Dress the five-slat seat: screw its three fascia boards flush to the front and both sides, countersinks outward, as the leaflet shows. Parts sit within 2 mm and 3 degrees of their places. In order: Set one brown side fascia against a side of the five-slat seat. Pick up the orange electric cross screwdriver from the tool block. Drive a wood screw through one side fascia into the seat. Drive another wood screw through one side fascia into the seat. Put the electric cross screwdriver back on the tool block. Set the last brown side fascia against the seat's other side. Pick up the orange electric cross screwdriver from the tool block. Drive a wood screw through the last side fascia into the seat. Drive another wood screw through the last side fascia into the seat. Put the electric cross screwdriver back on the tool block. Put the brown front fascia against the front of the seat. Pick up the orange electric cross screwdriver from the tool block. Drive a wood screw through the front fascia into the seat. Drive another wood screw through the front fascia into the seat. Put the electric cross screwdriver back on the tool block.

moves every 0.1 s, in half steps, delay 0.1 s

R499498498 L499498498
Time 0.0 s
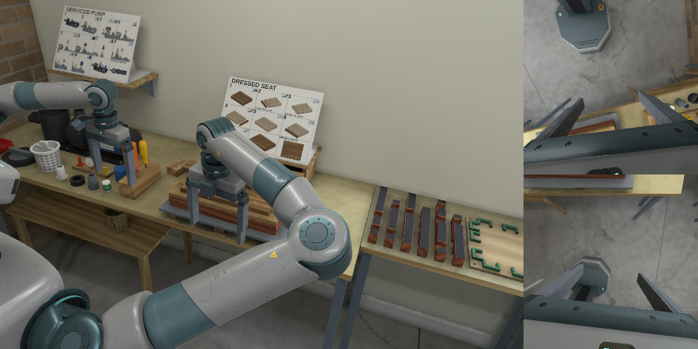C532 R477666441500600500587500451128e528614374 L393671507500600500413500549128e309617508

B502500500
B508501501
B515503502
B523504502
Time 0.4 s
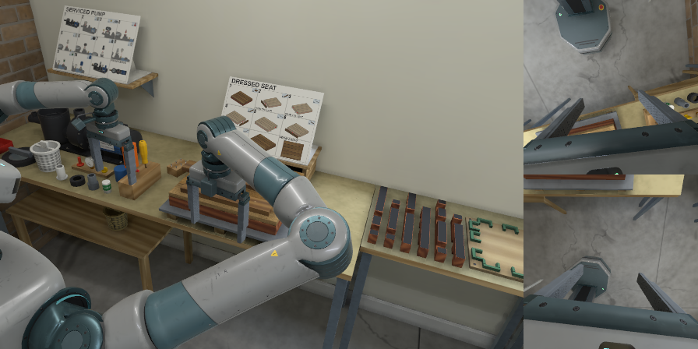C532 R478665444500600501588501452128e529614378 L394671510500600500413500549128e310617511

B531504503
B538505504
B543507504
B547508504
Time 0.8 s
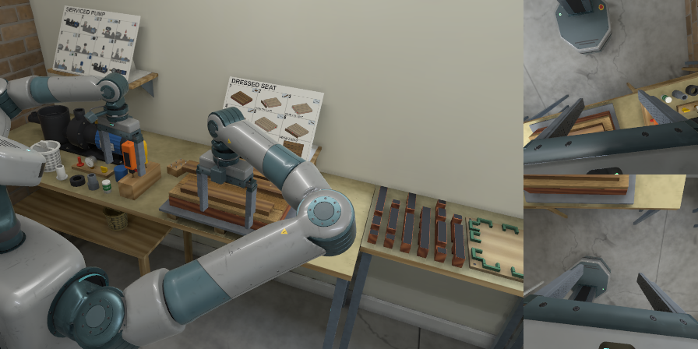C532 R483666460500600500588501453128e534614394 L398671526500600500412500548128e314617525

B551508505
B554508506
B556509506
B558509506
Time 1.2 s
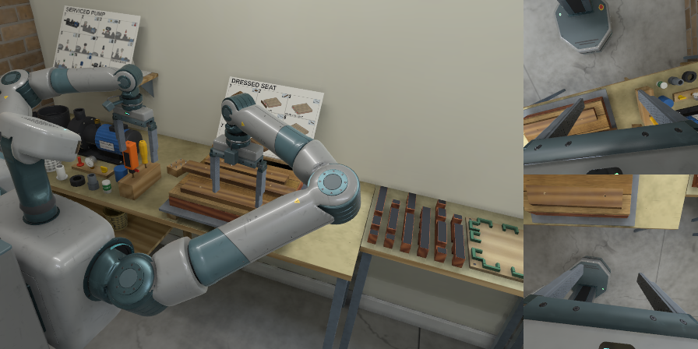C532 R489665481500600500589500454128e540614412 L402671545500600500411500546128e318617540

B558509506
B556508506
B553508505
B550508505
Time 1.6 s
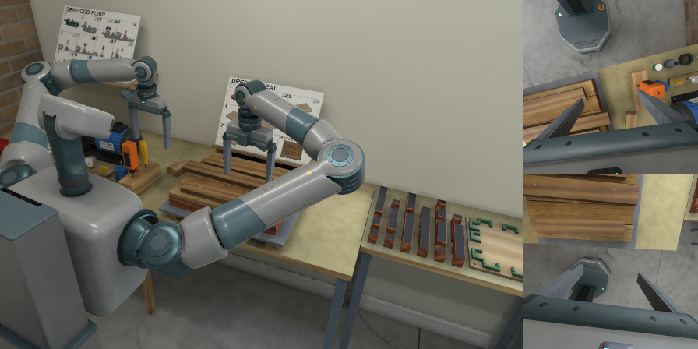C532 R496666510500600500590500456128e549614445 L409672572500600500410500545128e325617568

B545507504
B540506504
B534505504
B528504503
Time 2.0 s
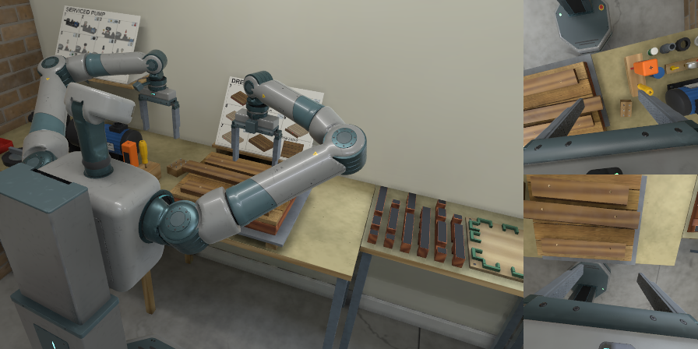C532 R501666528500600500590500457128e555614464 L412672590500600500410500543128e328617585

B520503502
B513502501
hold
hold
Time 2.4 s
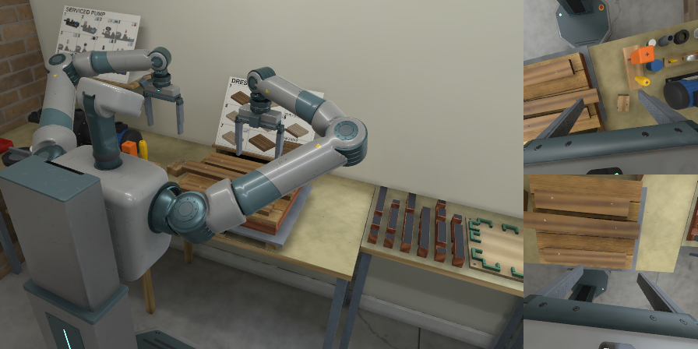C532 R502666535500600500590500457128e556614470 L414671596500600500410500543128e329617590

hold
B500500500
hold
hold
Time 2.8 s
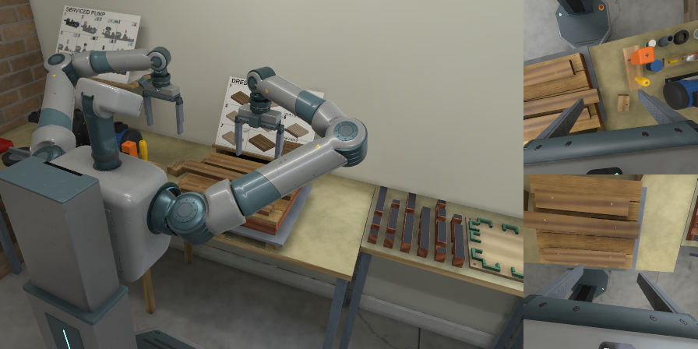C532 R502665534500600500590500457128e556614471 L413671595500600500410500543128e330617590

hold
hold
hold
L500498500502502499500
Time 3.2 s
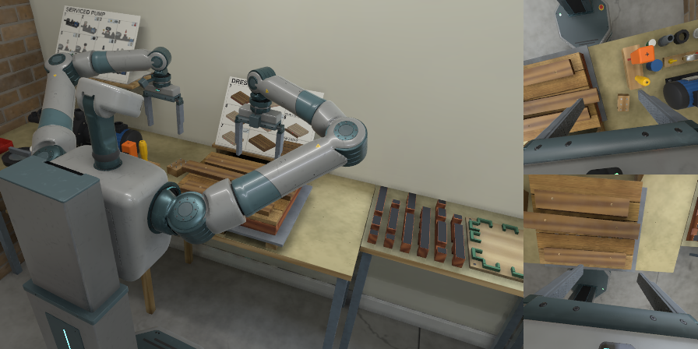C532 R502665534500600500590500457128e556614471 L414671595500600500410500543128e330617590

L505502506503504496500
L511504512506506495500
L514506520509510491500
L520508526514514488500e494506501
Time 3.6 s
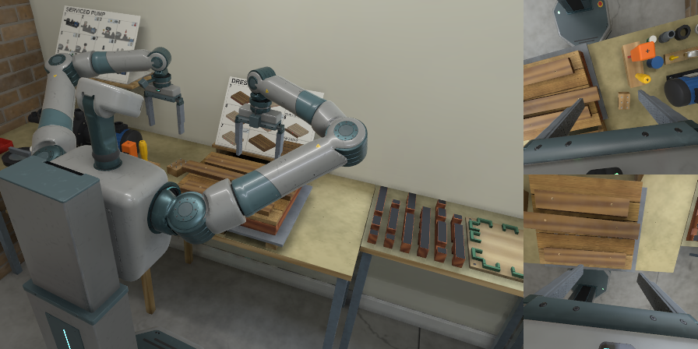C532 R502666534500600500590500457128e556614471 L415672597502600502411501545128e330617591

L526508534517518485500e491506500
L533508539522522482500e488506499
L539506545526528480500e487510500
L543504550531532477500e485514501
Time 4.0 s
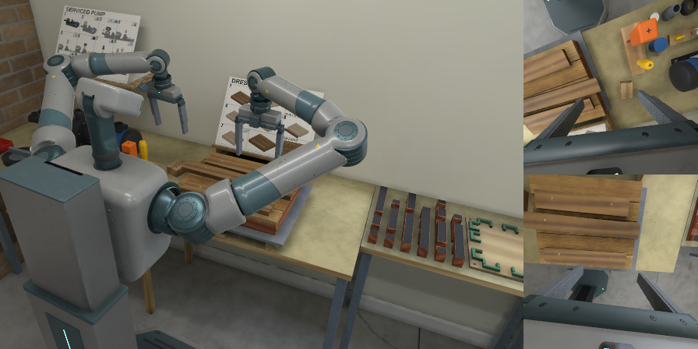C532 R502666534500600500590500457128e556614471 L420674604512598512417503556128e328618590

L549500556536538477500e483516502
L552494559540542477500e480516501
L558486560546546476500e480518501
L563478558553552475500e479518499
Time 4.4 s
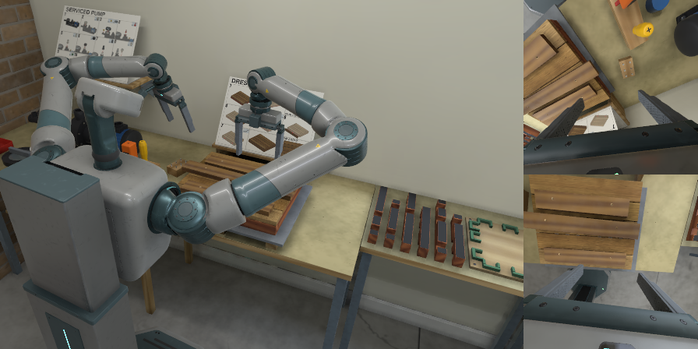C532 R502665534500600500590500457128e556614471 L429674613529592528432499574128e325620590

L566468554558556477500e475520499
L567458547563562479500e472520498
L566448541571564481500e470522498
L562440533578568485500e466520495
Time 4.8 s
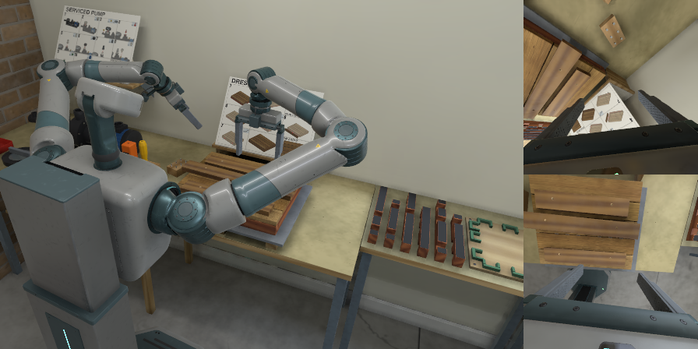C532 R502665534500600500590500457128e557614471 L440668622551575543459478588128e321623590

L554434526584568488500e465522493
L547428517591568494500e462522492
L537428506597568497500e459522490
L530430493603568503500e459522490
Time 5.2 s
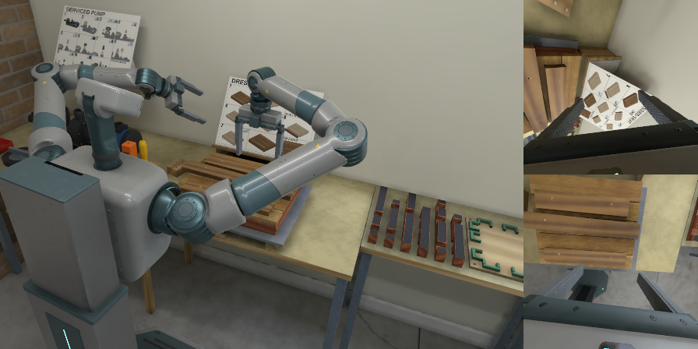C532 R502666534500600500590500457128e556614471 L447659626569553549486443581128e316625589

L522436477607568508500e455520487
L516444460613568510500e457520486
L509452439615568511500e453520483
L507458413617570510500e458520483
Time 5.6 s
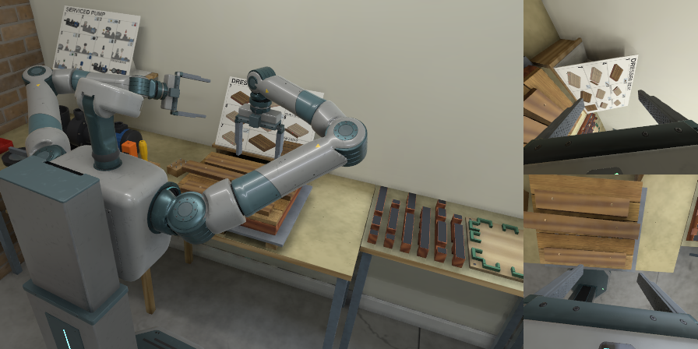C532 R502665534500600500590500457128e557614471 L451648621588524541515404525128e307628586

L509458385615572506500e463518485
L509454356608574501500
L508452332595576496500
L502450315578580494500
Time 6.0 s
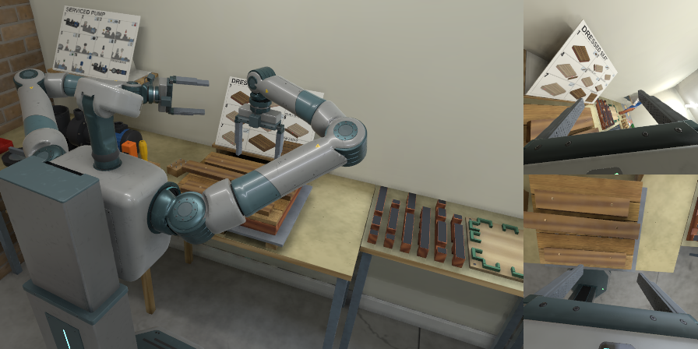C532 R502665534500600500590500457128e556614471 L453641601599509513513410458128e302630584

L491458307567580495500e498492496
L477472310559580501500e504490500
L461492318557578507500
L446516332556574512500
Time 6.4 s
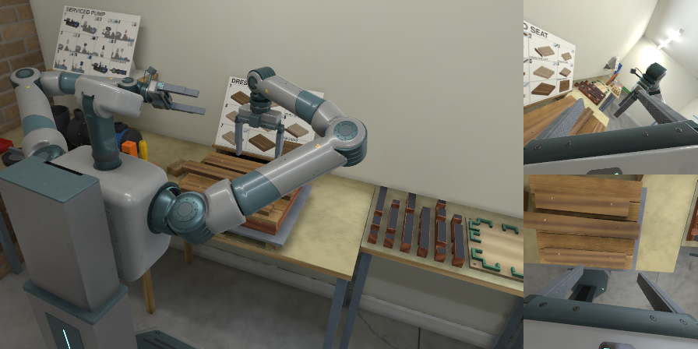C532 R502665534500600500590500457128e556614471 L450636570596510472487432428128e301628583

L432538353556570516500e507490501
L421554376556568521500e508492503
L411566402557562524500e510492502
L407574428557558527500e510488502
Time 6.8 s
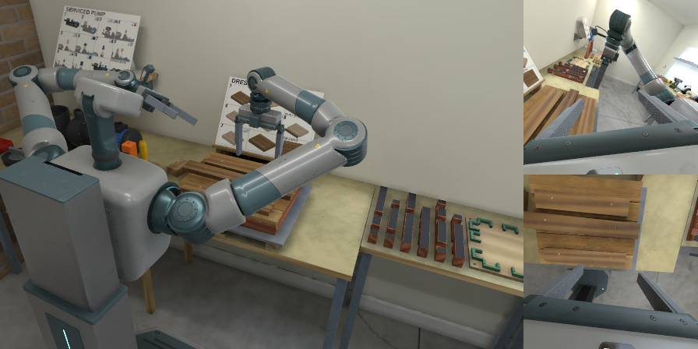C532 R502666534500600500590500457128e556614471 L438644549578533446463454419128e301626582

L402578454557552532500e510488502
L400578477556546534500e510486502
L402574498554540535500e507486501
L404570515554534535500e509486500
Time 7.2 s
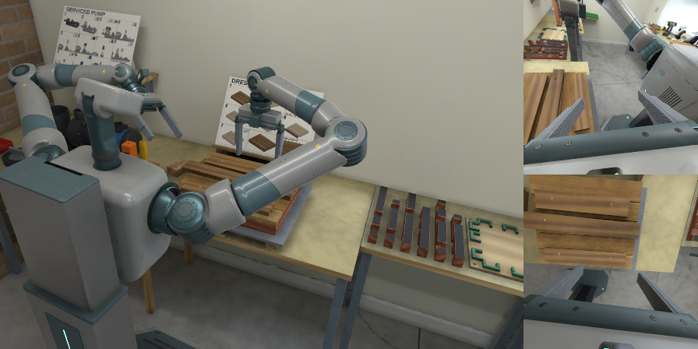C532 R502665534500600500590500457128e556614471 L422657544554562443447472420128e301624582

L405562530551530534500e509488500
L409554542551526534500e509488500
L414546551550522533500e509488500
L419538557548520532500e509486500
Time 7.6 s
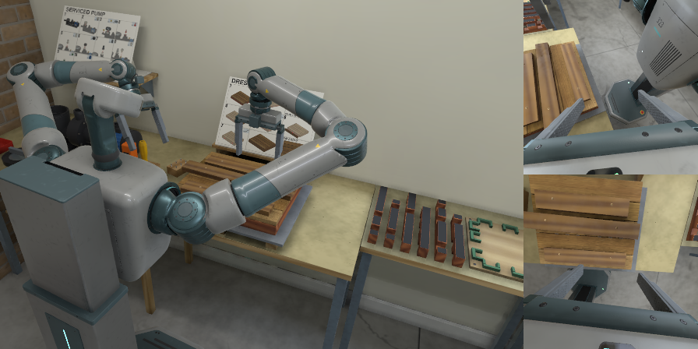C532 R502666534500600500590500457128e556614471 L407667550533584458439485422128e301623581

L425528561545518531500e507486501
L430520561541516528500e507490501
L435512558540512525500e507494501
L442508554536510522500e504494500
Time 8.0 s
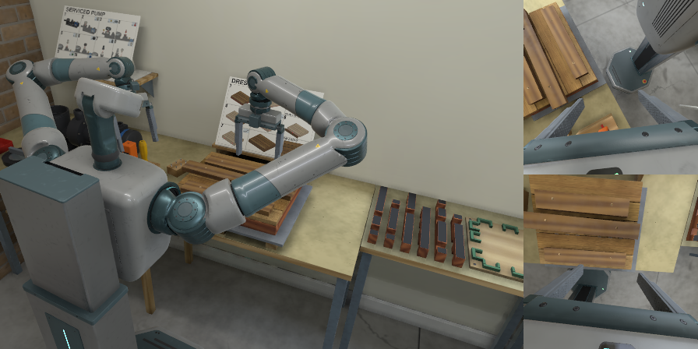C532 R502666534500600500590500457128e556614471 L396671560516596477433494426128e302622581

L449502549532508522500e508494503
L457500542528506519500
L465496536523506515500
L470496529520504512500
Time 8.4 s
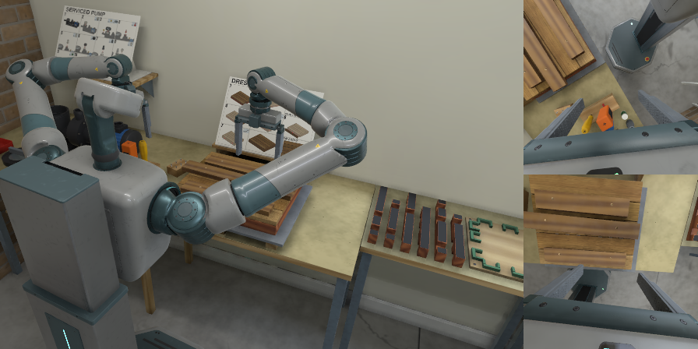C532 R502666534500600500590500457128e556614471 L389672567506599492431498428128e302621580

L478494523514504511500
L483496515
hold
L496498502503500501500
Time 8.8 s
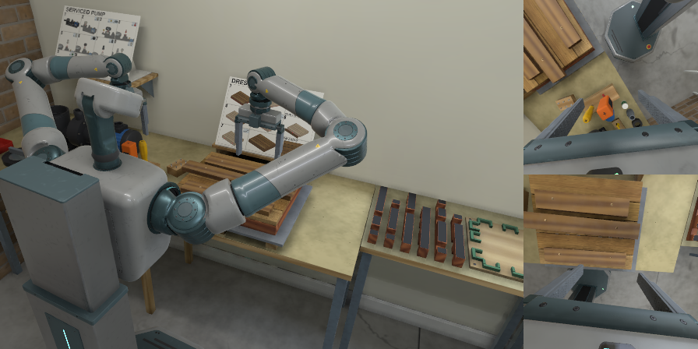C532 R502665534500600500590500457128e556614471 L385671571501600499429500429128e302620580

hold
hold
hold
hold
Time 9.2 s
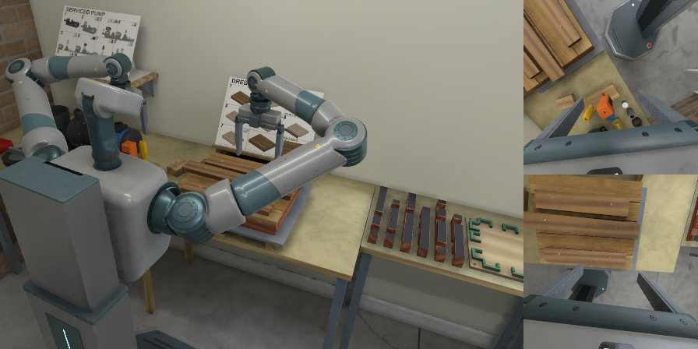C532 R502665534500600500590500457128e556614471 L385671571501600500429500429128e302620580

hold
L498498496
hold
L500496496
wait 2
L499498498
L499498498500500500489
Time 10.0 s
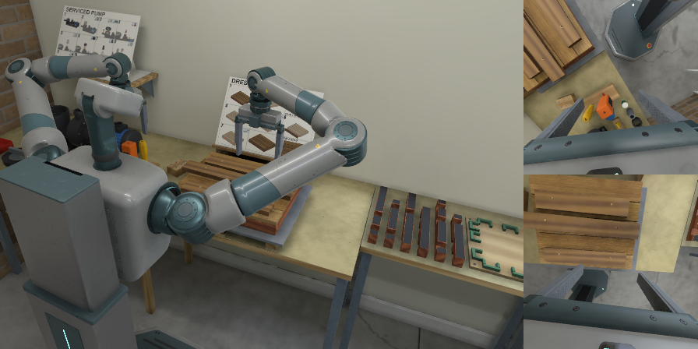C532 R502665534500600500590500457128e556614471 L385671571501600500429500429128e302620580

L498498505502496504500
L497496515505488509474
L493490535510474515500
L490484555516458523476
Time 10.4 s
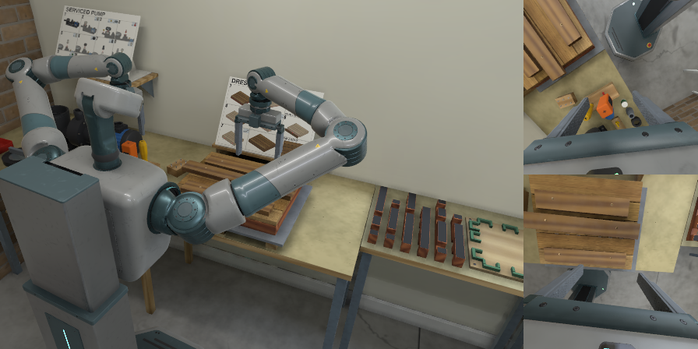C532 R502665534500600500590500457128e556614471 L385671573498600501432499427091e304619581

L489486566519448528500e554456508
L487490567521444532500e561438500
L488512556518454527500e550438492
L491540539513470516500e532466497
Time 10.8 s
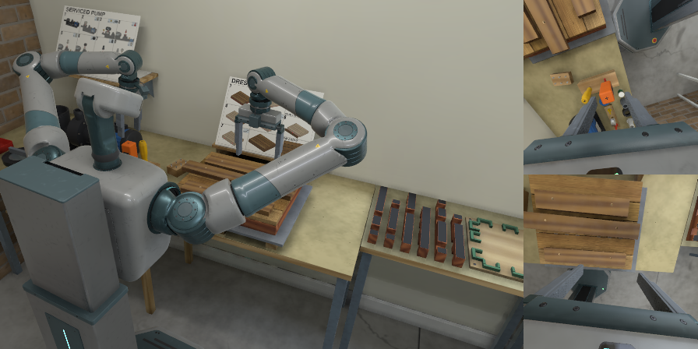C532 R502666534500600500590500457128e556614471 L383669582484598507451498413067e310613581

L493556522
L496556509
L496542502
hold
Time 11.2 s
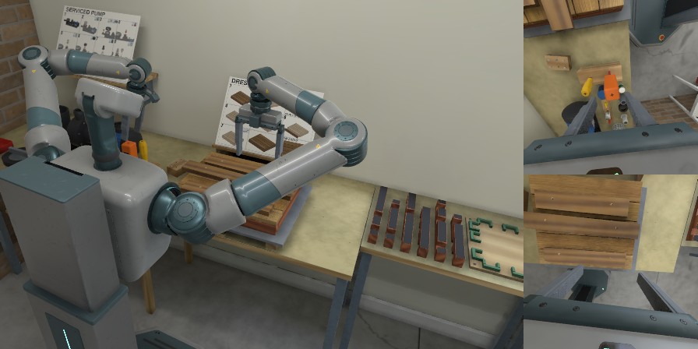C532 R502665534500600500590500457128e556614471 L382678587476597509463499407066e314611582

hold
hold
hold
hold
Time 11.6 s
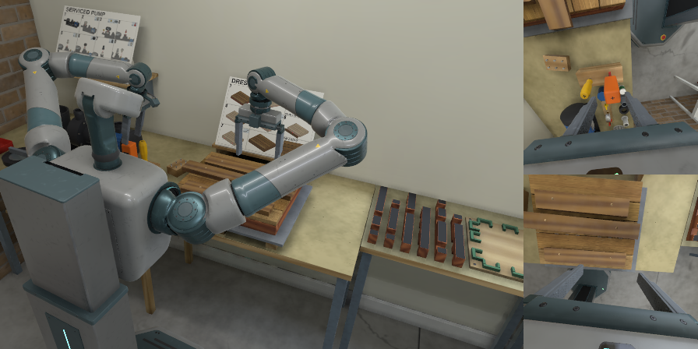C532 R502665534500600500590500457128e556614471 L382680587476597509463500407066e313611582

hold
L497510499
L493522499
L487540500500498500500
L482556500500496500500
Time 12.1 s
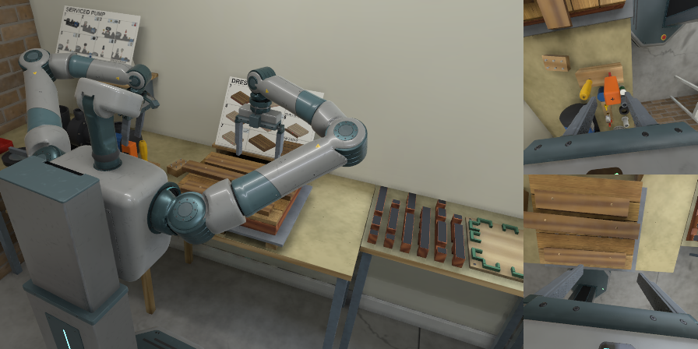C532 R502665534500600500590500457128e556614471 L381683587476597509463500407066e313613583

L480564501500494500500e491530509
L480564501
L483558502
L487550500
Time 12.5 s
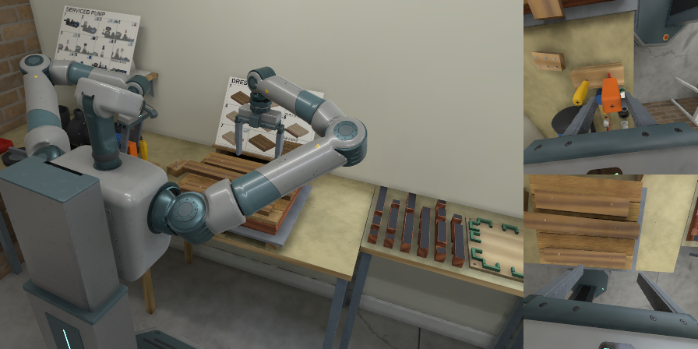C532 R502665534500600500590500457128e556614471 L378693588475597509466500406066e311618584

L489540501
L491528500
hold
L497506499
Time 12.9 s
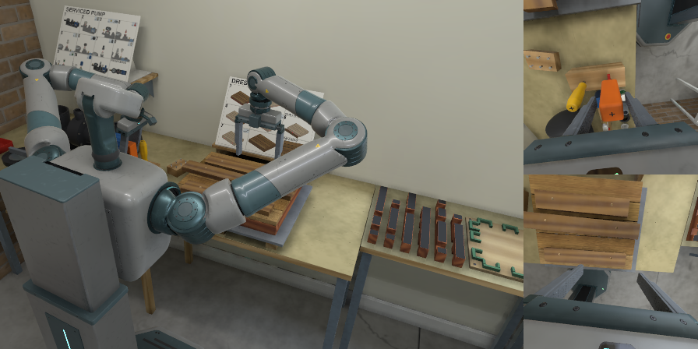C532 R502666534500600500590500457128e556614471 L377699588475597508466500406066e309621585

hold
L499500498500500500469
hold
hold
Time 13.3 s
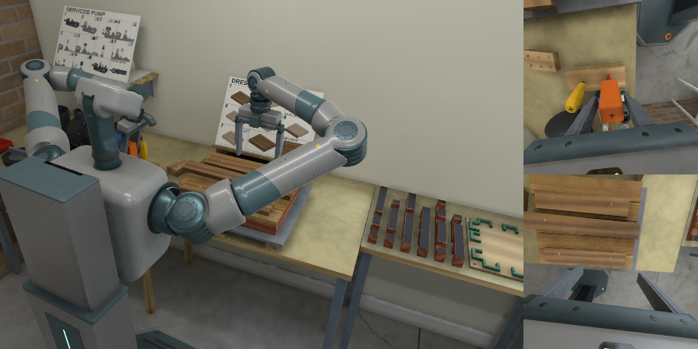C532 R502665534500600500590500457128e556614471 L377699588476597508466500406046e309622585

hold
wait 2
L501498497500488500500
L500498496500476500500
L499498494500456500500
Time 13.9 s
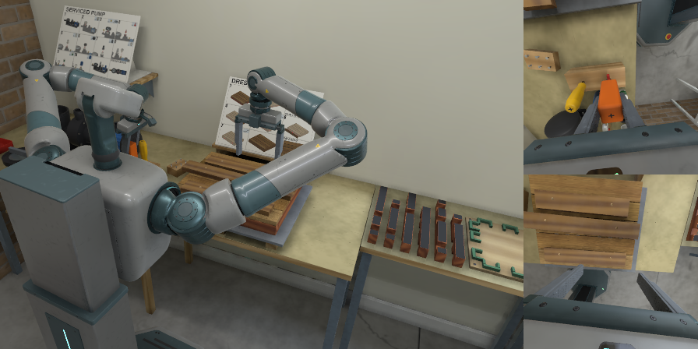C532 R502665534500600500590500457128e556614471 L377699588475597508469500405042e310622585

L499498494500440500500e510494502
L498498492500428500500
L500498491500422500500
L500498491503420501500
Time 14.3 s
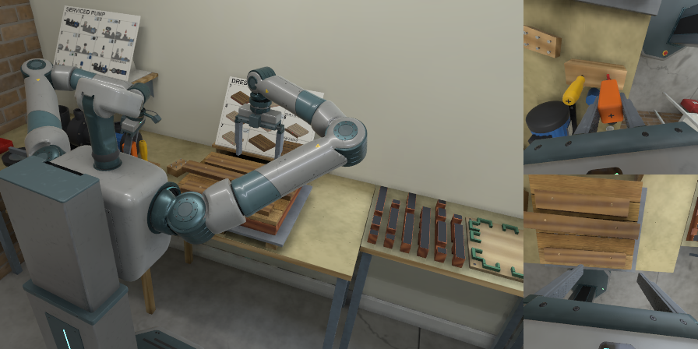C532 R502666534500600500590500457128e556614471 L377699587474597499501499400042e310621585

L501498493501420502500e497498499
L503498492500420500500
L503498492500420500500
L503498492502420499500
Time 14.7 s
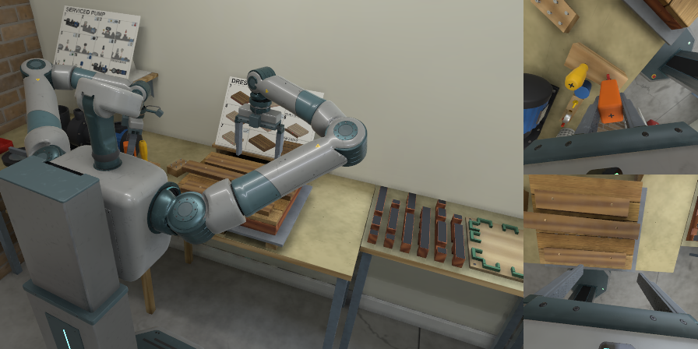C532 R502665534500600500590500457128e556614471 L377699587476596489540500408042e310621585

L504498494500422500500e482500491
L504498494500436500500
L503498496500454500500
L501498497500472500500
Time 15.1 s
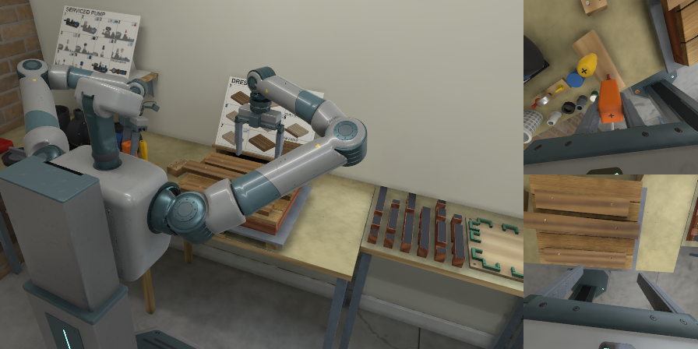C532 R502665534500600500590500457128e557614471 L377699586483596480577500436042e306621583

L501498497500486500524
hold
hold
hold
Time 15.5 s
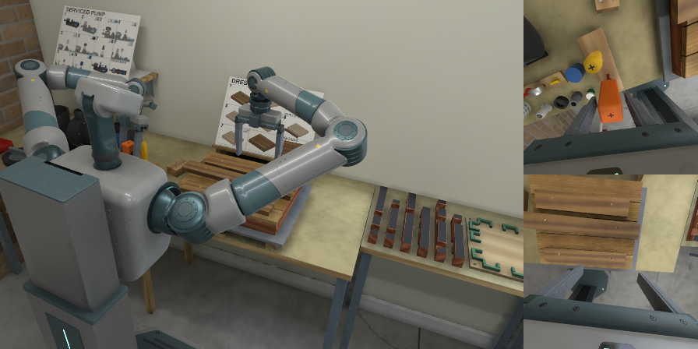C532 R502665534500600500590500457128e557614471 L378699586485596478582500443066e305621583

hold
hold
R496502500500510500497 L501484502
R489506501500522500488 L505466504
R482512505500542500500 L510436511
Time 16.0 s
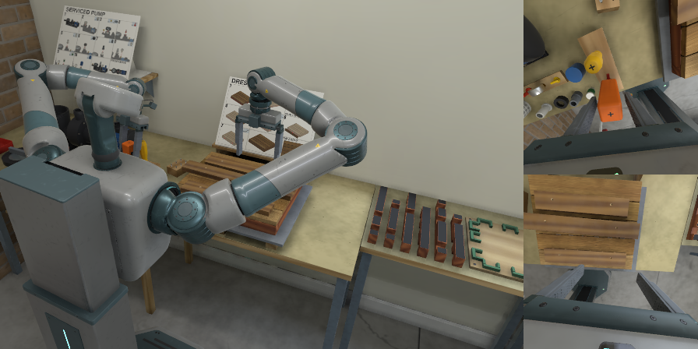C532 R502666535500600500588500453116e556614471 L378697586485596478582500443066e306621582

R474516507500558500492 L511414508
R469520509500570500500e483480520 L498406479e501456479
R467522510500574500491e481476521 L489412447502500499492
R464522509500576500500 L499432437502498495500
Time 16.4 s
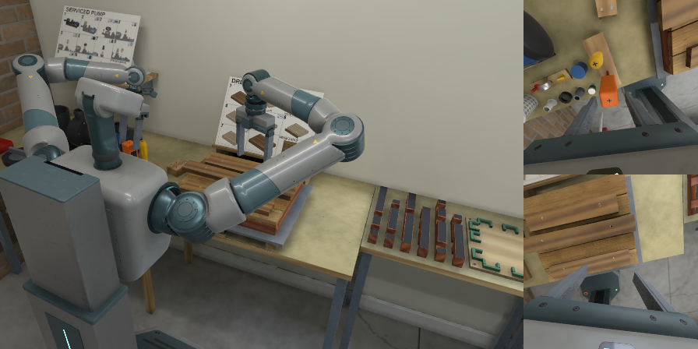C532 R497669536500600500567500425099e554611474 L378684584485597479582500443061e305614579

R464520509500578500492 L525452453503494487481
R467522510500578500500 L571478493502488479500
R468524512500578500491e478478523 L612494530502482472484
R468524512500576500500e477476521 L638506555503480467500
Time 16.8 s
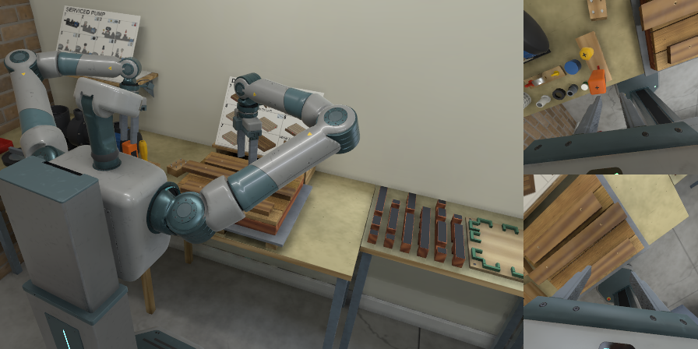C532 R492672538500600500534500406082e552608477 L384678580494598480584495446028e304612578

R467522510500576500492e475474522 L649508567504480464484
R467522510500576500500e476478523 L653508570506478463500
R466526508502574499496e477480525 L648510570506478463490
R472540507502564499500e481490525 L633522562507480465500
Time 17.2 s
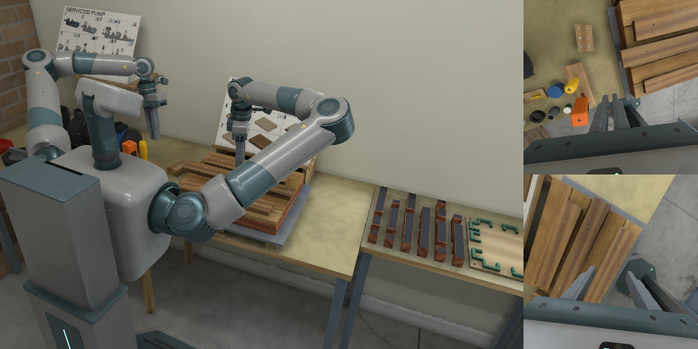C532 R486677540500600499486499401070e547603481 L411680592516597482588477458000e317613584

R478554505500552500500e489502526 L612538553507484470500
R486574503501532502500e498520528 L576564535504488478500
R491586500 L544586520
R496580497 L520604508
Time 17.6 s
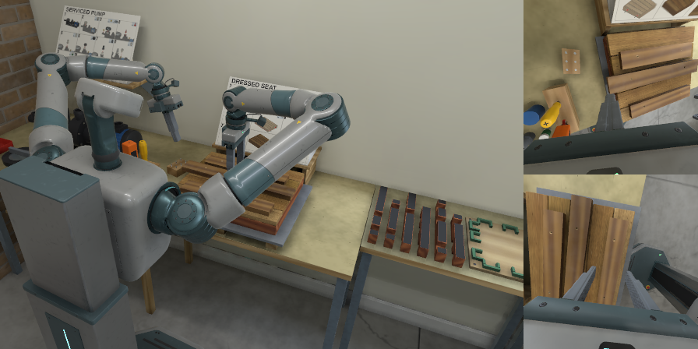C532 R484686541500600499465499406070e545603484 L425687599529595486587467463000e322616588

R498564496 L505612502
R499538498 L500614500e510548520
L501608497
L515580490
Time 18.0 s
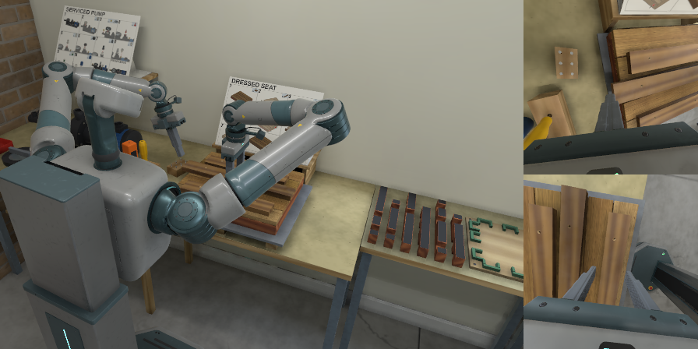C532 R483696541499600500464499407070e547609488 L426707600531594486587466464000e324626592

L530548485
L544520480
L551508476
L556502474
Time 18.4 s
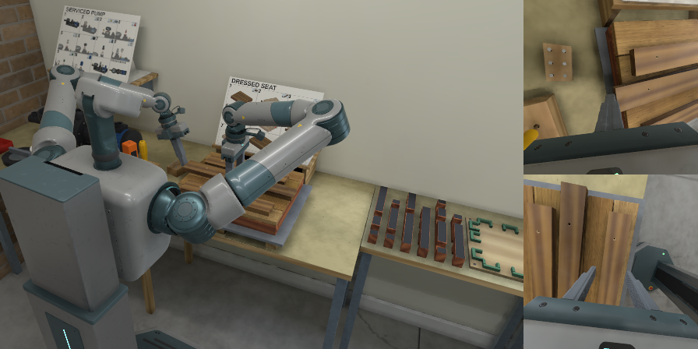C532 R483696541499600500464500407070e547609488 L431713598531594486587466464000e327628594

L556500474
L547498478
L536496482
L517484489
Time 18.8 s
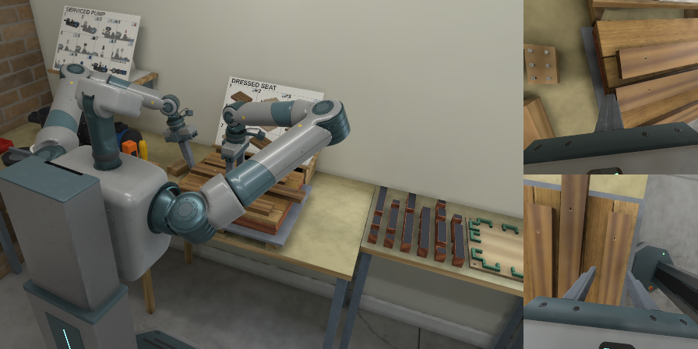C532 R483696541499600500464500407070e547609488 L439713594531594487587466464000e337627595

L504468495500500500510
L494442501500504500506
L487418502499512503519e492468488
L487396497495532507500
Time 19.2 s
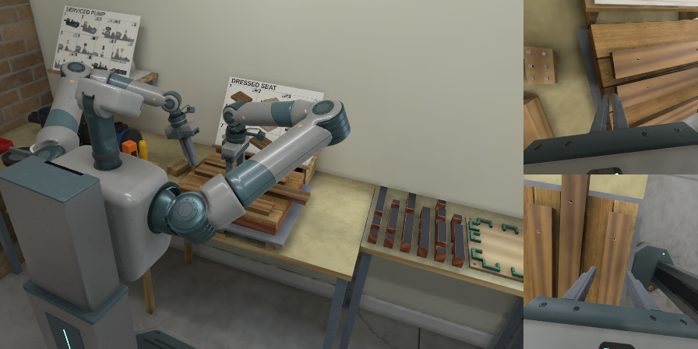C532 R483696541499600500464500407070e547609488 L440706594530594486586466462019e336624594

L493384490490552512517
L497376486486568516500
L501378484484572517506
L502396486485562514500
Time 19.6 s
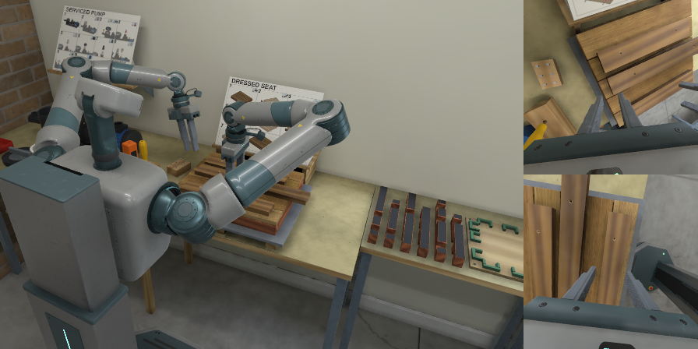C532 R483696541499600500464500407070e547609488 L439690593519595475575469442042e341620594

L501420488488548513500
L498452492493530508500
hold
L496490497
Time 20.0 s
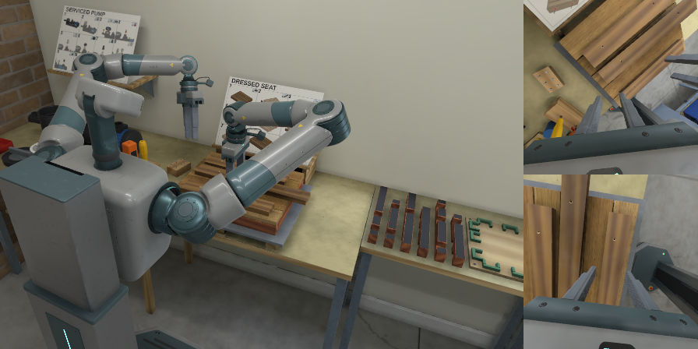C532 R484696541499600500464500407070e547609488 L439677592506594466560470426042e352616593

hold
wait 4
R498498496
hold
hold
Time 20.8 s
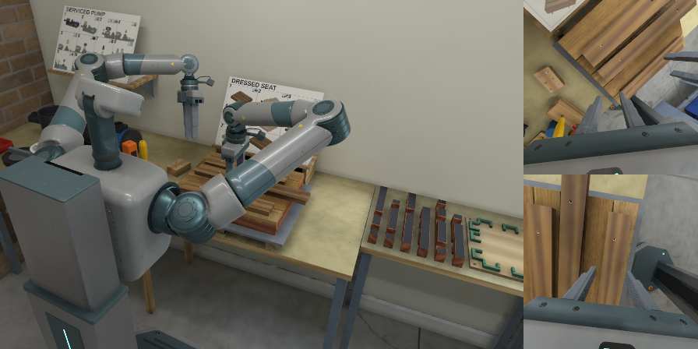C532 R483696541499600500464500407070e547609488 L439677592504594465559470425042e353616593

hold
R497528495
R496556493499500498500
R495572491e501532529
R496572493e499532530 L499500498
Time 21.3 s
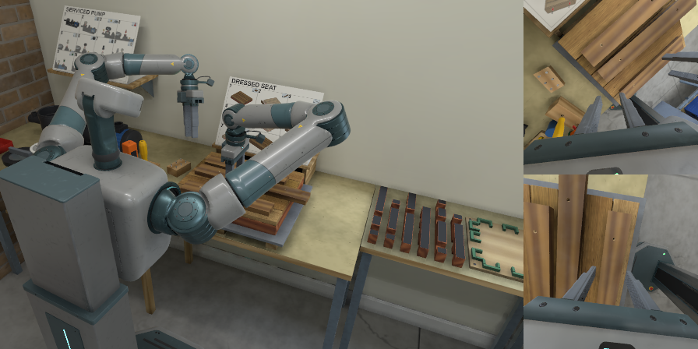C532 R483702541500600500464500407070e547612491 L439677592505594466559470425042e353616593

R497564495
R498554496
R498536496
hold
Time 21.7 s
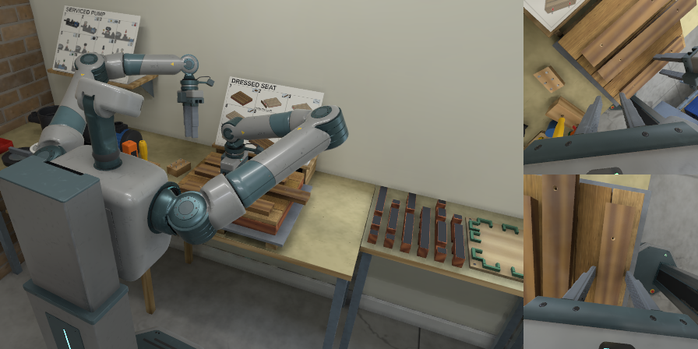C532 R483712540500600499464499407070e547616494 L439677592505594465559470425042e353616593

R499506498
hold
hold
R499498498502500499460
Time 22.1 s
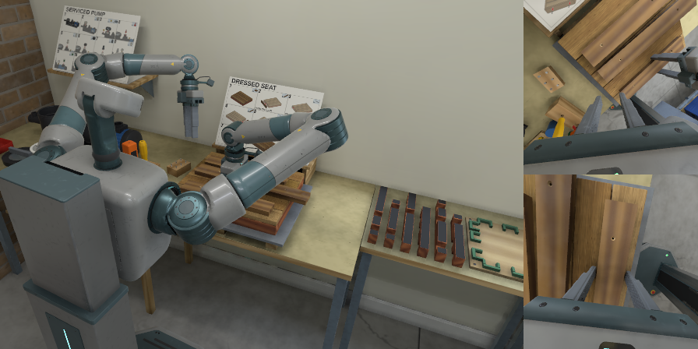C532 R483714540500600499464499407070e547617494 L439677592505594465559470425042e353616593

R499498498502502499460
R499498498500502500460
R499498498500500500490
R497498499500500500490
R497498499500500500490
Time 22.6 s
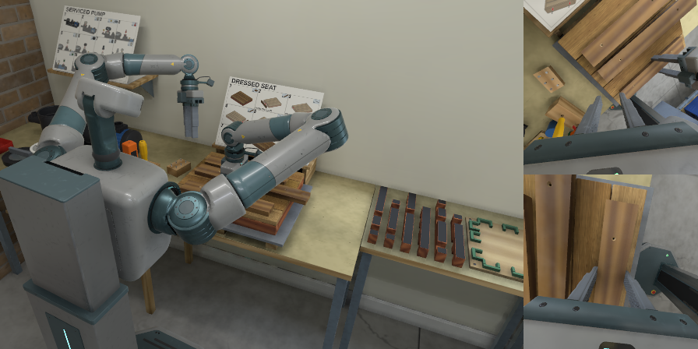C532 R483714540500600500463500407060e547617494 L439677592504594465559470425042e353616593

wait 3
R499498498
hold
hold
R499484498
R499466498
R498438501501502502500
R498422501500508504500e501466470
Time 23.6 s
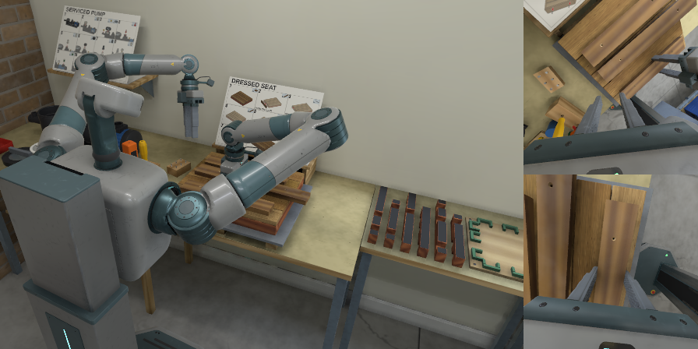C532 R483712540500600499463499407060e547616494 L439677592504594465559470425042e353616593

R497426504498524514500e511480461
R495440507496544527500e525500453
R497460511494558537500e535524450
R496470513493566539500e542532447
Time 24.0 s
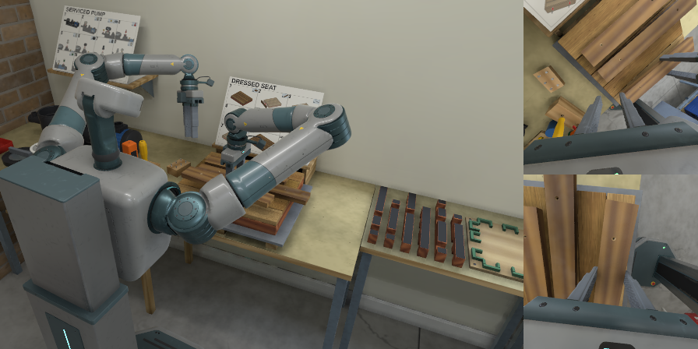C532 R482700541491600498450494414060e550613486 L439677592505594465559470425042e353616593

R497474515494568541500e542538445
R495474516494568541500e539538444 L503498496
R494476519492566542500e537538445 L516498492497500499500
R495478521492566542500 L540496486492500497500
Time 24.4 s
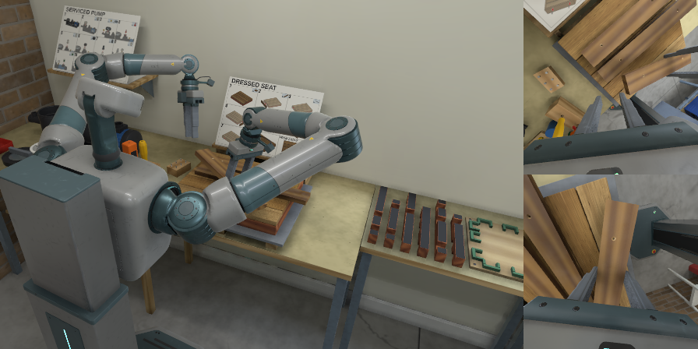C532 R482697544469595502424477439060e557618476 L439677592505594465559470425042e354616593

R496480522492568542500 L576496477483500497500
R497482524494568541500 L610494469476500497500e613528501
R496482527494568541500 L633494461472500494500e632534495
R496482527494566541500 L640494458470500493500
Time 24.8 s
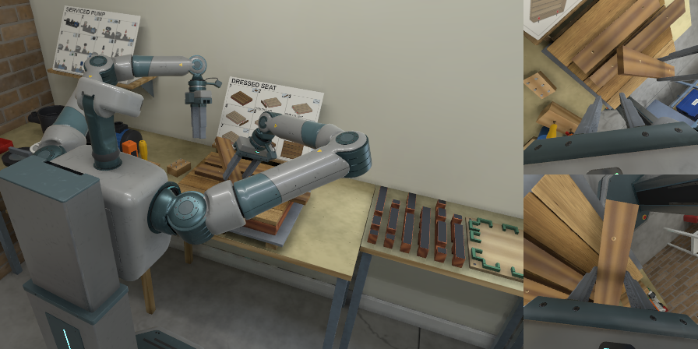C532 R481694547452587512415458468060e561623469 L449677589506591458559463428042e363618594

R492484529493566539500 L641492455470498493500
R493486530493566539500e514520457 L637494457470498493500
R492488533494566541500e511514461 L623500455474500493500
R495488534494568541500 L602514453479500495500
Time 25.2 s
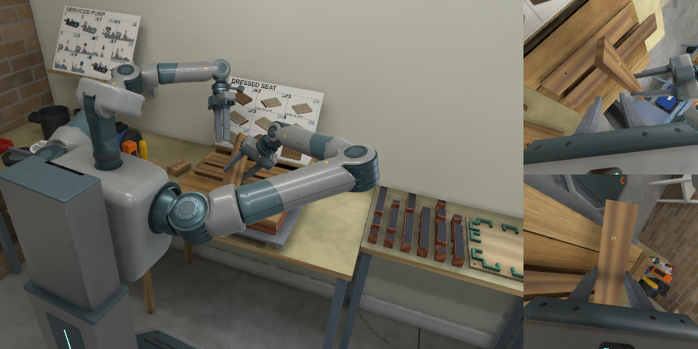C532 R481692553441574532423436506060e564628459 L475676582508581442558448437042e392627590

R495488534494568541500 L568530449
R497488533493566539500 L536544448
R496490527494554532500e494476492 L514546452
R494490519497540524500e491478500 L503540462499498498500
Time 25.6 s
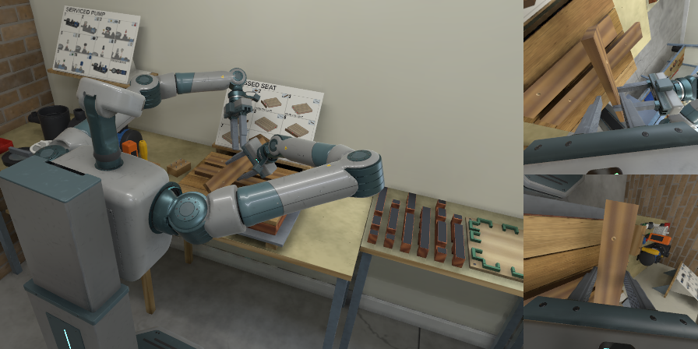C532 R481691559441562552448422534060e564625455 L487681574509576436557443440042e399633589

R495492512498524514500e495488503 L502530472
Re497496504 L501520479
L500512487
L496504493500500500460
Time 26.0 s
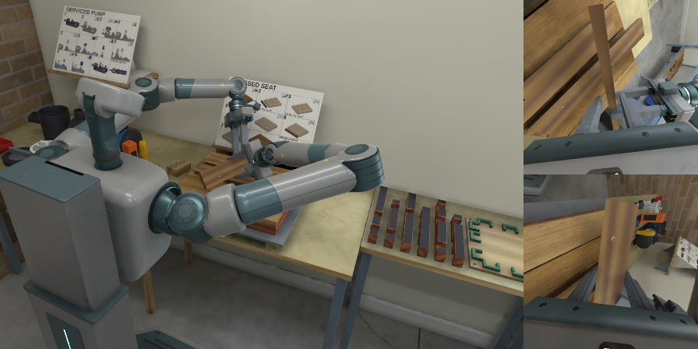C532 R480690561444558559460418542060e563623455 L487686569510576436557443441042e398634589

L496500497500500500460
L496498497500500500473
hold
R498496496
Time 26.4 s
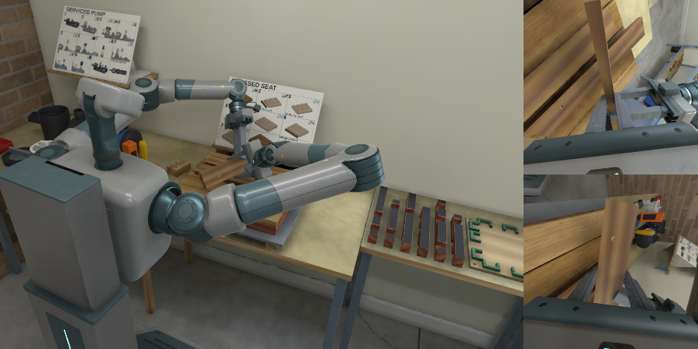C532 R480690561443558559460418542060e563623455 L487686569510576436557443441019e398635590

hold
hold
R497498499502500499518
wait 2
R496498497500500500500
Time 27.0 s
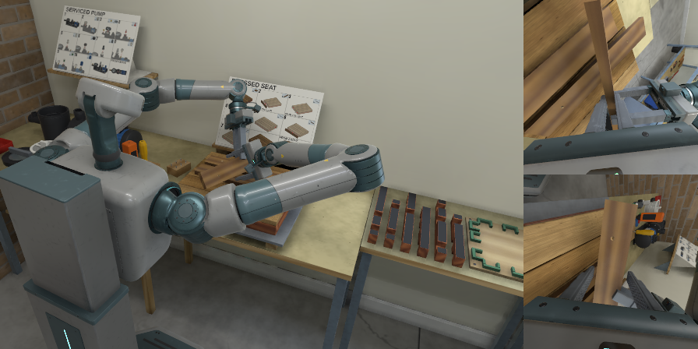C532 R480690561444557559460418541078e563623455 L487687569510576436557443441019e398635590

R501494493
R510486484e513532473
R527472468e518546443
R548454453499500498500e518550417
R575442439491500491500e513540403 L493496499502506499500
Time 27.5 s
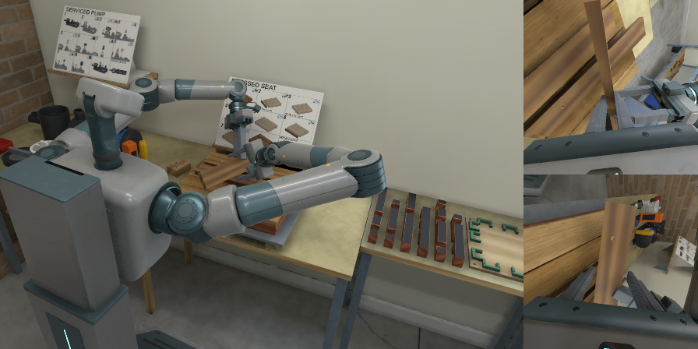C532 R482689559444558559460418542078e565626451 L487687569510576436557443441019e398635590

R599438434481500481500e504514411 L487494500504516500500
R616438432471500474500 L477494503509532500500
R628438434467498470500 L465494507516550501500
R633438434463498467500 L457492508521562502500
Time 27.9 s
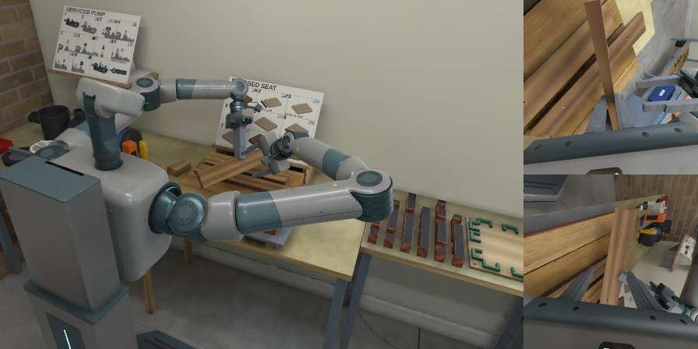C532 R497680549449566555454425548078e566630435 L486686569505578438552445435019e400634588

R634438433462498465500e486458487 L454492510526570502500
R624444434461500464500e485448501 L452490511526574502500
R605452437461500464500e482442514 L451490514526576502500
R576464447467498467494e483446520 L451488514527576504500e533450463
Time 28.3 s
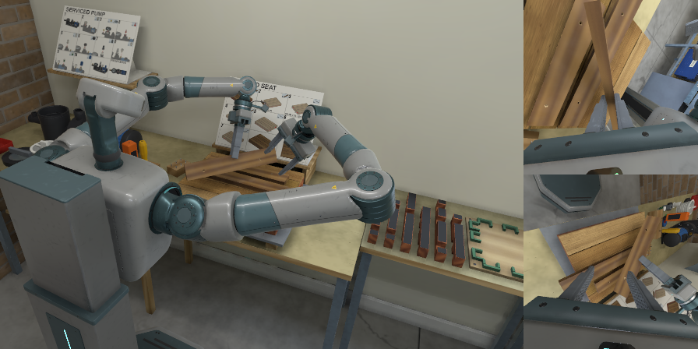C532 R519671539462584540442445560078e564625431 L480686571483585451524455414019e407630583

R546476458476494474500 L451488518527574504500e521436462
R513490469484492481494 L447490520527574504500e510428466
R485502476491490487500 L447492523527574504500e497426468
R461514482492488488494 L443496525526574502500e484424472
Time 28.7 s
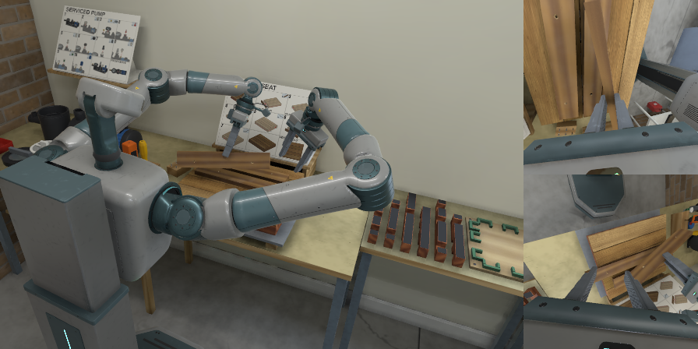C532 R528667531475594525433465565065e562618433 L471685574465591479481471406019e410617577

R448520486495488489500 L442498527525574501500e469432484
R440522488493488490494 L440500528521574494500e445442501
R436524490493488490500 L440504528518574486500
R436524490493488490493 L439506527511574478500
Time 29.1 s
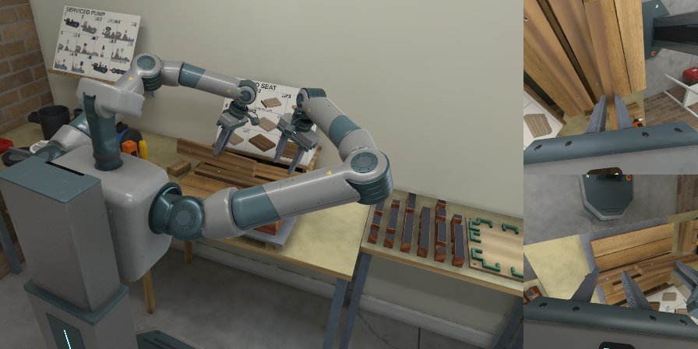C532 R522669529479595521428470562053e561616435 L463685578462592505447483417019e405608575

R435524488494488492500 L438508527510572475500
R437524487495488491494 L435510527509572473500
R437524487495488491500 L432512526509572473500
R437524487494486492494 L428514526509572473500
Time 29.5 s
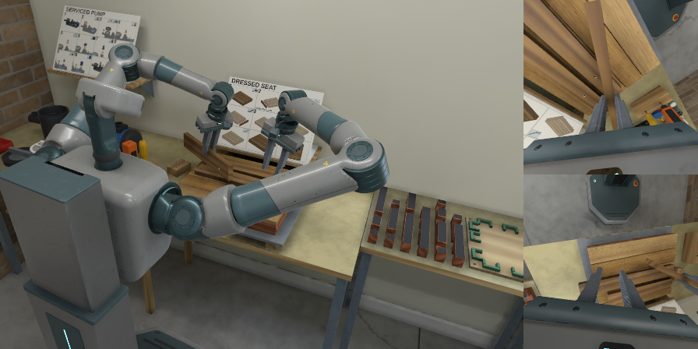C532 R511674527483597515422477558040e559611442 L453688584485595526413500450019e379604584

R438524489494486492500 L426516527509572473500e330530542
R438526489494488492494 L423516526509574473500e320544534
R438526489493488490500 L425516525509574473500e312560527
R437524487493488490493 L426518522509572473500e308576515
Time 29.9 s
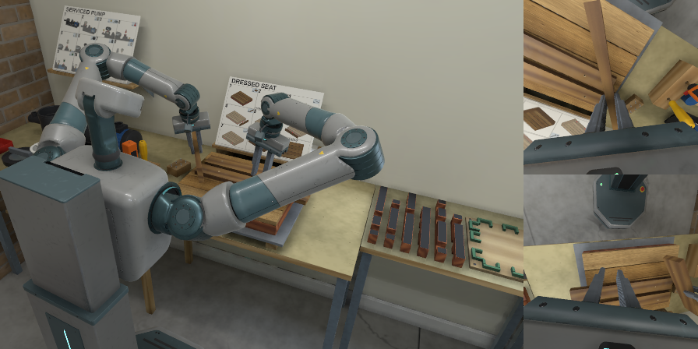C532 R501679526487599511417483553028e557606449 L441691588512594532402516490019e349610590

R438524489494488492500 L431522519509572473500e309588504
R439524486494488492494 L442536514507560478500
R440524488495488491500e467464562 L457552508506540486500
R440524488495488491494e461462565 L475570504504520494500
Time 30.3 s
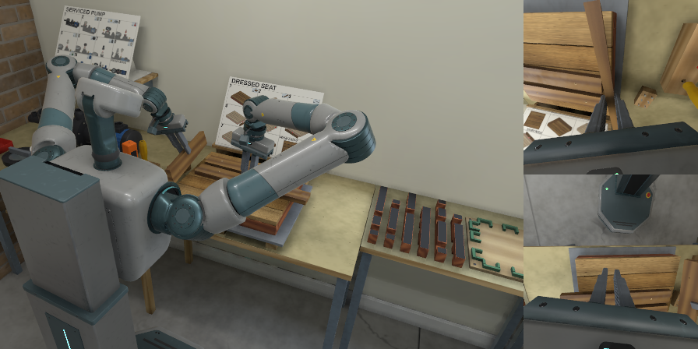C532 R491683524492599506412490547015e552600459 L431696592537589526409529529019e322624591

R442524487494486492500 L491582500
R442526487494488492500 L500584496
R440526488494488492500 L504574494
R445522490494488492492 L504556494
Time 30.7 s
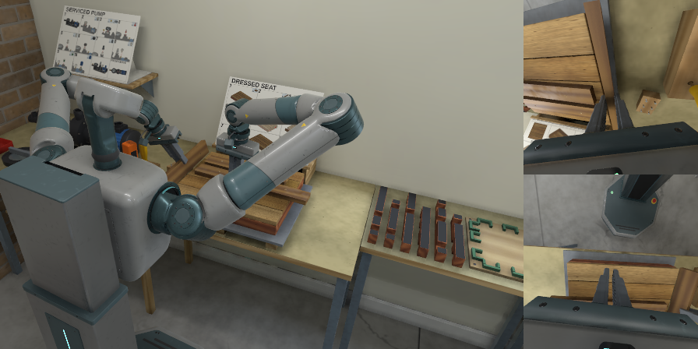C532 R482687523497600502409496541008e545594470 L429709592540588525411530534019e322633593

R457516491 L502536495
R471510492498494496500 L501520497
R483506493 L501508497
R493502495500498500500
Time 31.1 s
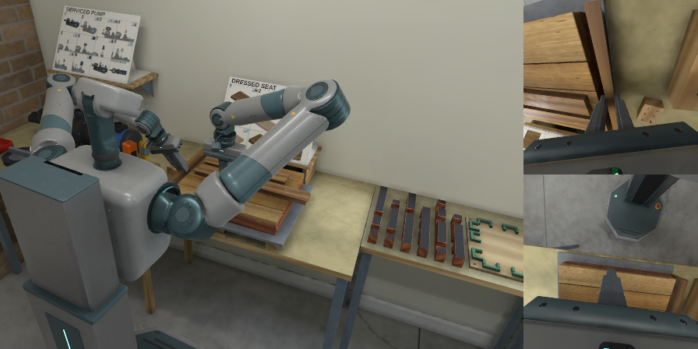C532 R475690522500600500407500537000e540592476 L429716592540588525411530534019e323636594

hold
L499496498501500497500
L499496498
hold
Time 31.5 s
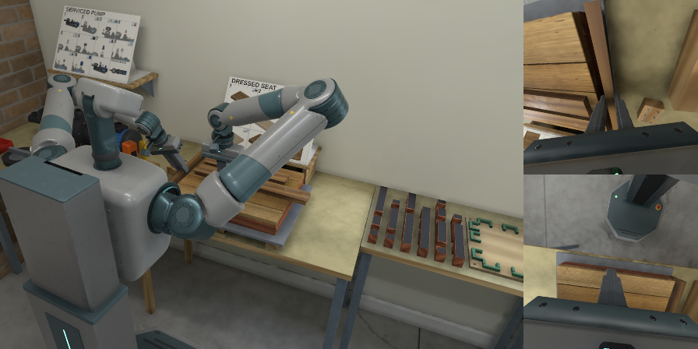C532 R475690521500600500407500536000e540591477 L430716592540588525411531534019e322637594

hold
hold
L502498499500502500500
L504502500e507494501
L504506500e510496502
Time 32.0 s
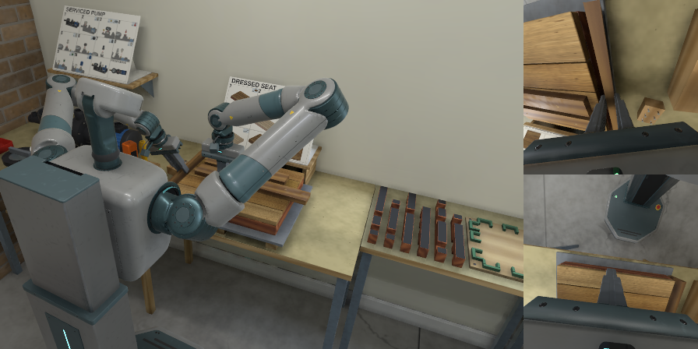C532 R475690521500600500407500536000e540592477 L430716592540588525411531534019e322637594

L504508500e513504503
L504504498
L501504497500500500510
L501504497500500500505
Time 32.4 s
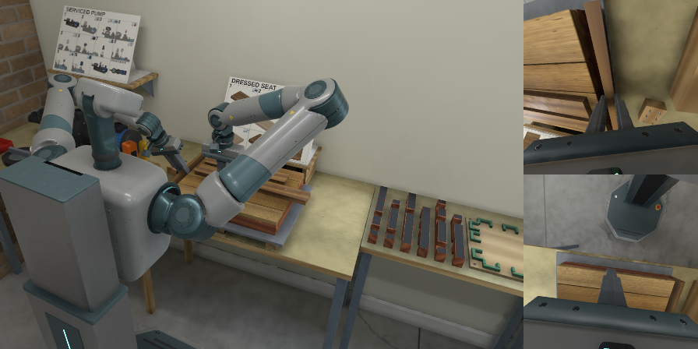C532 R475690521500600500407500536000e540591477 L430717592540588524411531534019e323637595

hold
hold
hold
L499496498500500496500
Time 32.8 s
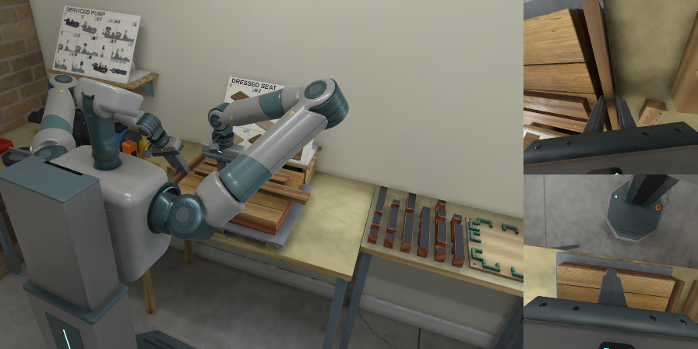C532 R475690521500600500407500536000e540592477 L430718592540588524411531534024e323637595

L499496498496500488500
L499492498492500480500
L499490498490500471503
L499486498487500466500
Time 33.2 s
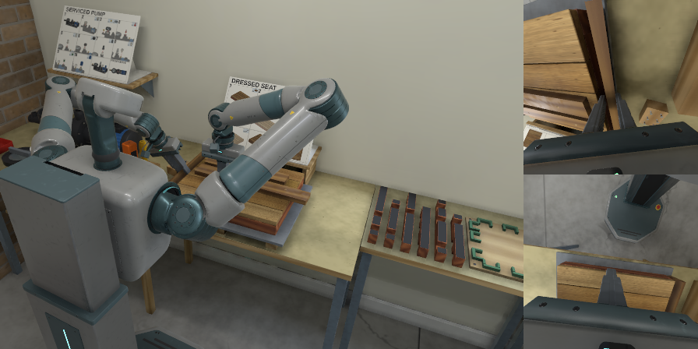C532 R475690521500600500407500536000e540592477 L430718592546586522414538533024e317641593

L499488498487500466500
L501488497489500470500
L501490497493500477500
L507492496
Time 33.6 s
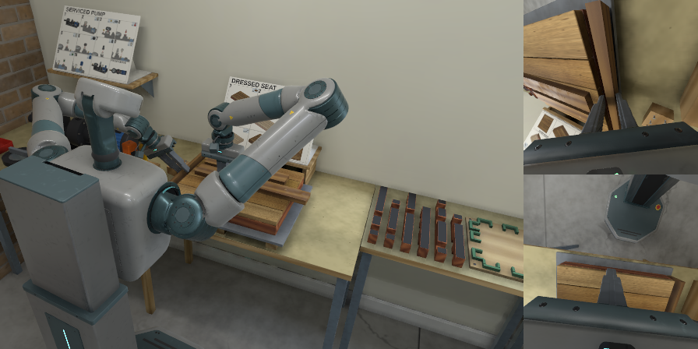C532 R474690521500600500407500536000e540592477 L430716592561578516422555530027e306647589

L512496494496500493500
L516496492
L518496491499500498503
L518496491e525494510
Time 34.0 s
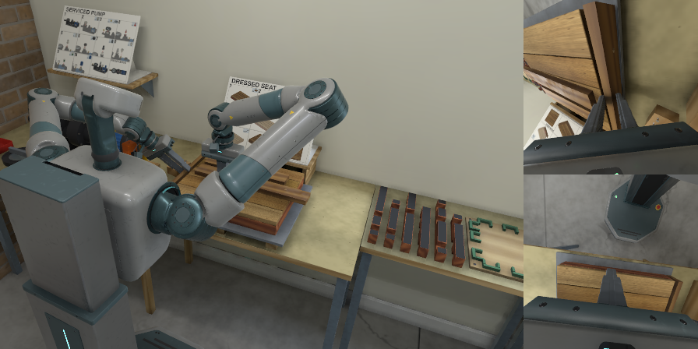C532 R475690521500600500407500536000e540592477 L432715591564575515424559529027e306648590

L518496491
L514496493
hold
hold
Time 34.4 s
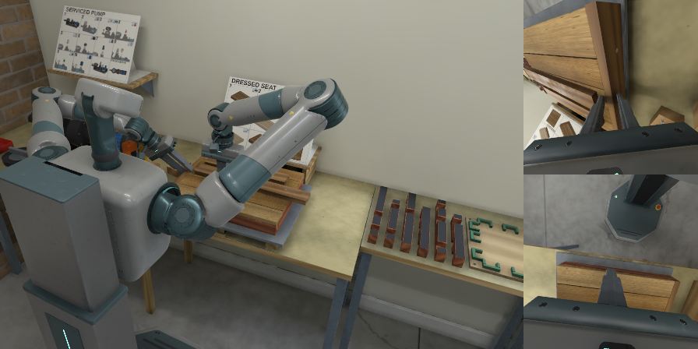C532 R474690521500600500407500536000e540592477 L434715591564575515424559529030e309647591

hold
hold
hold
R504484498 L499492498
R510468497 L496480500
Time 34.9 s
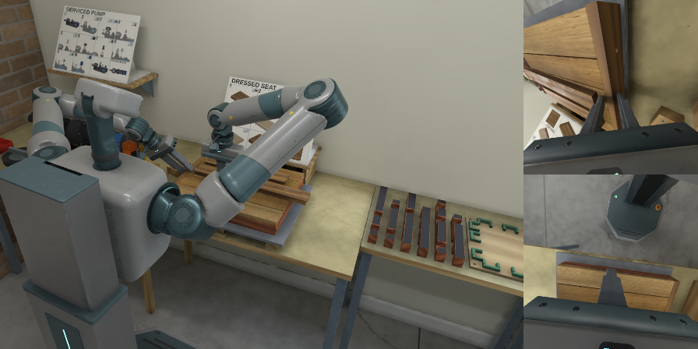C532 R474690521500600500407500536000e540592477 L434715591564575515424558529030e309647591

R546454494500492500500e527506448 L496440500
R586450488500486500500e552526417 L496400497
R622450485500478500500e570550395 L495376494501498502500
R644454483500476500500e573566388 L490378489503494505506
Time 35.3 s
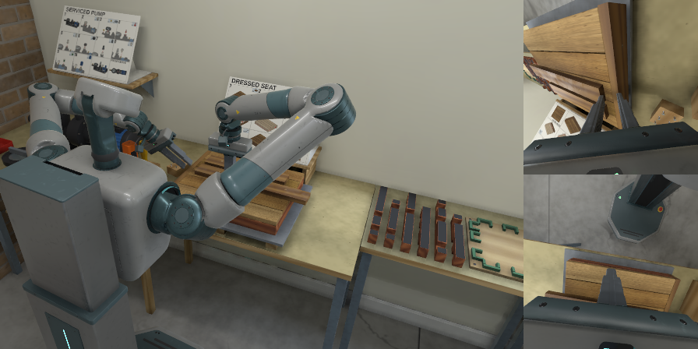C532 R485682521500600500405500530000e547595465 L434703591564575515425559529030e307640589

R651458479500474500500e567574389 L472404485506478515500
R654460475499474498500e558574394 L452434480508458525505
R652464467499474498500e548574397 L434460476513442534500
R650468459499476498500e539572401 L424474474516436537506
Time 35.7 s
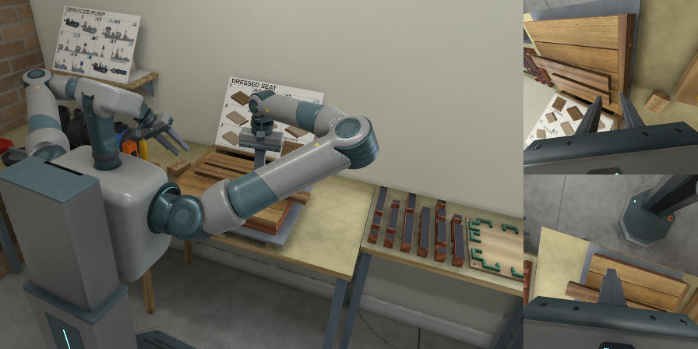C532 R507676518499600500402499518000e555604451 L429691589555580525416551520041e308631587

R650474450499478498500e534574404 L416482471518432540500
R648478442499480498500e527574408 L414482472518432540506
R645482432499482498500 L413480470516432541500
R642484427501484497500 L411480467516432541506
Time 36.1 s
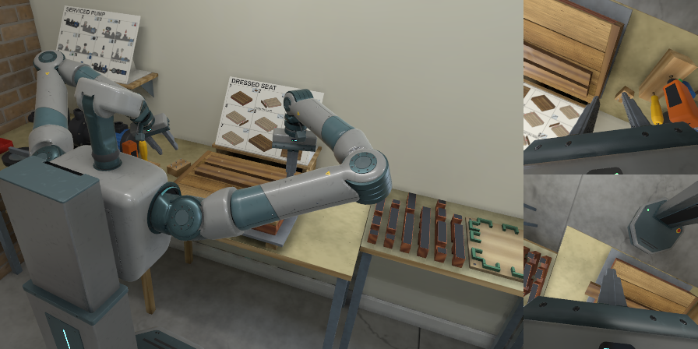C532 R534672509499600500400499504000e562619430 L414687584519585549405529486053e327610587

R641488424498484496500 L407480462518432540500e641406473
R640488422498484496500 L405480459519432542505e638416467
R639488420498484496500 L404478457519432542500e633430466
R637488421498484496500 L407478455516432541506e625436459
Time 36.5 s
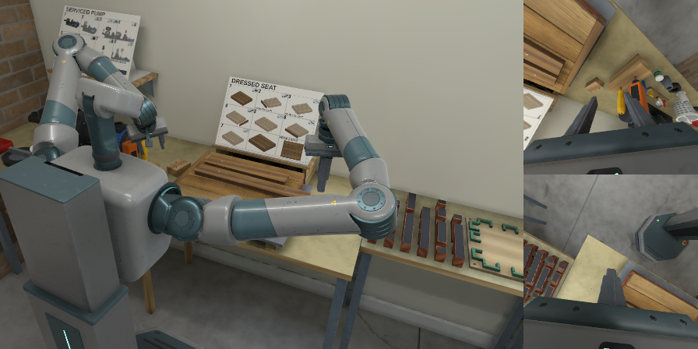C532 R554670499499600500400499497000e564629420 L402685578485581557411514458064e343599583

R631488426498486496500 L416480460517436538500e611448461
R620488432499486498500e496528466 L426484466516442535500e598466468
R604490440499488498500e493510470 L441496476513450529500e579490484
R586490449498490496500e493498477 L456514493509460522500
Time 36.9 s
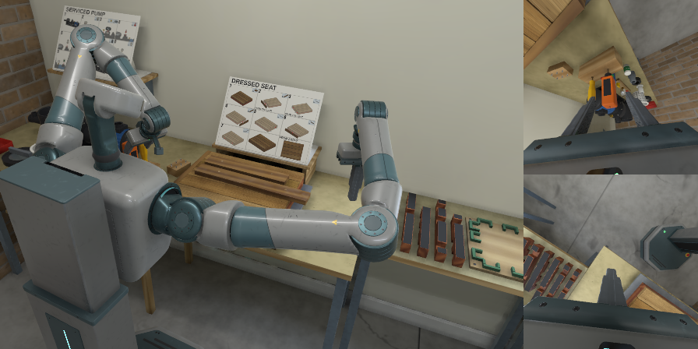C532 R577669486498600501401498487000e563639411 L388682572448568551431501428070e364589576

R562490464e494494483 L473534514506472515500
R536492479498496496500e496494493 L493556535503484510503
Re498494496 L508564546
L510560542
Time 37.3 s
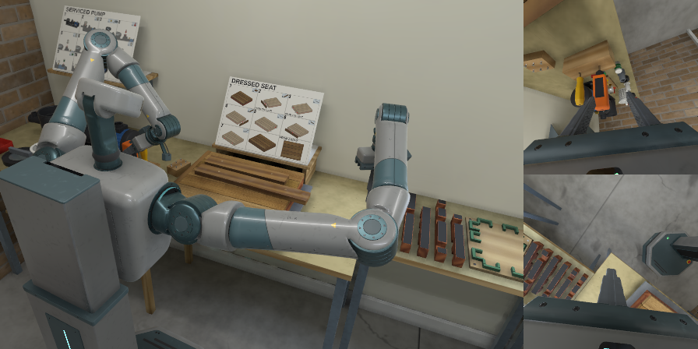C532 R585668481499600500401499484000e563638409 L386689576437562546441498420073e371596581

L509542531
L504524516
L501510506501502497500
hold
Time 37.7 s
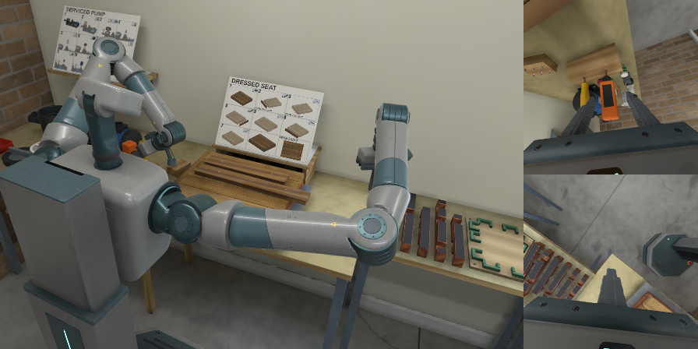C532 R586668481500600500401500484000e563638409 L387695580436562545441498419073e373600583

hold
hold
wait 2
R496496500 L496500500
hold
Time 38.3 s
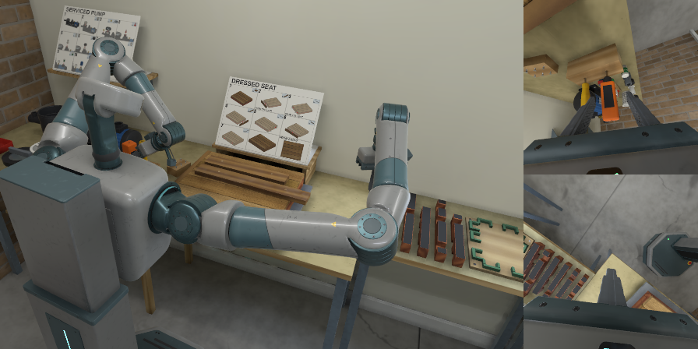C532 R585668481500600500401500484000e563638409 L387695580437563546440499420073e373600584

hold
hold
L497498499
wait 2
L491506505
L486514512
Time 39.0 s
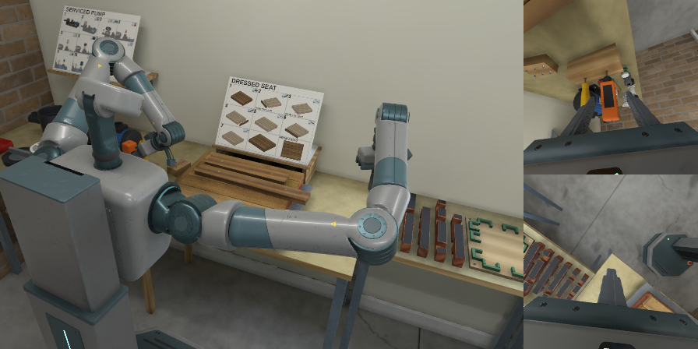C532 R585668481500600500401500484000e563638409 L387695580437563546440499420073e372600584

L475526522500498500500
L466536531498496501500
L464540534
L463540533
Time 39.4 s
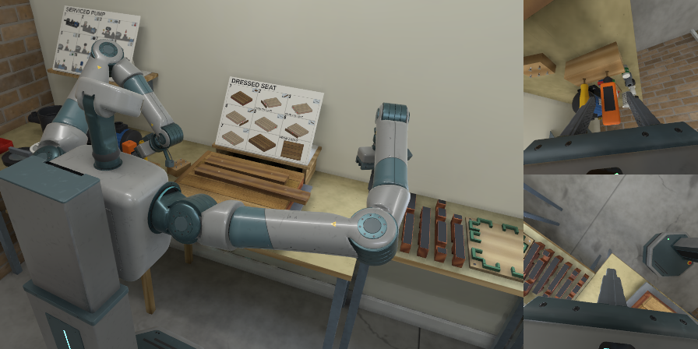C532 R585668481500600500401500484000e563638409 L383699584436563545441498419073e368605587

L464534527500498500500
L468528521
L474522515
L480516510
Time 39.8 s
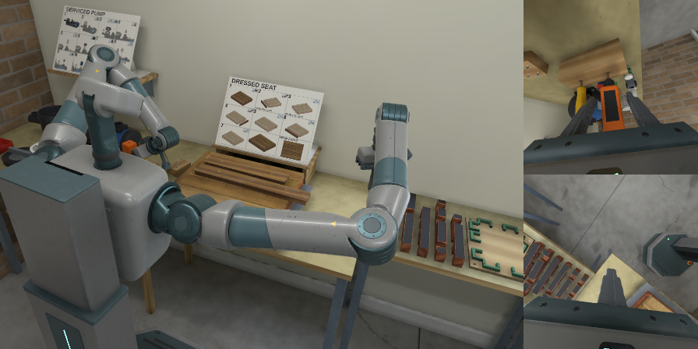C532 R585668481500600500401500484000e563638409 L378705588435563544442498418073e363609590

L488510506
hold
hold
hold
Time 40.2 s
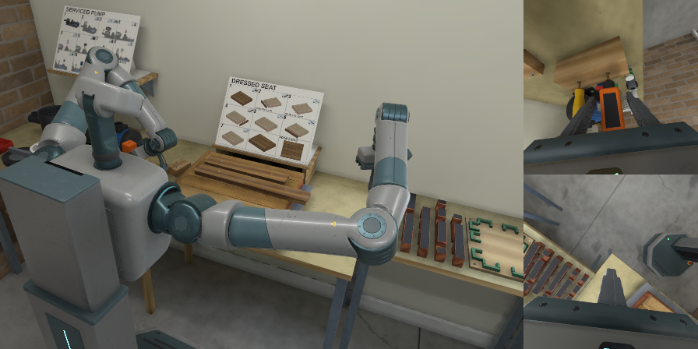C532 R585668481500600500401500484000e563638409 L377707590435563544442498418073e362610591

L497498499500500500460
L497498499500500500460
L497498499500500500460
L497498499500500500490
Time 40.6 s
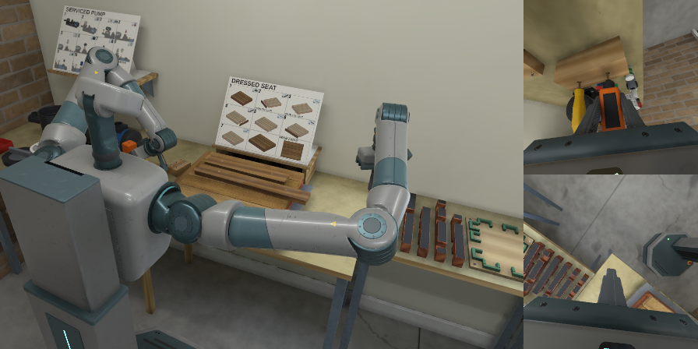C532 R585668481500600500401500484000e563638409 L376707590435563544442498418042e362610591

L497498499500500500490
L497498499500500500490
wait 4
L502496504
L508494507
L522494516e515496494
L530494523e521496494
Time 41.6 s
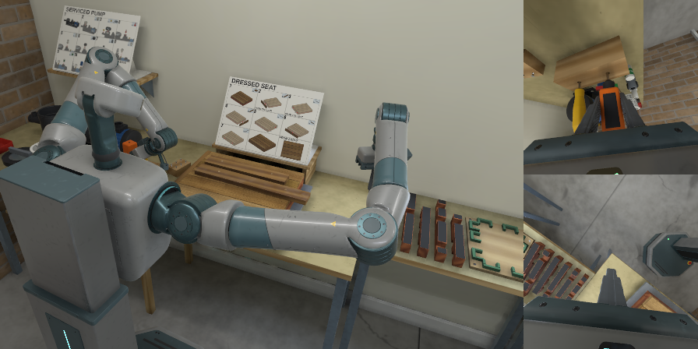C532 R585668481500600500401500484000e563638409 L378707591435563543443497418042e363610590

L525496519
L514496511
hold
hold
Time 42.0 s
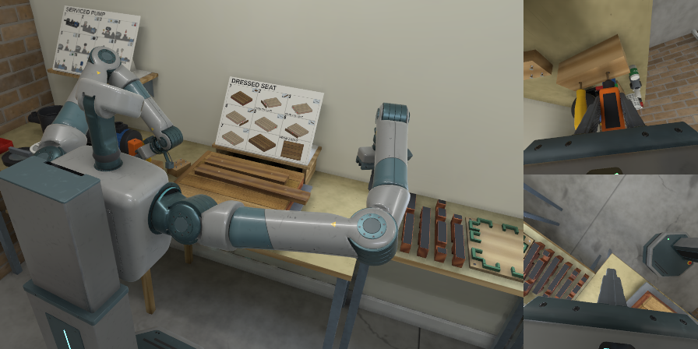C532 R585668481500600500401500484000e563638409 L381707593435563543443497418042e365610590

hold
hold
L501498502
L503498510
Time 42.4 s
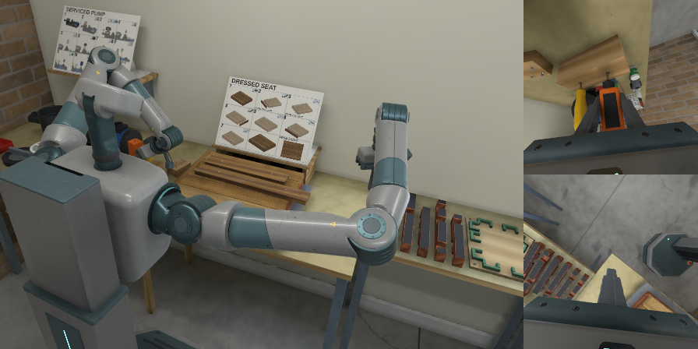C532 R585668481500600500401500484000e563638409 L381707593435563543443497418042e365610590

L506498524
L511498544
L514498562
L519498576
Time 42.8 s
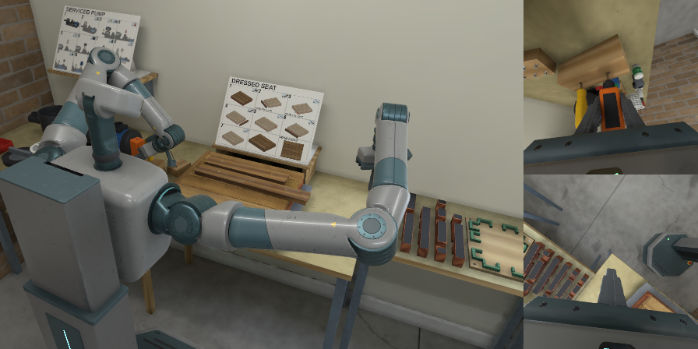C532 R585668481500600500401500484000e563638409 L383707597435563543443497418042e364610590

L521498581
L521498581
L521498581e505508504
L521498581
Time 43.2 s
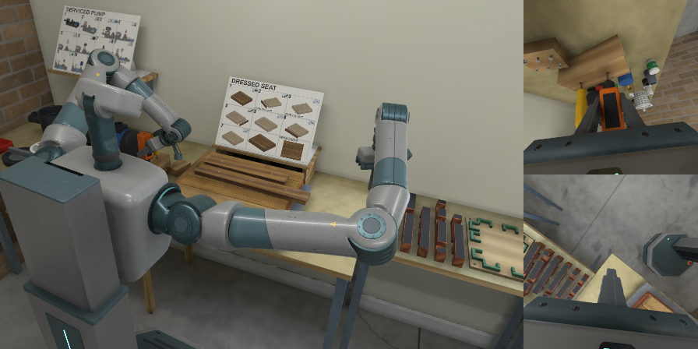C532 R585668481500600500401500484000e563638409 L386707610435563543443497418042e363612591

L521498581
L523498580
L521498581
L522498583
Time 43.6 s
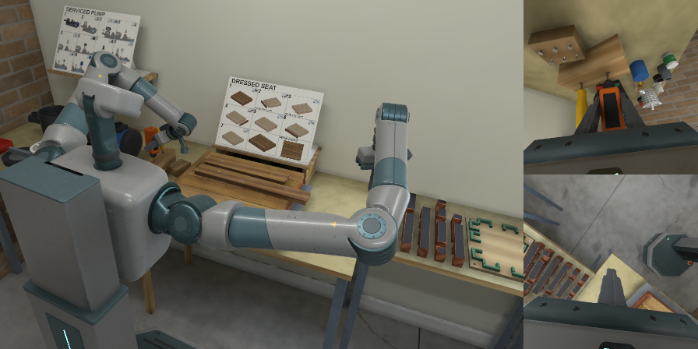C532 R585668481500600500401500484000e563638409 L391707625435563543443497418042e365615592

L521498581
L521498581
L521498581
L521498581
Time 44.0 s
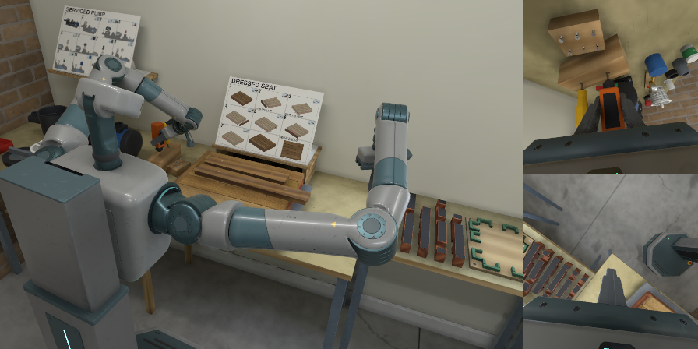C532 R585668481500600500401500484000e563638409 L394707637435563543443497418042e367618593

L521496581
L522496583e522544511
L521498581e522548511
L521498581
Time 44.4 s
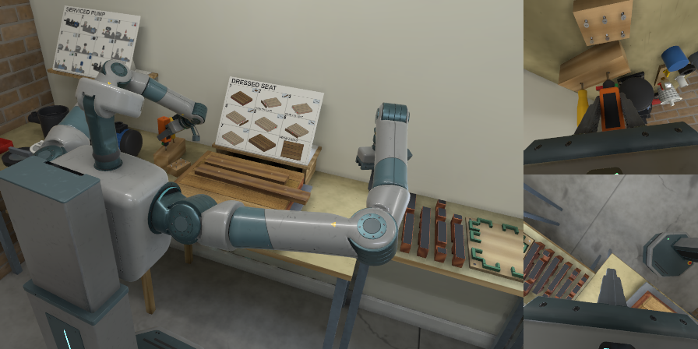C532 R585668482500600500401500484000e563638409 L398707652435563543443497418042e372625595

L520498578502502499500
L518496565
L512496550
L507496530
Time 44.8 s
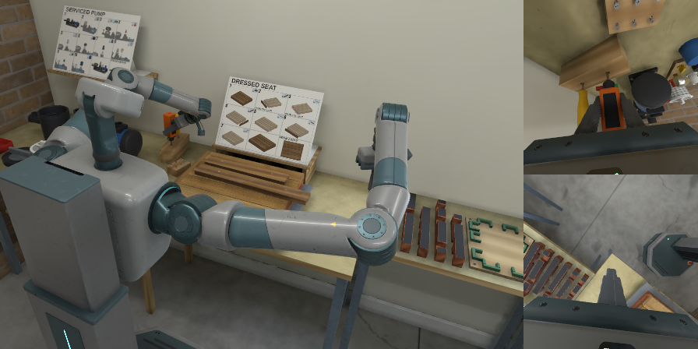C532 R585668482500600500401500484000e563638409 L402707663435563543443497418042e376630596

hold
hold
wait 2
L498482501
L498462501
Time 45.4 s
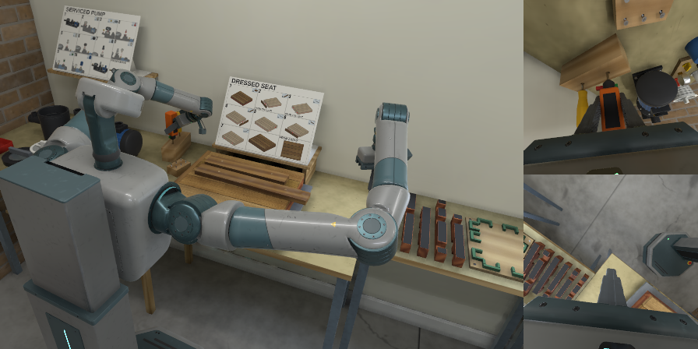C532 R585668481500600500401500484000e563638409 L402707665436563544442497418042e377631595

L498430501
L498402501
L498378501
L499364498
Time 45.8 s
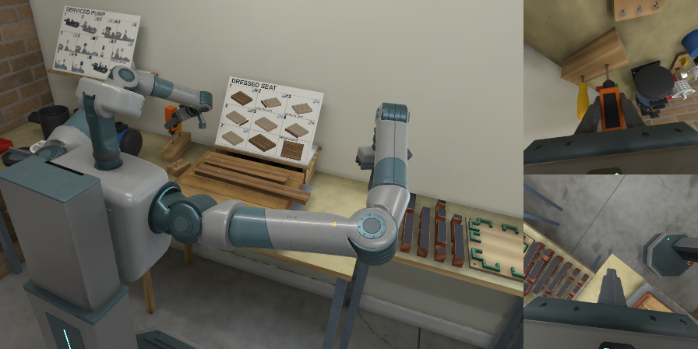C532 R585668482500600500401500484000e563638409 L402696665436563544442497418042e376624594

L505358493
L516362483
L540384464500502500500
L566414439500506500500
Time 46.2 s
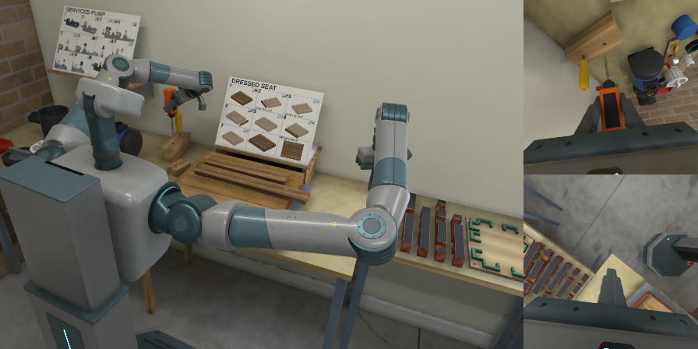C532 R585668481500600500401500484000e563638409 L403676665436563544442498418042e376615591

L590446418500510500500
L604466404501510502500e567470464
L612478398500510500500e575476462
L607482398500510500500
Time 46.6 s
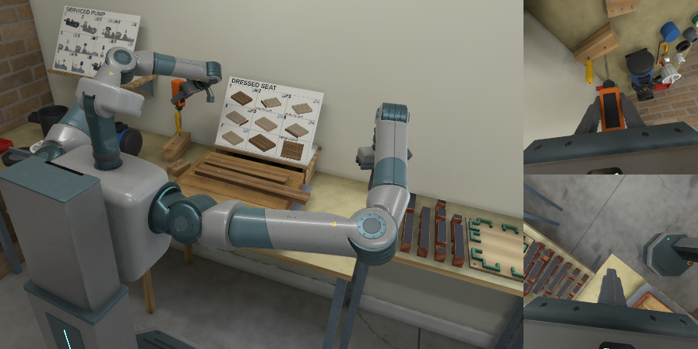C532 R585668481500600500401500484000e563638409 L419665651438563547438498422042e385607584

L589488410500514500500
L563494425500520500500
L527500452502538499500
L496506475501558497500
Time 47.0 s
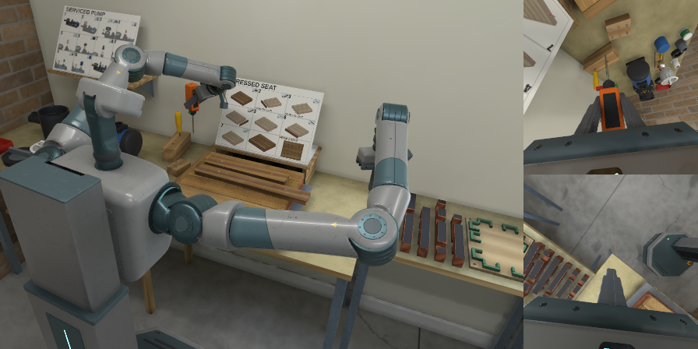C532 R586668481500600500401500484000e563638409 L433664637443562553431498428042e390603580

L464514496499572498500
L447524507499578498500
L445538510499570498500
L453550509499556498500
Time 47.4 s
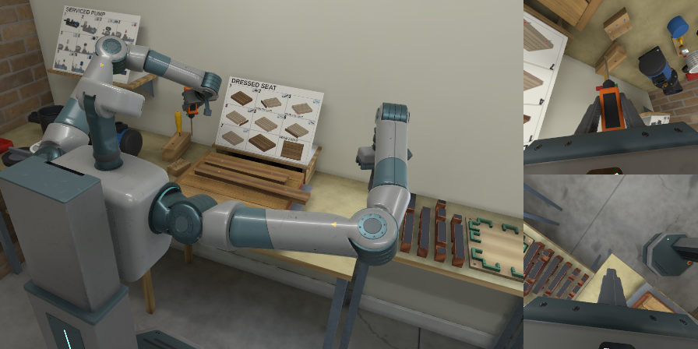C532 R585668481500600500401500484000e563638409 L430666637464562570411499455042e373598582

L466566504499538498500
L478578500499522498500e460536523
L487590497500514500500
L494592496
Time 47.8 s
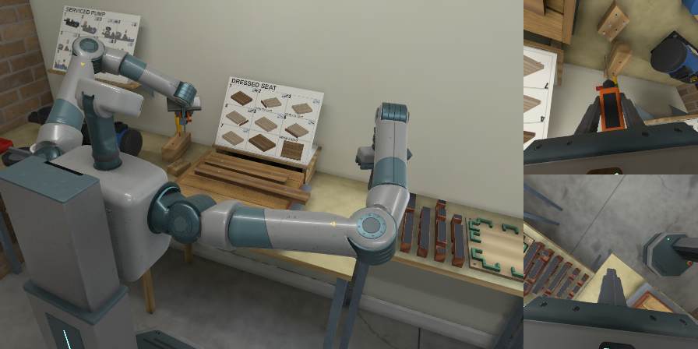C532 R585668481500600500401500484000e563638409 L423678638485563576402500480042e355603587

L495578498500506500500
L497560499
L497534499500504500500
hold
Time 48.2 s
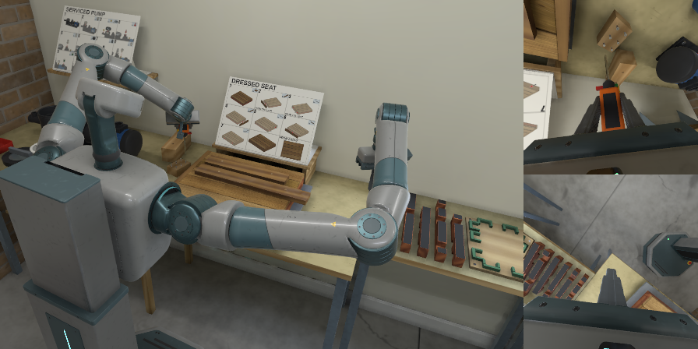C532 R585668482500600500401500484000e563638409 L423689638487563577401500483042e356608590

hold
hold
hold
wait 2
L496506497
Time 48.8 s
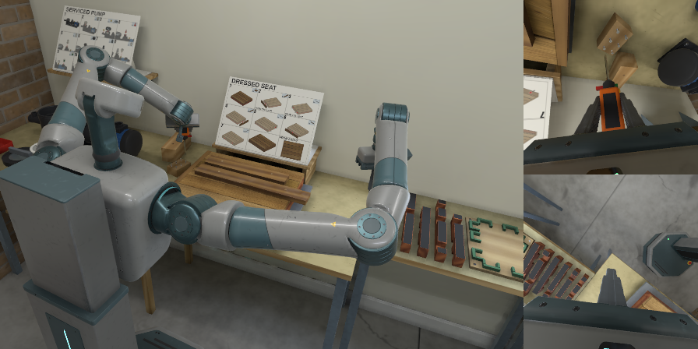C532 R585668482500600500401500484000e563638409 L423692638488563577401500484042e356609590

L498516496
L497524495
L498524496e503530514
L496520497e497534515
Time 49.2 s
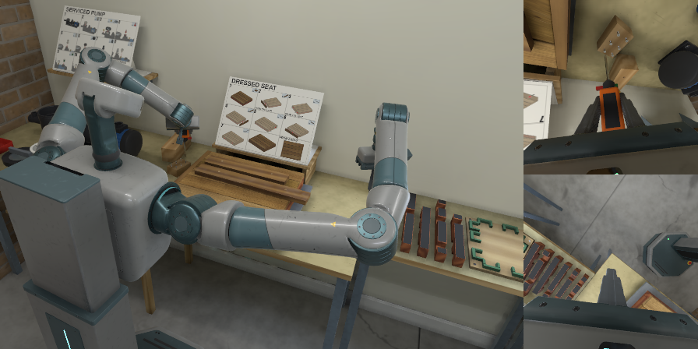C532 R585668481500600500401500484000e563638409 L423695638487563577401499484042e357612591

L497514499e497536515
L496512497
L497510499
hold
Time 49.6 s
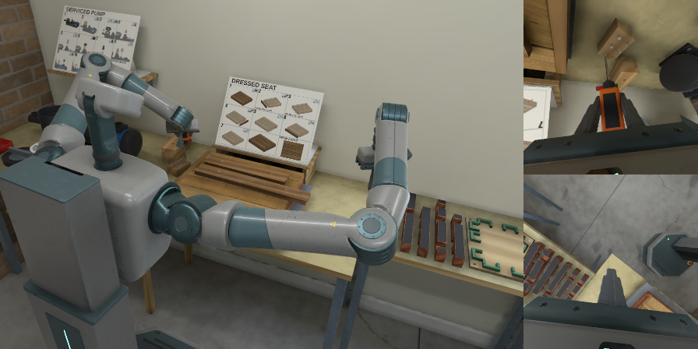C532 R585668481500600500401500484000e563638409 L423697638487562577401500484042e356616593

hold
hold
hold
hold
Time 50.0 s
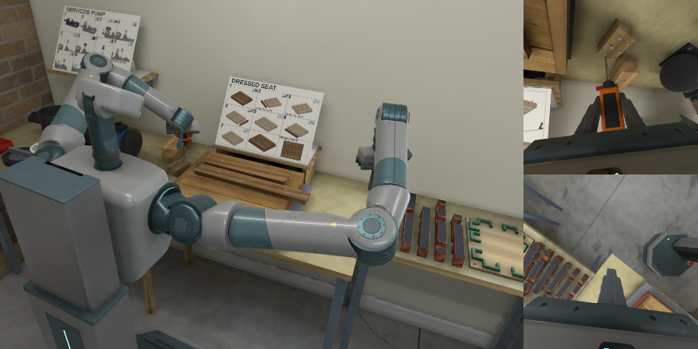C532 R585668481500600500401500484000e563638409 L423698638487562577401500484042e356617593

hold
hold
R482502514502504499500 L497490499
R462508531502508499500 L495474498
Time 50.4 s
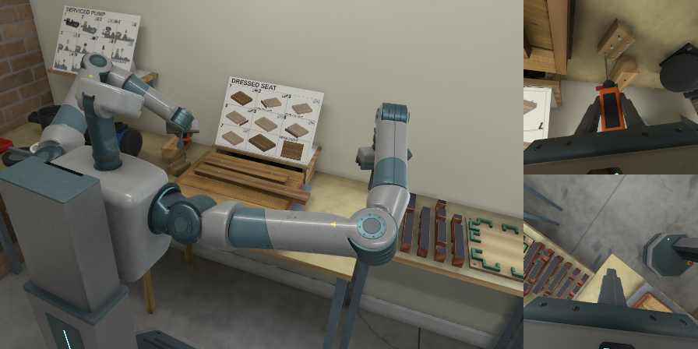C532 R585668482500600500401500485000e563638409 L423698638487562577401500484042e356617593

R432516560500516500500e508490534 L496446500499500498500
R407522581500522500500e511482548 L490424498495498496500
R390528597500528500500 L473430496483488484500
R382532603500530500500 L453448495468478472500
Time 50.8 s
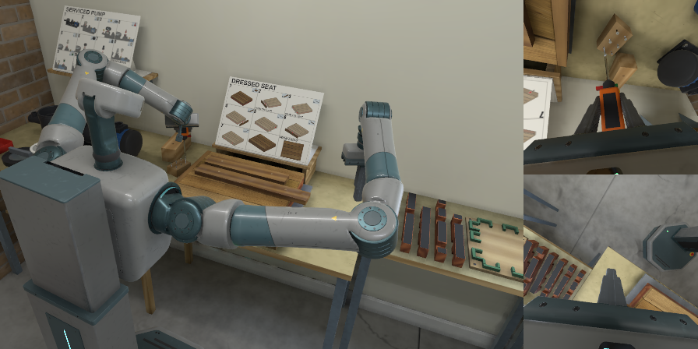C532 R573672493501600500400501496000e564635415 L422689638488565575402502483042e351611591

R379532607503530501500 L436470490453470461500
R378534608503530501500e499440586 L427484481449466457500
R378532608503530501500e494434598 L425500462446464456500
R379534607503530501500e489432609 L422512443448464455500
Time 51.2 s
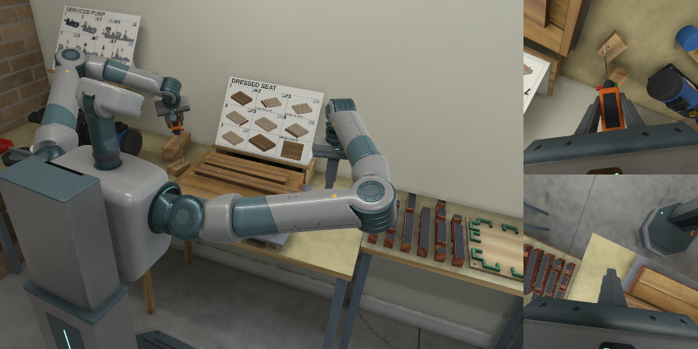C532 R554677511501600499401501512000e564625428 L411686635493585552408515463042e333613590

R380532608503530501500e484434618 L417526426446464456500
R379534607501530502500e479438625 L415538413446466456500
R380534608503528501500e472442634 L419548402446466456500
R380534608503524501500e466450639 L423556398446466456500
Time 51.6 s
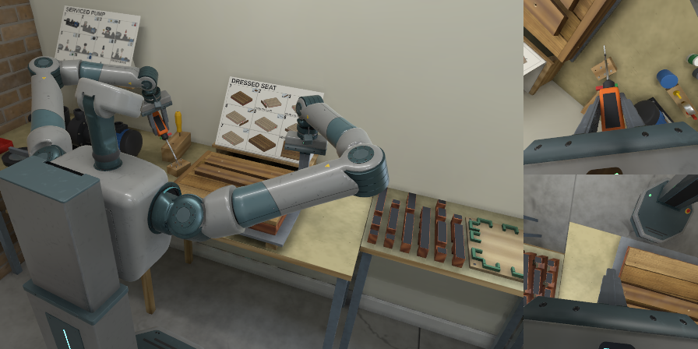C532 R537682526501600499404501527000e562617442 L400691625506596528421522443042e316620587

R380534608503518501500e458458643 L432566393444464457500
R381534606e451466646 L439574390444466457500
R382534608e445474647 L447580388446466456500
R382534608e438482646 L452586385447466458500
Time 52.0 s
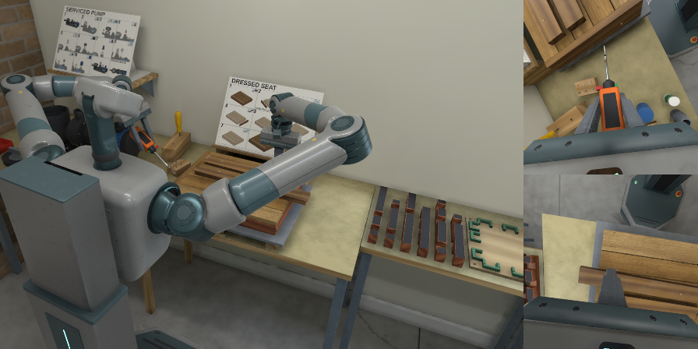C532 R518688544501600499407501536000e556609465 L389702608527596502439519423042e293634579

R382534608e431488646 L458588387447466458500
R384534607e424496642 L463586393448468459500
R388538602e423506634 L471580414459474467500
R399544592e427516621 L478570435471482479500
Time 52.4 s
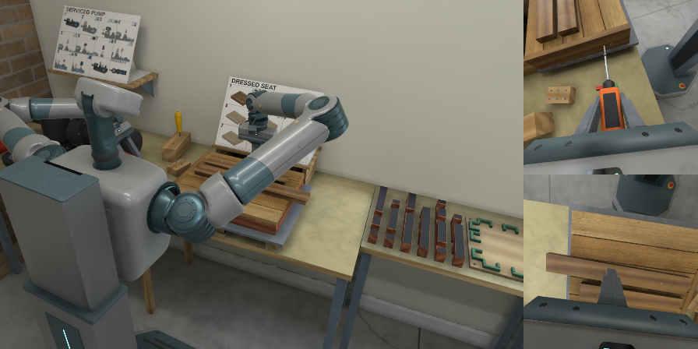C532 R497694563501600499407501536000e542607494 L382718590553583481460505409042e272652562

R430564565e450530591 L488556454483490489500
R463578537e473538561 L494538471490494494500
R488578515e492540538 L498520483
R497564504e500532522 L500508491
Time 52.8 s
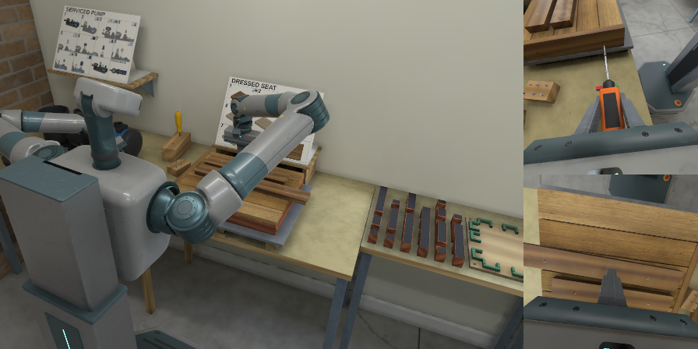C532 R488704572501600499407501536000e536610505 L380725584558578477464500407042e269655559

R500546500
R499536498
R502534499
R502538499
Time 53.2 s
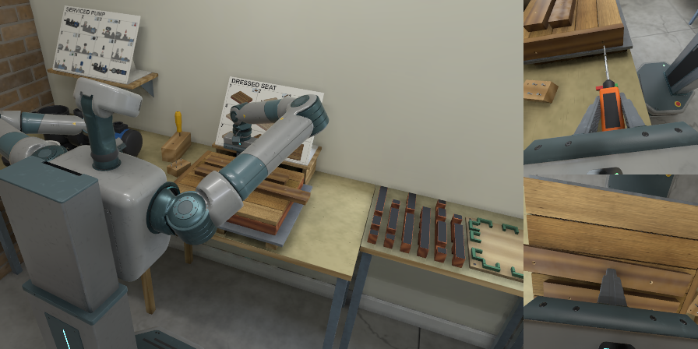C532 R488709572501600500407500536000e536613508 L380726583559578477464500407042e268656558

R500538500
R497538499
hold
hold
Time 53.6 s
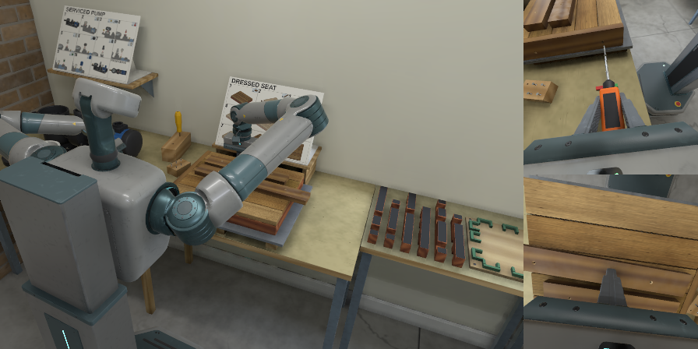C532 R488709572501600500407500536000e536614508 L380726583559578477464500407042e269656558

hold
hold
hold
hold
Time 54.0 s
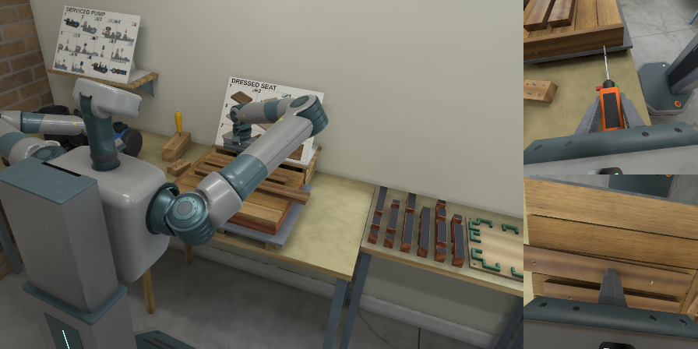C532 R488709572501600500407501536000e535614508 L380726584559578477464500407042e269656559

hold
L504496503
hold
hold
hold
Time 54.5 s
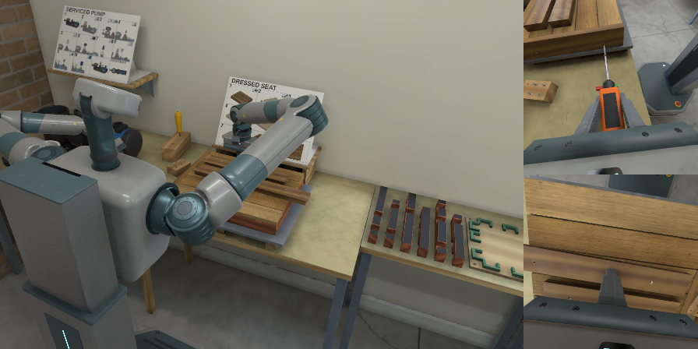C532 R488709572501600500407501536000e535614508 L380726584559578477464500407042e269656559

hold
L509498500
L518498500
L521498498
L517498498
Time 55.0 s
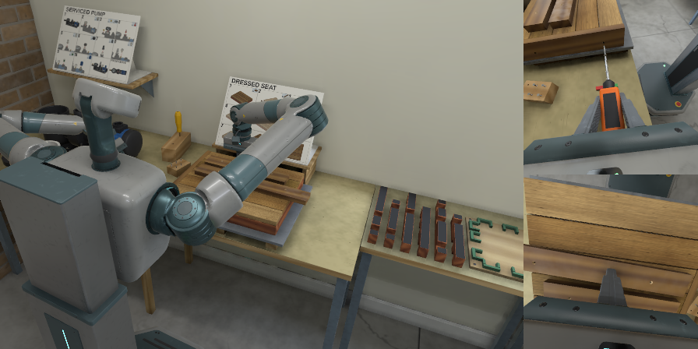C532 R488709572501600500407501536000e535614508 L382726584559578477464500407042e270655560

L511498499
L506498499
R496538500
hold
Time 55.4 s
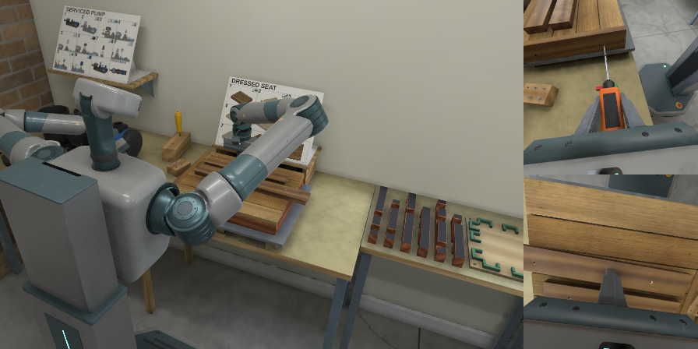C532 R488709572501600500407501536000e535614508 L383726583559578477464500407042e271655561

hold
hold
hold
L500500500
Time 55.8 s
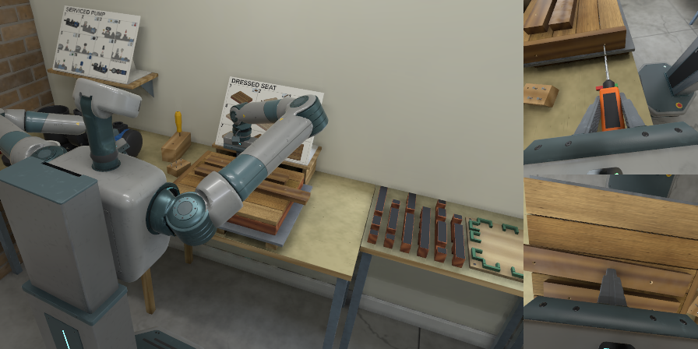C532 R488709572501600500407501536000e535614508 L384726583559578477464500407042e271655561

L499502498
hold
hold
hold
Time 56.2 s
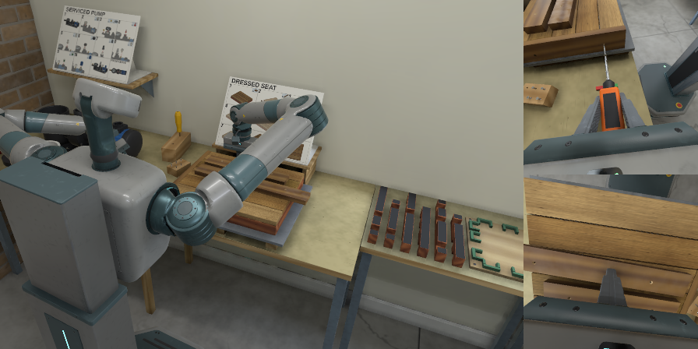C532 R488709572501600500407501536000e535614508 L383726583559578477464500407042e270655561

L503498501
hold
hold
hold
L504498500
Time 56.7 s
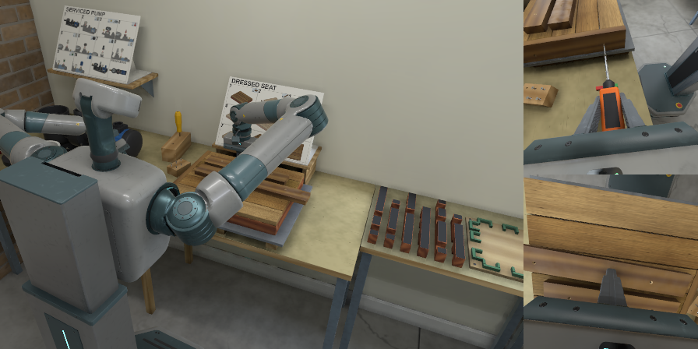C532 R488709572501600500407501536000e535614508 L384726583559578477464500407042e271655561

L506498499
L512498496
L515498494
L520498492
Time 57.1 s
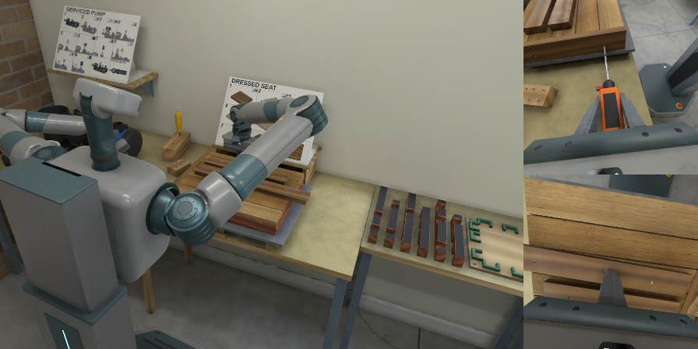C532 R488709572501600500407501536000e535614508 L385726582559578477464500407042e271655562

L525500492
L523500493
L520500492
L517498494
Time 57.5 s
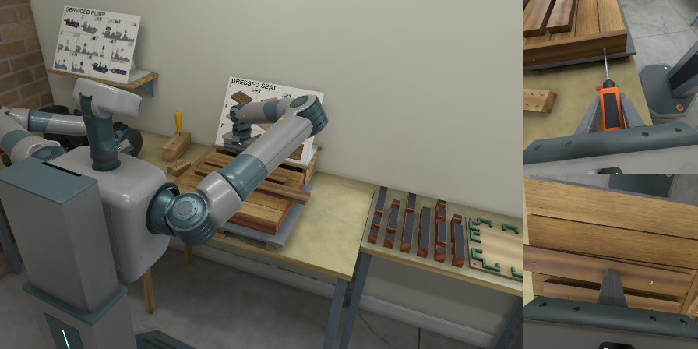C532 R488709572501600500407501536000e535614508 L388726581558578477464500407042e273654564

L515498494
hold
L508498498499500498500
hold
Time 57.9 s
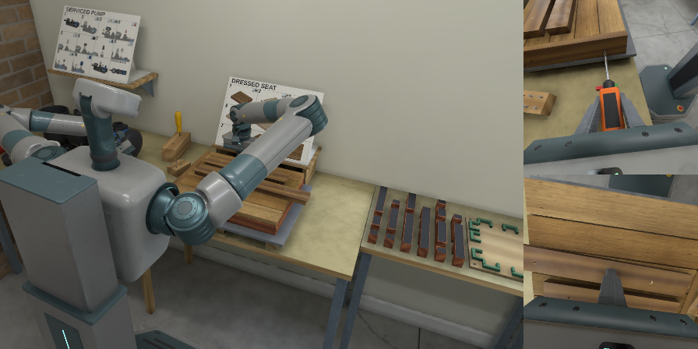C532 R488709572501600500407501536000e535614508 L389726581558578477464499407042e274654565

hold
L508498498
hold
L510498497
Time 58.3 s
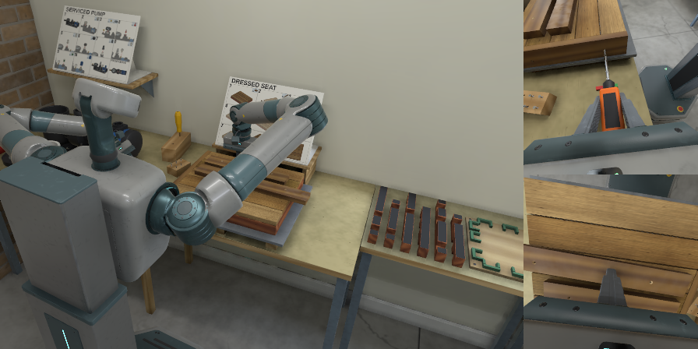C532 R488709572501600500407501536000e535614508 L389726581559578477465499406042e274654565

L513498495
L517498494501502497500
L519498493
hold
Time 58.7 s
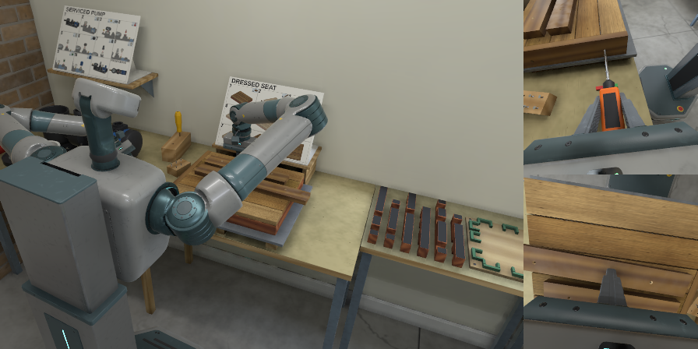C532 R488709572501600500407501536000e535614508 L390726581559578477465499407042e274654565

L519498493
L520498492
hold
L520498492
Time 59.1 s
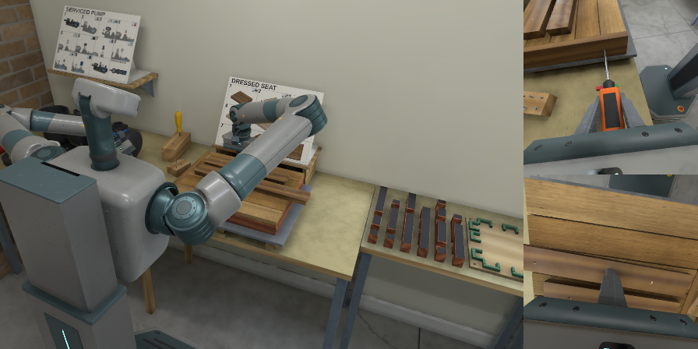C532 R488709572501600500407501536000e535614508 L390726581559578477464500407042e274654566

hold
L520498492
hold
hold
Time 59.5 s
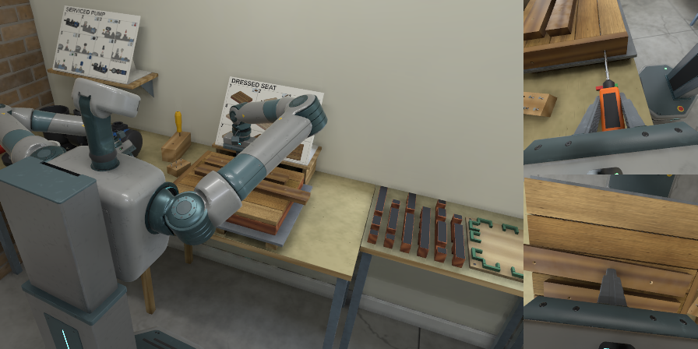C532 R488709572501600500407501536000e535614508 L390726581558578477464500407042e275654566

hold
hold
hold
hold
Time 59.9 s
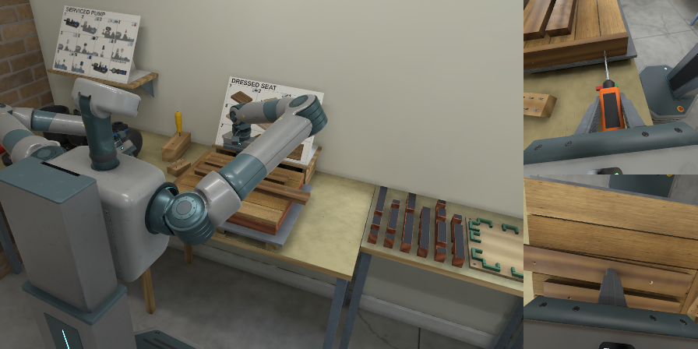C532 R488709572501600500407501536000e535614508 L391726581558578477464499407042e275654566

L522498491500500496500
L528498488
L529498487
L529498487500500496500
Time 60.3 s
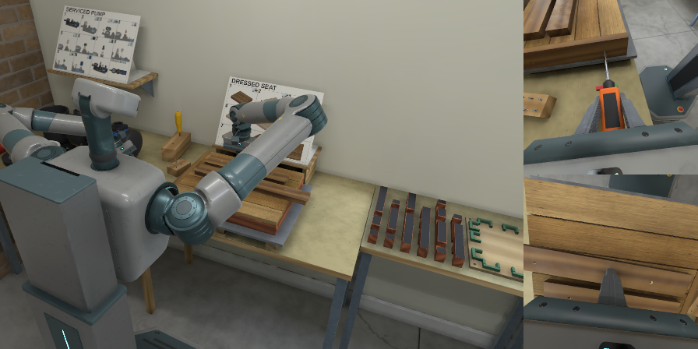C532 R488709572502600500407501536000e535614508 L391726580558578477464499407042e275654567

hold
hold
hold
L528498488
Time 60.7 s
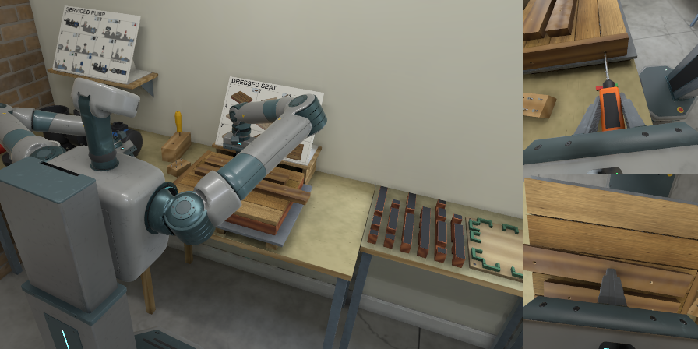C532 R488709572502600500407502536000e535614508 L391726580558578477465499406042e276654567

hold
hold
L529498490
hold
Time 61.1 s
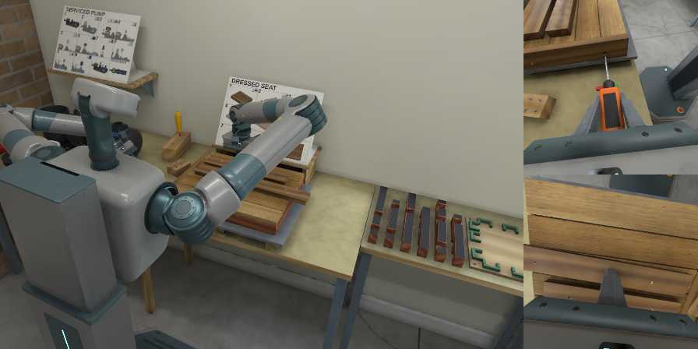C532 R488709572502600500407501536000e536614508 L392726580558578477465499406042e276654567

hold
L528498488
hold
hold
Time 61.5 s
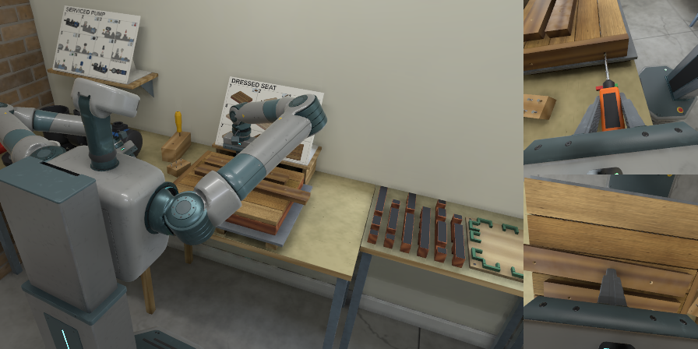C532 R488709572502600500407501536000e536614508 L392726580558578477464499407042e276654568

hold
L527498491
hold
hold
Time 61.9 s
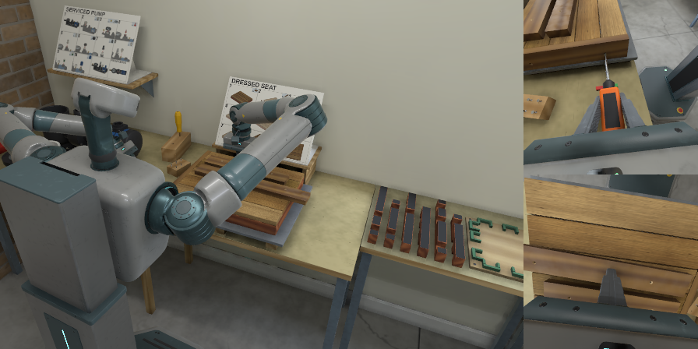C532 R488709572501600500407501536000e536614508 L392726580558578477464499407042e276654568

hold
hold
L526498489e508494507
L528498488
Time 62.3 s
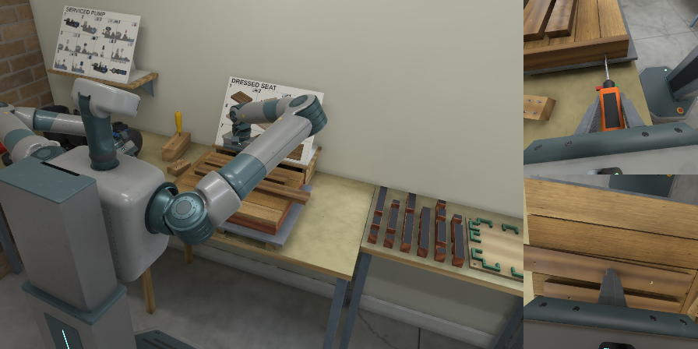C532 R488709572501600500407501536000e536614508 L393726580558578477464498407042e277654568

hold
hold
L527496491
L527496491
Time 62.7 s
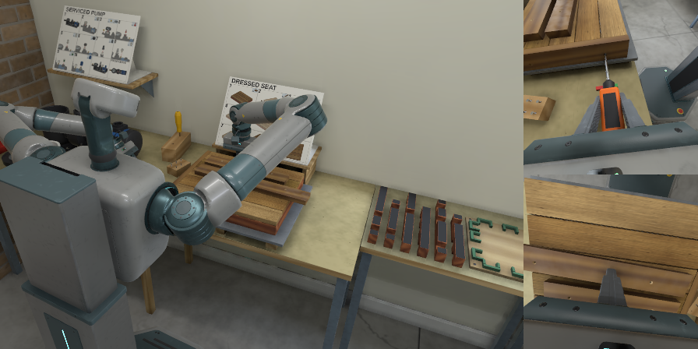C532 R488709572501600500407501536000e536614508 L393726579558578477465498406042e277653568

hold
L527498491
hold
hold
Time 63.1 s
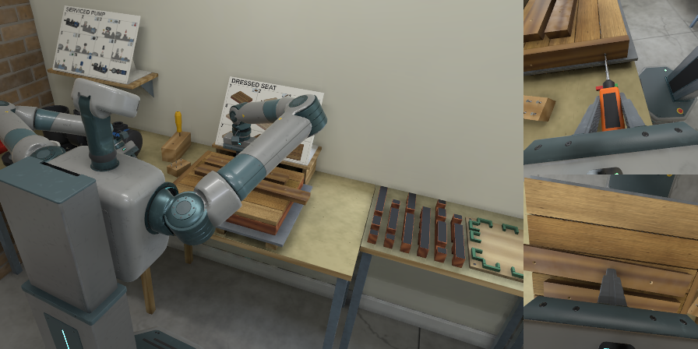C532 R488709572501600500407501536000e536614508 L393726579558578476465498406042e277653569

hold
hold
L525496492
hold
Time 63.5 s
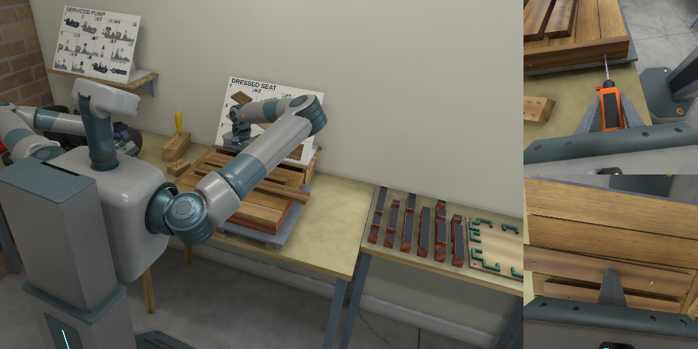C532 R488709572501600500407501536000e536614508 L393726579558578476465498407042e277653569

L525496492
hold
hold
L525498492
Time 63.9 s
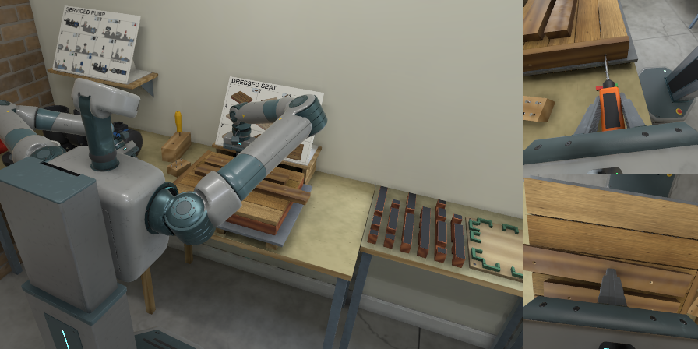C532 R488709572501600500407501536000e536614508 L394726579558578476465497407042e278653569

hold
hold
hold
L527496491
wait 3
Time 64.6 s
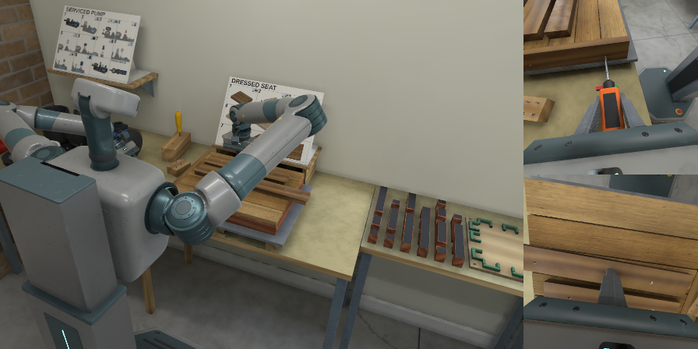C532 R488709572502600500407501536000e536614508 L394726579558578476465497406042e278653569

L527498491
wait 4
L521498494
L512498496504502495500
L491498505505502497500
L471496513506502499500
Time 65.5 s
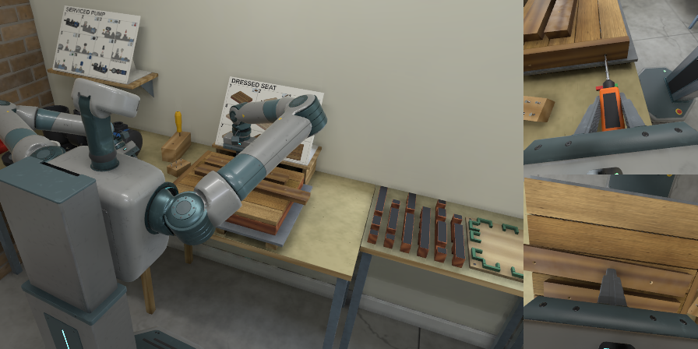C532 R488709572501600500407501536000e536614508 L394726579558578476465497407042e278653569

L450482526507502501500
L443462538507504505500
L461436560516512514500
L490416581529520526500
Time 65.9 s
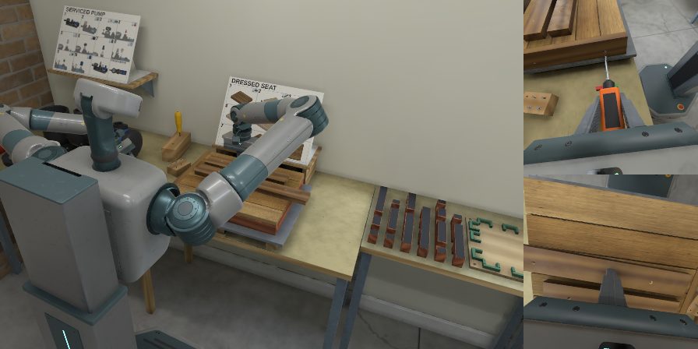C532 R488709572501600500407501536000e535614508 L387723583557579478463502407042e273653564

L513404599541526535500e572424566
L523402612548530541500e590408575
L528402616553532542500e605400574
L533406618553534542500e613400568
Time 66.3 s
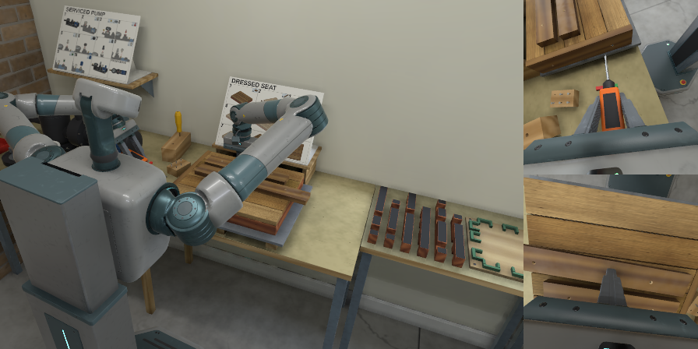C532 R488709572501600500407501536000e535614508 L388709599539591490448513415042e285641575

L540412617554534544500e619402561
L544418617554534544500e624408553
L552426615557534545500e627414547
L557434612557534545500e630420539
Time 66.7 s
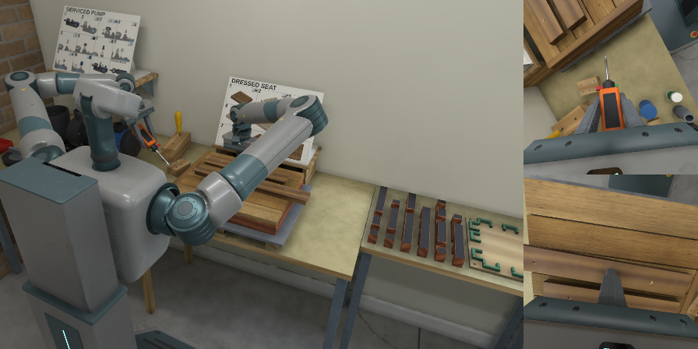C532 R488709572501600500407501536000e535614508 L393696617517598512430521432042e304626584

L564444607557534545500e632430534
L566454599557534545500e631440527
L567470583557536545500e624454522
L566486567557536545500e620466519
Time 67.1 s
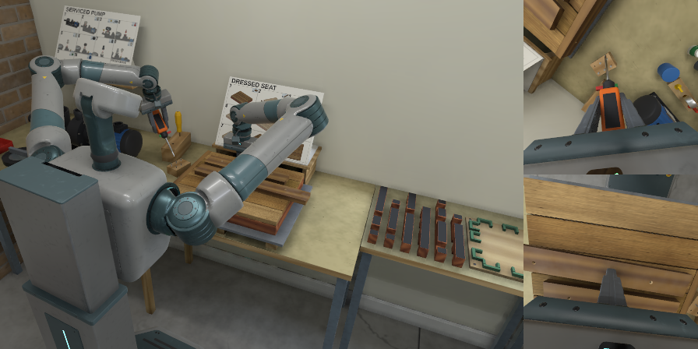C532 R488709572501600500407501536000e535614508 L403688634498592540413519453042e325616589

L565508548557536545500e617480519
L563524531556534543500e615492518
L553528516548530536500e599500514
L542524508536524526500
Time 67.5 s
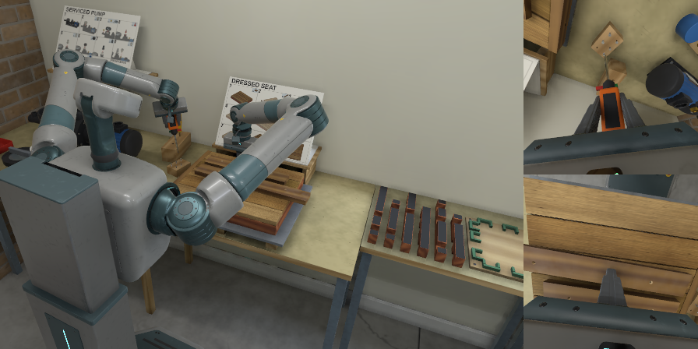C532 R488709572501600500407501536000e535614508 L413689641488573567403507475042e343614592

L524514503522514516500
hold
hold
hold
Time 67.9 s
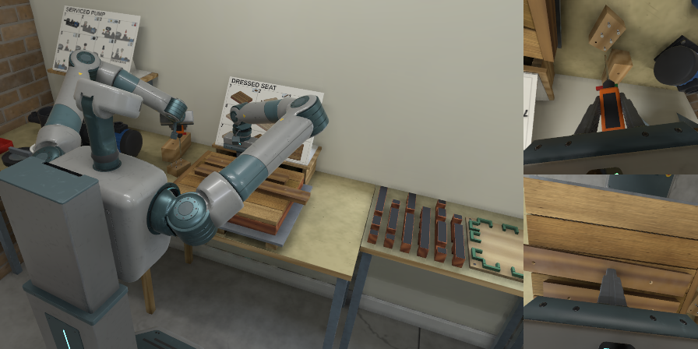C532 R488709572501600500407500536000e535614508 L417692642487563577401500484042e348614592

L501500502
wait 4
L498502501
hold
hold
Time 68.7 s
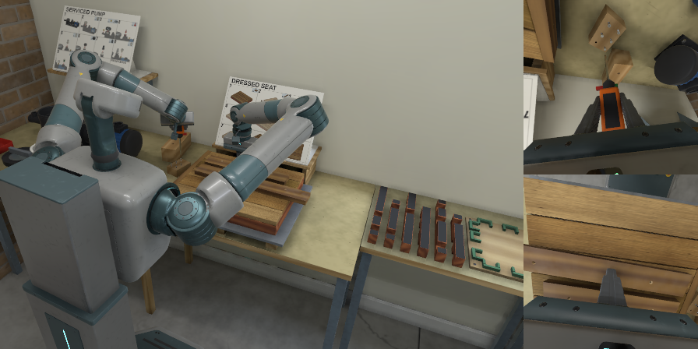C532 R488709572501600500407500536000e535614508 L417692642487563577401500484042e349614592

hold
hold
L499510503
L497518504
L497526504
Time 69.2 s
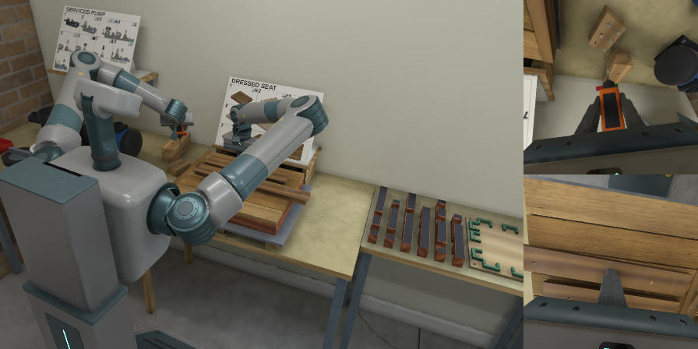C532 R488709572501600500407500536000e535614508 L417693642487563577401500484042e349615593

L497526504
L498522501
L498518501
L500514500
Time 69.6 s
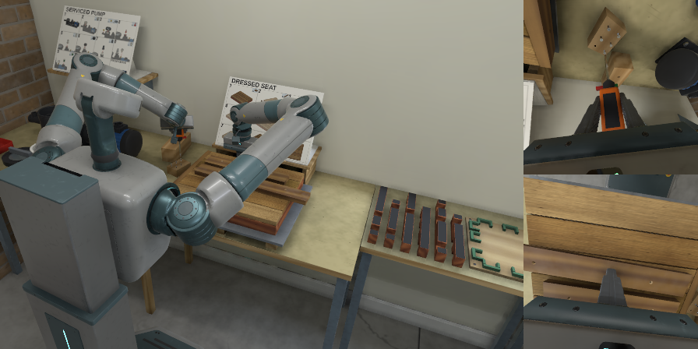C532 R488709572501600500407500536000e535614508 L417697642487563577401500484042e349618594

L501512502
L499512503
L499510503
hold
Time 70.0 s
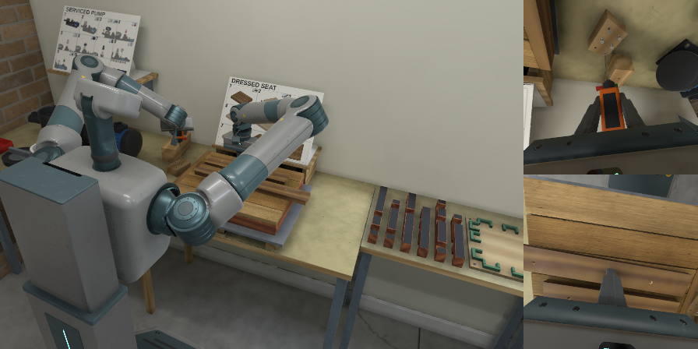C532 R488709572501600500407500536000e535614508 L417698642487562577401500484042e349618594

hold
hold
hold
hold
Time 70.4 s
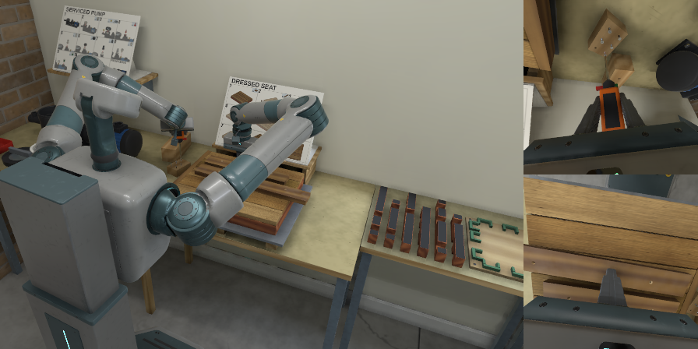C532 R488709572501600500407500536000e535614508 L417698642487562577401500484042e350618594

L498494501
L498478501
L497450504
L496426506496498497500
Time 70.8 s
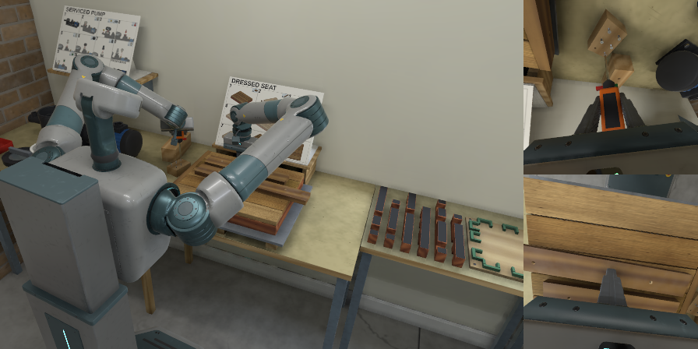C532 R488709572501600500407500536000e535614508 L417697642487563577401500484042e348617593

L485432514482490487500
L472450524467478474500
L462472531456470462500
L459484530451466458500e426516495
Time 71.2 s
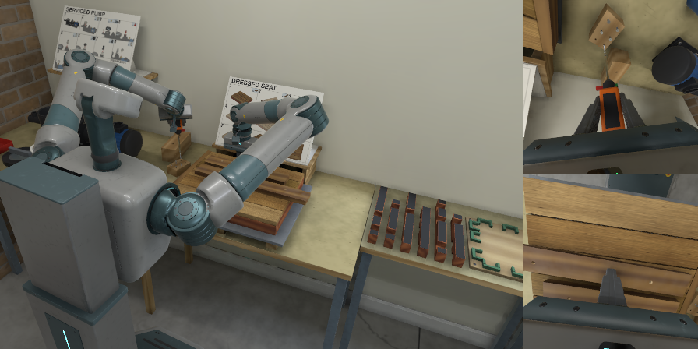C532 R488709572500600500407500536000e535614508 L414687645487572568403506476042e340614591

L458500524449466457500e431524497
L461512516449466457500
L463526508449466457500
L465536502449466457500
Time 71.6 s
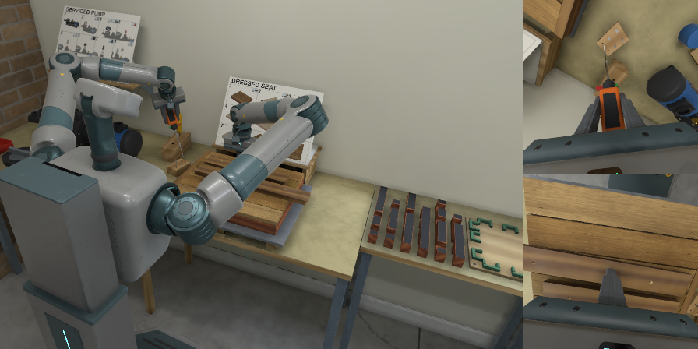C532 R488709572501600500407500536000e535614508 L407687648497591542413518455042e329619591

L468548494449466457500
L471556488448466455500
L477566481448466455500
L483572475446466456500
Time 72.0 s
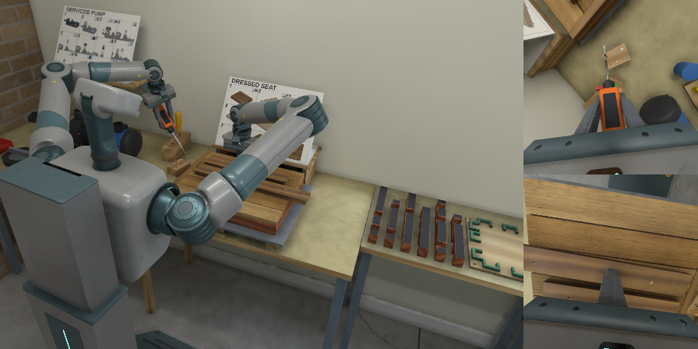C532 R488709572501600500407500536000e535614508 L402694647512598518426521436042e322627592

L488580468447464458500
L492586463447464458500e447584493
L493590461447464458500e448586491
L496588462450466458500e451584487
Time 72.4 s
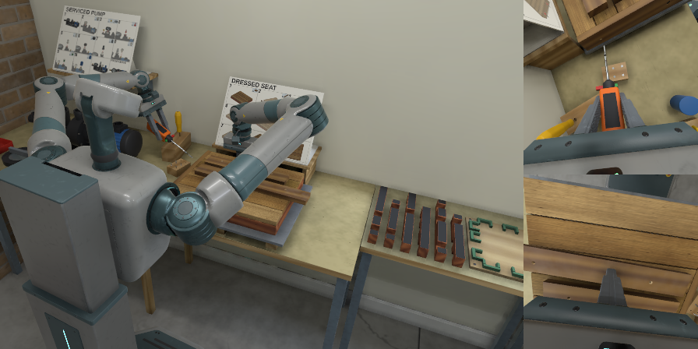C532 R488709572501600500407501536000e535614508 L400706642535594494446515417042e312640591

L497584468460474466500
L499574476472482476500
L501558484484488486500
L500542491490494494500
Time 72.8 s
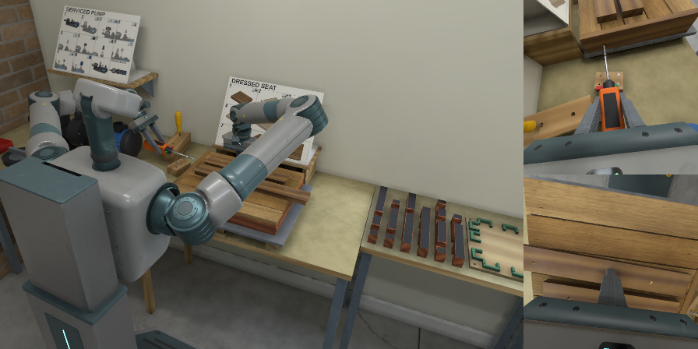C532 R488709572501600500407501536000e535614508 L399722637556580479462502408042e305654589

L500524496
L501512497497498499500
hold
hold
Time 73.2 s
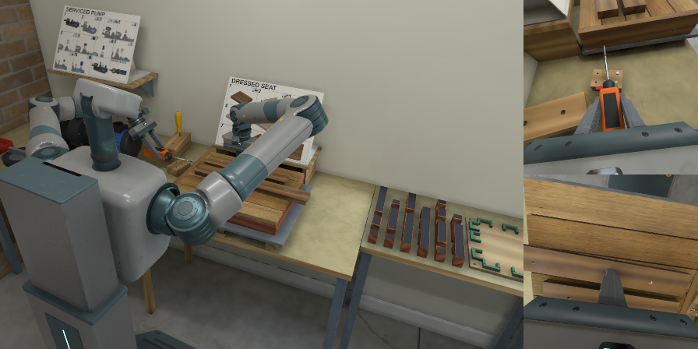C532 R488709572501600500407501536000e535614508 L399726636558578477464500407042e304656589

hold
hold
hold
hold
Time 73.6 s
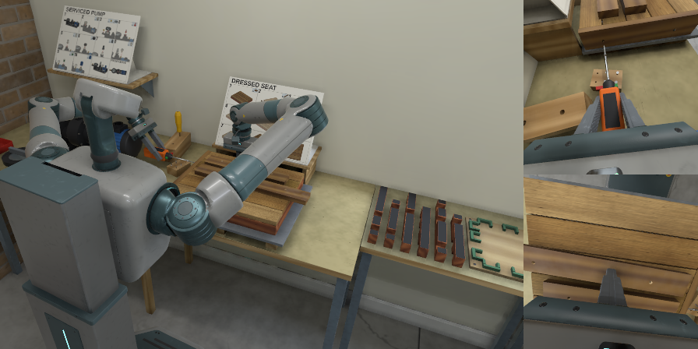C532 R488709572501600500407501536000e535614508 L399726636558578478464500407042e304657589

hold
L502498499
hold
hold
L503498501
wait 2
L511500499500502500500
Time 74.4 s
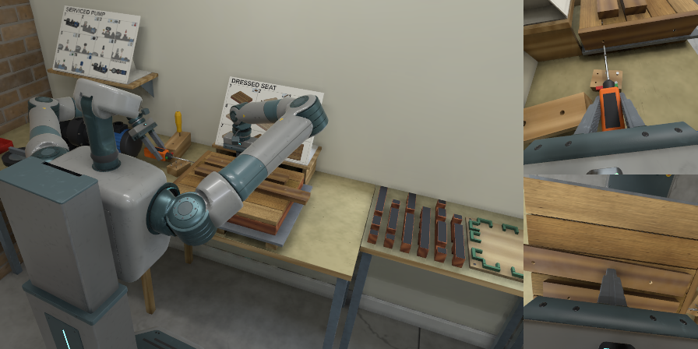C532 R488709572501600500407501536000e535614508 L400726635558578478464500407042e305656589

L519500497
L522500495
L518498495
L512498496
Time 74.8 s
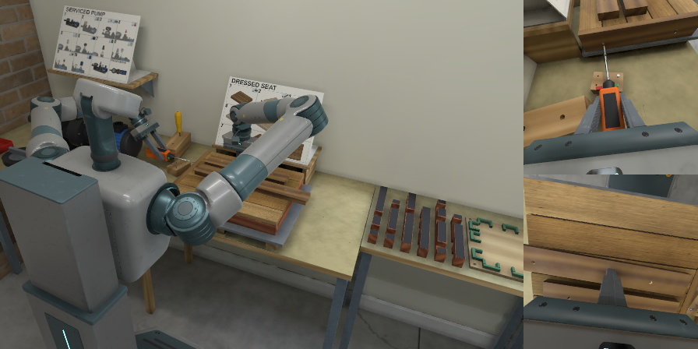C532 R488709572501600500407501536000e535614508 L402726635558578477464500407042e306657590

L506498499
hold
hold
hold
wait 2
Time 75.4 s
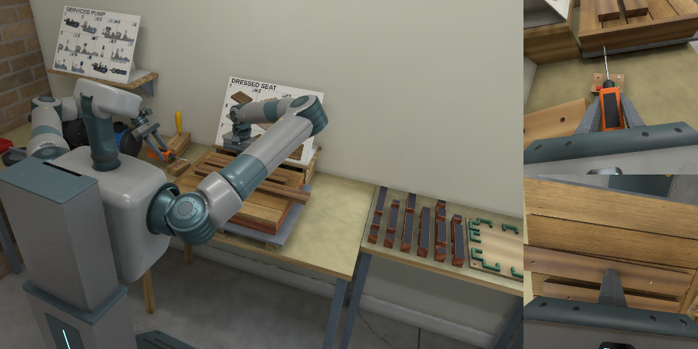C532 R488709572501600500407501536000e535614508 L403726635558578477464500407042e306657590

L504500500
L509500500
L514498497
L518498495
L520498492
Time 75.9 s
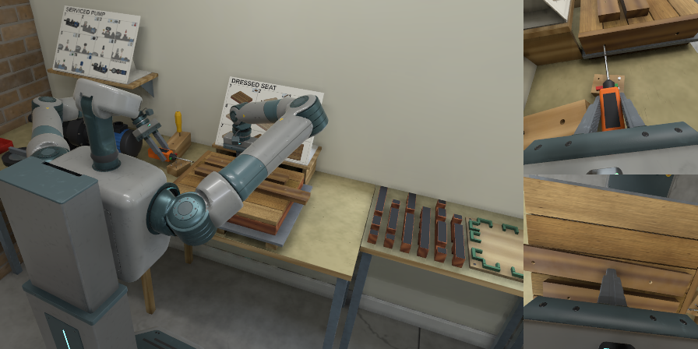C532 R488709572501600500407501536000e535614508 L405726634558578477464500407042e307657591

L525500492
L522500491499500498500
L520500492
L517500494
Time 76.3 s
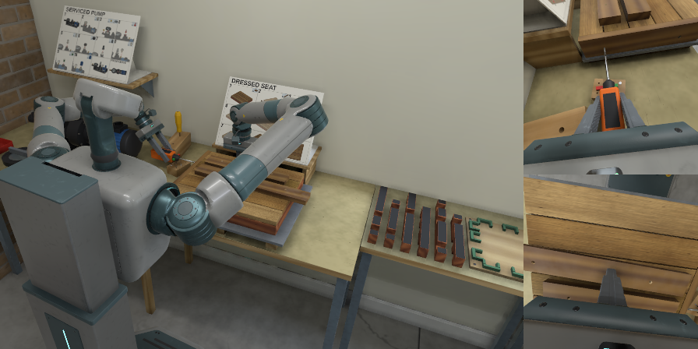C532 R488709572501600500407501536000e535614508 L408726633558578477464500407042e309657591

L516498496
hold
L508498498
hold
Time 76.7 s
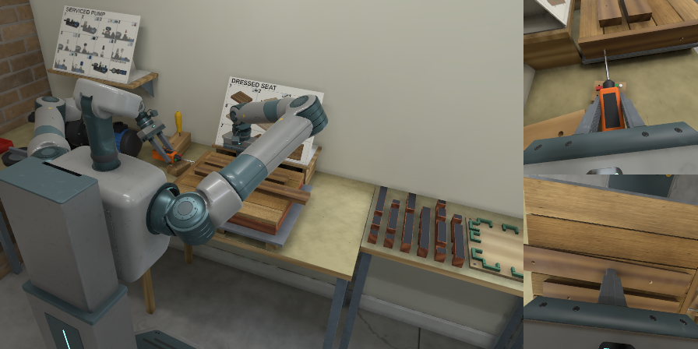C532 R488709572501600500407501536000e535614508 L409726632558578477464499407042e309657591

hold
L513498495499500498500
L517496494
L519496493
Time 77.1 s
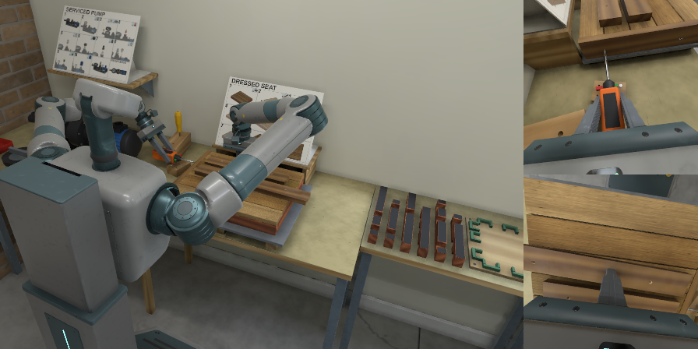C532 R488709572501600500407501536000e535614508 L409726632558578477464499407042e309657591

L521496494
R497538499 L521498494500500496500
hold
L520498492
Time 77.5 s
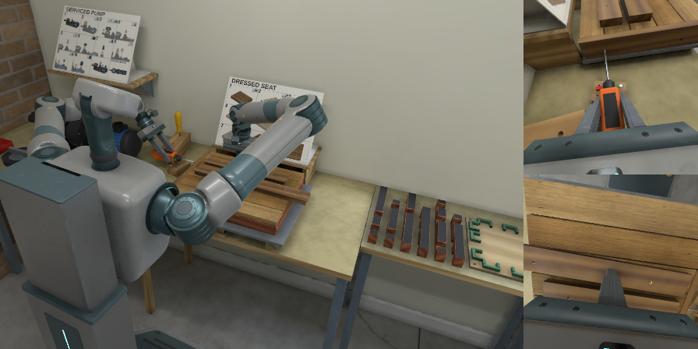C532 R488709572501600500407501536000e535614508 L409726632559578477464499407042e310657592

L520496492
L523496493
hold
hold
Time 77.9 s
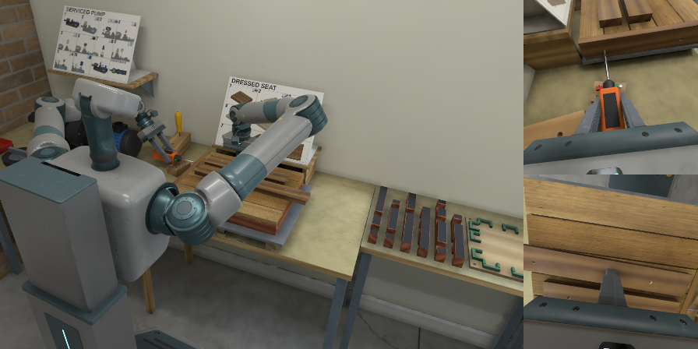C532 R488709572501600500407501536000e535614508 L410726632559578477464499407042e309657592

hold
L521496494
hold
hold
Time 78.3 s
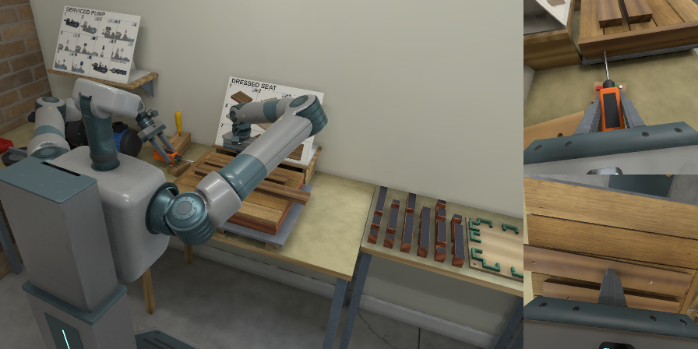C532 R488709572501600500407501536000e535614508 L410726632559578477464499407042e310657592

hold
L525496492
L529496490500500496500
L530496489e510500506
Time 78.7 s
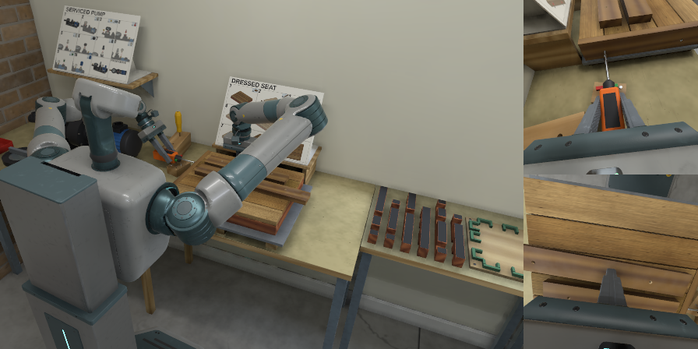C532 R488709572501600500407501536000e535614508 L410726632559578477464499407042e310657592

Le510500506
L531496491
hold
hold
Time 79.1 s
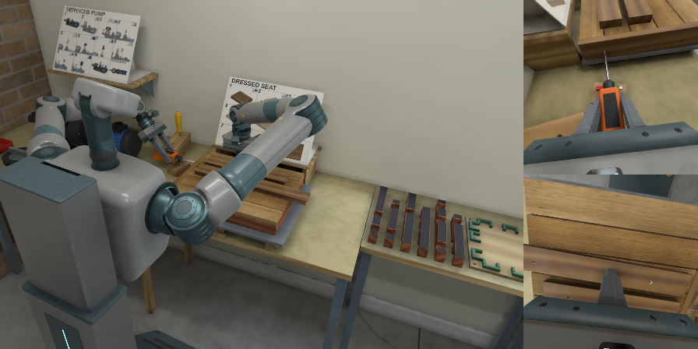C532 R488709572501600500407501536000e535614508 L411726632559578476464499407042e310657592

L529496490
L529496490
L529496490
hold
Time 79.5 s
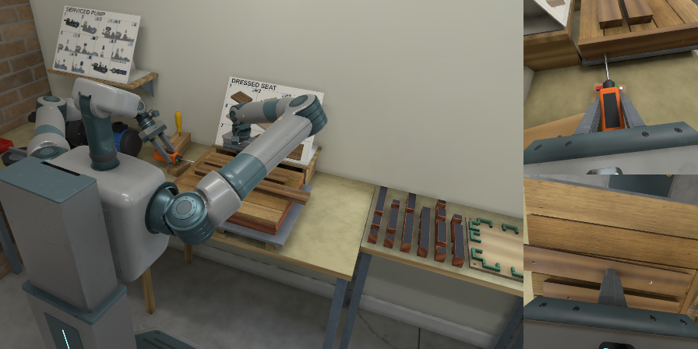C532 R488709572501600500407501536000e535614508 L411726632559578476464499407042e311657592

L529496490
L529496490
hold
L529496492
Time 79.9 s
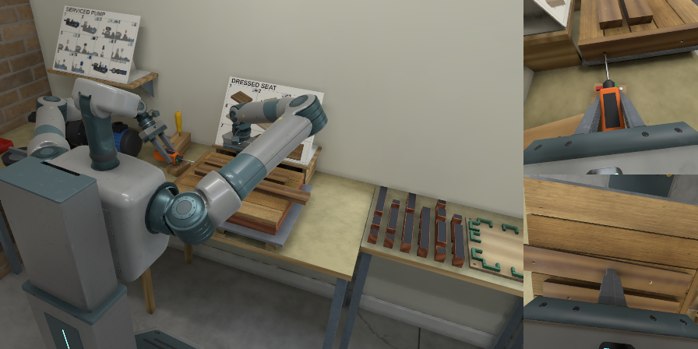C532 R488709572501600500407501536000e535614508 L411726631559578476464499407042e311656592

hold
hold
hold
L527496491
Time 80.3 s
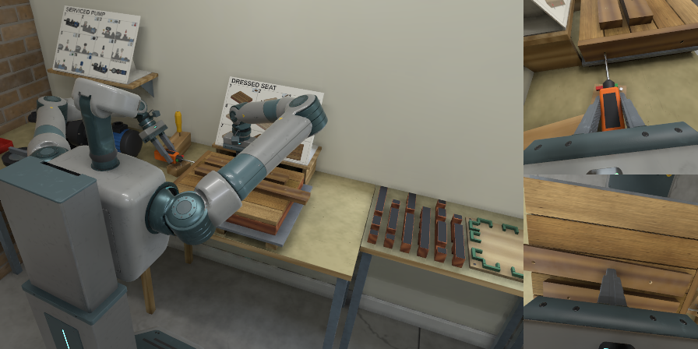C532 R488709572501600500407501536000e535614508 L412726631558578476464498407042e311657592

hold
hold
hold
L527496491
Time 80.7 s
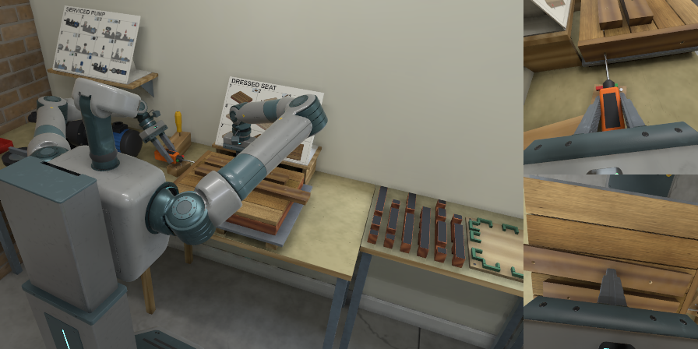C532 R488709572501600500407501536000e535614508 L412726631558578476464498407042e311657592

L529496490
hold
hold
L529496492
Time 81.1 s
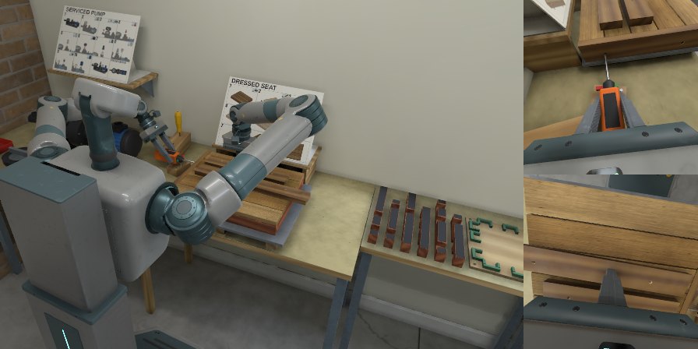C532 R488709572501600500407501536000e536614508 L412726631558578476464498407042e311656592

hold
hold
hold
hold
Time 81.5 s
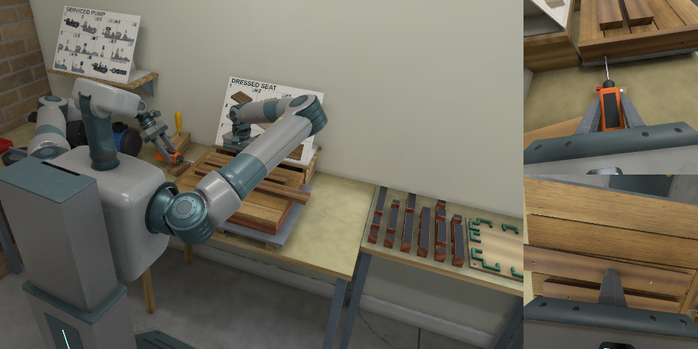C532 R488709572501600500407501536000e535614508 L413726631558578476464498407042e312657592

L527496491
hold
L527496491
hold
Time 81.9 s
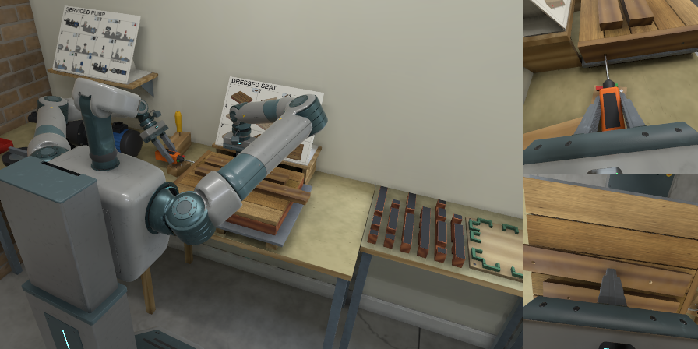C532 R488709572501600500407501536000e535614508 L413726631558578476464498407042e312657593

hold
L528496493
hold
hold
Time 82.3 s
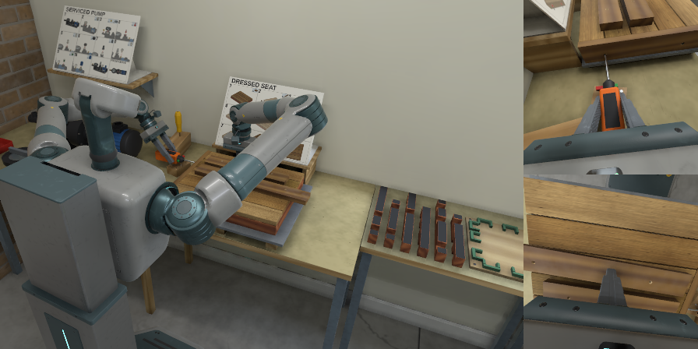C532 R488709572501600500407501536000e535614508 L413726631558578476464498407042e312656593

L527496491
hold
hold
hold
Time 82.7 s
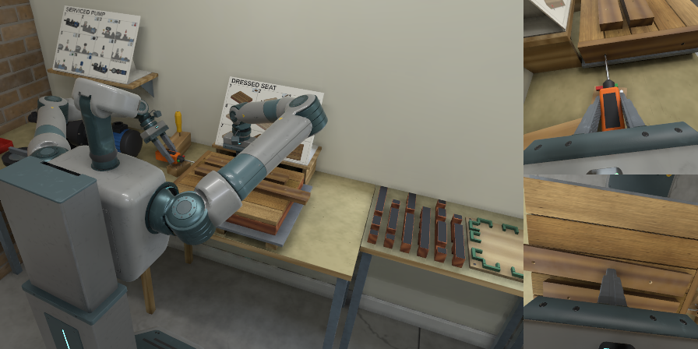C532 R488709572501600500407501536000e535614508 L413726631558578476464498407042e312657593

hold
hold
L528496493
hold
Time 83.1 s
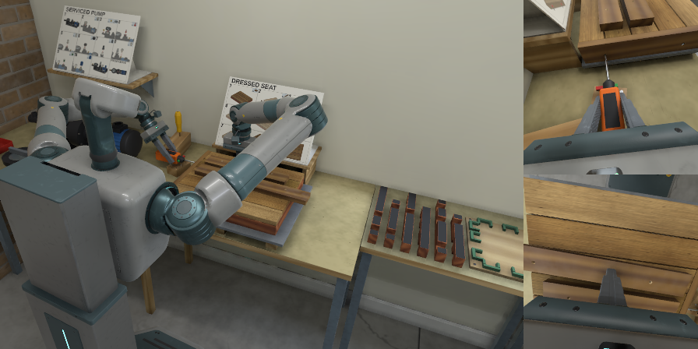C532 R488709572501600500407501536000e535614508 L413726631558578476464498407042e312657593

hold
hold
L527496491
hold
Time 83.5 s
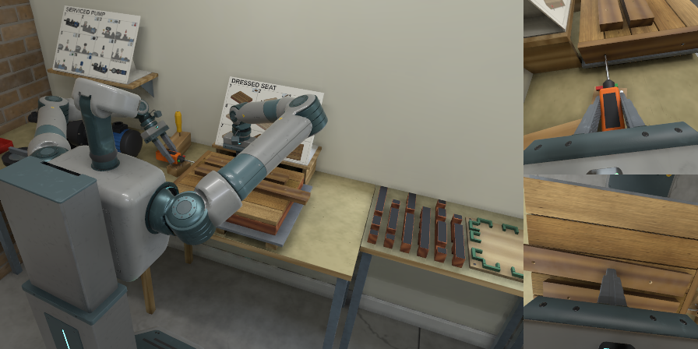C532 R488709572501600500407501536000e535614508 L414726631558578476464498407042e312657593

hold
hold
hold
hold
hold
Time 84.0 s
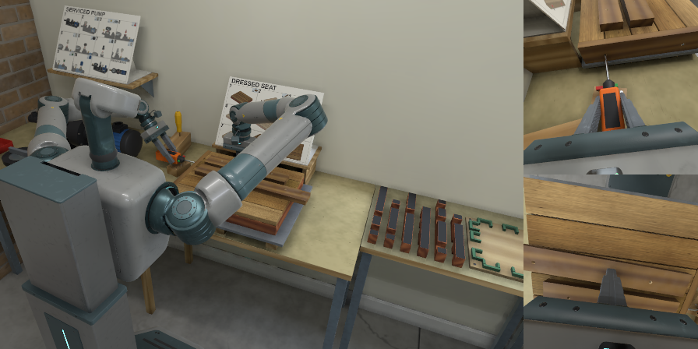C532 R488709572501600500407501536000e535614508 L414726631558577476464498407042e312657593

hold
hold
hold
L528496493
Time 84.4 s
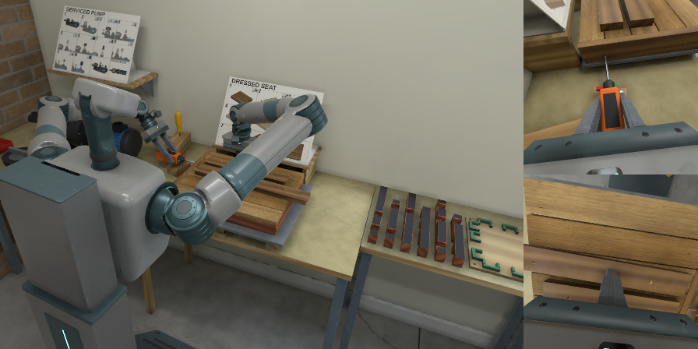C532 R488709572501600500407501536000e535614508 L414726631558578476464498407042e312656593

hold
hold
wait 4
L520496494
L513496498503500496500
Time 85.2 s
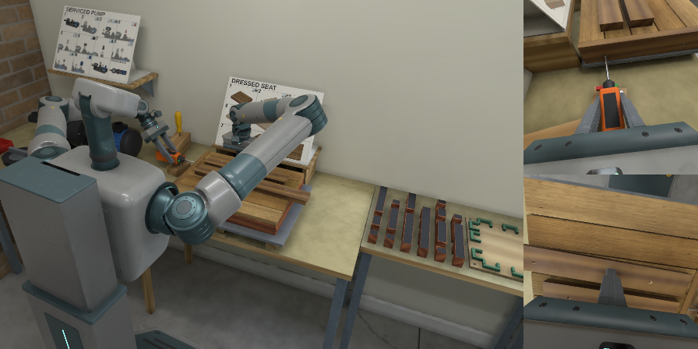C532 R488709572501600500407501536000e535614508 L414726631558578475464498407042e312657593

R499532498 L491496505504500498500
R501522497 L469494514504500500500
R503502496 L448478522506500504500
R504476495500500500500 L438456527506500508500e476466488
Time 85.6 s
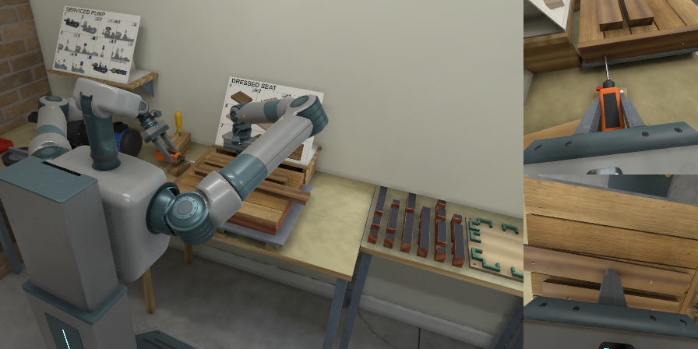C532 R488709572500600500407500536000e536614508 L412726632558578477463499407042e310656592

R506432495 L453418522508502516500
R505388493 L472384515513504525500
R511370483502498499500 L487370514519506537500
R522378468500494500500e504448451 L493370522527508549500
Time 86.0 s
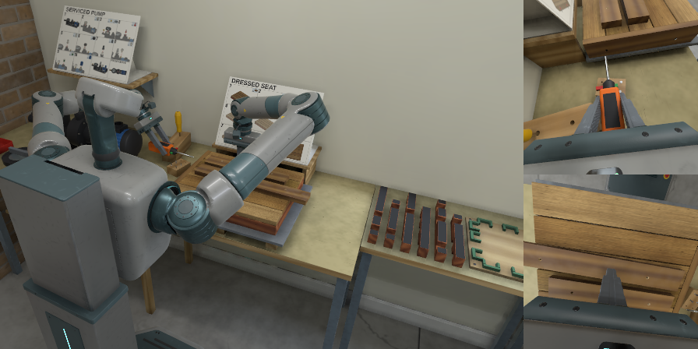C532 R488702573500600500407500536000e536610505 L404717636553582479463500407042e308649590

R543402449500484500500 L495380534533508560500
R561424431498474501500 L496388545536510567500e617382514
R578444411500464500500 L498390548537510569500e632382509
R588458396500460500500 L498392548538510570500e640388500
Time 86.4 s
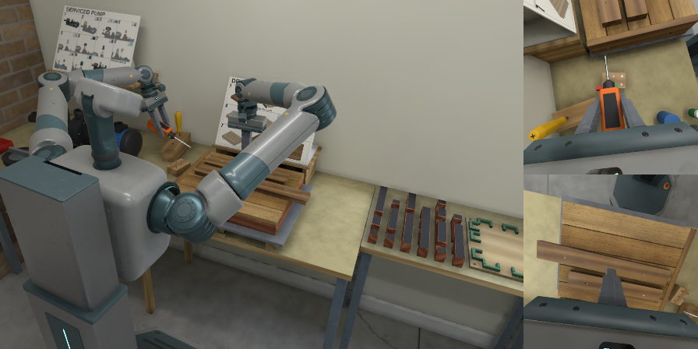C532 R495683564500600500404500527000e541602490 L403695642521598494457504410042e324627593

R594464389500460500500 L494400550539508572500e646402495
R595468386498460501500 L495410552541508571500e648418491
R596468388498460501500 L497426555541510571500
R593470392497460499500 L500440556541510571500
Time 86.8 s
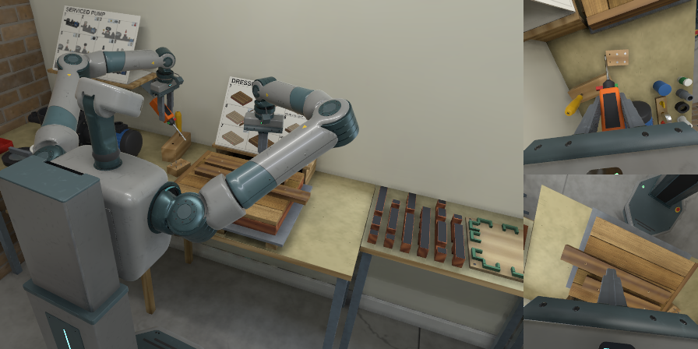C532 R510677547500600501400500504000e553606469 L402681650483598514451504413042e346613591

R577474409499466498500 L500454556539510572500
R557482431499474498500 L501466555538510570500
R533488459 L500484549535510563500
R514494479 L501504542530508554500
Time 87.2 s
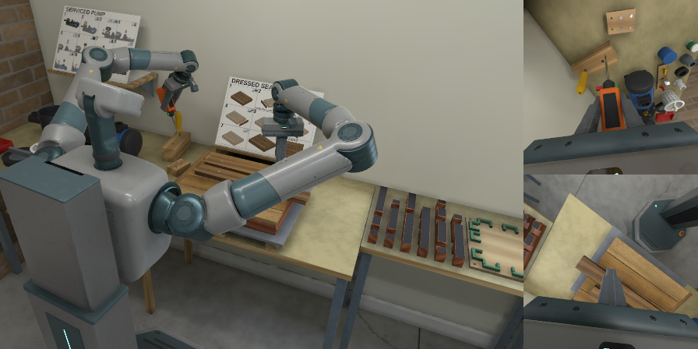C532 R522673534500600501401500487000e558611457 L402675658453582533445502416042e362610590

R503496492497498499500 L499534530521506536500
R498498496 L499556516513504520500
L496560506
L498552501
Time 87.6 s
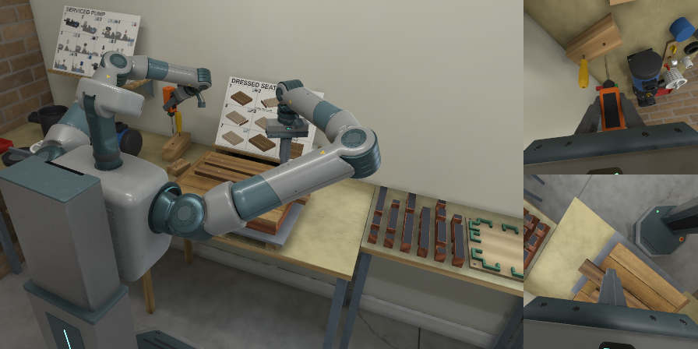C532 R524673532500600501401500484000e559612454 L403679664437564544442500418042e374614590

L497530499
hold
L498504496
hold
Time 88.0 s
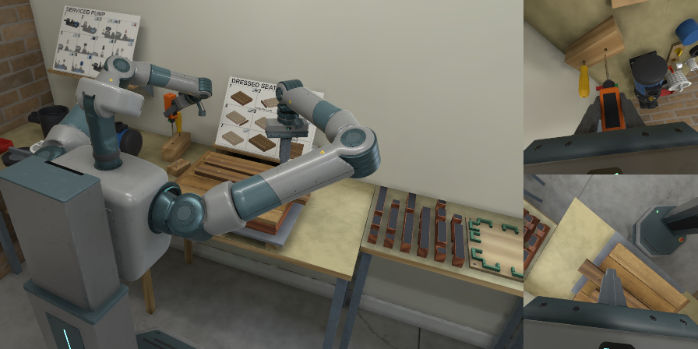C532 R524673532500600500401500484000e559612454 L403685664437563545442500419042e375618592

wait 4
L496496497
L494494496
hold
hold
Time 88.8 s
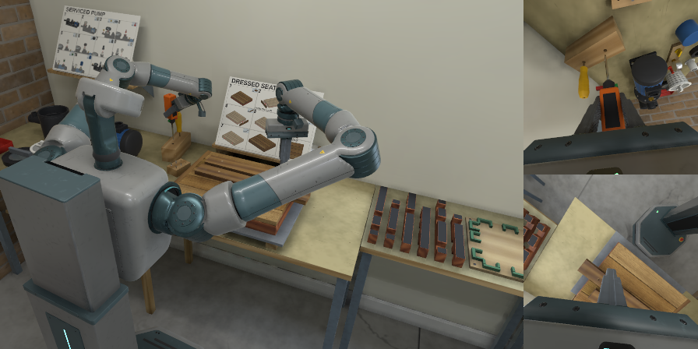C532 R524673532500600500401500484000e559612454 L403686664437563545442500419042e375617592

hold
hold
L496504497
L495512498
L493518499
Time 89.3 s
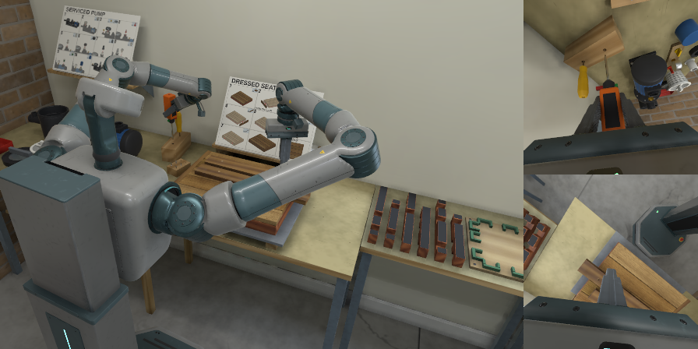C532 R524673532500600500401500484000e559612454 L402686664437563545442500419042e375617592

L491520500
L493520499
L495524498
L497536499
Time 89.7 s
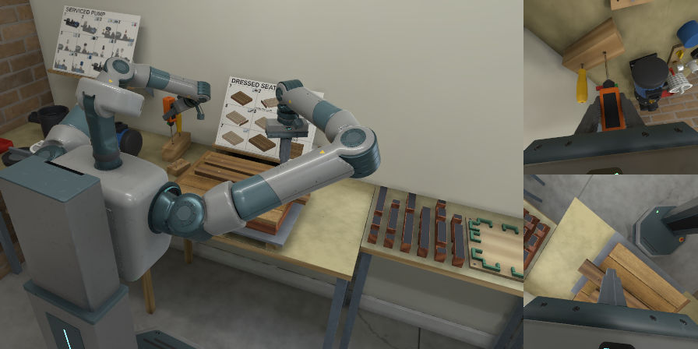C532 R524673532500600500401500484000e559612454 L401690664437563545442500419042e374619592

L499548498e504548516
L499562498
L496570497
L496564497
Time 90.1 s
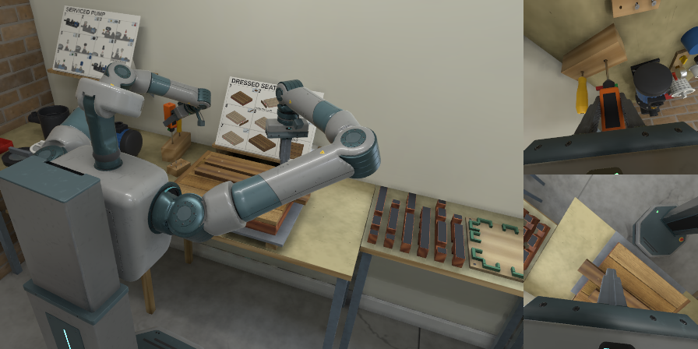C532 R524673532500600500401500484000e559612454 L402698664437563545442500419042e374624594

L495548496
L494528488501500502500
L490512476
L483504457
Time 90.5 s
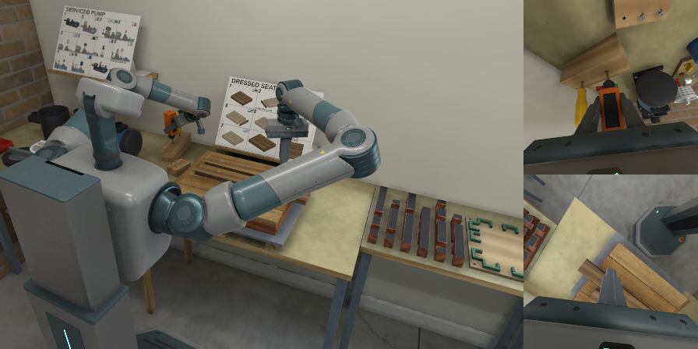C532 R524673532500600500401500484000e559612454 L401706663437562546441501419042e374630596

L479498441
L475498430
L473496426
L472496424
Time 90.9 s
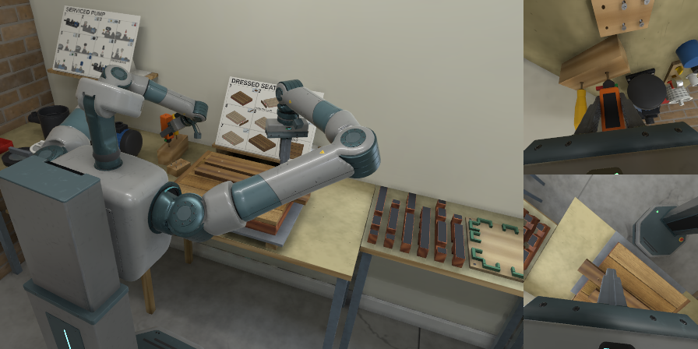C532 R524673532500600500401500484000e559612454 L398706653437562546441501419042e368626596

L473496426
L473496426
L473496426496498502500
L472498424
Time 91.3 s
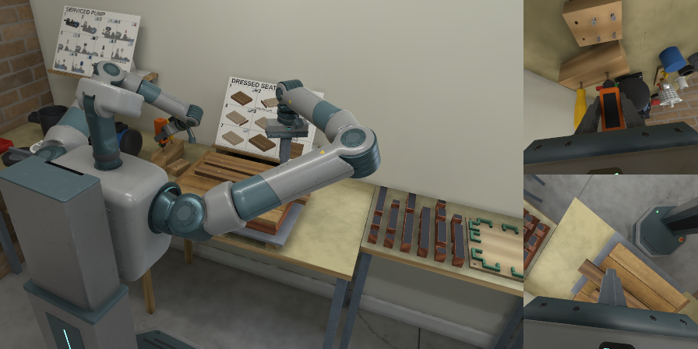C532 R524673532500600500401500484000e559612454 L394706642437562546441500419042e363623595

L472498424e482484496
L472498424e489474492
L472498424e491474491
L472498424e492480493
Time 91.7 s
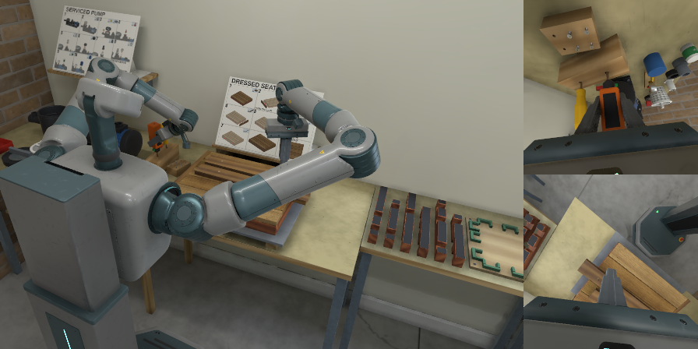C532 R524673532500600500401500484000e559612454 L390706630437562546441500419042e360619594

L474496423e488484495
L473496426e489490497
L473496426e490492498
L473496426e492492497
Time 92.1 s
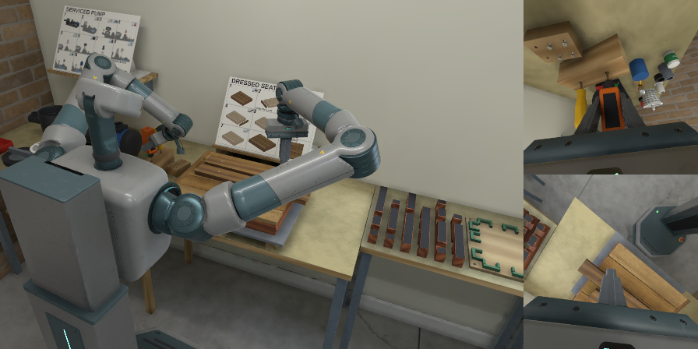C532 R524673532500600500401500484000e559612454 L386706618436562546441500419042e358617593

L472498424e495494498
L474498423e497496499
L474498423e500498500
L473498426e502496499
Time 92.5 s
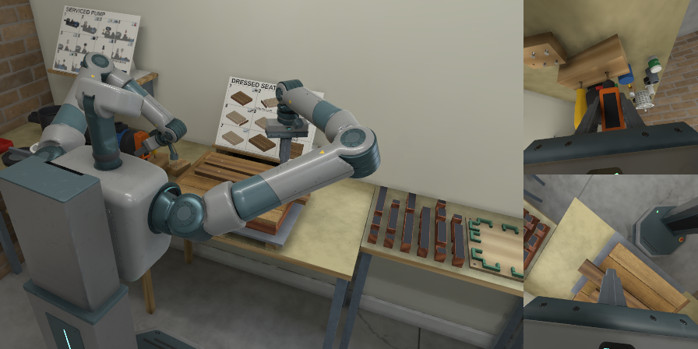C532 R524673532500600500401500484000e559612454 L382706607436562546441500419042e357616593

L473498426e504494498
L473498426e508496498
L473498426e511498499
L477498438e509498500
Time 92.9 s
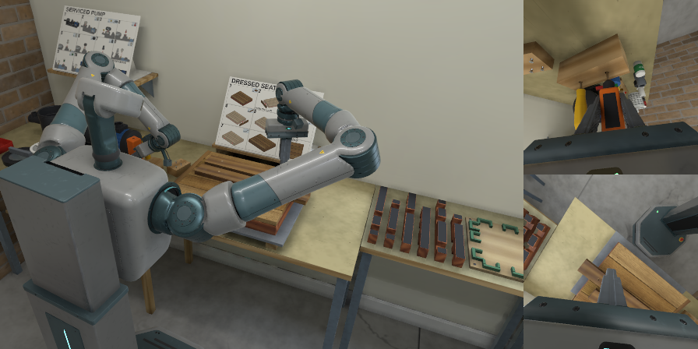C532 R524673532500600500401500484000e559612454 L378706596436562546441500419042e358615593

L483498453
L490498471
L492498484500500500524
hold
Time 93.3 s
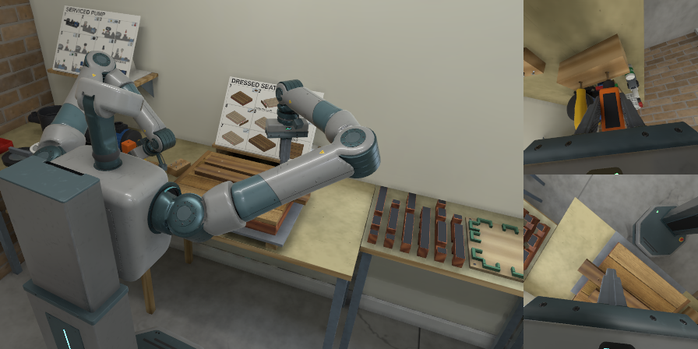C532 R524673532500600500401500484000e559612454 L376706589436562546442500419042e359614592

hold
hold
hold
hold
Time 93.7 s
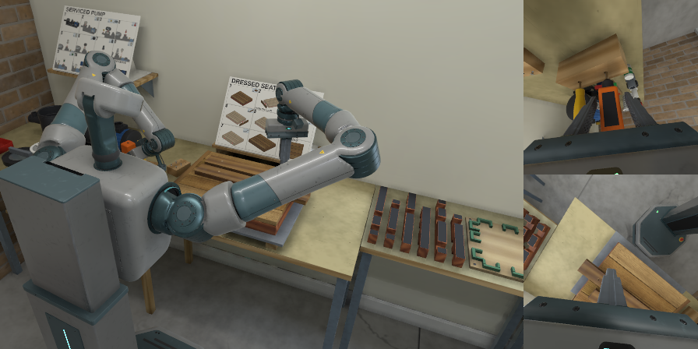C532 R524673532500600500401500484000e559612454 L376706589436562546441500419066e359614592

hold
R513508504500508504500 L509490491
R533522512501518511500e512522492 L522476482
R564546524502534521500e520544483 L543456469e551450472
R591566532504546529500e528562479 L558436459e566422453
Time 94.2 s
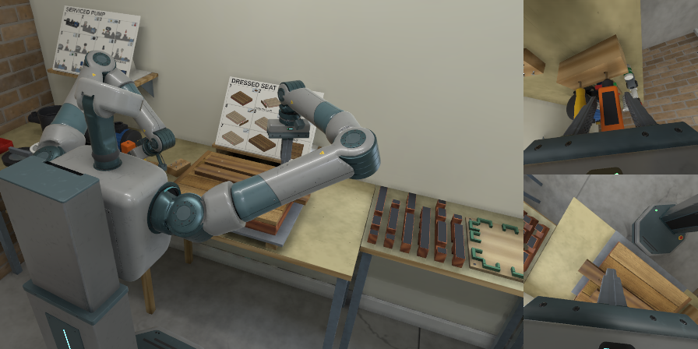C532 R527675533497600500401497490000e560615453 L378704587436562546441500419066e363612591

R609578538505556536500e530574480 L555410458e550408443
R616584542506558538500e528576485 L546390467499498498500e523392430
R608588539507556535500e524572490 L543386483497498495500e497392428
R591592537506550529500 L552396496495496489500e486412438
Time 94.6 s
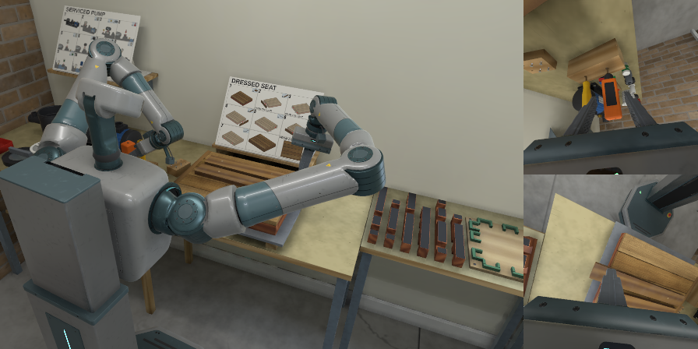C532 R544687540477597506405476519000e565627450 L387690582437562546442500419066e368595580

R563600526503536519500 L585428508489494479500e495454464
R538606517503520510500 L621460517483492471500e513492491
R510598511 L649486523480490465500e531516509
R489582510 L661498525480490461500e546530515
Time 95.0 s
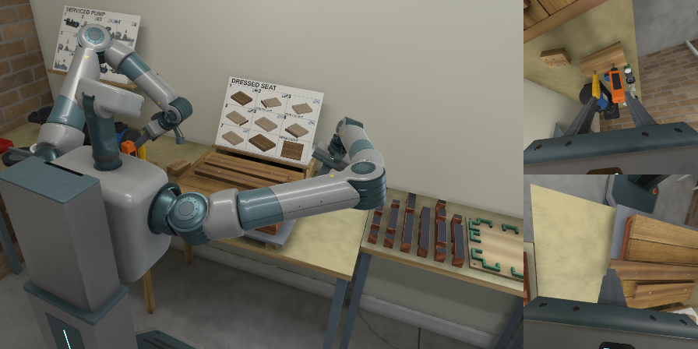C532 R554704544468594512413466536000e567635451 L402679583443572539445501417066e369589576

R469550514 L665502523480488461500e552536518
R455522517 L667504523479488459500e557542518
R445506519 L667504524479490459500e561546518
R439502522 L670504525480490456500e565550516
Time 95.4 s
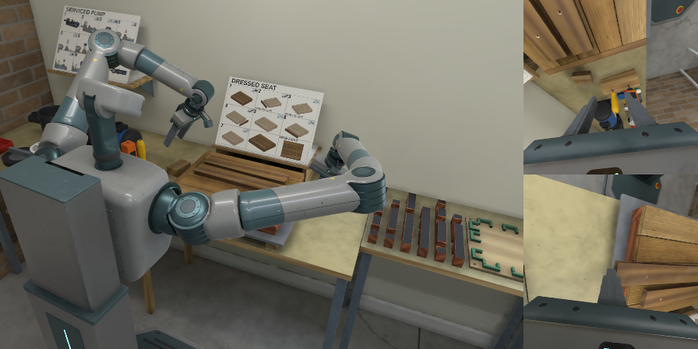C532 R550712546468594513413466536000e567636453 L429679587458587526451502413066e378595579

R436500524 L670504525480490456500e568554515
R439500525 L670502525480488456500e573556512
R438498523 L670502525479490459500
R441496521 L665504523479490459500
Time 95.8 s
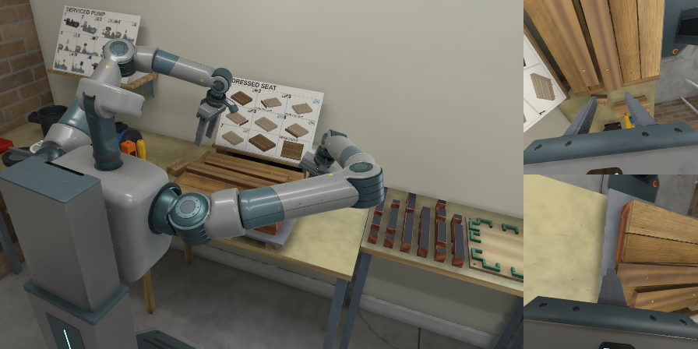C532 R541713550468594513413466536000e566635457 L457679591477597512457501410066e389603580

R449498519 L648518521483490462500
R461496516 L622536519485490467500
R477486507 L582564512491494478500
R491472500 L548584507
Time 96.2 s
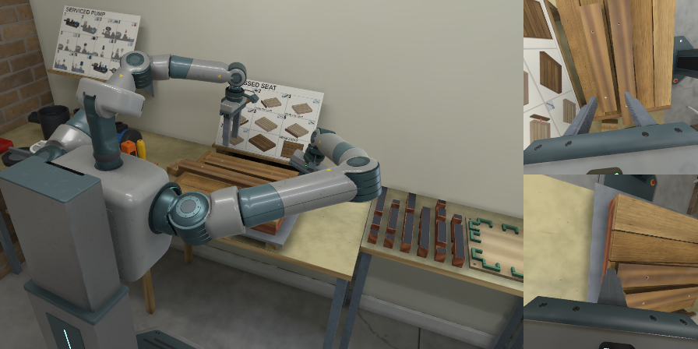C532 R534713553469594513413466536000e566634460 L478681594494600502462500408066e397611581

R503448496 L521586502
R509430495500496500512 L504570500
R509416495496480500500 L499542498
R504408498490462498513e479460551
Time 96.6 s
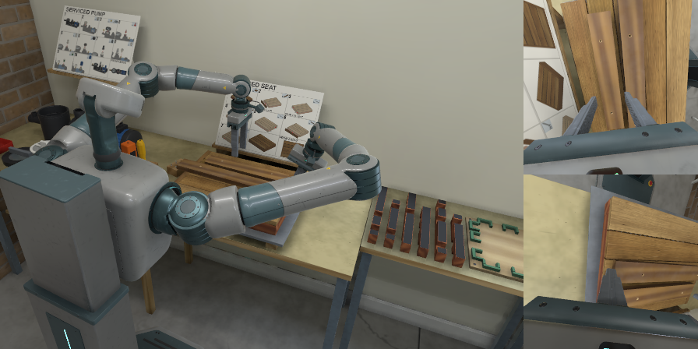C532 R534705553468594513413466535012e565631460 L485695595499600500463500407066e400620584

R498404501486446498500e469454576
R495402503483440497512
R494400505481436498500
R494402505481438498505
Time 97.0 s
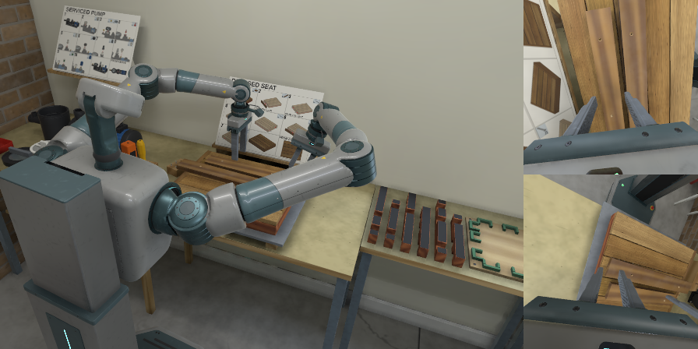C532 R535690553468595497406468512037e560623472 L485697595500600500463500407066e400621584

R495420503483446497500
R496438502487460497500
R497462499493476499500
R497480499497488499500
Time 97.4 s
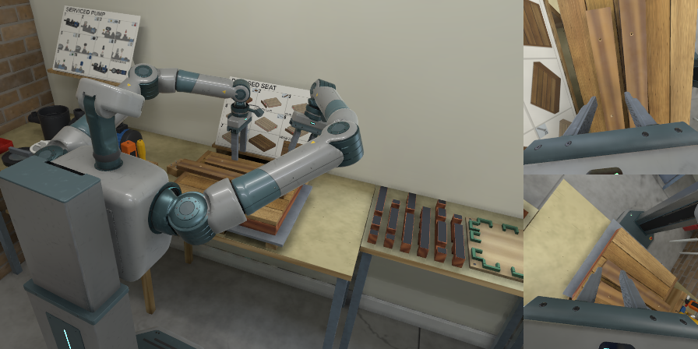C532 R535677554472594480406469487042e554619482 L485697595500600500463500407066e400621584

hold
hold
L497500499
hold
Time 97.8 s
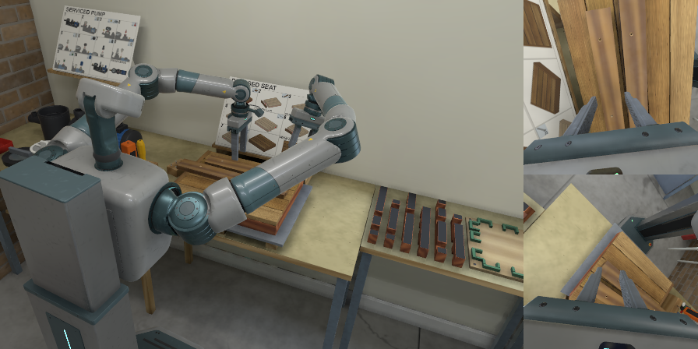C532 R535676554473594478406469484042e554618483 L485697595500600500463500407066e400621584

hold
L498528501e508516503
L500556500e510530506
L500572500499502498500e510540511
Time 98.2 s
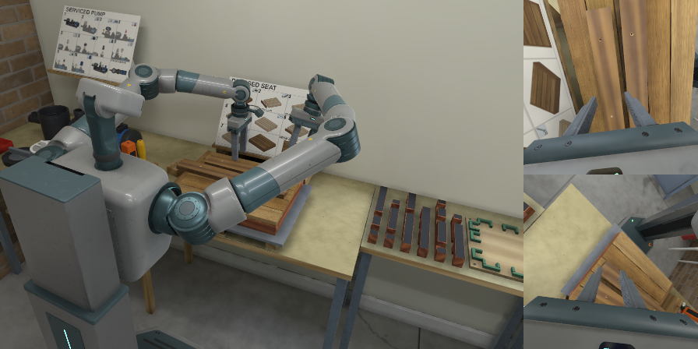C532 R535676554473594478406469484042e554618483 L485699595500600500463500407066e401622584

L500572500
L498562501
L497554499
L497536499
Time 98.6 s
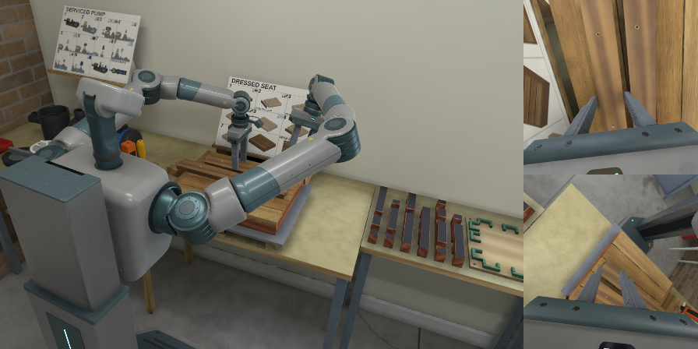C532 R535676554473594478406469484042e554618483 L485711595500600500462500408066e401628586

hold
hold
hold
L496498497500500500460
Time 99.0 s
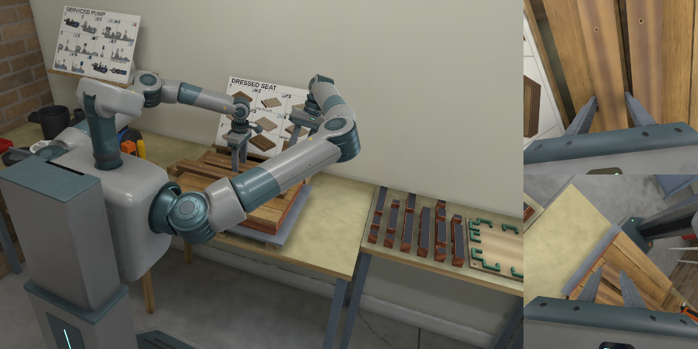C532 R535676554473594478406469484042e554618483 L485714595500600500462500408066e401629586

L496498497500500500460
L497498499500500500460
L497498499500500500490
L497498499500500500490
L497498499500500500490
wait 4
L497484499
L496466497
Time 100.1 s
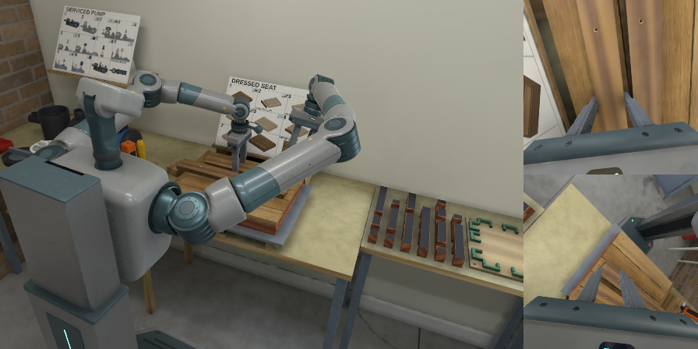C532 R535676554473594478406469484042e554618483 L485714595500600500462500408060e401629586

L497438495499498498500
L496420488496492497500
L493422477488474490500
L490440463477454482500
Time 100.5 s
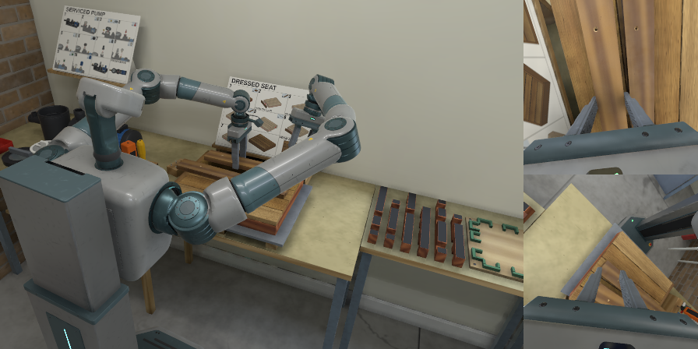C532 R535676554473594478406469484042e554618483 L485704594501600498466498406060e399624586

L487458453470440477500e430490527
L487468448467434474500e422498531
L488472446465434475500e416498529
R495498498 L490474445464434474500e414500529
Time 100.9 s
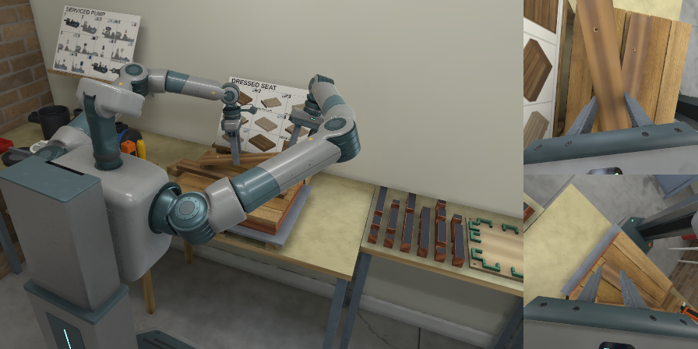C532 R535676554473594478406469484042e554618483 L483699586518597485500485401060e387622590

R480498506496500502500 L491476446464432474500
R459498516494500505500 L491476448464432474500
R424496536488500513500 L494478449464432474500
R394496552485500519500e451506593 L495478451465432475500
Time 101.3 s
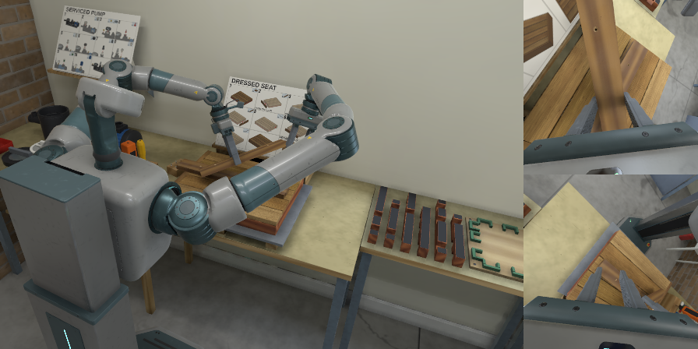C532 R530676556470592476407466485042e552618487 L483695578539589477533464413060e372621593

R374494562482500523500e439512610 L496480453465434475500
R367494566481500523500 L496482453465434475500
R367494566481500523500 L500484455467436474500
R372496561482500523500 L500486457468438476500e489408456
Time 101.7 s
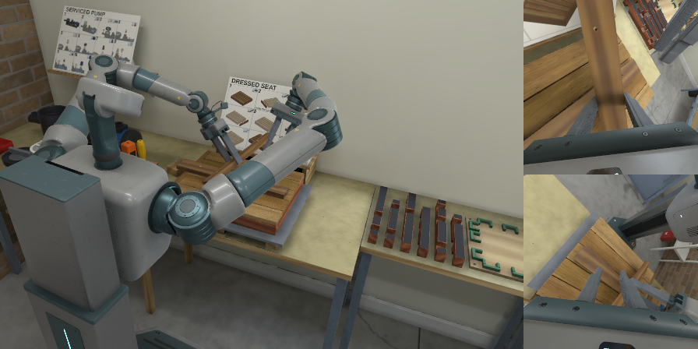C532 R510675567459585466412453489042e542620504 L483693571559578480555443439060e362615592

R391498547485500519500 L501488459471446479500e524376432
R415504532489502514500 L501490462476454483500e570342395
R435508518492502511500 L498490465478462487500e602340365
R447510511496502509500 L496490471480466488500e602376374
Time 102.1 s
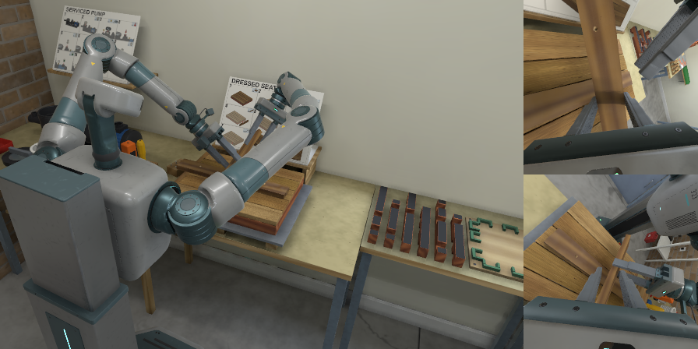C532 R494676574452578460417445494042e534625515 L483692565571569487562429466060e370590577

R455518500496500506500 L498490479481462485500e577426409
R462526492 L499490485483458484500e551464447
R465534484 L497492486483458484500e538482469
R469534480 L497494486484460486500e534490478
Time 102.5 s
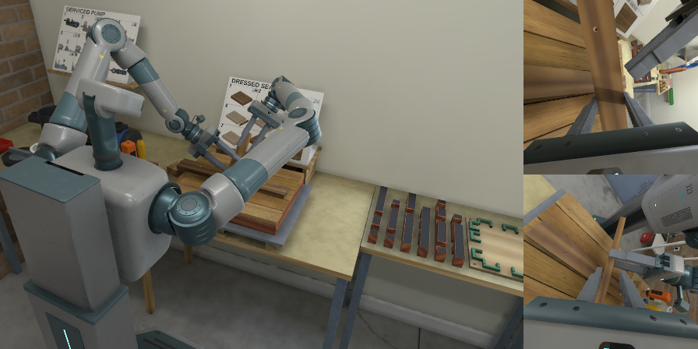C532 R488680574450576458418443494042e534627517 L483691561579562496561422488060e381580563

R473536478 L498494483486466489500e532494479
R478530480 L498494487489476492500
R483522484
R488512490 L496496497498494496500
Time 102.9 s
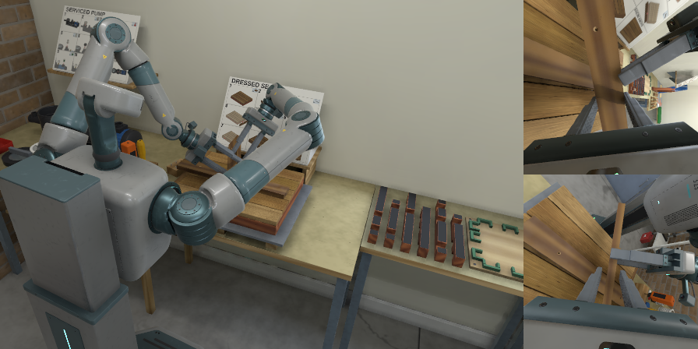C532 R484685570449576458418442494042e536628515 L483691559581558505558418503060e385578560

R491506496500500500460
R495502498500500500460
R496498497500500500476
hold
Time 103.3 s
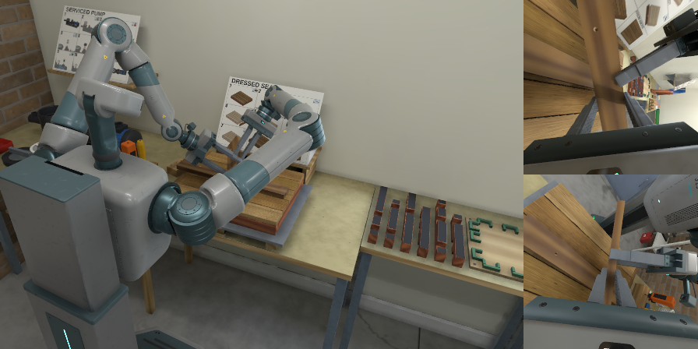C532 R483686570449575458419442495019e536629515 L483691560582557505557418504060e386578560

hold
hold
L497496499500498500518
hold
hold
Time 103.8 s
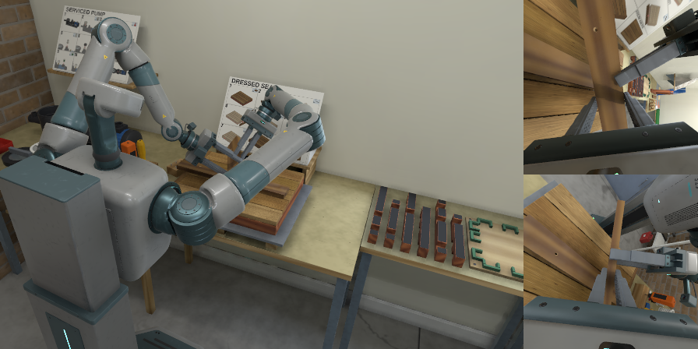C532 R484687570449576459418443495019e536629515 L483691560582557505557418504078e386578559

hold
hold
Le483518529
Le469528545
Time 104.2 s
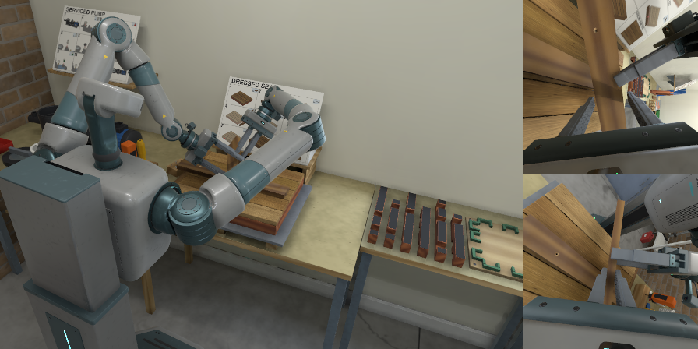C532 R484686570450576459418443494019e536629515 L483691560582558506557418505078e386578559

Le459538557
Le459540557
Le461542556
Le464542552
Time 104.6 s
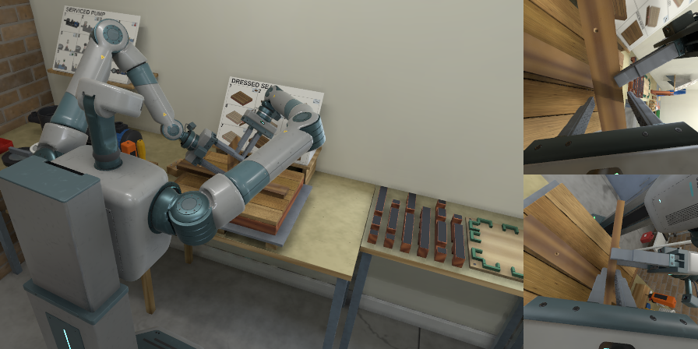C532 R484686570450576459418443494019e536629515 L483691560581558506557418505078e381582566

Le465544550
Le466544549
Le466546547
Le467548546
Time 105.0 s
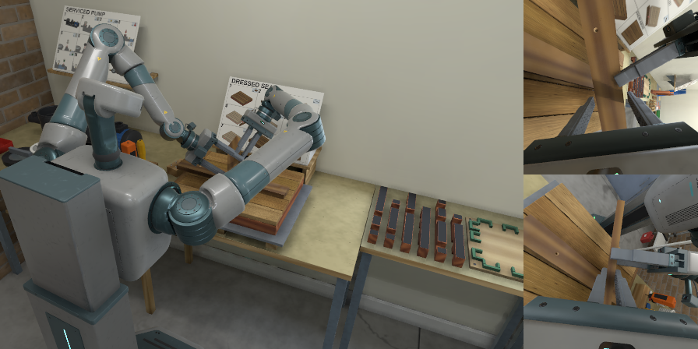C532 R484686570450576459418443494019e536629515 L483691560581558506558418505078e374589575

Le469550545
R499496498 Le471550544
Le470552542
Le472556541
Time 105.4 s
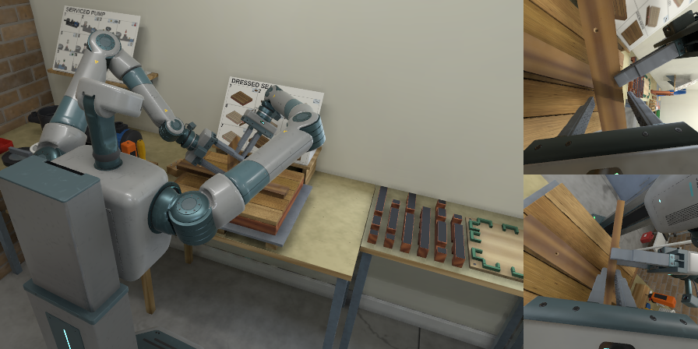C532 R484686570450576459418443494019e536629515 L483691560581558506558418505078e369596581

Le472558541
Le472562541
Le473564539
Le473568539
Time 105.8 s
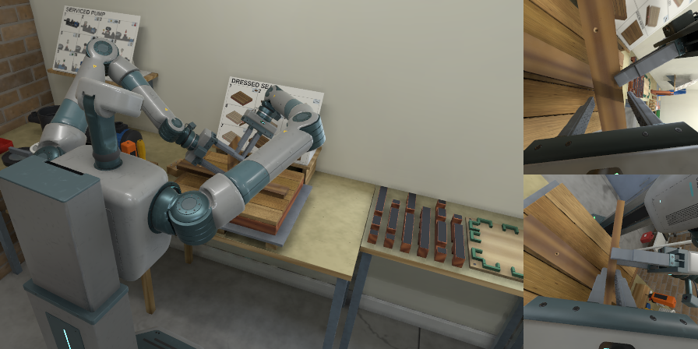C532 R484686570450576459418443494019e536629515 L483691560581558506558418505078e365605588

R498496496500500500500 Le474572538
Le476576537
Le478580536
Le477584534
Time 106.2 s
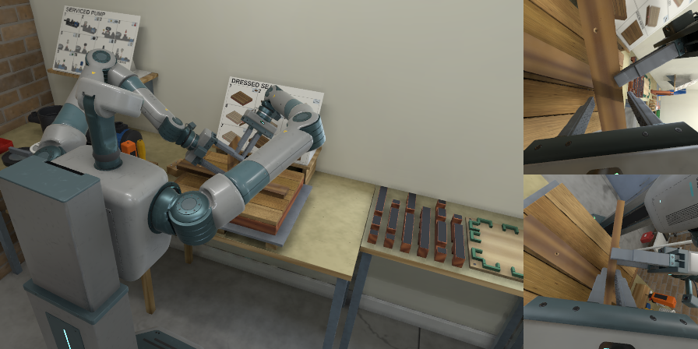C532 R484686570450576459418443494019e537629515 L483691560581558506558418505078e361617593

Le481590532
Le481592530
L498498496e484594526
Le485598523
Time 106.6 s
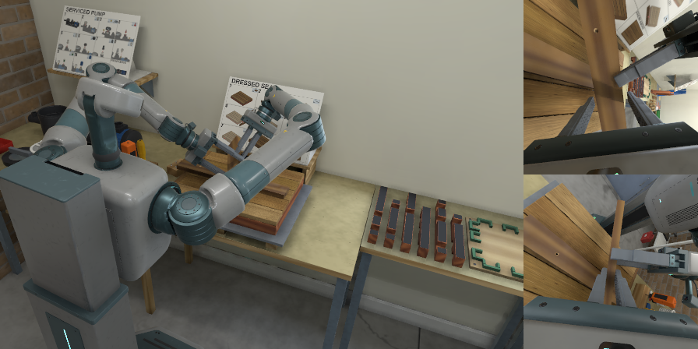C532 R484686570450576459418443494019e537628515 L483691560581558506558418505078e359627597

Le489606522
Le491604518
L499498498501500497500e496610513
R499498498 Le498612510
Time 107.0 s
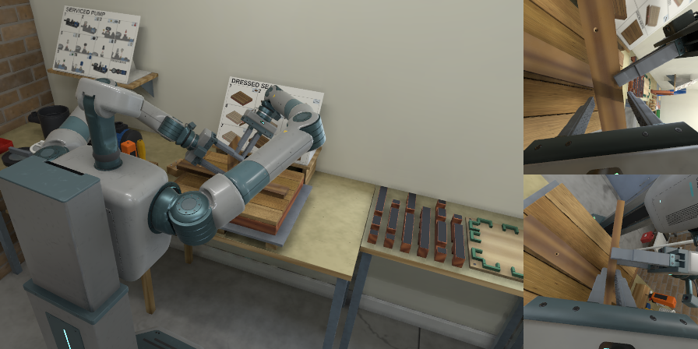C532 R484686570450576459418443494019e537628514 L483691559581558506558418505078e357642600

Le502612504
L497498499e500606500
L486490498500500500500e495570498
L470478498
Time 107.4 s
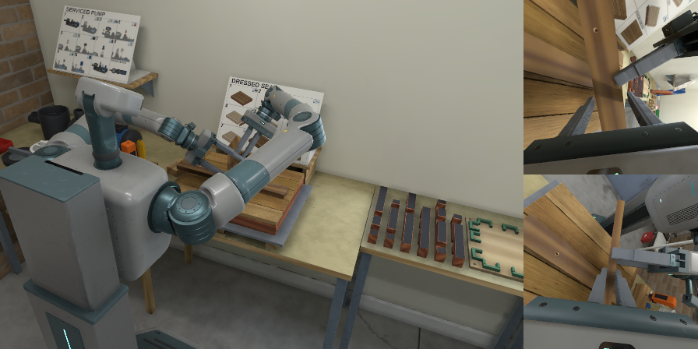C532 R484687570450576459418443494019e537628515 L483691560582557506557418504078e357662601

L443462498501500502500
R498494496500498500500 L418446502500500504500
R504494494501490497500 L390440514498500519500
R509494491504478495500e481490516 L371440525497500533500
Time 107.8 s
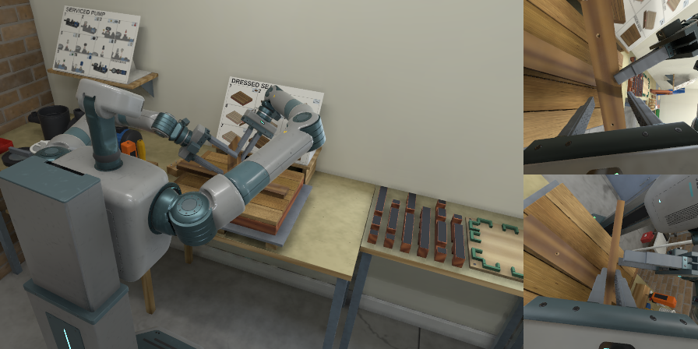C532 R484686570450576459418443494019e536629515 L476686560581558506558419504078e351660601

R520494486511460490500 L359440536497500542500
R530494480513444486500 L355440541495500547500
R537492476516432483500 L353442542496502549500
R542490476517428480500e469466514 L357442537495502552500
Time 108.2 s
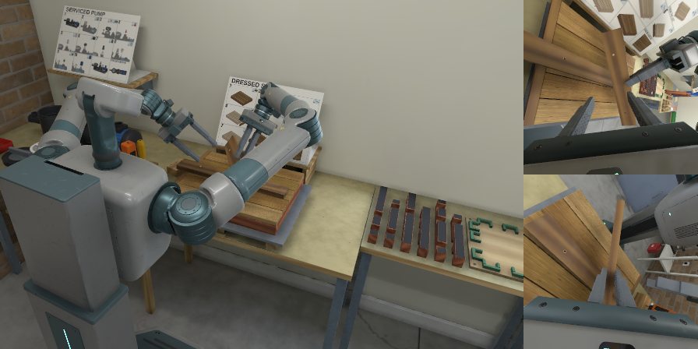C532 R487686568465581453419449472019e533625517 L452676566566575505575434506078e330639597

R543490478517426480500e465448507 L371450528495502552500
R544490480517426480500e471444497 L392456517496502549494
R546488481517424480500e474436489 L421470504498504539500
R549488482517424480500e481436481 L451482492499508530492
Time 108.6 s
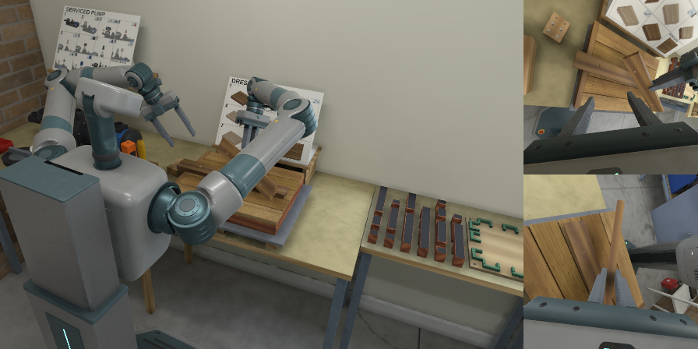C532 R494685565495588454434462435019e528616516 L431668571544590503590456506072e324629593

R551490481517426480500e493444472 L482498478501510520500
R555494481515426481500e509458464 L507510465503512514494
R558496482516426483500e525472456 L525518456502512513500
R561500482518426486500e542482445 L534522451502512513494
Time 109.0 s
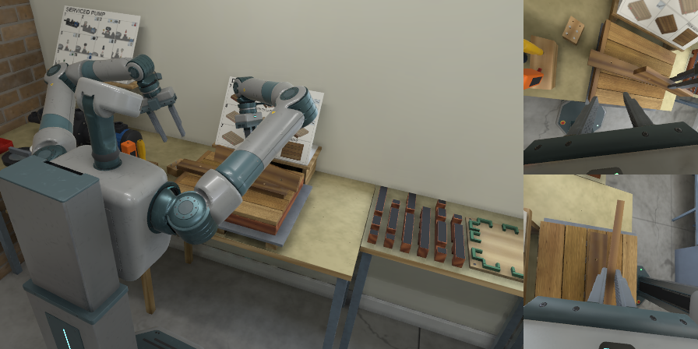C532 R501685562519591465460474412019e528609512 L428668569534594501594466502059e327626593

R560502481522428495500e563494425 L537524450502512513500
R560506481524428503500e582508406 L537524450501512511494
R562508480524428512500e594524389 L537526450501512511500
R564510476523428515500e601540376 L537526450501512511493
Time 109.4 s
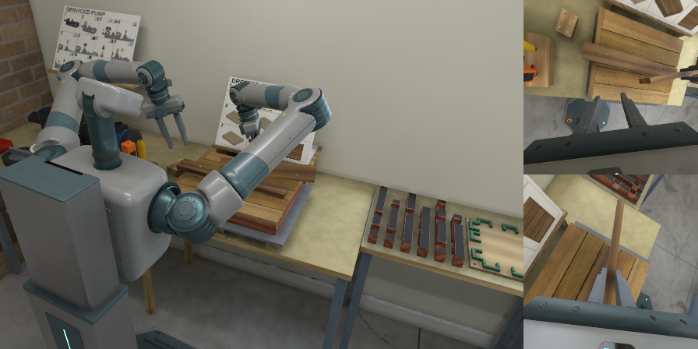C532 R512686560534594491505489401019e541607496 L434672561527596500596473494047e342623595

R566512475523428515500e602554365 L537526450503512510500
R570514473525428514500e596568354 L537524450503512510494
R571516472525426514500e588580347 L536524448503512510500
R570516471525426514500e578590341 L535524450501512511494
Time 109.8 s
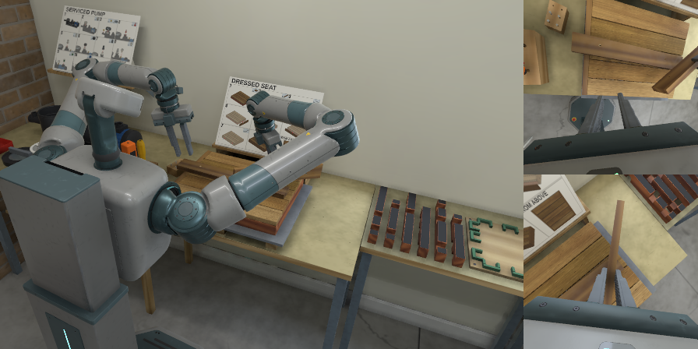C532 R522688557525596514540503409019e554614478 L440676554522598499597478488034e352622595

R570516471525426514500e565596341 L535524450501514511500
R569516469525428514500e548594347 L534526451501514511494
R565520469527428513500e532590360 L534526451501512511500
R558526473526432511500 L534526451501512511493
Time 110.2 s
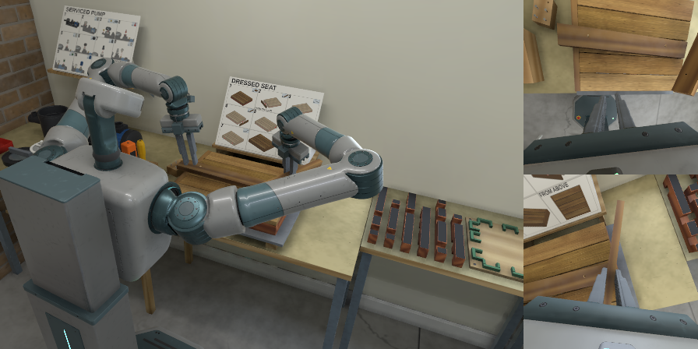C532 R535692551503593536576521439019e567633446 L447681545515599499597486480022e369620594

R543540478520450508500 L534524451501512511500
R528558484512470505500 L534524453503512510495
R512576492 L534524453502512508500
R501586497502496499500 L534524453502512508497
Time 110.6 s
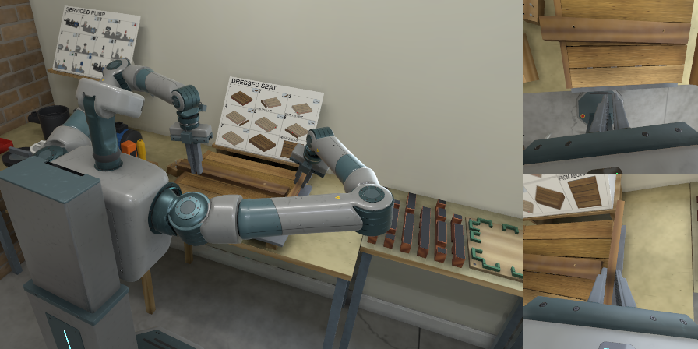C532 R542700548487589544588531464019e569643435 L453685537508600499596492473010e383620591

R495580498 L534524451500512509500
R493564499 L532524452501512511495
R495544498 L526518459502510508500
R495528498 L520514469501508506500
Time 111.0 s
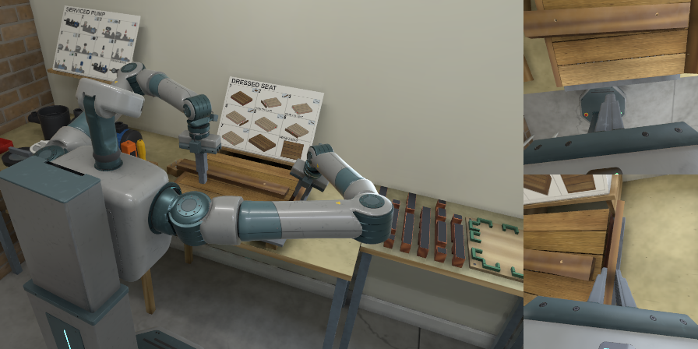C532 R542713548487589545589530465019e569647435 L458689530502600499594498467000e396621586

hold
R495504498
L498500496
hold
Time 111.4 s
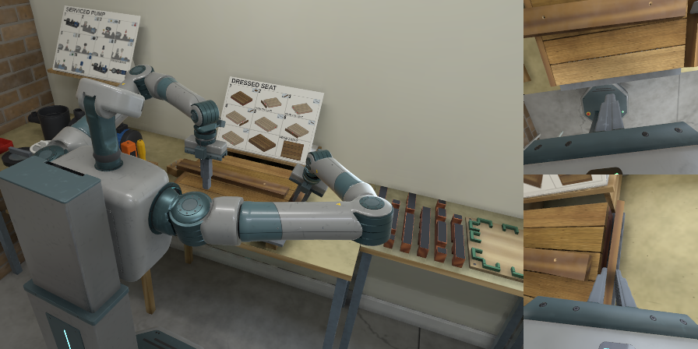C532 R542716548487589545589530465019e569648436 L461691527500600500593500464000e399622585

hold
hold
hold
R494498501
R492500502
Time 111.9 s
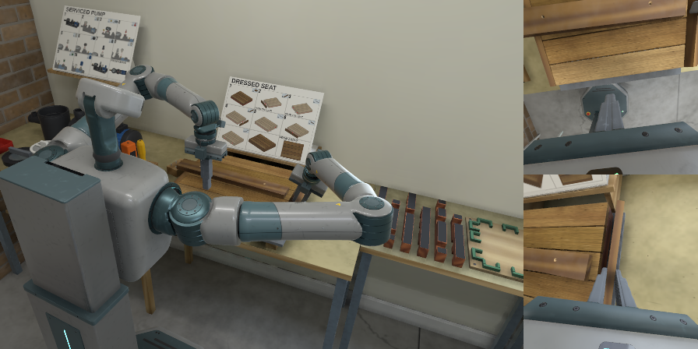C532 R542716548487588545589530465019e569648435 L461691527500600499593500464000e399622585

R490504503
R491508500
R493506499
R495506498498498501510
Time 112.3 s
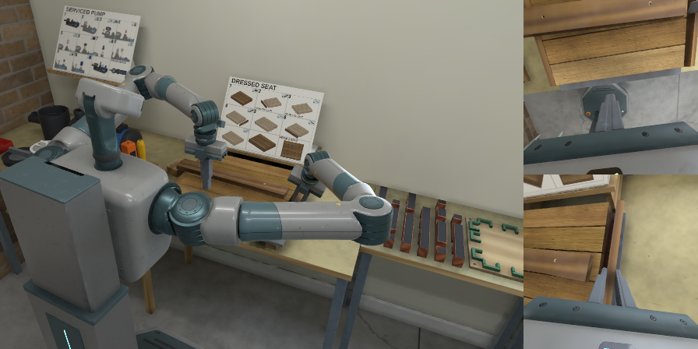C532 R541717549488588546589530465019e569648436 L461691527500600500593500464000e399622585

R495506498498498501505
R496504500501498502500
R495502498503500505500e499498498
R495498498504500512497
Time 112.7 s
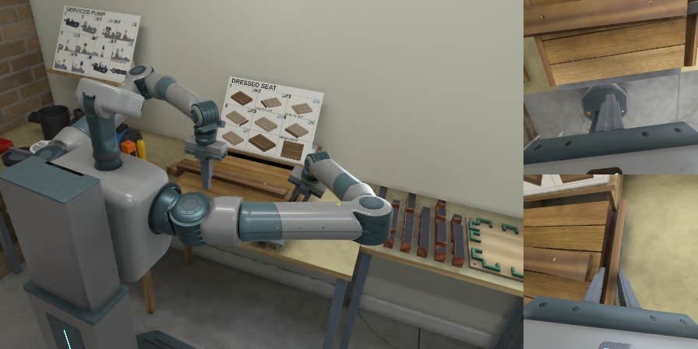C532 R541717549487588545589531466028e569648436 L461691527500600500593500464000e399622585

R495496498506500521500
R495490498510500529500
R497488499513500534500
R497484499514500536500
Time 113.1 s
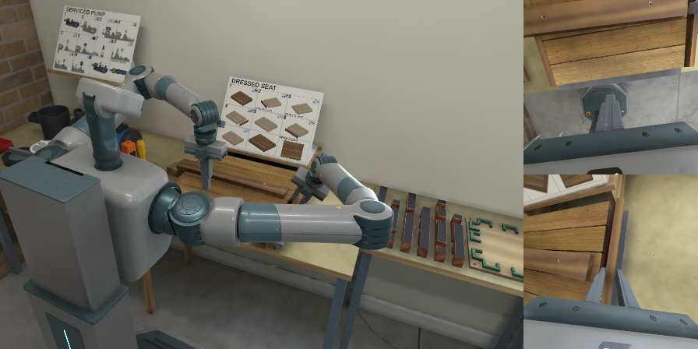C532 R540717549475583549583545468025e569650432 L461691527500600499593500464000e399622585

R498486501513500529500
R498490501509502522500
R492492502507500514503
R487494505504500507500
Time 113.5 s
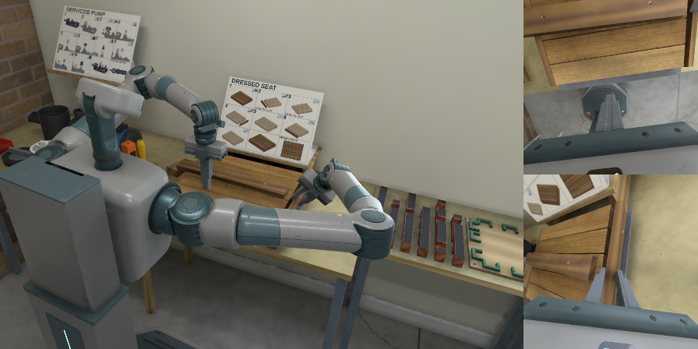C532 R540715549463576554576558470029e569653428 L461691527500600500593500464000e399622585

R482494505
R480494506
R480496506
R480496506
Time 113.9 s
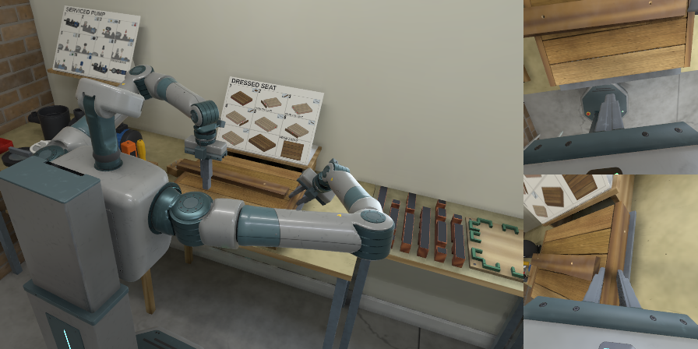C532 R538715550462575555575559471028e569653429 L461691527500600499593500464000e399622585

R484496504
hold
hold
hold
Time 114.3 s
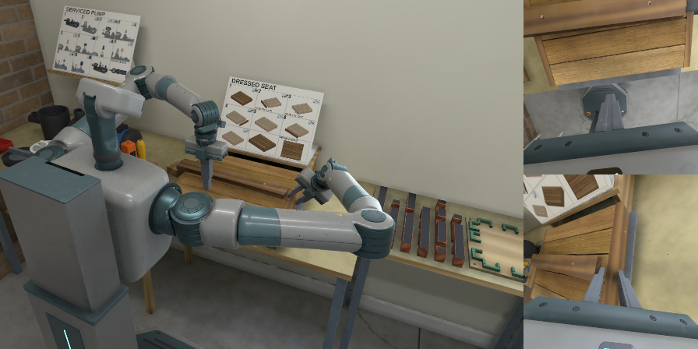C532 R537715550463575555575559470029e569653429 L461691527500600500593500464000e399622585

R495490494 L496482500
R503478487 L489468505500502500500e489480497
R512454476 L462454526500508500500
R523432470 L429448550502516499500
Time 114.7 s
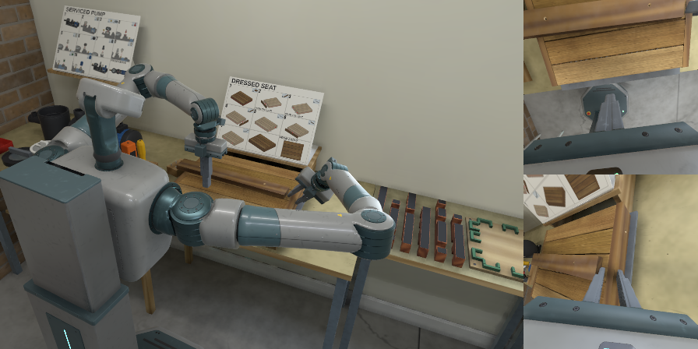C532 R537713549462575554575559471028e569652429 L460688527500600499593500464000e398621585

R517406476500504500500 L401448573500522500500
R499392489497510499500e495472487 L384452584500524500500e361504544
R476410501494526496500 L381460583500524500500e358510539
R461442507490544494500 L384464577500522500500e364512529
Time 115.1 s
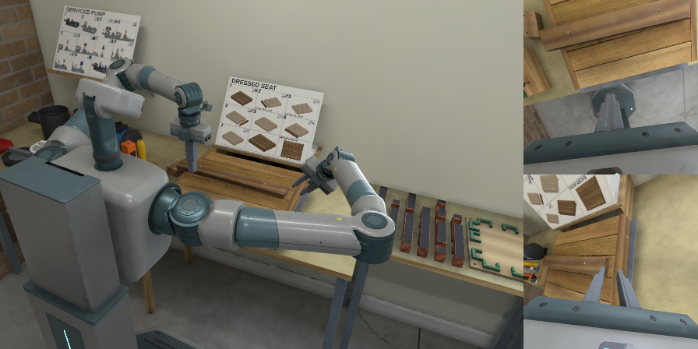C532 R539697546466576556574558466028e568649424 L443679540501600500588499452000e375619592

R451470509489558492500 L389468568501522502500e372516523
R446484509491564491500 L390472561501520502500e376520516
R443488511492566493500 L387476556501520502500e375522510
R438490511492568493500 L381478552501518502500e369524504
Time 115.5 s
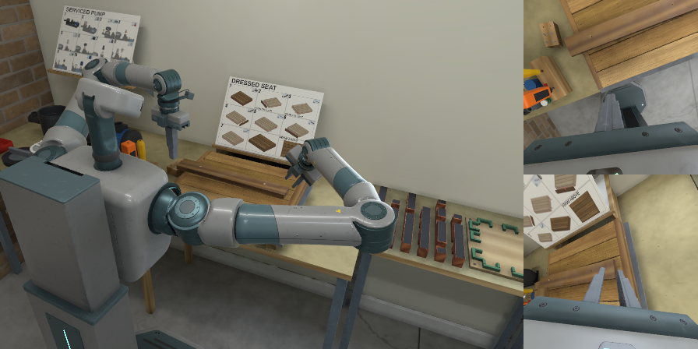C532 R531694548489581558561552440028e568643429 L425675551501600500581499442000e354622595

R436490510489570492500e498444623 L374480549501516502500e363524496
R433490510488574490500 L364482545501514502500e354528487
R430488509488578490500 L355486541501514502500e341526474
R427488506490582489500 L347488538501516502500e326518454
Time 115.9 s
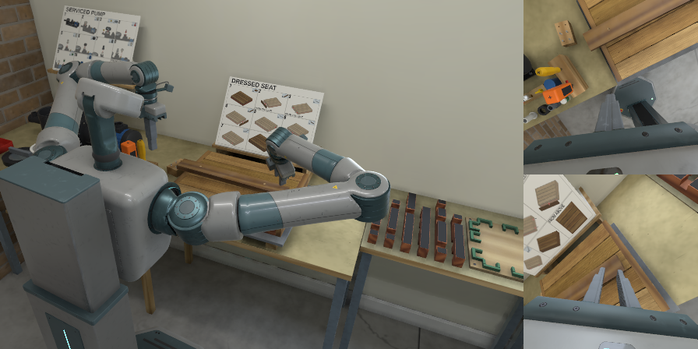C532 R521693549515584552534545417028e567633451 L404672559501600500576499435000e330626594

R423488503490584489500 L341488536501516502500e324524442
R420488501487584488500 L340488535501516502500e329538435
R420488501487584488500 L343488535500516500500e339552427
R419488499487584488500 L343488535499516503500e349554420
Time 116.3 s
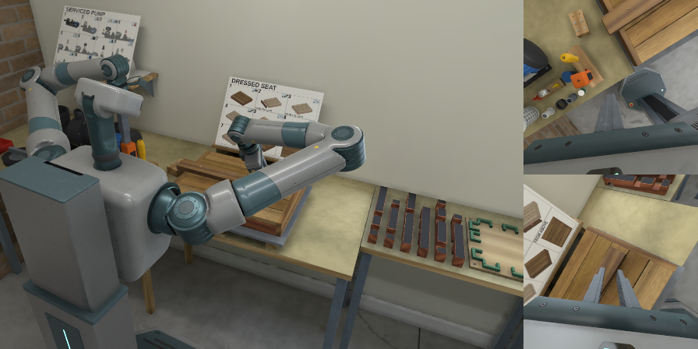C532 R508692550540586533495538408028e553618485 L379670565501600500570500428000e301631584

R418488497487584488500e361436663 L345488535499516503500
R417488495486584489500e347426637 L364490529501514502500
R416488494486584489500e345430615 L392492522501510502500
R415488492486582489500e344434595 L430494513501506502500
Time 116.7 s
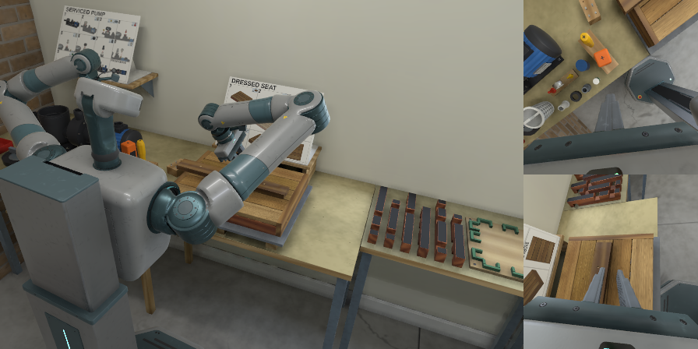C532 R495690550554584503454532417028e529606509 L356669571501600500564499423000e280640570

R413488493487582488500e354454584
R412488495488582490500e370478575
R409488497488582490503e390504570
R404488497487582493500e408518561
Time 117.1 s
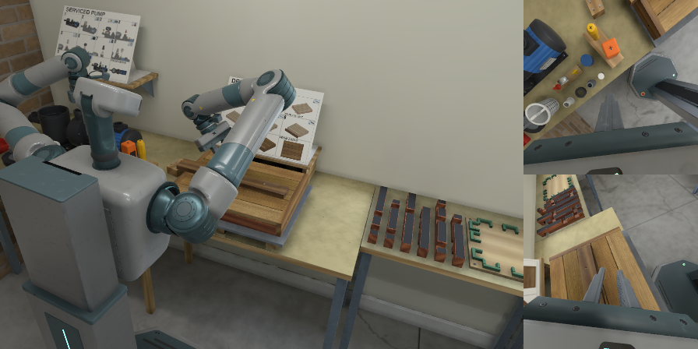C532 R483689550554581475426530439028e512601519 L352669572500600500563500422000e277641567

R402490498489582497503e425524552
R399490500492582502500
R397492501497582508504
R396492504500582513500
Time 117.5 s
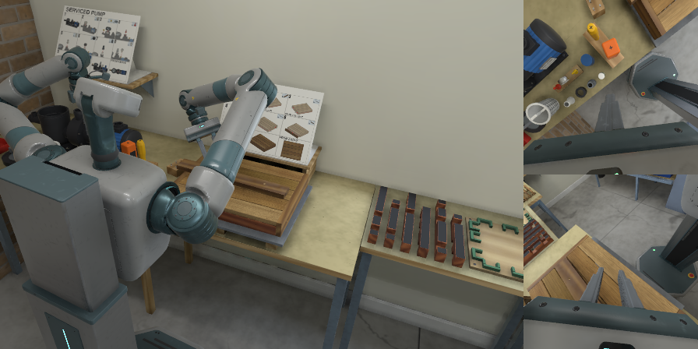C532 R466687550537578449407529477039e499603528 L352669572500600500563500422000e278641567

R395492506504582516504
R395492509505582518500
R394492512505584518504
R395490514505584518500e528498488
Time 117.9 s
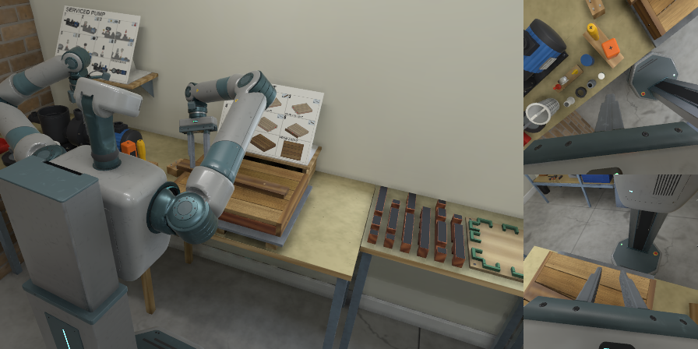C532 R449686551504580440405521522047e498605529 L352668572500600500563500422000e278641567

R395490515505584518504e529492483
R396490517505584518500
R396490522505584518504
R397488523505584518500
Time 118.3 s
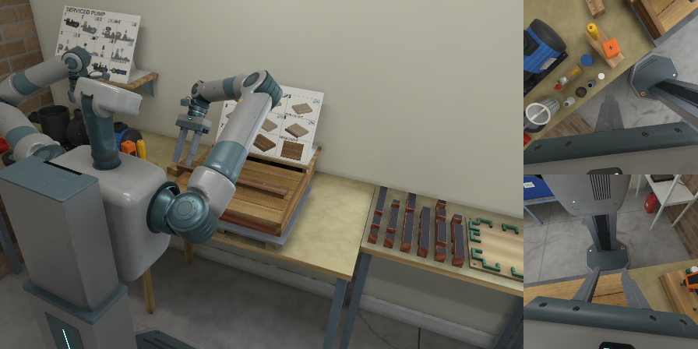C532 R430685555466580450427512568055e504604526 L352669572500600500563500422000e278641567

R398486525506584520504
R400488524506584520500
R403486525506584520504
R406486528505584518500
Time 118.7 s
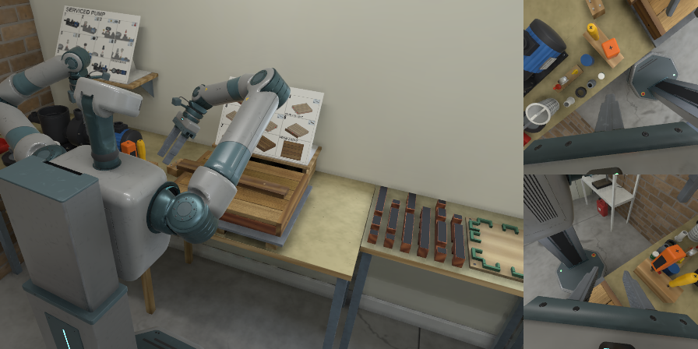C532 R415683559443577471460505591063e508601522 L352668572500600500563500422000e278641567

R406486528506584517504
R409486529506582517500
R411486528506582517504
R416488529506582517500
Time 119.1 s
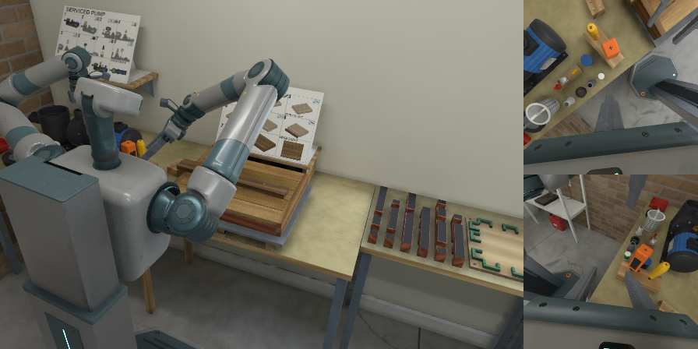C532 R398681565429571507511501599071e504591516 L352668572500600500563500422000e278641567

R421490529506582517500
R439504534506574515500
R457520540506560512500
R483544549504540507500
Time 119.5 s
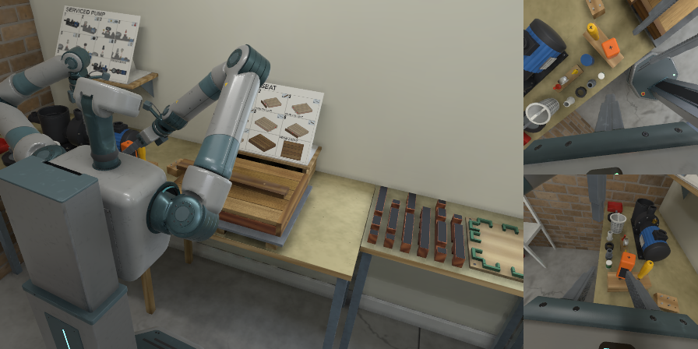C532 R386682571433564537550502586071e489583516 L351668572500600500563500422000e278641567

R502562557
R512568554
R516558544
R512538528
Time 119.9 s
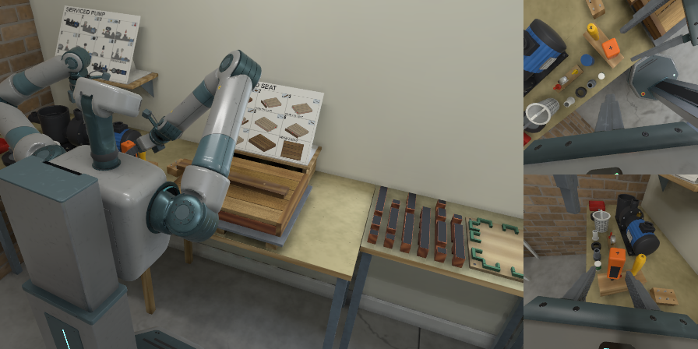C532 R386691579436563544558502582071e487589522 L352669572500600500563500422000e278641568

hold
hold
hold
hold
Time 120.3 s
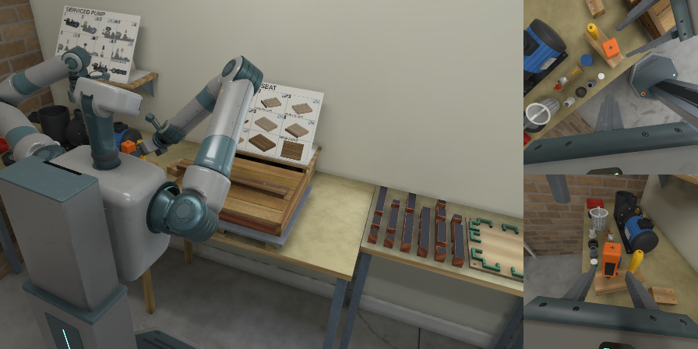C532 R387694582436563544558502581071e488594526 L352668572500600500563500422000e278641567

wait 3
R503498496 L503496496
R504500495 L505496497
hold
hold
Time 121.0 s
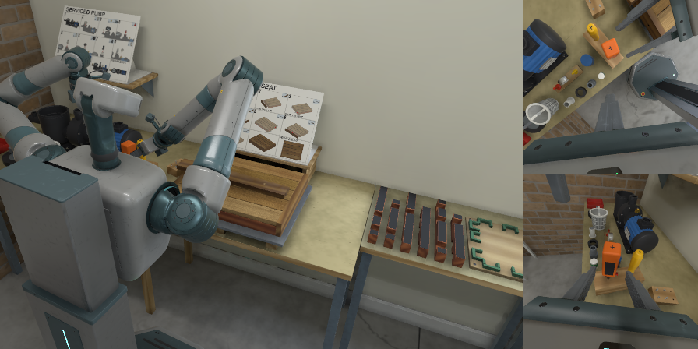C532 R388694581436563544558502581071e488594526 L352668572500600500563500422000e278641568

R503498496
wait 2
R494504501
R487512505503500501500
R472526512503502501500
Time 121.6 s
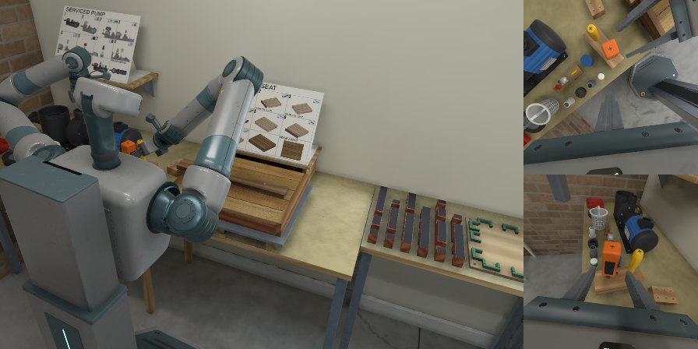C532 R387695582436563544558502581071e488595526 L352668572500600500563500422000e278641568

R463536519504502498500
R457540522
R459540521504502498500
R464534521
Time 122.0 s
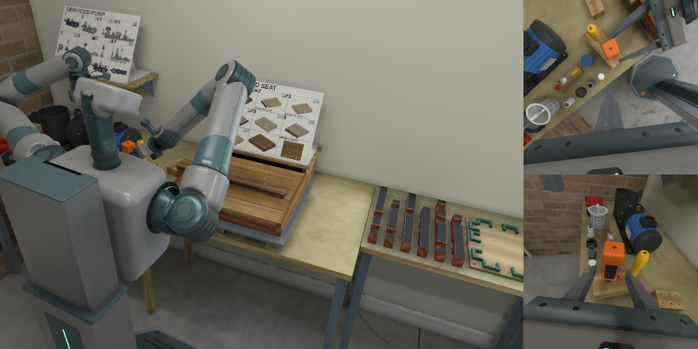C532 R381702585437563546559500581071e481601532 L352668572500600500563500422000e278641568

R472528519
R478522514
R485514510
R491508505
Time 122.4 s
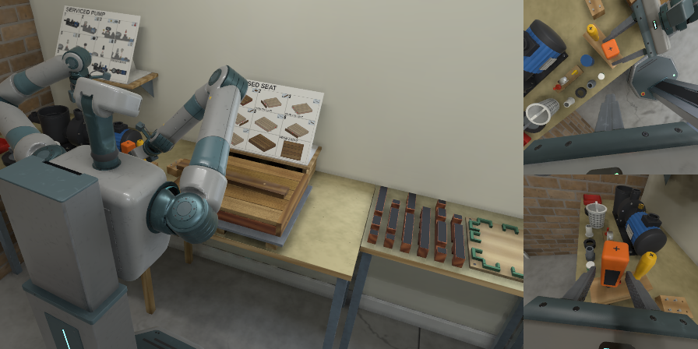C532 R377706588437562546559500581071e477605535 L352668572500600500563500422000e278641568

hold
hold
hold
R501498497500500500460
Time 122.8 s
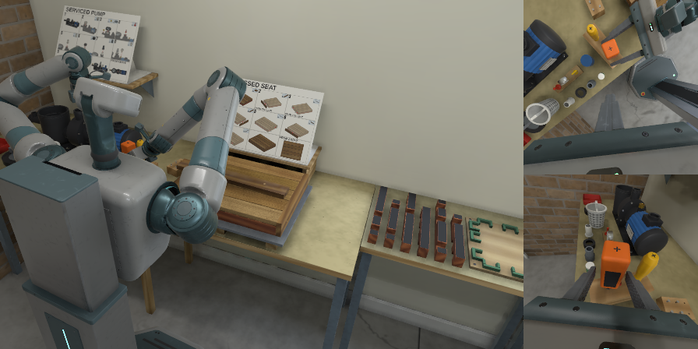C532 R376706589437562546559500581071e476606536 L352668572500600500563500422000e278641568

R501498497500500500460
R501498497500500500460e493498499
R501498497500500500490
R501498497500500500490
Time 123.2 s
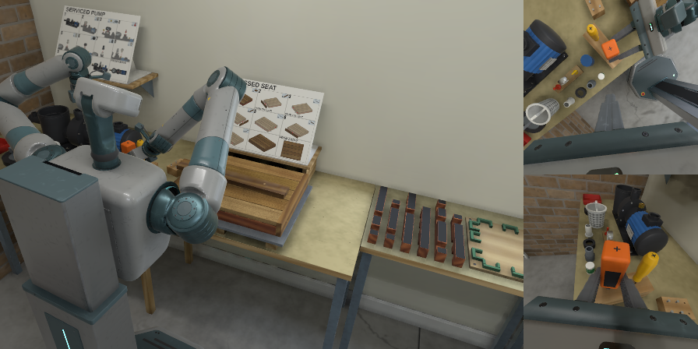C532 R376707589437562546559500581042e476605535 L352668572500600500563500422000e278641568

R501498497500500500490
hold
hold
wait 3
Re513516507
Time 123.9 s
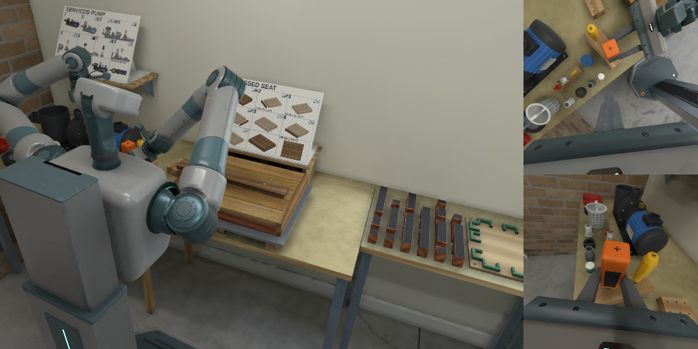C532 R376707589437562546559500581042e476605535 L352668572500600500563500422000e278641568

Re523526511
Re531534513
Re534538514
Re534540514
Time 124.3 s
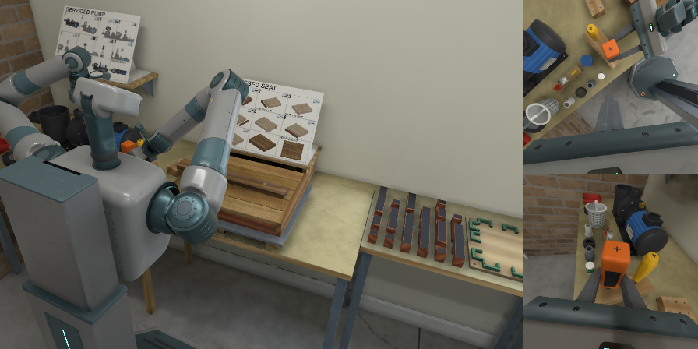C532 R376707589438563546559499581042e479609537 L352668572500600500563500422000e278641568

Re536544513
Re536548513
Re539552514
Re539556514
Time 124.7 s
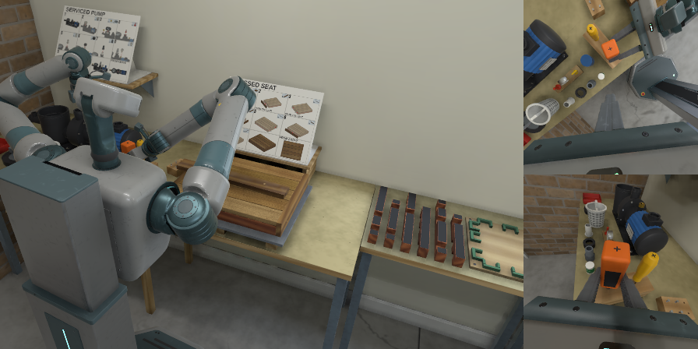C532 R376707589438563546559499581042e485615538 L352668572500600500563500422000e278641568

Re539562514
Re540566513
Re540572513
Re538576512
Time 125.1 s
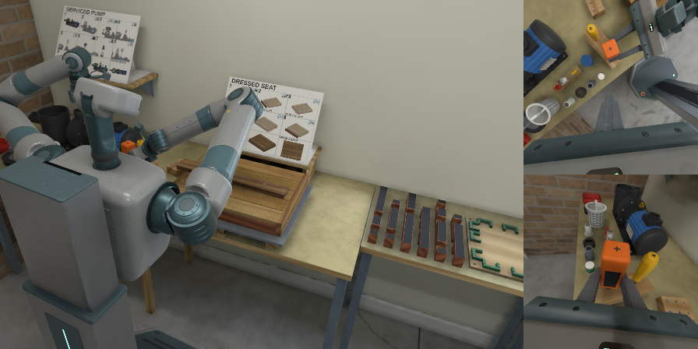C532 R376707589438563546559499581042e491624540 L352668572500600500563500422000e278641568

Re539586511
R499498498e539590509
Re531594509
Re532602506
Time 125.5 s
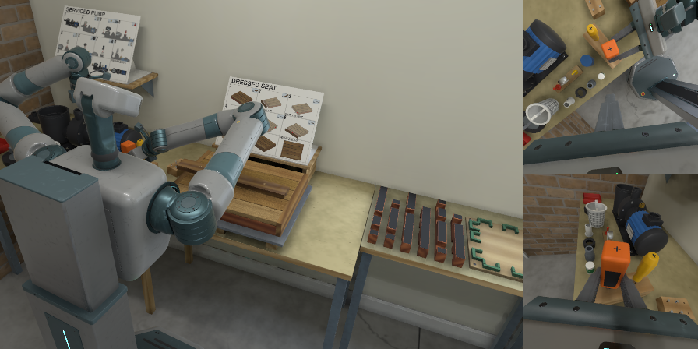C532 R376706589438563546559499581042e496634542 L352668572500600500563500422000e278641568

Re527608504
Re523614502
Re515616499
R500498496e507618496
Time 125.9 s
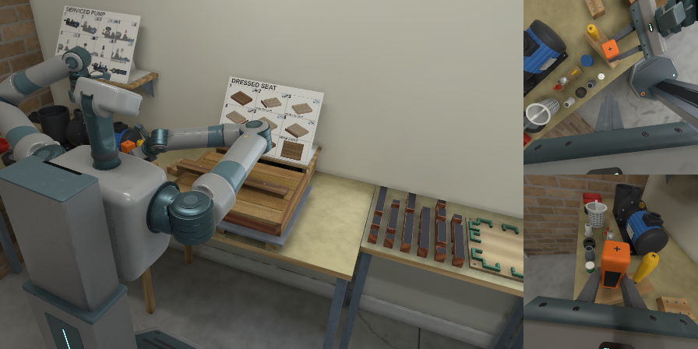C532 R376706589438563546559499581042e500650543 L352668572500600500563500422000e278641568

Re504616494
Re495618491
Re489620488
R499492498e485604488
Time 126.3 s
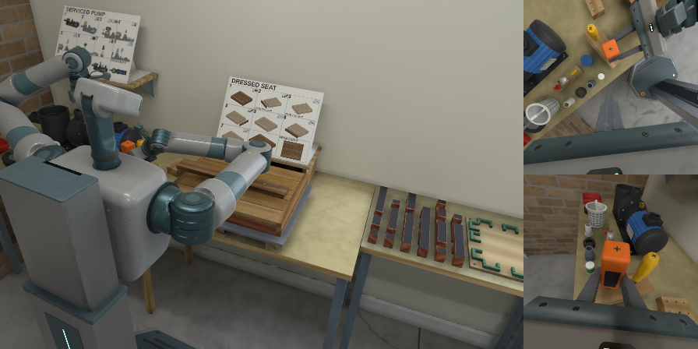C532 R376706589438563547559499581042e501673541 L352668572500600500563500422000e278641568

R499478498e487560493
R498454496e492508502
R500422496 L500498496
R500394496
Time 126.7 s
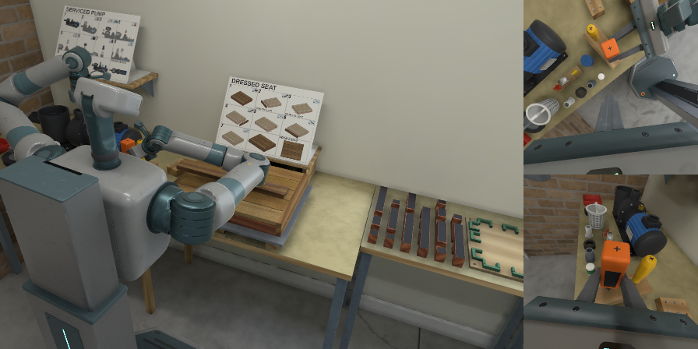C532 R376701589437563546559499581042e499678541 L352668572500600500563500422000e278641568

R500374496
R504360498
R509356504
R523368518501508502500
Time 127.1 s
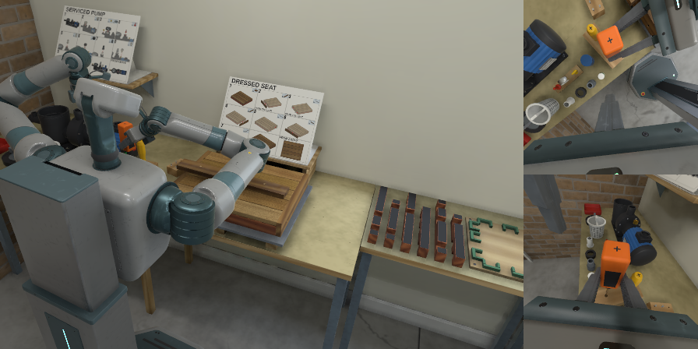C532 R376680589437563546559500581042e498663543 L352668572500600500563500422000e278641568

R545398544501526502500
R572430571501546502500
R597462597500562500500e509456495
R614480613500570500500e509466495
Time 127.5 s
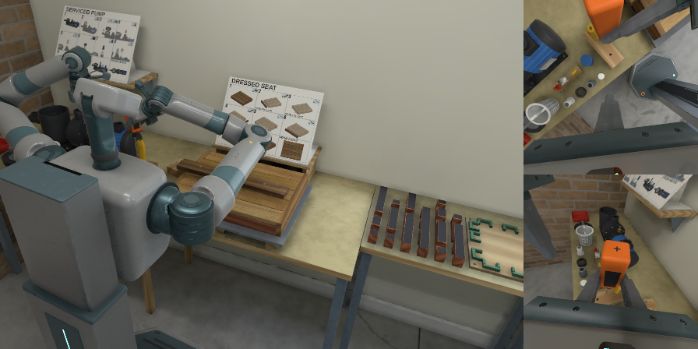C532 R386667599448563558574500567042e499653543 L352668572500600500563500422000e278641568

R624492619500574500500e505476497
R625498618502574499500e494480501
R622506611502576499500e480484506
R611514598502568499500e477492507
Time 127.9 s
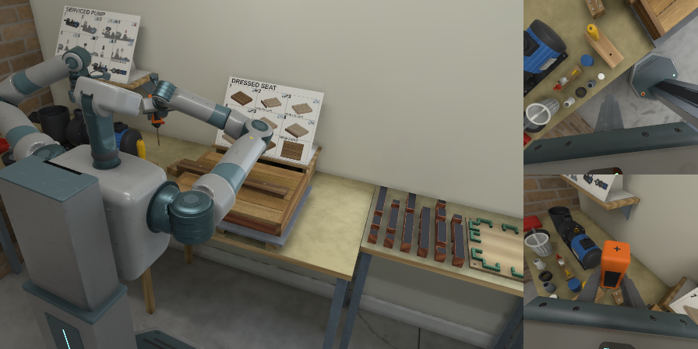C532 R405667619475563573595500532042e499649543 L352668572500600500563500422000e278641568

R594528582502546499500
R570542563502518499500
R546562542502488499500
R528574524503466501500
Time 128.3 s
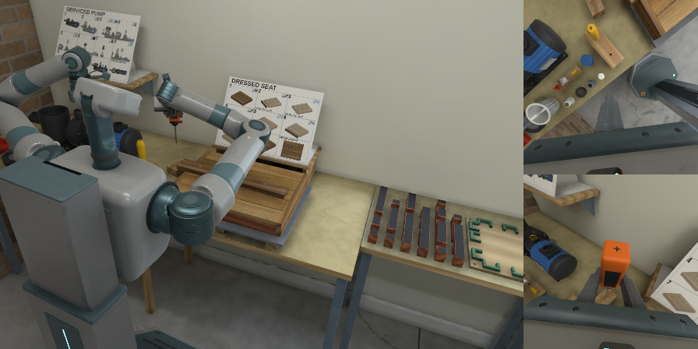C532 R417672630489563577599500515042e498650543 L352668572500600500563500422000e278641568

R512586510501452502500
R502586499501450502500e558570473
R497572495501456502500
R497550495503468501500
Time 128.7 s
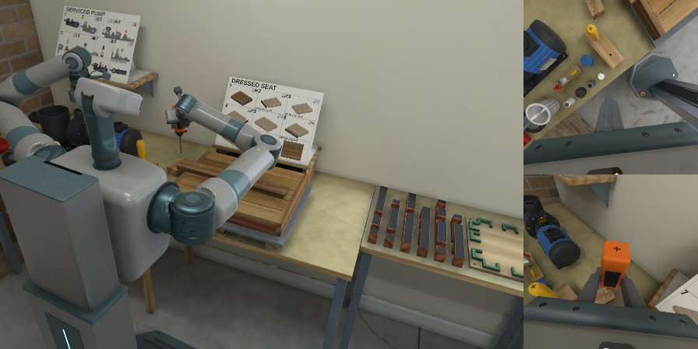C532 R419686632470563572592500538042e508661540 L352668572500600500563500422000e278641568

R499526494
hold
R500500496500498500500
hold
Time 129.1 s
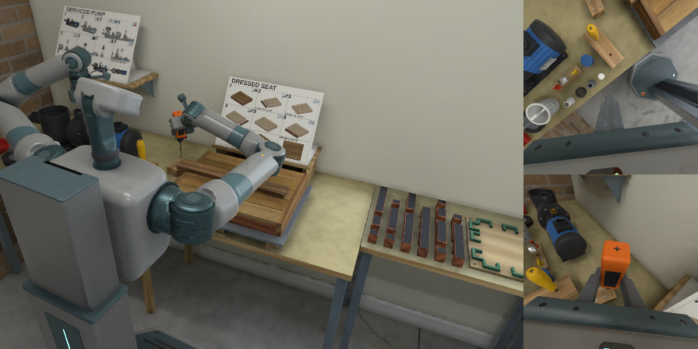C532 R418691632462562569588500548042e512666537 L352668572500600500563500422000e278641568

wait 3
R500504496
R499514494
R498522492
R497524490
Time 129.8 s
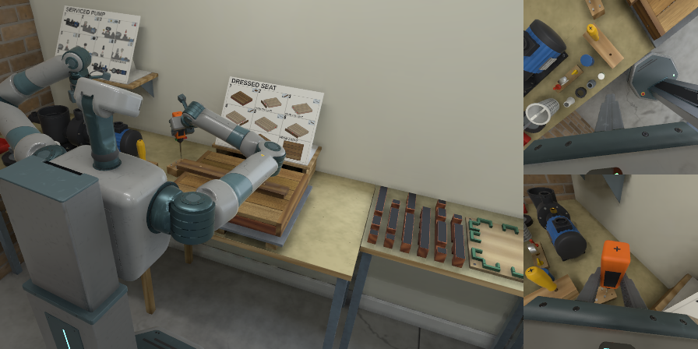C532 R418693632463563568588500548042e511668537 L352668572500600500563500422000e278641568

R498520492
R499516494
R502512495
R503508496
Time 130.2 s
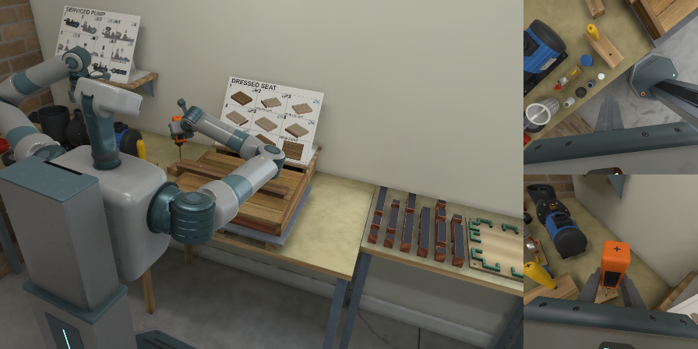C532 R418697631463563568588500548042e512670537 L352668572500600500563500422000e278641568

R501506497
hold
hold
hold
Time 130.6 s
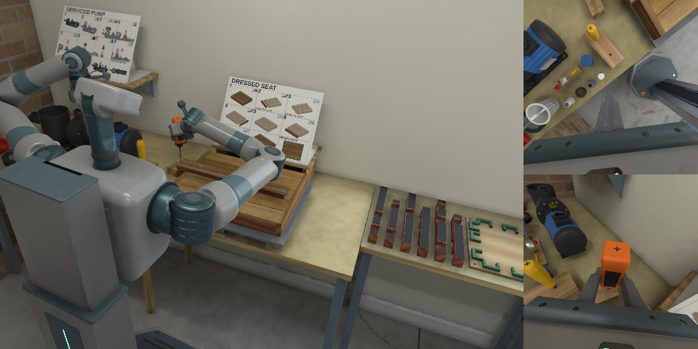C532 R418697631462562568588500548042e512671537 L352668572500600500563500422000e278641568

hold
hold
hold
R502490499
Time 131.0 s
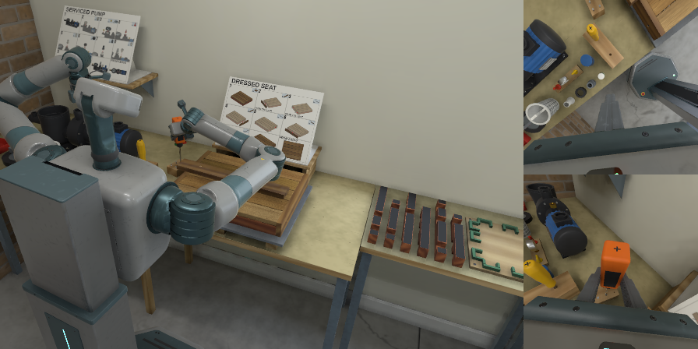C532 R418697631462563568588500548042e512671537 L352668572500600500563500422000e278641568

R502472499
R502440499
R499404498500502500500
R496376502497508499500e478408518
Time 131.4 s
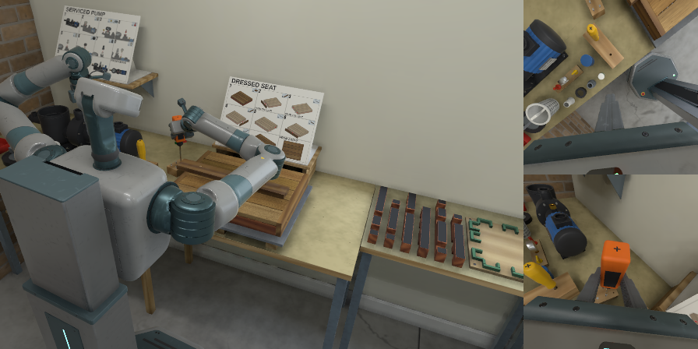C532 R418693631463563568588500548042e511666538 L352668572500600500563500422000e278641568

R496358506492514497500
R505360504491518496500
R521374496488520495500
R553406480481530498500
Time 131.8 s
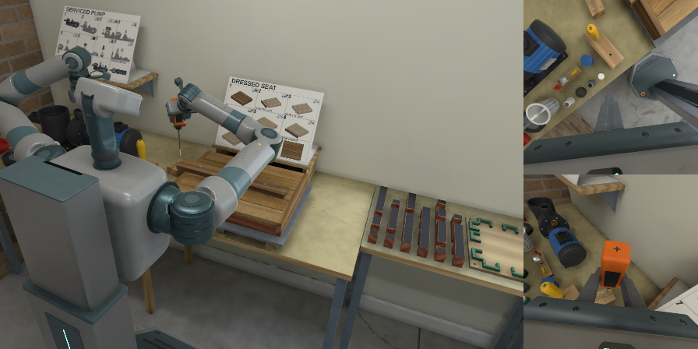C532 R418672633469566568591501541042e506648540 L352668572500600500563500422000e278641568

R586438465472542503500
R617470447464552505500e524448481
R637494434462554506500e545458470
R647508427461556507500
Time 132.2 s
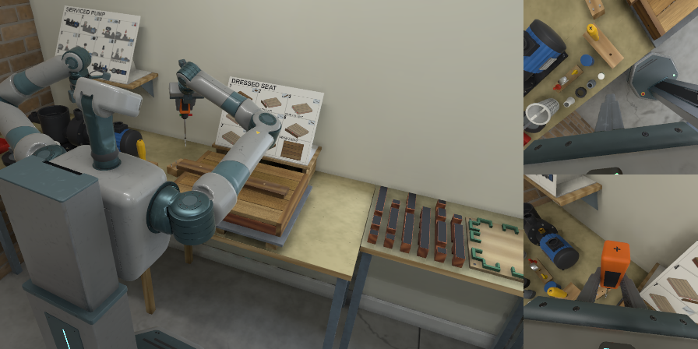C532 R432662627483576562598506519042e509639537 L352668572500600500563500422000e278641568

R654514423461556507500 L504498495
R655516421461556507500 L521502498500498500500
R655516421461556507500 L546508499500492500500e532482527
R652516420460558505500 L587518498500484500500
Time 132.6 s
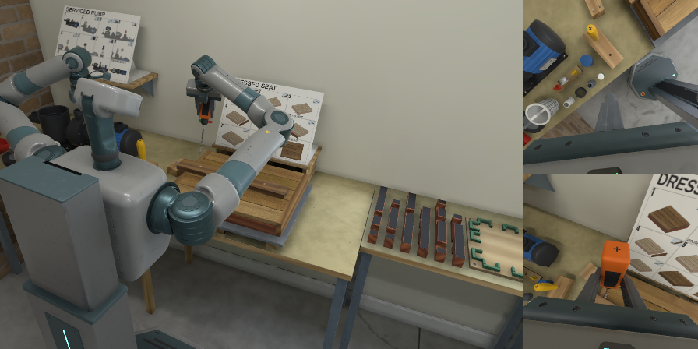C532 R456665616497588547598511486042e519636531 L354669572500600500563500422000e280640570

R652516420458558506500e552476457 L623524498500478500500
R650518416460558505500e556460447 L645530498500472500500
R649518414461556507500e558444437 L657532499500470500500
R644520408464554509500e563450430 L658532498502470499500
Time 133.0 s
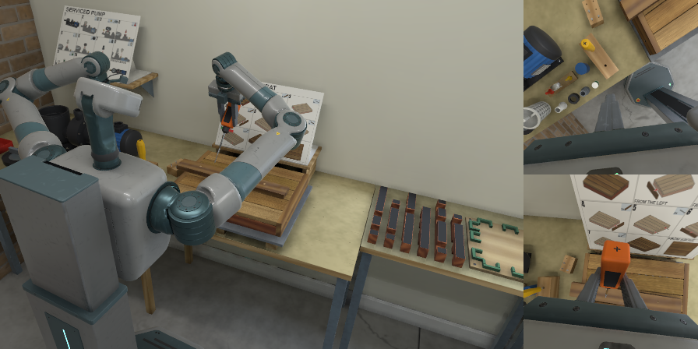C532 R480668603506596526588507454042e529631523 L373673572500600500572500431000e297634582

R636520406468552512500e566470428 L660534497502470499500
R629524400475548517500e579502421 L660534497501470497500
R622528400481544521500e588526412 L660534497501470497500
R617532395485540523500e593542401 L660534497501470497500
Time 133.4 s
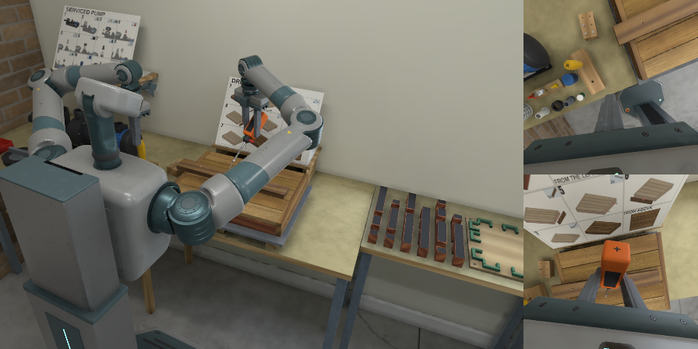C532 R502672588503600508571504430042e541629509 L398679572499600500583501444000e322630593

R611534392488540524500e590544391 L661534498502470499500
R608536391490540525500 L661534498502472499500
R605536390490540525500 L659532499501476497500
R605536390490538525500 L659532499501484497500
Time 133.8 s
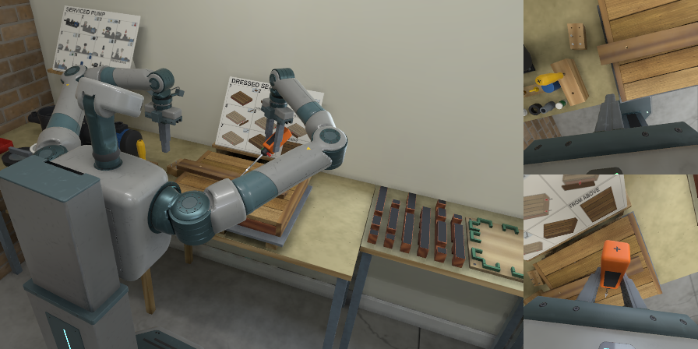C532 R518678574491600503555507417042e553634496 L421684573499600500590501457000e342629597

R605536393490538525500 L657534500e650514499
R605536393489538526500 L657534500e650514491
R603536393489540526500 L657534500e648518482
R603534393488540524500 L657534500e646522474
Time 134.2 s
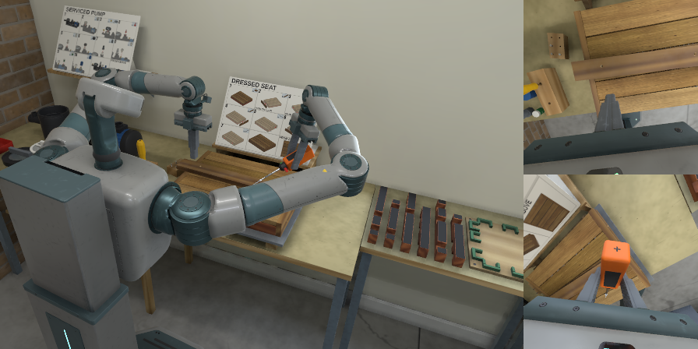C532 R537685554475597501532509406042e565644470 L450690573499600499593501463000e373631596

R604534395489540523500 L656536501e645526466
R604534395489538523500 L648538503e637528461
R604534395490538525500 L632544502e621532460
R599540395490538525500 L593562502
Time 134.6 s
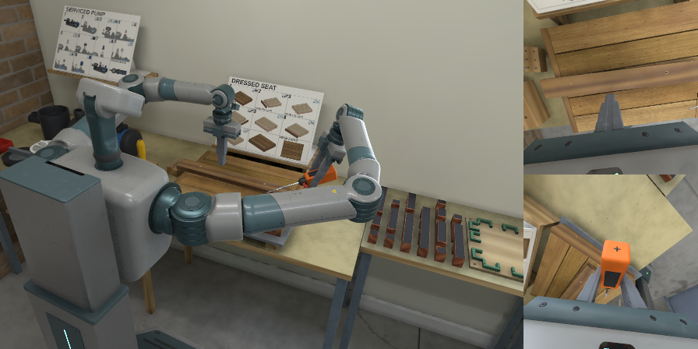C532 R555691537462592502509506401042e569650452 L475696573499600499593501463000e395635591

R592546399492540524500 L551578503
R574562404495540525500 L520576503
R556578411499542525500 L504562503
R538596420502544526500 L497548499
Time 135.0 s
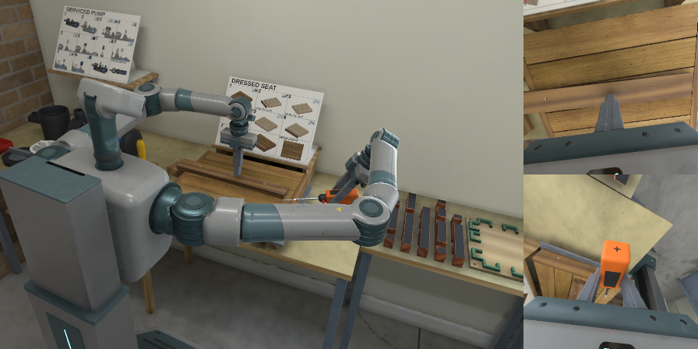C532 R569700522449586509486502401042e570656436 L485708573499600500593501463000e401642589

R524604429504542525500 L497536499
R514600448505532518500 L497540499
R508590467 L497544499
R502570486 L499544498
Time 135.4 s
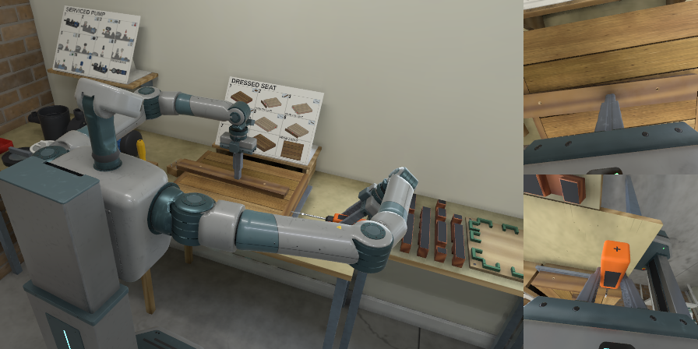C532 R573715511442579521467501406042e568660425 L485709573500600500593500463000e401643590

R500548496 L501544497
R500526500
hold
hold
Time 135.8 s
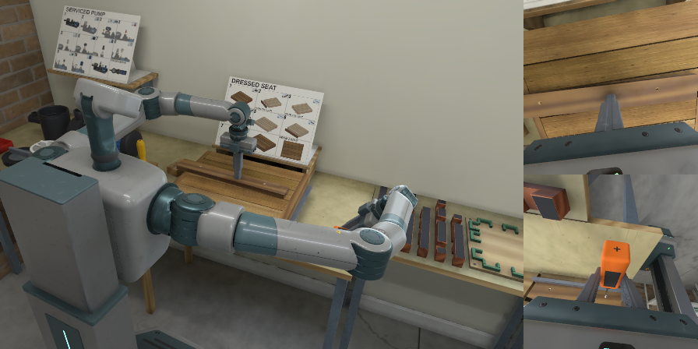C532 R573725509442578523464501407042e568663423 L485709573500600500593500463000e402643589

hold
L503544496
hold
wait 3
R500498504
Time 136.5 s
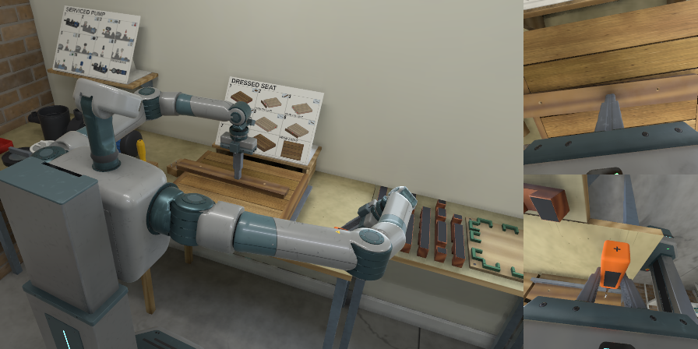C532 R573725509442578523464501407042e568663423 L485709573499600501593501463000e402643589

hold
hold
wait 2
R494500505
R488502508499500503500 L503542496
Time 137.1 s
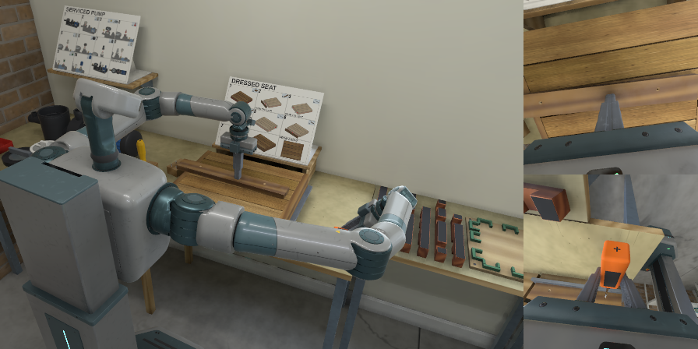C532 R573725510442578523464501407042e568663423 L485709573499600501593501463000e402643589

R487502509
R488500508
R491498505
hold
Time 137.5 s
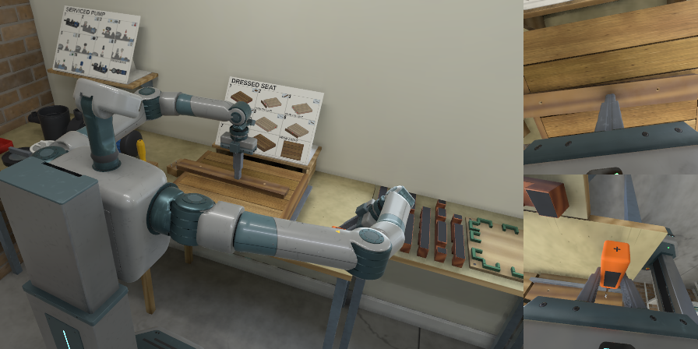C532 R571726511441577523464500407042e568663424 L485709573499600501593501463000e402643589

hold
hold
hold
hold
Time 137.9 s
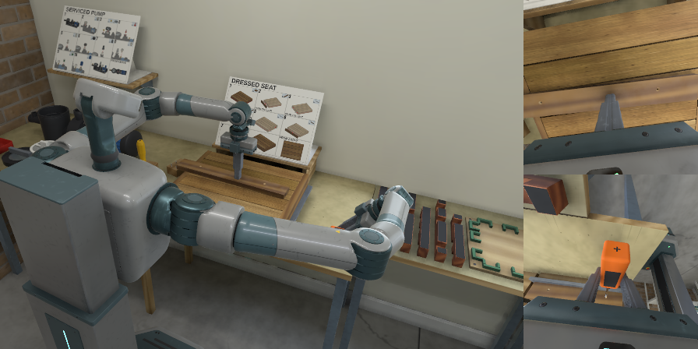C532 R571726511441577523464500407042e568663423 L485709573499600501593501463000e402643589

hold
R500500500
hold
R499500498
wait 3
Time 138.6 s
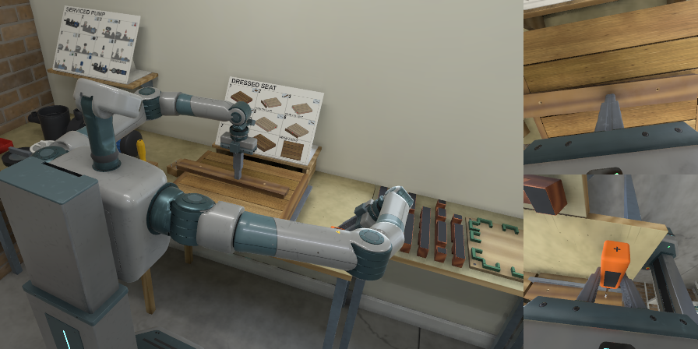C532 R570726511441577523464500407042e568663423 L485709573499600501593501463000e402643589

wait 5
R499500503
hold
hold
hold
R496498502
R495498503
R488498504
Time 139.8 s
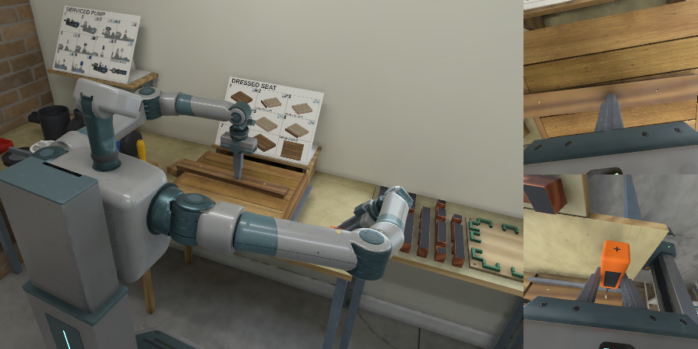C532 R570726511441577523464500407042e568663423 L485709573499600500593501463000e402643589

R485498506
R480500508
R476500510
R479500511
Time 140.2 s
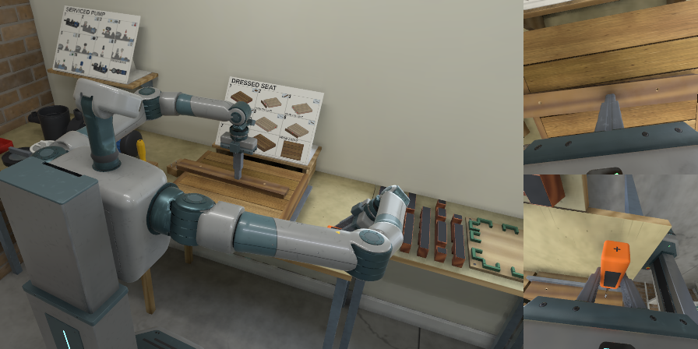C532 R567726512441577523464500407042e568663422 L485709573499600500593501463000e402643589

R482500509
R484498508501500502500
R486498507
hold
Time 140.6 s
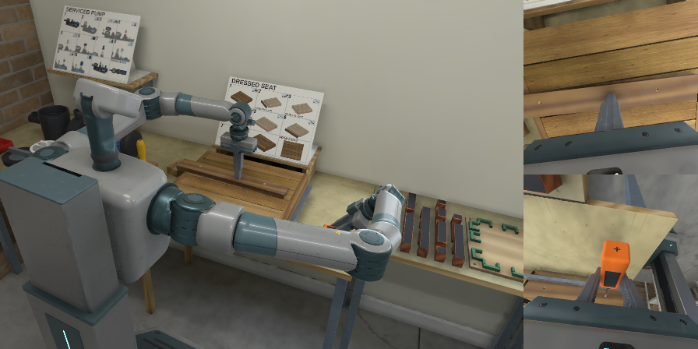C532 R564726513441577523464500407042e568663422 L485709573499600500593501463000e402643589

hold
hold
R488498506501500502500
R483498506502500504500
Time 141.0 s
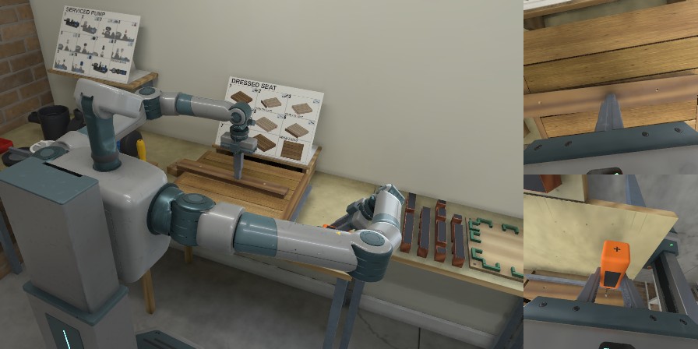C532 R564726513441577524463500407042e568663422 L485709573499600501593501463000e402643589

R481498507
hold
R480498510
hold
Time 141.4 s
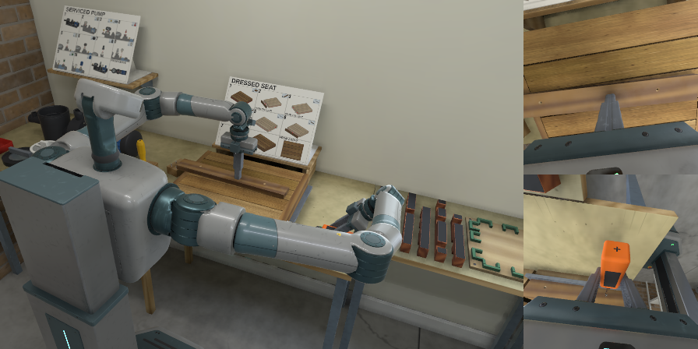C532 R564726513441577524463501407042e568663421 L485709573499600501593501463000e402643589

R480498510
hold
R480500510
R479500511
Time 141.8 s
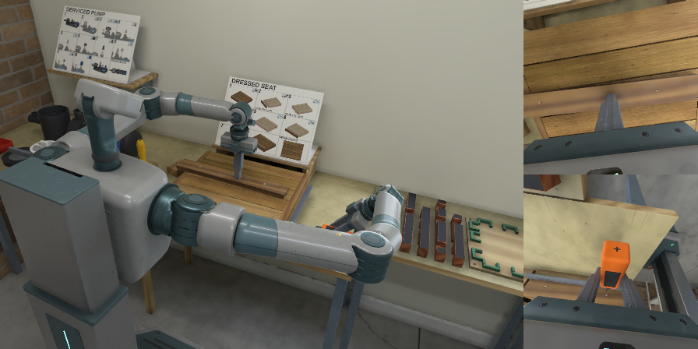C532 R564726513441577524463501407042e568663421 L485709573499600501593501463000e402643589

hold
R480498510
hold
hold
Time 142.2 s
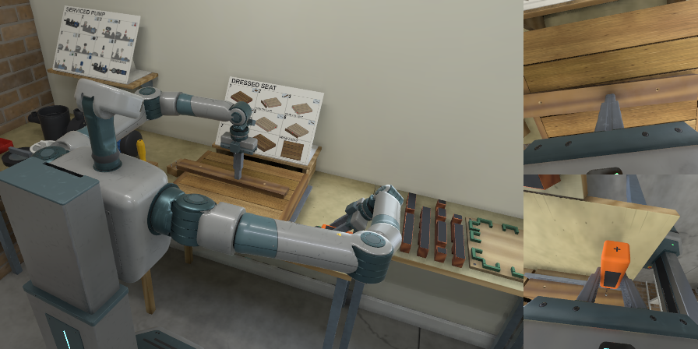C532 R564726513441577524463501407042e568663421 L485709573499600501593501463000e402643589

hold
hold
R479498511
R472498512
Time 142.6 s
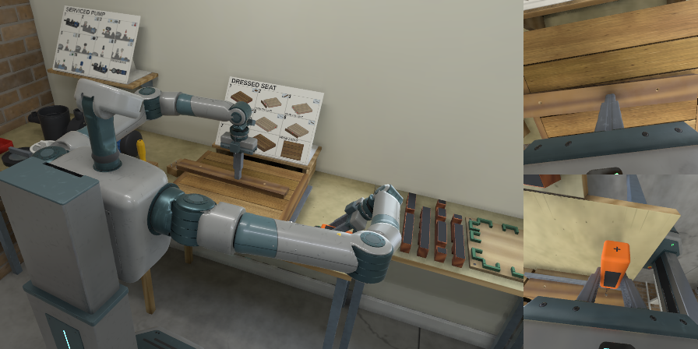C532 R563726514441577524463501407042e567663421 L485709573499600501593501463000e402643589

R472498512
hold
R473500514499498507500
R473500514
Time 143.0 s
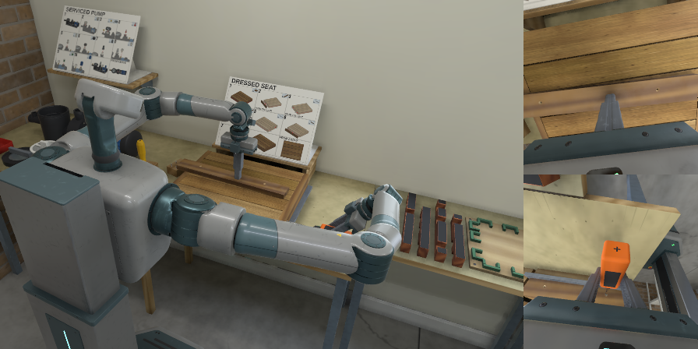C532 R563726513441577525463501407042e567663421 L485709573499600501593501463000e402643589

R473500514
R472498512
R472498512
hold
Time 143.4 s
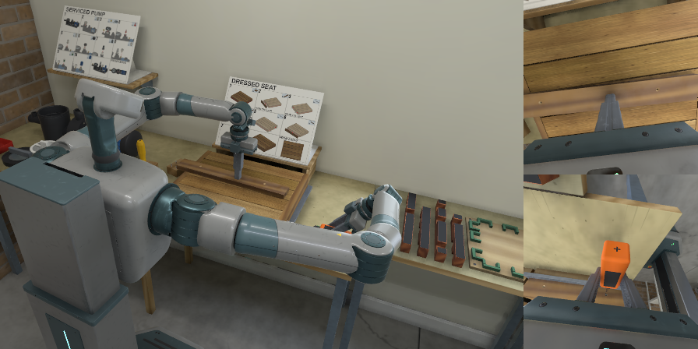C532 R563726514441577524463501407042e567663421 L485709573499600501593501463000e402643589

R472498512
hold
R473498514
R473498514
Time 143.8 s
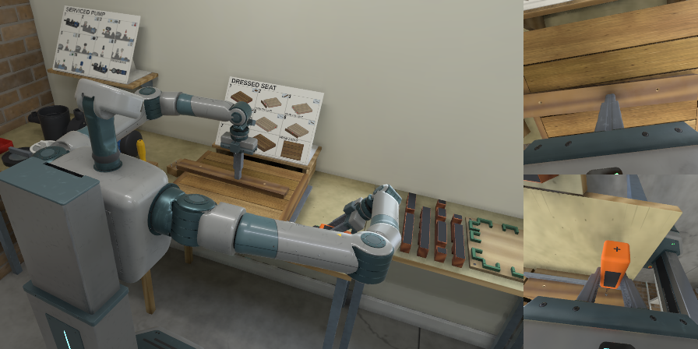C532 R562726514441577524463501407042e567663421 L485709573499600501593501463000e402643589

hold
hold
hold
R474498511
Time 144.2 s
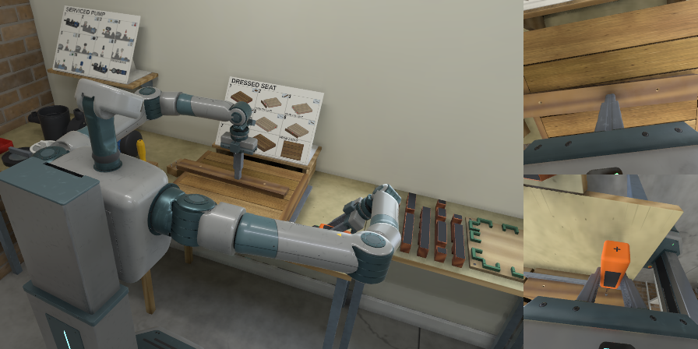C532 R562726514441577524463501407042e568663421 L485709573499600501593501463000e402643589

hold
hold
hold
R477498512
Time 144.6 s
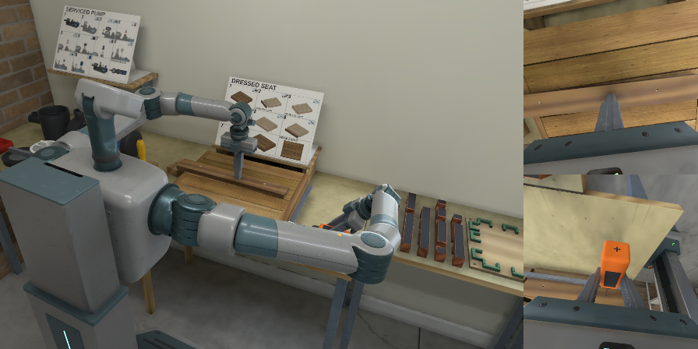C532 R562726514441577524463501407042e567663421 L485709573499600501593501463000e402643589

hold
R475498513
hold
R474498511
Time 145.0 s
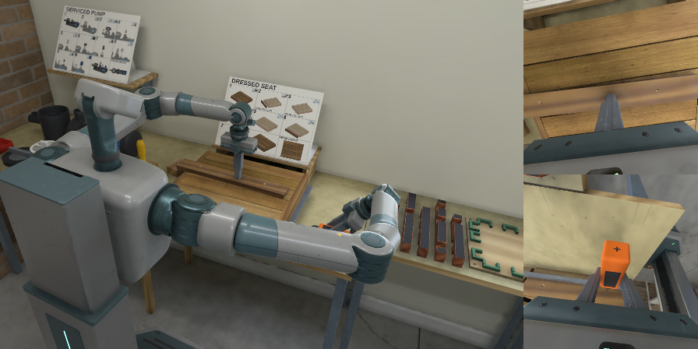C532 R561726514441577524463501407042e567663421 L485709573499600501593501463000e402643589

R474498511
hold
R475498513
hold
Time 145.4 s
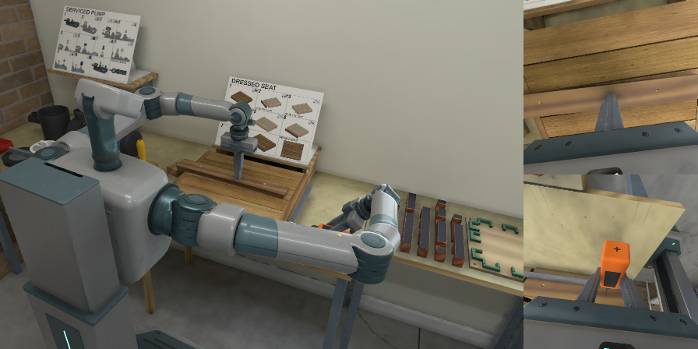C532 R561726514441577525463501407042e567663421 L485709573499600501593501463000e402643589

hold
hold
R474498511
hold
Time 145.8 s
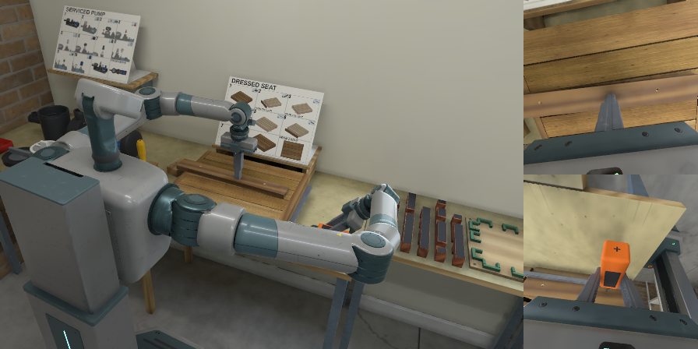C532 R561726514441577524463501407042e567663421 L485709573499600501593501463000e402643589

hold
hold
hold
hold
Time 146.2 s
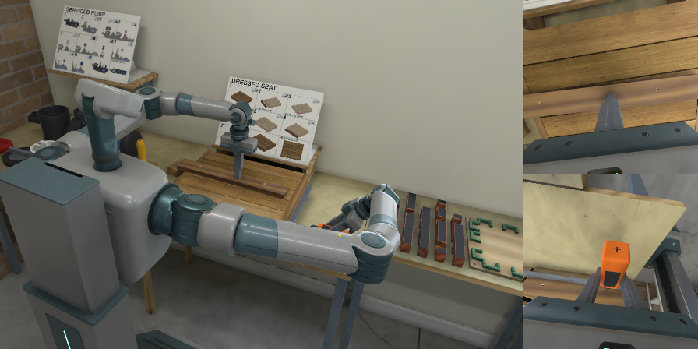C532 R560726515441577525463502407042e567663421 L485709573499600501593501463000e402643589

R477498512
hold
R477498512
hold
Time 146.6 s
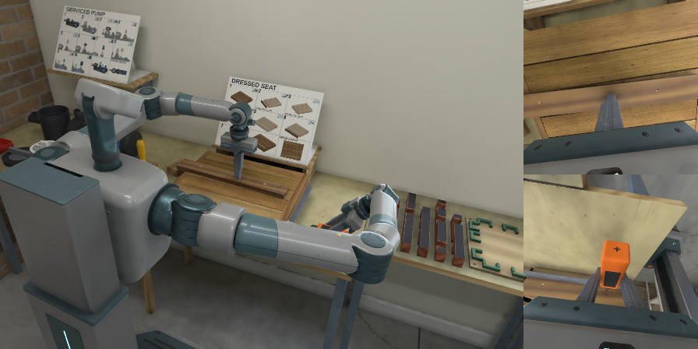C532 R560726515441577524463501407042e567663421 L485709573499600501593501463000e402643589

R476498510
hold
hold
hold
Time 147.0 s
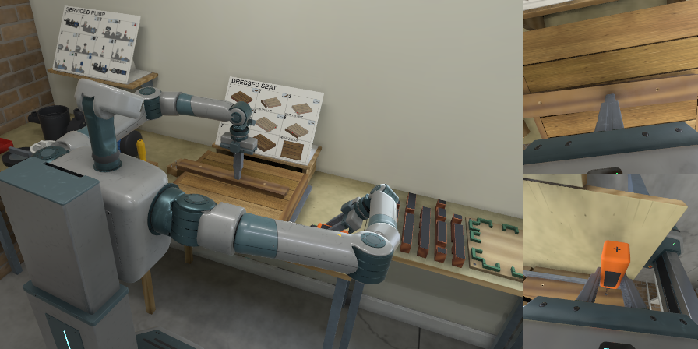C532 R560726515441577525463502407042e567663421 L485709573499600501593501463000e402643589

hold
R476498510
hold
hold
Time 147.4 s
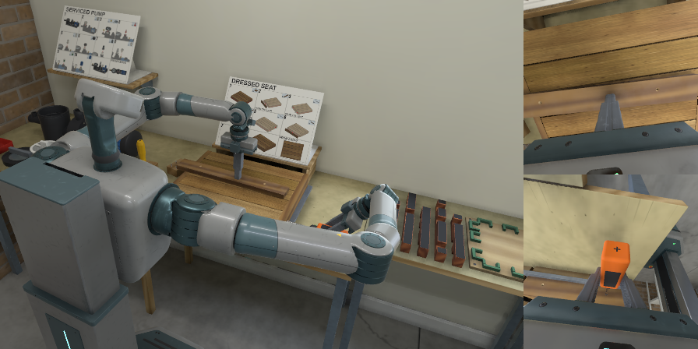C532 R560726515441577525463502407042e567663421 L485709573499600501593501463000e402643589

hold
R474498511
hold
hold
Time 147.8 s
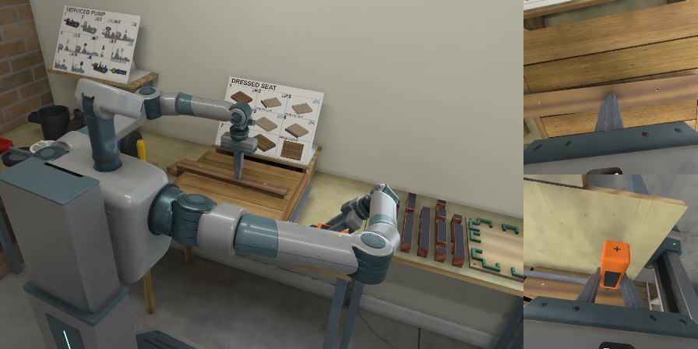C532 R560726515441577525463502407042e567663421 L485709573499600501593501463000e402643589

hold
hold
hold
hold
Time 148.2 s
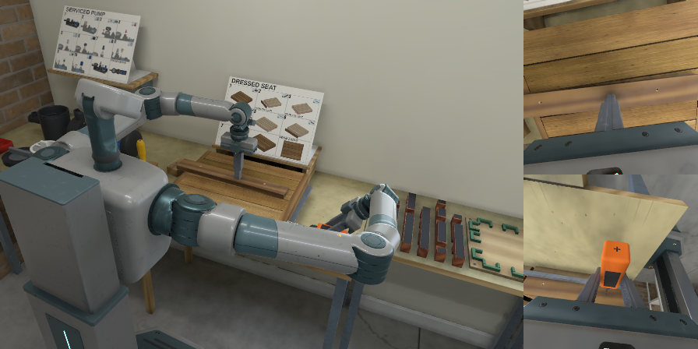C532 R560726515441577525463502407042e567663420 L485709573499600501593501463000e402643589

hold
R482498509
R491498505496500505500 L501540497
R512498496496500502500 L501534497
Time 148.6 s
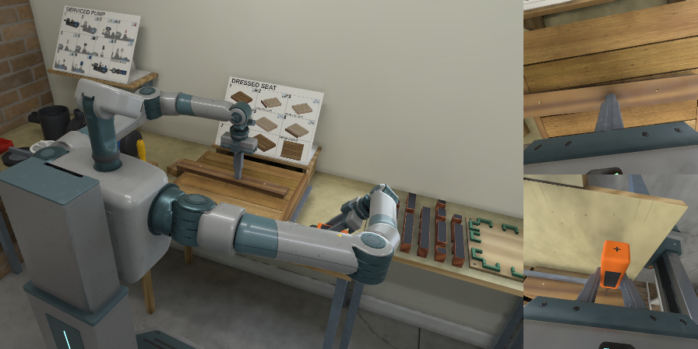C532 R560726515441577524463501407042e567663421 L485709573499600501593501463000e402643589

R535496489 L499524498
R555476481e502490508 L497504499e502498499
R562448482499498498500 L496478500e499482498
R541412501497488490500 L490444498e492464497
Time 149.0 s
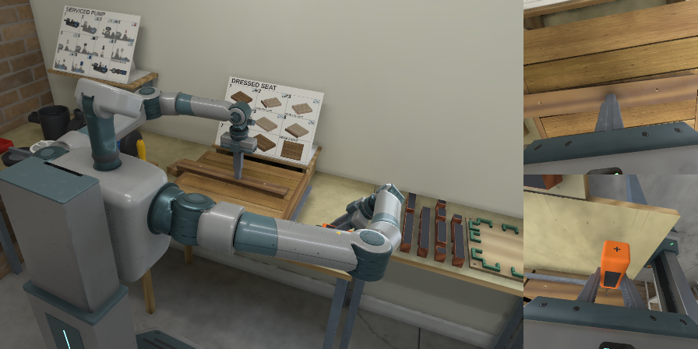C532 R566725513440577524463500407042e568663422 L485709573499600500593500463000e402643589

R514386527496476484500 L481412494e489450497
R486374552495466478500 L454402485502504499500e468444503
R469378567495460473500 L425414476500508500500e446448512
R452396581497458472500 L398428467500512500500
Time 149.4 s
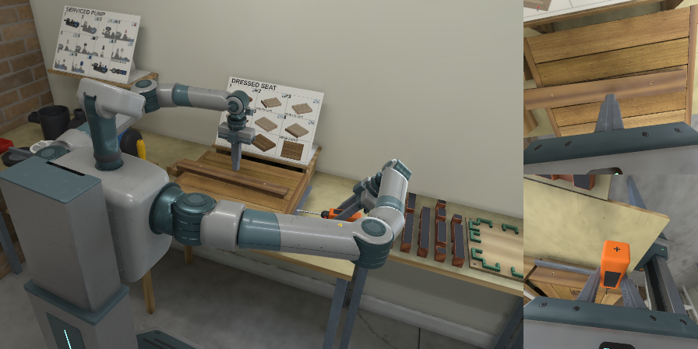C532 R568706519446583513479501402042e569658433 L480696571500600500592500461000e396634590

R434412590502458472500 L376438460500516500500
R415432597506460472500 L364444453498518501500
R401444600509462473500e491464606 L358446451498518501500
R395454601510462475500 L356448452498518501500
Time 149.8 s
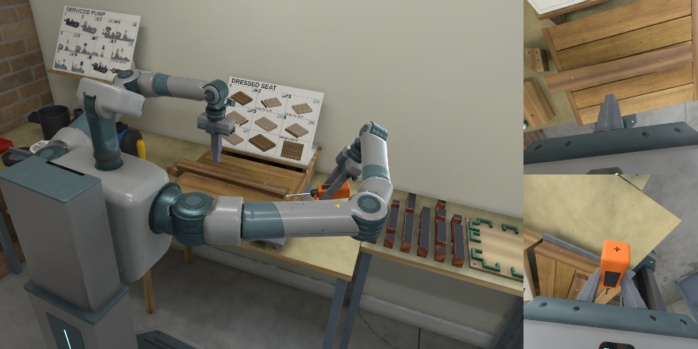C532 R556694534457590503502504400042e569652451 L460686565501600501588500453000e380628594

R391456603511462477500 L357448454499518503500e394472512
R391458603511460477500 L356450459499518503500e392474508
R389458604510460475500 L355454466499518503500e386478505
R388458602511462474500 L351460477499516503500e377488502
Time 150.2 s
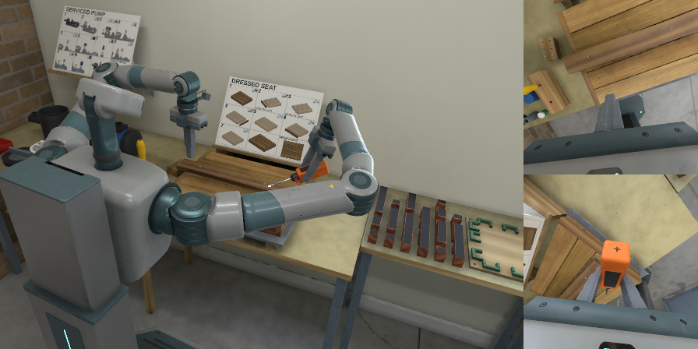C532 R542688549468595500522507403042e567648465 L440679559501600501584500446000e367624595

R389458604511462474500 L352466488498516501500e368498498
R389458604512462476500 L351472498498516501500e360508493
R391458603511462477500 L349476508497516504500e355518489
R392458605510462475500 L347480518497516504500e346526480
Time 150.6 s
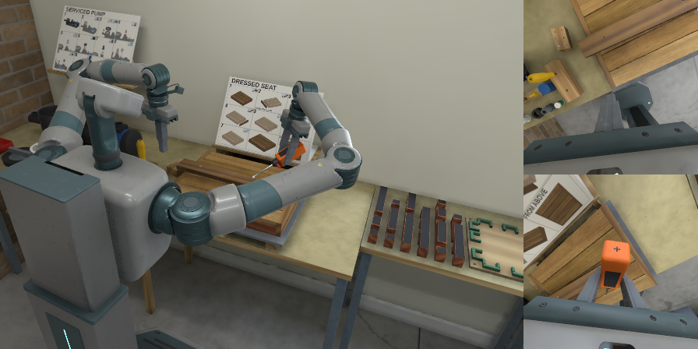C532 R522681568483599500546508411042e557639490 L414673557501600501578500437000e339623595

R392458605511462474500 L347484526499516503500
R389456604511460474500 L346486532499516503500
R386458603512460476500 L344488533499516503500e329534442
R384460598515460477500 L345490535499516503500e330534427
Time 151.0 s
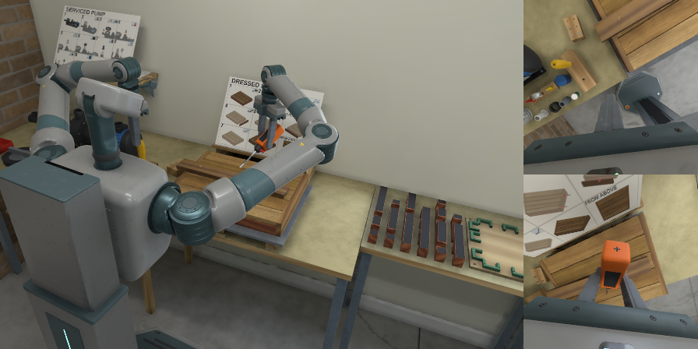C532 R504675586497600503565504424042e542631510 L389671563501600500572500431000e313629589

R380464595518458477500 L346488534499516503500e340540420
R374468592525456483500 L348488533501516502500e354552417
R368472588532450488500 L355488532501514502500e372556417
R363476584538448492500 L376490525501512502500e397550427
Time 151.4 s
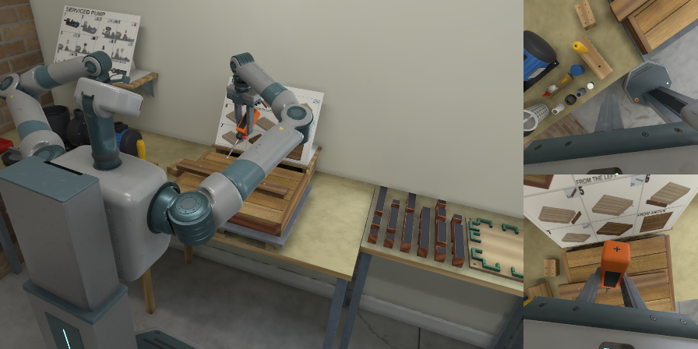C532 R484670601506599515582504443042e526626523 L364669569501600500566500424000e287636575

R359478579540446495500 L406492519501510502500e428538443
R357478576540446495500 L445494510
R354480575540444495500
R351480574540444495500e440512540
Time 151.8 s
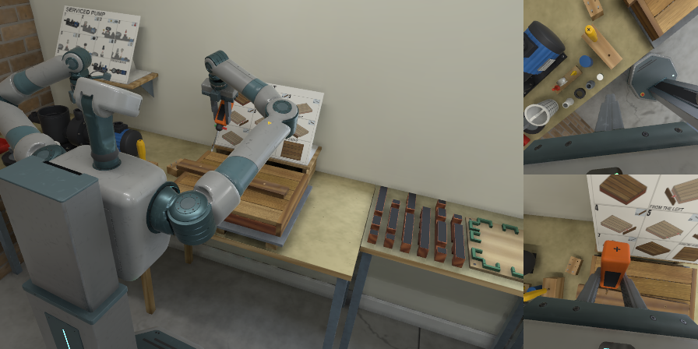C532 R461667615502593537595509471042e516626530 L352668571501600500562500422000e278640567

R351478574540444495500e439512538
R349476573540444495500e436514537
R350476572542444494500e436520537
R357482567543444496500e445528533
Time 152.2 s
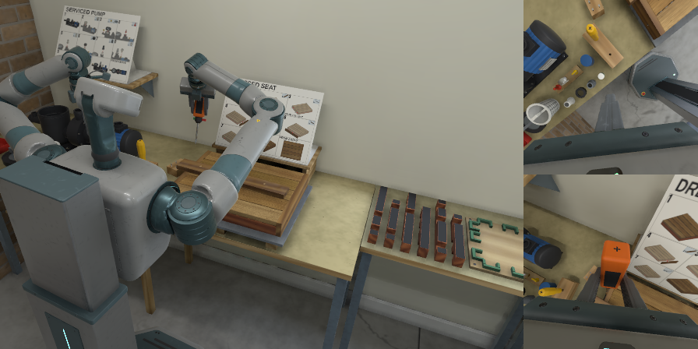C532 R436664627490583554600509505042e506628536 L352668572500600500562500422000e278640567

R369490560541446497500
R390504548537452497500
R411520537530460498500
R438540523522472500500
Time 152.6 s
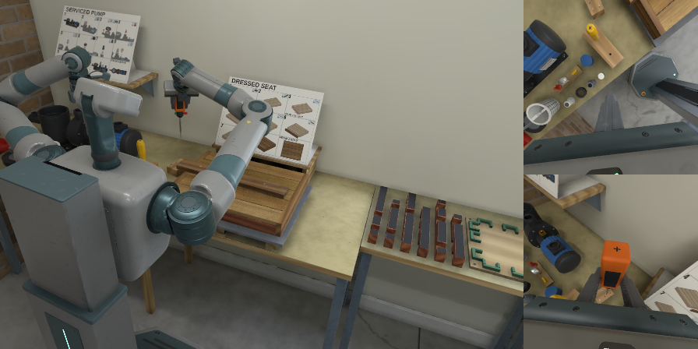C532 R417665636476572565594502533042e499634541 L352668572500600500562500422000e278640567

R461560511515480503500
R482576500511486503500
R496586493509488504500
R503592489507488505500e530574498
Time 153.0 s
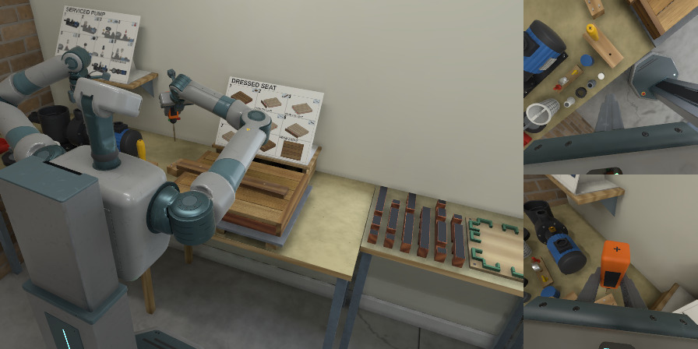C532 R412676638468567568591500542042e500644542 L352668572500600500562500422000e278640567

R504590487506488504500e534568492
R504576487505490504500
R505558488504494503500
R503532492
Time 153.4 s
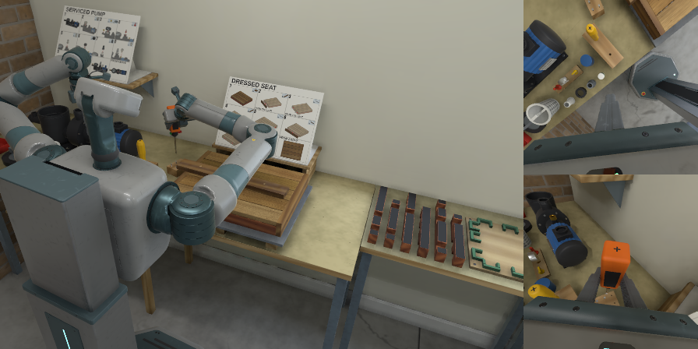C532 R412690637463564568588501547042e505654541 L352668572500600500562500422000e278640567

hold
hold
hold
hold
hold
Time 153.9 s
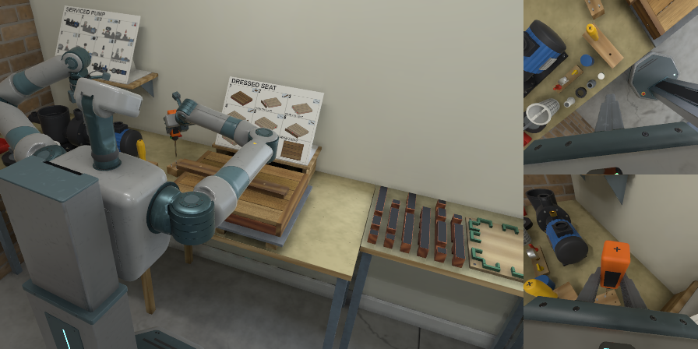C532 R412692636463564568588501548042e506656540 L352668572500600500562500422000e278640567

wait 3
R501494493
R503492492
hold
R502494495
hold
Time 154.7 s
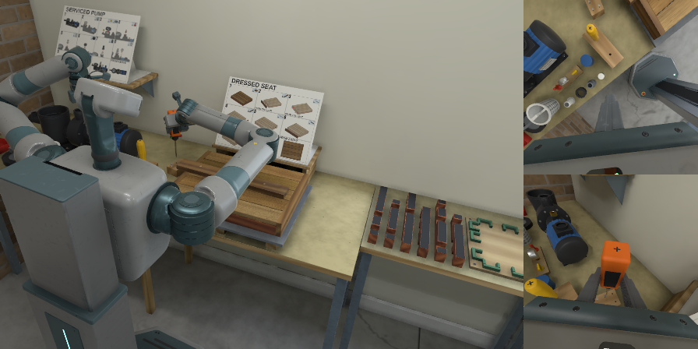C532 R412692636463564568588501547042e506656540 L352668572500600500562500422000e278640567

hold
R497512495502498499500
R496526493
R496530493
R497522495503500501500
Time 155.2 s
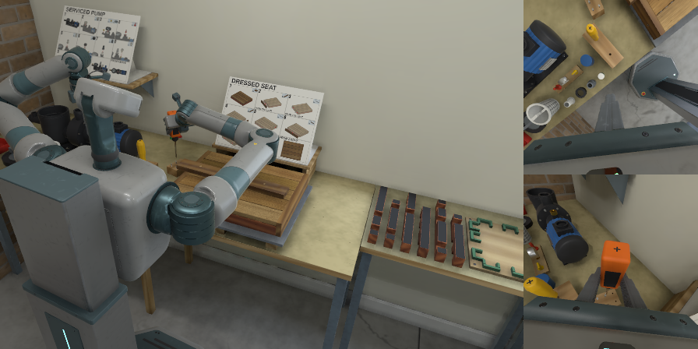C532 R412693636463563568588501548042e506657540 L352668572500600500562500422000e278640567

R500512496
R500510496
hold
hold
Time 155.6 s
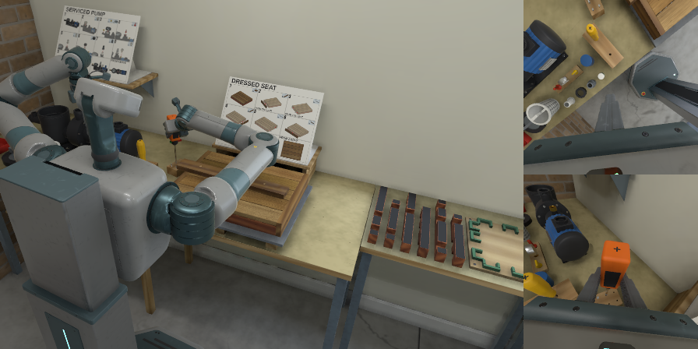C532 R412697635462563568588500548042e506660540 L352668572500600500562500422000e278640567

hold
hold
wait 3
R501488497
R501470497
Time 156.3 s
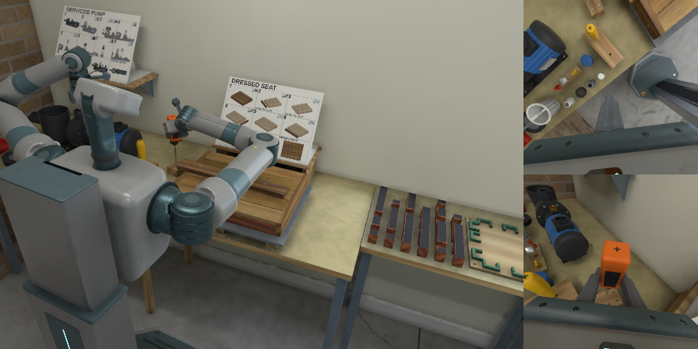C532 R412697635462562568588500548042e507660540 L352668571500600500562500422000e278640567

R502438499
R500404500499502498500e488434504
R499376503495508498500e474410507 L500498496500500500500
R499358507492512497500e461394507 L500498496
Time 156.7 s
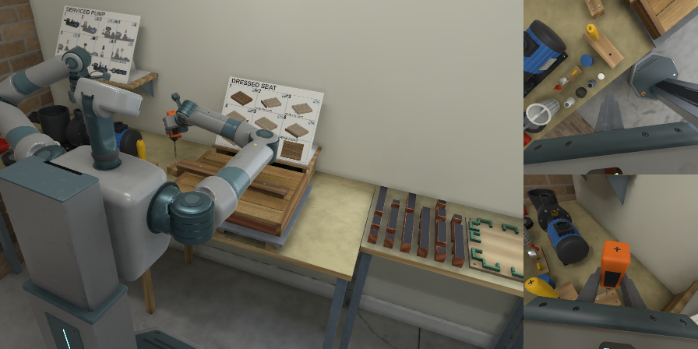C532 R412688636463563568588500548042e505651541 L352668572500600500562500422000e278640567

R508360507488516499500
R527374504487518500500
R561404496482526505500
R594438486476532510500
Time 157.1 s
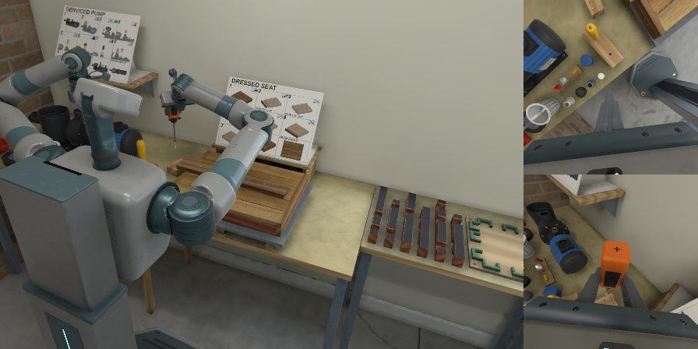C532 R414667637470568566592503539042e500636541 L352669572500600500562500422000e278641567

R626470478472538512500e542470476
R646494473469542514500e559484470
R657506469469542514500e568490465
R660512465467544515500 L504498495
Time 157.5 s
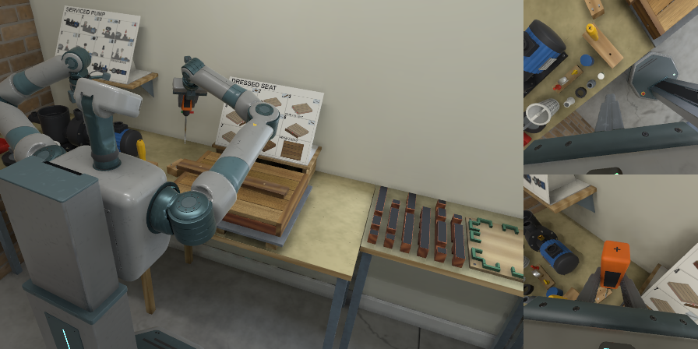C532 R430662635477575561597512521042e506633537 L352668572500600500562500422000e278640567

R662514464467544515500 L521502496500496500500
R662514464467544515500 L546508497500492500500
R663514464469542514500 L587516498500484500500
R663514464469542514500e549500468 L622524501500476500500
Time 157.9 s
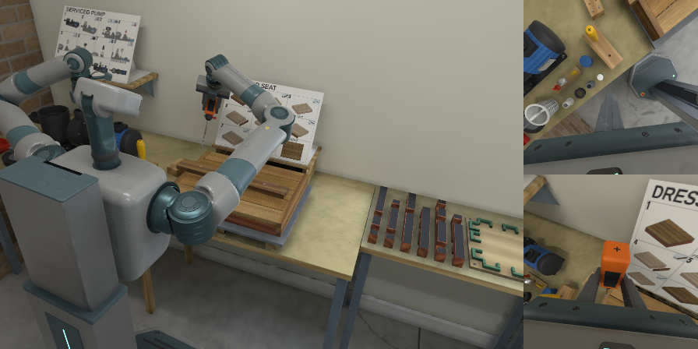C532 R459665629485585550597523491042e520633530 L356669572500600500564500423000e282639571

R663512464469542514500e543498469 L648530499500472500500e621464587
R661512463467542515500e536496470 L657532499500470500500
R659512459467544515500 L658532498500470500500
R654516455469544514500 L658534498502470499500
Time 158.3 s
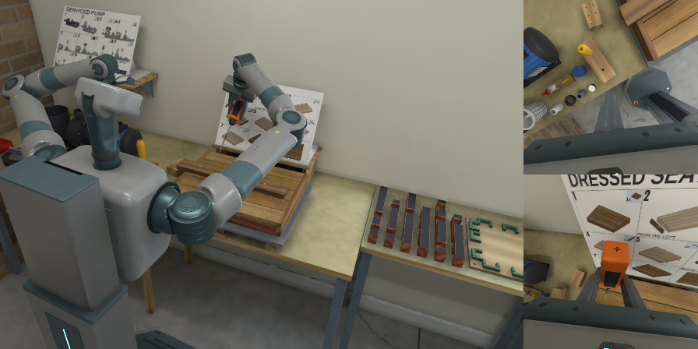C532 R486668624487592537589527464042e527633524 L379674572499600500575501434000e303633585

R649520448474542515500 L660534497501470497500
R645524441481538519500 L660534497501470497500e654486551
R640528435488536524500 L661532498501470497500e656488541
R637532430491536527500 L661532498501470497500e656492533
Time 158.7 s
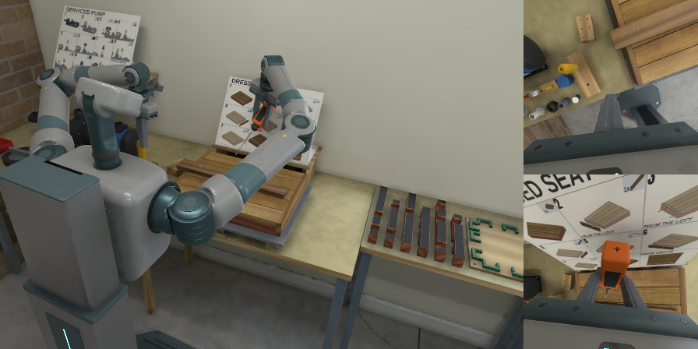C532 R510672616485595526576528441042e536636518 L404680572499600499585501448000e329630595

R633536425494536528500 L661532498501472497500e654498524
R632538424494536528500 L661534498501476497500
R628538421494534528500e566542423 L659534499502484499500
R626538422494534528500e558538425 L659534499
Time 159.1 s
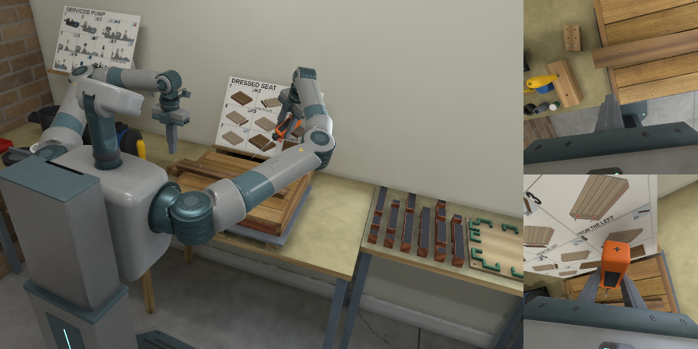C532 R532678605476593527557536426042e549643504 L431685572499600499592501461000e354629598

R626538422494536528500e551536429 L658534502
R627538424496536527500e545538434 L658534502503498496500
R627538424496536527500e538538438 L658534502
R627536424496536527500e532530448 L656534501
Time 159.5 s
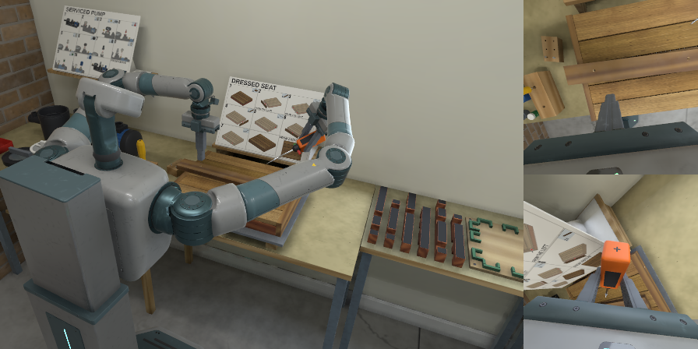C532 R550684594467590529538540417042e556648494 L453691572498600499593501463000e373631596

R627536424494536528500e521528458 L647538501
R627536424496536527500e518522469 L632544502
R623542424495534525500e511524481 L593562502
R616546425495534525500e504524491 L551578503
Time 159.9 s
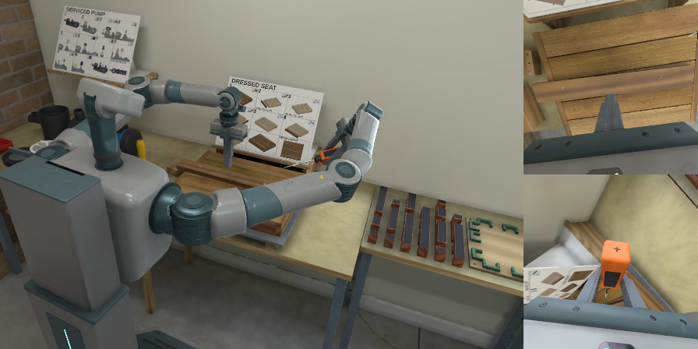C532 R574692581458584535510542410042e561654484 L480698572499600499593501463000e399637589

R598562428498536526500e509538478 L519576502
R576582430503538528500e520554452 L504564503
R555600436507540528500 L498548501
R540608441509538527500 L499536498
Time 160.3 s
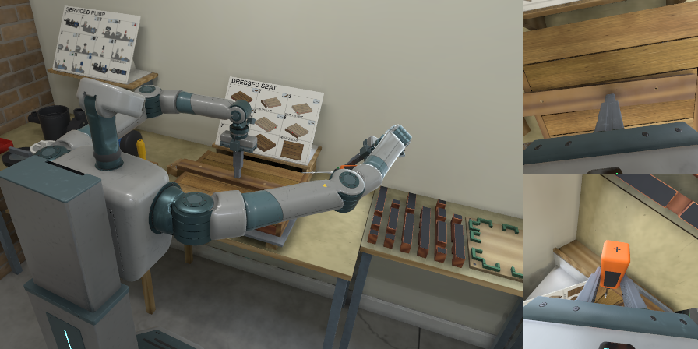C532 R589701571454579541489541409042e563659479 L485709573499600500593501463000e401642589

R523606457507528519500 L498540501
R510596475504516512500 L500544500
R502572490
R501550497 L502544499
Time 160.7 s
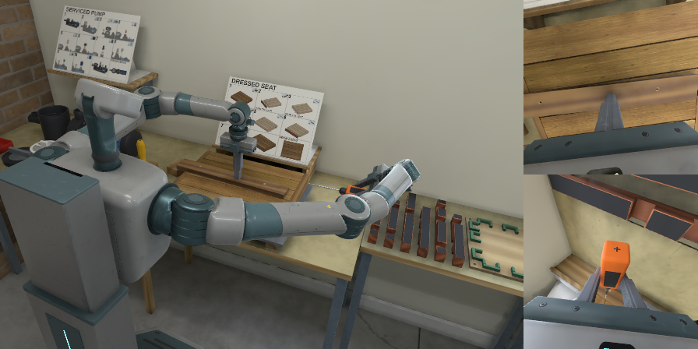C532 R594718563453571553469542415042e566671467 L485709573500600501593500463000e401643590

R500526500500502500500 L504544498
hold
hold
hold
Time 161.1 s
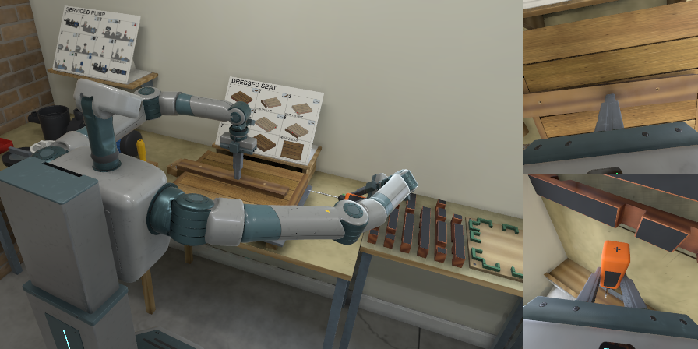C532 R594725562453571553468542415042e566674467 L485709573500600500593500463000e402643589

hold
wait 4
R500500504
hold
hold
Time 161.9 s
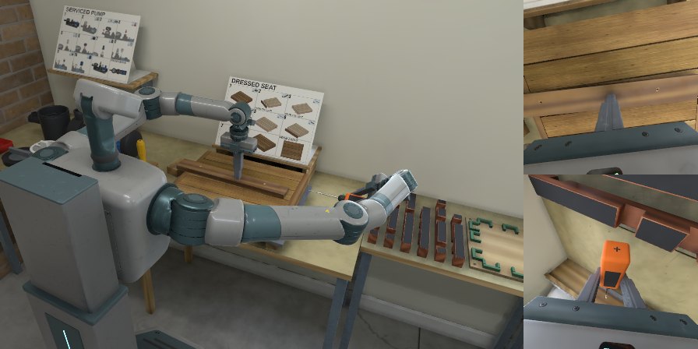C532 R594725562453571553467542415042e566674467 L485709573499600501593501463000e402643589

hold
hold
R493502504501500502500
R487502505 L504542498
R484504504
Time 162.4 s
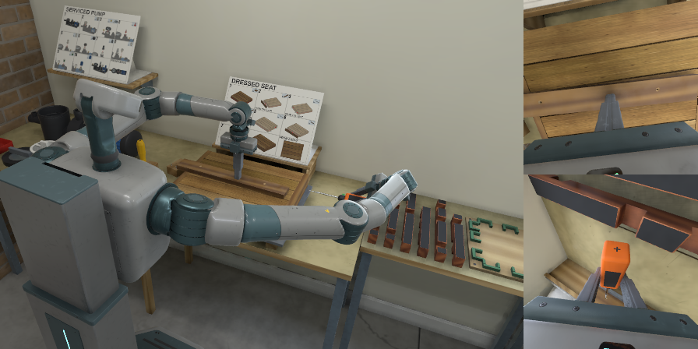C532 R593725563453570553467542416042e566675466 L485709573499600501593501463000e402643589

R486502503
R490500503
hold
hold
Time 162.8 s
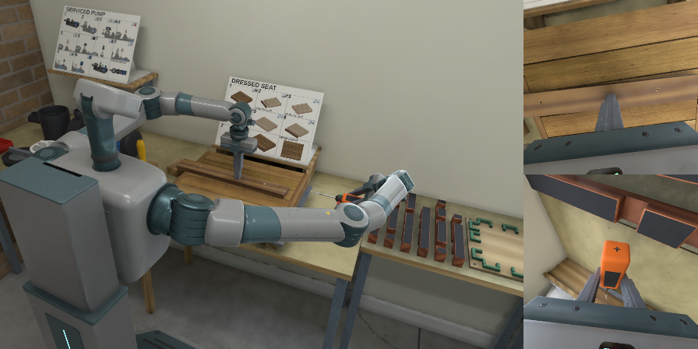C532 R591726563453570554467542416042e566675465 L485709573499600501593501463000e402643589

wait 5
R499498498
hold
hold
hold
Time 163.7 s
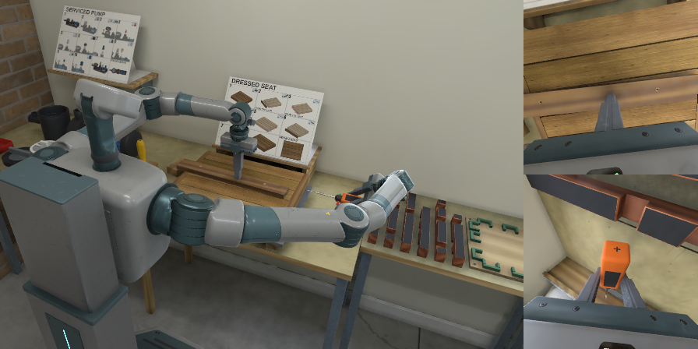C532 R591725563453570554467542416042e566675464 L485709573499600501593501463000e402643589

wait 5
R497500504
R493500504
R489500505
R485500506
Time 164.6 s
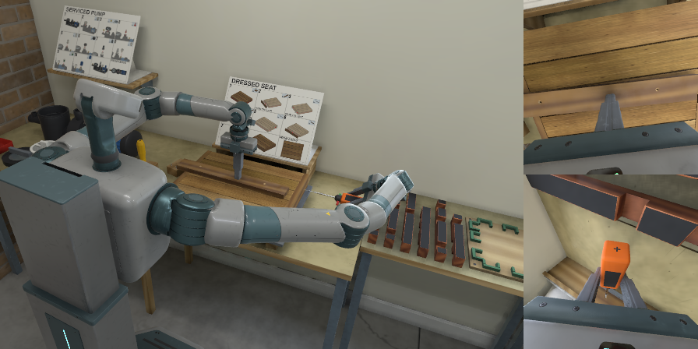C532 R590725564453570554467542416042e566676464 L485709573499600501593501463000e402643589

R480500508
R476502510
R478500509
R481500507501500502500
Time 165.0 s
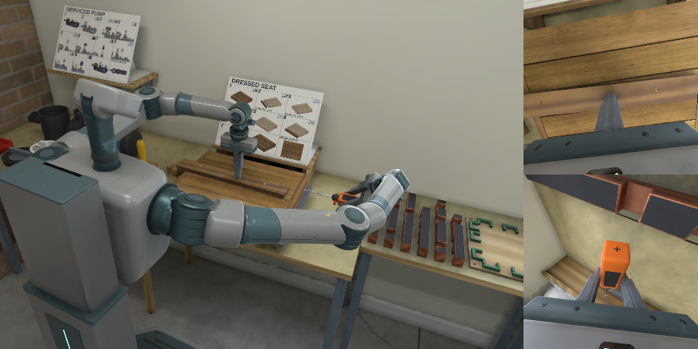C532 R587726565453570554467542416042e566676462 L485709573499600501593501463000e402643589

R483500506
R486500507501498502500
hold
hold
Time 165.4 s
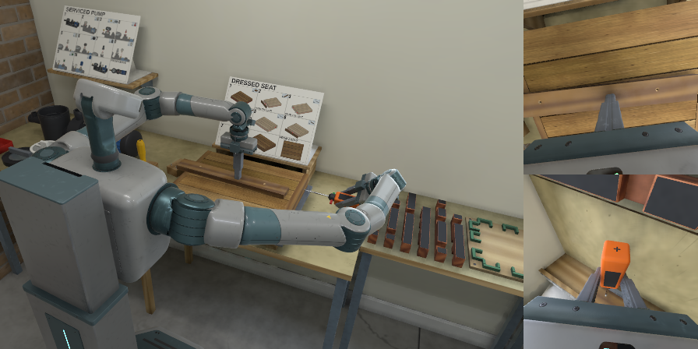C532 R585726566452570554467543416042e566677462 L485709573499600501593501463000e402643589

hold
R489498505
R484498508501498502500
R482498509
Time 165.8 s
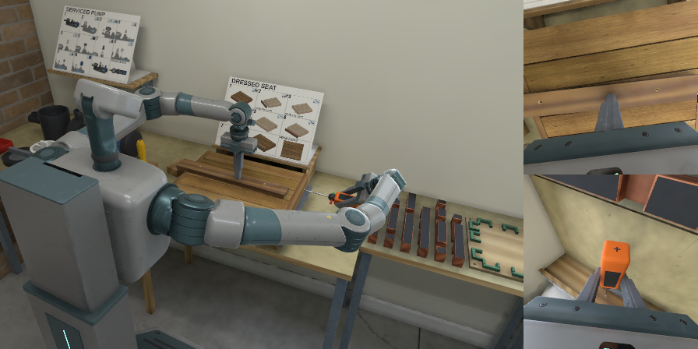C532 R585726566453570554467543416042e566677461 L485709573499600501593501463000e402643589

R482498509502498504500
hold
R482498509
R480498510
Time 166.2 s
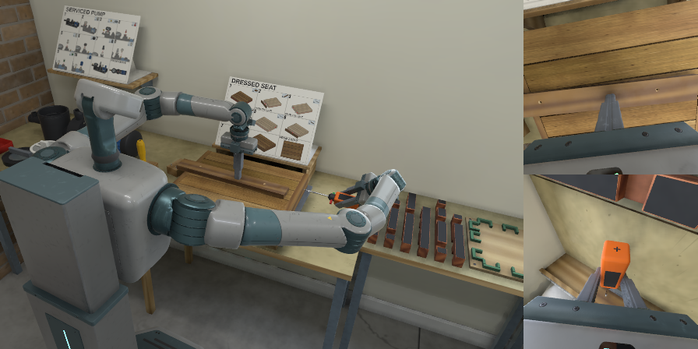C532 R585726566453569554467543416042e566677461 L485709573499600501593501463000e402643589

hold
R480498510
hold
R480498510
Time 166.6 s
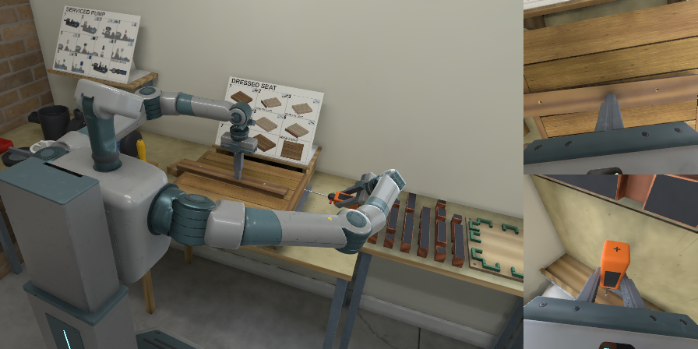C532 R584726566453569554467543416042e566677460 L485709573499600501593501463000e402643589

hold
hold
hold
R480498510
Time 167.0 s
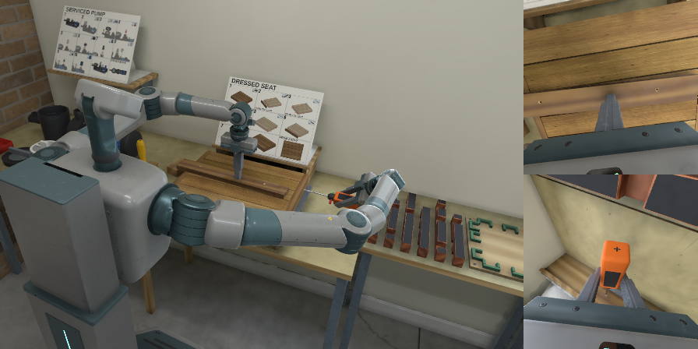C532 R584726566453569554467543416042e566677460 L485709573499600501593501463000e402643589

R478498509500496504500
R474498511
R472498512
hold
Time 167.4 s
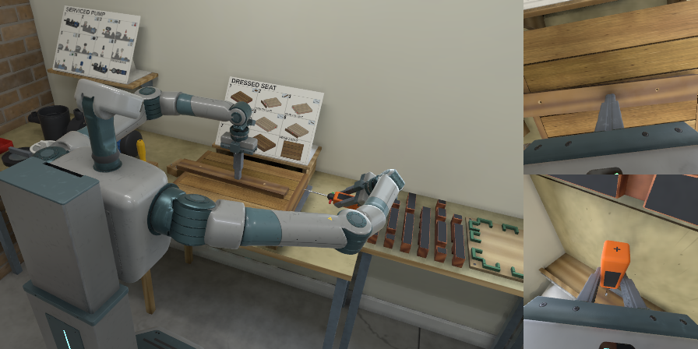C532 R584726566453569554466543416042e566677460 L485709573499600501593501463000e402643589

R473498514
R472498515
hold
hold
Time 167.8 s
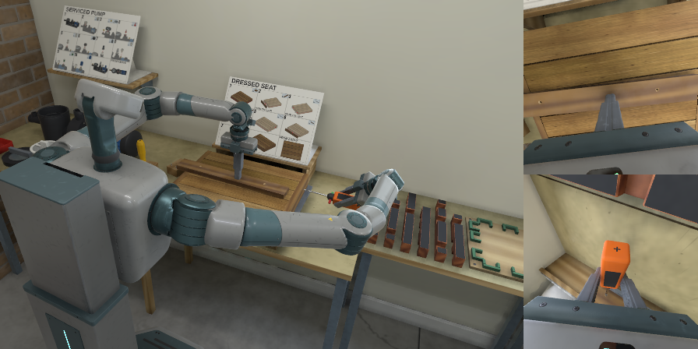C532 R583726566453570555466543416042e567677460 L485709573499600501593501463000e402643589

hold
R472498512
R472498512
hold
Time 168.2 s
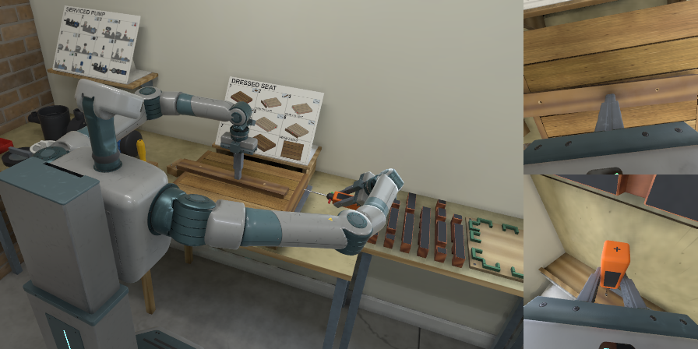C532 R583725566453570555467543416042e567677459 L485709573499600501593501463000e402643589

R473498514
R473498514
R472498515e497498515
hold
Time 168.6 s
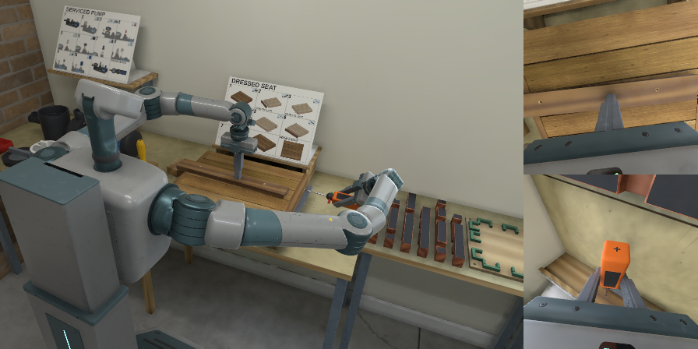C532 R583725566453570555467543416042e567677459 L485709573499600501593501463000e402643589

hold
hold
hold
hold
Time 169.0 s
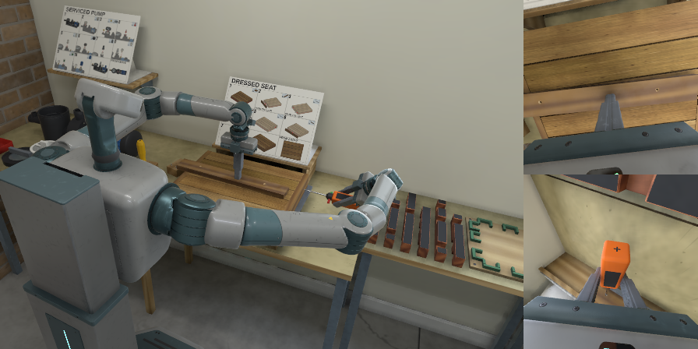C532 R583726566453570555467543416042e567676459 L485709573499600501593501463000e402643589

hold
R474498511
R472498512
hold
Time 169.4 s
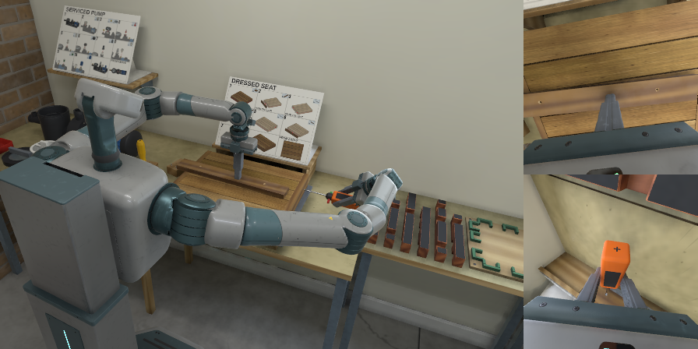C532 R582726566453570555467543416042e567676459 L485709573499600501593501463000e402643589

hold
R473498514
hold
R473498514
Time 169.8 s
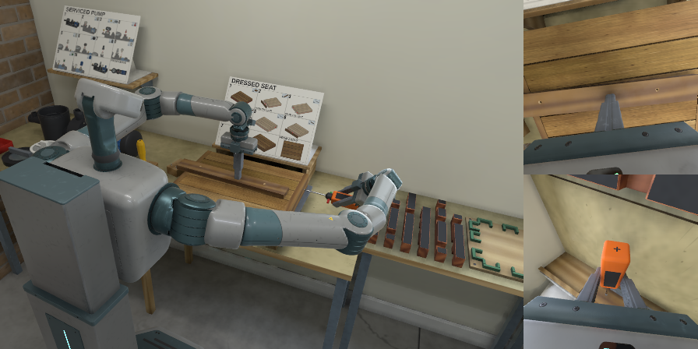C532 R582726567453569555467543416042e567676459 L485709573499600501593501463000e402643589

hold
R472498512
hold
hold
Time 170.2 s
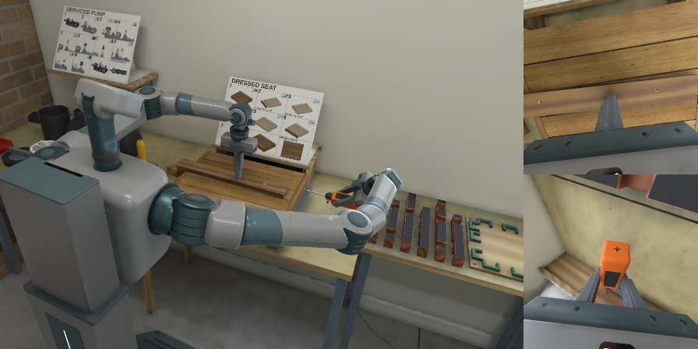C532 R582726567453570555467544416042e567676459 L485709573499600501593501463000e402643589

hold
R473498514
hold
hold
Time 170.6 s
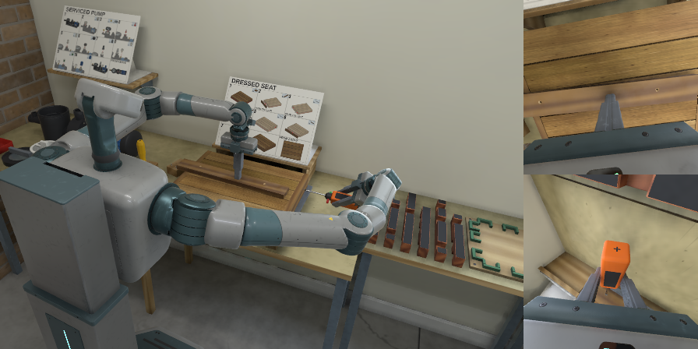C532 R582726567453569555467543416042e567676459 L485709573499600501593501463000e402643589

hold
R472498512
hold
hold
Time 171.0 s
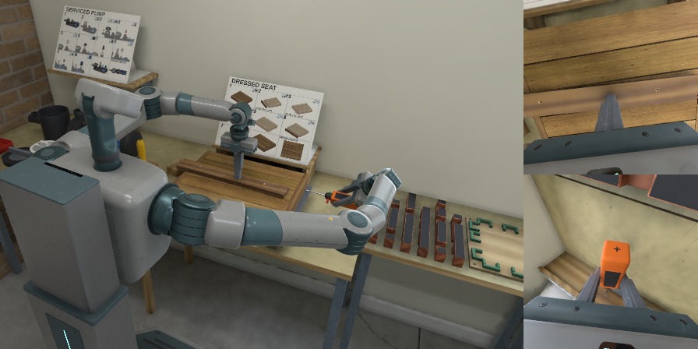C532 R581725567453569555467544416042e567676459 L485709573499600501593501463000e402643589

hold
hold
hold
hold
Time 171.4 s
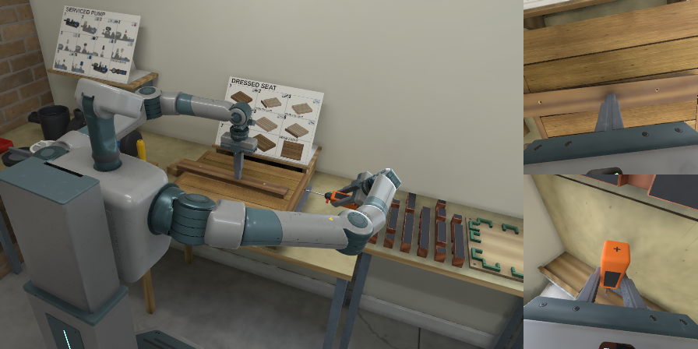C532 R581725567454569555467544416042e567676458 L485709573499600501593501463000e402643589

R472498512
hold
hold
hold
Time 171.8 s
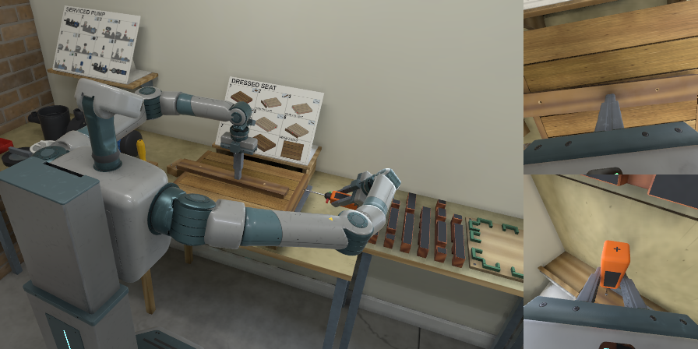C532 R581725567454570555467544416042e567676458 L485709573499600501593501463000e402643589

hold
hold
R473498514
hold
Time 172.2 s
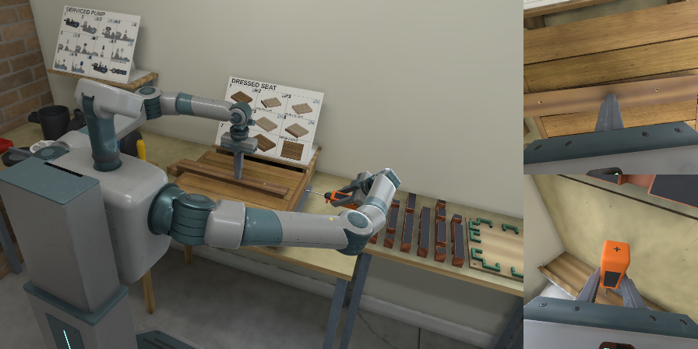C532 R581725567454569555467544417042e567676458 L485709573499600501593501463000e402643589

hold
hold
R472498512499496507500
hold
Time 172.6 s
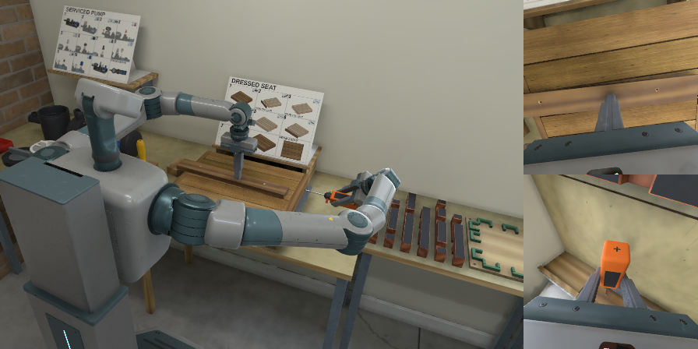C532 R581725567453570555467544416042e567676459 L485709573499600501593501463000e402643589

hold
hold
hold
hold
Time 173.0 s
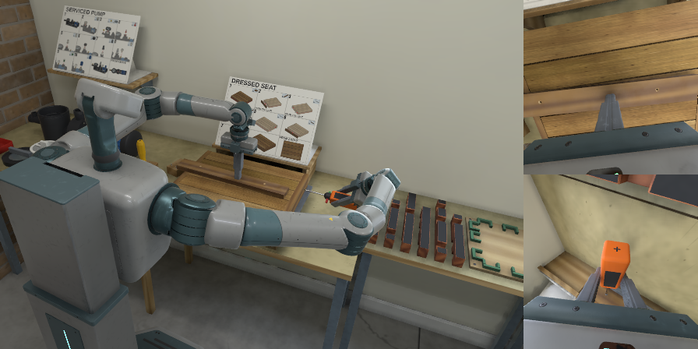C532 R581726567453569555467544416042e567676458 L485709573499600501593501463000e402643589

R472498512
hold
hold
hold
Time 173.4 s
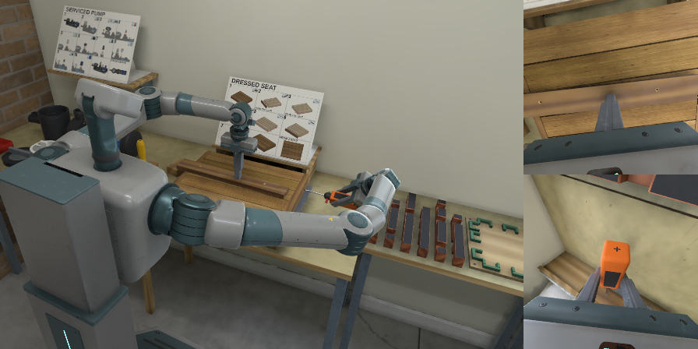C532 R581726567453569555466544417042e567676458 L485709573499600501593501463000e402643589

hold
hold
R472498512
hold
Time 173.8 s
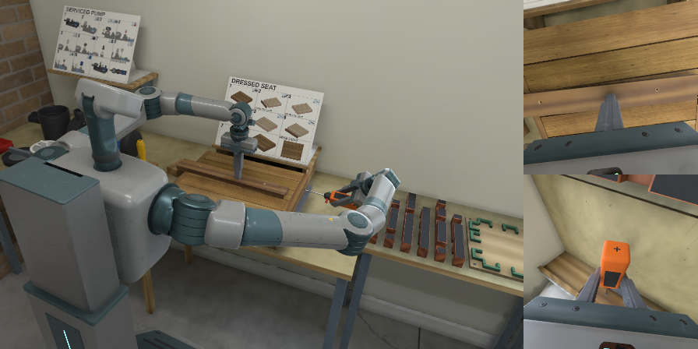C532 R581726567453569555466544417042e567676458 L485709573499600501593501463000e402643589

hold
hold
hold
hold
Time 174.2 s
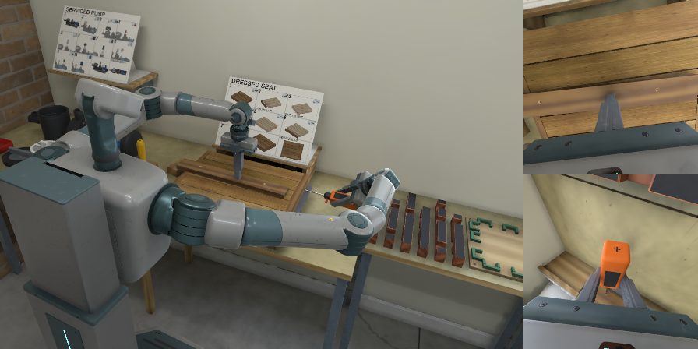C532 R580726567454569555467544417042e567676458 L485709573499600501593501463000e402643589

hold
hold
hold
hold
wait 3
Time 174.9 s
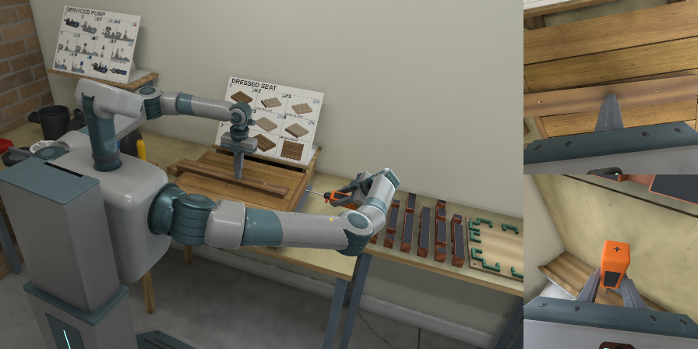C532 R580726567454569555466544417042e567676458 L485709573499600501593501463000e402643589

hold
hold
hold
hold
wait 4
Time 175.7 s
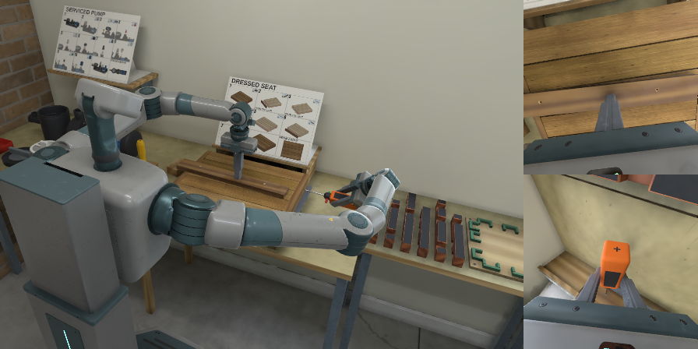C532 R580726567454569555467544417042e567676458 L485709573499600501593501463000e402643589

R480498510
R489498505498496505500
R511498499497496504500 L501534497
R533494490497498499500 L499524498
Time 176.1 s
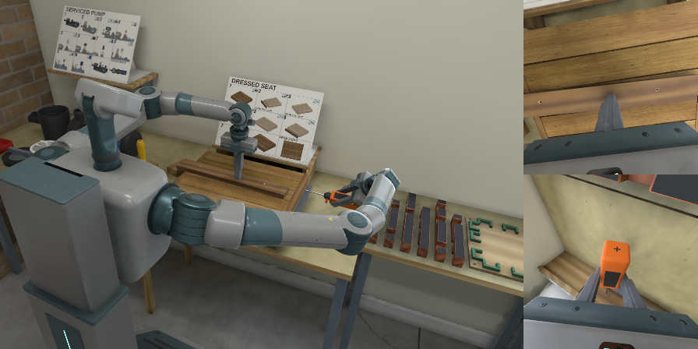C532 R580726567453569555467543416042e567676459 L485709573499600501593501463000e402643589

R554478488496494497500 L497504499
R566454489495490491500 L494478501
R547420505494480485500 L491446500e492464497
R518390527494468479500 L482412496
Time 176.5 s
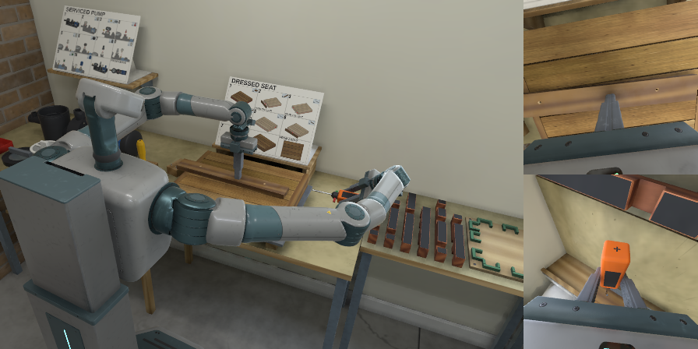C532 R590721566451572550473542413042e565672469 L485707573499600500593501463000e401641589

R479376547493458470500 L454402485500504500500
R451378563495450464500 L424412474500510500500
R433388575497446459500 L397428465500514500500
R424394579499444458500 L378438459500516500500
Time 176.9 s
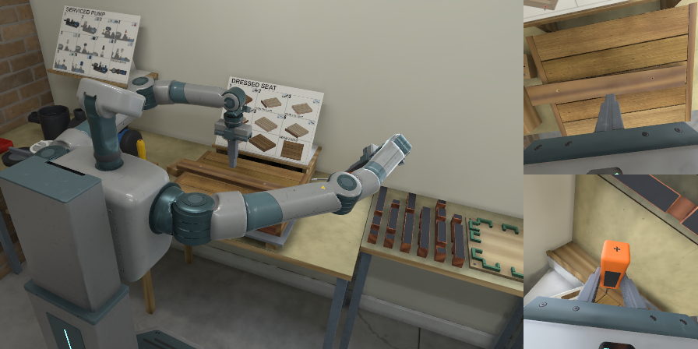C532 R586702576454581536503542409042e559657488 L476693570500600501592500460000e393632591

R417402574499442458500 L366444454498518501500e398468525
R409410564500442460500 L359446453498518501500e394468521
R400424551505448466500e468450539 L359448453498518501500
R393436537510454472500e496470500 L363450456499516503500
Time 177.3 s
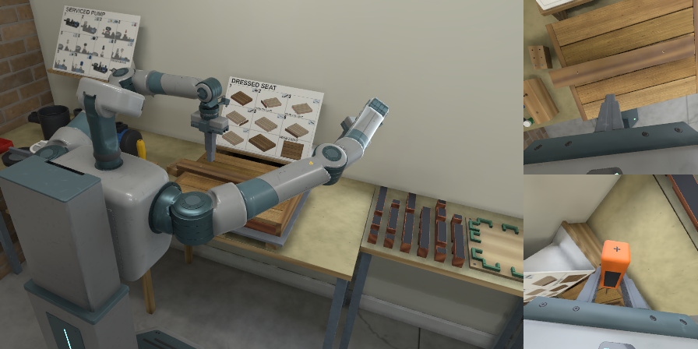C532 R572688587464591522540537416042e551646502 L454684563501600501587500451000e376626595

R385450521518460477500 L367454460499516503500
R374460508520464483500 L368458466499516503500
R362468499524464485500 L364462475499516503500
R350472492525462487500 L358464485498516501500
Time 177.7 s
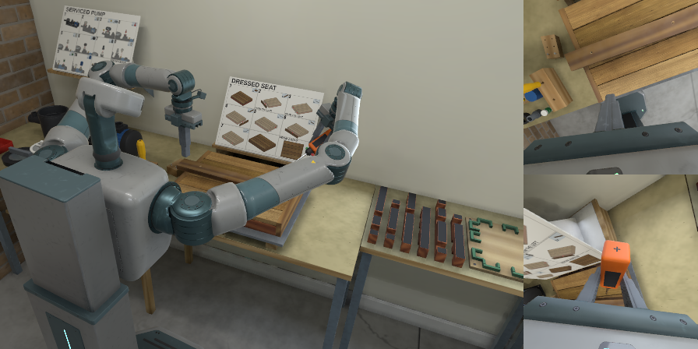C532 R553681590471593524562538431042e556645494 L433677557501600501582500443000e359623596

R342474486528462488500e523514461 L354468496498516501500e365504495
R338476482528462488500e517510471 L350472505498516501500e355512489
R337476480528462488500e510506484 L348478515499516503500e350522483
R338476482525462487500e501504497 L345484523499516503500e343532475
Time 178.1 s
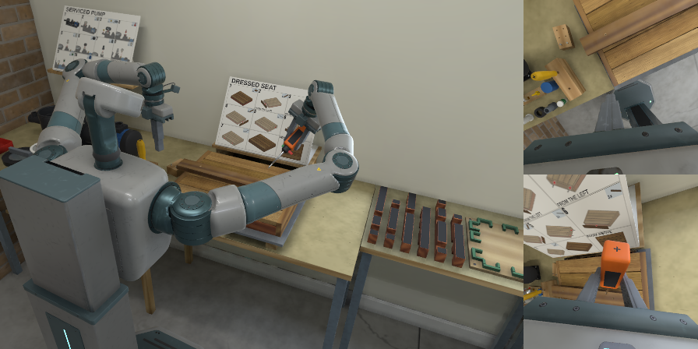C532 R532678589473591531576540449042e559647489 L413673558501600501578499437000e342623595

R338476482525460487500e494502510 L345488530499516503500e340540465
R336476483527460486500e490498521 L346488534499516503500e332536449
R336476483527460486500e485496528 L345490535499516503500e333532433
R338476482527460486500e481492537 L345488535499516503500e339538423
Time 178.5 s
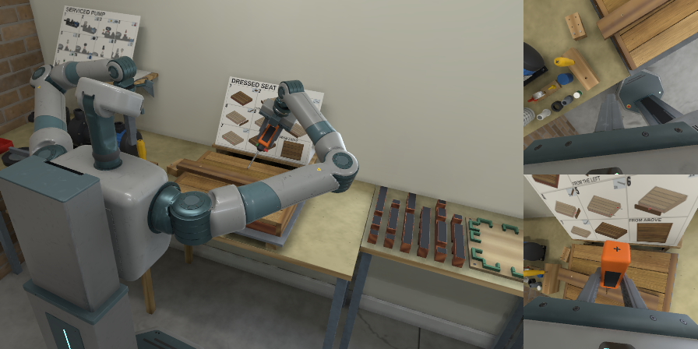C532 R503675586473588539589538476042e558646490 L386670564501600500571500430000e308629587

R340476481527462486500 L346488534499516503500e351548419
R338476482527462486500 L347488535499516503500e361554414
R341476483527462486500 L365490531501514502500
R340474481527460486500 L391492524501512502500
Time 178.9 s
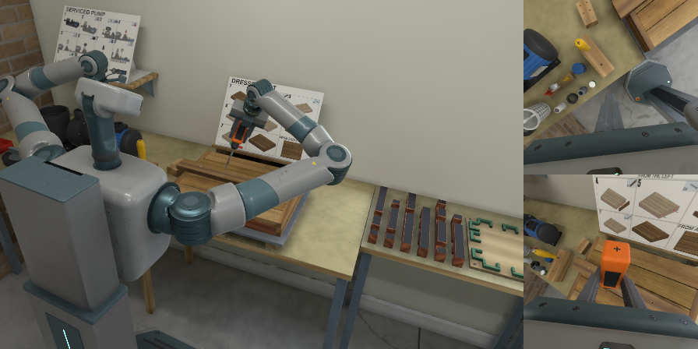C532 R477671584471584546595532500042e553644498 L361669569501600500565499424000e284637573

R341476480527460486500 L427494515
R341476480527460486500
R341476480527462486500
R341476480527462486500
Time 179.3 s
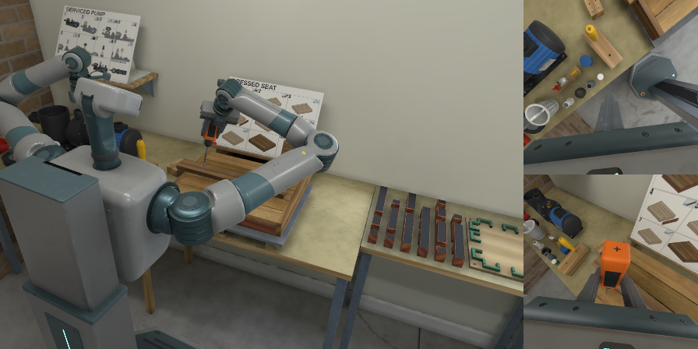C532 R454668582468580551595523522042e547641507 L352668571500600500562500422000e278640567

R342478485527462486500e415466580
R342482489526462485500
R341486496526464489500
R341490505524466494500
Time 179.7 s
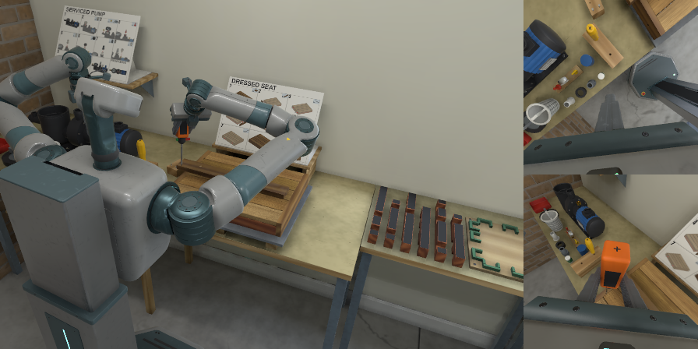C532 R425665580463575555588509547042e529634523 L352668572500600500562500422000e278640567

R341496514521470501500
R343502522518472504500
R346508529517474507500
R350514532517474507500e399532558
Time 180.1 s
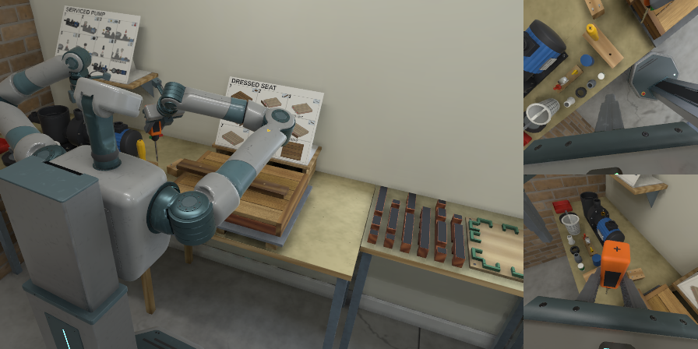C532 R399666584454569556579503561042e512636535 L352668572500600500562500422000e278640568

R368524532517478507500
R391538524514482506500
R428556517
R460572509
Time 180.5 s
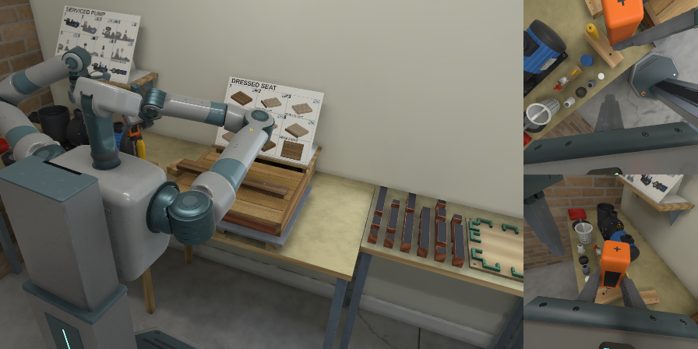C532 R381670588446564555572501569042e501640541 L352668572500600500562500422000e278640568

R484574504
R495564498501498502500
R498542496
hold
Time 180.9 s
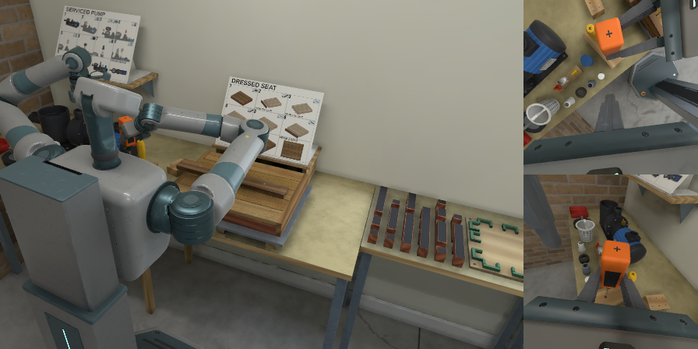C532 R377683589445563555571501571042e498652544 L352668572500600500562500422000e278640568

hold
R503500496
hold
hold
hold
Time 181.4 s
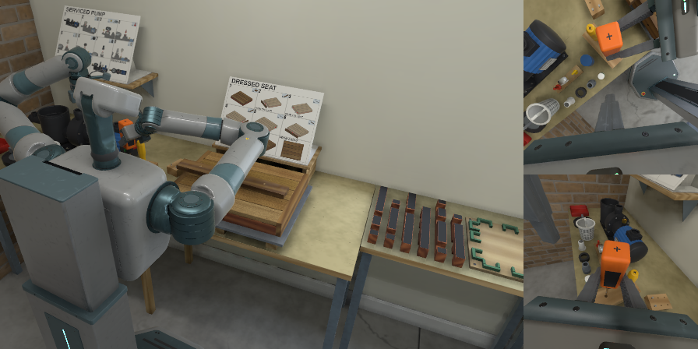C532 R377684589445563555571501571042e498652544 L352668572500600500562500422000e278640568

hold
hold
hold
R502494495
R501494493
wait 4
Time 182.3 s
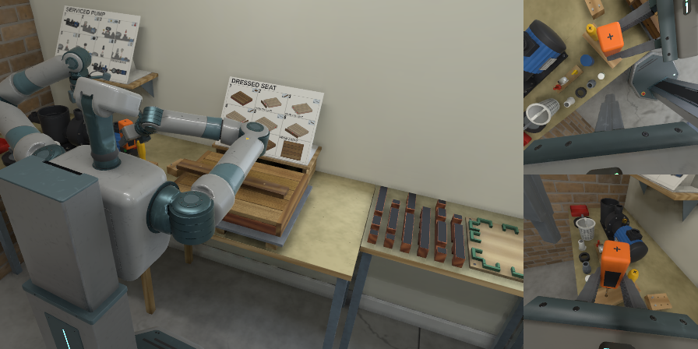C532 R377684589445563555571501571042e498652544 L352668572500600500562500422000e278640568

R501508497
R500518500
R500528500
R500530500
R499528498
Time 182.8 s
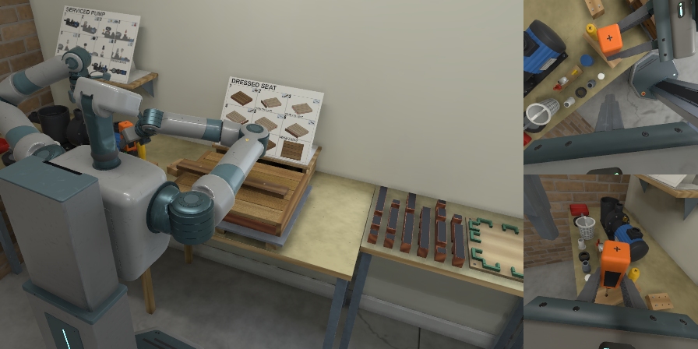C532 R377687589445563555571501571042e498656544 L352668572500600500562500422000e278640568

R499528498499500498500e496516502
R501536497e496520502 Le500502500
R501548497e496530500
R501560497e499548498
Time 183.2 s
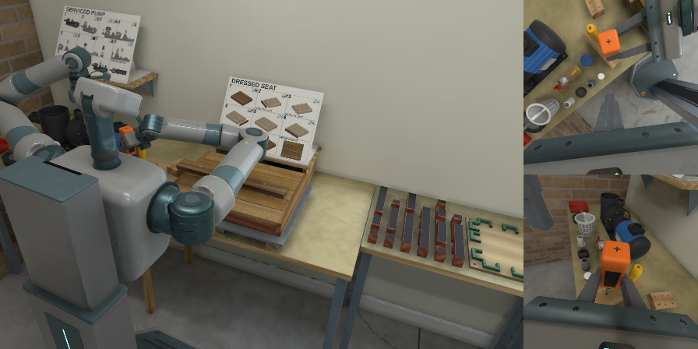C532 R377692589445563554571500571042e497658544 L352668572500600500562500422000e278640568

R502568495e503556496
R502564495e503548496 L500498496
R502548495
R502528495
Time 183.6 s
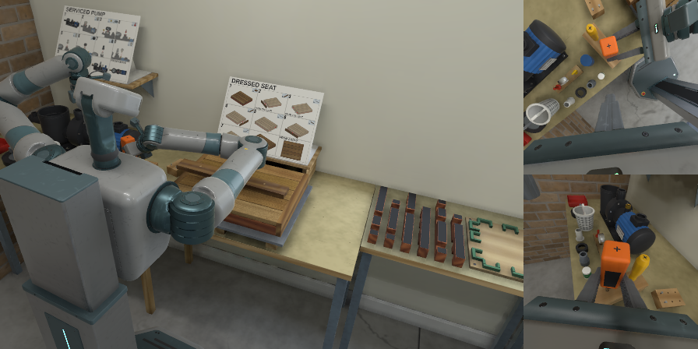C532 R377704589445563555571500571042e498667543 L352668572500600500562500422000e278640567

R500514496500500500524
hold
hold
hold
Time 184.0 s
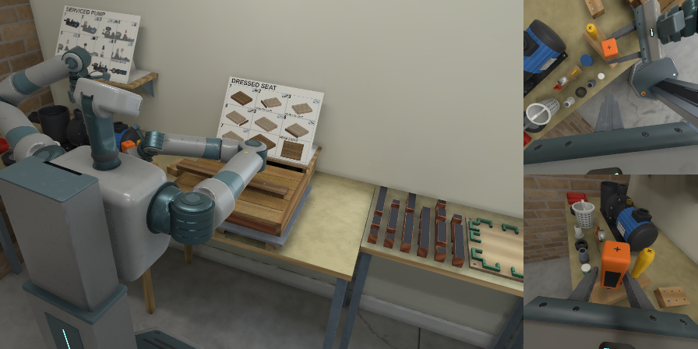C532 R376706589445563555571500571066e498668543 L352668571500600500562500422000e278640567

hold
hold
hold
R509488491
R518478482
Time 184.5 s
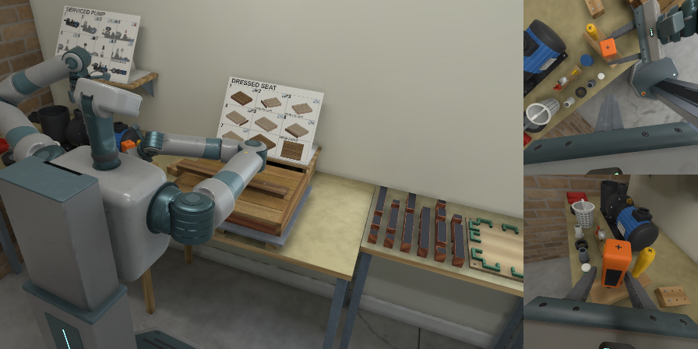C532 R377707589445563555571500571066e498668543 L352668571500600500562500422000e278640567

R531462468
R542450458
R546436454
R543424456
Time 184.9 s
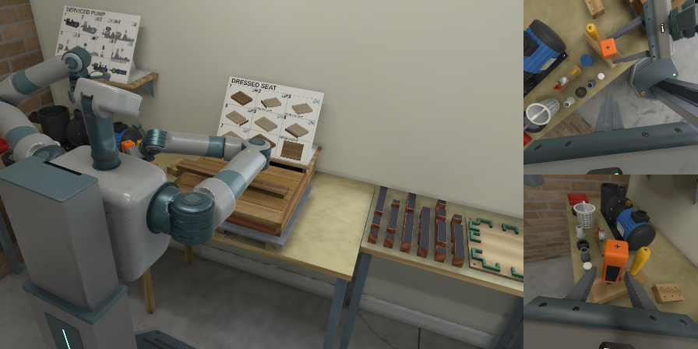C532 R381701584445563555571500571066e503664541 L352668571500600500562500422000e278640567

R531406468
R517392480e514414493
R506400490e504418495
R502420495
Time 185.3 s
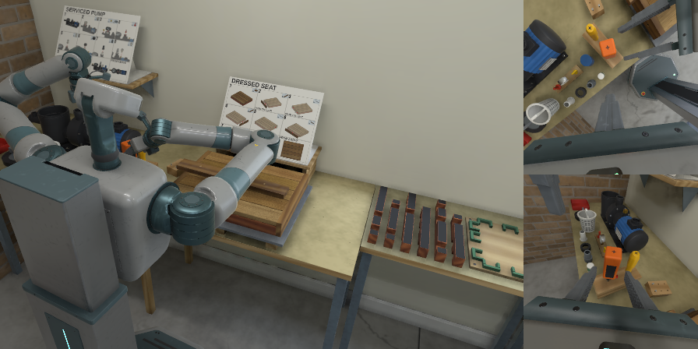C532 R386686580445563555571500571066e507652540 L352668571500600500562500422000e278640567

R500450496
hold
hold
hold
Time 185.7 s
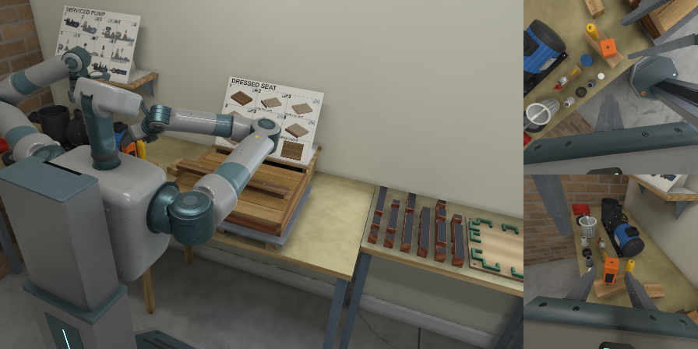C532 R386678580445564555571500571066e507647540 L352668571500600500562500422000e278640567

hold
B500499499
B494493493
R503498496 B483483482
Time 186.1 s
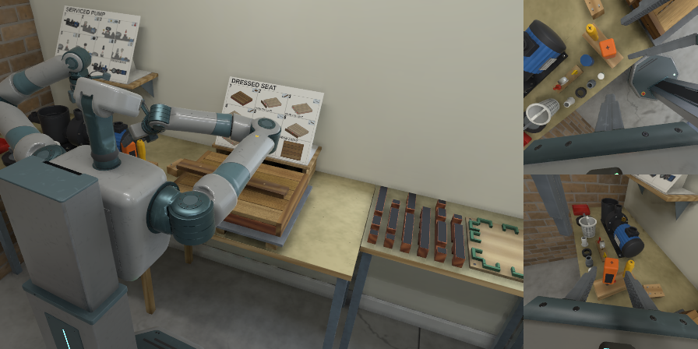C532 R386678580446564555571500570066e507647539 L352668572500600500562500422000e278640567

B473474472
B470470469
B474474474
B484485484
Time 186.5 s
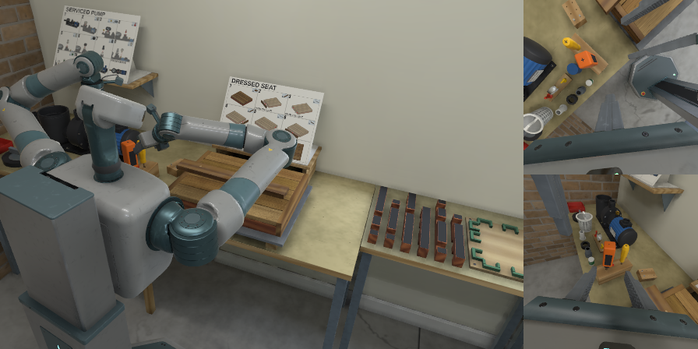C532 R405677562450563560577500564066e520646513 L370667557499600501555501416000e295640561

L493506513497500499500
hold
hold
hold
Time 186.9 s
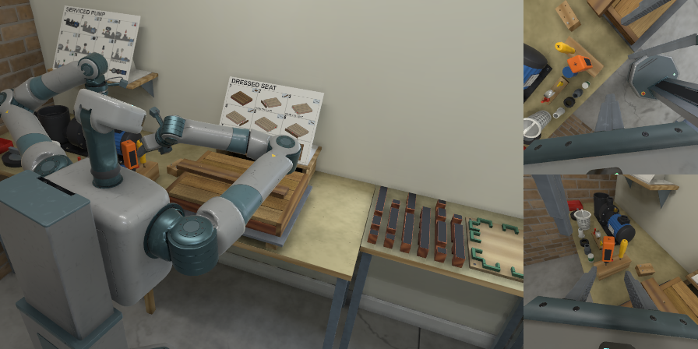C532 R404678563451564560578500563066e521647510 L370669559500600499554500416000e296640561

hold
hold
hold
hold
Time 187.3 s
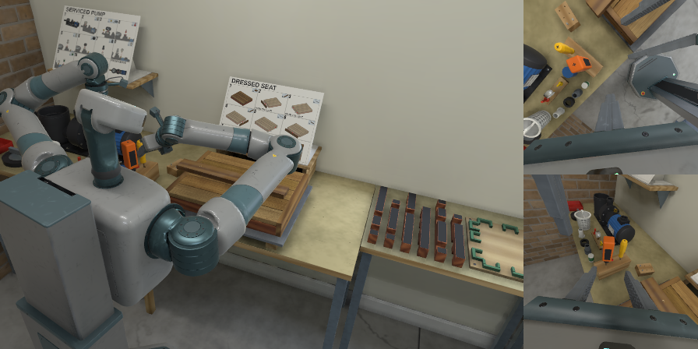C532 R405678562451563560578500563066e521647510 L370668557500600500554500416000e296640561

hold
hold
hold
hold
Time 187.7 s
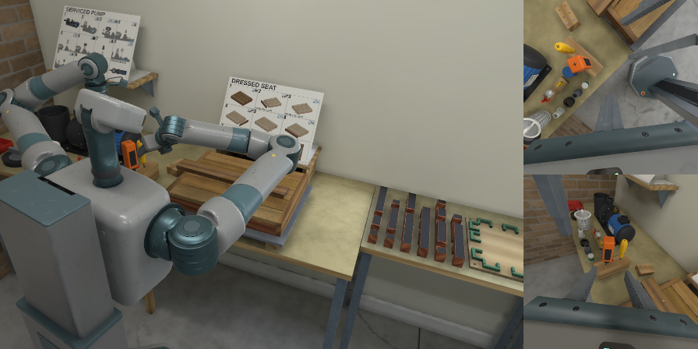C532 R405678562451563560578500563066e521647510 L370668557500600500554500416000e296640561

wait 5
L502500499500498500500
L504502500501494497500
L508504503500490496500
L512506505502486495500
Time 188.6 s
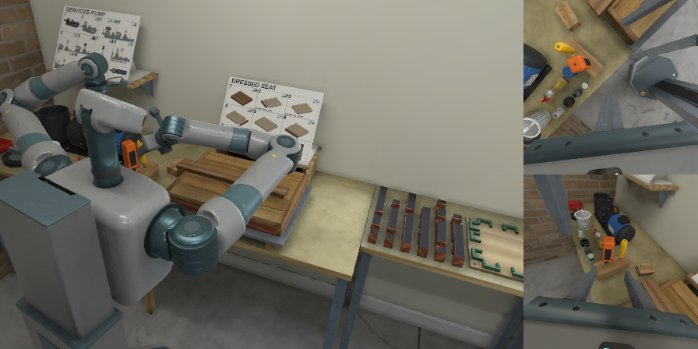C532 R405678562451563560578500563066e521647510 L371669558501600500555500417000e296640561

L517508507503482492500
L521512510503476489500
L525514514504470487500
L527516518503466485500e489524497
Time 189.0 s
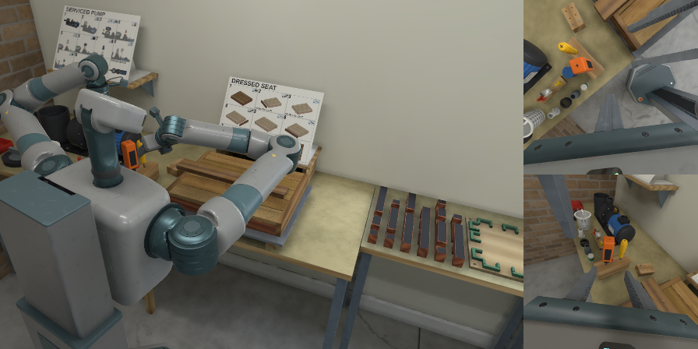C532 R405678562451563560578500563066e521647510 L373670560505600501564498423000e295642560

L529518521502460481500
L533518526502456479500
L535518529502452477500
L537518533503448476500
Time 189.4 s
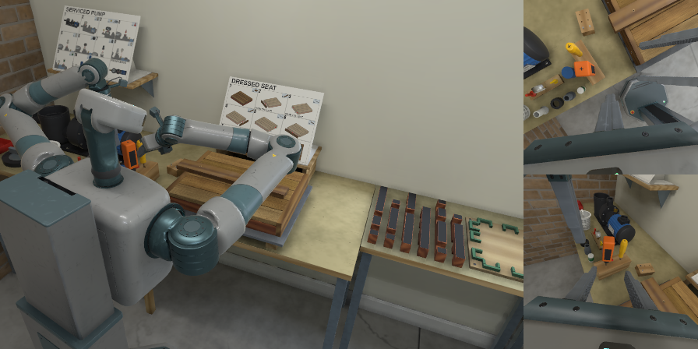C532 R405678562451563560578500563066e521647510 L378674564515599505579491439000e292645559

L537518537502446472500
L537518542502442470500e477530482
L537516546501440468500
L536512549501436466500
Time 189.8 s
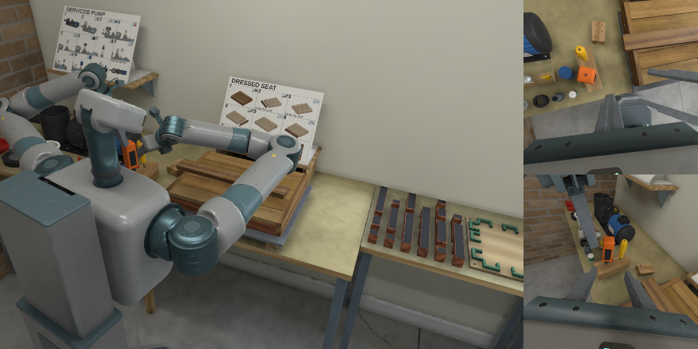C532 R405678562451563560578500563066e521647510 L384677570527596512592478466000e289649556

L535510554499434462500
L534506557500434460500
L530502559498434456500
L526498559497434454500
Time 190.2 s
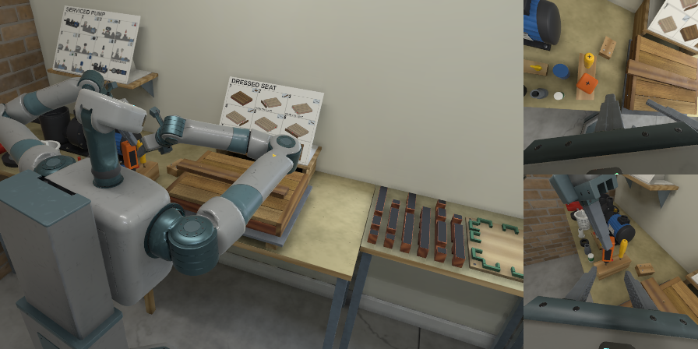C532 R405678562451563560578500563066e521647510 L390679579540589523591459501000e285652552

L522492561496434453500
L519488560495436451500
L518484558496438448500
L514480554495442446500
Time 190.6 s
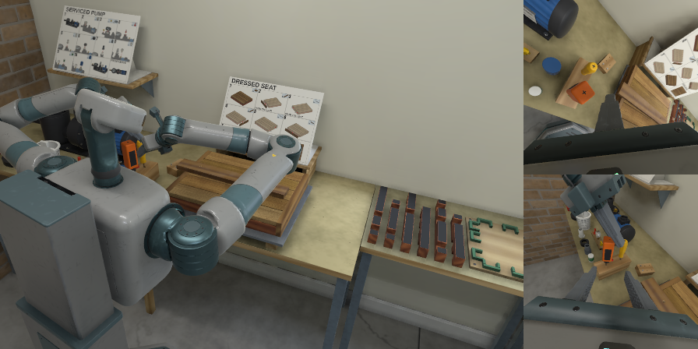C532 R405678562451563560578500563066e521647510 L393678590550578538571438533000e280654547

L512474550493446443500
L509468545493452443500
Re499502498 L510464537492456441500e473492460
Re499502498 L509460531492462441500e472484458
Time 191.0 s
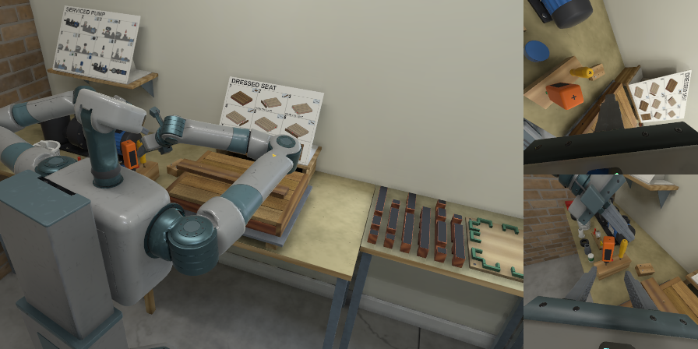C532 R405678562451563560578500563066e521647510 L395675598559562552536423552000e276654541

L512452523493468438500e475476455
L514440513495478437500e476468454
L520422503499488437500e476460454
L527402491508500442500e477452455
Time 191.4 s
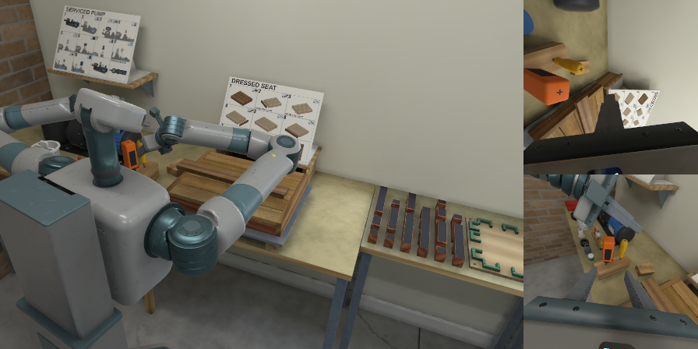C532 R405678562451563560578500563066e521647510 L397667603567543560499419559000e272650534

L532388475520516452500e485444458
L537378454531530464500e488440459
L542378433542540476500e492434462
L547386413551548490500e496430466
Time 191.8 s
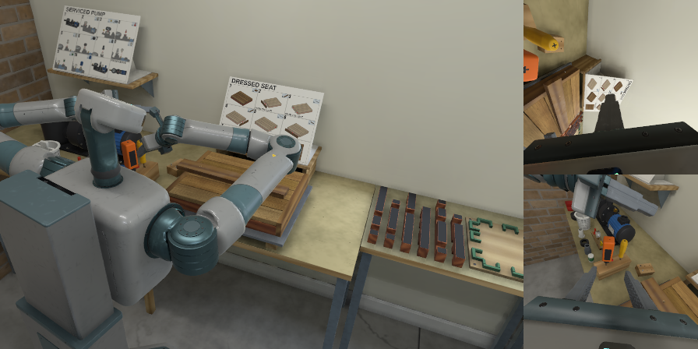C532 R405678562451563560578500563066e521647510 L401652600578520559482417552000e270643529

L549402394558556504500
L548426379562560516500
L542452371563562526500
L535480367564564532500e515436486
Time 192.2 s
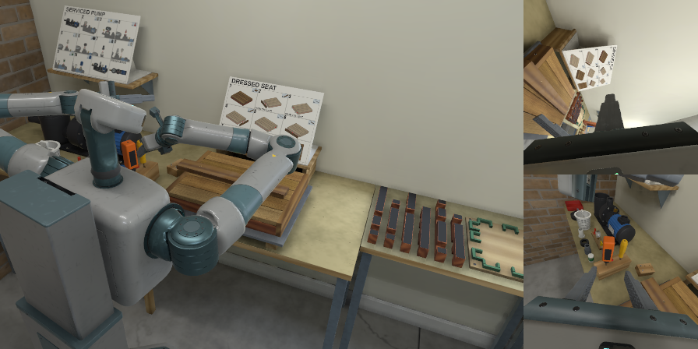C532 R405678562451563560578500563066e521647510 L409634583594505534495403525000e270628522

L526510370561564541500e517436489
L513536376558564547500e520440494
L497558389553560551500e525438496
L483574401547558557500e527438500
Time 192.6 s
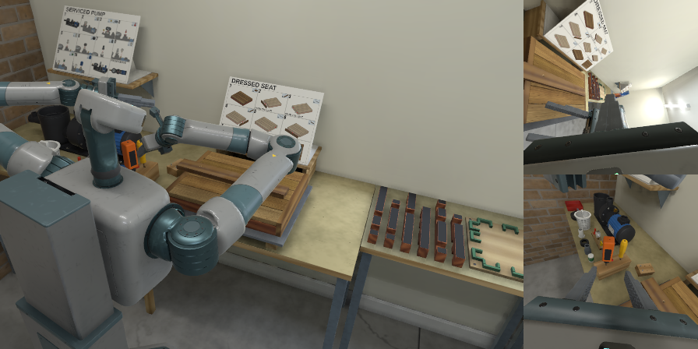C532 R405678562451563560578500563066e521647510 L413636562598520504521403489000e273617519

L466584416544554560500e532440501
L453590434541550562500e533442503
L440588452537546564500e535444507
L430584468533542564500e537446510
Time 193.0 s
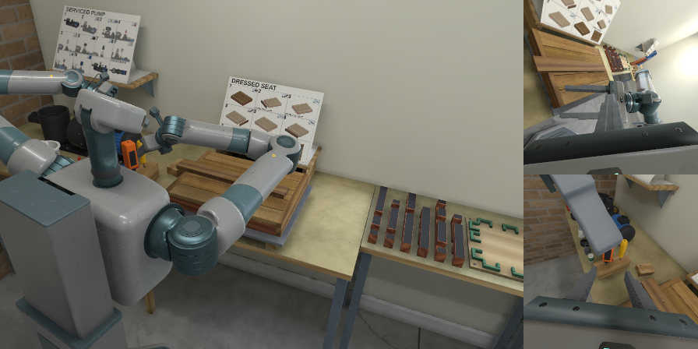C532 R405678562451563560578500563066e521647510 L409648550586548487540417461000e276610519

L422576484530538563500e538448512
L418566497529534561500e538452512
L416554507528530560500e538454512
L417544513525526557500e538456512
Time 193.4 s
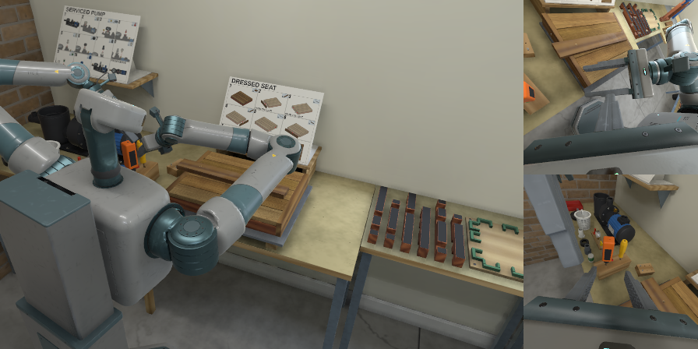C532 R405678562451563560578500563066e521647510 L396662547557580482554447435000e283600520

L421532520523522553500e538460512
L425522525521520550500e536464513
L430514527521516545500e533468512
L438506527518514540500e531472511
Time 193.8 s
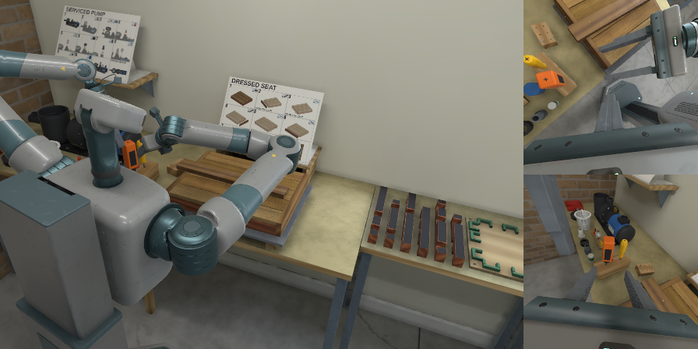C532 R405678562451563560578500563066e521647510 L383668551529595488557473423000e288594522

L446502526516512537500e528474510
L454498524514510531500e525478510
L463496519511506526500e521482510
L470494515511504521500e517486507
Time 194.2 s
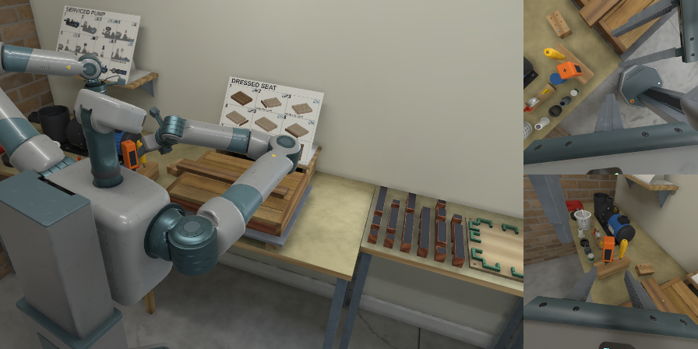C532 R405678562451563560578500563066e521647510 L375669555511599494556489418000e291591523

L477494512508504516500e513490507
L486494507505504511500e510494506
hold
hold
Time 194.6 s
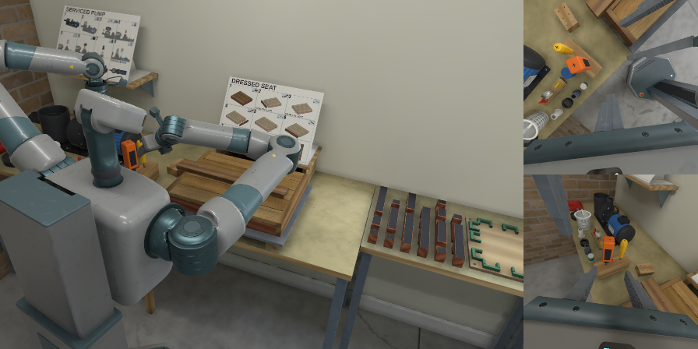C532 R405678562451563560578500563066e521647510 L370668558501600499554499416000e293589523

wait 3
L500498496
hold
hold
L500498496
R500494500503498501500
R496488505507496501500
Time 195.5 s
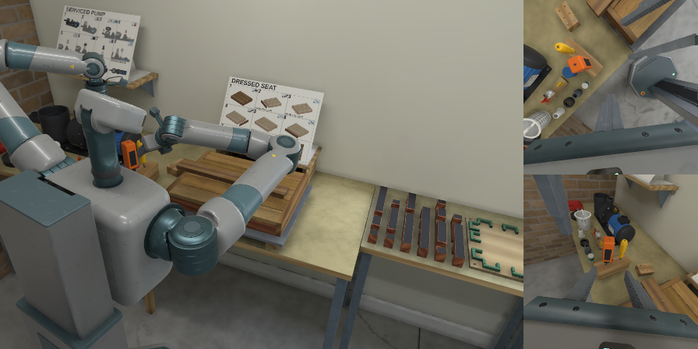C532 R405678562451563560577500563066e521647510 L370668558500600500554500416000e293589523

R494480510512494501500
R490468516519492502500
R487456522525488501500
R482444527534484501500
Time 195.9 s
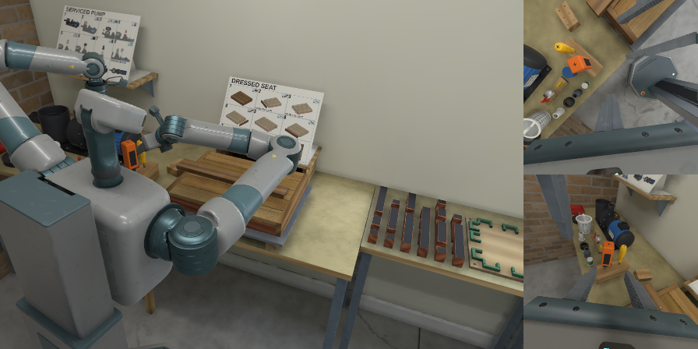C532 R403674565448558563575495566066e521647510 L370668558500600499554499416000e293589523

R481432532540480500500
R479422533549478500500
R479410533555476499500
R480398531565474496500
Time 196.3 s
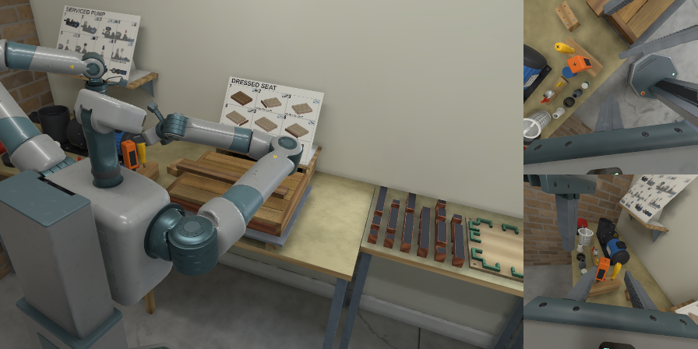C532 R400662571440542569566477571066e522648509 L370668558500600499554499416000e293589523

R482388527572472492500
R485380519579472489500
R487376509587474485500
R487374497594474481500e514520493
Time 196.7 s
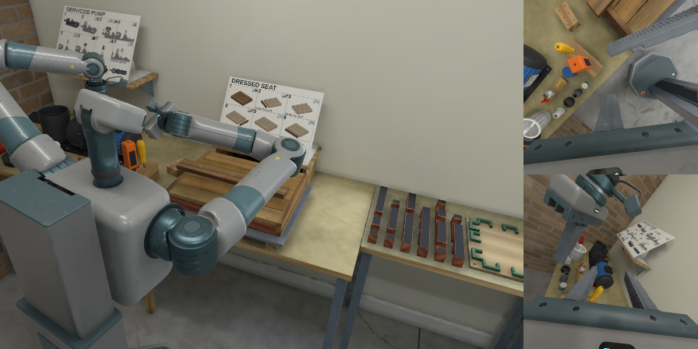C532 R397644575431516571553444564066e524648508 L370668558500600499554499416000e293589523

R490374485601476478500e512526494
R493378472607478472500e516524492
R495388460613480467500e518526491
R495402446618482462500
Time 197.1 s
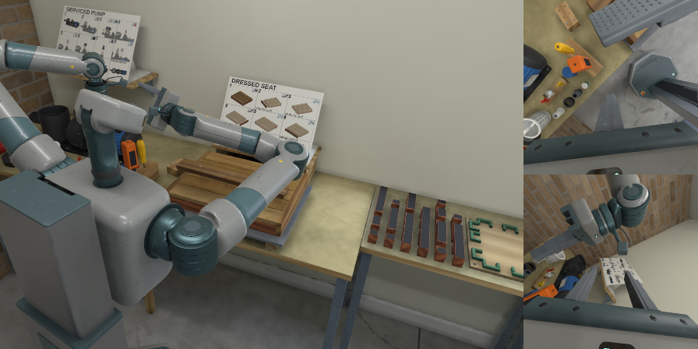C532 R395626573423491564538414533066e526650507 L370668558500600499554499416000e293589523

R497420437622486458500
R498442429626488456500
R497466425627490450500
R497490425630492447500
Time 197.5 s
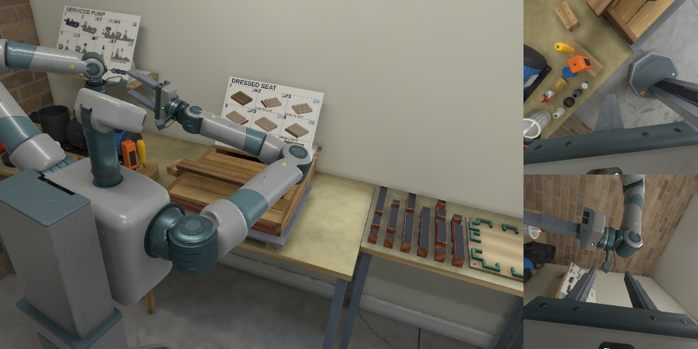C532 R395613562413473541511408462066e530653505 L370668558500600499554499416000e293589523

R497516428630494442500
R495544433631496440500
R495568442632496437500
R495588451632494433500
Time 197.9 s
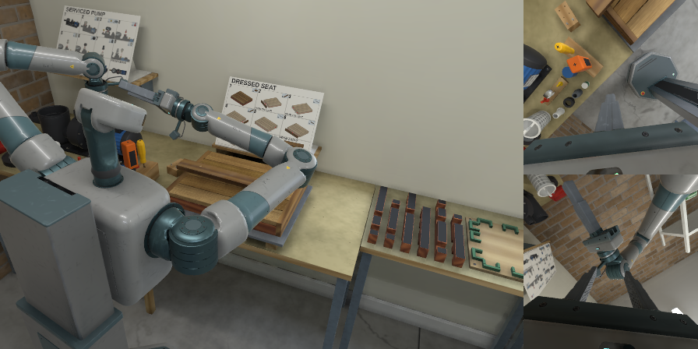C532 R394617552405479523491449414066e532654503 L370668558500600499554499416000e293589523

R495604460631492431500
R494616467629488427500e500490500
R494622476628486425500e495482503
R496622484628482425500e488476508 Le504500503
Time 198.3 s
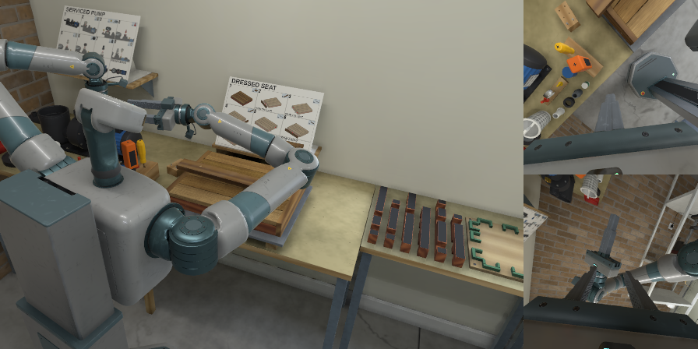C532 R393634546401505512490525404066e533654502 L370668558500600499554499416000e293589523

R501618493625478425500e485470510
R507610501621474425500
R513604507617470426500
R517592516611468427500e476450510
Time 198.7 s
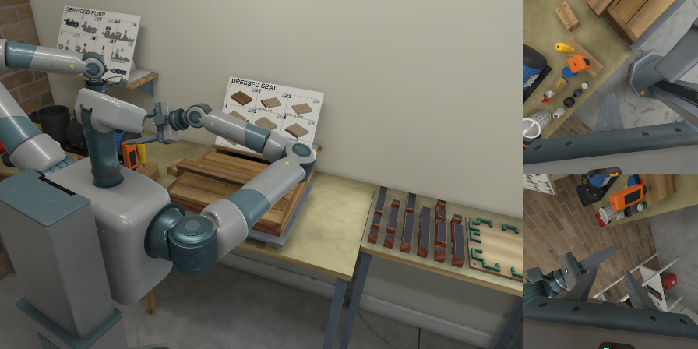C532 R393653545408536515522580444066e531649503 L370668558500600499554500416000e293589523

R522578520605466428500e478452509
R525564527600466431500e473452509
R527550531594468434500e477454507
R529538535586470436500e479456506
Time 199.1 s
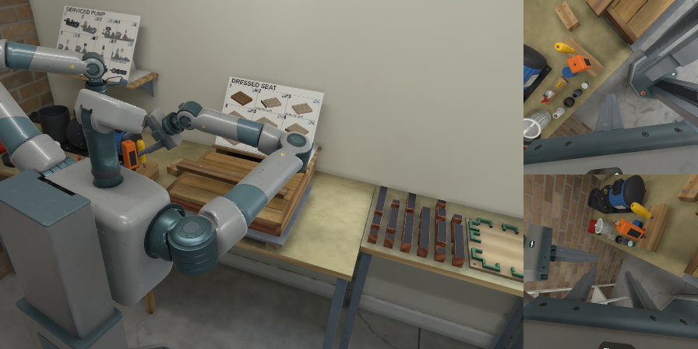C532 R396666549423557527560580502066e528642505 L370668558500600499554499416000e293589523

R529526535577472440500e479462506
R529516535570474444500e482466505
R526508534564476449500e479466504
R524502530555478454500e483468502
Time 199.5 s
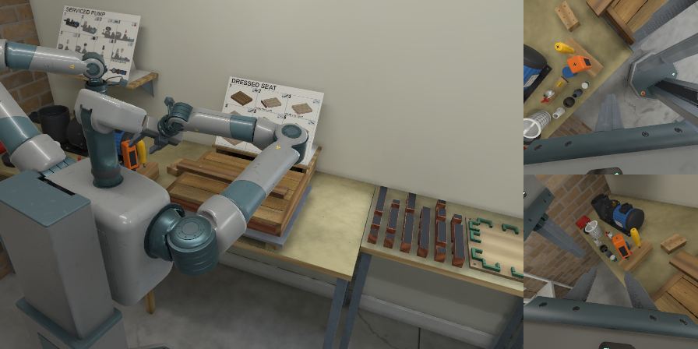C532 R401671556439565545579542545066e524634506 L370668558500600499554500416000e293589523

R521496528549482459500e486476503
R519494524540484464500e487480502
R514494520534488469500e490484503
R512492514527490477500e494488501
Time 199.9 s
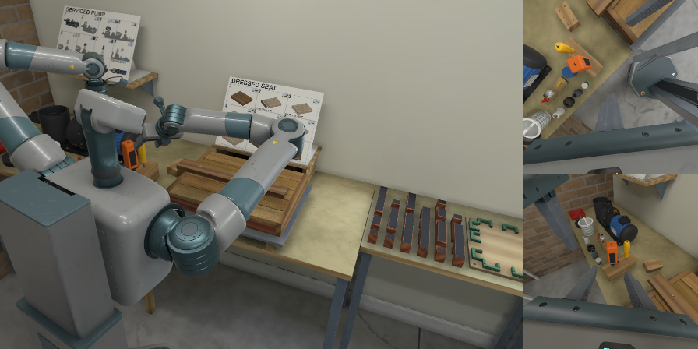C532 R404671561448565556579512560066e522630506 L370668558500600499554499416000e293589523

R509492509520492483500e494490501
hold
R503496501506498495500
R502498499
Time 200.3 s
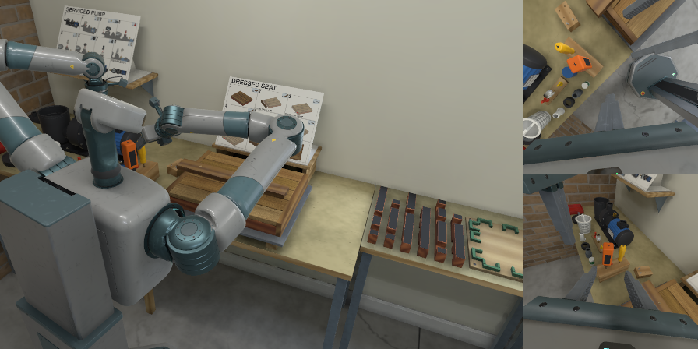C532 R405670562451563560577500563066e521629506 L370668558500600499554500416000e293589523

hold
hold
R513500500496510500500 L516500505498498501510
R527502504491522500500 L537504515496498500500
R552504509484542499500 L568508532490498498500
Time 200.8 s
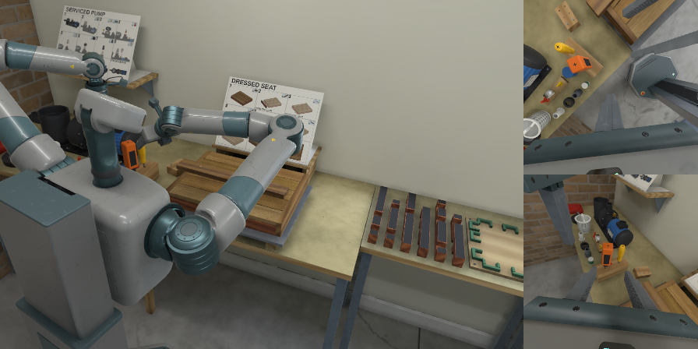C532 R406670562453564560579501561066e521628506 L371668558500600499554499416010e296588525

R573506515479560499500 L596510547487496497505
R587508516475570499500 L613514559485496497500e615482601
R591508516475576499500 L621514561483496497506e616504612
R592508513472578498500 L624516562483496497500e608528620
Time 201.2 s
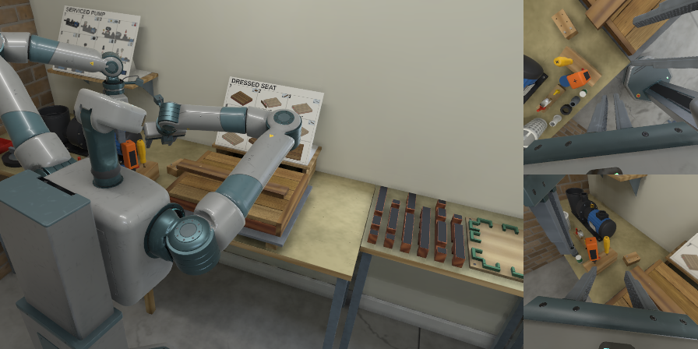C532 R415671565469570564592506538066e519624506 L383670565500600493555494417015e308583534

R591508512472578498500 L624514562482496496506e606544619
R592508509472578498500 L624514562482494496500e604556615
R591508507472578498500 L624514562484494495506e605564608
R590508505472578498500 L624514562484494495500e608572602
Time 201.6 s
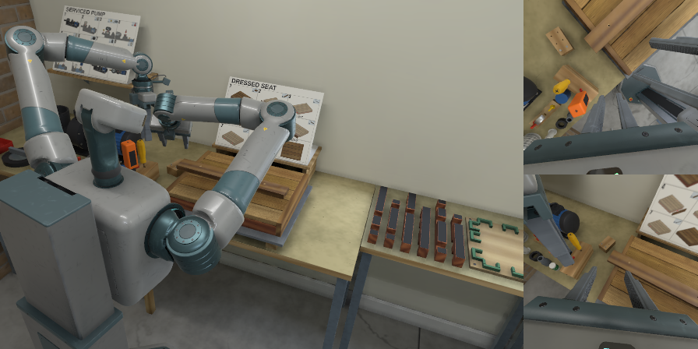C532 R430673568497580559600508494066e514617506 L403672575501598482557485419027e326588553

R590508505472576498500 L624514562484496495506e616566587
R588506505474576502500 L624514562482496496500e627556572
R585506504476576506500 L620514560482496496503e631550559
R583506505482576514500 L603510548487496496500e610556552
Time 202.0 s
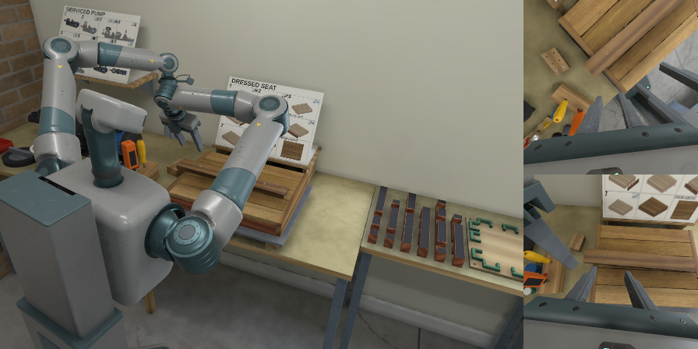C532 R446675569521589540585503447066e509614507 L425675587503596471559475423042e350599569

R581506505488578520503 L579508536492496497500e577566546
R578506507492578524500 L547504521e544554534
R576504508493578526500 L521500510497498499500
R573506507493576526500
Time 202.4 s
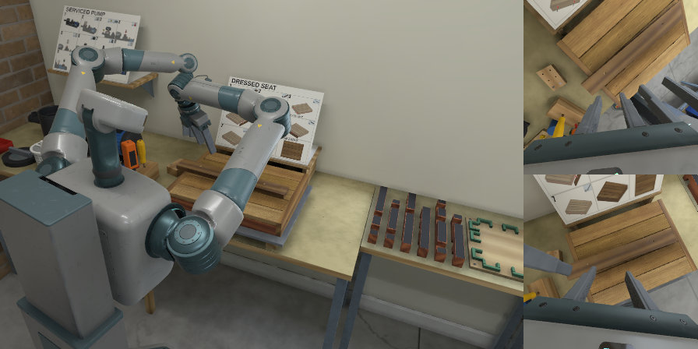C532 R459676571524595522554506416069e513617506 L438677593505594466560470426042e360607575

R575506506493576526500
R574506509493576526500
R575506511493576526500
R573508512493578526500 L501498497
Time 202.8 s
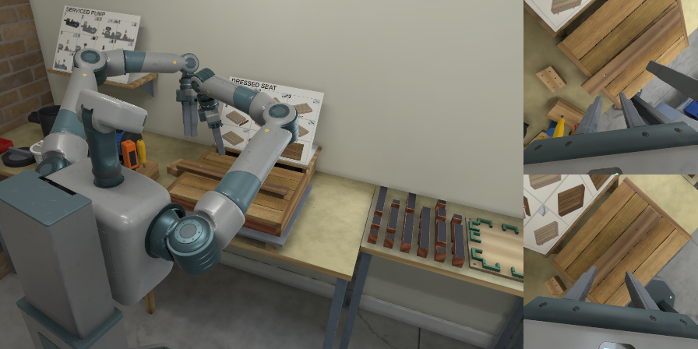C532 R471677573516598509513507401069e519621505 L438677594505594465560469426042e360608575

R568510510493576526500
R561522509496568522500
R548540507496556518500
R533564503497536513500
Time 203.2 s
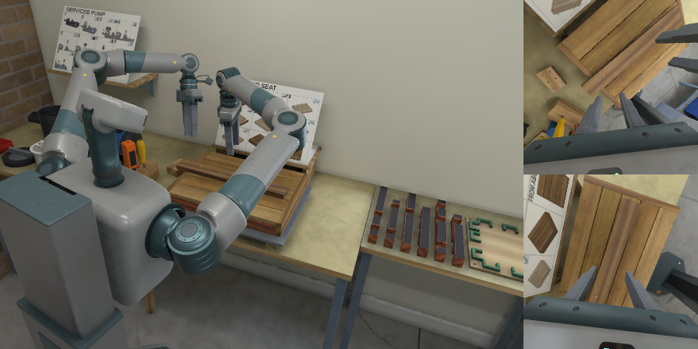C532 R482680575504600501471502404069e525626503 L438677594505594466560469426042e360608575

R519584502
R509582500
R504566498
R501538497
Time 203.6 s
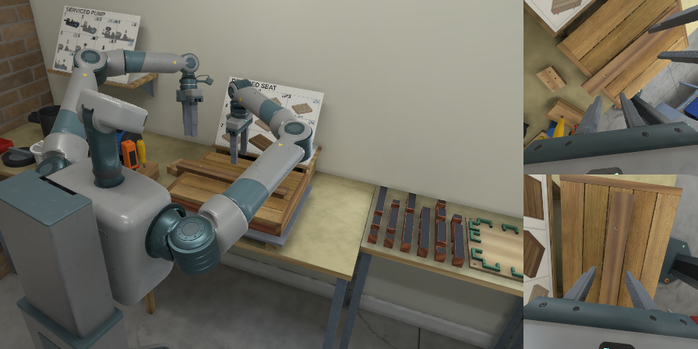C532 R485693576500600499460499408069e528634503 L438677594505594465560469426042e360608575

hold
hold
hold
R501500497
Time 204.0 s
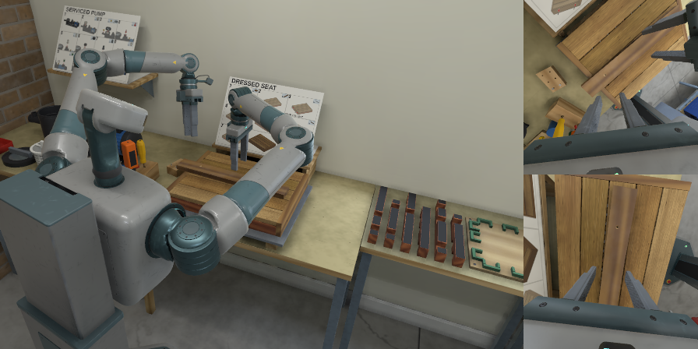C532 R485696576500600500460500408069e529636503 L438677594505594465560469426042e360608575

hold
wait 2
R500528491
R499556485
R498572483
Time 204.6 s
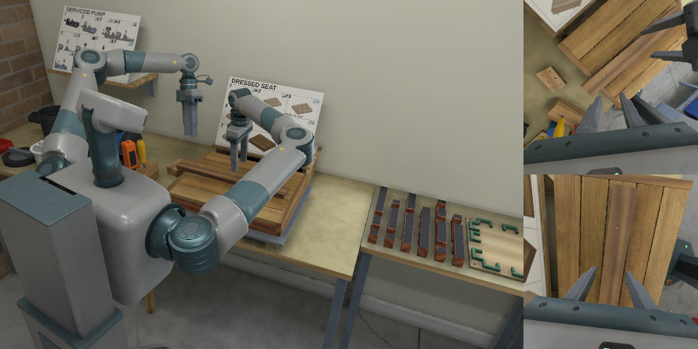C532 R485698575500600500460500408069e529636503 L438677594505594466560469426042e360608575

R500570487502498499500e513538498
R500562491e507532501
R499556494e502526504
R500536496500500500500e498520505
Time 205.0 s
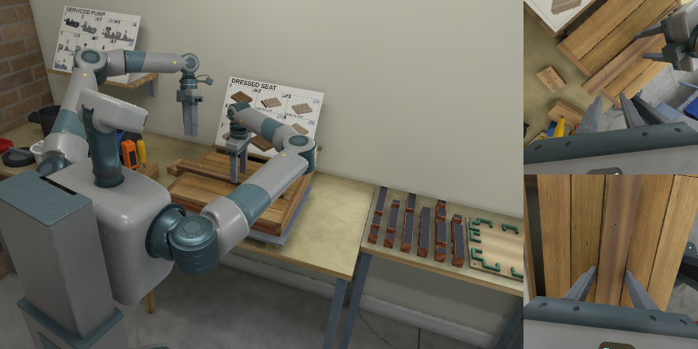C532 R485711574500600500461500408069e532643502 L438677594505594465560469426042e360608575

Re499514503
R500506496
hold
hold
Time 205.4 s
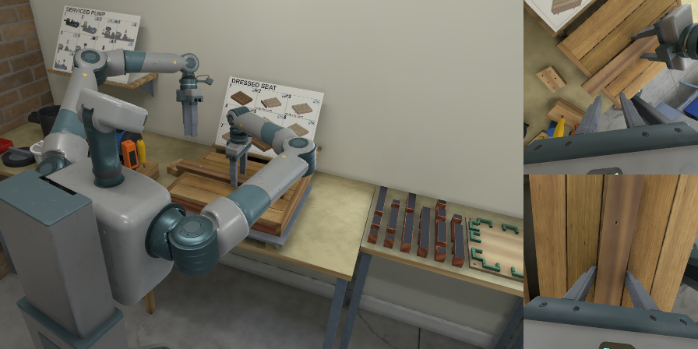C532 R485714574500600500461500408069e532644502 L438677594505594465560469426042e360608575

R499498498500500500460
R499498498500500500460
R499498498500500500460
R499498498500500500490
R499498498500500500490 L501498497
R501498497500500500490
hold
R501498497
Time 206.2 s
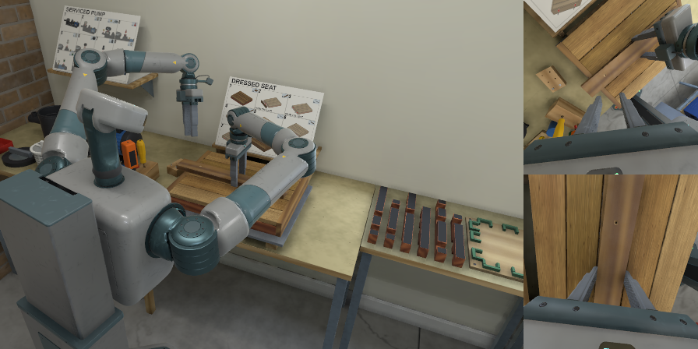C532 R485714574500600500461500408060e532644502 L438677594505594465560469426042e360608575

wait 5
L497496499
L494492501502498499500
L487488505503496501500
L479484506503496501500
L471478510503494501500
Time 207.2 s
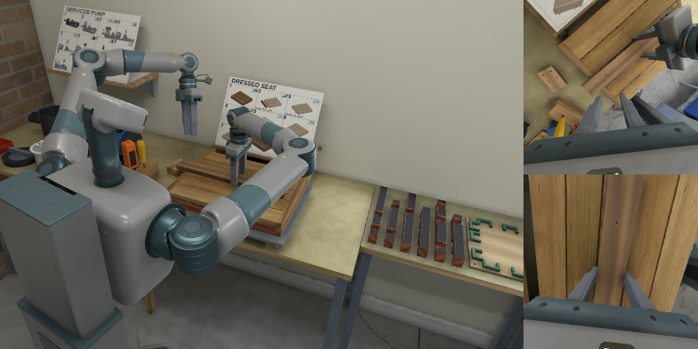C532 R485714574500600500461500408060e532644502 L437676594506594466561470427042e358607575

L463474512504492500500e477484489
L457470513505490502500e472478485
L449466515505490502500e469476482
L444462518505488502500e463476481
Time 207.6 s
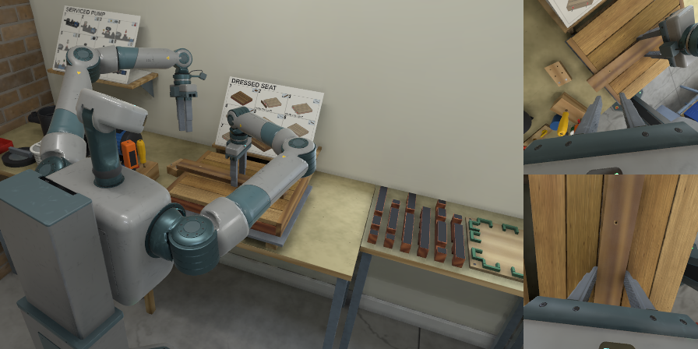C532 R485714574500600500461500408060e532644502 L431672597507595469564472429042e352604573

L435458518505486502500e455476478
L430456518504484500500e451476475
L423454517504482500500e445476472
L418452515504482500500e439478468
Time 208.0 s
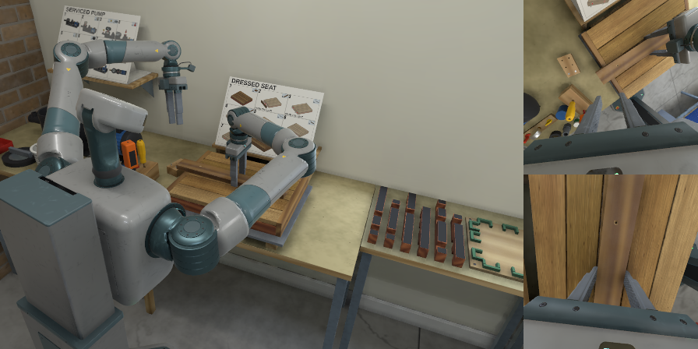C532 R485714574500600500461500408060e532644502 L422666600509595471569474433042e346600569

L410450512506480499500e433478467
L405450508504480498500e429480462
L400452506504480498500e425484460
L398454503503478496500e424488458
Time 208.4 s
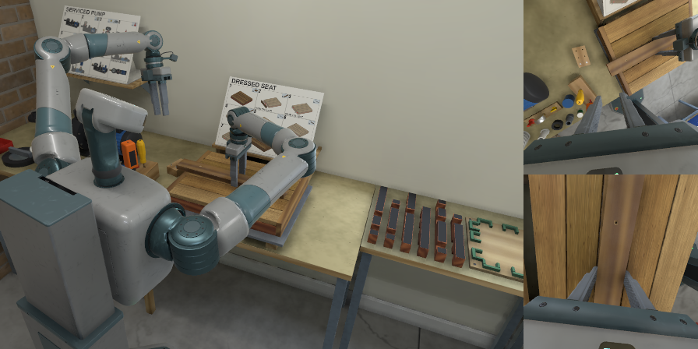C532 R485714574500600500461500408060e532644502 L406658603513596475577474441042e331596562

L395458497502478495500e421494455
L393462492499478494500e419498452
L393466488498478492500e417504452
L395470484497478490500e416510451
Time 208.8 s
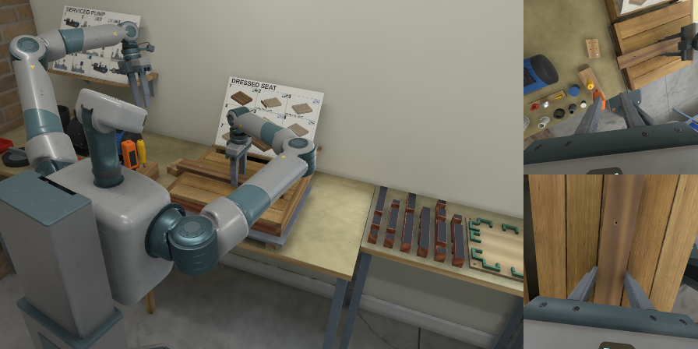C532 R485714574500600500461500408060e532644502 L388652603520596478582472451042e316595553

L397476479497478490500e416518451
L400484475495480489500e417526452
L404492471494482488500e418534454
L410498470491482487500e422540457
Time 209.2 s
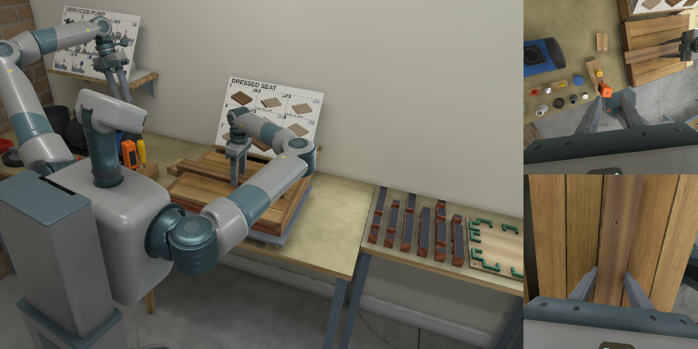C532 R485714574500600500461500408060e532644502 L374648601527594479586466461042e305598546

L417504466490484485500e424548458
L425510464489486483500e429554462
L435518461488488481500e433560465
L444522461487492480500e438566471
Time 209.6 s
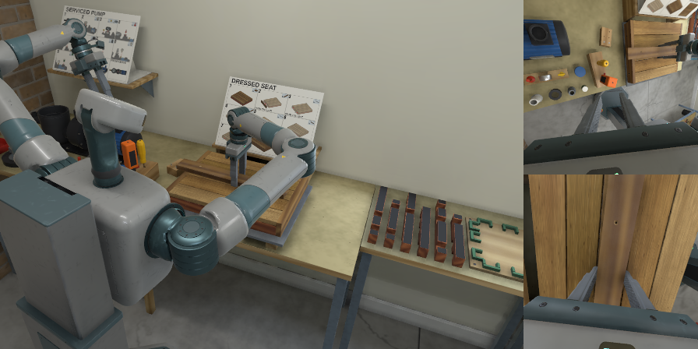C532 R485714574500600500461500408060e532645502 L358649595539589478585456472042e288608537

L455526460487494480500e445568476
L467530461486496480500e451574483
L475532461486498480500e458578488
L485534463486502480500
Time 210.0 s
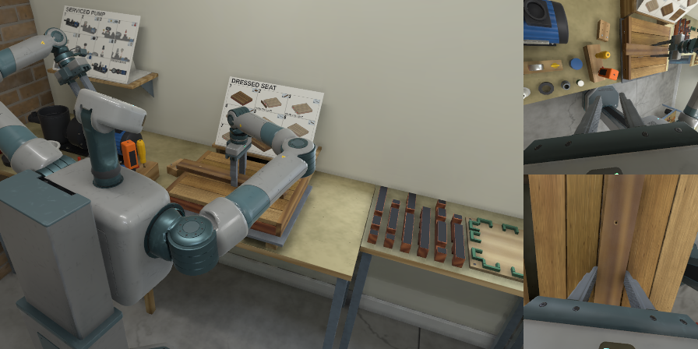C532 R485714574500600500461500408060e532644502 L351654590551582473580444479042e278620533

L494534462486504480500
L504532464486506480500
L513530464486508482500e484582513
L520530465488512481500e492580520
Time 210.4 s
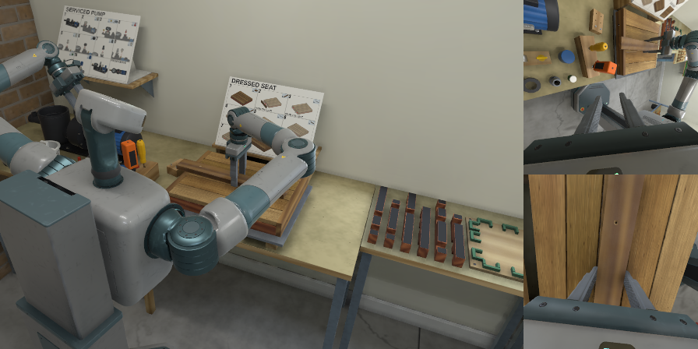C532 R485714574500600500461500408060e532645502 L350659584559573466573433483042e274633532

L528528468489514483500e498584528
L532524470489516483500e505580531
L536520470490516485500e509578536
L541516470491518487500
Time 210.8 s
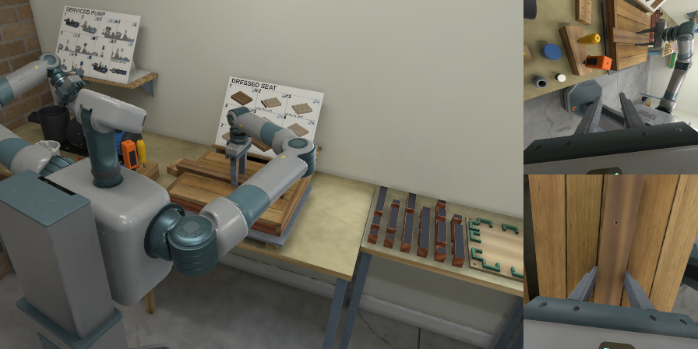C532 R485714574500600500461500408060e532645502 L353664580563566459565426482042e273642535

L544512471492518488500
L546508472492518488500
L546506472493520490500
Re495502503 L544502473494520492500e532550544
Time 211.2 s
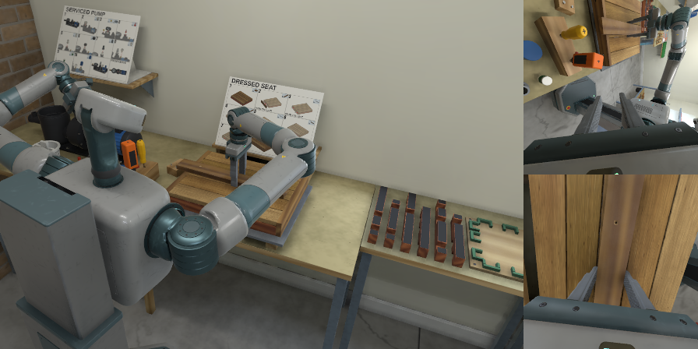C532 R485714574500600500461500408060e532644502 L361666576563558448557421480042e277654542

L543500474496520493500e530544545
L544498475496518493500e531532543
L542496476497518495500e532528540
L540494477498518496500e534524541
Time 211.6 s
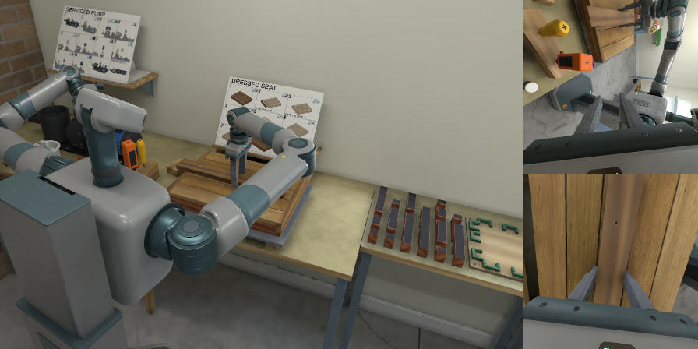C532 R485714574500600500461500408060e532645502 L368667572559554440552418476042e281659548

L536492477498518496500e533518537
L534492478499516498500e531514534
L530492480499514498500e530510532
L528492481501512497500e529508530
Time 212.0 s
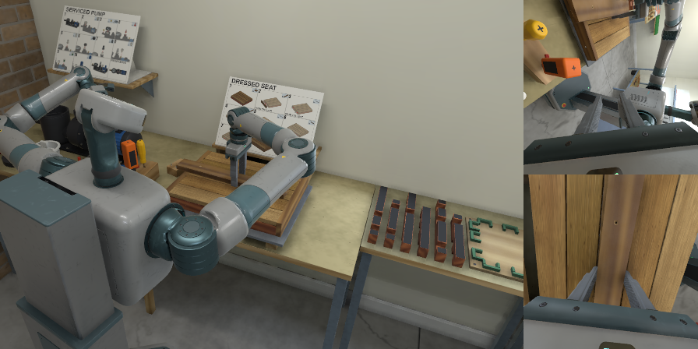C532 R485714574500600500461500408060e532644502 L373666569554553434548417472042e286661553

L525492483502512499500e523508524
L521492485502510499500e523502524
L518492486500508500500
L514494488500508500500
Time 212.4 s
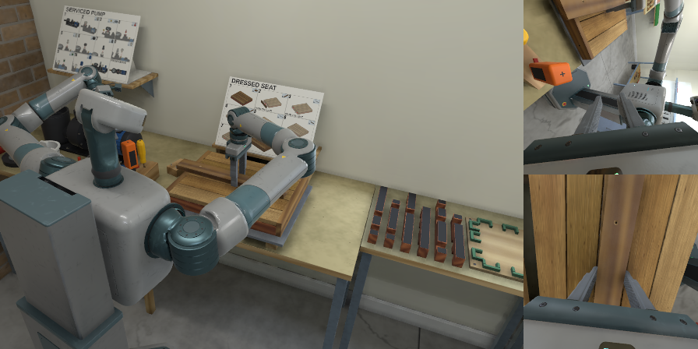C532 R485714574500600500461500408060e532645502 L377665566549553431545417468042e290662557

L511496490
L509496491500504500500
hold
hold
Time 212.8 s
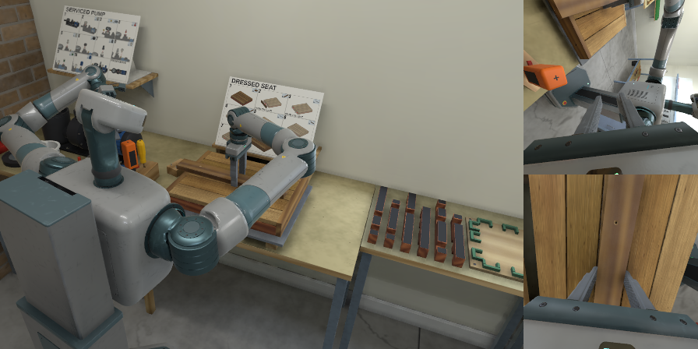C532 R485714574500600500461500408060e532645502 L379665565547553429544417467042e291662558

hold
hold
R501484497 L519500506506502504500
R501466497 L541504515511504508500
R500438496501502502500 L578510530521508514500
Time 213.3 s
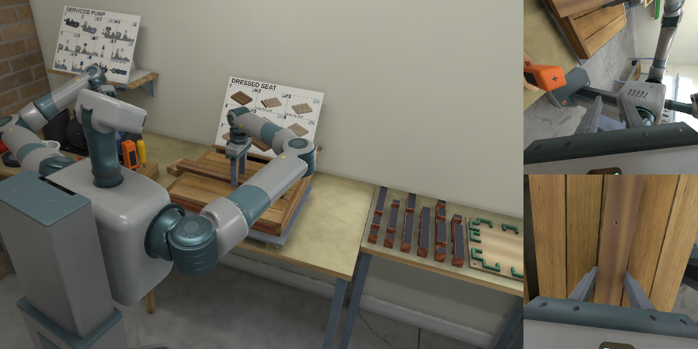C532 R485713573500600499461500408060e532644502 L380665566546554430545417466042e294663561

R499420494500506504500 L606514540529510521500e625500591
R497422486499524516500 L627516550533510526500e651486598
R496438479497544529500 L636514551537510528500e650452587
R495456473494558537500 L638514555537510528500
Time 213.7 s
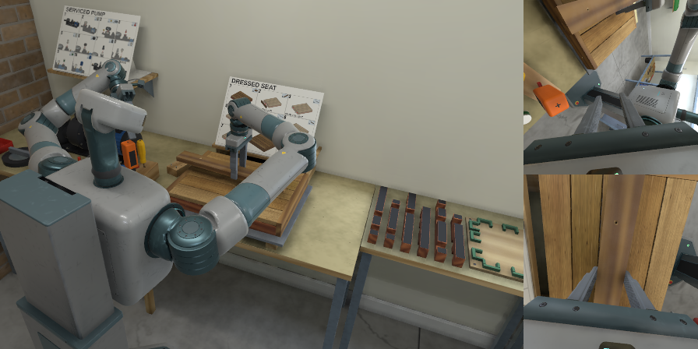C532 R485703573496600499454498411060e534639500 L397668573535568436551429452042e315662575

R494468471493564539500 L638514555539512527500e644394557
R492472471494564541500 L637516553539512527500e640376541
R492474471494564541500 L636514551539510527500e642368526
R493474472492564542500 L636514543538510526500e652382516
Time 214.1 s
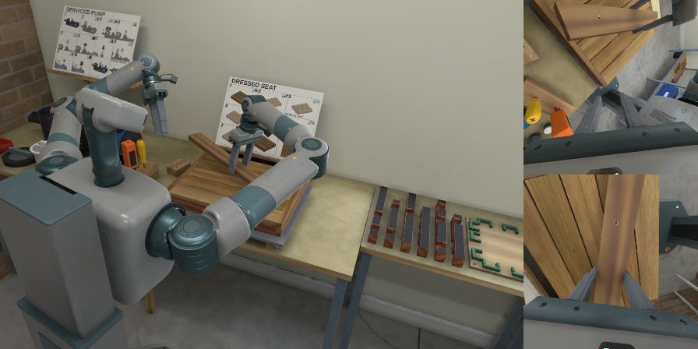C532 R484698569474597501428482433060e543642492 L419670582519584449557448436042e339645584

R493476474492564542500 L638512533532508524500e658402507
R493478477492566542500 L641512517514506515500e661440503
R492478480494566541500 L645510502496504505500
R493480481494566541500 L647508485481502498500
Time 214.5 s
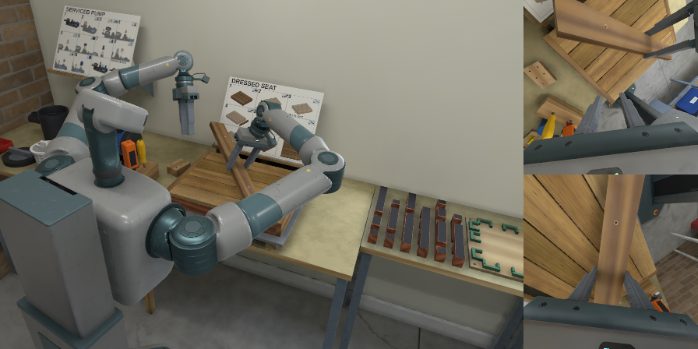C532 R482695565455589511415461465060e553647481 L442672587506592460559465427042e364632585

R492482484494564541500 L650508473473500496500
R492482484494564541500 L650508464470498493500
R493486486492564542500e543526426 L649508457470498493500
R491486487495564543500 L638514454470498493500
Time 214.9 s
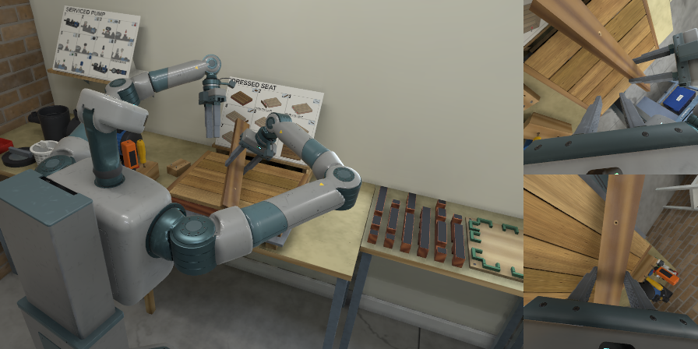C532 R481693563444579526418443495060e559651472 L463673584507586449558455432042e383635583

R492488488494564541500 L621520451475500495500
R492488488494564541500 L584536448482500496500
R495490489493562539500 L549548446
R493490490495552534500 L519552450
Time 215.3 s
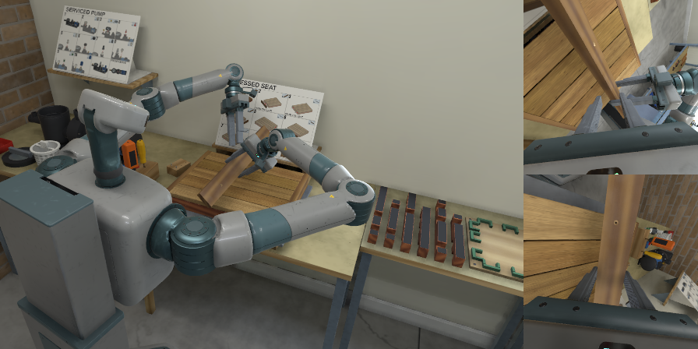C532 R481691562440566545437426526060e566653460 L484677577508577437557444439042e404640578

R493490490498538526500 L507544456
R495492494499522516500 L502532470
R495494496 L501522479
R496496497501502502500 L500512487
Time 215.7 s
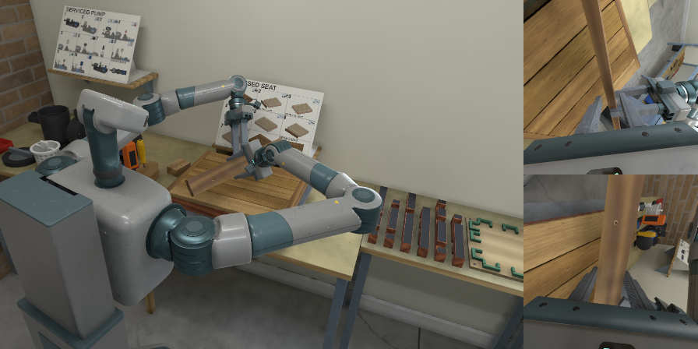C532 R480691560443558559460418541060e568654452 L487685570509576436556443440042e403646580

L498506492500500500460
L498500496500500500460
L496498497500500500476
hold
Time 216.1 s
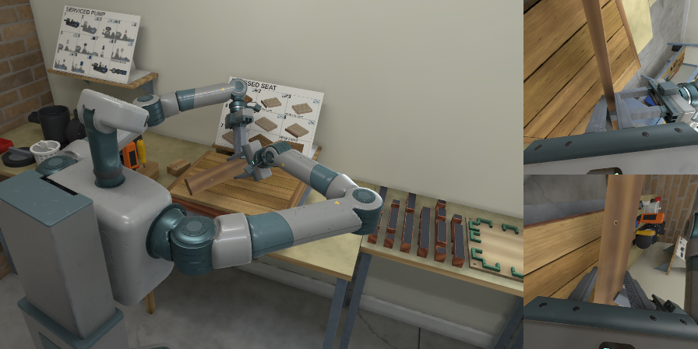C532 R480691560443557559460418542060e568654452 L487686569509576436556443440019e402647580

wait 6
L493498499
hold
hold
L494500501500500500500
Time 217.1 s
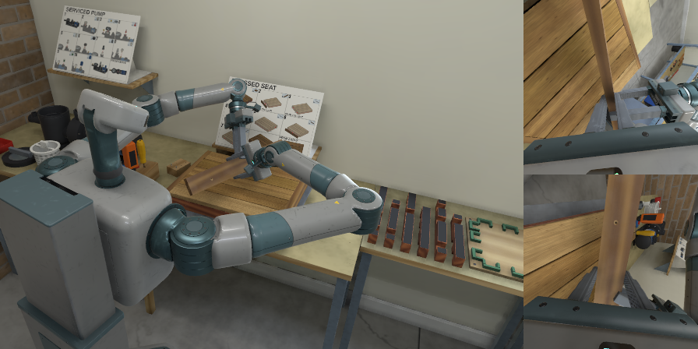C532 R480691560443558559460418541060e568654453 L487686569510576436557443441019e402647580

hold
hold
hold
R501496497502502499518 L495498498
hold
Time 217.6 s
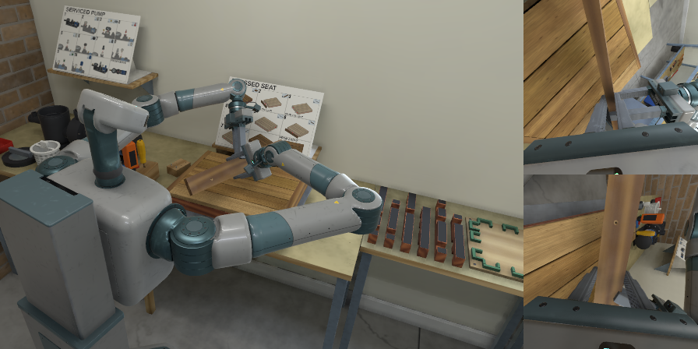C532 R479691561443558558460418542060e568653453 L487686569510576436557443441019e402647580

hold
hold
R500496496
R509488486
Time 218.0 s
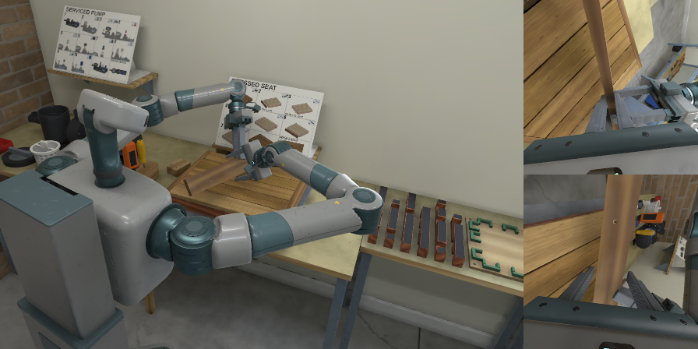C532 R480690560444557559460418541078e568653452 L487687569509576436557443440019e401647580

R524474472
R546456454497500499500
R571444441492500493500 L496494493502504499500
R599438434482500482500e513448433 L494494483506510504500
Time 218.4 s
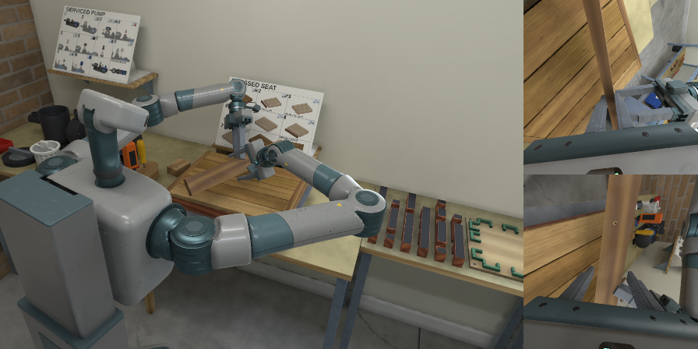C532 R485686556444558559460419542078e571651444 L487687569509576436557443440019e401647580

R618438433473500473500 L488492468515522508500
R631436431466500468500 L483490448525538514500
R637438430463498467500 L478488430534550518500e560436465
R638438432462498465500 L475486421540558522500e565406451
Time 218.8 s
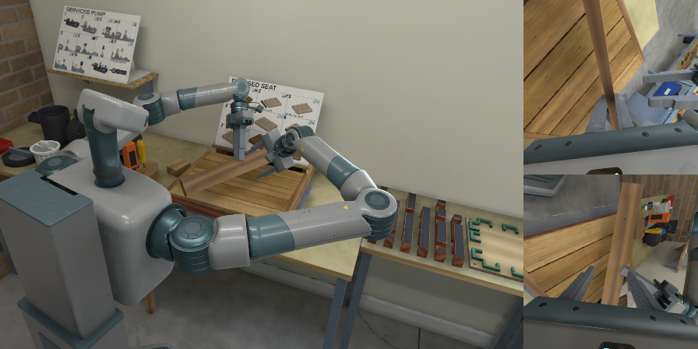C532 R504677546453573550450432553078e571641435 L485686563497583444550452428019e407641578

R633442434462498465500 L471486418543560523500e560390442
R619448443464496465500 L469490417544560520500e558382434
R602460457468484465490 L464500417544560516500e548394435
R581474474481462467500 L462510416547558509500e537410441
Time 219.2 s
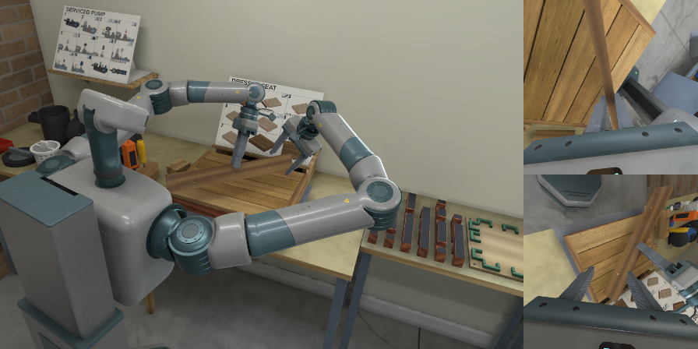C532 R526668536467588534438453563075e569631435 L481685550472592471525478406019e415622568

R560486490493440472491 L461520415549558504500e533426445
R540498504500426478500 L461526410551558499500e534436444
R527508513502420479491 L462530407551558499500e544442437
R519514519503420480500 L462536412550558497500e555448427
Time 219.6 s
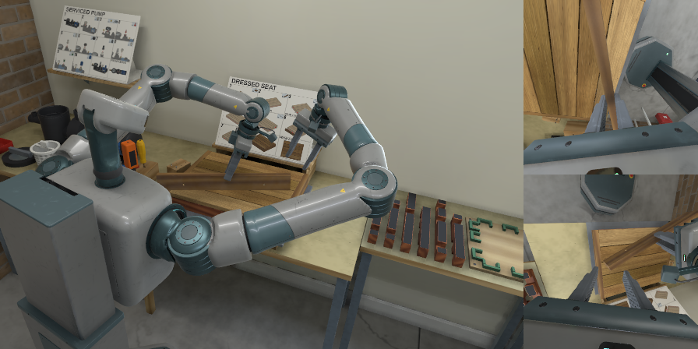C532 R536666534473594520415467541049e568629442 L475689536467594509492507401019e420610559

R515518521503418480491 L466544425544552498500
R515518524503418480500 L476558445530536498500
R515518524503418480491 L484574465516518501500
R515518526503418480500 L491586487
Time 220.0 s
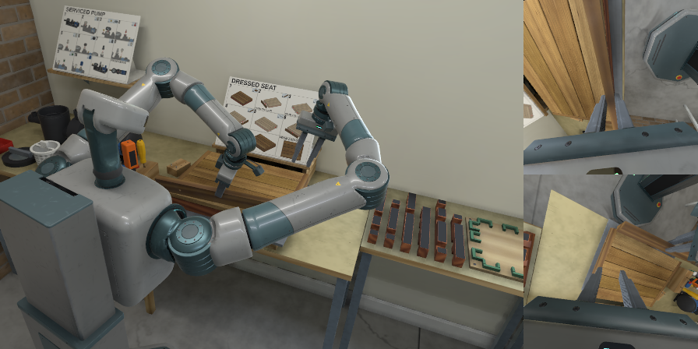C532 R539669537476597510403476497031e565630452 L471697524476589539467530411019e429607550

R515518526503418480490 L496588497
R515516526503418480500 L496574502
R515516524503418480491e479498547 L498558501
R516516523503418480500e477482539 L498538501
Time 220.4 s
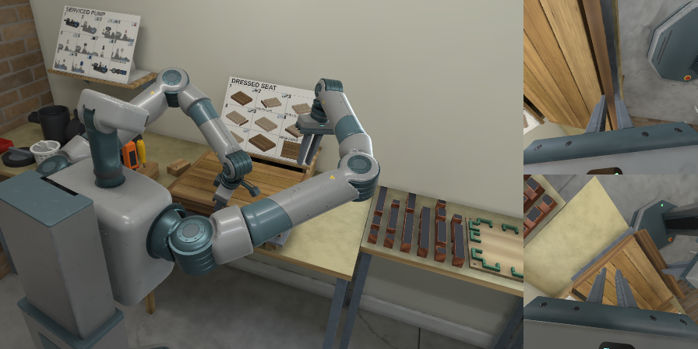C532 R542672542484599502412487454012e562631461 L471712524475588540466531411019e434615550

R517516525503418480494e478480532 L498524501
R518514527504418482500e480486531
R515512526504424482495
R513510520503438485500
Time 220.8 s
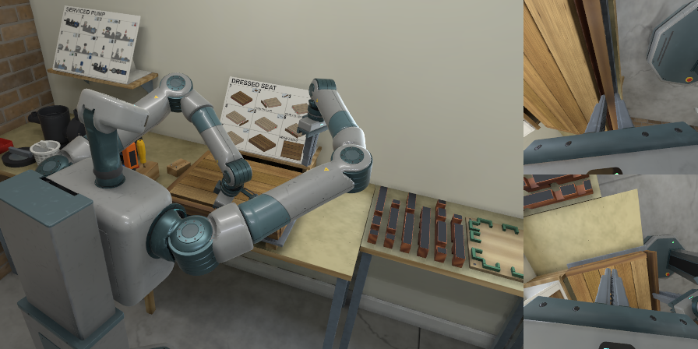C532 R545675546494600499441496419000e559628465 L471716524475588540466531411019e435617551

R509508513503454489500
R504504507
hold
hold
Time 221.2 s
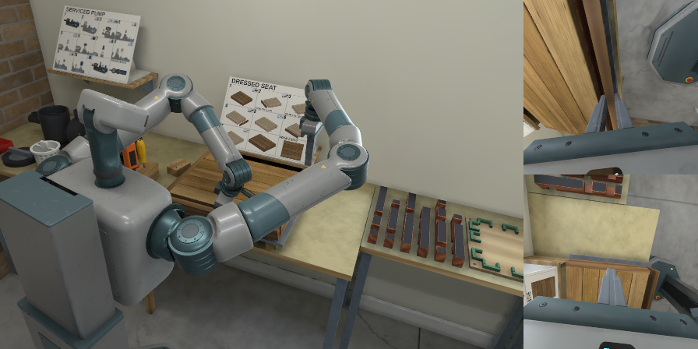C532 R547677549499600500462500407000e558629466 L471716524475588540466531411019e435617551

hold
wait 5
R493496499
hold
hold
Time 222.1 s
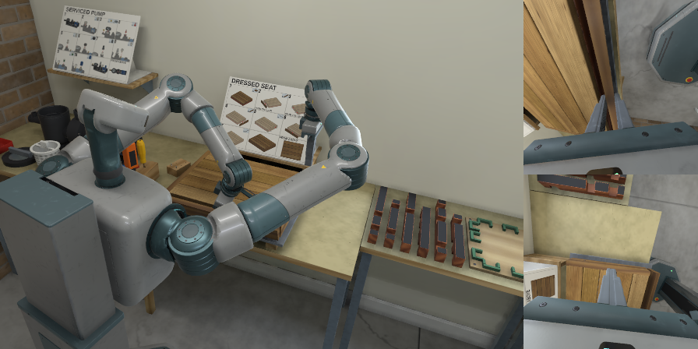C532 R547677549500600500463500407000e558629467 L471716524475588540466531411019e435617551

hold
R496498500
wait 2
L500498500
L503502501
L503506501
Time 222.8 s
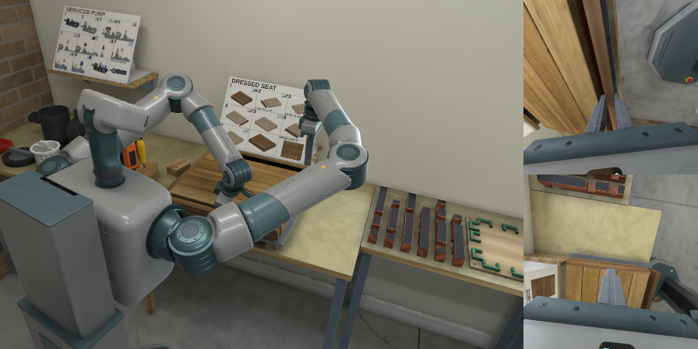C532 R547677549500600500463500407000e558629467 L471716524475588540466531411019e435617551

L501508502
hold
L498506501500502500510
L499506503500502500505
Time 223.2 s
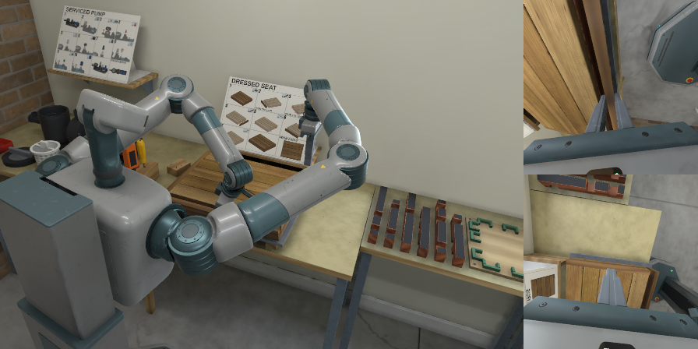C532 R547677549500600500463500407000e558629467 L471717525475588540466531411019e435618551

hold
hold
L496498497502500499500
R496496497 L496496497505500497500
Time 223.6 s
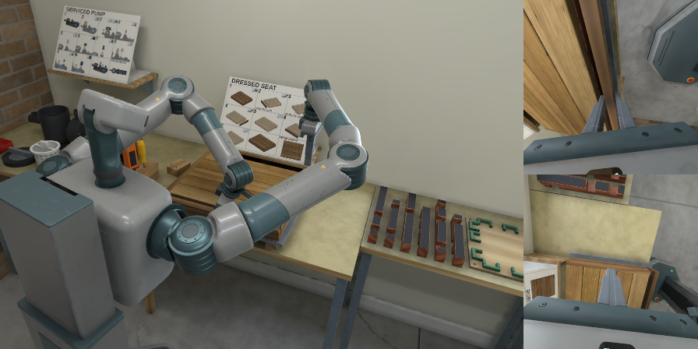C532 R547677549500600500463500407000e558629467 L472718525475588540465531411024e436619551

L497496499511500495500
L498494501520500492500
L498492501528500488503
L497488499534500487500
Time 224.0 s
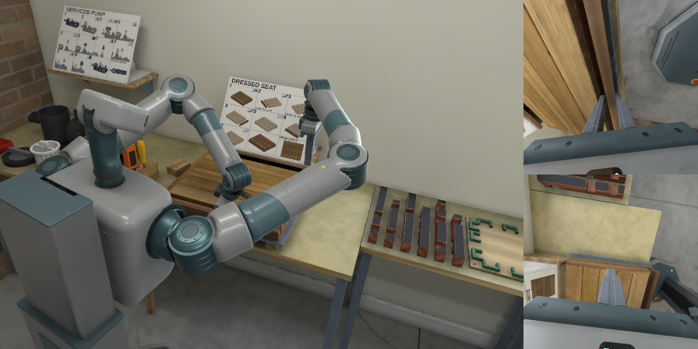C532 R547677549500600500463500407000e558629467 L472718525478586547466538414024e438616547

L497488499534500487500
L497488499530500489500
L498490501522500491500
L499494507
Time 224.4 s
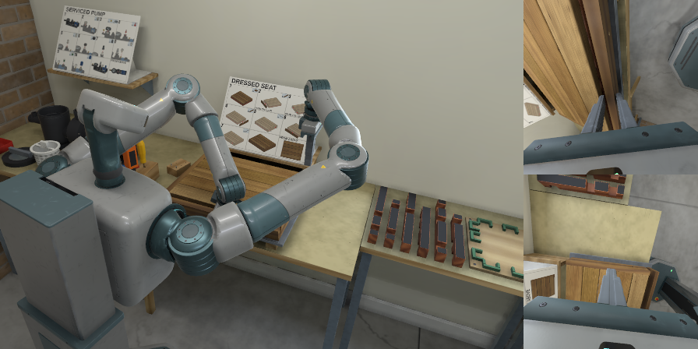C532 R547677549500600500463500407000e558629467 L472716525483577561469555422027e443613538

L501496511507500496500
L502496517
L505496518502500499503
L505496518
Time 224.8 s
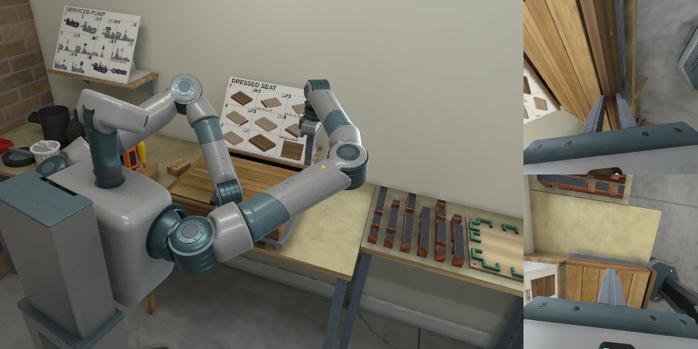C532 R547677549500600500463500407000e558629467 L472716527485575565471559425028e443613538

L504496516
L503498514
hold
hold
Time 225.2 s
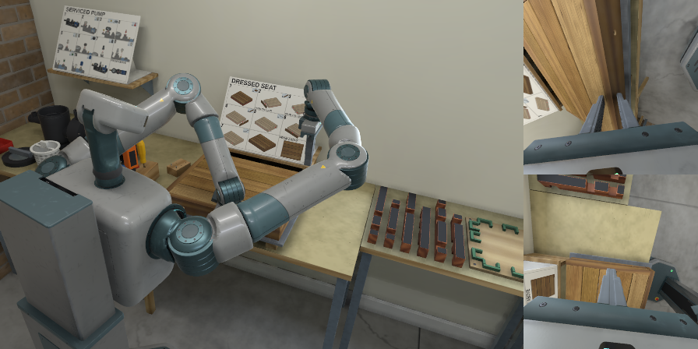C532 R547677549500600500463500407000e558629467 L473715529485575564470559425030e443613539

R505496484499492498500 L500490496
R518492464499484498500 L502480486500500500500e503486487
R537488432500472500500 L504460473496500502500
R552484404500462500500e537490409 L504440469488500504500
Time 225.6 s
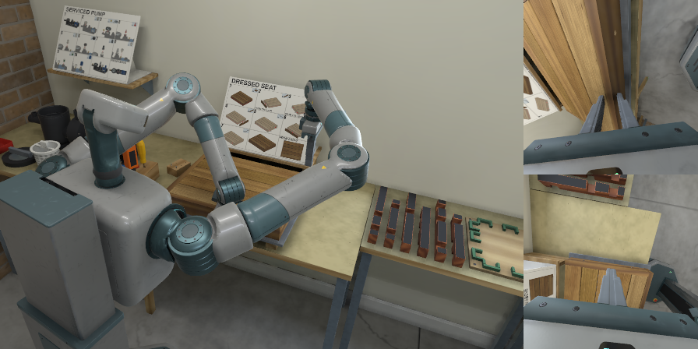C532 R548676546500600500468500405000e560629462 L473714528485575564470558424030e443611538

R561482386500456500500e539490392 L503416492471500510500
R564480380500452500500e537496389 L493402522457500517505
R564482380498450501500e535508388 L458408549461502525500
R565482381498450501500e528508389 L416428561472508528505
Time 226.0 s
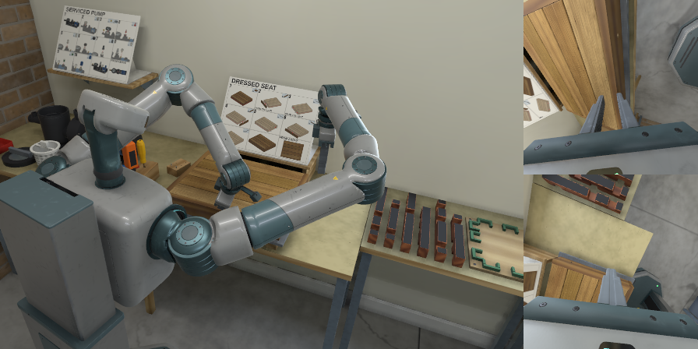C532 R559674528500600501492501400000e567628444 L474701527480583552467544417035e431605547

R568482378498450501500e523508387 L380450564486512530500
R568482373498450501500e518506390 L358462561495514530506
R566480374498450501500e513510394 L345468561499514530500
R567482376497450499500e508512397 L340472561500514531506e398472541
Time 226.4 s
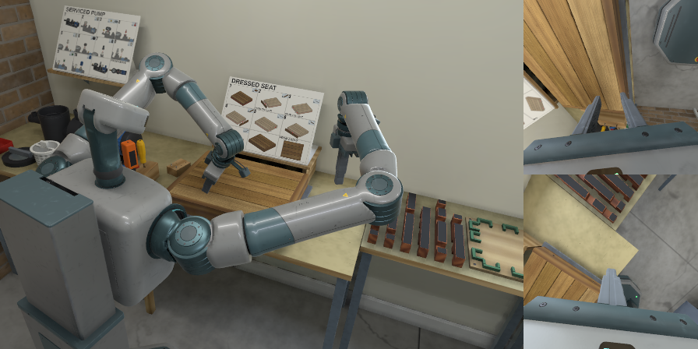C532 R569672511500600501517501401000e570629429 L459693537471584546457531415046e418602555

R568482378497450499500e502506398 L337474563500514531500e394470534
R565482381499452498500e498508404 L340474564499514532506e393450514
R554484398500460500500 L339472562499514532500e388452510
R540488424500470500500 L339472562500514531505e384466515
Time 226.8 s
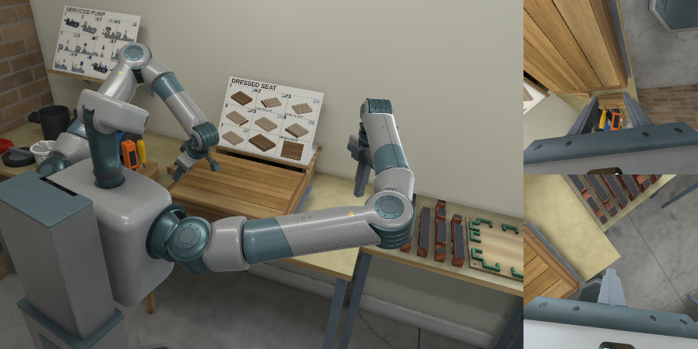C532 R580669491500600500544500410000e570630412 L434689547462579548445523419058e400597561

R522492455497480499500 L339472562500514531500e379486524
R510494479497490499500 L340474564500512531506e374498526
L342476565500512531500e372504523
L349480564499512530503e380490503
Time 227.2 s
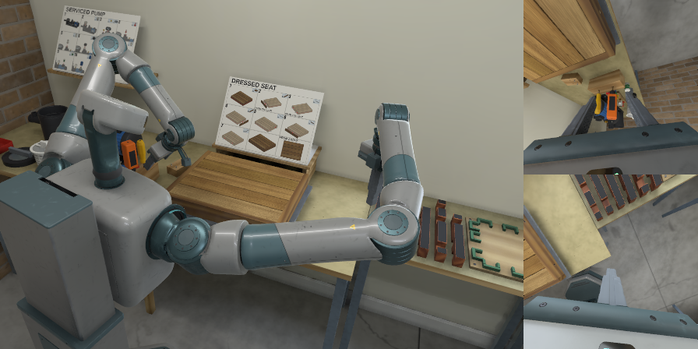C532 R585668482500600500556500417000e570632404 L408684557453572552436512424069e380592564

L375494564500512527500e403496503
L408514565499510521500e429514510
L451542568500506513500
L484564569
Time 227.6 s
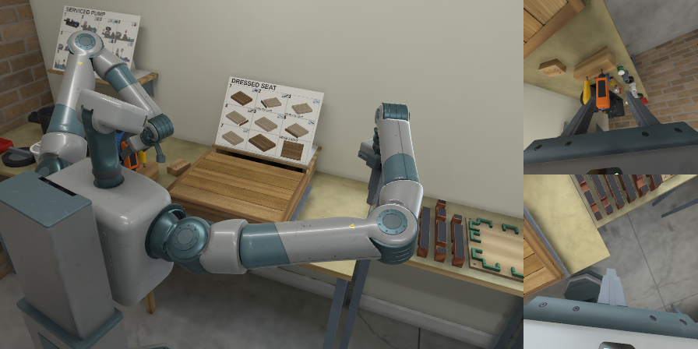C532 R586668481500600500556500417000e570632404 L386684569446564554430501429072e360594567

L502566562
L508554546
L507534526
hold
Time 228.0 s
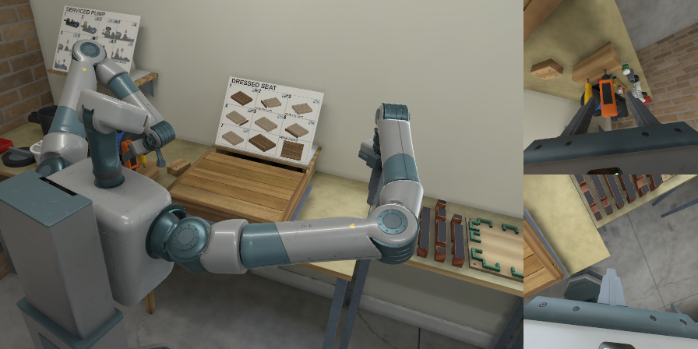C532 R586668482500600499556499417000e570632404 L386694579445563554429499429072e362602572

hold
hold
hold
hold
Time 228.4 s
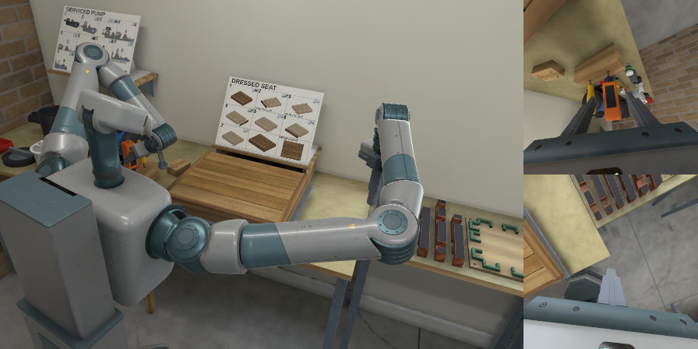C532 R586668481500600499556500417000e570632404 L387695580445563555429500429072e362602572

hold
hold
L498500501
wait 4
L491504505
L486512512
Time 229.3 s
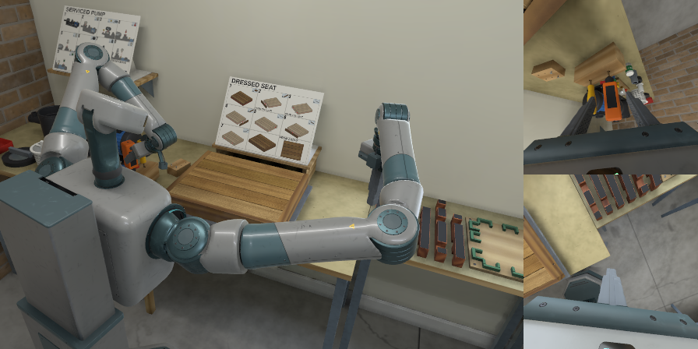C532 R586668481500600499556500417000e570632404 L387695580445563555429500429072e362603573

L473524523
L465536533
L459540539e460532514
L459540539
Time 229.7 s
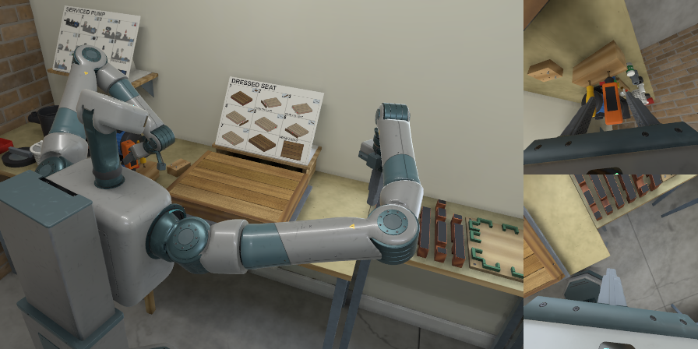C532 R586668481500600499556500417000e570632404 L383699584445563555429500429072e357607575

L465534533
L471530526
L477524521
L482518514
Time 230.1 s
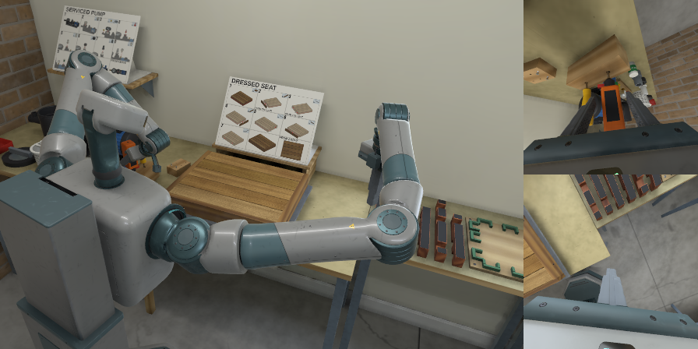C532 R586668481500600499556500417000e570632404 L378705589445563555429500429072e352611576

L488510508
hold
hold
hold
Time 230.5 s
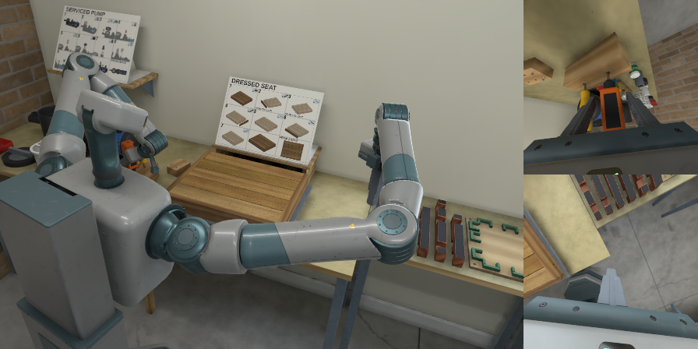C532 R586668481500600499556500417000e570632404 L376707591445563555429500429072e350612577

R497498499 L497498499500502500460
L497498499500502500460
L497498499500500500460
hold
hold
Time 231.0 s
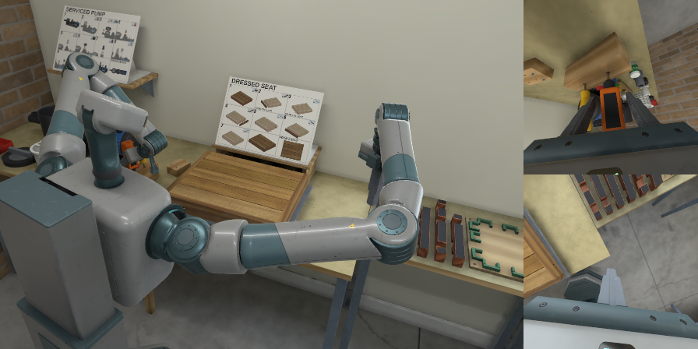C532 R586668481500600499556499417000e570632404 L376707591445563555429500430048e350612576

L497500499499500498460
L499500498499500498490
L499500498499500498490
L499500498500500500490
hold
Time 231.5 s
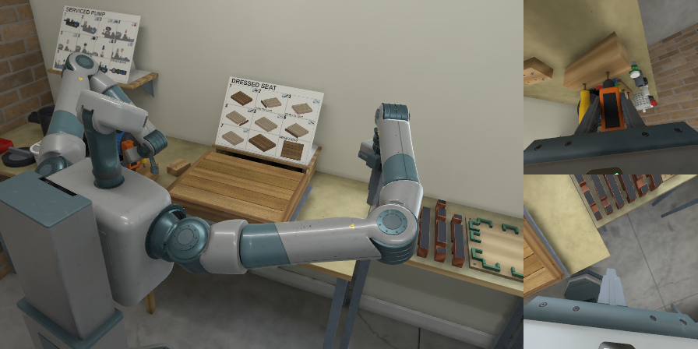C532 R586668481500600499556499417000e570632404 L376707591445563555429500430042e350612576

hold
hold
L497486499
L497468499
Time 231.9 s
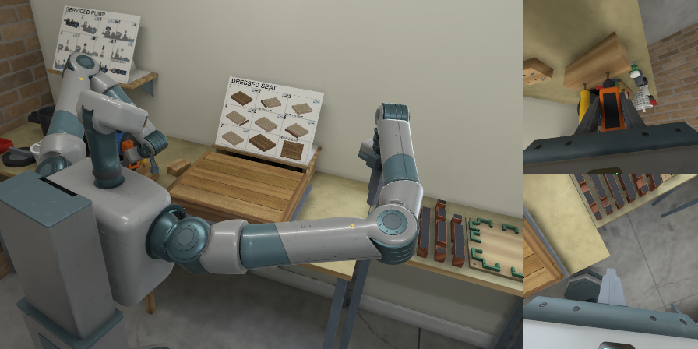C532 R586668481500600499556499417000e570632404 L376707591445563555429500430042e350612576

L497436499
L497410499e465444466
L497390499e459434456
L497376499e454430449
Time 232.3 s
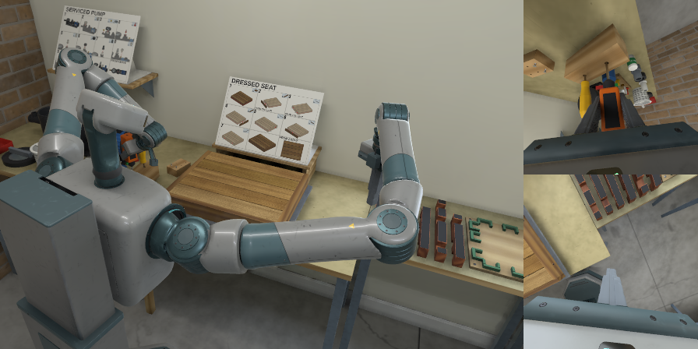C532 R586668481500600499556499417000e570632404 L376695591445563555429500430042e345605572

L497366499e453430443
L497362499e452434441
L497380499e464448451
L497406499e474462462
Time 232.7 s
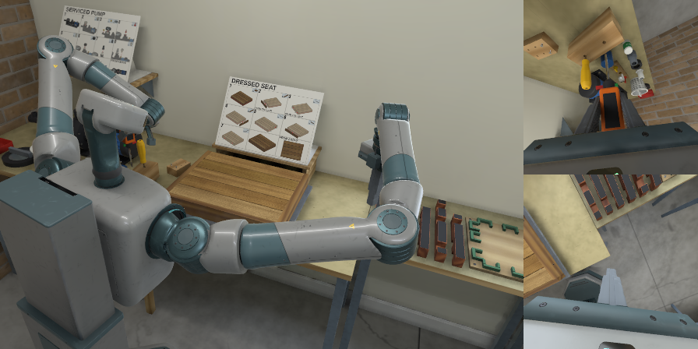C532 R586668481500600499556499417000e570632404 L376674591446564555429500430042e336594562

L497442499e487478480
Le497488490
hold
hold
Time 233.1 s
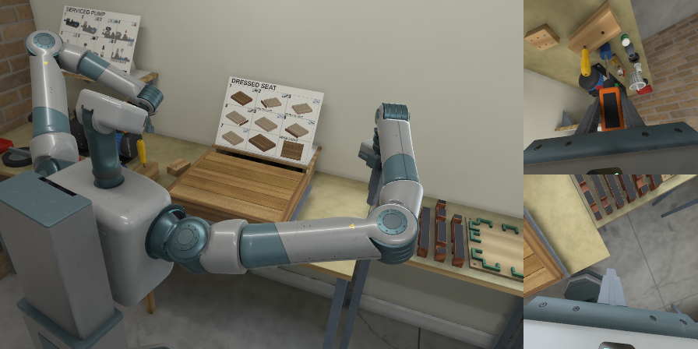C532 R586668481500600499556499417000e570632404 L376667591445563555429500430042e334591559

hold
B499500500
B494500500
B483500500
B470500500
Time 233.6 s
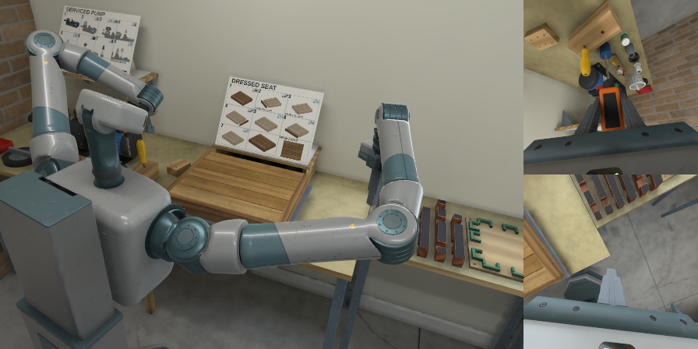C532 R585668481500600499556499417000e569632401 L375667590445563555429499430042e333591557

B458500501
B449500501
B442500501
B438500501
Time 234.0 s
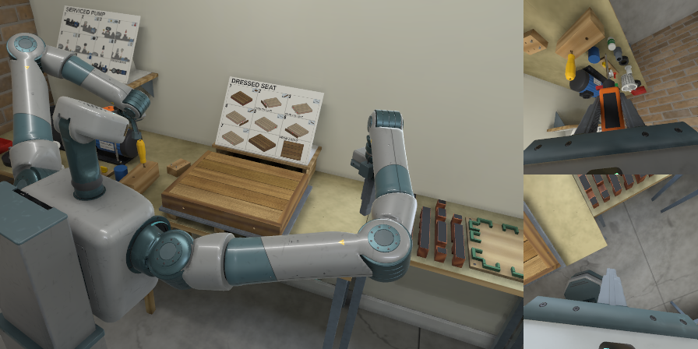C532 R576668466500600499556499417000e561632389 L366667576445563555429500429042e325591544

B437500501
B438500500
B440500500
B446500501
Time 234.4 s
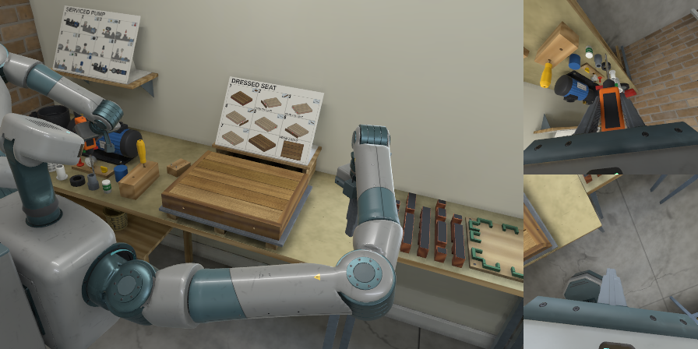C532 R562668443500600499556499417000e547632366 L352667552445563555429500429042e311591521

B454500501
B464500500
B476500500
B488500500
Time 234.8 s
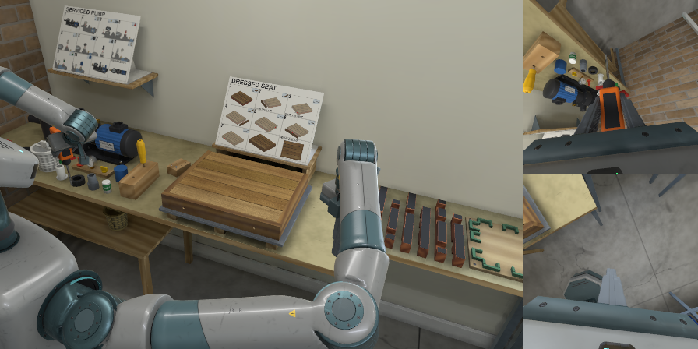C532 R550668425500600500557500418000e535632348 L340667533445563555429500429042e299591501

hold
hold
hold
hold
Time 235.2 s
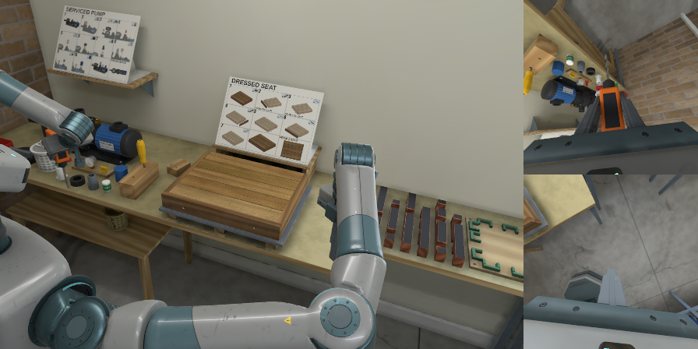C532 R550668424500600499557499418000e535632347 L340667533445563555429500429042e299591501

hold
R496498497
hold
hold
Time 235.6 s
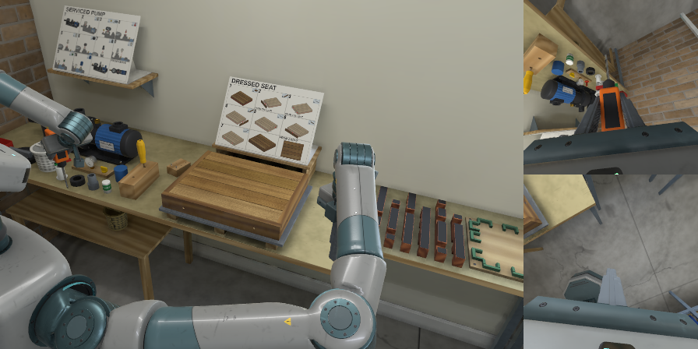C532 R550668424500600500557500418000e535632346 L339667532445563555429500429042e298591500

hold
L500498500
L512498514500506500500
L530498536500512500500
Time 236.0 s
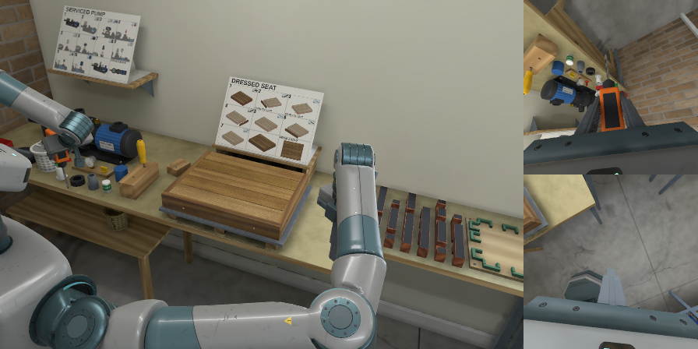C532 R550668424500600499557499418000e535632346 L340667532445563555429500429042e299591500

L556498570500522500500
L580498599500532500500e534514523
L597498619502540499500e538518526
L605496626502542499500e538518526
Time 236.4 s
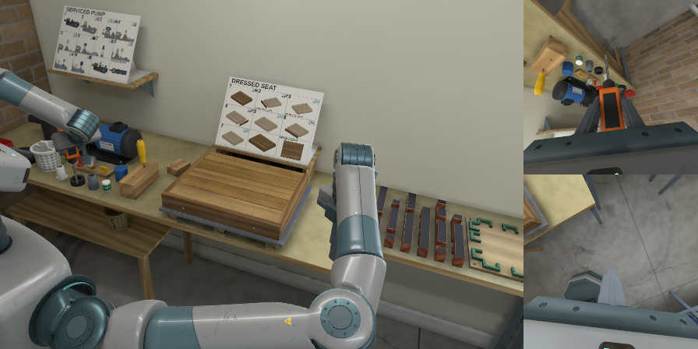C532 R550668424500600499557499418000e535632346 L349667544452563560421499438042e303593504

L606494628504544498500e530540536
L609494629504544498500e525556545
L607496630504546498500e522572552
L607496630502544499500e525564545
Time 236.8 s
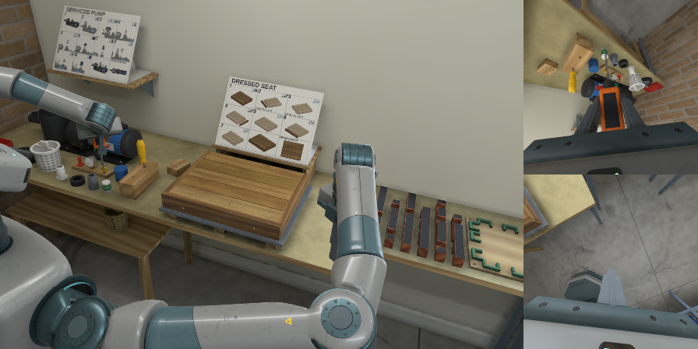C532 R550668424500600499557499418000e535632346 L367667565468564570409499458042e308601510

L606496628502544499500e534552536
L608494627504544498500e542540530
L609494626504544500500e548536527
L609494624504546498500e552536527
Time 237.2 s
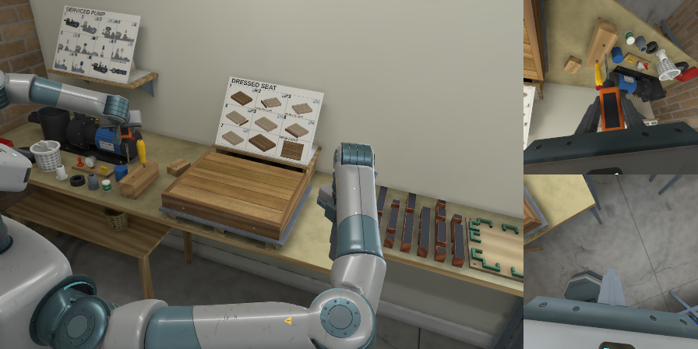C532 R550668424500600499557499418000e535632346 L384667586485564576402499481042e314608515

L609494624504546498500e558540526
L608494622504544498500e562542524
L603498618504544498500e566548524
L598504607504544498500e566552524
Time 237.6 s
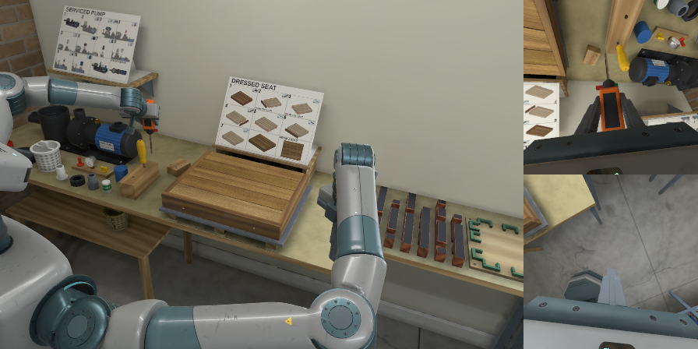C532 R550668424500600499557499418000e535632346 L402668606503564577400499505042e324614519

L580518591504540498500
L565532575505532497500
L547550552504524498500
L531566534504518498500
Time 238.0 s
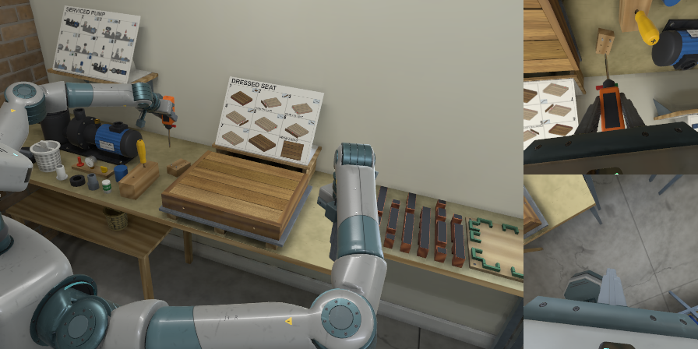C532 R550668424500600499557499418000e535632346 L416672621519563575403499525042e332623523

L515580517501514497500
L507586505501512497500
L500576500502510499500
L498558496502508499500
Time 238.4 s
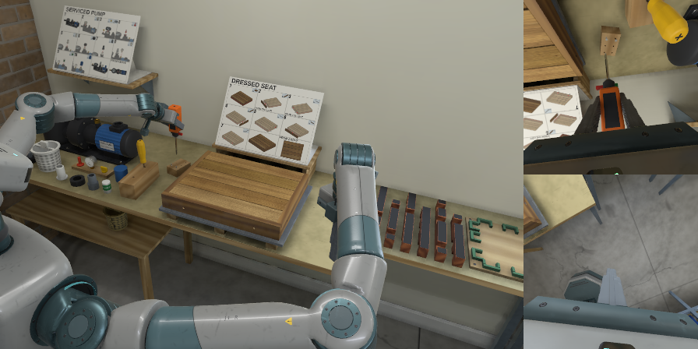C532 R550668424500600499557499418000e535632346 L419685624526563574406500533042e332631525

L498532496
L498514496
hold
hold
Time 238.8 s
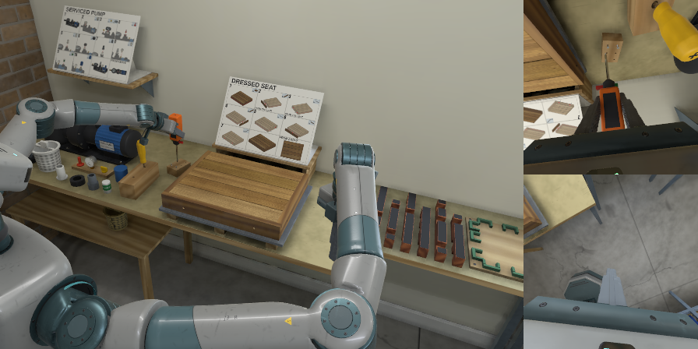C532 R550668424500600499557499418000e535632346 L419691624528562573407500536042e331633526

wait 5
L496494497
hold
hold
L493504499
L487514502499500498500
L484524504501500497500
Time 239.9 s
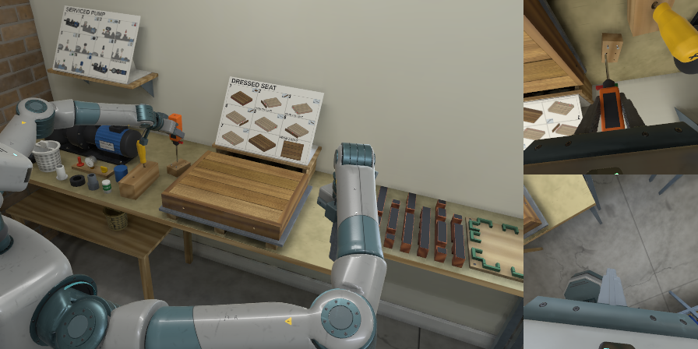C532 R550668424500600499557499418000e535632346 L419691624528562573407500536042e331633526

L483526506
L487522505501500497500
L491516500
L495512498
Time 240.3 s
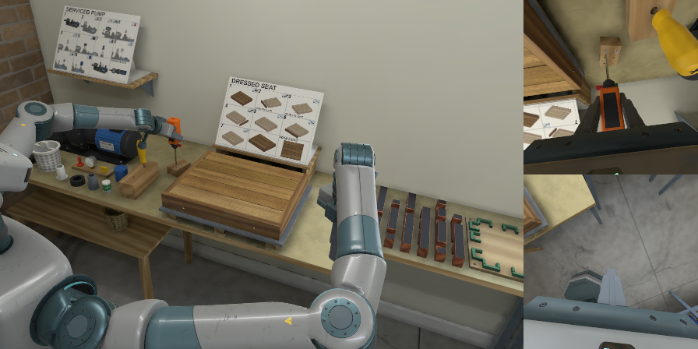C532 R550668424500600499557499418000e535632346 L417696625529562573407501536042e330636526

L496508497
hold
L496504497
hold
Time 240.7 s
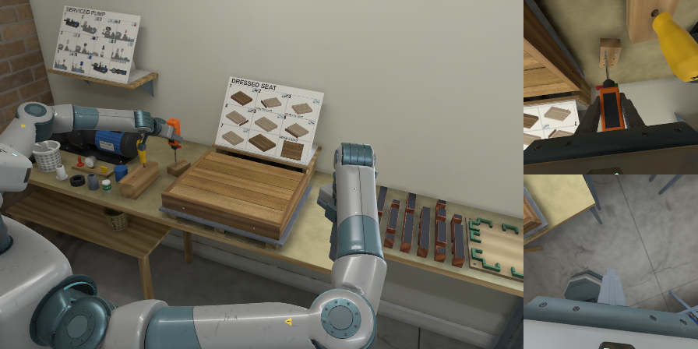C532 R550668424500600499557500418000e535632346 L416697625529561574407501536042e329637527

hold
hold
hold
hold
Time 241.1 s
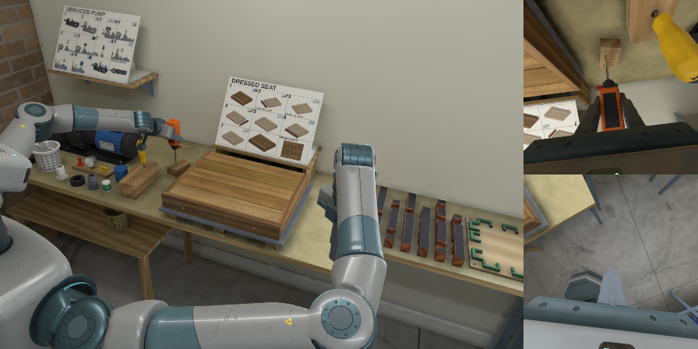C532 R550668424500600499557500418000e535632346 L416697625529561574407501536042e329637527

L497494499
R497496499 L499480498
L499470498
L498464496
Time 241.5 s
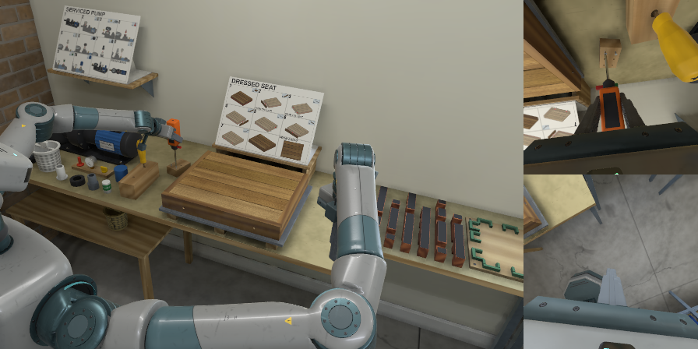C532 R550668424500600499557499418000e535632346 L416696625529562573407501536042e329636526

L496472497
hold
L497492499
hold
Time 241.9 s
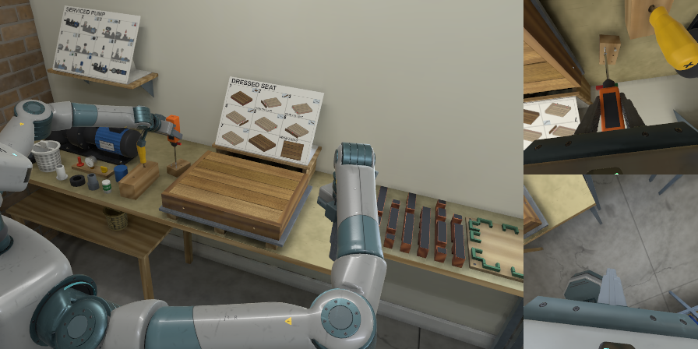C532 R550668424500600499557499418000e535632346 L416693625529562573407501536042e329635526

hold
hold
L498482496e510488497
L495466491e504478495
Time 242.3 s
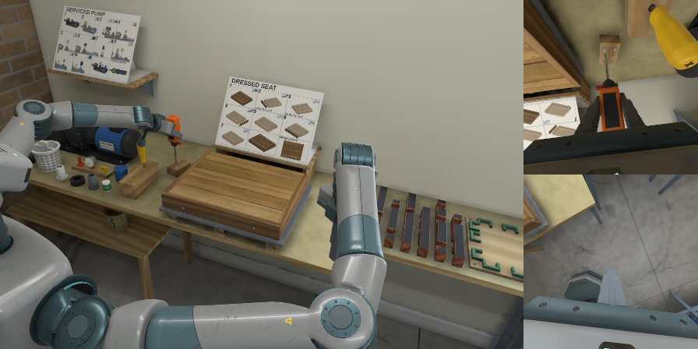C532 R550668424500600499557499418000e535632346 L416693625529562573407501536042e329635526

L484454463498496501500e485464492
L467450431496488500500
L455456408490480498500
R496498500 L450462402485470497500
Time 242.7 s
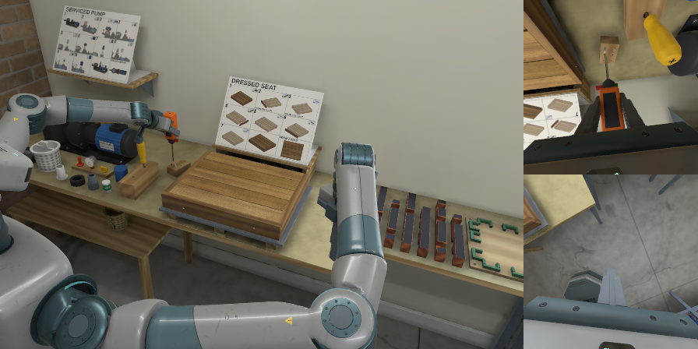C532 R550668424500600499557499418000e535632346 L413686617525563574405502531042e324627524

R487502518504496498500 L454468418474456493500
R476508541504490495500 L460470440467442488500
R457516578510482493500 L466472459461432486500
R440524611512474489500 L469472466460428484500
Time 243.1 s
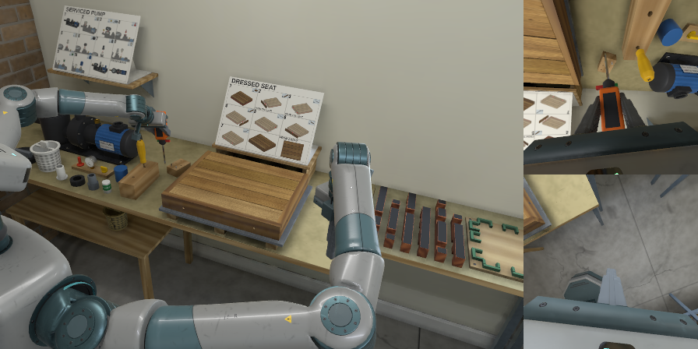C532 R547669429502600502560500420000e535632349 L406681606509573567401510502042e324621522

R428530631516468487500 L467476458460426482500
R422530641518466486500e498488584 L467478445461426482500
R418530643520466487500e495488588 L464484424467430479500e523482493
R418530643520466487500 L462488407474434475500e487482493
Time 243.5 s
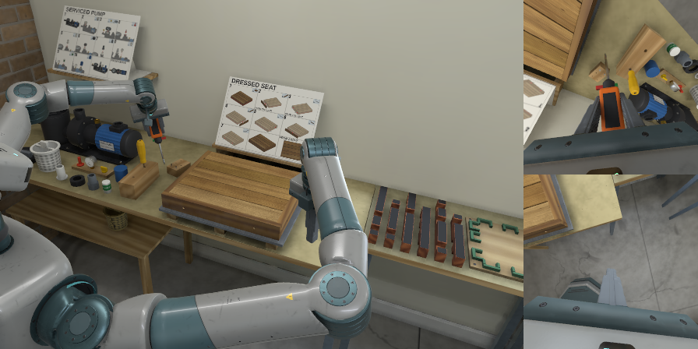C532 R536674452508599511574501432000e535630362 L401678599493586550410516460042e332618521

R416530644520466487500 L459496384480438470500e448476491
R417530646520466487500 L454504366485438467500
R417530646520466487500 L451512352487438466500
R417530646520466487500 L449514344487440466500
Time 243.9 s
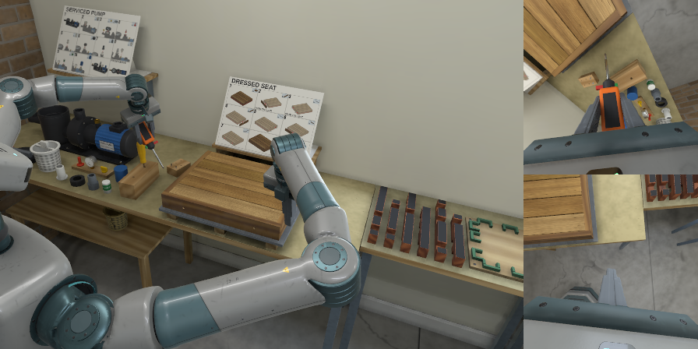C532 R523680475512597523585502448000e533629378 L395679580493591540433526431042e320614519

R419532645519468488500 L451516339487440466500
R419534645517470489500e467510616 L455518337485440467500e409498481
R420536642513480491500 L464522338485440467500e424500483
R421538639 L479528345487440466500e439504486
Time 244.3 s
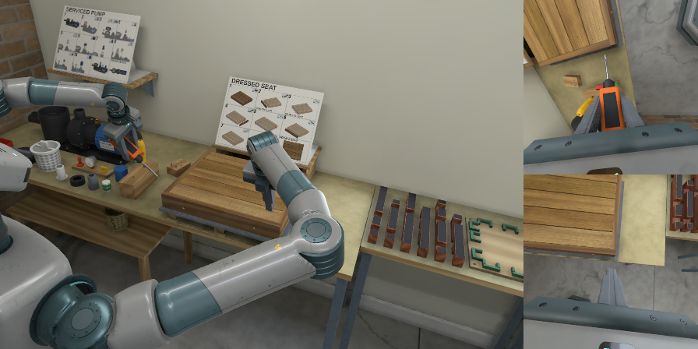C532 R511685496513594532592501461000e530630391 L388681558499594534460531413042e308614517

R421540635505496497500 L498538355496438466500e467502492
R423542634 L517544366508436467500e501492497
R425542630 L535552376517436467500
R430542626 L553558383522436468500
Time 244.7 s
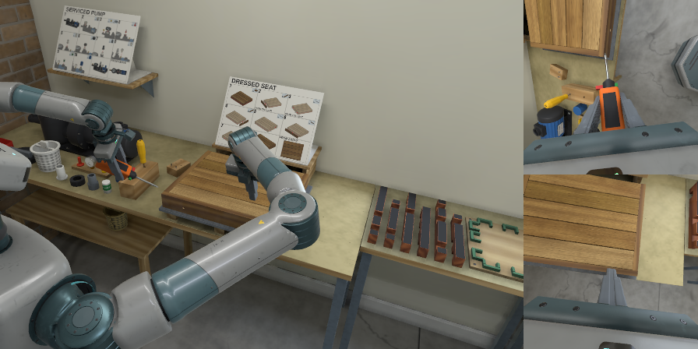C532 R497692521513593534593500464000e518633418 L389689533505593537504537407042e302612515

R431542621 L562564389522438468500e630502526
R432544618 L570566395523438470500
R444554596 L572566396524436468500
R463570564 L576568394524436468500
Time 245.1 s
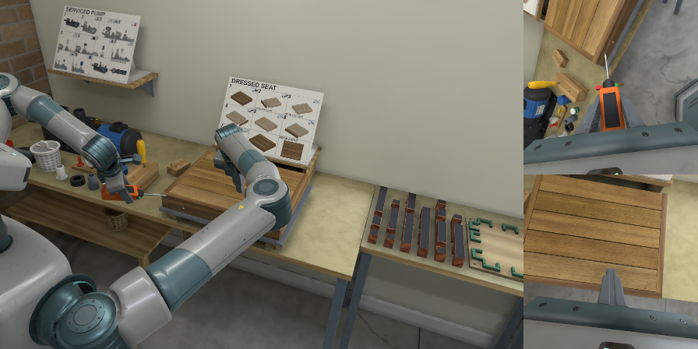C532 R486700540513593534593500464000e504637436 L399700516505586551542545421042e326612519

R483576533 L574568395526434467500e741536484
R496572513 L574568399526434467500
R500560504 L568566413526438471500
R501546502 L561566435519452479500e678568452
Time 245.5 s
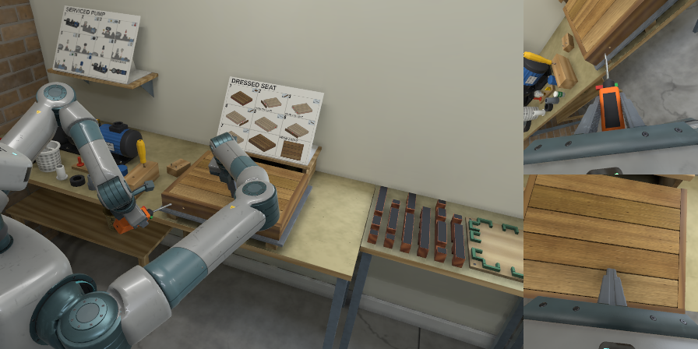C532 R484712544513593535593500464000e501644440 L412711501498577563574544449042e365619515

R498536501 L551564460513468486500e630554456
R498536501 L544560484509480491500e588546466
R497538499 L537554501506486495500
R496538493 L528542510505490497500
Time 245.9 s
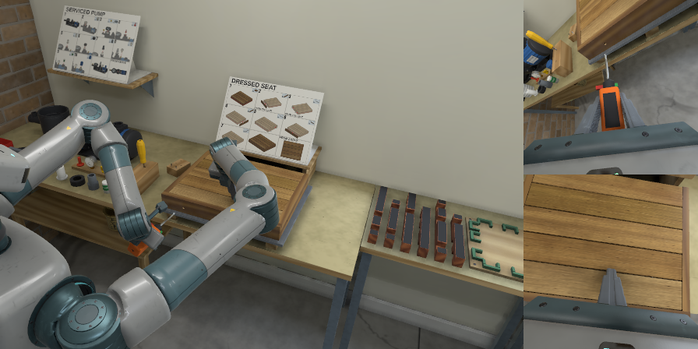C532 R484713545514592537593500464000e501645440 L419721496492573568583542464042e383628509

R495538489 L519530511504494498500
hold
hold
hold
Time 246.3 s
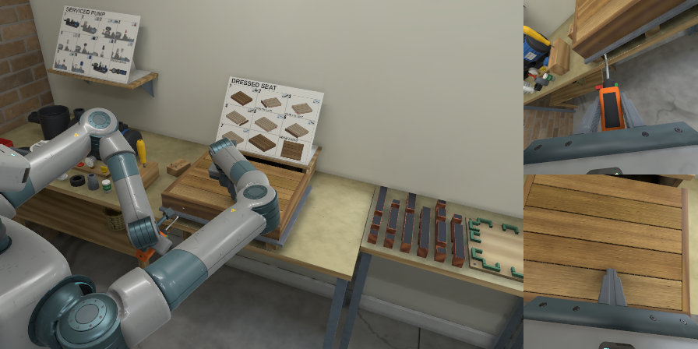C532 R484713544514592538593500464000e502645439 L422726497491572569585542467042e386631508

hold
L500496500500498500500
hold
hold
L500498500
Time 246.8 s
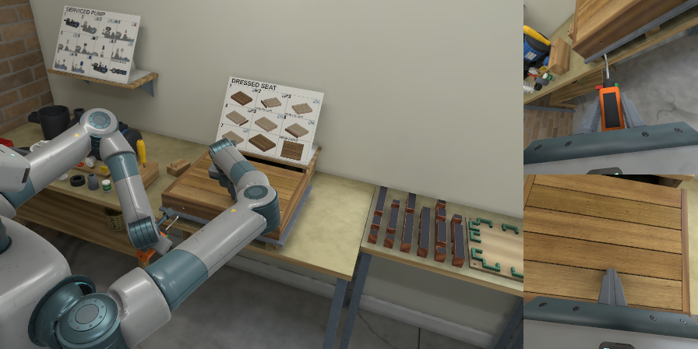C532 R484713544515591538593500464000e502645439 L422725497490572569585542468042e386631508

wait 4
L501500502
hold
hold
hold
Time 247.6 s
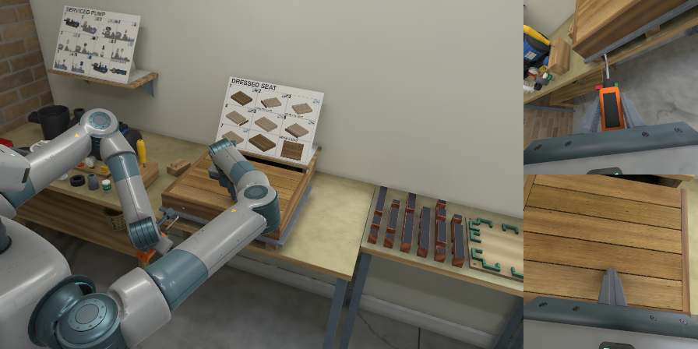C532 R484713544515591538593500464000e502645439 L422726497490572569585542468042e386632508

L487482497498504501500
L470462495496508502500
L448434500491520505500
L429414514485530510500e378414533
L419408544480544517500e319406546
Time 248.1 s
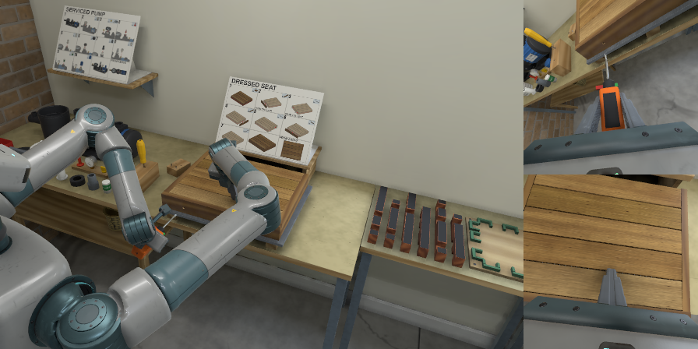C532 R484713544514591538593500464000e502645439 L417719497494574567582542461042e377624511

L417412574475556526500e272414547
L421418592474562529500e250428534
L424422597474564529500e251440513
L427426598474564529500e266460494
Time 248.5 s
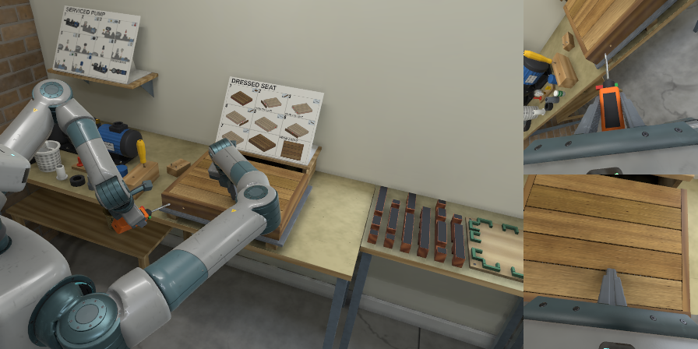C532 R484713544515591538593500464000e502645439 L404706509502582557560545434042e339610517

L429428595476564528500e288482485
L432430595476562528500e316502479
L437430595478562527500e352512479
L441434600479562529500e390516482
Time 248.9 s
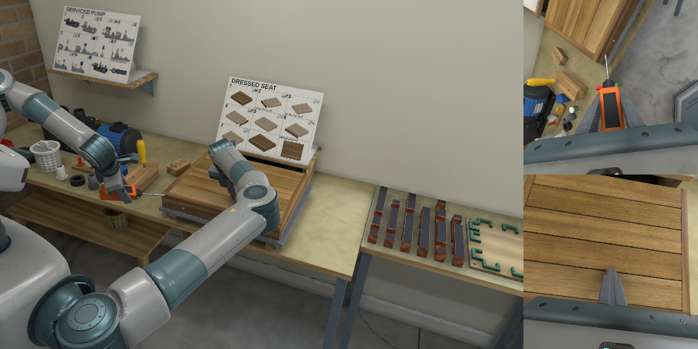C532 R484713544515591538593500464000e502645439 L392694524506590543526540412042e307609515

L453438610480564531500e432516490
L467444620485564532500e477512498
L487452633495564534500e520506508
L506460643505564536500e553500516
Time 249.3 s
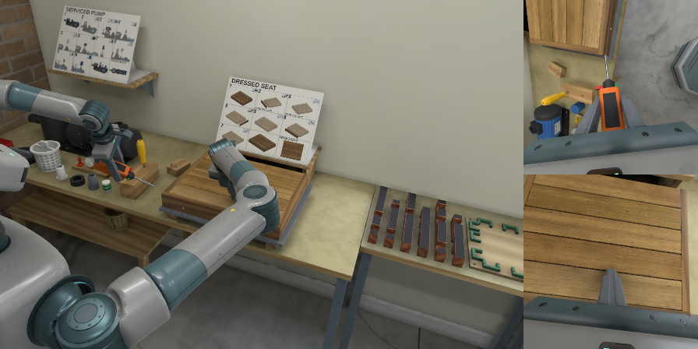C532 R484713544515591538593500464000e502645439 L385686540504595532492532406042e299611513

L526468651509562536500e581500522
L537474656512562537500e600502523
L547478658514560536500e611508524
L549480657514562536500e616514521
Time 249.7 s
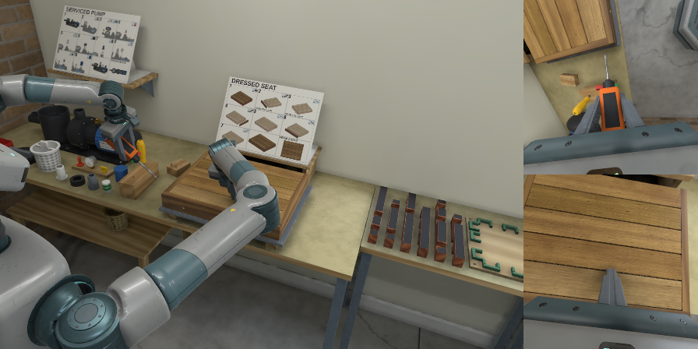C532 R484713544515591538593500464000e502645439 L388680567497594533450527418042e313611517

L550484650514562536500e617520519
L549486639516562535500e609524516
L548492624521564532500e590524513
L546498602526566529500
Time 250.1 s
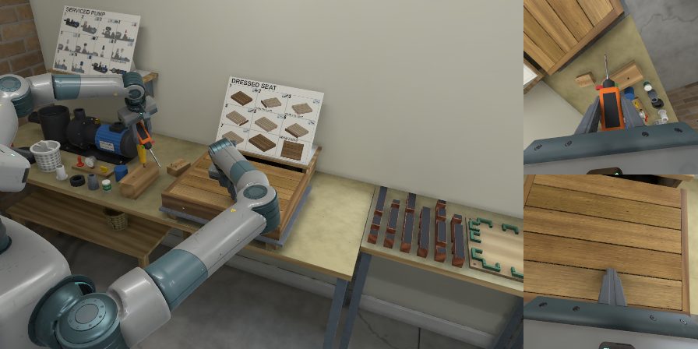C532 R484713544515591538593500464000e502645439 L395678591492591541421519441042e330615520

L544506581533568526500
L543512561539572523500
L542518542541574519500
L542522530540574518500
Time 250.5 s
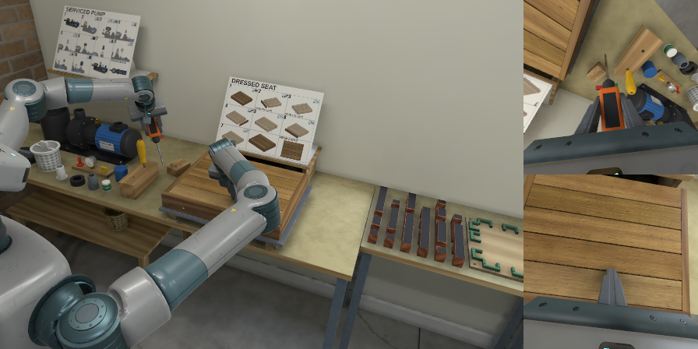C532 R484713544515591538593500464000e502645439 L402679605498581558403514478042e330617521

L542526526540574518500
L545528531538570517500
L545532540529554512500
L544532551521538505500
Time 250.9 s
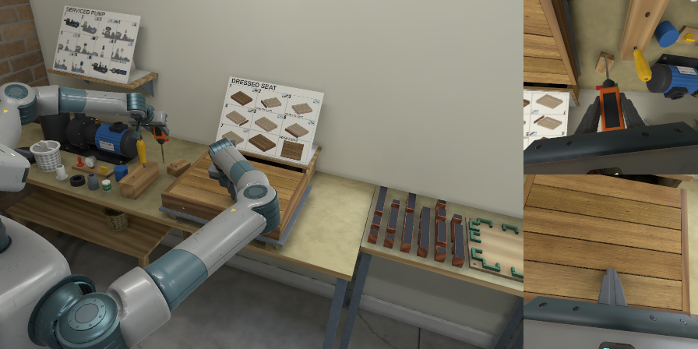C532 R484713544515591538593500464000e502645439 L408683610517568572402504519042e322622523

L546536564513524503500
L544534569512518501500
L538530561509512500500
L529520544506508499500
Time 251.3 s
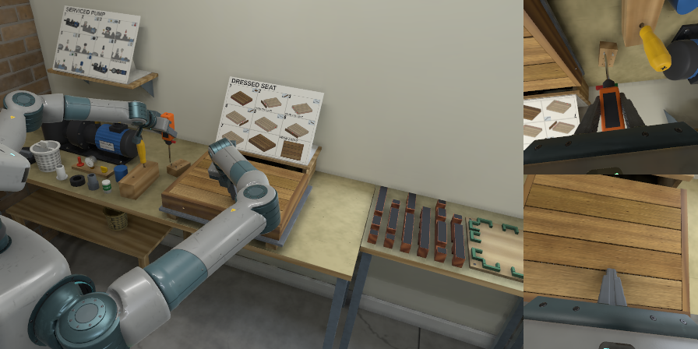C532 R484713544515591538593500464000e502645439 L414689621526563573405501533042e328630525

L521510523
hold
L507502501
hold
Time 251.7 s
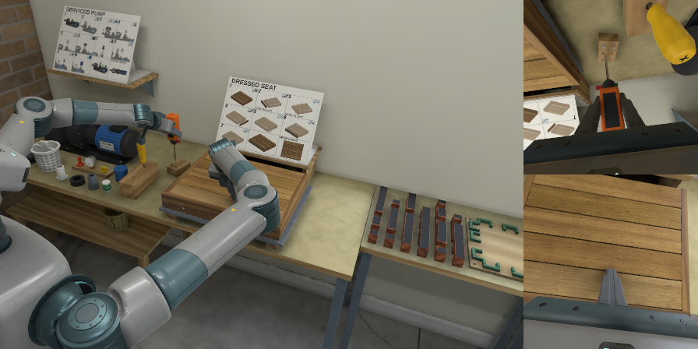C532 R484713544515591538593500464000e502645439 L416691626528562574406500535042e331632526

L504500498500502500500
hold
hold
hold
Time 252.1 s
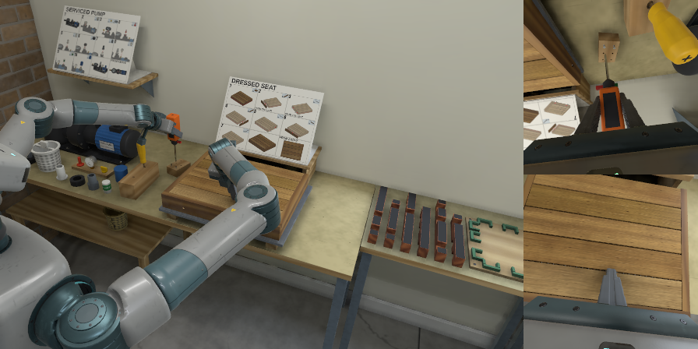C532 R484713544515591538593500464000e502645439 L416691626528562573407500536042e331632526

hold
hold
hold
L503498496
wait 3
L501506497
L500514496e507504501
L499524494
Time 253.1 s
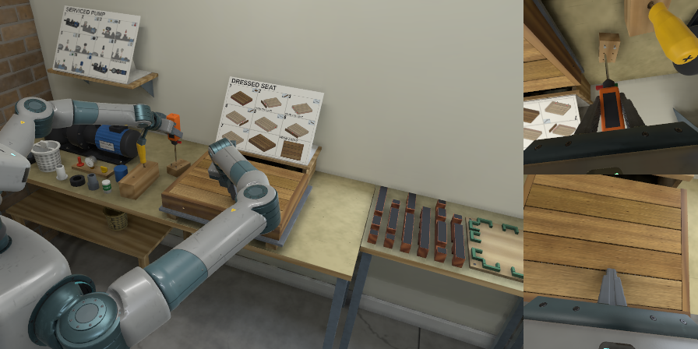C532 R484713544515591538593500464000e502645439 L417692626528562573407501536042e331633526

L499524494
L501522493
L500516496
L501514497
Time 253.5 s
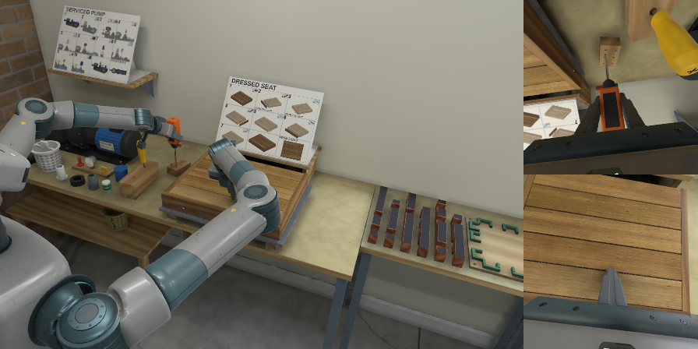C532 R484713544515591538593500464000e502645439 L417696625528562573407501536042e331634526

L499510498
L499508498
hold
hold
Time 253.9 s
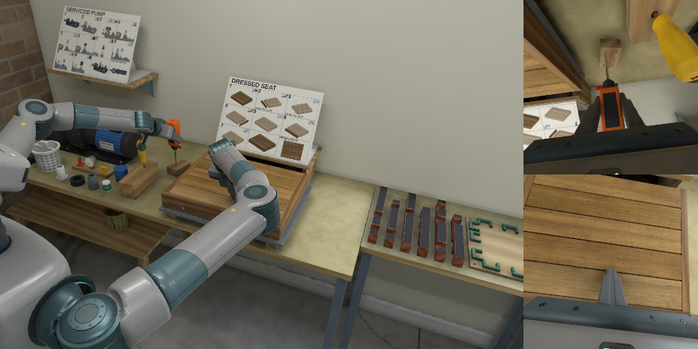C532 R484713544515591538593500464000e502645439 L416697625529561574407501536042e331634526

hold
hold
hold
hold
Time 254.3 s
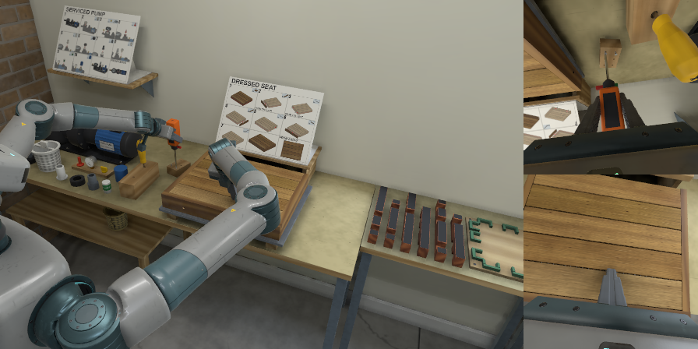C532 R484713544515591538593500464000e502645439 L416697625529561574407501536042e331634526

hold
L502496499
L502484499
L502474499
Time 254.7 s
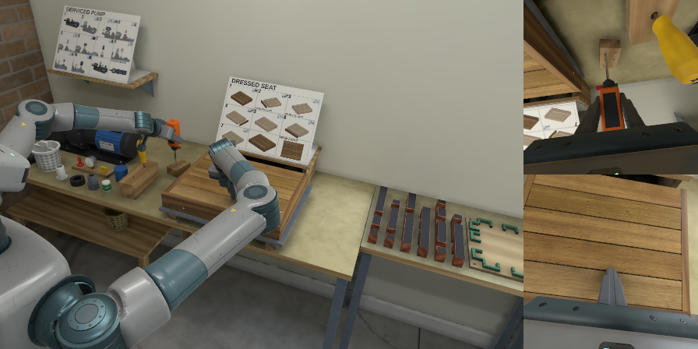C532 R484713544515591538593500464000e502645439 L416698625528561574407501536042e331634526

L502466499
hold
L501484497
hold
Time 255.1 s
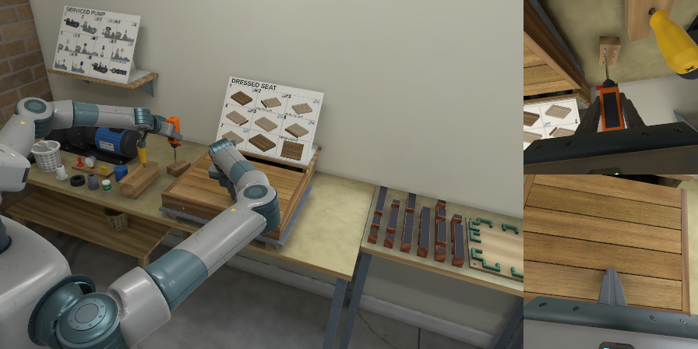C532 R484713544515591538593500464000e502645439 L416694625528562573407500536042e331632526

hold
hold
L502484499
L502468499
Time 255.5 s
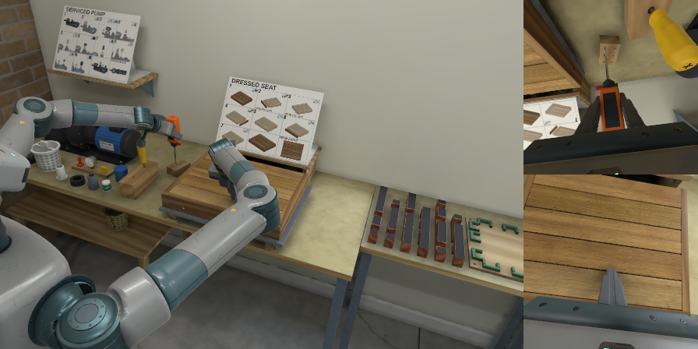C532 R484713544515591538593500464000e502645439 L416693625528562573407500536042e330632526

L502456499
L502454499501500502500
L502466499
hold
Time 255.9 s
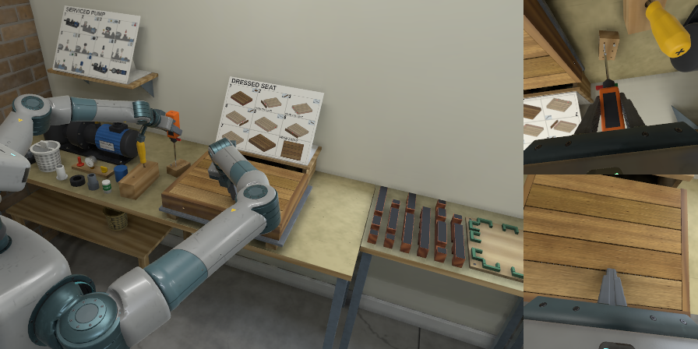C532 R484713544515591538593500464000e502645439 L416686625528562573407500536042e330629525

hold
hold
hold
L492496480500498500500
L482494455497494499500
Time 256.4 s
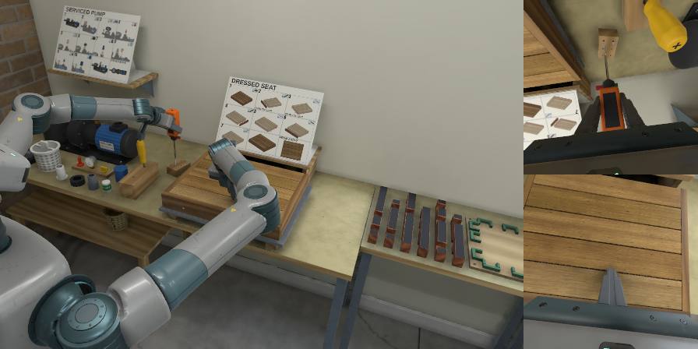C532 R484713544515591538593500464000e502645439 L416686624528562574407500535042e330628525

L466490425494488501500
L456486406488482499500e452456484
L454482411479466495500
L456478431472450490500
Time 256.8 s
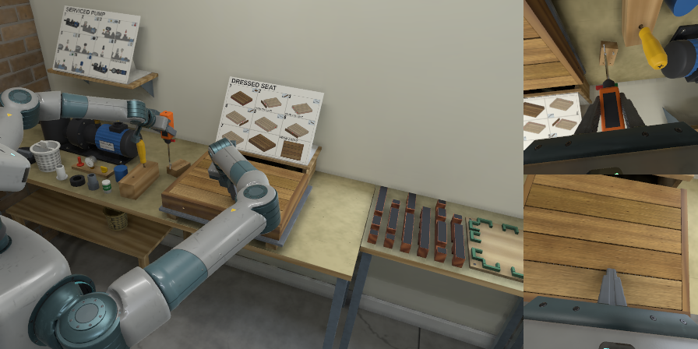C532 R484713544515591538593500464000e502645439 L410684612522565573404503526042e322622523

L460476453466438486500
L465474466463432485500
L467474470461430486500
L468476465460430484500
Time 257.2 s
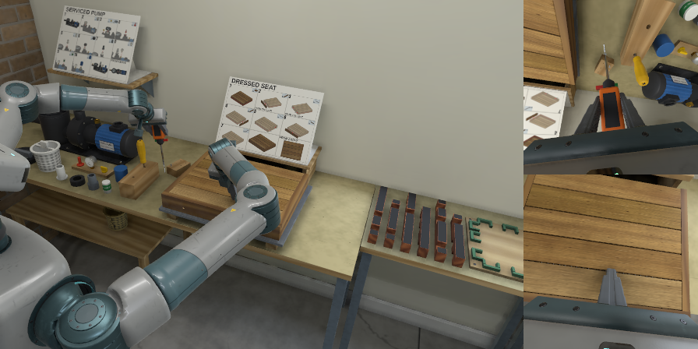C532 R484713544515591538593500464000e502645439 L404680605503578563401512490042e328618521

L467480449464432482500
L465486432467432479500
L464492413474436475500e485480492
L462498396481438472500e450478490
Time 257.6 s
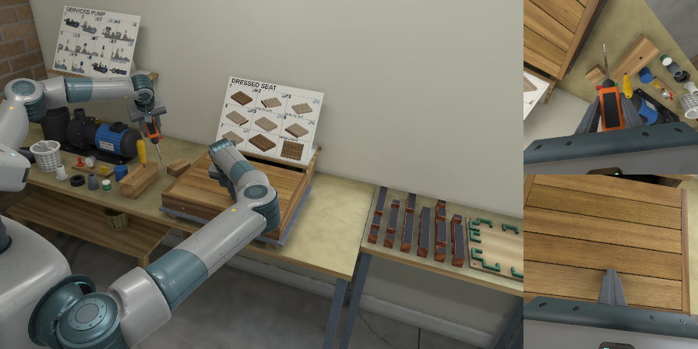C532 R484713544515591538593500464000e502645439 L399678598493587548412517456042e332616520

L459504375485442470500e424476487
L454510362486442469500e407480485
L455514350488442468500e401486483
L455516346488442468500e401490481
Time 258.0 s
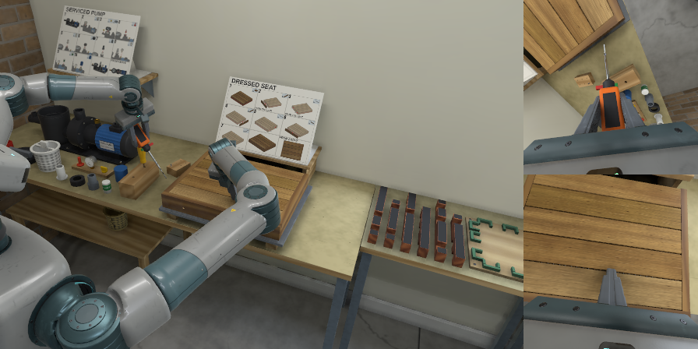C532 R484713544515591538593500464000e502645439 L391679575495592538439527426042e316611517

L458518344488442468500e404496479
L464520346485442467500e413500479
L477526350488442468500e430502482
L492534358493442468500e452502486
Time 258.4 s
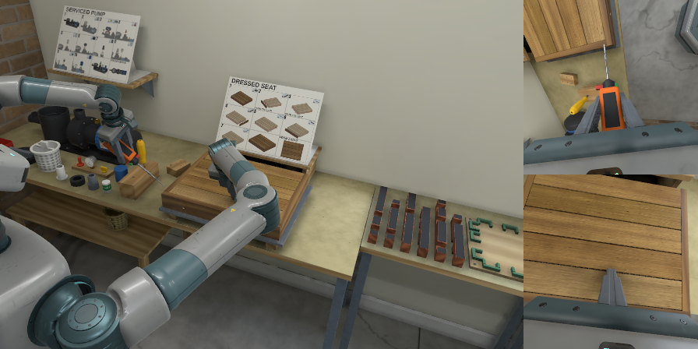C532 R484713544515591538593500464000e502645439 L385682554500594533467531411042e304611515

L513542367501440468500e486496494
L529550377512438467500e521490501
L547556386519438470500e564492515
L560562393521438471500
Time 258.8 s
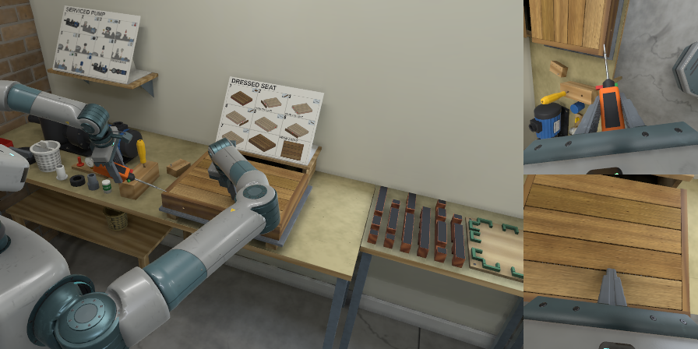C532 R484713544515591538593500464000e502645439 L387689533506593537504537407042e299610513

L567564398521440471500
L571566401523440470500
L571566401523440470500
L572566400524438468500
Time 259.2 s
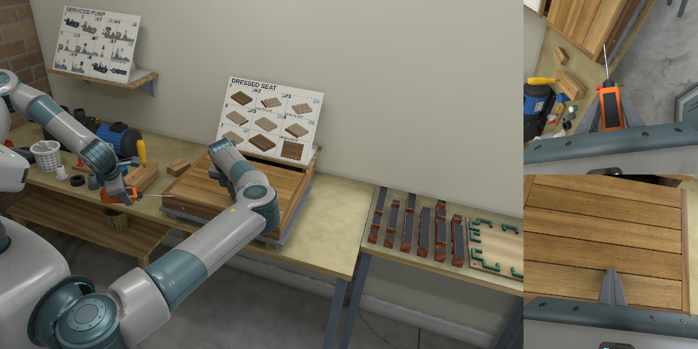C532 R484713544515591538593500464000e502645439 L397700517505586551541545420042e320609517

L572566403524438468500e738538482
L569568411524436468500e736554465
L563566425522442473500
L557564444517456480500
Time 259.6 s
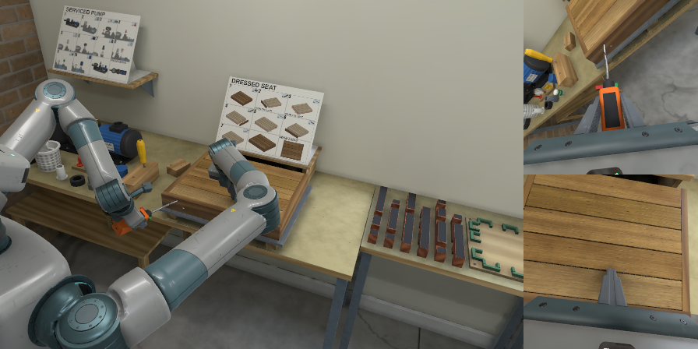C532 R484713544515591538593500464000e502645439 L410712501498577564575544450042e366616513

L549560468512472489500
L542558490510482493500
L535552502507488496500
L529542508505490497500
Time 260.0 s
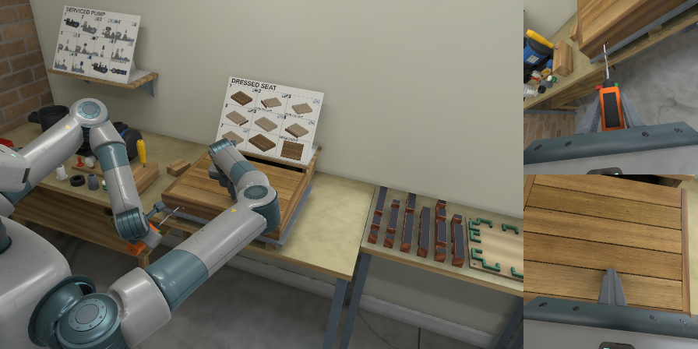C532 R484713544514591538593500464000e502645439 L418722497492573568583542464042e382627509

L520528508
hold
hold
hold
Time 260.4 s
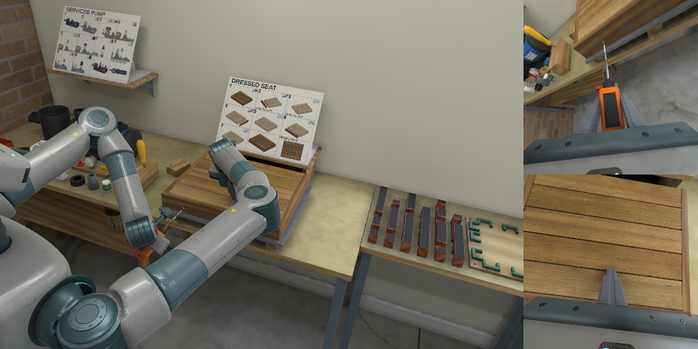C532 R484713544515591538593500464000e502645439 L420726498491572569584542467042e385630509

hold
hold
hold
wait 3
L498500501
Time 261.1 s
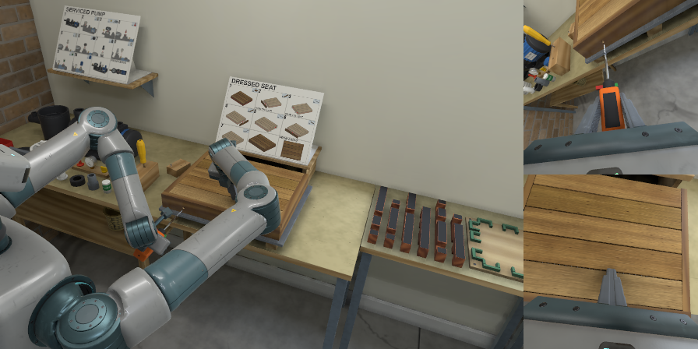C532 R484713544514591538593500464000e502645439 L420726498491572569584542467042e385631509

L498500501502498499500
hold
L498498501
L498498501500500500500
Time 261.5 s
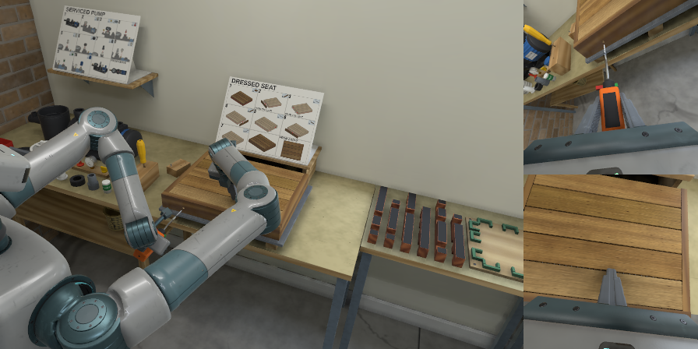C532 R484713544514591538593500464000e502645439 L420726498491571570585542468042e385631508

hold
hold
L500498504
L499498512
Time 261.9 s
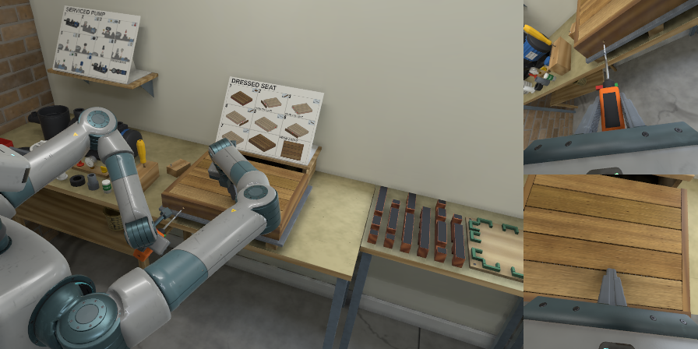C532 R484713544514591538593500464000e502645439 L420726498491571570585542468042e385631509

L500498513
L502498513
L502498508
hold
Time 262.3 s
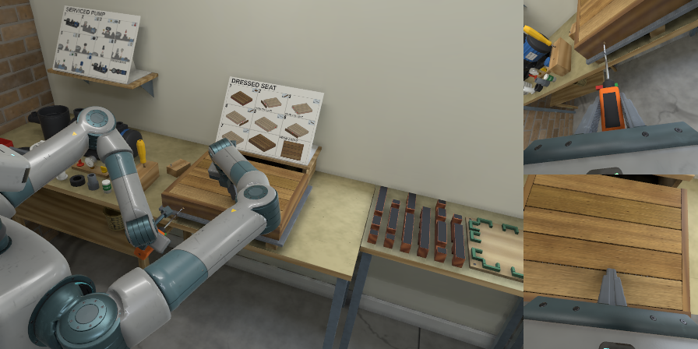C532 R484713544514591538593500464000e502645439 L420726500491571570585542468042e384631509

hold
hold
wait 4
L501500502
hold
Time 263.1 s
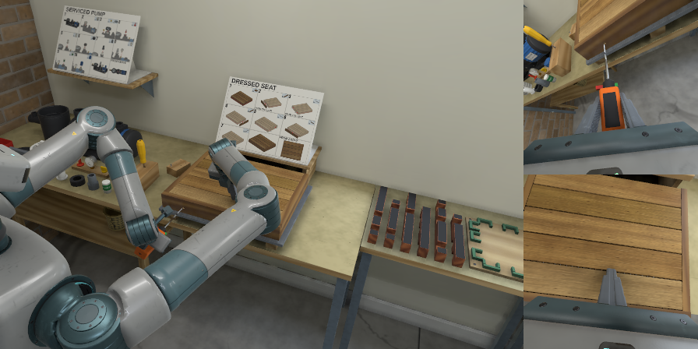C532 R484713544514591538593500464000e502645439 L420726501491571570585542468042e384631510

hold
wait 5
L503498501
L505498504
L505498511
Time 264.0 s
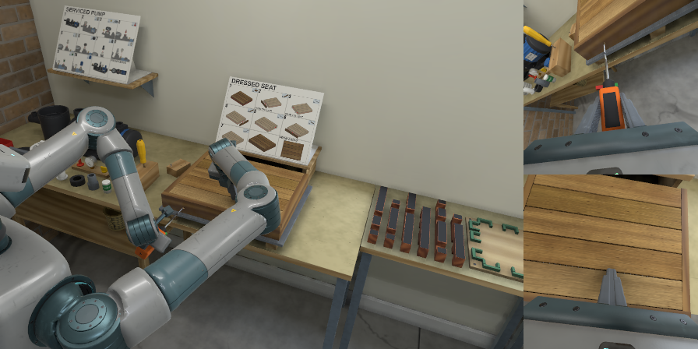C532 R484713544514591538593500464000e502645439 L421726501491571570585542468042e384631510

L506500515
L506500521e489494505
L507500523e489494505
L509498522500502500500e489498505
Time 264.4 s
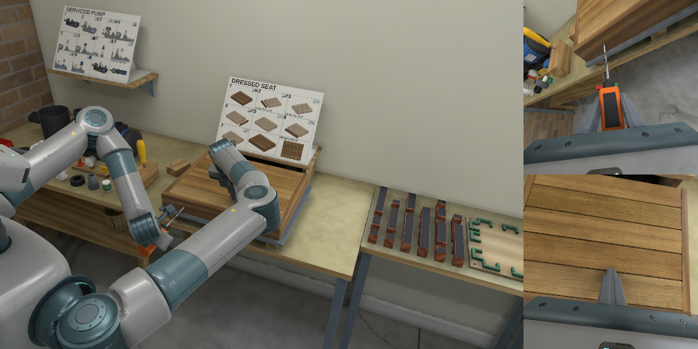C532 R484713544514591538593500464000e502645439 L421726504491571569585542468042e383631510

L507498519e491498505
L507498514e493500504
L505498513e497498499
L505498509
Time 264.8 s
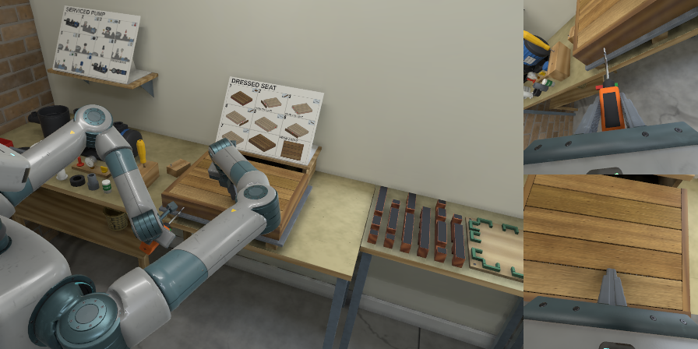C532 R484713544514591538593500464000e502645439 L423726507491571569584542467042e381630511

L502498508
hold
hold
L504498512
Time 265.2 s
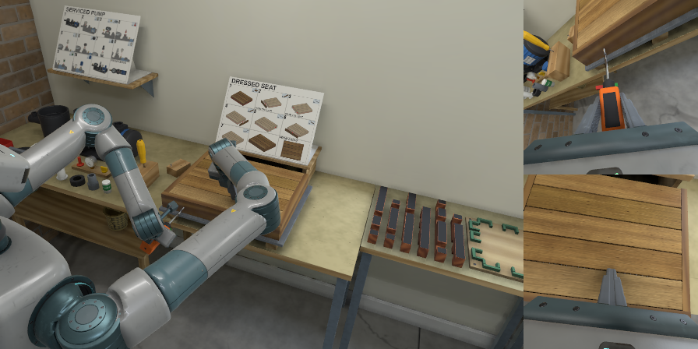C532 R484713544514591538593500464000e502645439 L423726507491572569585542467042e381630511

L506498517504502498500
L507498519
L507498519
hold
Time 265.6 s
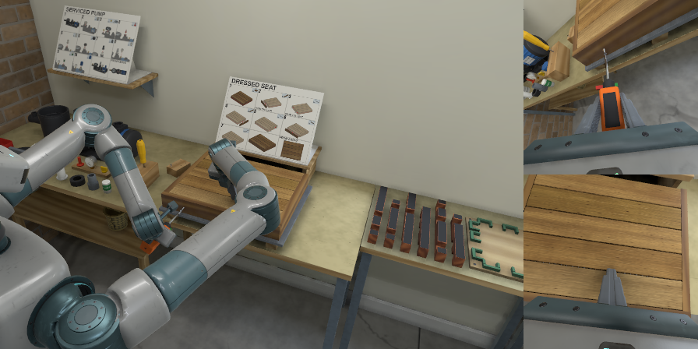C532 R484713544515591538593500464000e502646439 L423726507492572569585542467042e381630511

L508498520
hold
L508498520
L508498520
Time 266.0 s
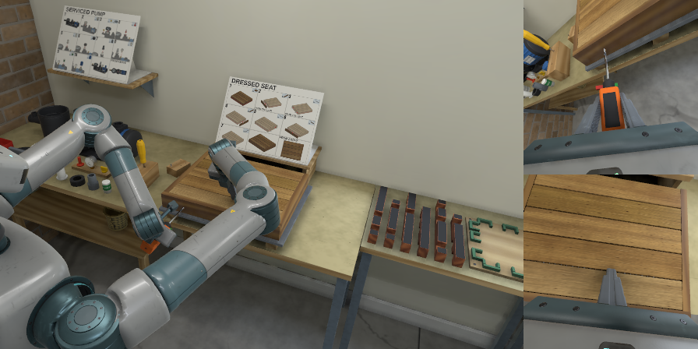C532 R484713544515591538593500464000e502646439 L423726507491572569585542468042e381630511

L508498520
L508498520
hold
hold
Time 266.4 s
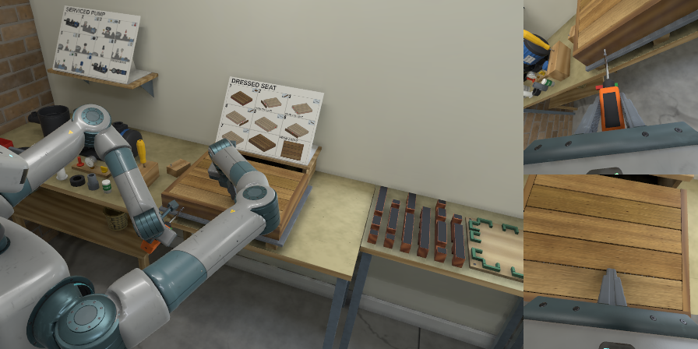C532 R484713544515591538593500464000e502646439 L423726508491572569585542468042e381630511

hold
hold
hold
L509498522
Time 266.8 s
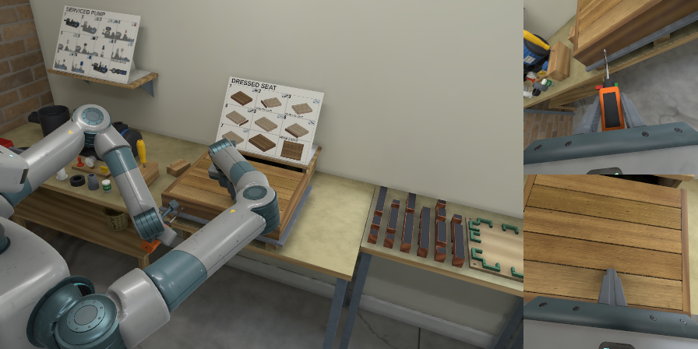C532 R484713544515591538593500464000e502646439 L423726508491572569585541468042e381630511

L511498526504504500500
L512498528
L512498528
hold
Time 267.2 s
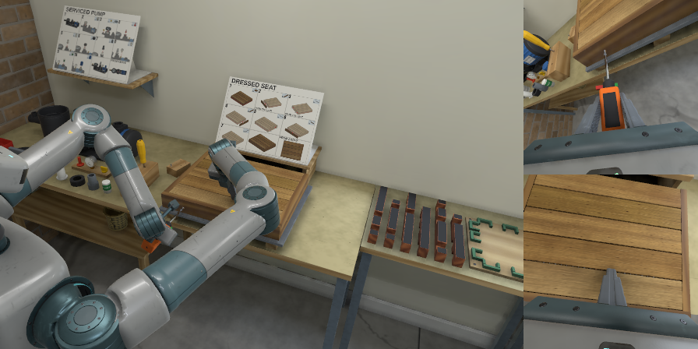C532 R484713544515591538593500464000e502646439 L423726508491572569585542468042e380630511

L512498528
hold
hold
hold
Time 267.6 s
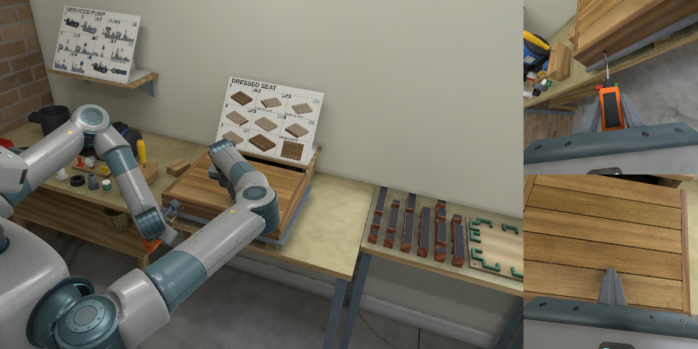C532 R484713544515591538593500464000e502646439 L424726509490572569585542468042e380630511

L509498527
L509498527
L511498526
L511498526
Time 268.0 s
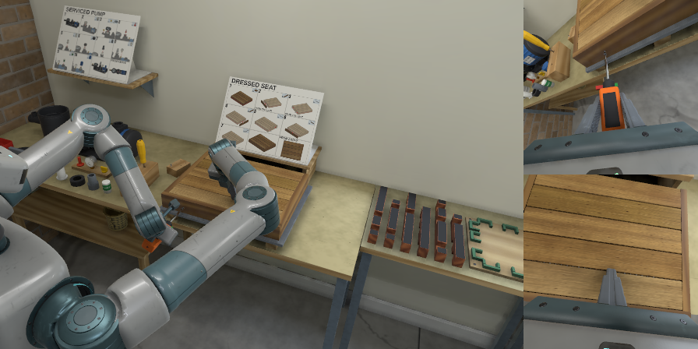C532 R484713544515591538593500464000e502646439 L424726509491572569585542468042e380630511

L511498526
L511498526
hold
L511498526
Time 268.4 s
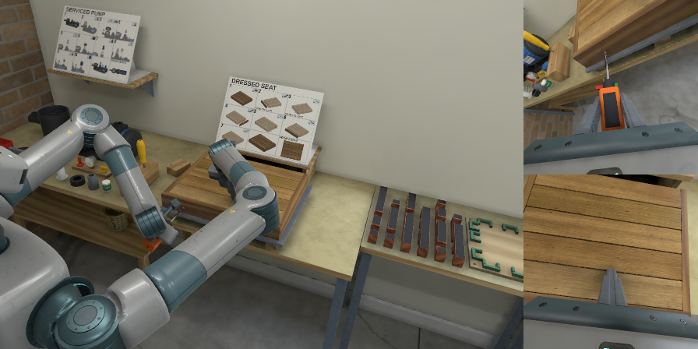C532 R484713544515591538593500464000e502646439 L424726509491572569585541468042e380630512

hold
hold
hold
hold
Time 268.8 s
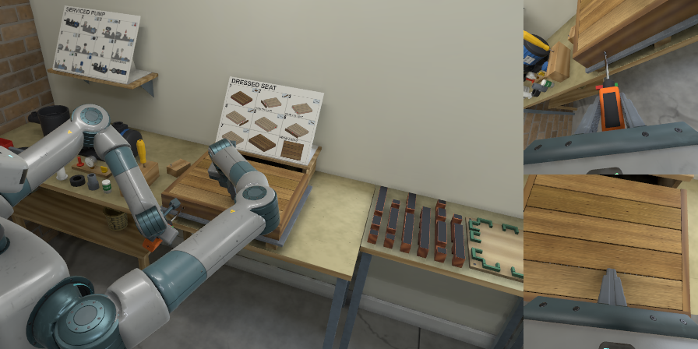C532 R484713544515591538593500464000e502646439 L424726510491572569585541468042e380630512

hold
L510498524
L509498527
hold
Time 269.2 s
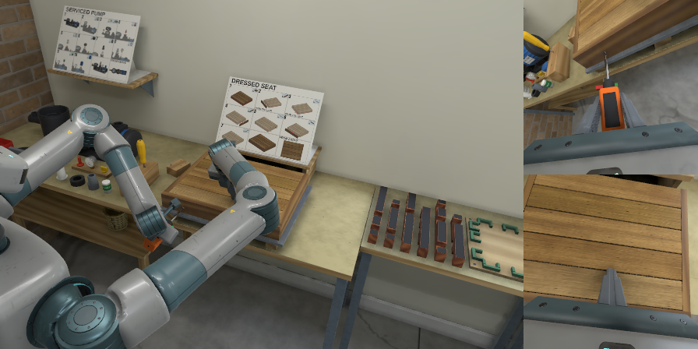C532 R484713544515591538593500464000e502646439 L424726510491572569585541468042e380630512

L509498527
hold
L511498526
hold
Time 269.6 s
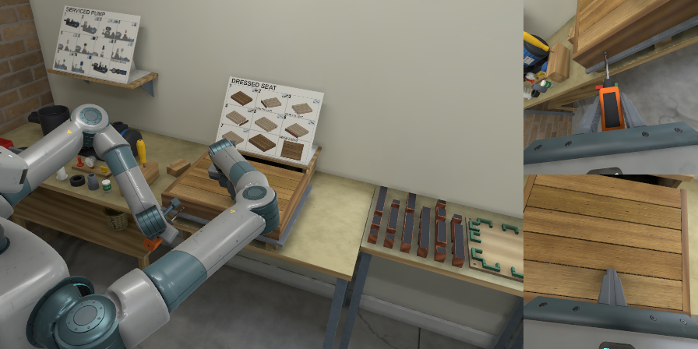C532 R484713544515591538593500464000e502646439 L424726510491572569585541468042e379630512

hold
hold
hold
L508498525
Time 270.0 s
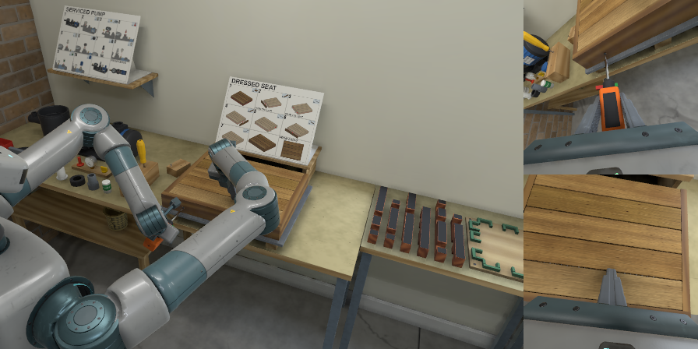C532 R484713544515591538593500464000e502646439 L424726511491572569586541468042e379630512

hold
hold
L510498524
hold
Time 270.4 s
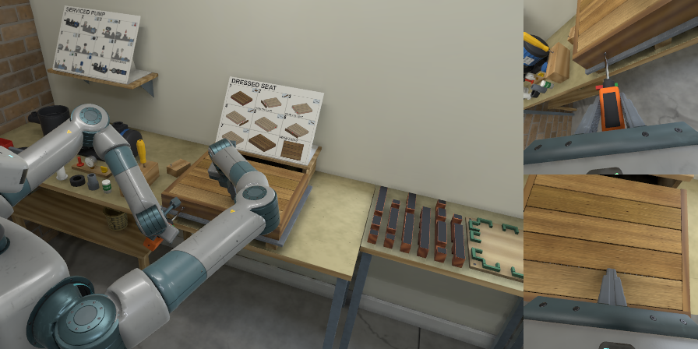C532 R484713544515591538593500464000e502646439 L424726511491572569586541468042e379630512

hold
hold
hold
L509498522
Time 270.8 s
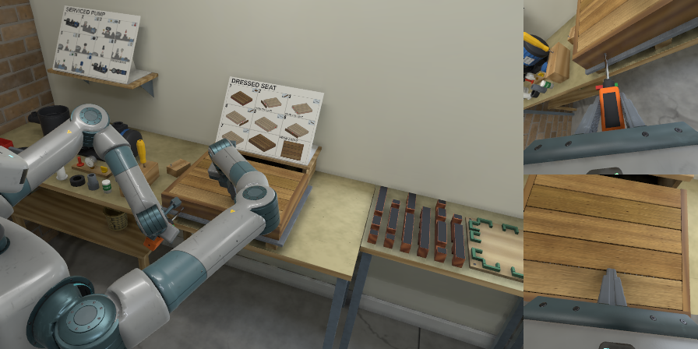C532 R484713544515591538593500464000e502646439 L425726511491572569586541468042e379630512

hold
hold
L508498525
hold
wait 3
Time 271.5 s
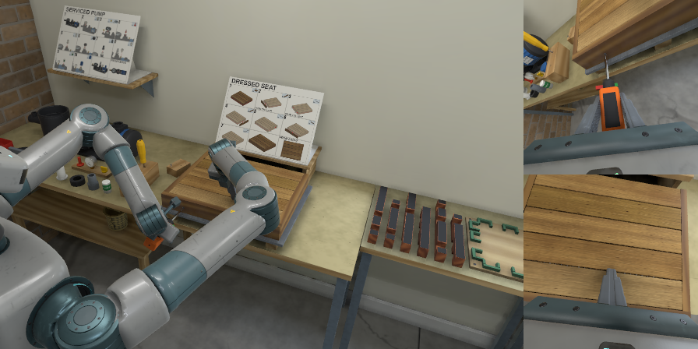C532 R484713544515591538593500464000e502646439 L425726511492572569586540468042e379630512

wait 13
L507498519
L502498508504504503500
L493498486502504504500
L482494460
L465476432498508505500e513480486
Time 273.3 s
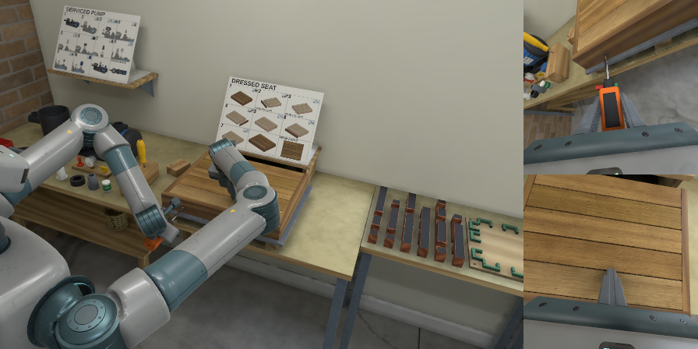C532 R484713544514592538593500464000e502645439 L424726510492572569585541468042e380630512

L449454418495512503500e496458488
L435428439490520507500e454432501
L425414471484530513500e401416517
L421410522479544520500e334412536
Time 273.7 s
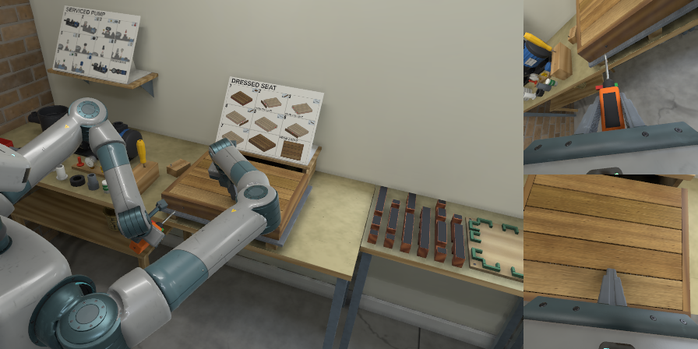C532 R484713544514591538593501464000e502645439 L416719500496573568581542459042e379625511

L420414563475556526500e279420541
L422420589474562529500e253430530
L425426595474562529500e255442509
L429428595476562528500e272462493
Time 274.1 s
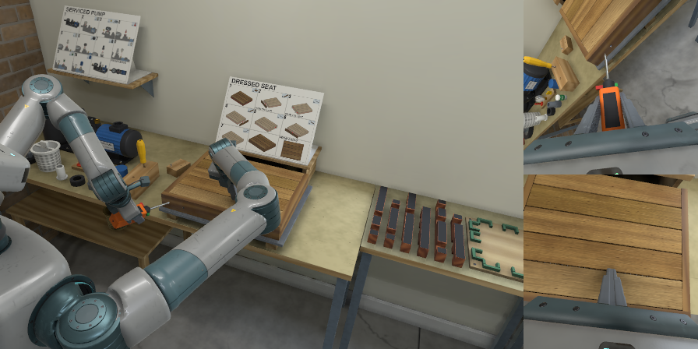C532 R484713544514591538593500464000e502645439 L404706509503582557558545432042e348611516

L431428594476562528500e291484483
L434430595476560528500e319502480
L437432595478560527500e352514479
L443434599479562529500e390516482
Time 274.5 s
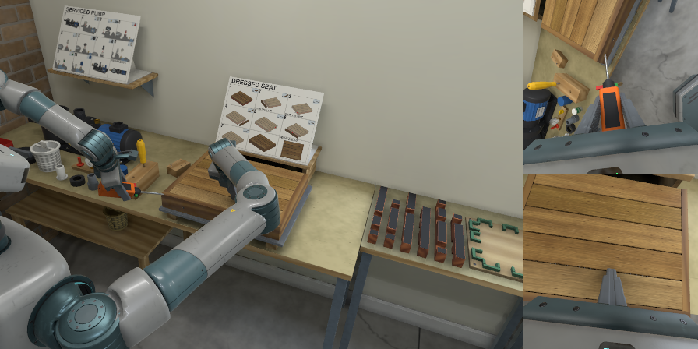C532 R484713544515591538593500464000e502645439 L391693526507591541520539410042e307608514

L455440609480564531500e435516491
L467444620485564532500e478512500
L487452633493564535500e521506510
L505460641502562535500e551502517
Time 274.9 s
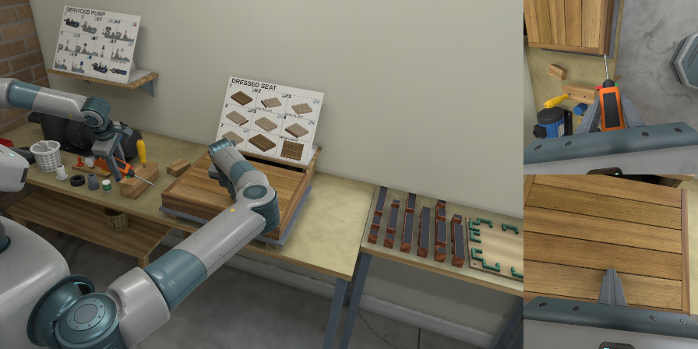C532 R484713544515591538593500464000e502645439 L385684545503595530481530406042e299610513

L525468649509562536500e581502522
L538474653514562536500e598504524
L546480656514562536500e611510524
L549480657516560535500e618516525
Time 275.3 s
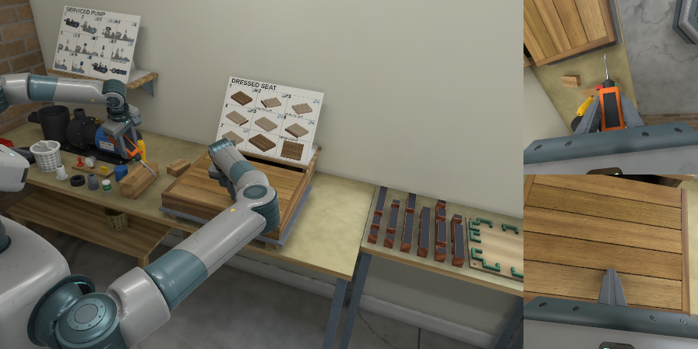C532 R484713544515591538593500464000e502645439 L389680570496594533446526420042e313610517

L549482652516560535500e616522521
L546486643516562535500e610526518
L542492627521564532500e586528514
L538498609526566529500e555526510
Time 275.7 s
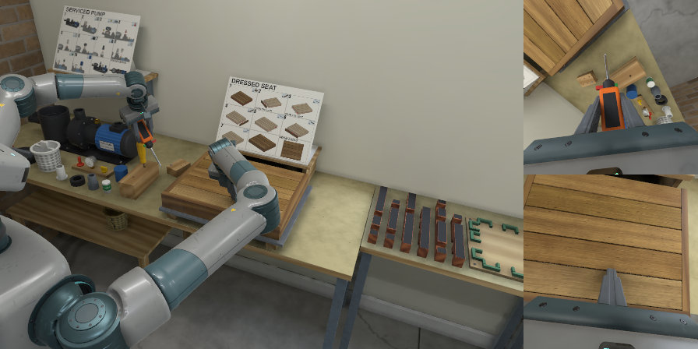C532 R484713544515592538593500464000e502645439 L395678591492591541421519441042e326613519

L531506587533568526500e514524509
L527512570539570523500e480520508
L523518553541572519500e453520509
L522522543540574518500e439524509
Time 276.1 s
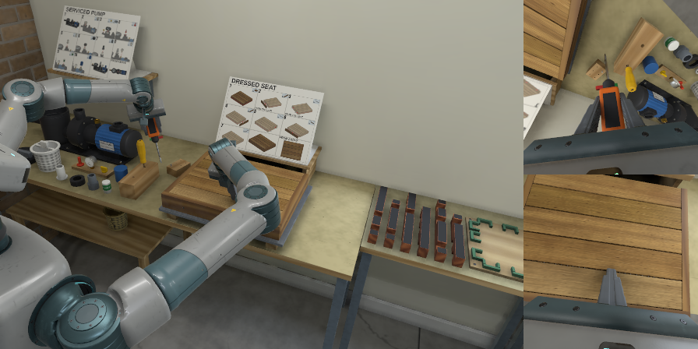C532 R484713544515592538593500464000e502645439 L399679606498581558404514477042e330617521

L523526540540576518500e437532510
L527528540538572517500e444548513
L531530547529556512500
L535534556522538507500
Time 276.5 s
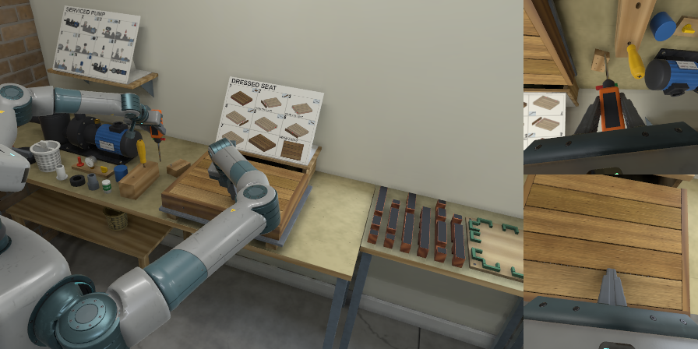C532 R484713544515591538593500464000e502645439 L403684615519567572403504523042e319623522

L539534568515524503500
L542534573512516501500
L537528564509512500500
L529522548506508499500
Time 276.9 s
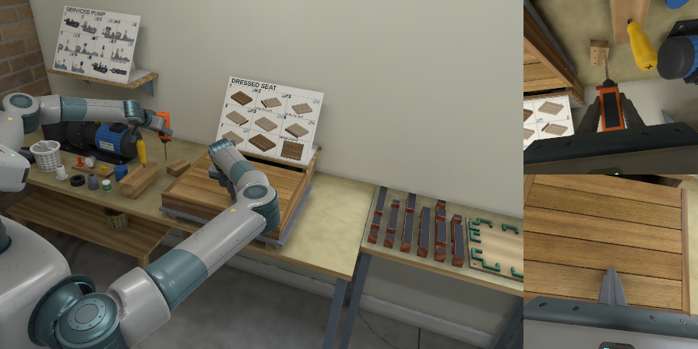C532 R484713544515591538593500464000e502645439 L407689625525563573405500533042e323629525

L522512525504506500500
hold
hold
hold
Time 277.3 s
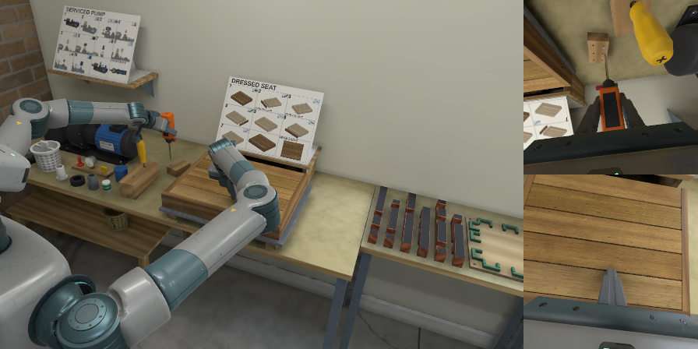C532 R484713544515592538593500464000e502645439 L410692630528562574406500535042e328633526

hold
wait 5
L503498496
hold
hold
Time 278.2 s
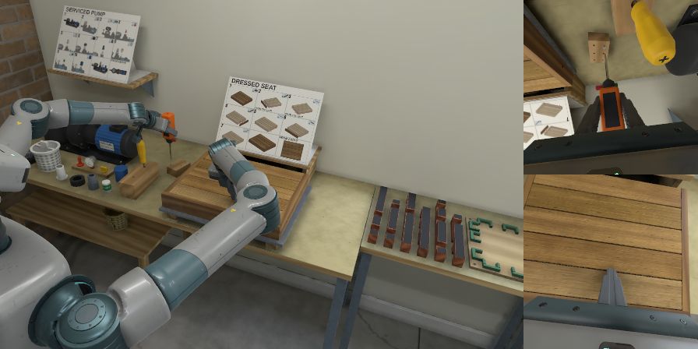C532 R484713544515591538593500464000e502645439 L411692629528562574407500536042e328633526

hold
L501514497
L500530496
L498534496
L498526496
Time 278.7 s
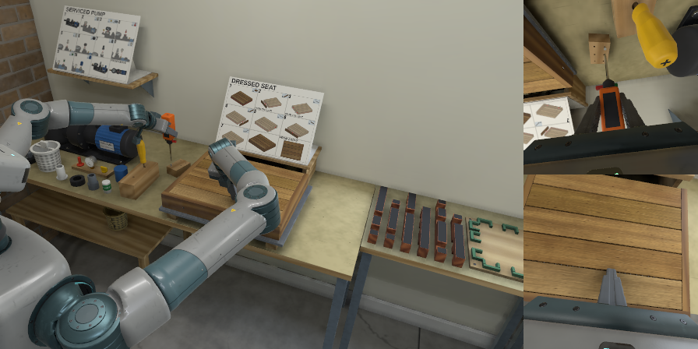C532 R484713544515591538593500464000e502645439 L411695629528562574407500536042e328635526

L499516498
L501512497
L501508497
hold
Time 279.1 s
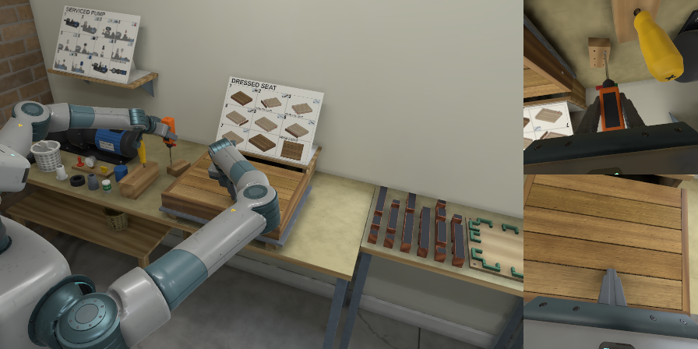C532 R484713544515591538593500464000e502645439 L410697629528561574407500536042e327636526

hold
hold
hold
hold
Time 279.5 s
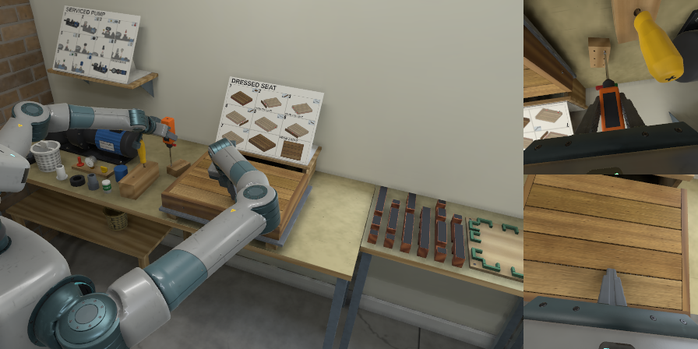C532 R484713544515591538593500464000e502645439 L410697629528561574407500536042e327636526

hold
hold
L502492499
L502480499
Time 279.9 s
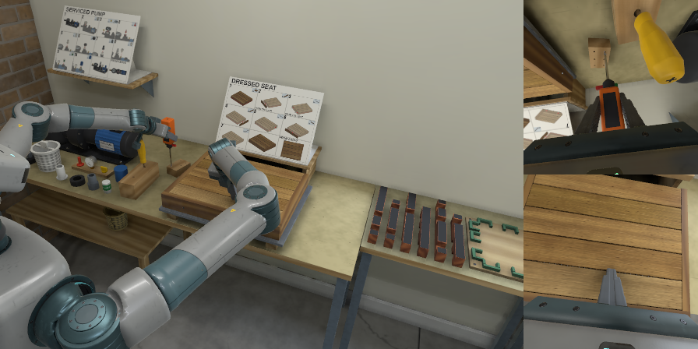C532 R484713544515591538593500464000e502645439 L410697629528561574407500536042e327636526

L502468499
L502458499
L501458497
L502460499
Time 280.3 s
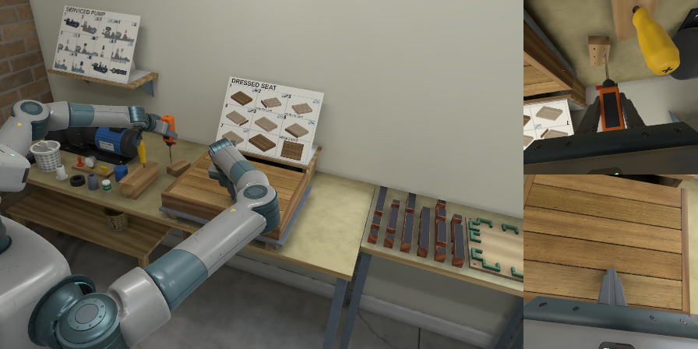C532 R484713544515592538593500464000e502645439 L410693629528562574407500536042e327634526

L502460499
L502462499
L502472499
hold
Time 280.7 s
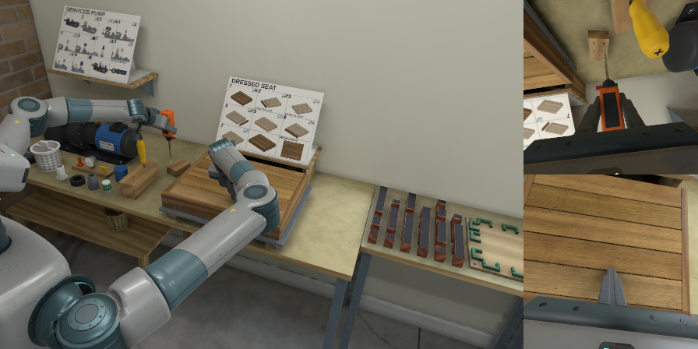C532 R484713544515591538593500464000e502645439 L410687629528562574407500536042e327631525

L502492499
L502496499500502500500
hold
hold
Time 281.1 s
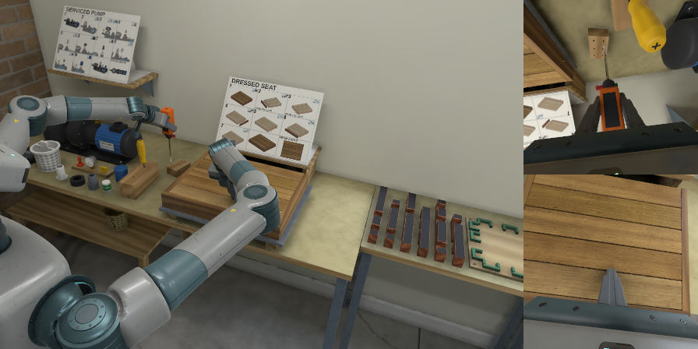C532 R484713544515591538593500464000e502645439 L410686629528562573407500536042e327631525

L501498497
hold
hold
L494496479498496501500
L484492456496492502500e483474493
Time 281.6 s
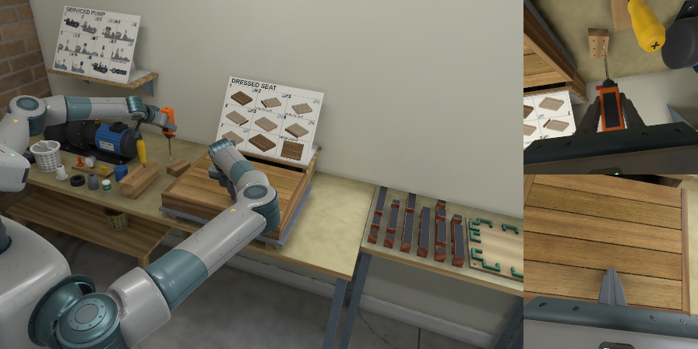C532 R484713544515592538593500464000e502645439 L410686629529562573407500536042e326631525

L472488424496484505500
L466484403491478505500
L470482410483462506500
L477480433474446507500
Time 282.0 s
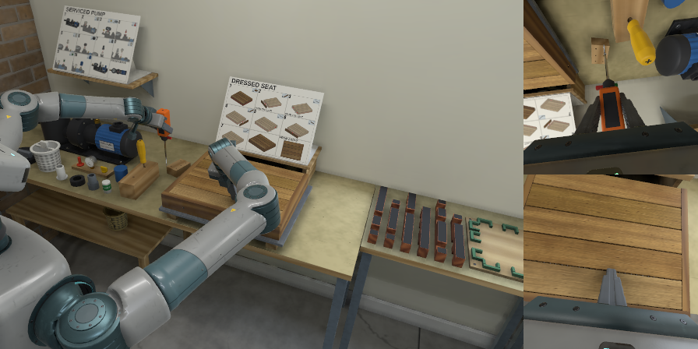C532 R484713544515591538593500464000e502645439 L406684617521564574404499528042e321624523

L487480457469432505500
L496478471467428506500
L501478475467428506500
L503478476467430506500
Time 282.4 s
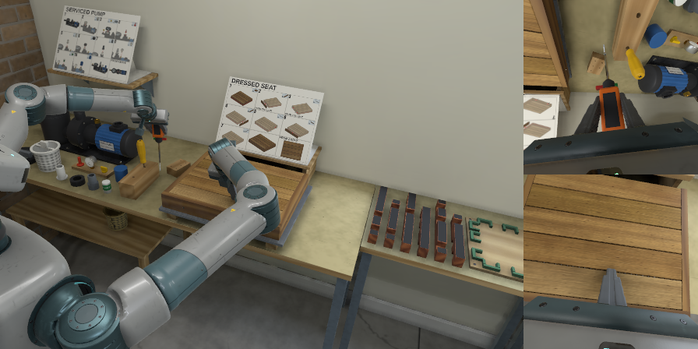C532 R484713544515591538593500464000e502645439 L403681611494576564400499492042e339620521

L503482471471438504500
L502486470475446504500
L498488470479454504500
L497492468481458503500
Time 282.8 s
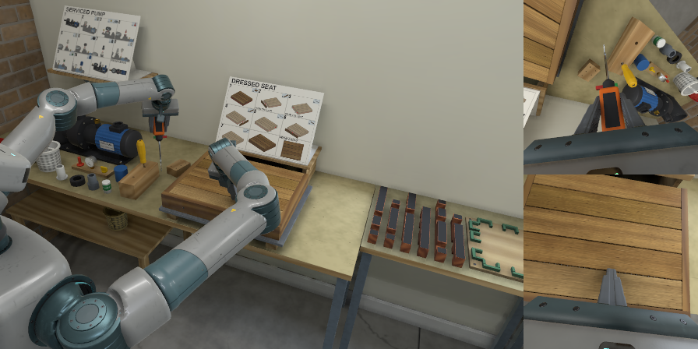C532 R484713544515592538593500464000e502645439 L403678607473585545409492460042e361624518

L495494464484462499500
L492496462486466498500
L488498459487468497500e594550468
L487500462489474497500e578544472
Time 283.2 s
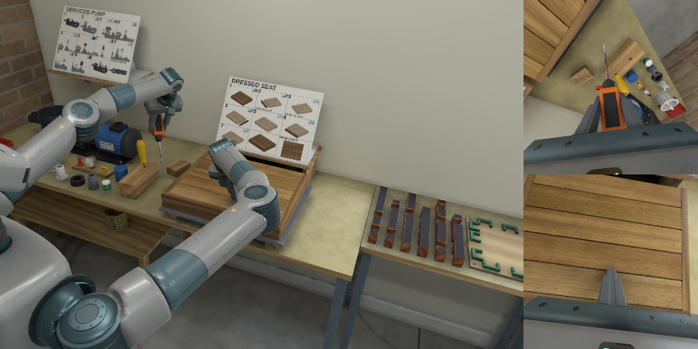C532 R484713544515592538593500464000e502645439 L402678603466589531418488444042e373629515

L488502463491478496500e525516492
L484504456493476495500e460478518
L479504450492472493500
L474504444490470489500
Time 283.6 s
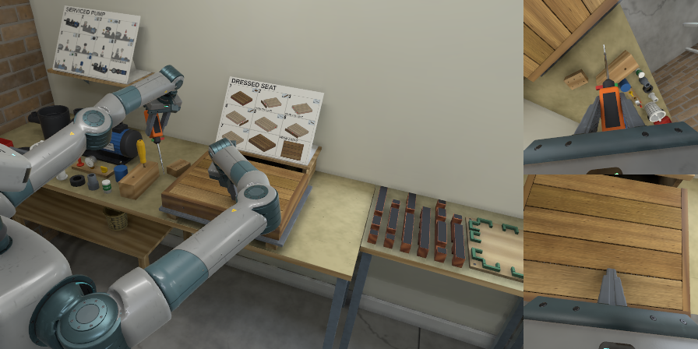C532 R484713544514591538593500464000e502645439 L401678597464591522426487434042e378632513

L473504439489470488500
L468506424486462485500
L461510401482452482500
L451514382478442480500
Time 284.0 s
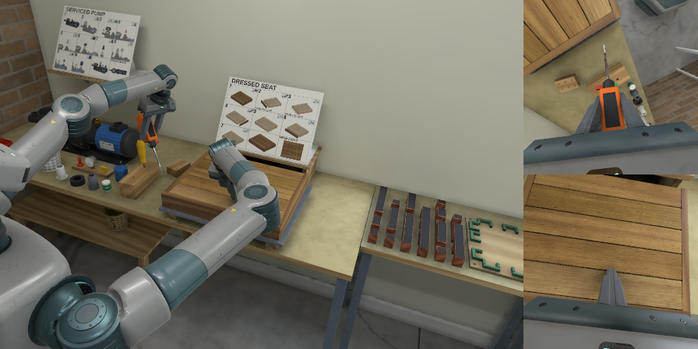C532 R484713544515591538593500464000e502645439 L397679588467594511438487422042e362625518

L444514365477434476500
L444516356474428475500
L451516352473426473500
L464522355473426473500e334518500
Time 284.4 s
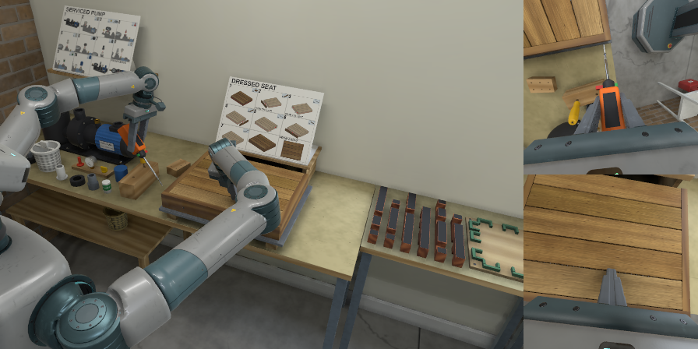C532 R484713544515591538593500464000e502645439 L389682569479597491466484407042e336621522

L482528359476426472500e342520491
L502534364481426472500
L521542370485426472500
L539550374488426472500
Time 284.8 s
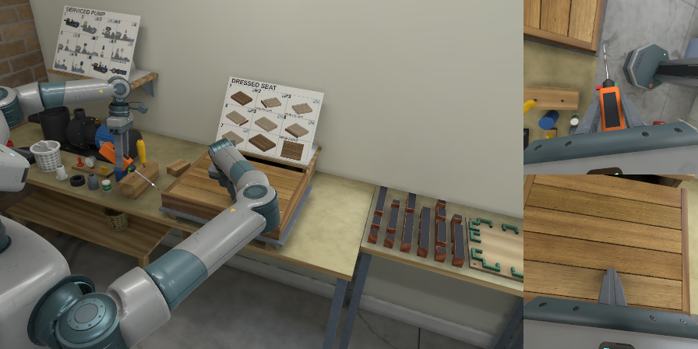C532 R484713544515591538593500464000e502645439 L385688544505597475507475403042e304625521

L553556379492426475500
L562560383493424477500
L567562385494424479500e455514487
L566560392496426479500
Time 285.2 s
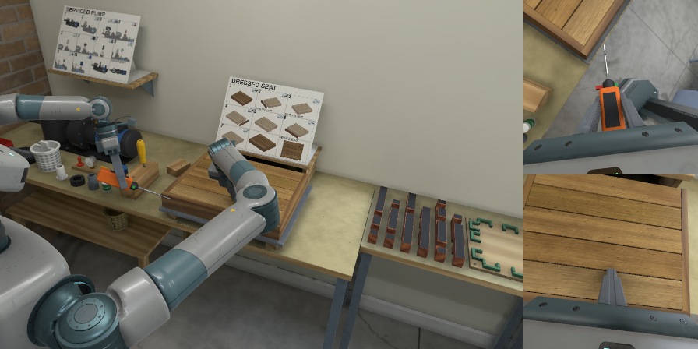C532 R484713544515591538593500464000e502645439 L392697525527594479542469415042e291629518

L558554403500434482500
L553548410503440483500
L548544419505446484500
L548540424508448485500e545502517
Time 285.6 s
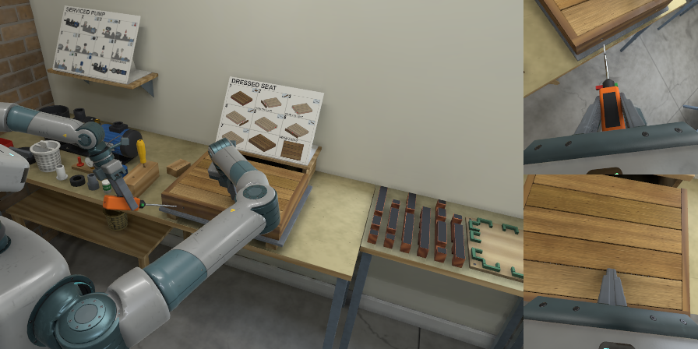C532 R484713544515591538593500464000e502645439 L401707511541591494568465435042e292628518

L549536430510450484500e559528528
L558536430510452484500e586558541
L574538426511452483500
L596536424510458484500
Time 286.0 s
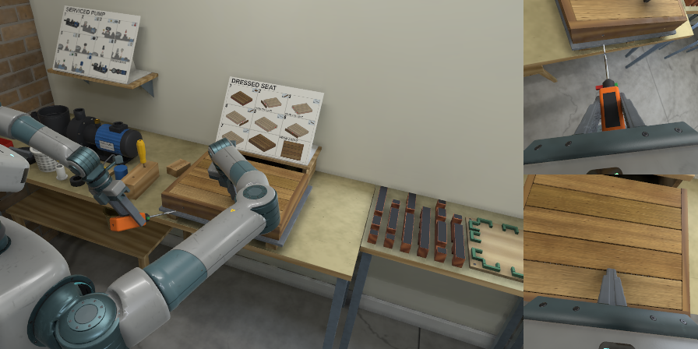C532 R484713544515591538593500464000e502645439 L409714500547587512581463454042e305634523

L614532424509470486500e705550532
L627528428510482488500e717540510
L637524434513488491500e717534494
L643522438518492491500e716536475
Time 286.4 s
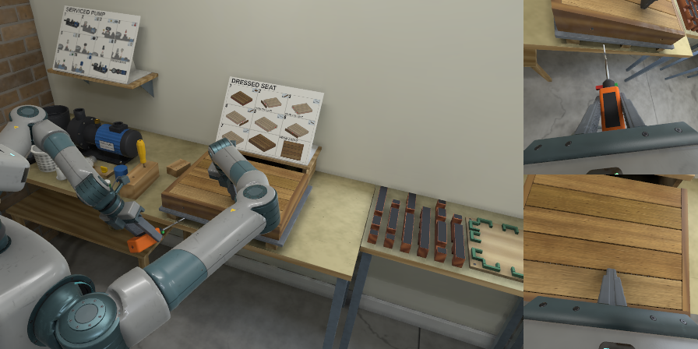C532 R484713544515592538593500464000e502645439 L427720488550583525585460466042e339641527

L645520441520494490500e707536457
L646520443522494491500e696536444
L647518445521494489500e683536431
L645518446520494490500e668538421
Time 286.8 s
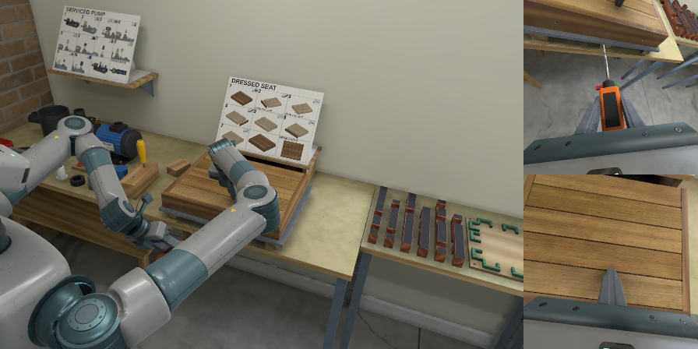C532 R484713544514591538593500464000e502645439 L448723480552578535584459465042e365645522

L644518447516494492500e650532416
L633518457511496495500e619528426
L614514473e584520441
L588510493504498498500
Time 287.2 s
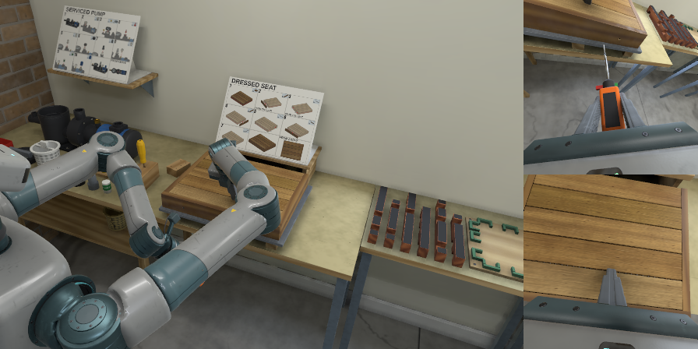C532 R484713544514591538593500464000e502645439 L474726471554571544584459464042e394652506

L561506505
L537502510500500500500
hold
hold
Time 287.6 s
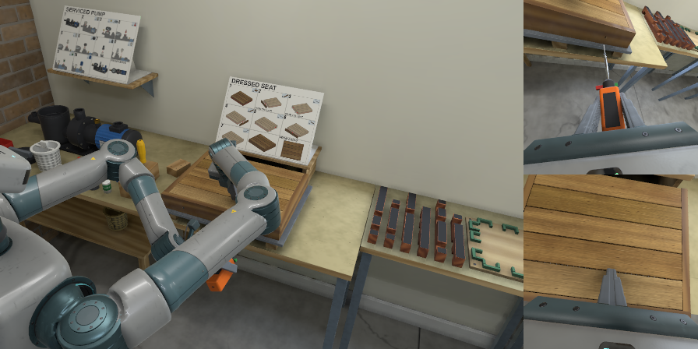C532 R484713544514591538593501464000e502646439 L484728470554571545584459464042e398653503

hold
hold
hold
hold
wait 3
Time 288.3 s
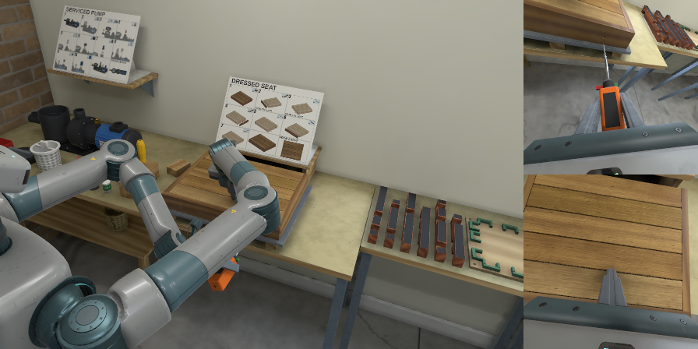C532 R484713544514591538593501464000e502646439 L485728471554571545584459464042e398653503

L496498502
hold
L496498502
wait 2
L512494514498496501500
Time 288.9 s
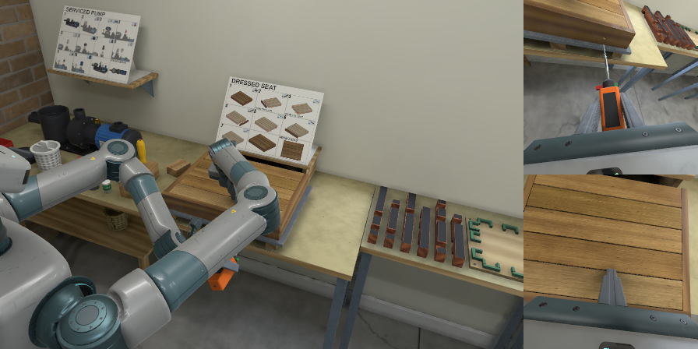C532 R484713544514591538593500464000e502646439 L484728471554571545584459464042e398653503

L523488524498494501500
L524488526
L516490519
L506496512499498498500
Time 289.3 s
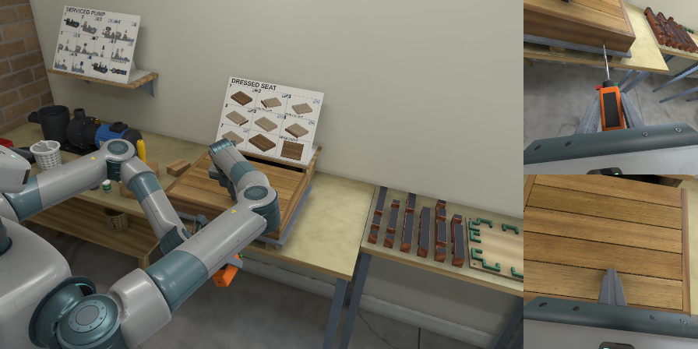C532 R484713544514591538593501464000e502646439 L488726474552572546585459467042e398653503

hold
L499498503
hold
hold
hold
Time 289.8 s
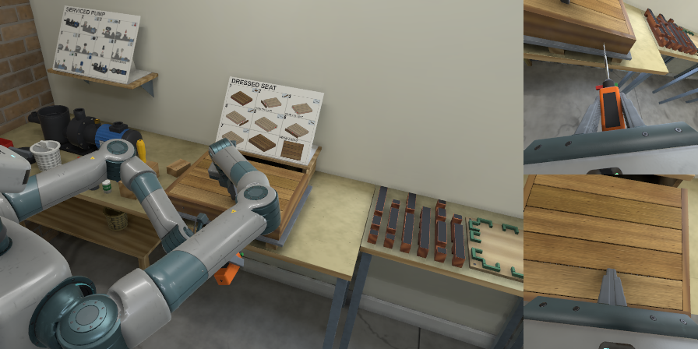C532 R484713544514591538593500464000e502646439 L488726475553571546585459467042e398653503

hold
L500498500
L503498501
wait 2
L500498500
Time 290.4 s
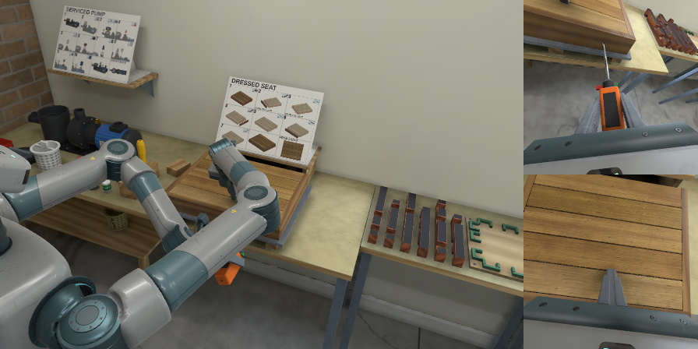C532 R484713544514591538593501464000e502646439 L488726475553571546585459467042e398653503

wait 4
L499500503e500494500
L501500506
L504498512
L506498515
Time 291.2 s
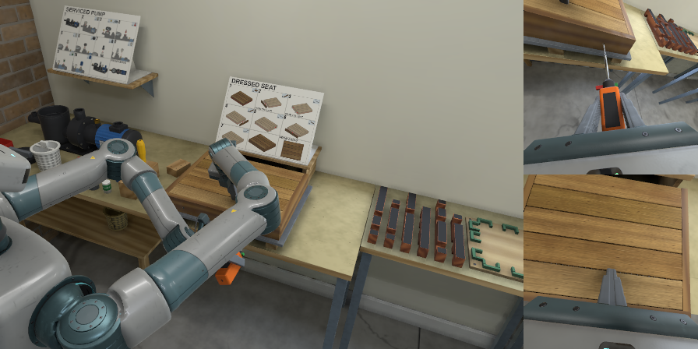C532 R484713544514591538593501464000e502645439 L489726476553571546585459467042e398652503

L506500521
L507500523
L507500523
L506498521
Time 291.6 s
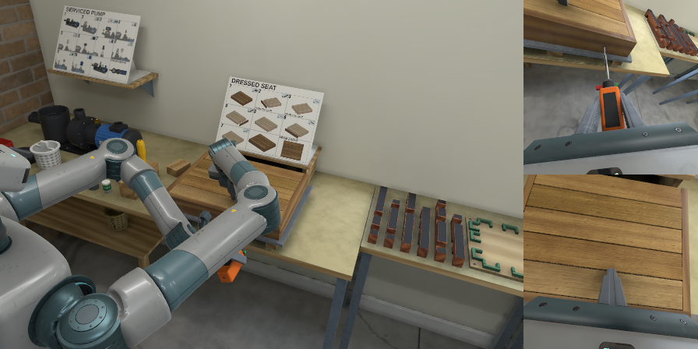C532 R484713544514591538593501464000e502645439 L490727479553572546585459467042e397652504

L505498518
L504498516
hold
hold
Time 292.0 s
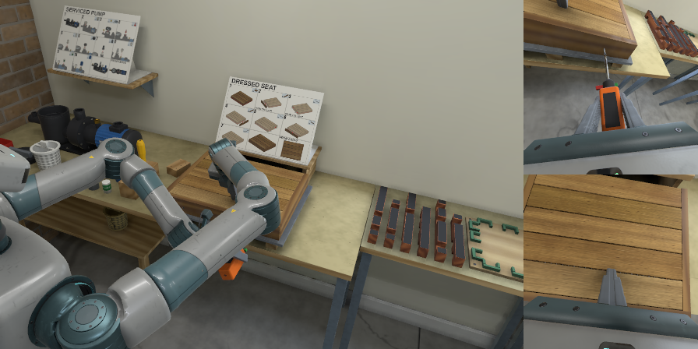C532 R484713544514591538593501464000e502645439 L491726481553571546585459467042e396653505

hold
L503500514502500499500
L505500518
L506500520503498501500
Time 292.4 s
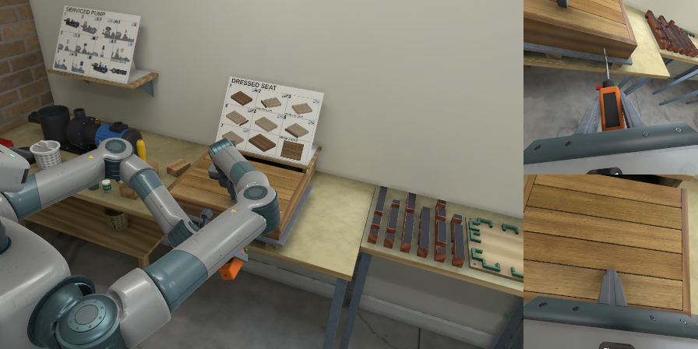C532 R484713544514591538593501464000e502645439 L491727481553571546585458467042e396653505

L506498520503498501500
hold
L506500520
L506500521
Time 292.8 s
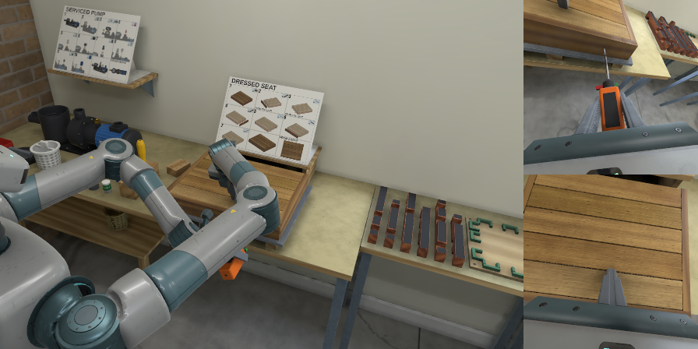C532 R484713544514591538593501464000e502646439 L491726481552571547585459468042e396653504

hold
L506500521
hold
hold
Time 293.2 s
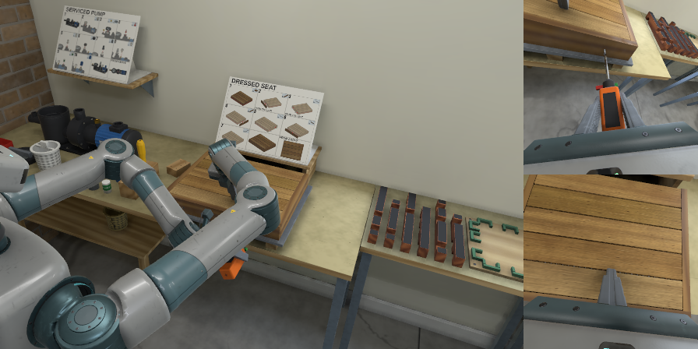C532 R484713544514591538593501464000e502646439 L491726481552571547585459468042e396653504

hold
L506500520
hold
hold
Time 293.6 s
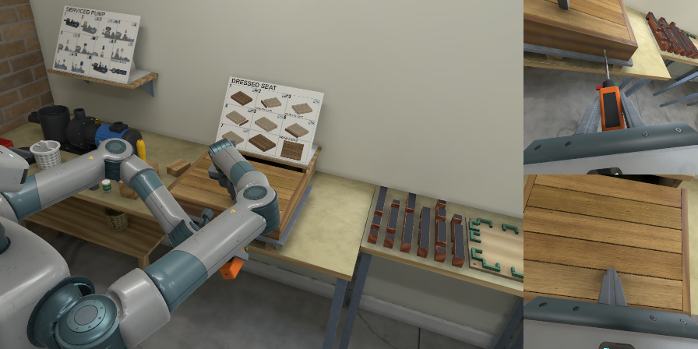C532 R484713544514591538593500464000e502646439 L491726482552571547585458468042e396653504

hold
L507500523
L507500528
L508500529
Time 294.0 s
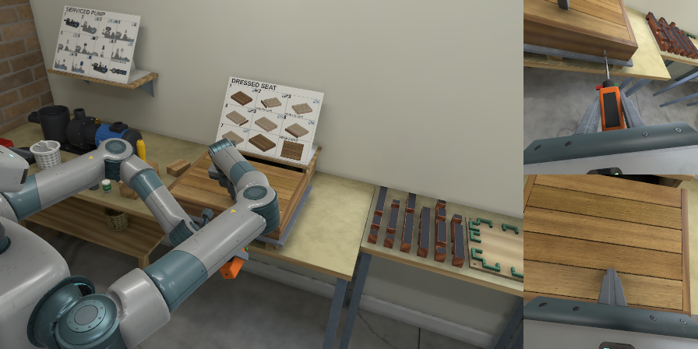C532 R484713544514591538593500464000e502646439 L491726482552571547585458468042e396653505

L508500529502500499500
hold
L508500529e498492501
L508500529e498492501
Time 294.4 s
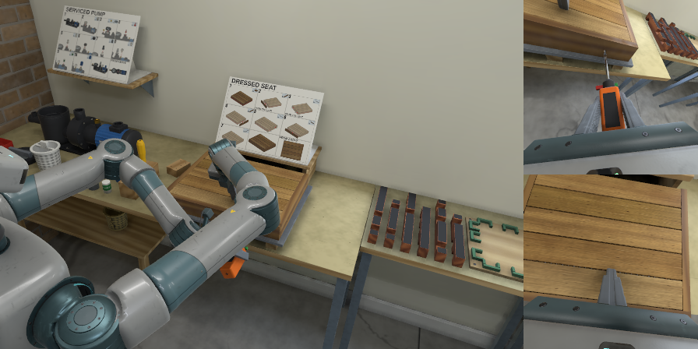C532 R484713544514591538593501464000e502646439 L491726482553571547585458468042e396653505

L508500529
L509500531
hold
hold
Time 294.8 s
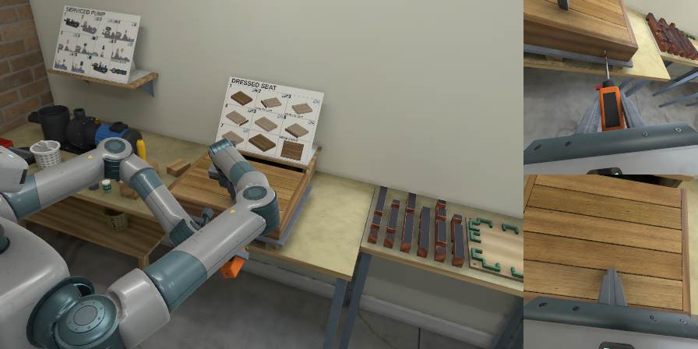C532 R484713544514591539593501464000e502646439 L492726483553571547585458468042e396653505

hold
L508500529
L508500529
L508500529
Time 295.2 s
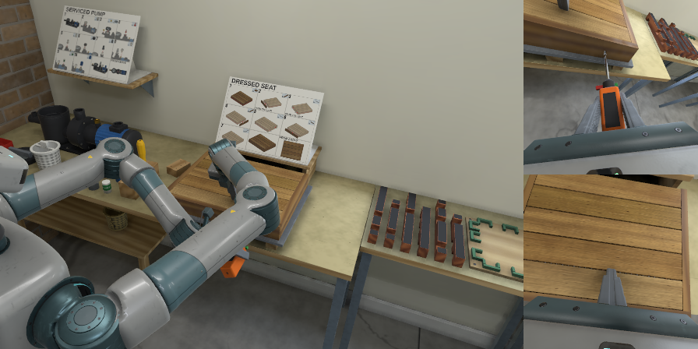C532 R484713544514591538593501464000e502646439 L492726483553571547585458468042e396653505

L508500529
hold
hold
hold
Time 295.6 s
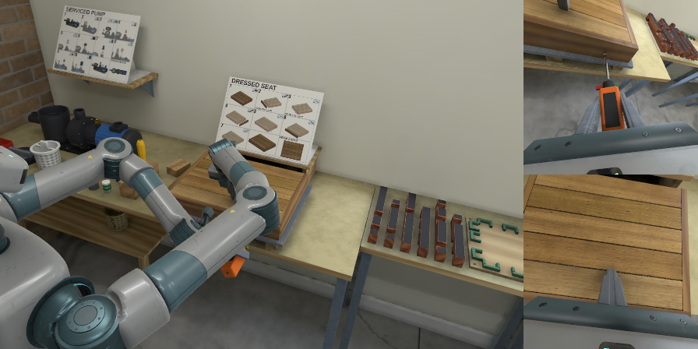C532 R484713544514591538593501464000e502646439 L492726483553571547585458468042e396653505

hold
hold
hold
L507500528
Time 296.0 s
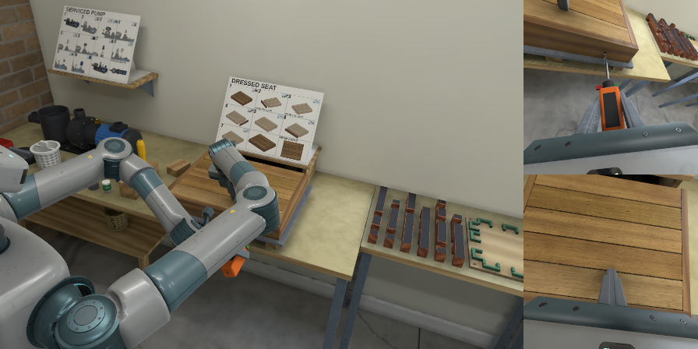C532 R484713544514591538593500464000e502646439 L492726484553571547585457468042e396653505

L507500528
L508500529
hold
hold
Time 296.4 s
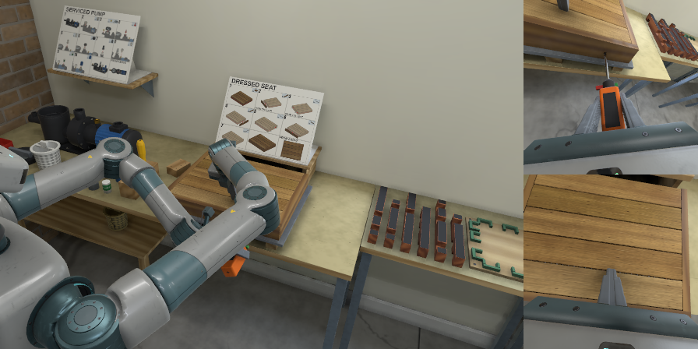C532 R484713544514591538593500464000e502646439 L492726484553571547585457469042e395653505

hold
L507500528505502502500
L507500528
L507500528
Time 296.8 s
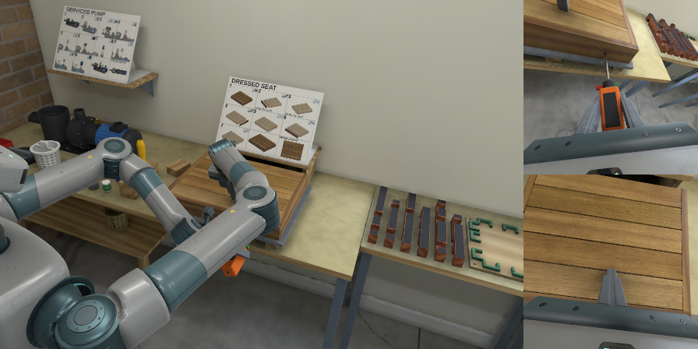C532 R484713544514591538593500464000e502646439 L492726484553571547585458468042e395653505

hold
hold
L507500528
hold
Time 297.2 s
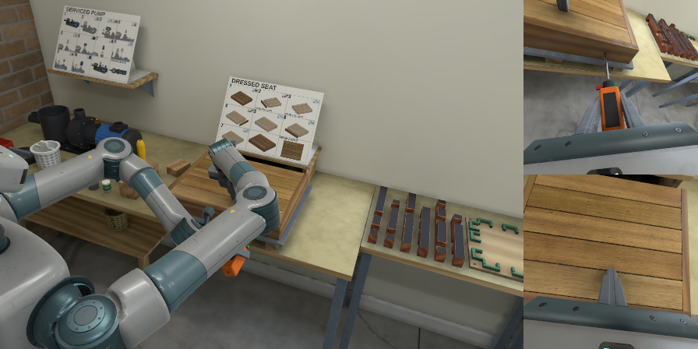C532 R484713544514591538593500464000e502646439 L492726484553571547585458468042e395653505

hold
hold
hold
hold
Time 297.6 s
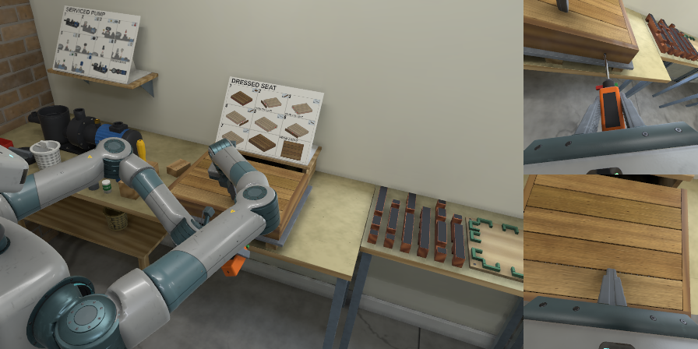C532 R484713544514591538593500464000e502646439 L492727485553571547585458468042e395653505

L509498527
hold
hold
hold
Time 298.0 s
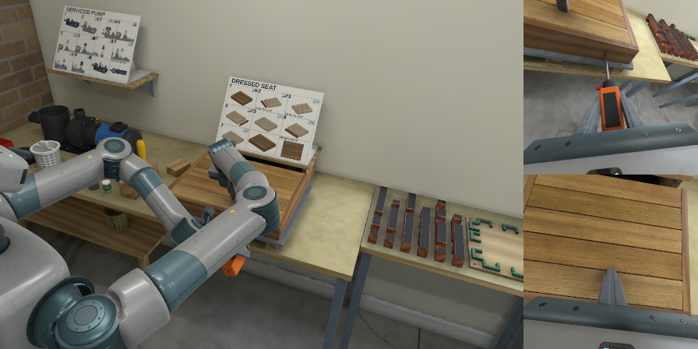C532 R484713544514591538593500464000e502646439 L492726485553571547585458468042e395653505

hold
L507500528
hold
hold
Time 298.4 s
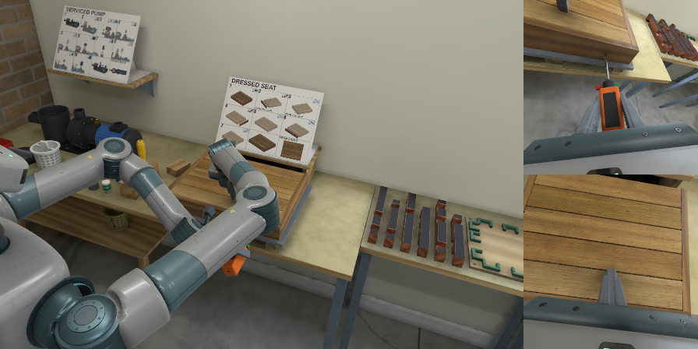C532 R484713544514591538593500464000e502646439 L493726485553570547585457468042e395653505

hold
L507500528
hold
L508500529
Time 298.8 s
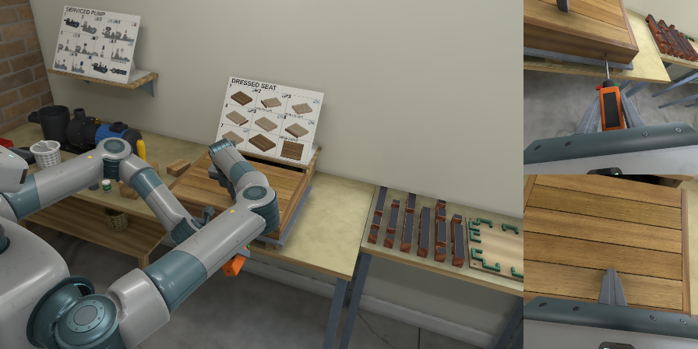C532 R484713544514591538593500464000e502646439 L492726485553570547584457468042e395653505

hold
hold
hold
hold
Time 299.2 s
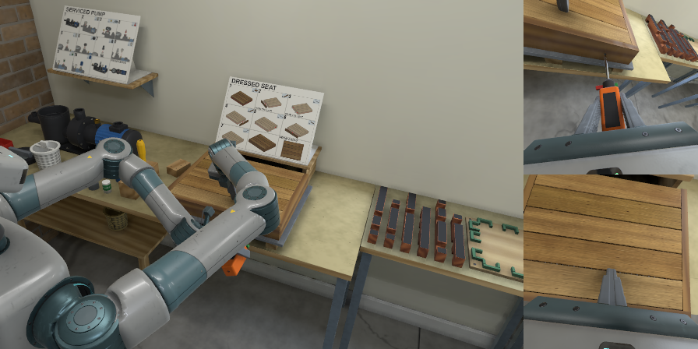C532 R484713544514591538593500464000e502646439 L493726485554570547584457468042e395653506

hold
L506500524
L503500514502502504500
R496532493 L495500494500502504500
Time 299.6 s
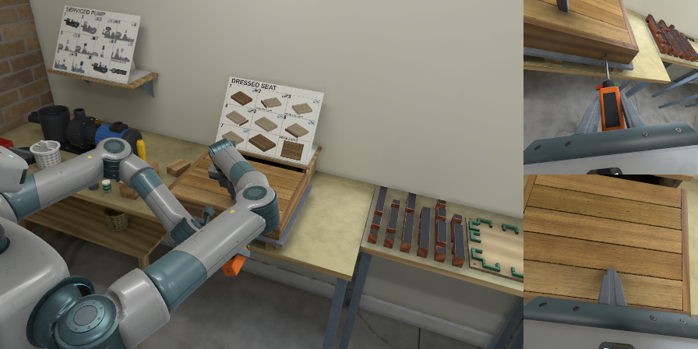C532 R484713544514591538593500464000e502646439 L492726485553570547585457468042e395653506

R496520493 L484500472e506492495
R497494495 L460498453497504504500e498488501
R498462496 L431494445
R500416496 L397482470496508502500
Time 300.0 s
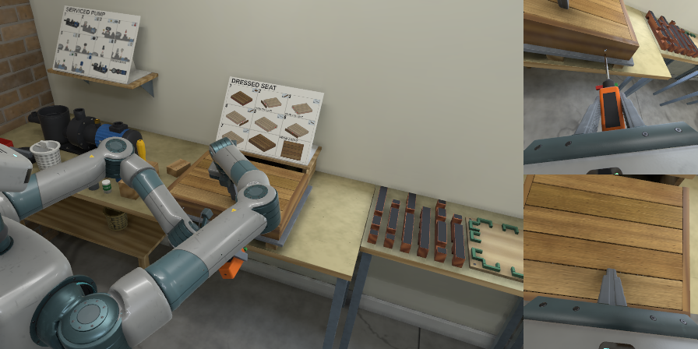C532 R484713544513592536593500464000e502645439 L489727481553572546585459467042e396652505

R503372492 L370476497496510502500e411476559
R517364471 L354472521495512503500e378470574
R534380451 L348472537496512505500e360466574
R558404425 L354470548495516507500e341460570
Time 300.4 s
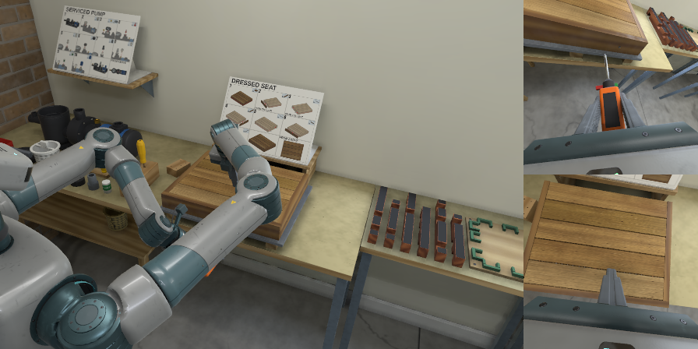C532 R486693541514593535593500464000e503634436 L466723481555573541583459462042e379647516

R577424404 L360468556494524510500e317450564
R589434389 L369462565493534517500e296432553
R591440384 L375458573491546522500e283416532
R589444385 L385454579489550523500e290412511
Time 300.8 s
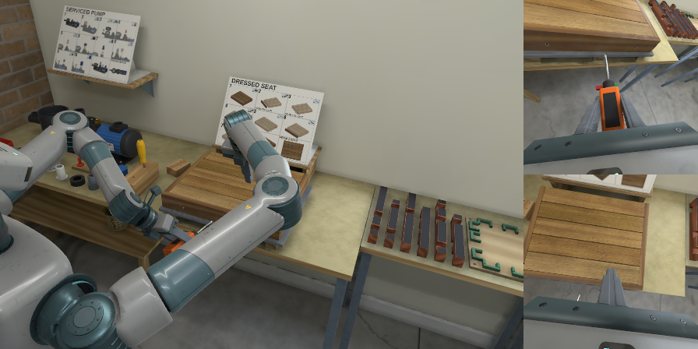C532 R498682527514592536593500464000e512629424 L448719490555578531580463452042e357641523

R586448391 L393450582489552523500e313408490
R572456409 L404448581490548521500e342412477
R554468430 L414448578491546518500e369432473
R538476451 L418450578491544518500e394468478
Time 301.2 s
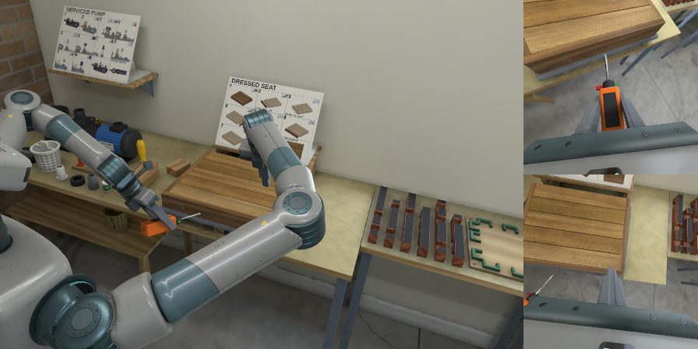C532 R512673510513592536593500464000e524626404 L429711505548587510566471431042e320623523

R523486470 L418450580491544518500e403518491
L413450580491546518500e416544498
L404448585490550521500
R498498496 L395446590489554523500
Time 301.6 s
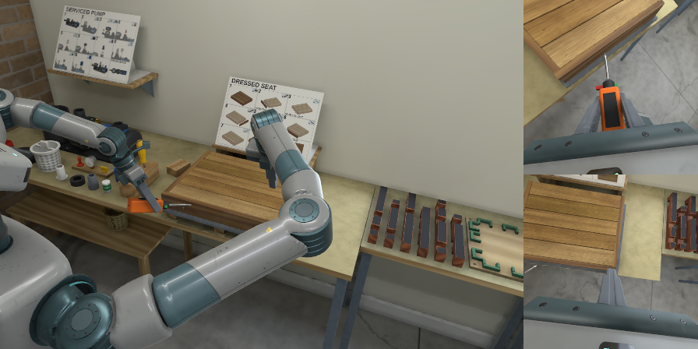C532 R515672506513593535593500464000e525626401 L417705516540592497553474419042e308625522

L391442594488556524500
L387440596489558526500
L390442597489558526500
L395444594489560526500e544486507
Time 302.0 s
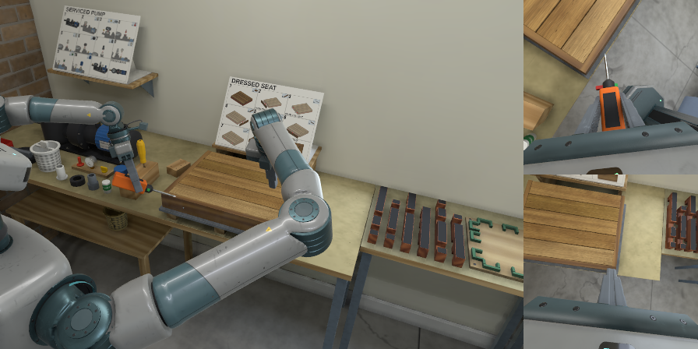C532 R515672506514593535593500464000e525626401 L398695534521596479526474407042e302629521

L408448588496560527500e559472506
L421452583505562527500e567466504
L439458578517566525500e566466502
L455464575525568523500
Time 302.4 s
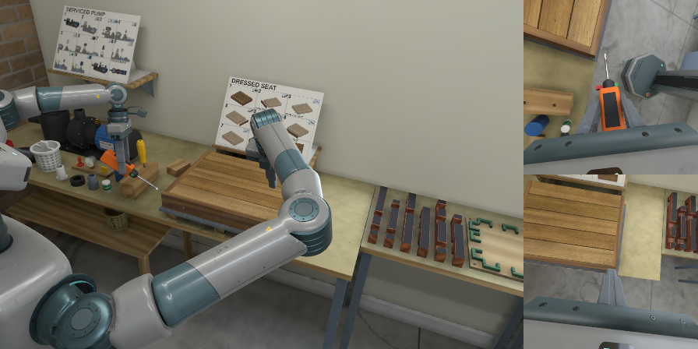C532 R515672506514593535593500464000e525626401 L384689549500597476497476403042e310624522

L471470571532572522500
L482474565535572520500
L492476563537574519500
L495476561537572519500
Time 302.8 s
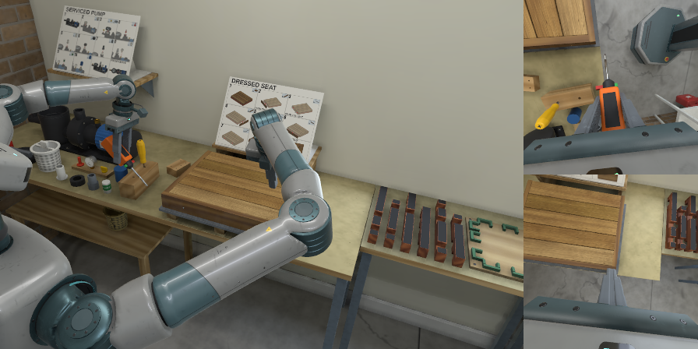C532 R515672506514593535593500464000e525626401 L381685559485599494465489407042e315621521

L498474562537572519500
L498474562536572518500e503478492
L501474563536574518500
L502474562536574518500e480498497
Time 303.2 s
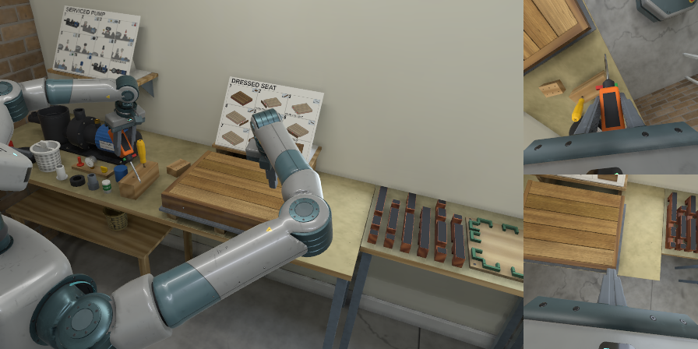C532 R515672506514593535593500464000e525626401 L380681570479594525427502431042e316617520

L504474561536572518500
L506474560536572518500
L508472559538572517500
L509472556538572517500
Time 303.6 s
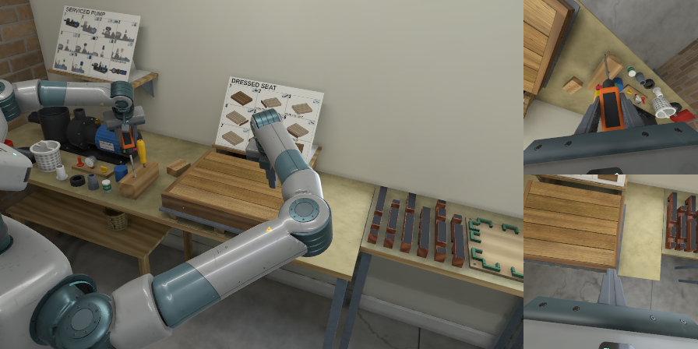C532 R515672506513593535593500464000e525626401 L381679579484586548408504462042e312617519

L507478553537572515500
L505488549534572514500
L499510541533568508500
L492534533531566500500e396562486
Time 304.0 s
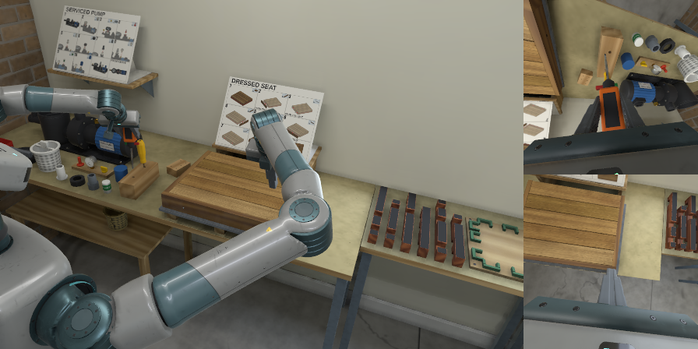C532 R515672506513593535593500464000e525626401 L382676588501574567400499502042e302620518

L488548520526556493500e397570483
L487546509520546490500e411560480
L489532501512530492500e441544485
L495516498
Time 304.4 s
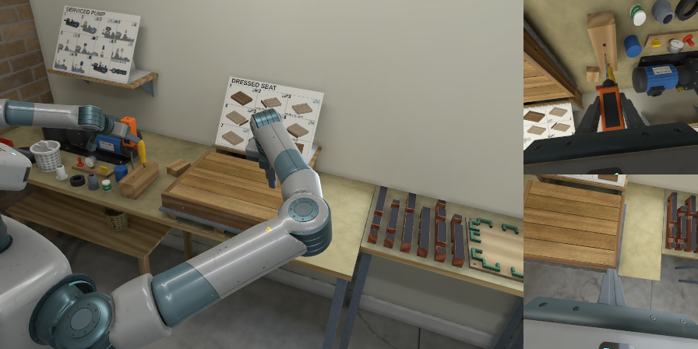C532 R515672506514593535593500464000e525626401 L381683592524564573405499532042e286630516

hold
hold
hold
hold
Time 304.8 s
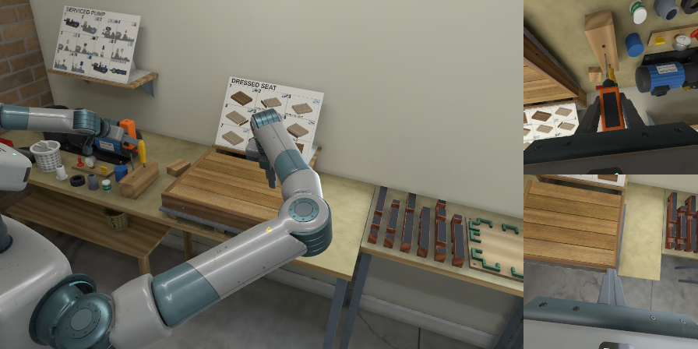C532 R515672506514593535593500464000e525626401 L380685592528562573407500536042e281633514

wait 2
R503498496 L502494495
R504498495
hold
L500494496
hold
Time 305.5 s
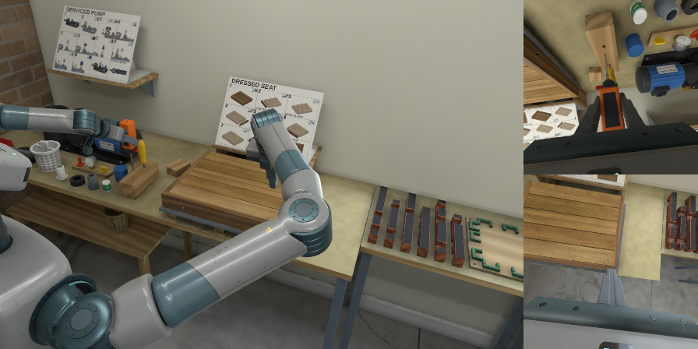C532 R515672506514593535593500464000e525626401 L380685592528562573407500536042e281632514

hold
L499502494503500501500
L500510491
L498518487
L496520488
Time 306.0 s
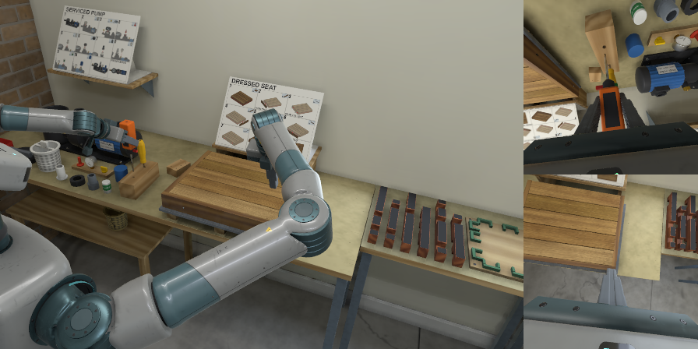C532 R515672506514593535593500464000e525626401 L380686592528562573407500536042e281633514

L497522490
L499526494
L500536496
L499548498
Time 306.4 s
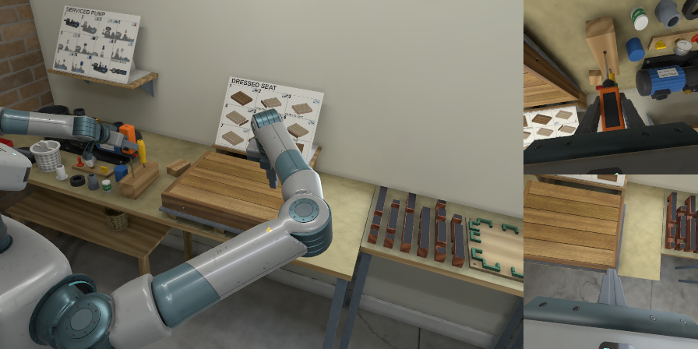C532 R515672506514593535593500464000e525626401 L380691591528562574407500536042e281636515

L499560498
L498566496
L498560496
L500546496
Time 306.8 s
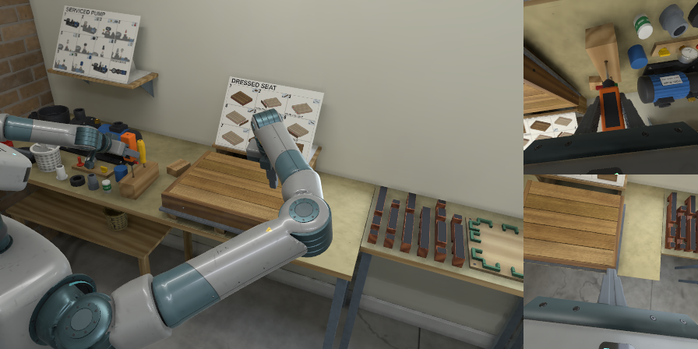C532 R516672506514593535593500464000e525626401 L380699591528562573407500536042e281639516

L500528496e510510506
L501512497502500499524
hold
L498502496500500500500
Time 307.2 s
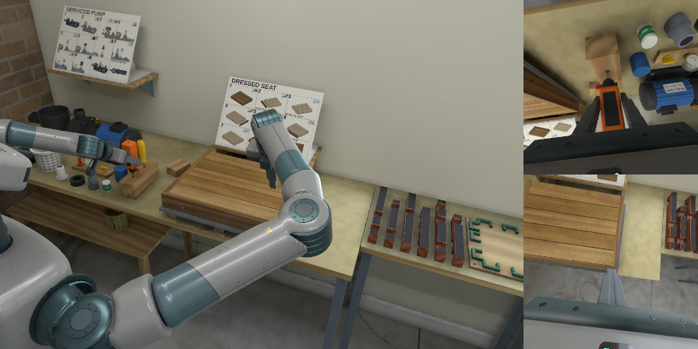C532 R515672506514593535593500464000e525626401 L380706591528561574407500536066e282642517

hold
L499500498
hold
hold
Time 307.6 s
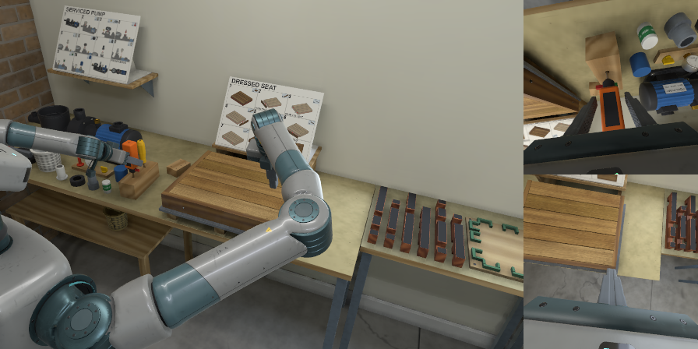C532 R516672506514593535593500464000e525626401 L380706591528561574407500536066e282642517

L496488488
L493480477
L485464458
L480450443
L477436438
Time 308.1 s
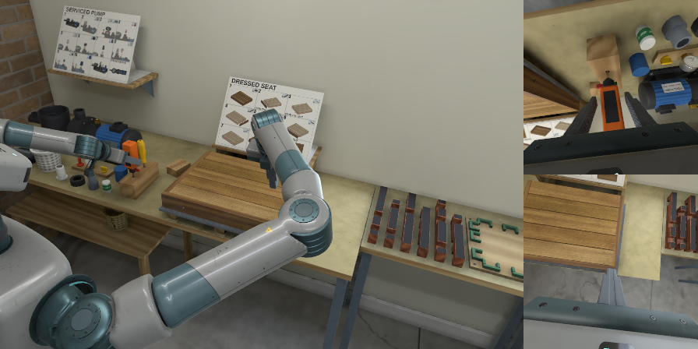C532 R516672506514593535593500464000e525626401 L378703587528561574407500536066e278641515

L479424441
L485406458e478462480
L492392475
L496400488
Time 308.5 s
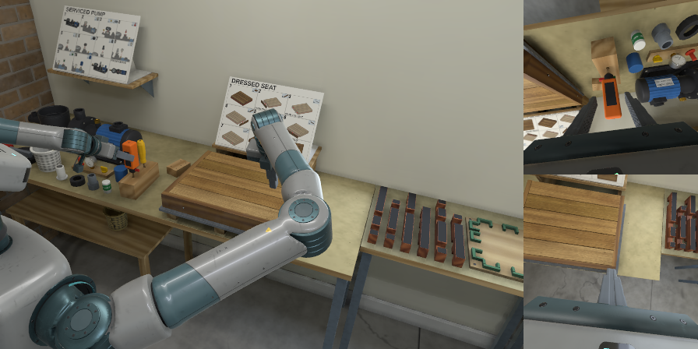C532 R515672506514593535593500464000e525626401 L375690579528561574407500536066e273636511

L501420493
L500450496
hold
hold
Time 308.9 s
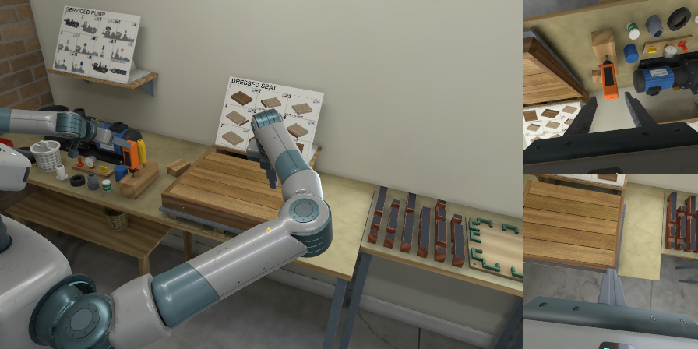C532 R516672506514593535593500464000e525626401 L375679578528561574407500536066e273633510

hold
hold
hold
hold
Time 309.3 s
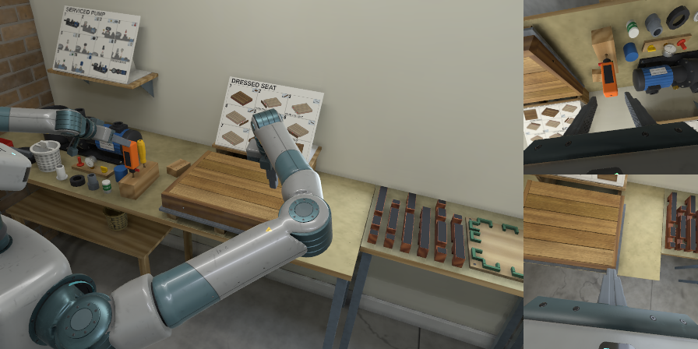C532 R515672506514593535593500464000e525626401 L375678578528561574407500536066e273632509

hold
hold
hold
hold
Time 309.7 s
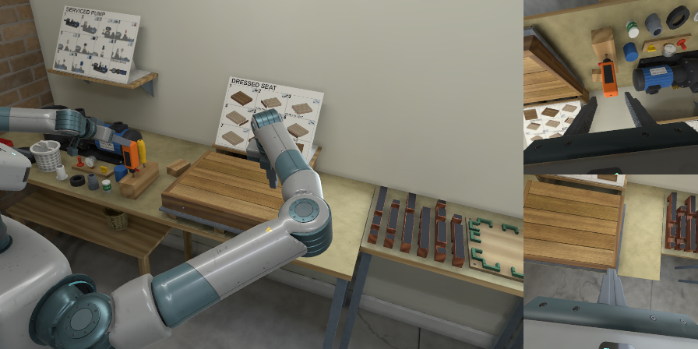C532 R515672506514593535593500464000e525626401 L375678578528561574407500536066e273632509

hold
hold
hold
hold
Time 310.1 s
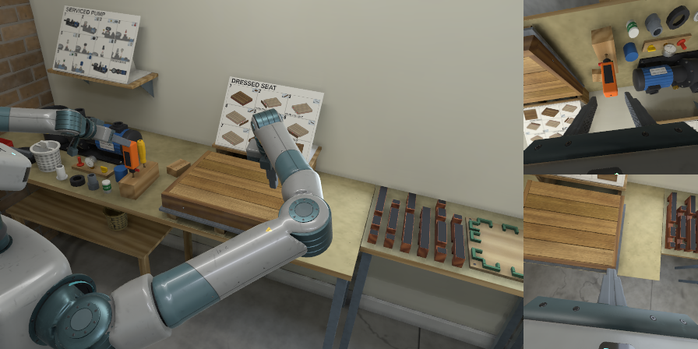C532 R515672506514593535593500464000e525626401 L375678578528561574407500536066e273632509

done
